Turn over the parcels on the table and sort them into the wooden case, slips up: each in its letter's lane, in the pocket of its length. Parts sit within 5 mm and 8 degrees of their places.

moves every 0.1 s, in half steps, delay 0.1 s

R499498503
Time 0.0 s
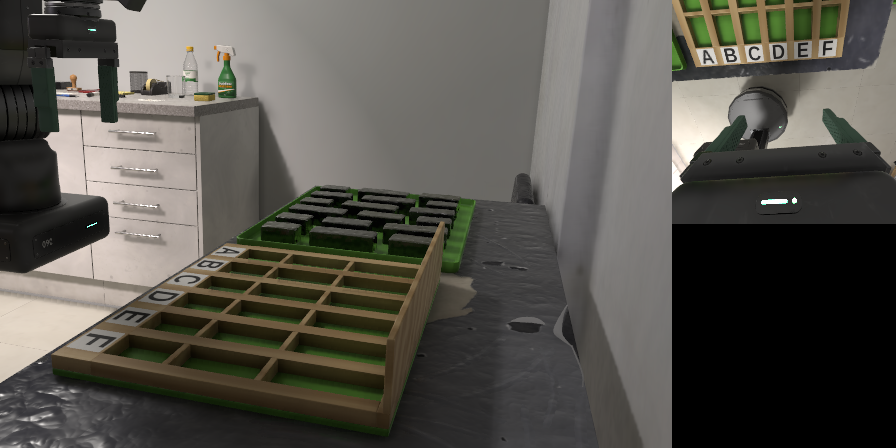C515 R420521451500600500475500403110e373421519

B502503500
B508511500
R501500502 B516523499
B524534498
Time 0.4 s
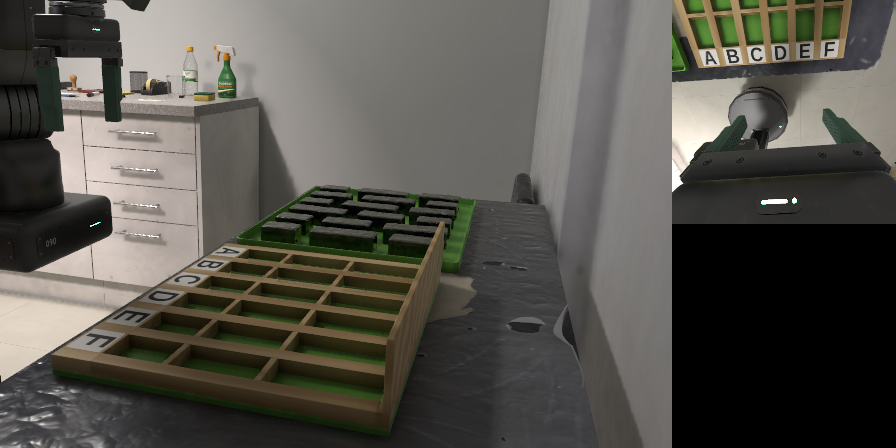C515 R422521453500600500475500403110e375421521

B530542498
B534547498
B537551498
B537551498
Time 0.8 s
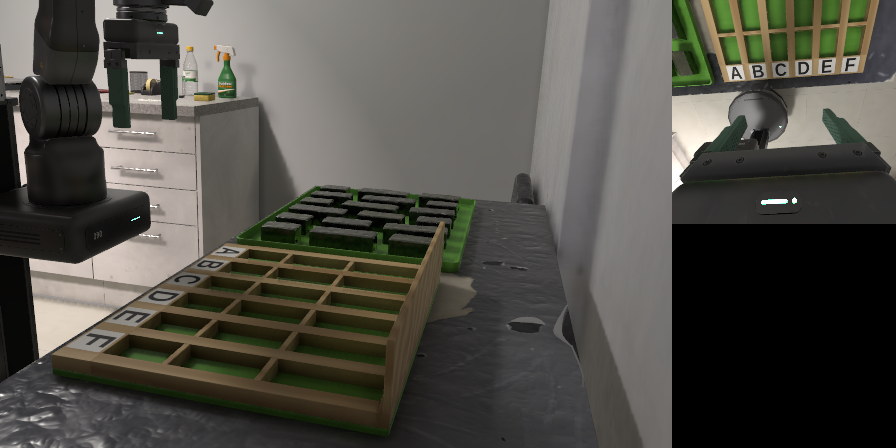C515 R439521467500600500474500403110e390421534

B535549498
B531544498
B526537498
B520527499
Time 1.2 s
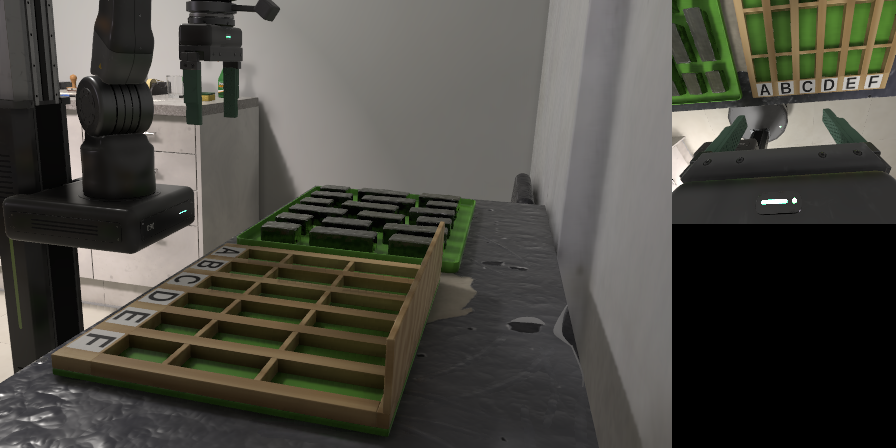C515 R458521483500600500474500404110e410421550

B512516499
hold
hold
hold
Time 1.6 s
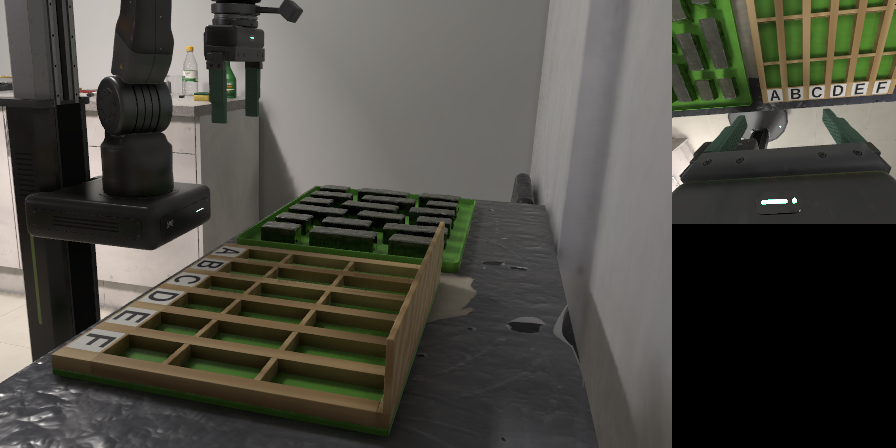C515 R463521487500600500473500404110e418421556

hold
hold
hold
hold
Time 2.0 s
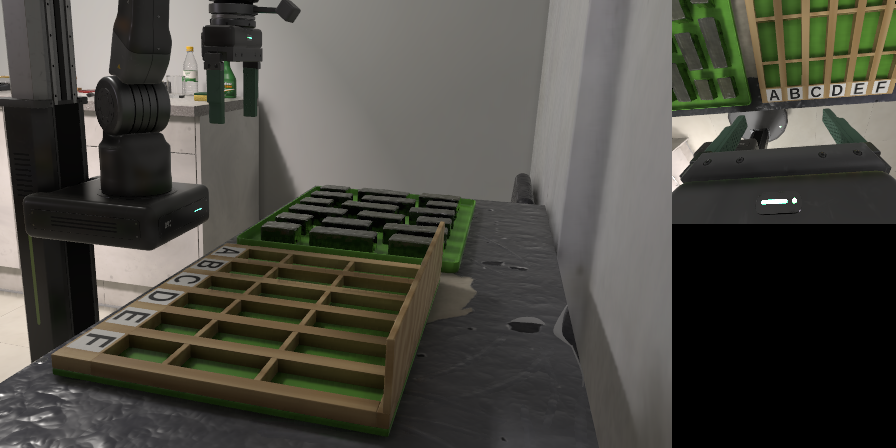C515 R463521487500600500473500404110e418421556

R505512519501500508460
R511528539505500517460
R519542555508500527460
R523548564509500533500
R523552570509498535471
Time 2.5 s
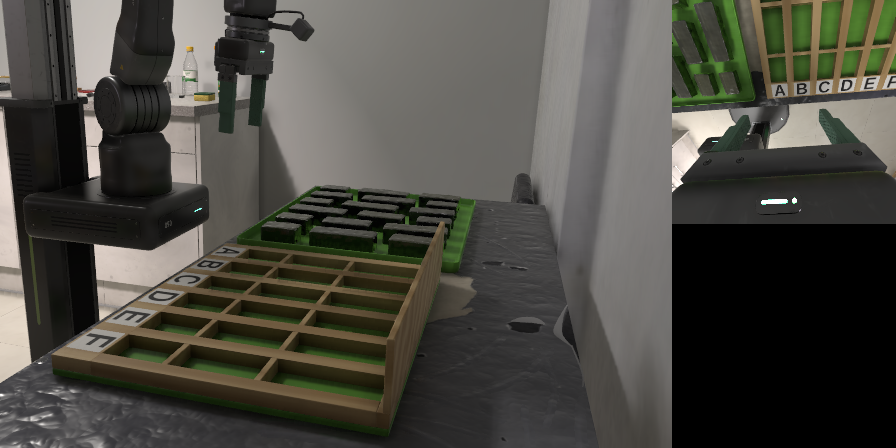C515 R465527493488599503473500404089e423422555

R523554570511500534500
R523554570510500532500
R523554570509500533500
R521556571509500535500
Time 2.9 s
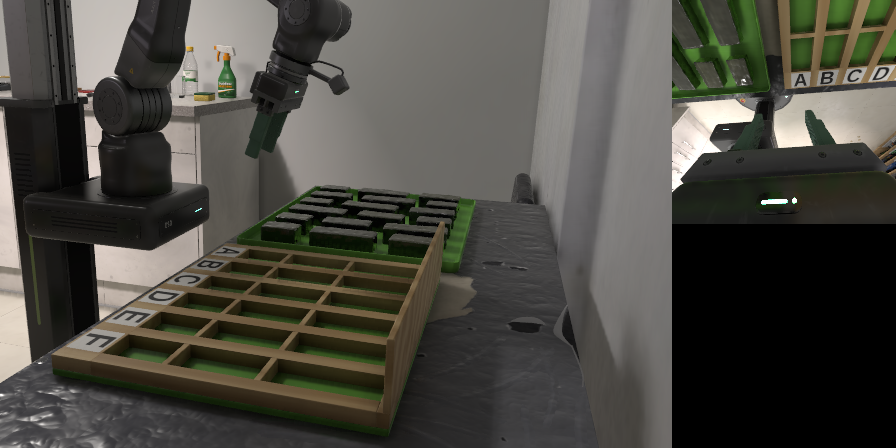C515 R470538508463593510474500403060e438428553

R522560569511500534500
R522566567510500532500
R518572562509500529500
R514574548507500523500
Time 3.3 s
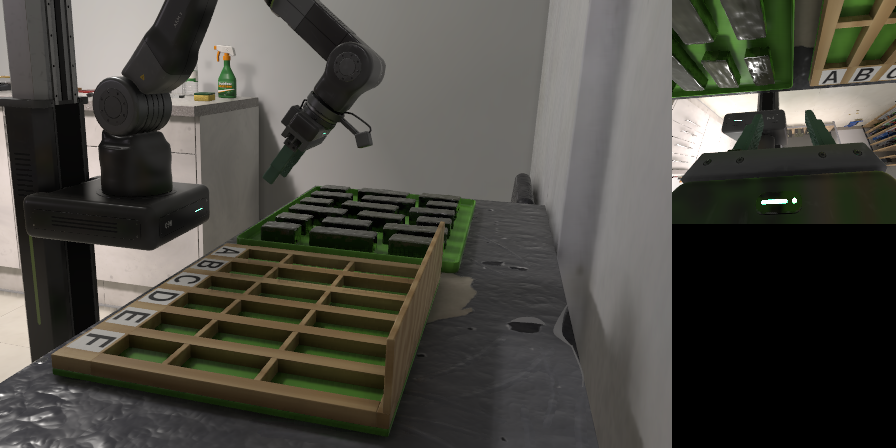C515 R475551523441579516474500403060e458439552

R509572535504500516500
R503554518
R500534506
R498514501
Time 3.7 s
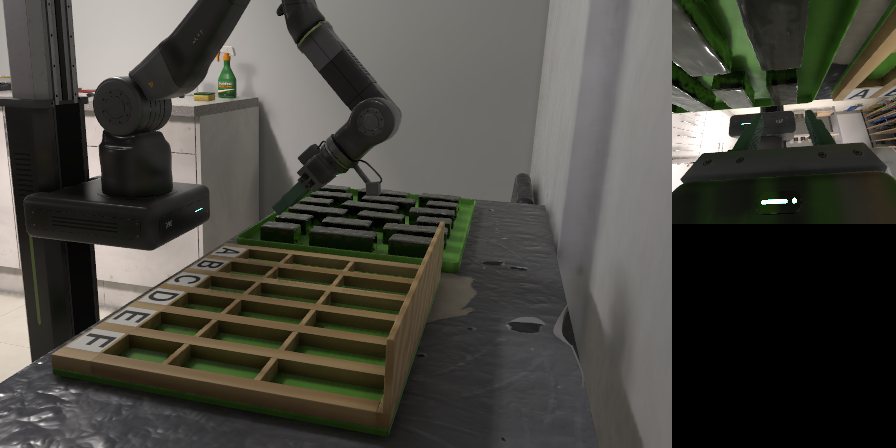C515 R478566530431571518474499403060e472451552

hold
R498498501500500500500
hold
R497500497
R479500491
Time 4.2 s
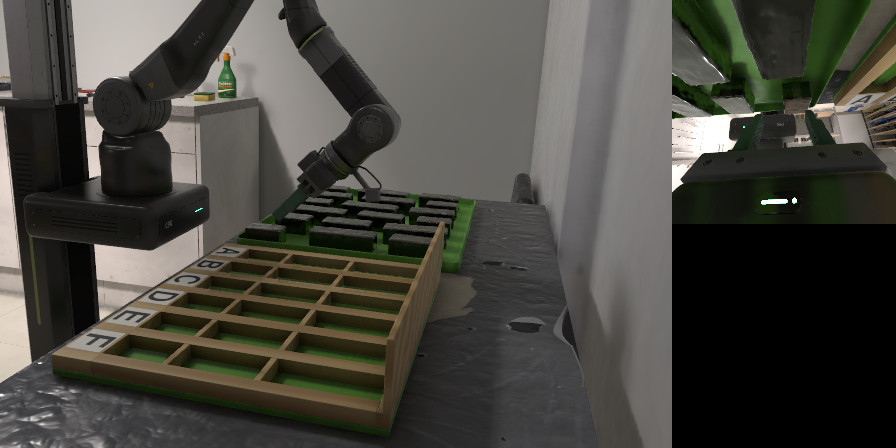C515 R478568530432571518474500403060e473452552

R462498485500498500500
R464498484
R474498489
hold
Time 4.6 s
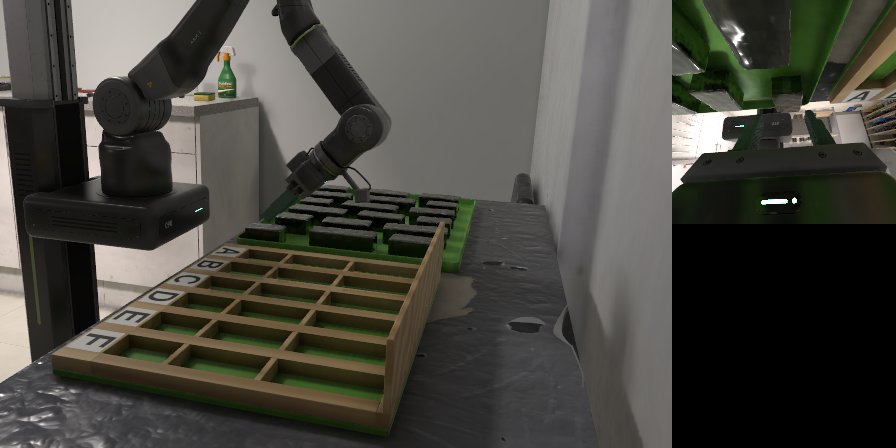C515 R472568528431571517475500403060e470450550

hold
R498500501
hold
hold
hold
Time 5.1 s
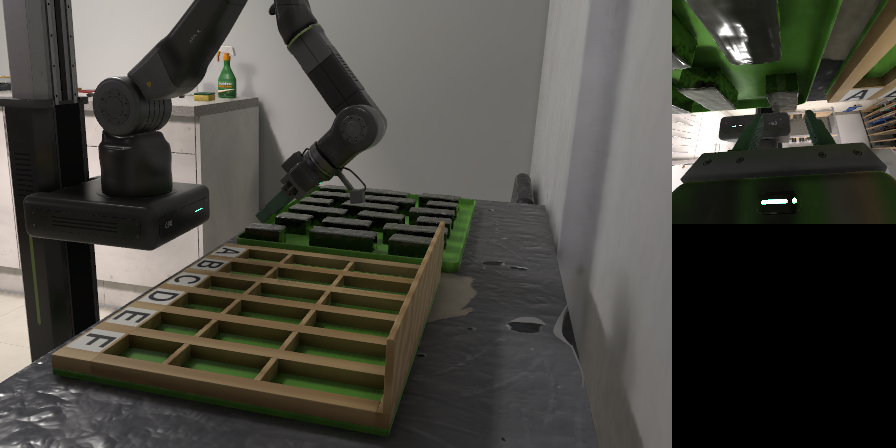C515 R470568527431571517475500403060e470450549

R498498501
R496498501
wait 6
R498520501
R498540501
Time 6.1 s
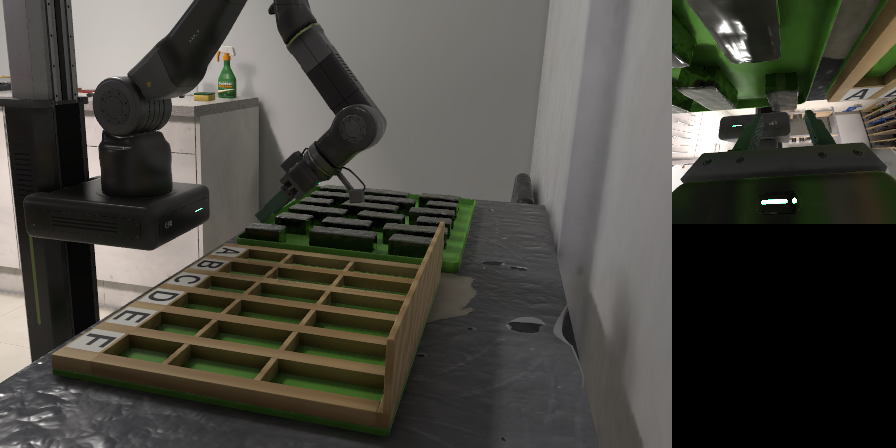C515 R470568527431571517475500403060e470450549

R498536501
R500518500
hold
hold
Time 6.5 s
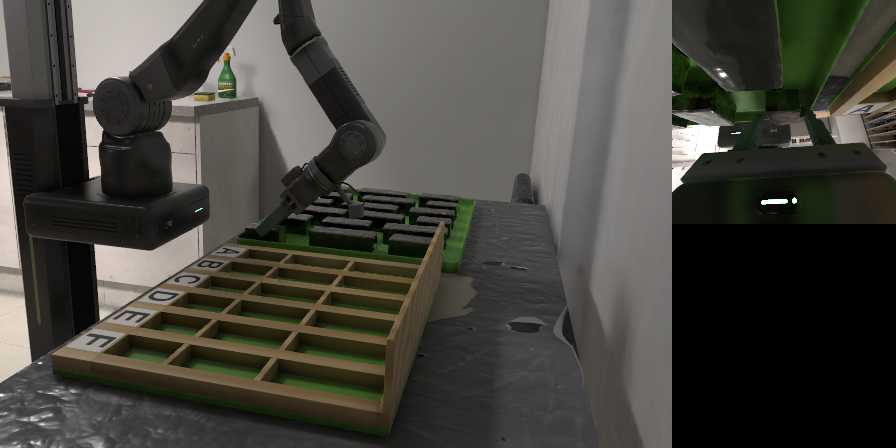C515 R470575527431571517475500403060e473454548

R498498501500500500481
hold
hold
hold
hold
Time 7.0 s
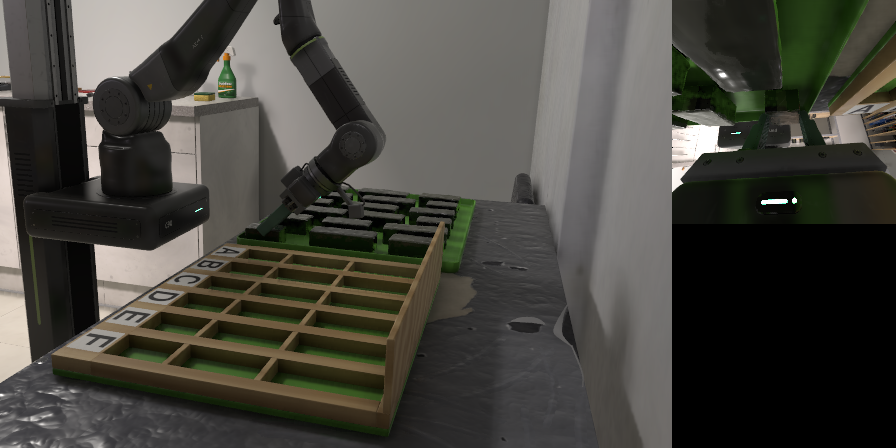C515 R470575527431570517475500403043e473454548

hold
R498472501498500490497
R498446501495500481500
R501436502493502471500
R503444503493502464500
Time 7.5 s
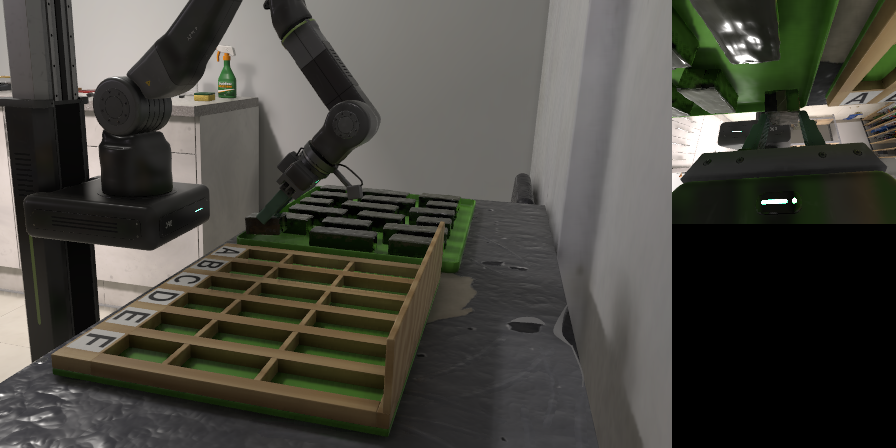C515 R470567527438577516475500403043e468448550

R508462503492502462500
R508480503492502462500
R508490503492504462500
R508492503491504461500
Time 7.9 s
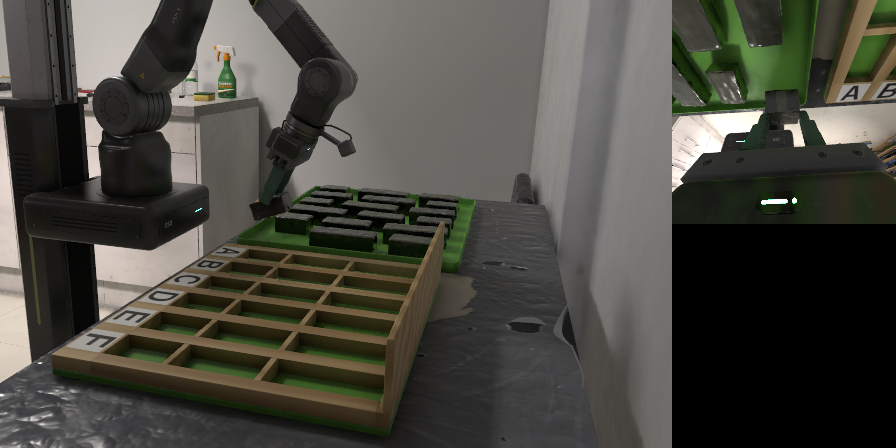C515 R472561527462592512474501404043e452434555

R508492503489504461500
R508494503485504463500
R508496505485504463500
R508496505485502463500
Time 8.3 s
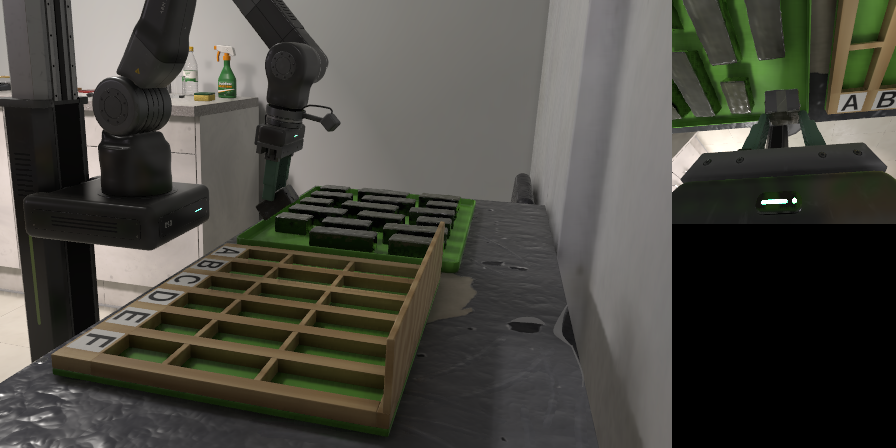C515 R474560528490599504471501404043e440427560

R508498503485502463500
R508498503485504463500
R508500503485504463500
R508500503485502463500
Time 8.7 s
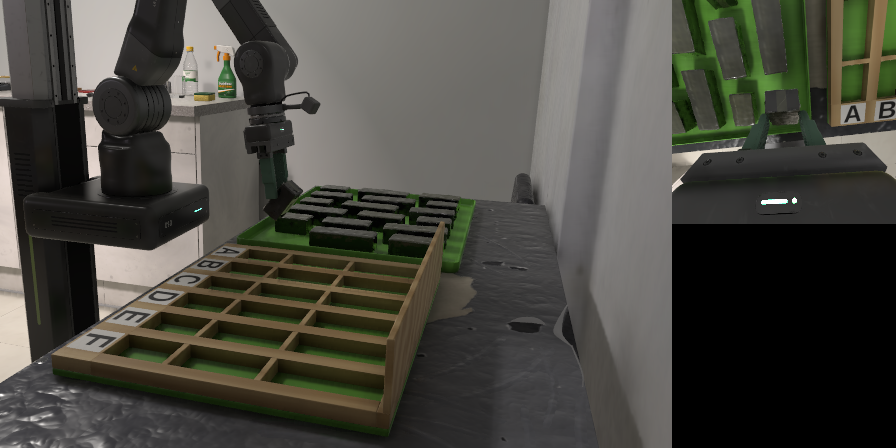C515 R476559529517598493469499405043e431423564

R510504503485502463500
R510504505487502460500
R510508505487502460500
R510514503487502462500
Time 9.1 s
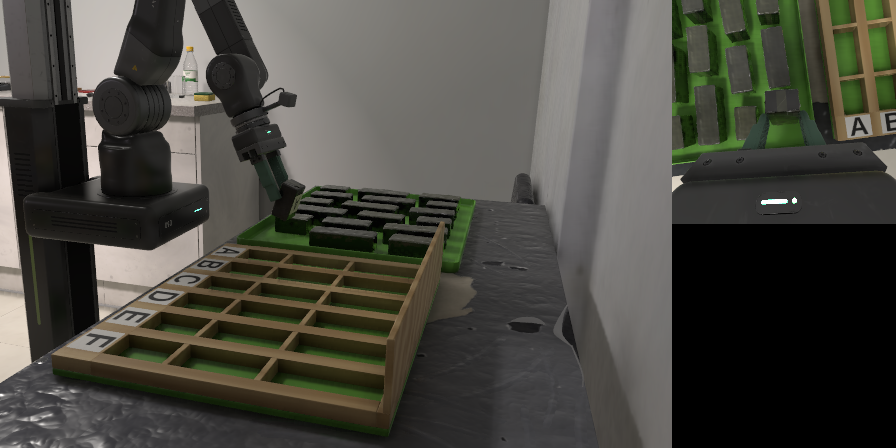C515 R478560529543589484467499406043e429422565

R507532502488502464500
R505546502491502467500
R504542500493500477500
R503530501494500485500
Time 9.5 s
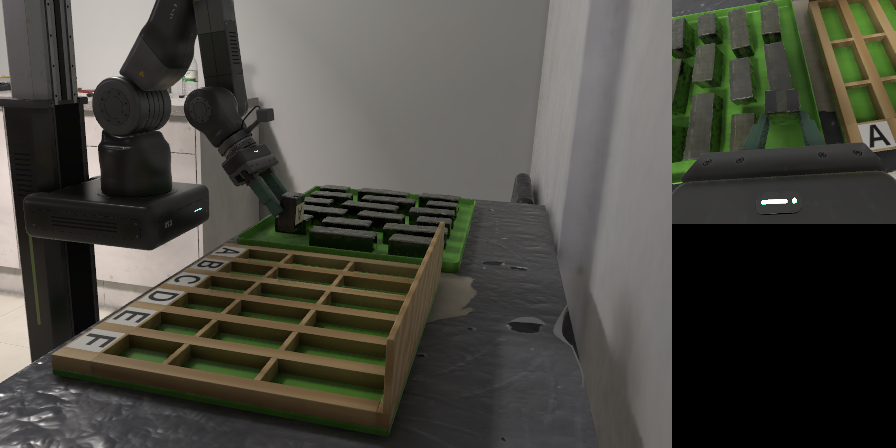C515 R479568530563574477465500406043e448431559

R498514501
hold
hold
hold
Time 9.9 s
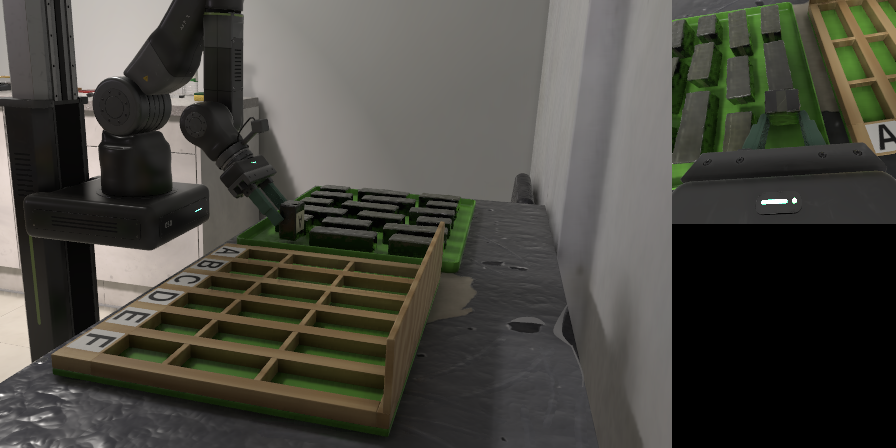C515 R479571530566571475465500406043e459439555

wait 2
R500508500
R500516500
R500514500
R498506501500500500517
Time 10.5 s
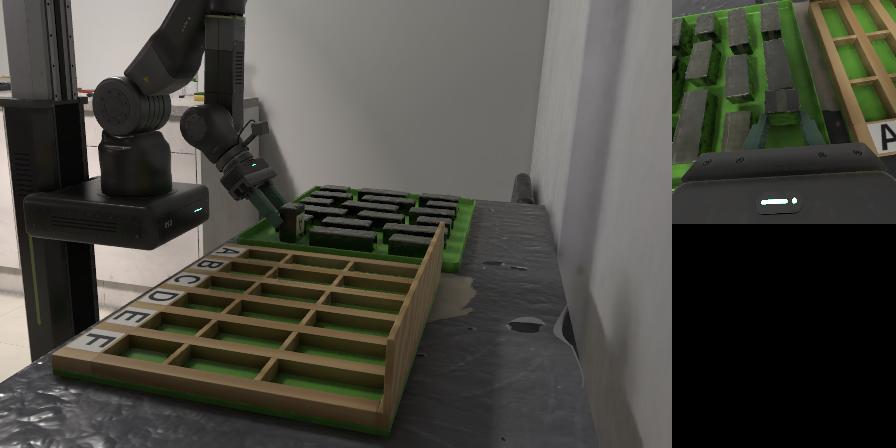C515 R479573530566571475465500406043e462441554

hold
hold
hold
hold
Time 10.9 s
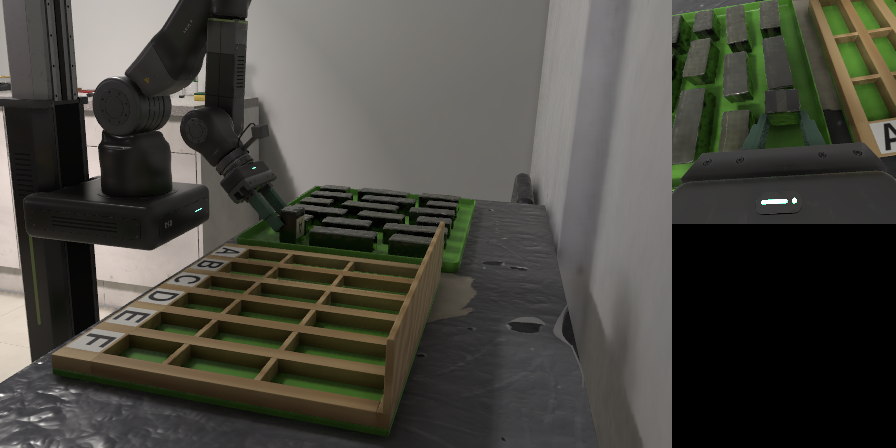C515 R479574530566571475465500406043e463443553

hold
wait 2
R501500502503500507500
R503500501507500519500
R502498499511500528500
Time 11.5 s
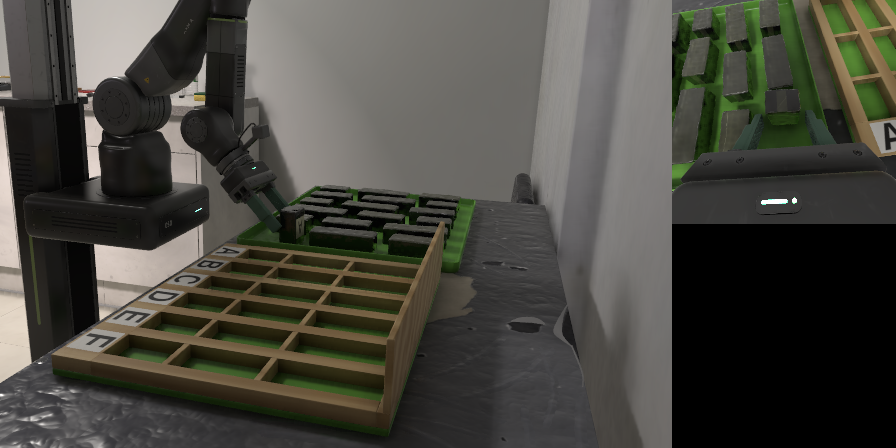C515 R479574530564573476465500406060e462441554

R502498499513500534500
R502500499514500535500
R504500499514500535500
R504498499515500537500
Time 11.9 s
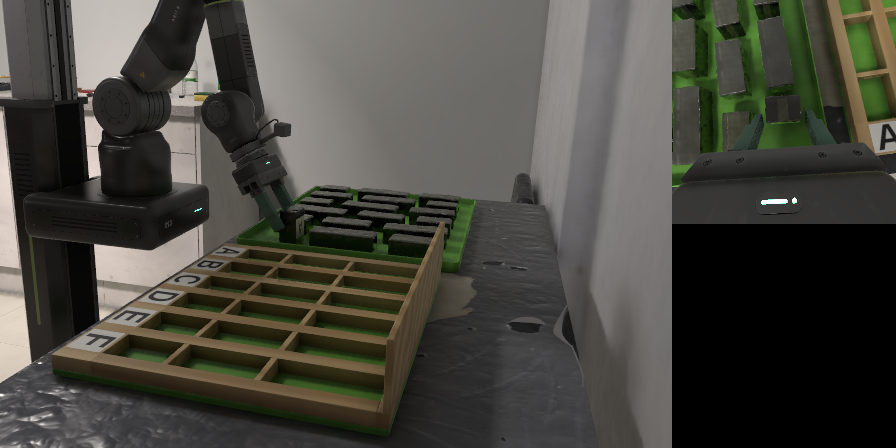C515 R480574530546587483465500406060e449432558

R502498499513500538500
R502498499513500538500
R502500499515500537500
R502500499514500535500
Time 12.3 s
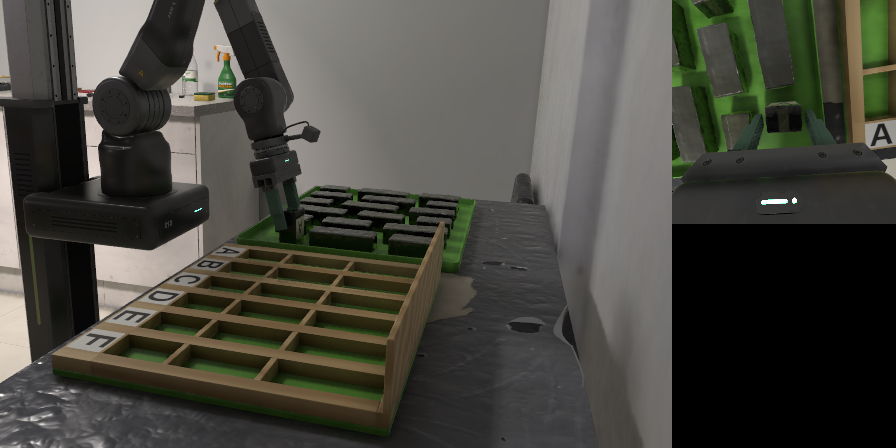C515 R481573529521597492465499406060e446430559

R502500499514500535500
R502500499515500537500
R502500499515500537500
R502500499514500535500
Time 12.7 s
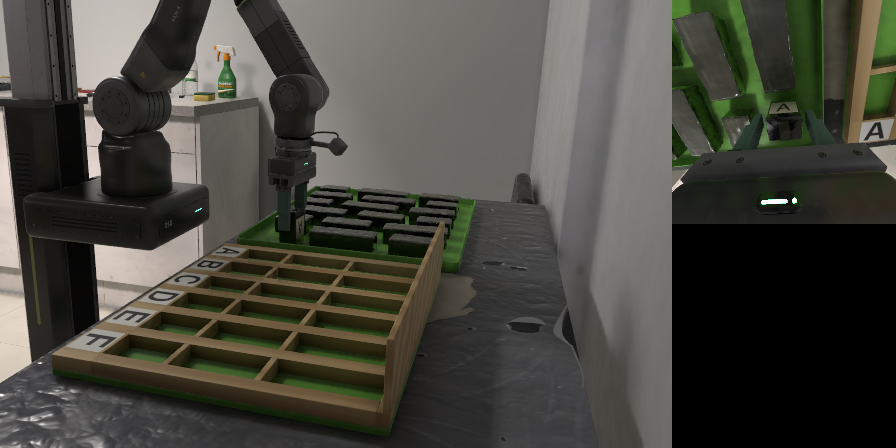C515 R482573529495600502465500406060e452434557

R502500499512500536500
R502500499512500536500
R502500499514500535500
R502498499514500535500
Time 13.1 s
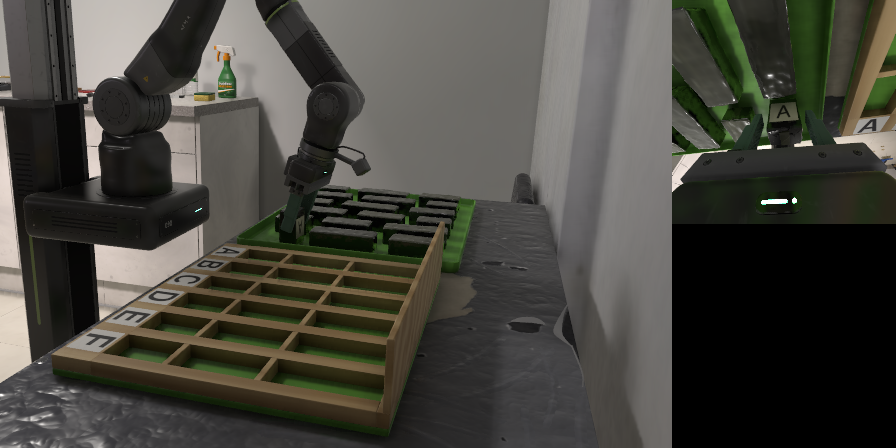C515 R483574528469594511465500406060e461441554

R502498499515500537500
R503500501515500537500
R502500499513500534500
R500500500510500526500
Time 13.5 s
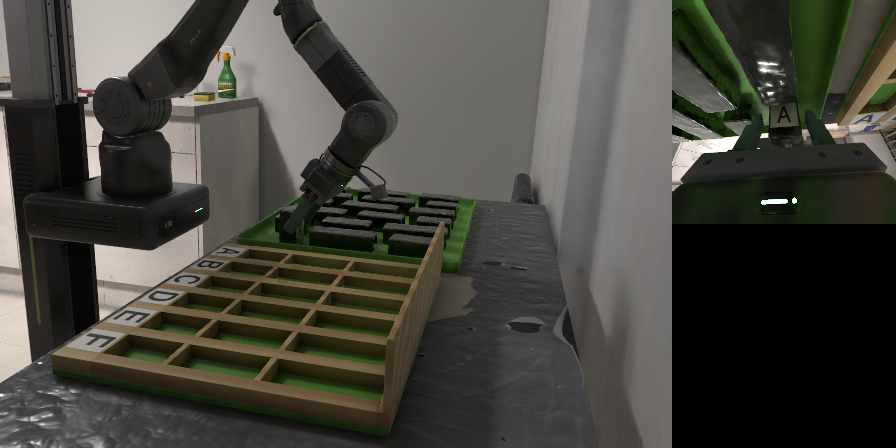C515 R484574528445581520465500406060e472452550

R500498500507500519500
hold
hold
hold
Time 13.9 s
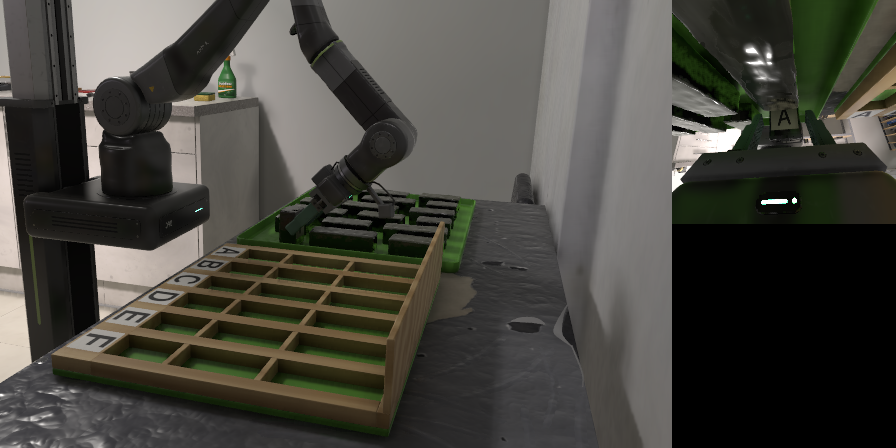C515 R485574528434571525466500406060e477459548

R498500501498500501480
hold
R498498501500500500500
R498498501
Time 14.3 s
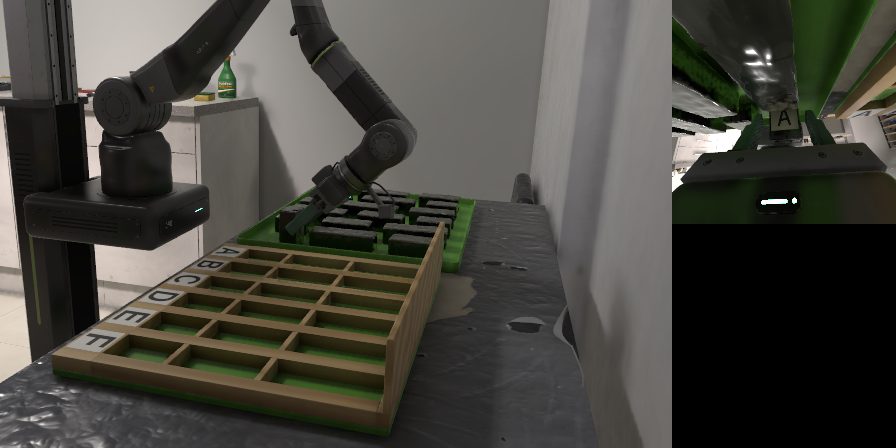C515 R484574528434571524466500406056e477459548

hold
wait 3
R498474501497500493500
R498448501494500485500
R496430495491500476500
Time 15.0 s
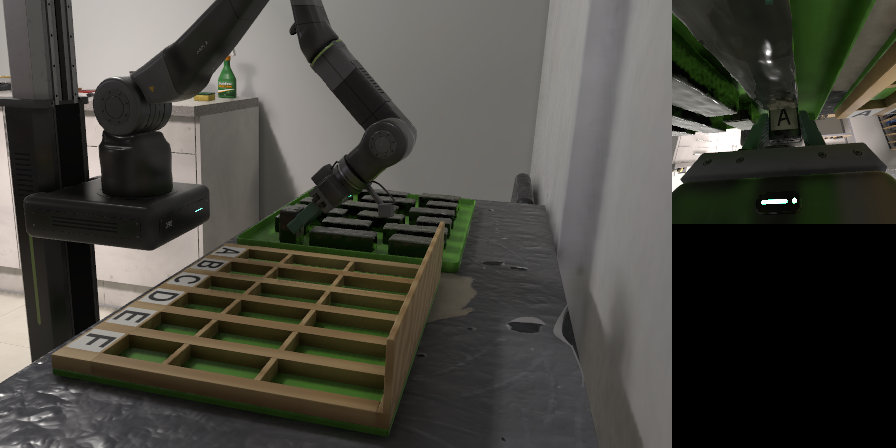C515 R484572528435572524465500406043e476457548

R495432487488498470500
R492452479489498466500
R490476474488498464500
R488492470486498465500
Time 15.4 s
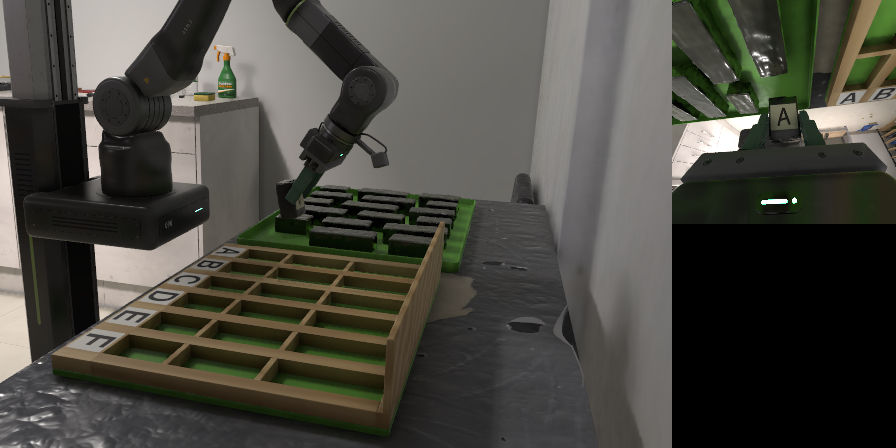C515 R484559525451586518466500406043e461441552

R488494470487498466500
R488496470487498466500
R488496470486498465500
R488498470488498464500
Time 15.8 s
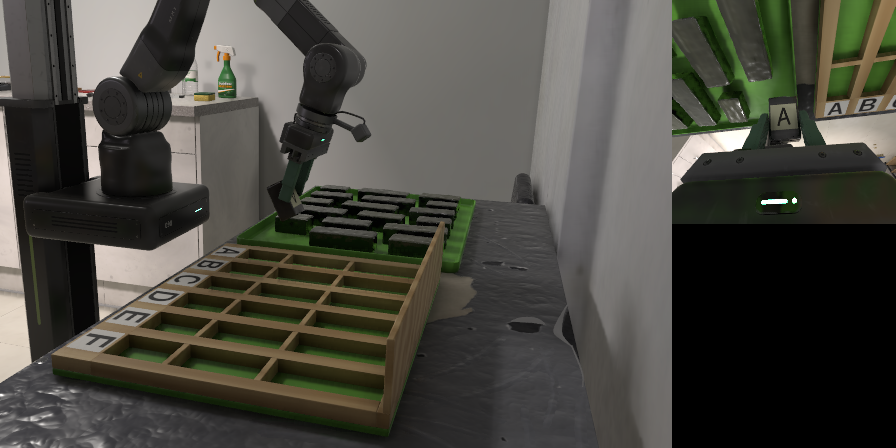C515 R481558519475596509468500405043e448433553

R488498470488498464500
R488500470488498464500
R488502470488498464500
R488502470489498466500
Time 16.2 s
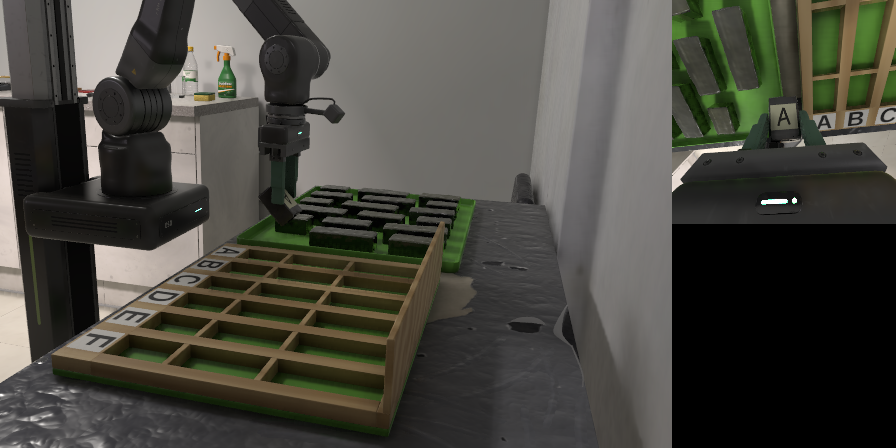C515 R479558512501600500469500405043e438427554

R488502470489498466500
R488504470488498464500
R487504471488498464500
R487504471489498466500
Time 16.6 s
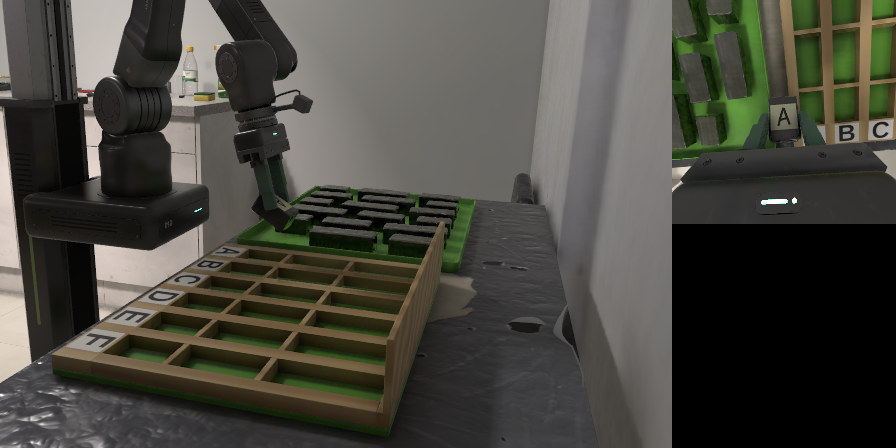C515 R477559505527596492470501404043e431425552

R487506473490498468500
R490506474490498469500
R491506476491498471500
R493508477491498471500
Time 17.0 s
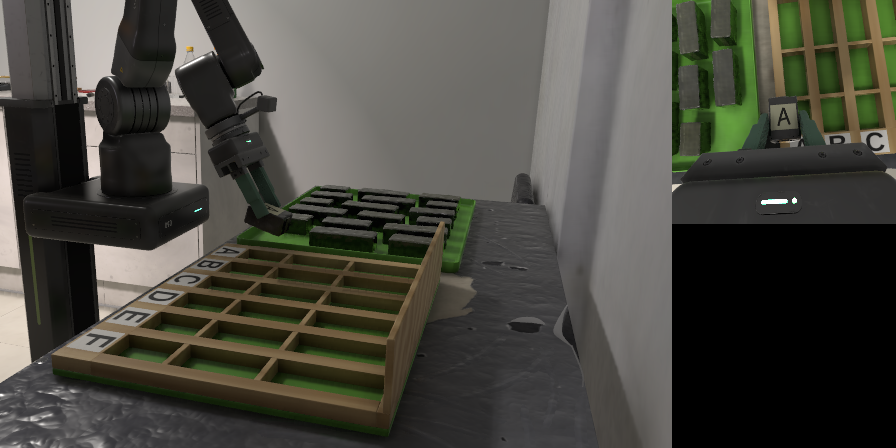C515 R474561499549586486471500404043e426426545

R493512477491498471500
R495522481492498475500
R497530486495498483500
R500526494496498491500
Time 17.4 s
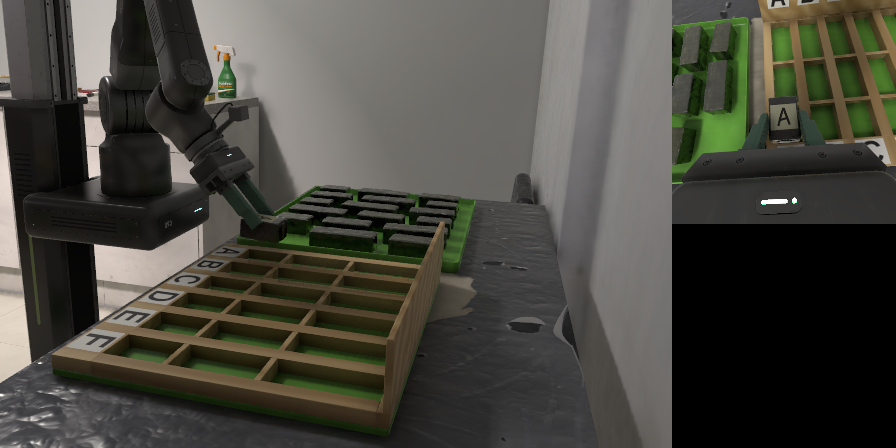C515 R473564494565574481472500404043e422430531

R500516500
R500508504
hold
hold
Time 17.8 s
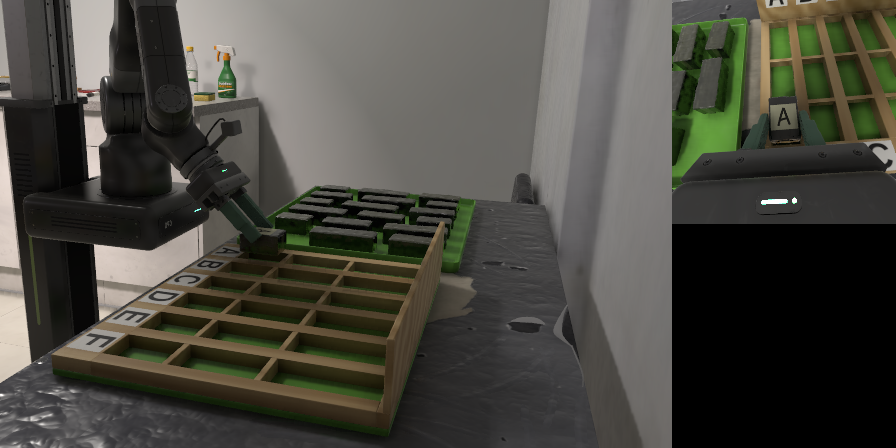C515 R473568493568571480473500404043e422434523

hold
hold
hold
R501498504
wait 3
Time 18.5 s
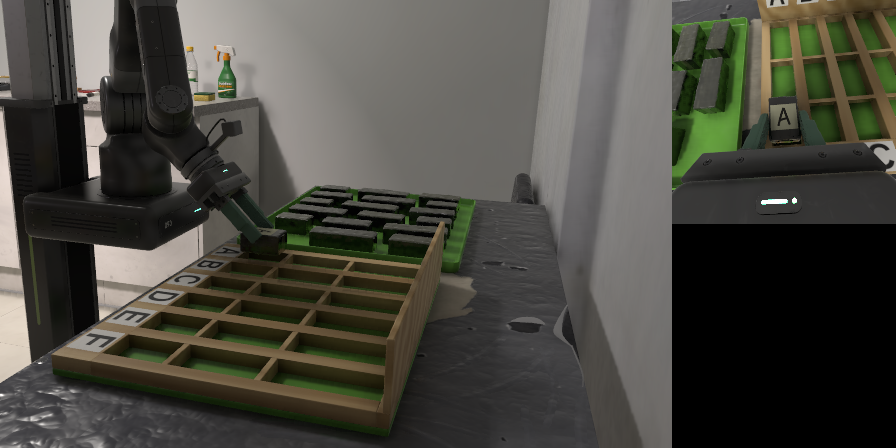C515 R473568493568571481473500404043e422434523

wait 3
R500504500
R500512500
R498524501
R498532501
R498526501
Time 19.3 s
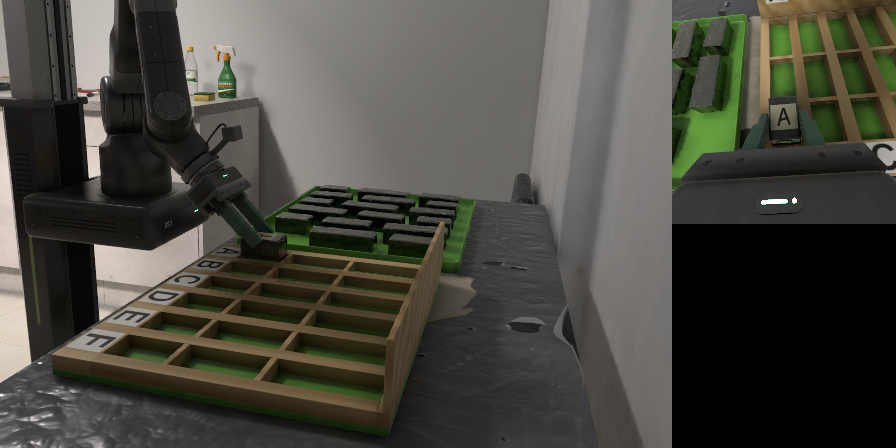C515 R473571493568571481473500404043e423437520

R500514500500500500510
hold
R499502503
hold
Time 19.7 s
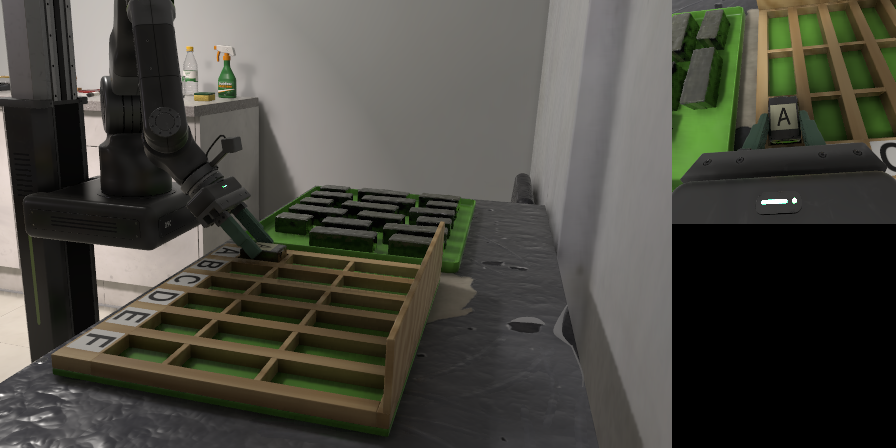C515 R473574493568570481473500404043e424440516

hold
hold
R501476504502500506500
R502456506505500513500
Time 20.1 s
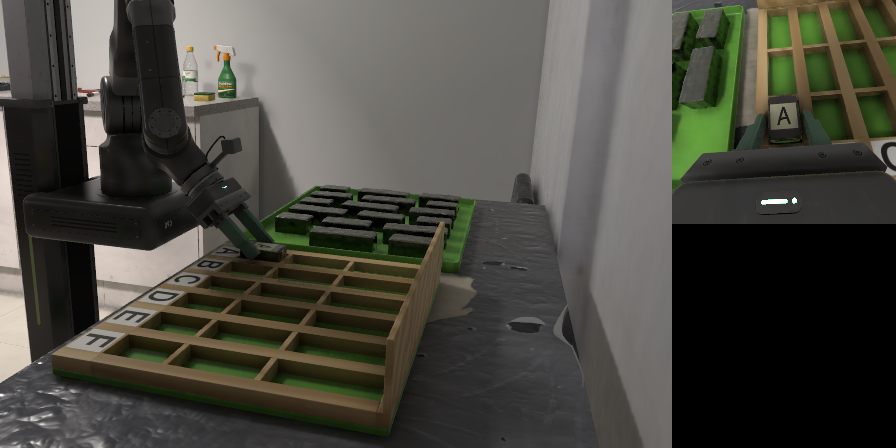C515 R473575493568571481473500404053e424440516

R504448509506500521500
R508454510506500526507
R515466511506500528500
R522480517507500529500
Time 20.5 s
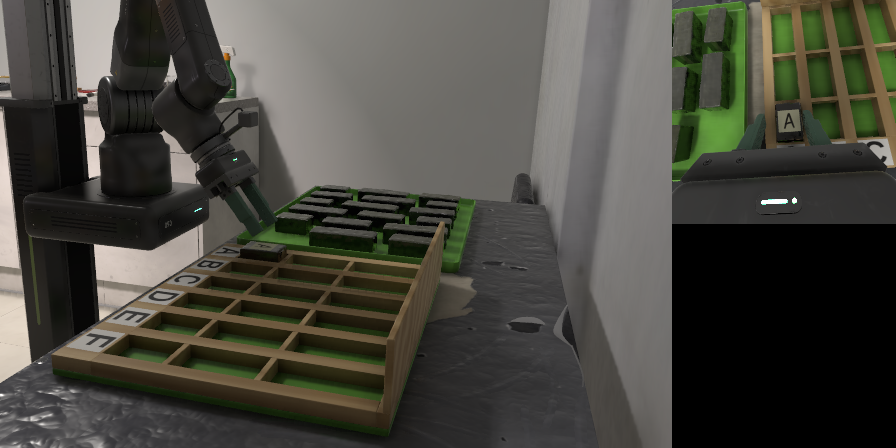C515 R474564495556581485473501404053e426430534

R526492522509500533500
R529496525509500535500
R532500526510500537500
R532500526508500538500
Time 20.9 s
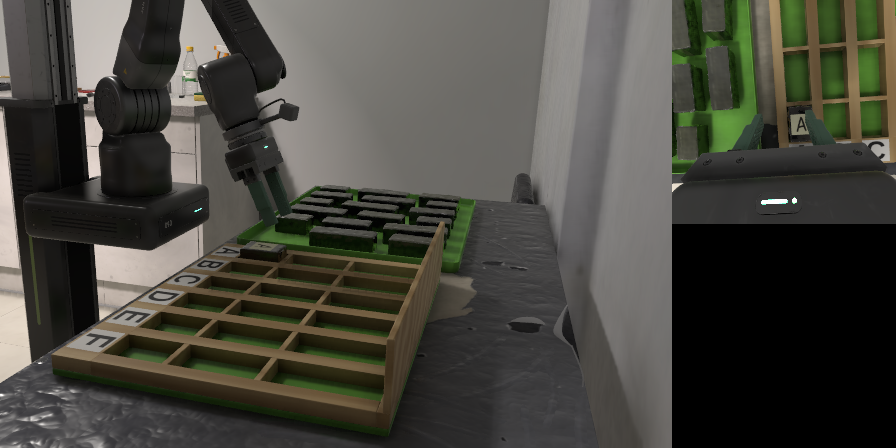C515 R480563499535593491474501403060e433428545

R530500527509500539500
R528498528509500539500
R528500528510500537500
R530498527510500537500
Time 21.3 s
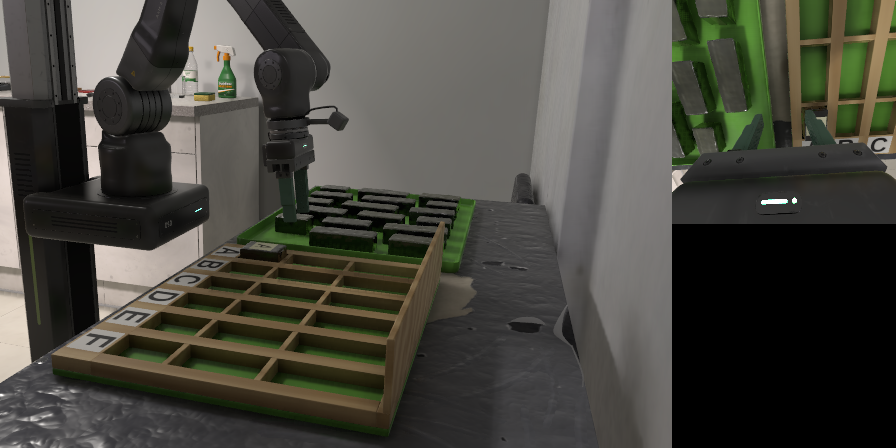C515 R486563505507600498474500403060e442431549

R530498527510500537500
R531500529510500537500
R531500529511498539500
R531500529511498539500
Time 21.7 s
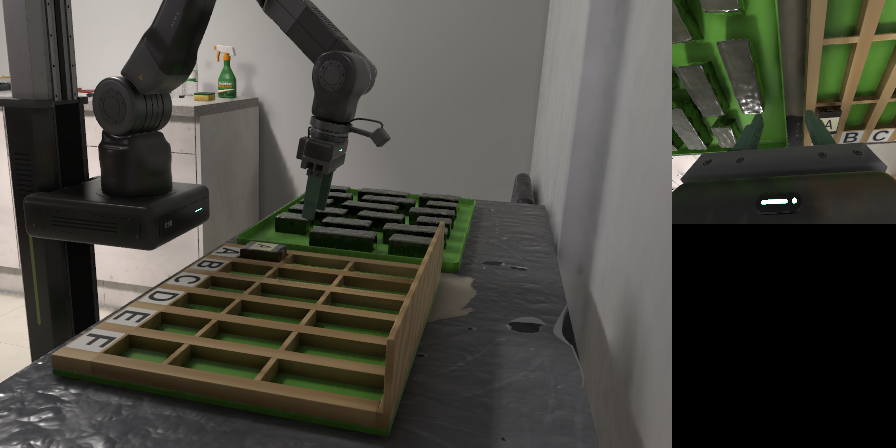C515 R493563511480598505474500403060e454437549

R529500530510500537500
R529500530510500537500
R531500529510498537500
R530502527510498537500
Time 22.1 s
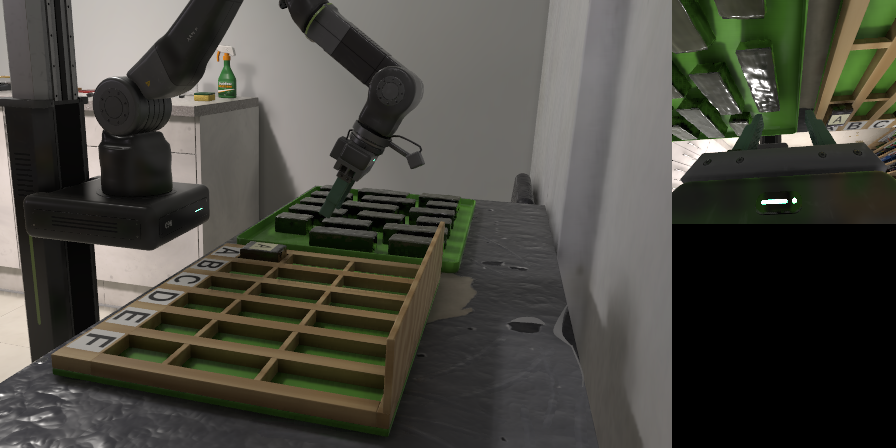C515 R500563517453588511476499403060e468449549

R525508527510500537500
R522516524509500533500
R515522518506500521500
R507522508504500509500
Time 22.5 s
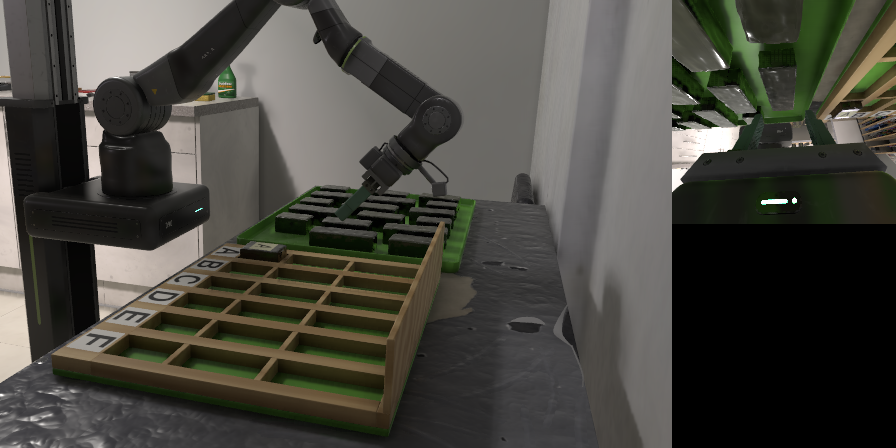C515 R506565522433572516476500403060e482464550

R499512503
hold
hold
hold
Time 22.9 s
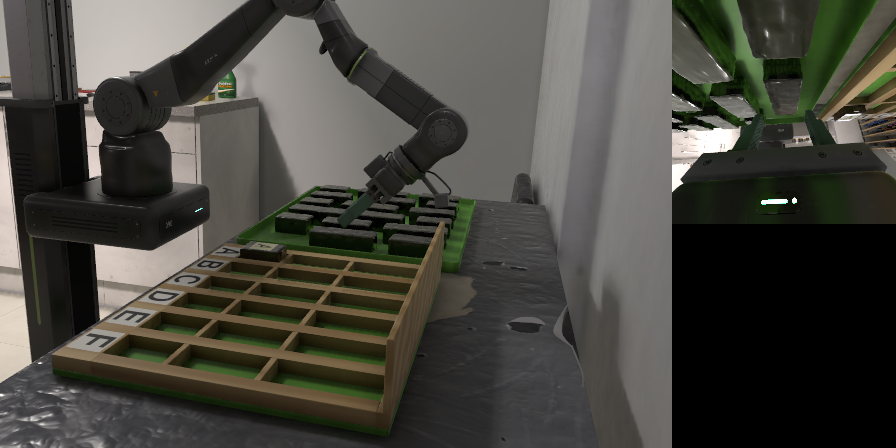C515 R506568522431571517476500403060e485468549

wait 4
R497520497500502500500
R494540496500504500500
R494548496
R497540499
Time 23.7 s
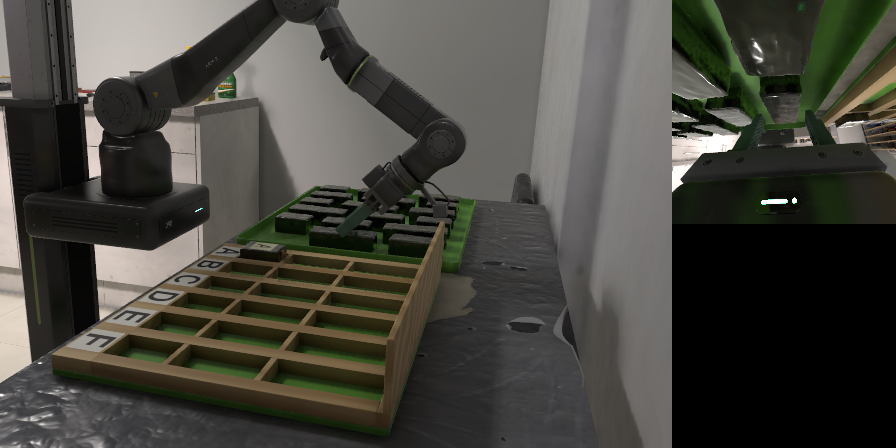C515 R506573522431571518475500403060e486471548

R498526501
R498512501
hold
hold
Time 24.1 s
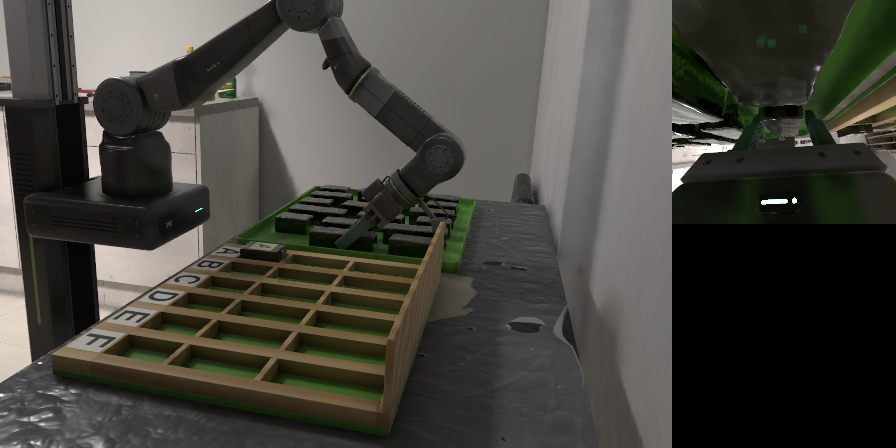C515 R506578522432571518475500403060e488474547

R498498501500500500480
hold
hold
hold
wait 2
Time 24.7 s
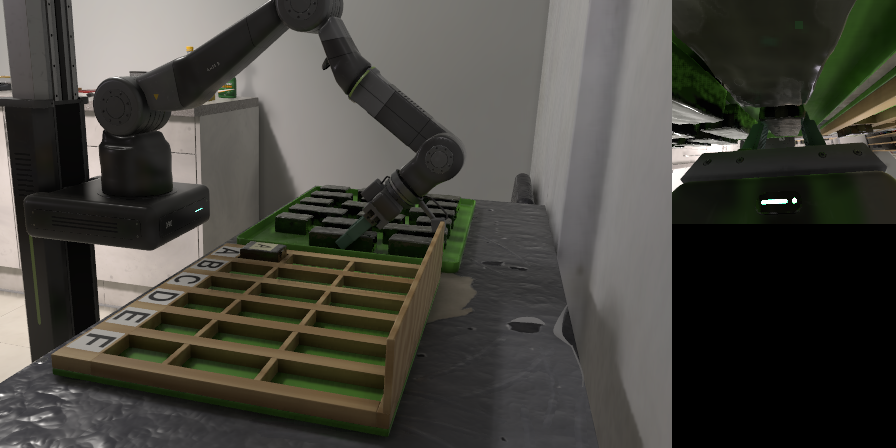C515 R506578522432571518475500403043e488474547

hold
R498500501500500500496
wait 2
R498472501497500493500
R496444501495500483500
R491426504493502471500
R483432507491502465500
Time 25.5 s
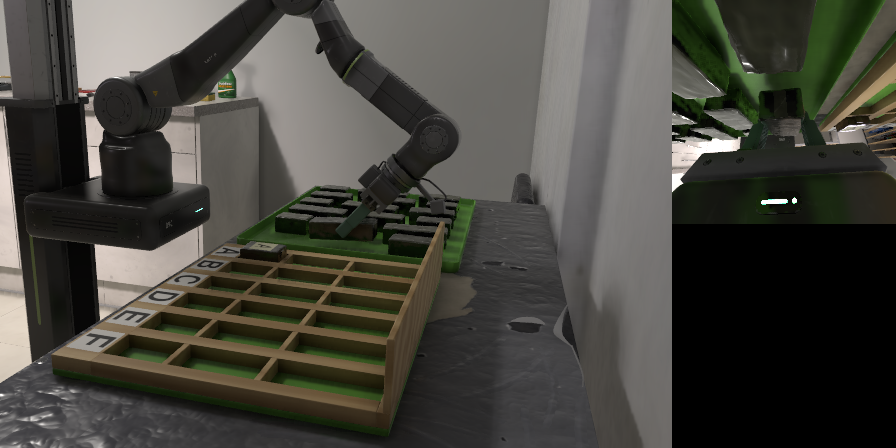C515 R505571522438577516474500403043e484468548

R479448506490502463500
R475468508492502462500
R473478508491504461500
R473480508489504461500
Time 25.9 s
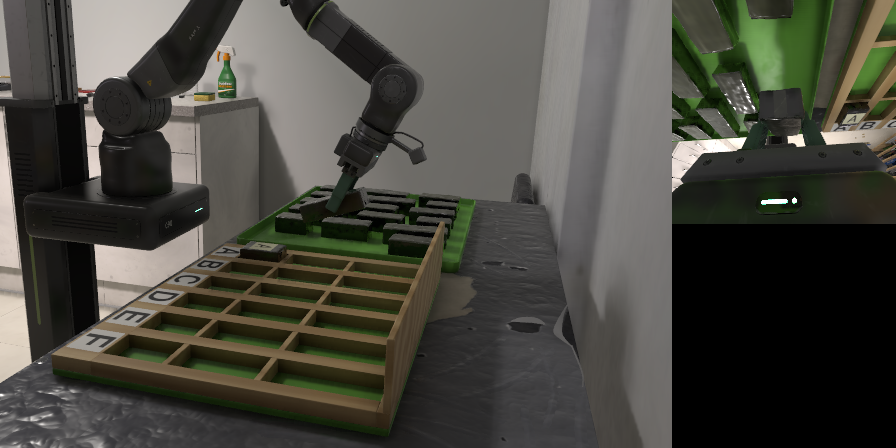C515 R501562523462592512473501404043e468447553

R472482511487502462500
R472484511487502462500
R471484509487502462500
R473486508485504463500
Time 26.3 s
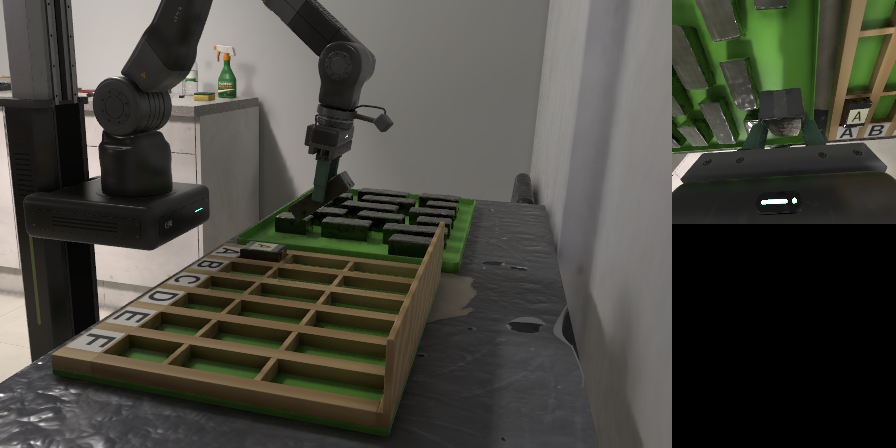C515 R495559525489599504471501404043e451434558

R473488508485504463500
R471488509487502462500
R471490509487502462500
R471490509487502462500
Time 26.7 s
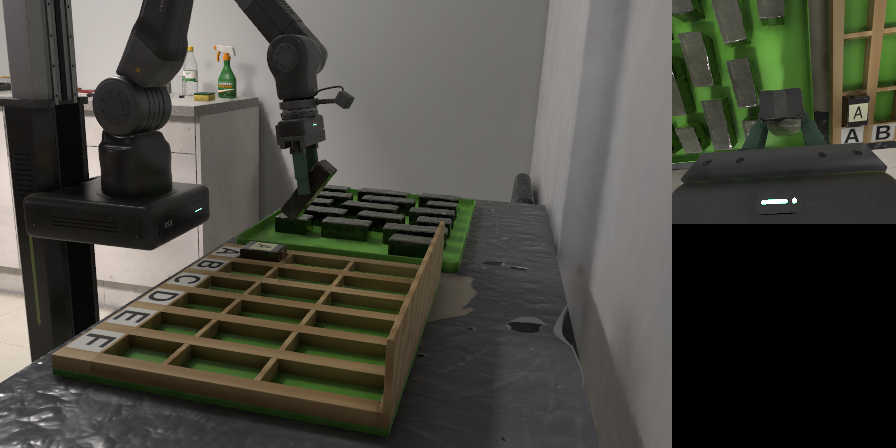C515 R489556527517598494469500405043e437425563

R473492508487502462500
R473496508487504462500
R475502508485504463500
R476508509485502463500
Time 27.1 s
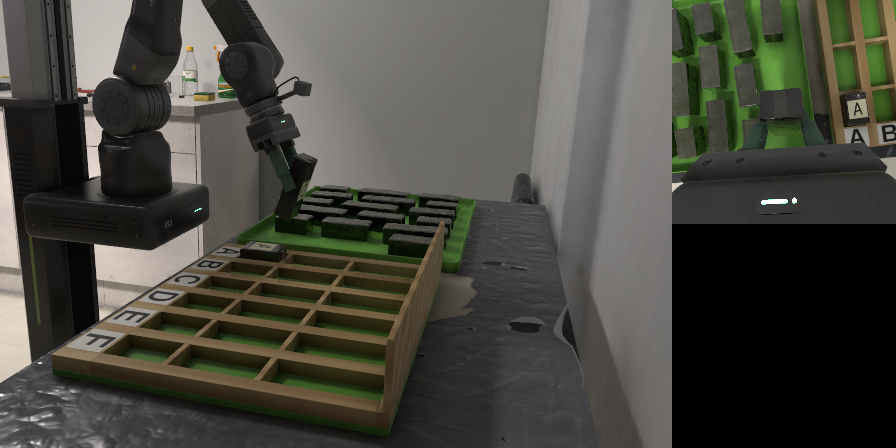C515 R484555528543589485467500406043e427421566

R479524508488502464500
R484538504490502468500
R493538503491500476500
R498528501494500485500
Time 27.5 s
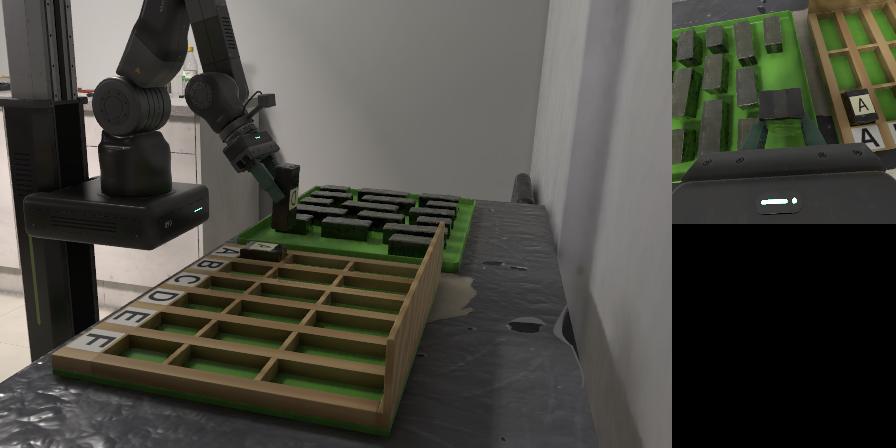C515 R479562530563574477465500406043e438426562

R500514500
R500504500
hold
hold
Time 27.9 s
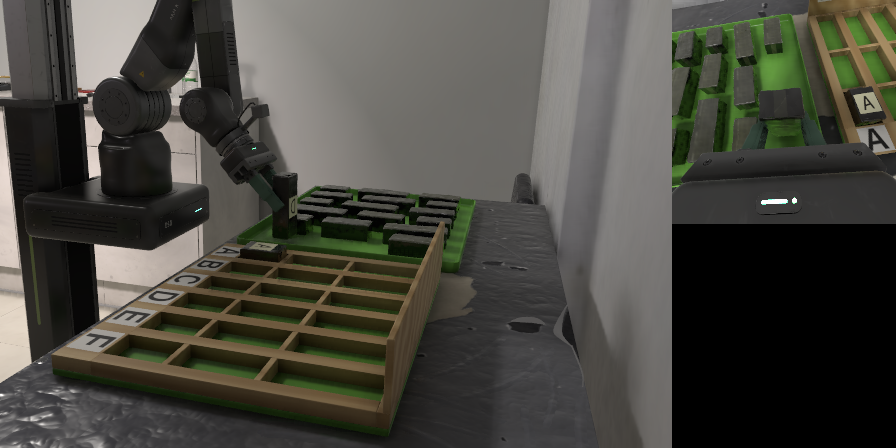C515 R479564530566571476465500406043e449432558

R500508500
R498516501
R500514500
R500506500499500498516
hold
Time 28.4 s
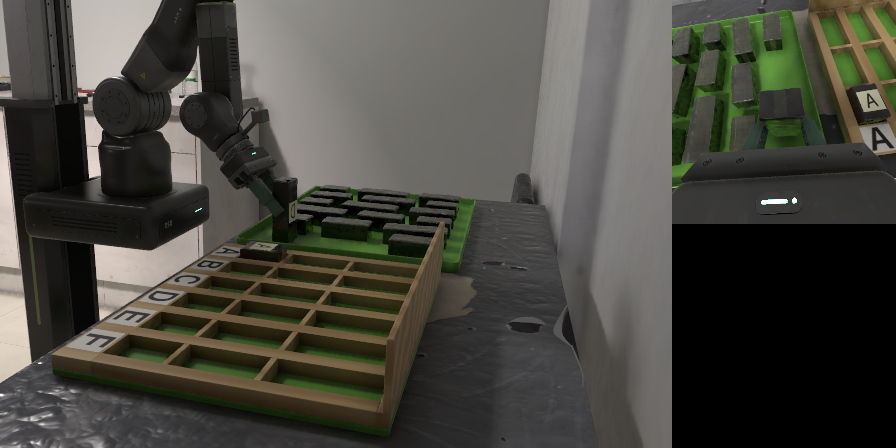C515 R480567530566571476465500406043e453434557

hold
hold
hold
R498500501
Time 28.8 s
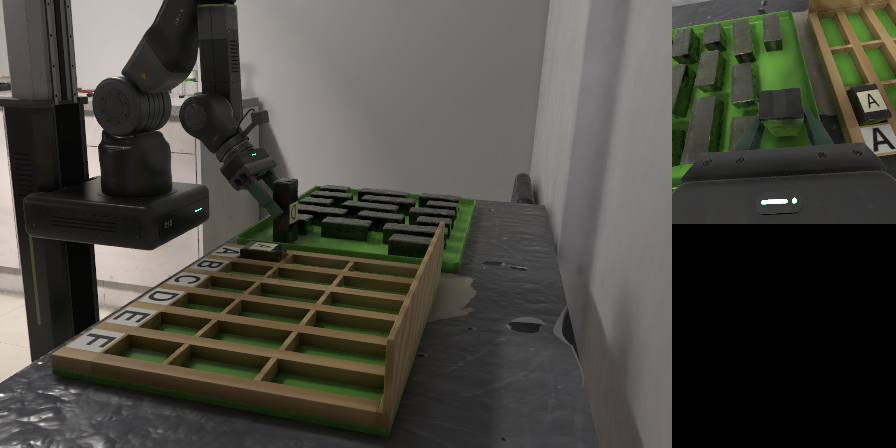C515 R480567530567570476465500406059e454435556

hold
hold
hold
R500500500504500509500
R500500500505500519500
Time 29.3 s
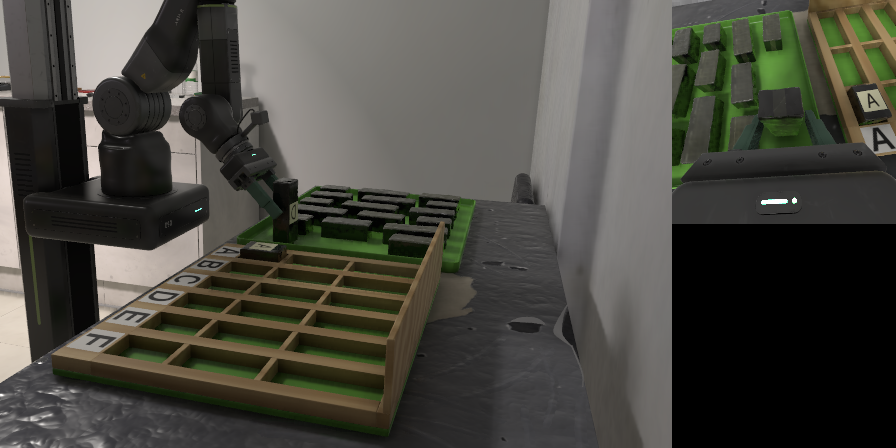C515 R480567530567570476465500406059e454435556

R500498500509500529500
R500498500513500534500
R500498500514500535500
R501498502515500537500
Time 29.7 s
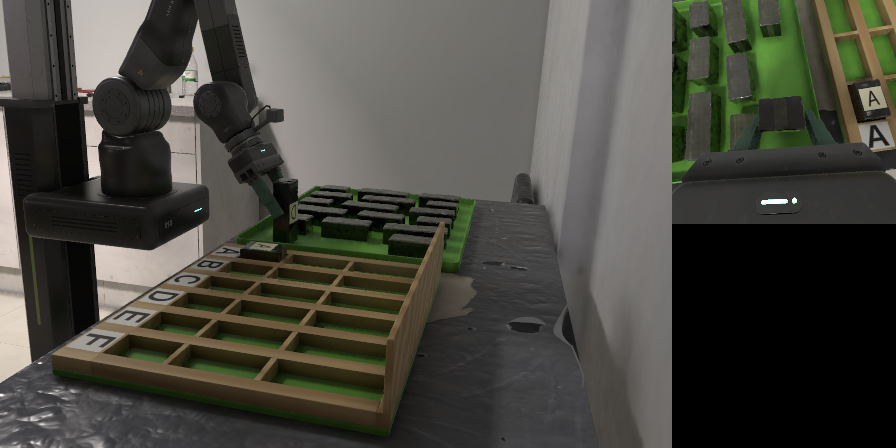C515 R480567529552583481466500406059e443428560

R501500502515500537500
R498500501513500538500
R499500498513500538500
R500498500515500537500
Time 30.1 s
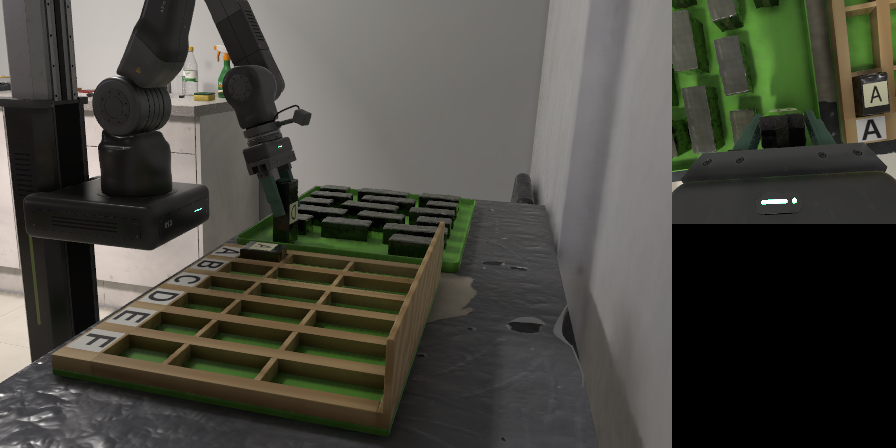C515 R480567529528595490466500406059e439426562

R500500500514500535500
R498500501514500535500
R500500500514500535500
R500500500515500537500
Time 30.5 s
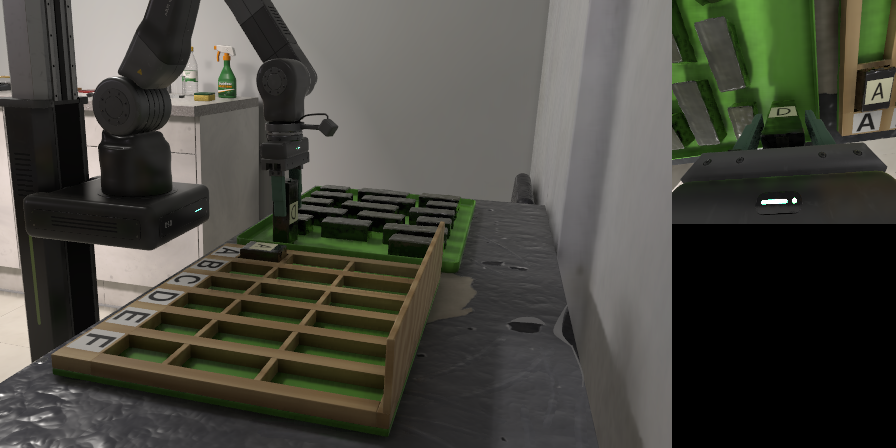C515 R480567529502600499466500406059e443429560

R500500500513500538500
R500498500512500536500
R498498501514500535500
R498500501514500535500
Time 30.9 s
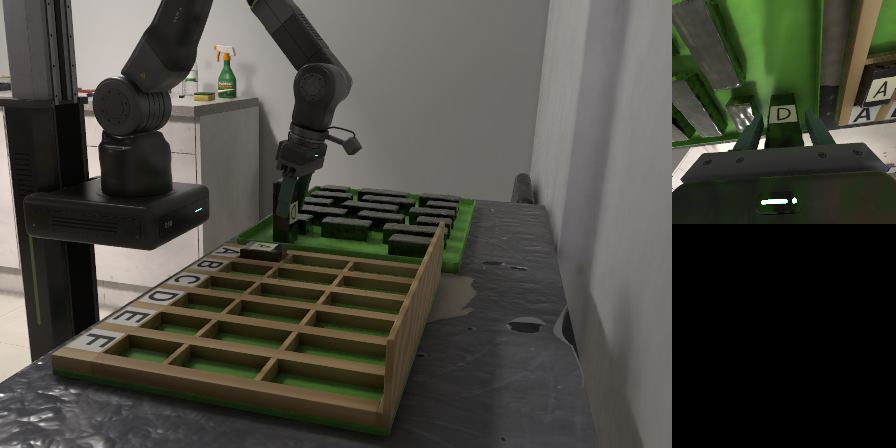C515 R481567529475596509466500406059e453435557

R500500500514500535500
R500500500514500535500
R498500501515500537500
R498500501512500536500
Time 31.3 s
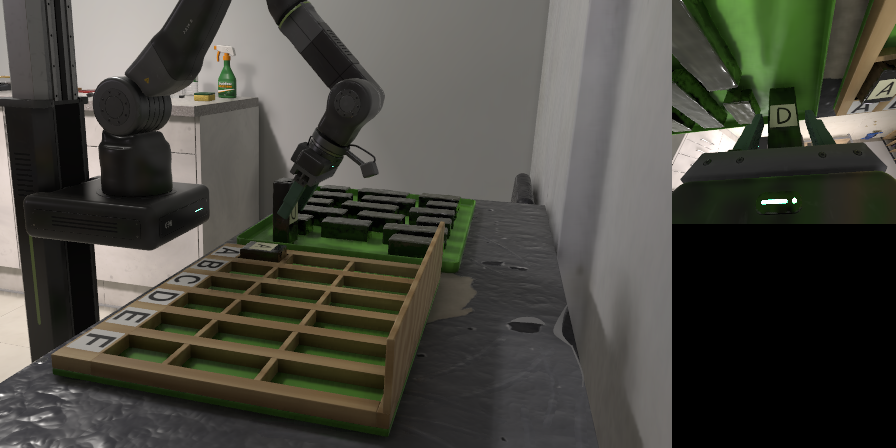C515 R481567529451585518466500406059e464444552

R500498500508500527500
R498498501507500517500
R498498501504500509500
hold
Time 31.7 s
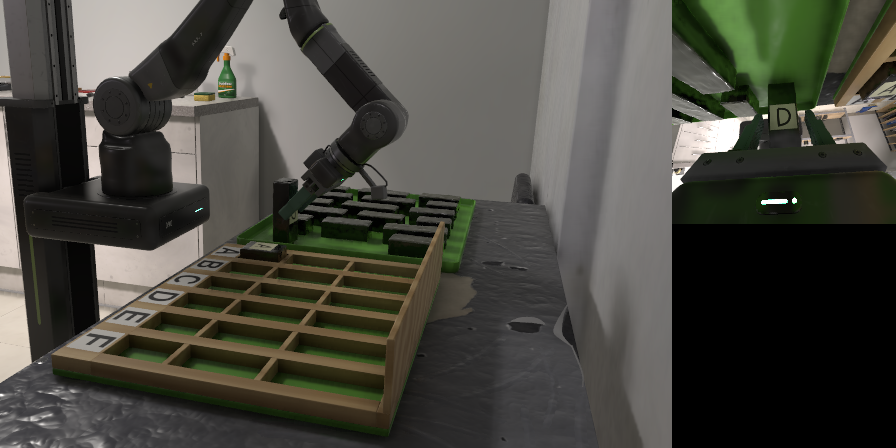C515 R481567529435572524466500406059e472453549

hold
hold
R499498503500500500481
R500498504
hold
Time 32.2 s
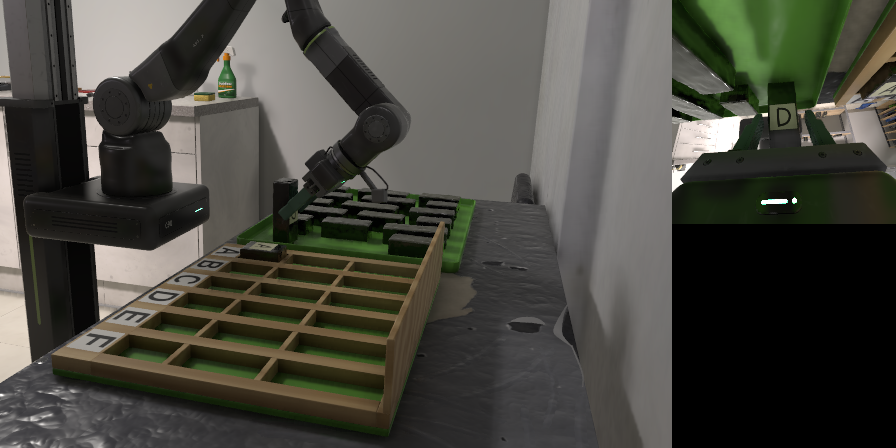C515 R481567529433570524466500406059e473454549

hold
hold
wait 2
R498500501499500498496
hold
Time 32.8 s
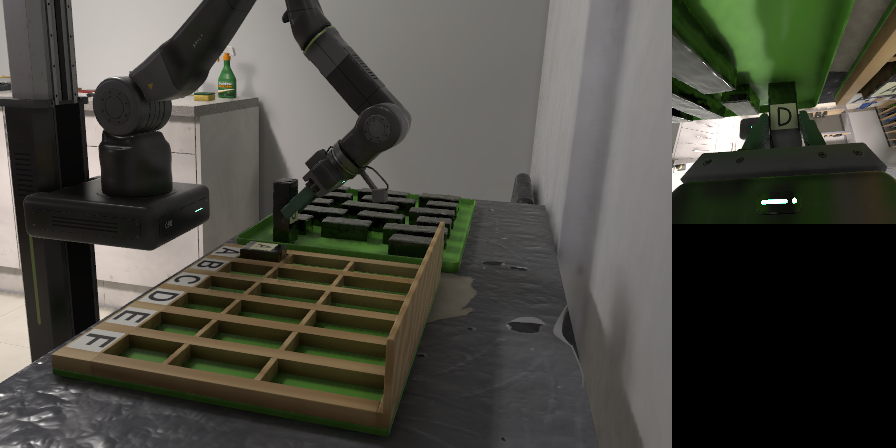C515 R481567529433570524466500406043e473454550

hold
R498472501497500493500
R499446496494500485500
R503430480490500474500
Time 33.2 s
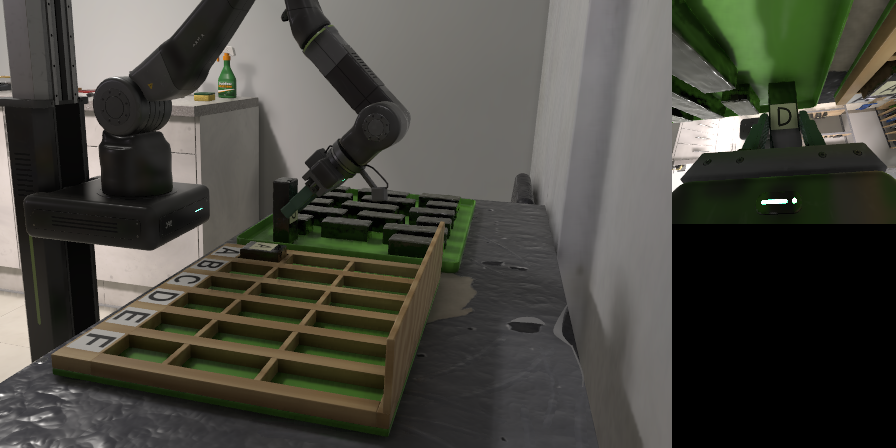C515 R482565529435572524466500406043e471451550

R509434458490500468500
R517454433488498464500
R520478415486498465500
R524494407486498465500
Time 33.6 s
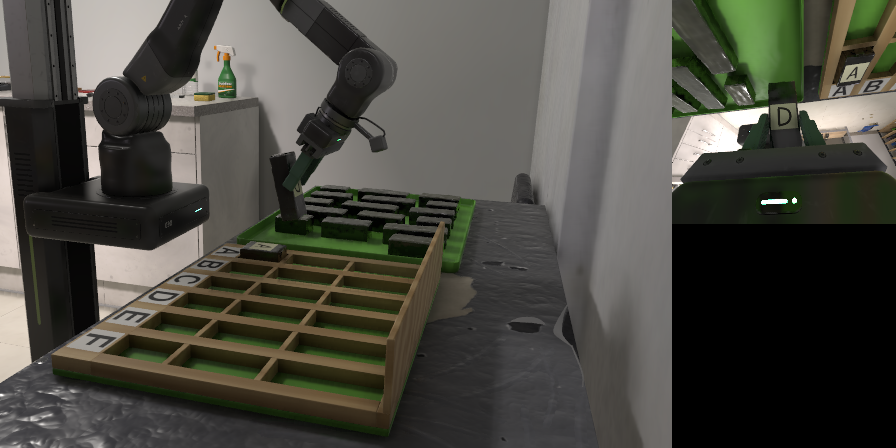C515 R484553521453586517466501406043e457439551

R525498404485498463500
R525500404485498463500
R523502405485498463500
R525504404485498463500
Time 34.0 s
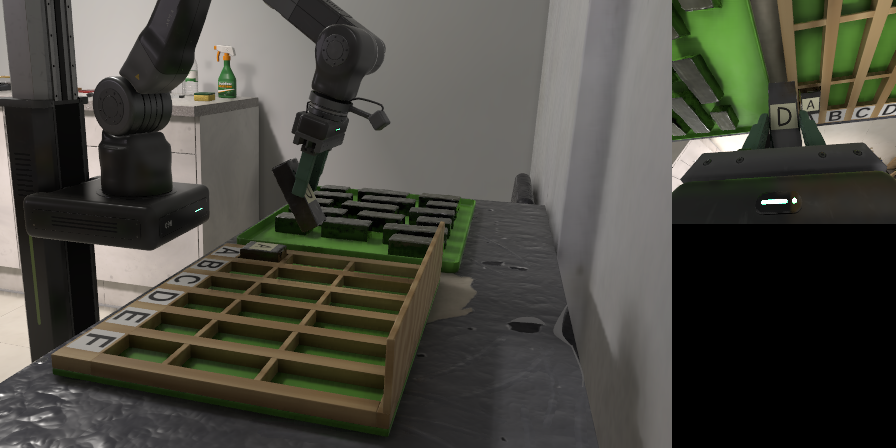C515 R489552500477597508467500406043e451436545

R525504404485498463500
R525506404487498462500
R525508404487498462500
R523510405487498462500
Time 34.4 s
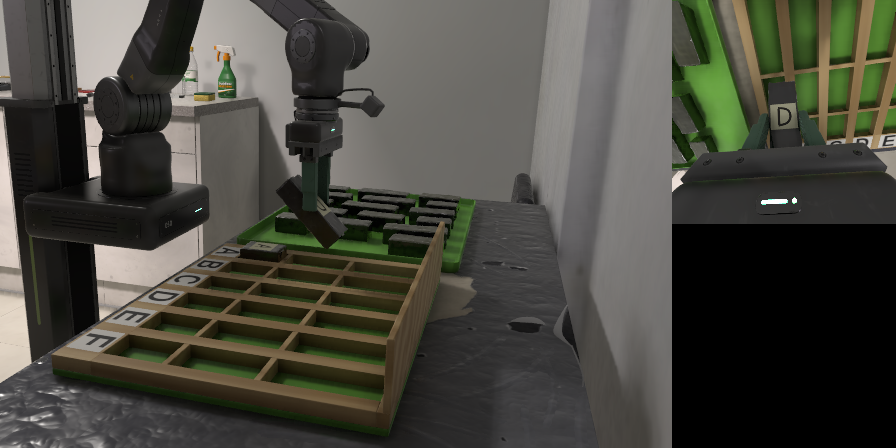C515 R495553480504600499469500405043e446437538

R523512405487498462500
R526514406487498462500
R528514406487498460500
R526514406487498460500
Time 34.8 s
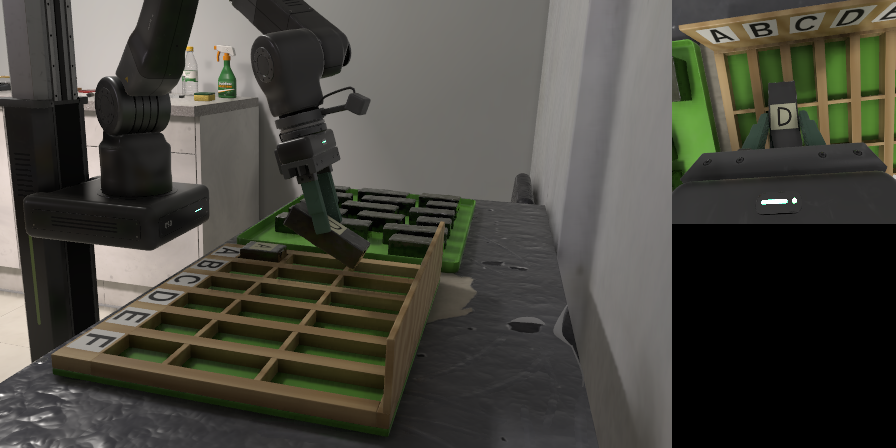C515 R500556459531594491470500405043e444442527

R523516405487498462500
R526518406487498462500
R525524411490498463500
R519530433491498471500
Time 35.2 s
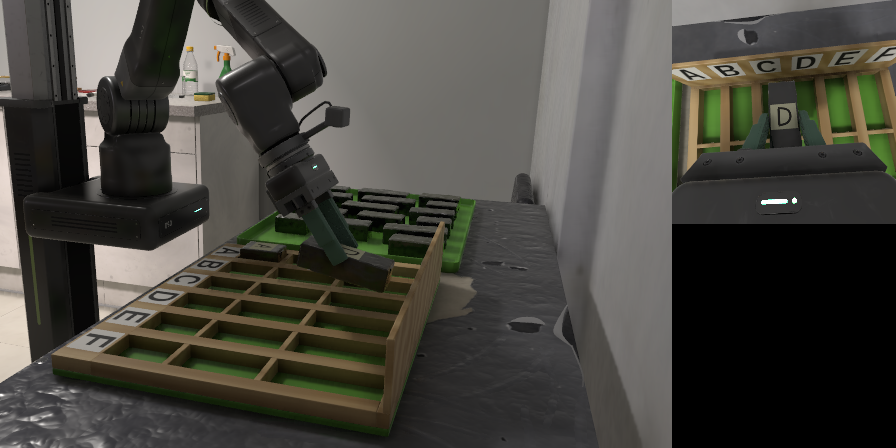C515 R506560439556581483472500404043e443451513

R512536459495500481500
R507530484
R501518497499500496500
R499506503
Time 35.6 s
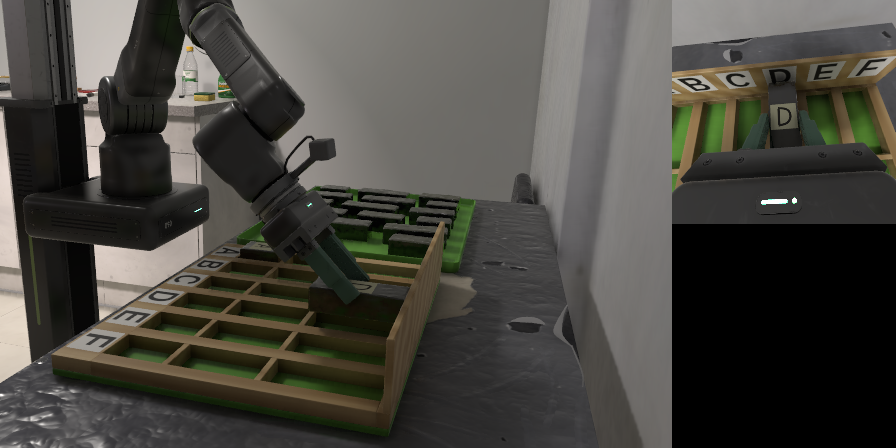C515 R509567428567571480472500404043e442460503

hold
hold
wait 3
R500496504
hold
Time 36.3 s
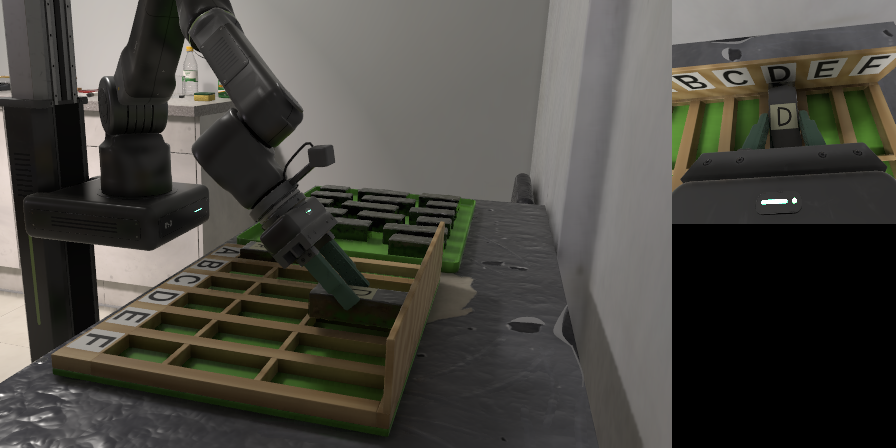C515 R509568428568571480472500404043e442461503

hold
R499498503
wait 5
R499504503
R497510503
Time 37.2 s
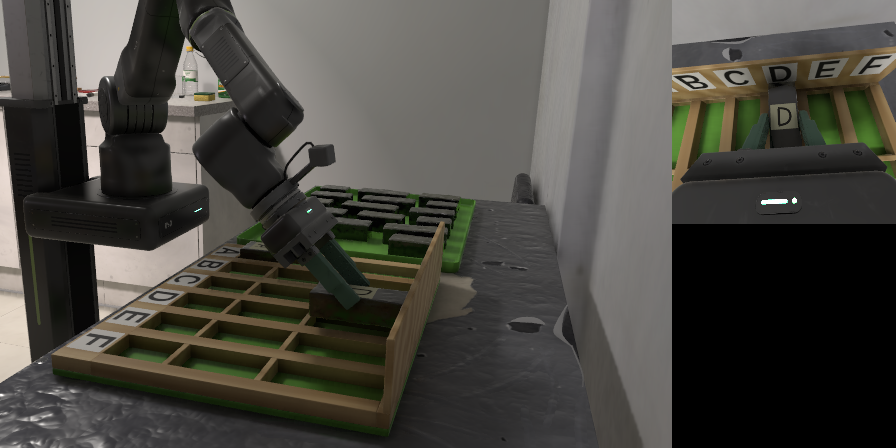C515 R509568428568571480472500404043e442461503

R497524503
R498532501
R500526500
R499510503500500500510
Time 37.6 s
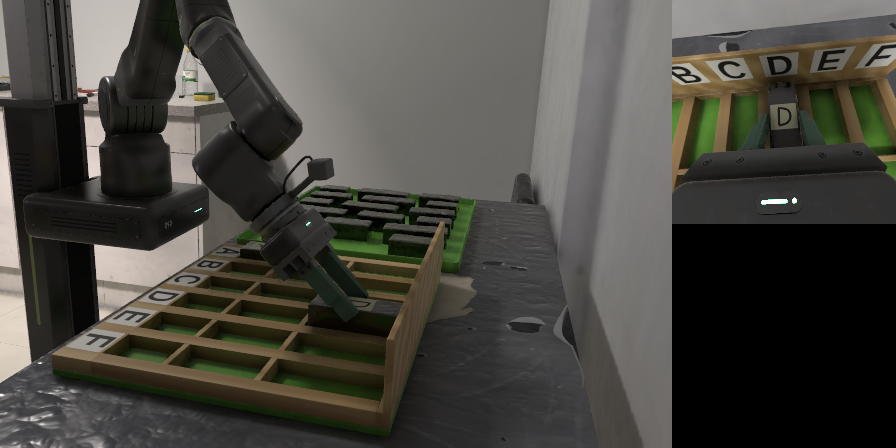C515 R509573428568571480472500404043e443464501

R499500503
R499498503
hold
hold
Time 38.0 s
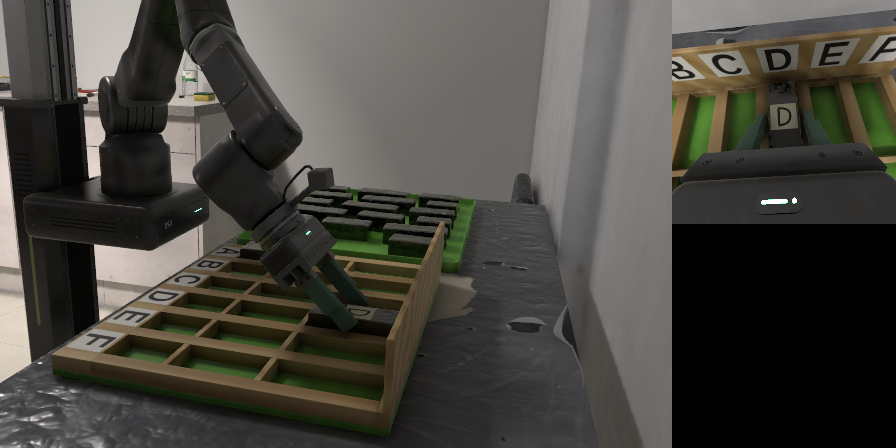C515 R509575428568571480472500404053e443465500

hold
R499472503503500507500
R501446508505500517500
R510440531506500528500
R518454553509500533507
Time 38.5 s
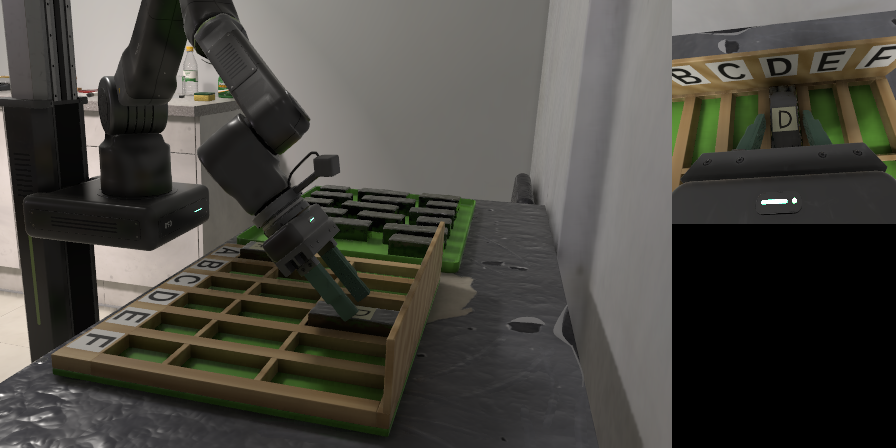C515 R509569429564575482472500404053e444461503

R526472573510502537500
R529488585510502537500
R532496593510502537500
R530500593513502538500
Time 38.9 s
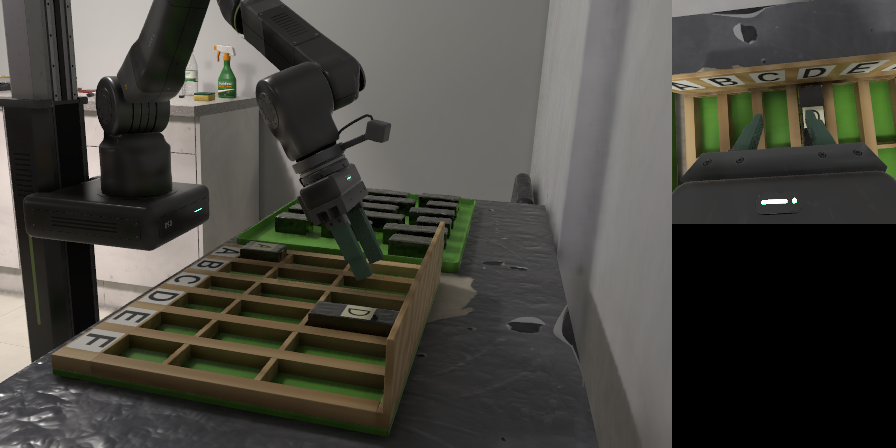C515 R514563443542590487472500404060e451455516

R531500595513502538500
R532498593512502536500
R533498595512500536500
R533498595512500536500
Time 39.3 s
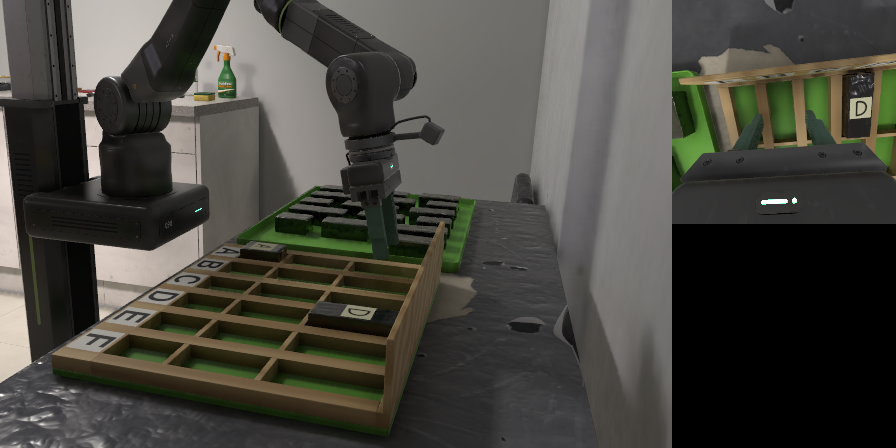C515 R521563462516599495470500404060e461455526

R532500593512502536500
R532498593512502536500
R530500593513502538500
R533498595513500538500
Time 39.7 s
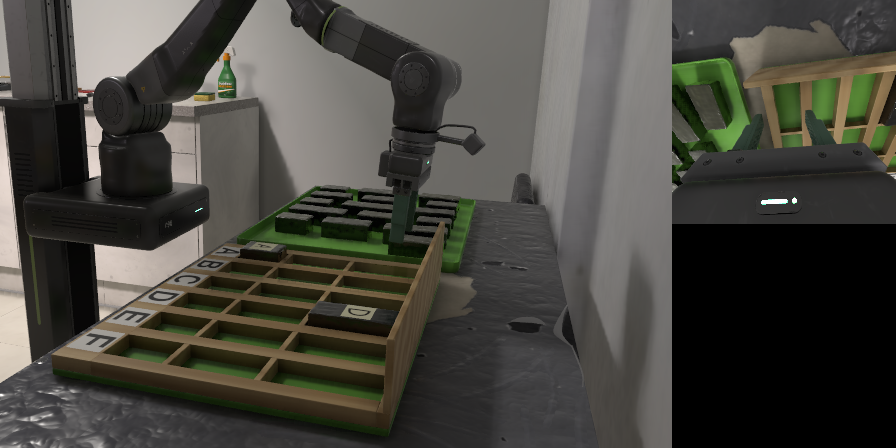C515 R528563482489599503470500405060e472461534

R533500595512500536500
R530502593512502536500
R527510586513502534500
R525520576512502530500
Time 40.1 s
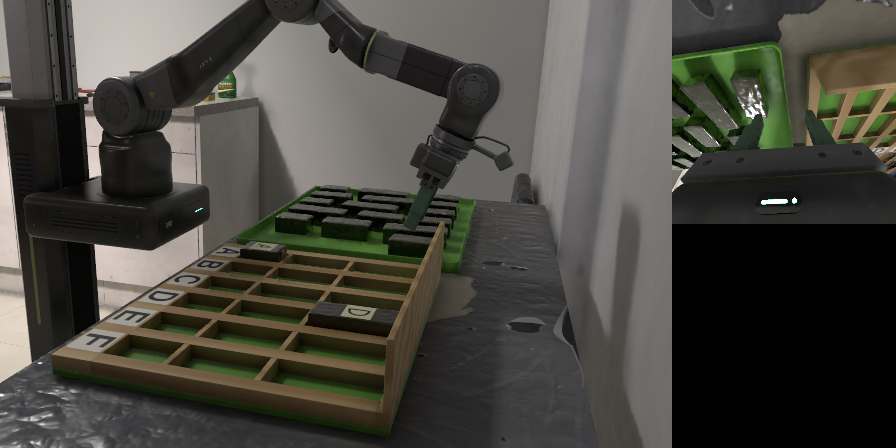C515 R535563502463592512469499405060e485473542

R515524550507500519500
R505522524504500509500
hold
R498504501
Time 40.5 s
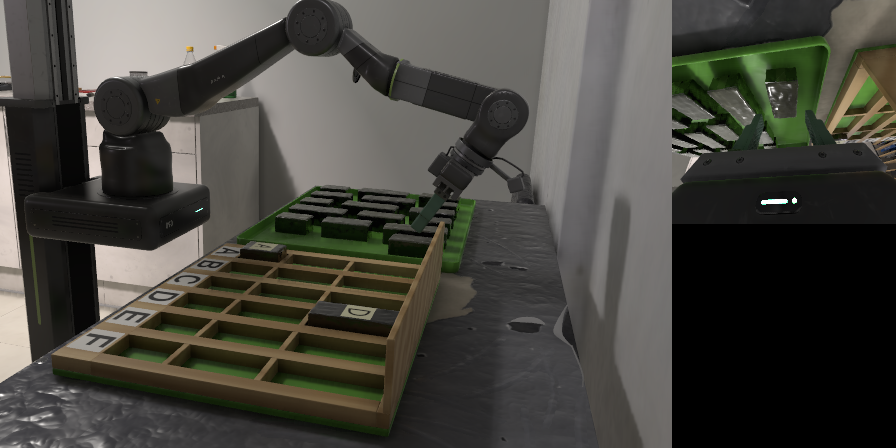C515 R539568513449584516469500405060e492485546

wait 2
R498498501
hold
R497498499
hold
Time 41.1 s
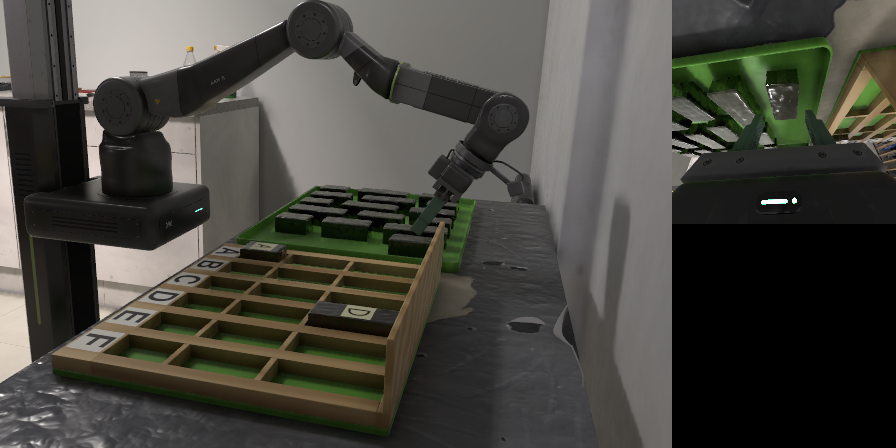C515 R539568513449584517468500405060e492486545

hold
hold
R496520501
R494540500
R494548500
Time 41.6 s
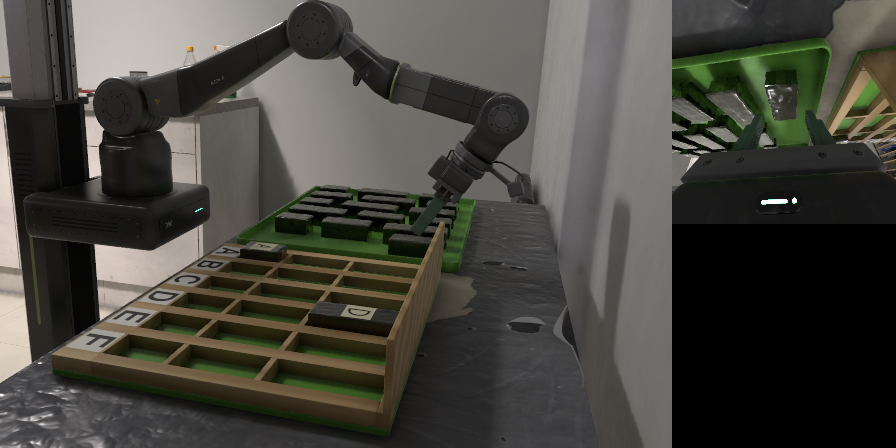C515 R538570513449584517468500405060e493487545

R497540499
R498526501
R498512501
hold
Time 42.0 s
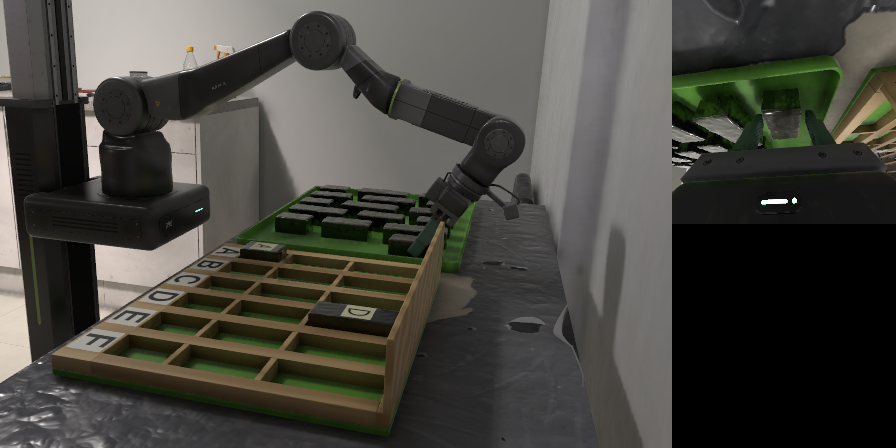C515 R538578513449584517468500405060e494491545

hold
R500500500500500500480
hold
R498498501
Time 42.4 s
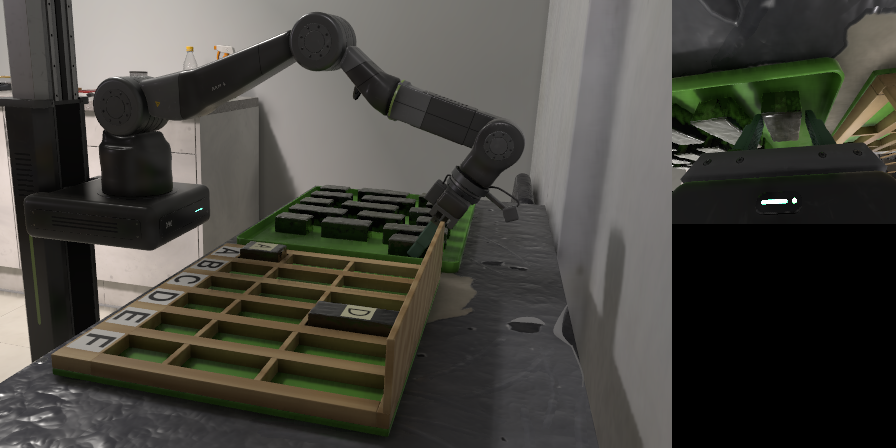C515 R538579513449584517468500405060e494491544

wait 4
R498498501500500500496
hold
hold
R497474503497500493500
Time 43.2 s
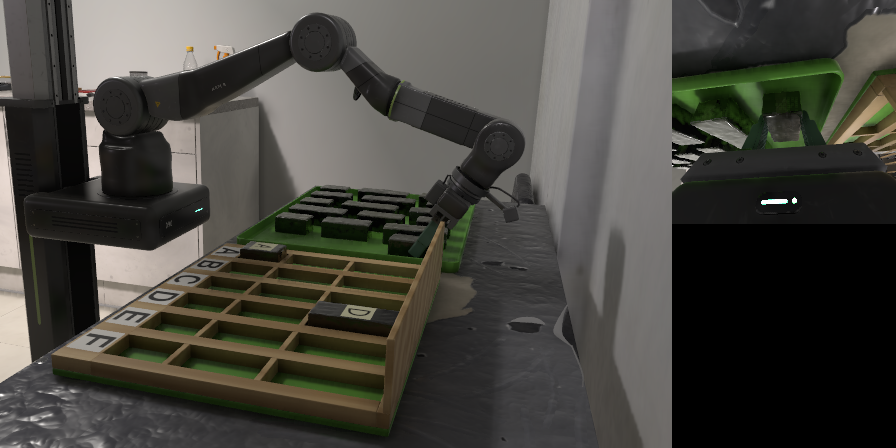C515 R538579513449584517468500405043e494491544

R494448502493500483500
R487432505492500473500
R475436508490502469500
R463452510489502466500
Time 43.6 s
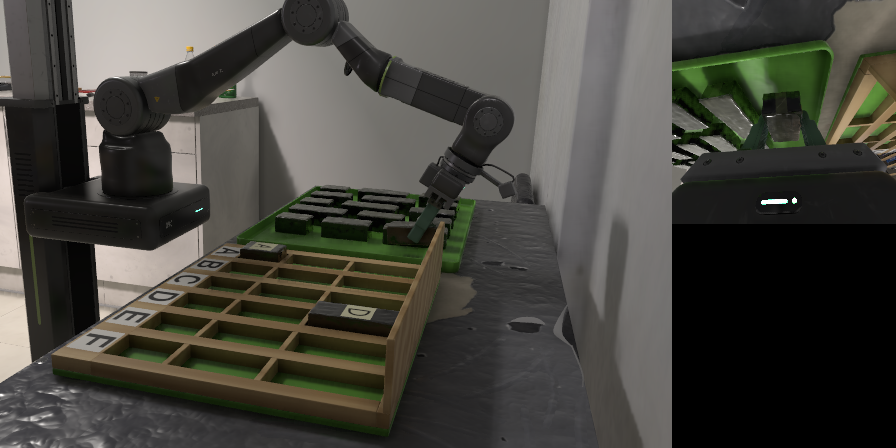C515 R537571513458590514468500405043e489477546

R456470513486500465500
R452482514487500466500
R453484516489500466500
R452486514489500466500
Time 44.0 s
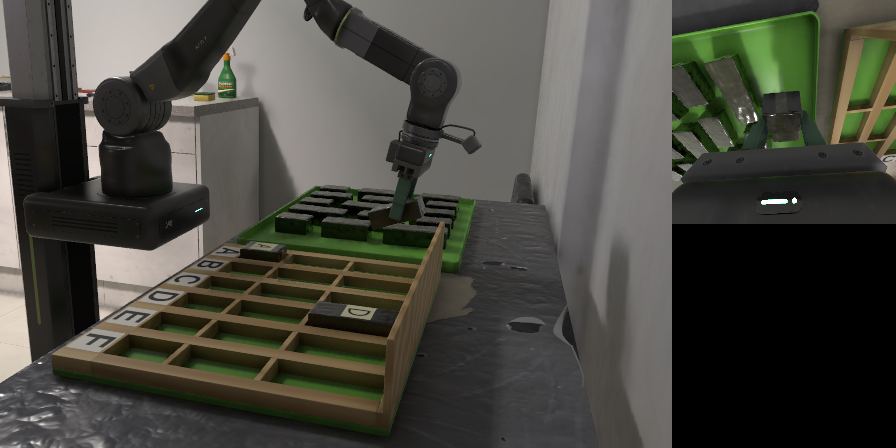C515 R528563515483598506468500405043e473453551

R452486514488500464500
R452488514486500465500
R453488516487502466500
R453490516489502466500
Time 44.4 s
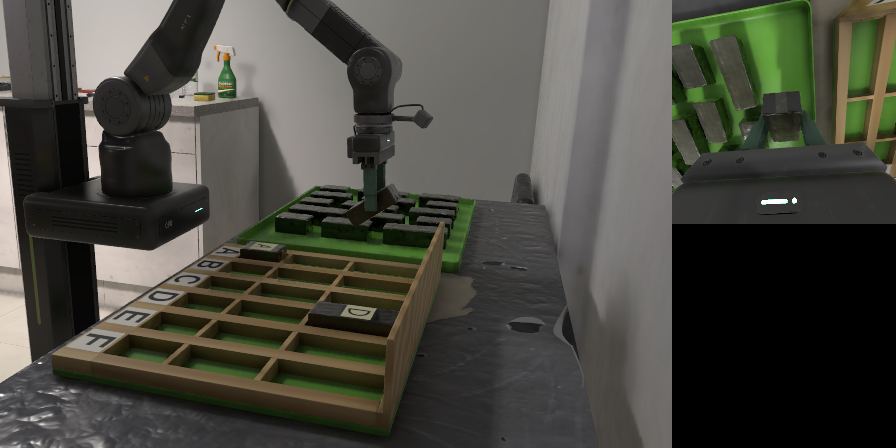C515 R518561518509600497467500405043e457438556

R452492514489500466500
R452492514489500466500
R452492514487500466500
R452494514486500465500
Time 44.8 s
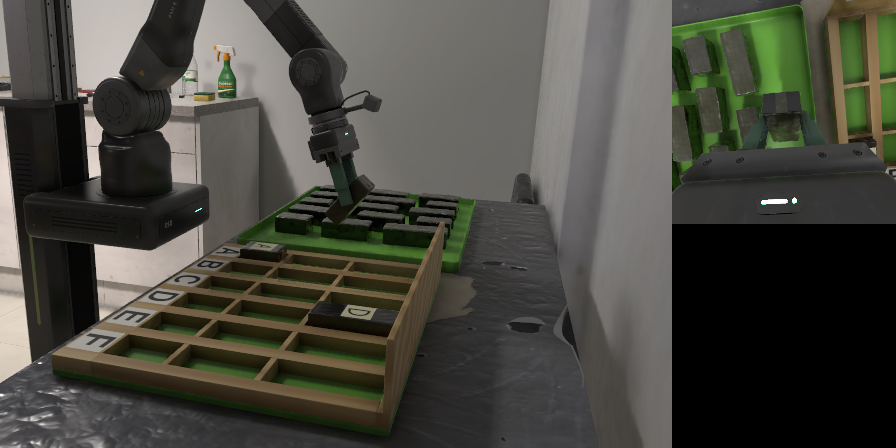C515 R508559521533594489467500406043e445429560

R453496516488500464500
R454496514488502464500
R454498514486502465500
R456504513487500466500
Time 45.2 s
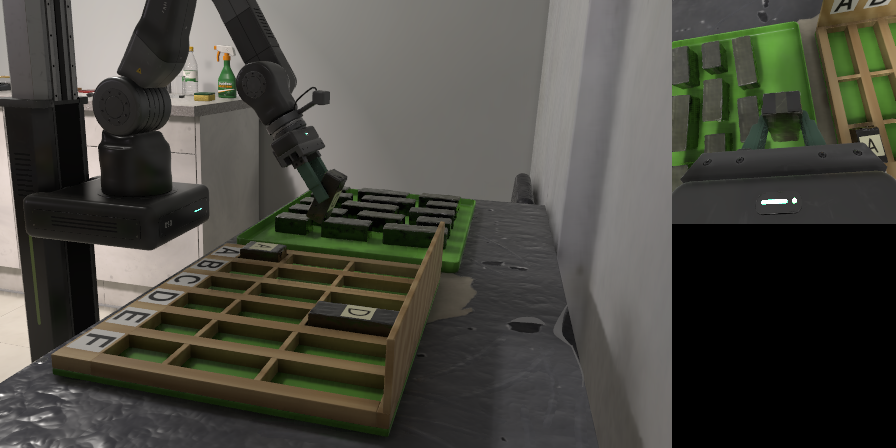C515 R498559524556581480466500406043e439426562

R459512512487500466500
R468526510490500468500
R477536507489500472500
R489536504492500479500
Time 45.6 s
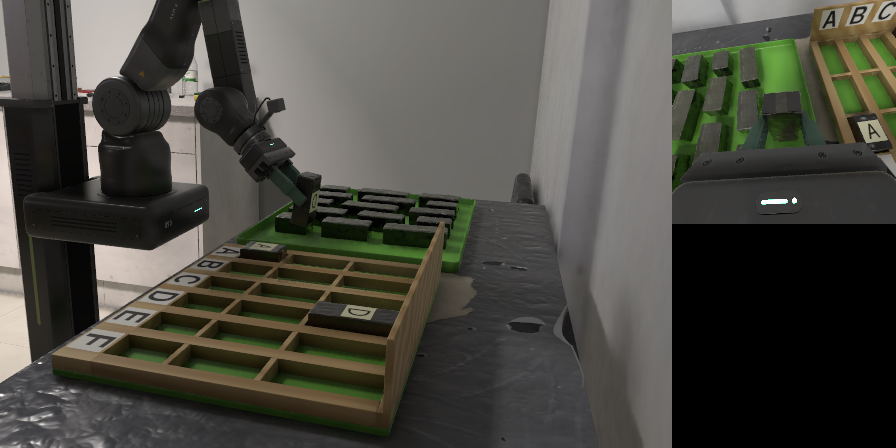C515 R489562527573563474466500406043e452434558

R496526501495500487500
R498512501
hold
hold
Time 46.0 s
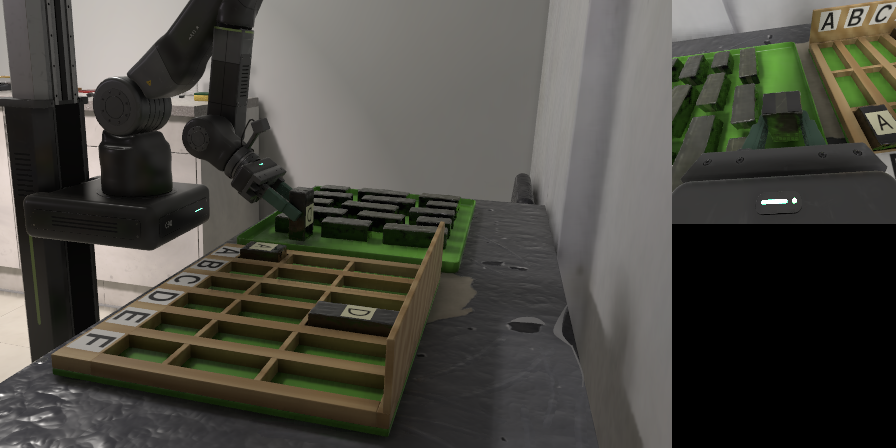C515 R488568527579554471466500406043e468448552

hold
R500508500
R500518500
R500514500499500498500
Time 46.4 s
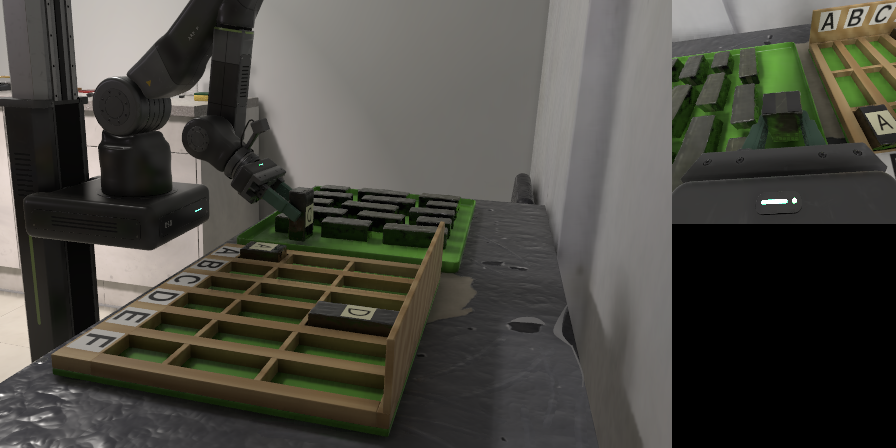C515 R488568527579554471466500406043e469448552

R498506501499500498516
hold
hold
hold
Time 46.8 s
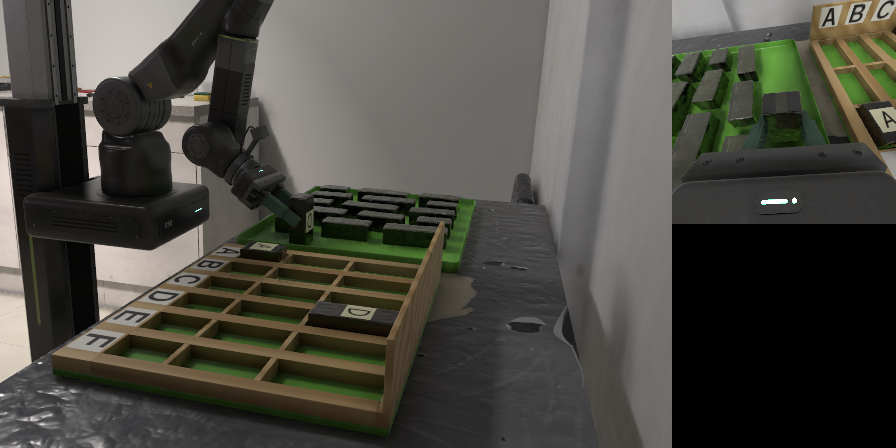C515 R488570527579554471466500406047e472452550

hold
hold
R500500500504500509500
R500500500508500521500
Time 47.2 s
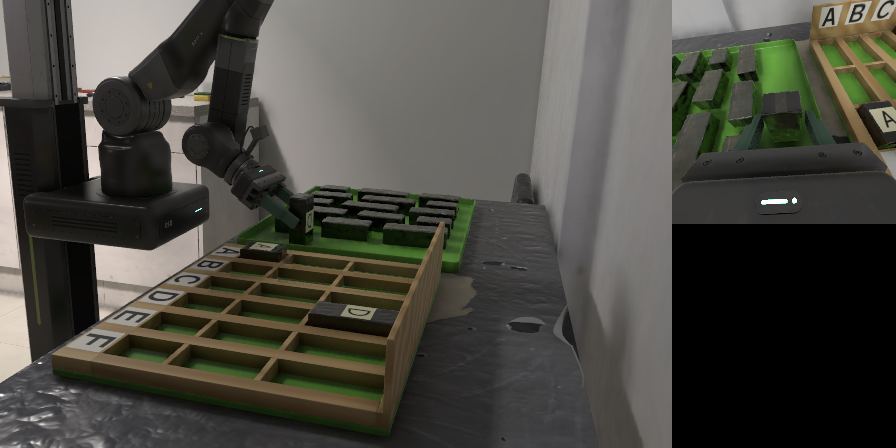C515 R488571527579554471466500406059e472452550

R500498500511500528500
R498498501514500535500
R498498501513500538500
R498498501513500540500
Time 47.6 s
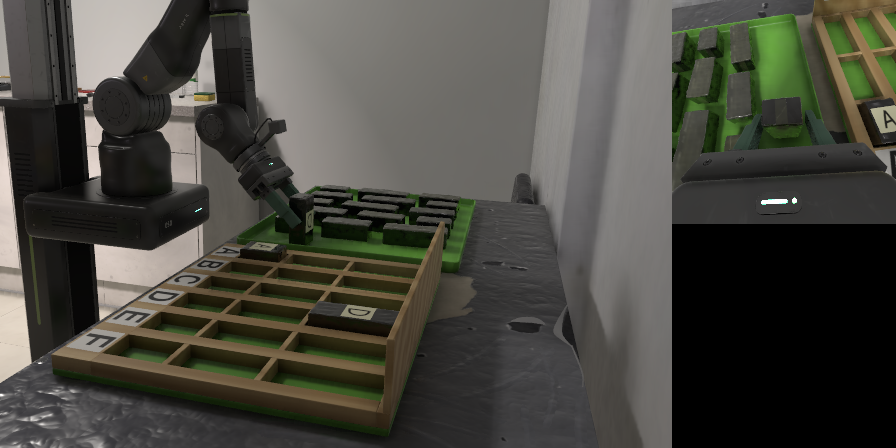C515 R488570527565572477466500406059e459439555

R499500503515500539500
R499498503515500539500
R498500501515500539500
R498500501513500540500
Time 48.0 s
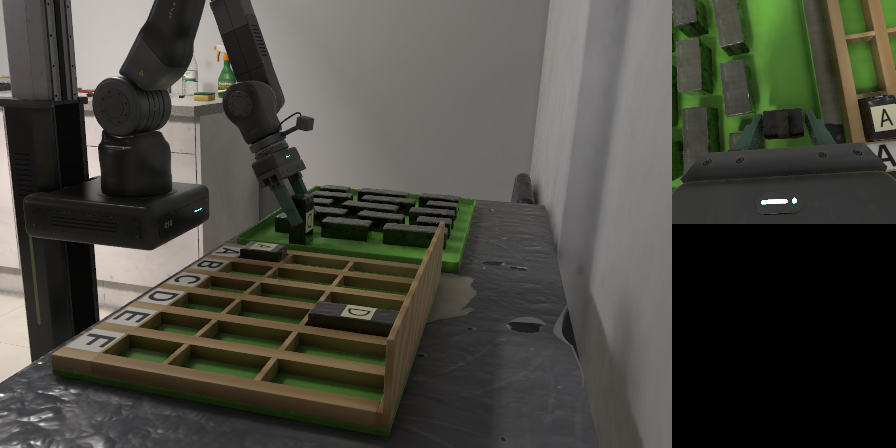C515 R488570527542589485466500406059e447430559

R498500501513500538500
R498498501513500538500
R500500500515500539500
R500500500515500539500
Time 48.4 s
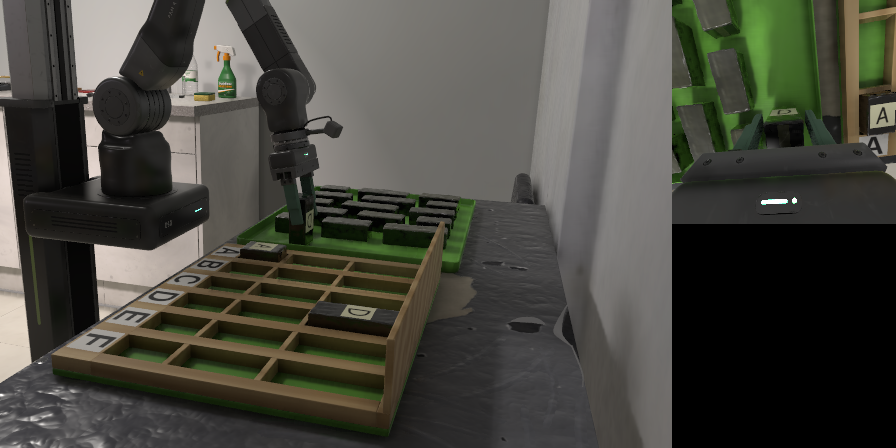C515 R488570527515599494466500406059e446430560

R498500501515500537500
R498500501513500538500
R498500501513500538500
R498500501515500537500
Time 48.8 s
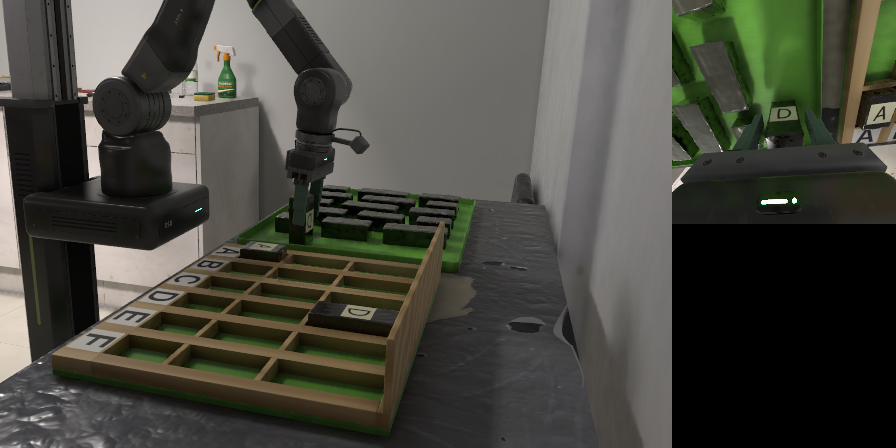C515 R489570527487599504466500406059e453435557

R498498501515500537500
R498498501515500539500
R498500501513500540500
R498500501513500538500
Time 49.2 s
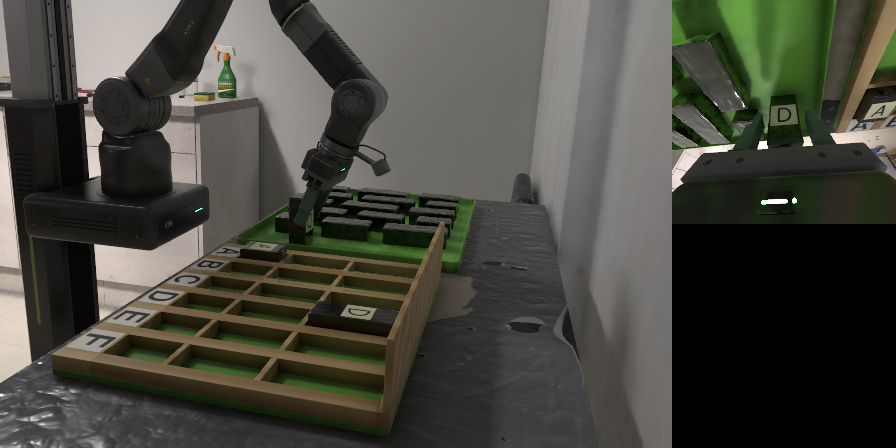C515 R489570527460591514466500406059e464443553

R498500501515500537500
R498498501514500535500
R500500500511500528500
R499498503507500519500
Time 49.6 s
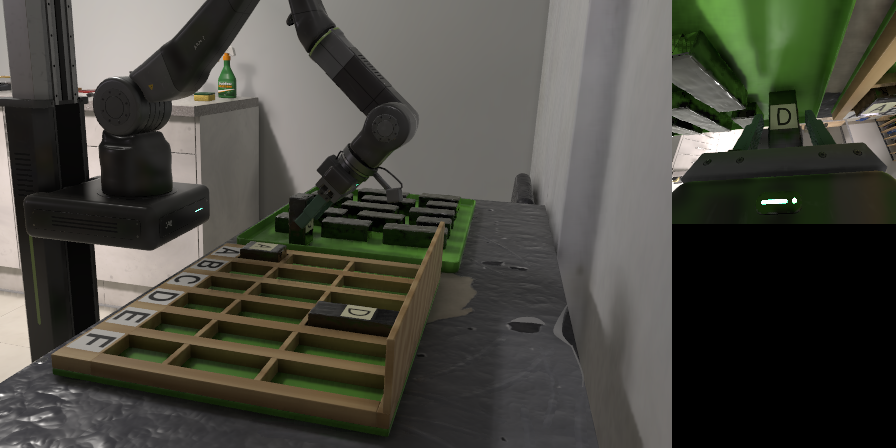C515 R489570527438575522466500406059e474455549

R498498501504500509500
hold
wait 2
R498500501500500500481
hold
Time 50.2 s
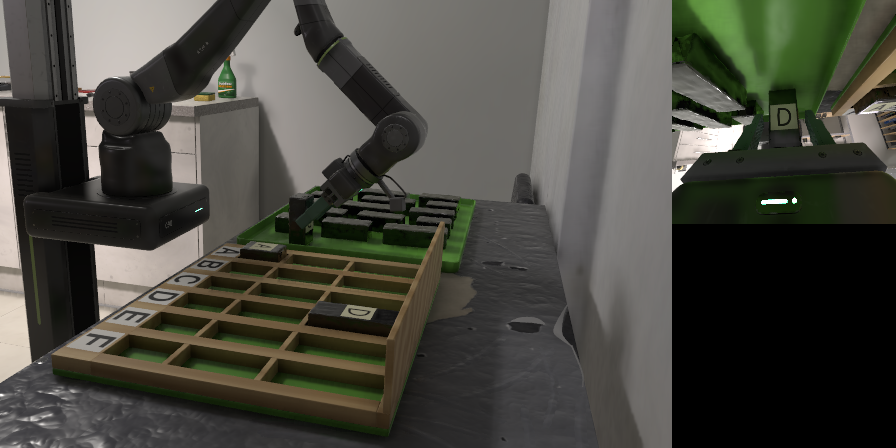C515 R489570527434571524466500406059e478459548

hold
R499498503
hold
hold
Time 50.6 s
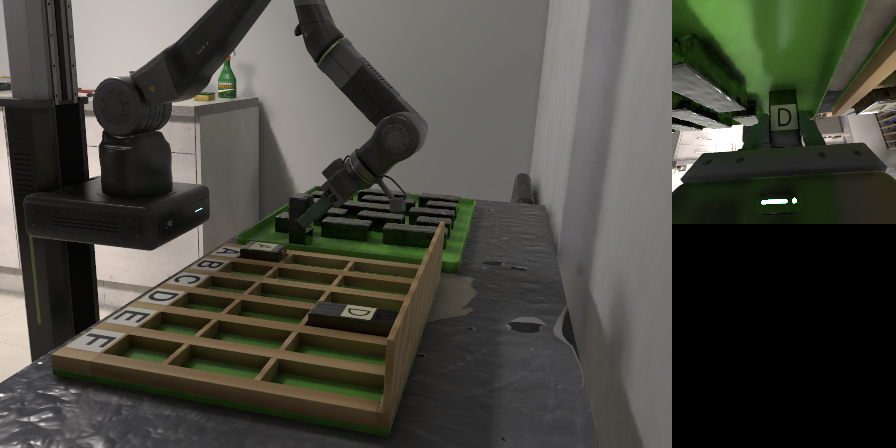C515 R489570527433571524466500406043e478459548

R498498501500500500497
R498498501500500500497
R498498501500500500497
R498498501500500500497
R498498501500500500497
R498484501499500496497
R498460501496500489497
R498438490492500479497
R495428472488500470497
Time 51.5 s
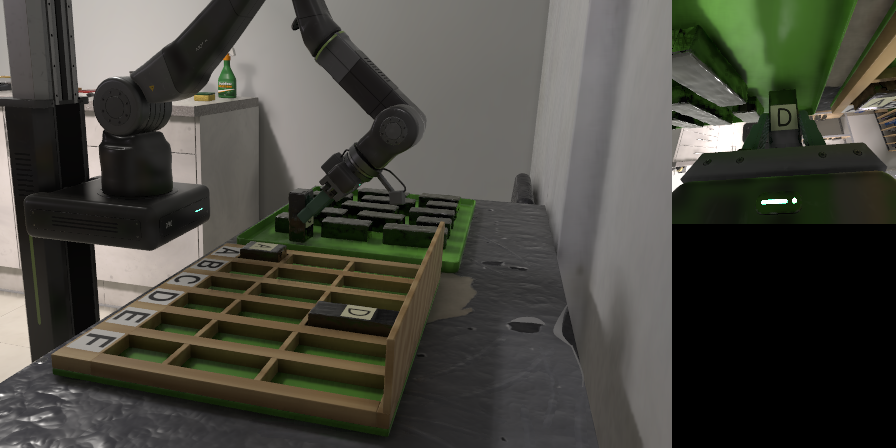C515 R489567527436573523466500406043e475455549

R494442451487500466497
R491466433486498465497
R492486419486498465497
R490494414487498462497
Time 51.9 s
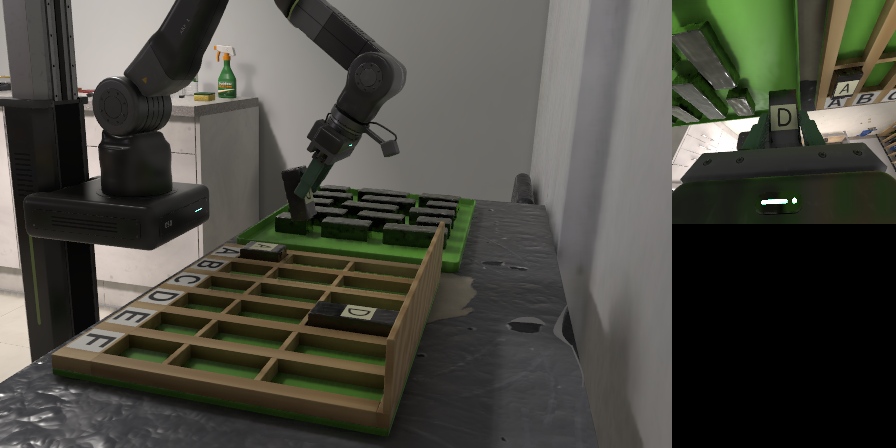C515 R488555517455588516467500406043e460441550

R490498414487498462497
R489498416485498463497
R491498416485498463497
R491500416486498465497
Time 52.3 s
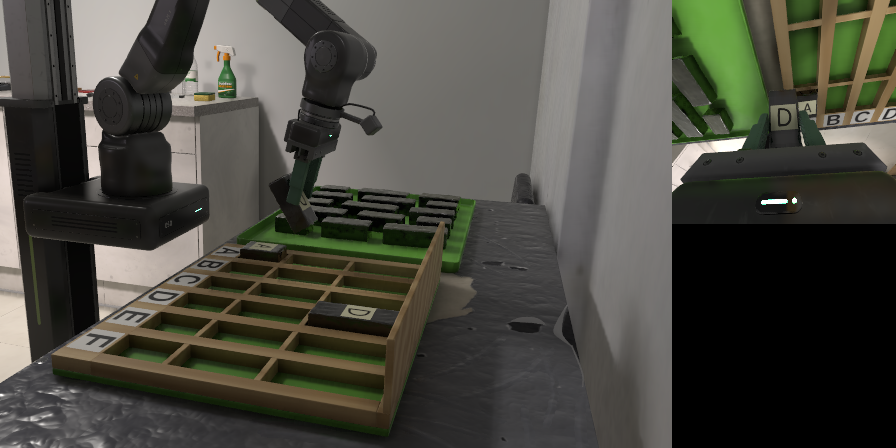C515 R486555499481598507468500405043e449436544

R491502416486498465497
R491504416487498462497
R489504416487498462497
R489504416487498462497
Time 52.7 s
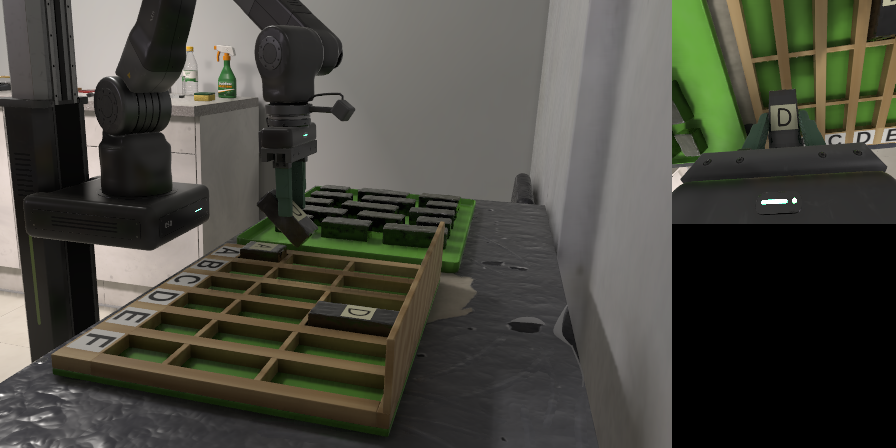C515 R485556480508600498469500405043e441434538

R491506417487498462497
R491508416487498462497
R491510416488498464497
R489510416488498464497
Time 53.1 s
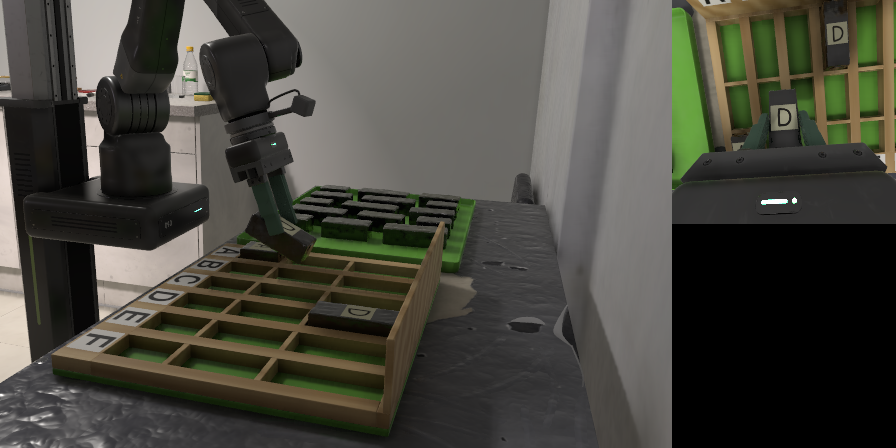C515 R483557462535593490471500404043e435436528

R489510416487498462497
R489512416487498462497
R491520428490498468497
R496530450493498477497
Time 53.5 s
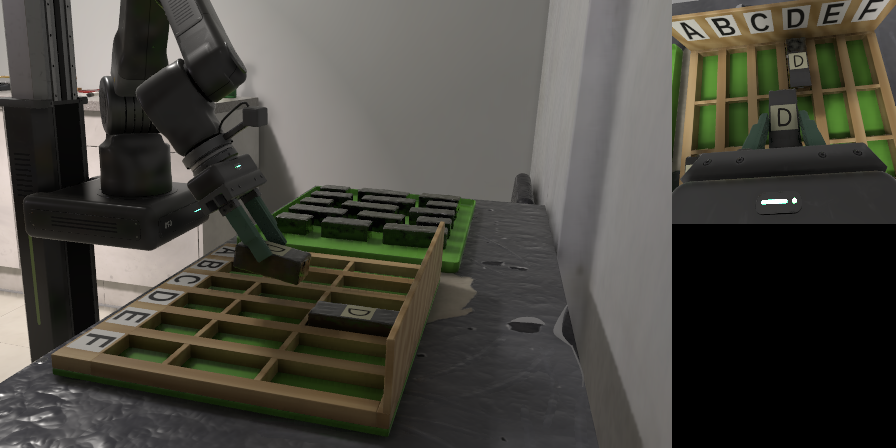C515 R481560443559579483472500404043e429443514

R499530475495500487497
R500522494497500493497
R499510503
hold
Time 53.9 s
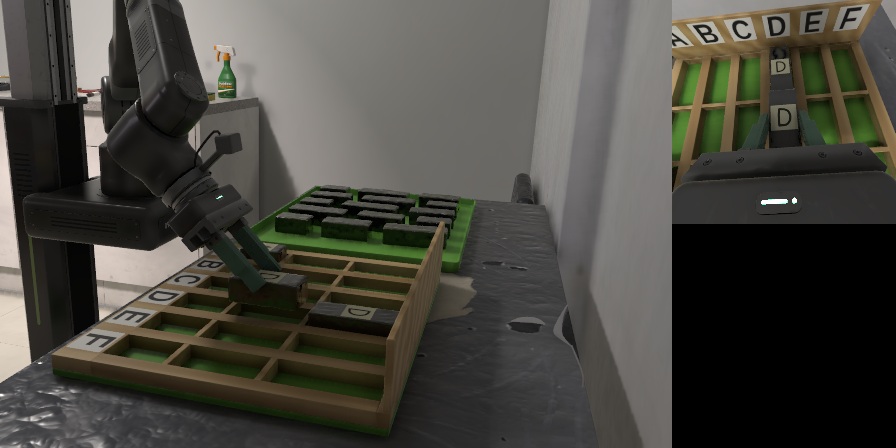C515 R480566436568571480472500404043e426450504

hold
R499498503
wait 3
R501498504
hold
hold
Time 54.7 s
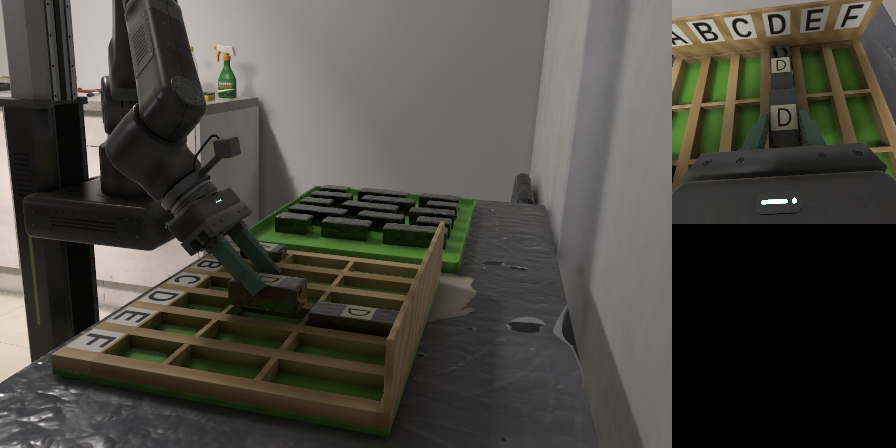C515 R480567436568571480472500404043e426451504

hold
R498498501500500500497
R498498501500500500497
R499498503500500500497
R499498503500500500497
R499498503500500500497
R499498503500500500497
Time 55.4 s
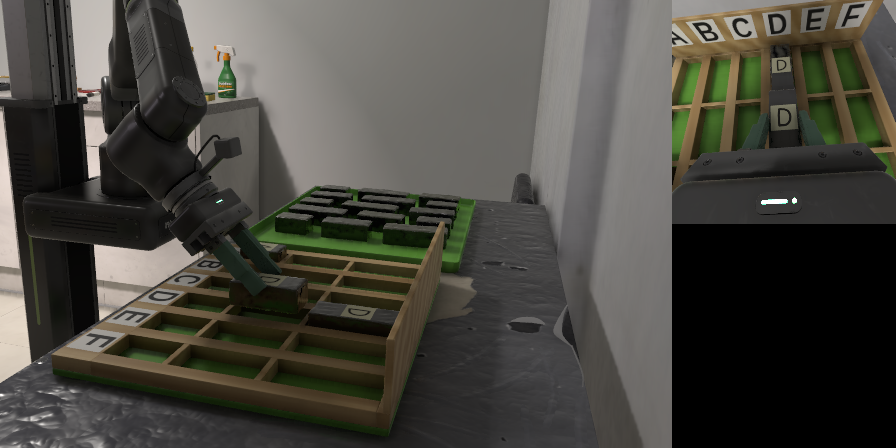C515 R481567436568571481472500404043e426451504

R499498503500500500497
R499496503500500500497
R499496503500500500497
R499498503498500501497
R499498503498500501497
R500498500500500500497
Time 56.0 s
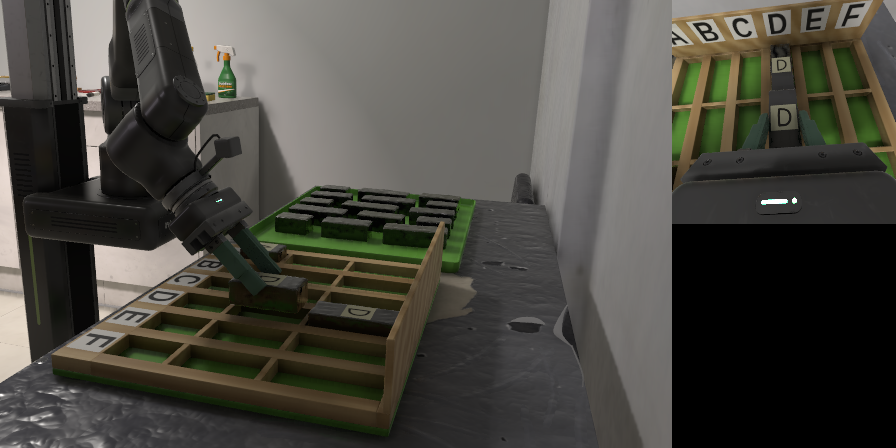C515 R480567436568571481472500404043e426451504

R500498500500500500497
hold
R499502503499500498497
R498510501499500498497
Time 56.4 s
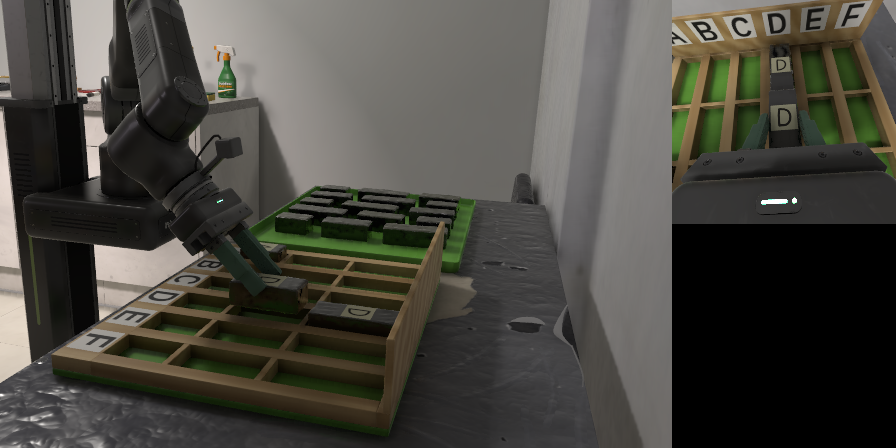C515 R481567436568571480472500404043e427451504

R498526501500500500497
R499532503500500500497
R499526503500500500497
R498512501500500500510
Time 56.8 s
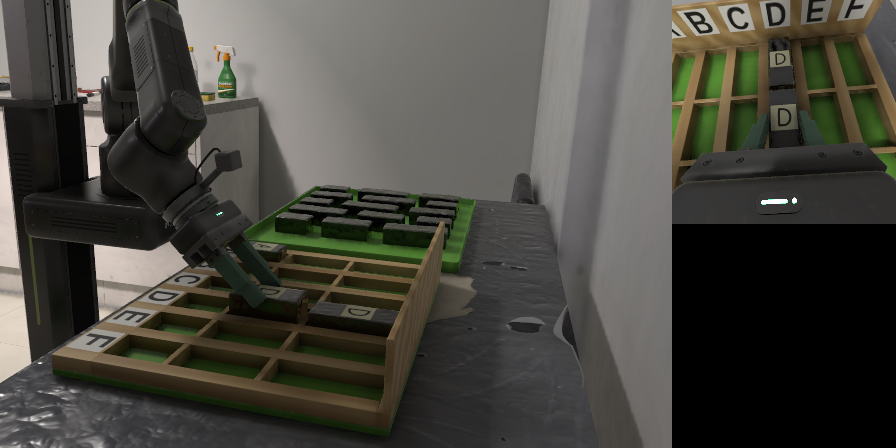C515 R481572436568571481472500404043e427454501

hold
R499498503
hold
hold
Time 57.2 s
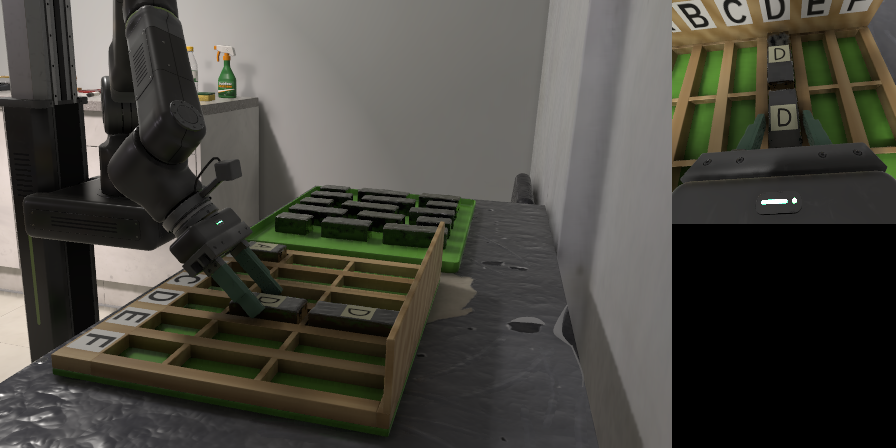C515 R480574436568571481473500404053e427455500

hold
R499474503501500508500
R499450509505500517500
R502442532508500525500
R500456556510502532507
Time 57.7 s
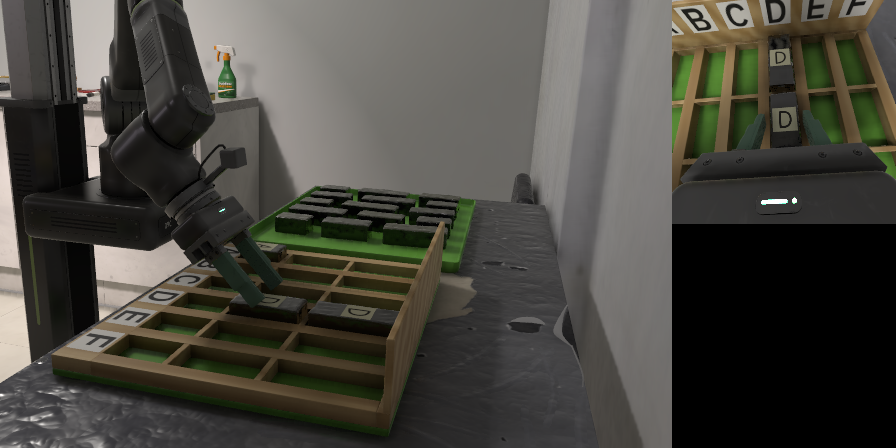C515 R481569437564575482473500404053e428451505

R501474579509502535500
R501488592510502537500
R502496600510502537500
R502498600510502537500
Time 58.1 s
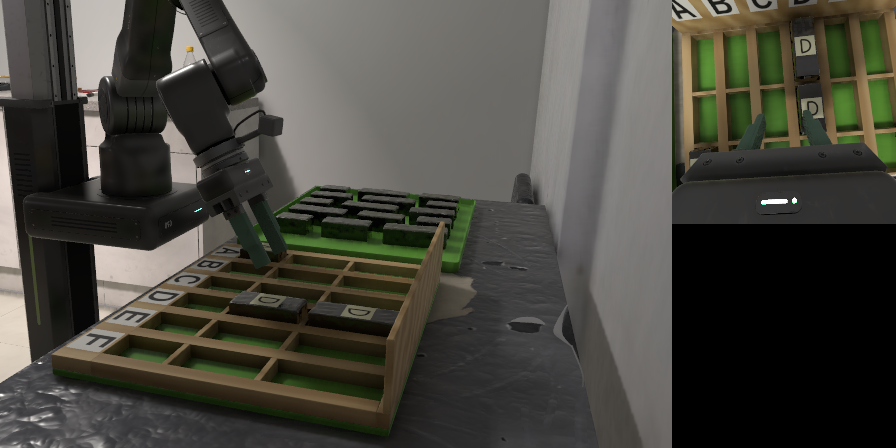C515 R481563452543589487471500404053e434442519

R501500603511500534500
R501500601511502534500
R501498601512502536500
R501498603512502536500
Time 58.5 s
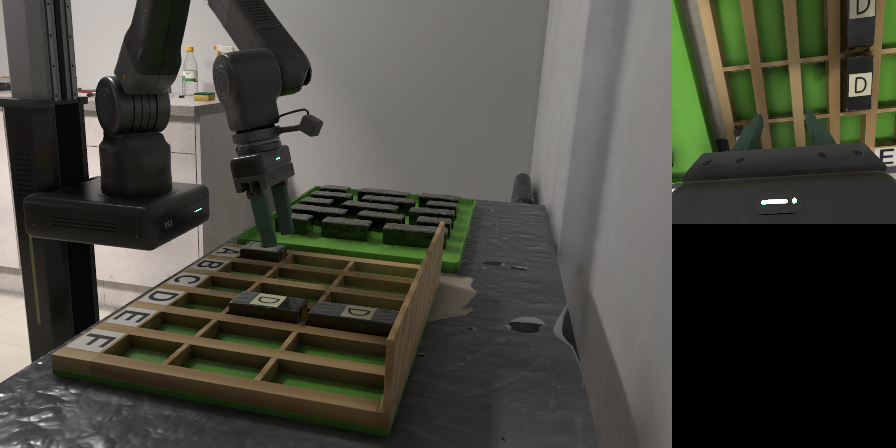C515 R481563473519598494471500404060e440437531

R503498602511502534500
R501498601511502534500
R501498601512502536500
R501500601514502535500
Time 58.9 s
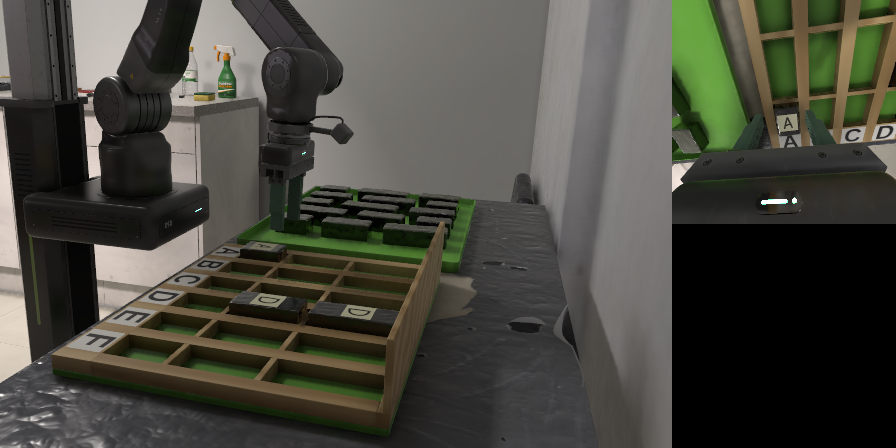C515 R482563494492600502469499405060e447436541

R502500600513502534500
R502500600513502534500
R501500601514502535500
R501498601514502535500
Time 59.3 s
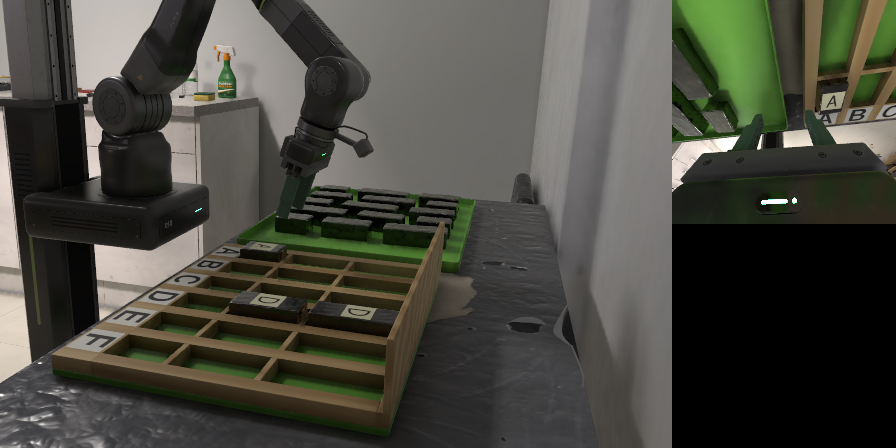C515 R482563515467594511468499405060e455438549

R501500601513502534500
R502502600513502534500
R502510594512502532500
R501518581511502528500
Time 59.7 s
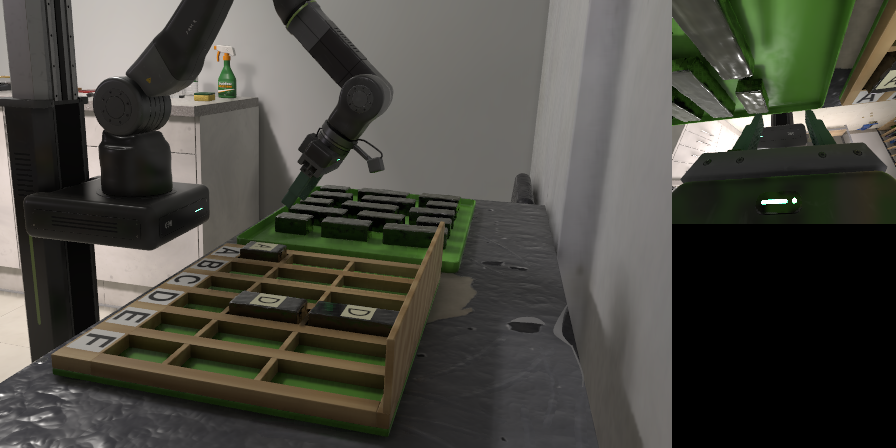C515 R482563536445581519467499406060e465444557

R499522552509500518500
R499520524505500509500
R497512508
hold
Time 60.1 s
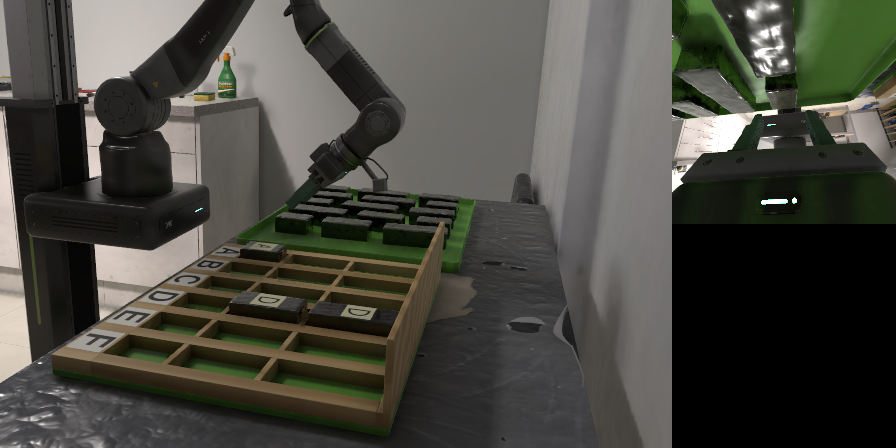C515 R483567548433571523467500406060e474451561

hold
hold
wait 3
R499500498
hold
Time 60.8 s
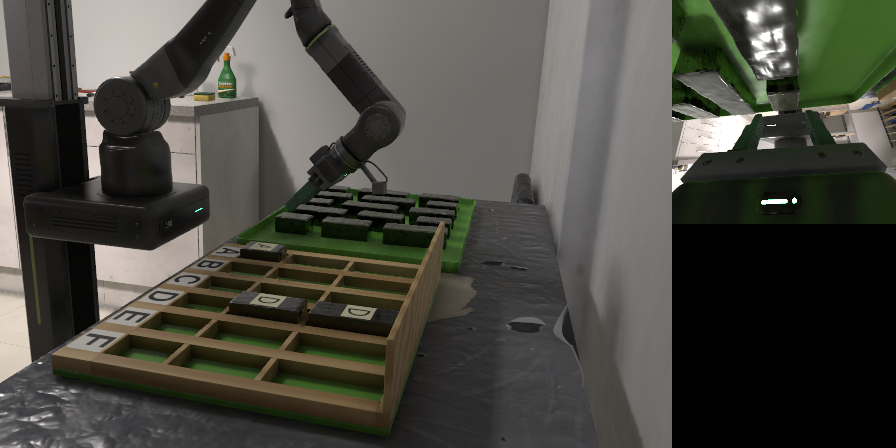C515 R483568548433571524467500406060e474451561

hold
R498498501
R498502501
R496518500
R494538500
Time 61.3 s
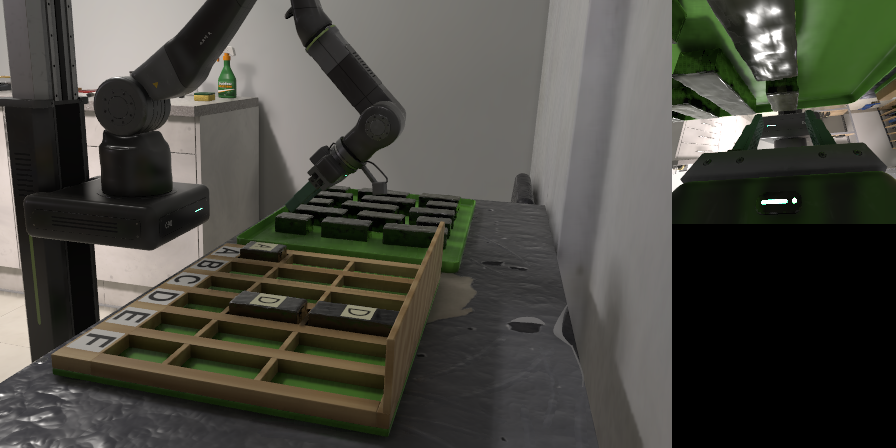C515 R483568548434571524467500406060e474451561

R494544500
R496540500
R498526501
R500512500
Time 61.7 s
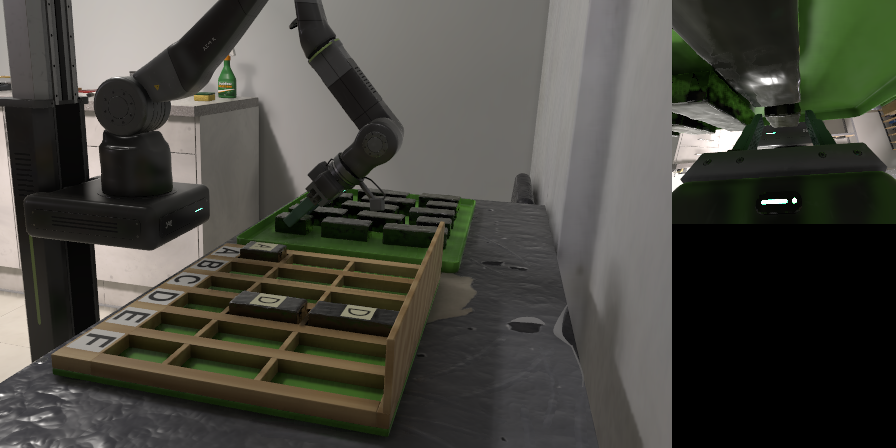C515 R482577548433571524467500406060e479456560

hold
R498500501
R498500501500498500480
hold
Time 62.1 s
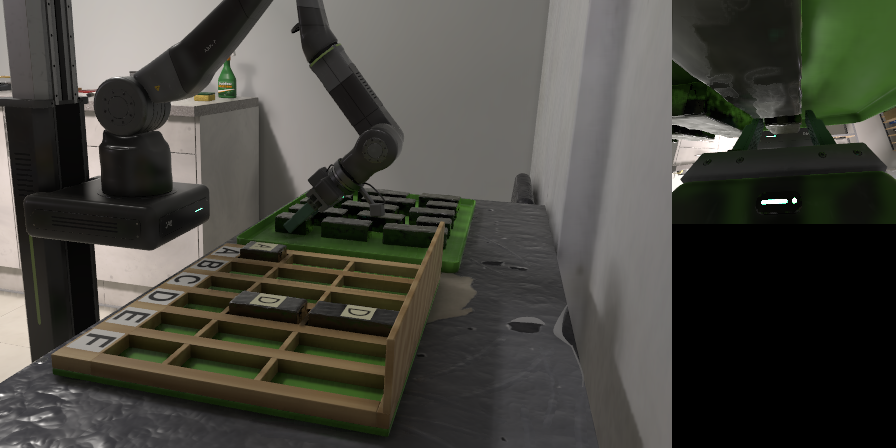C515 R482578548433571524467500406060e480457560

R498500501500500500500
hold
hold
hold
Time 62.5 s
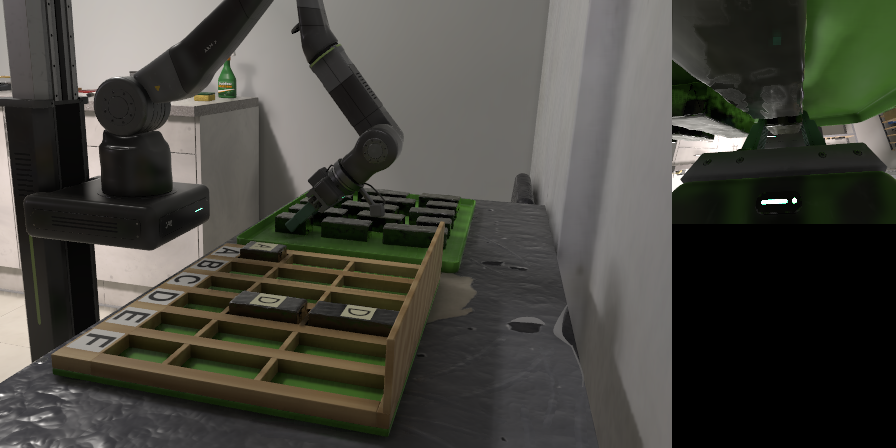C515 R482578548433571523467500406043e480458560

R498498501500500500496
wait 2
R499472498496500491500
R499446498493500481500
R496436495489500472500
R496444491487500466500
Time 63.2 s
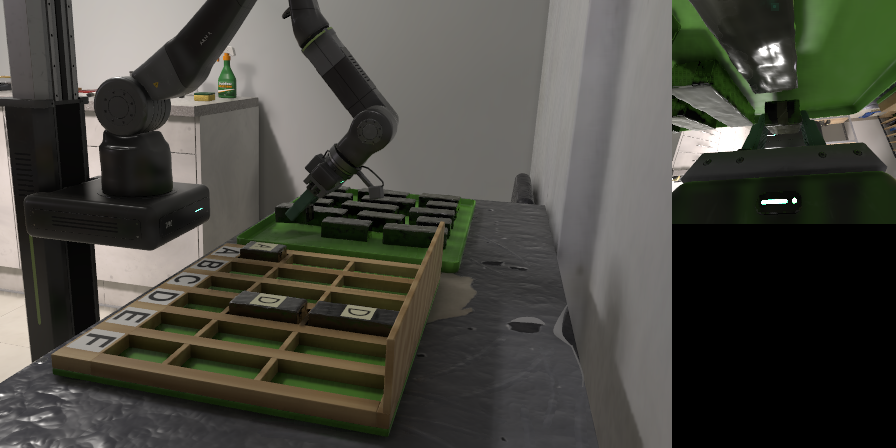C515 R482571548440577521467500406043e474451561

R496460484484500465500
R497476482484500465500
R497488482484500463500
R497490482485500463500
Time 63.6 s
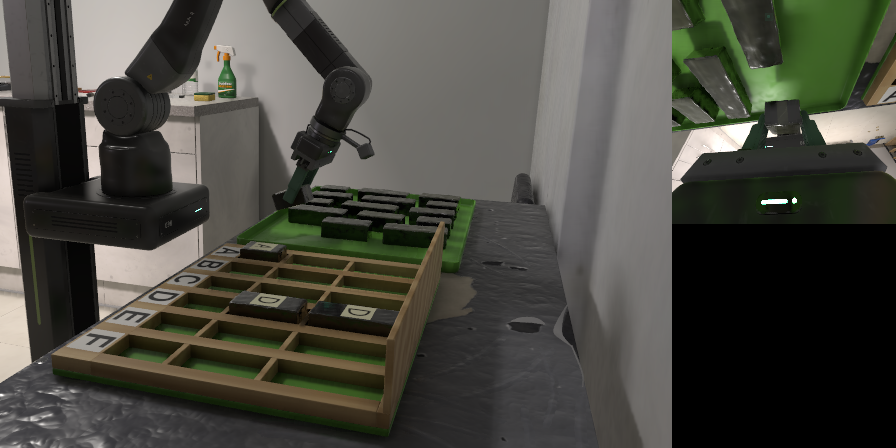C515 R482564545462592512467498406043e458437564

R495490483487500462500
R495492481489500461500
R495494481489500461500
R495494481489500461500
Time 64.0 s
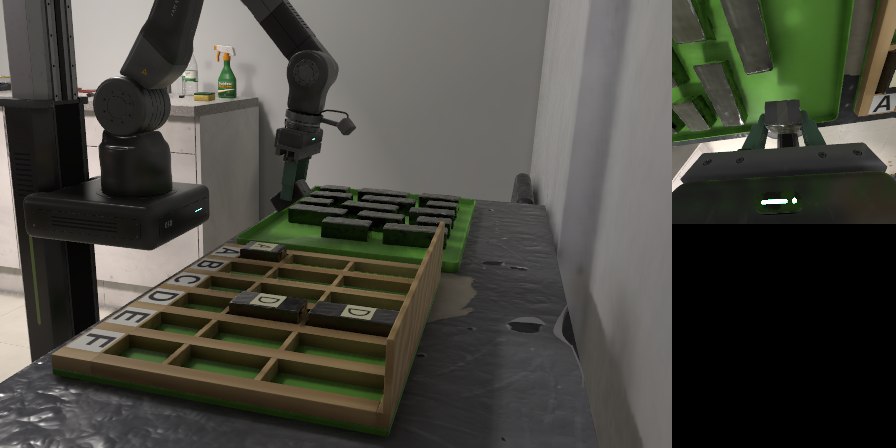C515 R481563540489599503466499406043e445428566

R497494482489500461500
R497494482487500462500
R495496483487500462500
R495496483487502462500
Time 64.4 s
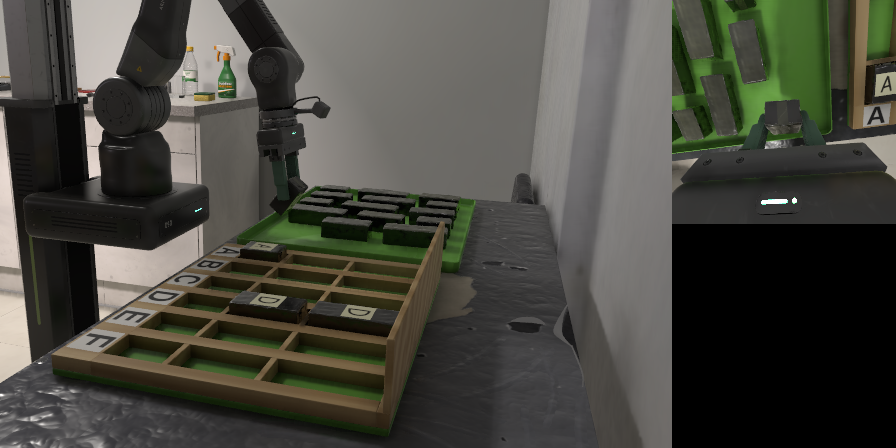C515 R480562536517598495466501406043e434424567

R497498482487502462500
R499500481487500460500
R497504482485500461500
R497510482484502463500
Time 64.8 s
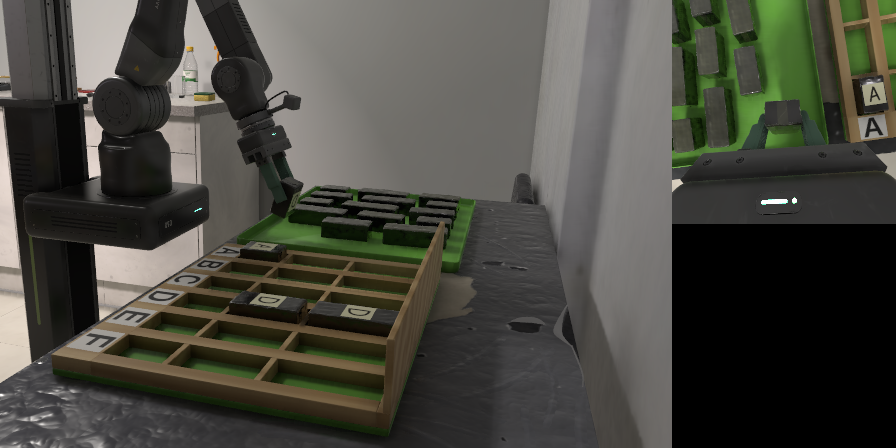C515 R480562533544589486466502406043e432423566

R498526484484502465500
R499540487486500469500
R500538494489500476500
R499528498494500485500
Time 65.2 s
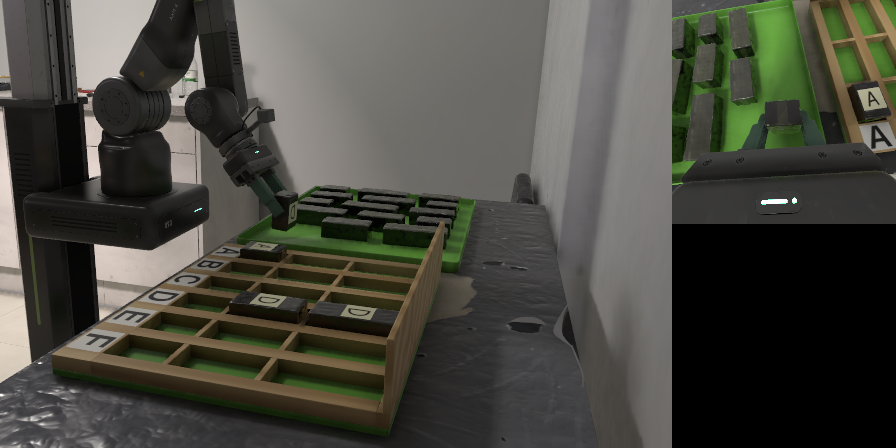C515 R479568530563574477466500406043e449432558

R498514501
hold
hold
R500508500
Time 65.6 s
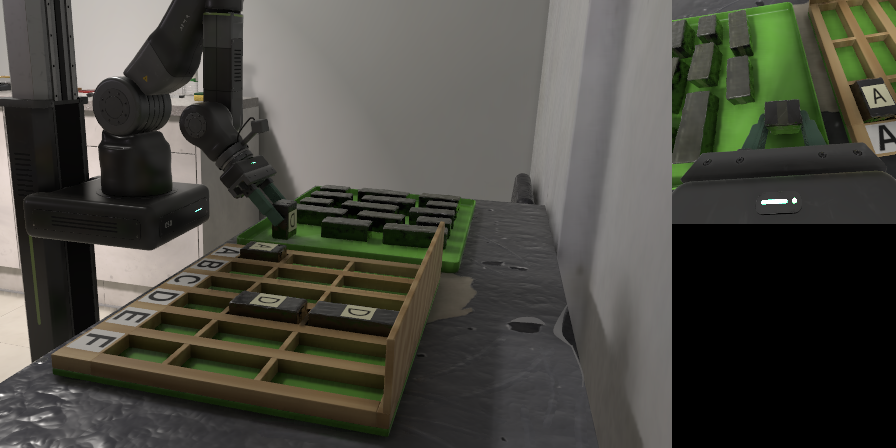C515 R479571530566571476466500406043e459439554

R500516500
R500514500
R498506501499500498517
hold
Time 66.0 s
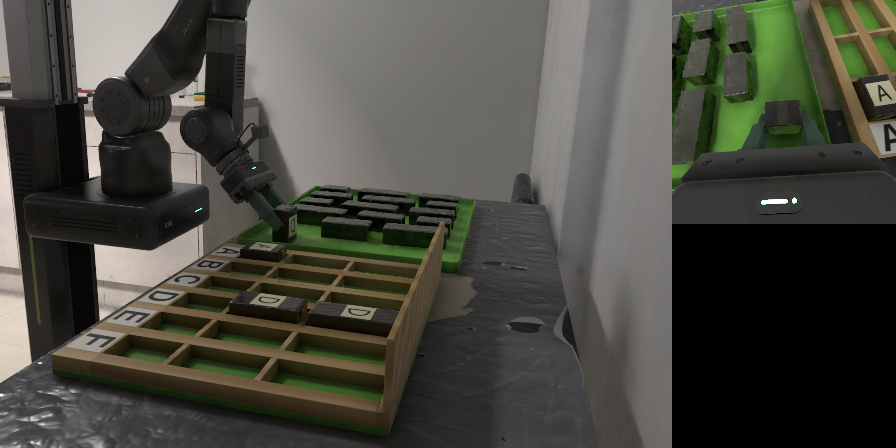C515 R479574529566571476466500406043e463443553

hold
hold
hold
hold
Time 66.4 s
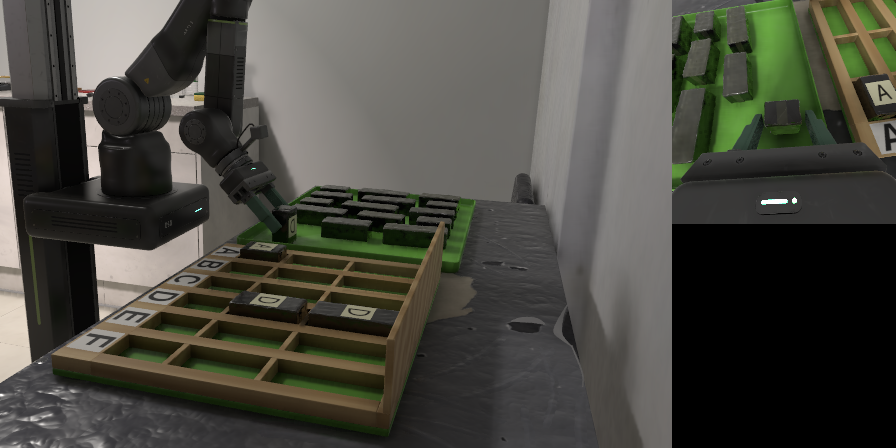C515 R479574529567570476466500406060e464443553

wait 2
R500500500504500509500
R501500502507500519500
R500498500511500528500
R500498500511500534500
R500498500512500536500
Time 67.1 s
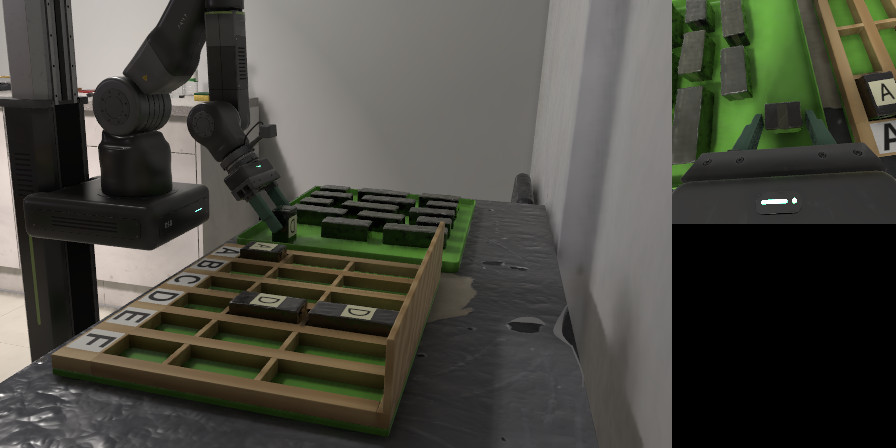C515 R480574529558579479466500406060e456437555

R501500502515500537500
R500500500515500537500
R497498499515500537500
R498498501515500537500
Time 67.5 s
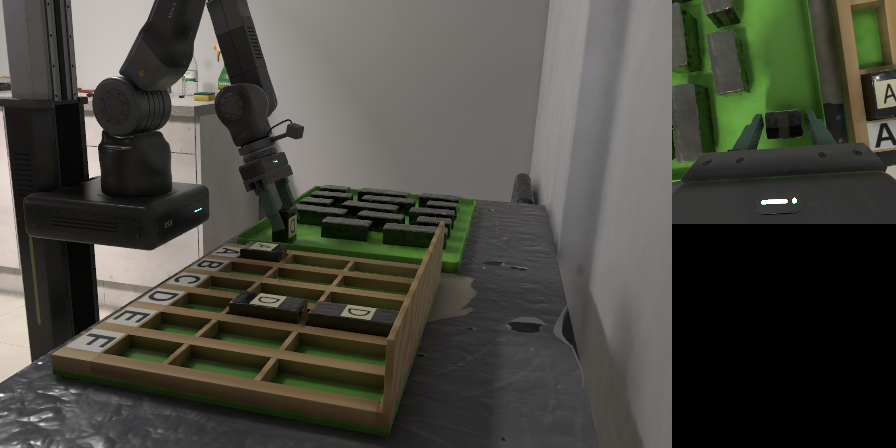C515 R480574529535593487466500406060e447430559

R500498500515500537500
R500500500513500538500
R500500500512500536500
R499500503514500535500
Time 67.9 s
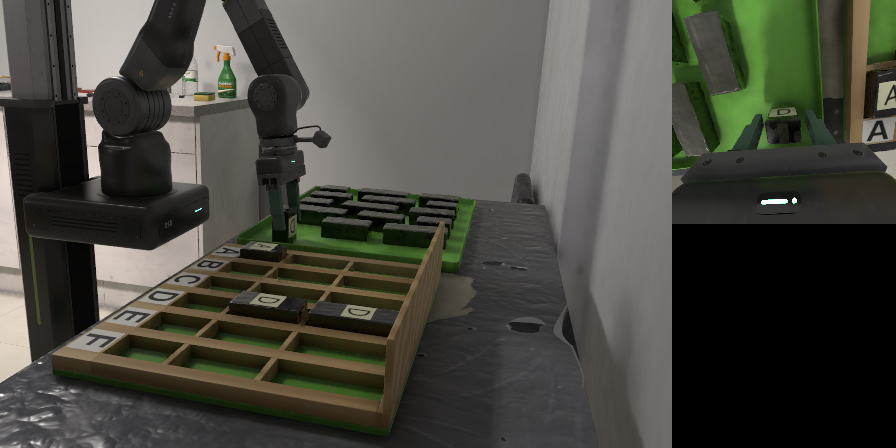C515 R480573529508600497466500406060e448431558

R498500501515500537500
R500500500515500537500
R500500500514500535500
R498500501512500536500
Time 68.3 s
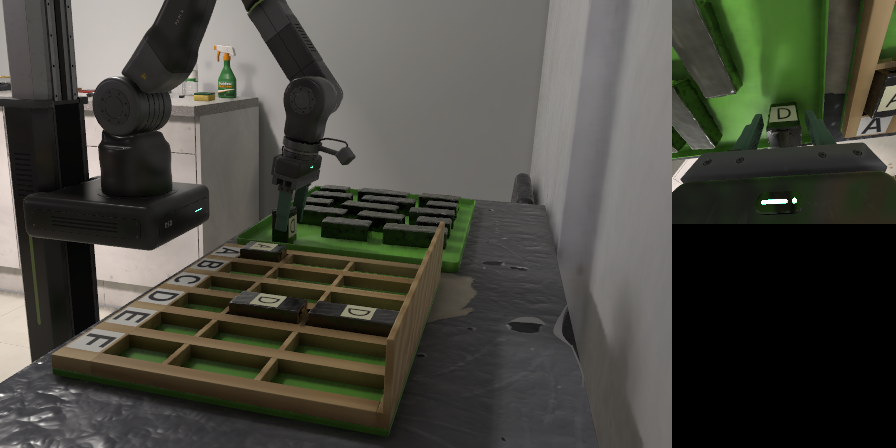C515 R481574529481598507466500406060e455436556

R498500501512500536500
R500500500514500535500
R500498500514500535500
R498498501515500537500
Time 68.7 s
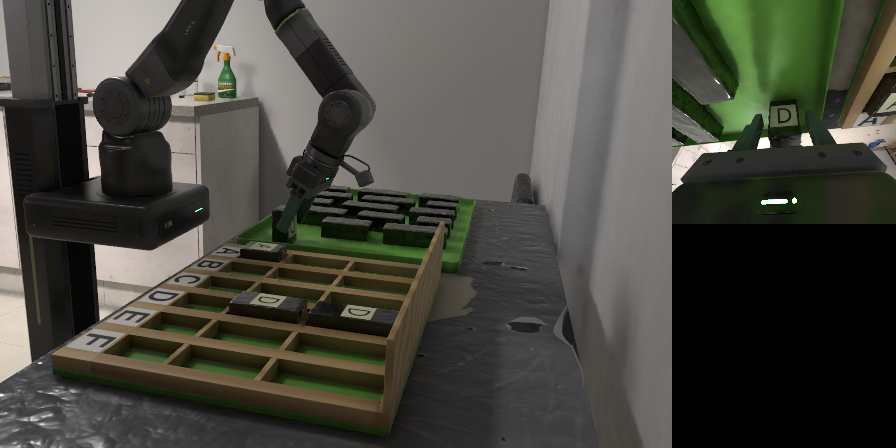C515 R481574529457589516466500406060e465445552

R498500501514500535500
R500500500511500528500
R500498500505500517500
R498498501501500508500
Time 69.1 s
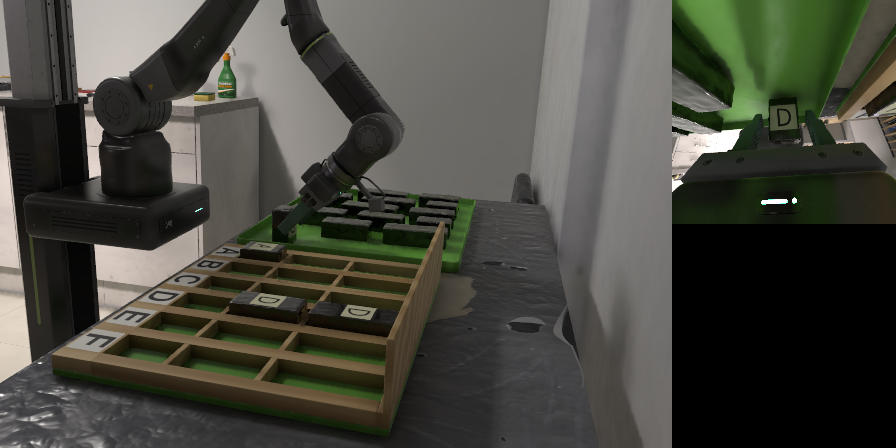C515 R481574529436573524466500406060e475456548

hold
hold
hold
R497500503500500500480
hold
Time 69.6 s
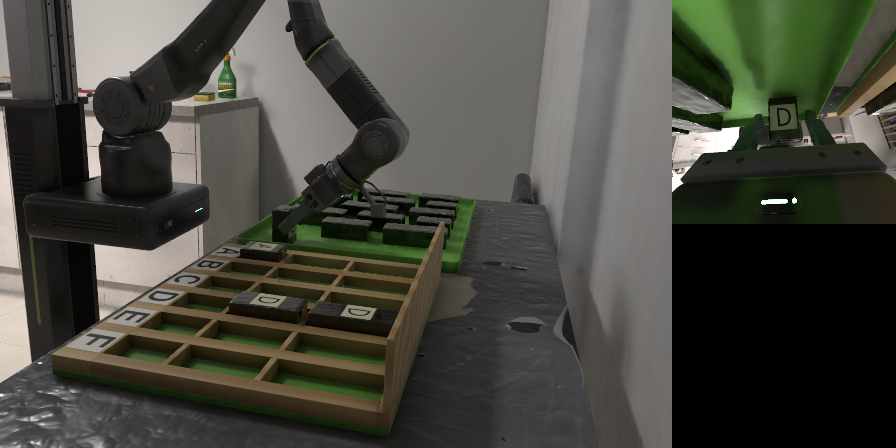C515 R481574529434571524466500406060e476457548

hold
hold
hold
hold
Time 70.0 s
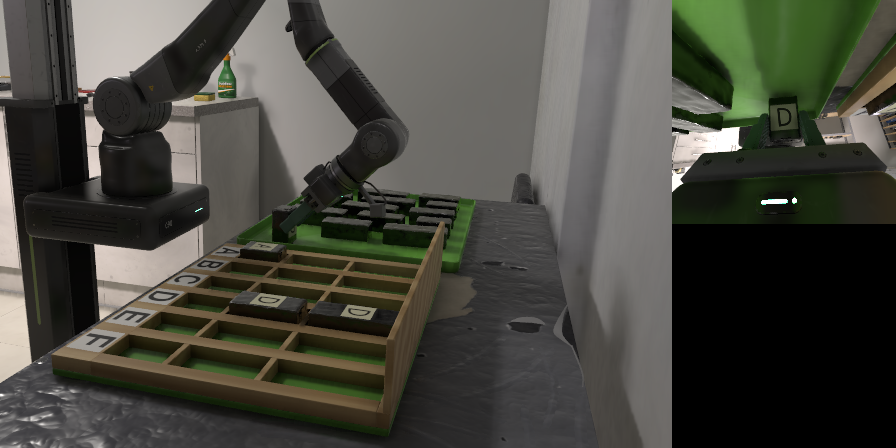C515 R481574529433571524466500406043e476457548

hold
R498498501500500500497
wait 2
R498472501497500493500
R497446497496500484500
R491430482492500473500
R488434464488500468500
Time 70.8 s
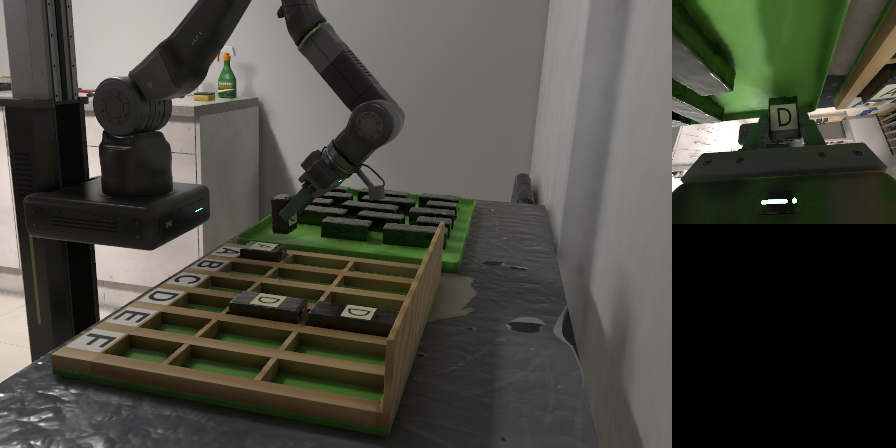C515 R481567528439576522466500406043e471451550

R485452444486498465500
R481476428485498463500
R478492421485498463500
R477494419486498465500
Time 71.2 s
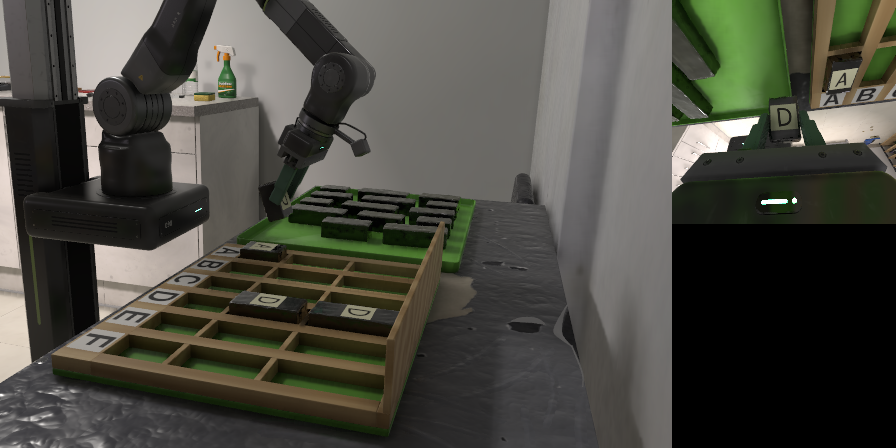C515 R477558515462591514466500406043e454438550

R477496419486498465500
R477498419485498463500
R477498419487498462500
R477498419487498462500
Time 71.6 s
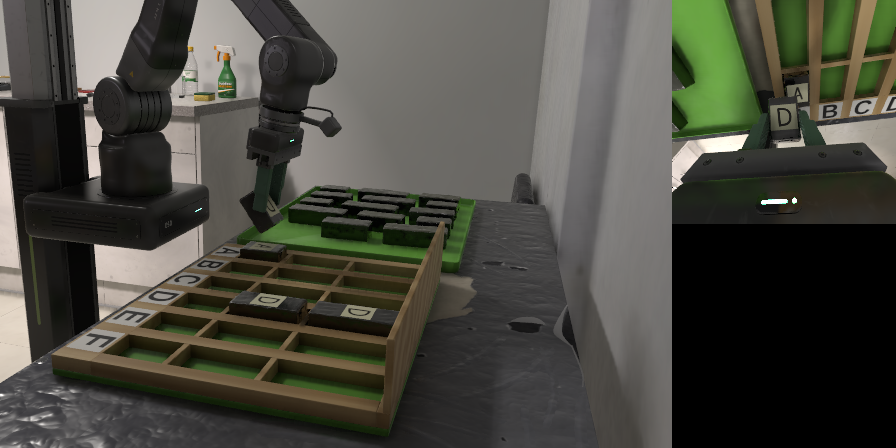C515 R473558498488599504468500405043e442432545

R478500421485498463500
R478500421486498465500
R478500421488498464500
R477502419487498462500
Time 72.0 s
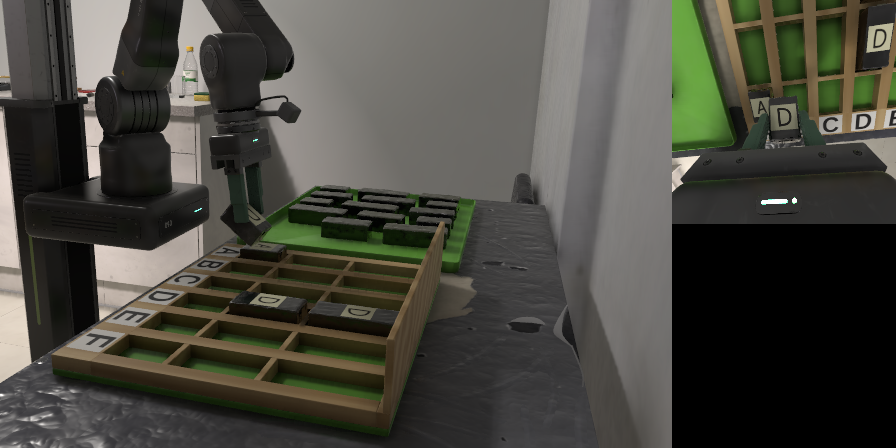C515 R468558480515599496469500405043e433430539

R478504421487498462500
R478506421488498464500
R478506421488498464500
R478506421487498462500
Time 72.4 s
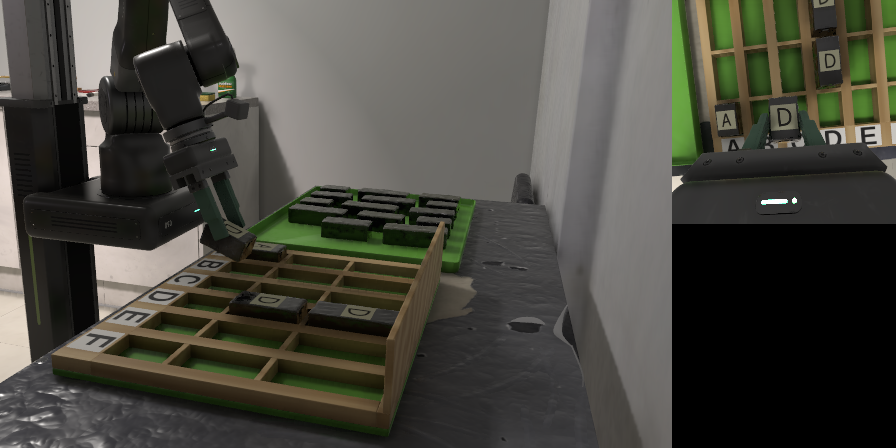C515 R464560463541590488471501404043e425433528

R480508420487496462500
R481512424488496464500
R484522442489498472500
R488530464493500481500
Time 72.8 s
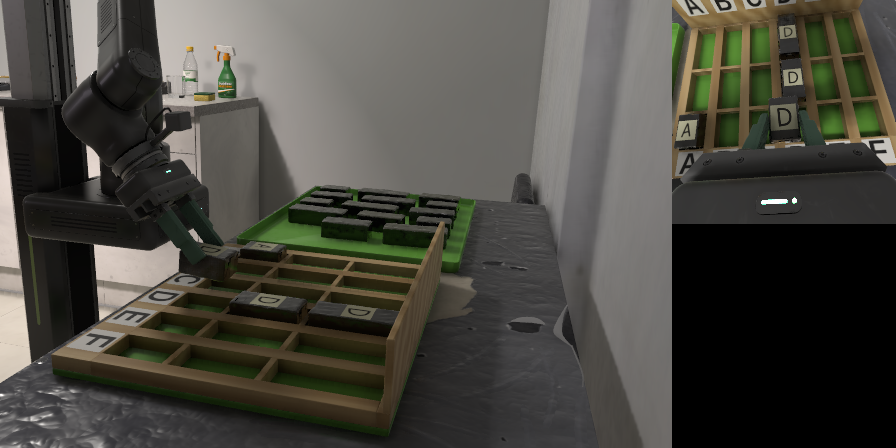C515 R459562446564575482472500404043e417440513

R496526484496500491500
R499518498
hold
hold
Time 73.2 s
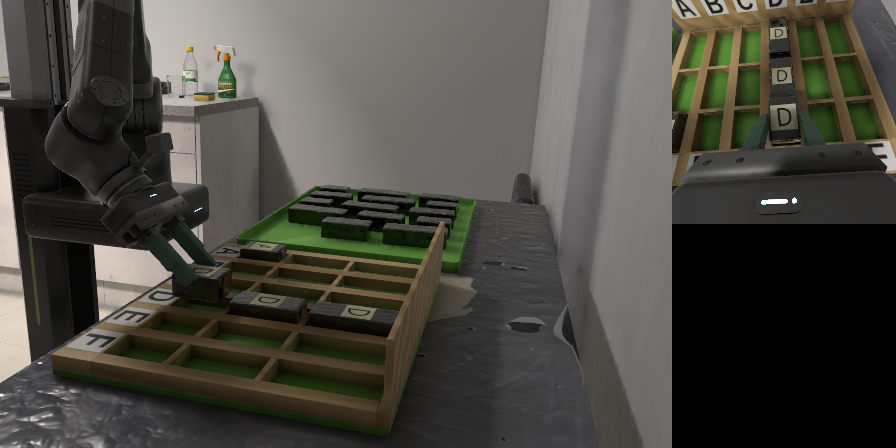C515 R458568442568571481472500404043e414446505

hold
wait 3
R501498504
hold
hold
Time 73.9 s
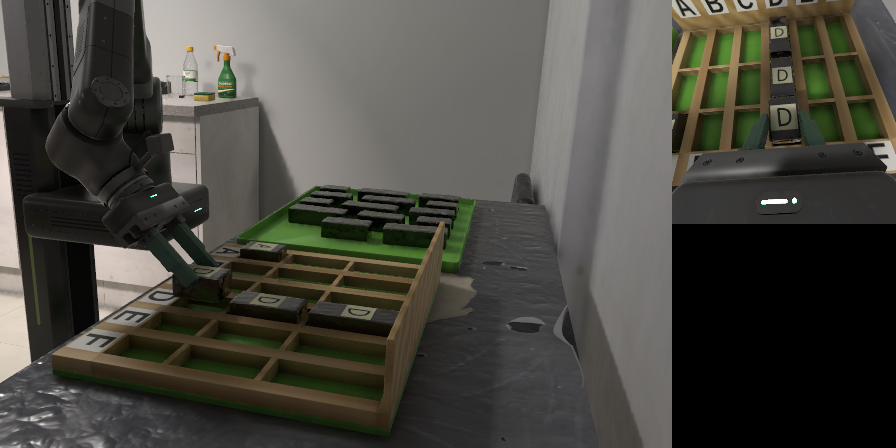C515 R459568443568571481472500404043e414446505

hold
R498504501
R498512501
R498526501
R499532503
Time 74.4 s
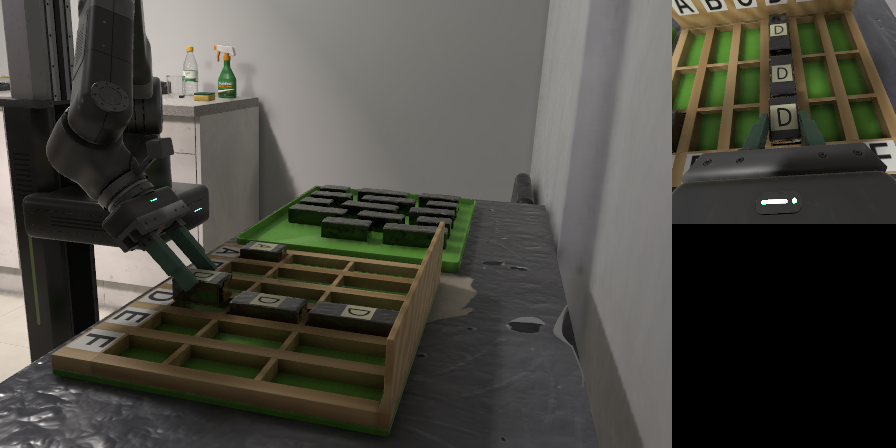C515 R458570442568571481473500404043e414447504

R501526502
R501512502500500500510
hold
hold
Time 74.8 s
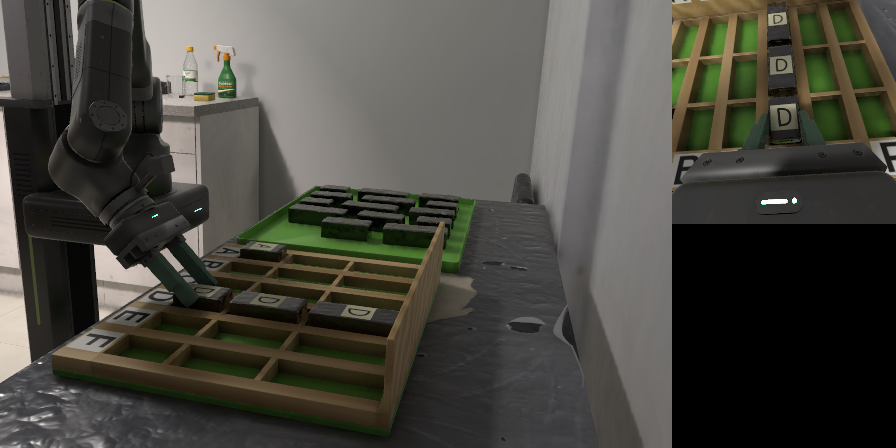C515 R458574443568571481473500404043e414450501

hold
hold
hold
R499474503501500508500
R502450506504500516500
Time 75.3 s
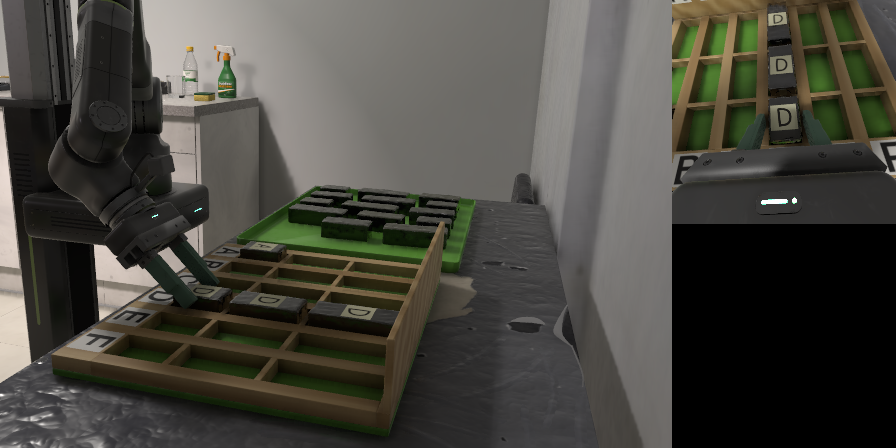C515 R458574443568571481473500404053e414450501

R513442527508500525500
R523454549510500532507
R535472568509500535500
R542488580510500537500
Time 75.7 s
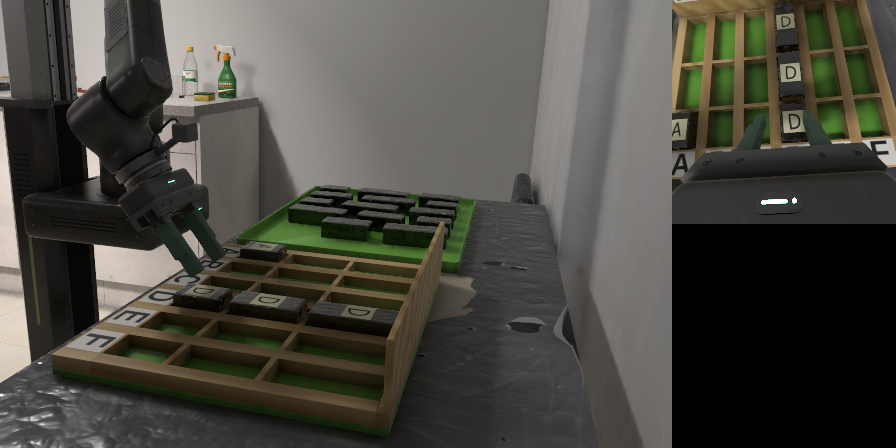C515 R461564448555582485473501404053e420441513

R545496588510500537500
R545498588509500535500
R543500588509500535500
R543500588510500537500
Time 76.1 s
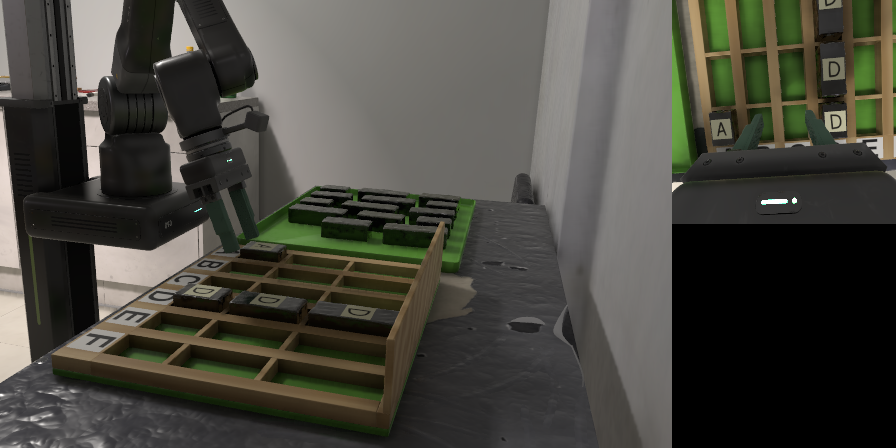C515 R470563465532594491473500404060e431435527

R543498588510500537500
R543498588512500536500
R543500588511500534500
R543500588509500535500
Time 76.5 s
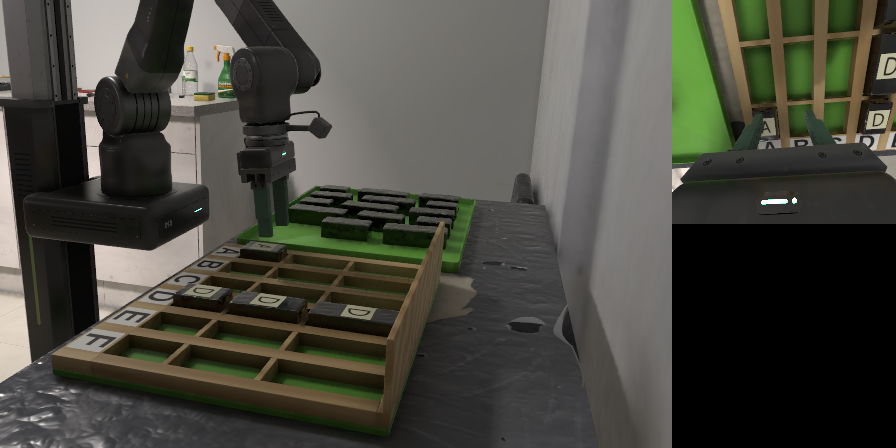C515 R479563484505600498473500404060e442435537

R543498588509500535500
R544498590511500534500
R543500588511500534500
R543500588512500536500
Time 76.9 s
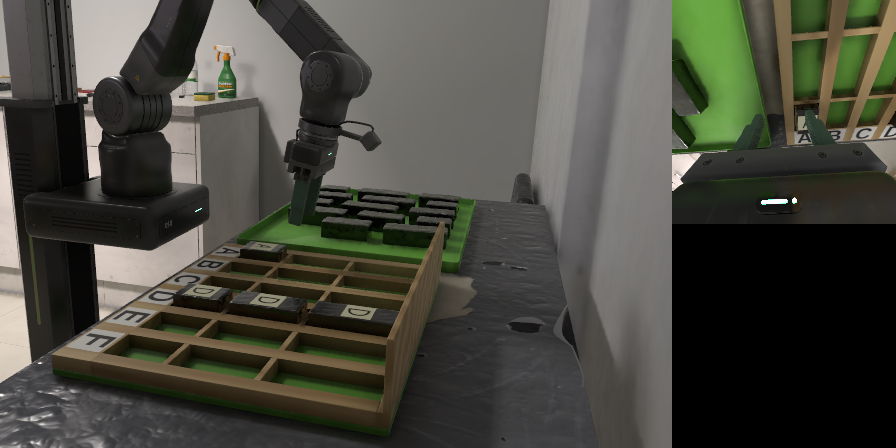C515 R489563503479598505474499404060e454439545

R543500588512500536500
R543500588511498534500
R543500588509498535500
R542500587509500535500
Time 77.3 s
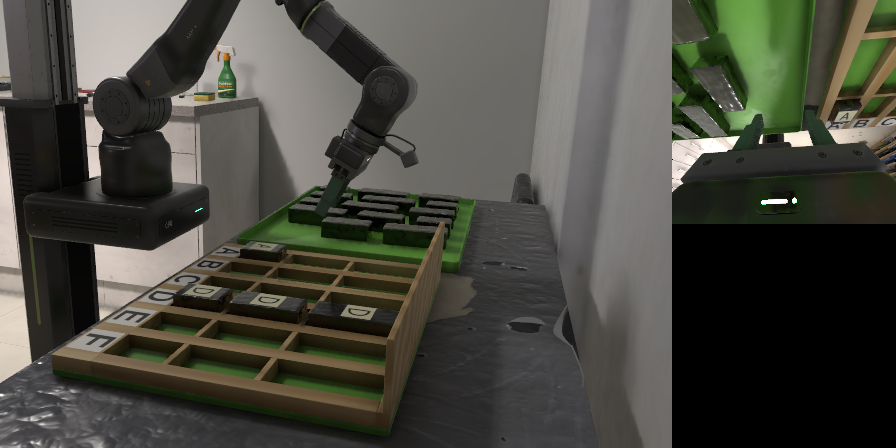C515 R498563521454588512474500403060e469448552

R540510581510500532500
R534518571509500529500
R520522546507500519500
R509520522504502509500
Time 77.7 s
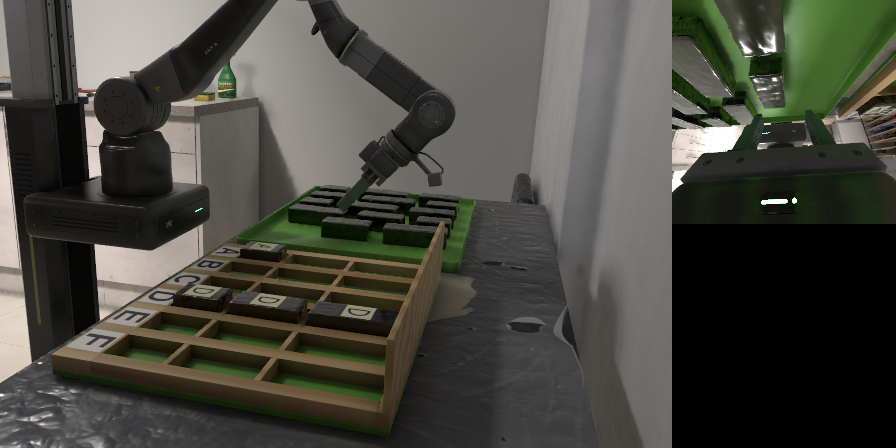C515 R507565538434574517475500403060e482461559

R500512506
hold
hold
hold
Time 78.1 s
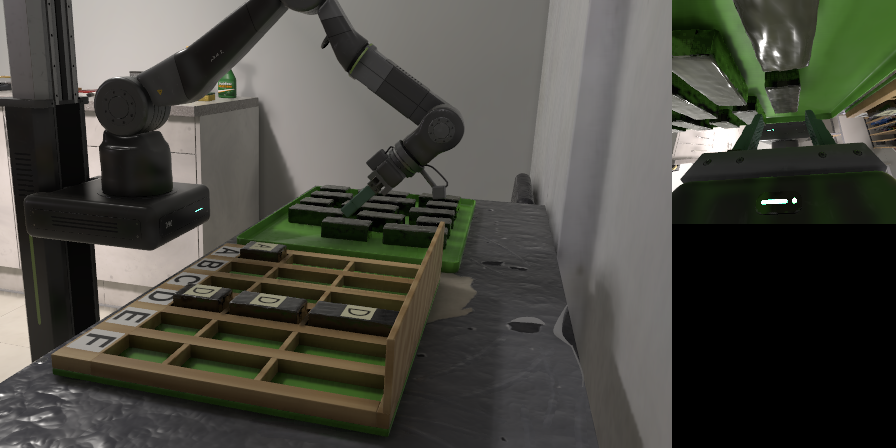C515 R509568541431570518474500403060e485465560

hold
R497498499
R497498497
hold
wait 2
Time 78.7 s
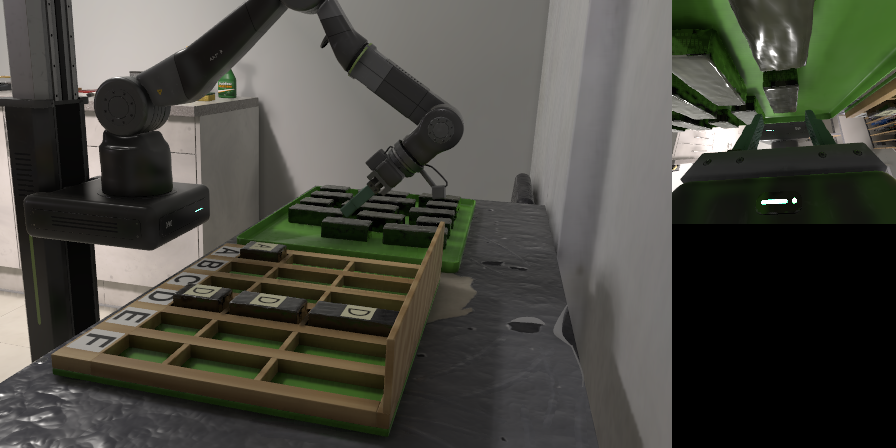C515 R508568541431570518474500403060e485465559

R496520500500498500500
R496540500
R496546500
R498538501
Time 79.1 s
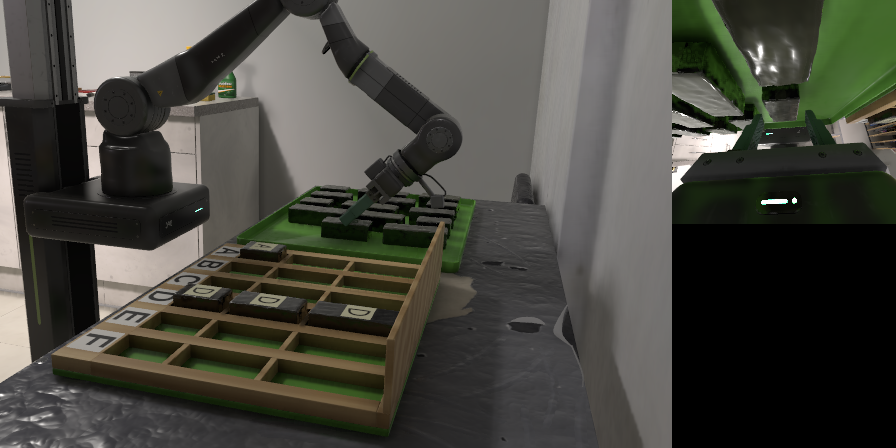C515 R508573541431570518475500403060e487468559

R498526501
R498512501
hold
hold
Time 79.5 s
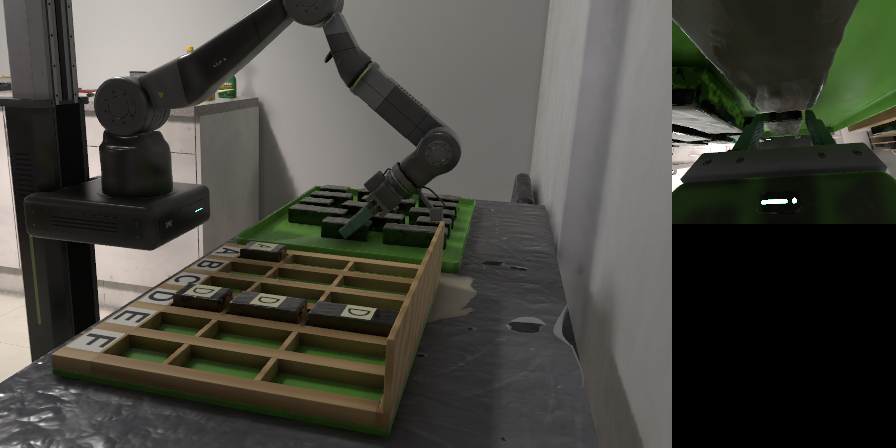C515 R508578541431570518475500403060e489471559

R498500501499500498480
hold
hold
hold
hold
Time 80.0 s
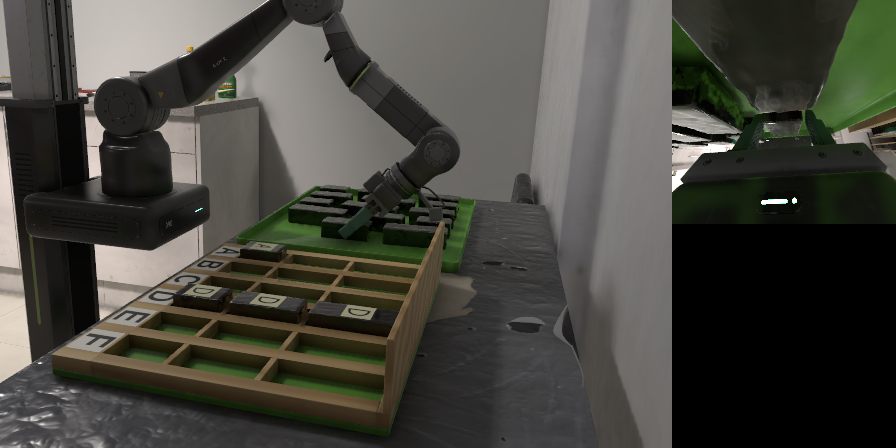C515 R508578541432571518475500403060e489471559

hold
hold
R497498499500500500496
hold
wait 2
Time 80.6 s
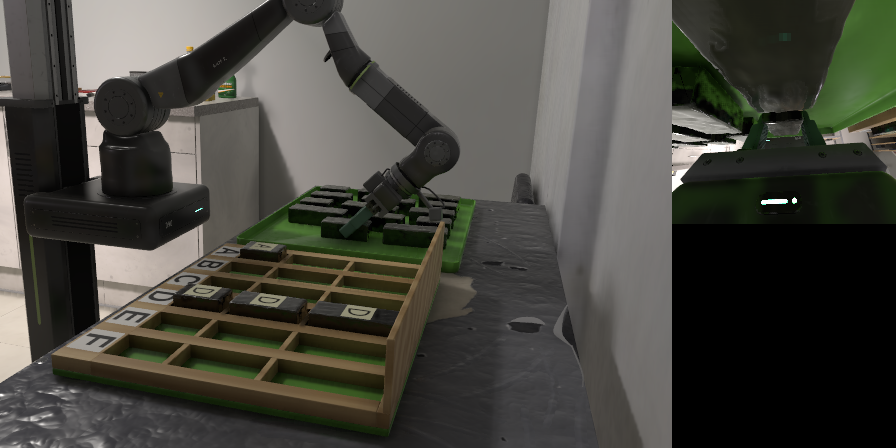C515 R508578541432571518475500403043e489471559

R498472501499500492500
R496444500495500483500
R489432498491500471500
R483440494491502465500
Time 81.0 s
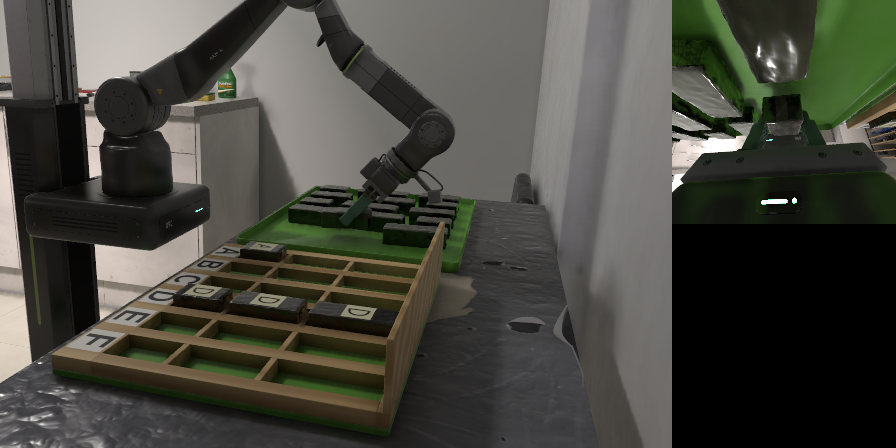C515 R507571540438577516475500403043e484464560

R477456492490502463500
R472474489487502462500
R470484490487502462500
R470486490487502462500
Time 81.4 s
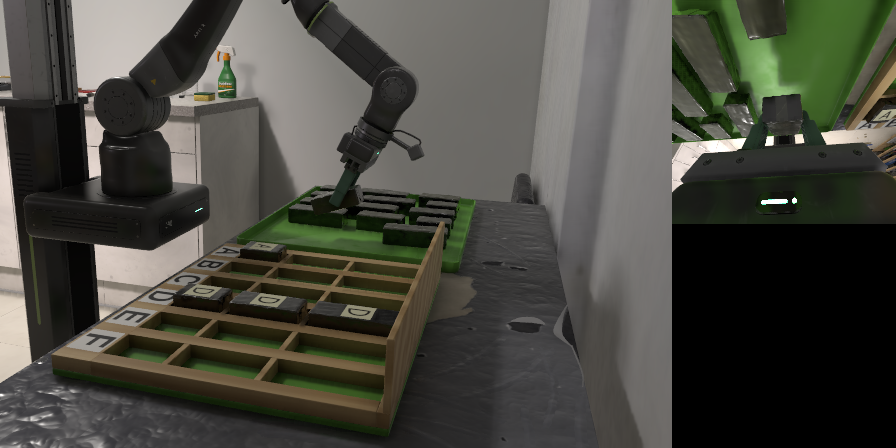C515 R502563539462592510473499404043e468445562

R470486490489502461500
R470488488489504461500
R470488488489504461500
R470490490489502461500
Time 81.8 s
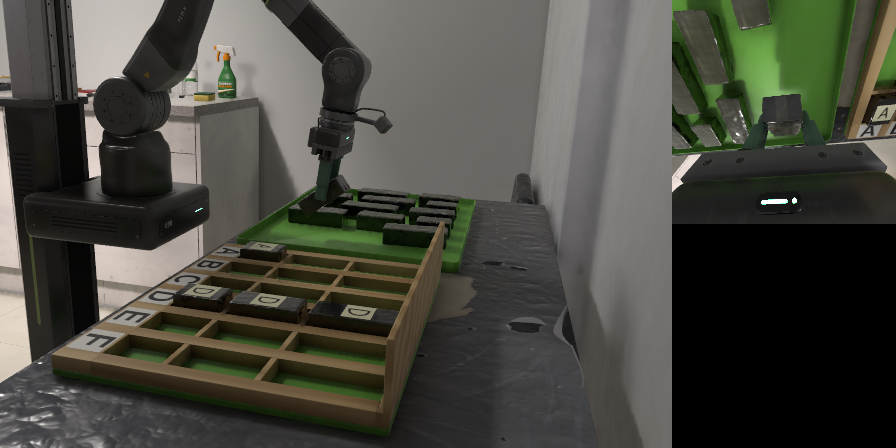C515 R496561536490599502471499404043e452433564

R470490490489502461500
R470492488489504461500
R470492488489504461500
R470494490487502462500
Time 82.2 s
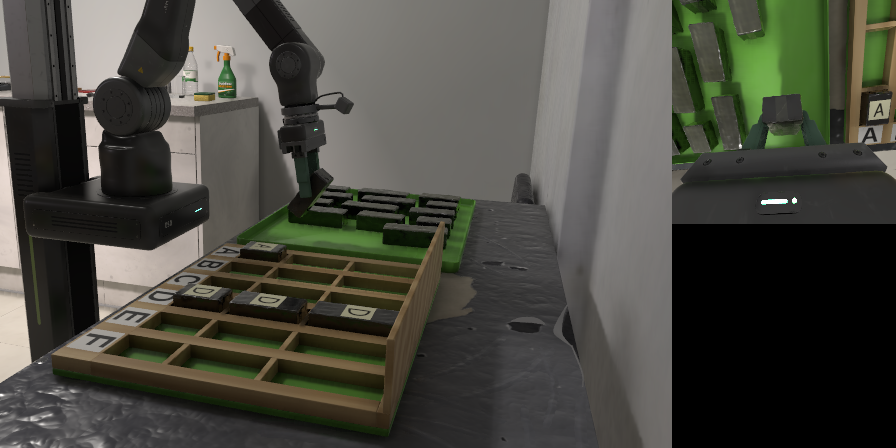C515 R490559534518598495469501405043e438425566

R472496489487502462500
R472498489487504462500
R472502489485504463500
R473508491485502463500
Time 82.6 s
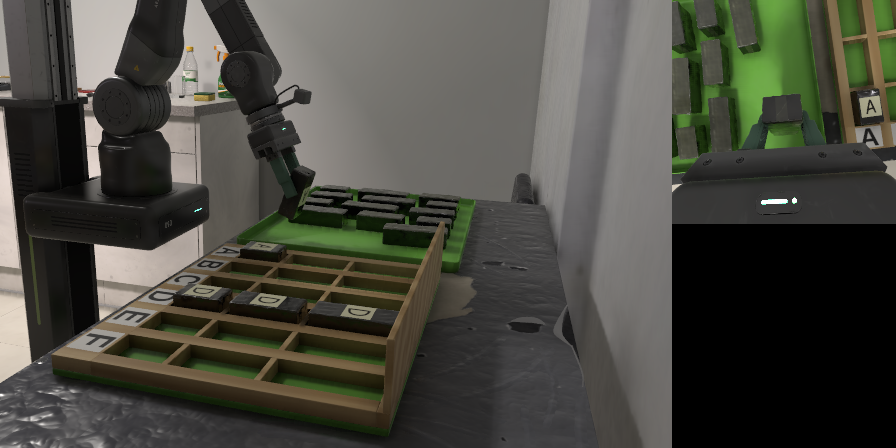C515 R484559531544589486467501406043e431423566

R477526490486502465500
R484538493488502468500
R492538497489502476500
R497528499492502486500
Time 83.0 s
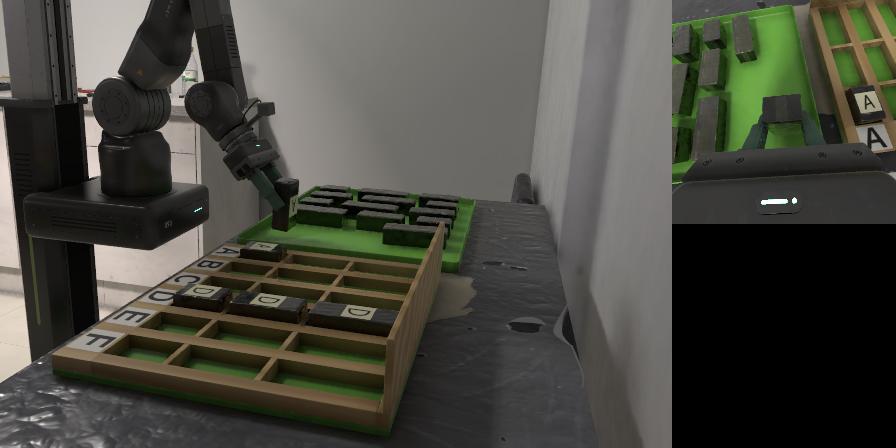C515 R479565530563574477466500406043e444429560

R498514501
R500504500
hold
hold
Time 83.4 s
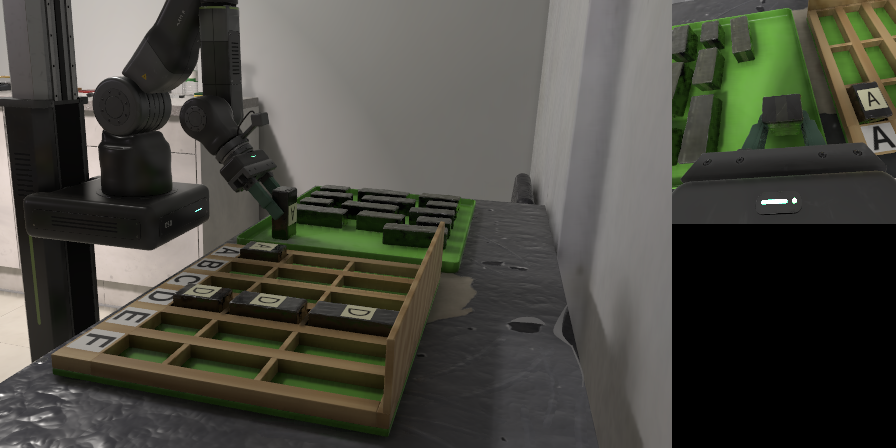C515 R479568530566571475465499406043e455436556

hold
R500508500
R498514501
R498514501
R500506500500500500516
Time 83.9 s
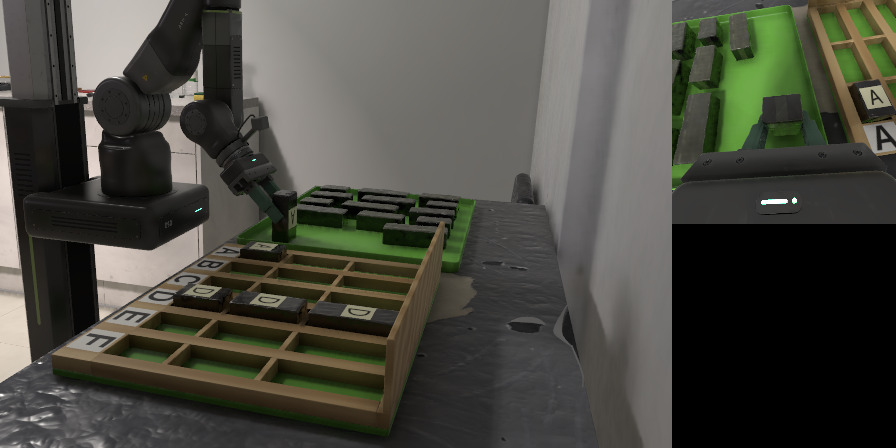C515 R479570530566571475465500406043e458438555

hold
hold
hold
hold
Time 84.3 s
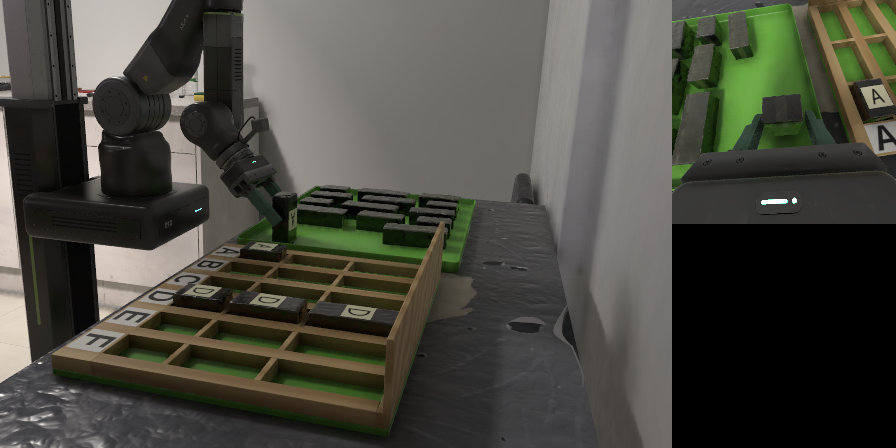C515 R479571529566571475465499406059e459439555

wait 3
R498500501503500507500
R500500500507500519500
R500498500511500528500
R498498501513500534500
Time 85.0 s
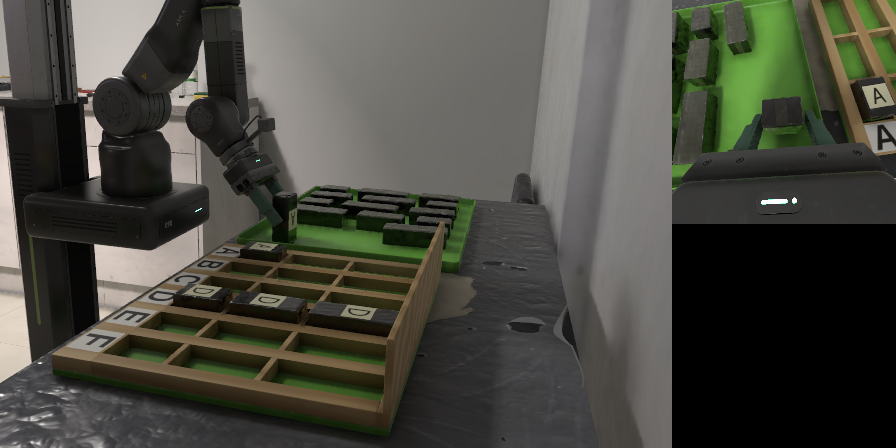C515 R480571529559577478465500406059e455436556

R498498501514500535500
R501498502514500535500
R501498502515500537500
R500498500515500537500
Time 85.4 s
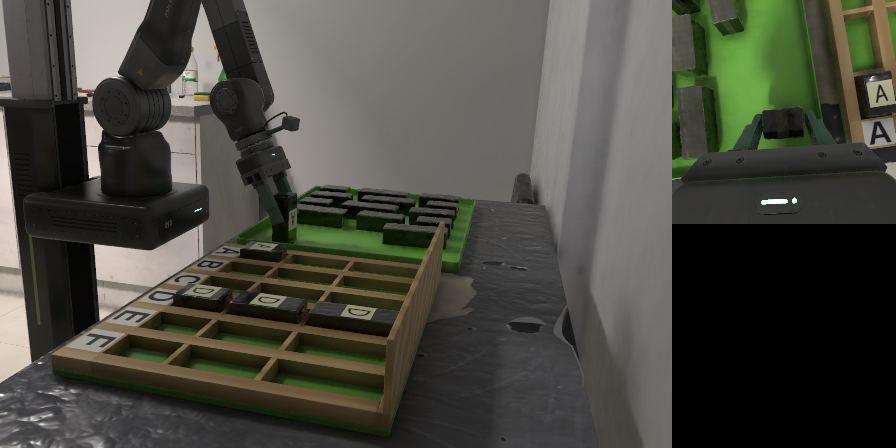C515 R480571530538591486465500406059e444429560

R499500498513500538500
R498500501515500537500
R498500501515500537500
R500498500514500535500
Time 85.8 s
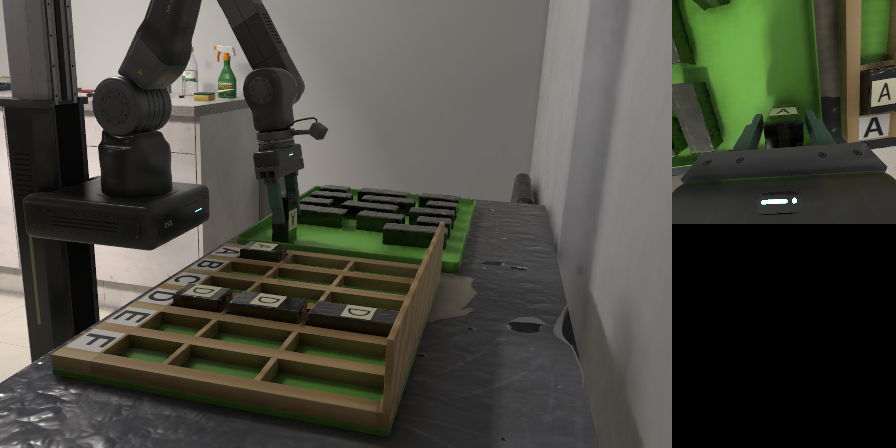C515 R480570529512599496465500406059e444429560

R500500500512500536500
R498500501514500535500
R498500501515500537500
R500500500515500537500
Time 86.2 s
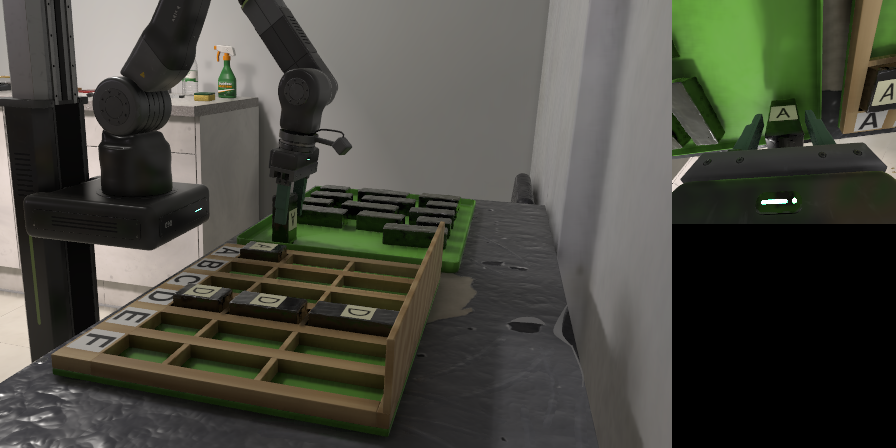C515 R480570529485599506465500406059e450433557

R500500500514500535500
R498498501514500535500
R498498501512500536500
R501500502512500536500
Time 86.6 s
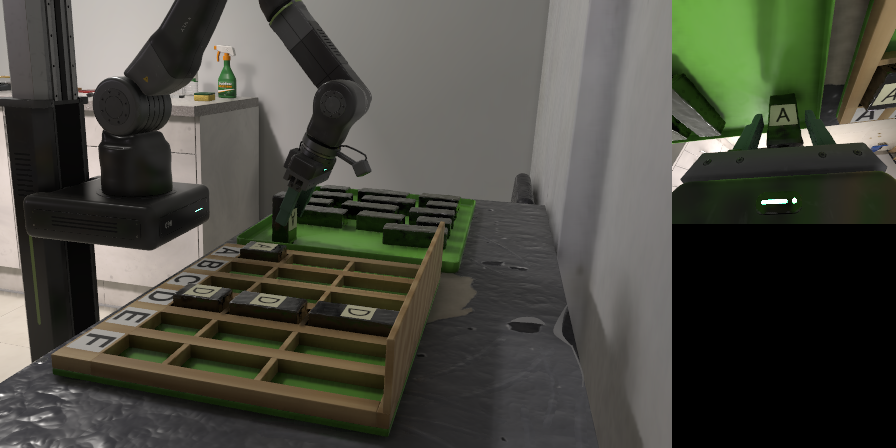C515 R481570529460590515465500406059e461441554

R501500502514500535500
R498498501514500535500
R497498499511500528500
R498500501507500519500
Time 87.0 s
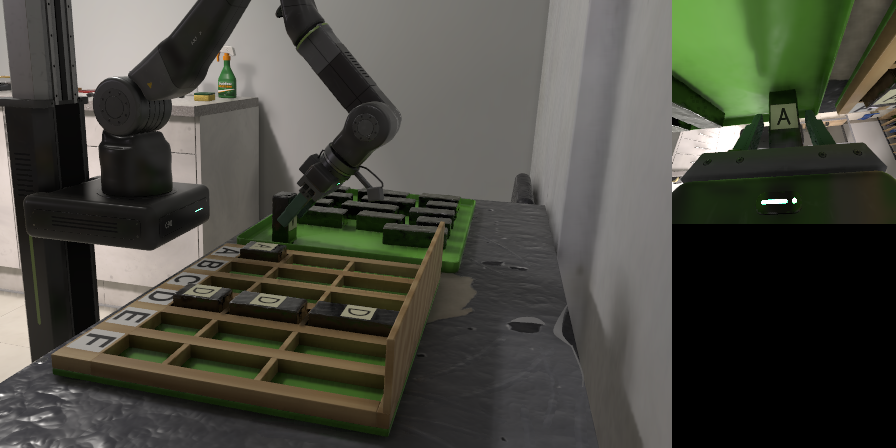C515 R481570529438575523465500406059e471451550

hold
hold
R498498501500500500500
hold
R500500500500500500481
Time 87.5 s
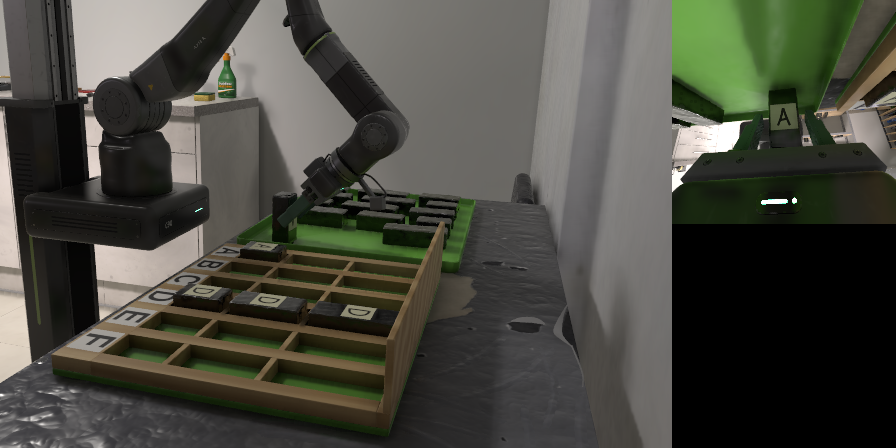C515 R481570529434571525465500406059e474455549

hold
hold
hold
hold
hold
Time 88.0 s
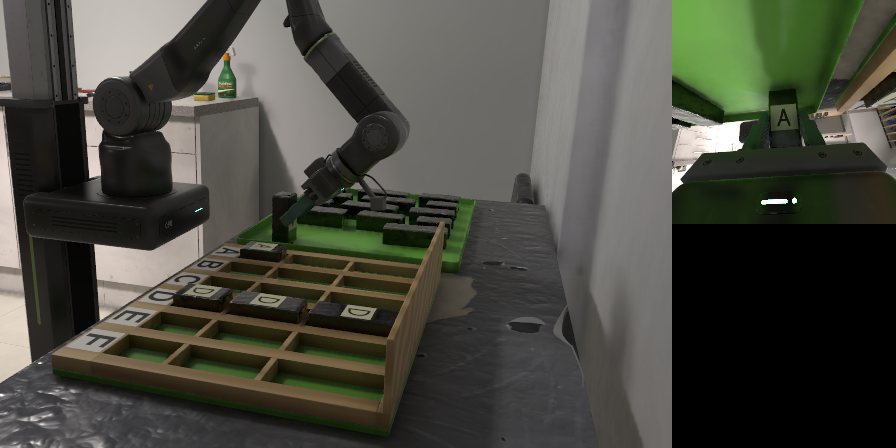C515 R481570529434571525465500406043e475455549

hold
R498498501500500500496
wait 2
R498474501497500493500
R498448501494500485500
R500432494491498476500
R503434486488498470500
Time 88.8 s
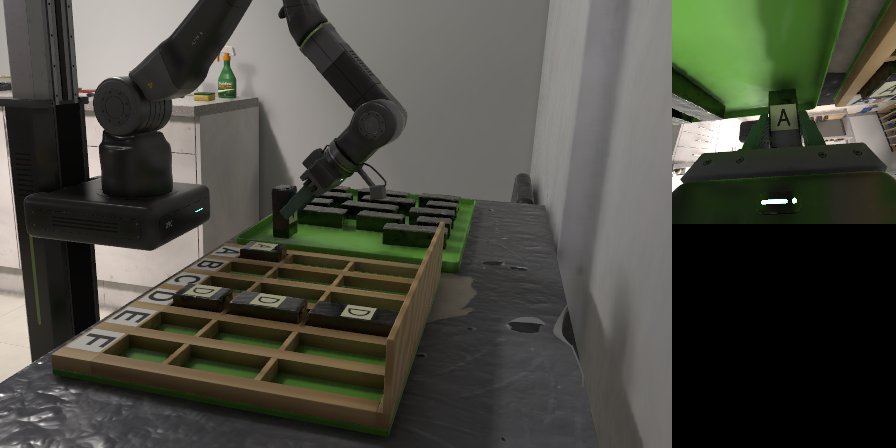C515 R481565529437575523465500406043e470450550

R508452476487500466500
R510476466487498466500
R511490463489498466500
R511494463488498464500
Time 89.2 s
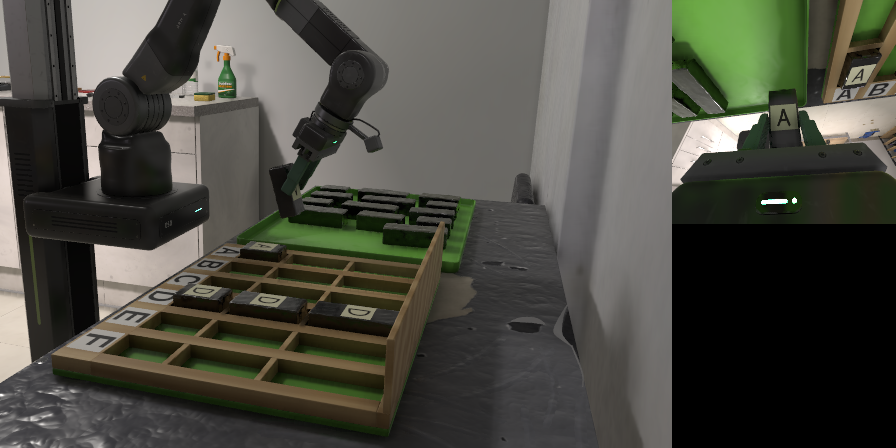C515 R483556524457589515466500406043e456437553

R510496464486498465500
R511498461486498465500
R511500461487498466500
R511502463489498466500
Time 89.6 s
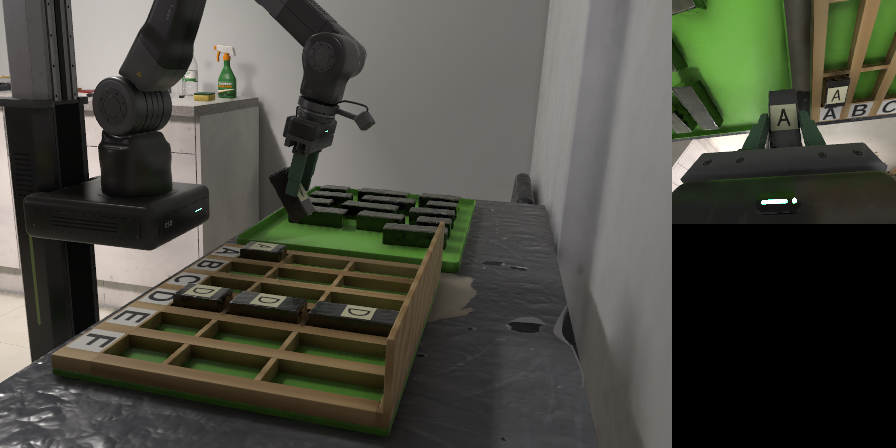C515 R485555516481598506468500405043e446432554

R512504465488498464500
R511502463488498464500
R511504463488498464500
R511504461488498464500
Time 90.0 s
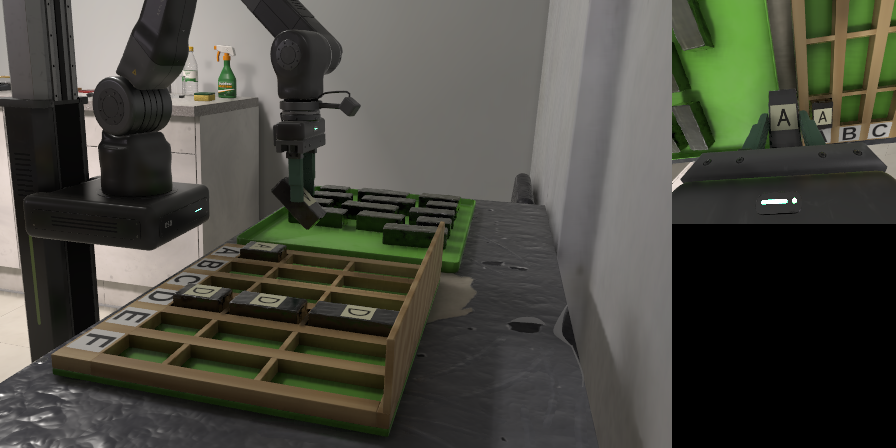C515 R488556508507600498469500405043e440429553

R510506464489498466500
R510506464489498466500
R510508464488498464500
R511508463488498464500
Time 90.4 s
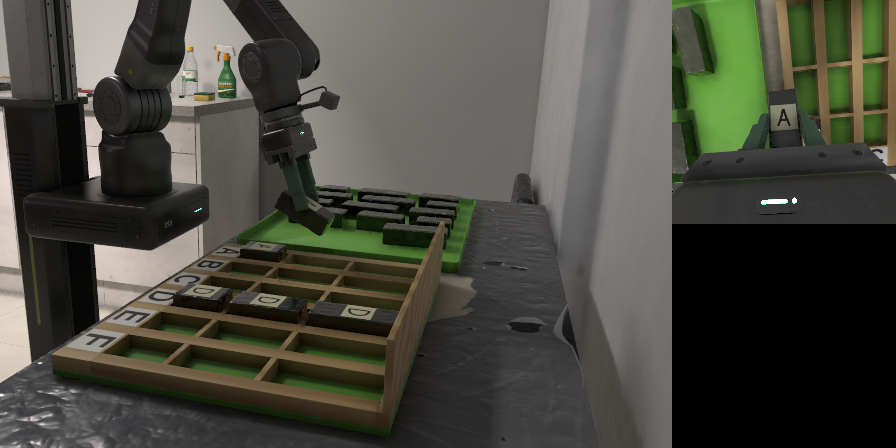C515 R491558500532594491471500404043e437428549

R510510464490498468500
R508510467490498469500
R510512470490498469500
R511516472493498471500
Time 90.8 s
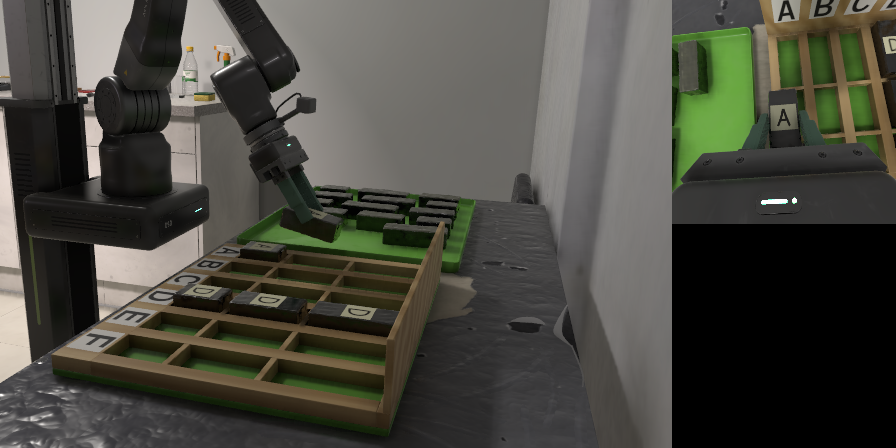C515 R493560492554583484472500404043e435430541

R509524479493498477500
R506528487496498484500
R503524497
R500514500
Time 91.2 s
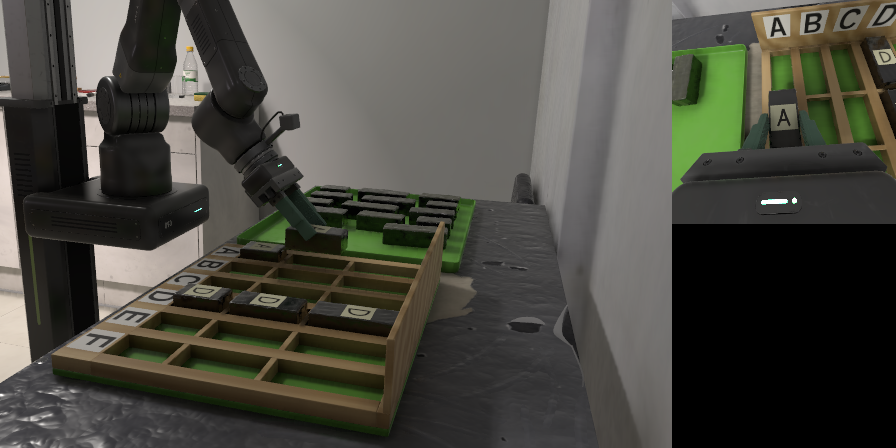C515 R495565487567572481472500404043e434436528

R500506504
hold
hold
hold
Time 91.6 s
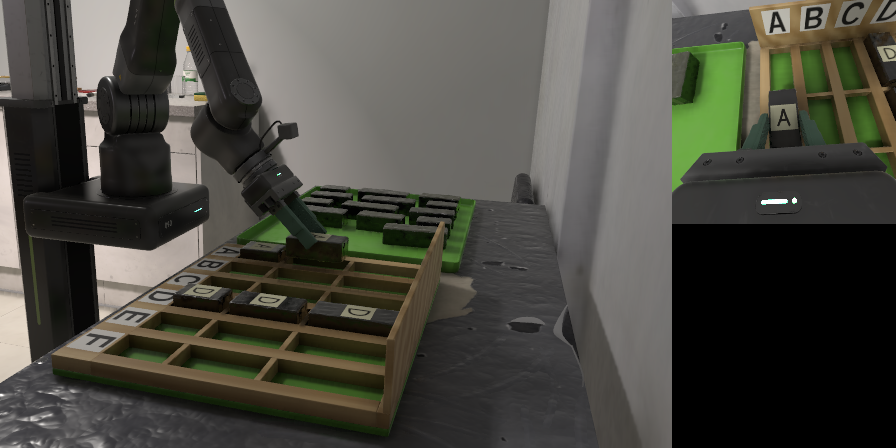C515 R495568486567571481472500404043e435438526

hold
hold
R500498504
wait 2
R499496503499500498500
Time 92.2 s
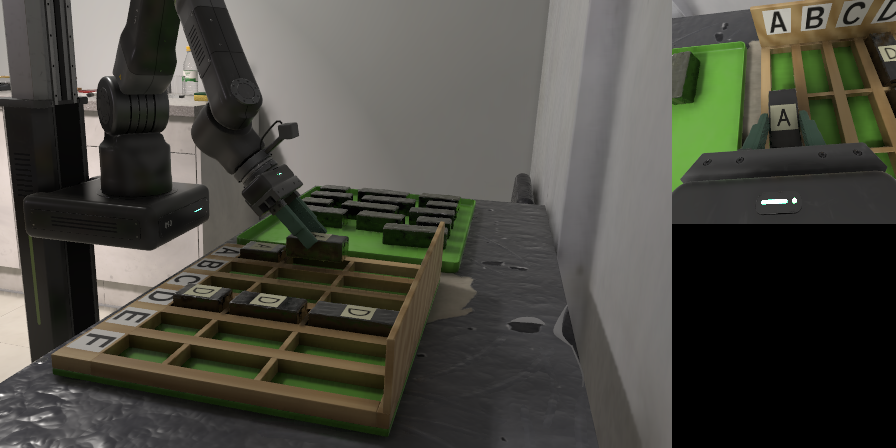C515 R495568487567571481473500404043e435438526

hold
R498500501
R500504500
R500512500
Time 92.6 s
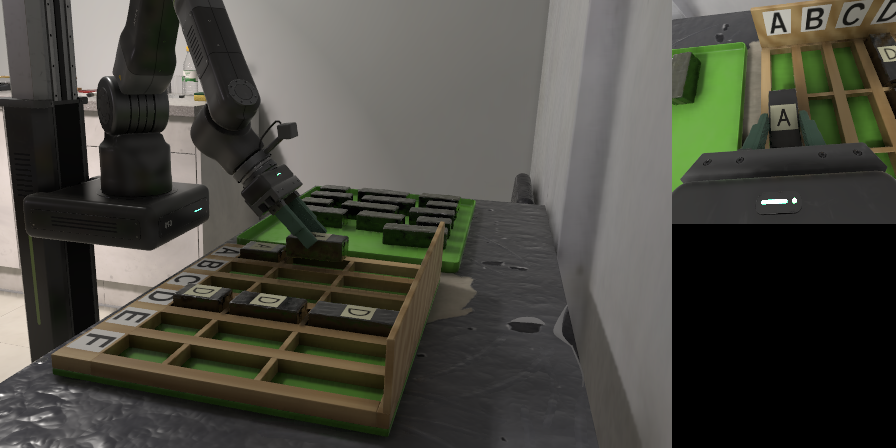C515 R495568487568571481473500404043e435438526

R499524503
R499532503
R498524501
R498512501498500501510
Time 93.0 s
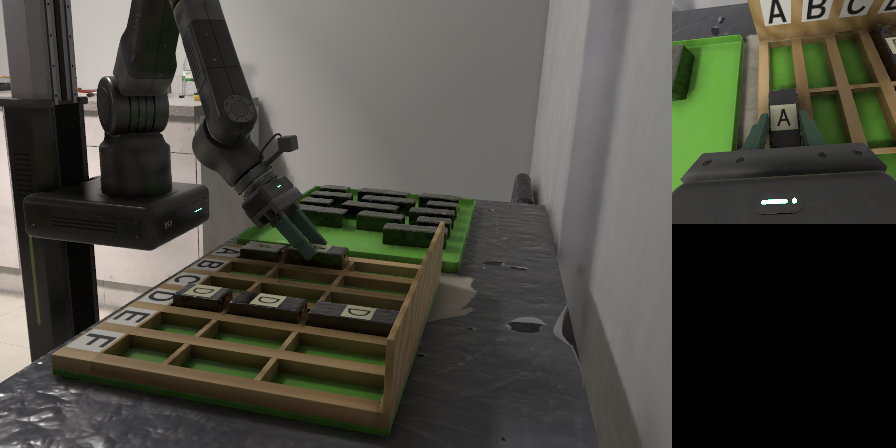C515 R495573487568571481473500404043e437441522

hold
R499500503500500500500
R499498503
hold
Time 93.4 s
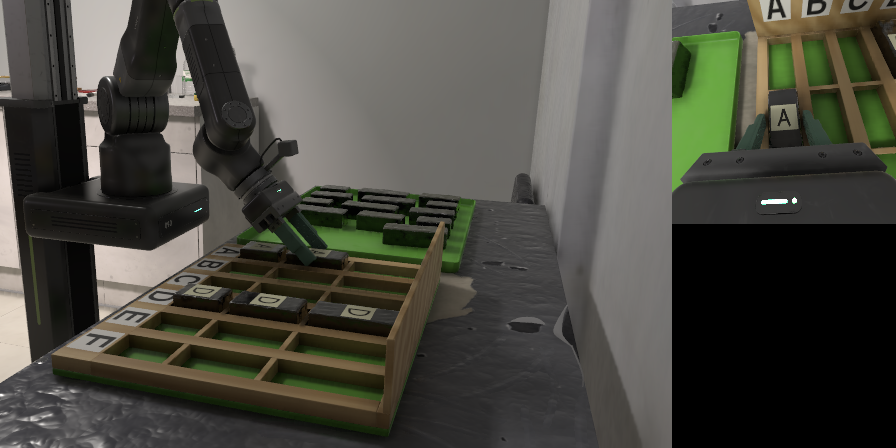C515 R495574487568571481473500404053e437442520

hold
R499480503502500506500
R500462504504500511500
R504452509505500517500
R510456513504500522507
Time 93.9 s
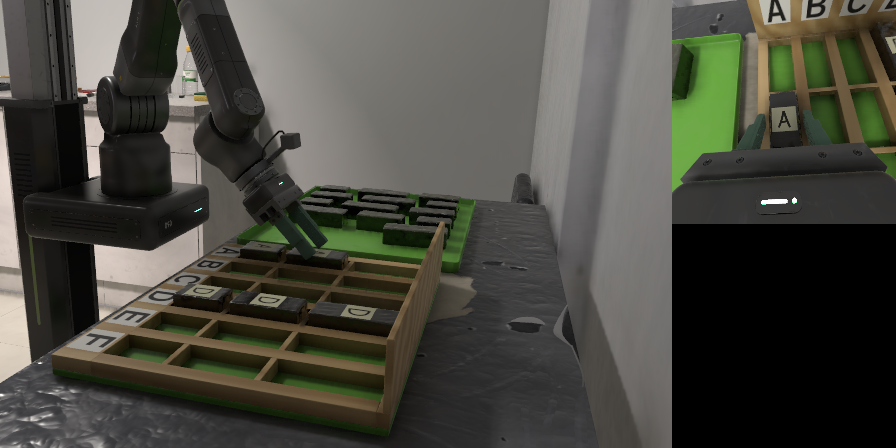C515 R495571487565574482473501404053e437439525

R521466520506498526500
R530476527506498528500
R538488537508500531500
R545494545509500535500
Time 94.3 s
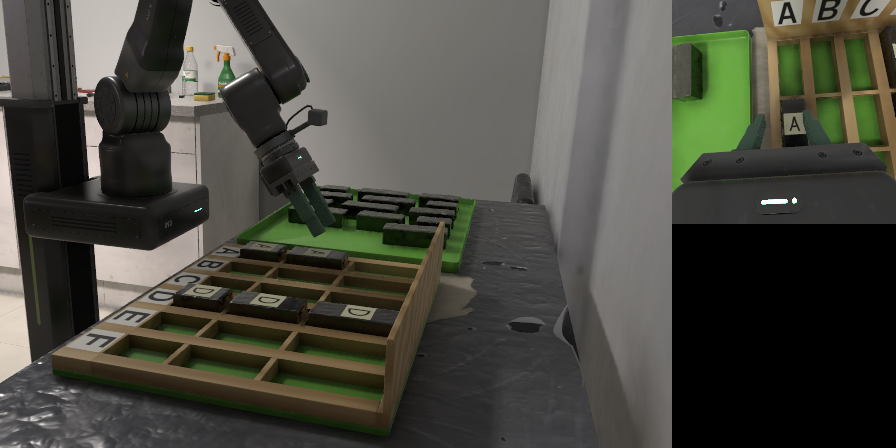C515 R499563491551585487474500403059e441434539

R547500548510500537500
R546500546508498538500
R546498546509498539500
R547498548509500539500
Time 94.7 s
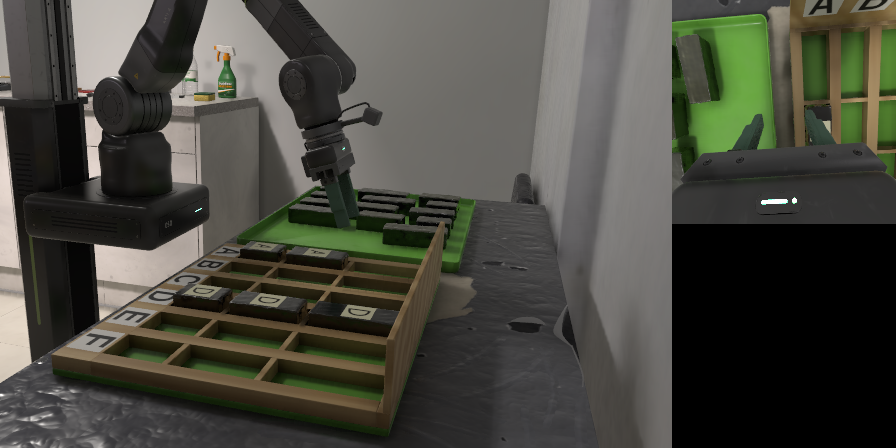C515 R509563500527596493475500403060e450436547

R547500548508500538500
R547500548510498537500
R547498548510498537500
R547498550510498537500
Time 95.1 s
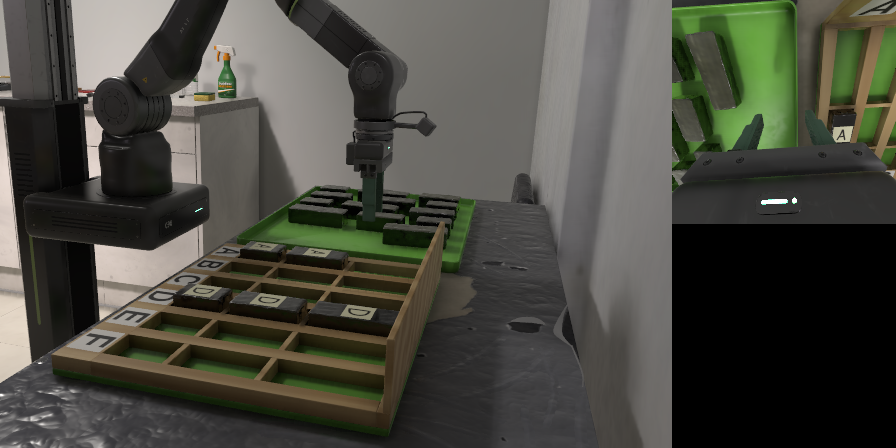C515 R519563511499600500476499403060e463443551

R546498551510498537500
R545500549510498537500
R547500548510498537500
R547502548510498537500
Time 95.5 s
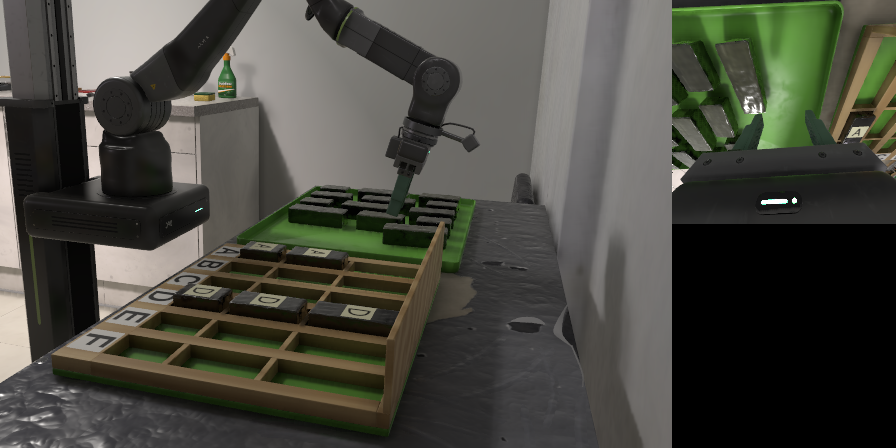C515 R530563521471596506477500403060e477456554

R542510546507498536500
R535520540508498531500
R523524525506498521500
R510522513504500511500
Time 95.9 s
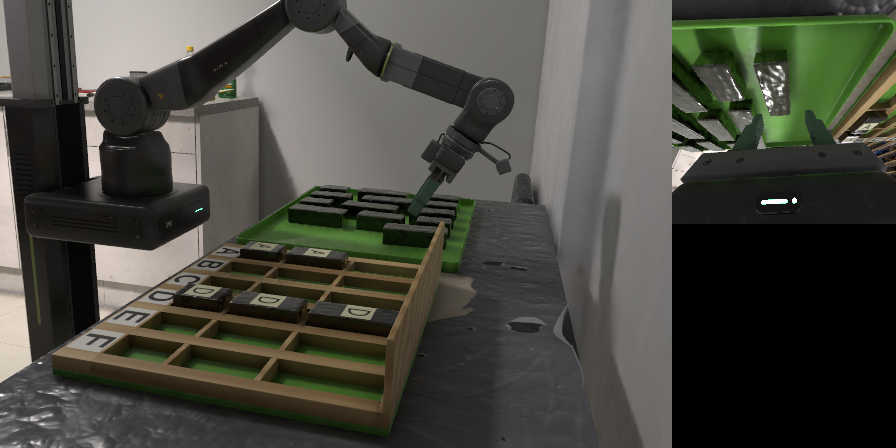C515 R539565531448585511479499402060e492477557

R500512504501500504500
R498504501
hold
hold
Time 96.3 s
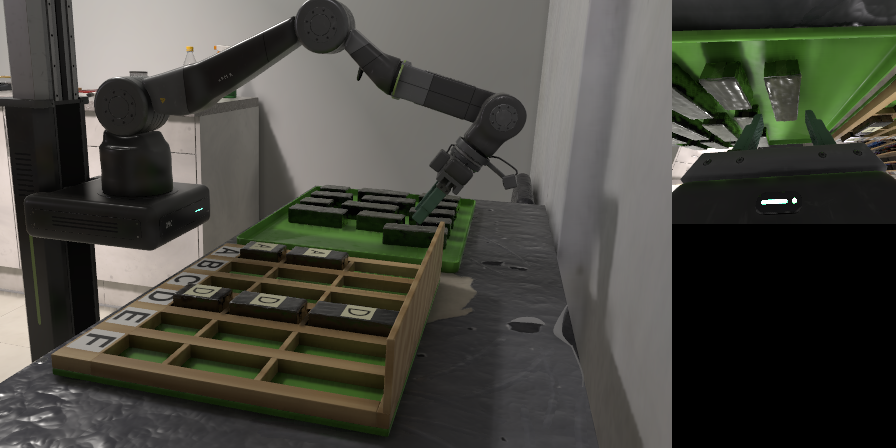C515 R540568532443582512480500402060e495483558

hold
hold
R497498497
hold
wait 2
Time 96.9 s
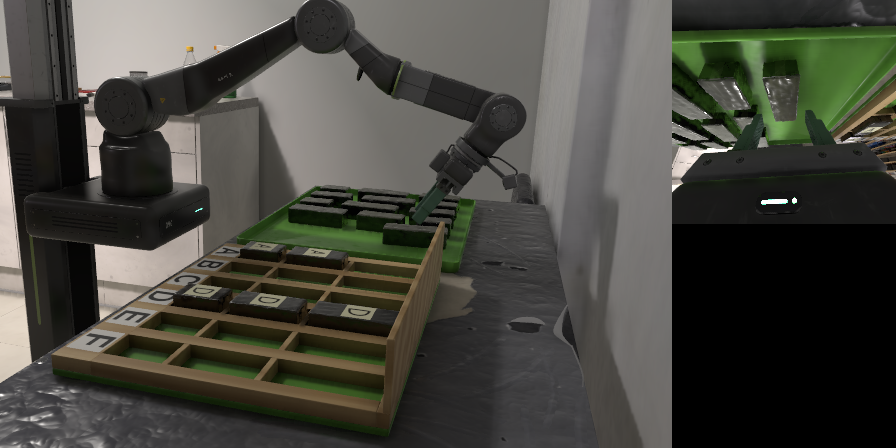C515 R540568532444582512479500402060e495483557

R496520500
R493540498
R495548498500502500500
R497540499
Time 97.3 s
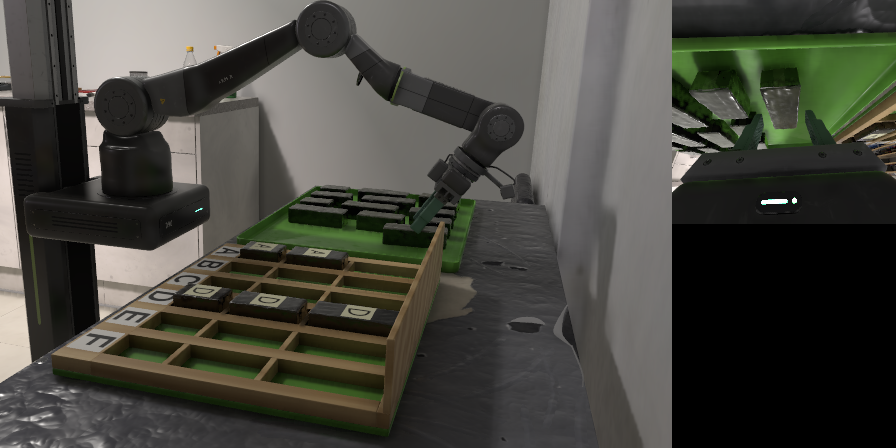C515 R540574532443582512479500402060e495485557

R498526501
R498512501
hold
hold
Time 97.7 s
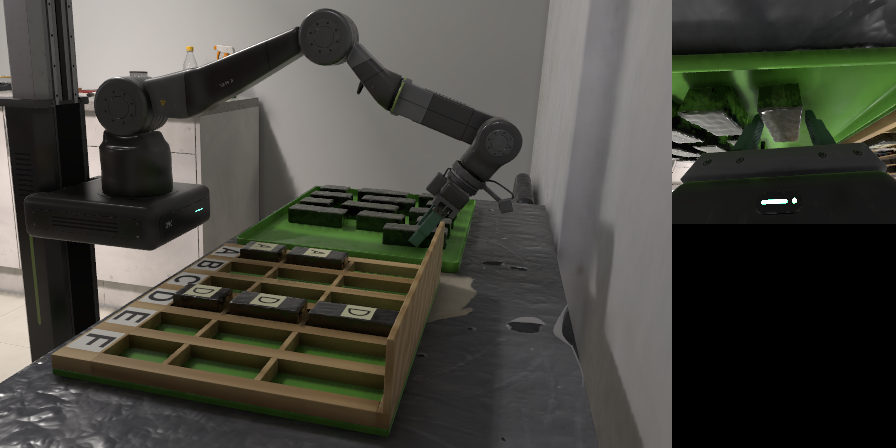C515 R540579531444582512479500402060e496489557

R498498501500500500480
hold
hold
hold
hold
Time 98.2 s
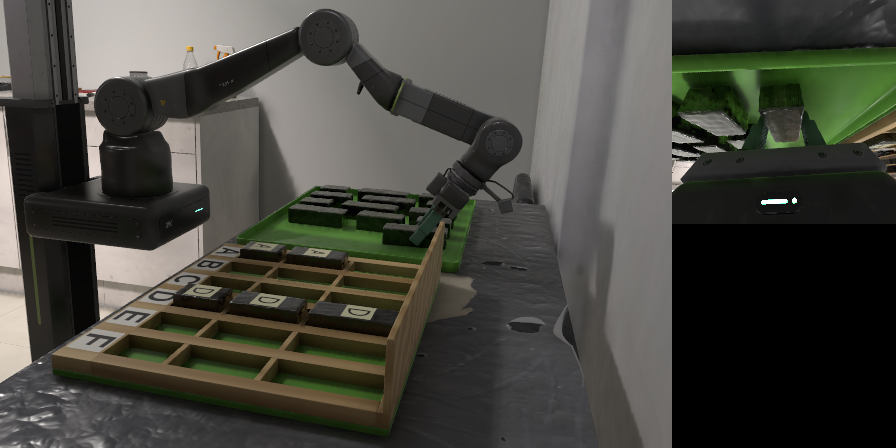C515 R540579531444582512479500402043e497489557

hold
R497472499499500492496
R496446500495500483500
R485432499494500472500
R472436500492502469500
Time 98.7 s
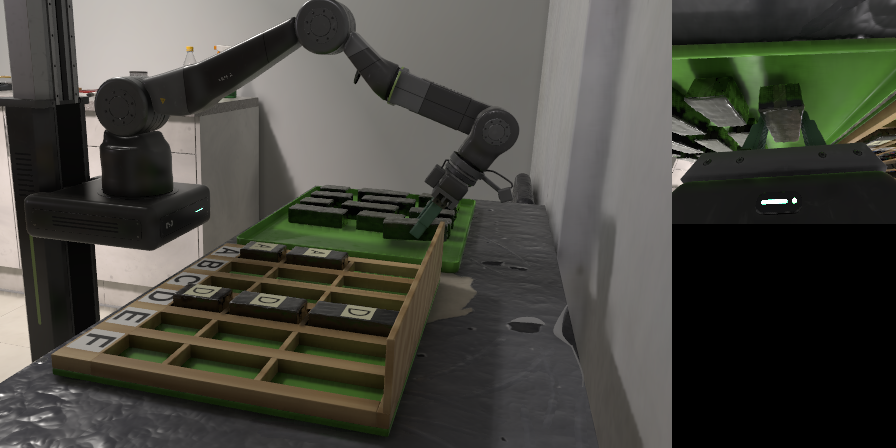C515 R540574531449585511479500402043e493481557

R461448498491502465500
R454466497491504465500
R450478498493504464500
R449482496493504464500
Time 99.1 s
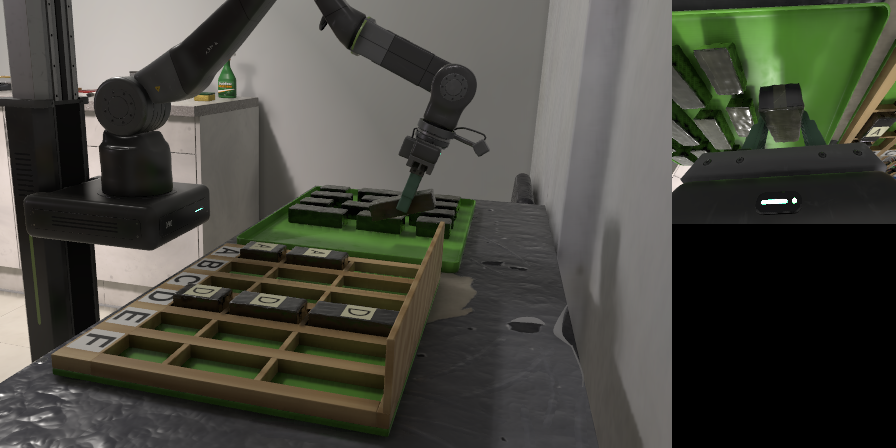C515 R532563531471596506477499403043e478456559

R447482497491504465500
R447484497491504465500
R450484498491502465500
R449486496491502465500
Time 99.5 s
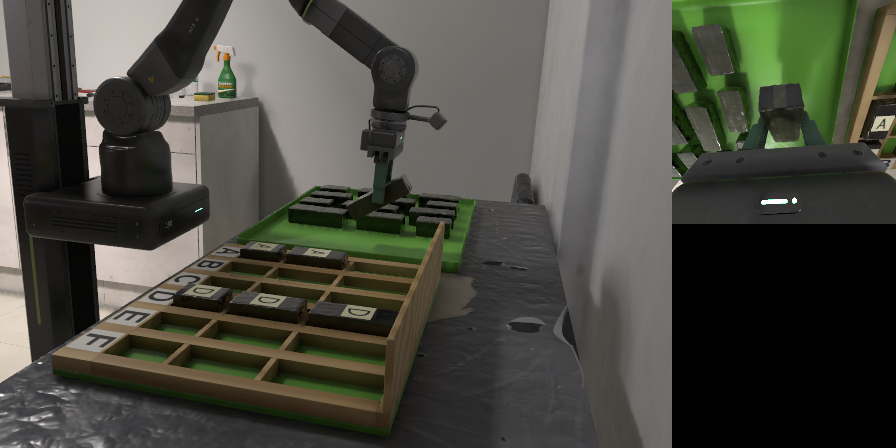C515 R521560530497600501474500403043e461439561

R449486496491504465500
R447488497491504465500
R448488499491504465500
R450490498489504466500
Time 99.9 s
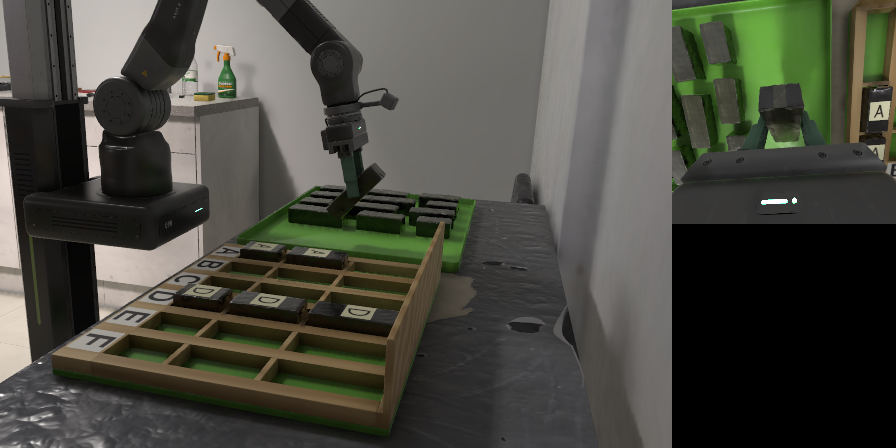C515 R511558529523597494472501404043e446429564

R449492496488504464500
R450494498488504464500
R450494498489504466500
R452496497489504466500
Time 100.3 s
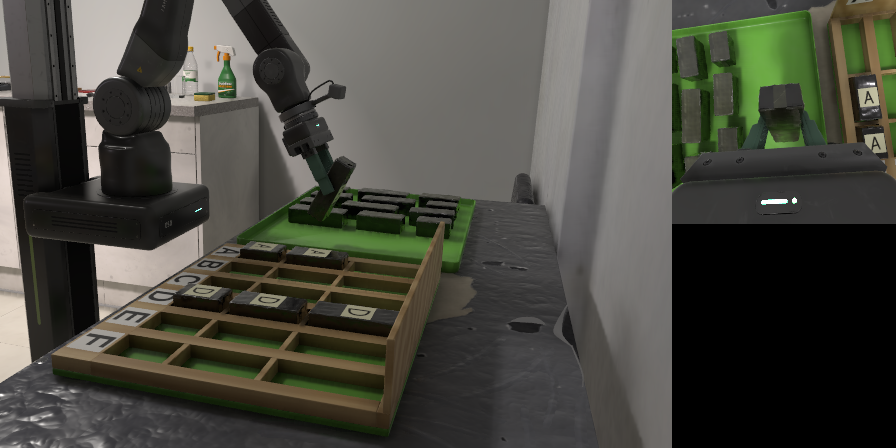C515 R500556529547587485469501405043e436425565

R451502495486504465500
R454512497487504466500
R464526497488504468500
R475536497488502470500
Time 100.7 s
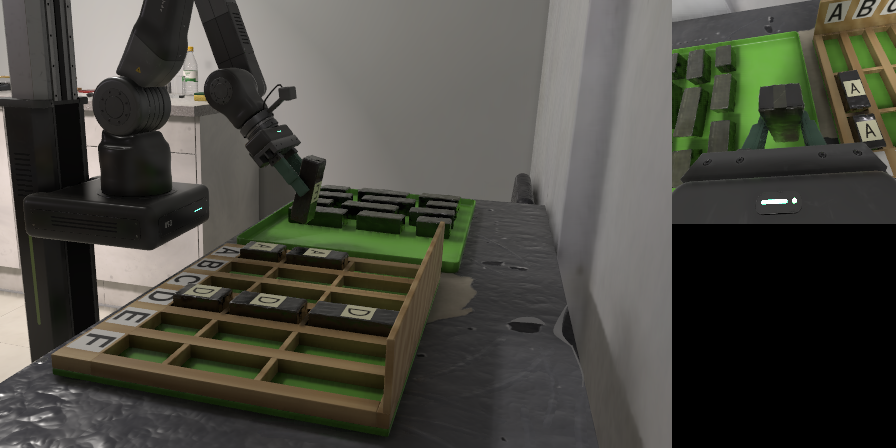C515 R489557528566571477467500406043e439426563

R489536498492500479500
R496526500495500487500
R498512501
hold
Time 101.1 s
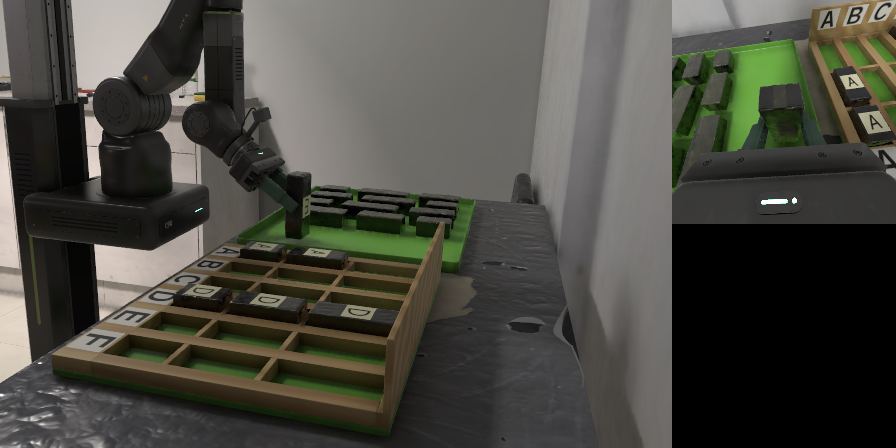C515 R486564528576559473466500406043e460440554

hold
R500508500
R500518500
R500514500
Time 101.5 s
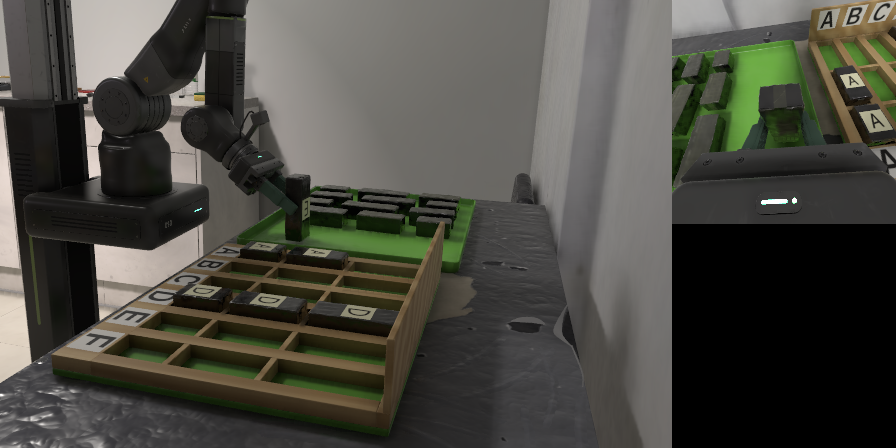C515 R486565528577558472466500406043e462442554

R498506501500500500516
hold
hold
hold
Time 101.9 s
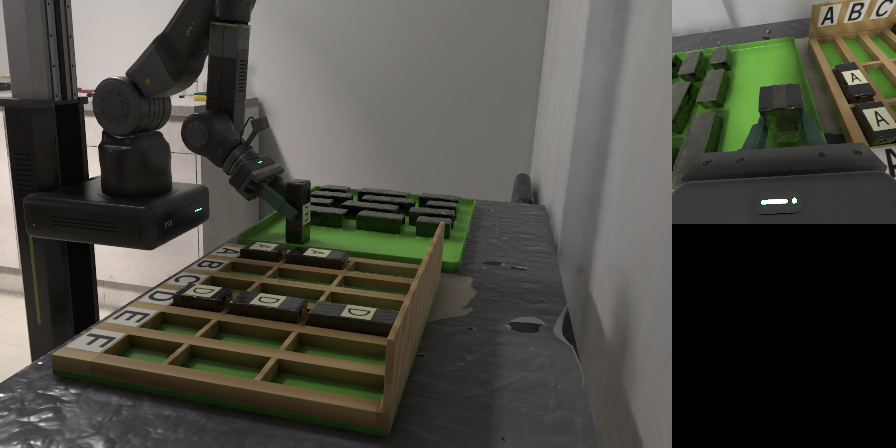C515 R486567528577558472466500406043e465445552

hold
hold
hold
hold
R500498500504500509500
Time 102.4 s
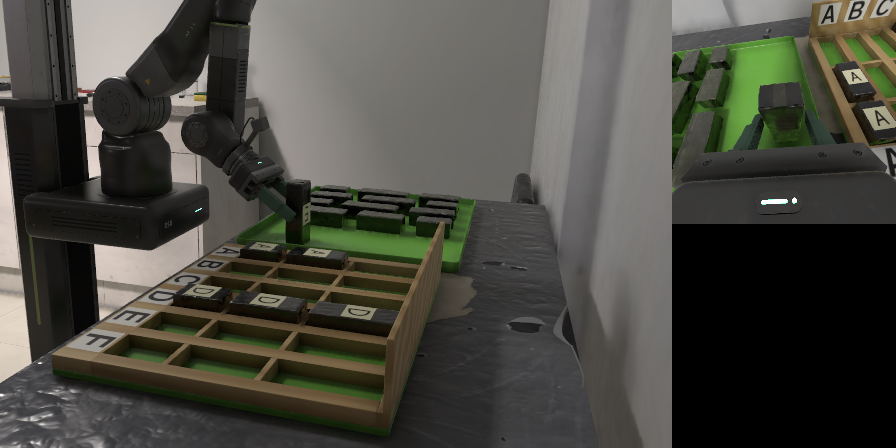C515 R486568528577558472466500406059e465445552

R500500500507500519500
R498498501509500529500
R498498501511500534500
R499496503514500535500
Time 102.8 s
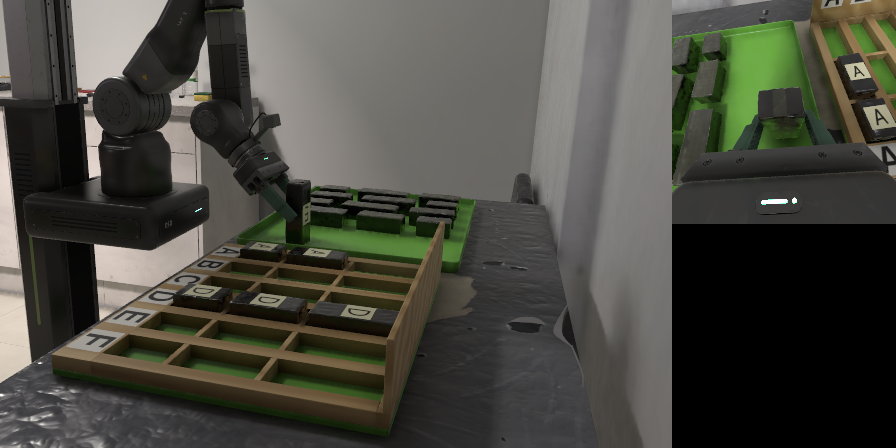C515 R486568527567570476466500406059e456437556

R498498501515500537500
R498500501512500536500
R499500503513500534500
R499500503513500534500
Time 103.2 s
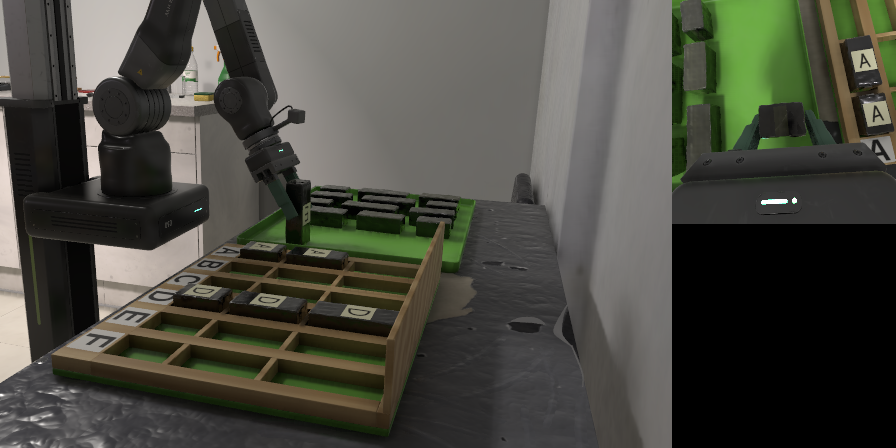C515 R486568528546587483466500406059e443429560

R497500499512500536500
R497498499513500538500
R498498501515500537500
R499500503515500537500
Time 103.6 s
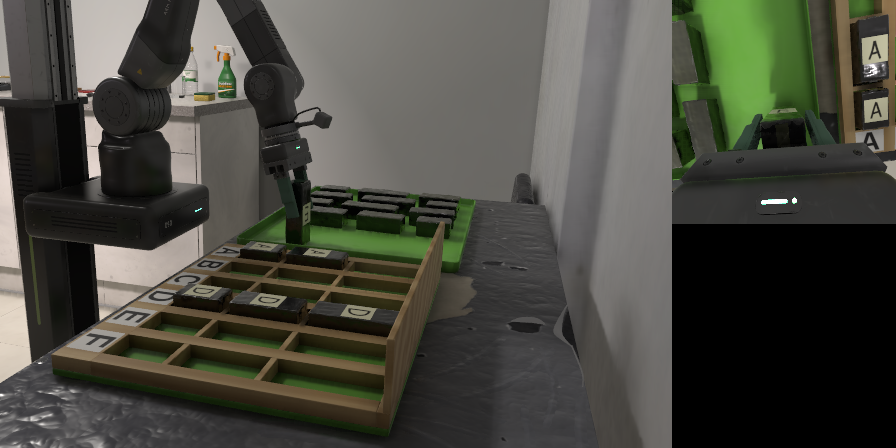C515 R486567527522597492466500406059e442428561

R498500501515500537500
R498500501514500535500
R496500501514500535500
R496500501513500538500
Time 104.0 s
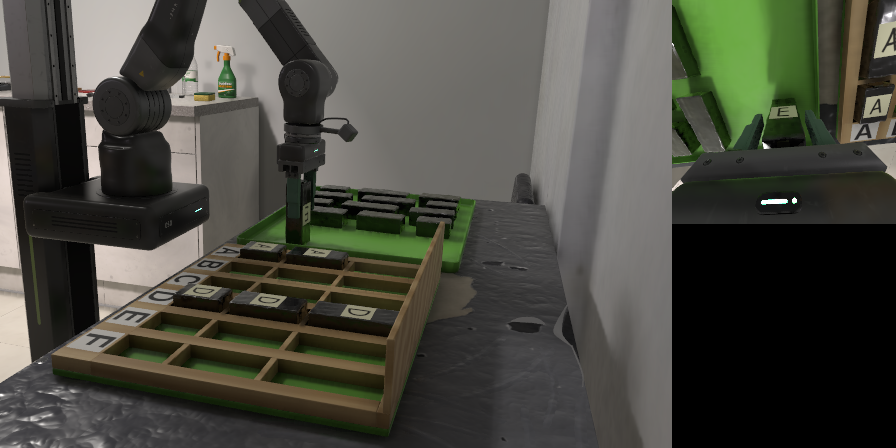C515 R486567528496600502466500406059e448431559

R498498501513500538500
R498498501515500537500
R498500501515500537500
R498500501513500538500
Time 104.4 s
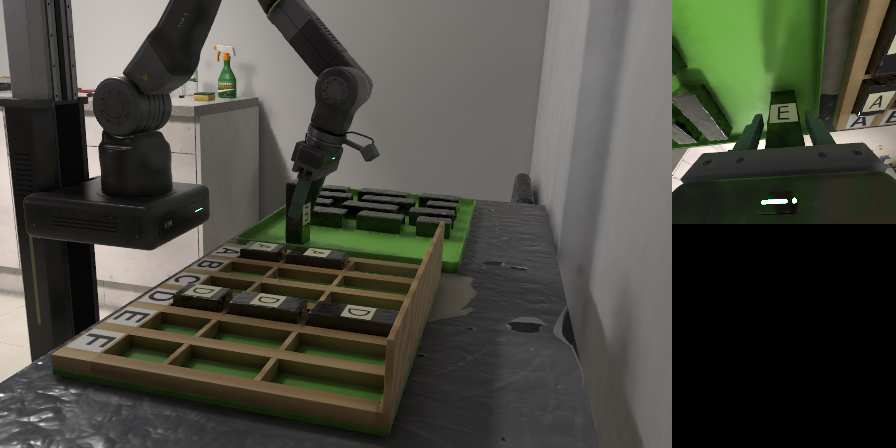C515 R486567528468594512466500406059e457438555

R499498503512500536500
R499498503514500535500
R498500501514500535500
R498500501512500532500
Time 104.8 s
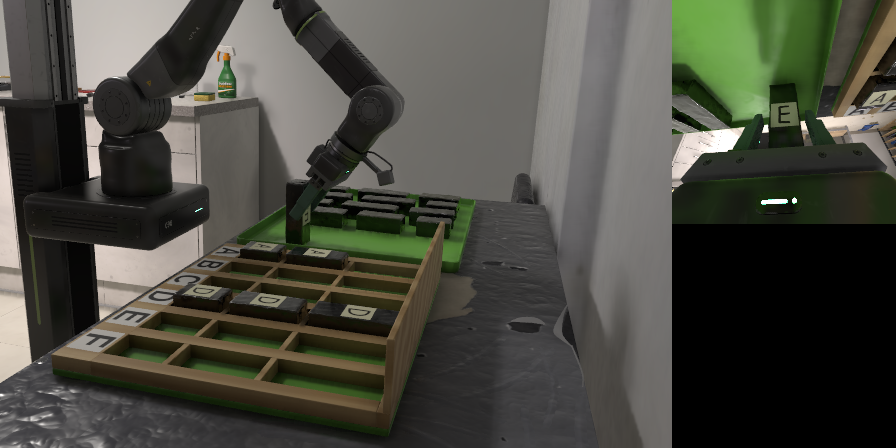C515 R486567528444581520466500406059e468448551

R498498501509500522500
R498498501505500513500
hold
hold
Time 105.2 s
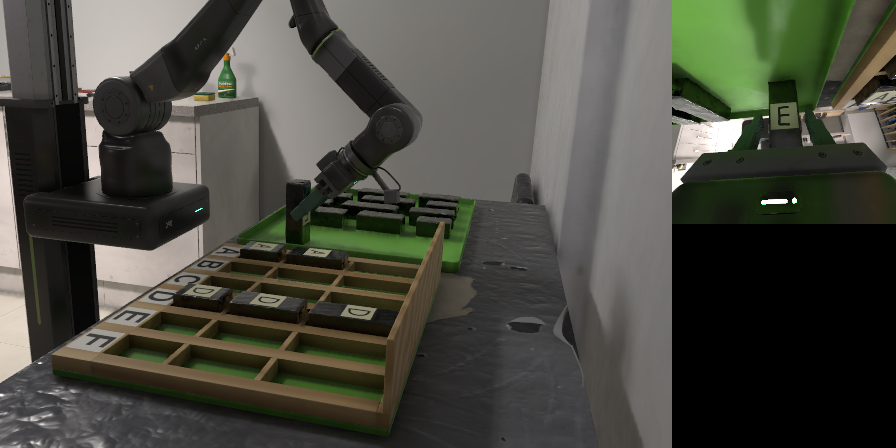C515 R486567528433570524466500406059e475456549

hold
R500500500500490500481
R500498500500482500500
R501498502500484500500
hold
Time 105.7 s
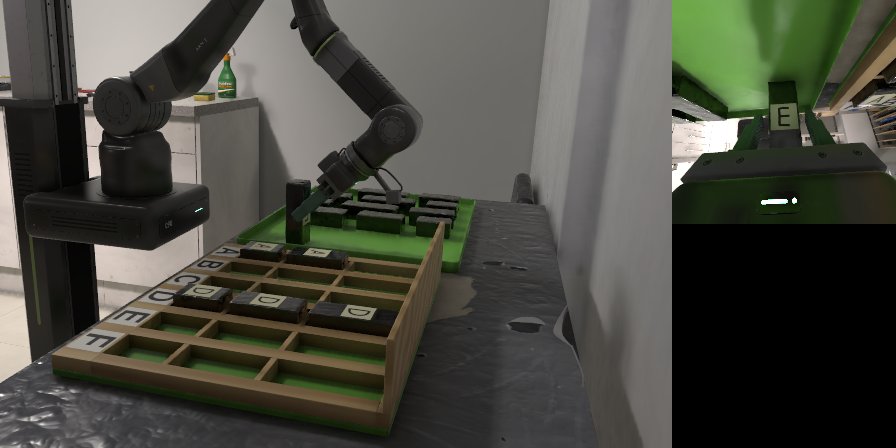C515 R487567527432570520472500404059e476456550

hold
hold
R497500499497500499495
hold
hold
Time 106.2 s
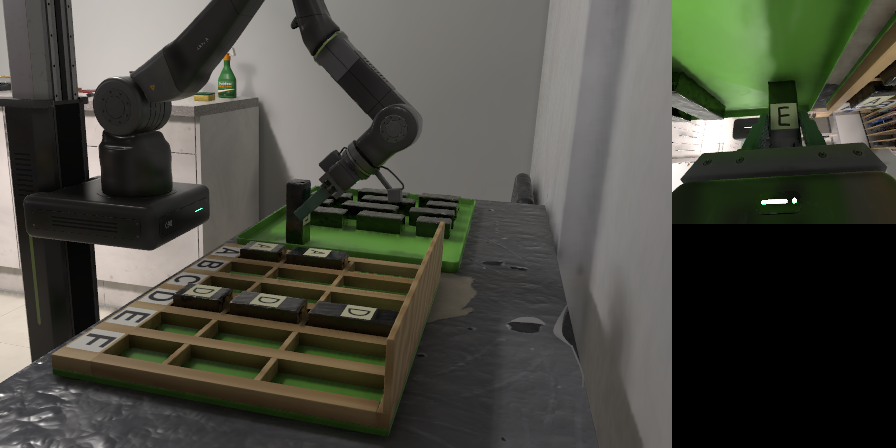C515 R487567528431570518475500403044e476456551

R500500500500500500500
hold
hold
R498474501496500491500
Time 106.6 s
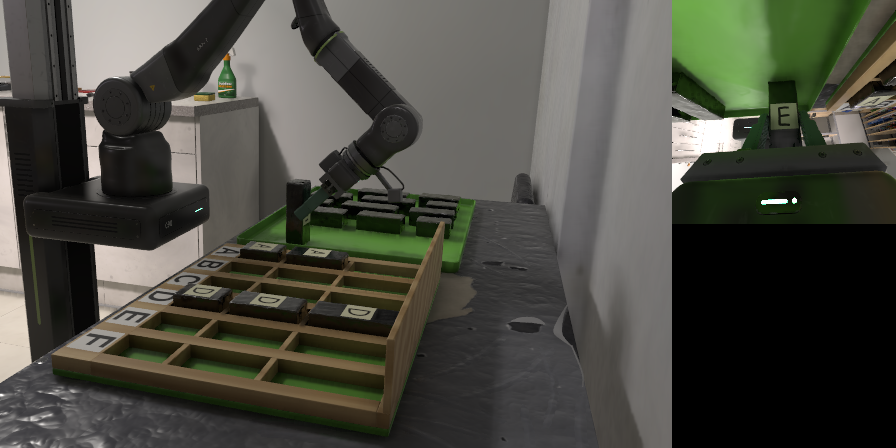C515 R487567527431570518475500403044e476456551

R499446496495500483500
R499428477494500472500
R505434451491502467500
R511456423490502463500
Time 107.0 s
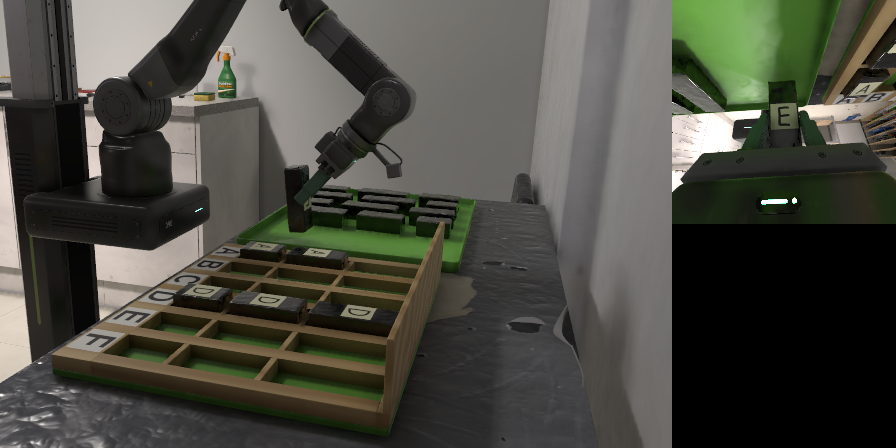C515 R487558525440578515475500403044e467447553

R514480402490500463500
R514494392490500463500
R513498390489500461500
R515500389487500462500
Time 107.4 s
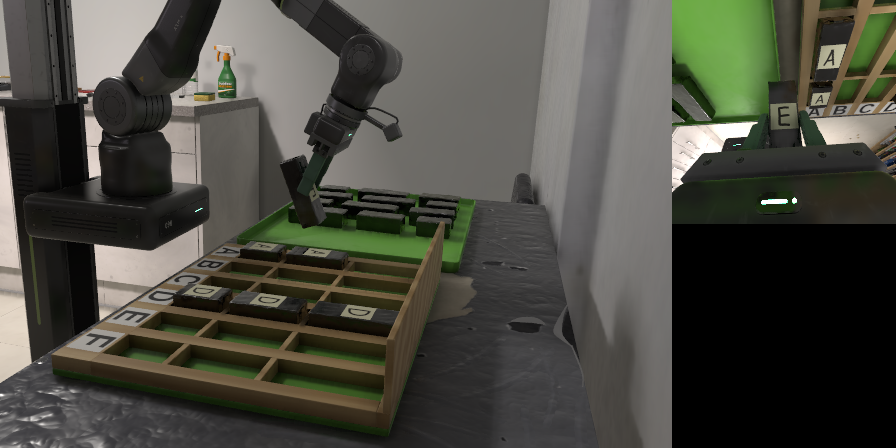C515 R490552506463593510474501403044e456440547

R515502389487500462500
R515506389489500461500
R515506391489502461500
R515508391487502462500
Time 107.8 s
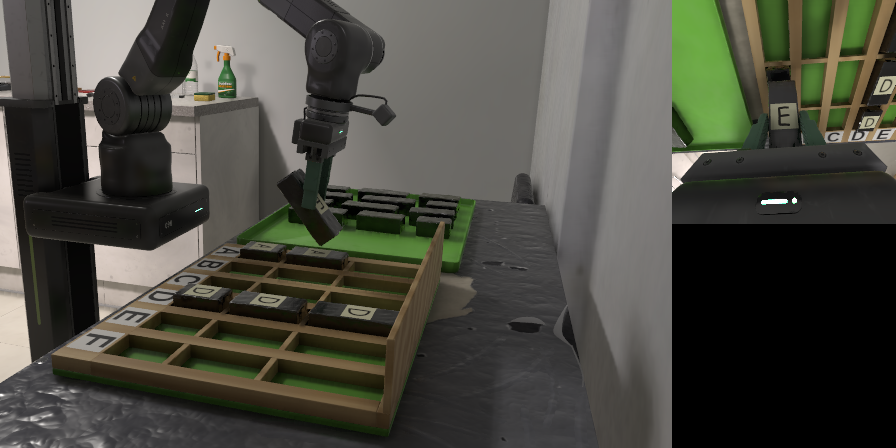C515 R493553482491600503475500403044e450440537

R515508391487500462500
R515510389489500461500
R515512389489500461500
R515514391489502461500
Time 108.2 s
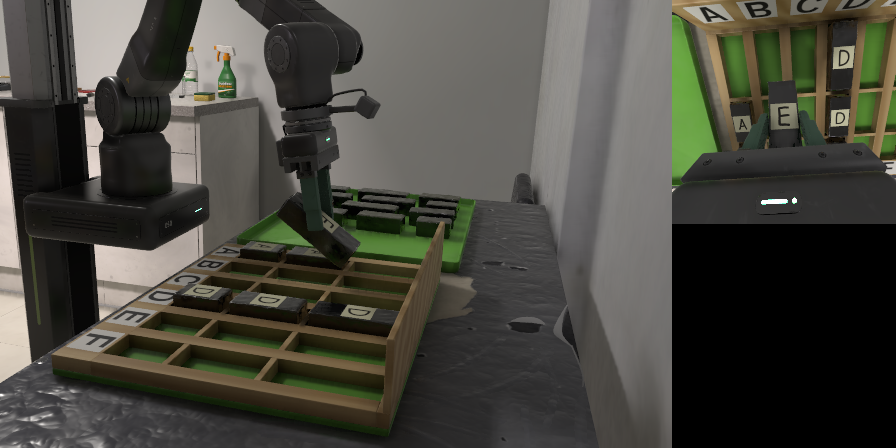C515 R497555459518598495474500403044e446443526

R516514393489502461500
R515514391487500462500
R515516391487500462500
R515520391489500461500
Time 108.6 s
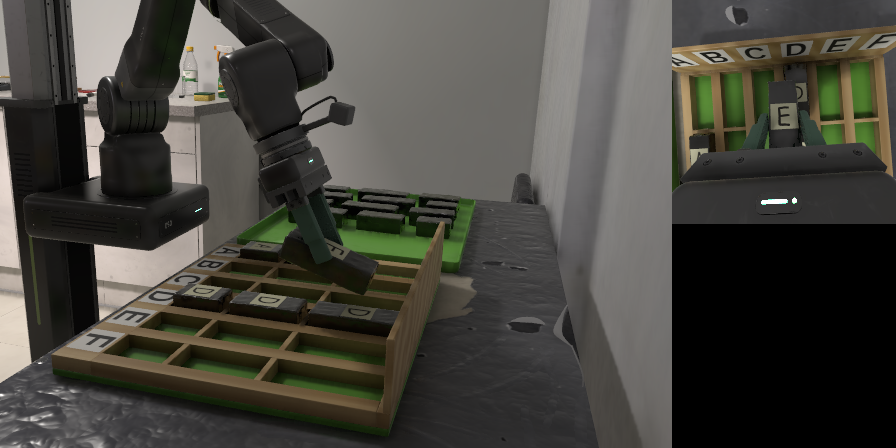C515 R500558435544589488473500404044e443452512

R516524397489502461500
R511532425491502471500
R509536456495500481500
R505528481
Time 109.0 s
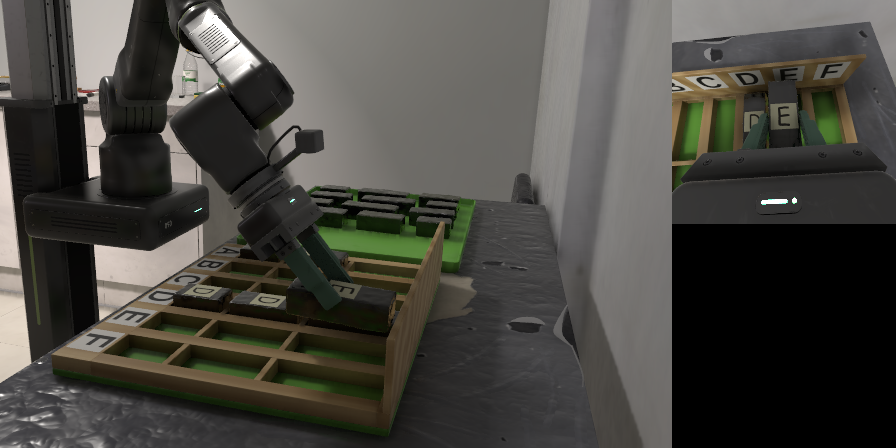C515 R503564414564574481472500404044e440465498

R500518496
hold
R500502504
hold
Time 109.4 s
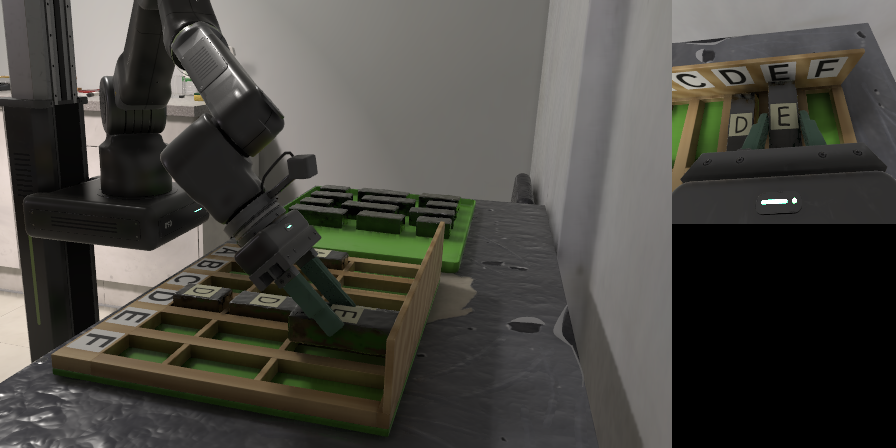C515 R504568411568571481473500404044e439470494

hold
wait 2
R500496504
hold
R500496504
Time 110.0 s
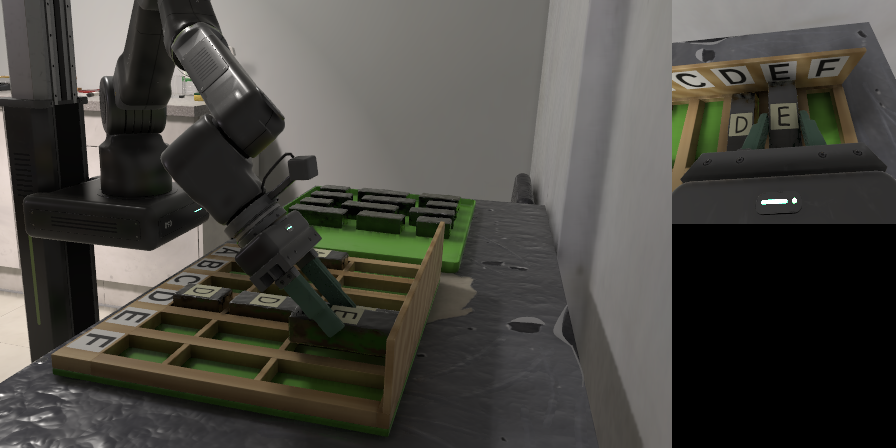C515 R504568411567571481473500404044e440470494

hold
hold
hold
R499502503
R499510503
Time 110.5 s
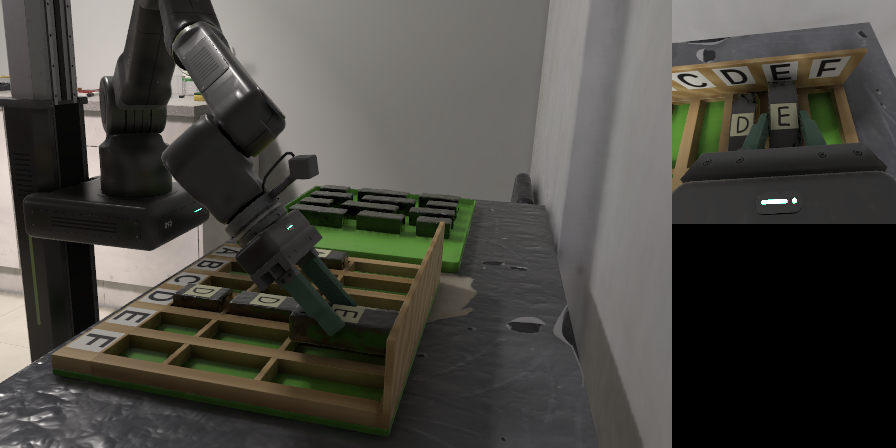C515 R504568411567571481473500404044e440470494

R499524503
R498532501
R498524501
R499512503500500500510
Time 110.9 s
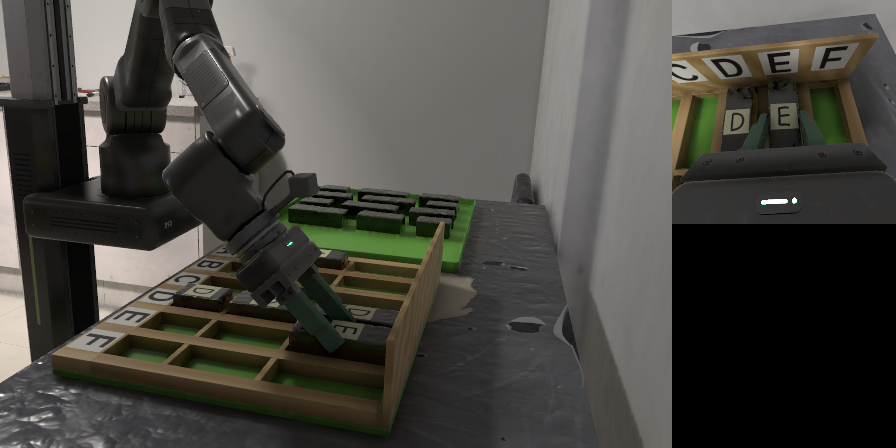C515 R504574411567571481473500404044e440473493

R499500503500500500509
hold
R499498503500500500500
R499498503
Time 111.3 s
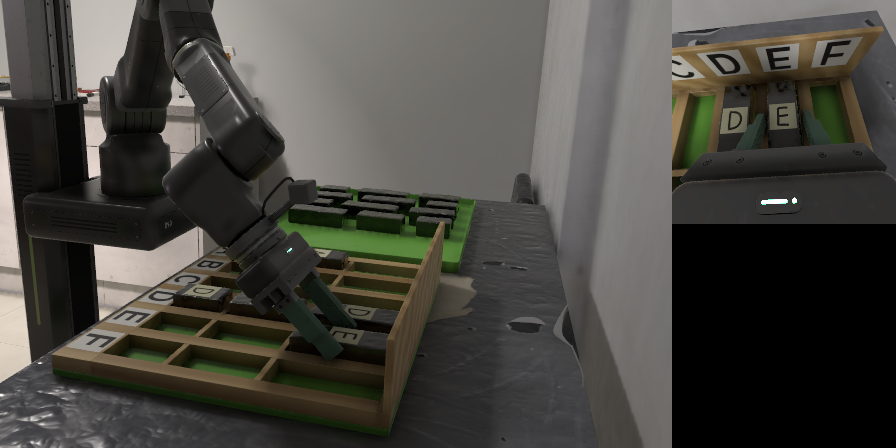C515 R504575411568571481473500404054e440474492

hold
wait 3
R499472503501500508500
R498446511504500516500
R498436539508500525500
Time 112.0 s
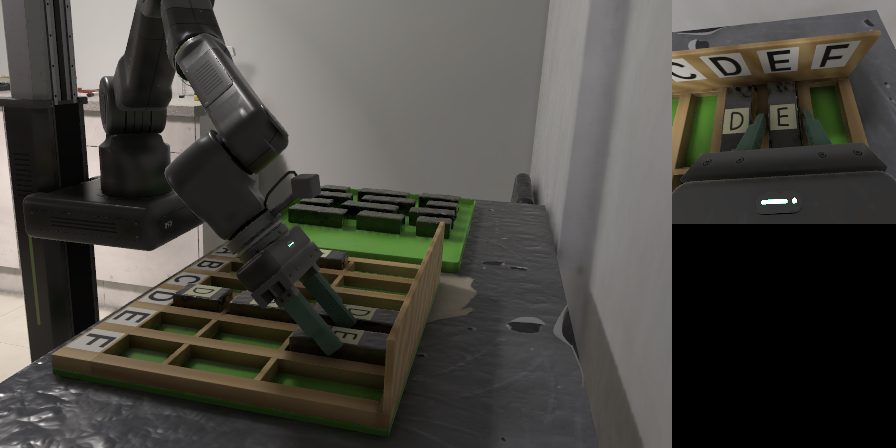C515 R504571412565574481473500404053e441473493

R494450573510502532507
R495468597509502533500
R492488611508500531500
R491498615510500531500
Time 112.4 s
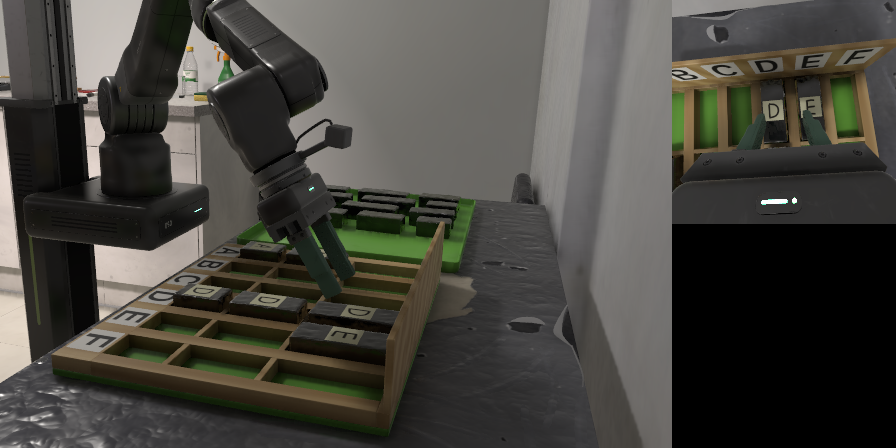C515 R503563427547587486472500404053e444460505

R494498616510502531500
R494500616510502531500
R492500617510500531500
R491498615510500531500
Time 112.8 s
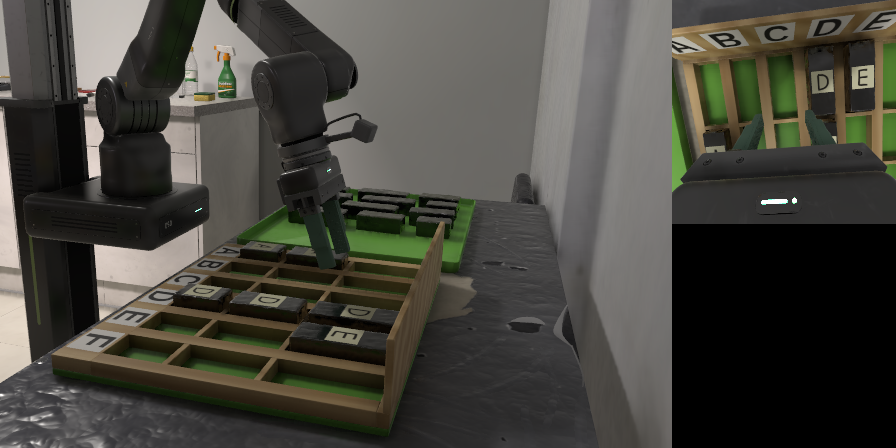C515 R501563452527596492471500404060e448450519

R491498615510500531500
R494500616509500529500
R494498616509502529500
R491498615510502531500
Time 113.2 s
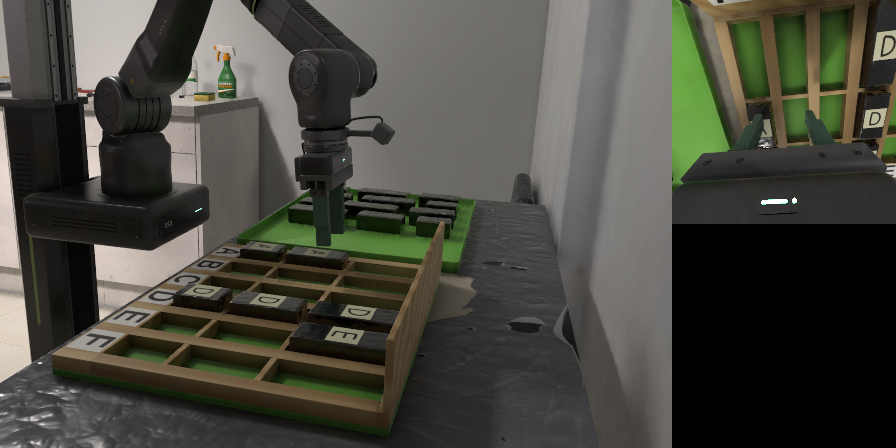C515 R500563476505600498471500404060e452444531

R491498615510500531500
R493500614509500529500
R493498614511502528500
R493498614512502530500
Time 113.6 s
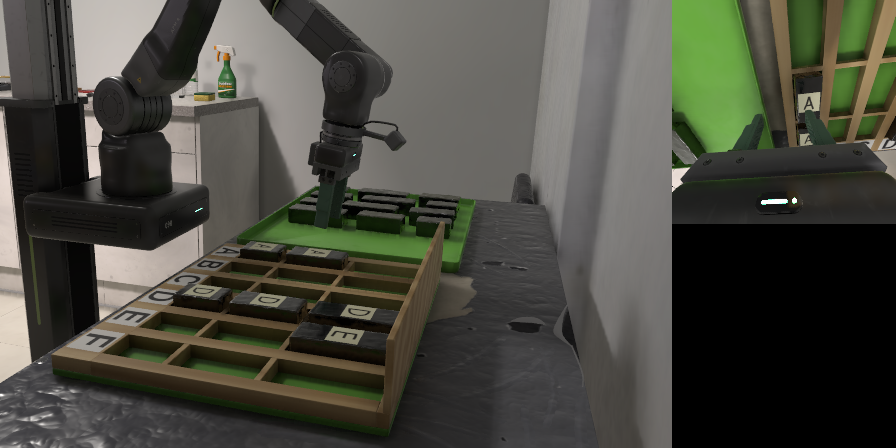C515 R498563500484599504470499405060e457442542

R491500615512500530500
R491500615511500528500
R491498615511502528500
R493498614512502530500
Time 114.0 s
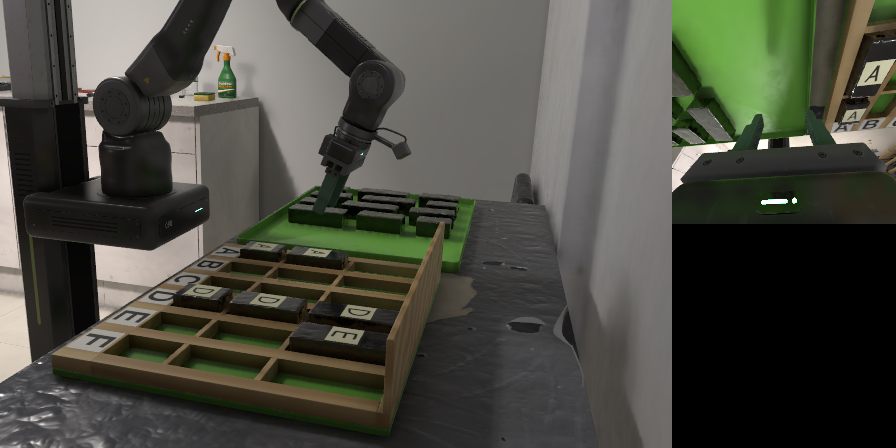C515 R497563524463592512469500405060e463443553

R493500614512502530500
R492500612511502528500
R492502612511502528500
R493510604511502528500
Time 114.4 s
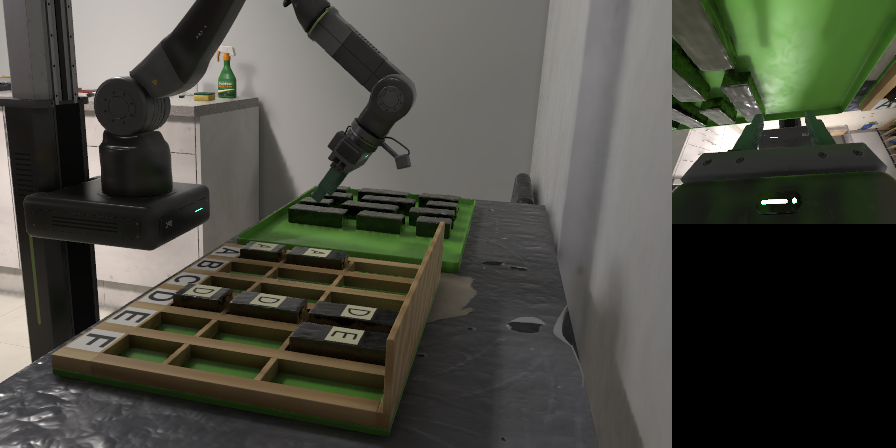C515 R495563549444581518468500405060e470446563

R494518590509500524500
R497522559506500515500
R498520529505502507500
R497512508503502501500
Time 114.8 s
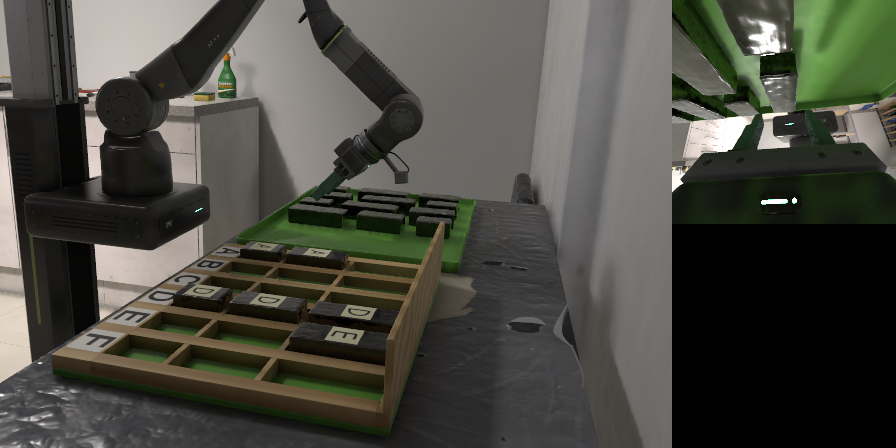C515 R494567565433571522468499405060e477453571

hold
hold
hold
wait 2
R499500498
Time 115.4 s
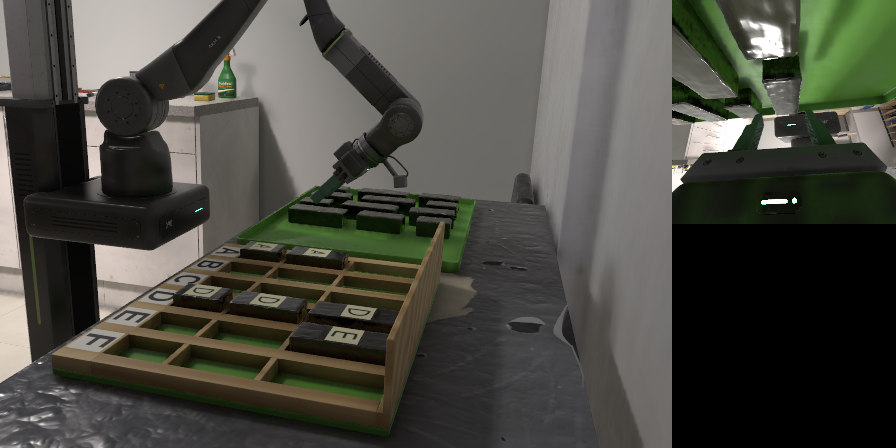C515 R494568565433571523468500405060e478454572

R499500496
hold
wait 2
R495520498500498500500
R494540496
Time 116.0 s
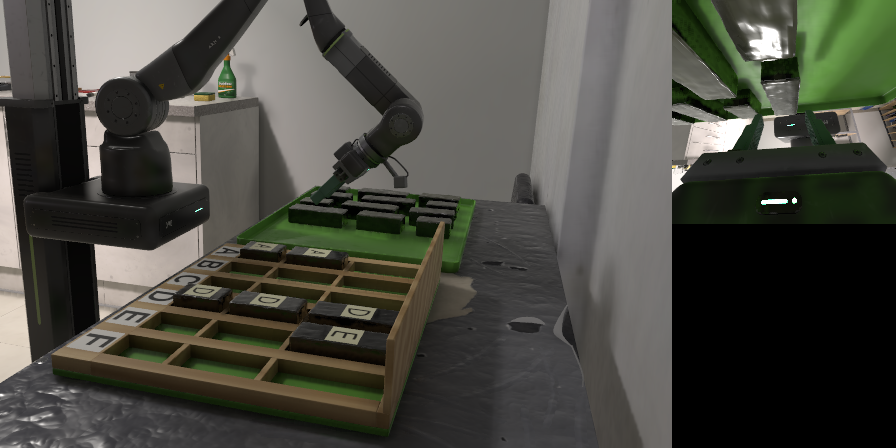C515 R494568565433571523468500405060e478454571

R495546498
R497540499
R498526501
R498512501
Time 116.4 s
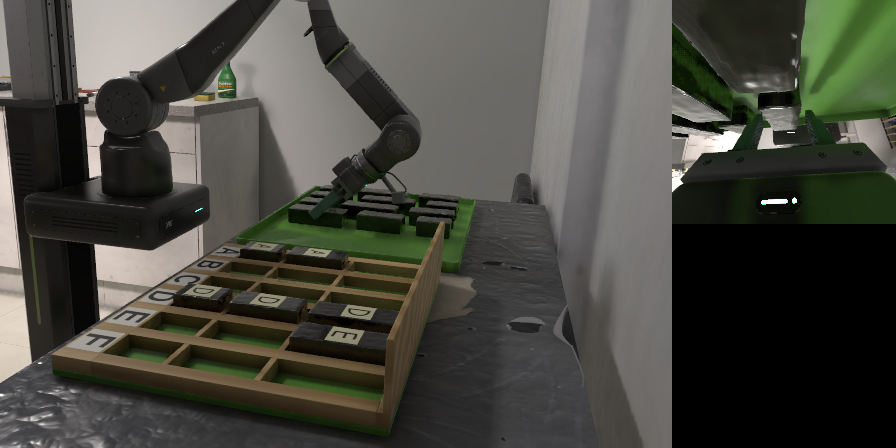C515 R493577564433570522468500405060e483459571

R497504499
hold
hold
R500498500500500500481
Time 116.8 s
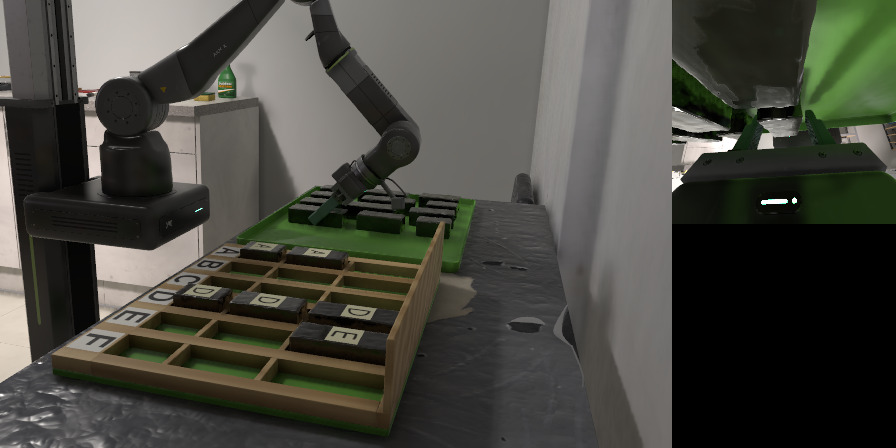C515 R493579564433571522468500405060e483461571

hold
hold
hold
hold
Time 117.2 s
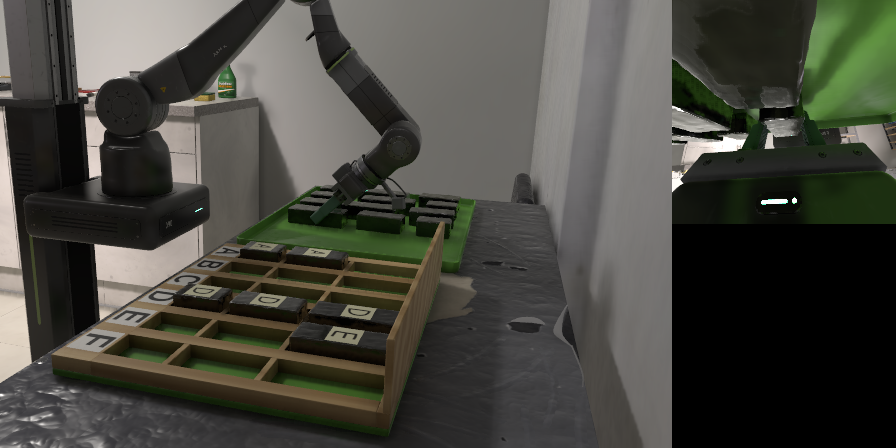C515 R493578564433570522468500405043e484461571

hold
R497472499497500493496
R497444497493500483500
R492428490489500472500
R489434483485500467500
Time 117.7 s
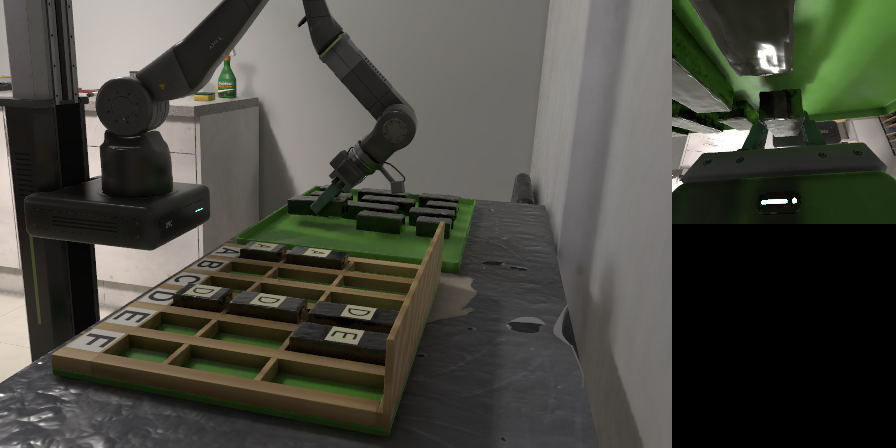C515 R493571564439576520468499405043e478454571

R487450473484500465500
R488466468482498464500
R486476465482500464500
R484480465485500463500
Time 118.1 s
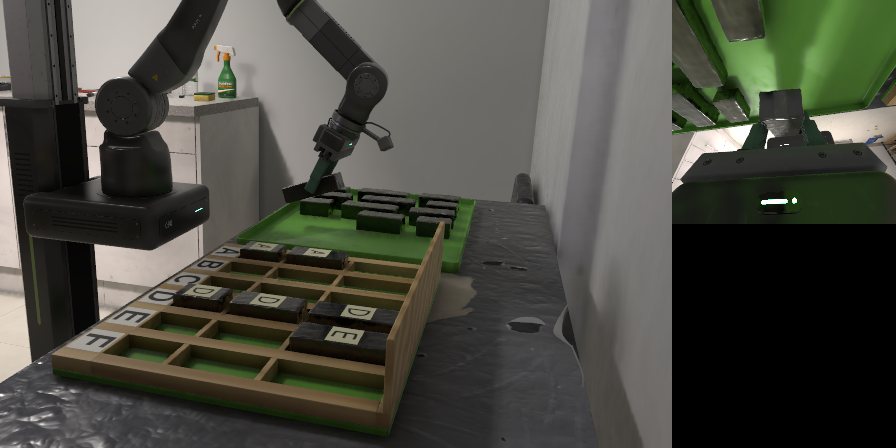C515 R491562558461592509468496405043e461438572

R484484463489500461500
R484484465489498461500
R484486465491500461500
R482486466494500462500
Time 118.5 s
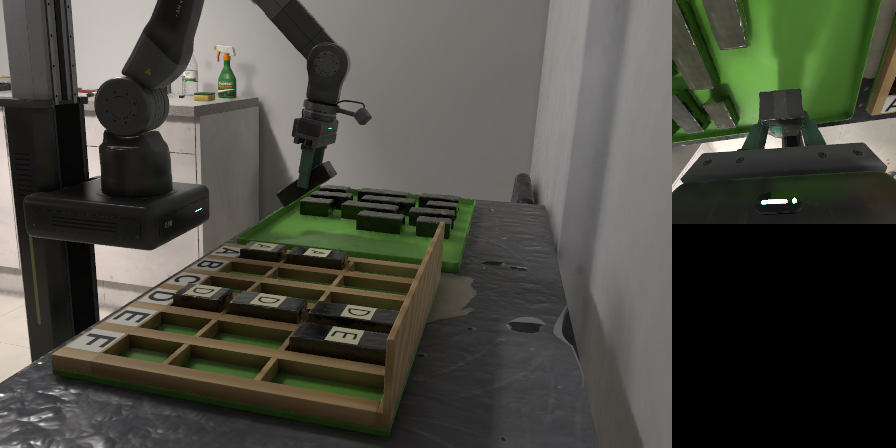C515 R488558550488599501468498405043e445428572

R482488466494502462500
R484488465491502461500
R484490465489502461500
R484492465489502461500
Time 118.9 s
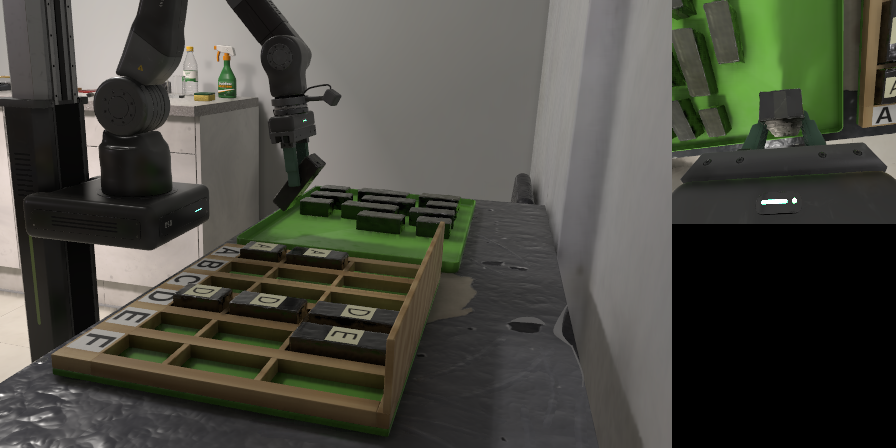C515 R485556543517598496467502406043e431422571

R484494465487502462500
R486494465485502463500
R487500466484502463500
R488508468484502463500
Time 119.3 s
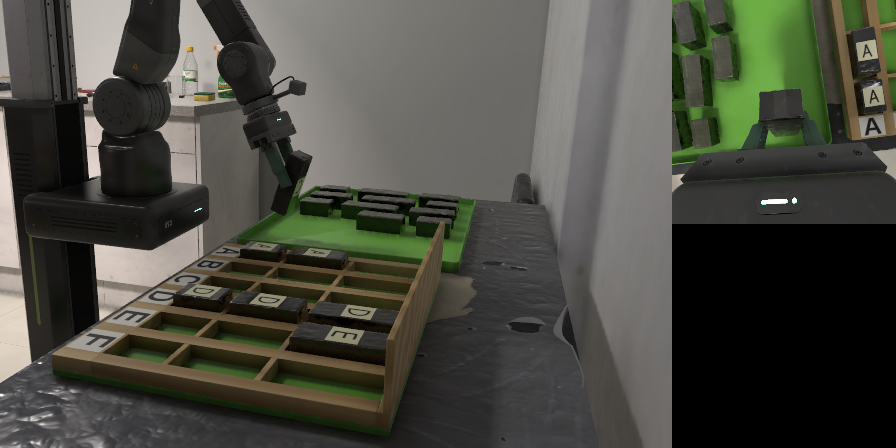C515 R482555535543589487466503406043e424420569

R488526470482502464500
R491538476483502468500
R495538487489500476500
R499530496492500486500
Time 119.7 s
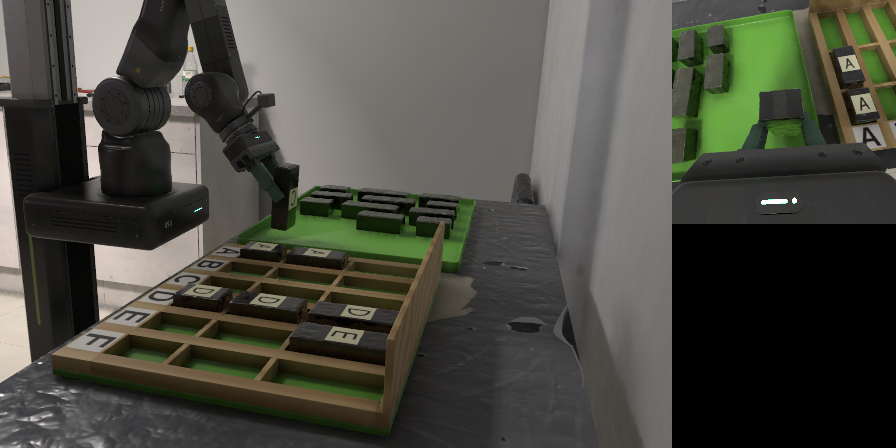C515 R479561530563574477465501406043e438426563

R500516500
R500504500
hold
hold
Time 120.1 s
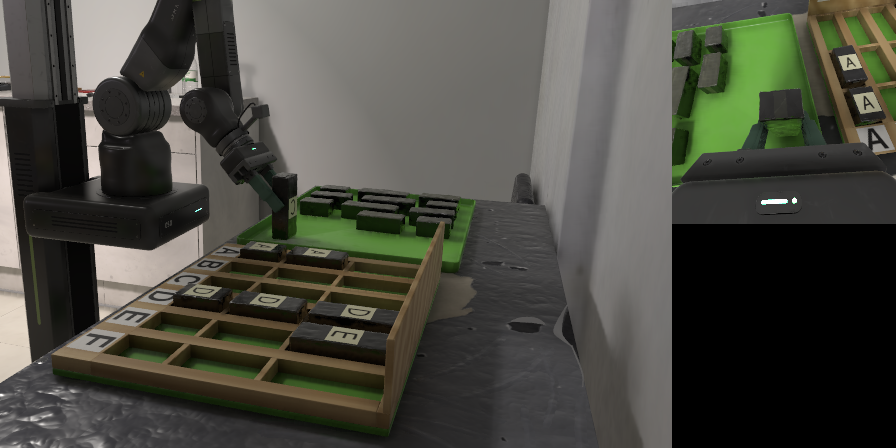C515 R479565530566571476465500406043e449432558

R500508500
R500518500
R500516500
R498508501500500500516
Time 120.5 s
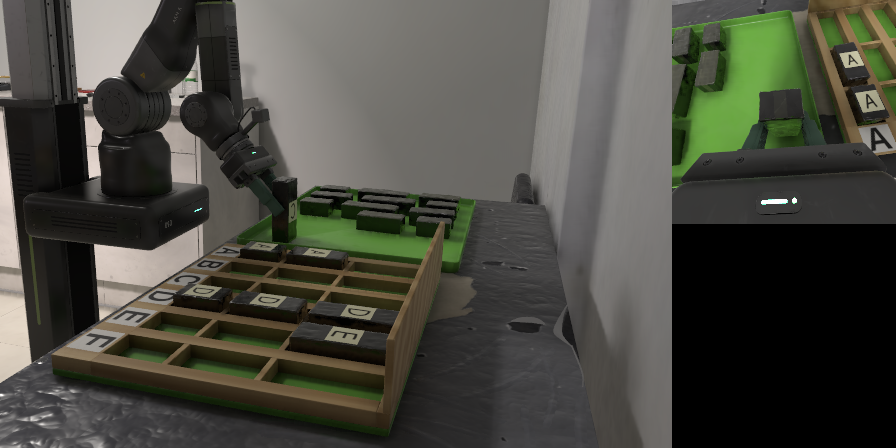C515 R479567529566571476465500406043e452434557

hold
R498502501
hold
hold
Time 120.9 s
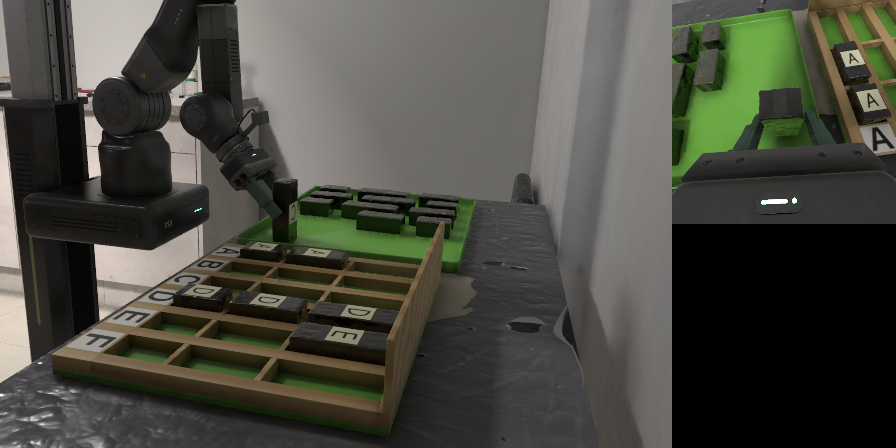C515 R479567529566571476465500406059e453435556

hold
hold
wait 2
R498500501503500507500
R500500500507500519500
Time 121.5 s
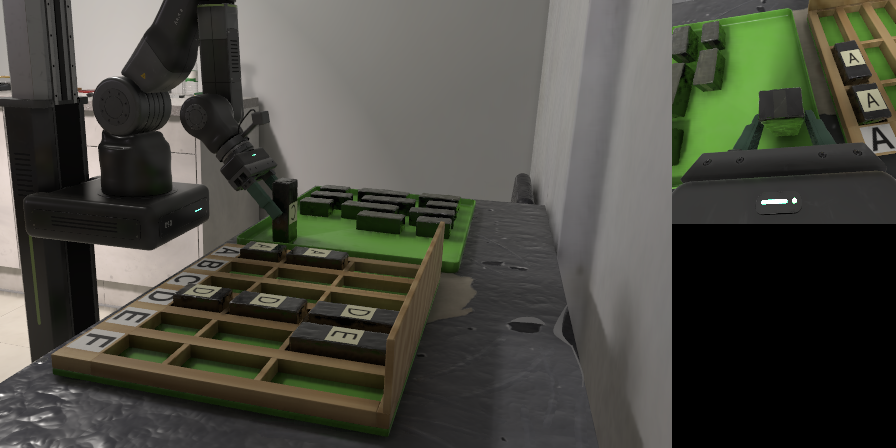C515 R479567529566571476465500406059e453435557

R500498500511500528500
R498498501511500534500
R498498501512500536500
R502498506516500535500
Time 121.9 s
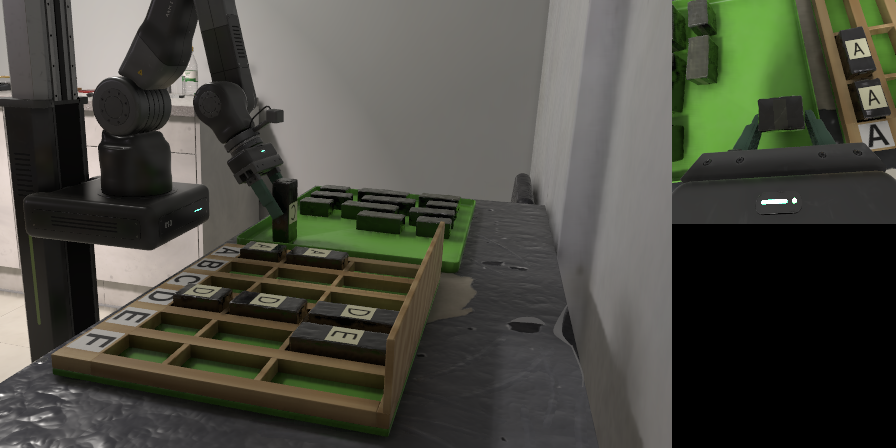C515 R479568529552583481465500406059e443428560

R501500502515500537500
R497500499513500538500
R497498499513500538500
R500498500514500535500
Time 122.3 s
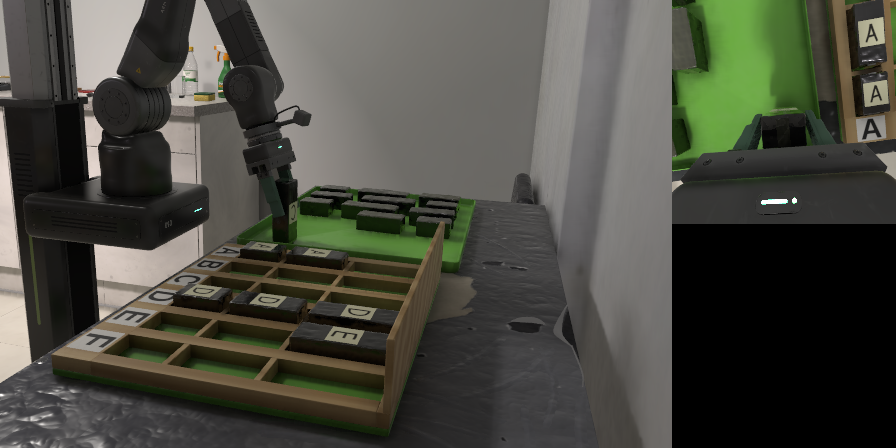C515 R480567529527596489466499406059e439426562

R500500500514500535500
R498500501515500537500
R498500501515500537500
R498500501514500535500
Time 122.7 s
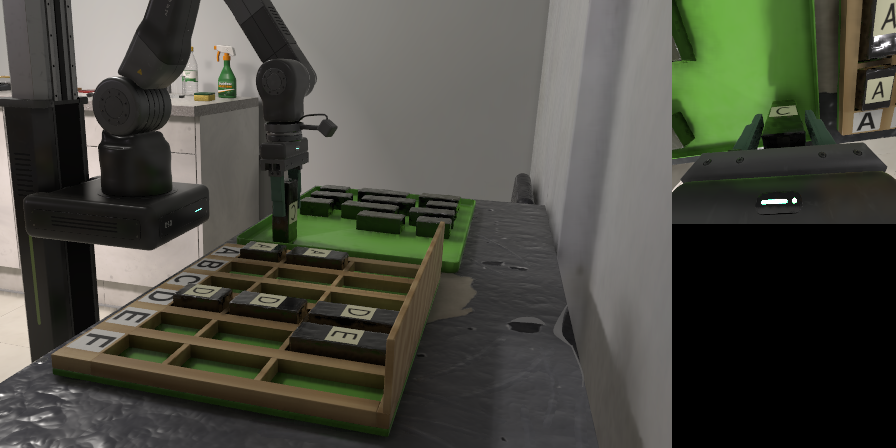C515 R480567529501600499466500406059e444429560

R498500501514500535500
R498500501514500535500
R500500500512500536500
R499498503513500538500
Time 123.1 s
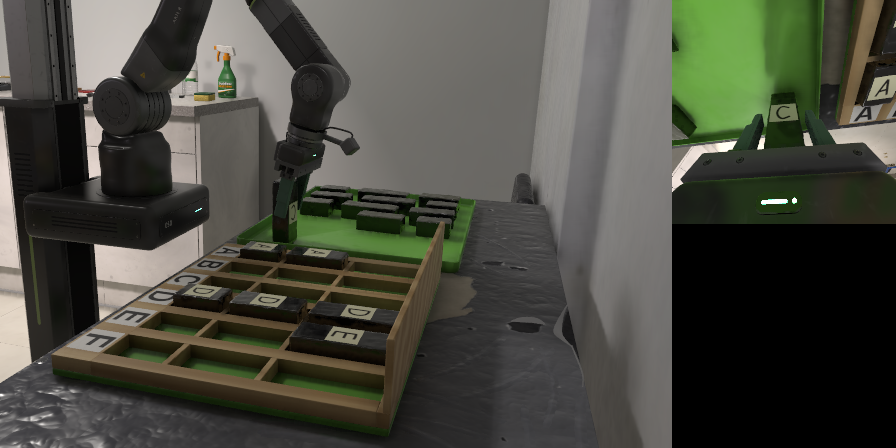C515 R480567529475596509466500406059e453435556

R499498503515500537500
R498500501514500535500
R498500501514500535500
R498498501513500534500
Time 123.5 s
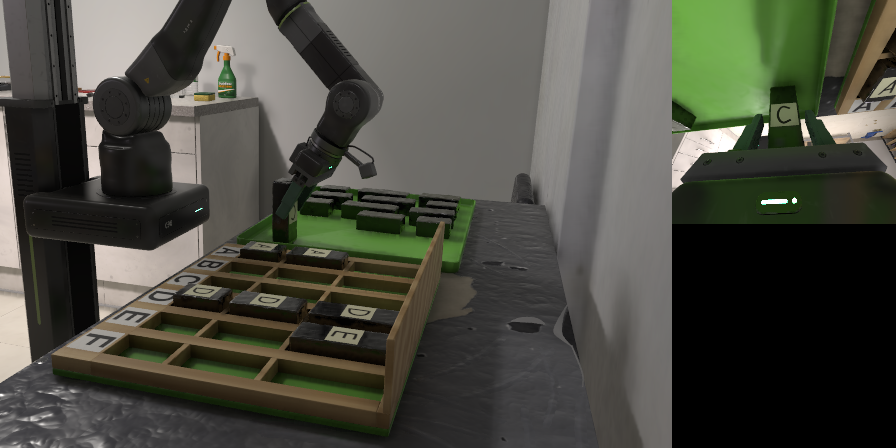C515 R480567529450585518466500406059e464444553

R500500500510500526500
R498500501507500519500
hold
hold
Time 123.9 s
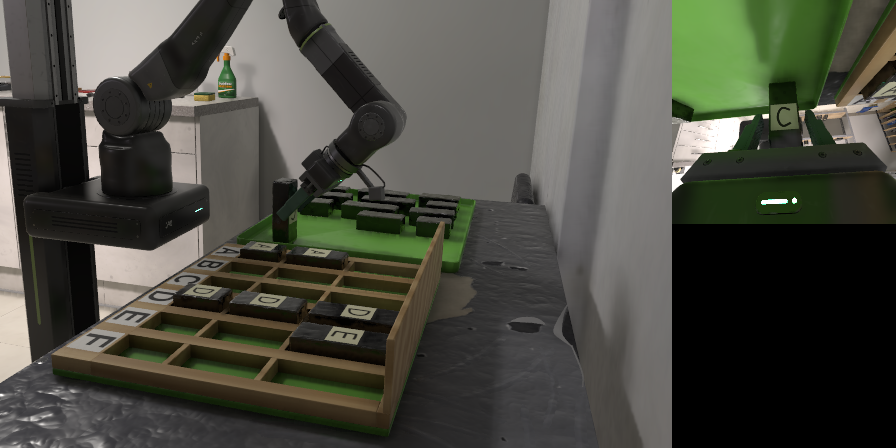C515 R480567529434572524466500406059e472453549

R498498501
hold
hold
R500498500
R504498499498500501481
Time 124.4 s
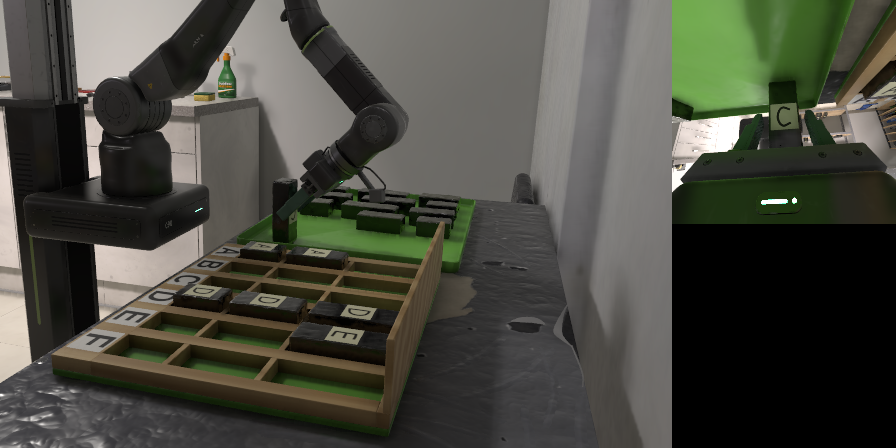C515 R480567529434571524466500406059e473453549

hold
R500498500500500500500
hold
hold
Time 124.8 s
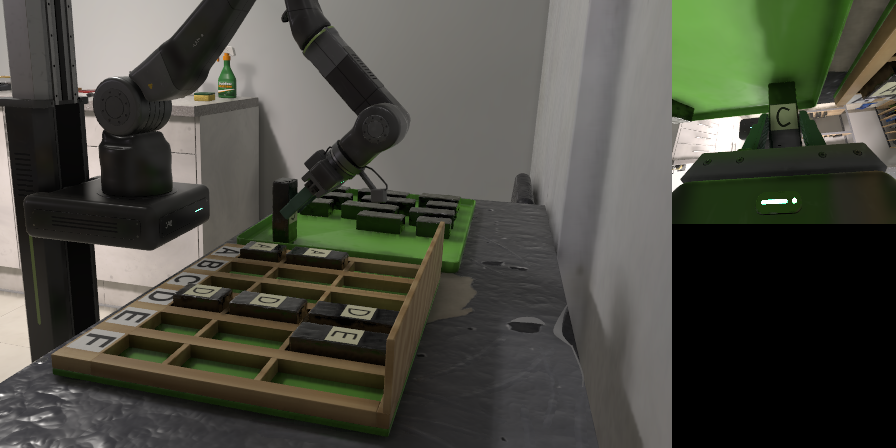C515 R481567529434571524466500406043e473453549

hold
R498472501497500493496
R499444498494500485500
R504430483490500474500
R512434465488500468500
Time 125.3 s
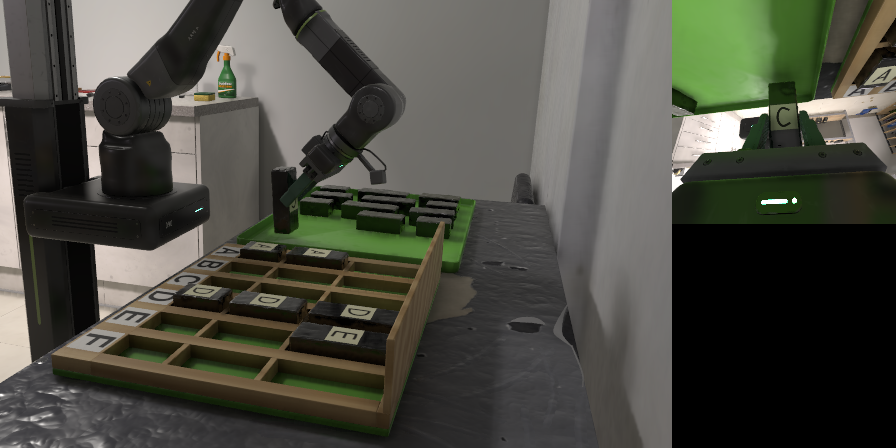C515 R481560528439576522466500406043e468448551

R521456444488498464500
R526480430486498465500
R530494422486498465500
R529498420485498463500
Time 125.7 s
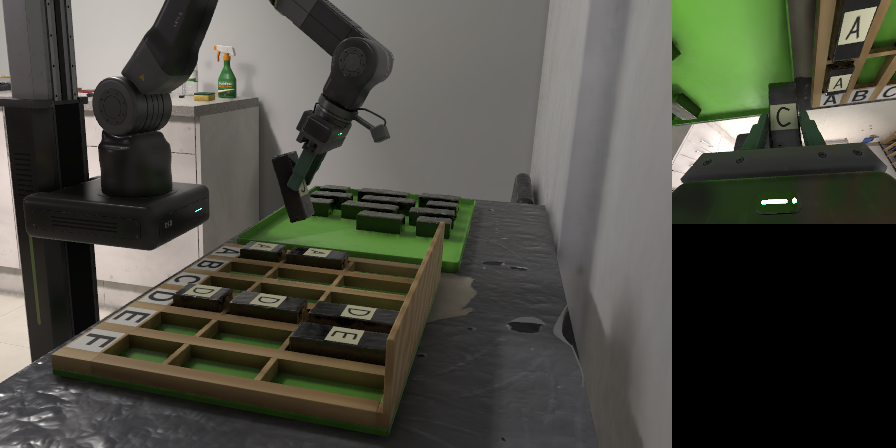C515 R486552516461591514466500406043e455438551

R527500421485498463500
R528502423485498463500
R530502422487498462500
R530504422487498462500
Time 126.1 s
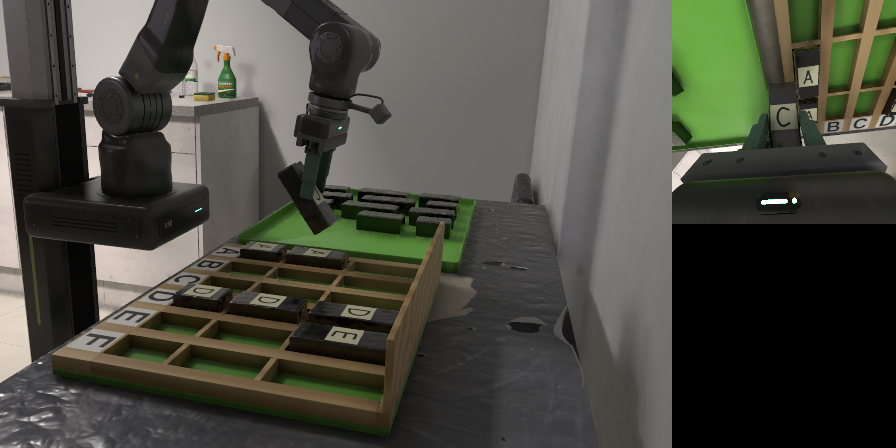C515 R493553499487599504468500405043e450435547

R529506420487498462500
R530508422485498463500
R530510422485498463500
R530512422487498462500
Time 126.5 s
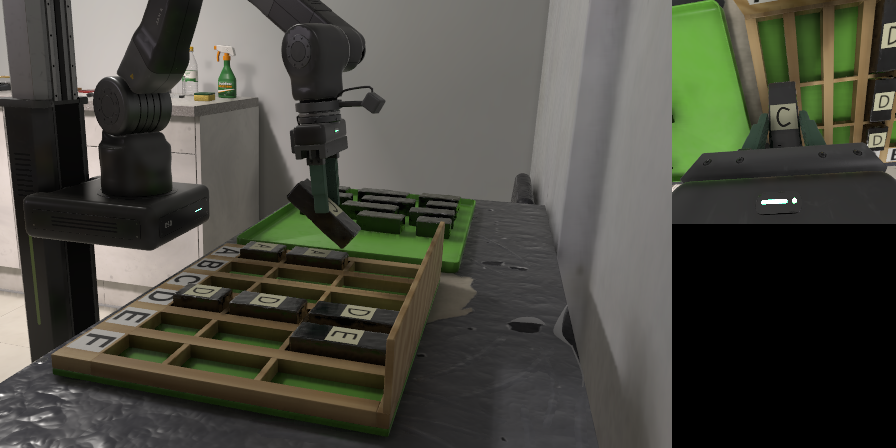C515 R499554482514599495469500405043e446436540

R530512422487498462500
R530514422487498462500
R528514423487498462500
R528516423489498461500
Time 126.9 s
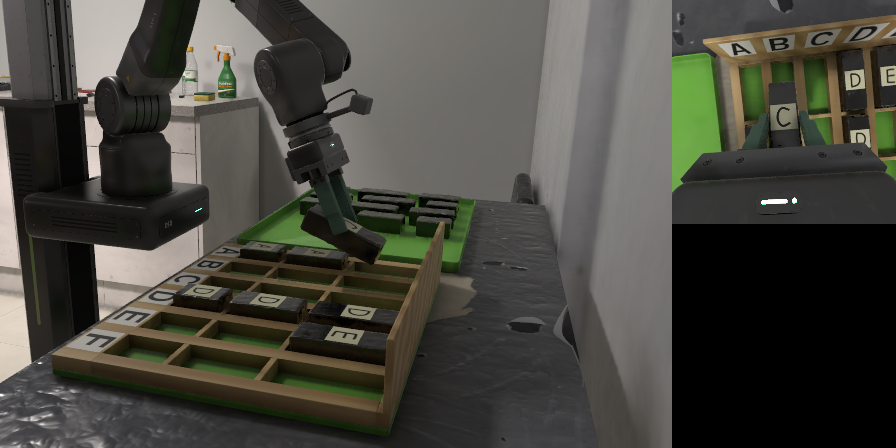C515 R506557464541590487471500404043e445440531

R530518424489498461500
R529522426488498464500
R521530444491498471500
R514536464495498481500
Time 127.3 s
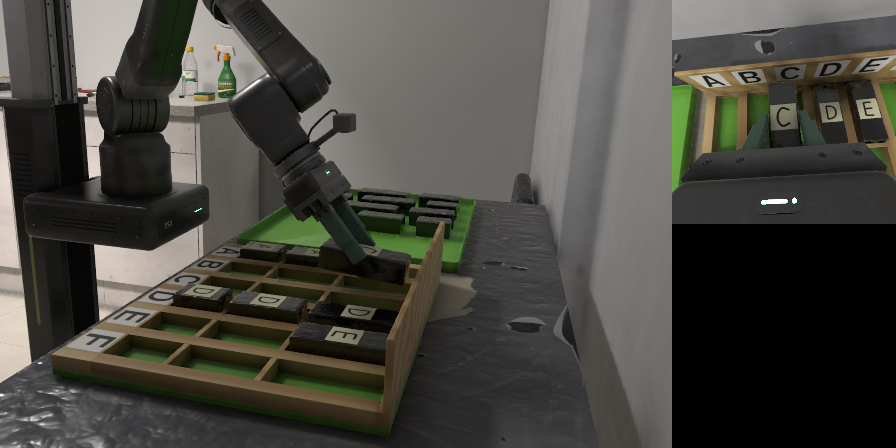C515 R512562448563575481472500404043e444448518

R508530486
R502518499499500496500
hold
R499500503
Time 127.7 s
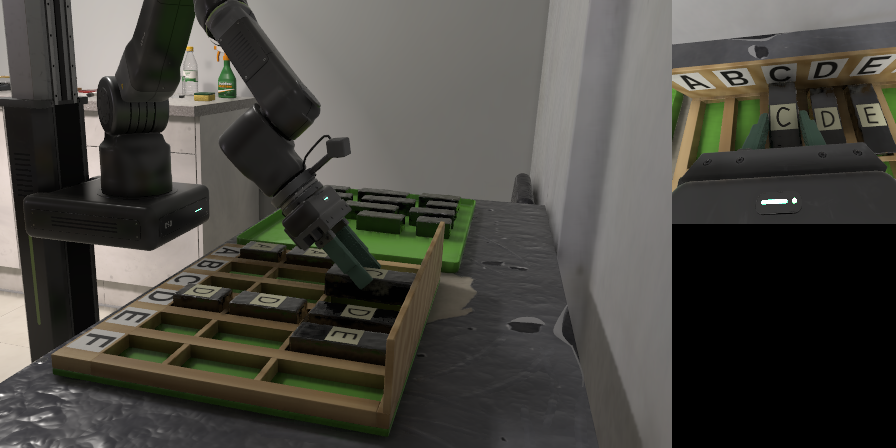C515 R514568445568571480472500404043e445454511

hold
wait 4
R498496505
hold
hold
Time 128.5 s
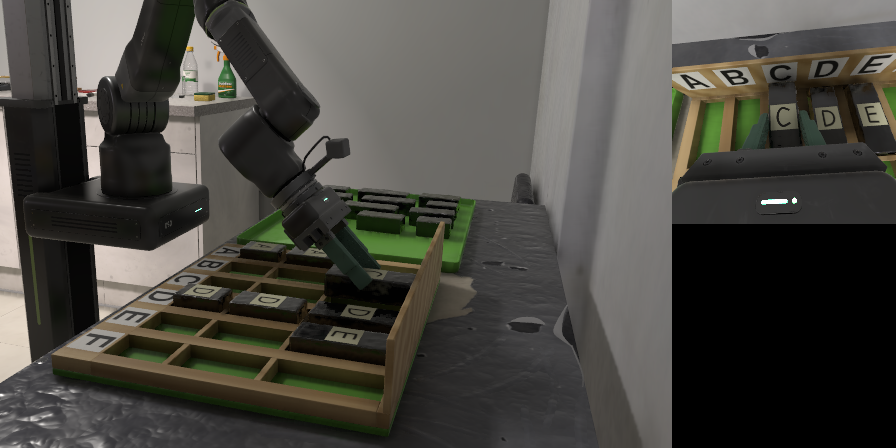C515 R513568445568571480472500404043e445454511

hold
R499504503
R497512503
R497524503
R499532503
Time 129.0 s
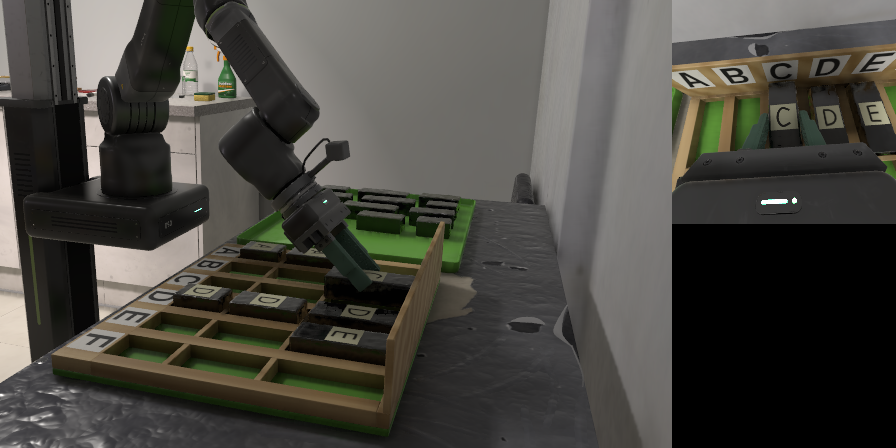C515 R513569445568571480472500404043e445455511

R499524503
R498510501500500500510
hold
R499500503
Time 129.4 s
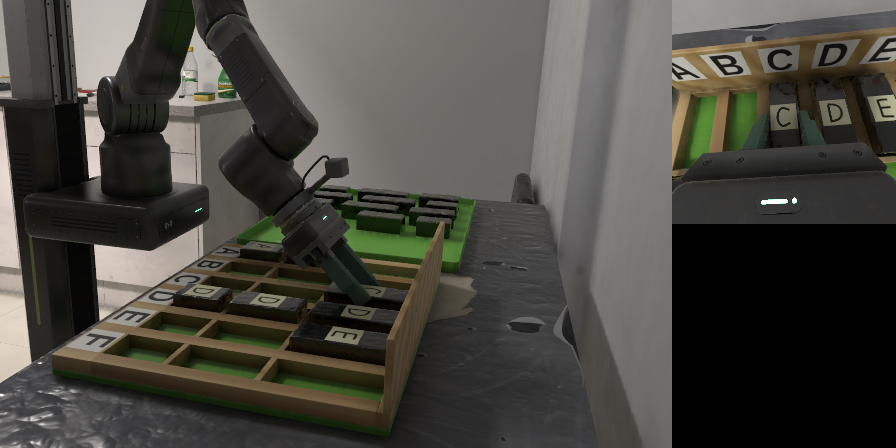C515 R513574445568571480472500404043e446458508

hold
hold
hold
R499472503503500507500
R498448507504500516500
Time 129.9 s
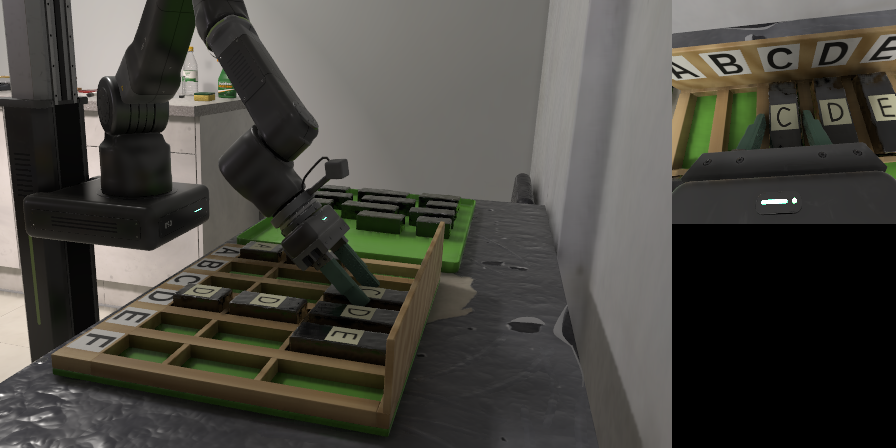C515 R513575445568571480472500404053e446458508

R503442531508500525500
R507454555510500532507
R510470575509502535500
R511486590507502536500
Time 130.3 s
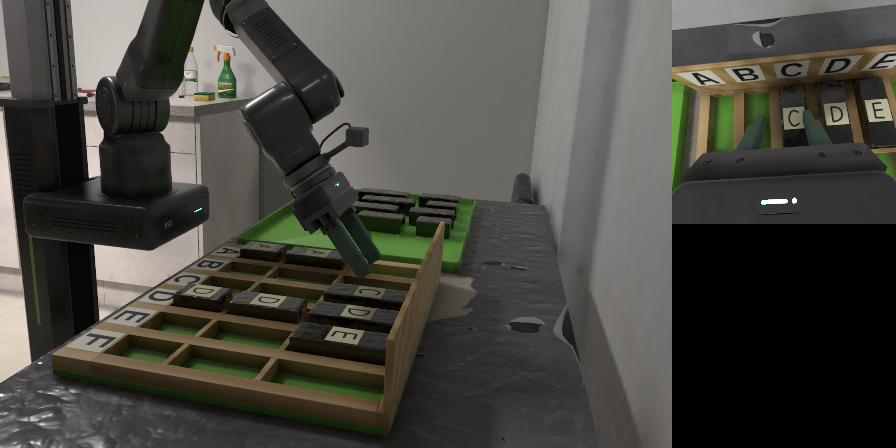C515 R514565451555582485473501404053e448450518

R511496599510502537500
R511498599512502536500
R510498597511502534500
R509500600509502535500
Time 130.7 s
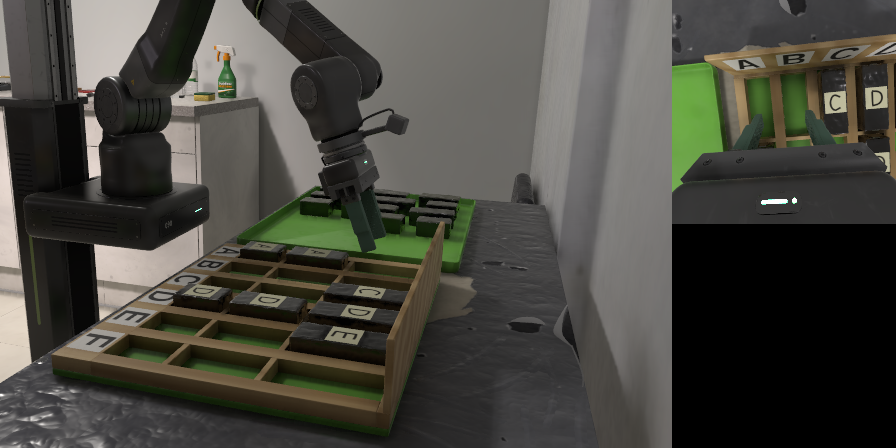C515 R516563471531595491471500404060e455446531

R509500601510500537500
R511498599512500536500
R511498599512502536500
R511498599511502534500
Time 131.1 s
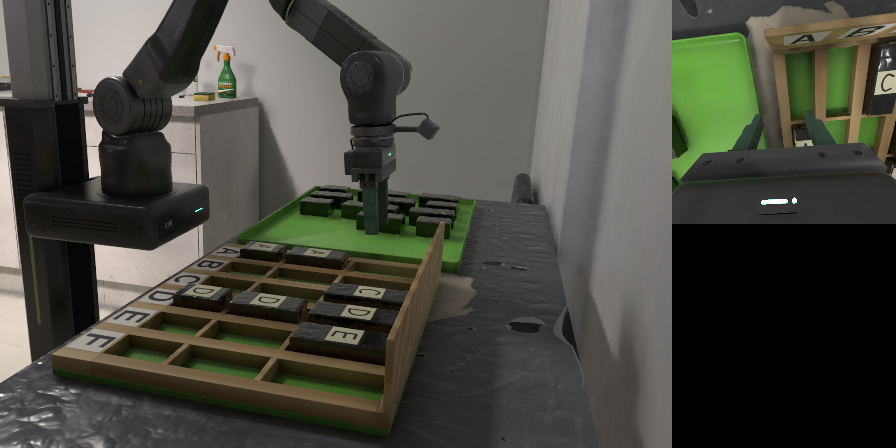C515 R519563492505600498471500404060e462446541

R511500599511502534500
R510500597514502535500
R511500599514502535500
R511498599513500534500
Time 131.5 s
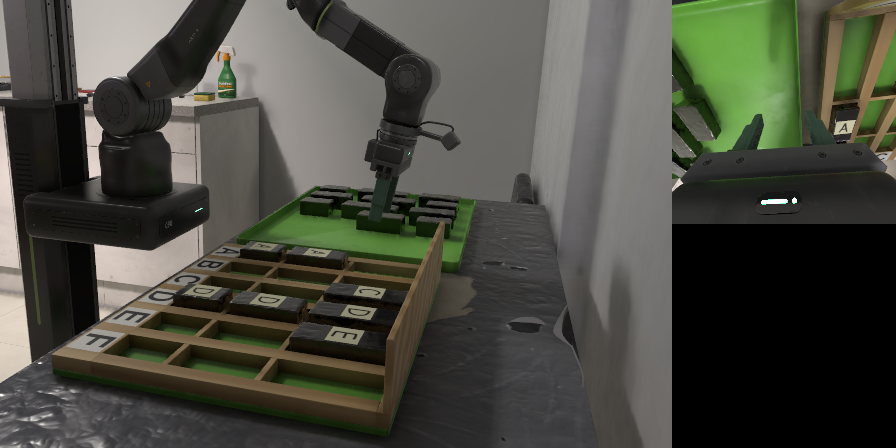C515 R521563512479598506469499405060e470451550

R511498599511500534500
R511498599512502536500
R510500597514502535500
R510502597513502534500
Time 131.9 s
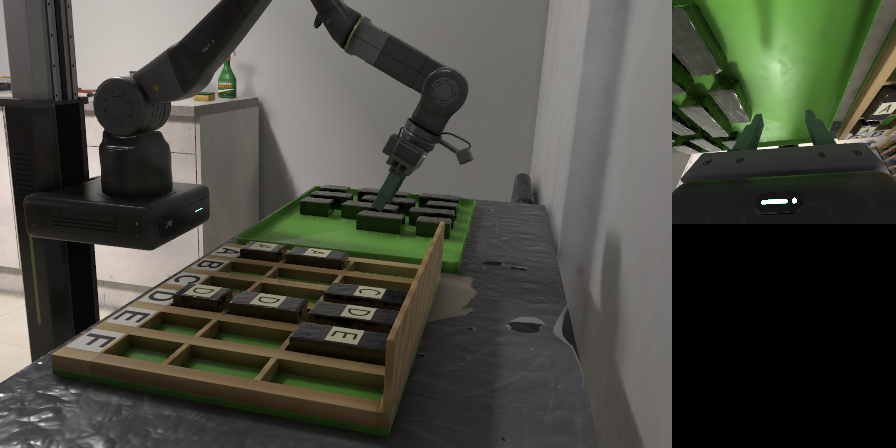C515 R523563533455588514469499405060e480459558

R510510591512502532500
R507518579511502528500
R504522550507500519500
R501520525504500509500
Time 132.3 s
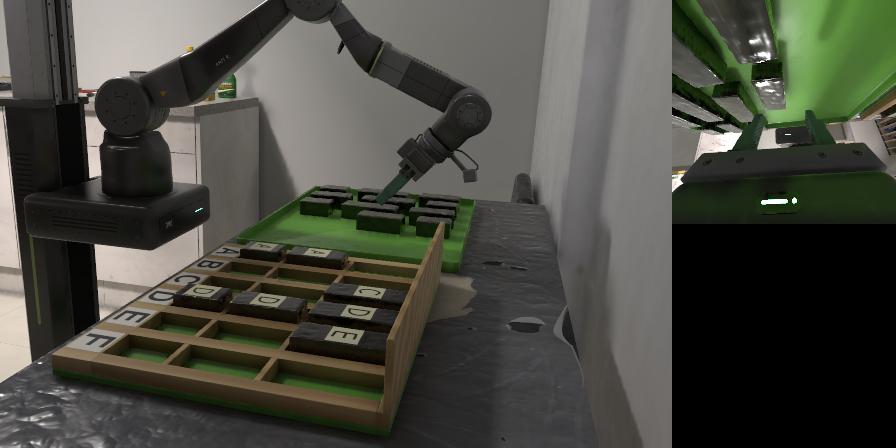C515 R526565553436574521468500405060e490471565

R499512509
hold
hold
hold
hold
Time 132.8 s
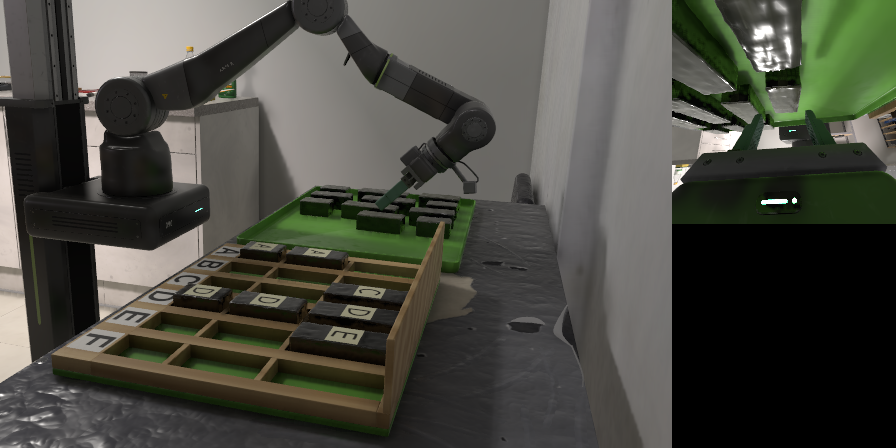C515 R526568556433571523468500405060e492475567

R497500497
hold
hold
hold
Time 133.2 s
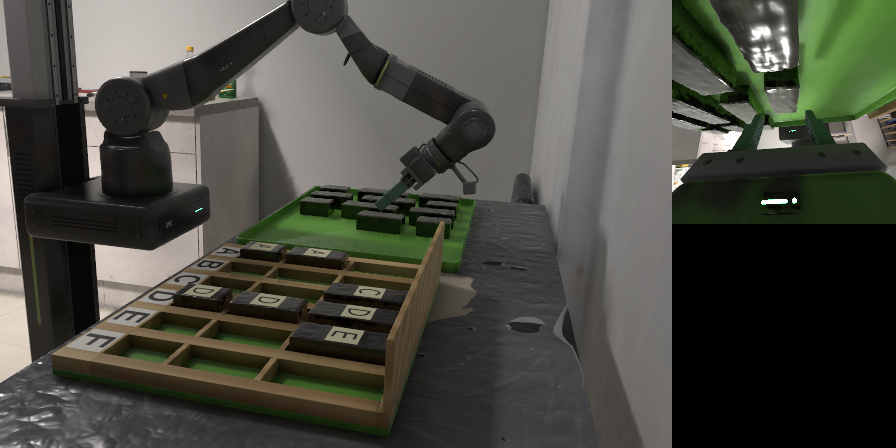C515 R526568555433571523468500405060e492475567

R497518497
R494538496
R494546496
R497538499
R498526501
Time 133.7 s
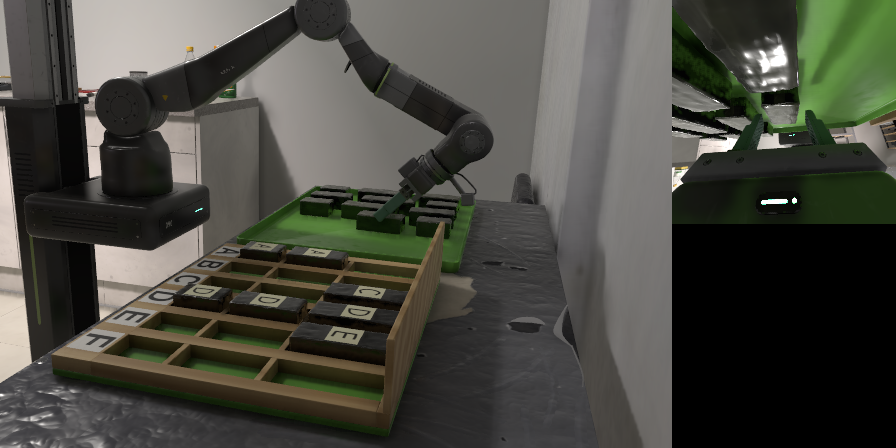C515 R525575555433570523468500405060e494478566

R498512501
hold
hold
R499498498500500500480
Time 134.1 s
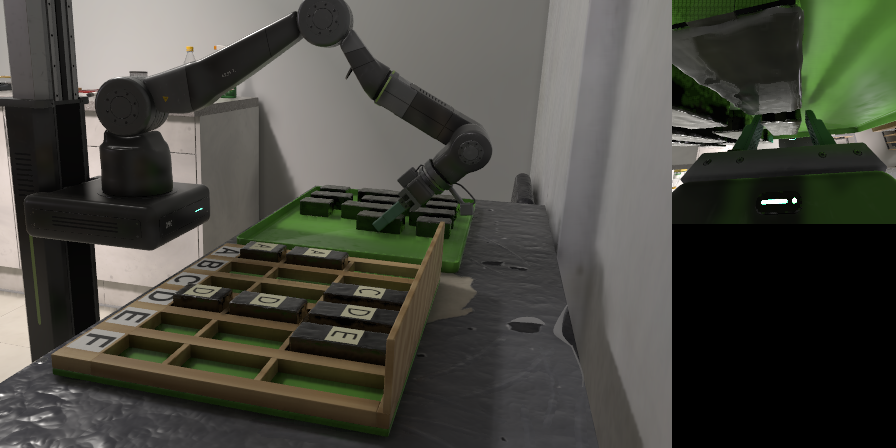C515 R525578555433571523468500405060e495480566

hold
hold
hold
hold
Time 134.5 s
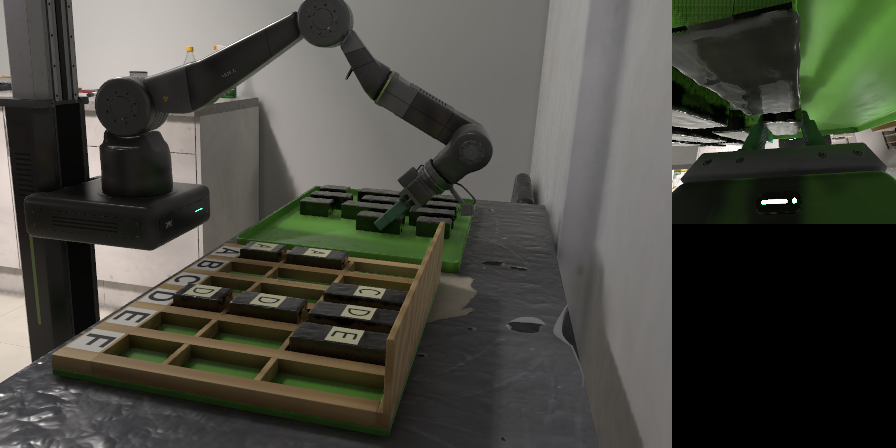C515 R525578555433571523468500405043e495480566

hold
R498498501500500500496
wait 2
R496472500499500492500
R493446498495500483500
R484432491489500472500
R473438487485500467500
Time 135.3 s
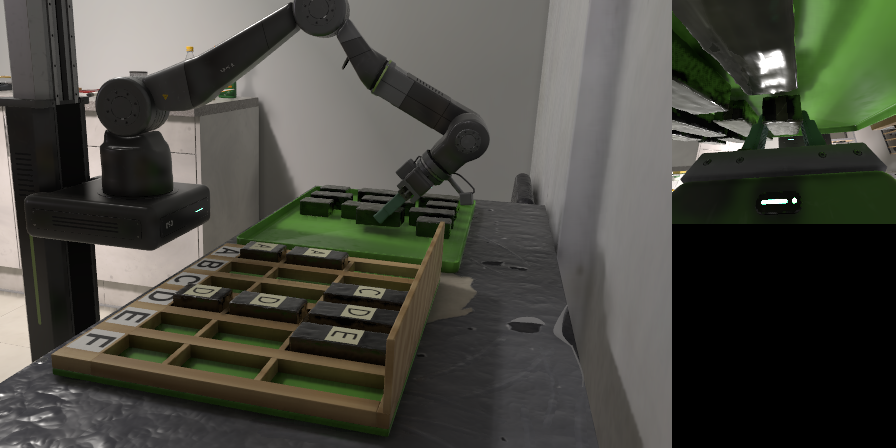C515 R525573555437575522468500405043e491473566

R462454480482500464500
R456472476482500464500
R453482473484500463500
R451484474485500463500
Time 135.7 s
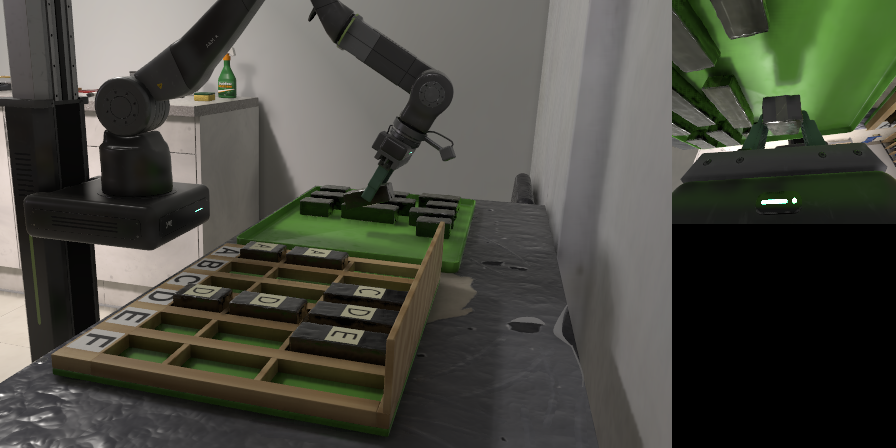C515 R518563551458590512467497406043e475451568

R451486474487498462500
R452488476489498461500
R452490476491500461500
R452490476491502461500
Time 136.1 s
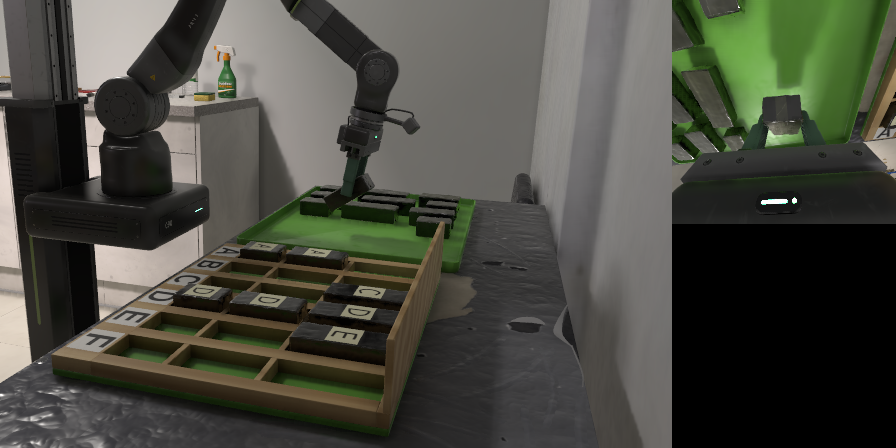C515 R508561545485599503467498406043e458436568

R453490473491502461500
R453490473491502461500
R454492475491500461500
R452494476489502461500
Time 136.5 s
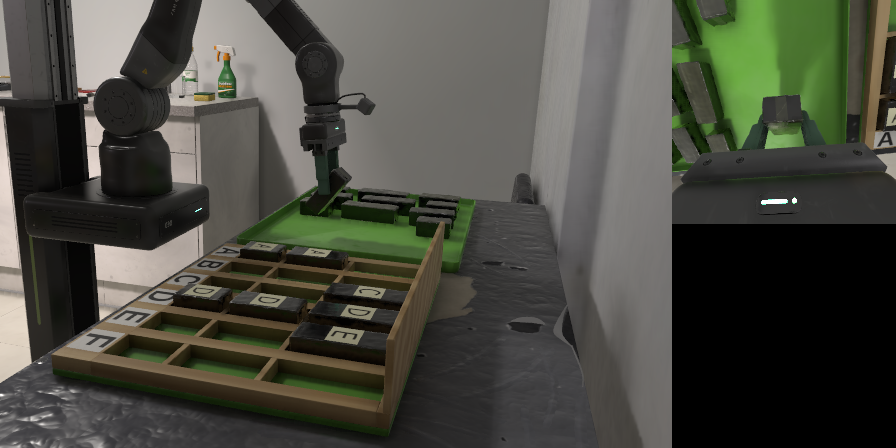C515 R498559540514599497466502406043e441427568

R451496474487502462500
R454498475485502463500
R454502475484502463500
R456510476482502464500
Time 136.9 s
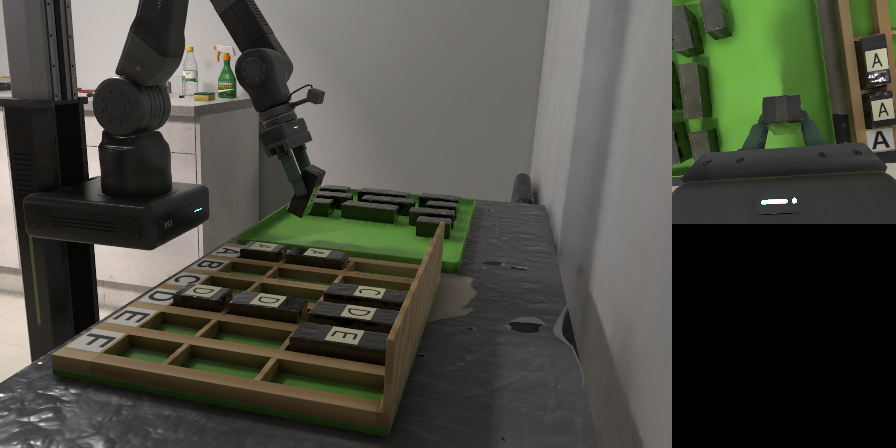C515 R488559534541590488466503406043e432423567

R463526478482502466500
R474540482484502470500
R486538491489500476500
R495528498492500486500
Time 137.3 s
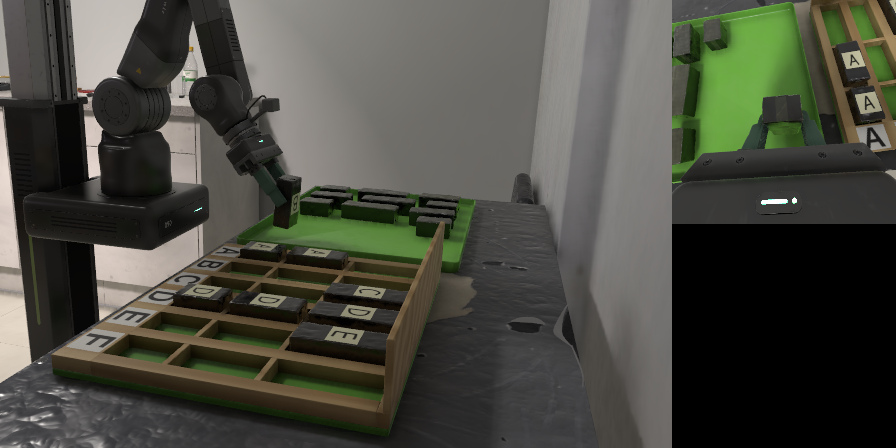C515 R480564530561576478465501406043e443428561

R500514500
R500504500
hold
hold
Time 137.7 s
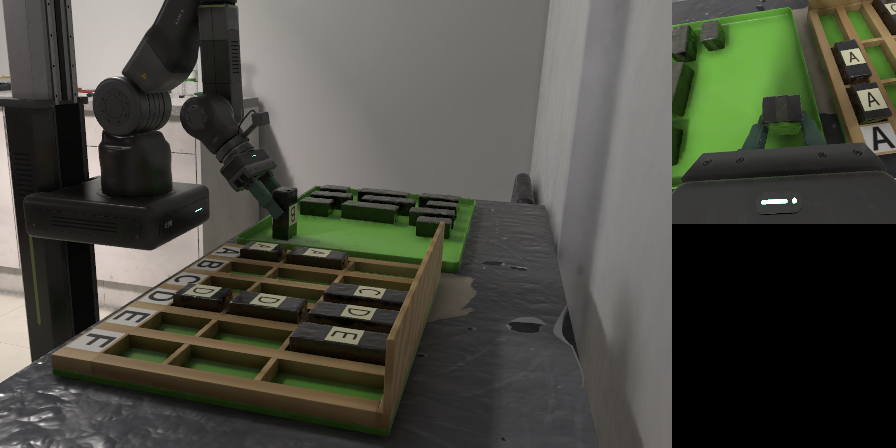C515 R479568529566571475465500406043e454435556

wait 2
R501500502
hold
R501500502
hold
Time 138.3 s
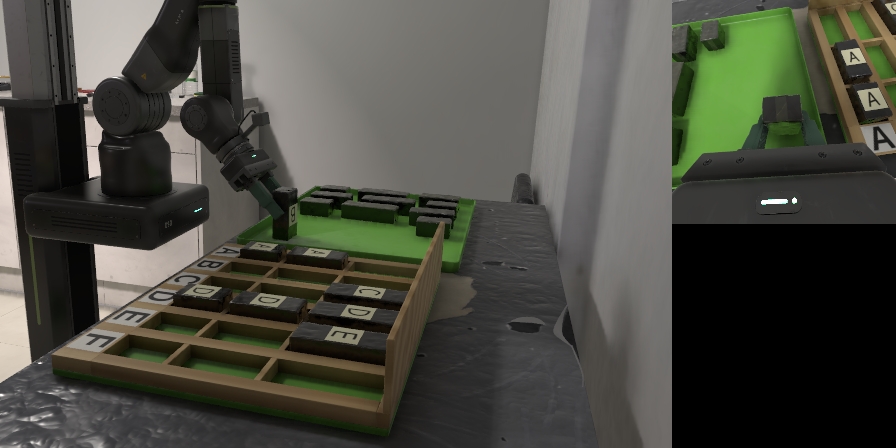C515 R479568530566571475465500406043e454436556

hold
R498506501
R498514501
R500512500
R500506500500500500516
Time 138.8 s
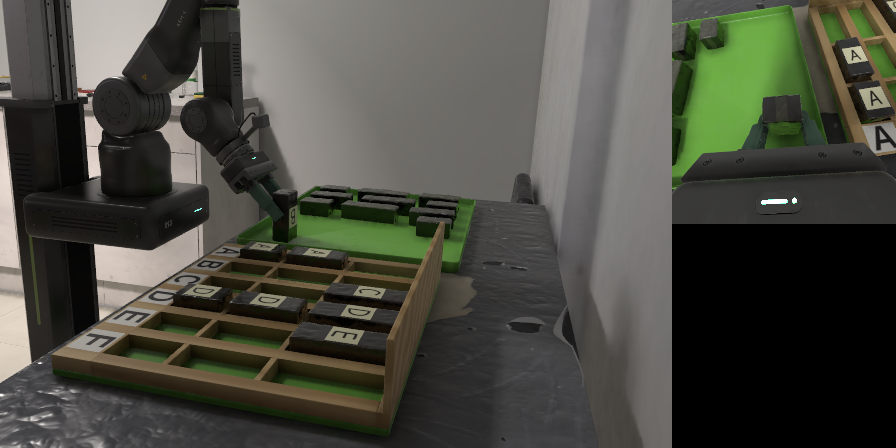C515 R479569530566571475465500406043e457437556

hold
hold
hold
hold
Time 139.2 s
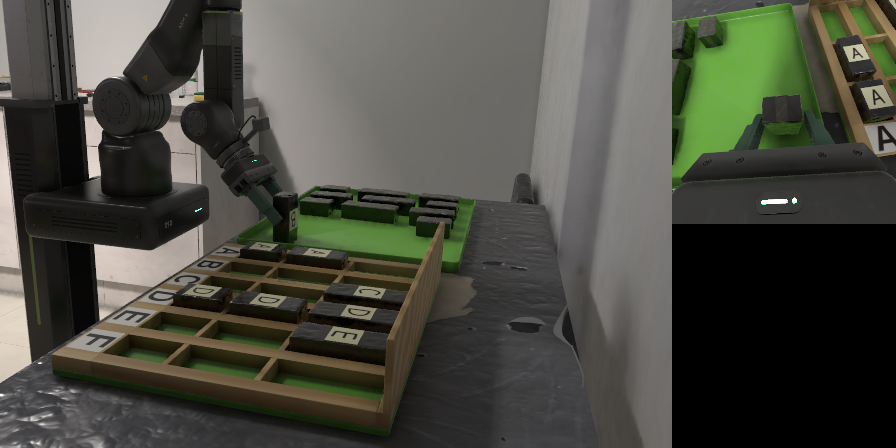C515 R480570530566571476465500406059e458438555

hold
R500500500503500507500
R500500500507500519500
R500498500511500528500
R500498500513500534500
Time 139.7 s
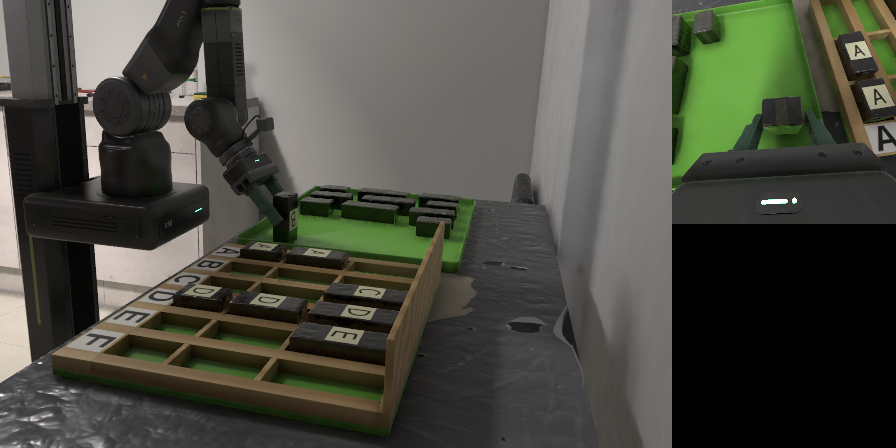C515 R480571530561576477465500406059e454435557

R500498500514500535500
R500500500514500535500
R498500501515500537500
R498498501513500538500
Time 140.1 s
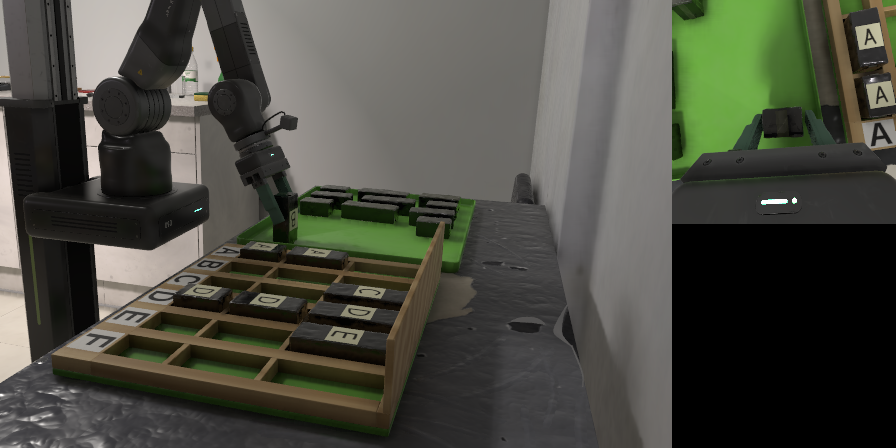C515 R480571529540590485465500406059e443429560

R500498500512500536500
R500500500514500535500
R500502500515500537500
R500500500515500537500
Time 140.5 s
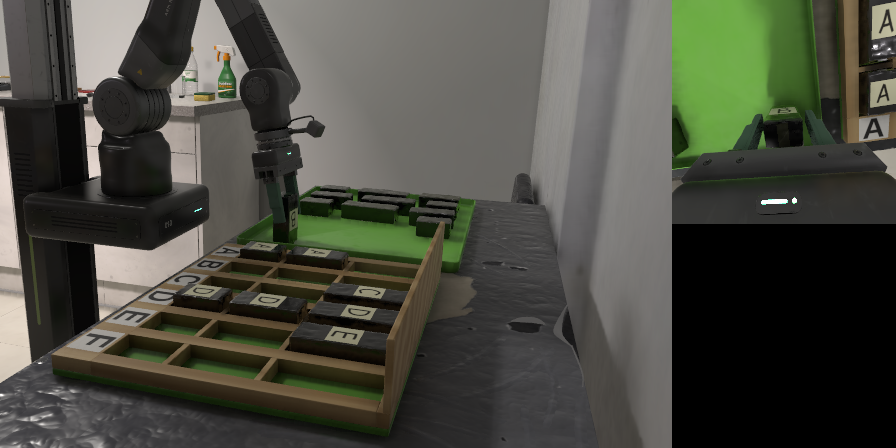C515 R480570529515599494465500406059e443429560

R498500501515500537500
R498500501514500535500
R500500500514500535500
R500500500512500536500
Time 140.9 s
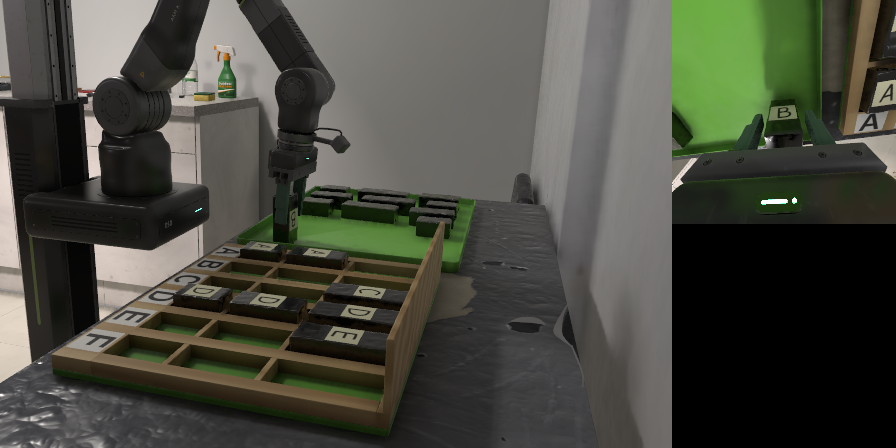C515 R481570529488599505465500406059e451433557

R500500500513500538500
R498498501515500537500
R498498501514500535500
R500500500514500535500
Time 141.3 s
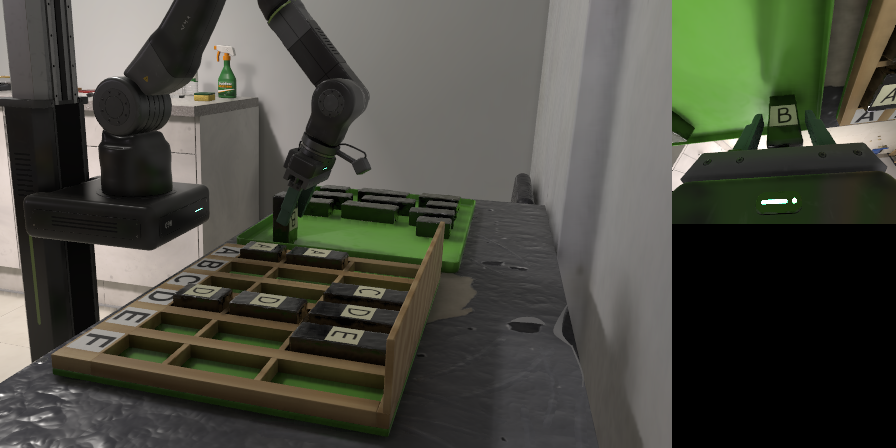C515 R481570529462591514465500406059e461441554

R500500500514500535500
R500500500513500534500
R498498501510500526500
R498500501507500519500
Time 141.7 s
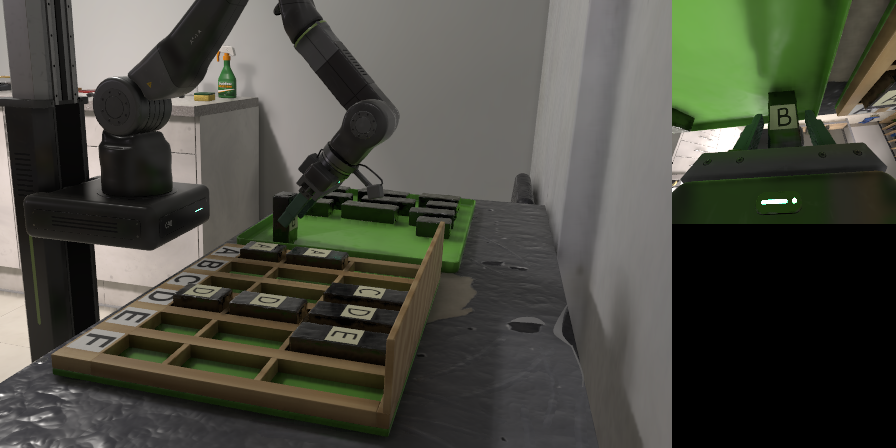C515 R481570529440577522465500406059e471452550

hold
hold
R499498503498500501500
hold
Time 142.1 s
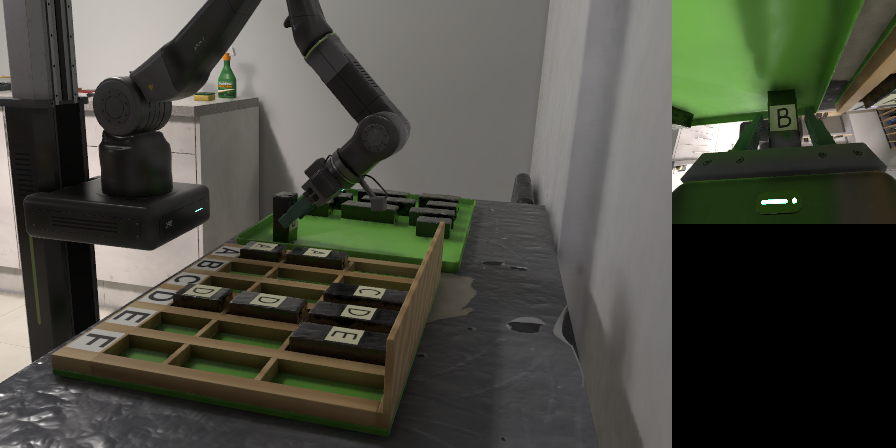C515 R481571529434571525465500406059e475456548

R500498500500500500500
hold
R499496503
R500494504500500500481
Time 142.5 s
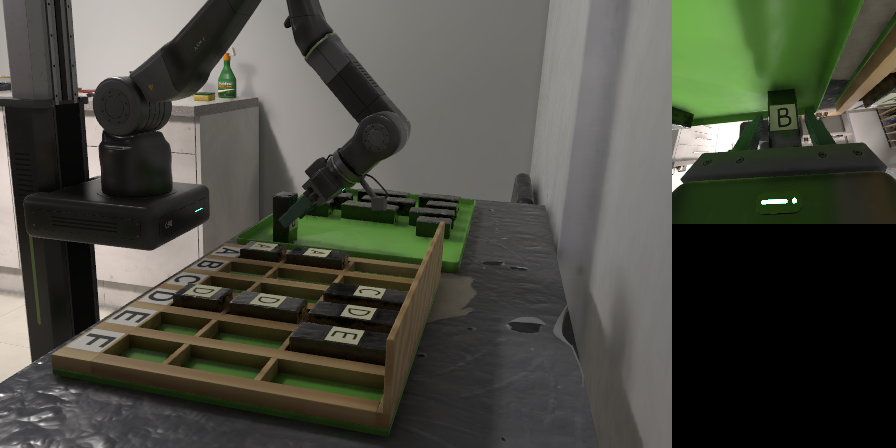C515 R481570529433571524465500406059e475456548

hold
hold
hold
hold
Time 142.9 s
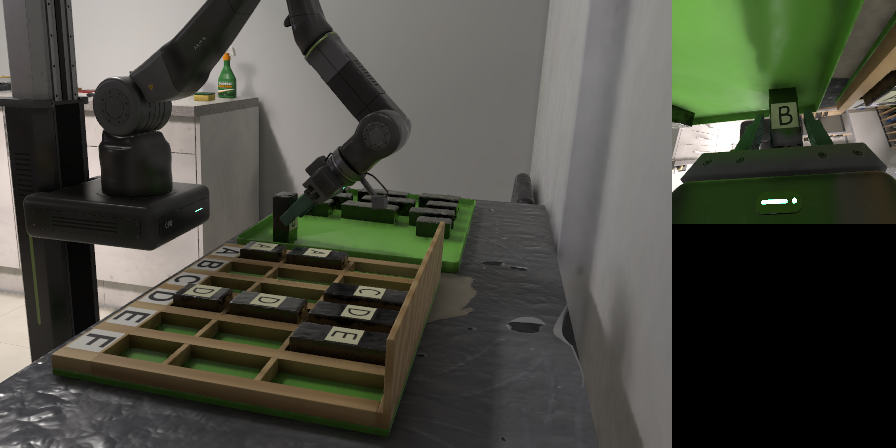C515 R481570529433570524465500406045e475455549

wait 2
R498500501500500500497
R498500501500500500497
R498500501500500500497
hold
R498496501499500498500
R498472501497500493500
R497446499494500485500
R499432487490500474500
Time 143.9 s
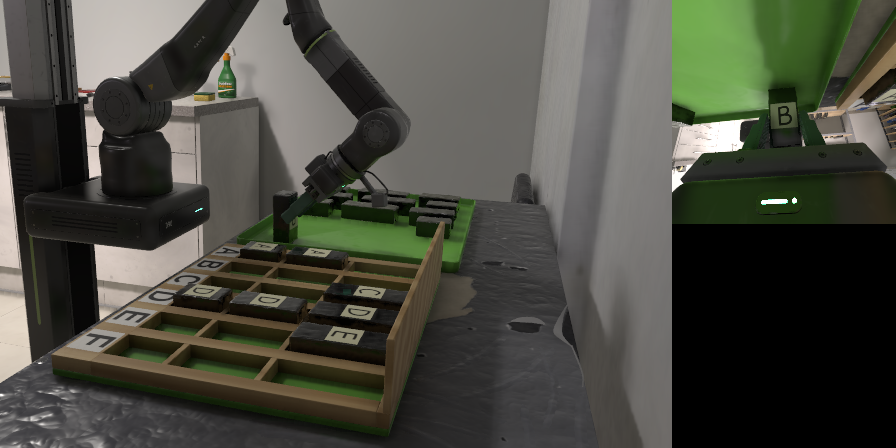C515 R482568529435572524465500406043e473453549

R501434476488498468500
R504454462486498465500
R505478451486498465500
R506492444488498464500
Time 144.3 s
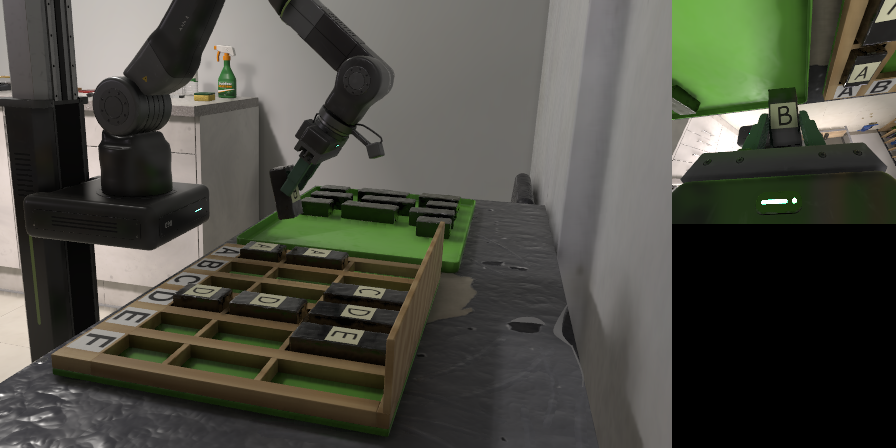C515 R482555524452586517466500406043e458439553

R507496446487498462500
R507498446485498463500
R507498446485498463500
R506500444488498464500
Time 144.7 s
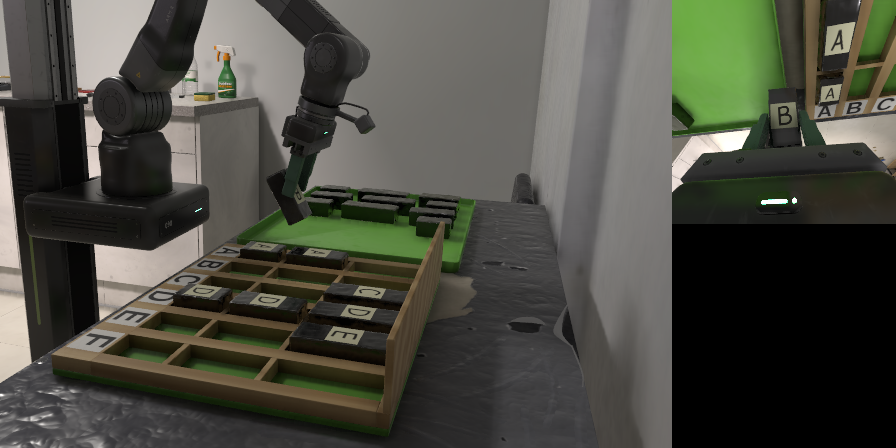C515 R484555512477597508467500405043e447433551

R504502445488498464500
R504504445485498463500
R505504447485498463500
R507504446487498462500
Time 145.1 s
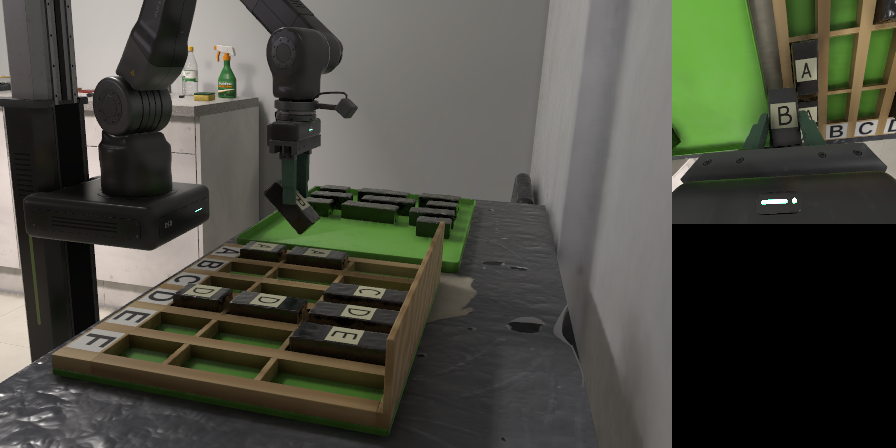C515 R485555500504600499469500405043e440430549

R507506446487498462500
R507508446487498462500
R505510447488498464500
R506510444488498464500
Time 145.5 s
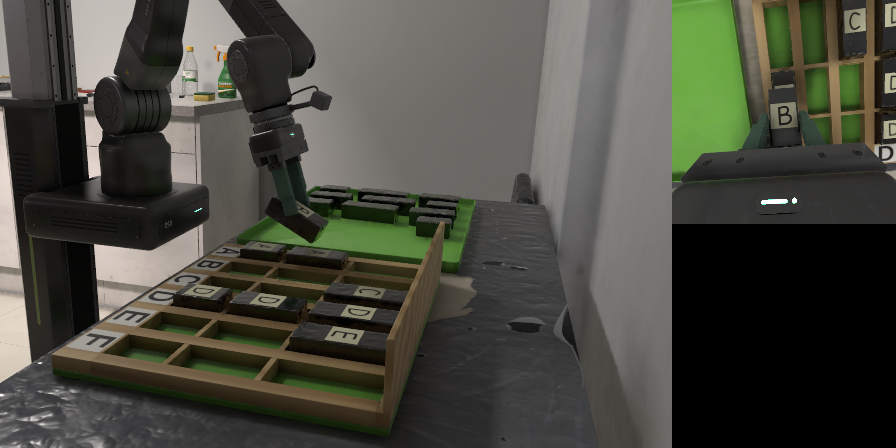C515 R487557488532594490470500405043e436430543

R506512444488498464500
R505514447487498462500
R506518448490496463500
R506526459491498471500
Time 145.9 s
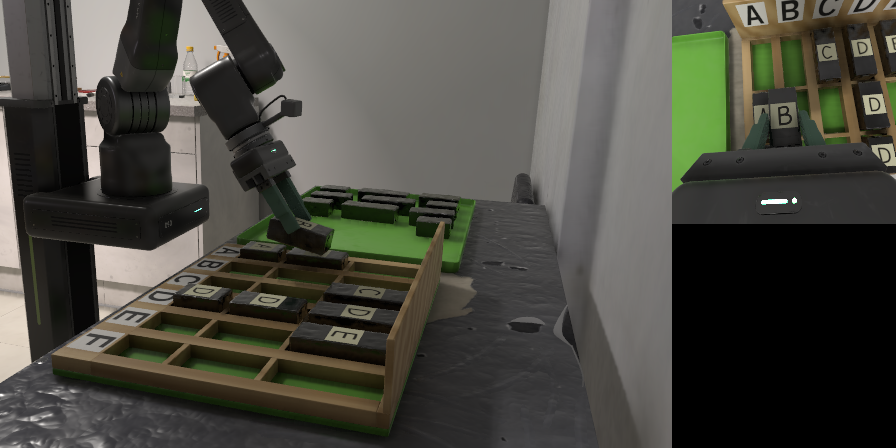C515 R489560476555582483471500404043e433433532

R505532474495498481500
R503526492496498491500
R500516500
hold
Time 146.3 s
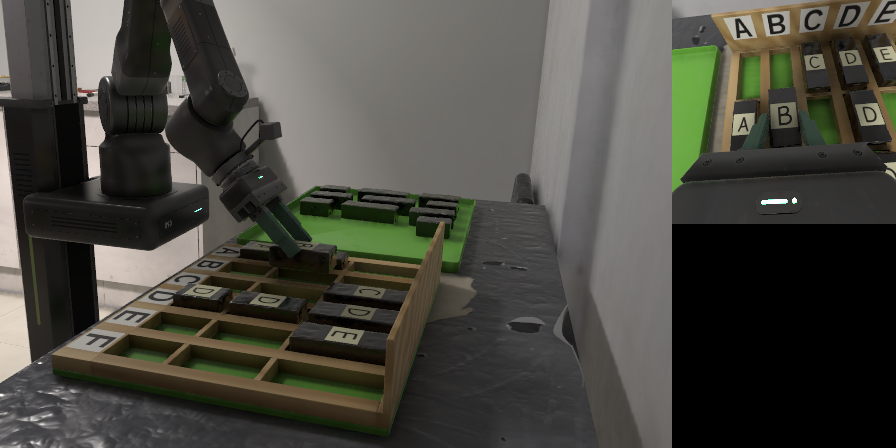C515 R489567470567572481472500404043e432440520

hold
hold
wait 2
R500498504
hold
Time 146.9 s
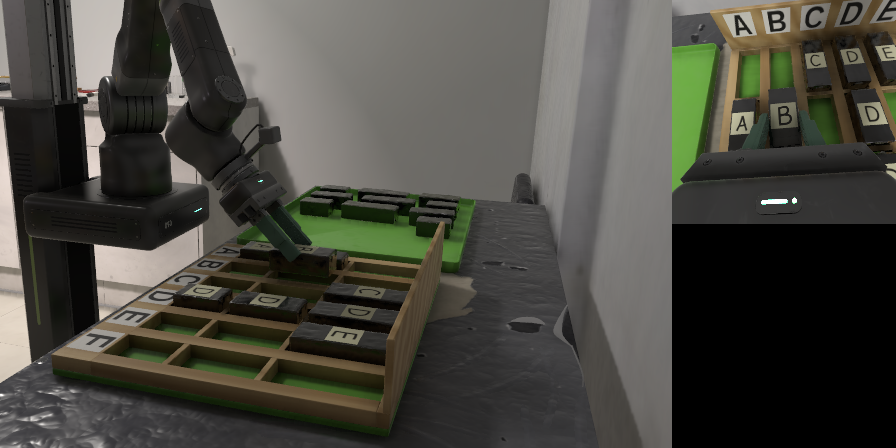C515 R489567470567572481473500404043e432440519

hold
hold
R499504503
R499510503
R498524501
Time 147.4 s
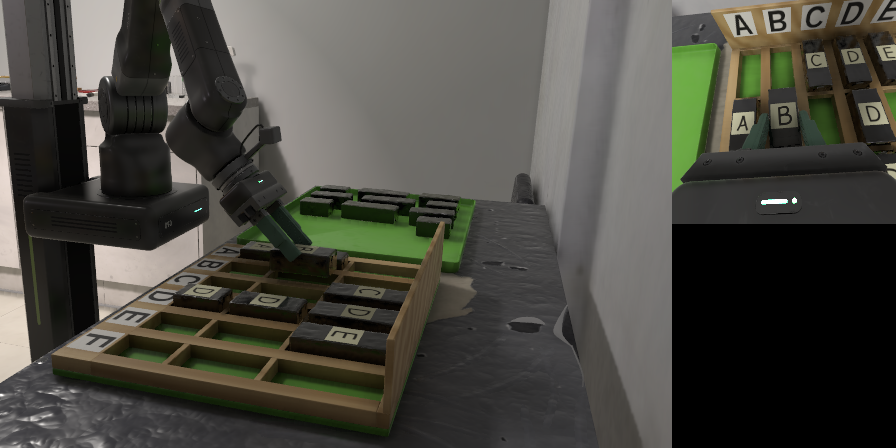C515 R489568470567571481473500404043e432441519

R498532501
R499526503
R499512503499500498510
hold
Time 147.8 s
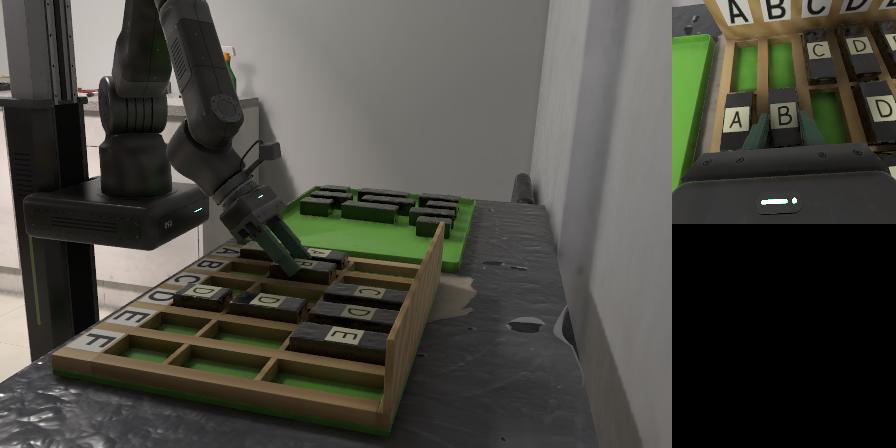C515 R489574470567572481473500404043e433444515

R498500501500500500500
R499498503
hold
hold
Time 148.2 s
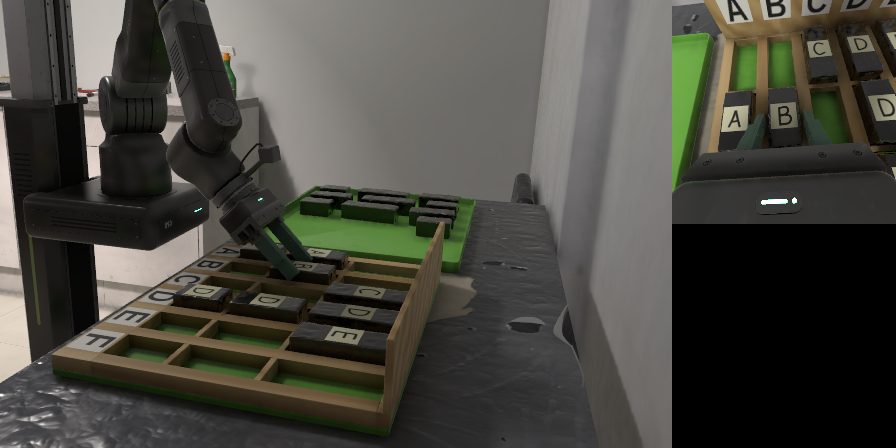C515 R489574470567571481473500404053e433445514

hold
R499478503502500506500
R502458506505500513500
R514448518506500521500
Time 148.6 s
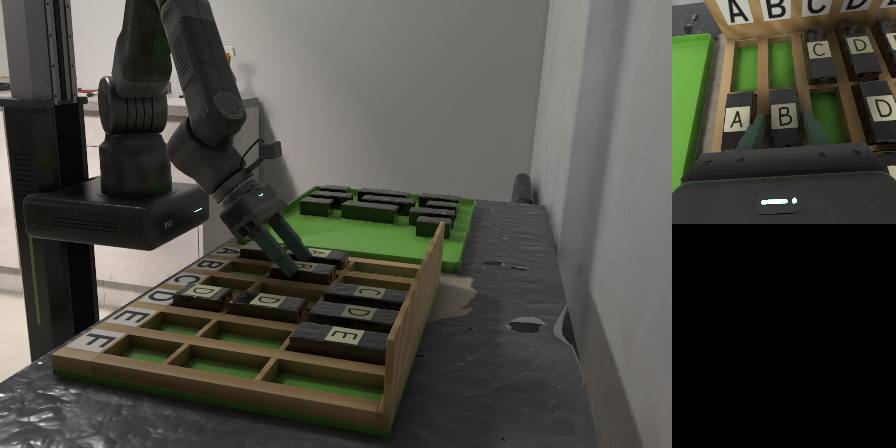C515 R489571470565573482473500404053e433444516

R526454533506500528507
R542466552508500531500
R554482567509500533500
R559494576509500533500
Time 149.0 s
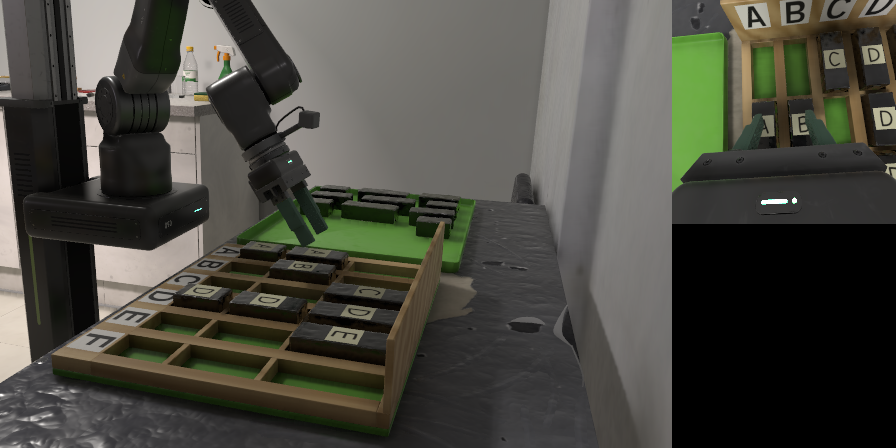C515 R496563479549586487473501404060e438436531

R563498579509500533500
R562498581509500533500
R562498581509500533500
R561500579509500533500
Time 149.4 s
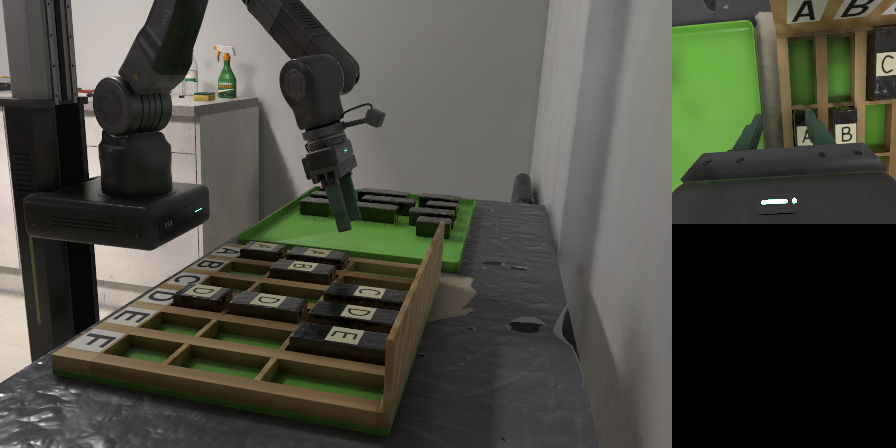C515 R509563495527596493474500403060e450437543

R563500579509500533500
R561498579509500533500
R561498579510498532500
R561498579510498532500
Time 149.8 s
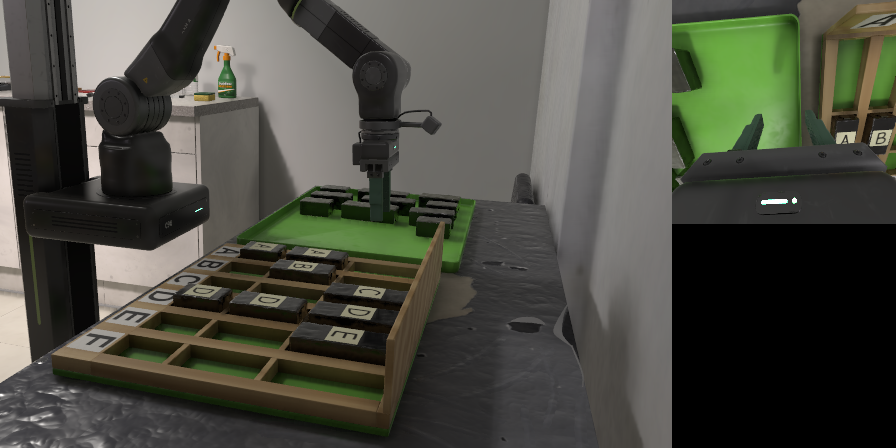C515 R523563512502600499474499403060e462442551

R563500579510500532500
R562500581509500533500
R561500579509498533500
R561500579510498532500
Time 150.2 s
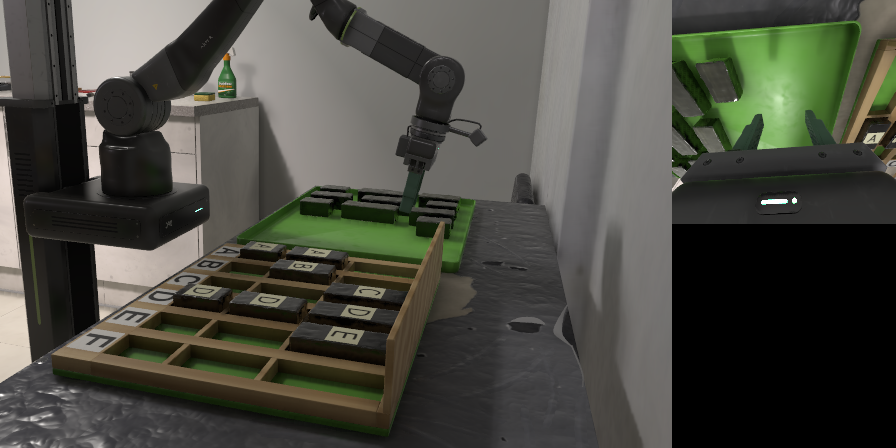C515 R537563529478597505475499403060e476454558

R560502577510500532500
R555512571507500529500
R545520560508500525500
R528524539506500515500
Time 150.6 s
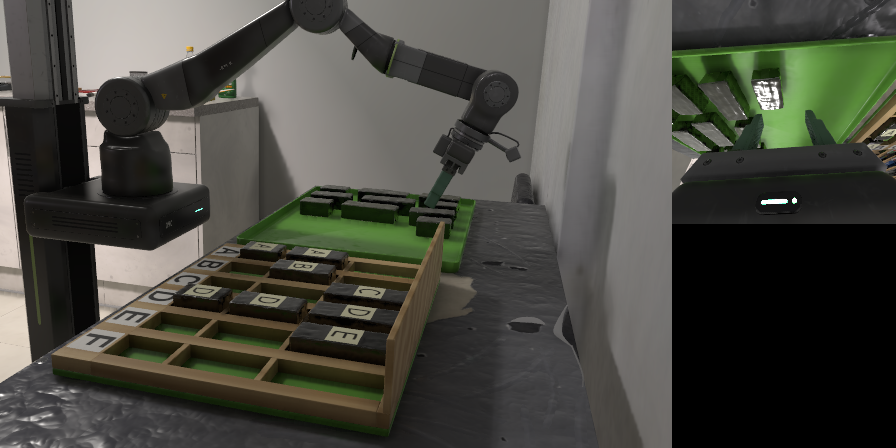C515 R549565545456589510476499403060e491474565

R511522517503500507500
hold
hold
R499498498
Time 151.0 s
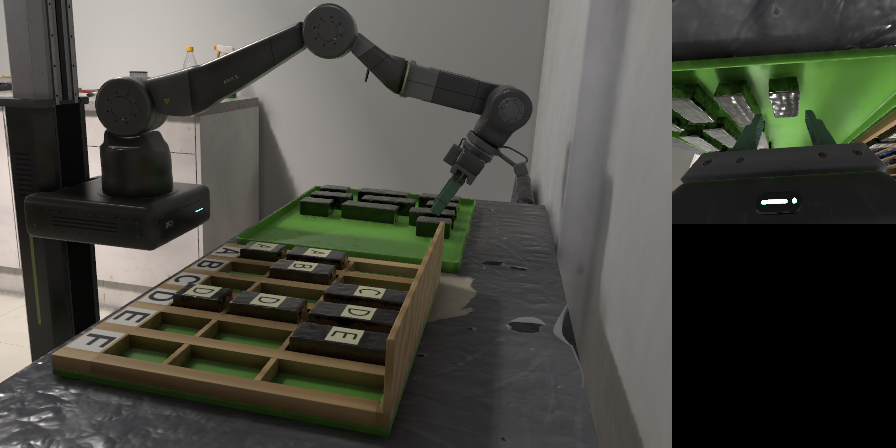C515 R552568549451586512476500403060e497486567

hold
R497502499
R495518498
R494538496500498500500
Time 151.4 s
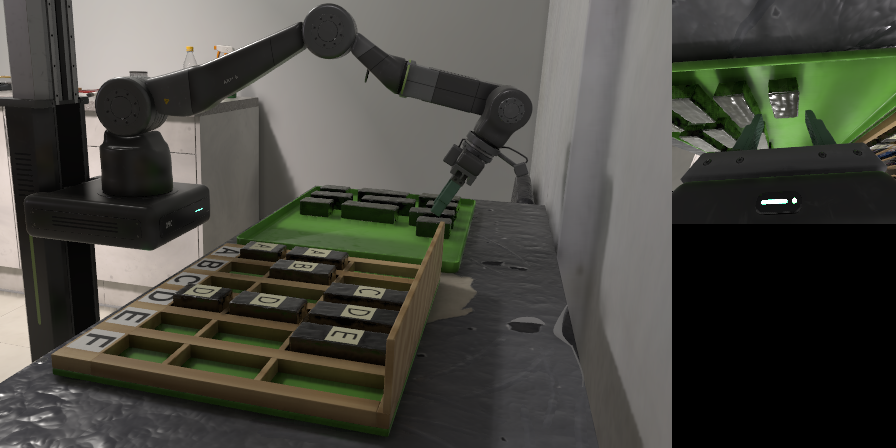C515 R552569548451587512476500403060e497486567

R495546498
R497542499
R497526499
R497512499
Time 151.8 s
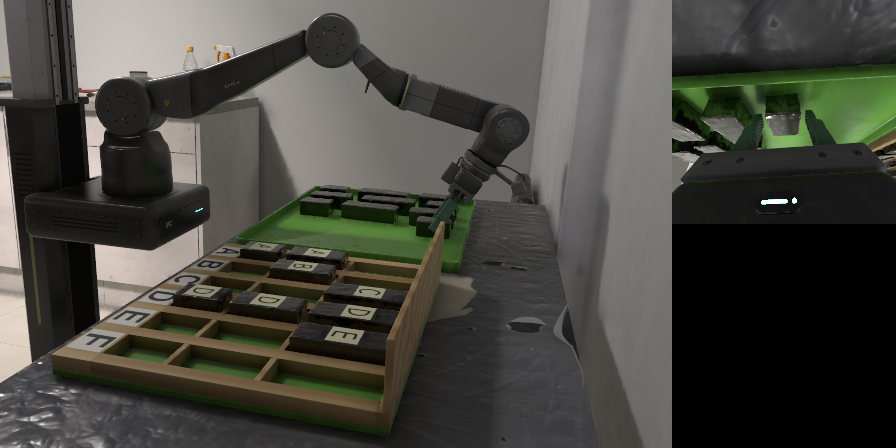C515 R551578548451586512477500403060e498490566

R498502501
hold
R498498501500500500480
hold
hold
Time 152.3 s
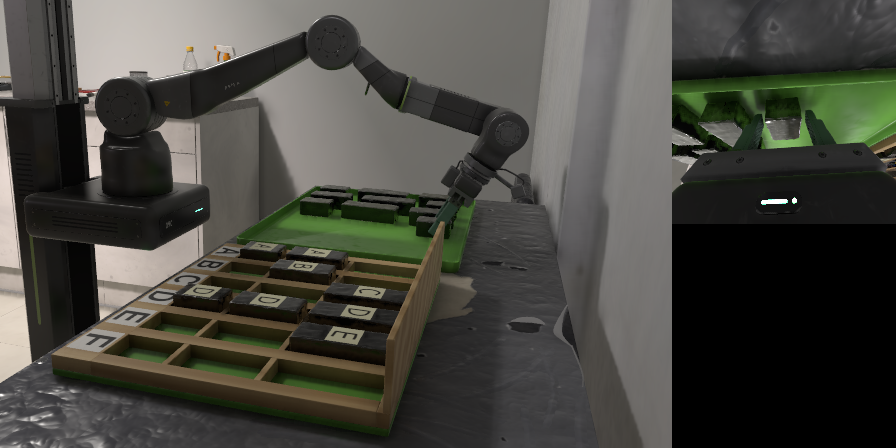C515 R551579548451586512477500403060e499491566

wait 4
R498498501500500500496
hold
hold
hold
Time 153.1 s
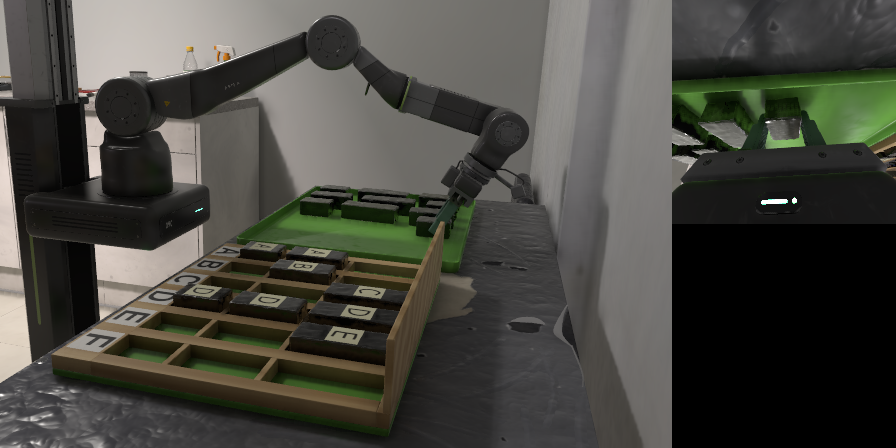C515 R551579548451586512477500403043e499491566

hold
R497498497
hold
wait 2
R496474500499500492500
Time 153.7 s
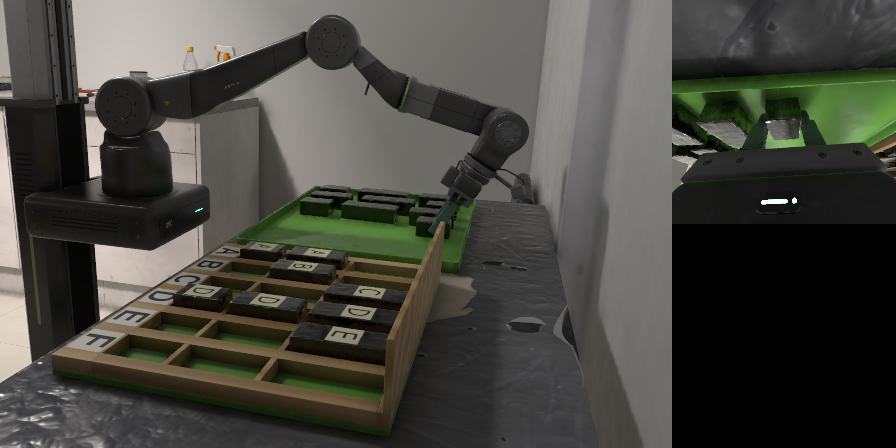C515 R551579548451586512477500403043e499491566

R493448498495500483500
R483434494492502473500
R468442489490502468500
R453458484491502465500
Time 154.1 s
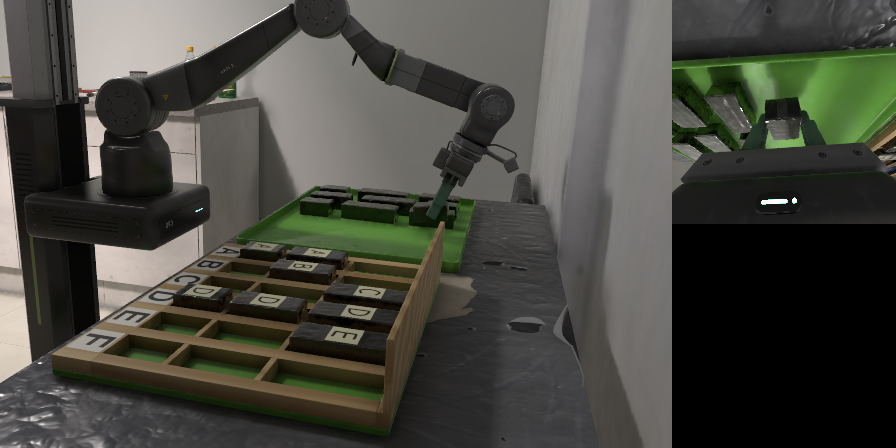C515 R549569547464593508476499403043e493476567

R444474483491502465500
R441486482491502465500
R441490480490502463500
R439490481493502464500
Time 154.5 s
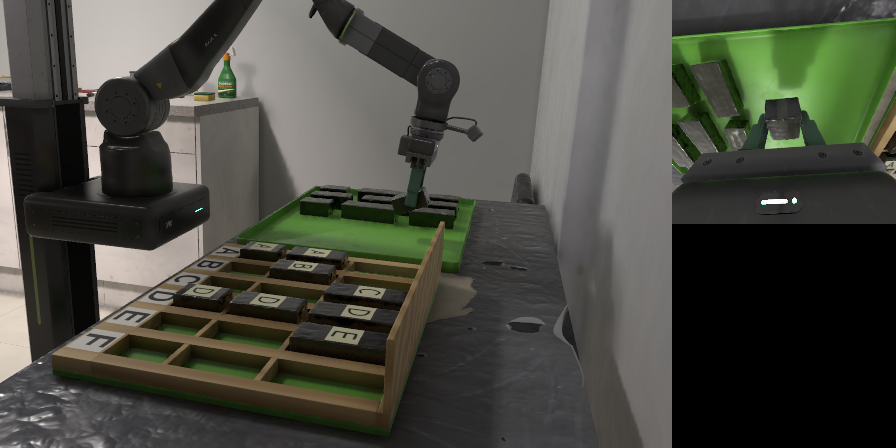C515 R538564543489599502474499403043e476452567

R439490481494504464500
R441492480494504464500
R441492480493504464500
R441492482493504464500
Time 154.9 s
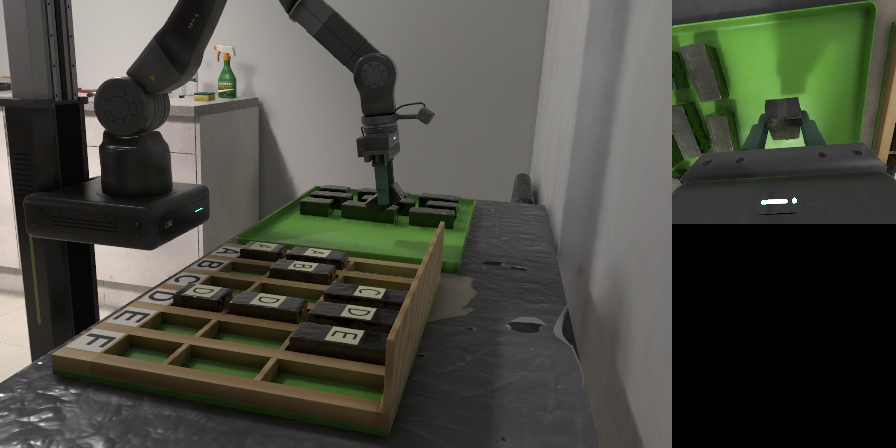C515 R525563539516599497472502404043e460438567

R440494483493504464500
R441494480491504465500
R441496480489504466500
R441496482489504466500
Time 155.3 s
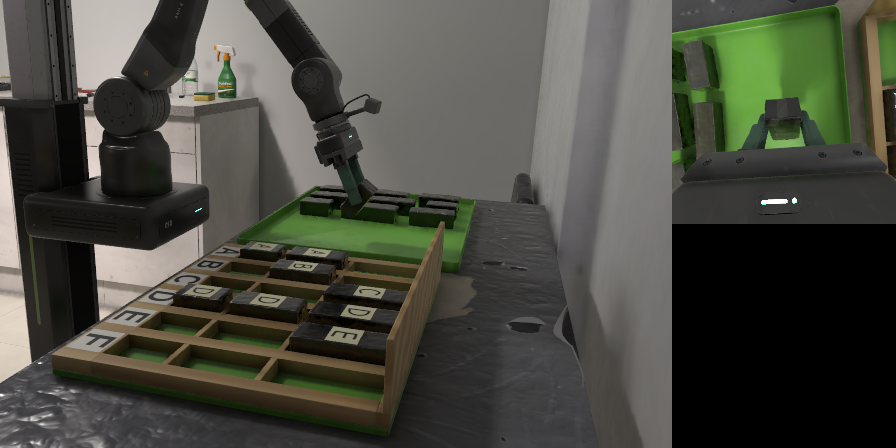C515 R512562534541591491470504405043e448430566

R441498482488504464500
R443498479488504464500
R442500478486506465500
R443504481484504465500
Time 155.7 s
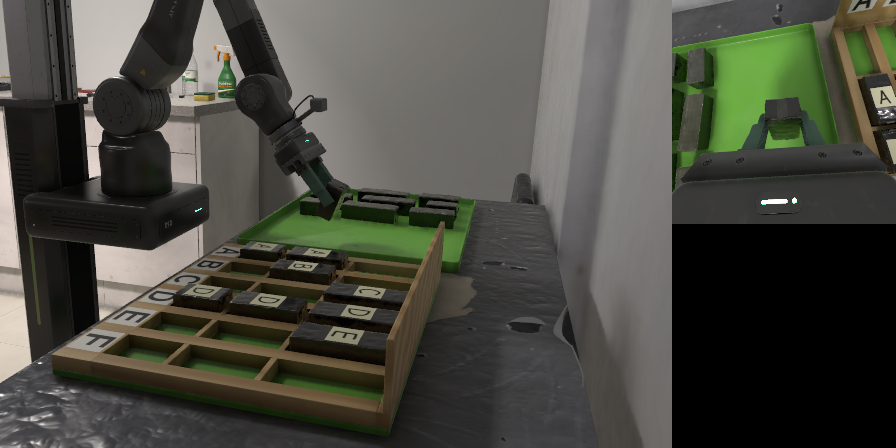C515 R500562530562576482468504405043e445429564

R449512484483504468500
R461526487484504470500
R472538489485502473500
R485538495490500480500
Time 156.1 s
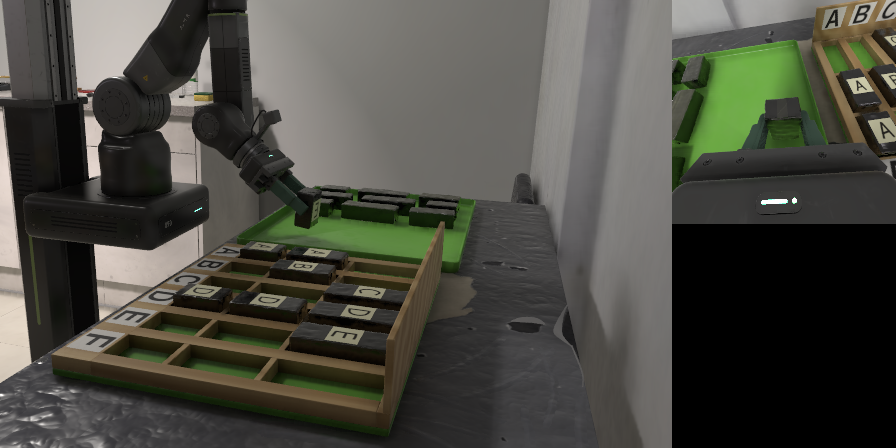C515 R490566527577558473466501406043e459439556

R495528498493500488500
R500512500
hold
R498500501
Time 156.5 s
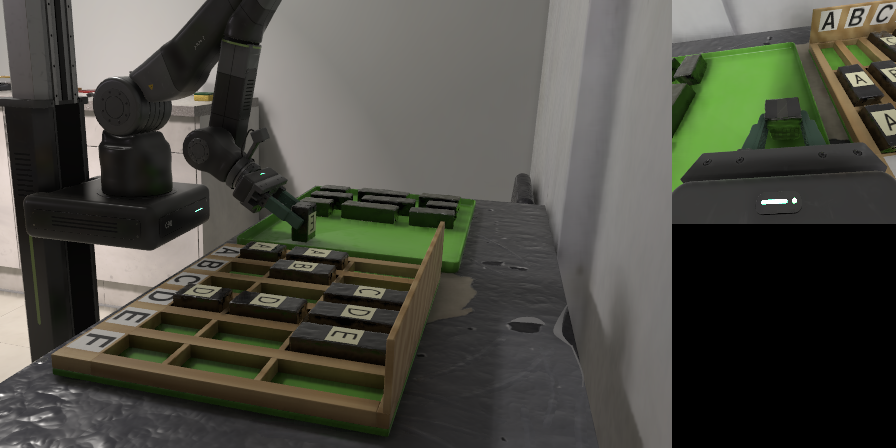C515 R489571527581551471466499406043e474455549

R498500501
R498500501
R498508501
R498516501
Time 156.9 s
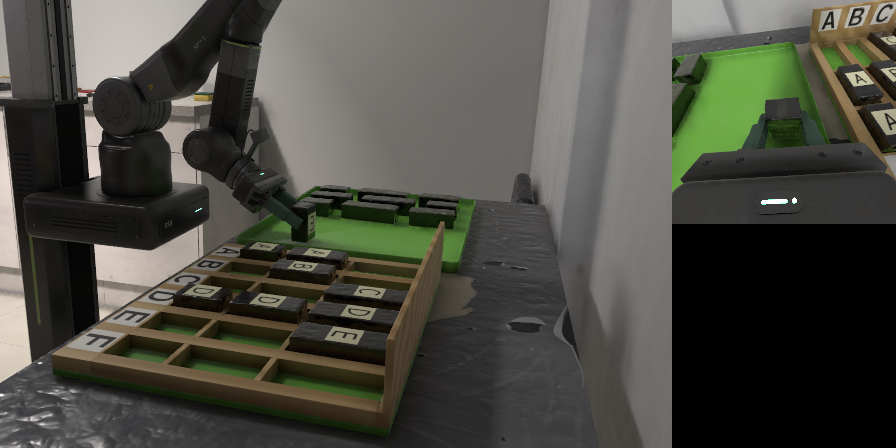C515 R489571527581551471466499406043e475455549

R500514500
R500506500501500497517
hold
hold
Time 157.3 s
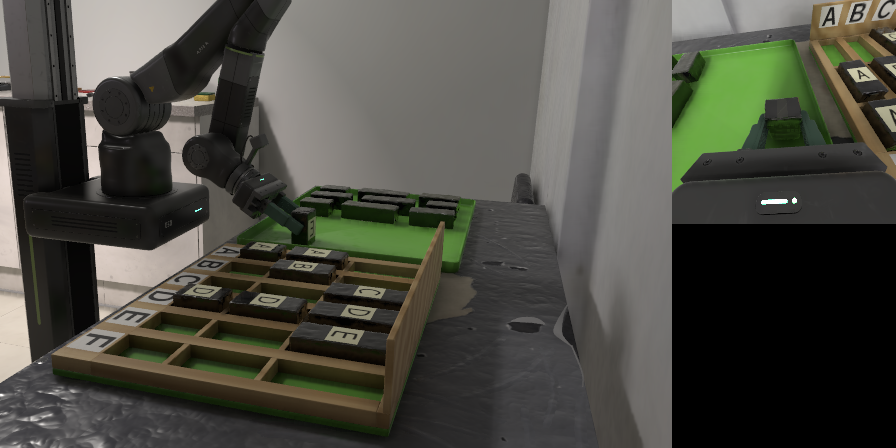C515 R489573527581550471466500406043e478459548

hold
hold
hold
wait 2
R498498501502500510500
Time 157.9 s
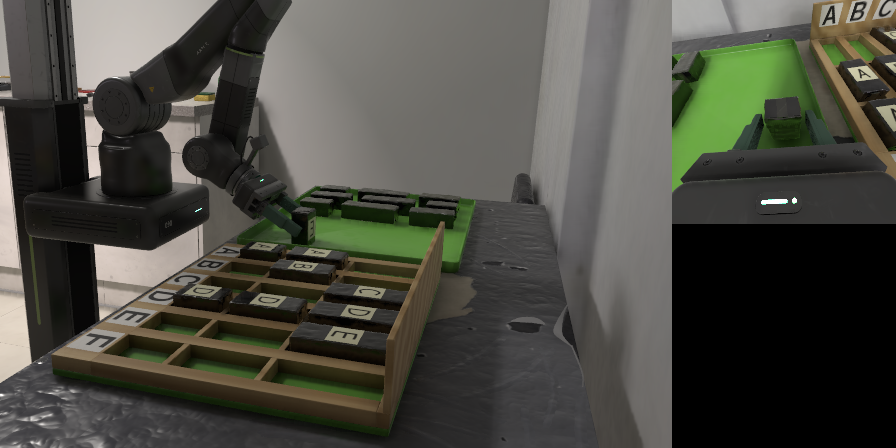C515 R489574527581550471466500406060e478460548

R499498503505500519500
R499498503510500526500
R498500501513500534500
R499498498514500535500
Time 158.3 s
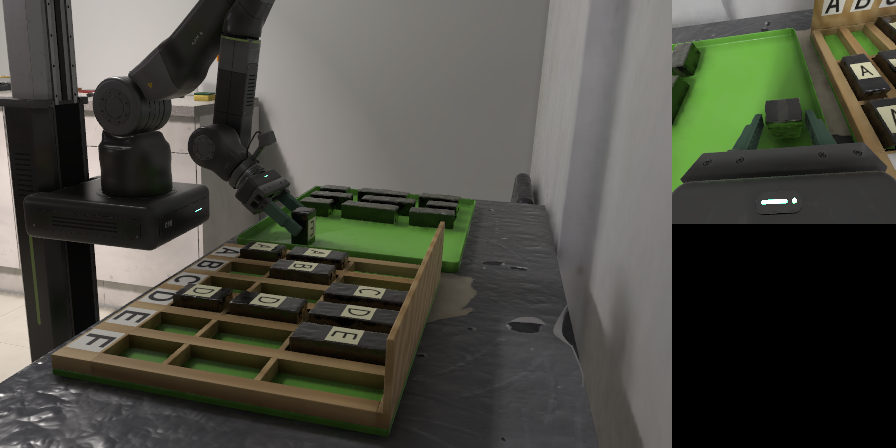C515 R489574527575561473466500406060e470450551

R498498501512500536500
R498500501513500538500
R499498503515500537500
R498498501515500537500
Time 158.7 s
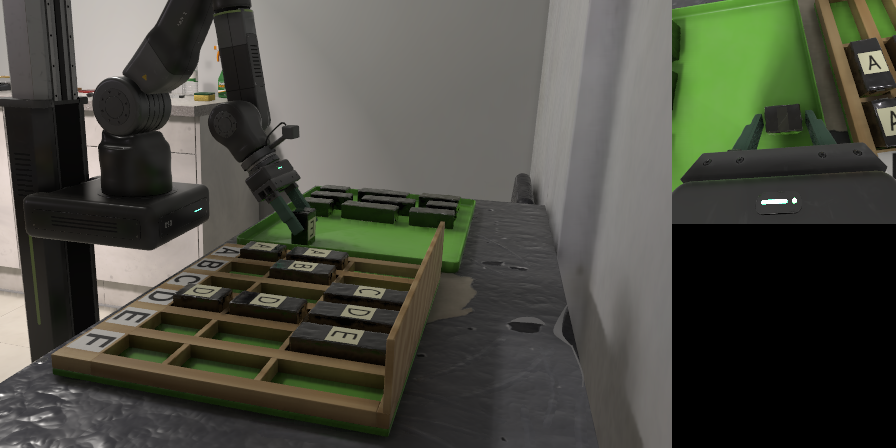C515 R489574527556580479466500406060e455436556

R498500501515500537500
R498500501512500536500
R498500501512500536500
R498500501514500535500
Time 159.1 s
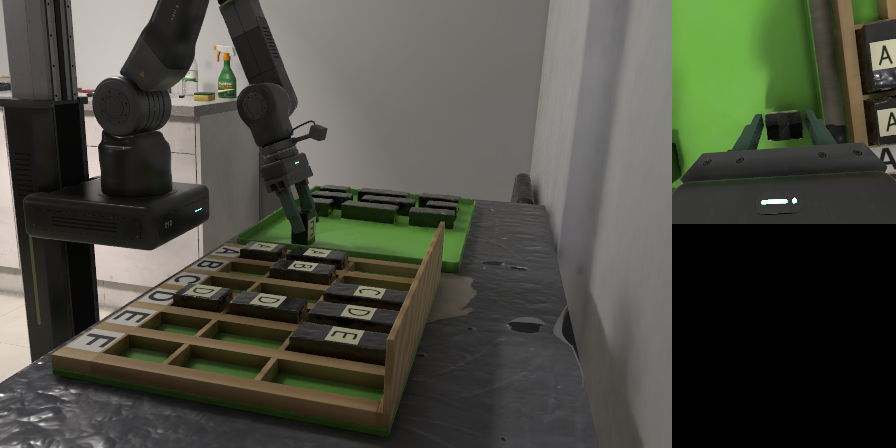C515 R489574527533594488466500406060e449432558

R500500500515500537500
R500500500515500537500
R498500501512500536500
R498498501512500536500
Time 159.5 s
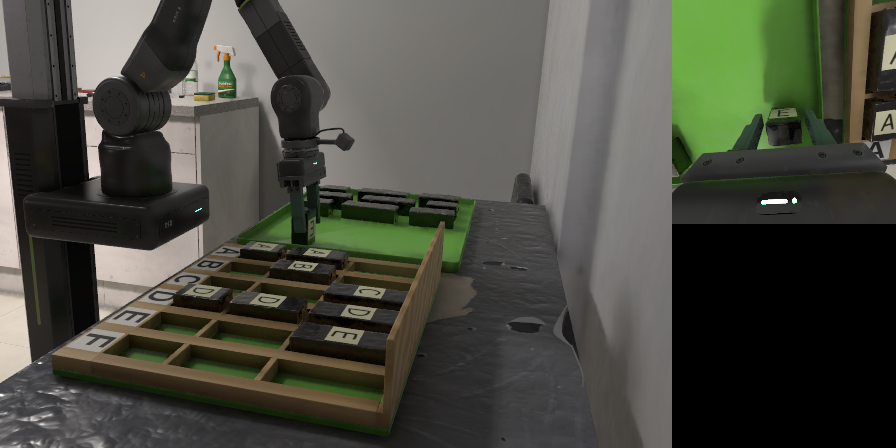C515 R490574526507600498466500406060e452434557

R498498501514500535500
R498500501514500535500
R498500501514500535500
R499500503512500536500
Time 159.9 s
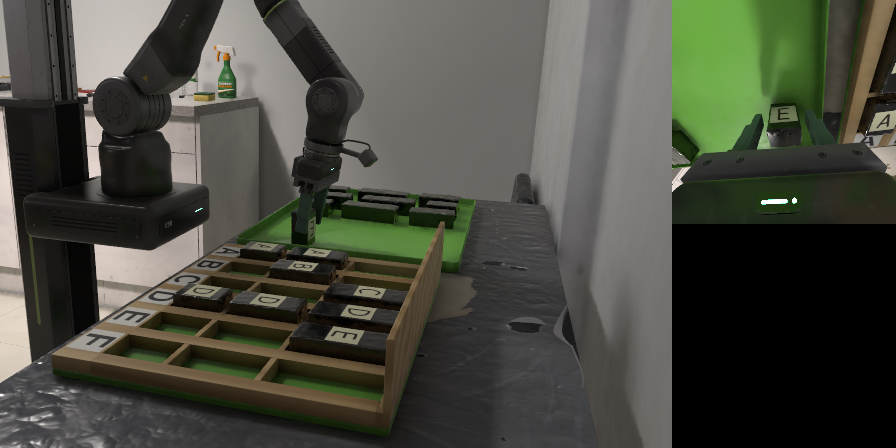C515 R490574526481598507466500406060e460440554

R498500501512500536500
R498500501514500535500
R500498500514500535500
R498498501514500535500
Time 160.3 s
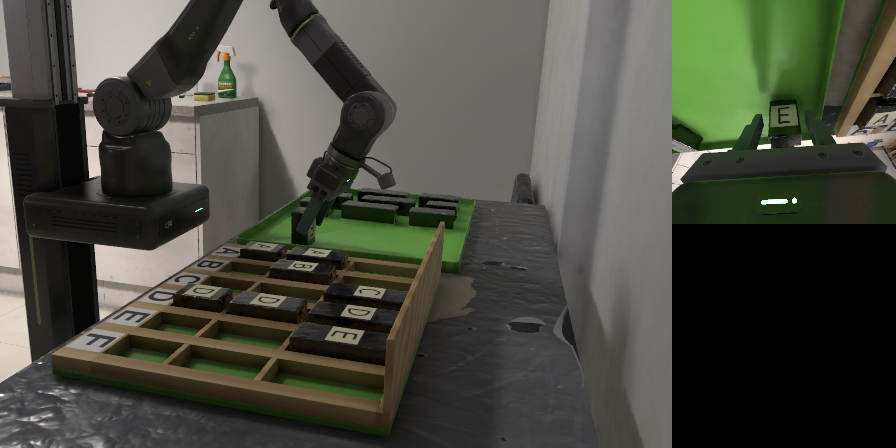C515 R490574526456588516466500406060e469449551

R498500501511500534500
R498500501508500527500
R499498503507500519500
R498498501
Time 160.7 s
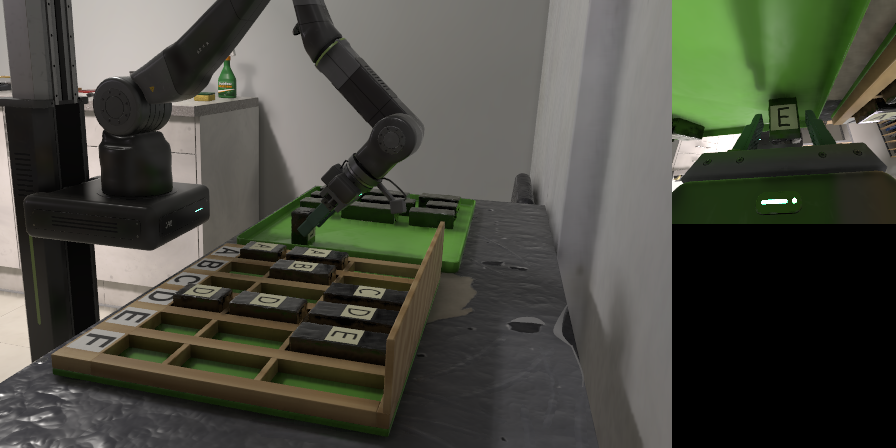C515 R490574526436574522466500406060e478460548

hold
R498498501500500500500
hold
R500500500500500500480
hold
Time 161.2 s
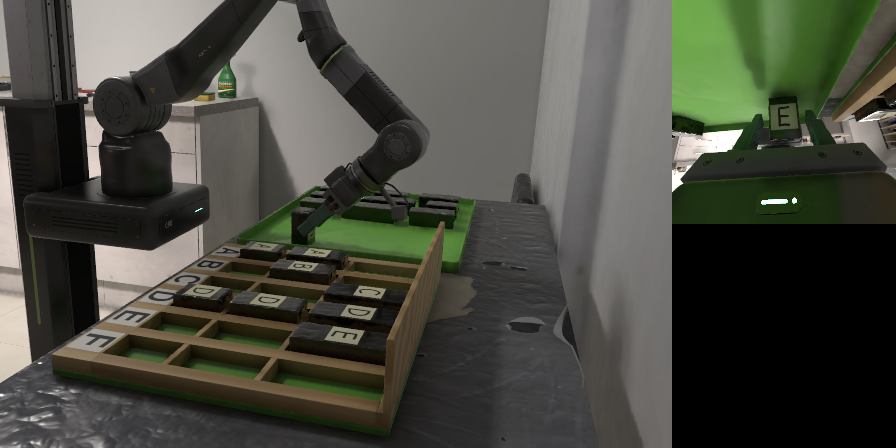C515 R490574526433570524466500406060e479462547

hold
hold
hold
hold
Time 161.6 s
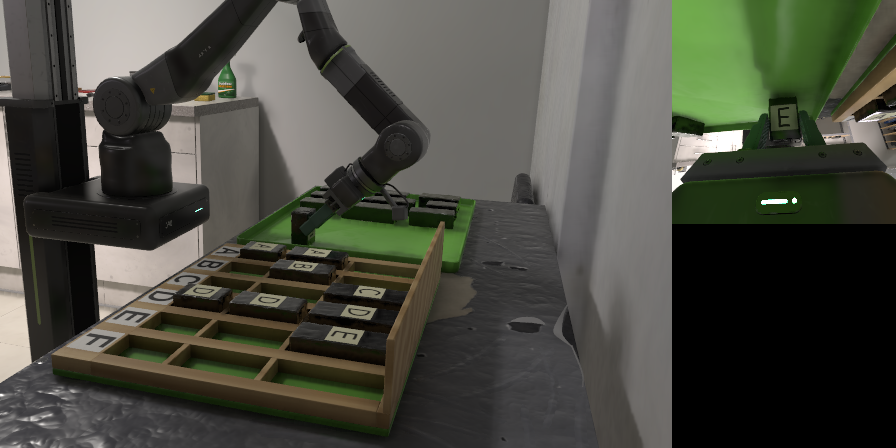C515 R490574526433570524466500406043e480462547

R499498503500500500497
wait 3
R497472499497500493500
R496444495493500483500
R490428480490500474500
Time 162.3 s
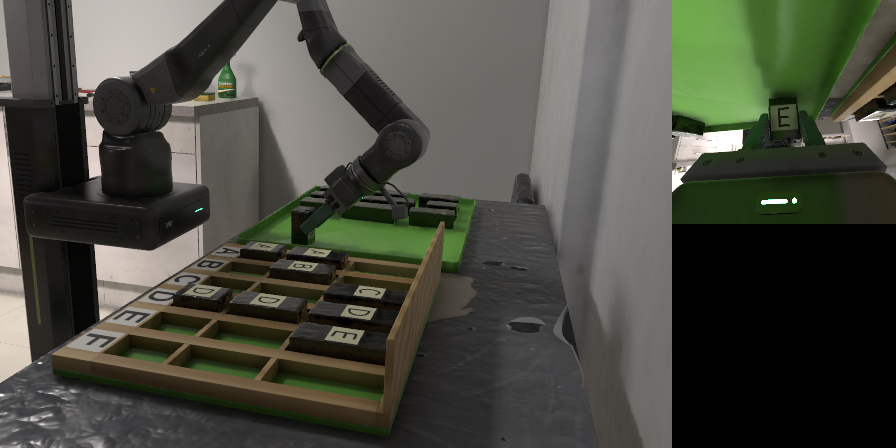C515 R490572526434572524466500406043e478460548

R482434460488500468500
R474454433488498464500
R467476416488498464500
R464490407486498465500
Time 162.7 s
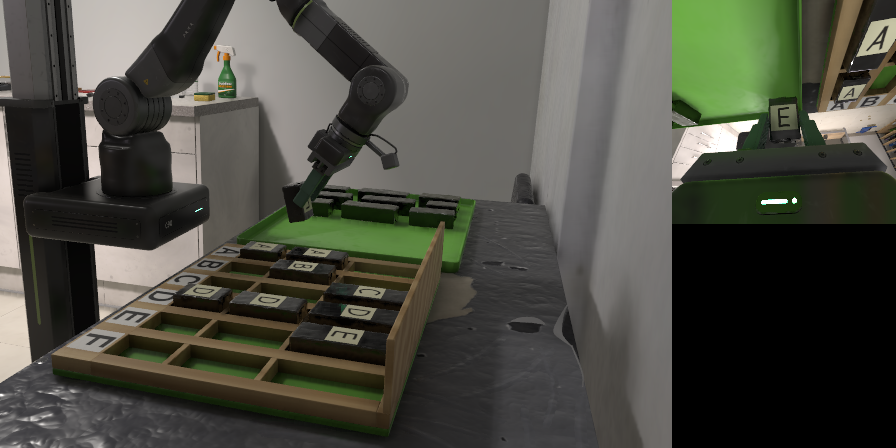C515 R487559518452586517467500406043e462444548

R465494404485498463500
R464496407485498463500
R464496407485498463500
R464498407485498463500
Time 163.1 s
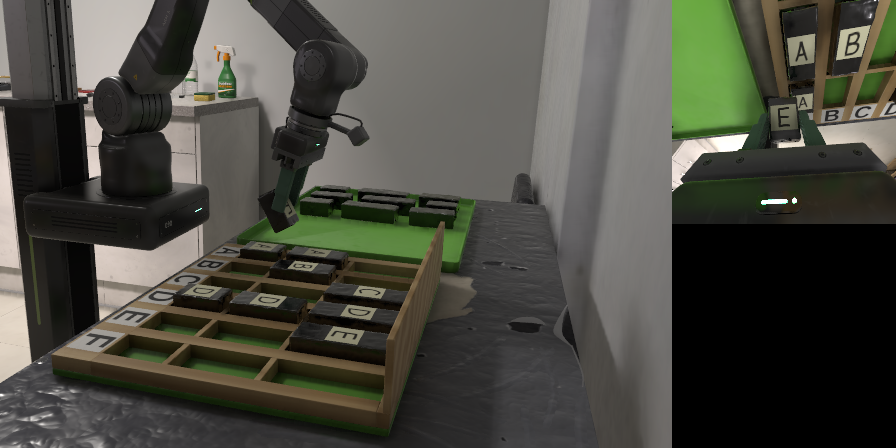C515 R480558498477597508468500405043e448436542

R463498405487498462500
R463500405488498464500
R463500405486498465500
R464502407485498463500
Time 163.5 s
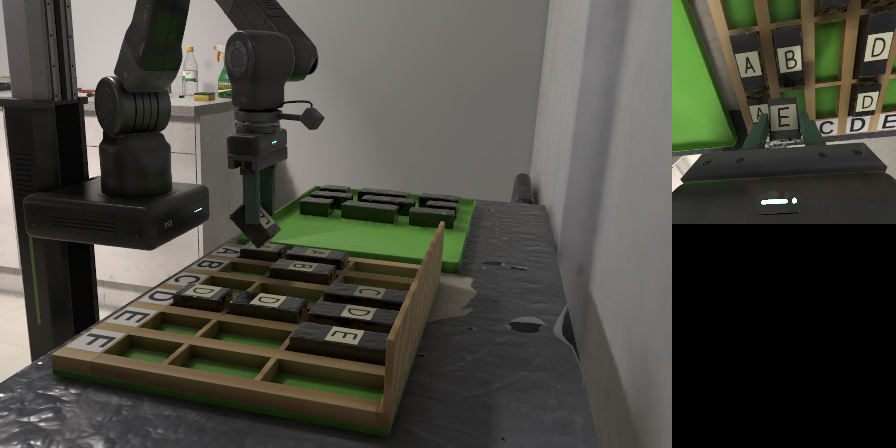C515 R472558477505600499469501405043e437434535

R464502407487498462500
R464502407488498464500
R464504407488498464500
R464506407487498462500
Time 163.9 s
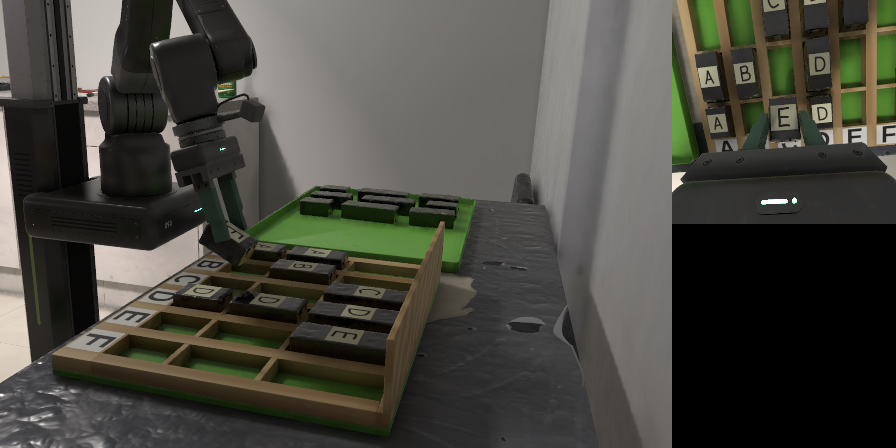C515 R465559457532594491471501404043e428436524

R464506407487498462500
R466508406487498462500
R468512412488498464500
R474524433491498471500
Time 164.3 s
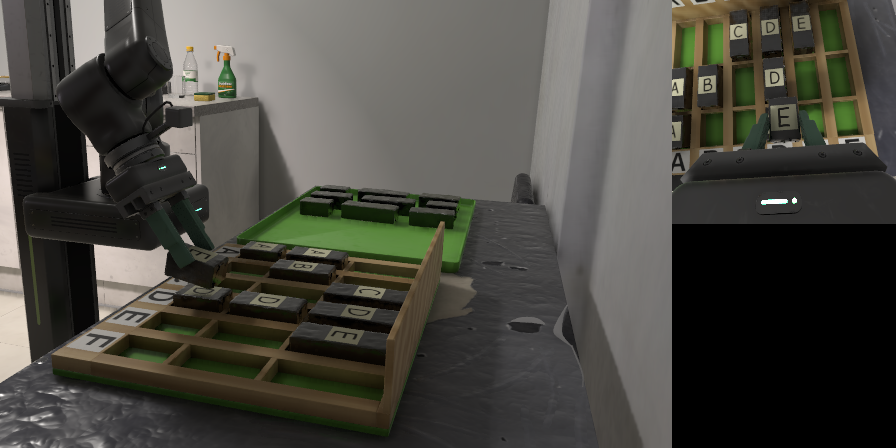C515 R457561436556581484472500404043e417443509

R482530460493498483500
R493526483497500493500
R499516498
hold
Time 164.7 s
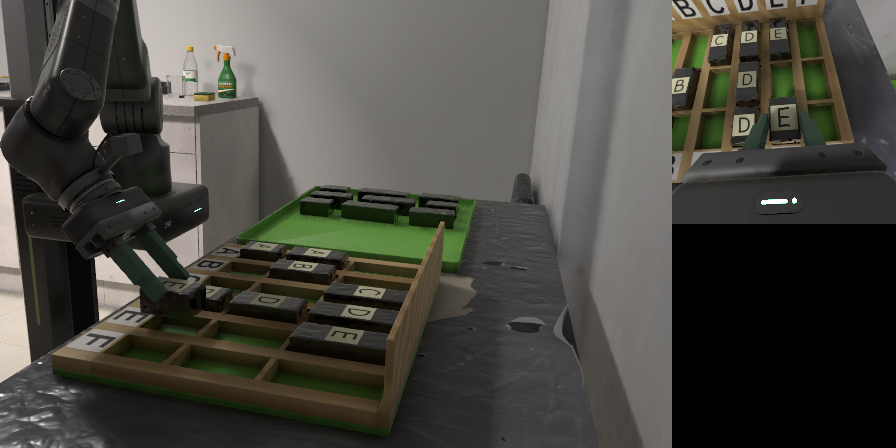C515 R453566425567571481473500404043e411452498

R499502503
hold
hold
hold
hold
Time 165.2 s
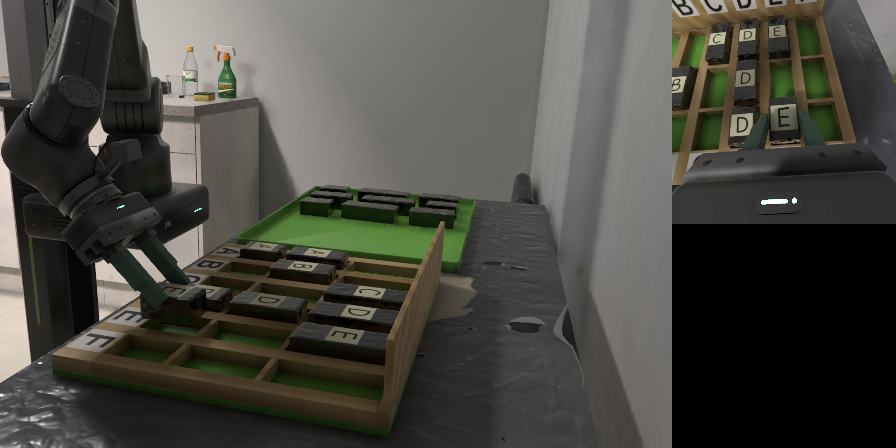C515 R453567425567571481472500404043e411453498

R501498504
hold
R501498504
hold
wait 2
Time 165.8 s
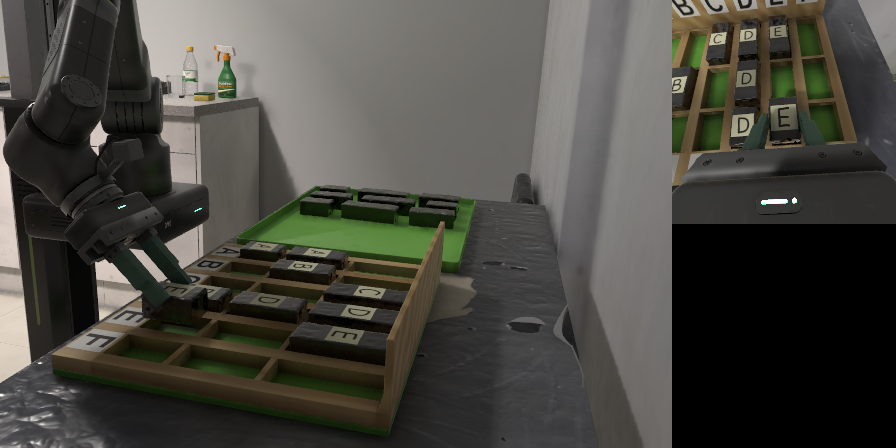C515 R454567426567571481472500404043e412453498

R499504503
R499512503
R498524501
R500532500
R501526502
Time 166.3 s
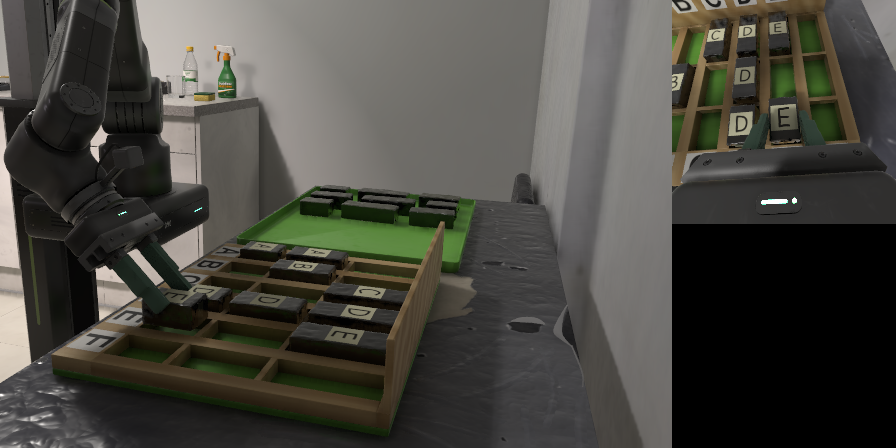C515 R453570426567571481473500404043e412454496

R499512503499500498510
R499502503
hold
R501498502
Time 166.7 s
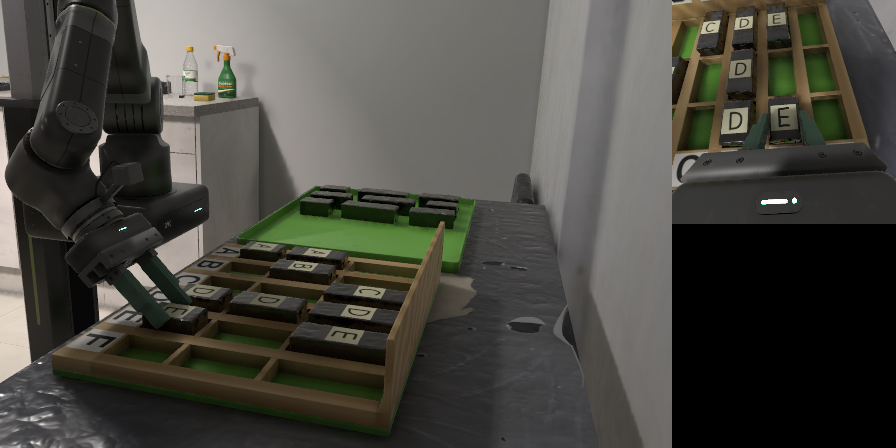C515 R453574426568571481473500404043e412457494

hold
hold
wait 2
R500472504502500510500
R502448510505500519500
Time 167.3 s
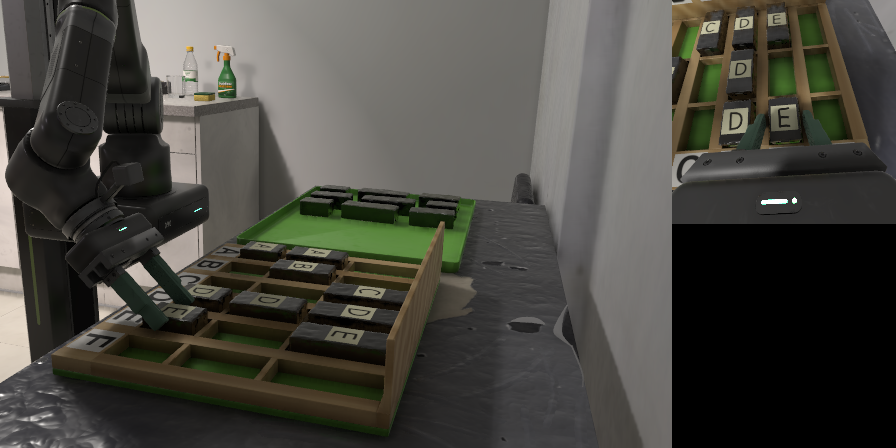C515 R454574426568571481473500404053e412457494

R510442537506500528500
R517458566509500533507
R523474592509500535500
R526490606512500536500
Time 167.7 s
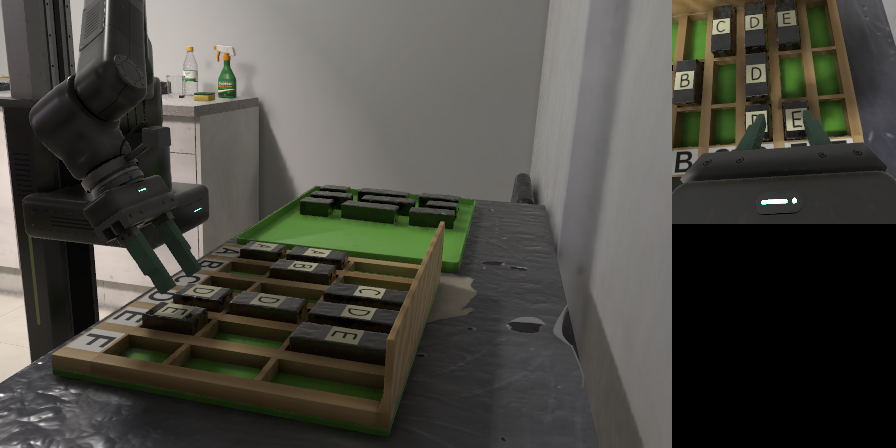C515 R455564433554583484473500404053e418446506

R528498609511500534500
R528498609509500535500
R526498612509500535500
R528498611511500534500
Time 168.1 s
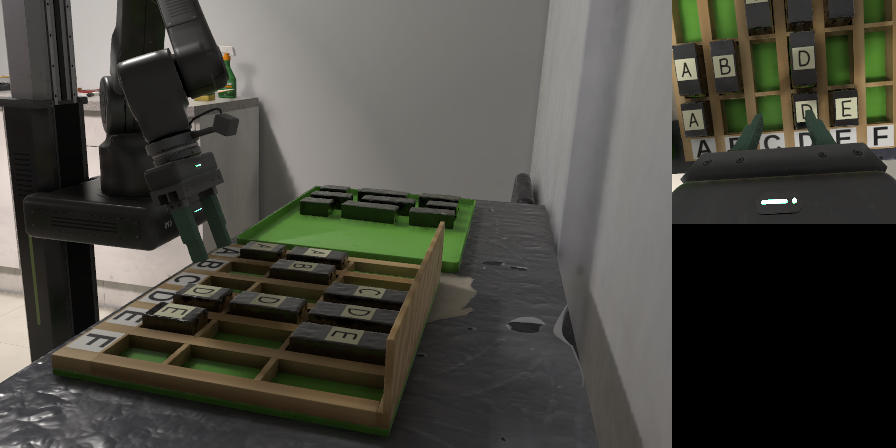C515 R461563455531595491472500404060e427438521

R526500610511500534500
R525500608511500534500
R526500610510500532500
R528498609509500533500
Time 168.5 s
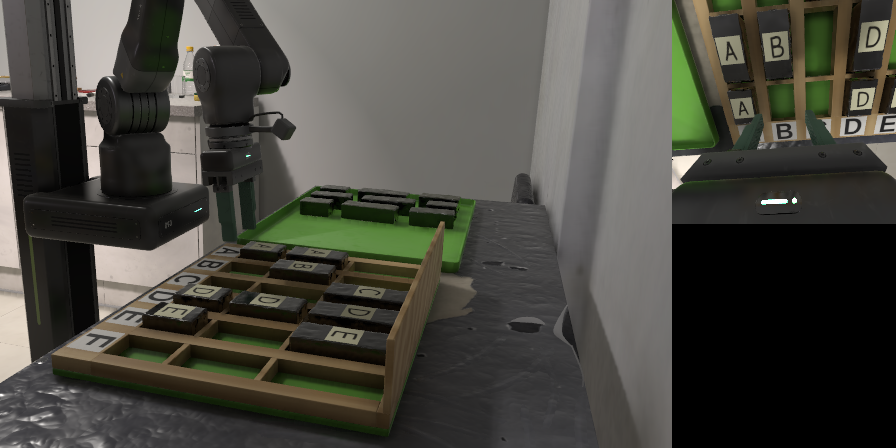C515 R467563479506600498473500404060e436434534

R526498610509500535500
R526500610511500534500
R526500610510502532500
R528498609510502532500
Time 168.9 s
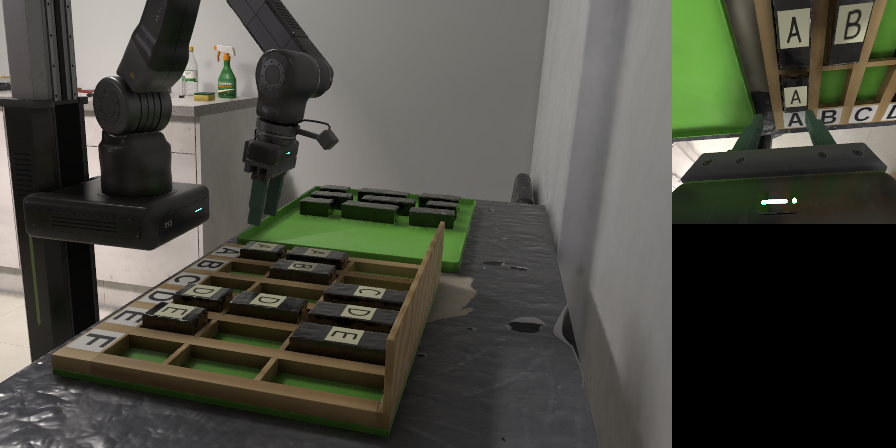C515 R472563502481598505473499404060e446434544

R528500609513500534500
R526500610513500534500
R526500610511500534500
R528500609510502532500
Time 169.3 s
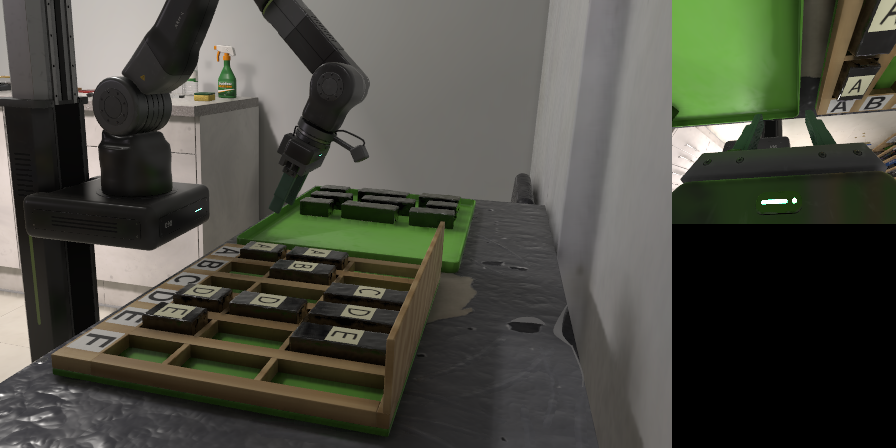C515 R478563525457590511473499404060e457438554

R528500609512502530500
R526500610511500528500
R526500610509500522500
R528500609508502514500
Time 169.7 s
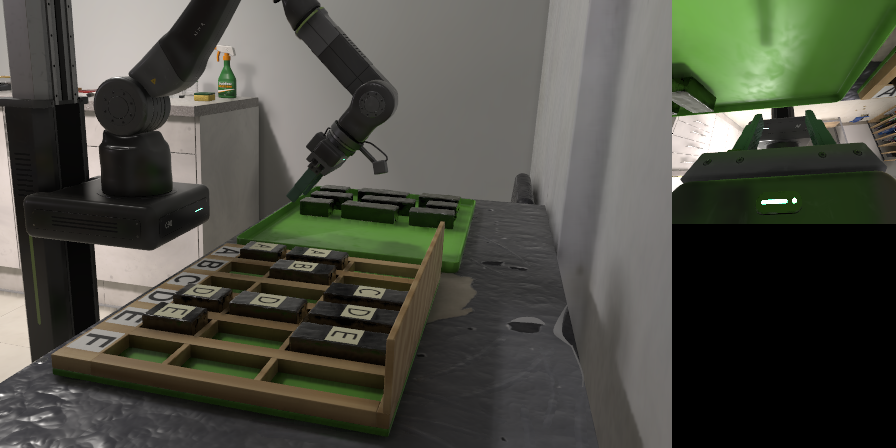C515 R484563548438576517473499404060e469445564

R528500609505502509500
R527502608
R525510602
R521516588
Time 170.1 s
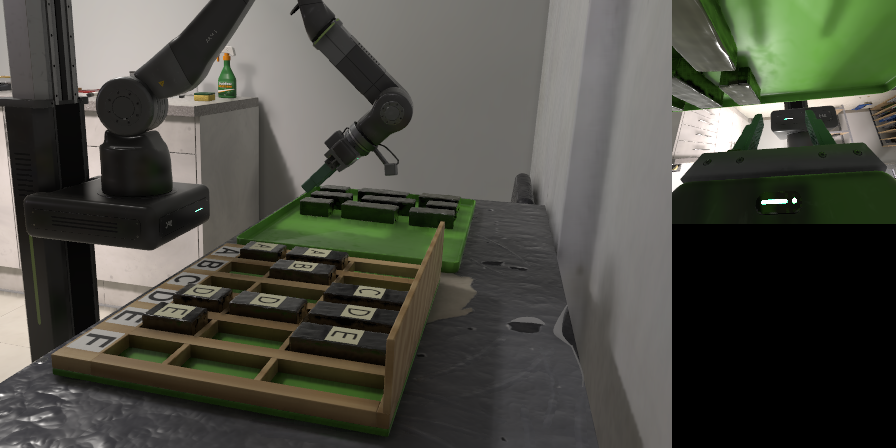C515 R490563571432571518473499404060e474449577

R514522557
R506522526
R503514507
hold
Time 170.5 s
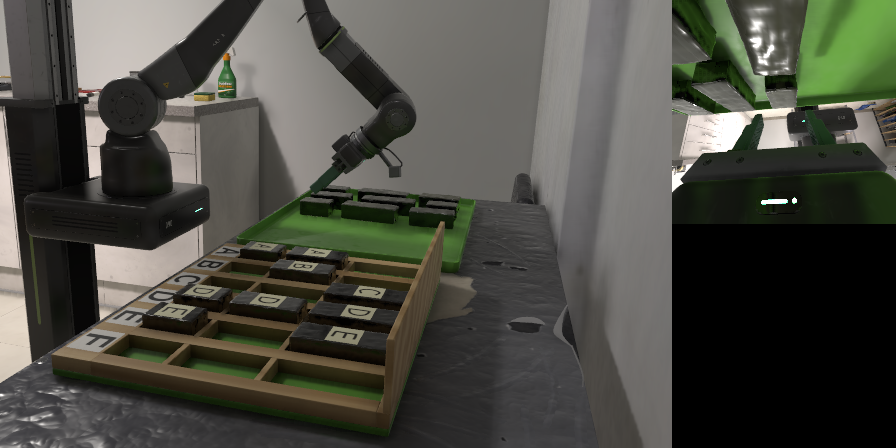C515 R493567584432571519473499404060e477452584

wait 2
R497498499
hold
R496498495
hold
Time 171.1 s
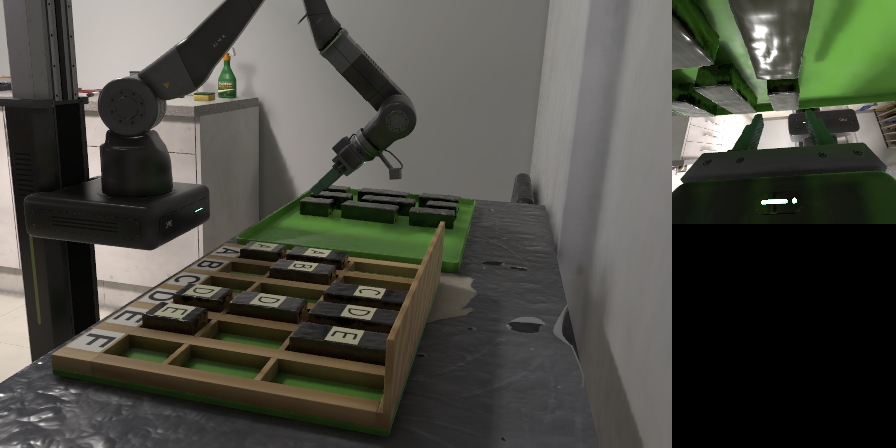C515 R493568585432571519472500404060e477453584

hold
hold
R495520498500498500500
R492540497
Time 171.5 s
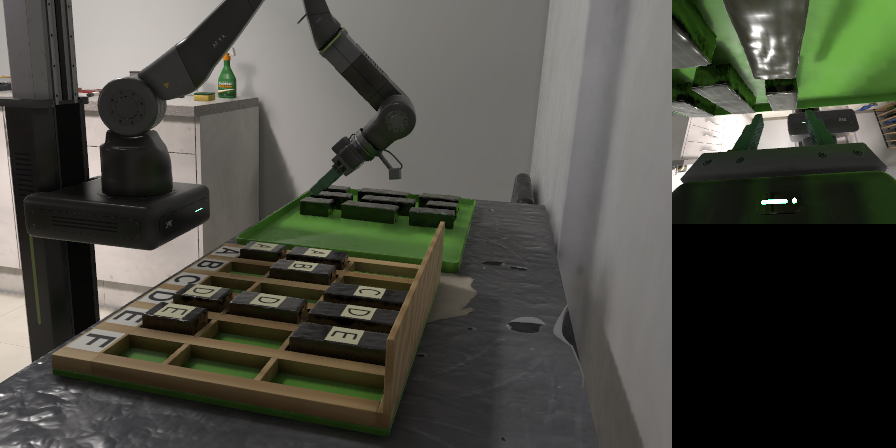C515 R493568584432571519473500404060e477452584

R495546498
R497540499
R497526499
R497512499
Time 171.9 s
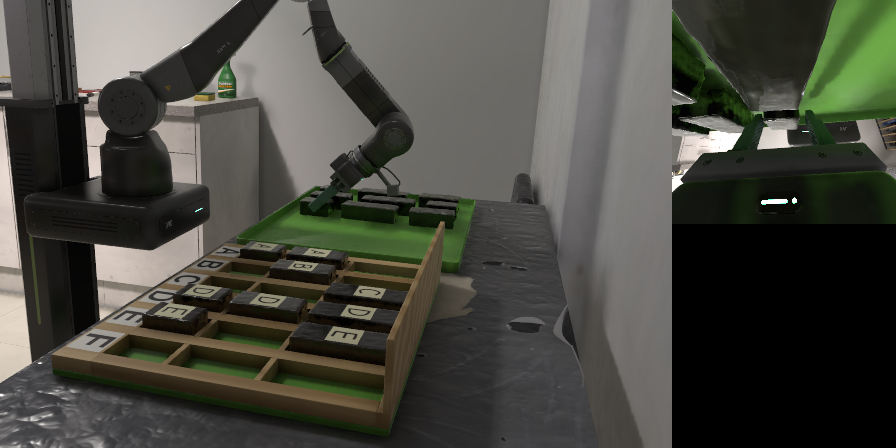C515 R492578584432570519473500404060e481458584

hold
R500500500
R500500500500500500480
hold
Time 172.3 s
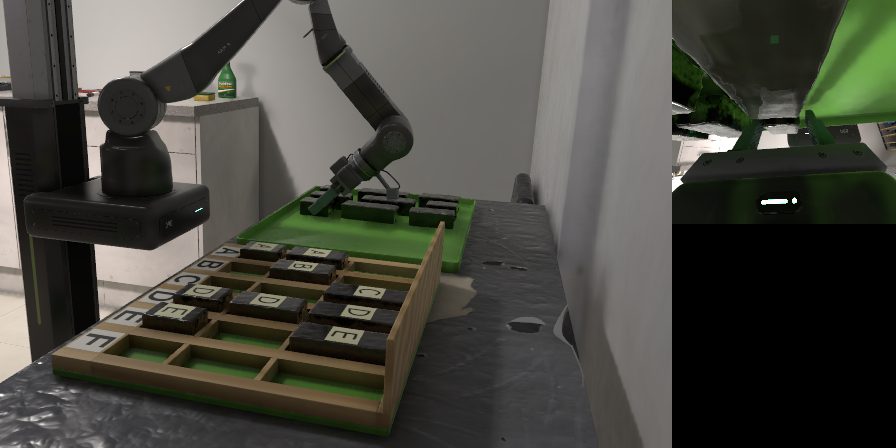C515 R492578584432571519473500404060e482459584

hold
hold
hold
hold
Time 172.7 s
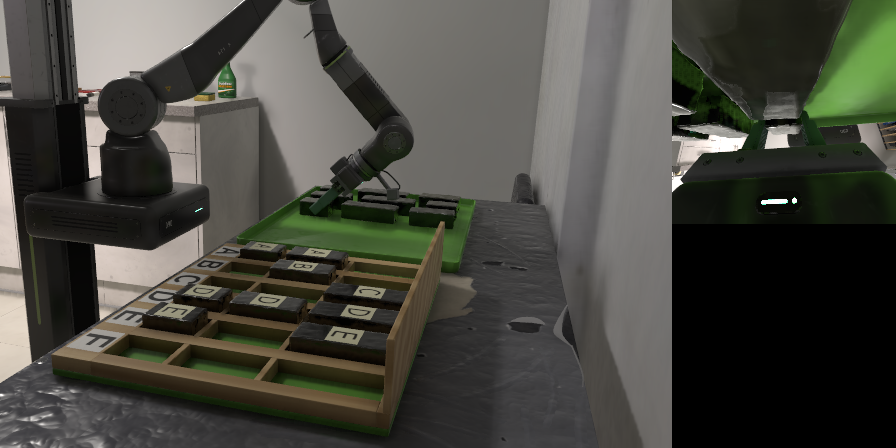C515 R492579584432570519473500404043e482459584

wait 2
R497472499499500492500
R496448495495500483500
R493438483490500474500
R491444471487500471500
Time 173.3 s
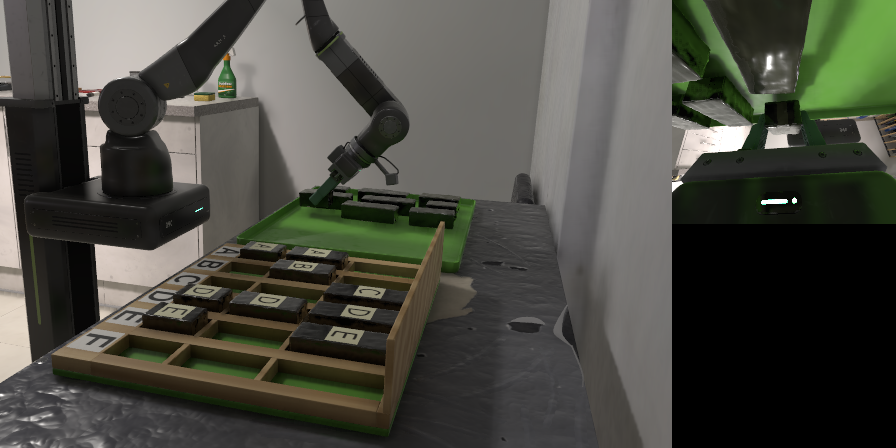C515 R492572583438577517473500404043e477453584

R490460463483500468500
R489476455481500469500
R487486451483500468500
R487488449484500465500
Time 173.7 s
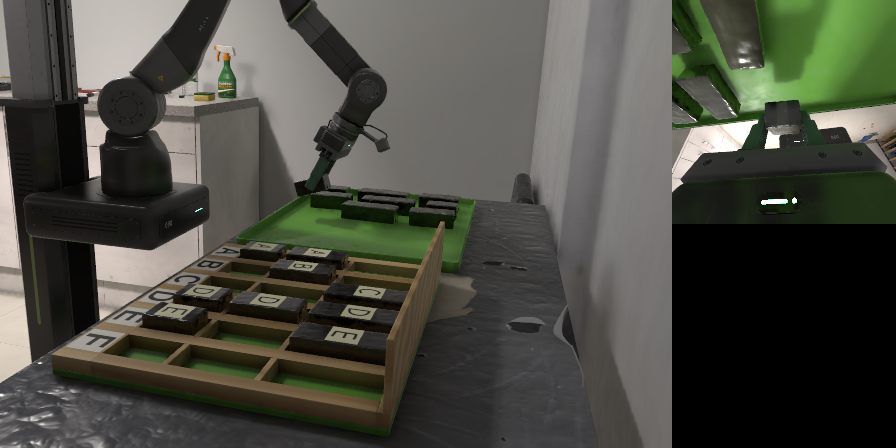C515 R490564575457590507472495404043e462439583

R484490448488500464500
R485492450493500464500
R487494449496500463500
R487496449498500462500
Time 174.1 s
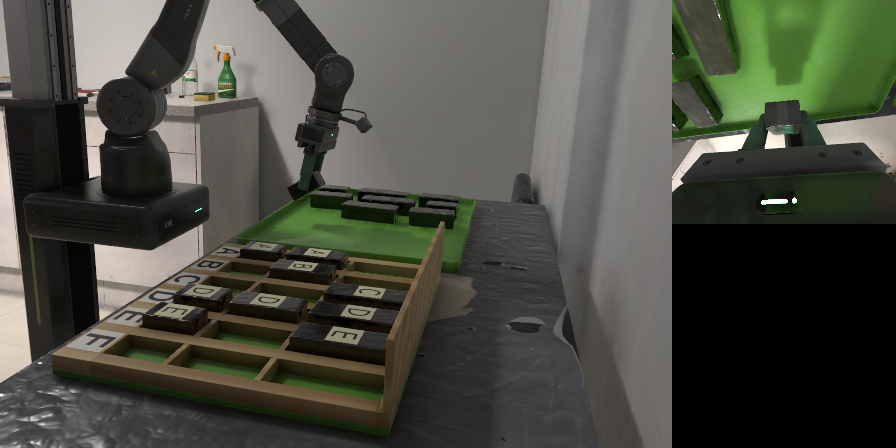C515 R487563564482598501470495405043e449430579

R487494449498502462500
R487494451496502463500
R487494451494504464500
R487496449493504464500
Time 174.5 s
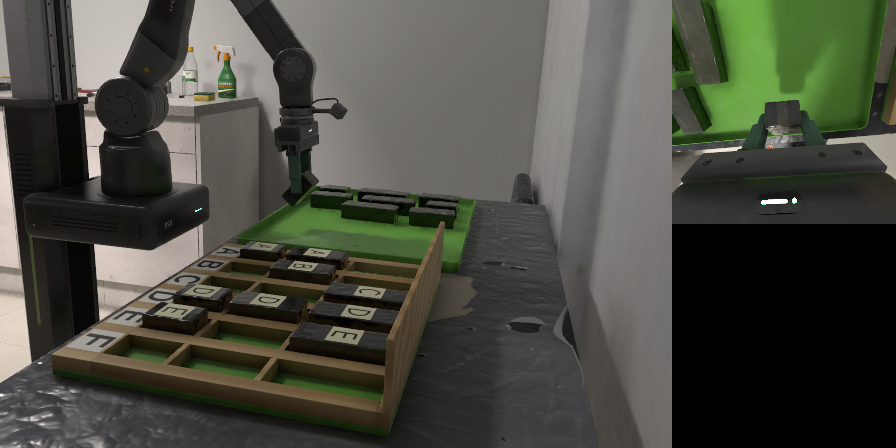C515 R485562553510599499469502405043e437424574

R487496449491504465500
R487498449491504465500
R487498449489504466500
R487500449486504465500
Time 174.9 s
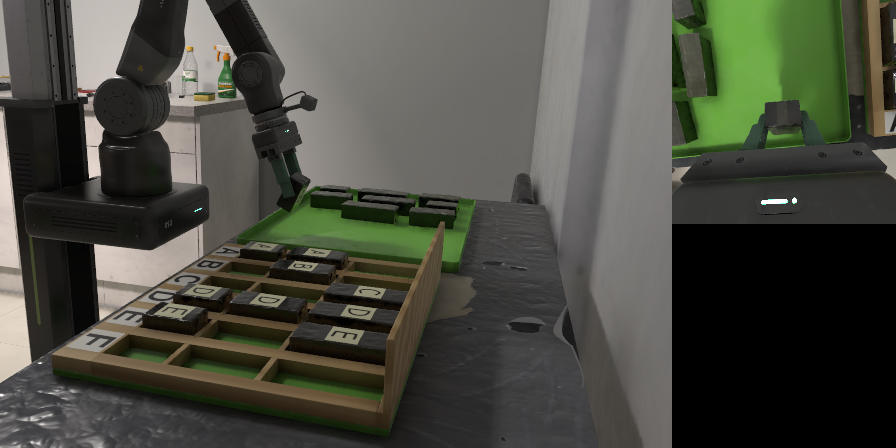C515 R482562543535593493467505406043e432422570

R487506451482504466500
R487512451481504469500
R492526458481502469500
R495540470485502472500
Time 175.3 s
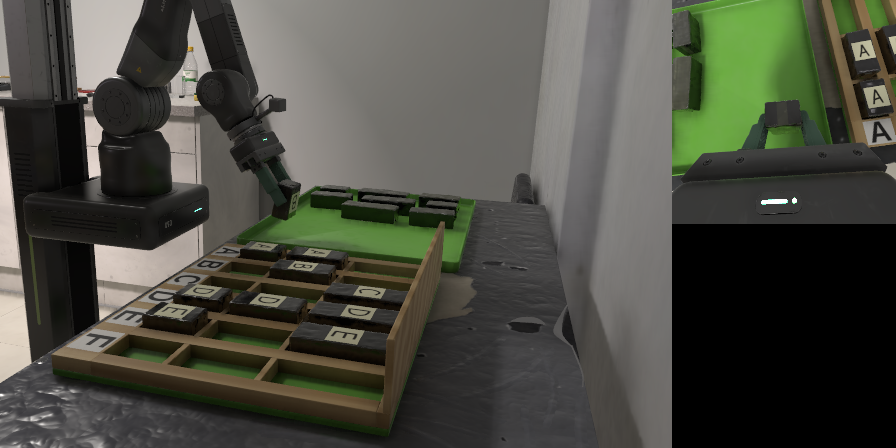C515 R480563532556581481466502406043e437425565

R496540484489502478500
R498528494493500488500
R498514501
R500502500499500498500
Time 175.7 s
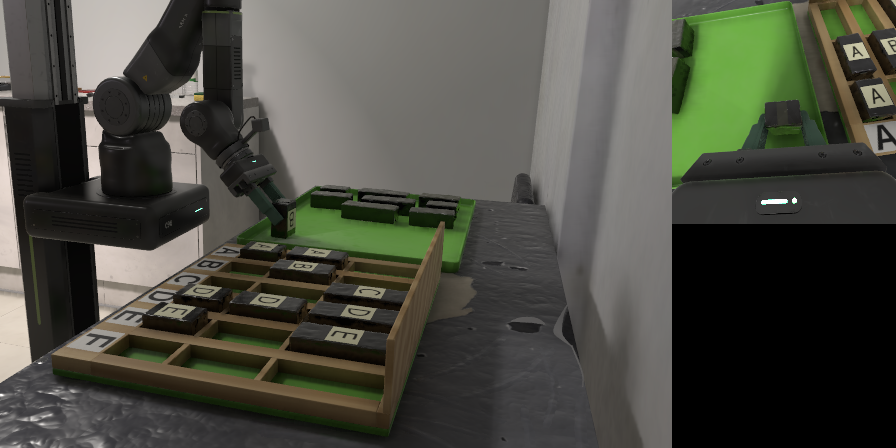C515 R479571529566571476466500406043e458438555

R500498500
hold
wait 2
R499500503
hold
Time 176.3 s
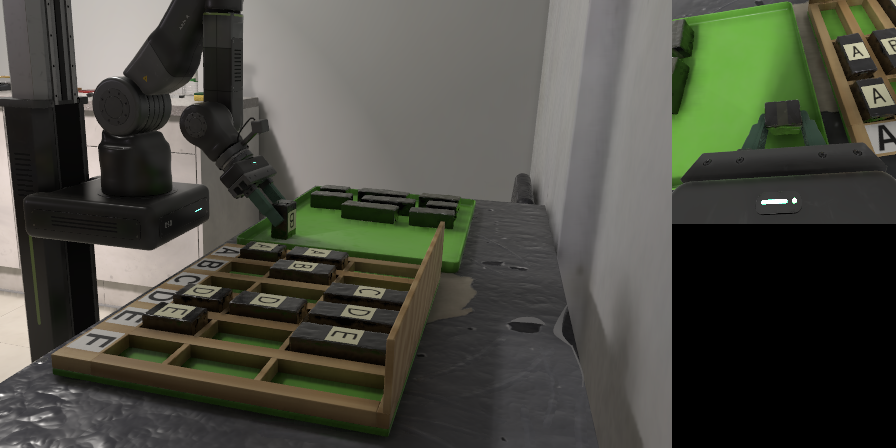C515 R479571529566571476466500406043e459439554

R501500502
hold
hold
R498498501
R498502501
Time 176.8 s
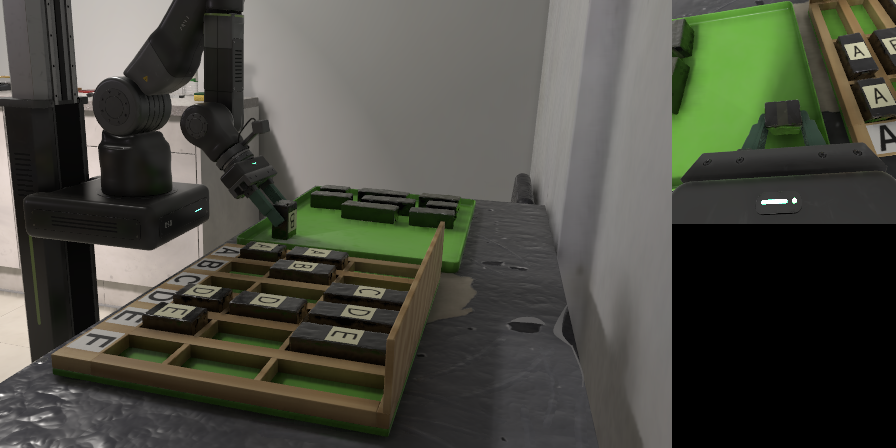C515 R479571530566571476466500406043e460440554

R498512501
R498514501
R500508500
R498502501500500500516
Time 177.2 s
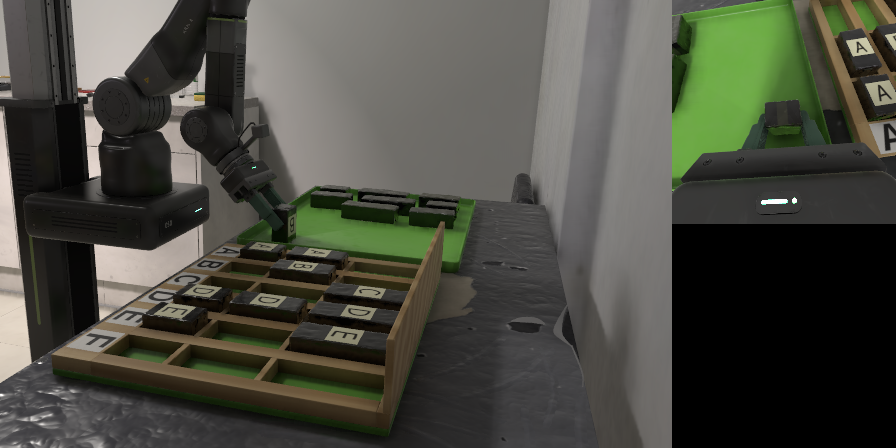C515 R479574530566571476466500406043e462442553

hold
hold
hold
hold
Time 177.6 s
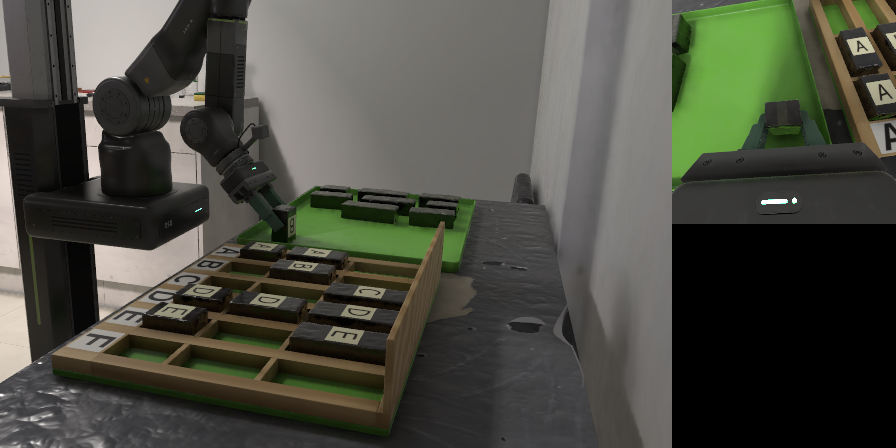C515 R479574530566571476466500406052e463443553

hold
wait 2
R500500500503500507500
R500500500507500519500
R500498500511500528500
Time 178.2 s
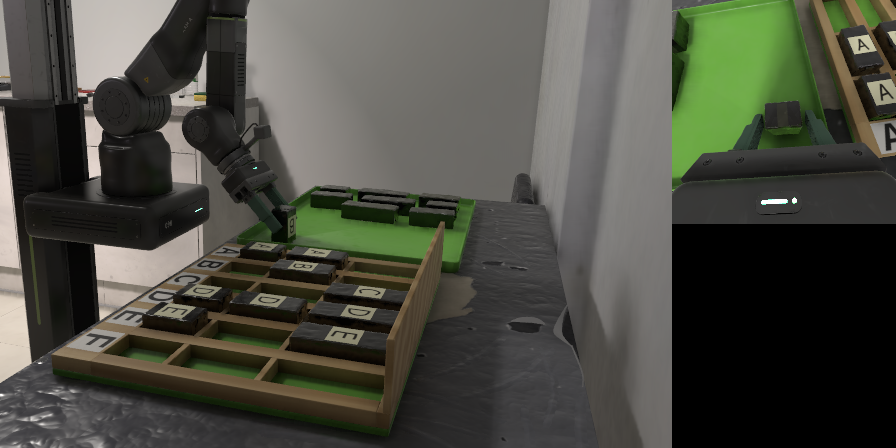C515 R480574530563574477466500406059e462442554

R500498500511500534500
R500498500512500536500
R501498502514500535500
R499500503516500537500
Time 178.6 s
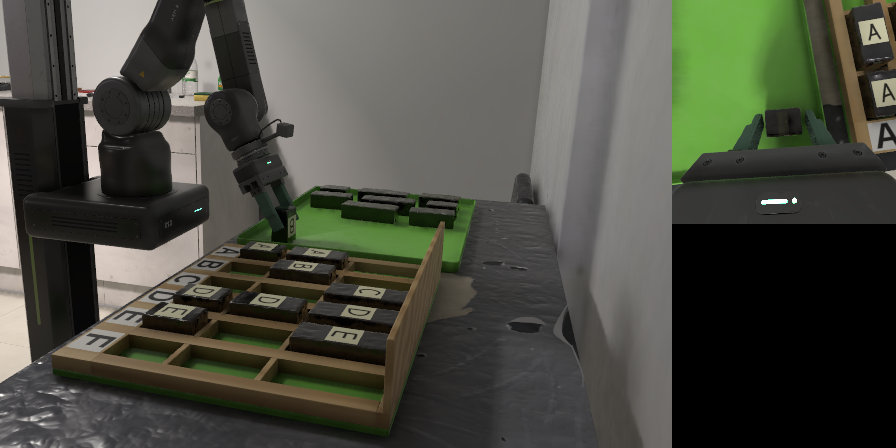C515 R480574529543589484466500406059e449432558

R498500501515500537500
R499498498513500538500
R499498498513500538500
R498500501514500535500
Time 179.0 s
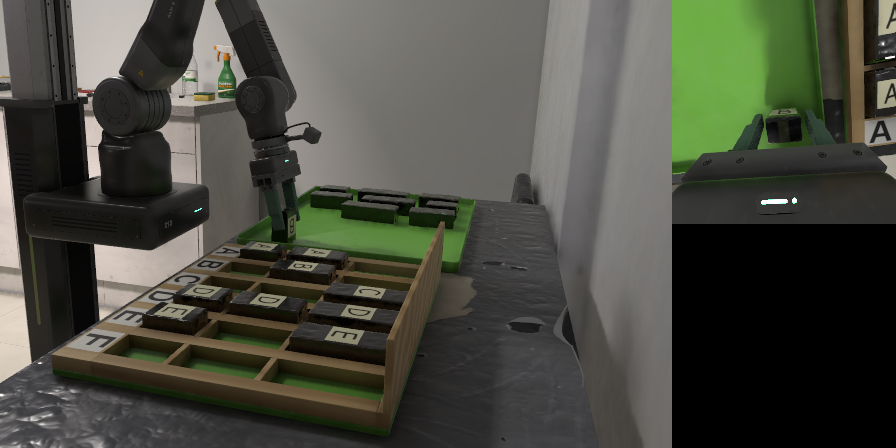C515 R480574529518598493466500406059e446430559

R498500501514500535500
R498500501515500537500
R500500500515500537500
R500500500514500535500
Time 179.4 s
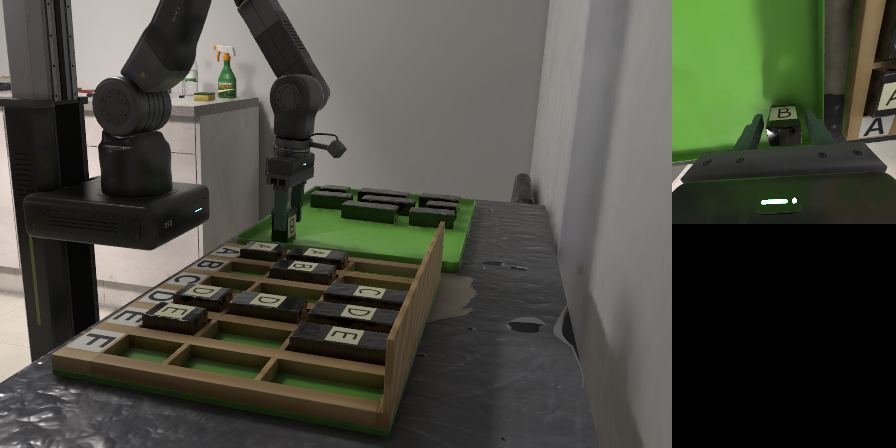C515 R480574529491600503466500406059e451433557

R500500500512500536500
R498500501512500536500
R499500503514500535500
R500500500514500535500
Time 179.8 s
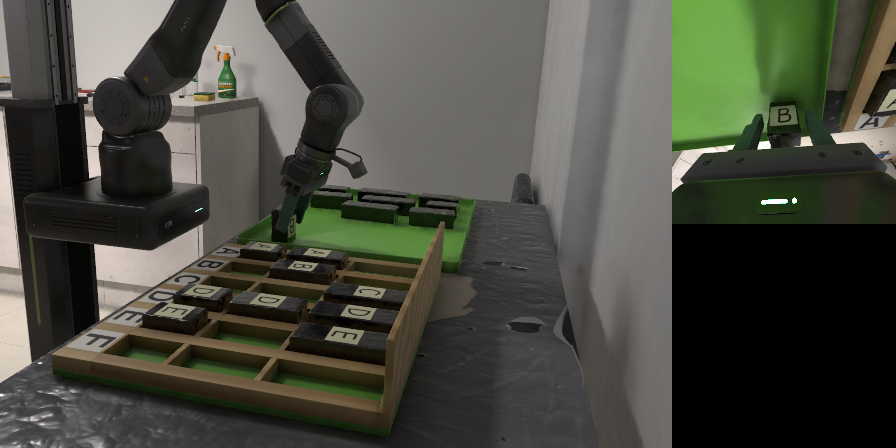C515 R480574529465593512466500406059e460440554

R500500500515500537500
R498500501515500537500
R498498501513500534500
R498498501510500526500
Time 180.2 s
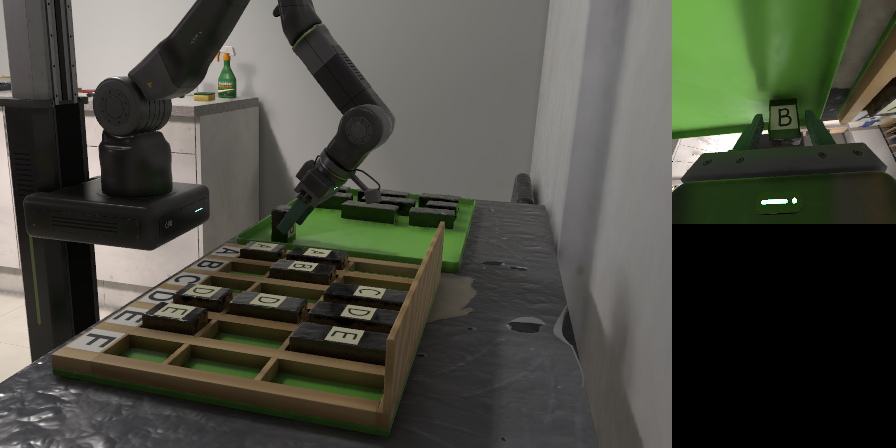C515 R481574529442579521466500406059e471451550

R498500501507500519500
R498500501
hold
hold
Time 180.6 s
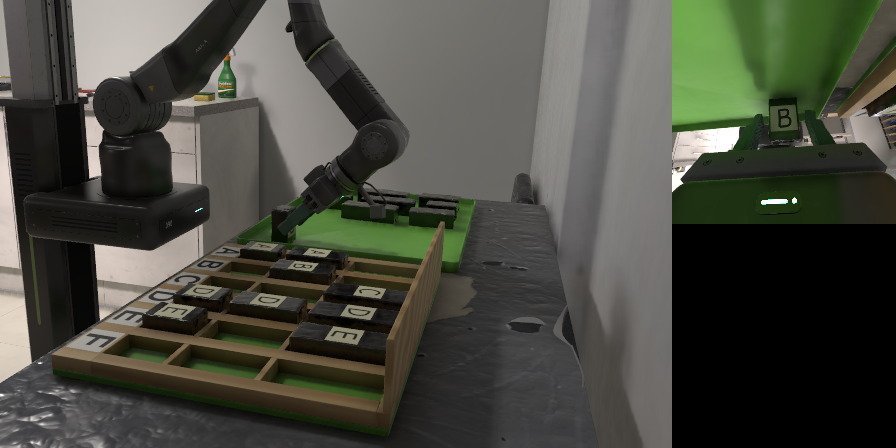C515 R481574529434571525466500406059e476458548

R498498501498500501481
R496496501
R496498501500500500500
hold
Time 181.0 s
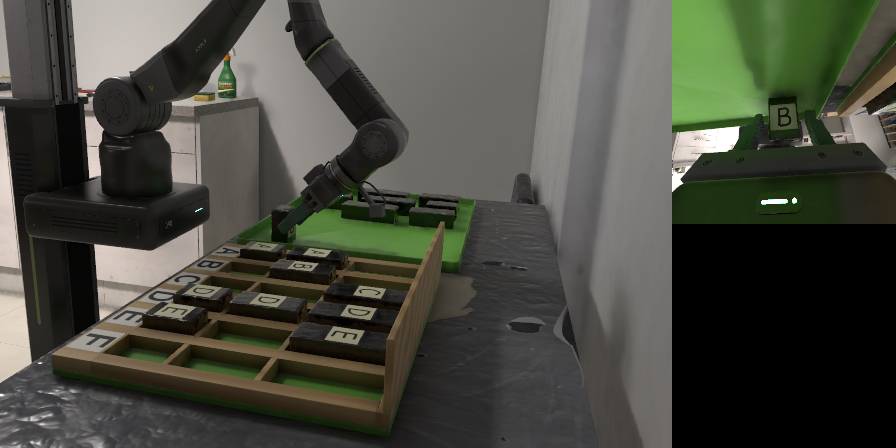C515 R481573529433571524466500406059e476457548

hold
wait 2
R499498503500500500497
hold
hold
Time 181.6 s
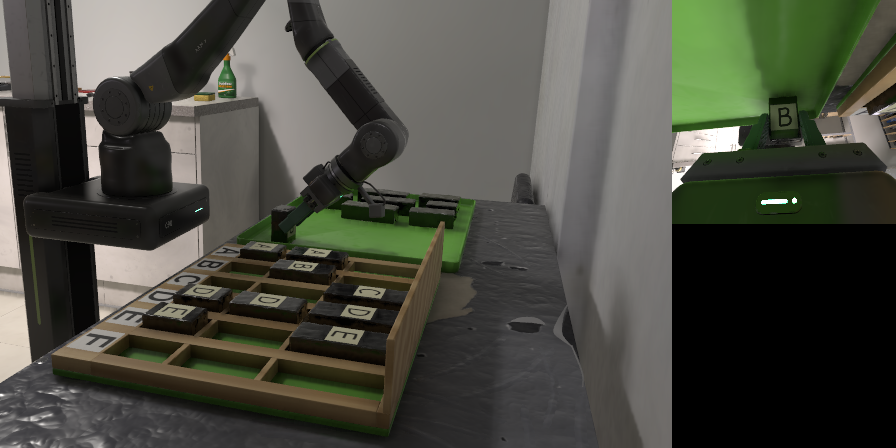C515 R481574529433570524466500406043e476457548

hold
R497472499497500493500
R499444496493500483500
R496430489490500474500
R492434479488500468500
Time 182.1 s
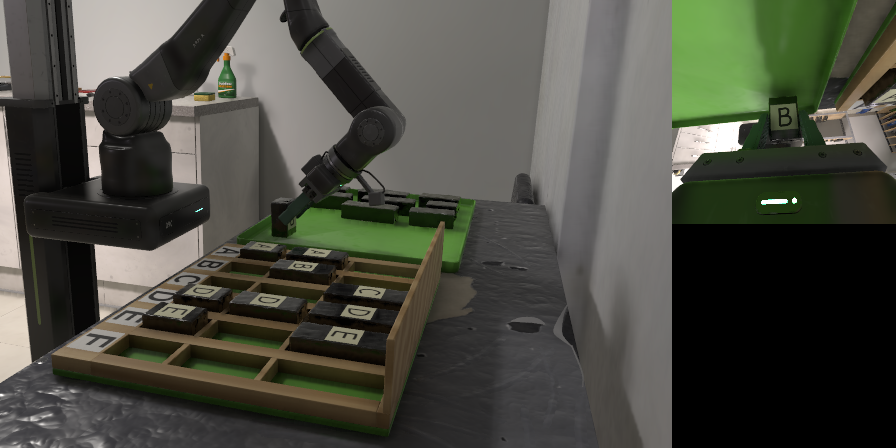C515 R481568529437575523466500406043e471451550

R491454467488498464500
R490476457488498464500
R487492451486498465500
R485496450485498463500
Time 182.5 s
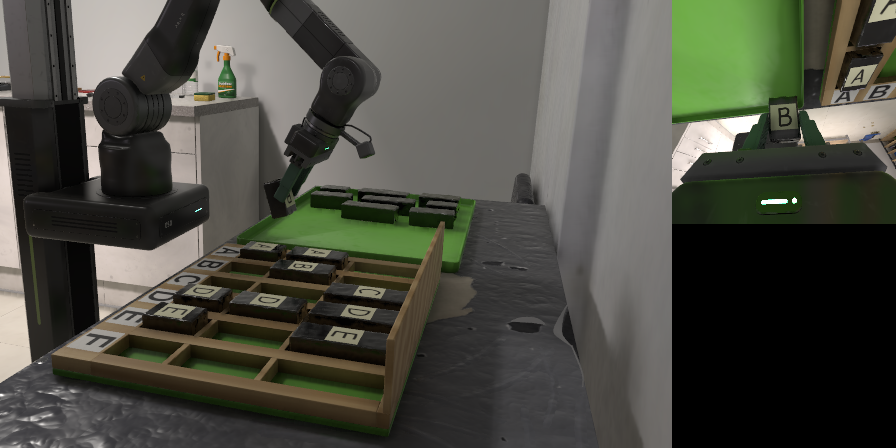C515 R479558522458590515466500406043e455437552

R486496452485498463500
R487496451485498463500
R487498451486498465500
R485498450488498464500
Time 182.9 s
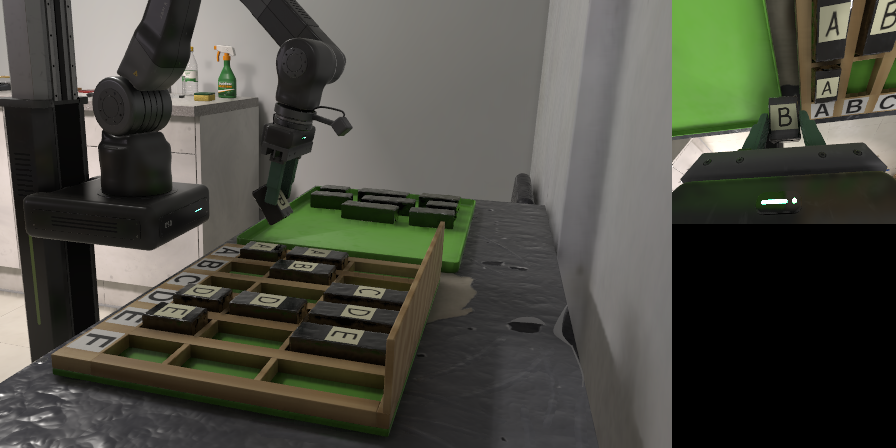C515 R476558511484599505468500405043e443430551

R486500452487498462500
R486500452485498463500
R487502451488498464500
R487504451488498464500
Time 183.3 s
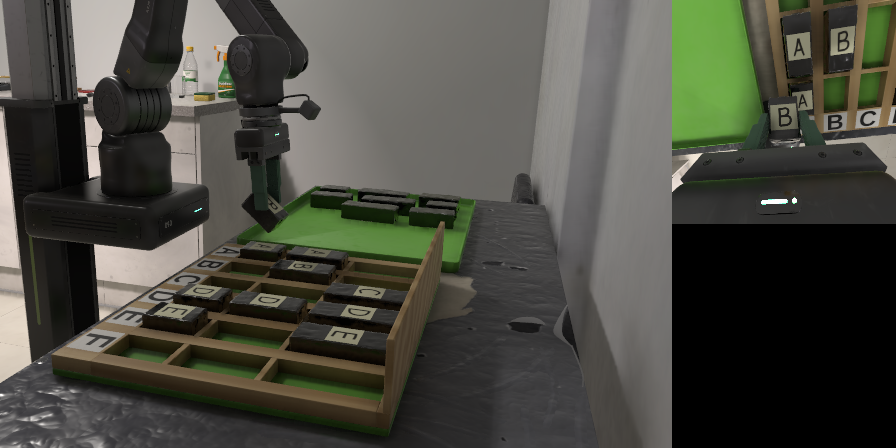C515 R474558501511599496469500405043e433427549

R486506452487498462500
R486506452487498462500
R486506452488496464500
R487508451488496464500
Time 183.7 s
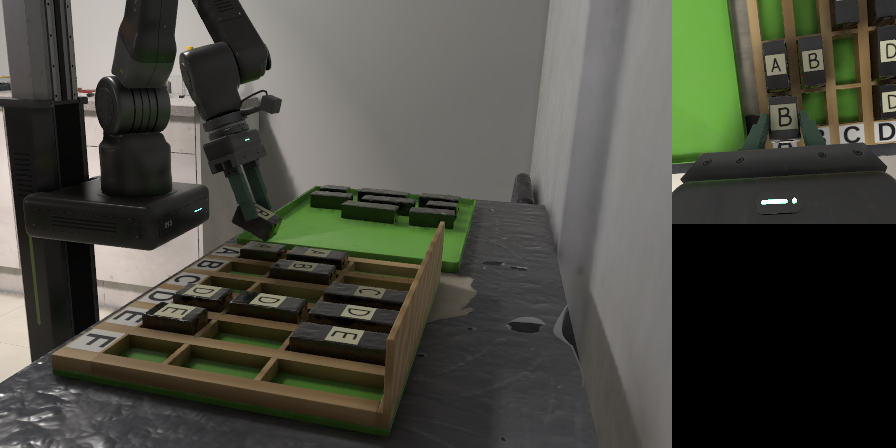C515 R471560490538592489470500405043e427427543

R487508451488498464500
R489512455488498464500
R493522464491498471500
R495530476495498481500
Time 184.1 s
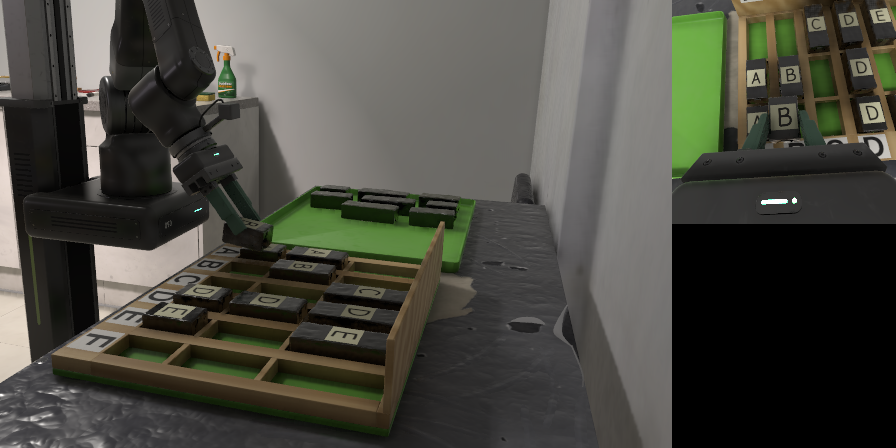C515 R468562480561578482472500404043e421431529

R499526492496498491500
R500516500
R501506502499500498500
R501502502
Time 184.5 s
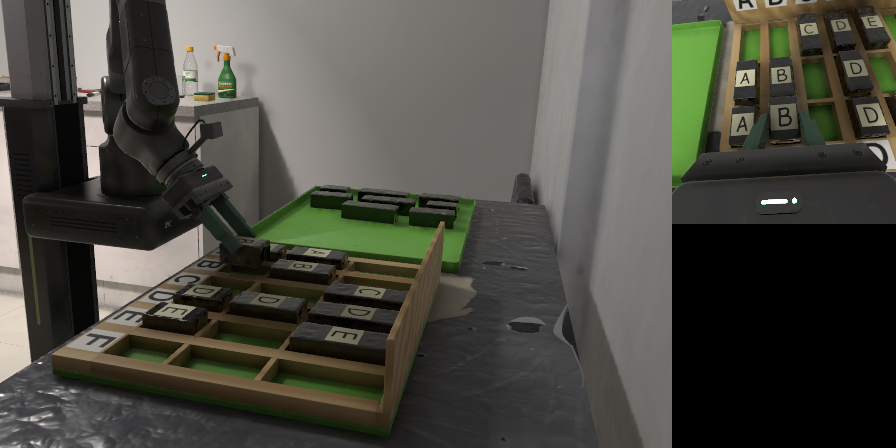C515 R468567476567571481473500404043e419436519

hold
hold
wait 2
R499504503
R499512503
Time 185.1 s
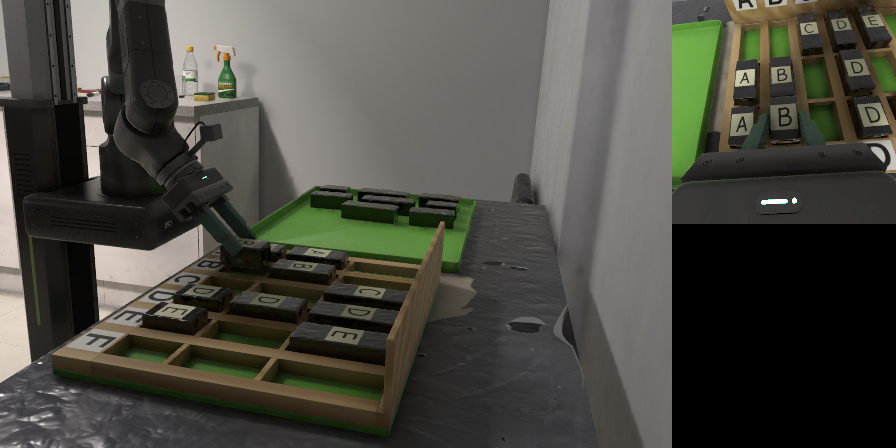C515 R468568476568571481472500404043e419437518

R499526503
R501534502
R501526502
R501512502500500500510
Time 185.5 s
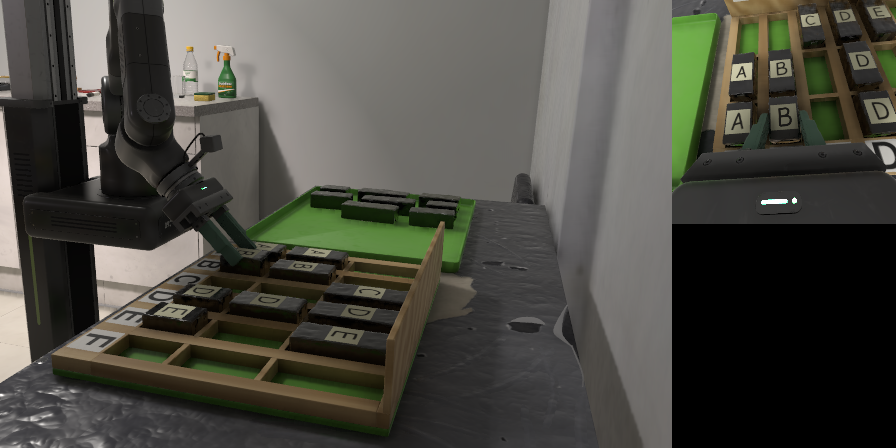C515 R468573476568571481472500404043e420440514

hold
hold
hold
hold
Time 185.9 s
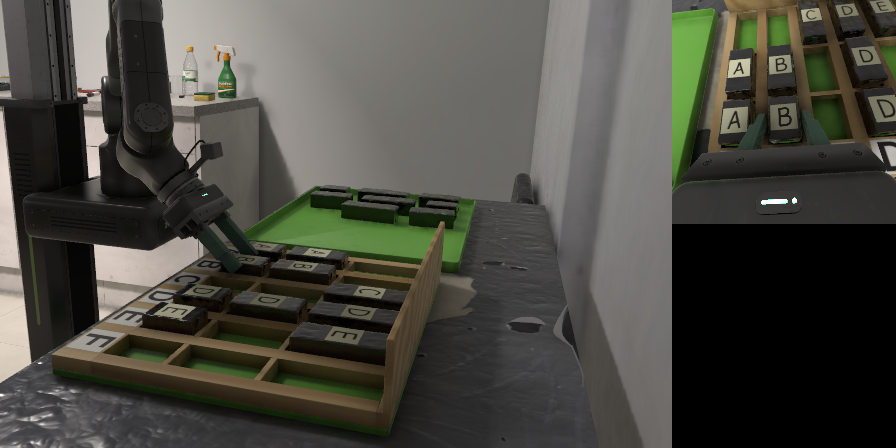C515 R468575476568571481472500404053e420442512

hold
R499474503501500508500
R501450508504500516500
R513444527508500525500
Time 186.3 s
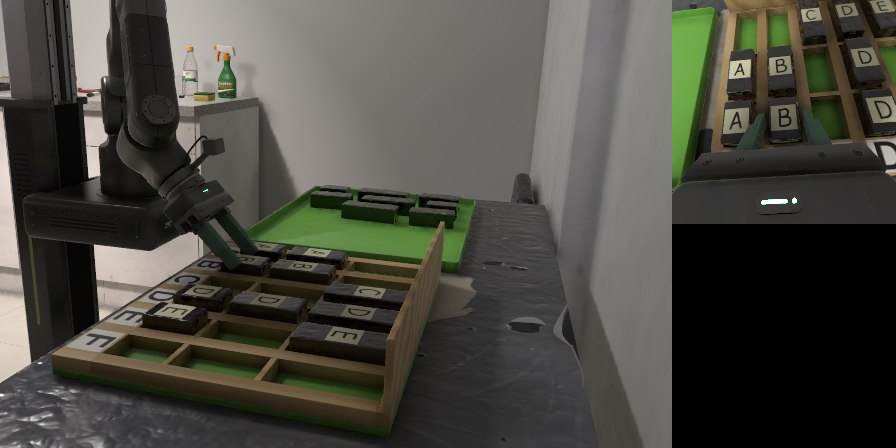C515 R468571476565574481473500404053e421440515

R524454544510500531507
R535470562509500533500
R540486575509502533500
R545496583509502535500
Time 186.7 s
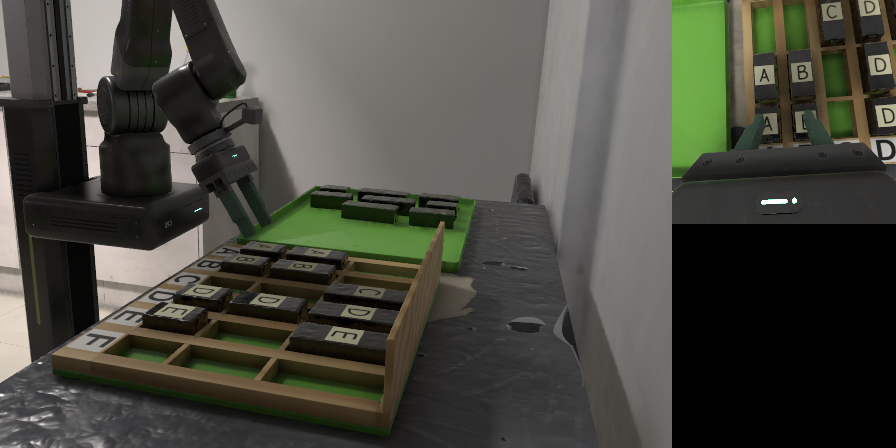C515 R473563487547587487473500404060e427430534

R546498585509502535500
R547498587509504535500
R547498589509504535500
R548500591512502536500
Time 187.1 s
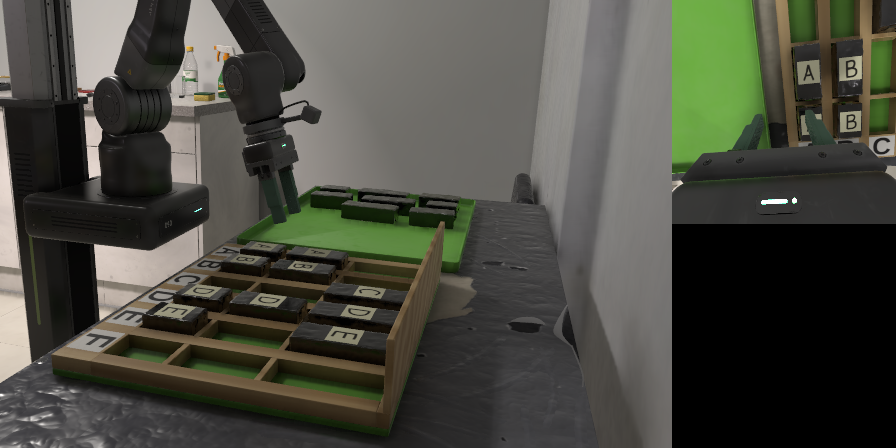C515 R483563505523597493471500404060e437428548

R546500591512502536500
R546500591512502536500
R548498591512502536500
R547500589514502535500
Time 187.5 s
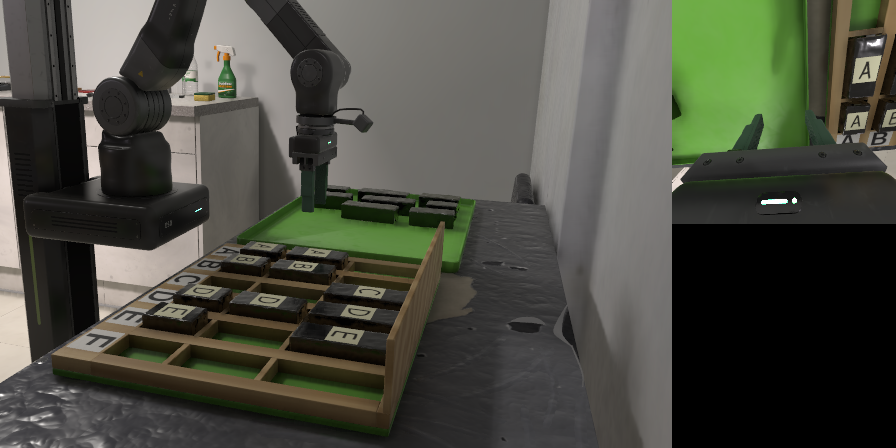C515 R494563524496600500470499404060e448431557

R548500591513502534500
R546500591513502534500
R546498591514502535500
R547500589514502535500
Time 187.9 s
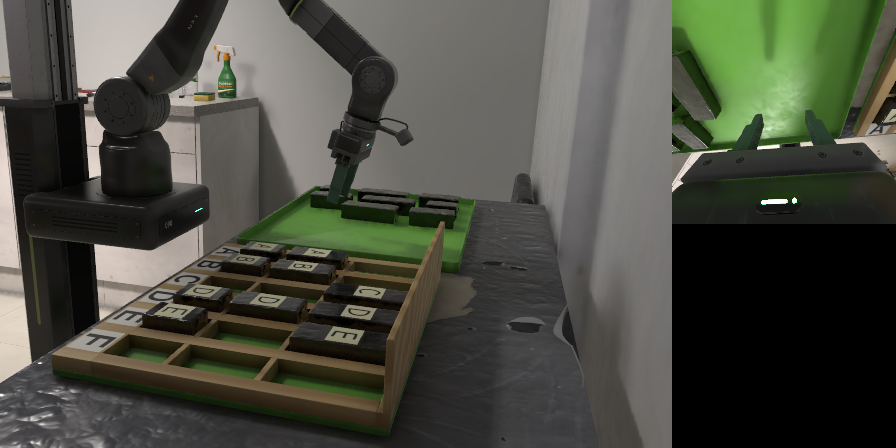C515 R504563544471595509469499405060e461439564

R547500589514502535500
R546500591514502535500
R546502590514502535500
R543510584512502532500
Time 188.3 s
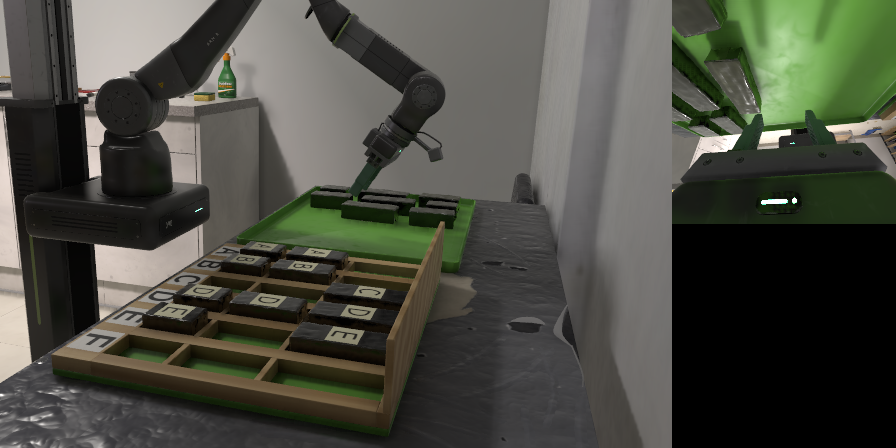C515 R515563563447583518468500405060e476452572

R536518572511502528500
R523520547507500519500
R511520522504500509500
R500512506
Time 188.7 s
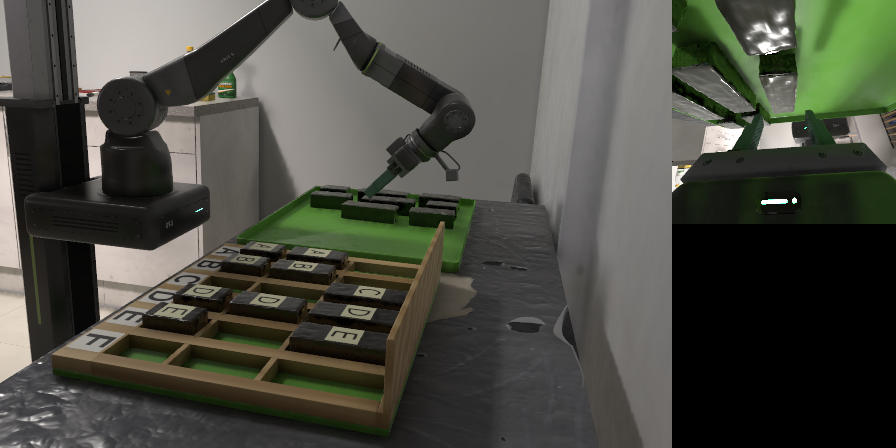C515 R522567576433571522468500405060e488467578

hold
hold
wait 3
R497498499
R497498497
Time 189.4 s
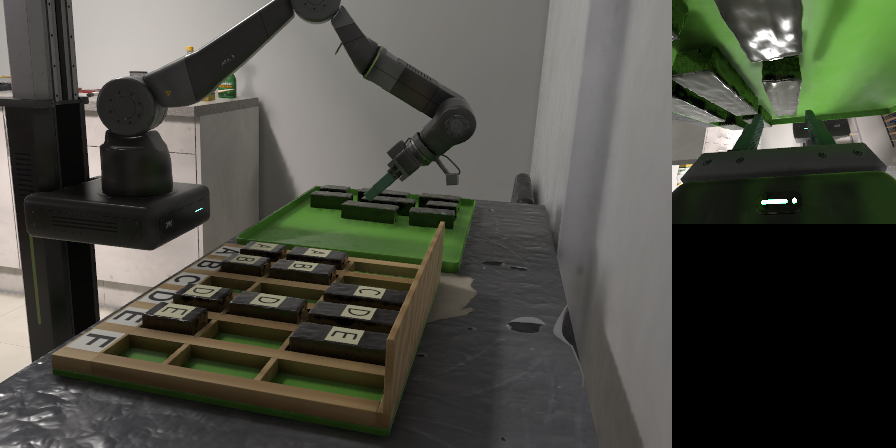C515 R522568576433571523468500405060e489469578

hold
hold
hold
R497518499
R497538497500502500500
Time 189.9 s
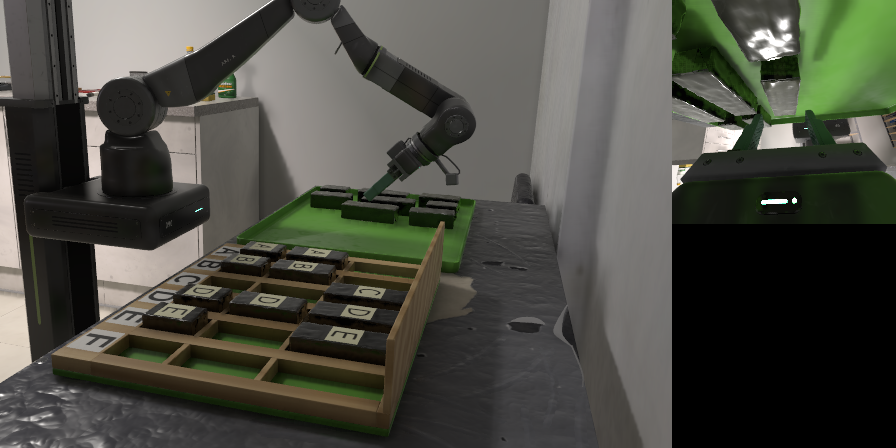C515 R521568576433571523468500405060e489469578

R497546497
R497538497
R497526499
R497512499
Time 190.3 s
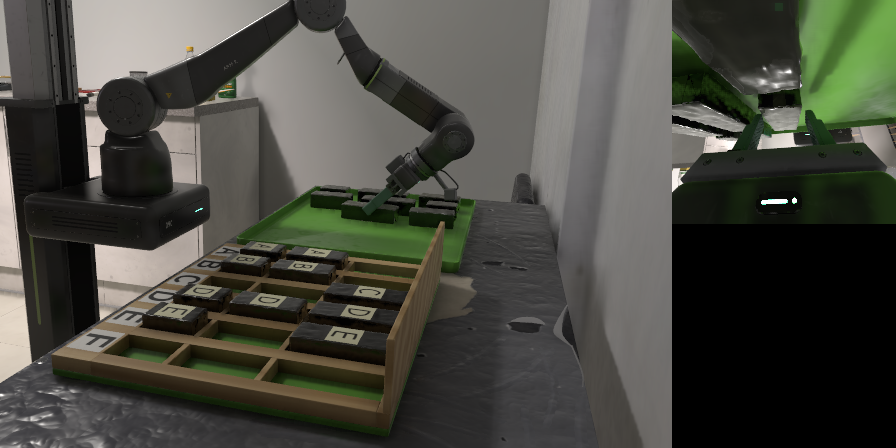C515 R521577576433570523467500406060e492474578

hold
hold
R500498500500500500480
hold
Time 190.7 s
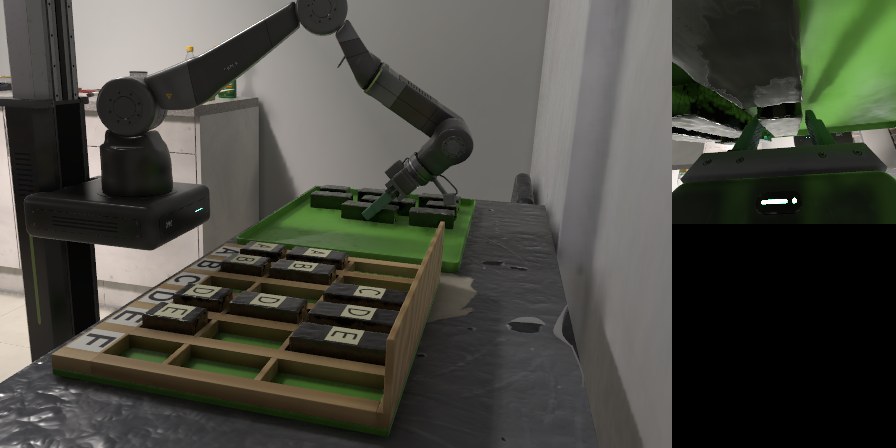C515 R521578576433571523467500406060e492474577

hold
hold
hold
hold
R497474499499500492496
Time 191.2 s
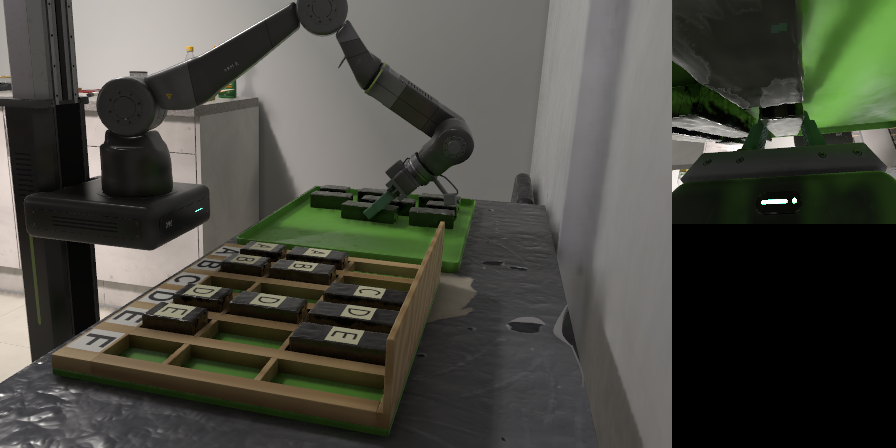C515 R521578576433570523467500406044e493475578

R494448496496500484500
R487430488491500476500
R479434478485500472500
R471448469481498469500
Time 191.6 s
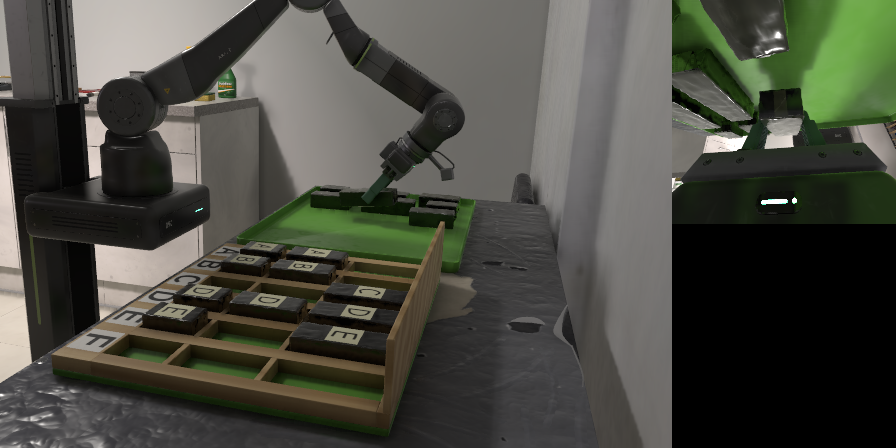C515 R520568574443580520466500406044e486463578

R464464463479498469500
R461476460481498469500
R459480456483498468500
R459484456486498465500
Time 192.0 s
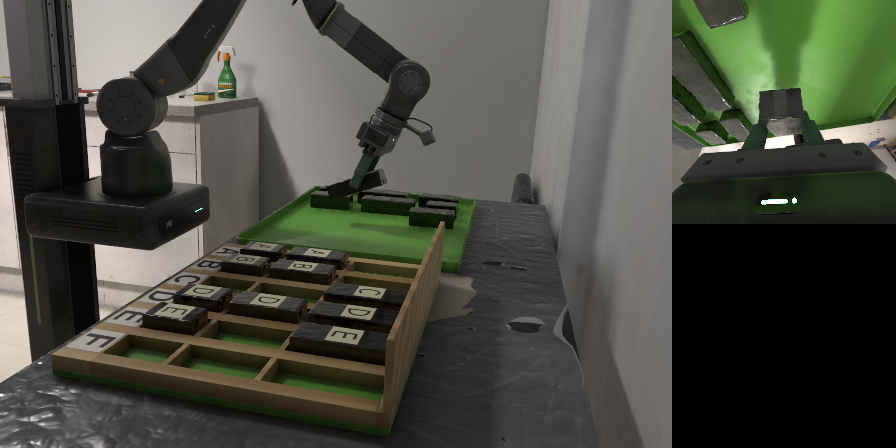C515 R512561566463593507467494406043e470445578

R459484456490498463500
R459486456493500464500
R460488458494500464500
R461488460496500463500
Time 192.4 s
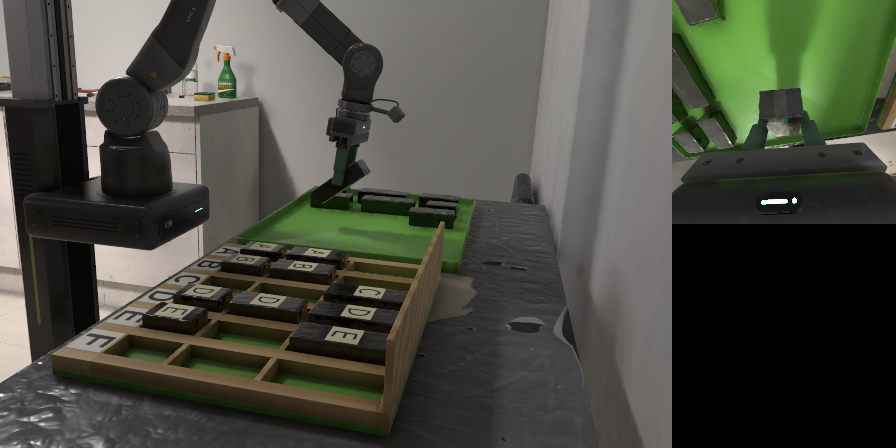C515 R504558557489599501466497406044e453432575

R458488458496500463500
R460488458494502464500
R460490458493502464500
R460492458491502465500
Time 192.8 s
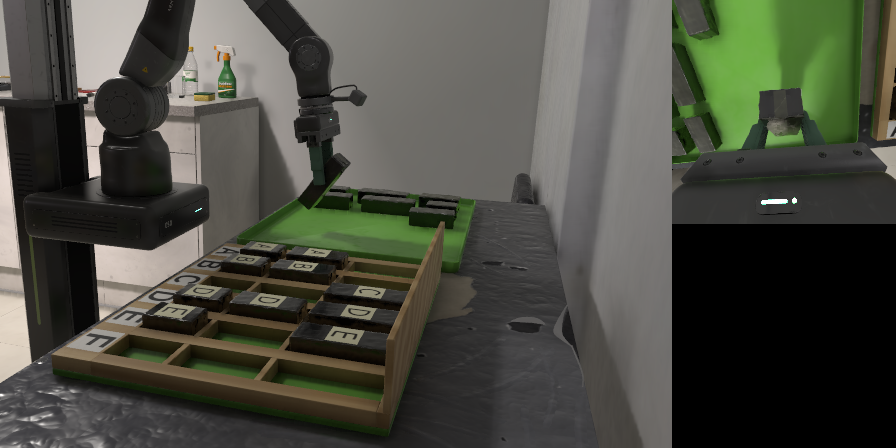C515 R496556548516599498466503406044e438425572

R459494456491502465500
R459494456489502466500
R460498458486502465500
R462504459482502466500
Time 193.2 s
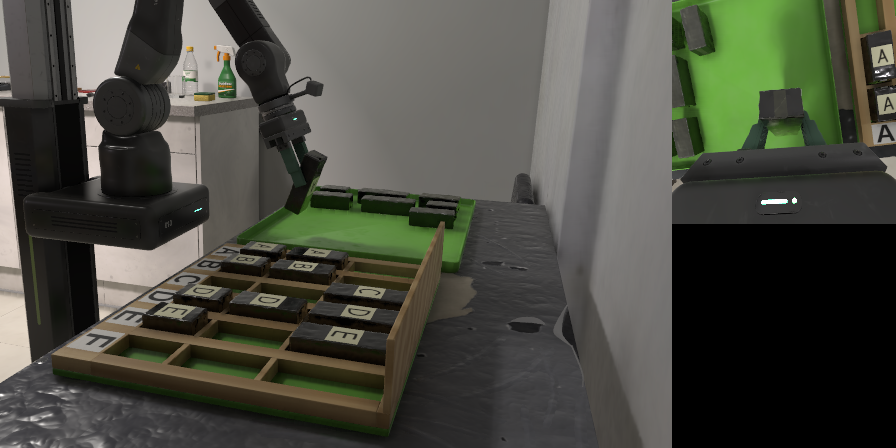C515 R487555538541591490466505406044e427421570

R465510460481502469500
R469526465482502470500
R476540473483502472500
R488538485488500479500
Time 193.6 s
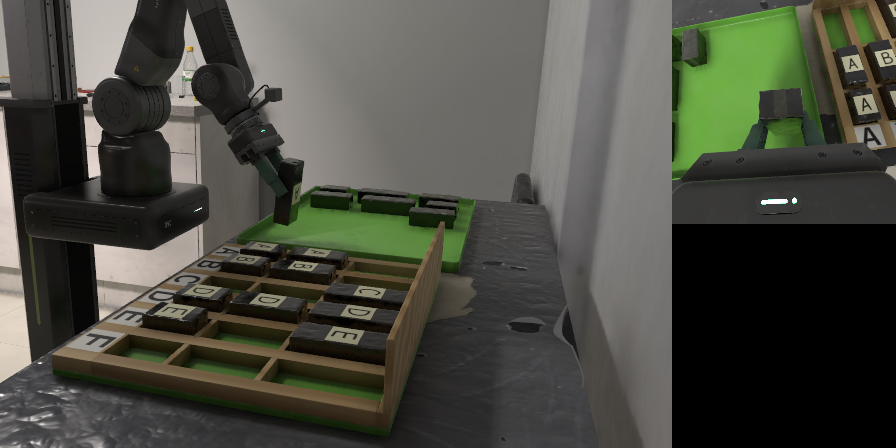C515 R480559531560577479465502406044e432423565

R496528495493500488500
R500514500
hold
hold
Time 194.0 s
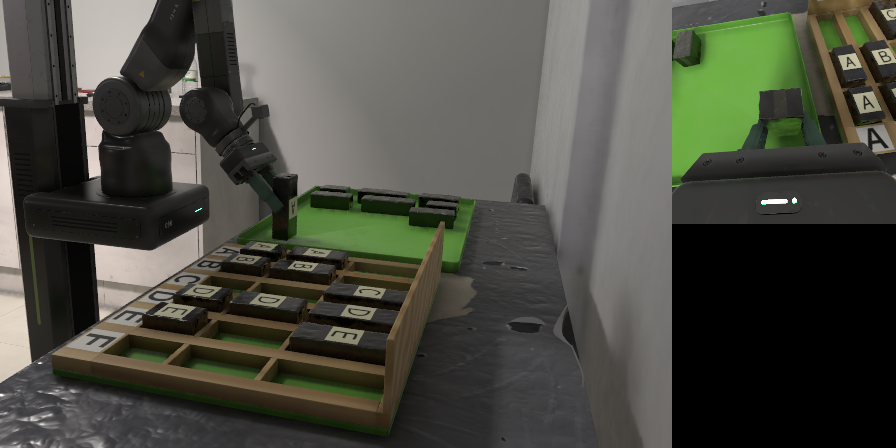C515 R479565529566571476465500406044e449432558

R498498501
R498500501
R498508501
R500514500
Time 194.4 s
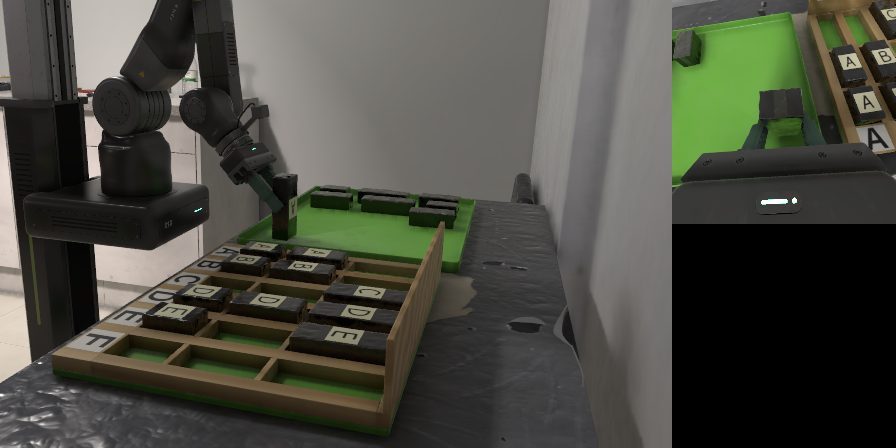C515 R479565530566571476465500406043e449432558

R500512500
R500506500500500500516
hold
hold
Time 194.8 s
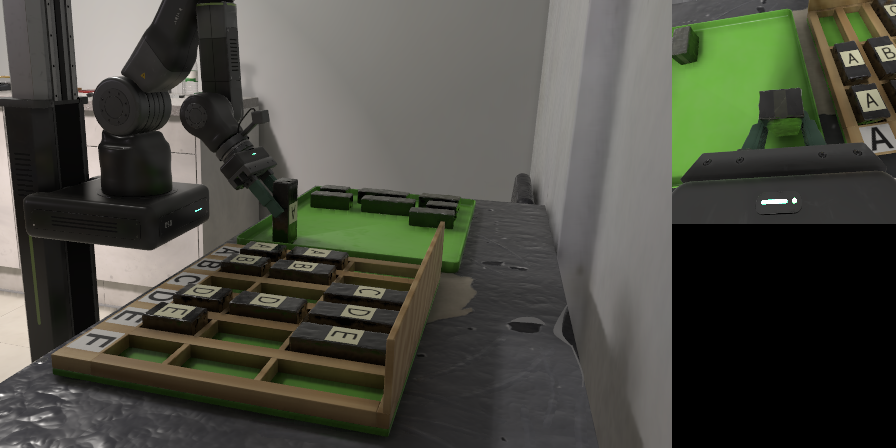C515 R479567529566571476465500406044e453434557

hold
hold
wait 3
R499500503
hold
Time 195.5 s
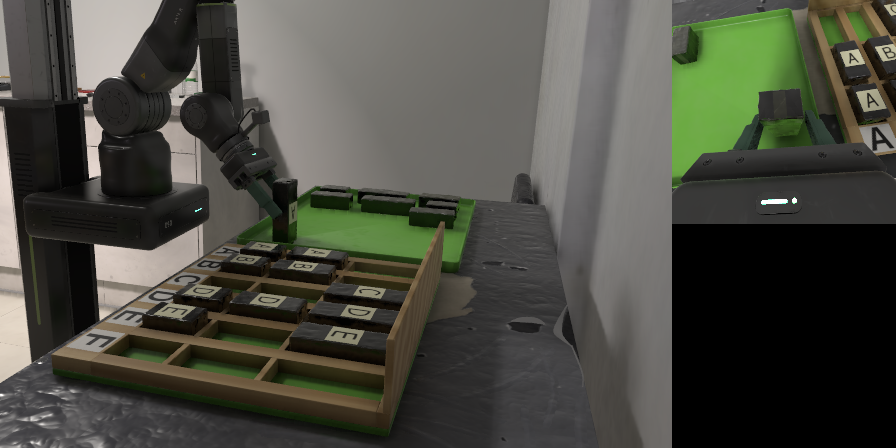C515 R479567529566571476465500406059e453435557

hold
hold
R500500500503500507500
R500500500507500519500
R500498500509500529500
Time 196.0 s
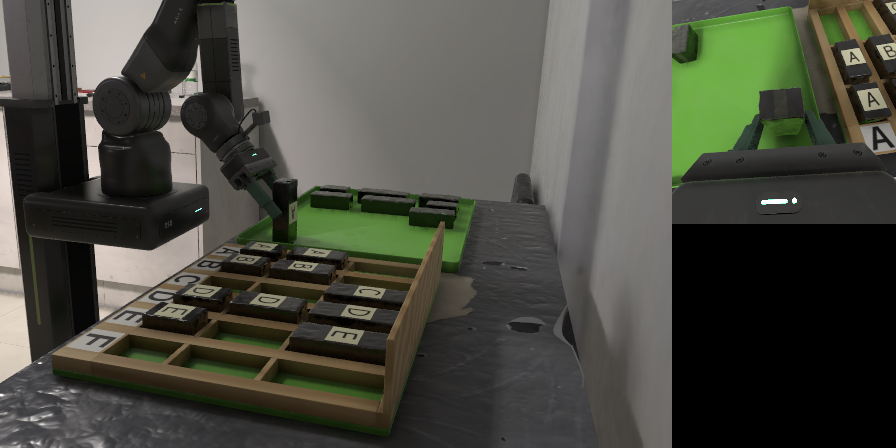C515 R479568530564573476465500406059e452434557

R498498501510500532500
R500498500514500535500
R501498502516500537500
R501498502515500537500
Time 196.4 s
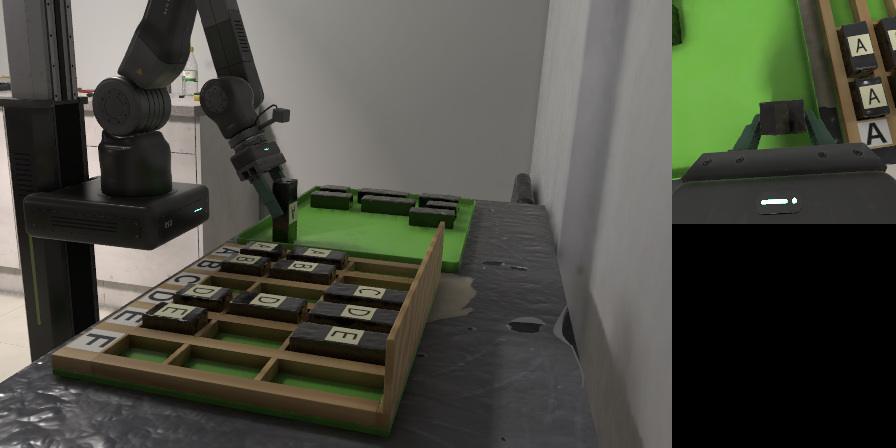C515 R480567530546587483465500406059e441427561

R498500501512500536500
R497500499512500536500
R498500501515500537500
R500500500515500537500
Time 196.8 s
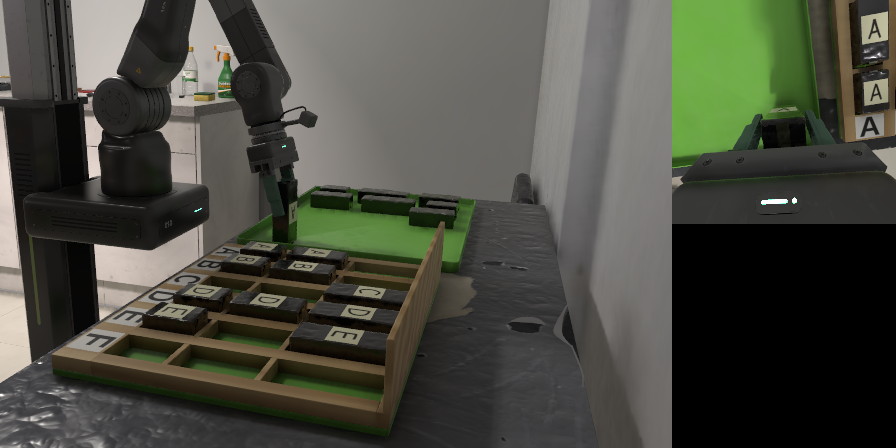C515 R480567530521597492466499406059e439426562

R500500500515500537500
R498500501514500535500
R498500501514500535500
R498500501514500535500
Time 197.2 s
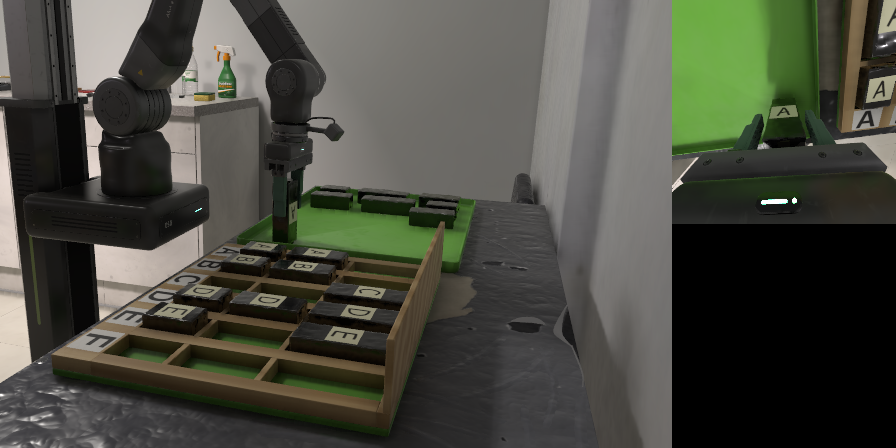C515 R480567529495600502466500406059e446430559

R500498500514500535500
R500498500512500536500
R498500501513500538500
R498500501515500537500
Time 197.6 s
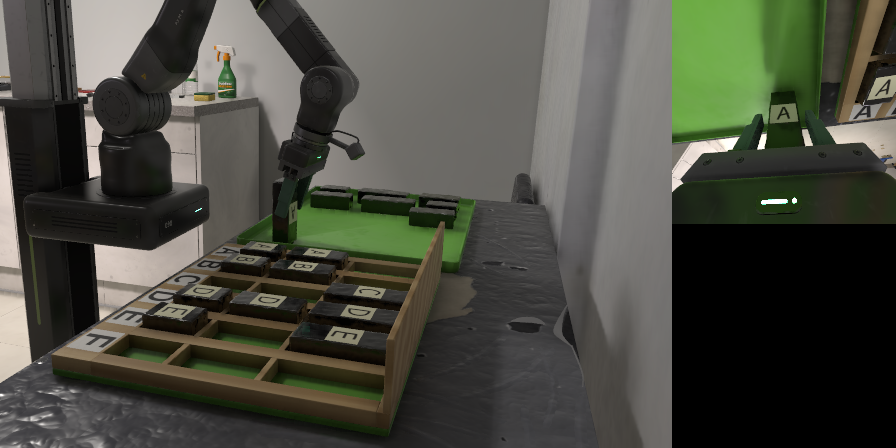C515 R480567529469594511466500406059e456437556

R500500500514500535500
R498500501514500535500
R498498501513500534500
R498498501510500526500
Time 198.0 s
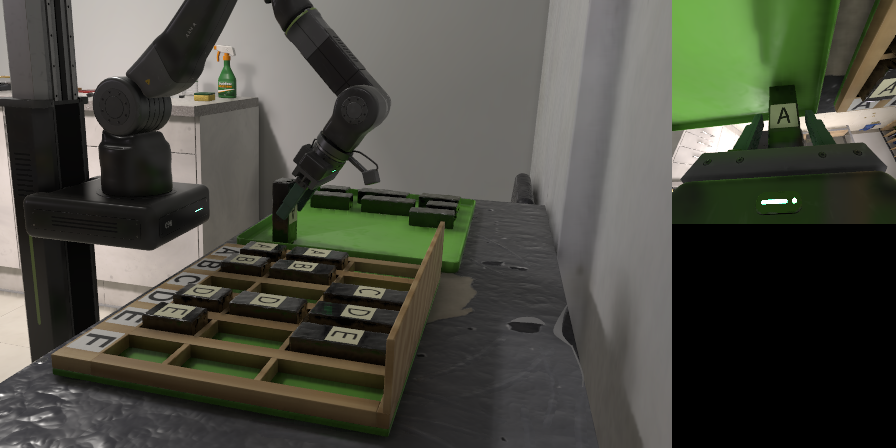C515 R480567529445581520466500406059e467447551

R498498501507500519500
hold
hold
hold
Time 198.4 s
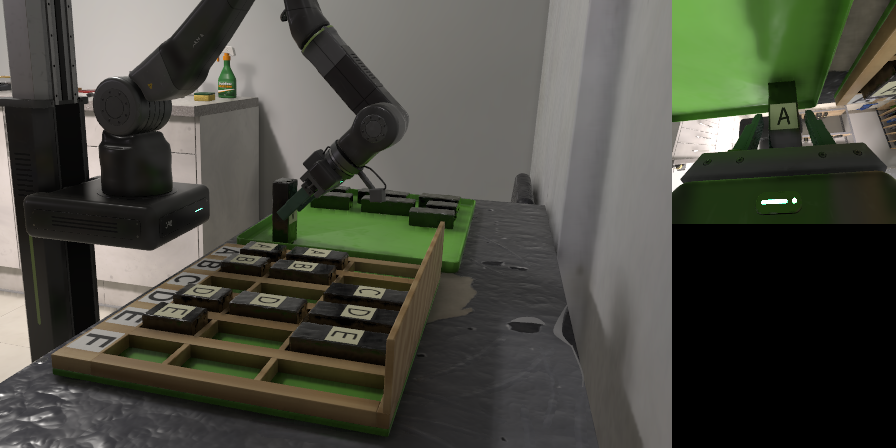C515 R481567529434571525466500406059e473453549

R500500500
R502500499500500500481
R503500501
hold
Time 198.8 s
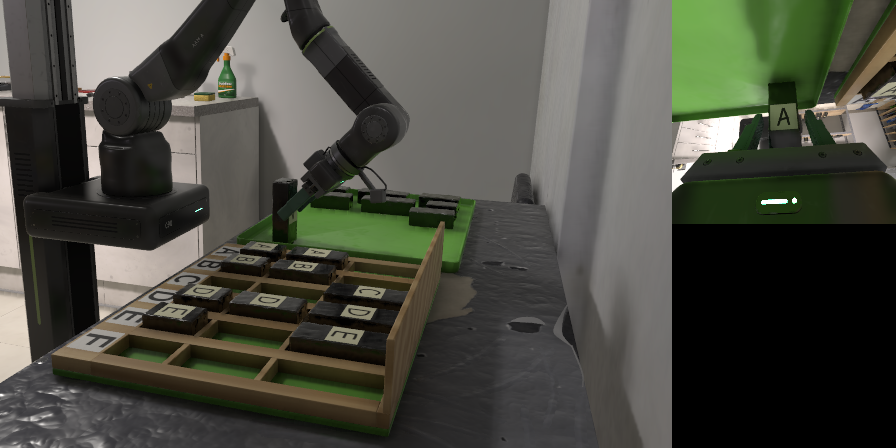C515 R481567529434571525466500406059e473453549

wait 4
R498498501500500500496
hold
hold
R500472500497500493500
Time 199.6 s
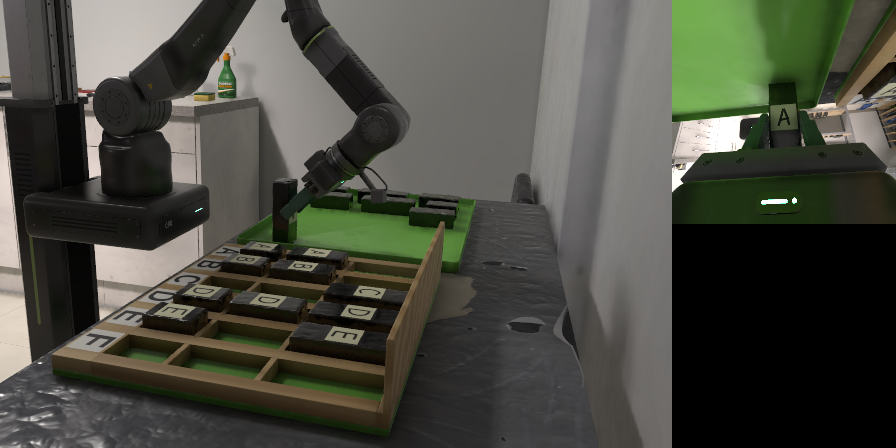C515 R481567529434571525466501406043e473453549

R501444497494500485500
R505430490490500474500
R515434479488500468500
R527454466486498465500
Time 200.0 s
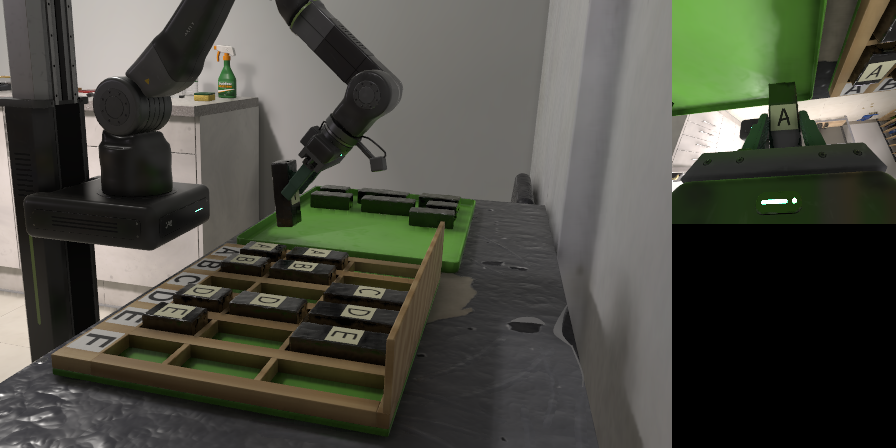C515 R482556527444581521466500406043e464444552

R535478458485498463500
R538494453485498463500
R539498451485498463500
R539500452487498462500
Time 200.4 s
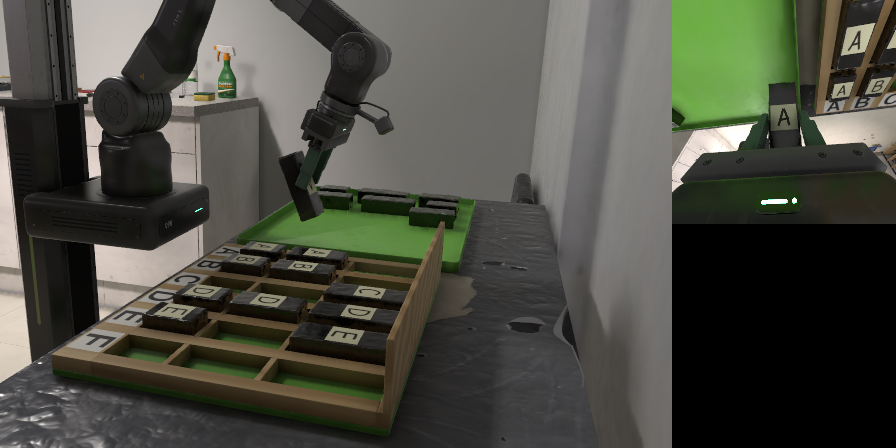C515 R490552518468594511467500406043e454436553

R538502453487498462500
R538504453485498463500
R539504452485498463500
R539506452487498462500
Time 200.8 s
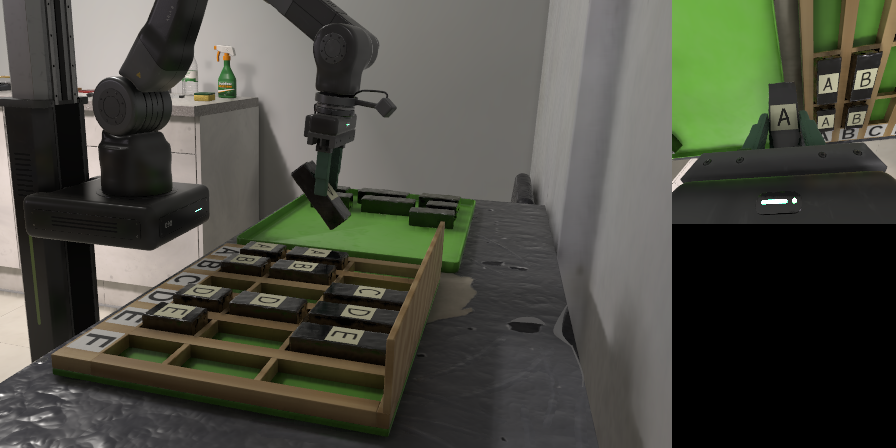C515 R499553508495600502468500405043e449433552

R539508452487498462500
R538508453487498462500
R538510455487498462500
R538512453487498462500
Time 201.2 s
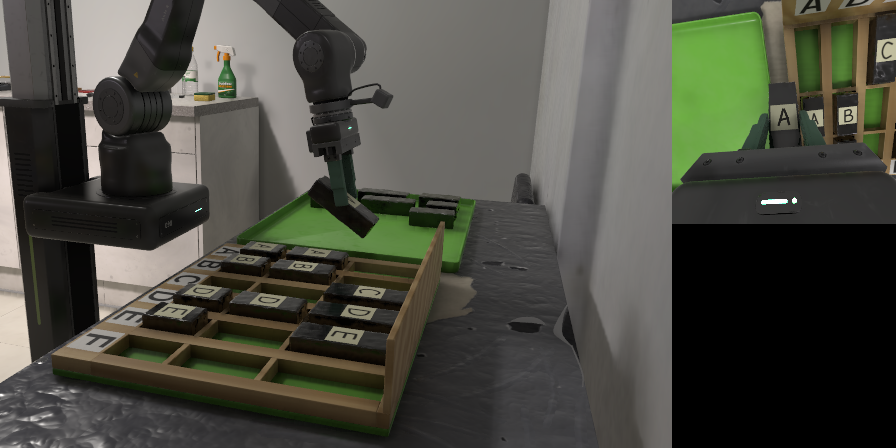C515 R507555498523597493470500405043e446433549

R539514452487498462500
R539514452487498462500
R538516455489498461500
R536518456490498463500
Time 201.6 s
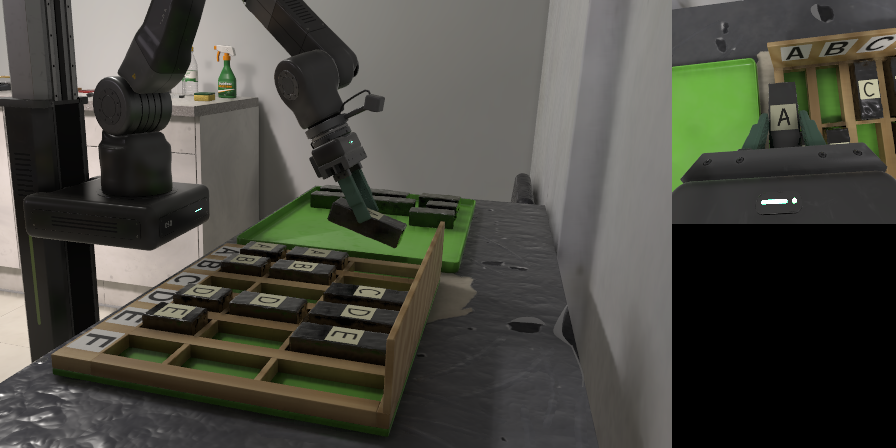C515 R516559487548586485471500404043e448436543

R533520457489498466500
R526526468492498473500
R516532481495498483500
R508528493
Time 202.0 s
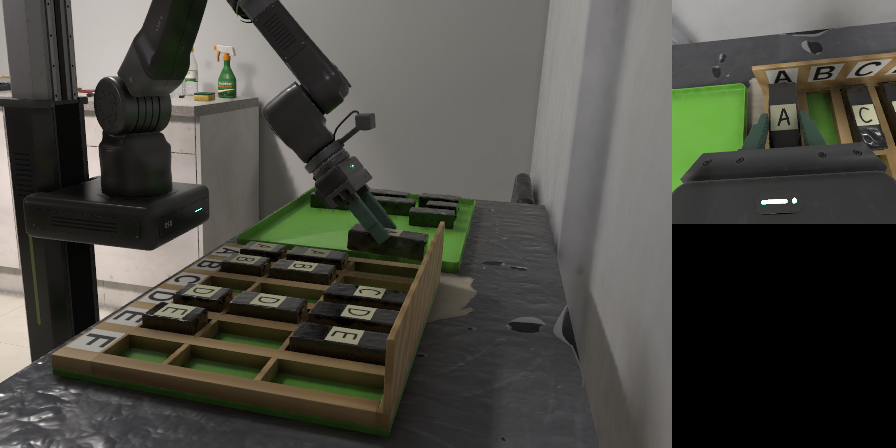C515 R523564479566573481472500404043e449442532

R502516499499498496500
R500506504
hold
hold
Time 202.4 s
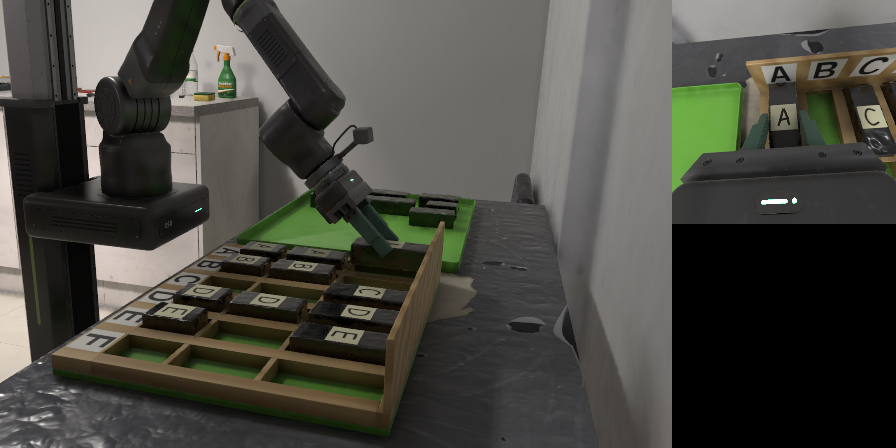C515 R523568478568571480473500404043e451445527

hold
hold
hold
R499496503
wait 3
R499504503
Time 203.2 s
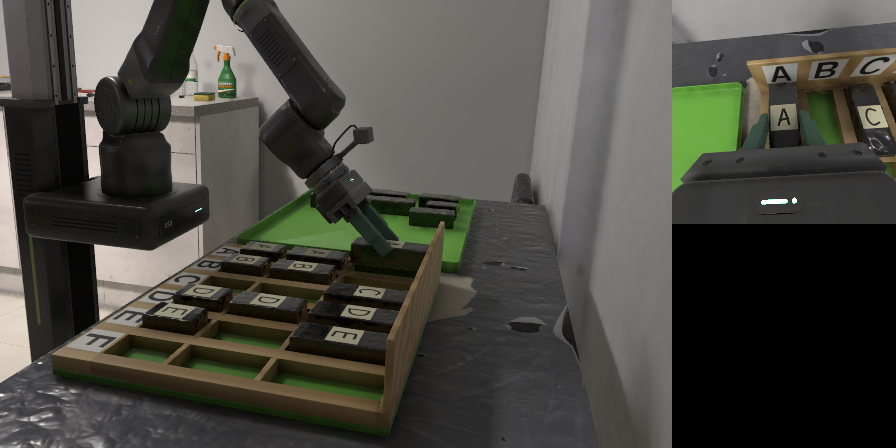C515 R523568479568571481473500404043e451445527

R499512503
R499524503
R499532503
R499524503
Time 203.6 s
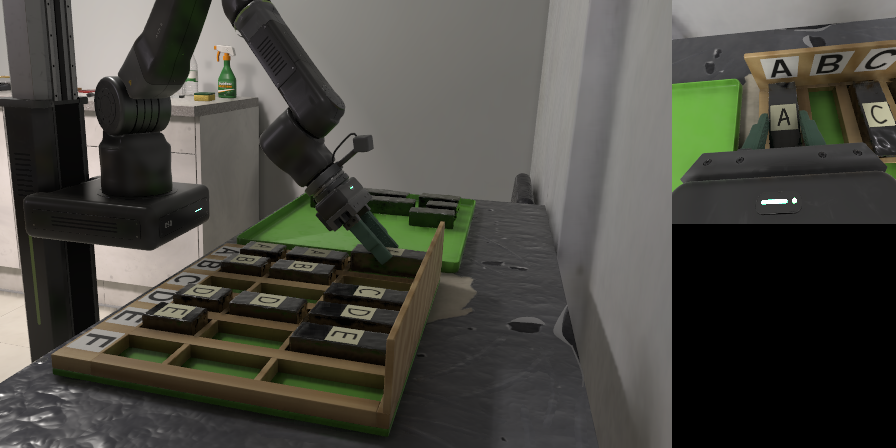C515 R523572479568571481473500404043e452447526

R498512501500500500510
hold
hold
hold
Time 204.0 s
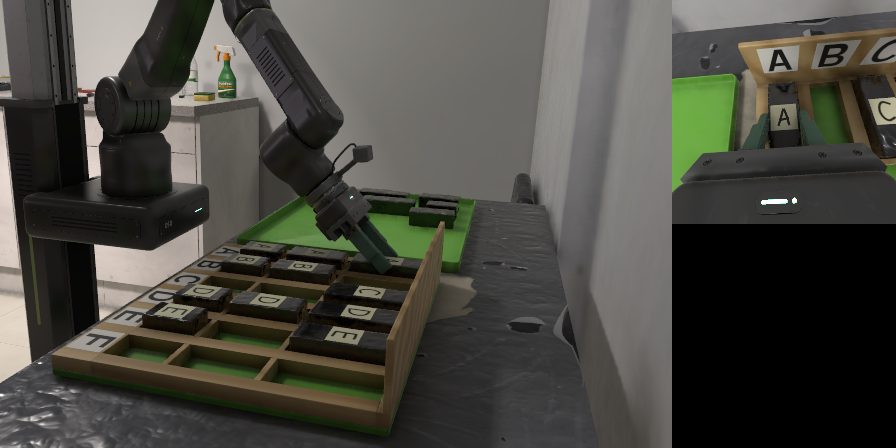C515 R523574479568571481473500404043e453449524

hold
R499498503
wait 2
R499482503501500504500
R500466504504500509500
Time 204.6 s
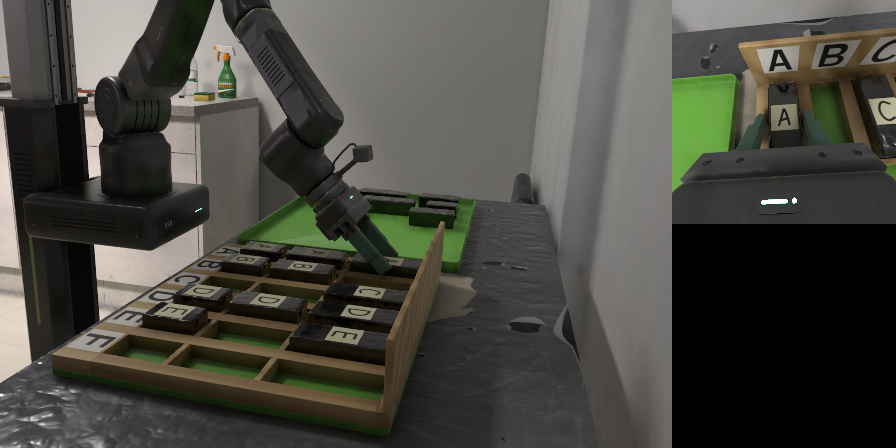C515 R523574479568571481473500404053e453449524

R502454512504500516500
R505452524506500521507
R514460546507500529500
R522474567509500533500
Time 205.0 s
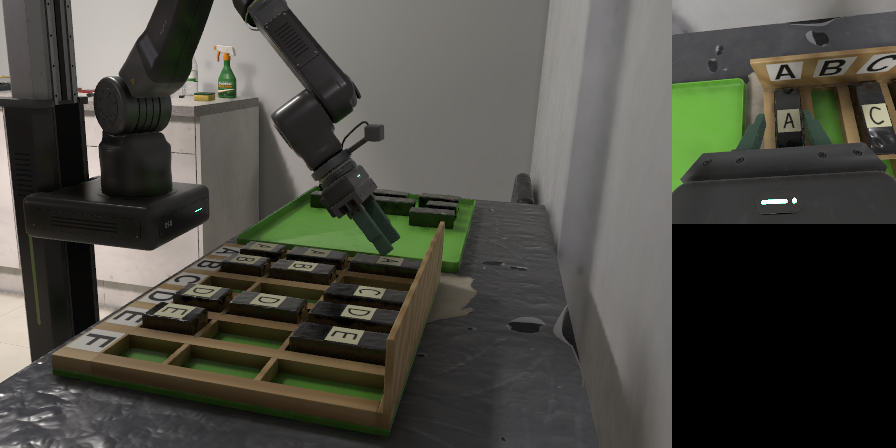C515 R524566481560578484473500404053e453444533

R527488582507500536500
R527494590507500536500
R528498594509498535500
R528500594509498535500
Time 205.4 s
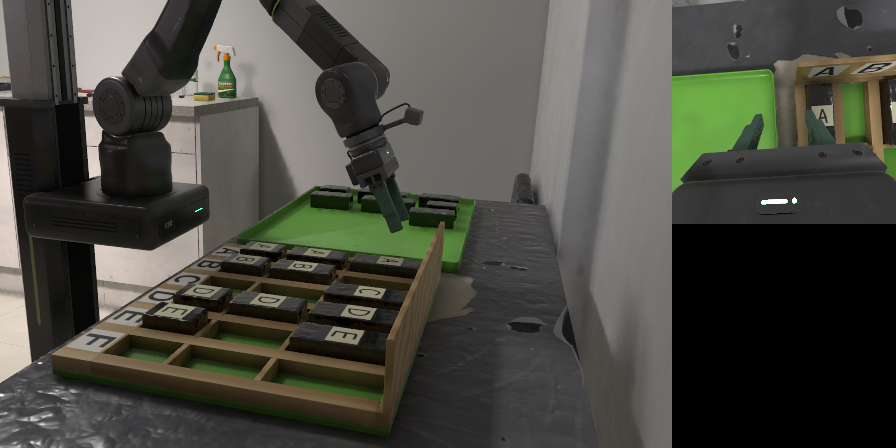C515 R529563497538592489474500403060e458442546

R527500592509498535500
R527498592510498537500
R527498592510498537500
R530498593509498535500
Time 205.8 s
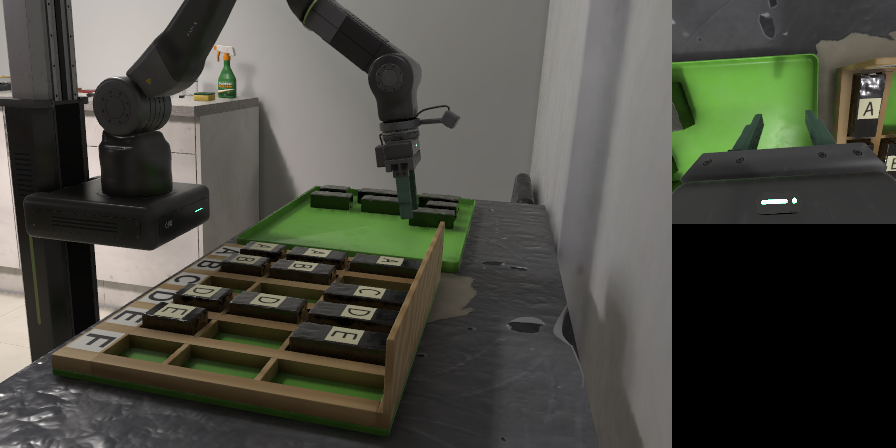C515 R535563517513599496476499403060e466445555

R528500594509498535500
R528500594509498535500
R528500594510498537500
R527500592510498537500
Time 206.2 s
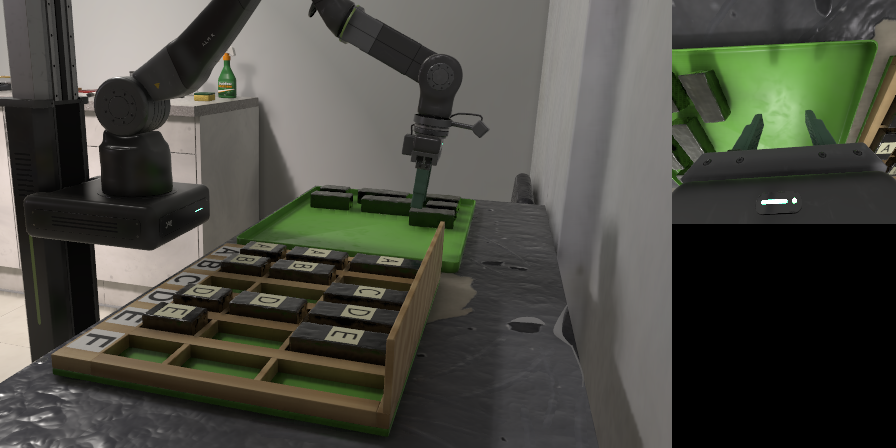C515 R542563537487599502477499403060e477454564

R527500592509498535500
R527502590509498535500
R524510585509498533500
R520520574507500529500
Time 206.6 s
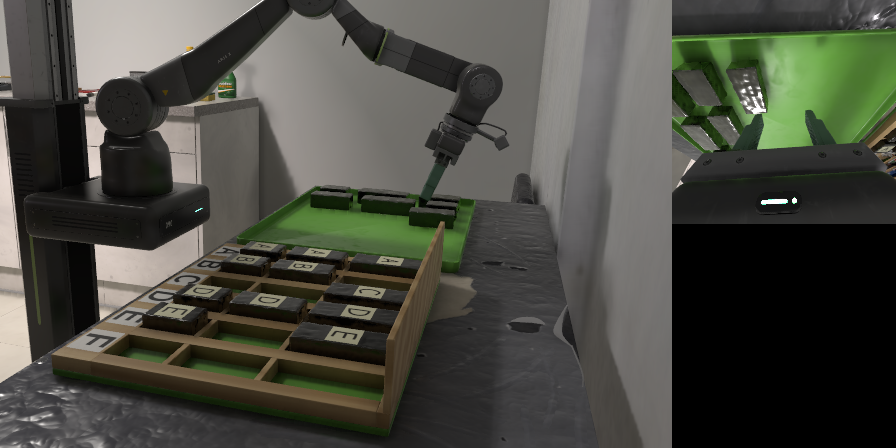C515 R548563557461592508479499402060e489469572

R512524547505500519500
R504522522504500509500
R498510505
R498502501
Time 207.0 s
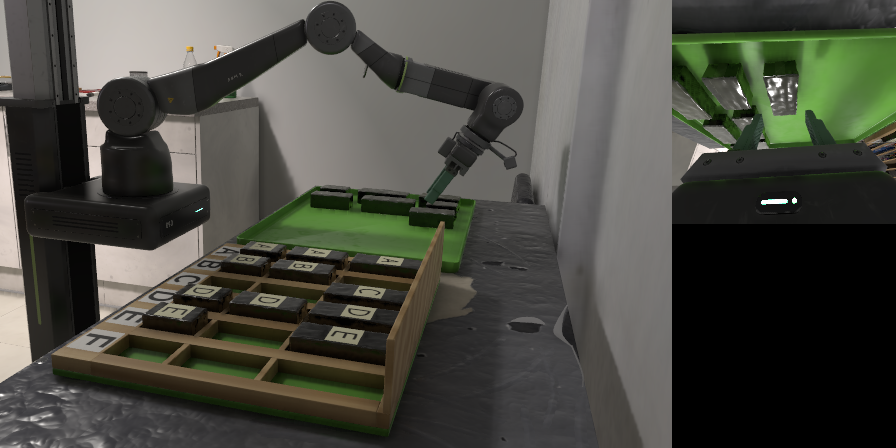C515 R551568568447584511479499402060e497484577

hold
hold
hold
hold
R497498497
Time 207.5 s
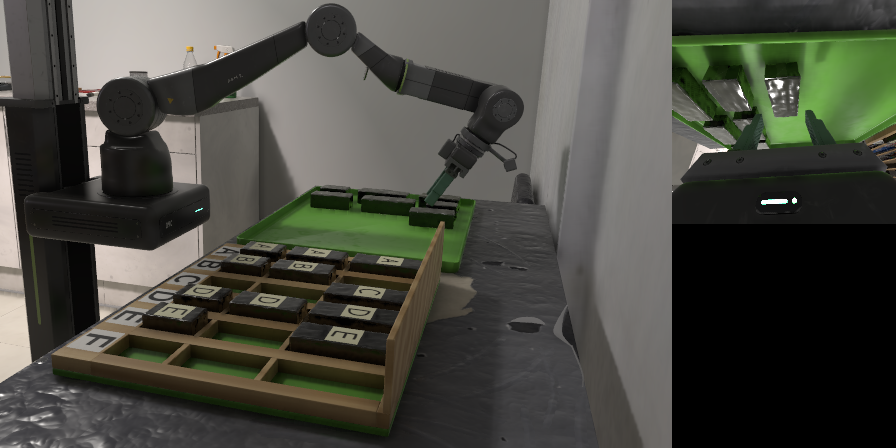C515 R551568568447584511479500402060e497485577

R496498495
hold
hold
hold
R496520500
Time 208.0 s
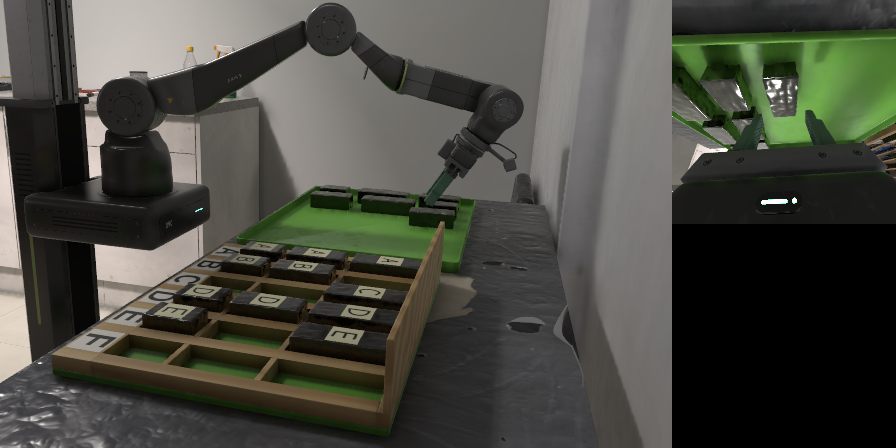C515 R551568567447584511479500402060e497484577

R493540498500502500500
R493548498
R497540499
R497526499
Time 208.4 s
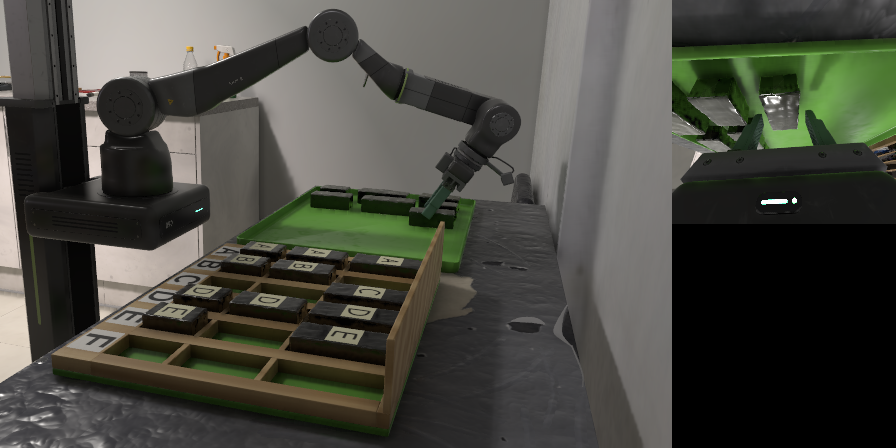C515 R550576567447584512478500402060e498487577

R497512499
hold
hold
R500498500500500500480
hold
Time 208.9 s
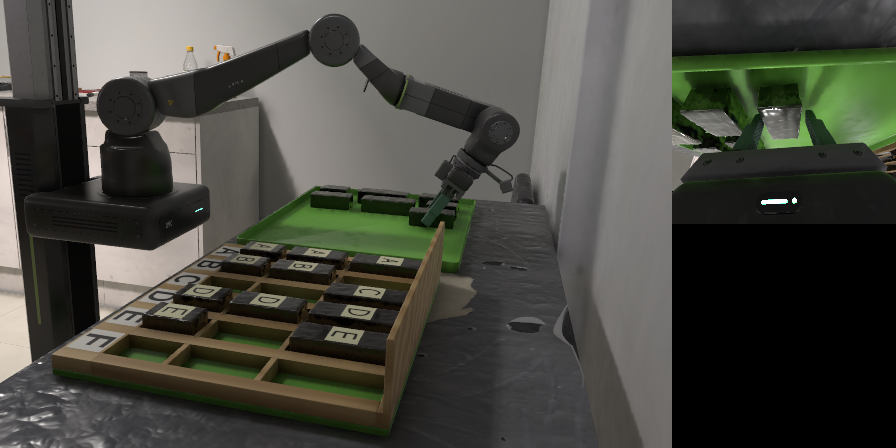C515 R550579567447584512478500402060e499489577

hold
hold
hold
R497498499
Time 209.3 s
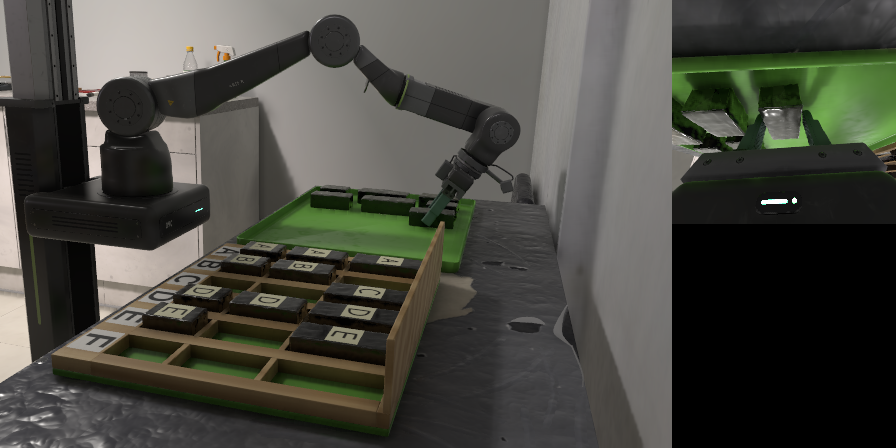C515 R551579567447584512478500402043e499490577

hold
R497498499502500499496
hold
hold
hold
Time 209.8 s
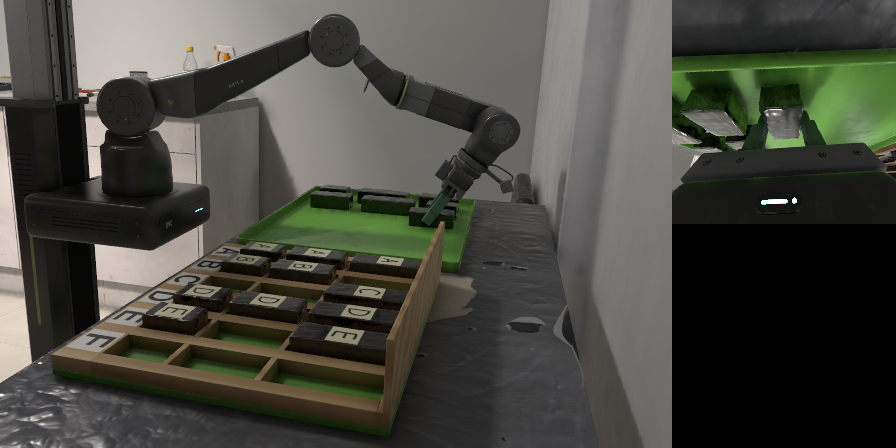C515 R551579567447584512478500402043e499490577

R496474500496500491500
R492448497495500483500
R480432488492500473500
R468442478490502468500
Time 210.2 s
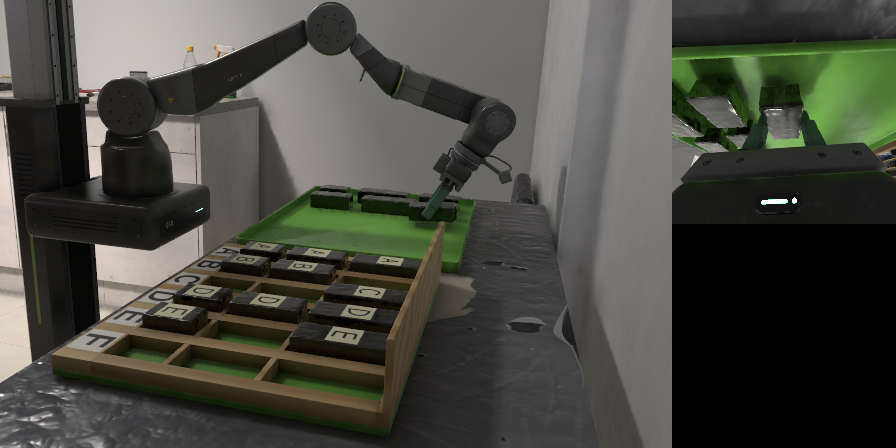C515 R550574567452587511478500402043e496481577

R455456472489502466500
R444474466489502466500
R439484464491502465500
R438488462493502464500
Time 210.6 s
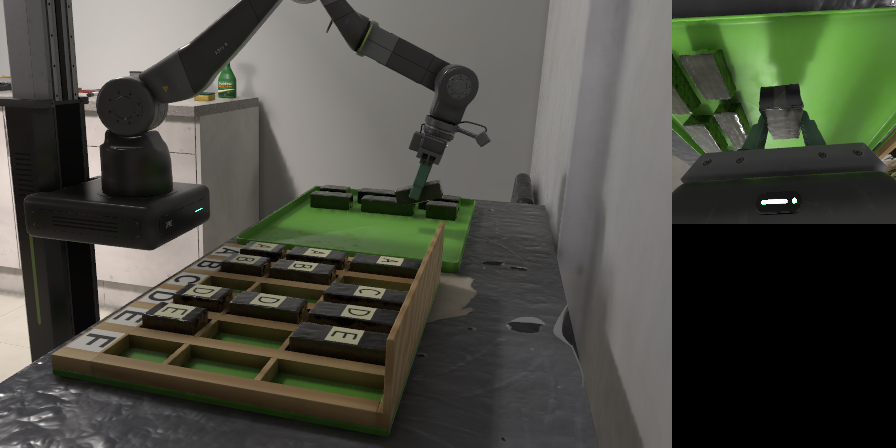C515 R541565561475597504477498403043e481456576

R441490463494504464500
R441492463494504464500
R438490462496504463500
R439490464496504463500
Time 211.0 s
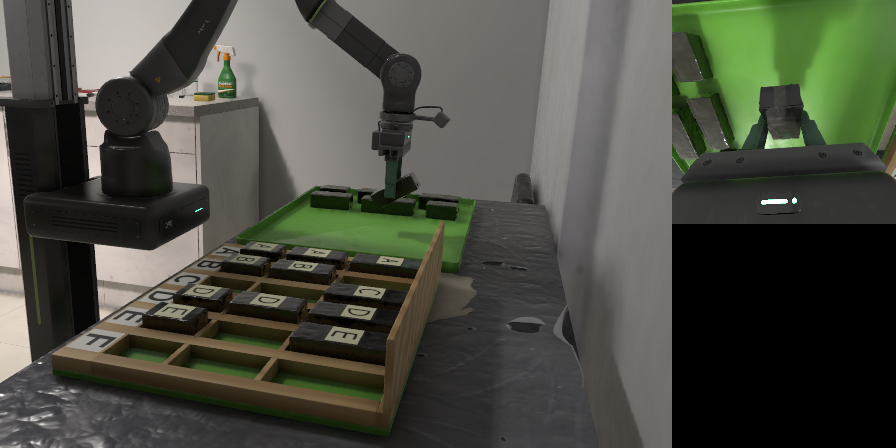C515 R529563553502600500474500403043e464440573

R441492463494504464500
R441494463494504464500
R441494463494506464500
R441494463493506464500
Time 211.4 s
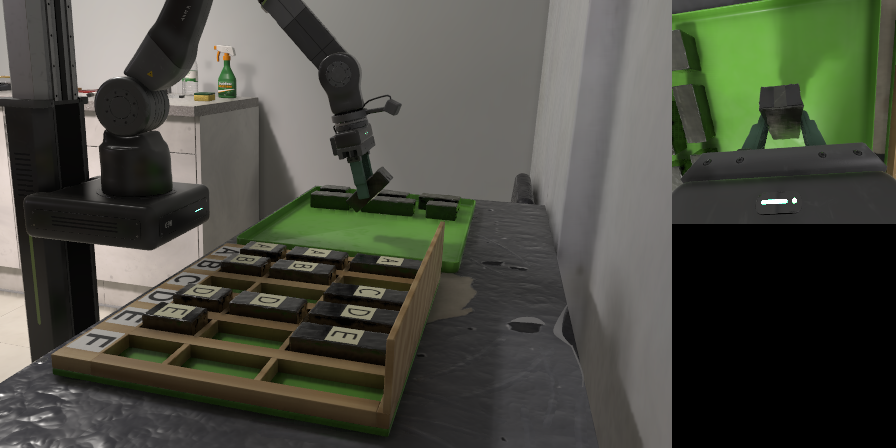C515 R516562545529596496472505404043e450431570

R441496463491506465500
R441496463488506464500
R440498461486506465500
R440500461485506467500
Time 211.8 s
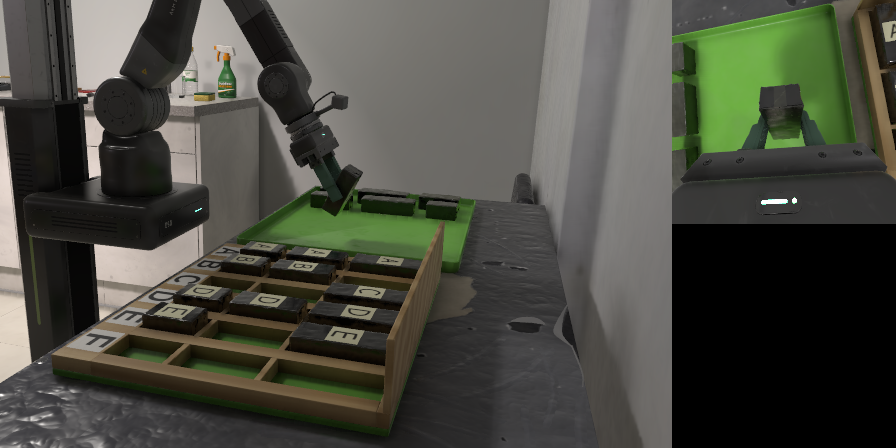C515 R504561538552584489469506405043e442427567

R442506462483506468500
R448512466481504467500
R459526473481504469500
R471538481484504474500
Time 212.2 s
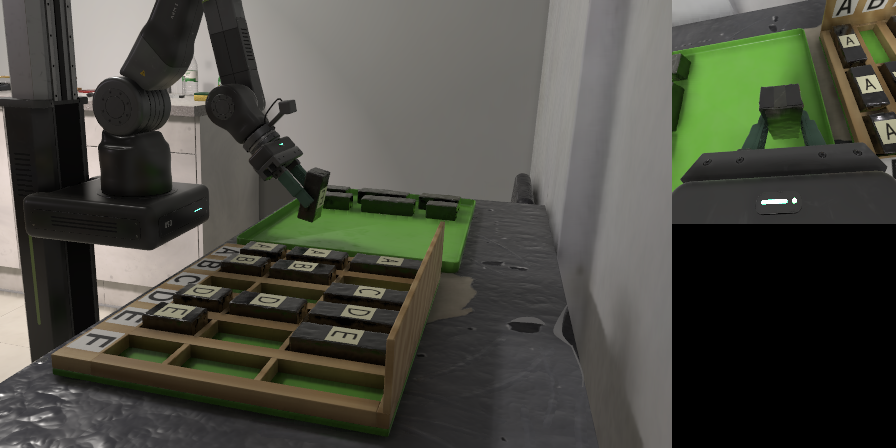C515 R491562530570568478467503406043e450432560

R486538491488502481500
R497526497493500488500
R500512500
R498502501
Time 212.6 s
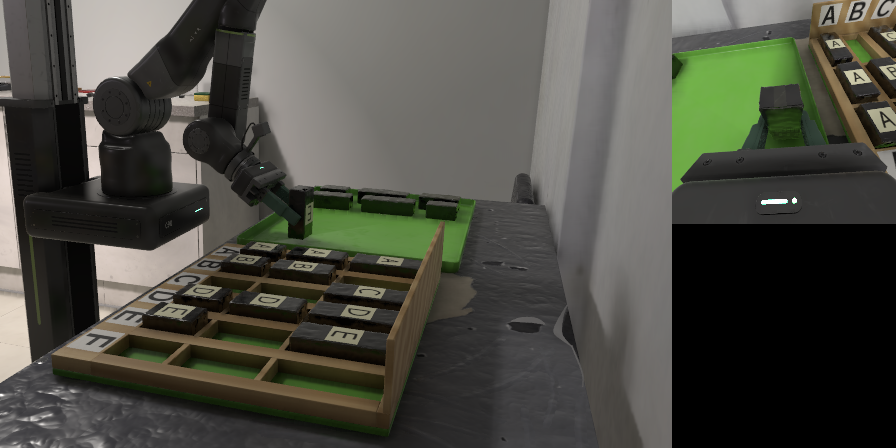C515 R488570527578555471466500406043e470450551

hold
hold
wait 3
R501500502
hold
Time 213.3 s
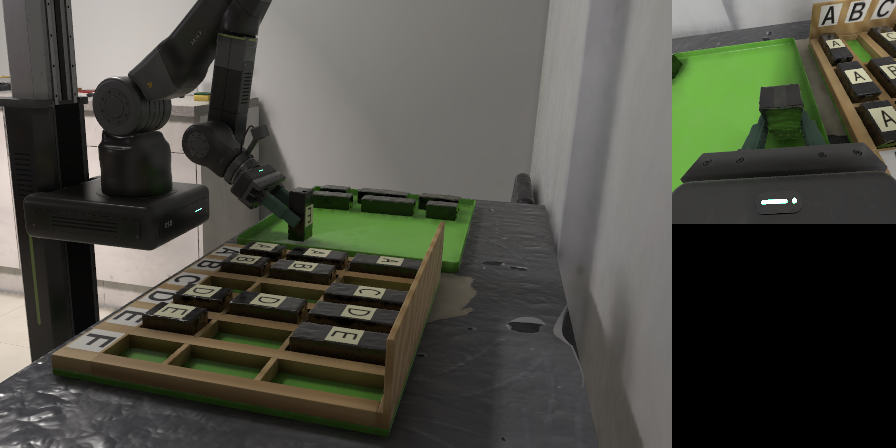C515 R487570527579555471466500406043e471451551

hold
hold
R498506501
R498514501
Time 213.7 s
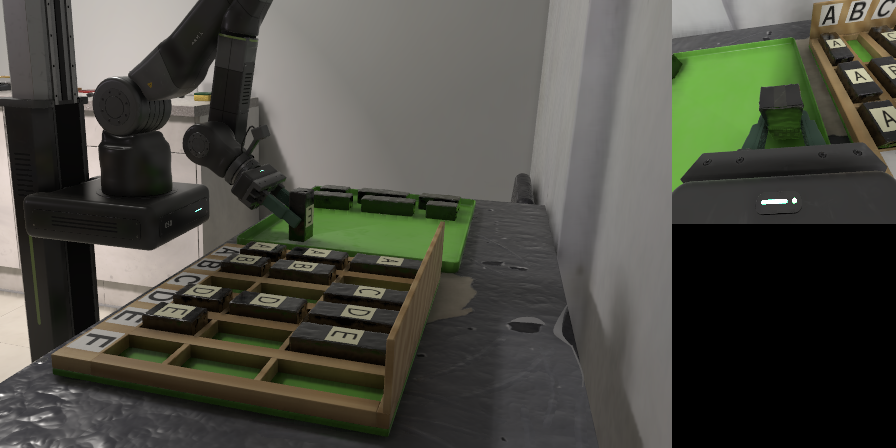C515 R488571527579555471466500406043e472451551

R498514501
R498506501500500500516
hold
hold
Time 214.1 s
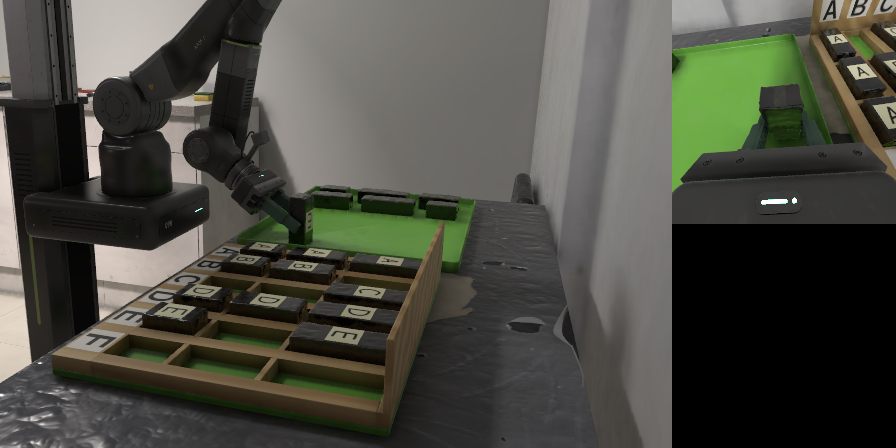C515 R488573527579555471466500406043e475455550

hold
hold
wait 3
R500500500503500507500
R500500500507500519500
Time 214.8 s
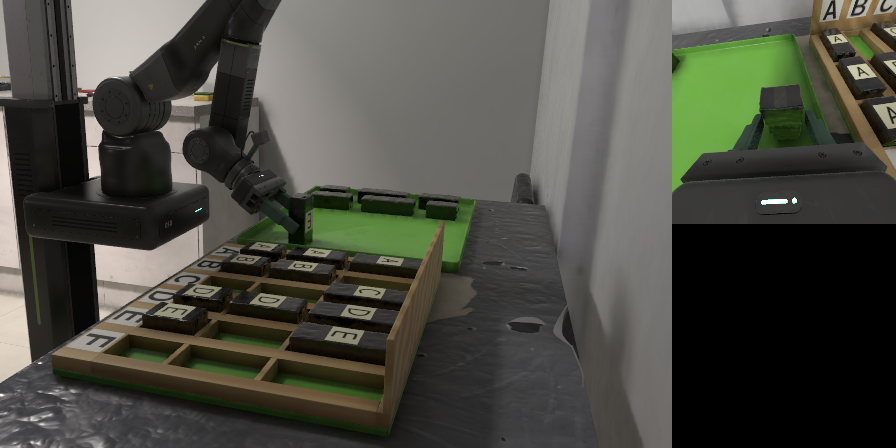C515 R488573527579555471466500406059e474455550

R500496500511500528500
R498496501514500535500
R498496501513500538500
R498496501513500540500
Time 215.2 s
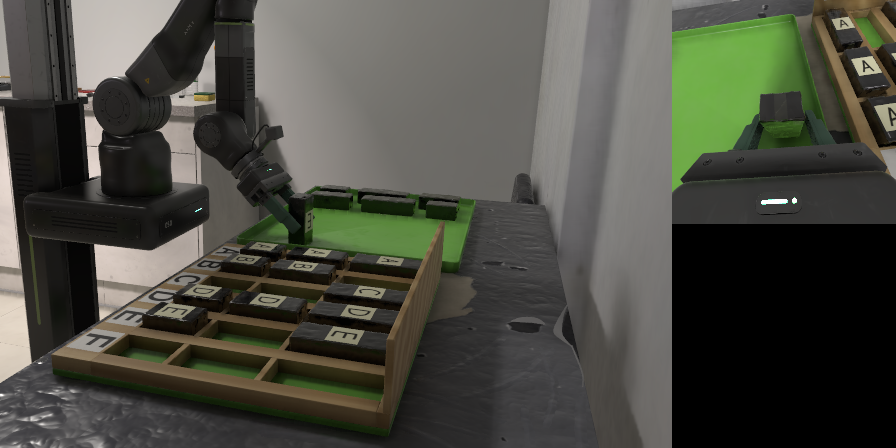C515 R488573527567570476466500406059e461441554

R498498501515500539500
R498498501515500539500
R498498501515500539500
R498496501515500539500
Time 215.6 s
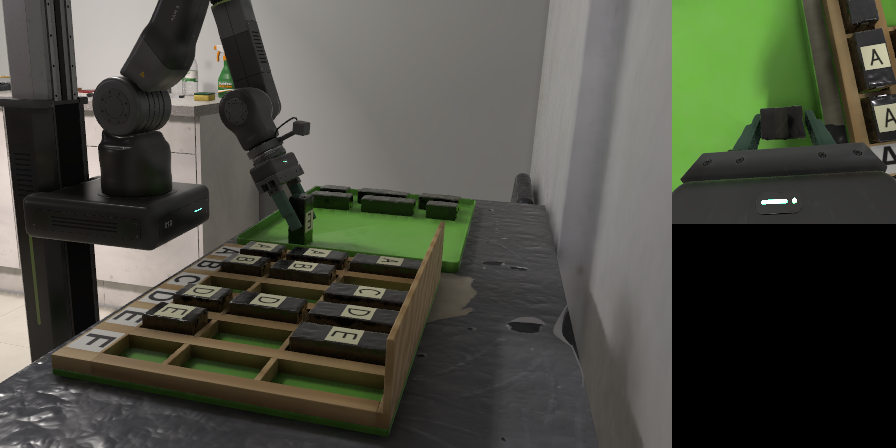C515 R488572527545588484466500406059e449432558

R498496501513500538500
R498498501513500538500
R498498501515500539500
R498498501515500539500
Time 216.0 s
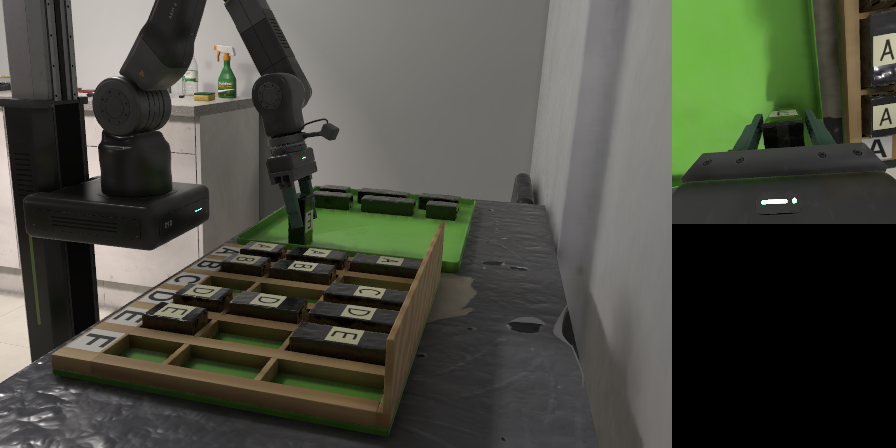C515 R488572527519598493466500406059e448431559

R498498501515500537500
R498498501513500538500
R498498501513500538500
R500498500515500537500
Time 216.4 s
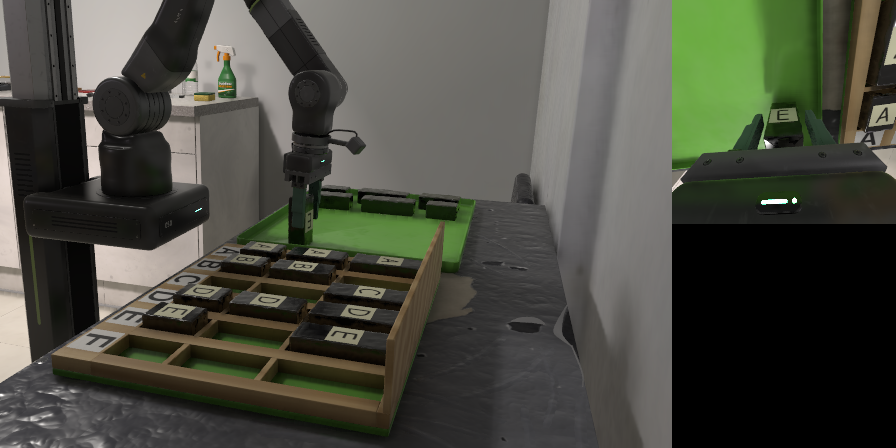C515 R488571527491600503466500406059e454435557

R500498500515500537500
R498498501515500537500
R498496501513500538500
R498496501513500540500
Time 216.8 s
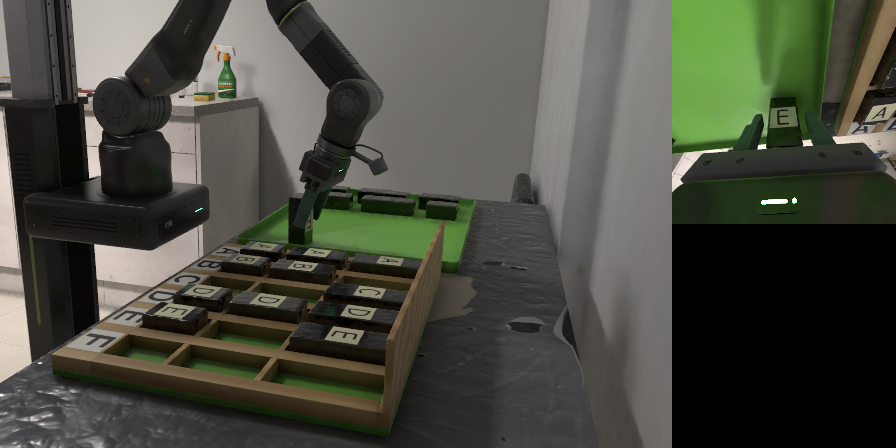C515 R489571527464592513466500406059e464444553

R498498501515500539500
R498498501514500535500
R498498501511500528500
R498498501507500519500
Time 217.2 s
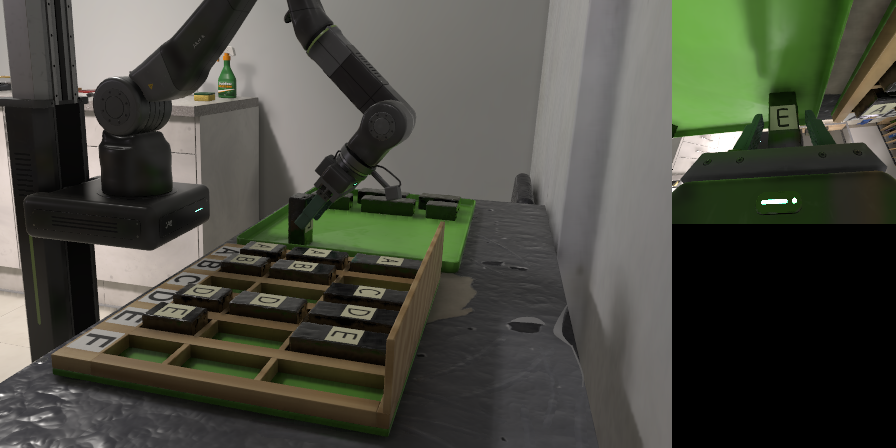C515 R489571527440577522466500406059e474455549

R498498501504500509500
hold
hold
R496498501500500500481
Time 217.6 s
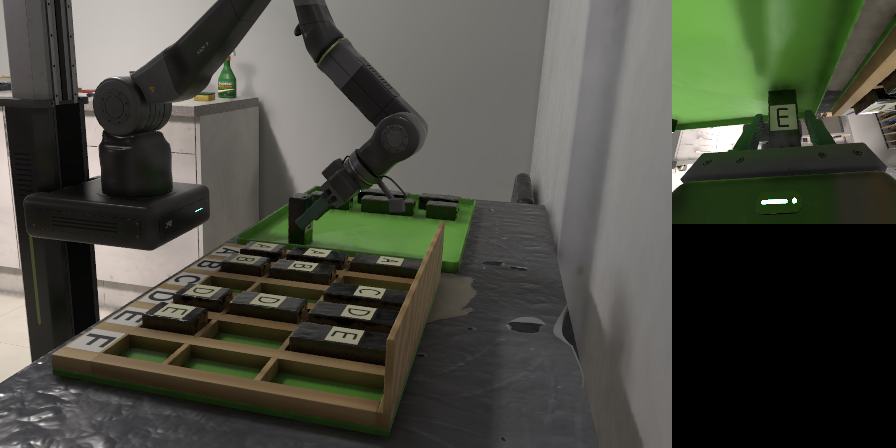C515 R489570527433571524466500406059e478459548

R496496501
hold
hold
hold
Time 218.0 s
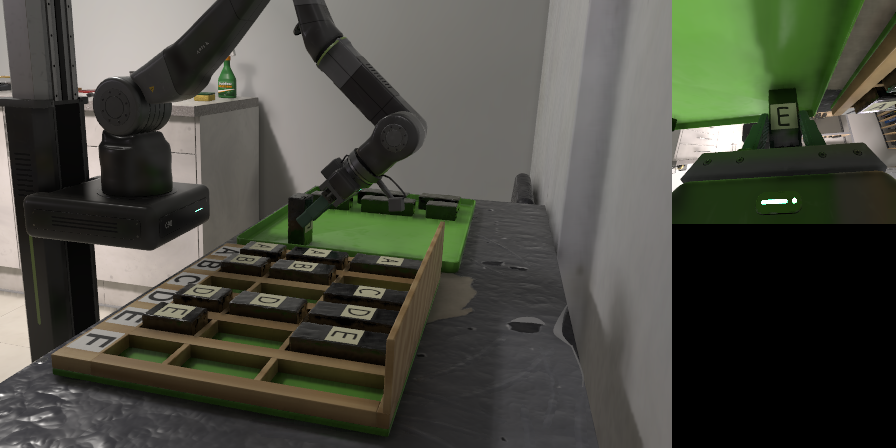C515 R488570527433570524466500406043e477459548

hold
R498498501500500500496
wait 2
R498472501497500493500
R499444496493500483500
R496430478490500474500
R491434456488500468500
R490454429486498465500
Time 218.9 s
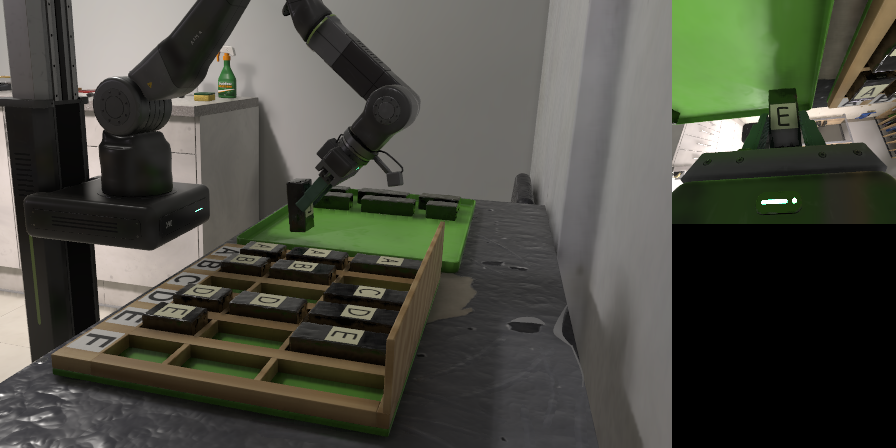C515 R488561525442578521466500406043e469449550

R489478410486498465500
R487494400488498464500
R486496398485498463500
R484498399485498463500
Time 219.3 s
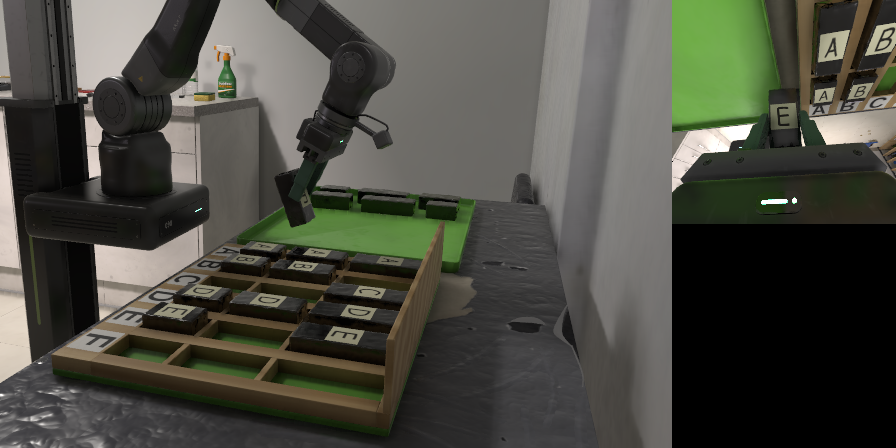C515 R486555507464592513467501406043e455440546

R485500401485498463500
R487502400485498463500
R487500400485498463500
R486502398487498462500
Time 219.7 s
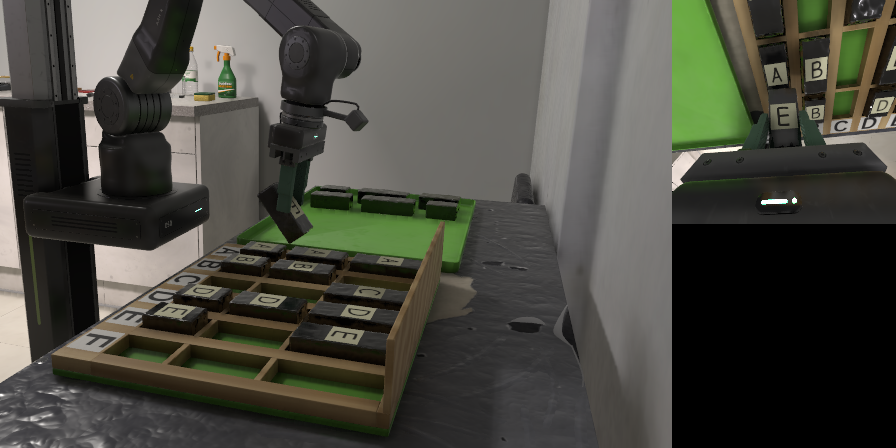C515 R483555485491600503468500405043e445436539

R486504398487498462500
R487506400485498463500
R485506401485498463500
R485506401487498462500
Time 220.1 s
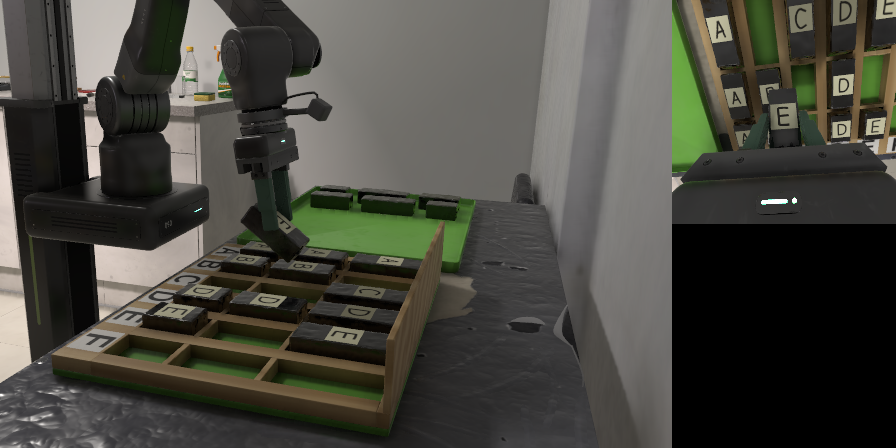C515 R481556463518598494470500405043e438437529

R485508401488498464500
R487510400488498464500
R488512402487498462500
R485514401487498462500
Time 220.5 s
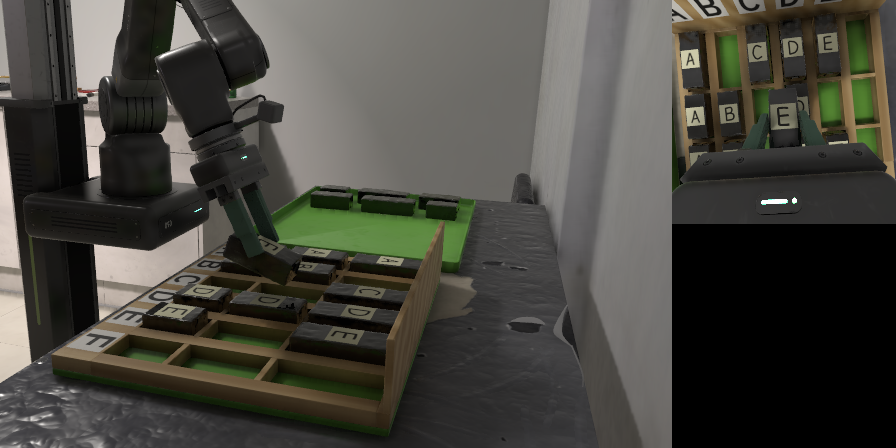C515 R478559441544589487471500404043e432443515

R485516405488498464500
R490526429491498471500
R495532459495498481500
R499526486
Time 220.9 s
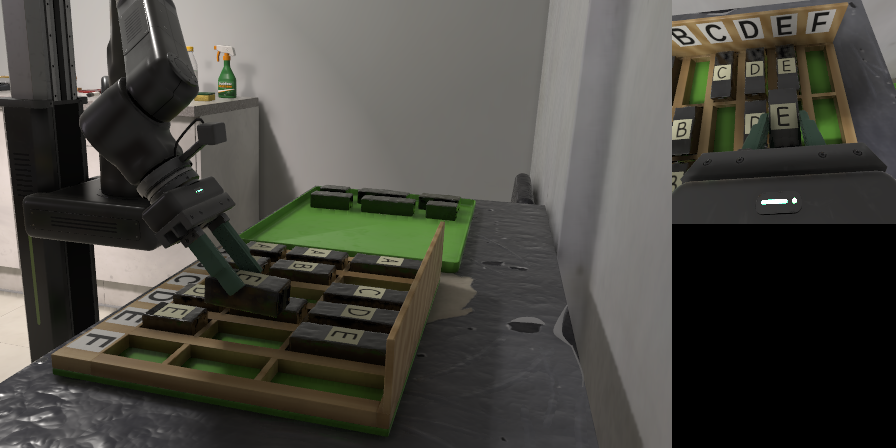C515 R475563422565574481472500404043e424454500

R499516496
hold
hold
hold
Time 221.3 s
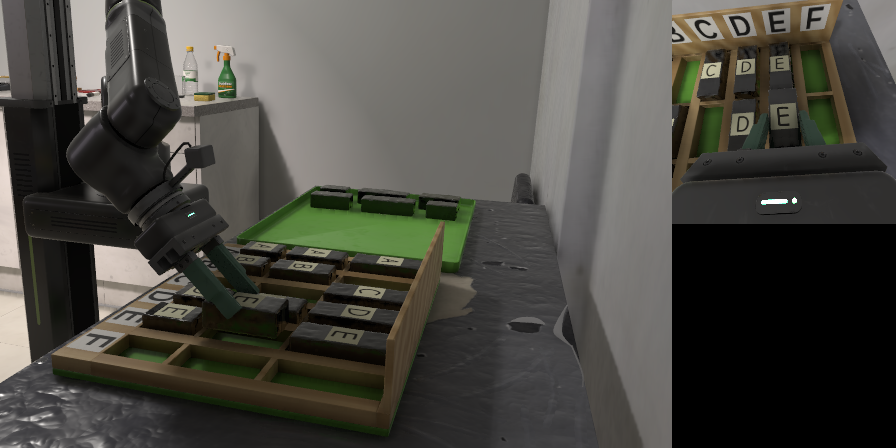C515 R475568419567571481473500404043e424458496

hold
hold
R500498504
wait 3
R499504503
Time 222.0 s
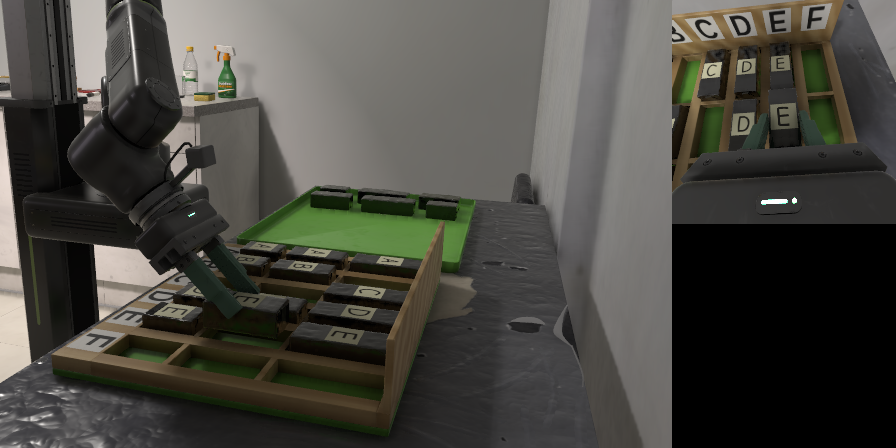C515 R475568419567571481473500404043e424458496

R499510503
R499524503
R499532503
R499526503
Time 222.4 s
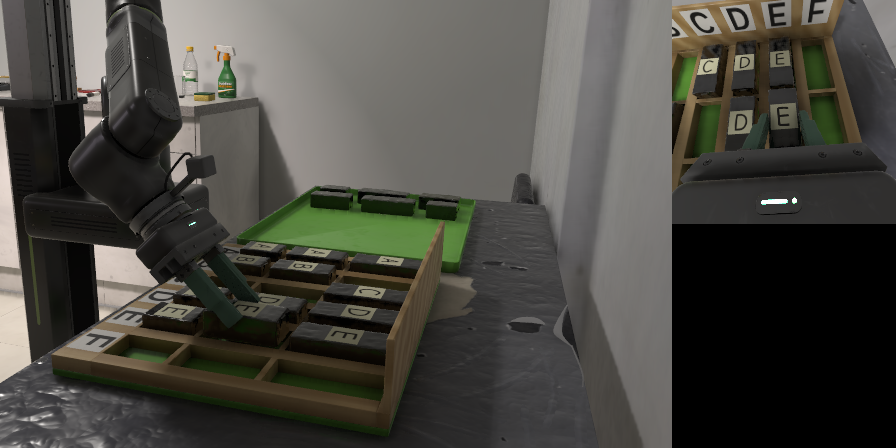C515 R475572420567571481473500404043e424460495

R499512503499500498510
hold
R499498503500500500500
hold
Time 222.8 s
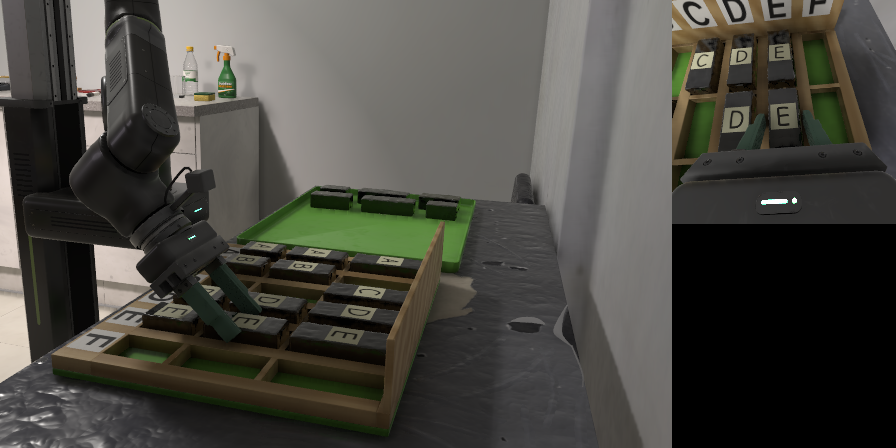C515 R475574420568571481473500404053e424462493

hold
hold
R499472503501500508500
R501448508505500517500
R506442536508500525500
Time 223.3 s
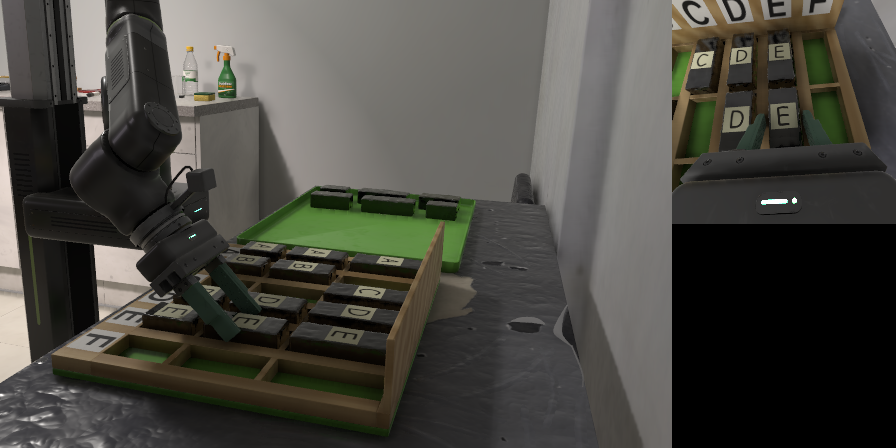C515 R475573420566573481473500404053e425461495

R508454565510500532507
R512472592509500535500
R515488606509500535500
R515498610509500535500
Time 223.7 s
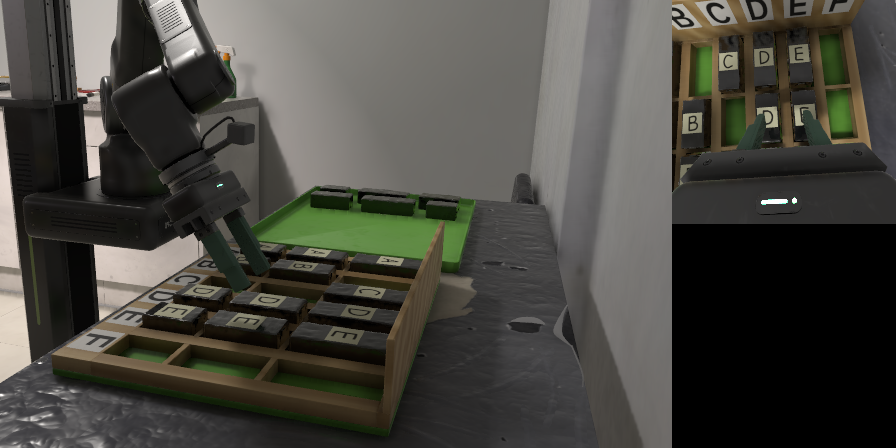C515 R477563432549586486473500404060e431449507

R515498610509500535500
R516498612509498535500
R516498612511498534500
R515500610510500532500
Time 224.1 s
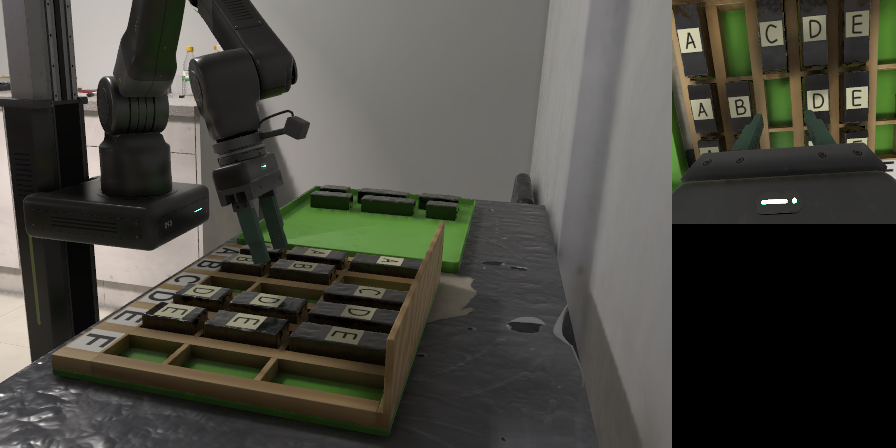C515 R480563455526596493474500404060e439442522

R515500610509500533500
R516498612509500533500
R516498612511500534500
R513500611511500534500
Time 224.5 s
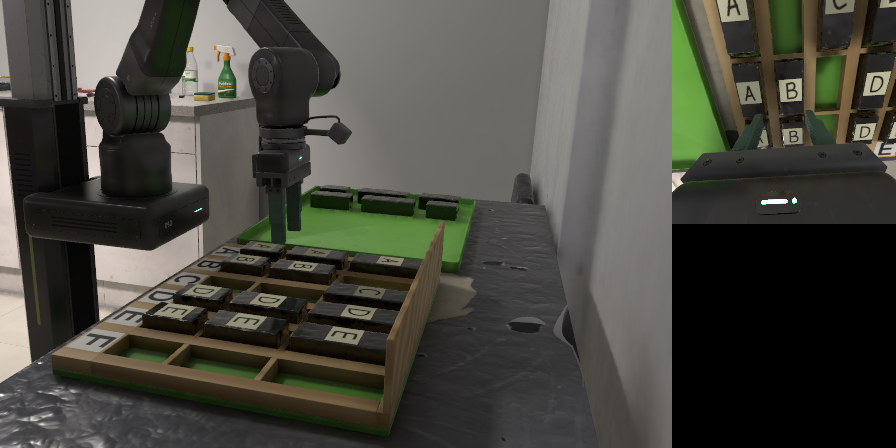C515 R484563478501600499474499403060e446439533

R515500610510500532500
R515498610510500532500
R515498610510498532500
R515500610510498532500
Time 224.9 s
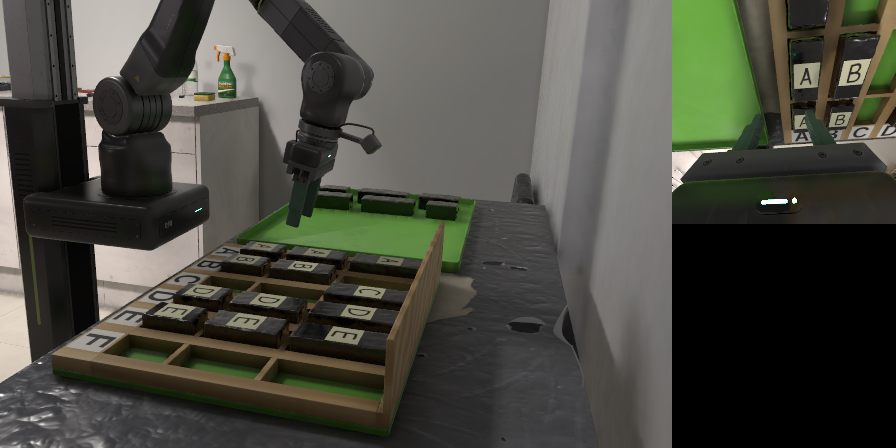C515 R487563502477597506474500403060e455440544

R515500610511500534500
R515500610509500535500
R515498610509500533500
R513498611510500531500
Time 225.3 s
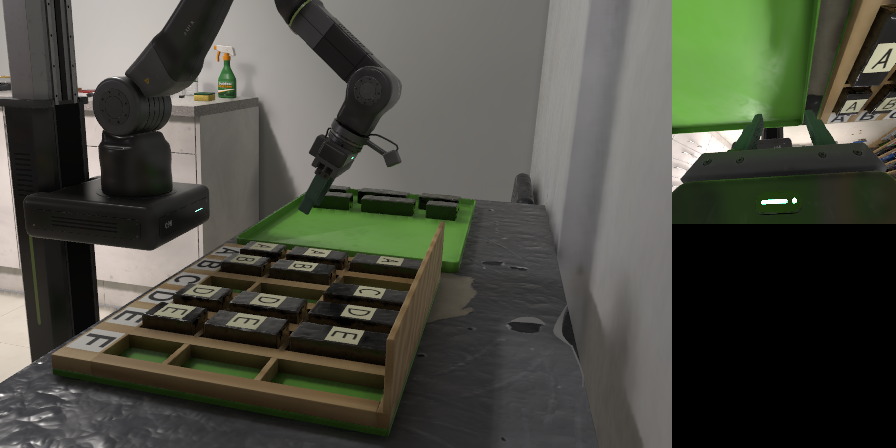C515 R491563525453587512475500403060e465444554

R515500610511500528500
R514500608509500524500
R514500608505500519500
R514498608504500511500
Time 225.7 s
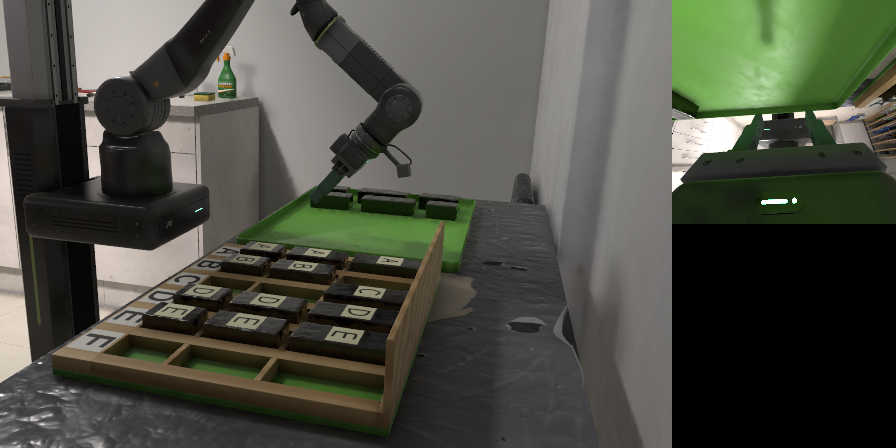C515 R494563548436575516475500403060e474450564

R514498608502500506500
R514498608
R514500608
R516500607
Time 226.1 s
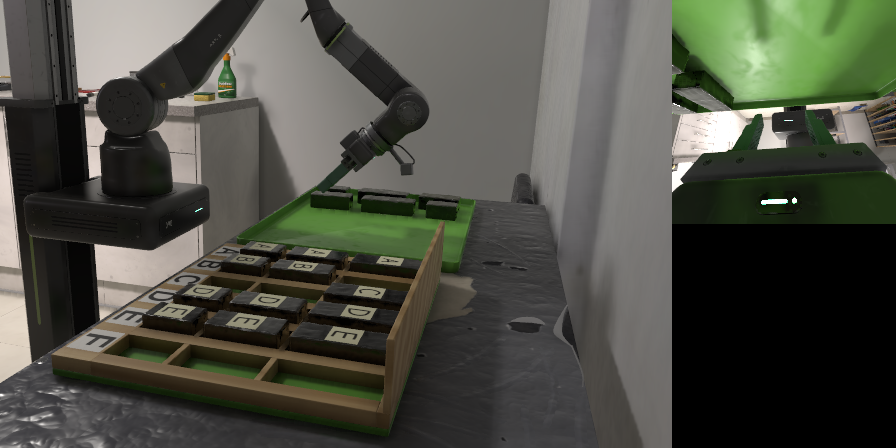C515 R497563572431571517476499403060e477452578

R515502606
R512508598502500499500
R510516586
R507522555
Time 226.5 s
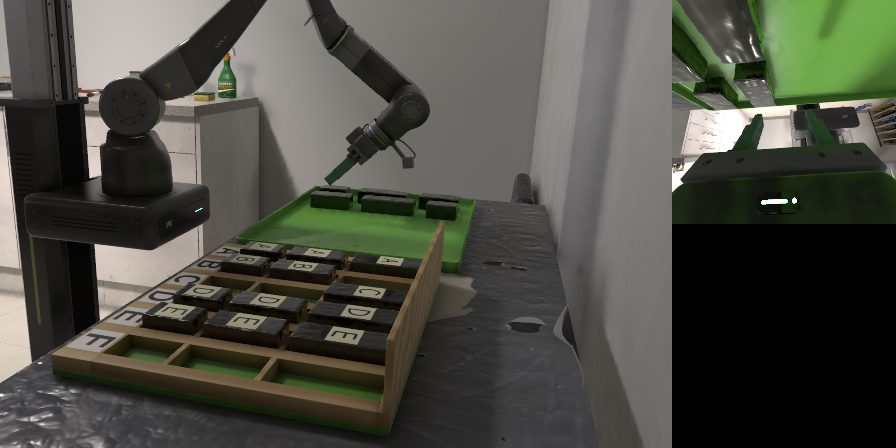C515 R500564594431571517476499403060e477454590

R503522525
R500512506
hold
hold
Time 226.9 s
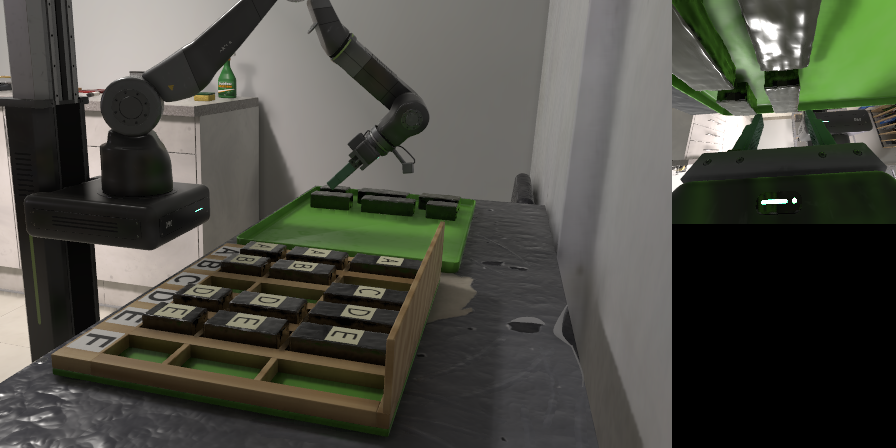C515 R501568602431570517476500403060e479457595

hold
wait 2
R496500495
hold
hold
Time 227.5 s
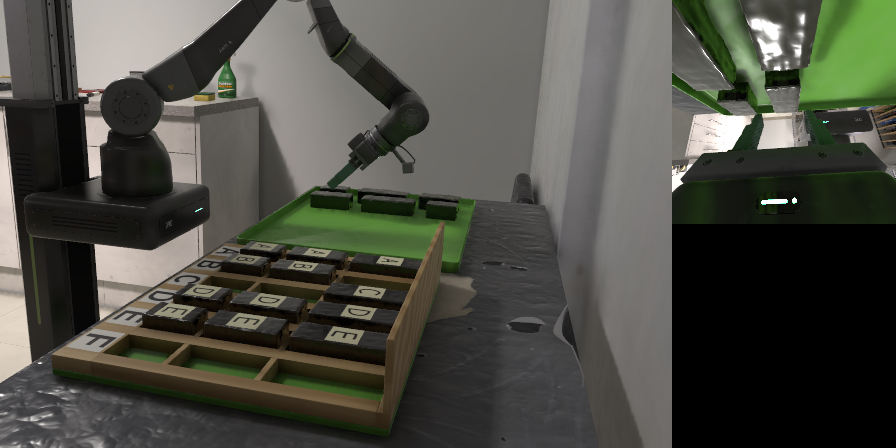C515 R501568602431571517476500403060e479457594

hold
R496512495500498500500
R493526494500496500500
R493542494
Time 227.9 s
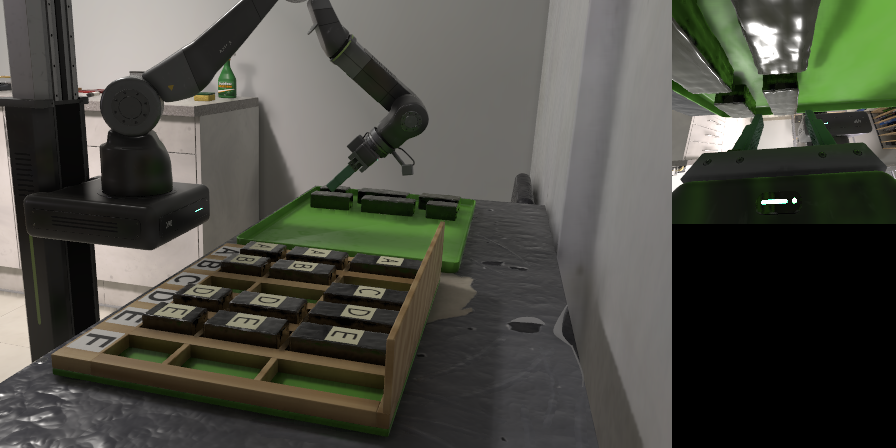C515 R501570601431571516477500403060e480457594

R495546498
R497534499
R498516501
R499504498
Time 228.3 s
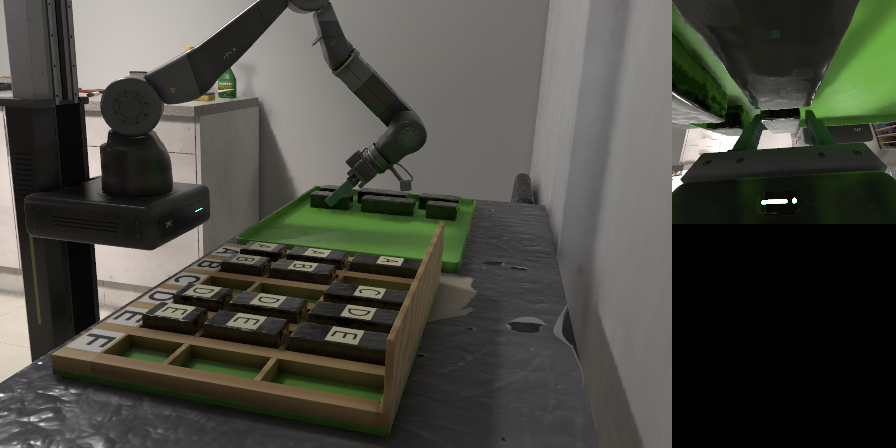C515 R500578601431570516478500403060e483463595

hold
R497500499500500500480
hold
R497498499
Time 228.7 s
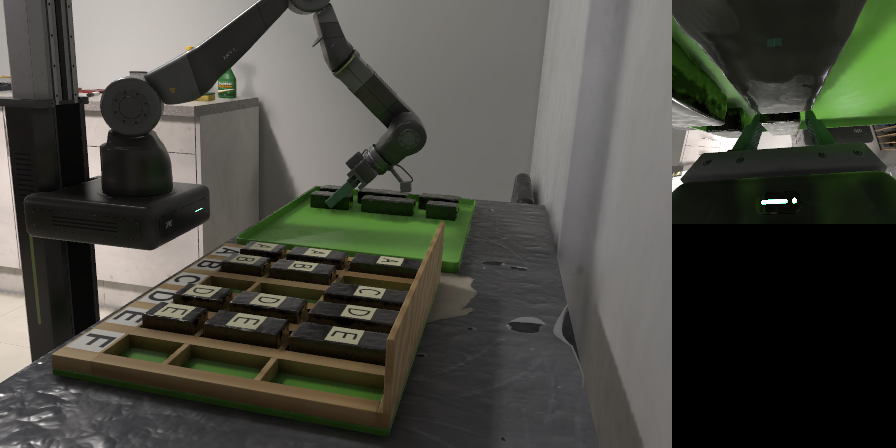C515 R500578601431570516478500403060e484463595

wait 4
R497498499500500500496
hold
hold
R499474498499500492500
R497448493495500483500
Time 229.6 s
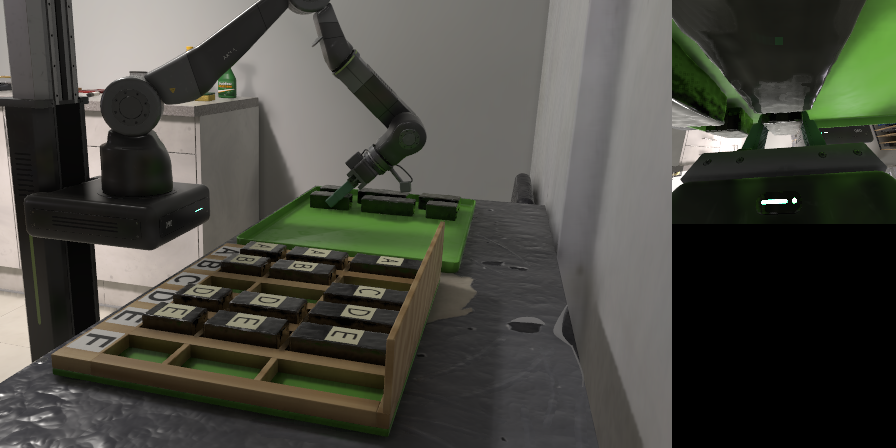C515 R500578601431570516478500403043e484463595

R492434479492500473500
R487438466488502470500
R485452450483502468500
R481470441481500469500
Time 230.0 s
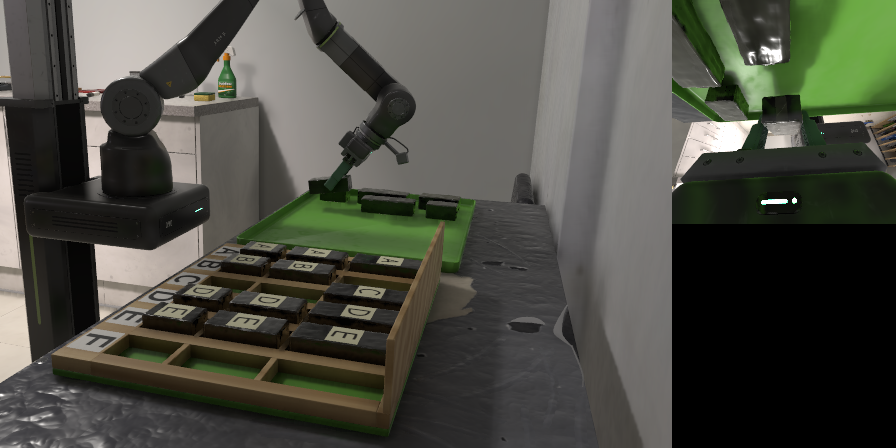C515 R499567597444582512477498403043e471448593

R479482435481500467500
R478484433484500465500
R478486433491502465500
R478488431494502464500
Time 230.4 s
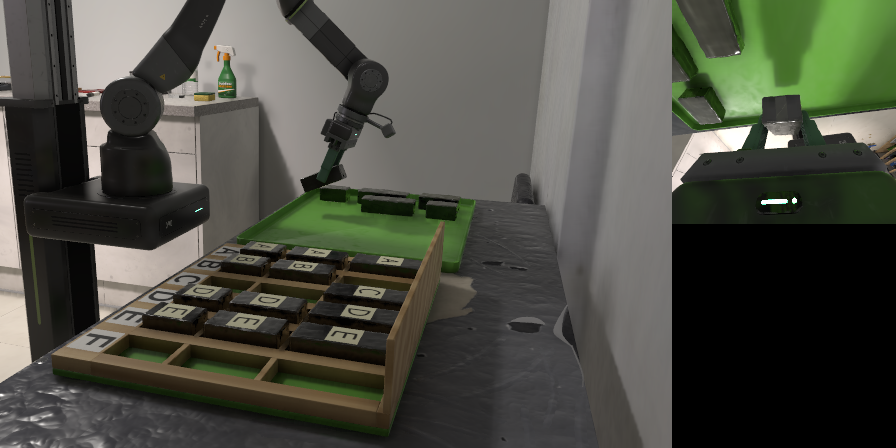C515 R495562584466594501475492404043e456435588

R478490433498502462500
R479492435500502461500
R479492435501502463500
R479492435499502464500
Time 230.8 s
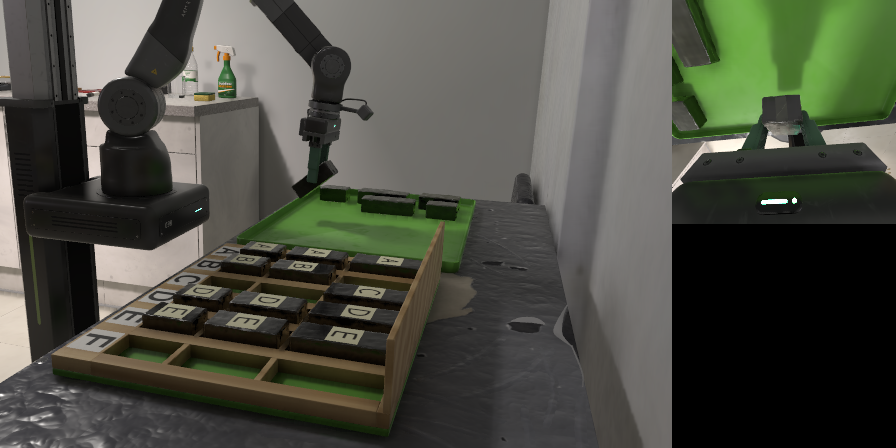C515 R491560570493600500472498404043e442427581

R479492435496504463500
R478492433496504463500
R478492433494506464500
R480494433491506465500
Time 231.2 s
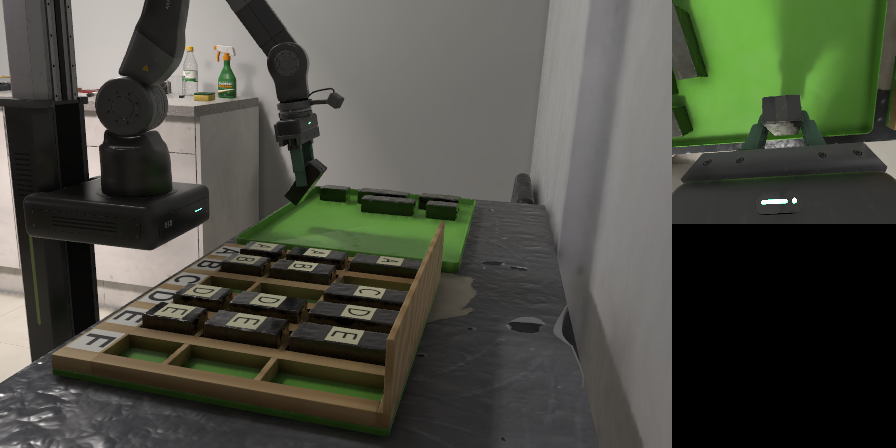C515 R487559556520598499470505405043e431422575

R480498433486506465500
R480500433484506465500
R480504437484504465500
R480512437481504469500
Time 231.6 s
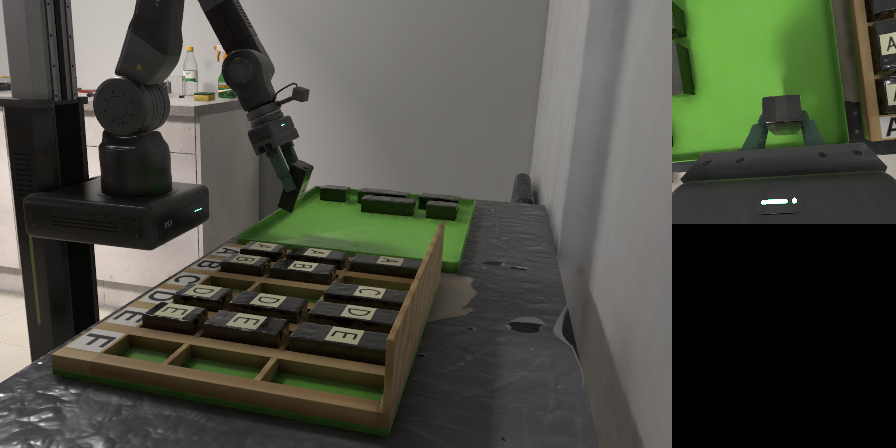C515 R483558541544589490468506406043e428421570

R485528444480504471500
R490540459481504473500
R494540479488502479500
R497530493493502488500
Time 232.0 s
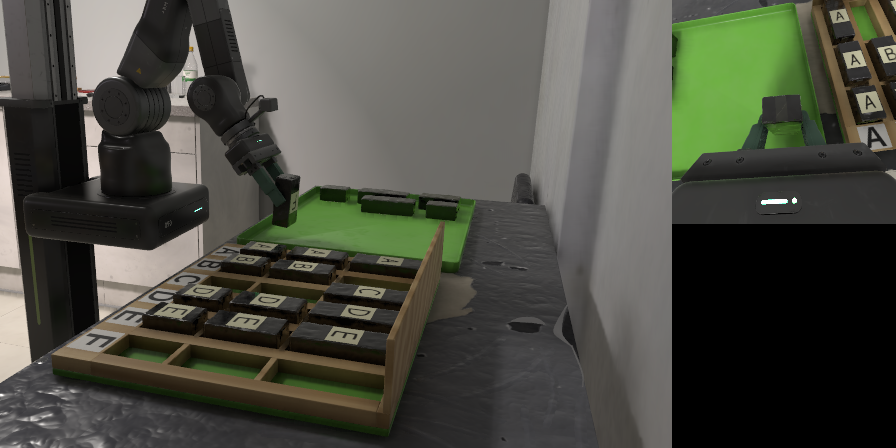C515 R480564530562575478466501406043e443429560

R498514501
R501504502499500498500
hold
hold
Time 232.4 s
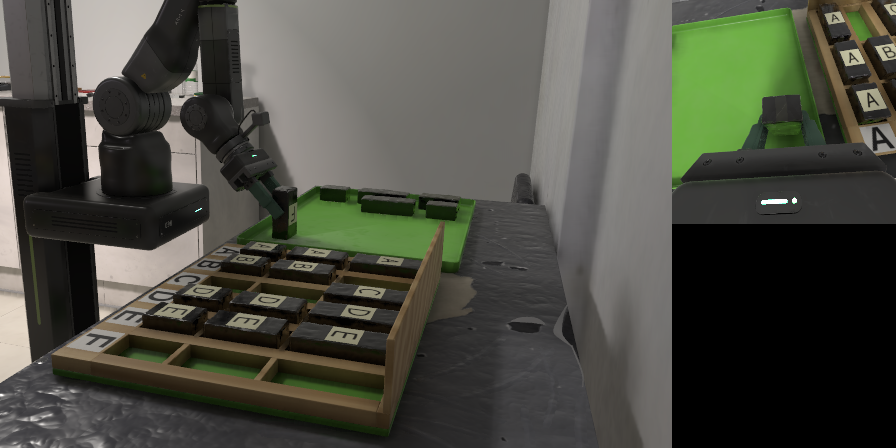C515 R479568529566571475465500406043e454435556

R498498501
hold
R499498503
hold
hold
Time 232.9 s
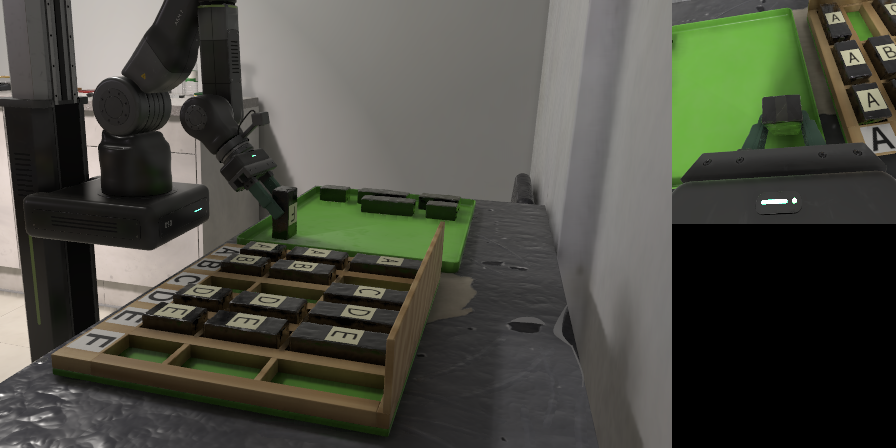C515 R479568529566571476465500406043e454435556

hold
R499508503
R499516503
R498514501
R498506501500500500516
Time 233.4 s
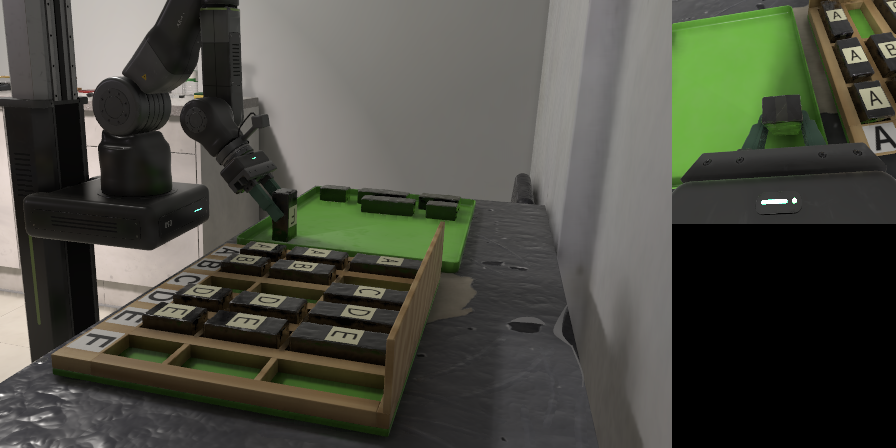C515 R479570530566571476465500406043e457437556

hold
hold
hold
hold
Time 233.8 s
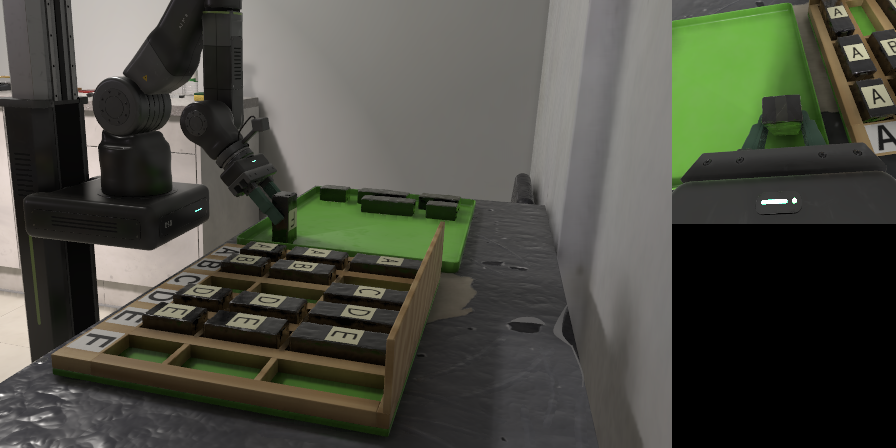C515 R479570530566571476465500406043e458438555

hold
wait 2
R500500500503500507500
R500500500507500519500
R500498500511500528500
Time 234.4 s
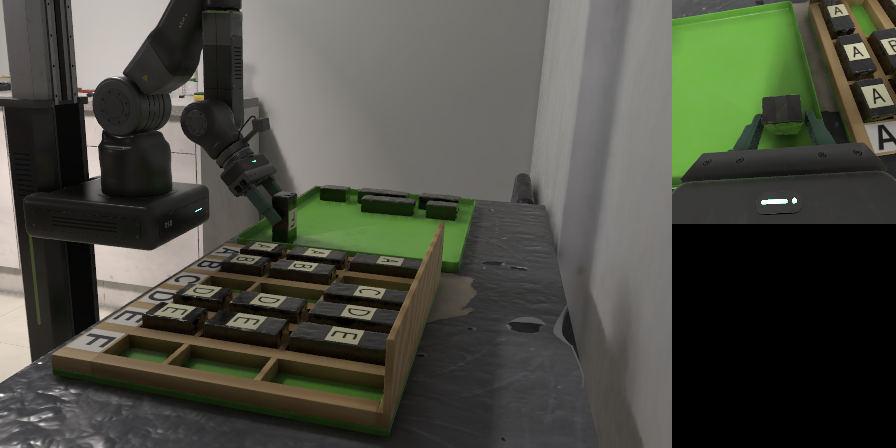C515 R479571530564573476465500406059e457437556

R500498500513500534500
R500498500514500535500
R500500500514500535500
R500500500515500537500
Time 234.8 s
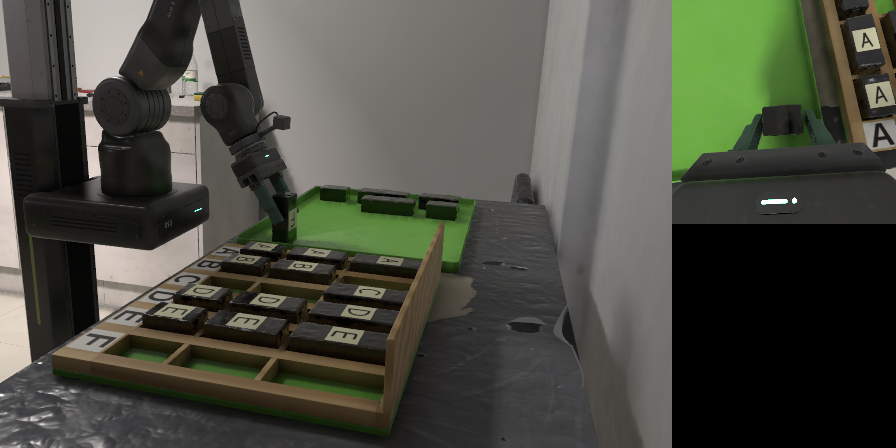C515 R480570530546587483466500406059e445429560

R500498500513500538500
R498498501513500538500
R498500501514500535500
R500500500514500535500
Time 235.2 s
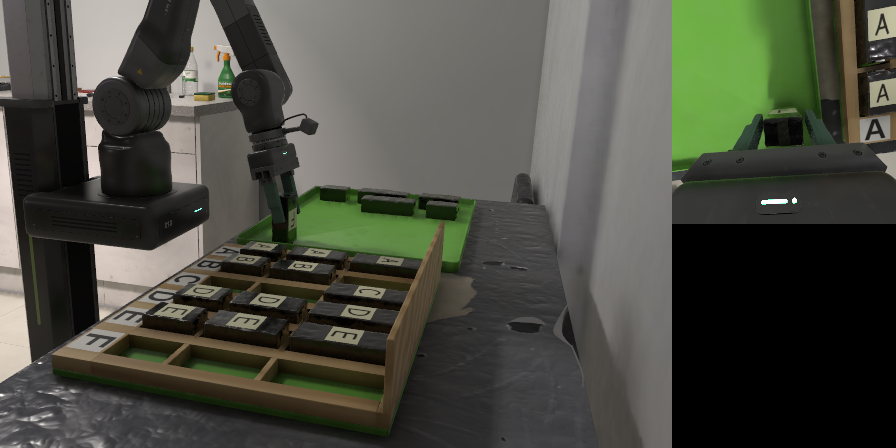C515 R480570529521597492466500406059e443428561

R500500500515500537500
R498500501515500537500
R498500501514500535500
R500500500514500535500
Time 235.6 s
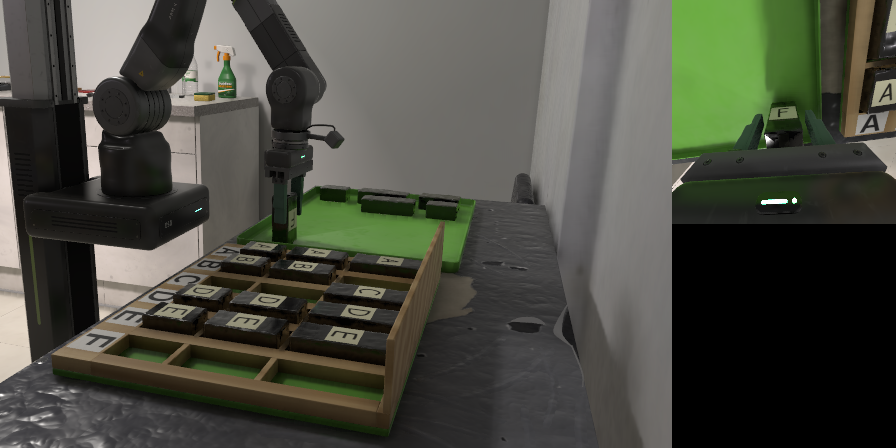C515 R480570529495600502466500406059e448432558

R500500500513500538500
R500500500513500538500
R498500501514500535500
R498500501514500535500
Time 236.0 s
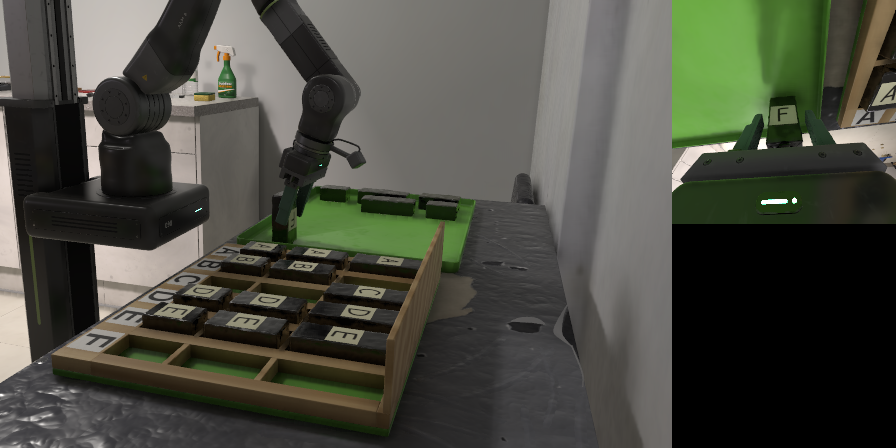C515 R481570529468594511465500406059e458439555

R500498500514500535500
R500498500514500535500
R498500501513500534500
R498500501511500528500
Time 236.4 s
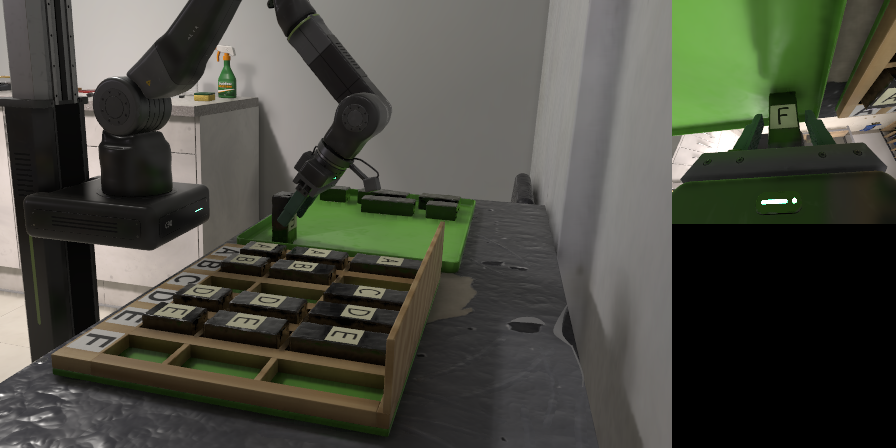C515 R481570529445581520465500406059e469449551

R500500500507500519500
R498498501
R498498501501500502500
hold
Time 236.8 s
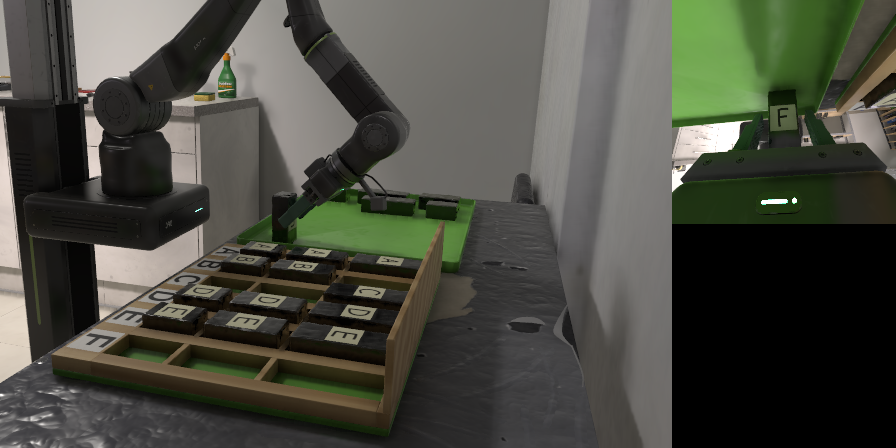C515 R481570529434571525465500406059e475455548

hold
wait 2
R496500501500500500481
hold
hold
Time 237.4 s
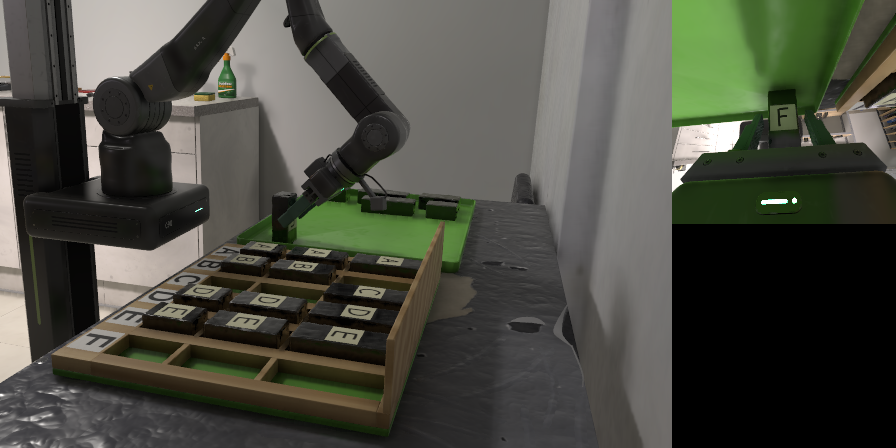C515 R481570529434571525465501406059e475456548

hold
hold
hold
R499498503
R499498503500500500496
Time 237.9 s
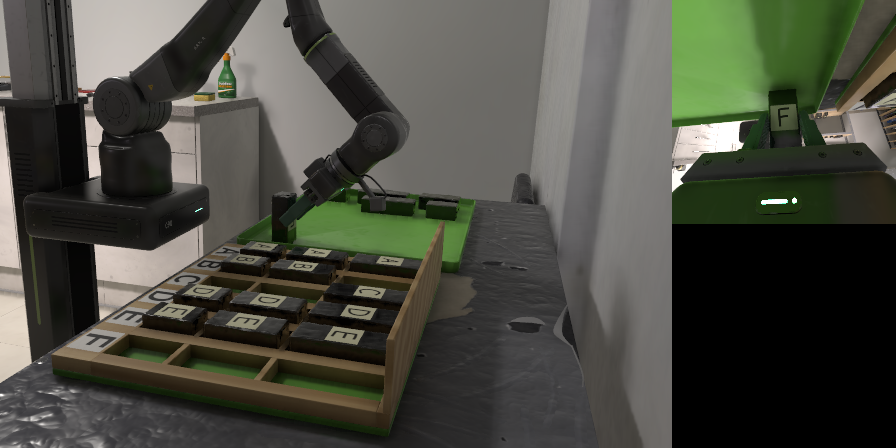C515 R481571529434571525465500406043e475456548

hold
hold
R497472499497500493500
R498446494494500485500
R495432476491500476500
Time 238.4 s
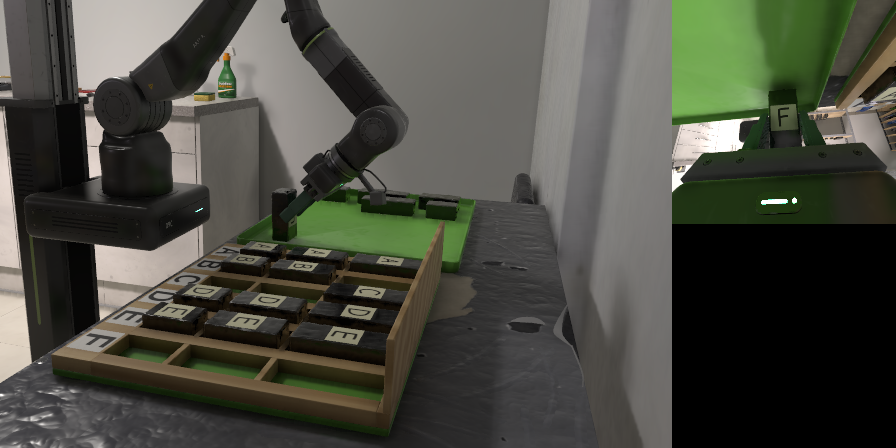C515 R481567529436573524466500406043e473454549

R494434453488500470500
R492454424487498466500
R490476403487498466500
R490492392487498466500
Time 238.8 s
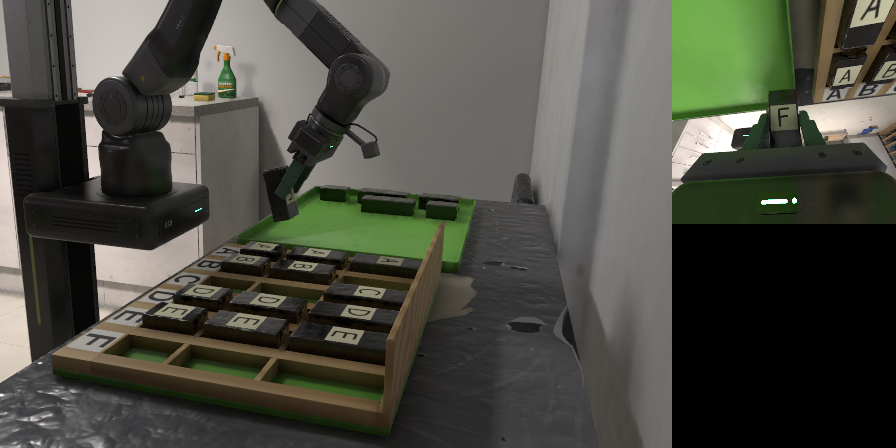C515 R480556517454587517466501406043e458440549

R491496390486498465500
R489498390486498465500
R489498390487498466500
R489500390487498466500
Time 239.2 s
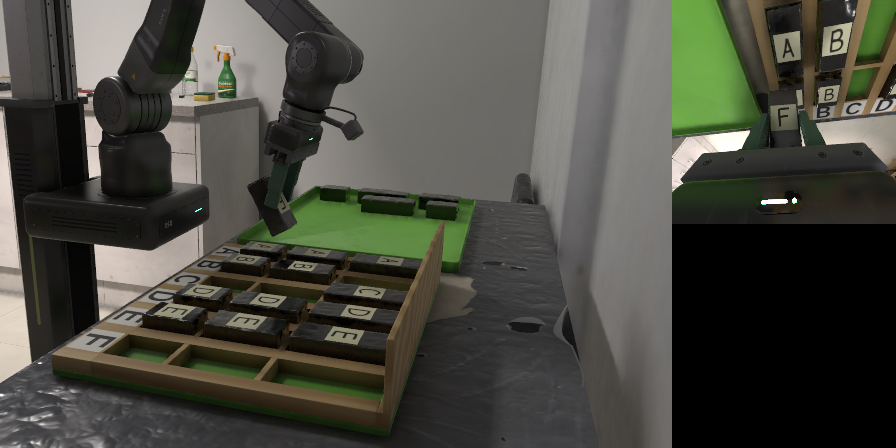C515 R478555493477597509467501406043e448436542

R489500390487498466500
R490502392487498466500
R490504392487498466500
R490504392486498465500
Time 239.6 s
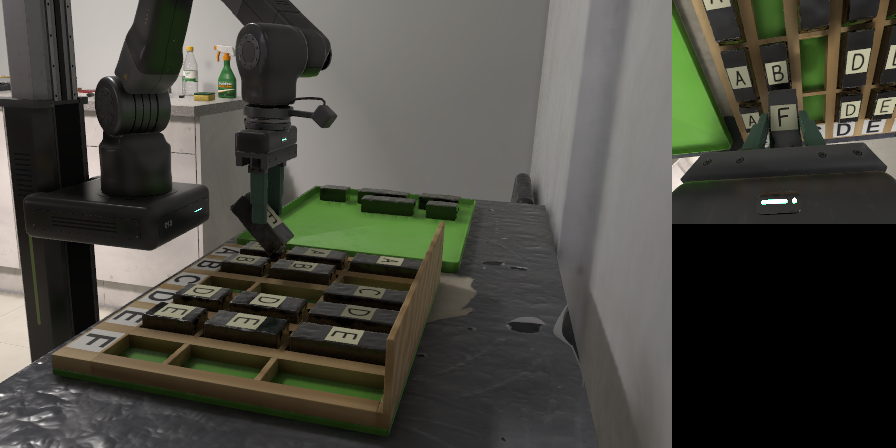C515 R476556469502600500469500405043e441437532

R490504392486498465500
R490504392489498466500
R490506392489498466500
R490506392489498466500
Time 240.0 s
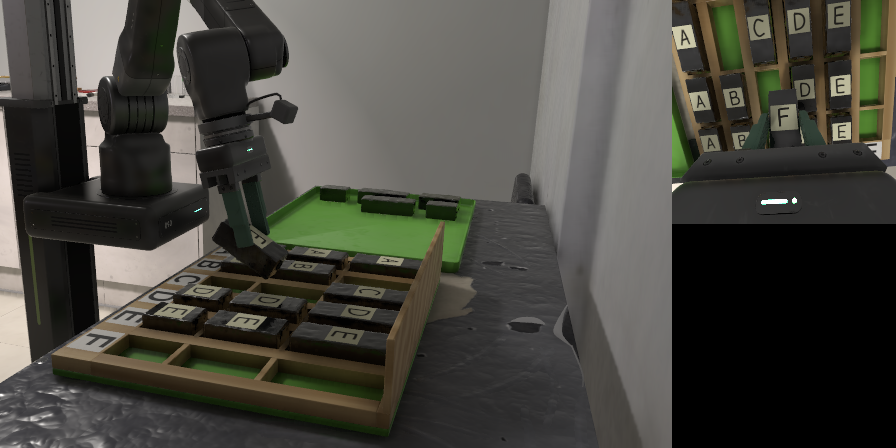C515 R474557446527596492470500405043e435441520

R489508395489498466500
R491508394489498466500
R491510394489498466500
R490512397489498466500
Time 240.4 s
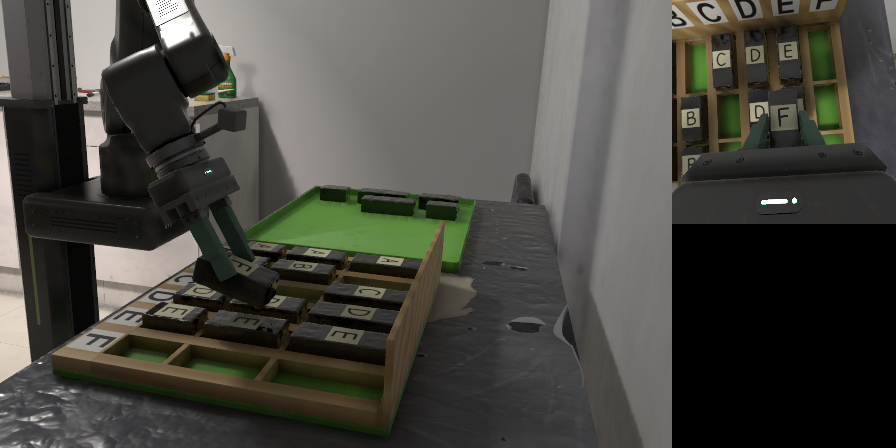C515 R473559422550585485472500404043e428450506

R490516403490498468500
R493524428492500475500
R498532456496500484500
R500526483497500493500
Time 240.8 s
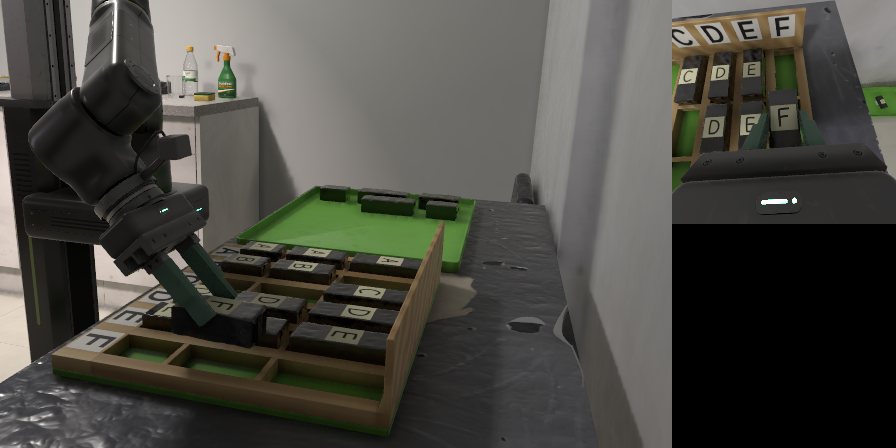C515 R471564404566573481473500404043e422464491

R499516498
hold
hold
hold
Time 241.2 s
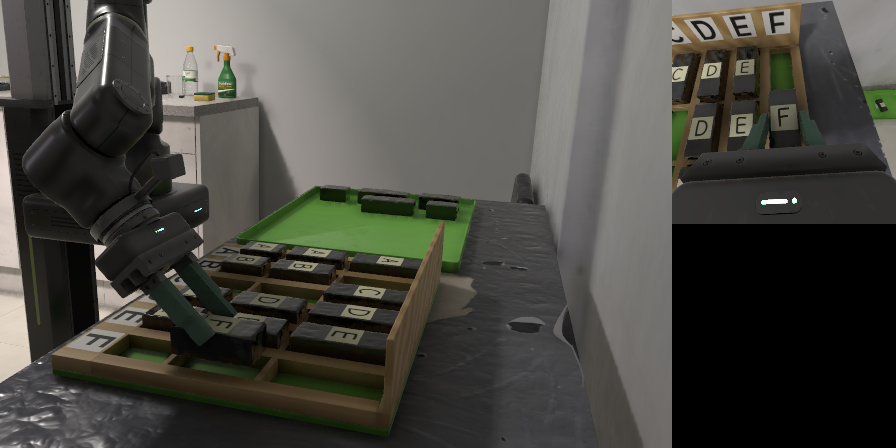C515 R471568402567571480473500404043e421468488

hold
hold
R501498502
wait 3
R499504503
R499510503
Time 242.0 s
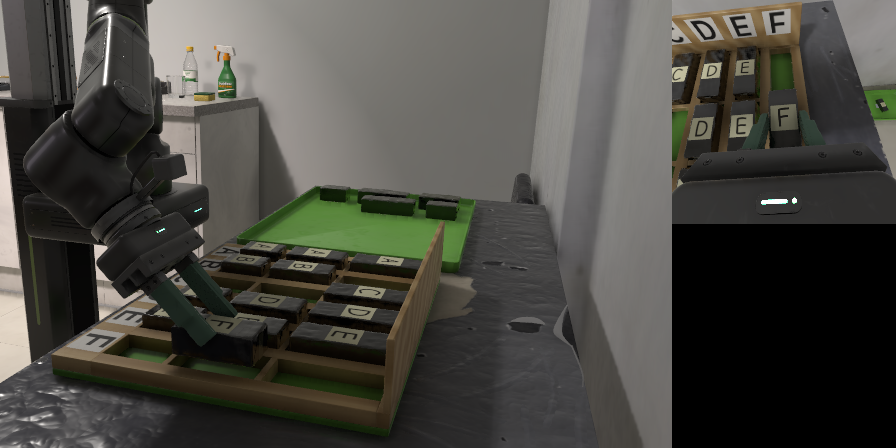C515 R471568402567571481473500404043e422468488

R499524503
R499532503
R499526503
R498510501499500498510
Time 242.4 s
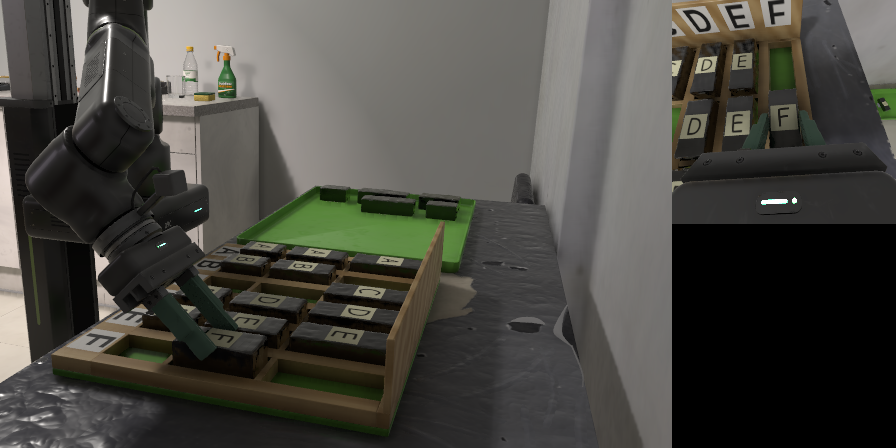C515 R471573403567571481473500404043e422471487

R499502503
R499500503500500500500
hold
hold
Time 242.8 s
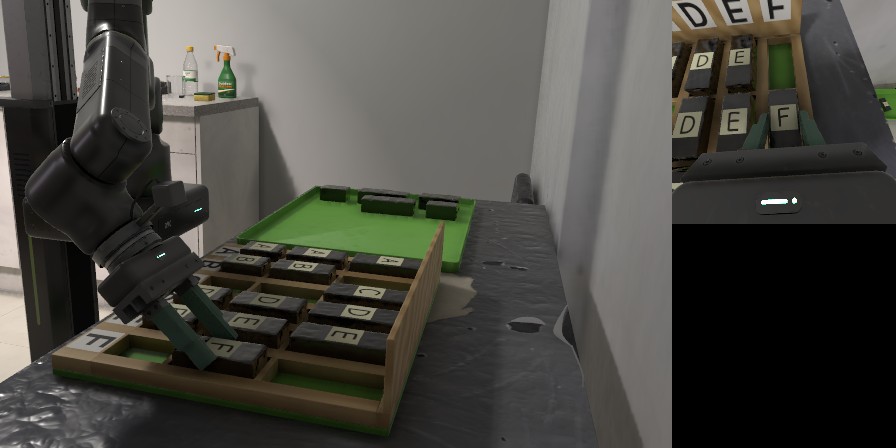C515 R471574402568571480473500404043e422472486

hold
hold
hold
R499470503503500507500
R502446510505500517500
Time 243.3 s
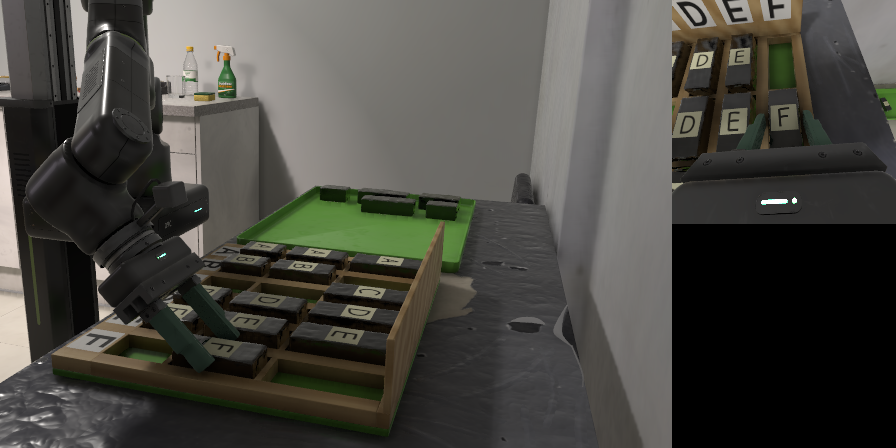C515 R471575403568571481473500404053e422472486

R512440536506500528500
R520454567509500535507
R529472592510500537500
R532488604509500535500
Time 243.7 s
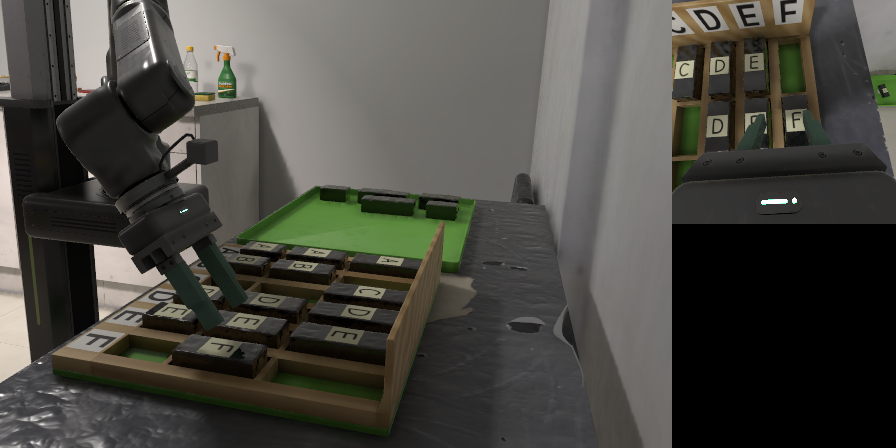C515 R473564410554583485473500404053e428462495

R534498609511500534500
R532498610511498534500
R534498609509498535500
R533498607509500535500
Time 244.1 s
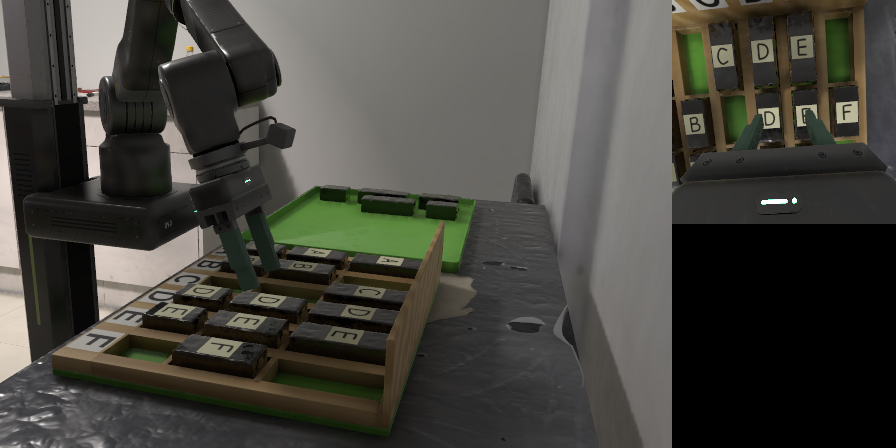C515 R480563432531595491473500404060e438452508

R532498610511500534500
R532500610511500534500
R533498607509500533500
R533498607509500533500
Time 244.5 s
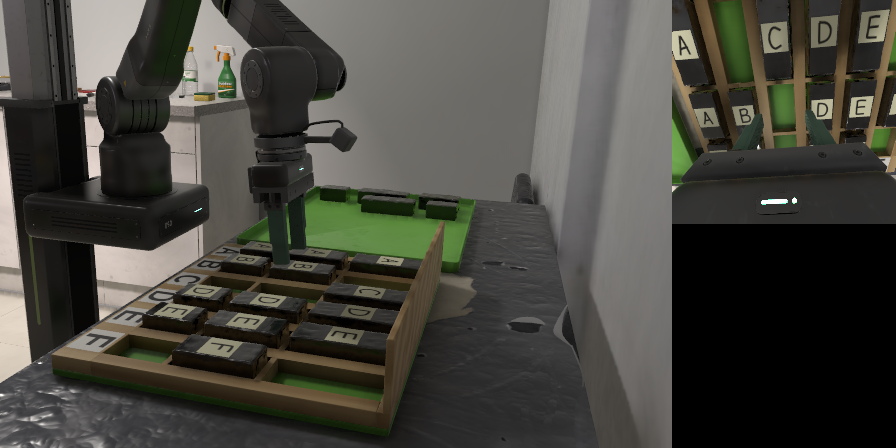C515 R487563455506600498473500404060e448448520

R532498610511498534500
R531500608511498534500
R533500607510500532500
R533498607510500532500
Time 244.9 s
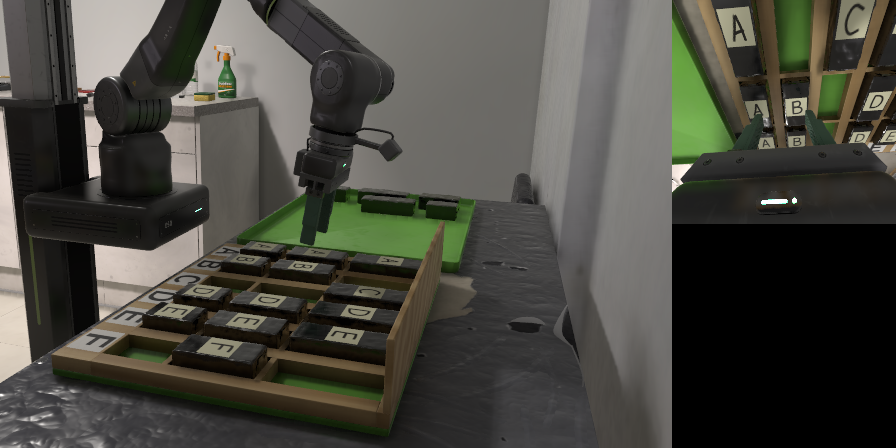C515 R494563477481598505474500403060e458449531

R532498610511500534500
R531498608509500535500
R531498608509500533500
R533500607510500532500
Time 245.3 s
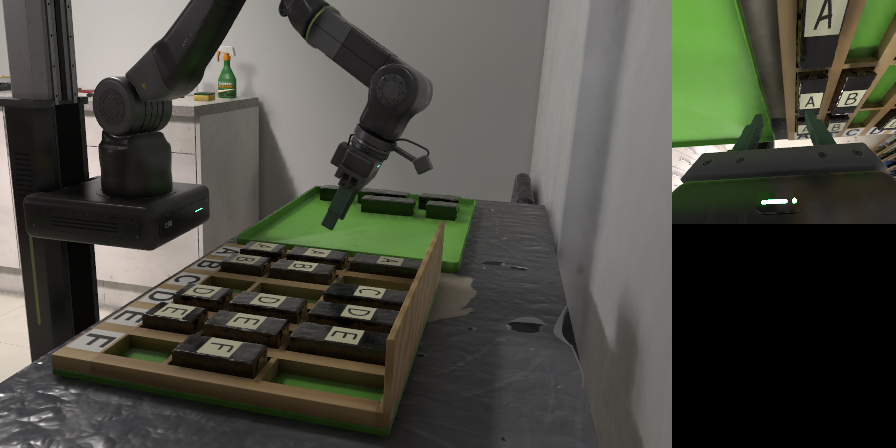C515 R501563500457590511474500403060e470454540

R533500607510500531500
R533500607509500529500
R531498608507500523500
R531498608507500517500
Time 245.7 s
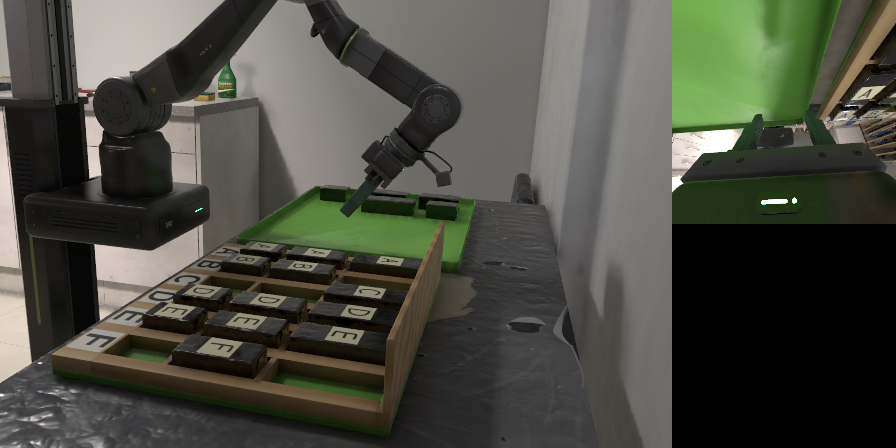C515 R509563523438577516475500403060e481462551

R531498608504500509500
R531498608
R531500608
R532500605
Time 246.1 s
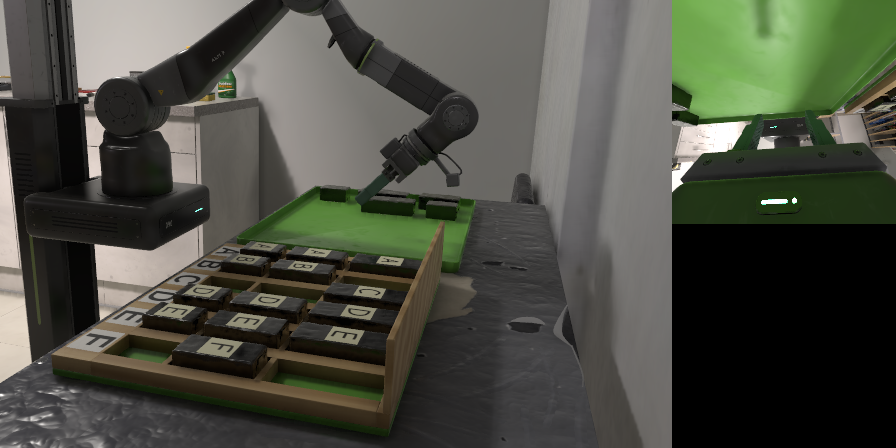C515 R516563546431571517475500403060e486466563

R532500605
R532498605
R531498606
R531500606
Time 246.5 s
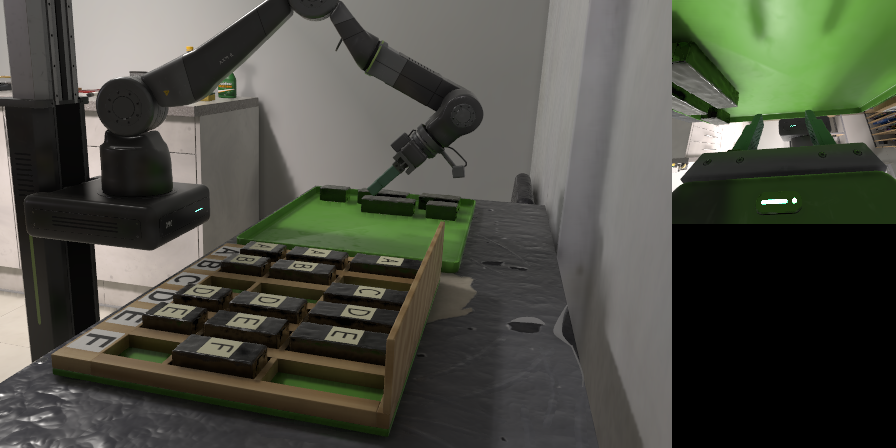C515 R523563569431571517475500403060e489468576

R530510598502500499500
R526518584
R517520555
R506520528
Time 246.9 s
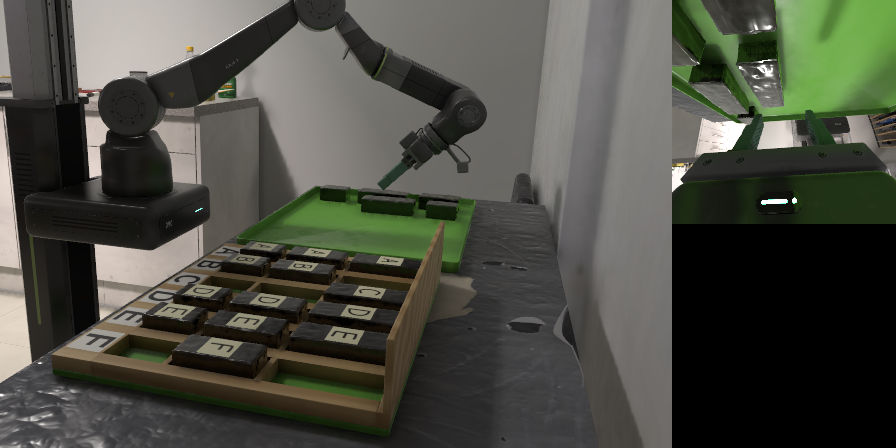C515 R529565590431571517475500403060e491473587

R500512506
R497504499500500500500
hold
R497498499
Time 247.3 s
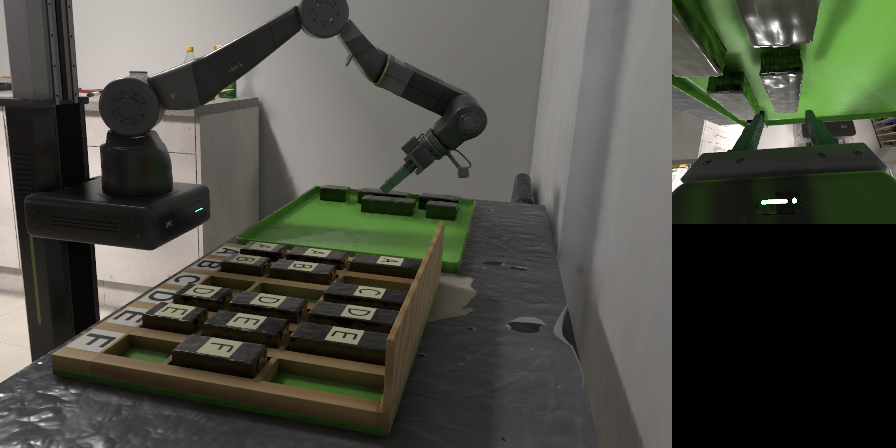C515 R530568594431571517475500403060e492476589

hold
hold
R497498497
R498498494
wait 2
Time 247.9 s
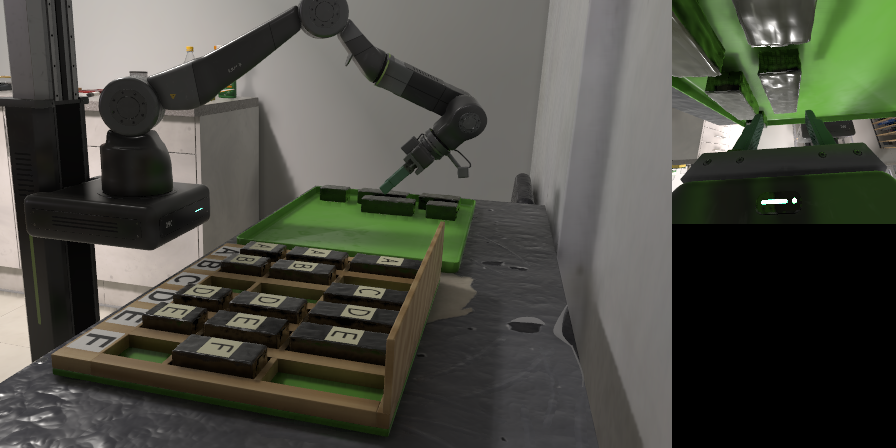C515 R530568593431571517475500403060e492476589

hold
R495518498
R492538497
R494546496
R497540497
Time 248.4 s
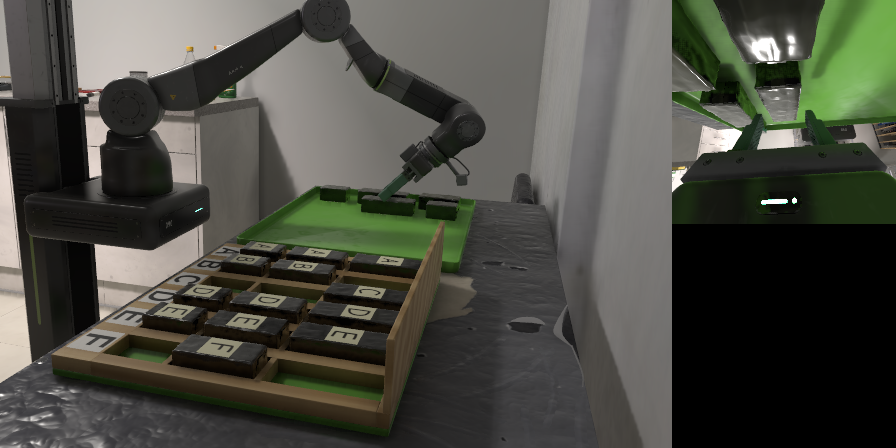C515 R530573593431571517475500403060e493478589

R497528499500498500500
R498512501
hold
hold
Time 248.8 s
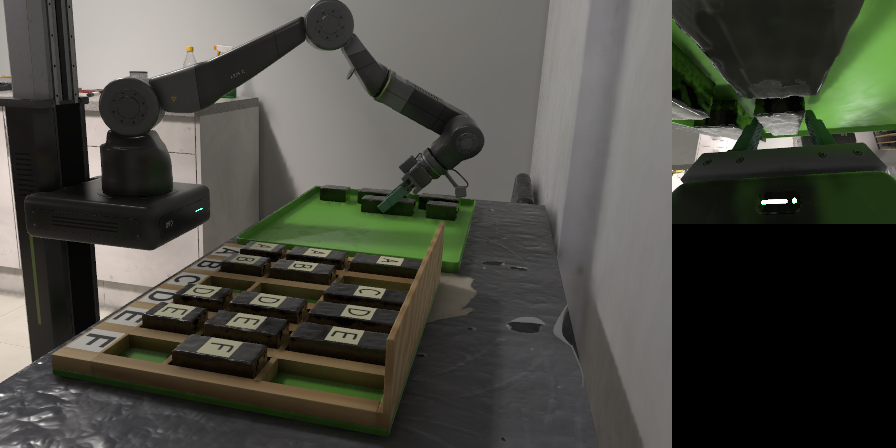C515 R530578593431570517476500403060e495482589

R499498498500500500480
hold
hold
hold
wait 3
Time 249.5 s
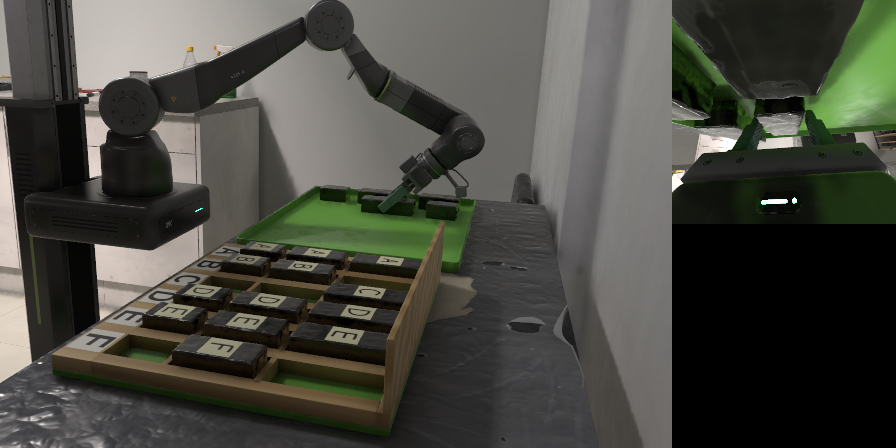C515 R530578593431570517476500403060e495482589

hold
hold
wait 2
R497498499502500499496
hold
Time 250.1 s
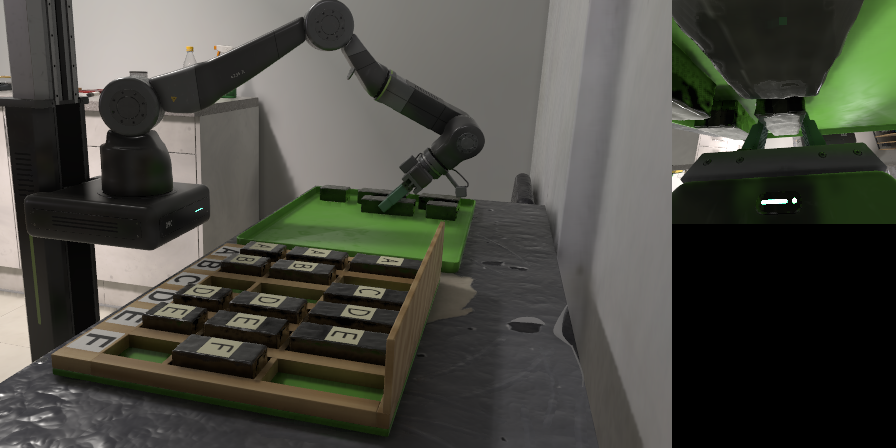C515 R530578593431570517476500403044e495482589

hold
R497474497497500493500
R493448494495500483500
R483432483492502473500
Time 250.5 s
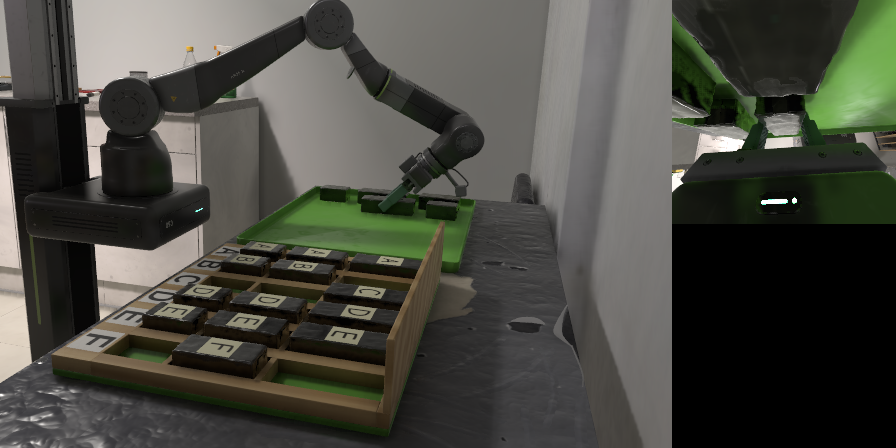C515 R530577593432572517476500403043e494479589

R473436470488502470500
R465452455483500468500
R458470448481500469500
R452480442483502468500
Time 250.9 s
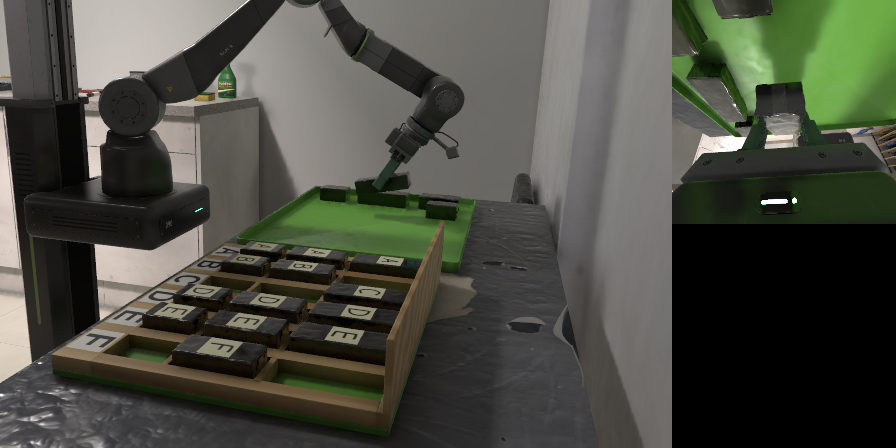C515 R525565587449585511475497403043e481458588

R451482440484502465500
R451486440488500464500
R452488442493500464500
R451490440496500463500
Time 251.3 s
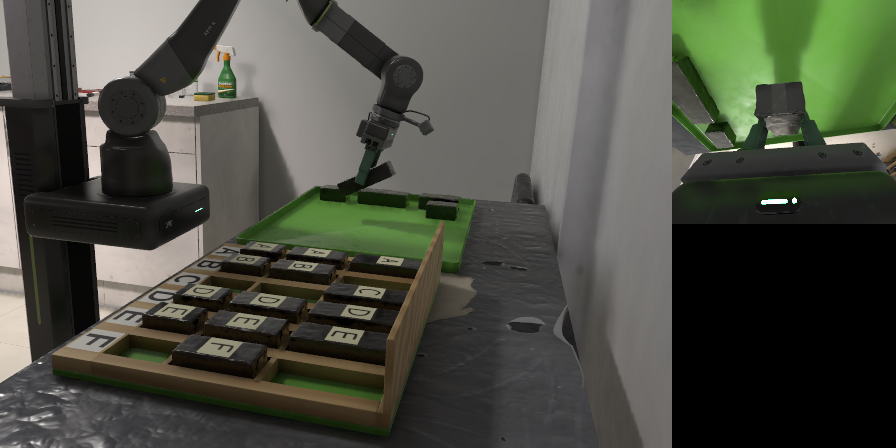C515 R515561574472596501473494404043e465441584

R453490441498502462500
R453490441498502462500
R452490443499502464500
R452492443497504465500
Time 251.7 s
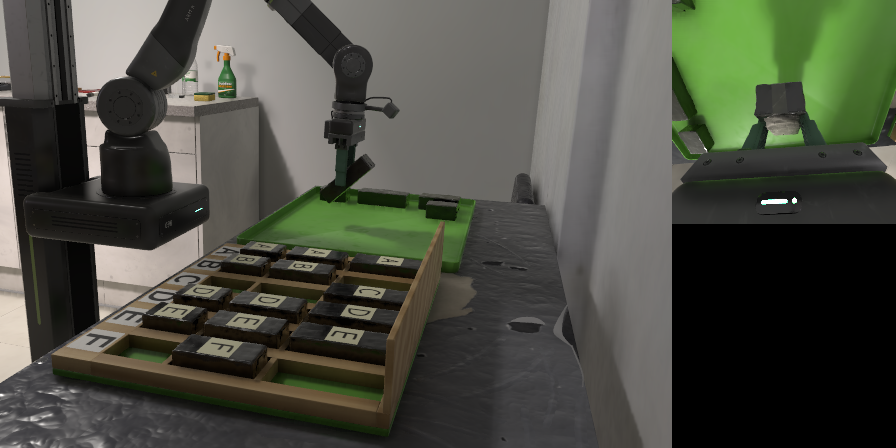C515 R505560562500600500471500404043e448430578

R452492443496504463500
R452492442494504462500
R451494440490506463500
R453498441487506466500
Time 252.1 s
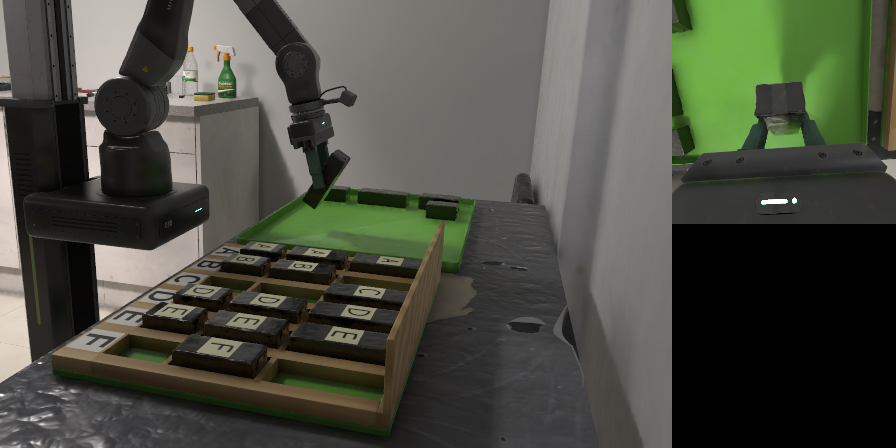C515 R495558549527596497469506405043e435424573

R454500443487504466500
R454504443485504467500
R457510444481504469500
R464526452479504469500
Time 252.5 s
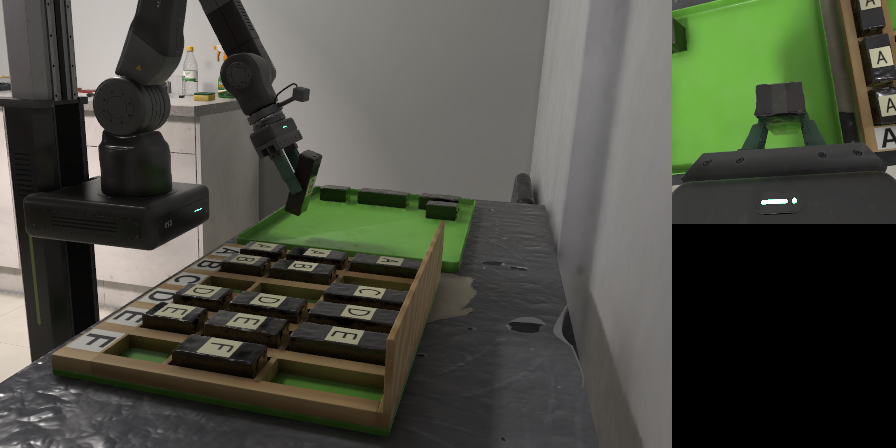C515 R485558537549586487467505406043e431422568

R473540463481504473500
R486540480488502481500
R495528493493502488500
R500514500
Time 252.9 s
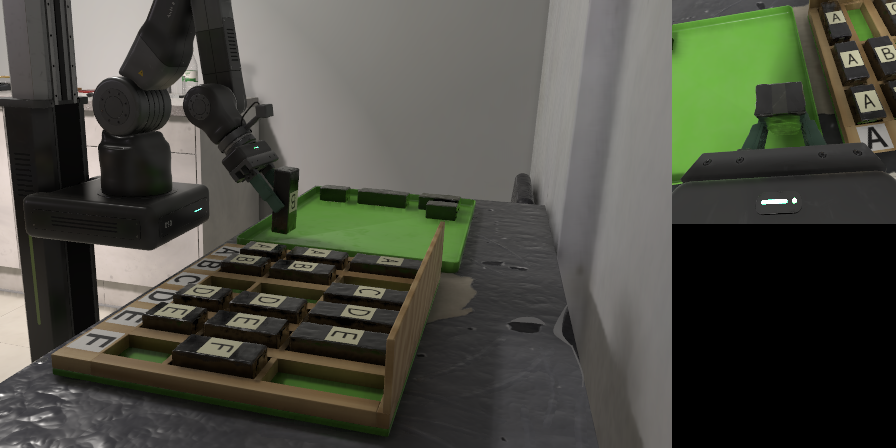C515 R479566529564573477466500406043e448431558

hold
hold
R498498501
hold
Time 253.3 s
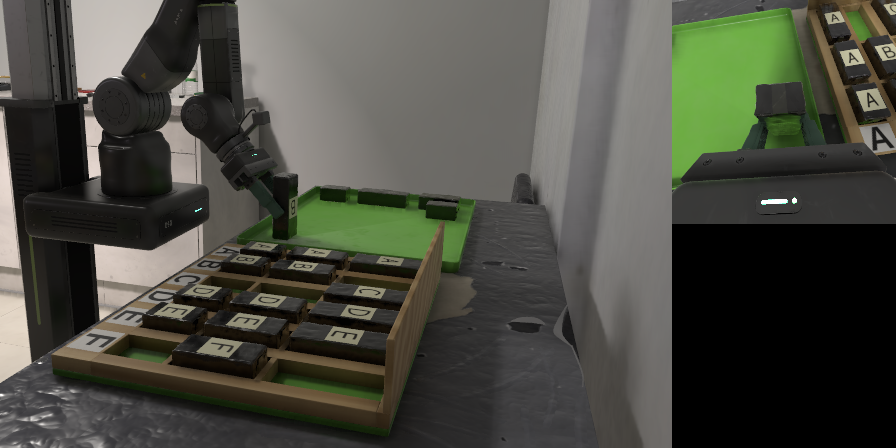C515 R479568529565572475465500406043e453435557

hold
hold
R499500503
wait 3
R500508500
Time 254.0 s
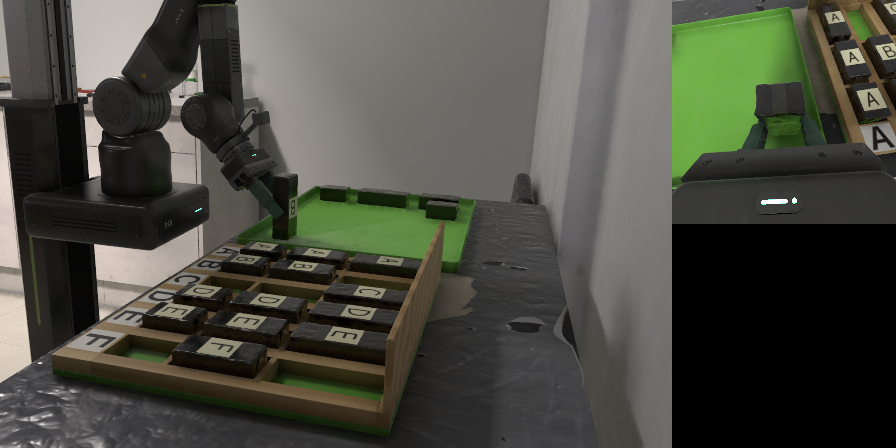C515 R479568530565572475465500406043e454435557

R500514500
R500512500
R498506501499500498516
hold
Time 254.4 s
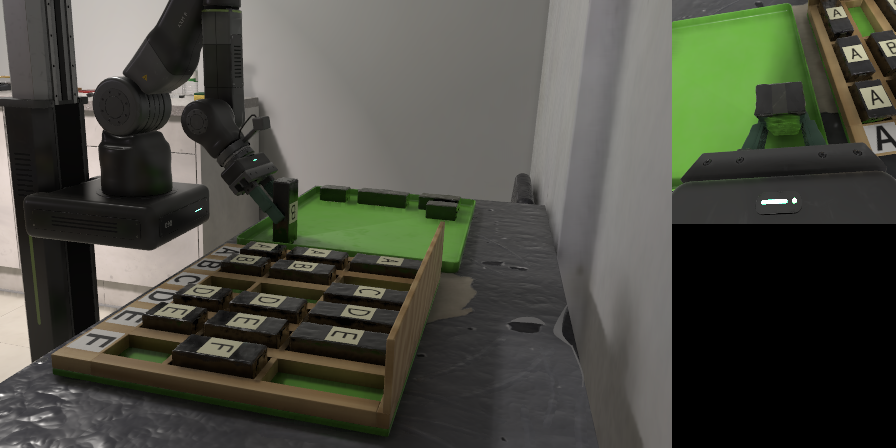C515 R480570529565571475465500406043e457437556

hold
hold
hold
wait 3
R500498500504500509500
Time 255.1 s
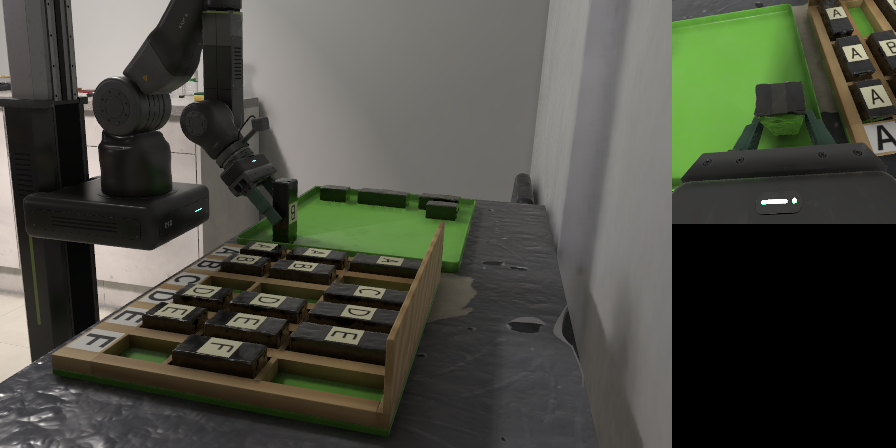C515 R479570530566571475465500406059e458438555

R500498500507500519500
R500496500511500528500
R500496500513500534500
R500496500514500535500
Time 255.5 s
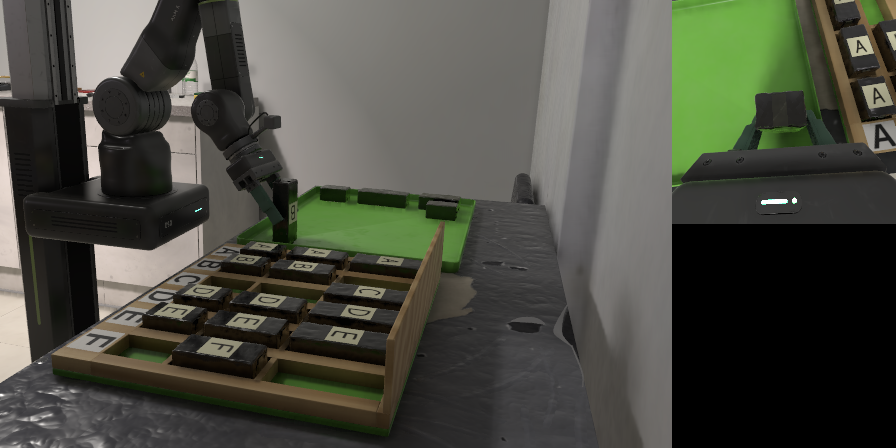C515 R480570529554582480465500406059e450432558

R499496503515498537500
R499496503515500537500
R500496500515500537500
R499498498512500536500
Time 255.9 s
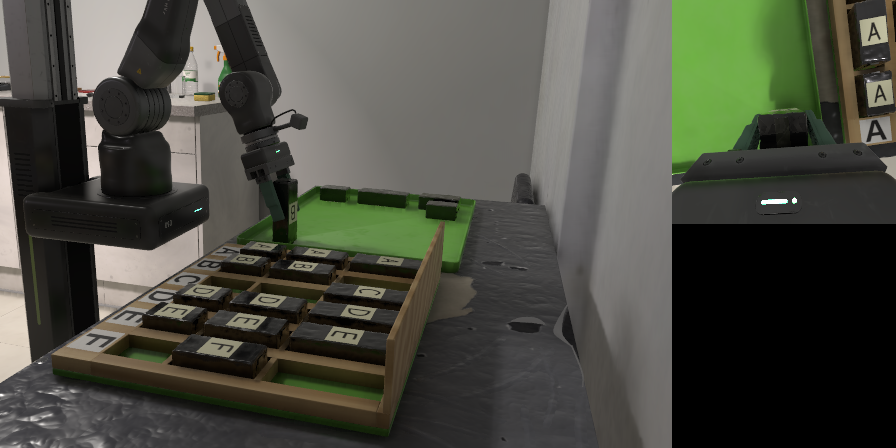C515 R480569530531595489465500406059e441427561

R500498500514500535500
R498498501515500537500
R498498501515500537500
R500496500512500536500
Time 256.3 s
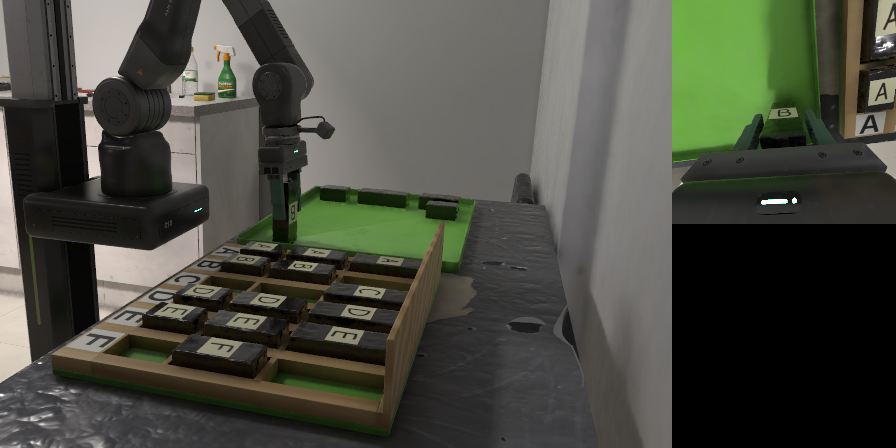C515 R480569529504600499466500406059e443429560

R500496500514500535500
R500498500515500537500
R498498501515500537500
R498498501514500535500
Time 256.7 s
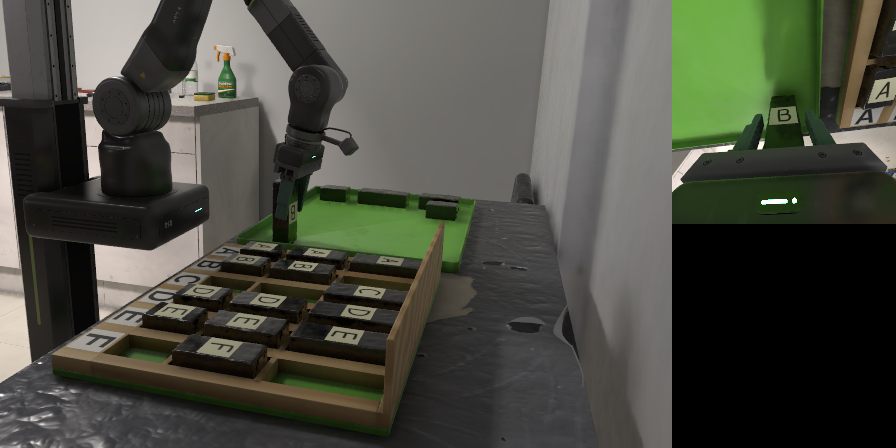C515 R481568529478597508465500406059e452434557

R498496501514500535500
R500496500512500536500
R500496500512500536500
R499498503514500535500
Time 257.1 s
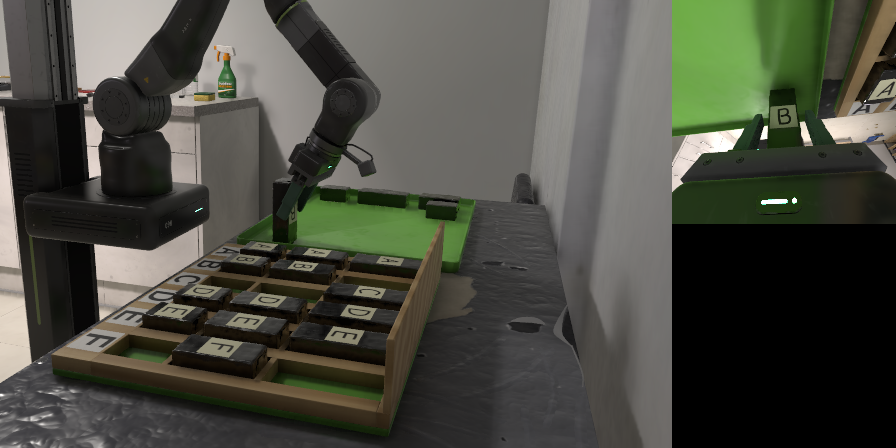C515 R481568529453587517465500406059e462442553

R498498501514500535500
R498498501511500528500
R500498500507500519500
hold
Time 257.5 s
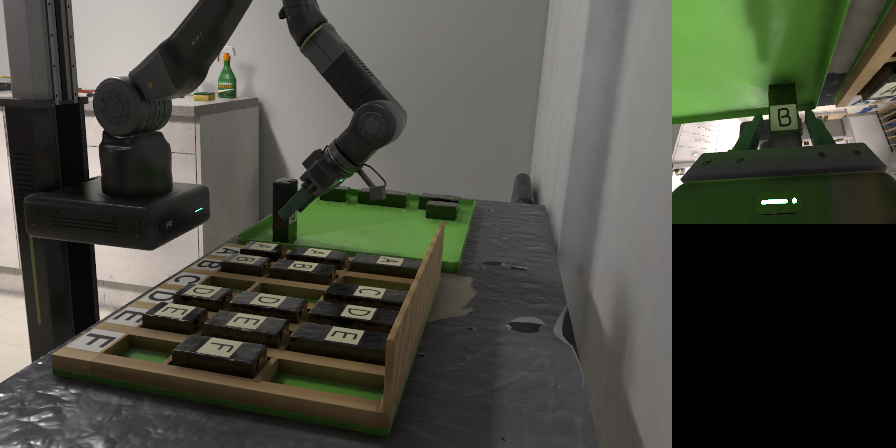C515 R481567529435572524465500406059e472452550

hold
hold
R498498501500500500481
R498496501
hold
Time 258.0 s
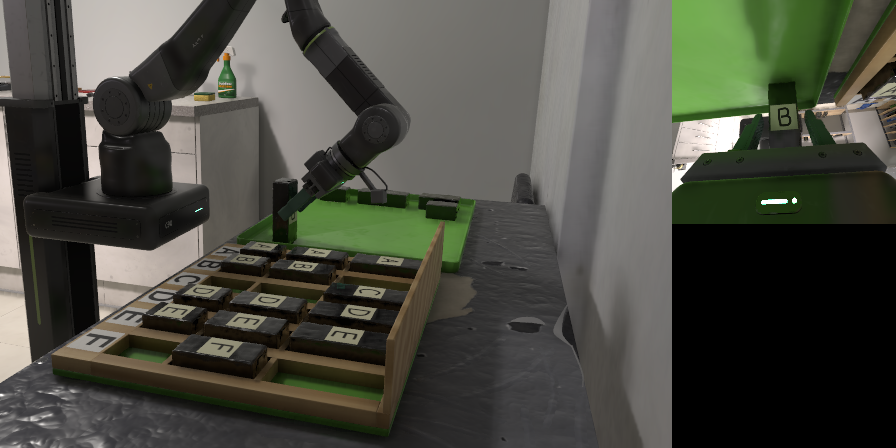C515 R481567529433570525465500406059e473454549

hold
hold
hold
hold
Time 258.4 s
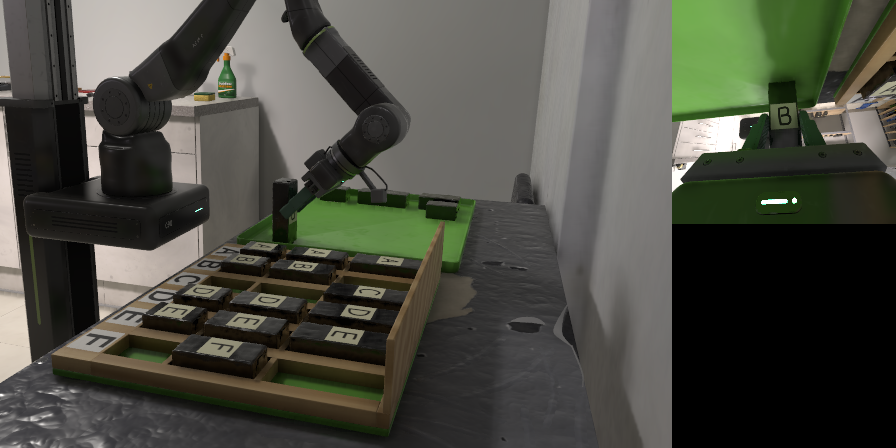C515 R481567529433570525466500406043e473453549

R498500501500500500496
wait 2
R498472501497500493500
R499446498493500483500
R506430487490500474500
R513434473488500468500
R524454456486498465500
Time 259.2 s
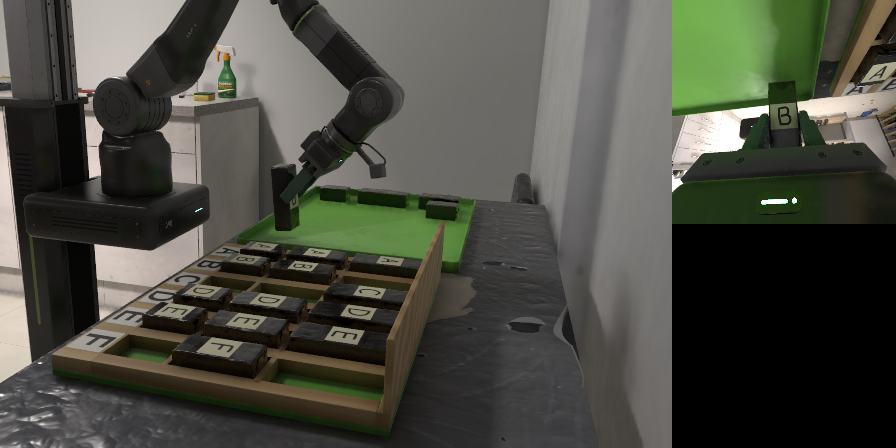C515 R482558528442578521466500406043e464444552

R529478443486498465500
R534494438488498464500
R534498438487498462500
R534500438485498463500
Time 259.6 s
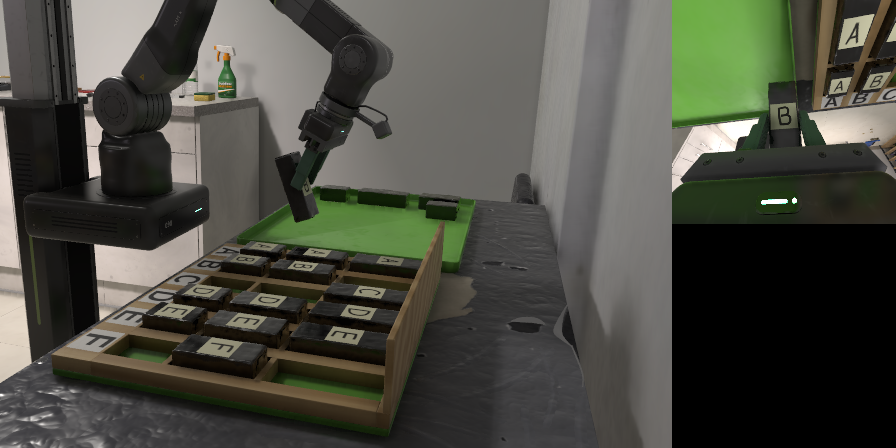C515 R488552517464592513466500406043e454437551

R534502438485496463500
R534504438485496463500
R532504438485498463500
R532506438487498462500
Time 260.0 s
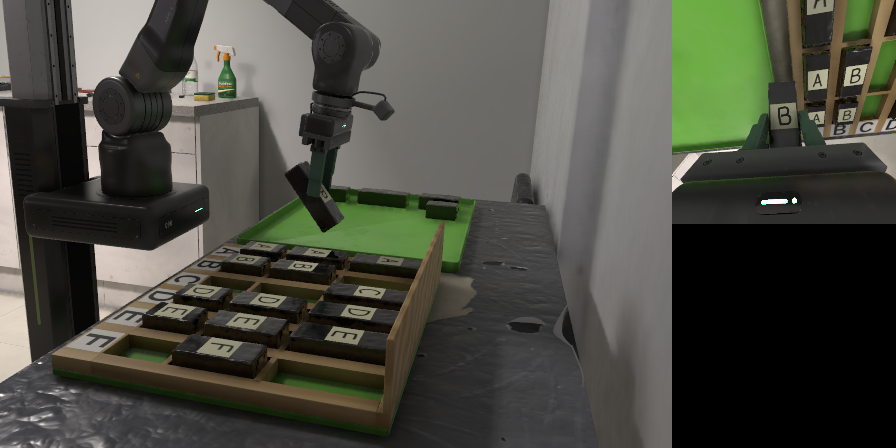C515 R495553503490599503469500405043e449434549

R534508438487498462500
R533510436488498464500
R534510438488498464500
R534512439487498462500
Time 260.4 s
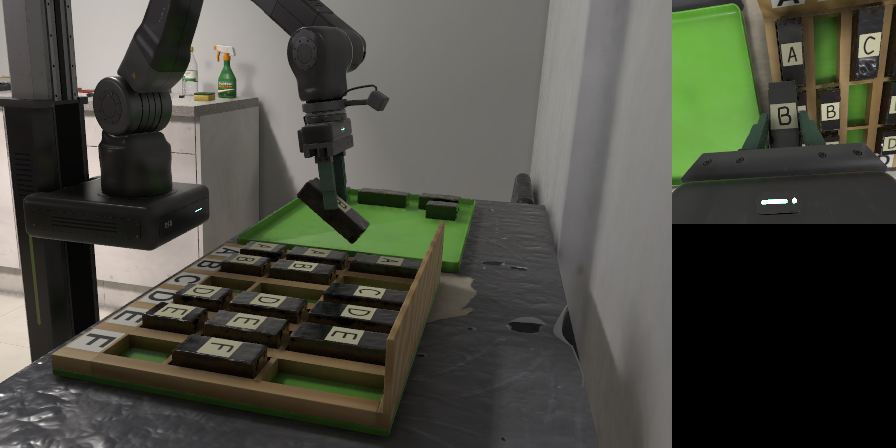C515 R503555489517598495470500405043e446435544

R534512439487498462500
R534514438487498462500
R534516438489498461500
R534518438489498461500
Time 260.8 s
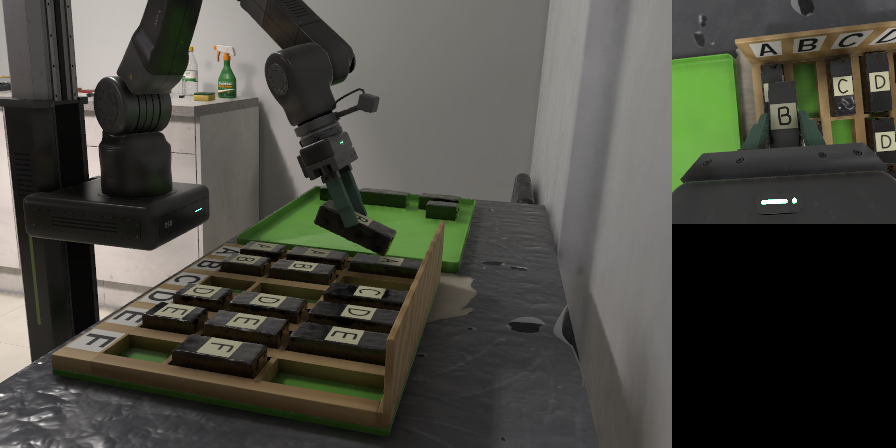C515 R511558476544589487472500404043e446438536

R531522441490498463500
R523530455492498473500
R515534473495500481500
R509528490
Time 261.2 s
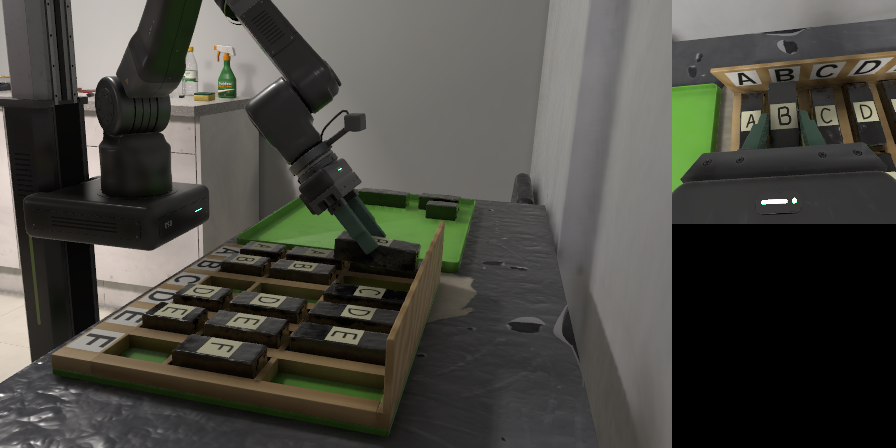C515 R517563463564575481472500404043e447445523

R502516499
R500506504500498500500
hold
hold
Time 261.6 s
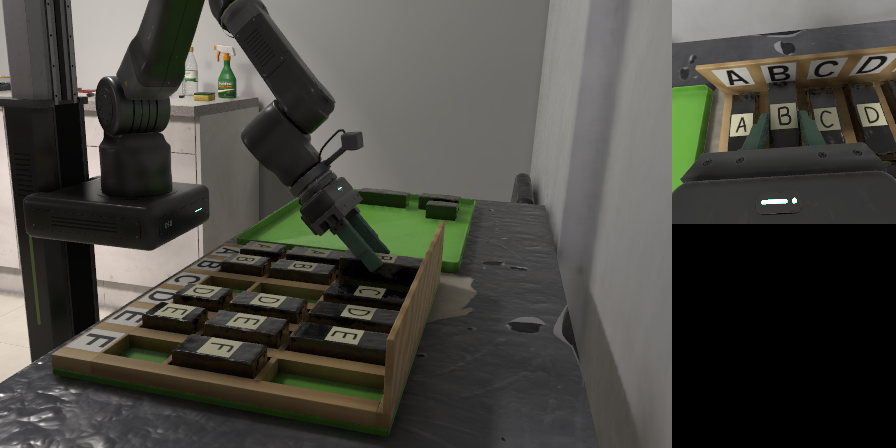C515 R518568462567572481473500404043e448449519

hold
hold
hold
R500496504
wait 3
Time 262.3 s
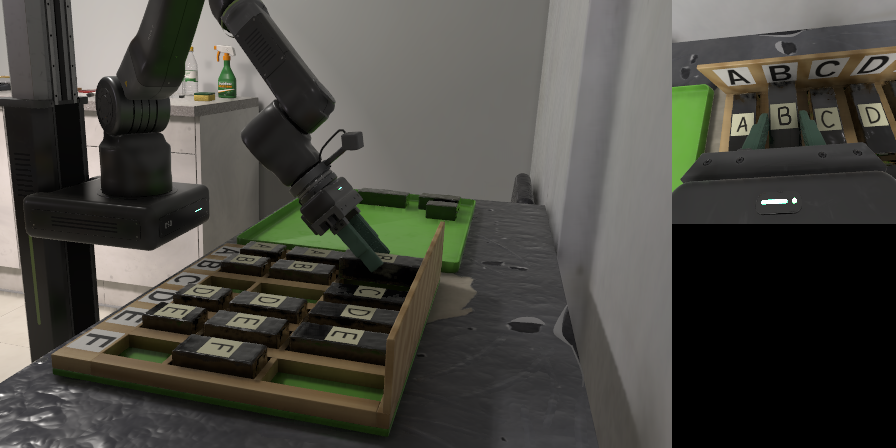C515 R518568462567572481473500404043e448449519

R499504503
R498512501
R498524501
R498532501
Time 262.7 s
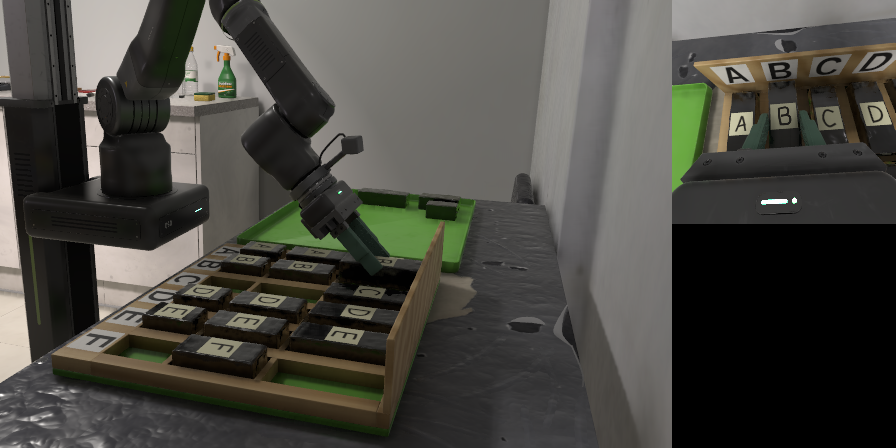C515 R518570462567572481473500404043e448450519

R499526503
R499512503499500498510
hold
hold
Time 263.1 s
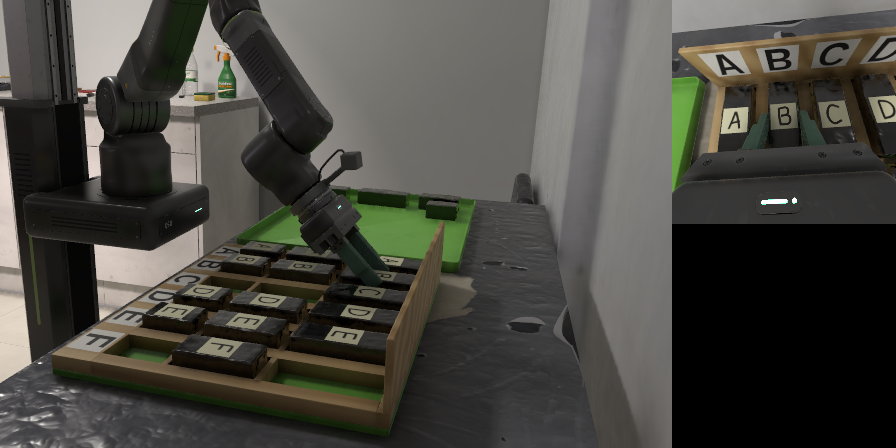C515 R518574462568571481473500404043e450453516

hold
hold
hold
R499476503501500508500
R500454506504500516500
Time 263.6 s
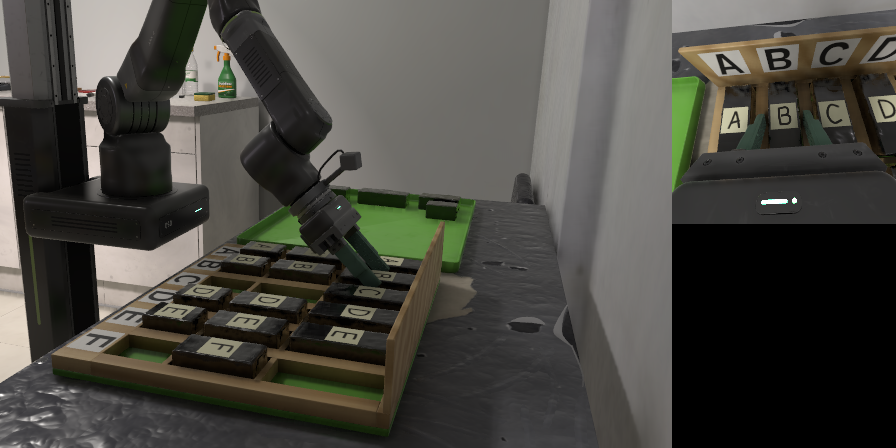C515 R518575462568571481473500404053e450453516

R509444529507500523500
R518450551509500529507
R527464575509500533500
R532482593509500533500
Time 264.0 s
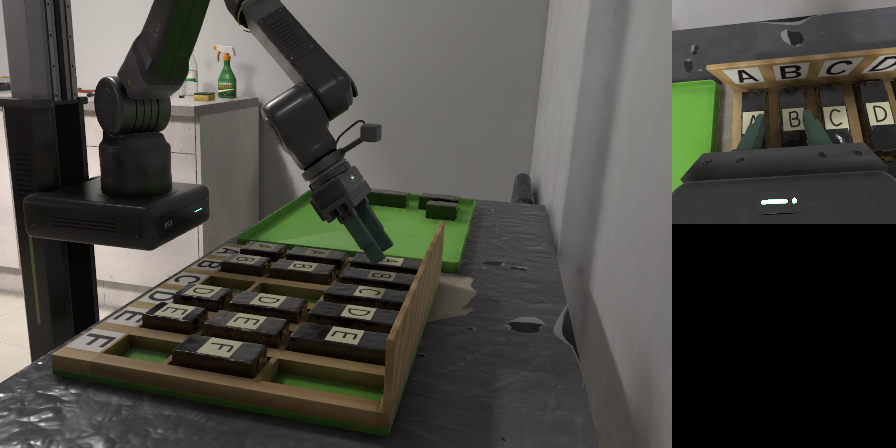C515 R520565467556582485473501404053e451446527

R535496600509502533500
R535498600509502533500
R535498600509500533500
R535498602509500533500
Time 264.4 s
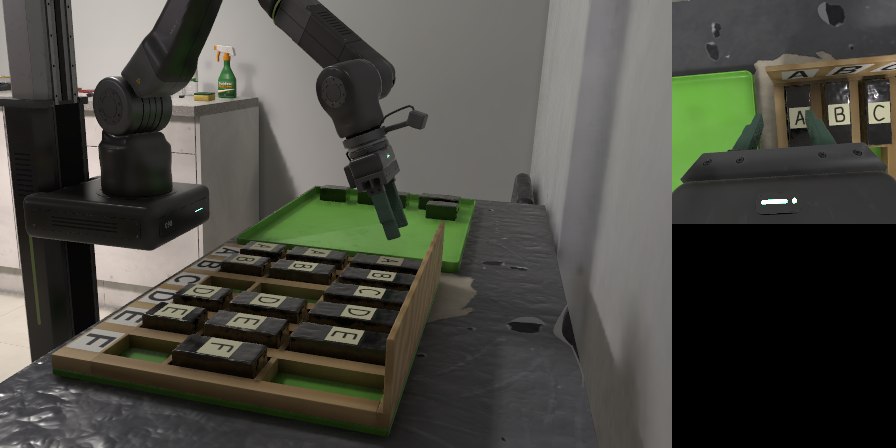C515 R527563487534594491473500404060e459444540

R535498602508500531500
R535500600510500531500
R534500598510500532500
R535500600510500532500
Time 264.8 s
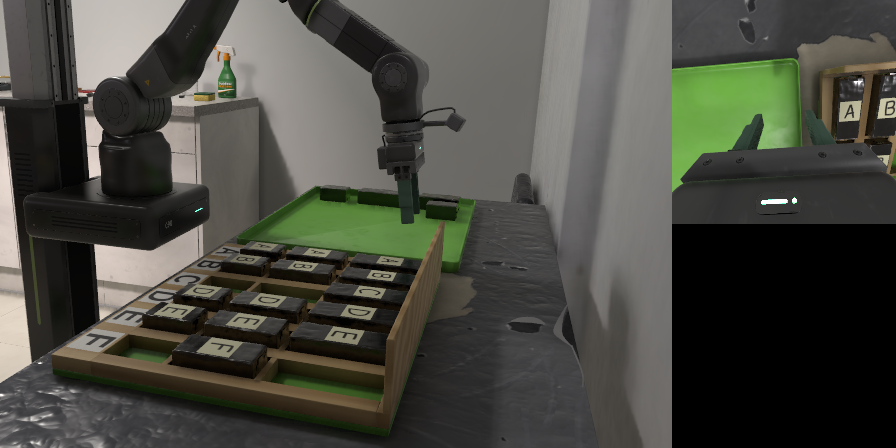C515 R535563509511599496473499404060e467447551

R535498602510500531500
R535498600510500531500
R534500598510500532500
R535500600510500532500
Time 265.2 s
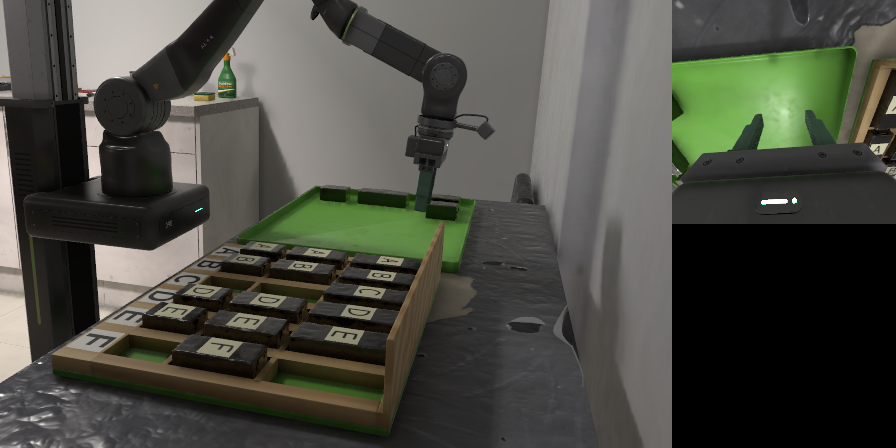C515 R543563530487599503473499404060e478455560

R535500600509500529500
R535498600508500525500
R534498598508500521500
R534498598506500515500
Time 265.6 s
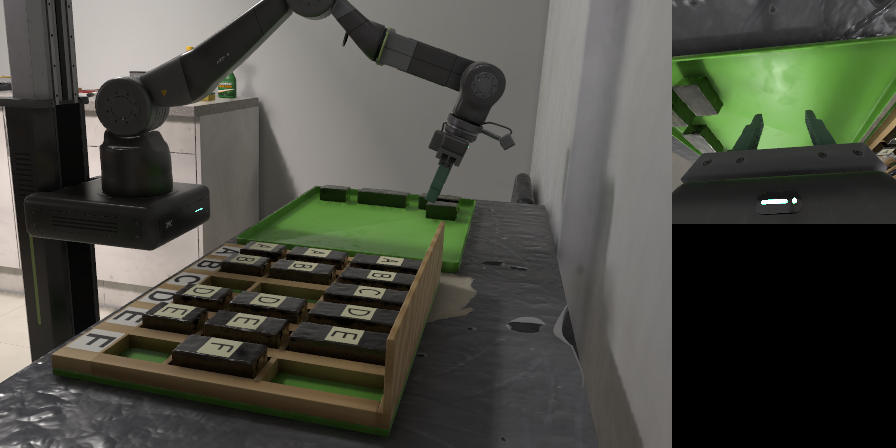C515 R550563551466594509473499404060e489469569

R532500599503500507500
R532502599501500504500
R531512591
R528522577
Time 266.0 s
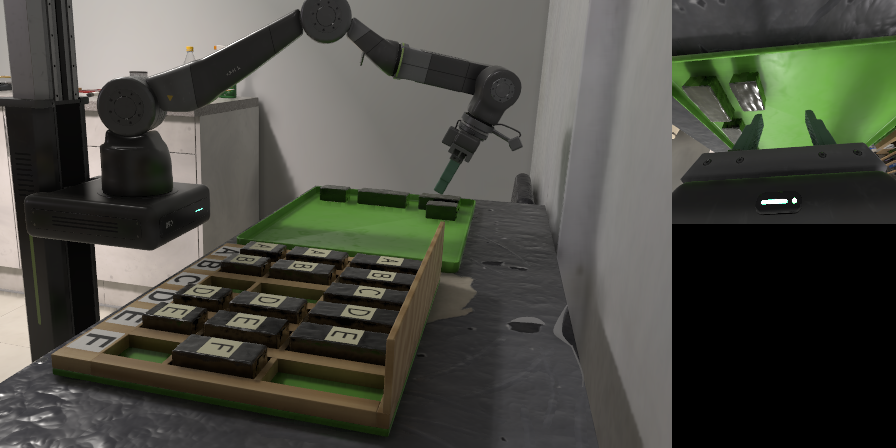C515 R558563573459591511473499404060e495480580

R517524549502500499500
R506520521
R500512504
hold
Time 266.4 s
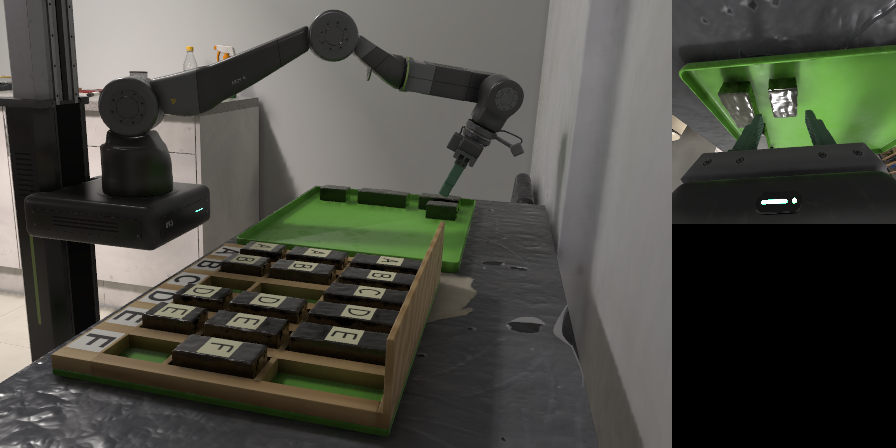C515 R562568584459590511474500404060e498487586

hold
hold
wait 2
R496498495
hold
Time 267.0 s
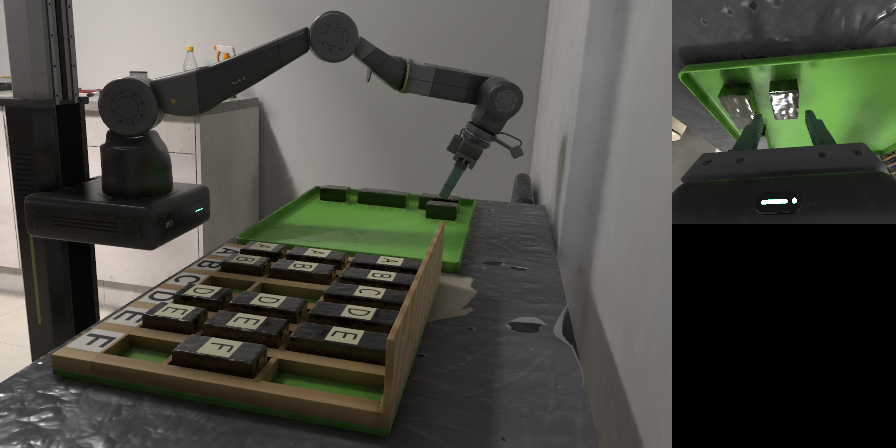C515 R562569584459590511474500404060e498488586

hold
hold
R495520498
R494540496500502500500
R494548496
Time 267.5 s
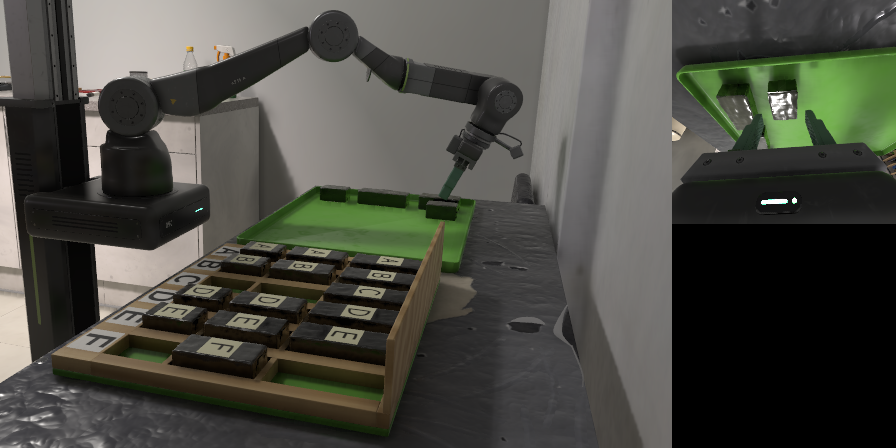C515 R562570584459590511473500404060e498488586

R497538497
R497524499
R497512499
hold
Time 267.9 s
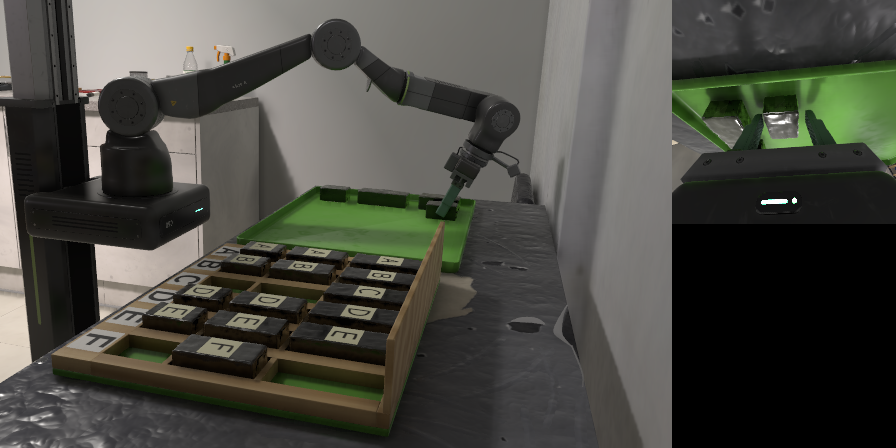C515 R561579583459590512473500404060e499492586

hold
R500498500499500498480
hold
R497498499
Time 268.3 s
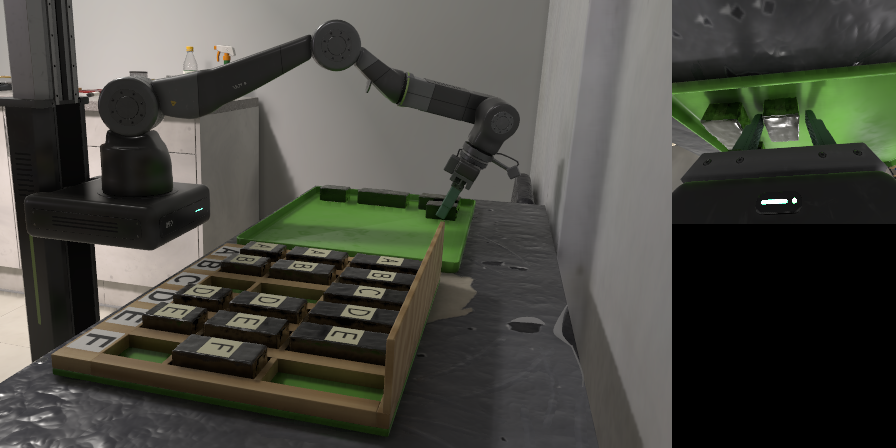C515 R562579584459591511473500404060e499492586

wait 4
R497498499500500500496
hold
hold
R495472498499500492500
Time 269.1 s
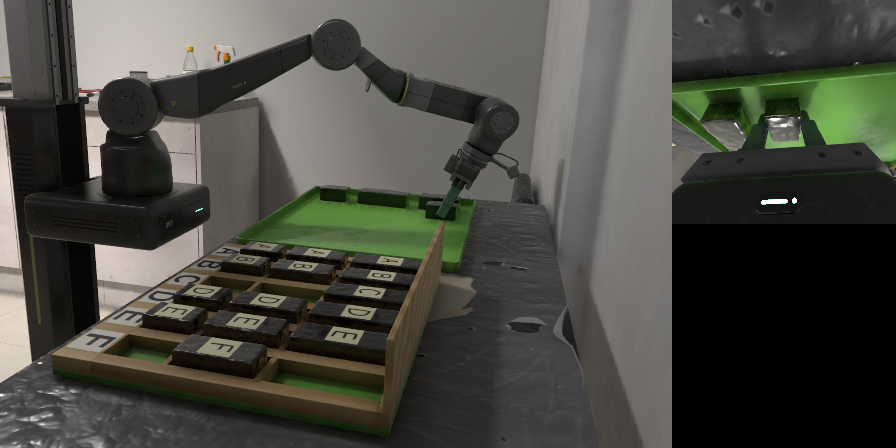C515 R561579583459591511473500404043e499491586

R492446495495500483500
R478432483490500474500
R462442470486502469500
R449458458487502466500
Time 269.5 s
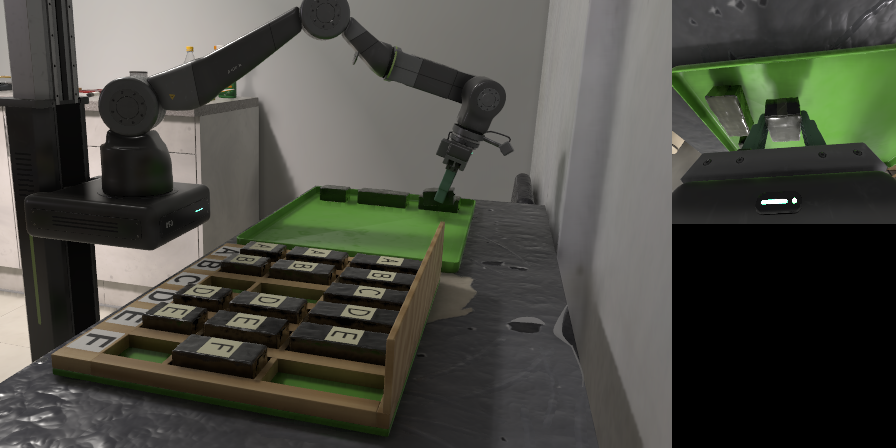C515 R559569581472596507472499404043e493476586

R438476451489500466500
R434488446493500464500
R432490447496502463500
R432490447498502462500
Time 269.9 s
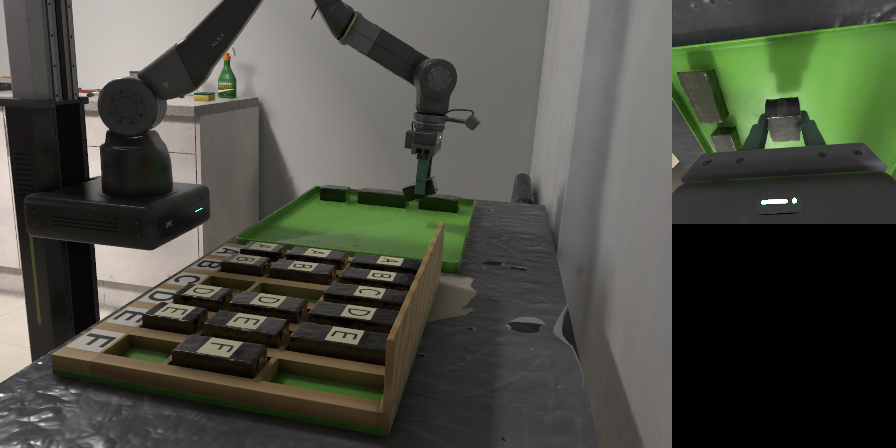C515 R546565571498600500471500404043e476452583

R434490446500502461500
R434490446501504463500
R432490447499506464500
R432492447496506463500
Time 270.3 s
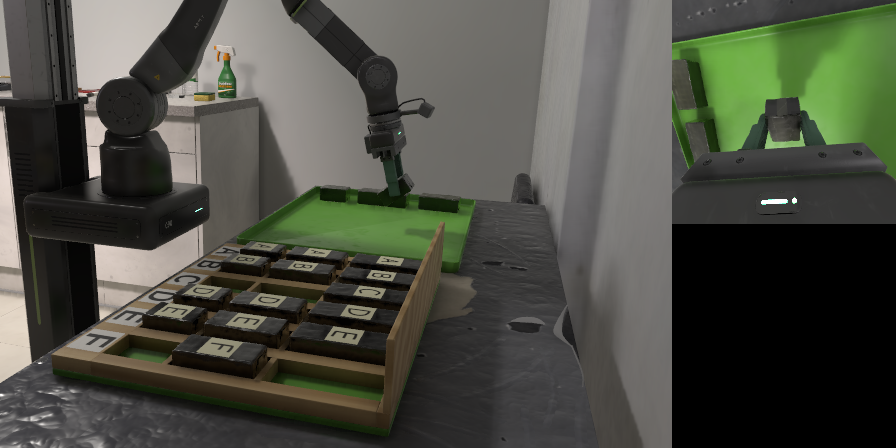C515 R532563559526597500470508405043e460437577

R432492447494506462500
R433492444492506462500
R433494444490506463500
R433496444489506466500
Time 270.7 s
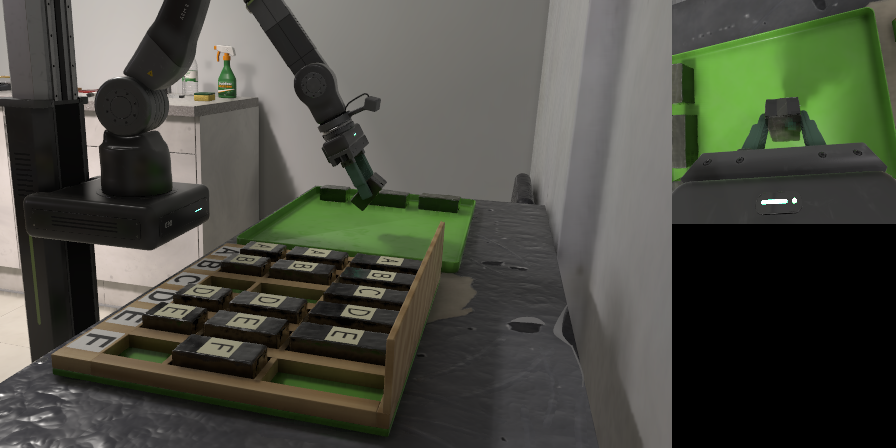C515 R518562548551586495469513406043e449430572

R433498443487506466500
R433498443484506465500
R434500446481506467500
R439506449477506468500
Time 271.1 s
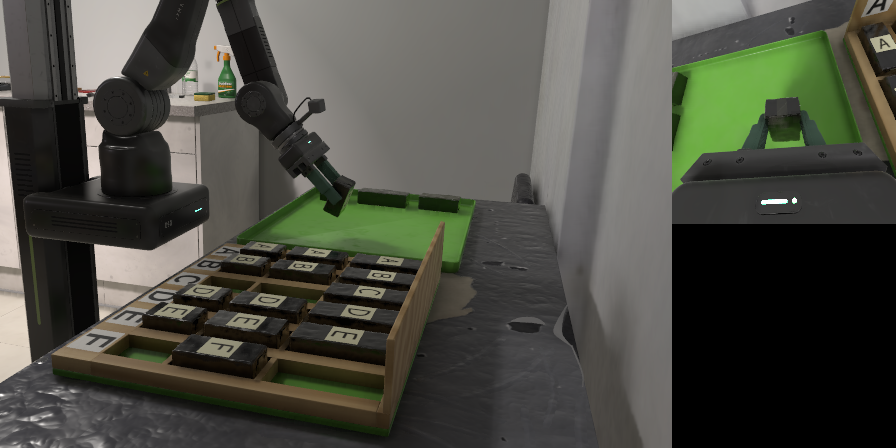C515 R504561536570569485468511406043e449431566

R445514453476506471500
R458528463476504473500
R468538474477502475500
R483538485484502481500
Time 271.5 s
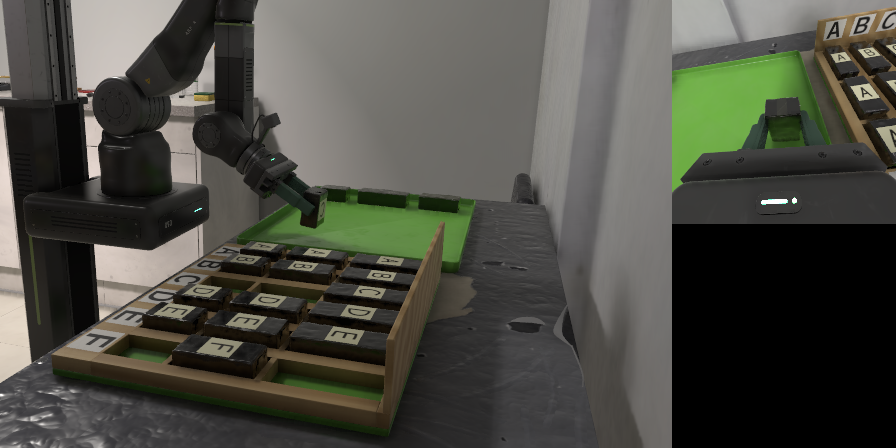C515 R493566527582550472467502406043e465444554

R494528496493500488500
R498514501498500494500
R498504501
hold
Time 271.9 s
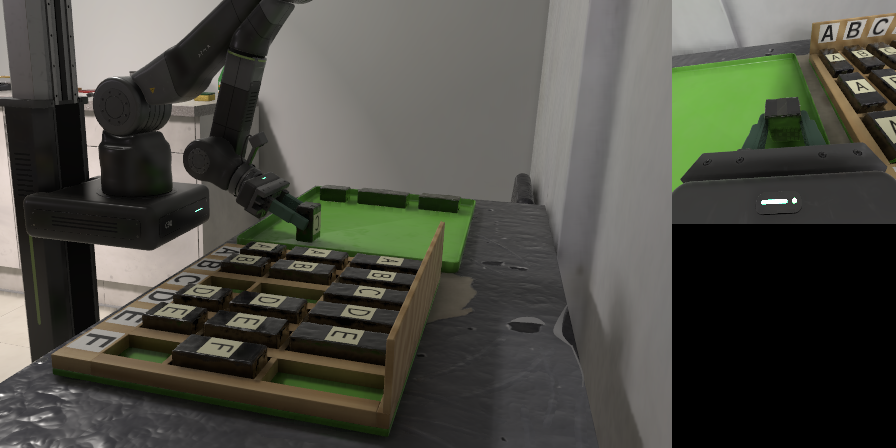C515 R491571526585543469466500406043e479462547

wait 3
R501500502
R501500504
hold
hold
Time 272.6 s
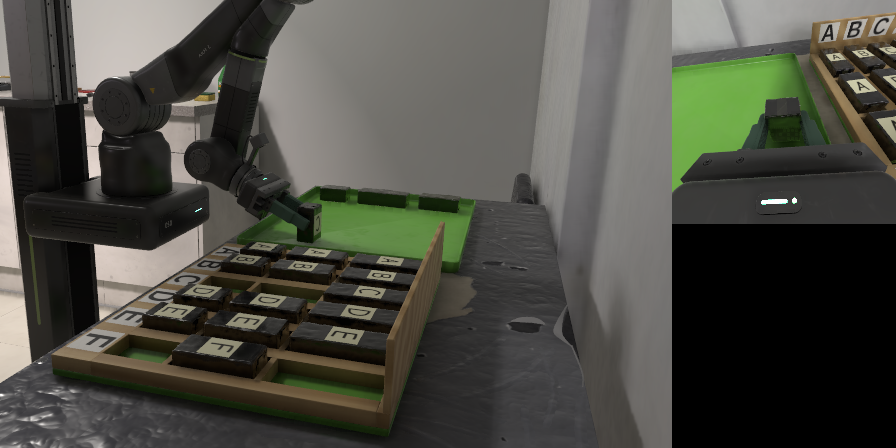C515 R492571526585543469466500406043e480462548

R498498501
R498500501
R498506501
R498514501
R498512501
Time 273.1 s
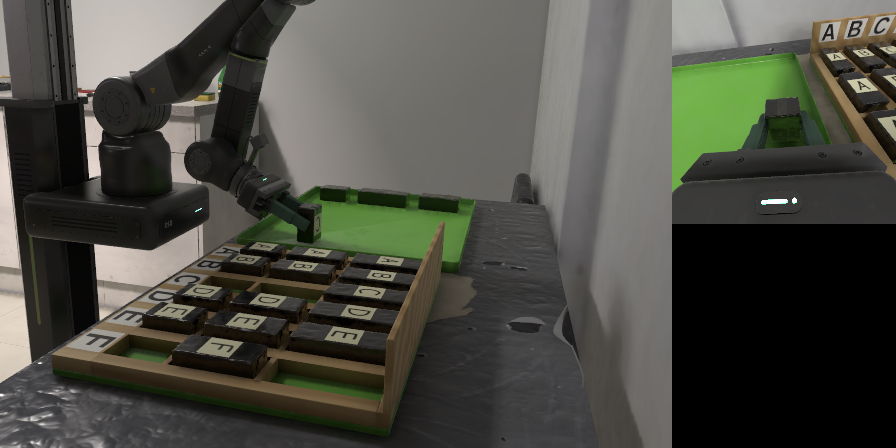C515 R492572526585543469466500406043e480463548

R498506501500500500517
hold
hold
hold
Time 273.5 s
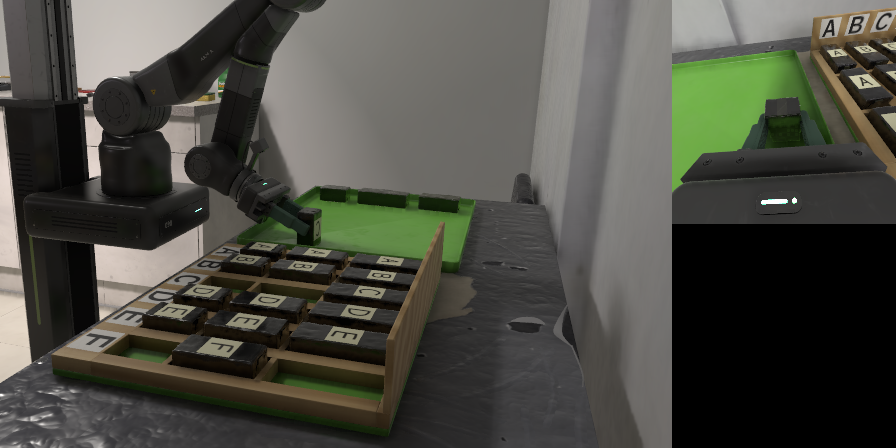C515 R492574526585543469466500406052e482465547

hold
hold
R498498501503500507500
R498498501507500519500
R500498500511500528500
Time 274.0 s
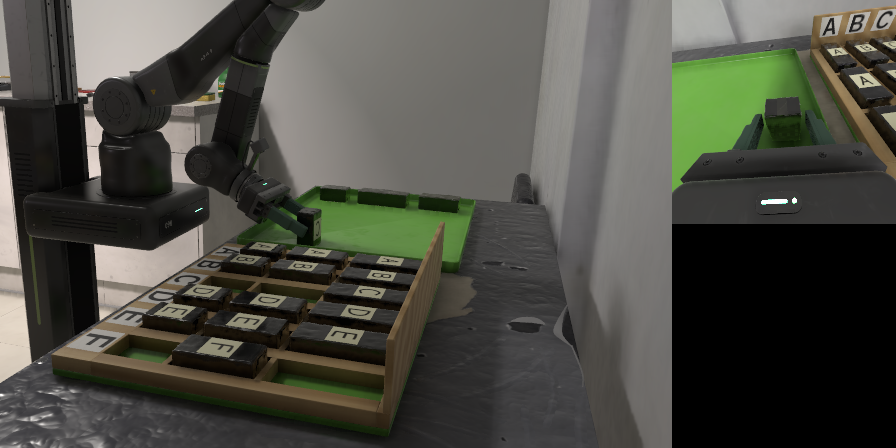C515 R492574526584545470466500406060e481463548

R500500500514500535500
R498500501513500538500
R496498501513500538500
R498498501515500539500
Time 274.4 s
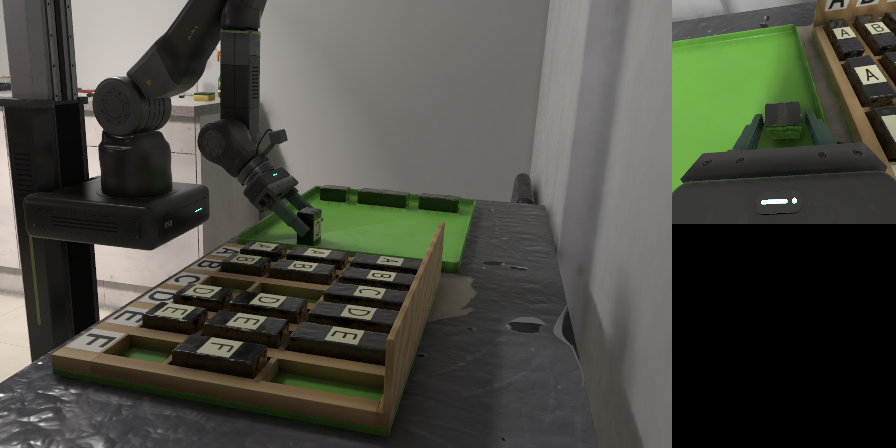C515 R492574526571565474466500406060e466445553

R498498501515500539500
R498500501513500540500
R497502503513500540500
R499500503515500539500
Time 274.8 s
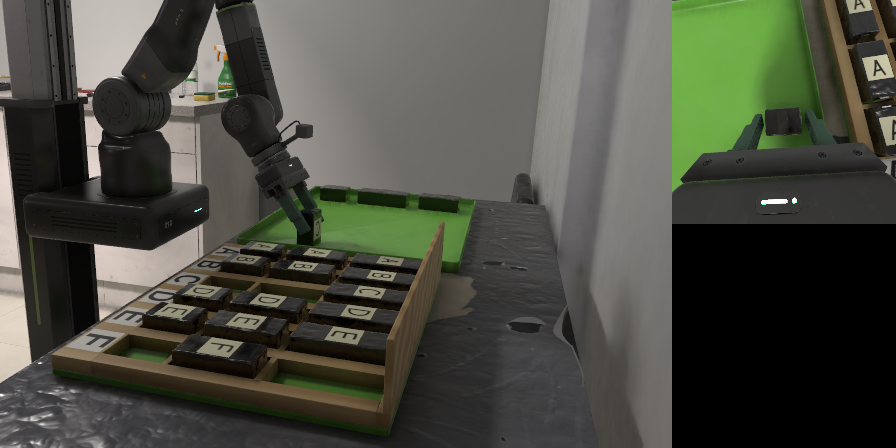C515 R492573526550585482466500406060e453434557

R498500501515500537500
R496500500513500538500
R498500501513500538500
R498500501515500539500
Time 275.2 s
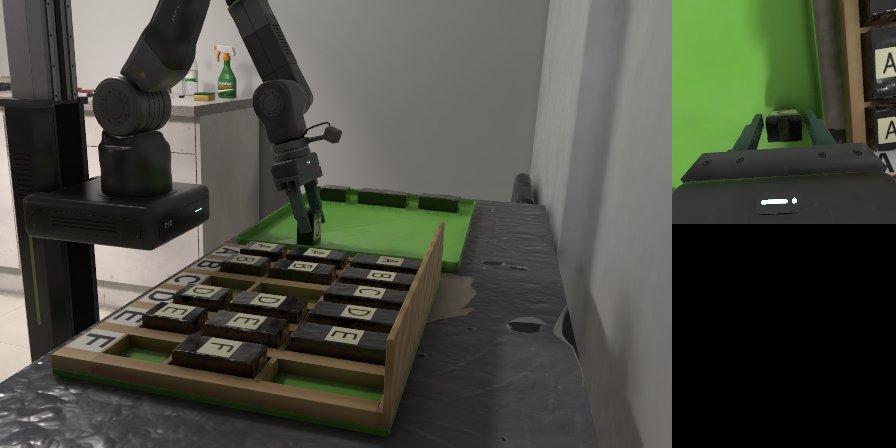C515 R492574526525596491466500406060e450433558

R498500501515500539500
R498498501515500537500
R498500501513500538500
R498500501513500538500
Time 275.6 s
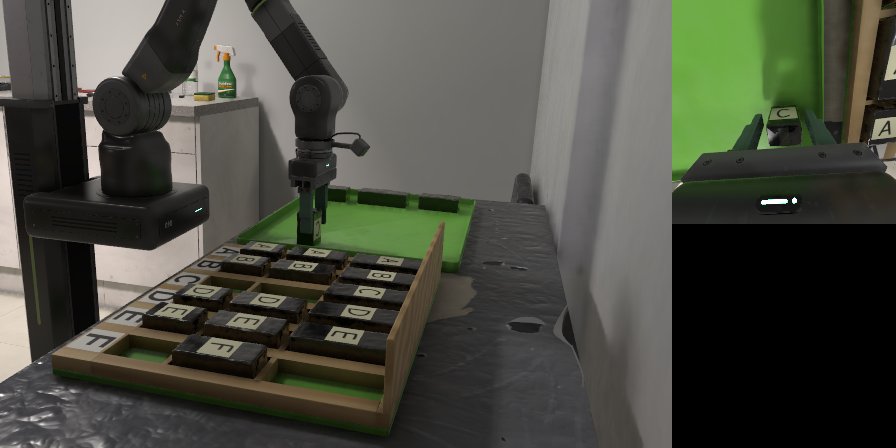C515 R492574526497600501466500406060e456436556

R498500501515500537500
R498498501515500537500
R498498501513500538500
R499500503513500538500
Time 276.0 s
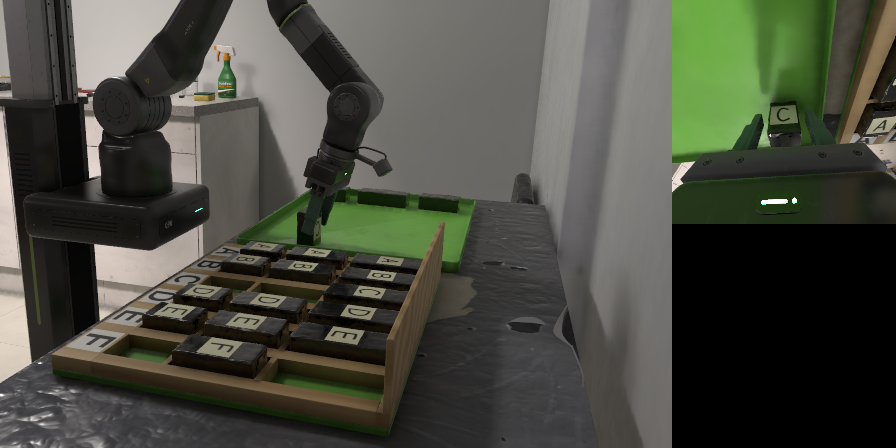C515 R492574526470595511466500406060e465444553

R496500501515500537500
R498500501515500537500
R498500501514500535500
R498500501511500528500
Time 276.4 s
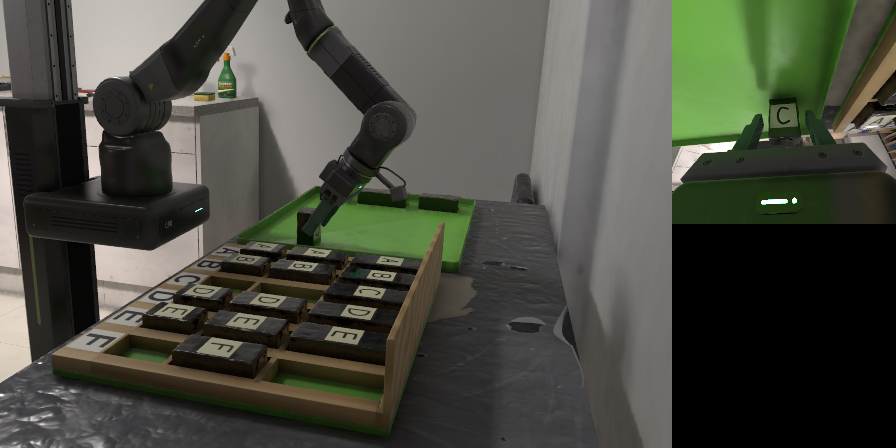C515 R492574526445581520466500406060e475456549

R498498501507500519500
R498498501502500510500
hold
R498500501500500500500
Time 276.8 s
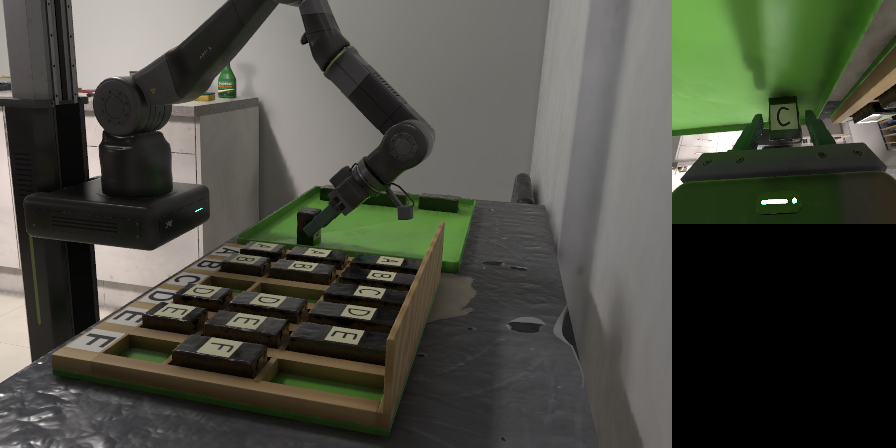C515 R492574526433571524466500406060e480463547

hold
R498498501500500500480
hold
R499496503
hold
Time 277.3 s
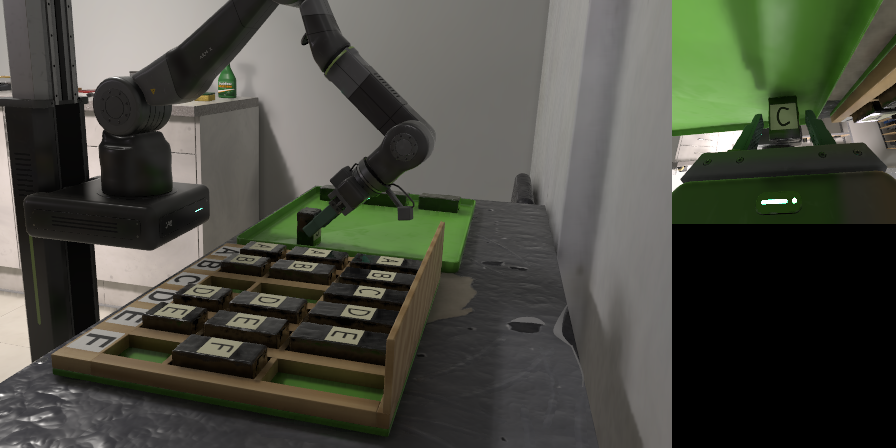C515 R492573526433570524466500406060e481463547

hold
hold
R500498500500500500497
hold
R498498501
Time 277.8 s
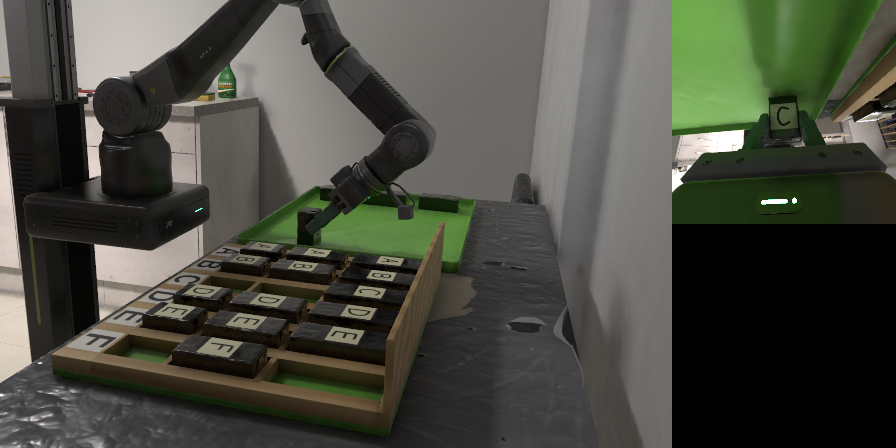C515 R493573526433570524466500406043e480463547

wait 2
R498472501497500493500
R497446497493500483500
R492428486492500473500
R485432473490500468500
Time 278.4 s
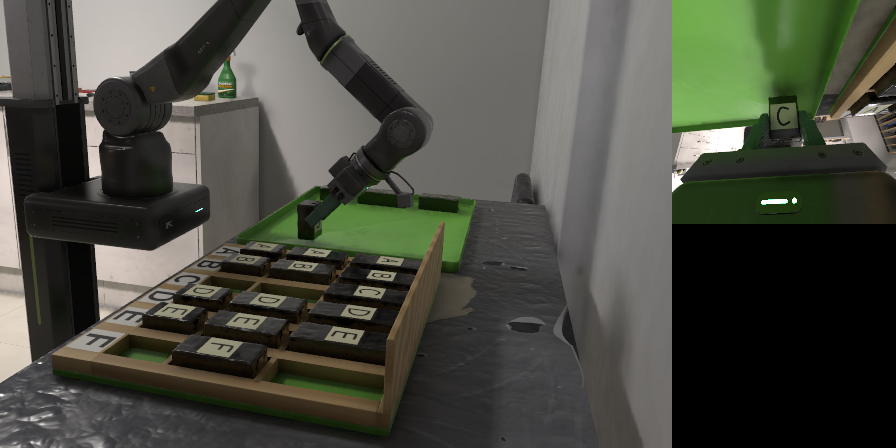C515 R492568526437575522466500406043e476457549

R479454457486498465500
R475478446486498465500
R472490438486498465500
R470494439487498462500
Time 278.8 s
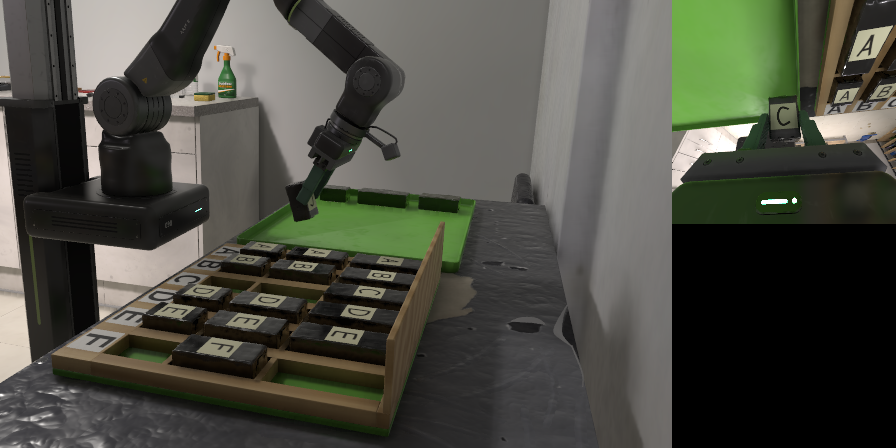C515 R489558517458589515467500406043e460442549

R470496439487498462500
R472496438486498465500
R472498438486498465500
R470500439487498462500
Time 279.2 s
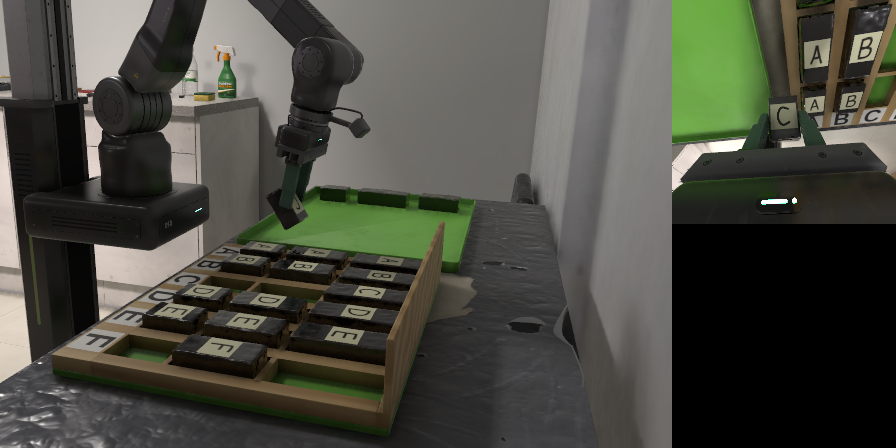C515 R483557504484598506468500405043e447434547

R468500440487498462500
R470500439486498465500
R470502439488498464500
R472504438487498462500
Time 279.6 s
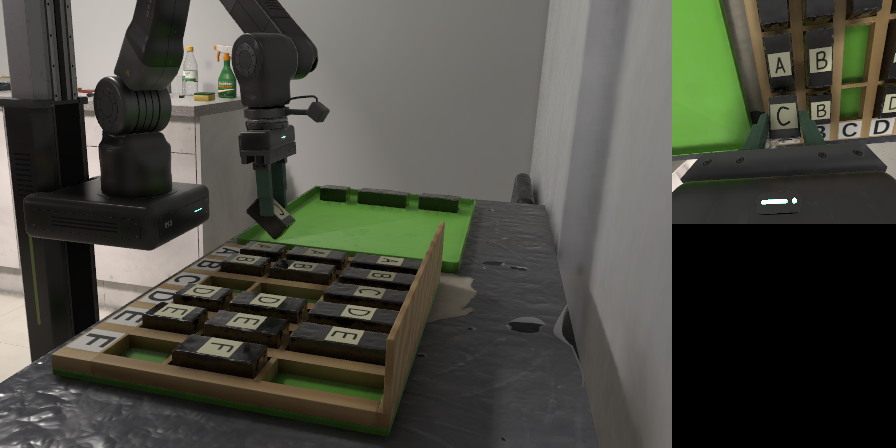C515 R476558490511599497470500405043e436430543

R470504439487498462500
R470506441488498464500
R470506439488498464500
R472508438488498464500
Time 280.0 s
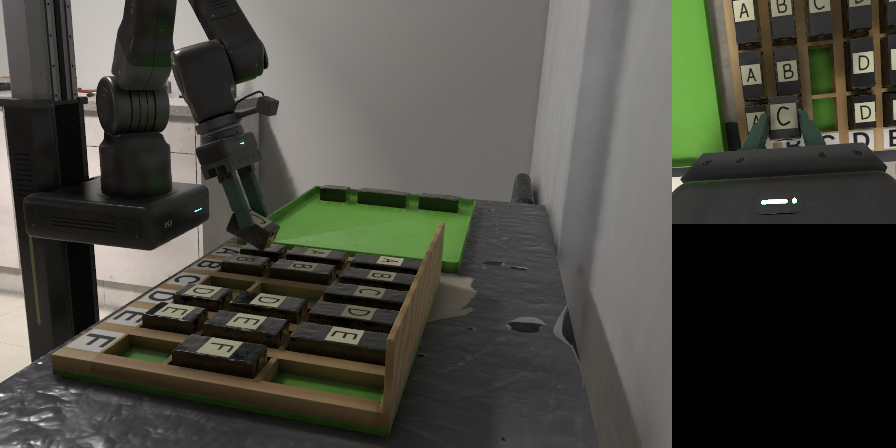C515 R470559477538592489471500404043e428430535

R472510438488498464500
R473514442488498464500
R478522455491498471500
R487530471493498481500
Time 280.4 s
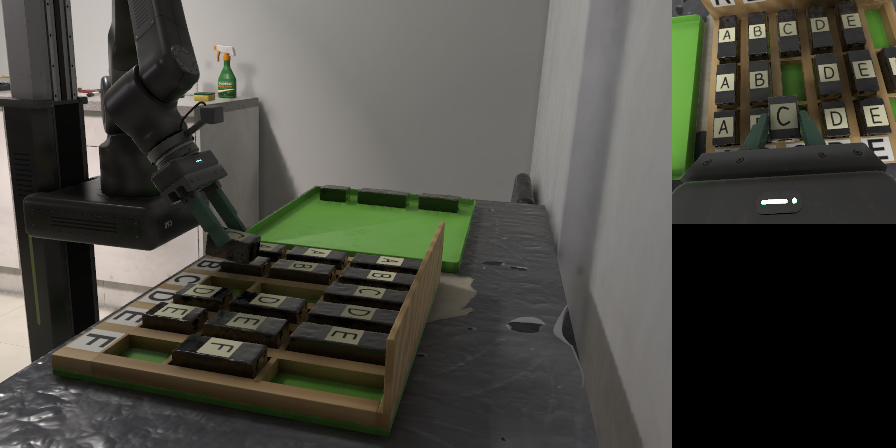C515 R464562463560578483472500404043e419435521

R496526489496500491500
R500516500499500496500
R500506504
hold
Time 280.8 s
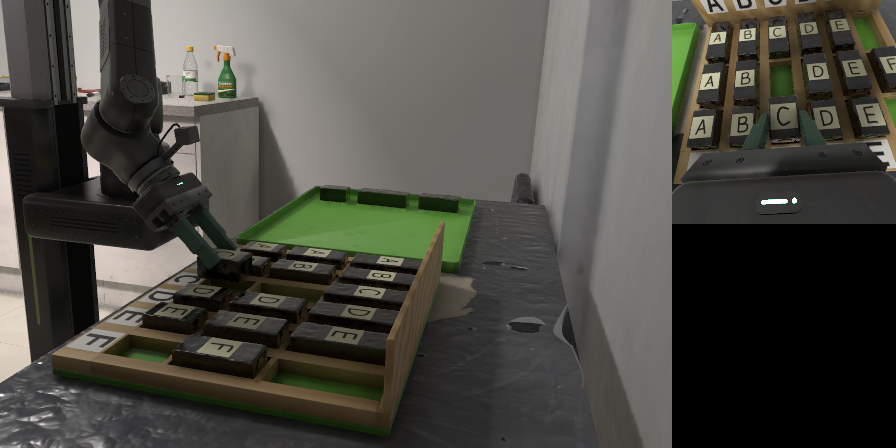C515 R463567459567571481473500404043e416440512

hold
R501498502
hold
hold
hold
R501498502
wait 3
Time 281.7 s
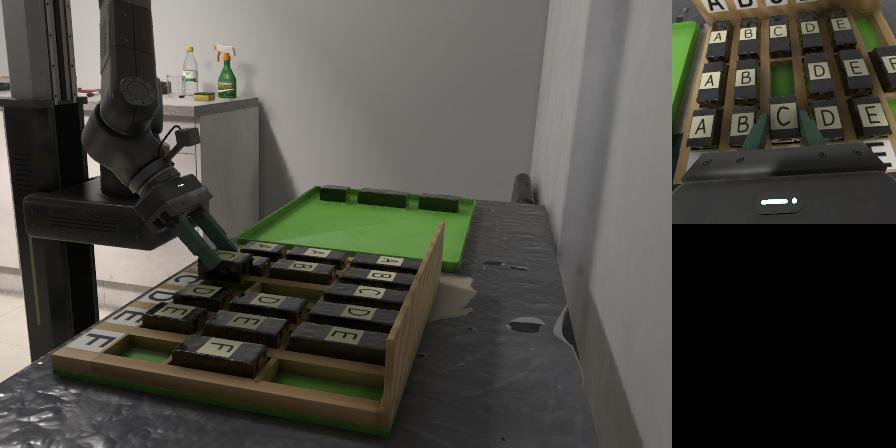C515 R463568459567571481473500404043e416441512

R501504502
R501512502
R499526503
R498534501
R500526500
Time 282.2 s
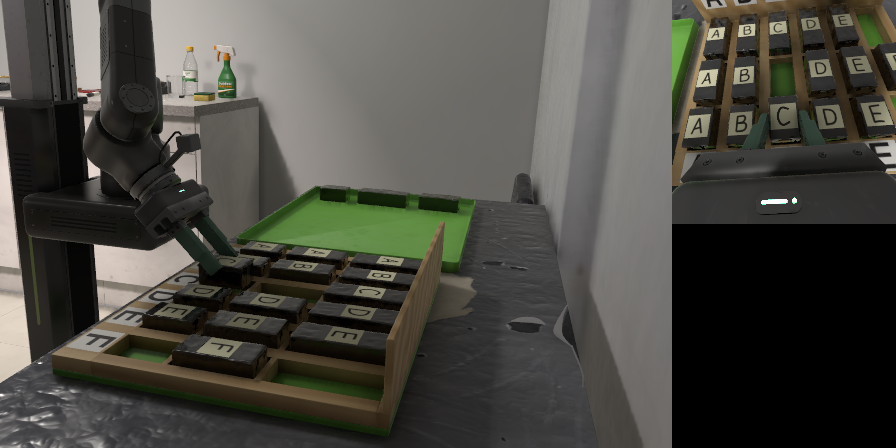C515 R463571459567572481473500404043e417443510

R501512502500500500510
hold
hold
hold
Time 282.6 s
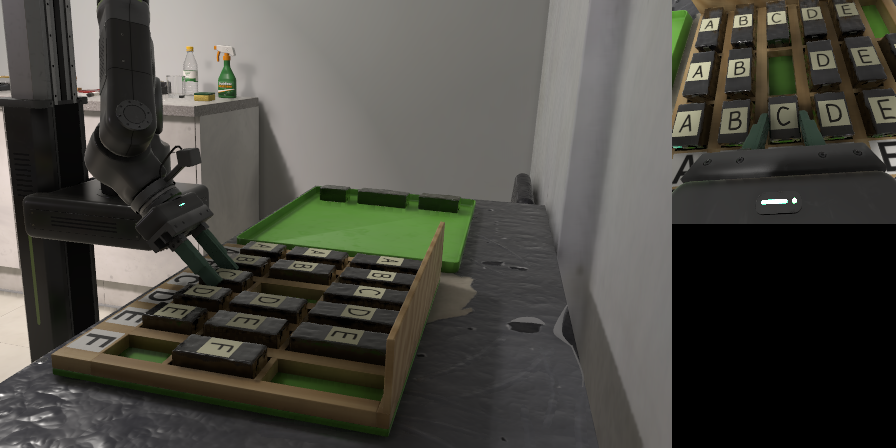C515 R463574459567572481473500404043e417445507

hold
hold
R500474504503500507500
R502448510505500517500
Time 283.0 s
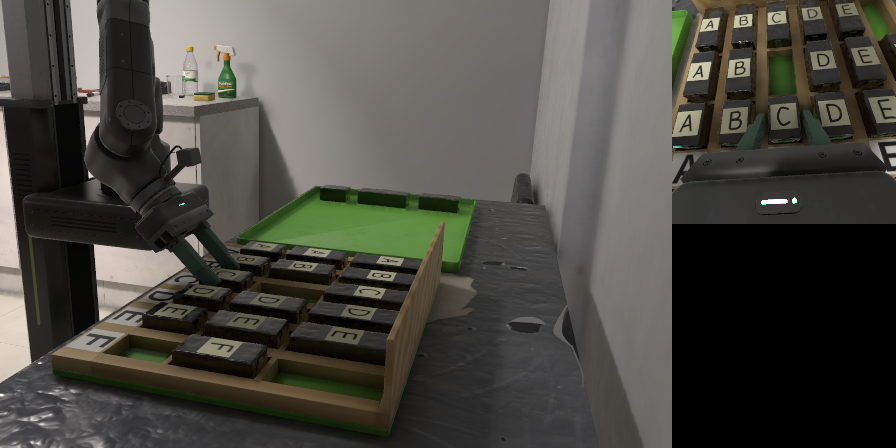C515 R463574459567572481473500404053e417445507

R509442539506500528500
R516454569509500535507
R523472592510500537500
R527488603509500535500
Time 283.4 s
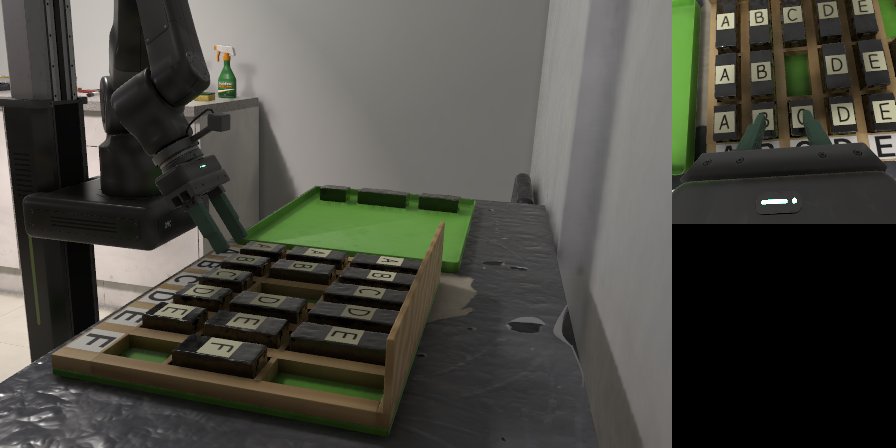C515 R465563469550585486473500404053e422435523

R528498609509500535500
R528500611509502535500
R526498612511502534500
R526498612511500534500
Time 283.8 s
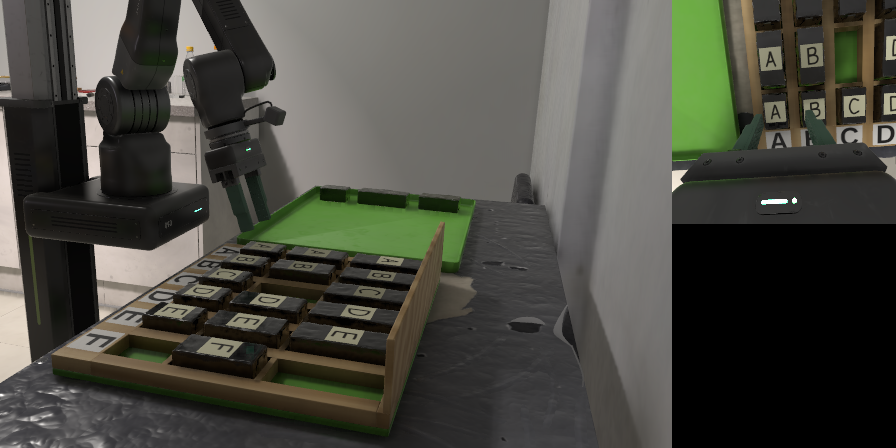C515 R471563492527596492473500404060e431429540

R526498610509500535500
R526500612509502535500
R528500611511502534500
R528500609511500534500
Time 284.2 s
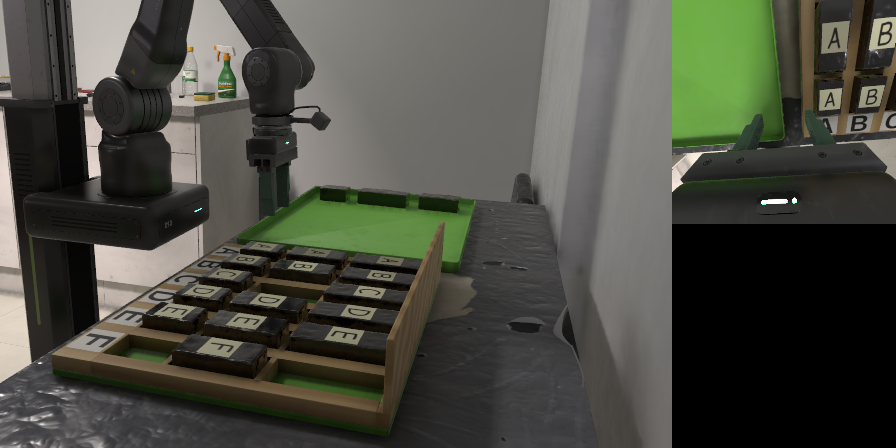C515 R477563516501600499473499404060e438428553

R528500609511500534500
R526500612513502534500
R526500612513502534500
R528500611513500534500
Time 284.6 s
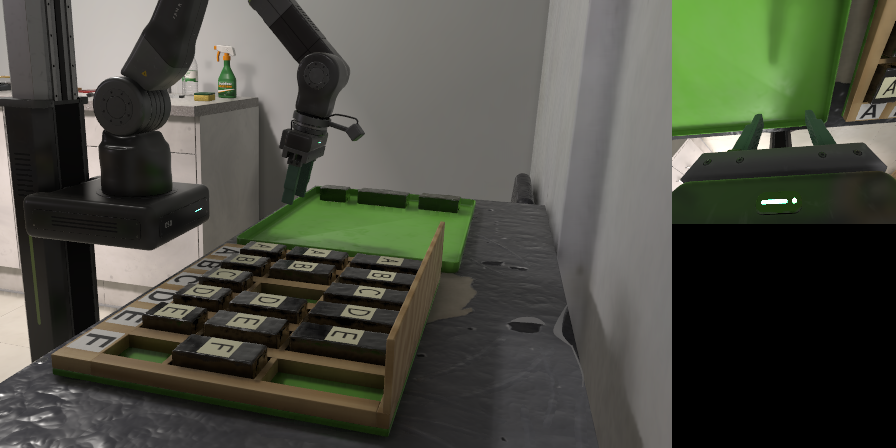C515 R483563539476597506473499404060e448431563

R528500611513500534500
R526500612513502534500
R526500612511502534500
R528500611513502534500
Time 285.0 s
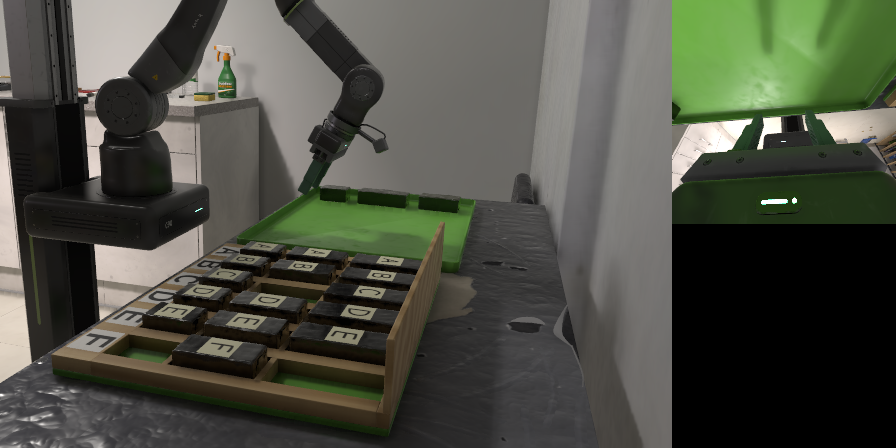C515 R489563563453587512473499404060e460437573

R528500611512502530500
R528500611510502526500
R526500612510502520500
R528500609508502514500
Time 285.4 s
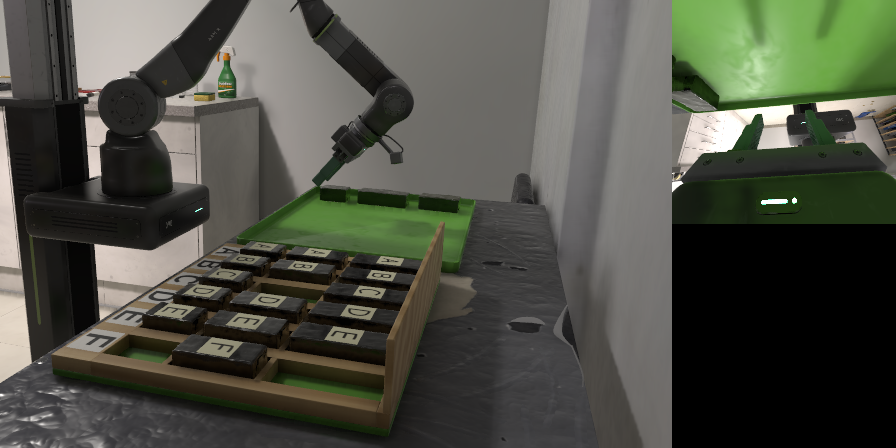C515 R495563587435574517473499404060e472447584

R528500609
R528502609503502503500
R525508604
R522516590
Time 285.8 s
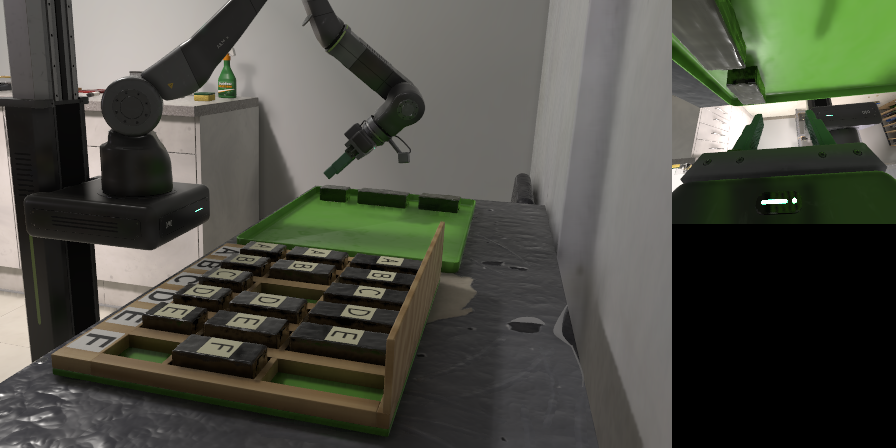C515 R500563610432571518473499404060e476453596

R514520557
R506522526
R502514506
hold
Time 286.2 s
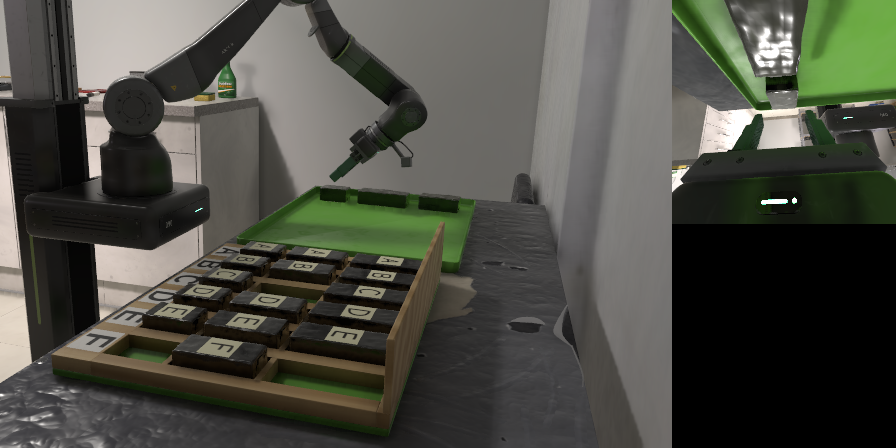C515 R503568621432570519473499404060e478459604

hold
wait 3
R497498497
hold
R497498497
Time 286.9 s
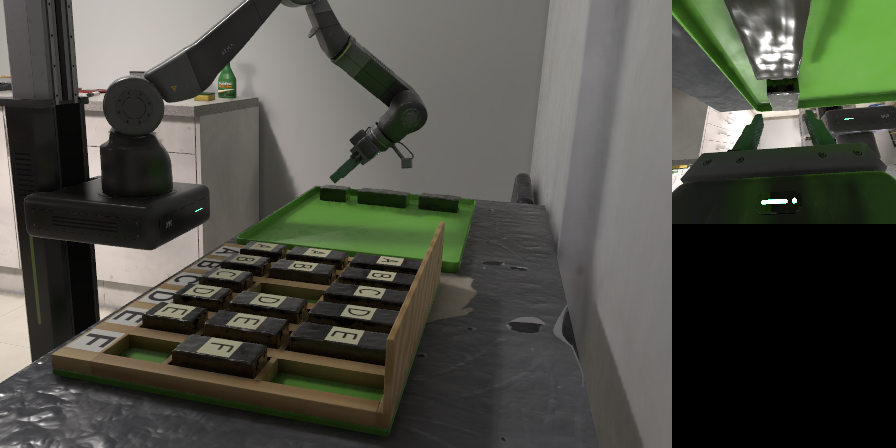C515 R503568620432570520472500404060e478459604

hold
hold
R497520499
R495540498500502500500
R495546498
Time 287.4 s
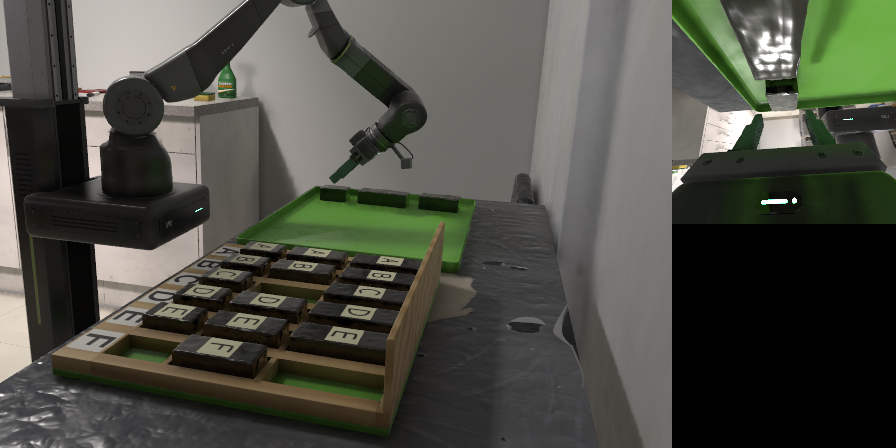C515 R503569620432571520472500404060e479460604

R497538499
R497526499
R497512499
hold
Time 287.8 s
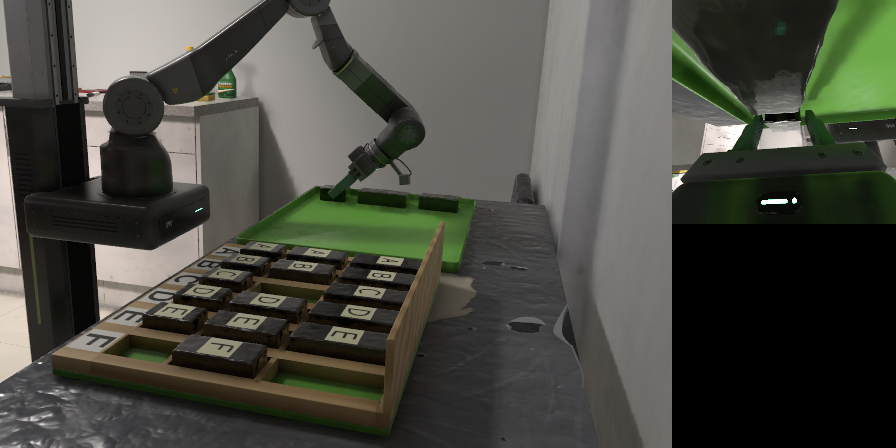C515 R502578620432570520471500404060e482465605

hold
R499500498502500499480
hold
hold
hold
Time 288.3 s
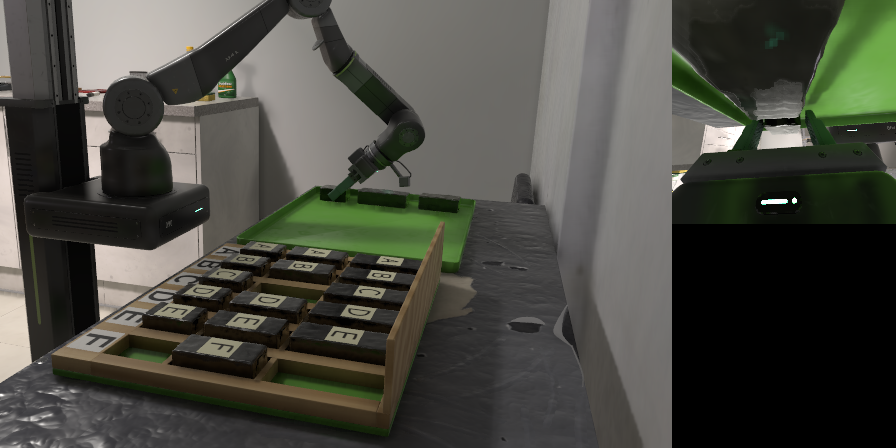C515 R503579620432570521471500404056e483465604

hold
hold
R497498499500500500496
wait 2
R497472497496500491500
R496446491493500483500
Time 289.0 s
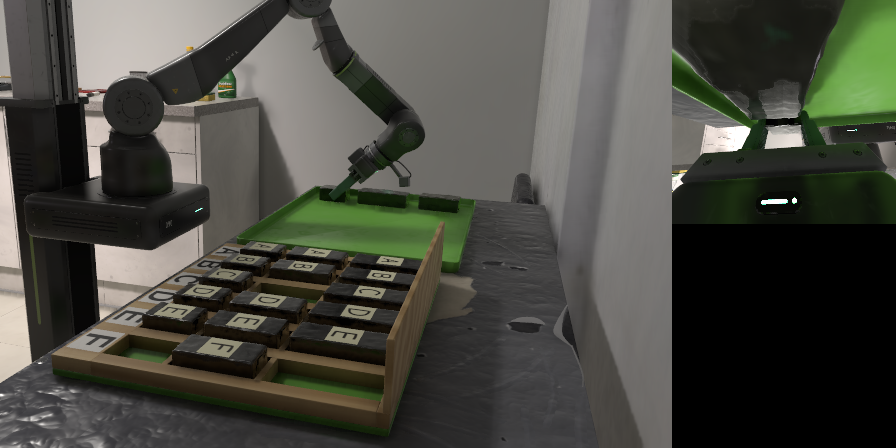C515 R503578620432571520471500404043e483465605

R490434474488500475500
R486444454484500470500
R482458438478498470500
R481474428473498474500
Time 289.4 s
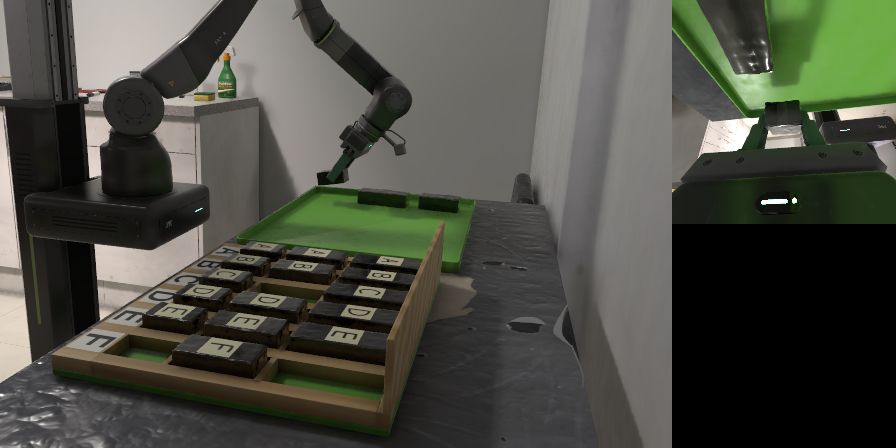C515 R501566613448584513471497404043e471450602

R478486423474498472500
R476490417481498467500
R475490413488498464500
R475492413494498464500
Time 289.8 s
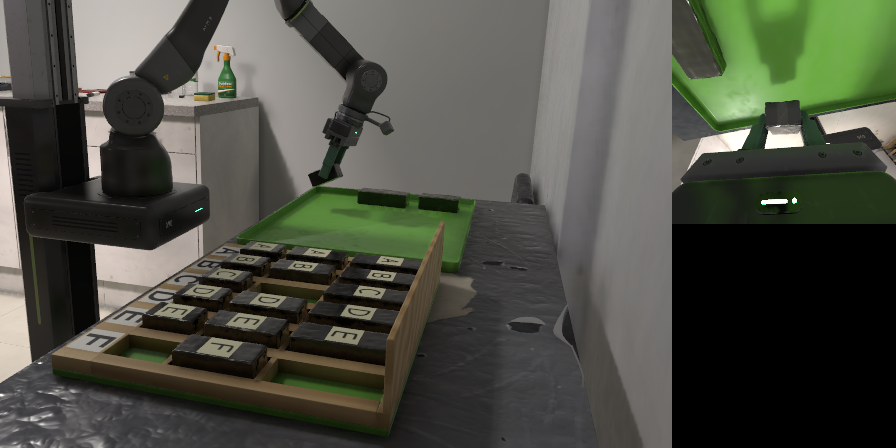C515 R496563597468595498470488405043e458438597

R476494415501498463500
R476496417504500462500
R477494419504500462500
R478494421504500462500
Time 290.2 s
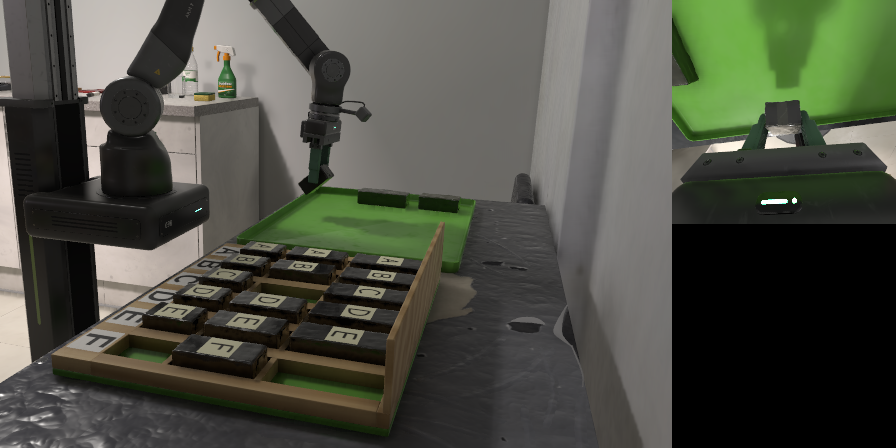C515 R492562579495600500468498405043e445428587

R479494418502502461500
R478494416498504462500
R477494414494506462500
R477496413490506463500
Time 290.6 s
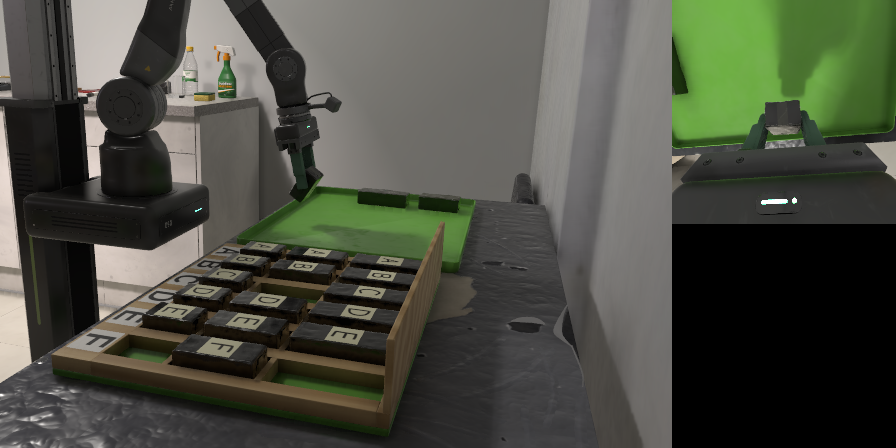C515 R487561561523597501468508406043e434423578

R476498411486504465500
R477500413484504465500
R477506414482504466500
R480514416479504467500
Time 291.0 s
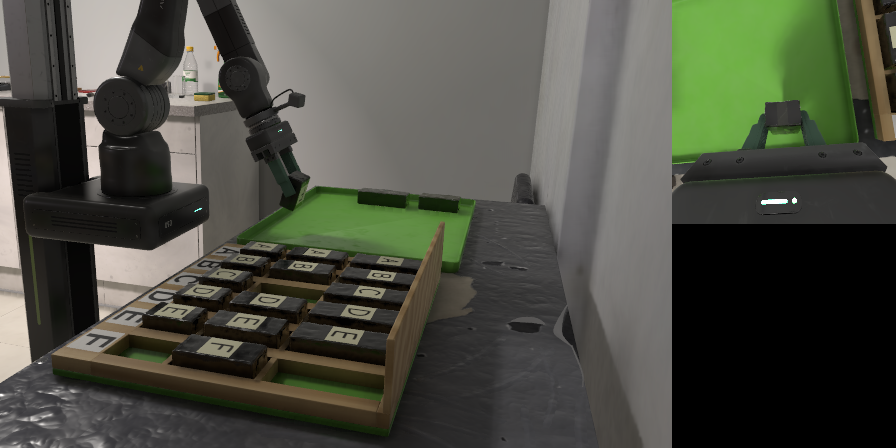C515 R483561543547588491467508406043e431422571

R483530429476504471500
R489542449477504475500
R494542472486504482500
R498532490493502488500
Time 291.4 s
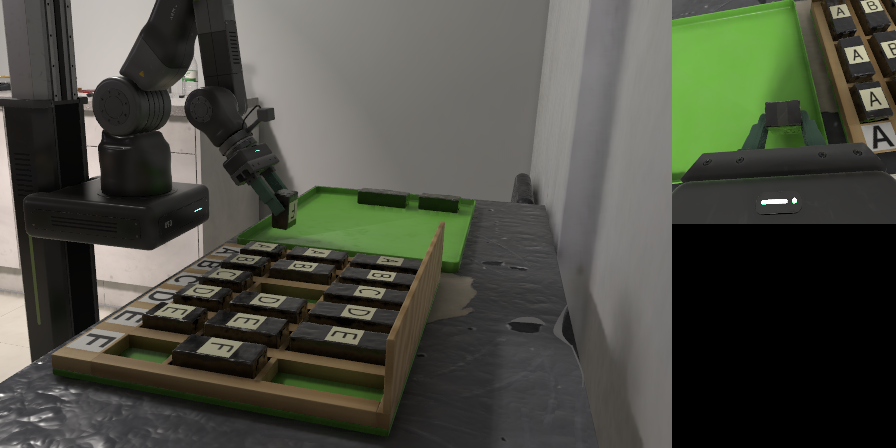C515 R479568530563574477466500406043e448431559

R497516499
hold
hold
hold
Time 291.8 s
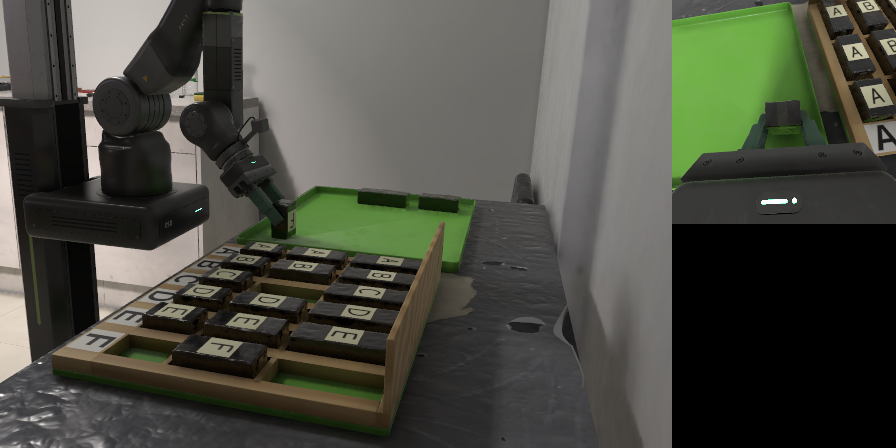C515 R479571529566571475465500406043e459439554

hold
hold
R501500502
hold
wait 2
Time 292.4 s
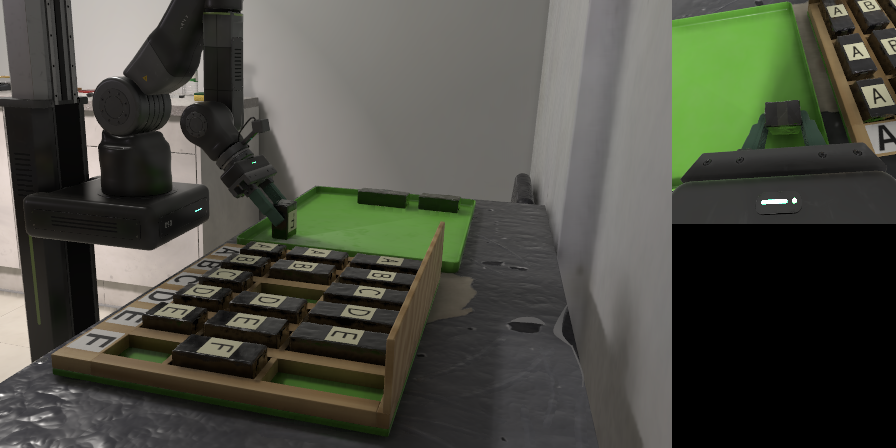C515 R479571529566571476465500406043e459439555

R499508503
R499516503
R500512500
R500506500500500500516
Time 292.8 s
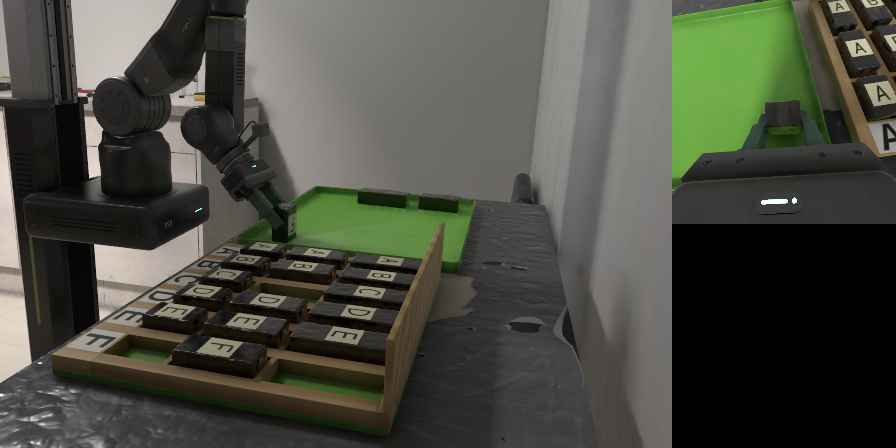C515 R479573530566571476465500406043e461441554

R498500501
hold
hold
hold
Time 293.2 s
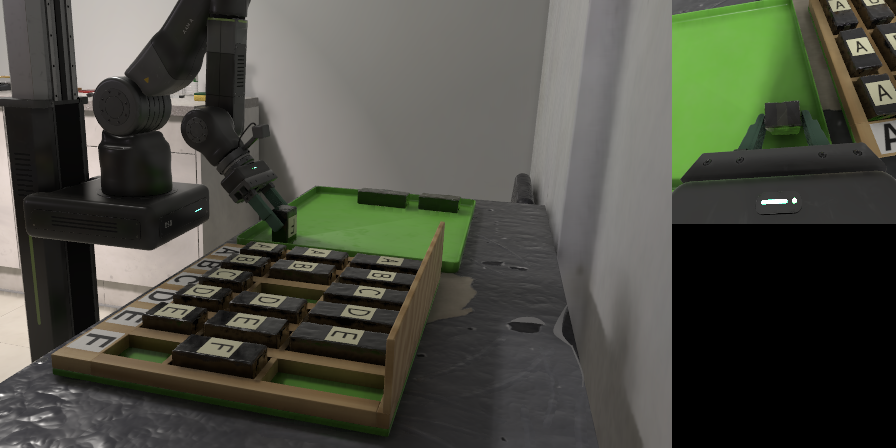C515 R479573530566571476465500406059e462442554

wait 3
R500500500503500507500
R500500500507500519500
R498500501511500528500
R498498501513500534500
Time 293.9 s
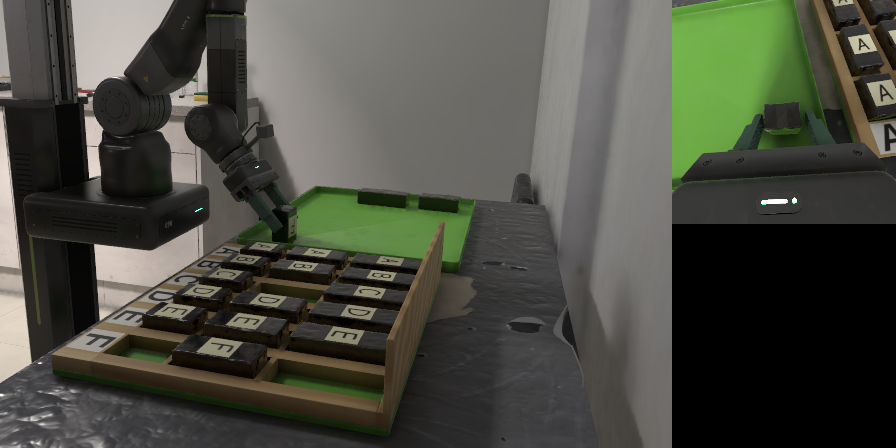C515 R480574530561576477465500406059e458439555

R500498500514500535500
R500498500514500535500
R500500500515500537500
R498500501513500538500
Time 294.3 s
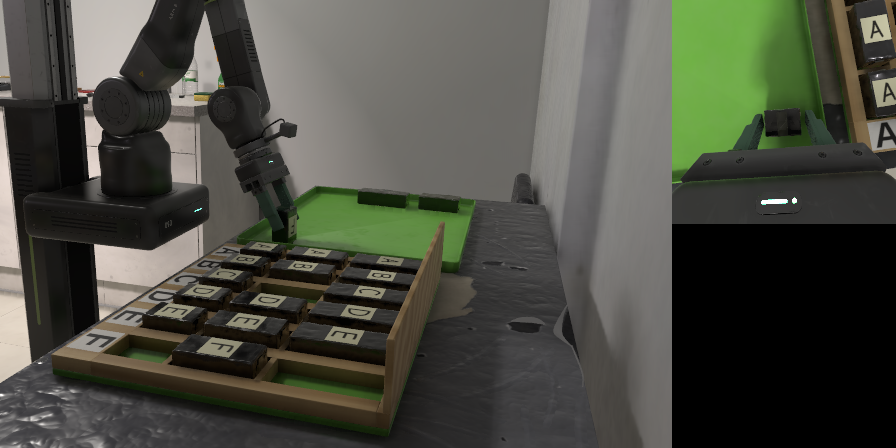C515 R480574529540590485465500406059e447431559

R498500501515500537500
R498500501514500535500
R500500500514500535500
R500500500515500537500
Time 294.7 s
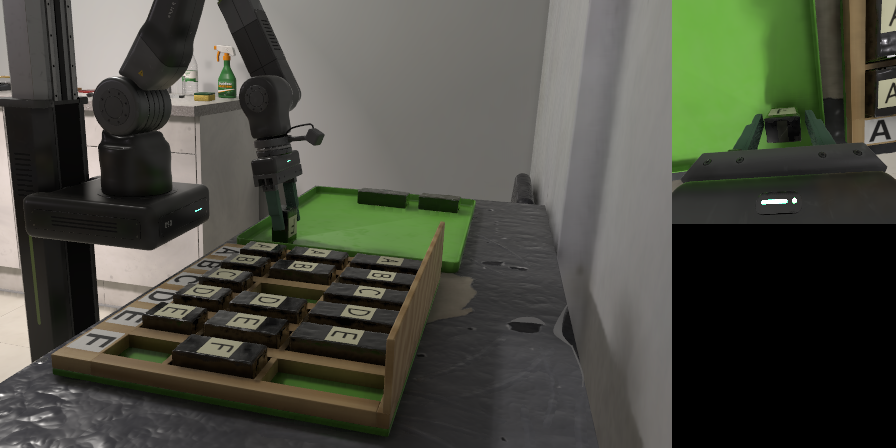C515 R480574529515599495465500406059e447430559

R498500501515500537500
R498500501514500535500
R498500501512500536500
R500500500512500536500
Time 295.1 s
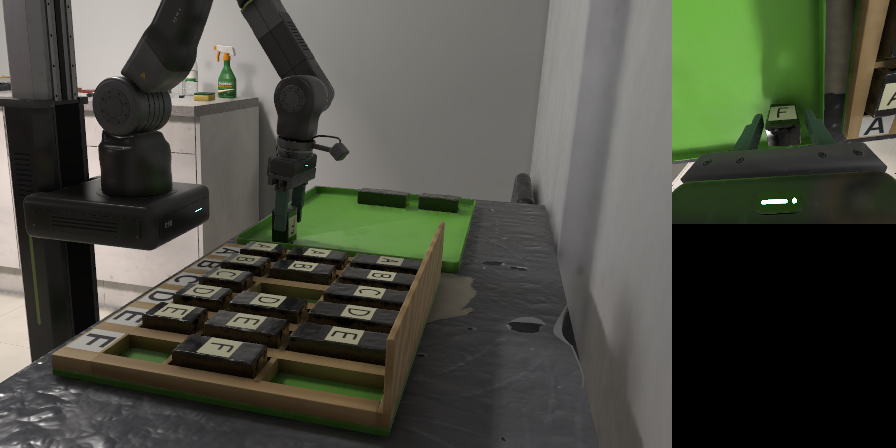C515 R480574529488599505465500406059e453435556

R500500500514500535500
R498500501515500537500
R498498501515500537500
R501498502514500535500
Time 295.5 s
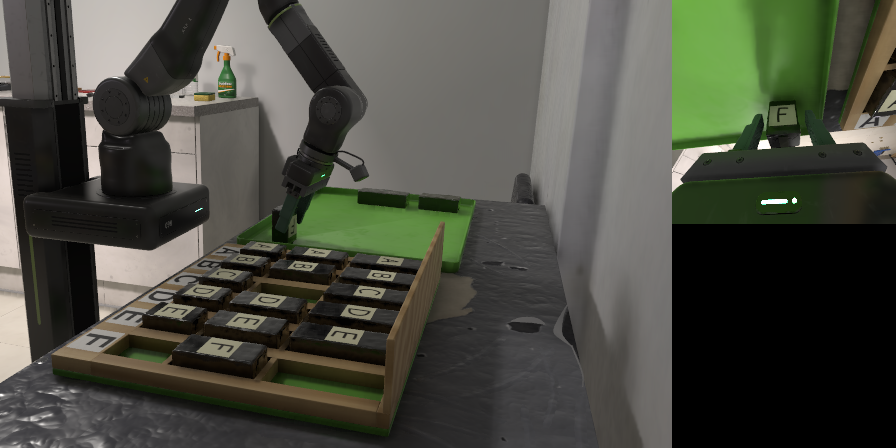C515 R480574529462591514465500406059e463443553

R498500501514500535500
R498500501513500534500
R498500501510500526500
R498498501507500519500
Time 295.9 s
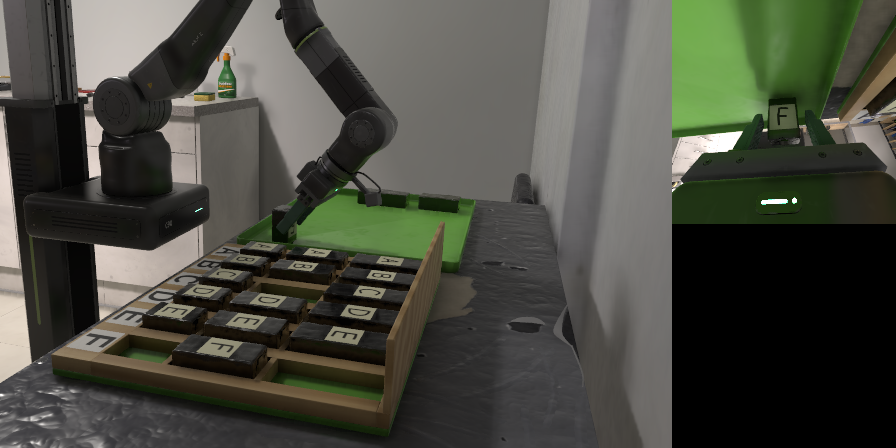C515 R481574529440577523465500406059e473453549

R498498501
hold
hold
R499500503500500500481
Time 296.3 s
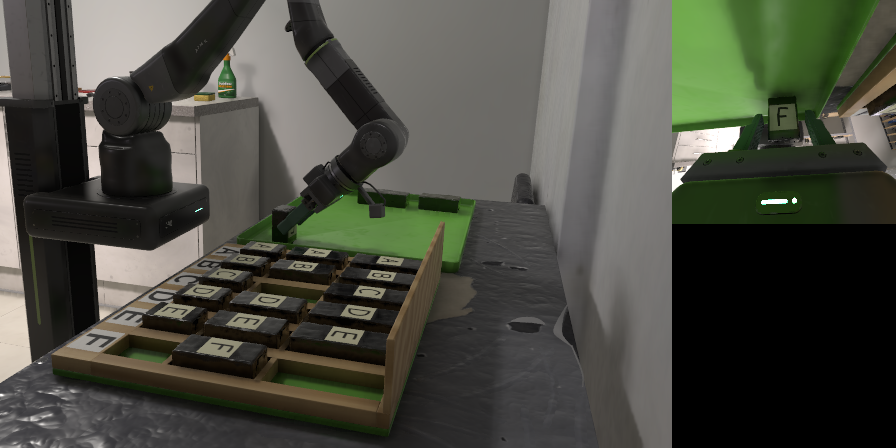C515 R481574529434571525465500406059e476457548

hold
hold
hold
hold
hold
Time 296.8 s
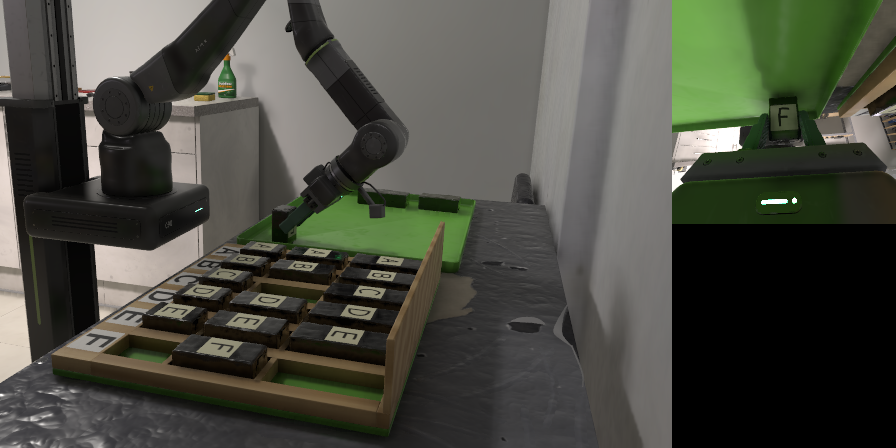C515 R481574529434571525465500406043e476458548

R499498503500500500497
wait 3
R499474498497500493500
R498448494494500485500
R491430478491500476500
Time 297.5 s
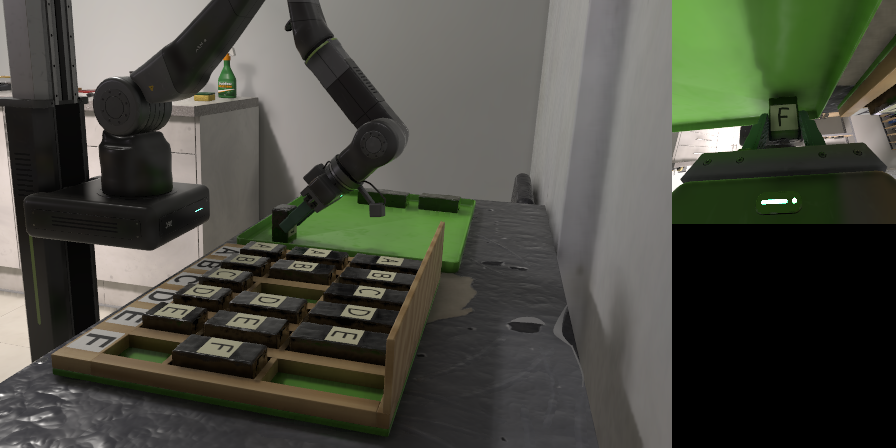C515 R481572529435572525465500406043e475456549

R485434456488498468500
R479452429487498466500
R474476407487498466500
R473492397487498466500
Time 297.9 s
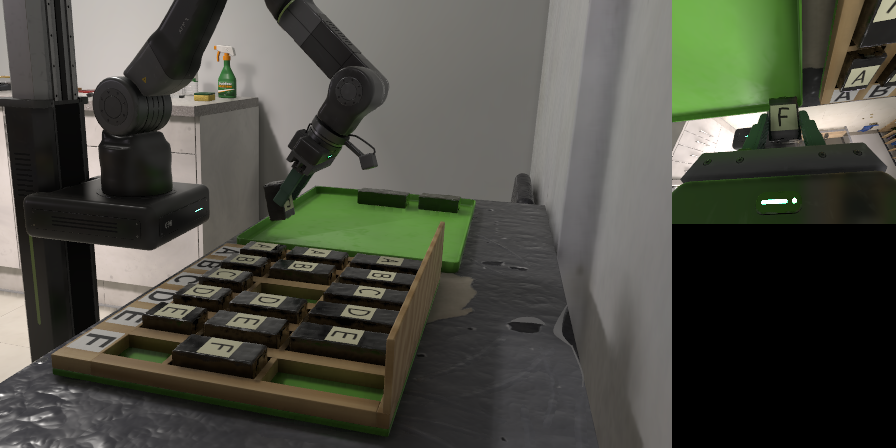C515 R478559520452586518466500406043e459441549

R470494396487498466500
R468496396487498466500
R470496396487498466500
R471498398487498466500
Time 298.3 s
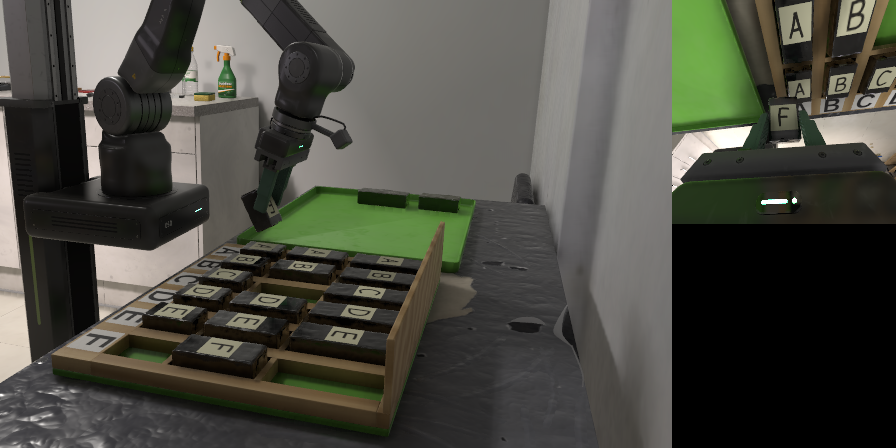C515 R472558498474596510467501406043e446435542

R471498398487498466500
R471500398487498466500
R470500396487498466500
R470500396489498466500
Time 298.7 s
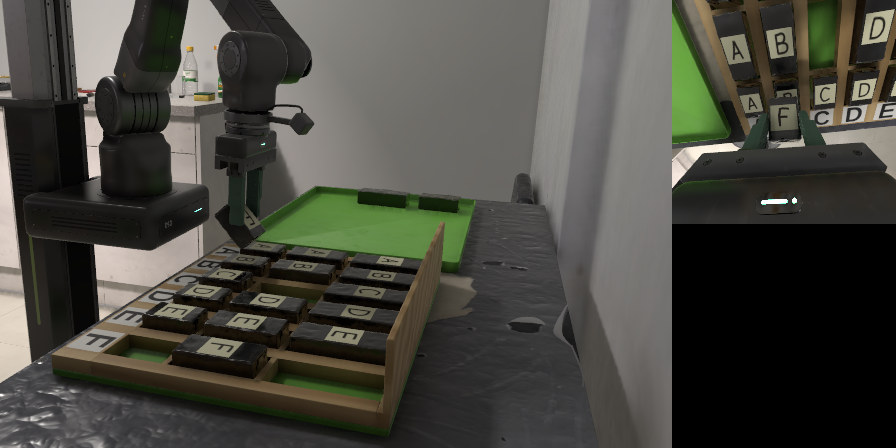C515 R467558476499600501468500405043e436434533

R471500398489498466500
R471502398487498466500
R471502398487498466500
R472504399489498466500
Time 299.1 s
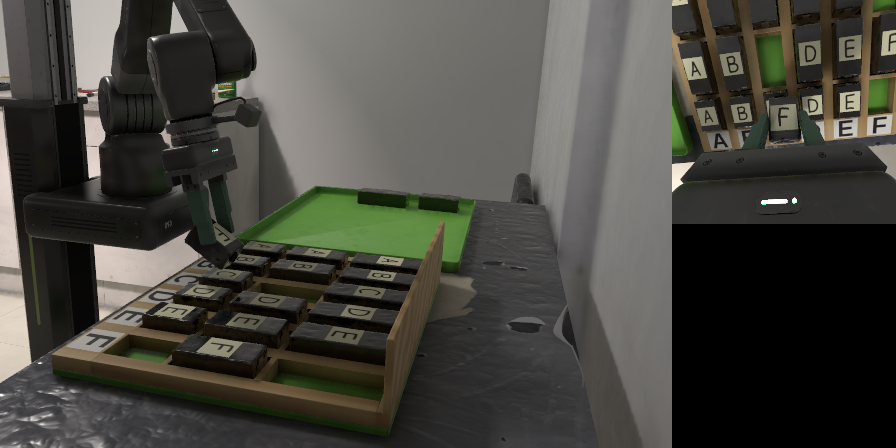C515 R461559453524597493470501405043e428437522

R472504399489498466500
R471504398487498466500
R472506399489498466500
R472508399489498466500
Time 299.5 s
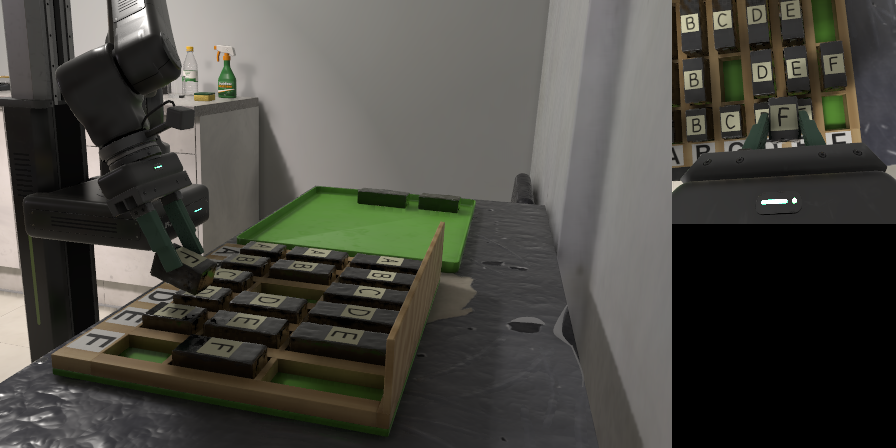C515 R455560431547587486471500404043e419445508

R474514405490498468500
R479522431492498475500
R488530459494500485500
R495526483497500493500
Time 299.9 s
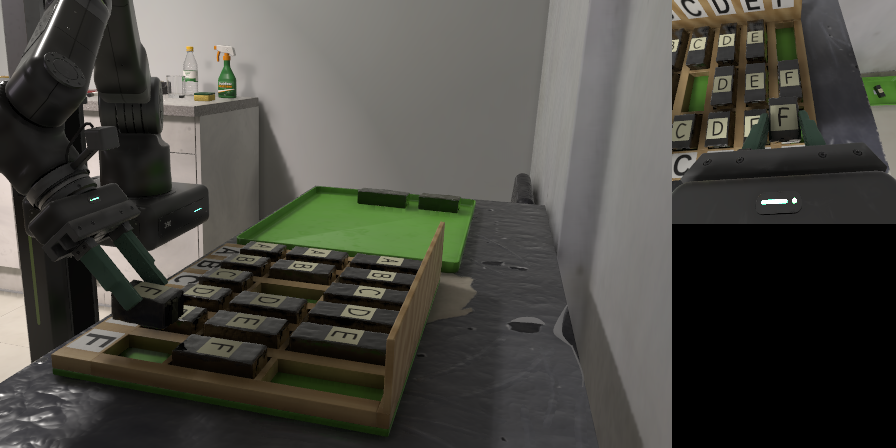C515 R449564411565573482473500404043e410458493

R499516496
hold
R501500504
hold
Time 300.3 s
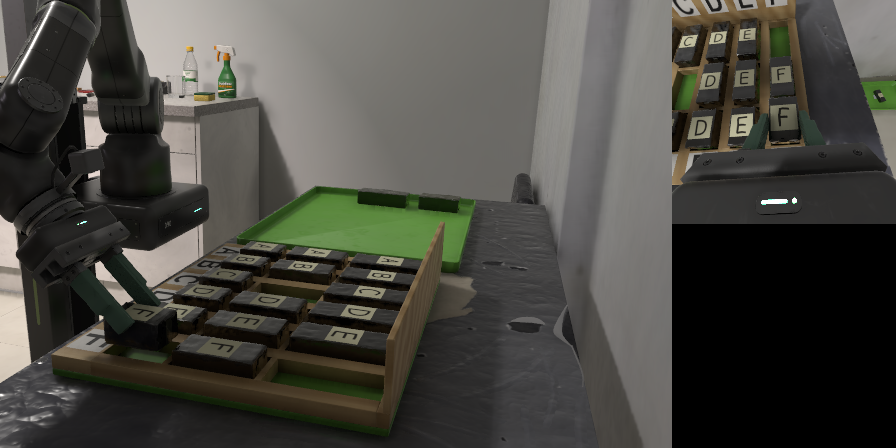C515 R449568409568571481473500404043e409462490

hold
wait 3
R499496503
hold
hold
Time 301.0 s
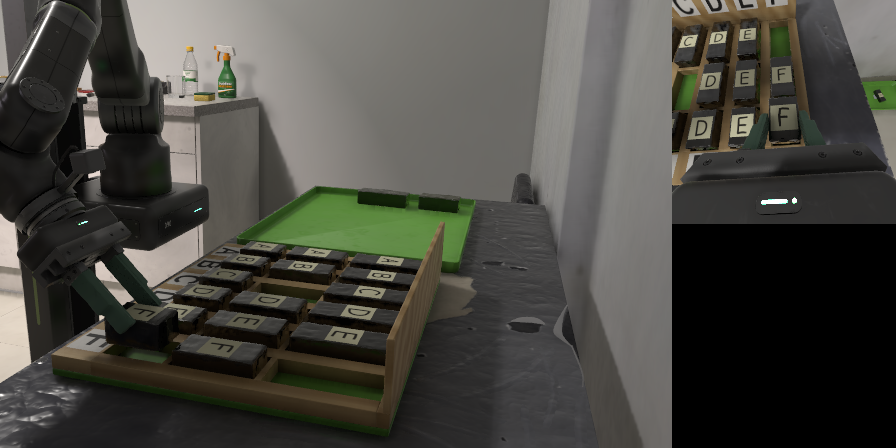C515 R449568409568571481473500404043e409462490

hold
R501504502
R501512502
R501524502
R501532502
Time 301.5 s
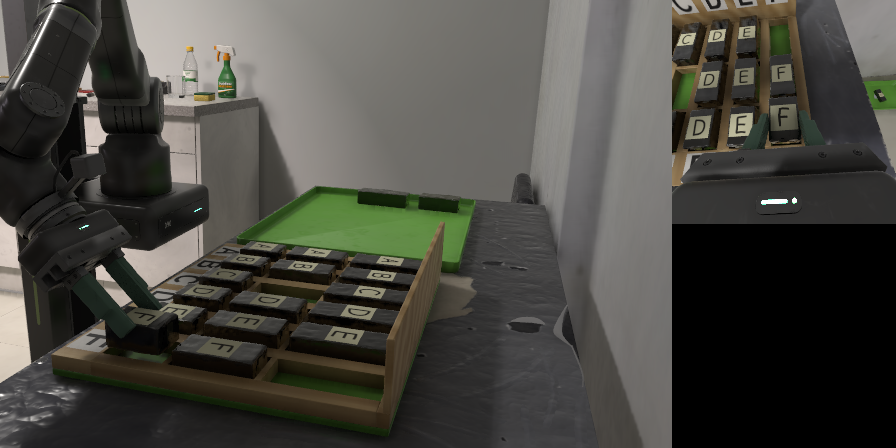C515 R449570409568571481473500404043e409463489

R501526502
R501512502500500500510
hold
hold
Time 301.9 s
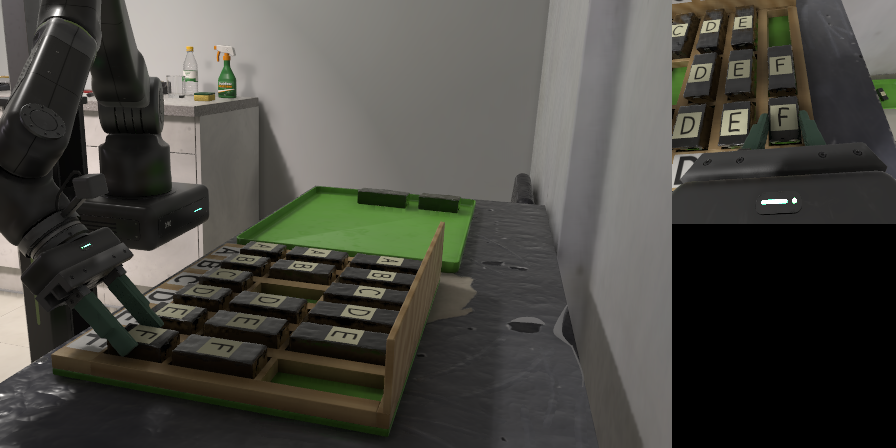C515 R449574409568571481473500404043e410466487

hold
hold
hold
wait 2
R500472504501500508500
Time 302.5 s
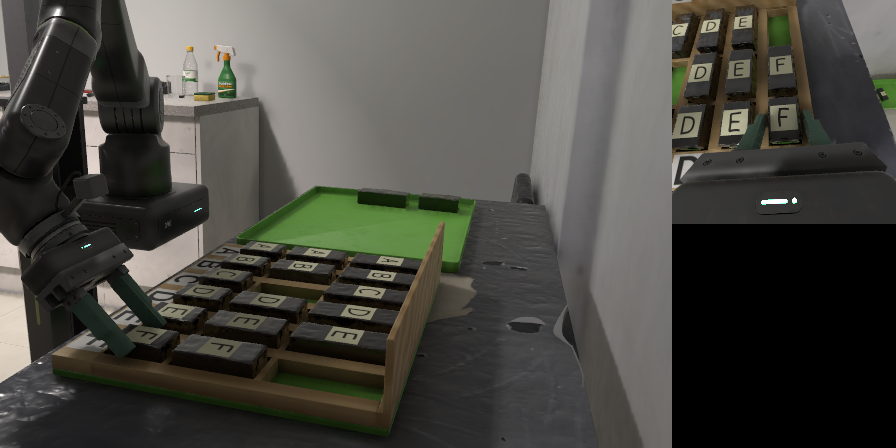C515 R449574409568571481473500404053e410466487

R502448510505500517500
R514440535506500528500
R527456563509500533507
R537472584509500535500
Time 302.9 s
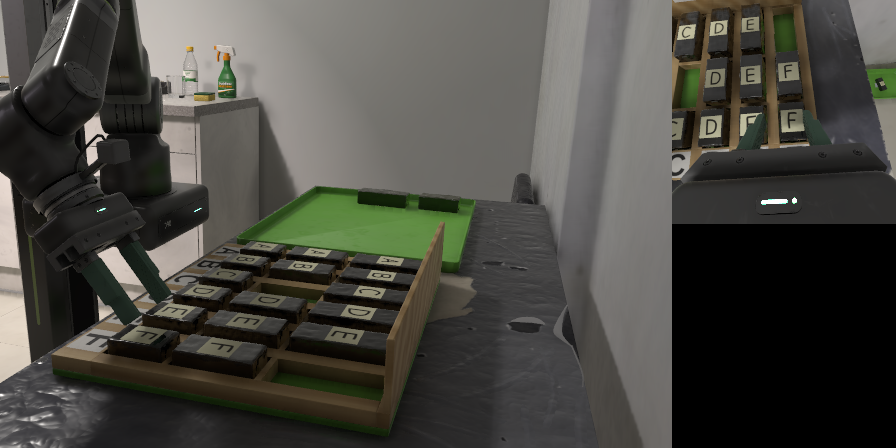C515 R451565414557581484473500404053e413458493

R540488598511502534500
R540498603511502534500
R541498604509500535500
R543498604510500532500
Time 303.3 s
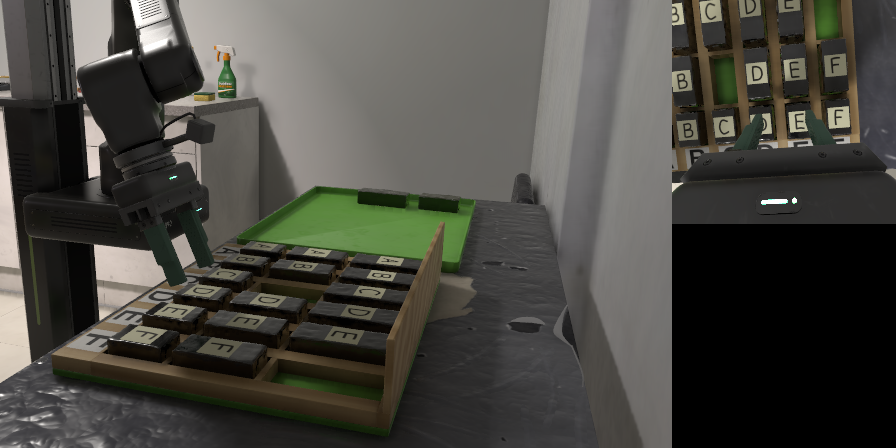C515 R459563434534593490472500404060e425447507

R542498602510500532500
R540500603511500534500
R540500603511502534500
R542498602510502532500
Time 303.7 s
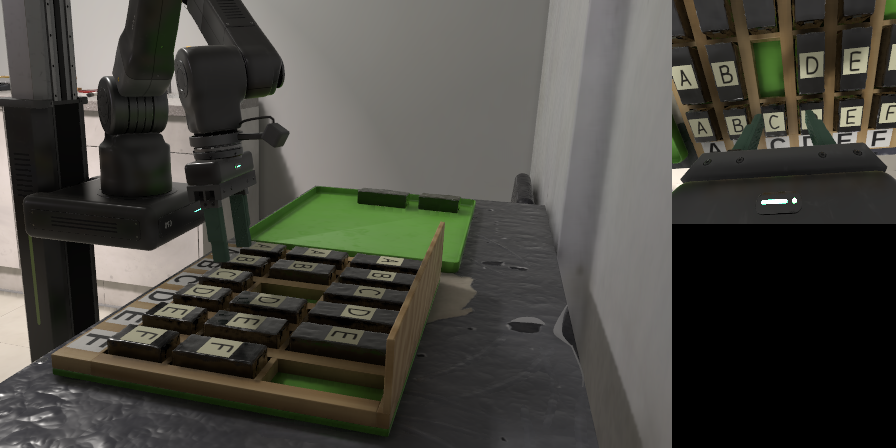C515 R468563456510599497472500404060e435442519

R542498602510500532500
R541500604510500532500
R540500603510500532500
R540498603510502532500
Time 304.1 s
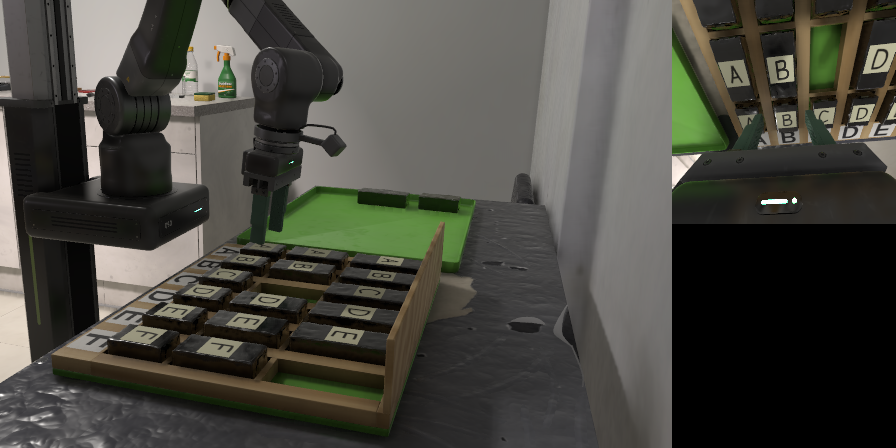C515 R477563477486599504471500404060e446441530

R540498603510502532500
R541498604510500532500
R540500603512500532500
R542498602512502532500
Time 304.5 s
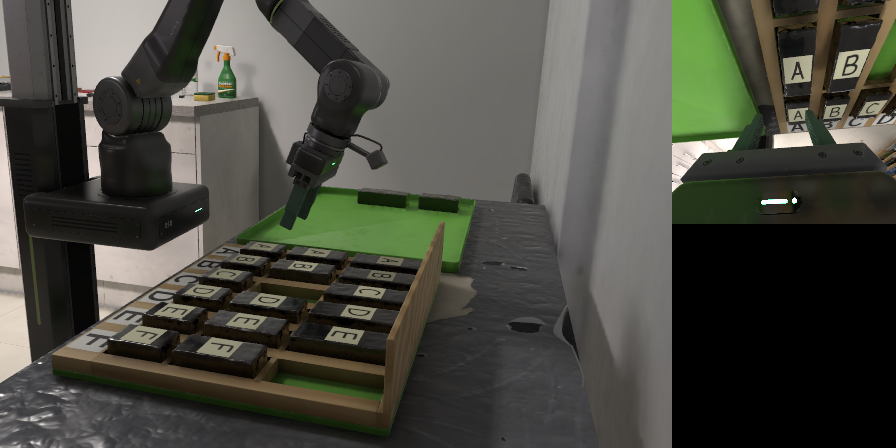C515 R486563499462592511471500404060e458445539

R540500603510502532500
R540500603510500532500
R540500603511500528500
R540498603509502522500
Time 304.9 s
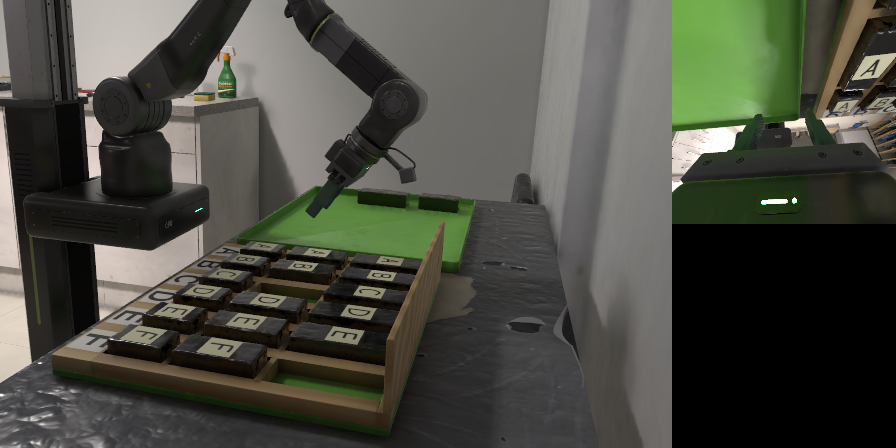C515 R495563521442579518470500404060e471452547

R540498603507502519500
R540500603505502513500
R542500602
R540498603503502501500
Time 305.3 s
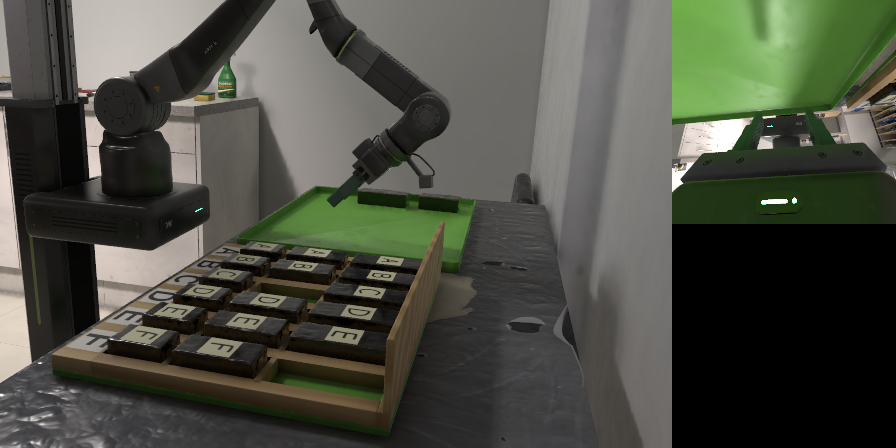C515 R504563542433571521470500405060e480459558

R540498603
R542500602
R542500602
R540498603
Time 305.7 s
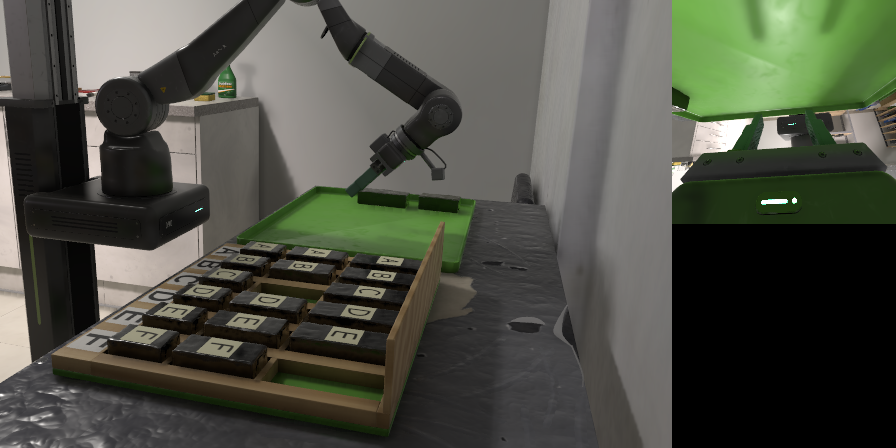C515 R513563564433571522469500405060e484461570

R539498601
R539498601
R539500601500502500500
R542500602
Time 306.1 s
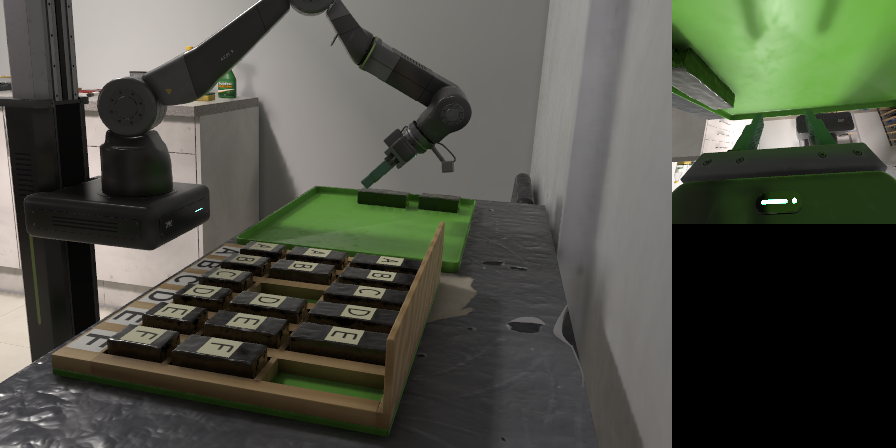C515 R521563586433571522469500405060e486465582

R539502601
R536508593
R530516578502502499500
R520522552
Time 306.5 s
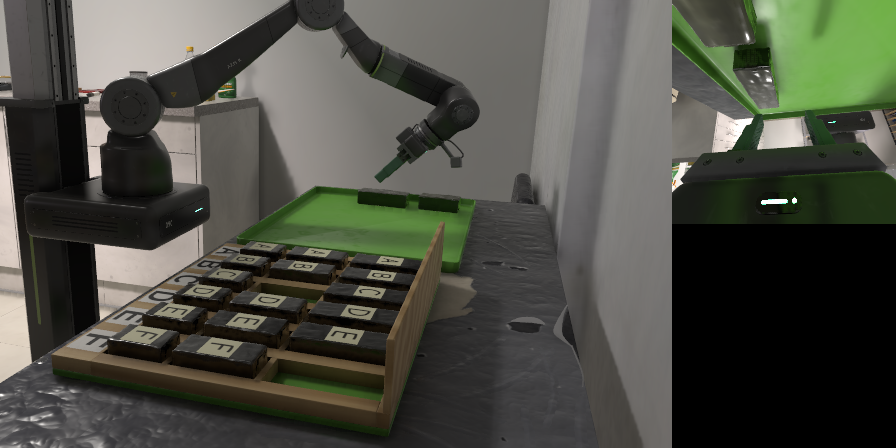C515 R530564607433570522469500405060e490472594

R509520524
R501512508
R498502501
hold
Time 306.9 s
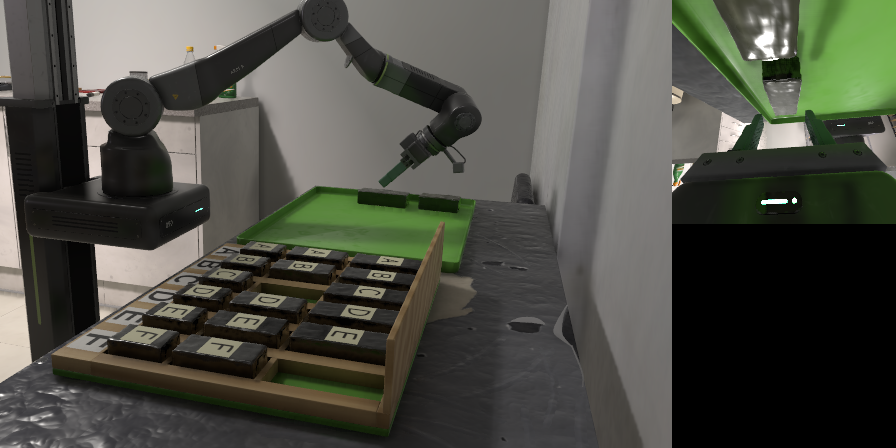C515 R532568613433570523468500405060e492477597

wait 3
R499498496
R496498495
hold
hold
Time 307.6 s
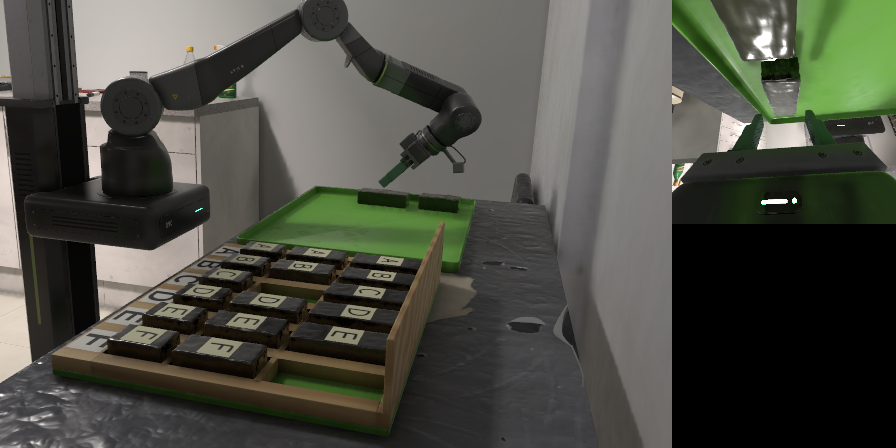C515 R532568612433570523468500405060e492477597

R499498498
hold
R499508498
R498526501
R498540501
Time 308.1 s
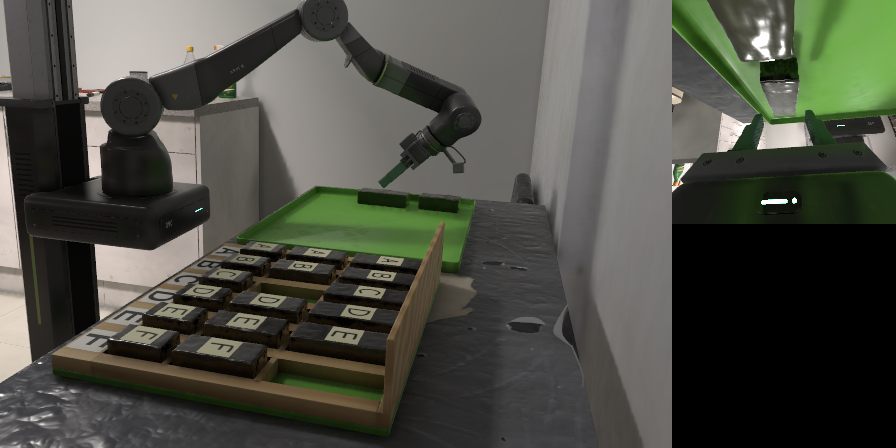C515 R532569612433571523468500405060e492477597

R497544499
R499534498
R499520498
R497506499
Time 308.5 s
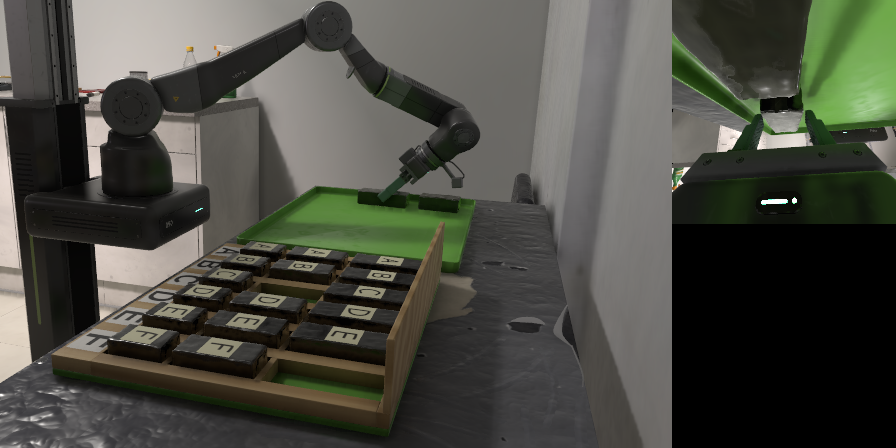C515 R532577612433570523468500405060e494483598

R497500499
hold
R497498499500500500480
R497498499
hold
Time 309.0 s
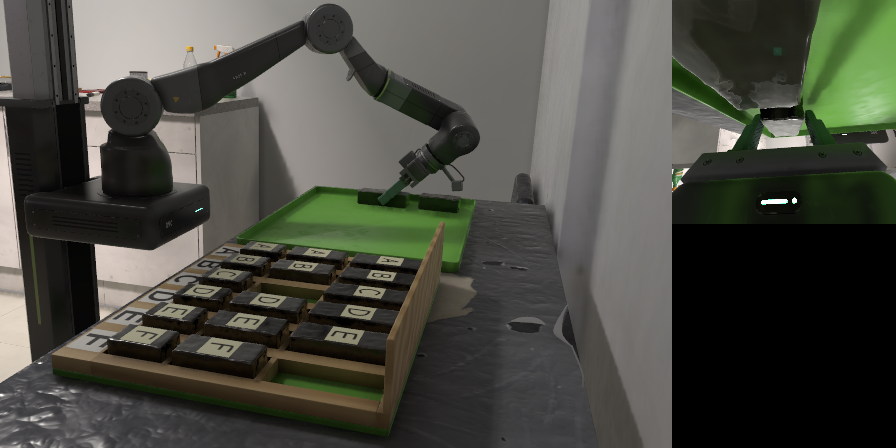C515 R532578612433570523468500405060e494483598

hold
hold
hold
R497472497497500493496
R495446491493500483500
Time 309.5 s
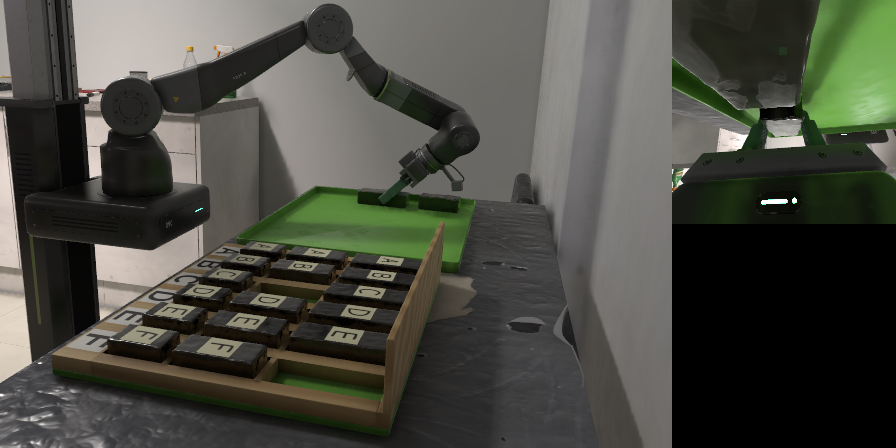C515 R532578612433570523468500405043e494483598

R483430479488500475500
R472434461483500472500
R463448444478500472500
R456464431476498471500
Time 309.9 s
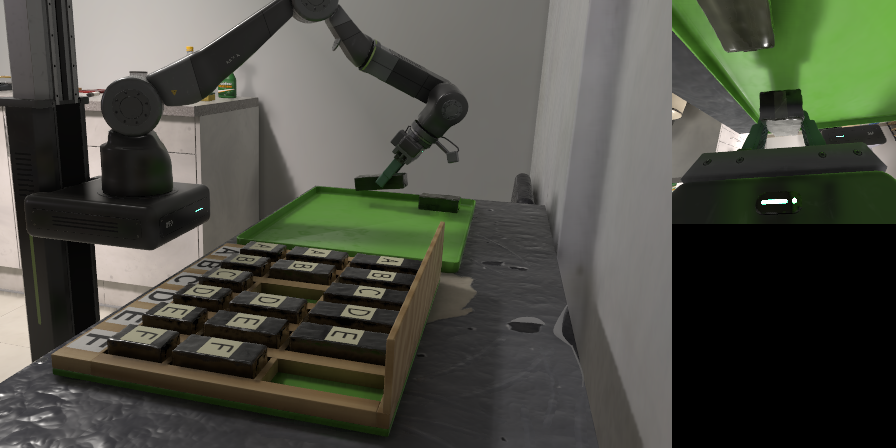C515 R529566608445582517467498405043e484465597

R452476426478498470500
R451480423479496467500
R447482420486496465500
R448484422493498464500
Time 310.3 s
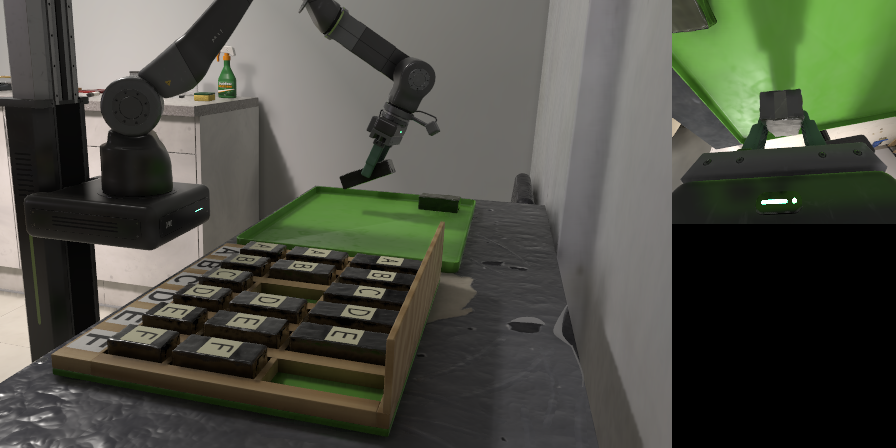C515 R520561592465594502467490406043e469446593

R449486423498498462500
R451488425501498463500
R452488426501500463500
R452490426501502463500
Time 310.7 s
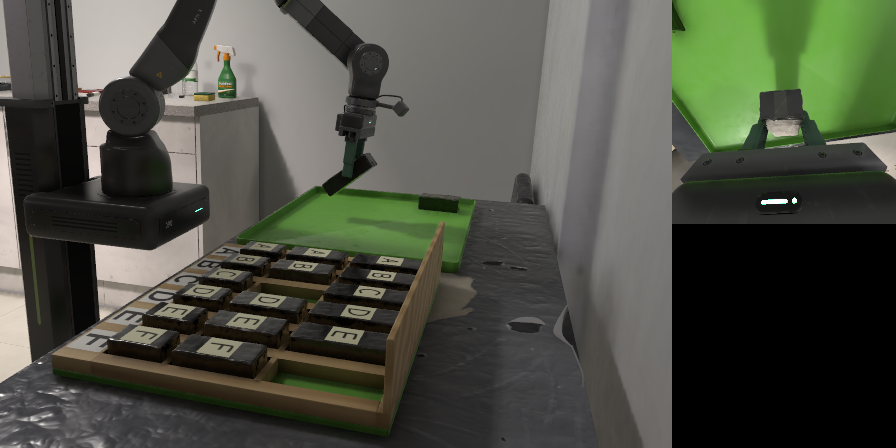C515 R509558576492600500467497406043e451432584

R449488425500502461500
R449488423498502462500
R449490423494502462500
R448492422490504463500
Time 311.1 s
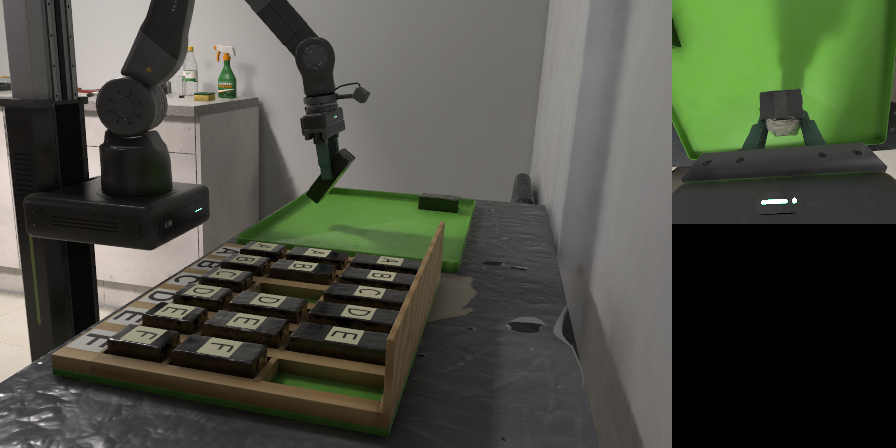C515 R499556560520598500466507406043e435424577

R448494422488504464500
R450498421484504465500
R453504424481504467500
R455512428478502470500
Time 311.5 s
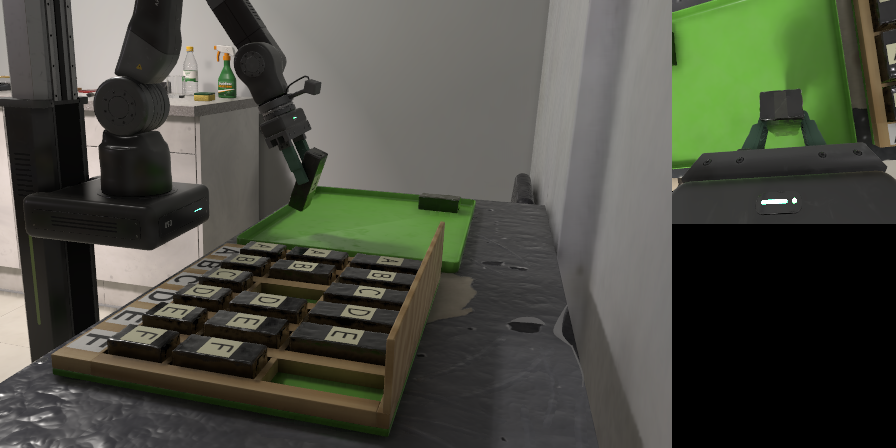C515 R488555543545589492466508406043e426421572

R460528436478502472500
R470540451479502474500
R485540473484502481500
R496530491491502488500
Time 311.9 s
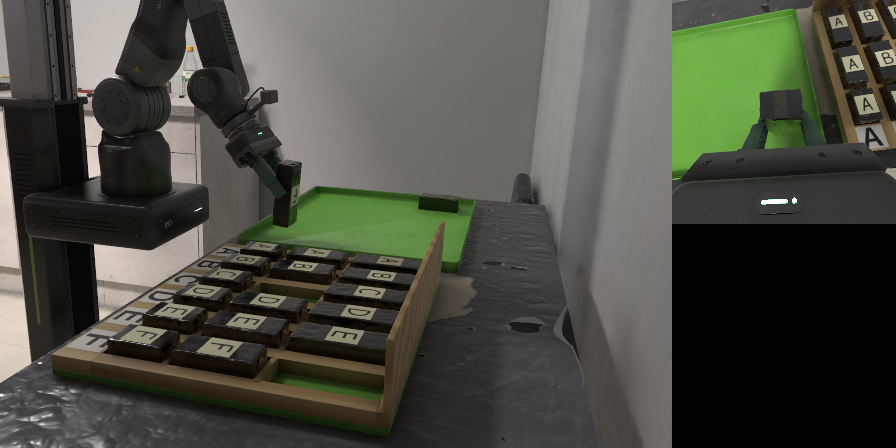C515 R480560531562575479466502406043e438426562

R500516500
hold
hold
hold
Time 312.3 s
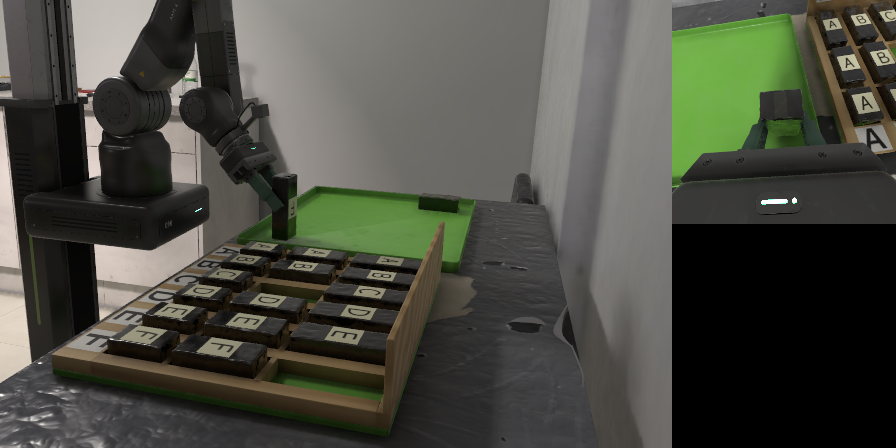C515 R479564529566571475465500406043e448432558

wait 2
R501500502
hold
R499500503
hold
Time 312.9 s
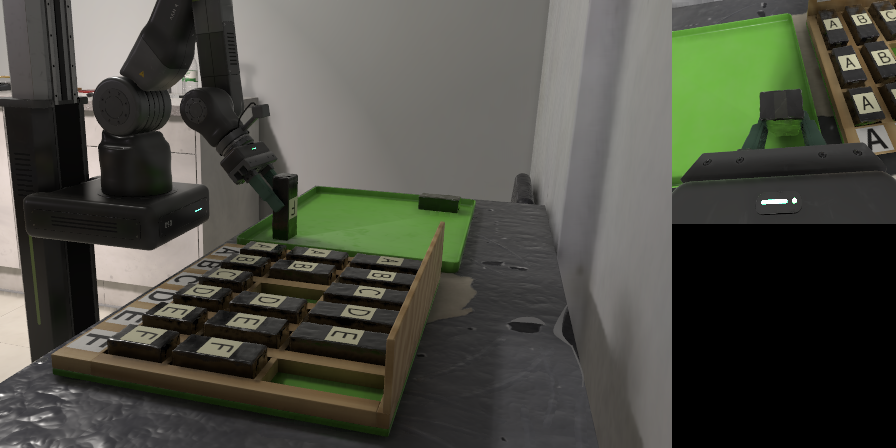C515 R479565530566571475465500406043e449432558

hold
R500508500
R500516500
R500514500
R498506501500500500516
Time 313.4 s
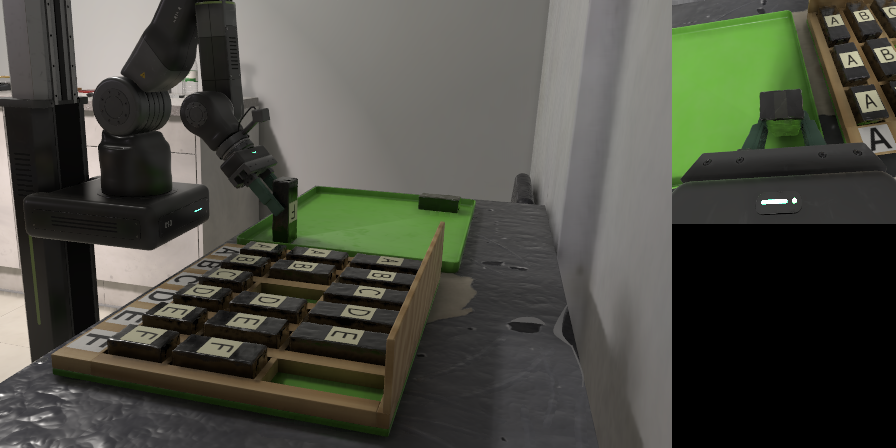C515 R480567529566571475465500406043e452434557

hold
hold
hold
hold
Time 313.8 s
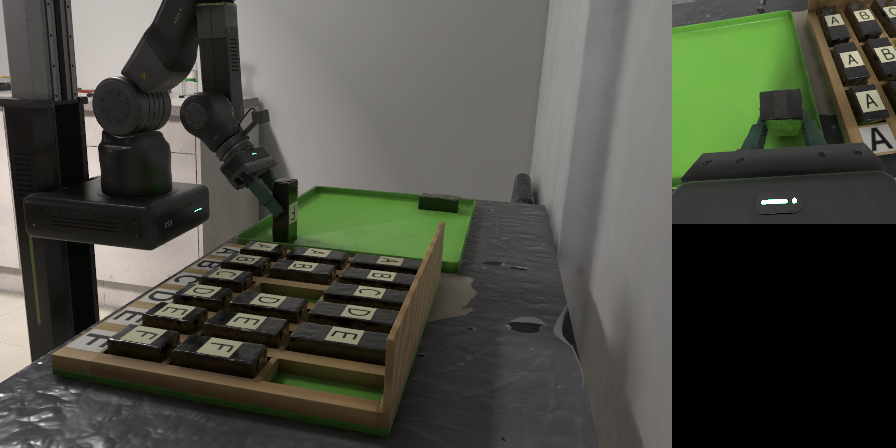C515 R479567530566571475465499406056e453434557

hold
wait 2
R500500500503500507500
R500500500507500519500
R500498500511500528500
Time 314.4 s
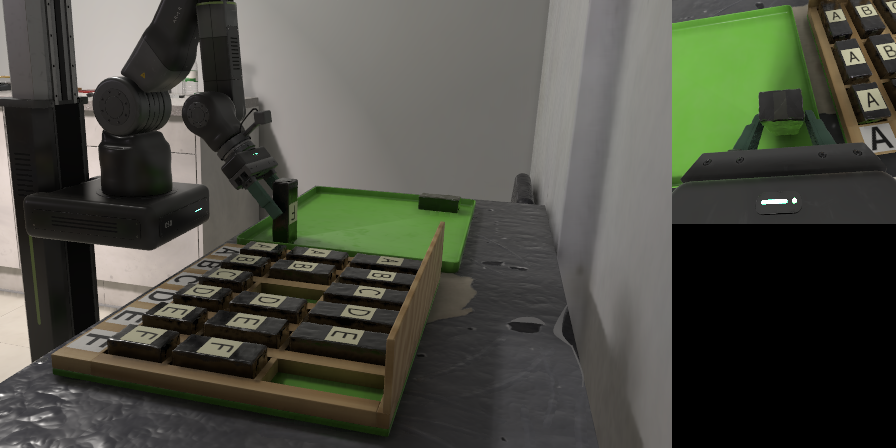C515 R480567529563574477465500406059e452434557

R500498500513500534500
R500498500512500536500
R501498502514500535500
R501500502515500537500
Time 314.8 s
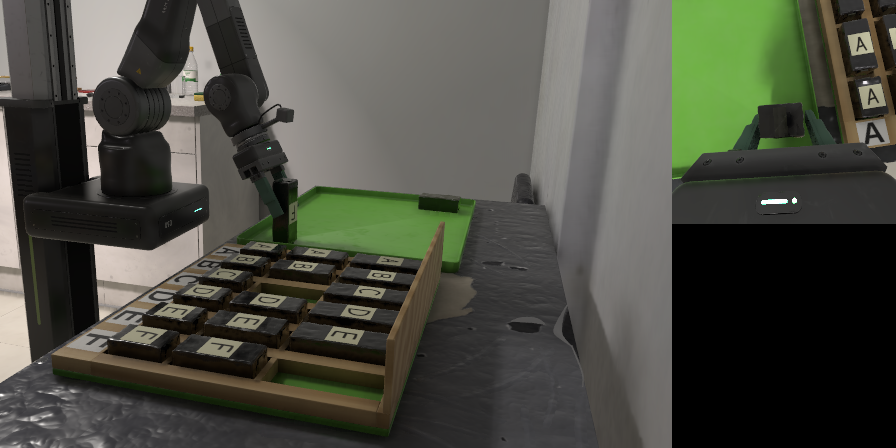C515 R480567529543589484465499406059e440427561

R497500499513500538500
R498500501512500536500
R501500502514500535500
R500500500515500537500
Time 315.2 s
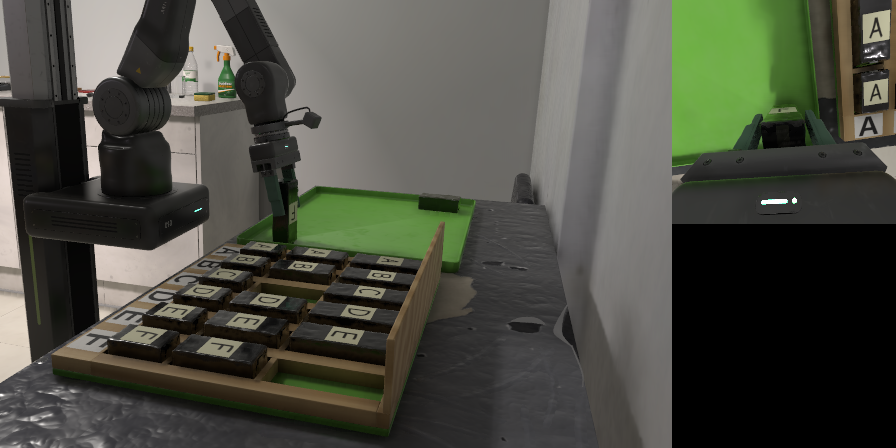C515 R480567529518598493466499406059e439426562

R500500500515500537500
R498500501514500535500
R498500501514500535500
R500500500515500537500
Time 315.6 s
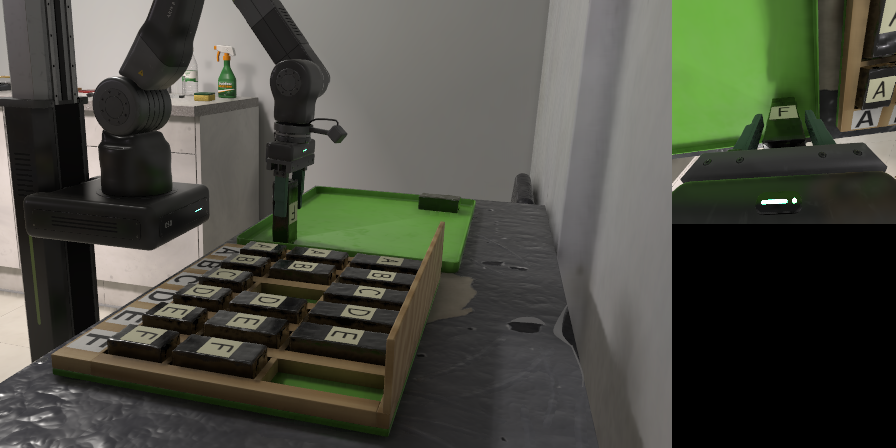C515 R480567529491600503466500406059e446430559

R500500500515500537500
R500500500514500535500
R498498501514500535500
R498498501514500535500
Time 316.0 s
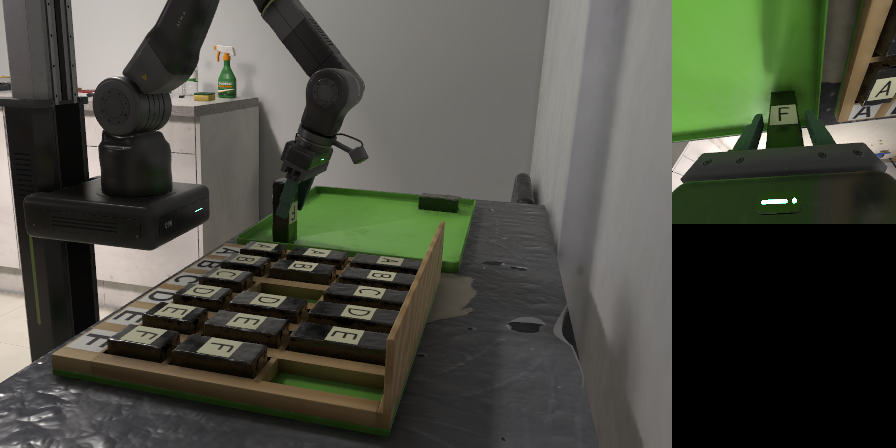C515 R481567529465593513466500406059e456437555

R500500500514500535500
R500500500514500535500
R499500503512500536500
R499500503509500529500
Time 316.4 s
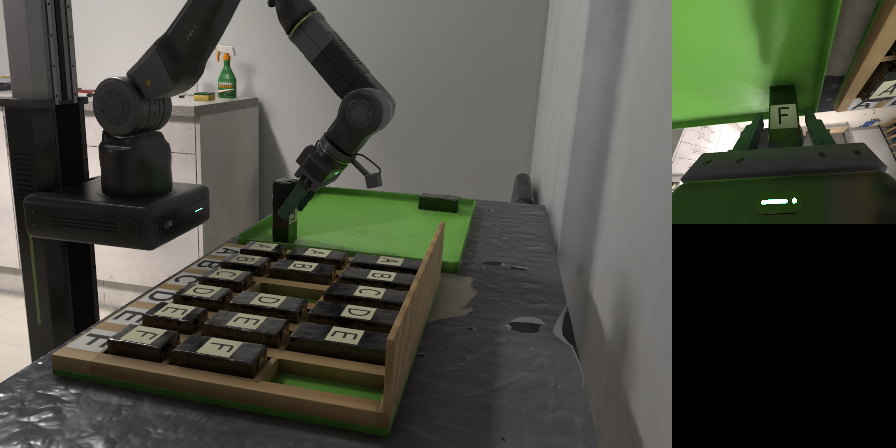C515 R481567529442579522466501406059e467447551

R498498501507500517500
R498498501503500507500
hold
hold
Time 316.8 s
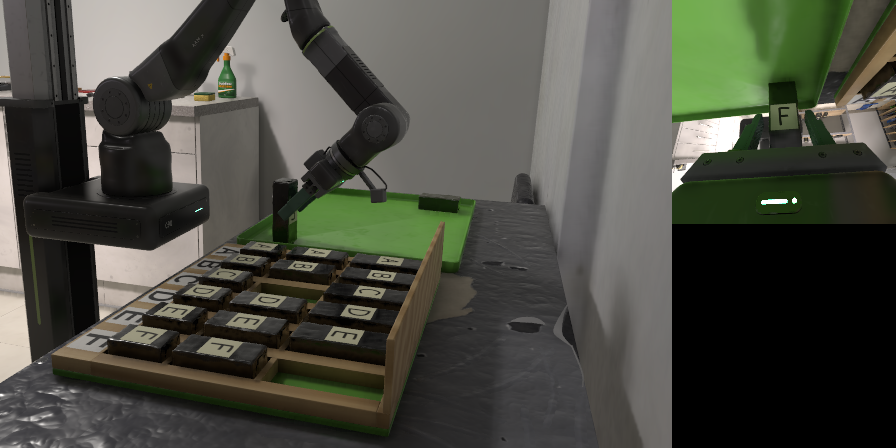C515 R481567529434571524465500406059e473453549

hold
R500496500500500500481
hold
hold
R498498501
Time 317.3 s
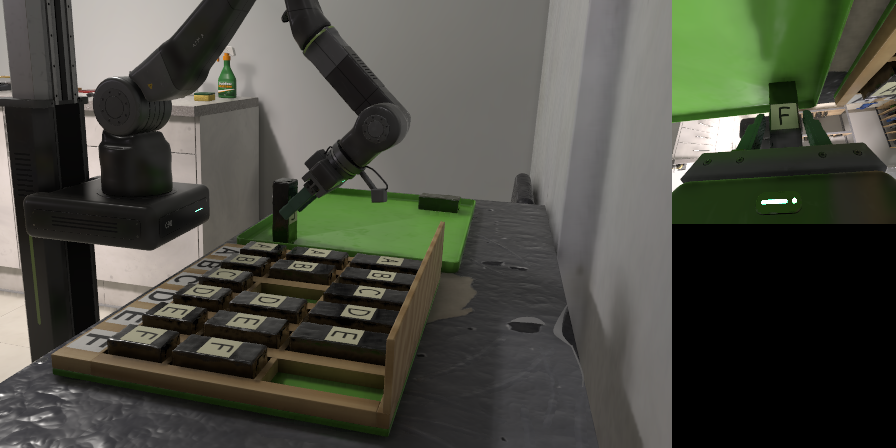C515 R481567529433571524466500406044e473453549

hold
hold
R498498501500500500496
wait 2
R498472501497500493500
R500444494493500483500
R502430471490500474500
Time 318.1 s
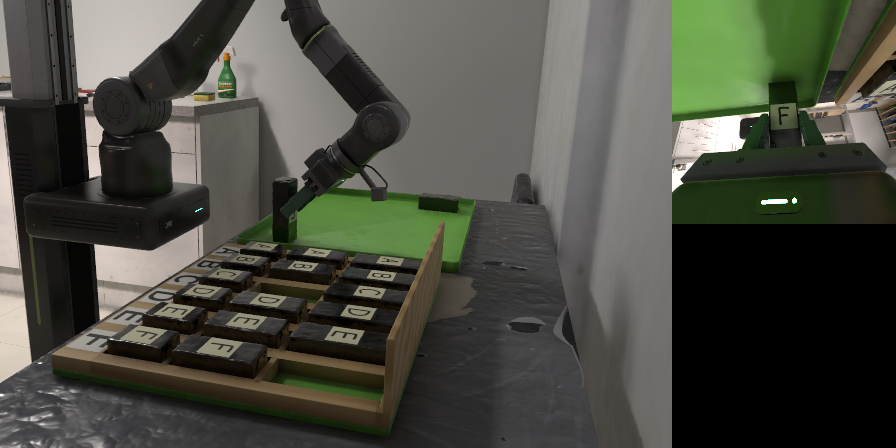C515 R481565529435572524466500406043e471451550

R504434445490500468500
R510456415489498466500
R512480394487498466500
R515496385487498466500
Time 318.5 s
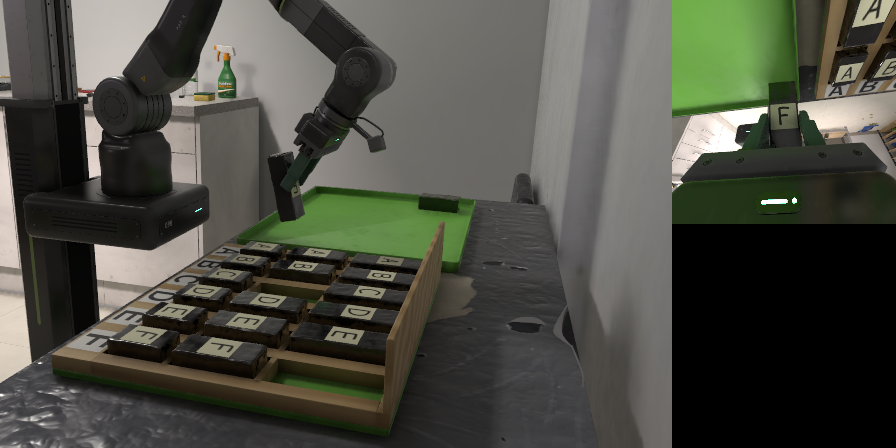C515 R482552518453586518466501406043e457439550

R513498383487498466500
R513500383487498466500
R514502383487498466500
R514504383486498465500
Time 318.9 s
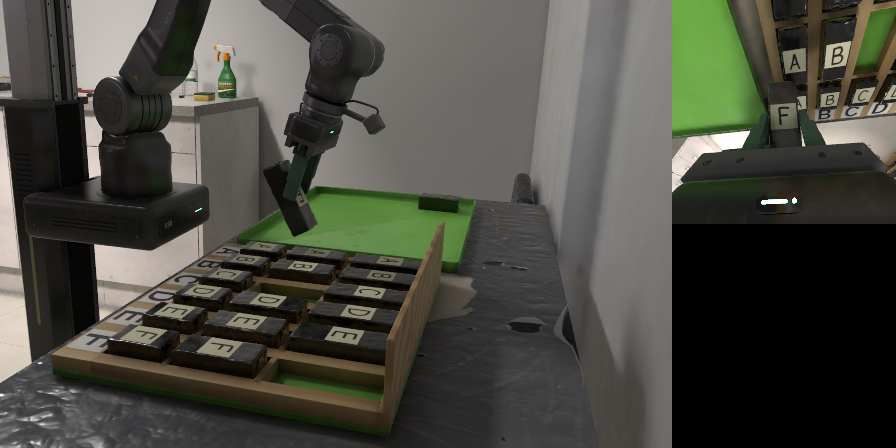C515 R486552493475596510467501406043e451438541

R515504385486498465500
R513506385487498466500
R515506385487498466500
R515508385487498466500
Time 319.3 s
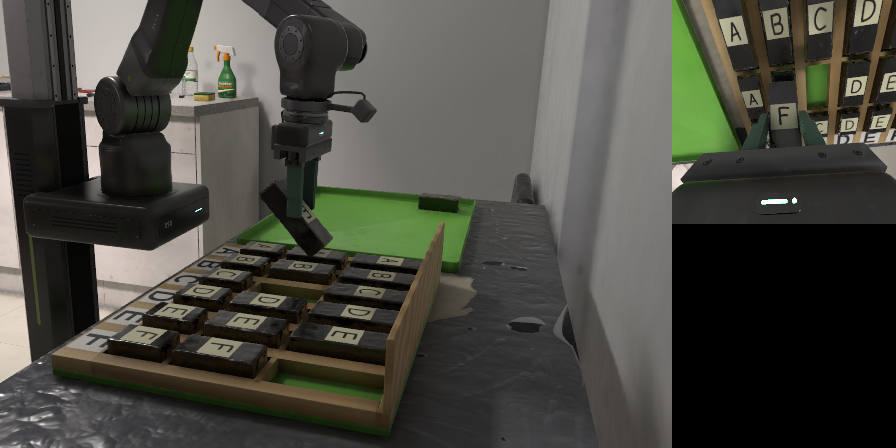C515 R489553468499600501469501405043e446441530

R513510385488498464500
R513512385488498464500
R515510385489498466500
R516512386489498466500
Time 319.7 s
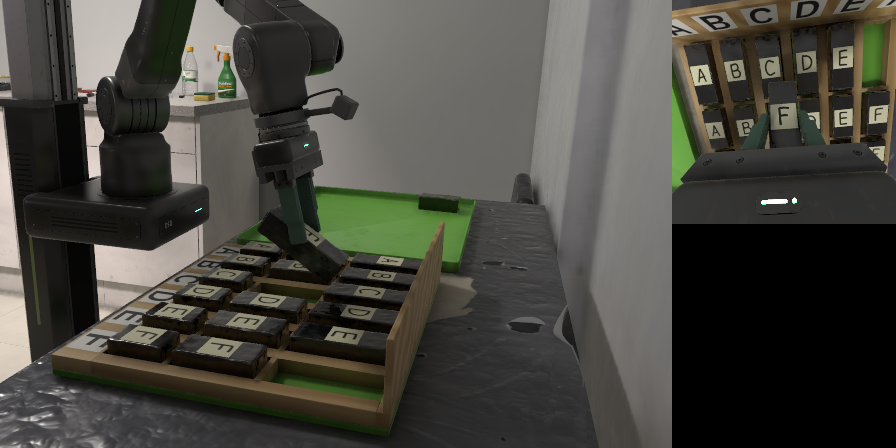C515 R492555443525597493470500405043e443447518

R516514386489498466500
R514514387489498466500
R515516389489498466500
R515518391488498464500
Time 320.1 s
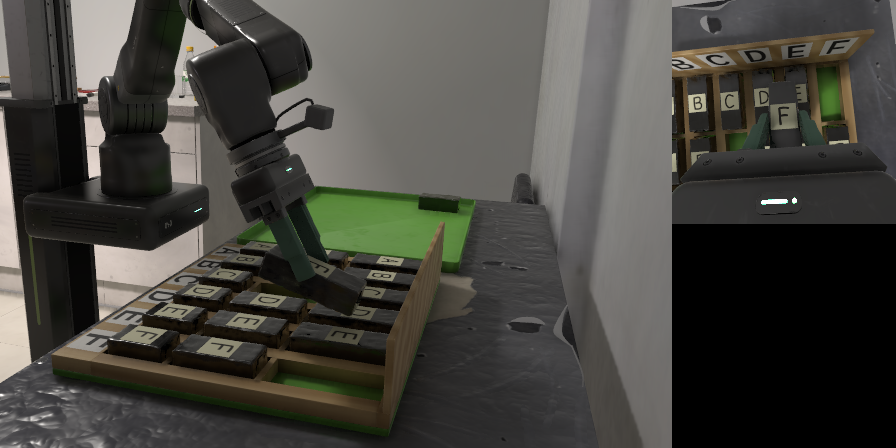C515 R496558419547587486472500404043e440459503

R515522395489500466500
R510530421492500475500
R508536454496500484500
R505528481
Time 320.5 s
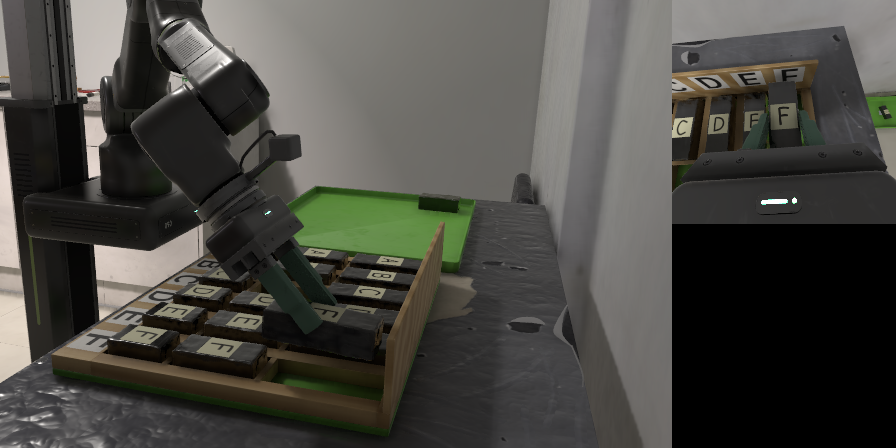C515 R498563397565574481473500404043e437477489

R503518497499500496500
hold
hold
R499498503
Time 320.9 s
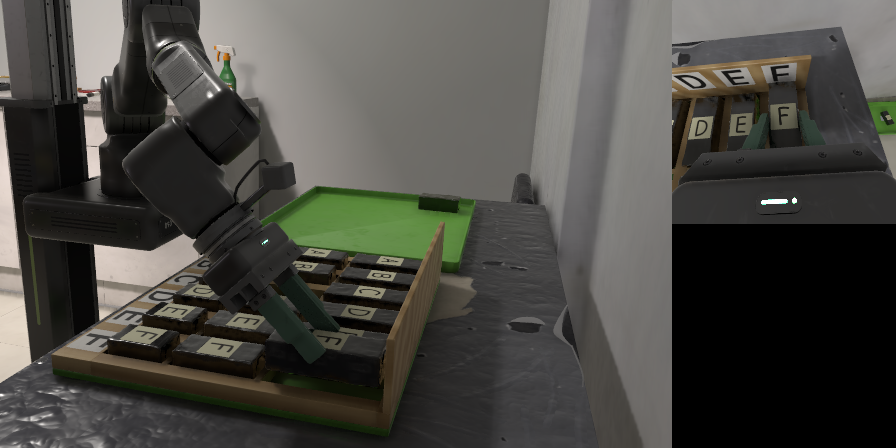C515 R499568394568571481472500404043e437482486

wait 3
R499496503
hold
hold
R498502505
R498510505
R500524504
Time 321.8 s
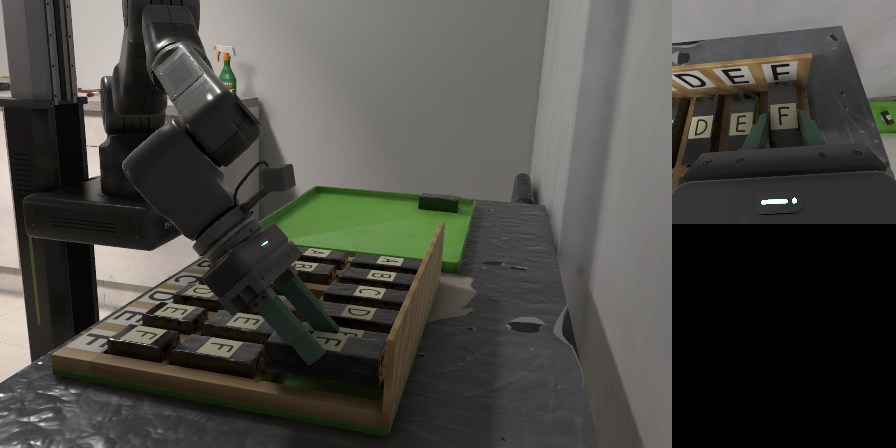C515 R499568395568571481473500404043e437482486

R499534503
R499526503
R499512503500500500510
hold
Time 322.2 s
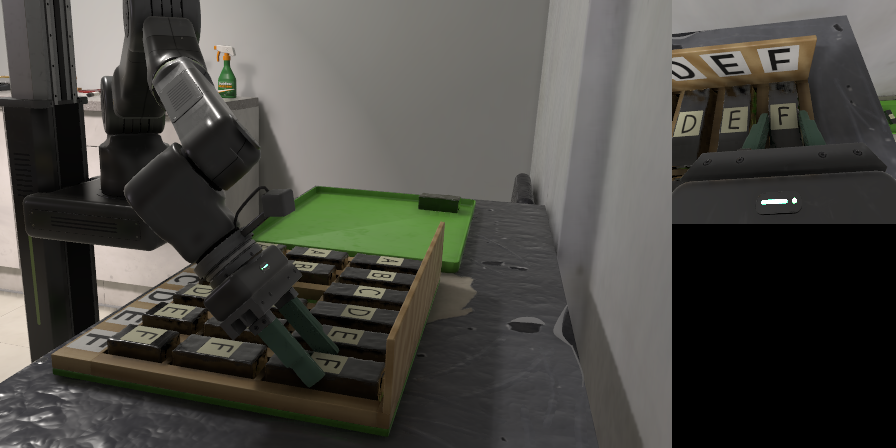C515 R499574395568571481473500404043e437485485

hold
hold
hold
hold
R499470503503500507500
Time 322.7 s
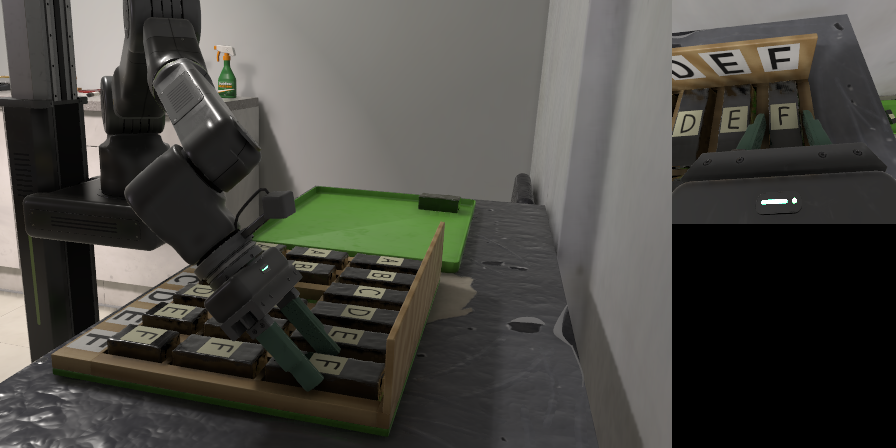C515 R499575395568571481473500404053e437485485

R502444510505500517500
R511438539506500528500
R519454572509500535507
R529472596510500537500
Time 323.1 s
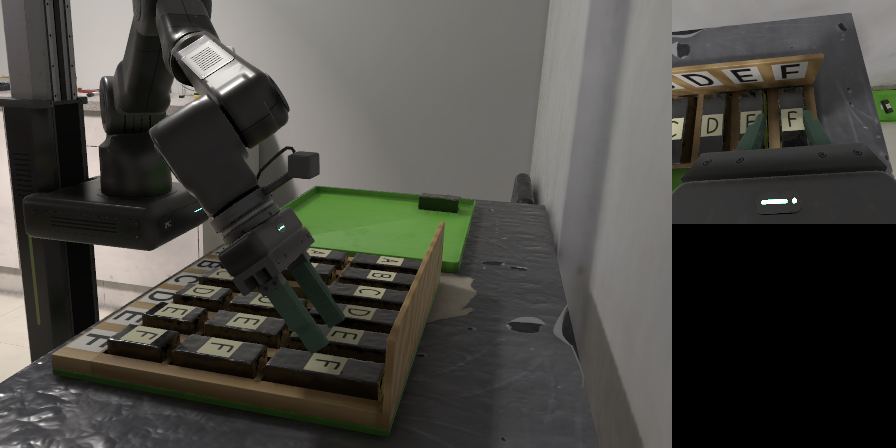C515 R500565400556581484473500404053e440479489

R531488608512500536500
R533498612512502536500
R531498612510502537500
R532498614509500535500
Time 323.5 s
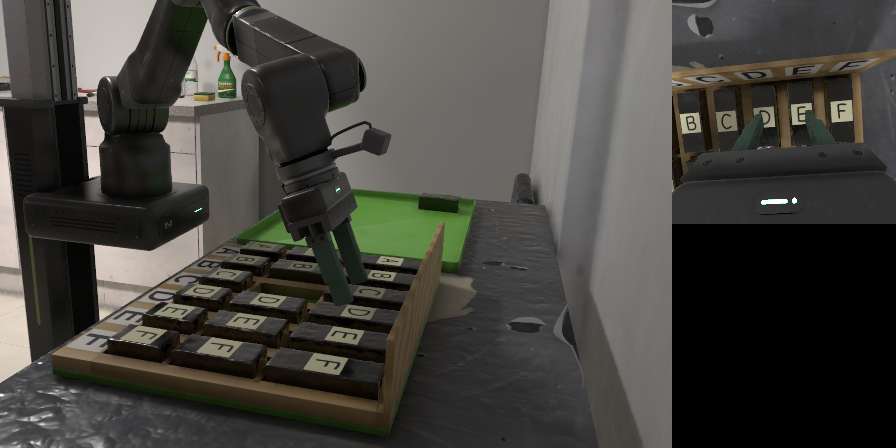C515 R507563422533594490472500404060e450468502

R532498614511500534500
R533500612512500536500
R533498612512500536500
R533500612511500534500
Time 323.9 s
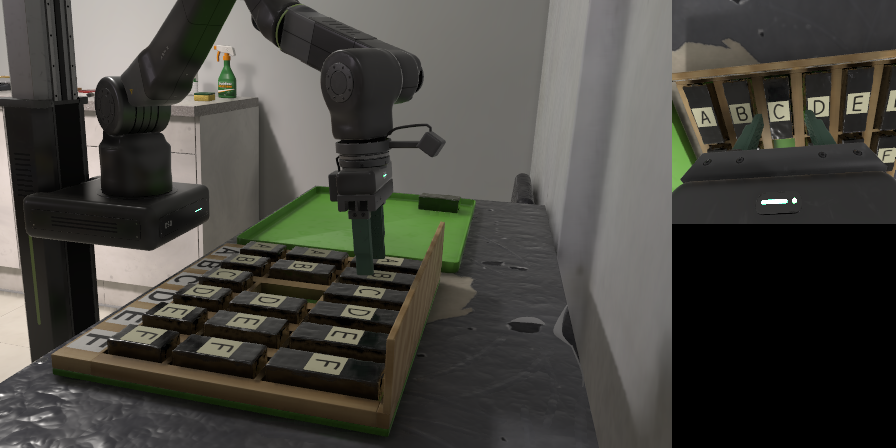C515 R514563446507600498472500404060e460464514

R533498612511500534500
R533498612511502534500
R533498612511502534500
R531500612510500532500
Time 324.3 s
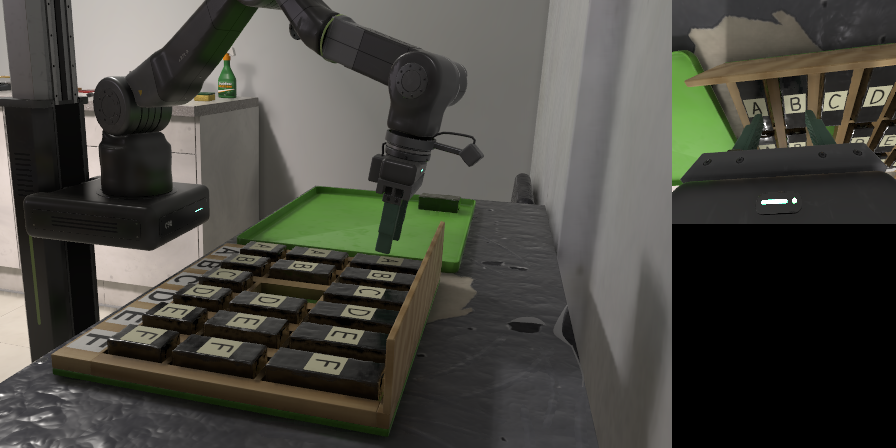C515 R521563469482598505471500404060e471466525

R532500614510500531500
R532498614509500524500
R533498612507500517500
R532498610504502509500
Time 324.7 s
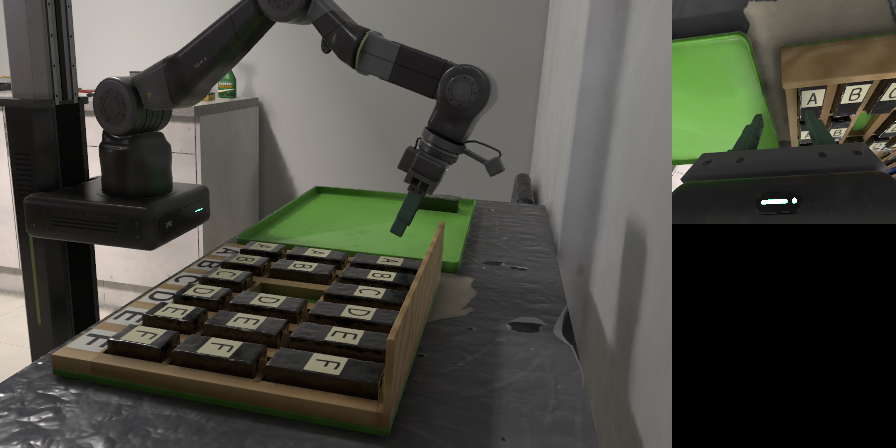C515 R528563493463592511471500404060e481471536

R533498612502502506500
R533498612
R533498612
R532498610
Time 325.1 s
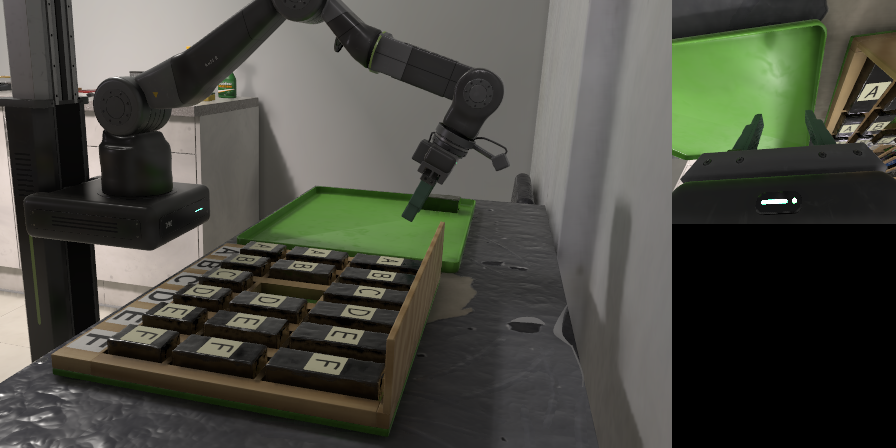C515 R536563517459590513470500405060e485470548

R531498612
R533498612
R532498610502502499500
R532500610
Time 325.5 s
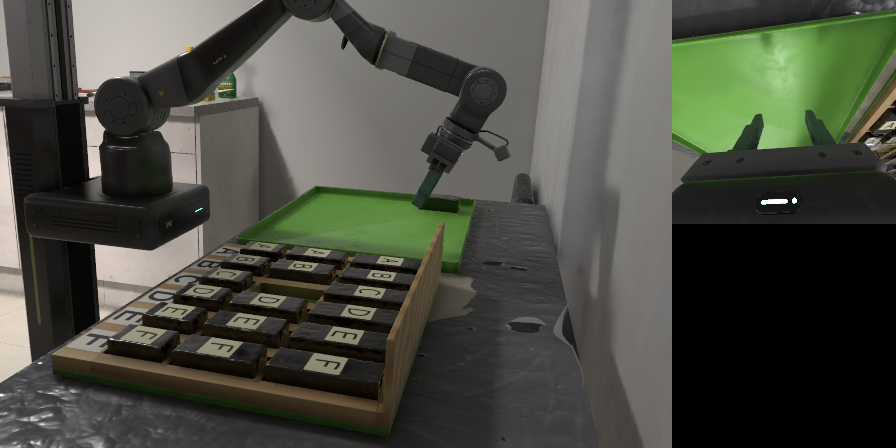C515 R543563541459590513470500405060e488469561

R532500610
R532498610
R532498610499502498500
R532498610
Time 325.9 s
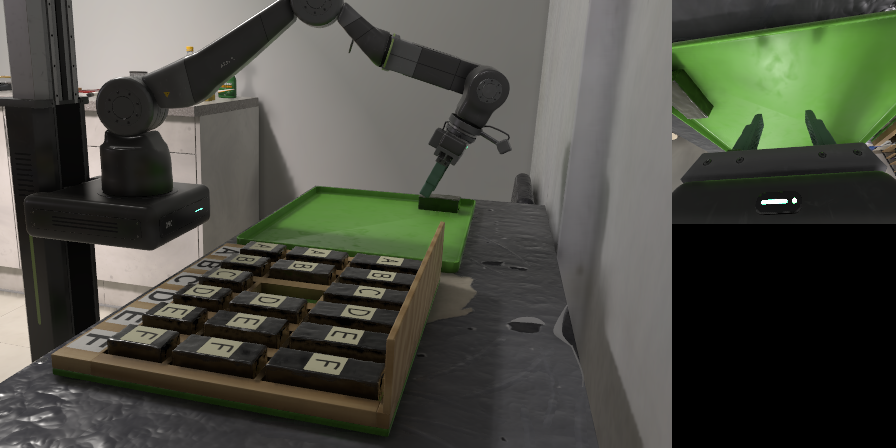C515 R550563564459590513469500405060e490471573

R530498611
R532500610
R531502608
R528512601
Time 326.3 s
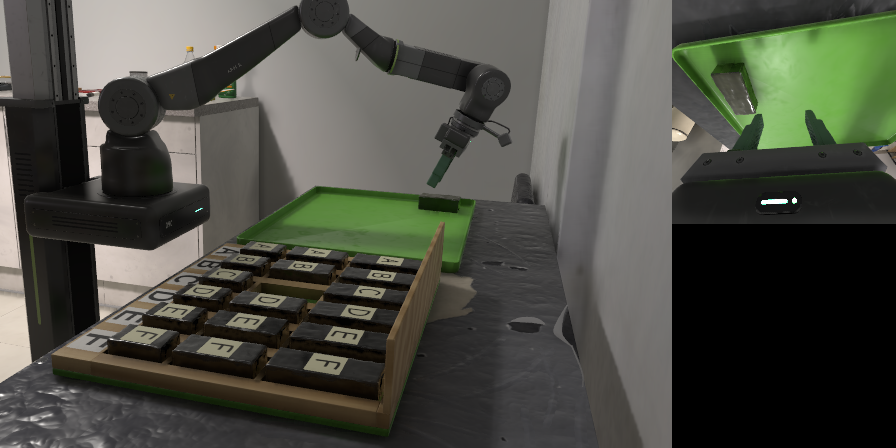C515 R557563588460591513469500405060e493476586

R524520585502502499500
R515524554
R506520526
R500512506
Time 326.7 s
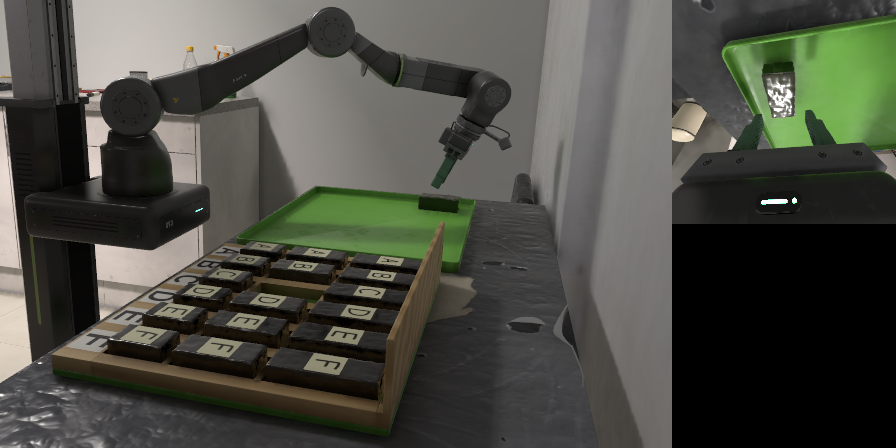C515 R561567604460591513468500405060e496485595

hold
hold
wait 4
R497498497
hold
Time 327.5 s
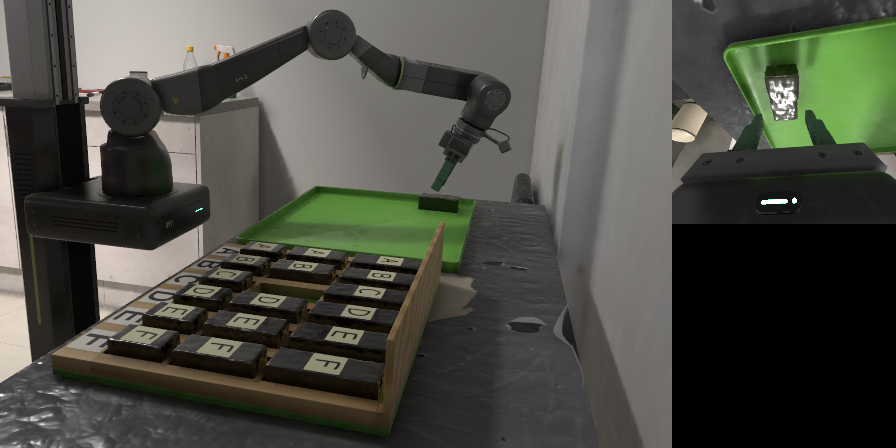C515 R562569604460591514468500405060e496486596

hold
hold
R497518497
R494538496
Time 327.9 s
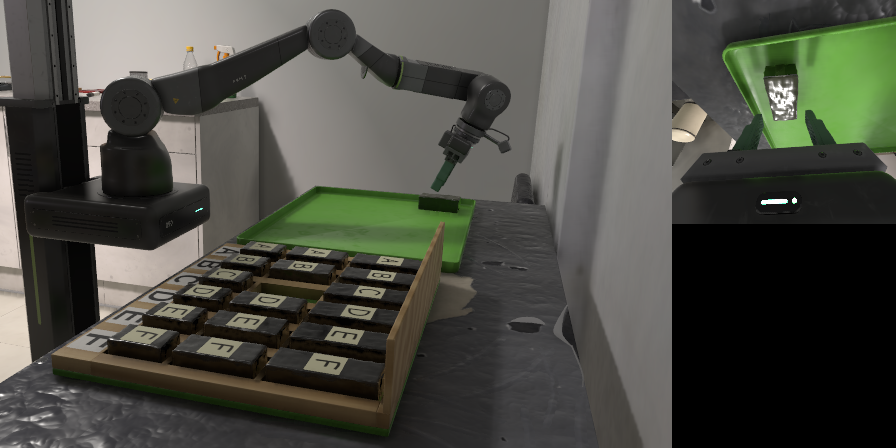C515 R561569604460591514468500405060e496486595

R495546498
R497540499
R497526499
R497512499
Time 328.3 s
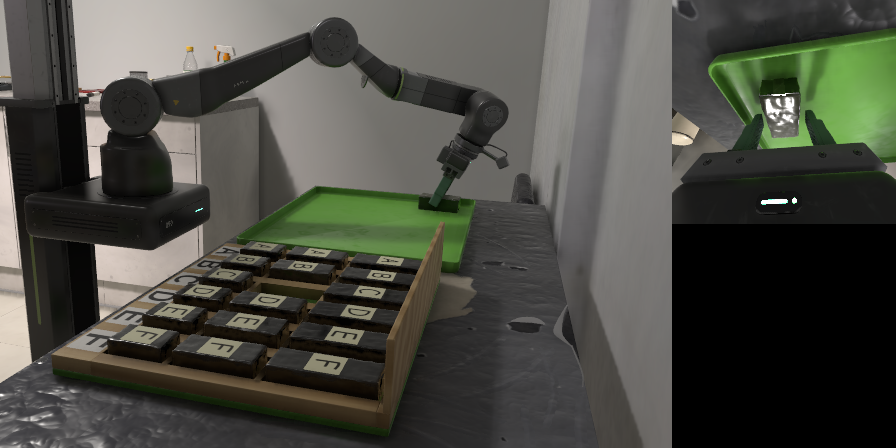C515 R561578603460591514468500405060e497490596

hold
hold
R497498499500502500480
hold
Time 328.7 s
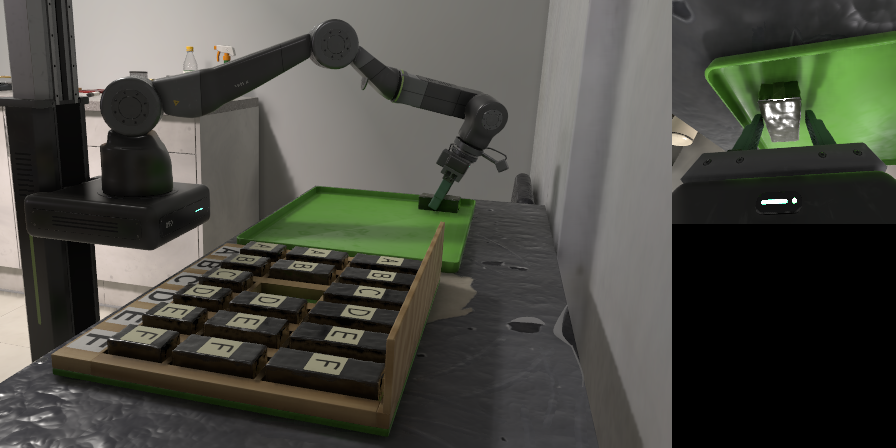C515 R561579603460591514468500405060e498491596

R497498499500500500500
hold
hold
hold
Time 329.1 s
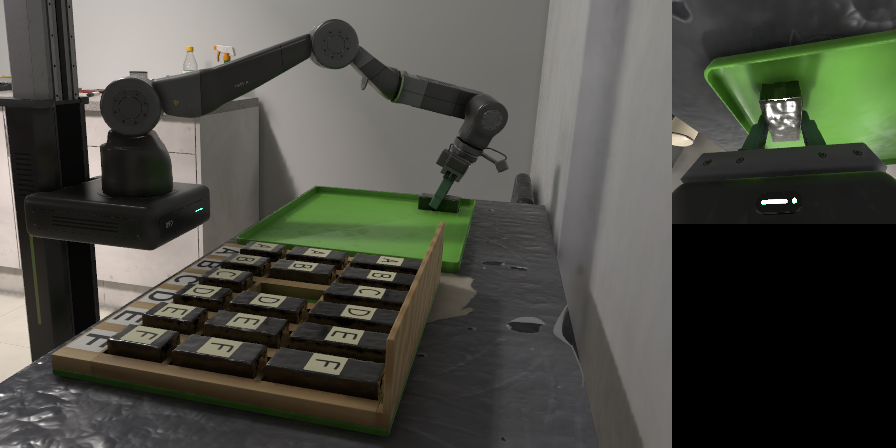C515 R561579603460591514467500405043e498491596

hold
R497498499500500500496
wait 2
R496472495497500493500
R490446491493500483500
R476430477487500473500
R462440459484500470500
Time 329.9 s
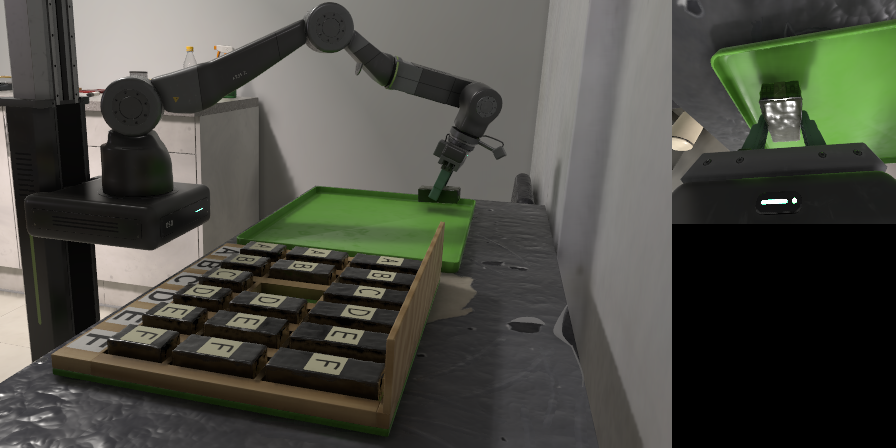C515 R560572602468594511467500405043e495483596

R448456443483498468500
R440476433485498467500
R436486430493500464500
R434488429500500461500
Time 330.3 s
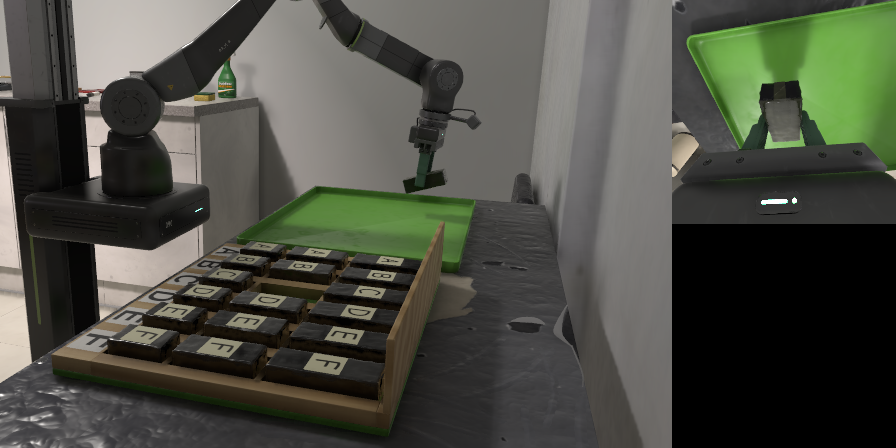C515 R549565590491600500468498405043e479457593

R434488429502502461500
R434488429503502463500
R434490429503504463500
R434490429500504461500
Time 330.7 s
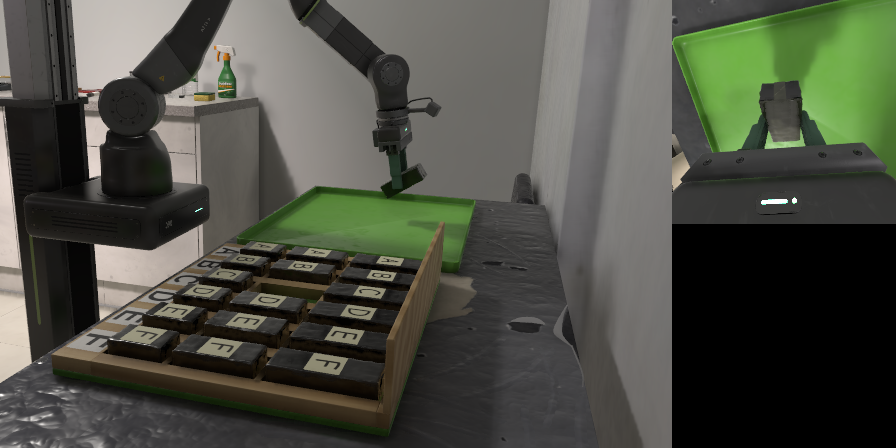C515 R536563575520598502467509406043e463439585

R433492427497506460500
R432492425496506461500
R432494425494506464500
R432494425493506464500
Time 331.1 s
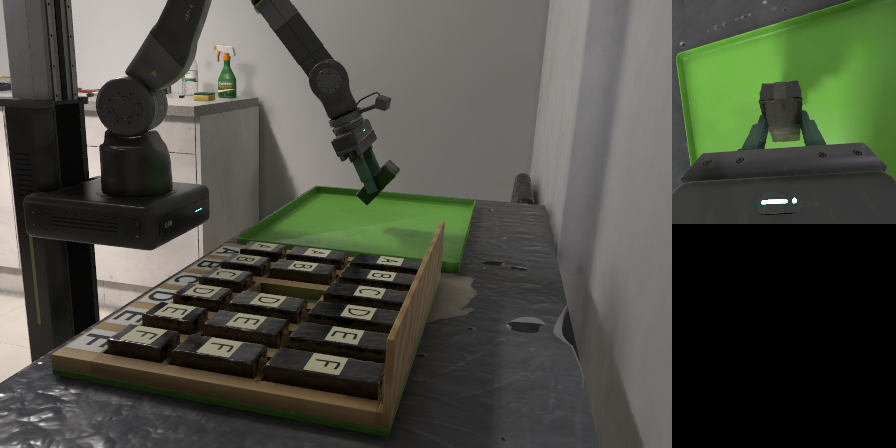C515 R521561559547588500467517407043e450431577

R432494424488508464500
R430496420484508463500
R433498421480508465500
R435502427477506468500
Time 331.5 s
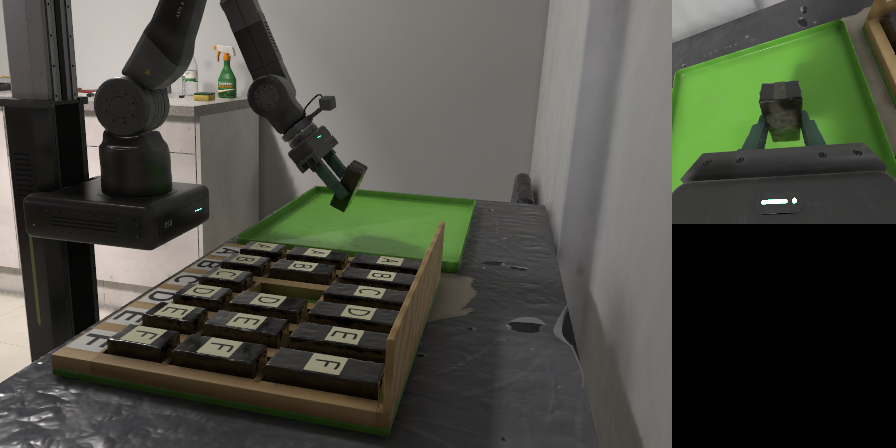C515 R507560543568573489467517407043e447429570

R439506431474506472500
R446514439473504474500
R458528452471502475500
R469540465474502478500
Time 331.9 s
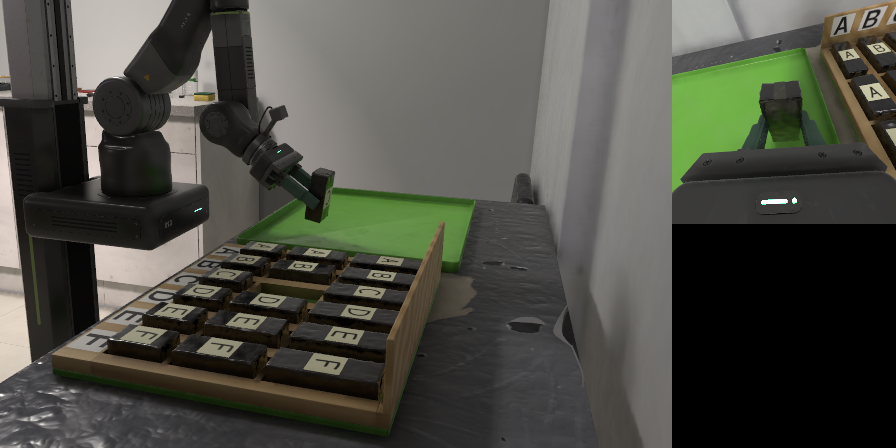C515 R494563529580555475467506406043e458438559

R484538481483502483500
R493528494493502488500
R498514501497500493500
hold
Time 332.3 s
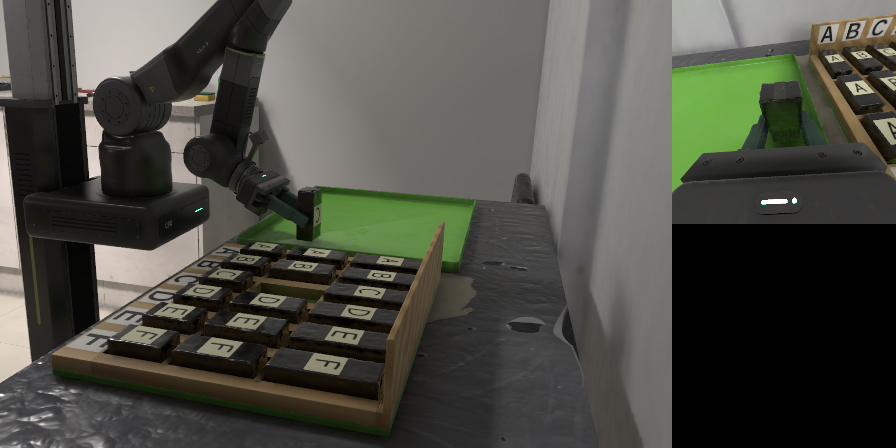C515 R491570526585543469466500406043e478459548

hold
hold
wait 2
R501498502
hold
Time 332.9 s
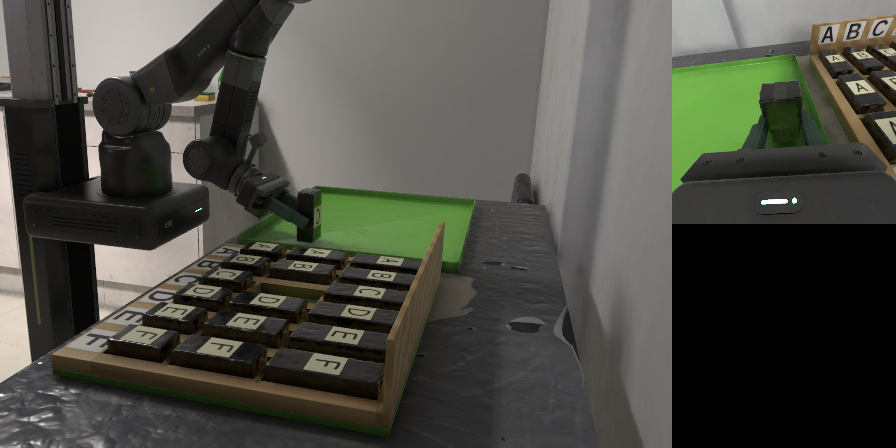C515 R492570526585542469466500406043e479461547

R499500503
hold
hold
R498506501
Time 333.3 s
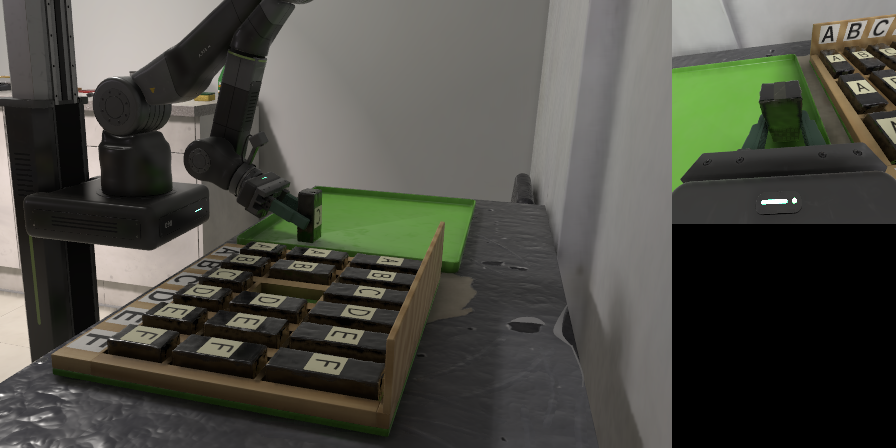C515 R492571526585542469466500406043e479462548

R498514501
R500512500
R500506500500500500516
hold
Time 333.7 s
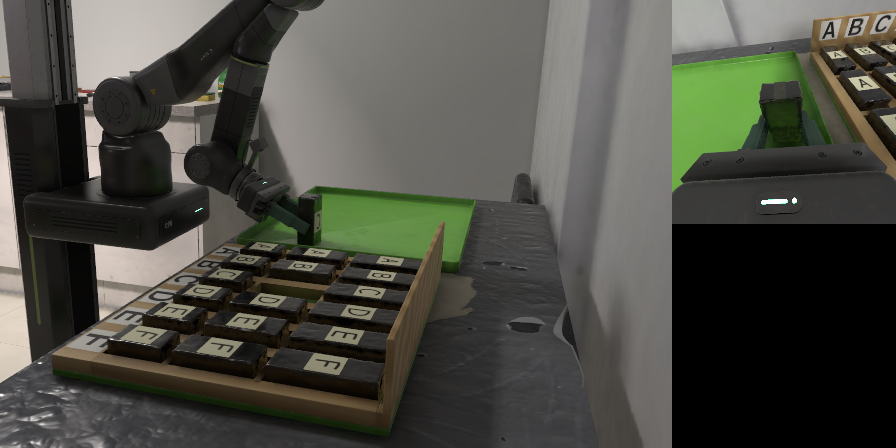C515 R492573526585542469466500406043e481465547

hold
hold
hold
hold
R498498501504500509500
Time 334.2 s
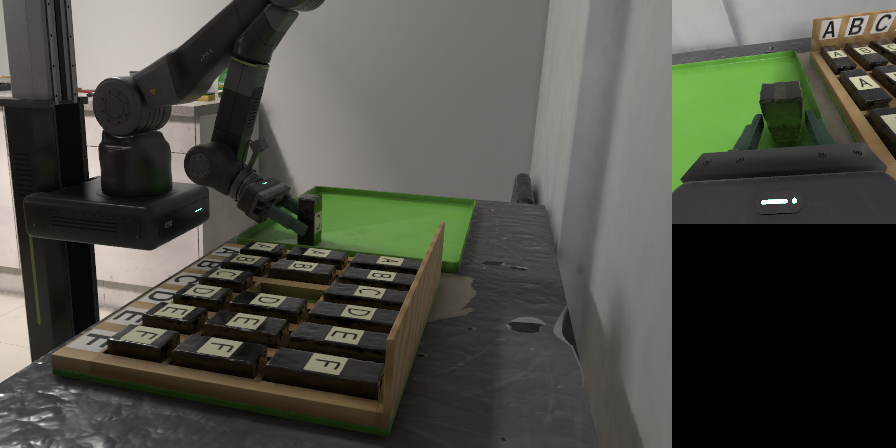C515 R492573526585542469466500406059e482465547

R498498501507500519500
R498496501511500528500
R498498501514500535500
R498496501513500538500
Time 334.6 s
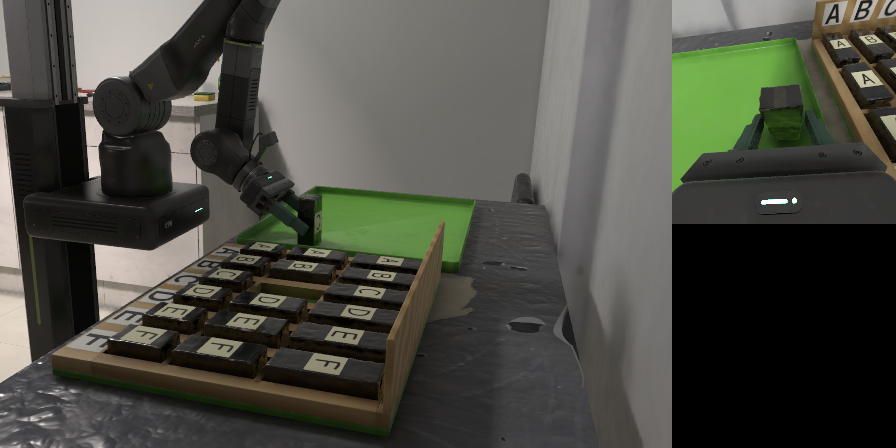C515 R492573526578557472466500406059e474454550

R498496501513500538500
R499498503513500540500
R498498501515500539500
R498498501515500539500
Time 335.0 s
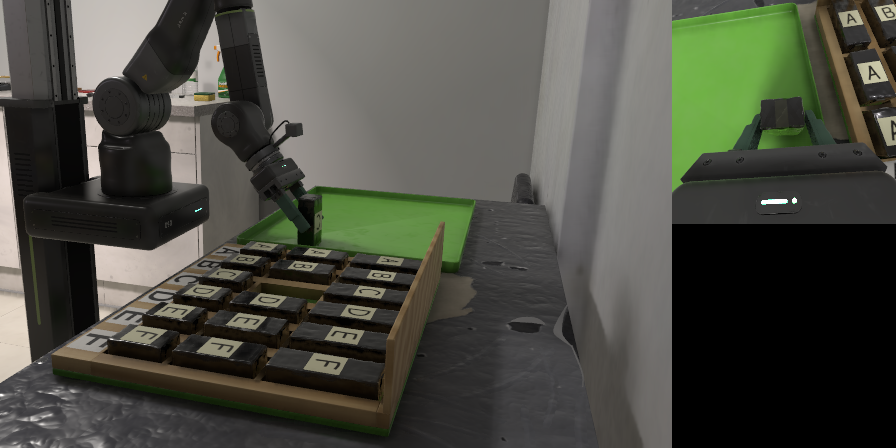C515 R492572526559578479467500406059e457437556

R498498501513500540500
R499498503513500538500
R498498501515500537500
R496496500513500540500
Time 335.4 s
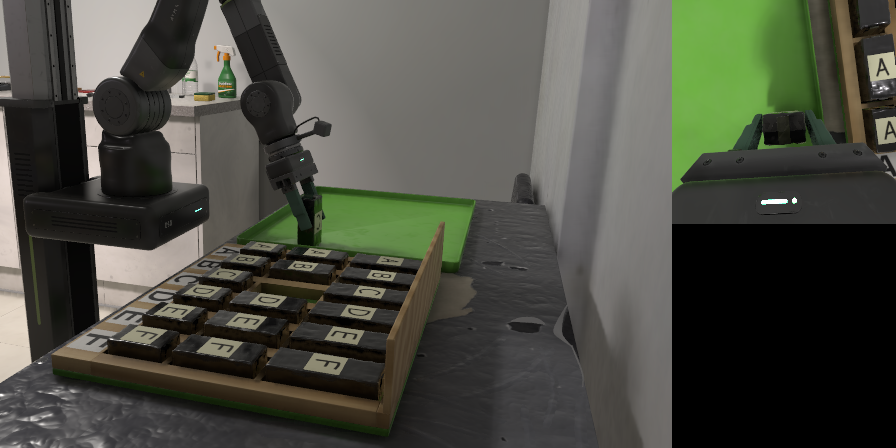C515 R492572526535593487467500406059e449432559

R498496501513500540500
R498498501515500537500
R498498501515500537500
R496498501515500537500
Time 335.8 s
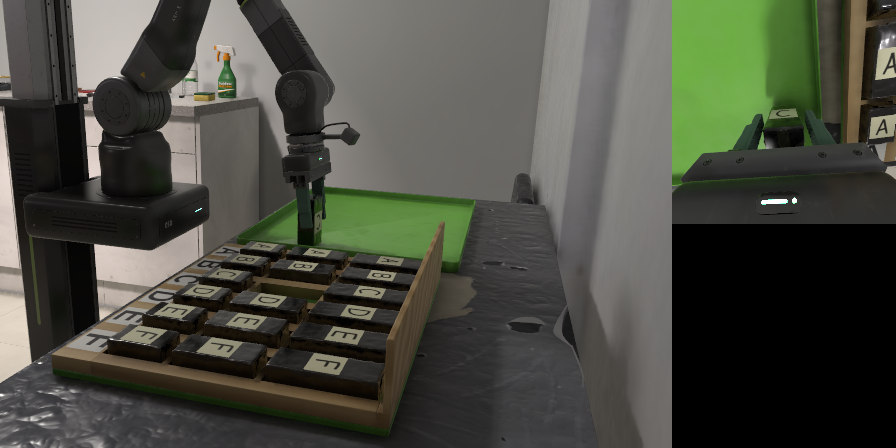C515 R492571526508600497467500406059e450433558

R498498501513500538500
R498498501513500538500
R499498503515500537500
R499498503515500537500
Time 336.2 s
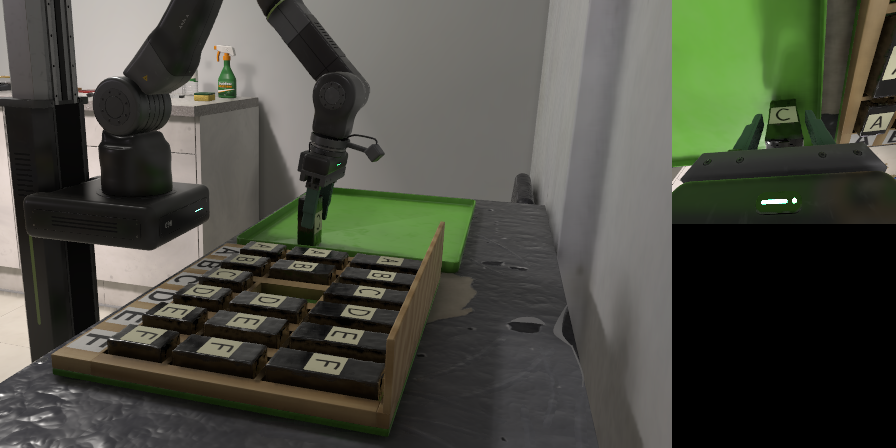C515 R492571526480598507467500406059e458438555

R498498501515500537500
R498498501513500538500
R498498501513500538500
R498496501515500537500
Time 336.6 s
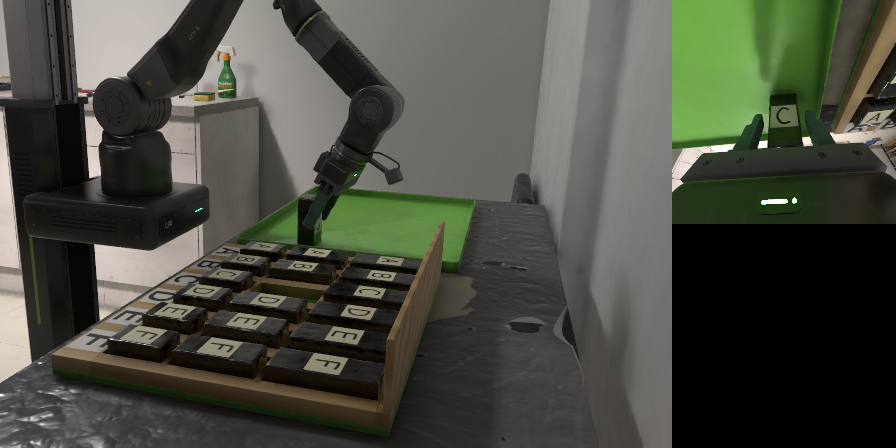C515 R492571526454587516467500406059e468448552

R498496501515500537500
R498498501511500528500
R498500501505500519500
hold
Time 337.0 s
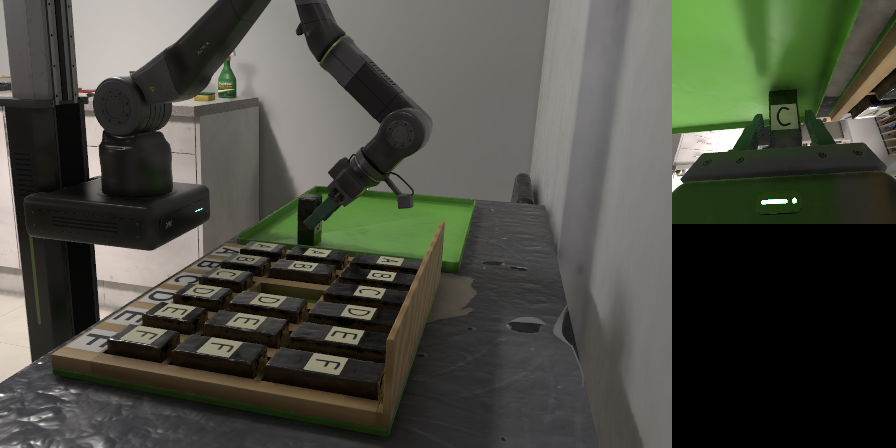C515 R493570526436573523467501406059e478459548

R498498501501500504500
hold
hold
hold
hold
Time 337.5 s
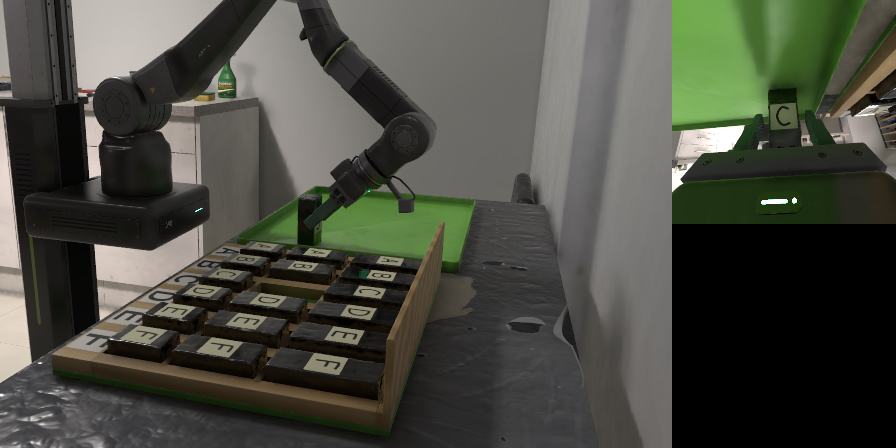C515 R492570526433570524467500406059e479461548

hold
R496500501
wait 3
R500498500500500500481
hold
R500498500
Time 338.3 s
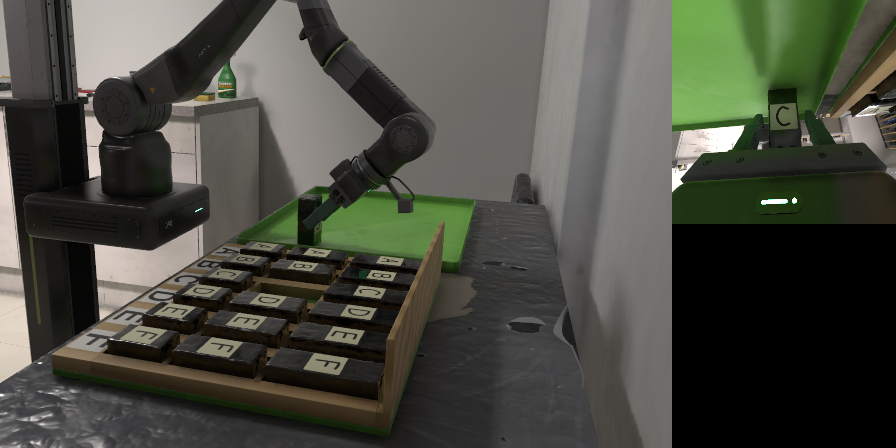C515 R492570526433570524467500406059e479461548

hold
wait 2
R499498503500500500497
R499498503500500500497
R498498501500500500497
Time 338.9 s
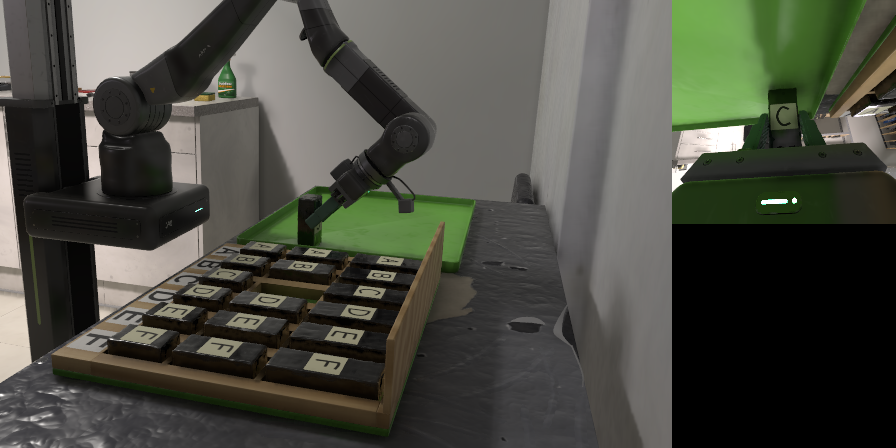C515 R493570526433570524467500406043e479461548

R498498501499500498497
R498498501499500498497
R498498501500500500497
R500486500499500496497
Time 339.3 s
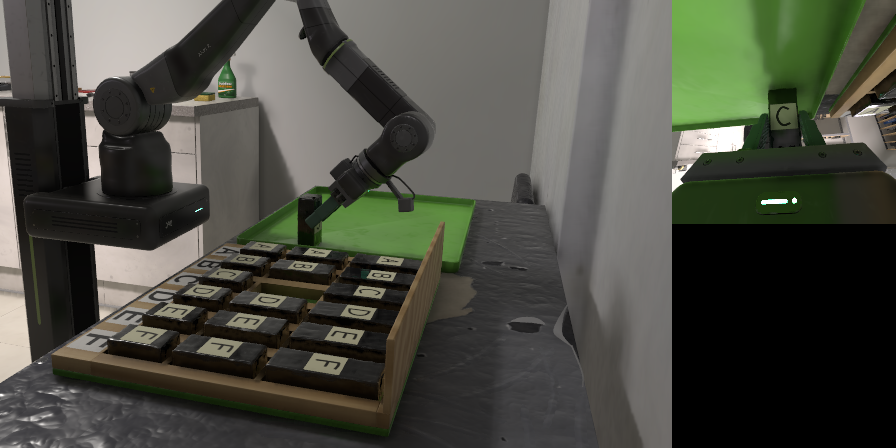C515 R492570526434571524467500406043e479461548

R500460500496500489497
R497436493492500479497
R496430478489500472497
R493442460489500466497
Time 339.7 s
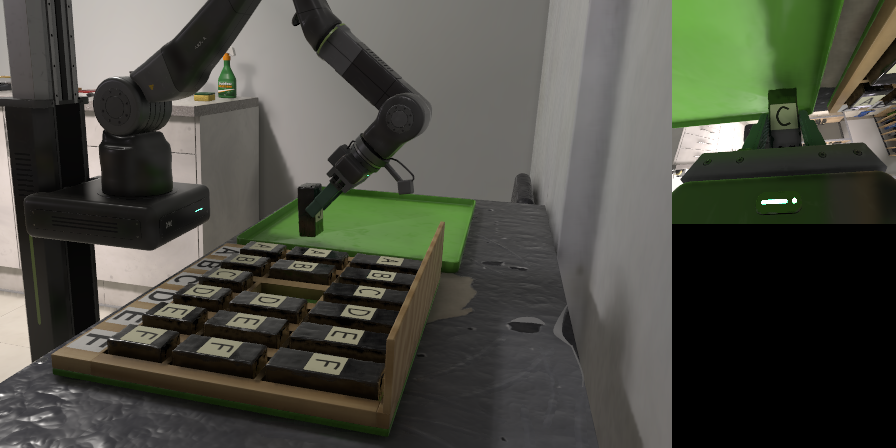C515 R493563525439577522467500406043e473453550

R492468445488498464497
R492486436485498463497
R493496432485498463497
R490496431485498463500
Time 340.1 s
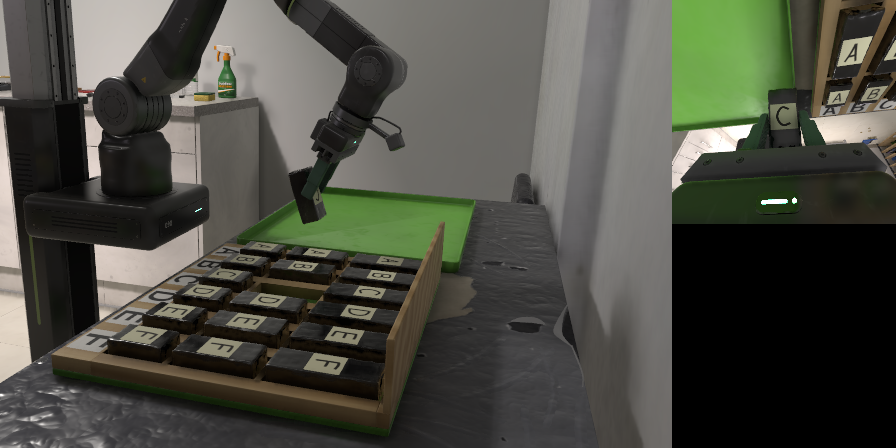C515 R491555514461591514467500405043e459441549

R490498431486498465500
R491500433488498464500
R491502433487498462500
R491502433485498463500
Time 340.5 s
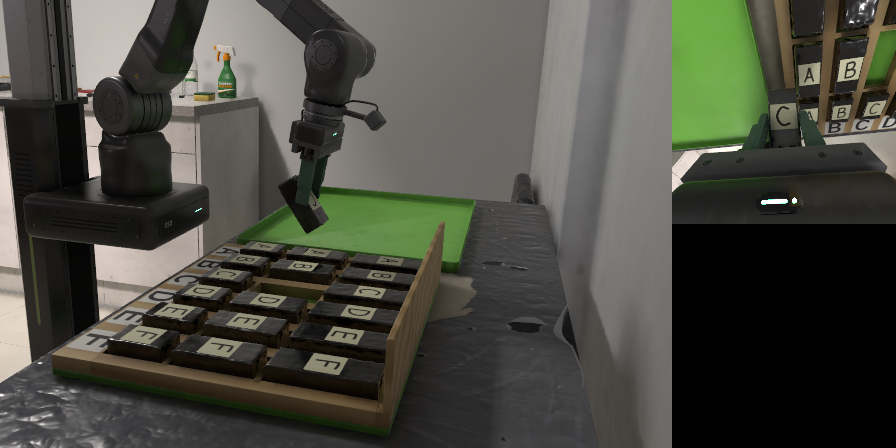C515 R490555499487599505469501405043e449435545

R491504433485498463500
R492504435487498462500
R492506435487498462500
R491508433488498464500
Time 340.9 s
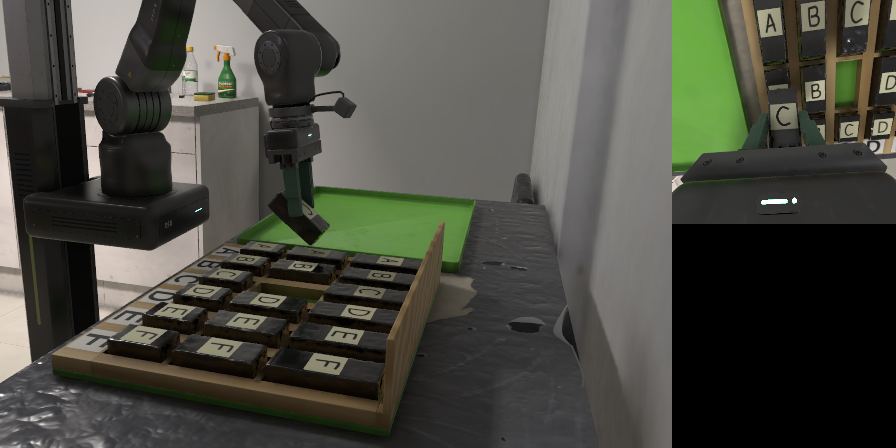C515 R488556485515599495470500404043e441433541

R491508433488498464500
R491508433489498461500
R492510435489498461500
R491512433488498464500
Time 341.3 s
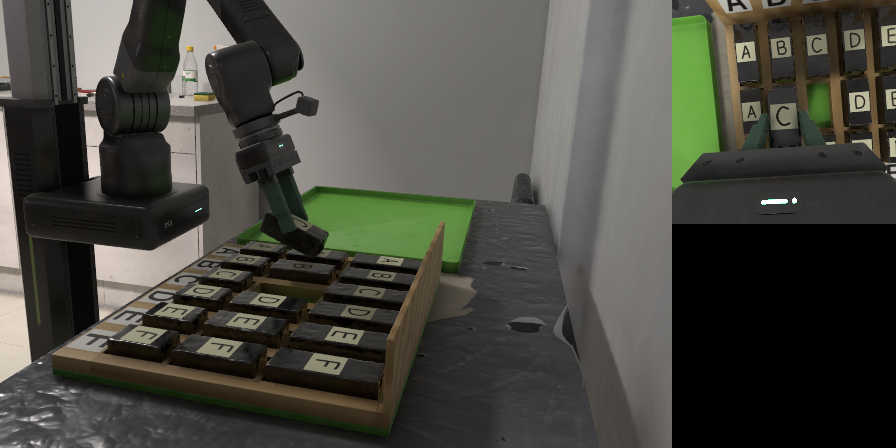C515 R487559470542590488472500404043e435435532

R492514435488498464500
R493520443490498468500
R495530459492498475500
R498530479494500485500
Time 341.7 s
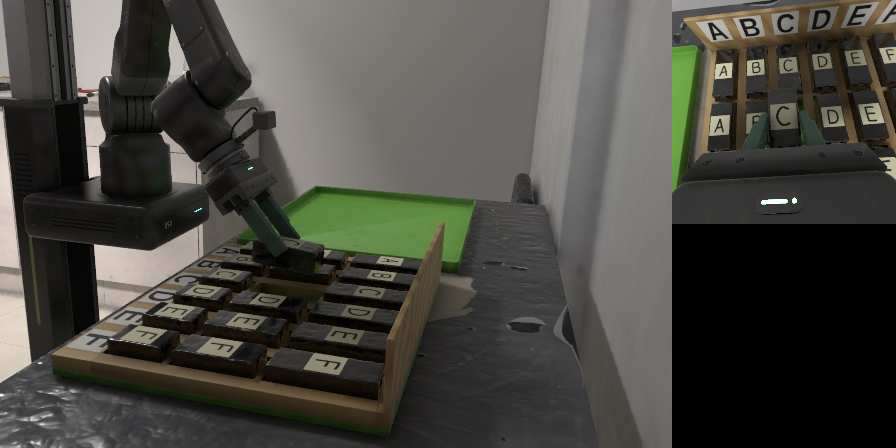C515 R485563456563576482473500404043e430441518

R500522494
R499510503499500498497
R500502504500498500497
R499498503500500500497
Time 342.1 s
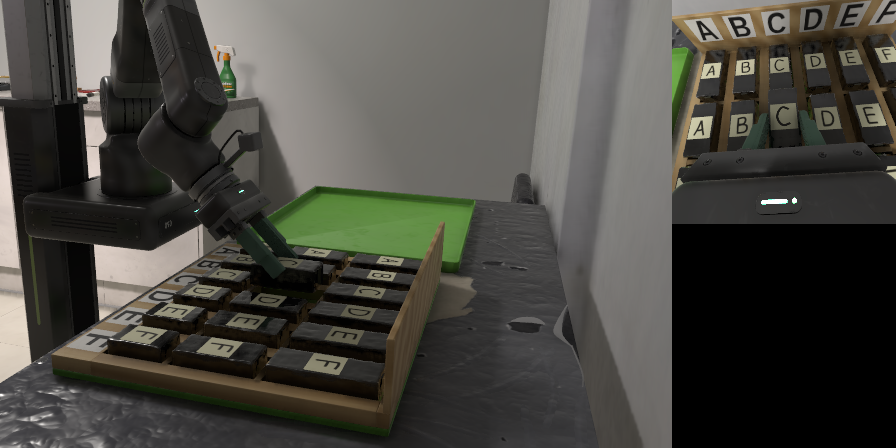C515 R485568453568571480473500404043e429445511

R499498503500500500497
R499498503500500500497
R499498503500500500497
R501498502500500500497
R499498503500500500497
R499498503500500500497
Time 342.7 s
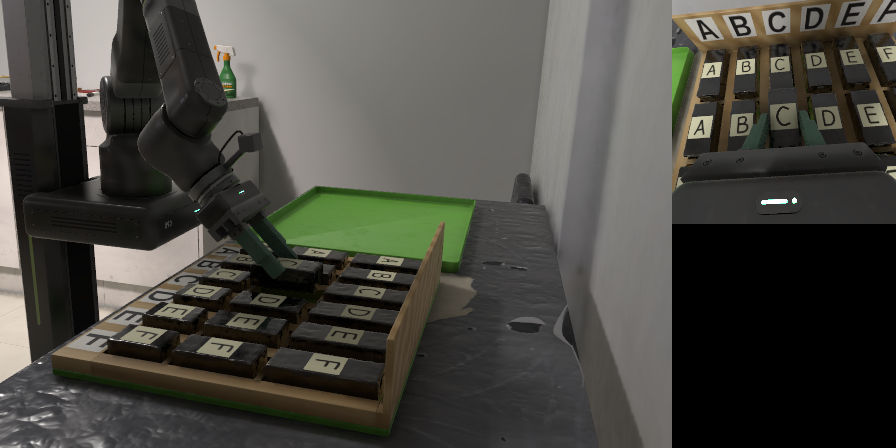C515 R485568453568571481473500404043e429445511

R498498501500500500497
R499498503500500500497
R499500503500500500497
R501506502500500500497
R501518502500500500497
R499532503499500498497
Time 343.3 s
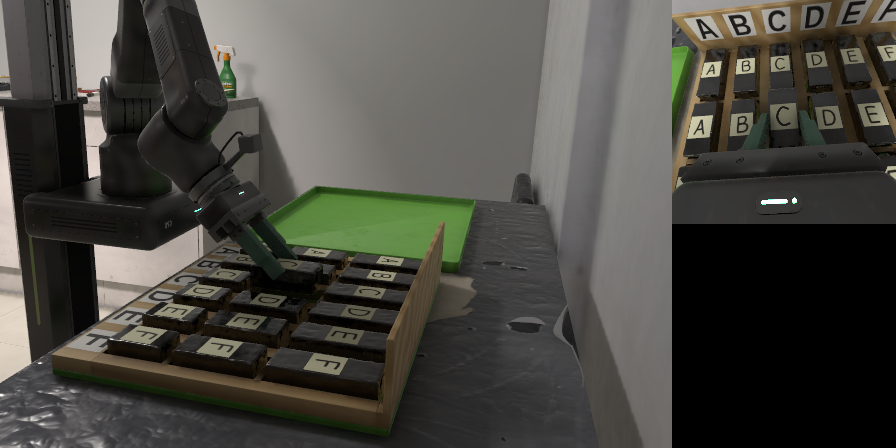C515 R485569453568571481473500404043e429446511

R499532503499500498497
R499520503500500500497
R499506503500500500510
hold
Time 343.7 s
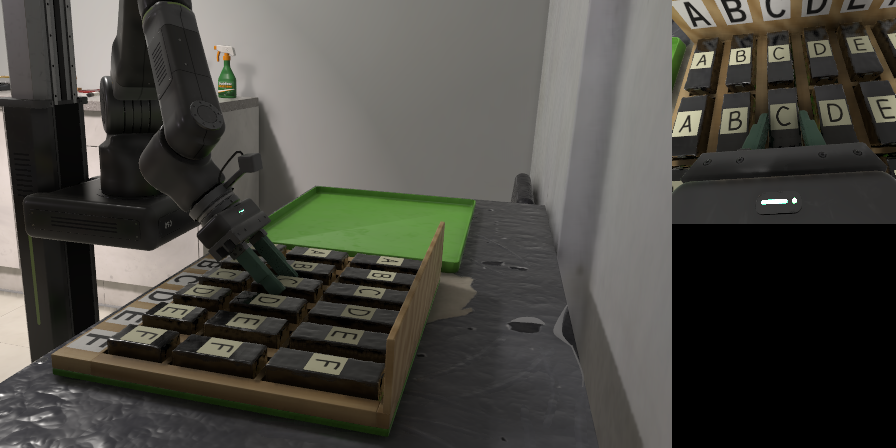C515 R485575453568571481473500404043e430450507

hold
hold
R501500502500500500500
hold
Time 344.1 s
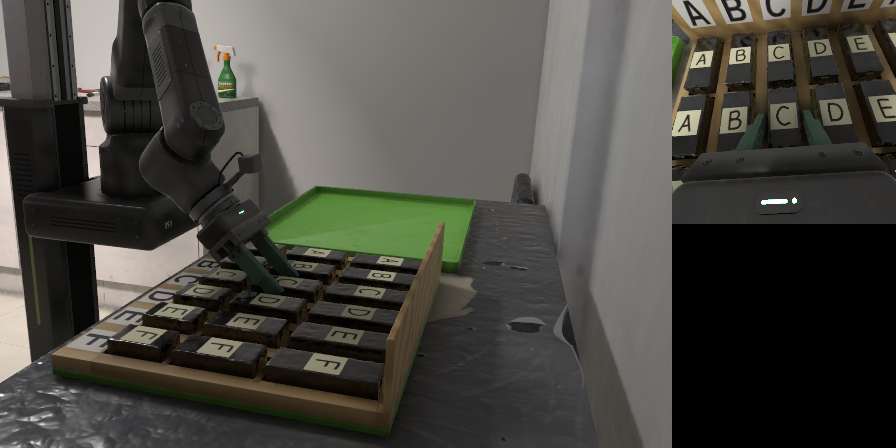C515 R485575453568571481473500404053e430450507

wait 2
R499476503
R499452503
R497426510
R496416517500500500540
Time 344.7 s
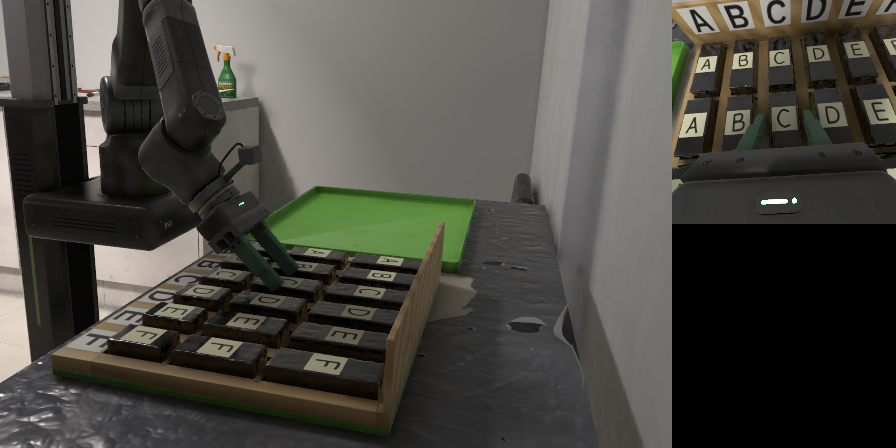C515 R485570453568571481473500404053e429447510

R492412529500500500540
R489418539500500500540
R487420548498500501540
R487426550500500500540
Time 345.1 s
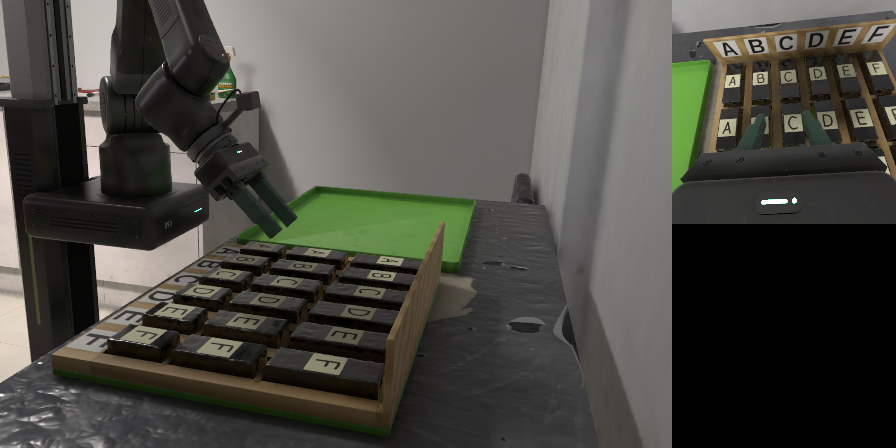C515 R484553458568571481473500404055e425435523

R490444540500500500533
R493464526
R497482514
hold
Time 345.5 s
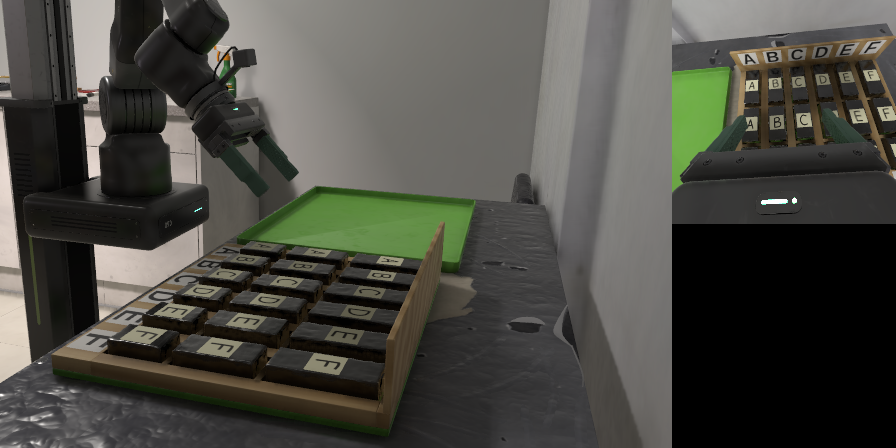C515 R481541466568571480473500404110e420427536

R499498503
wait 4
R501498502
hold
R501498504
hold
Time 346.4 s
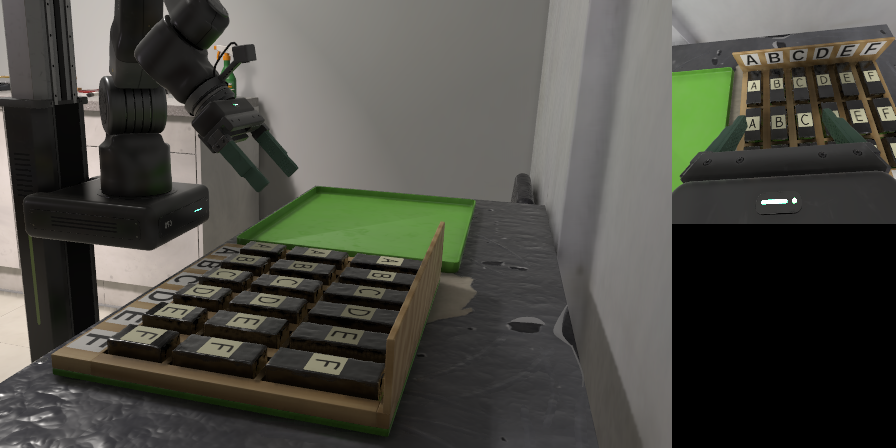C515 R481540467568571481473500404110e419427536

hold
hold
hold
hold
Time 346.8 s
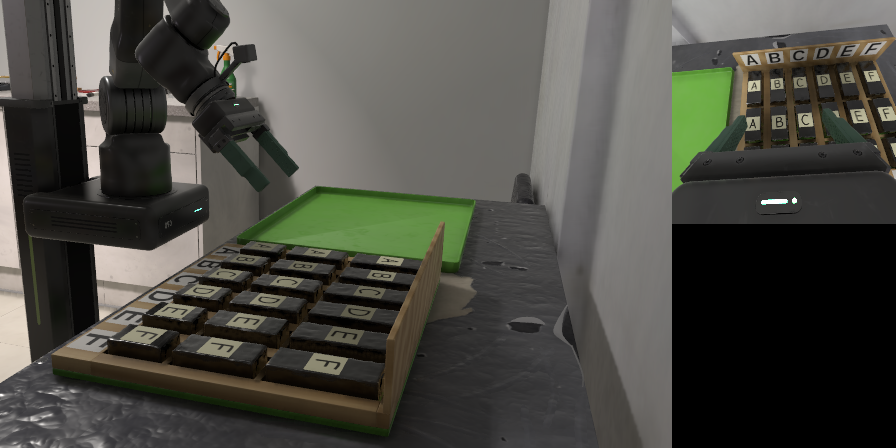C515 R482540467568571481473500404110e419427537

hold
hold
hold
hold
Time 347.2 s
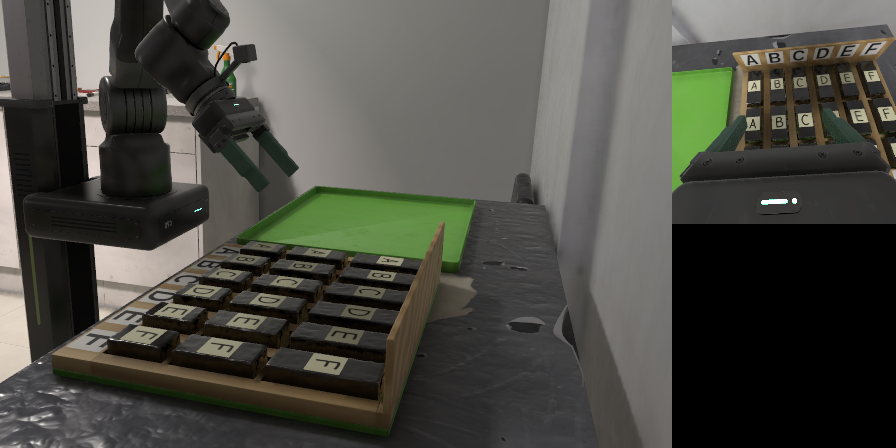C515 R482540467568571481473500404110e419427537

done
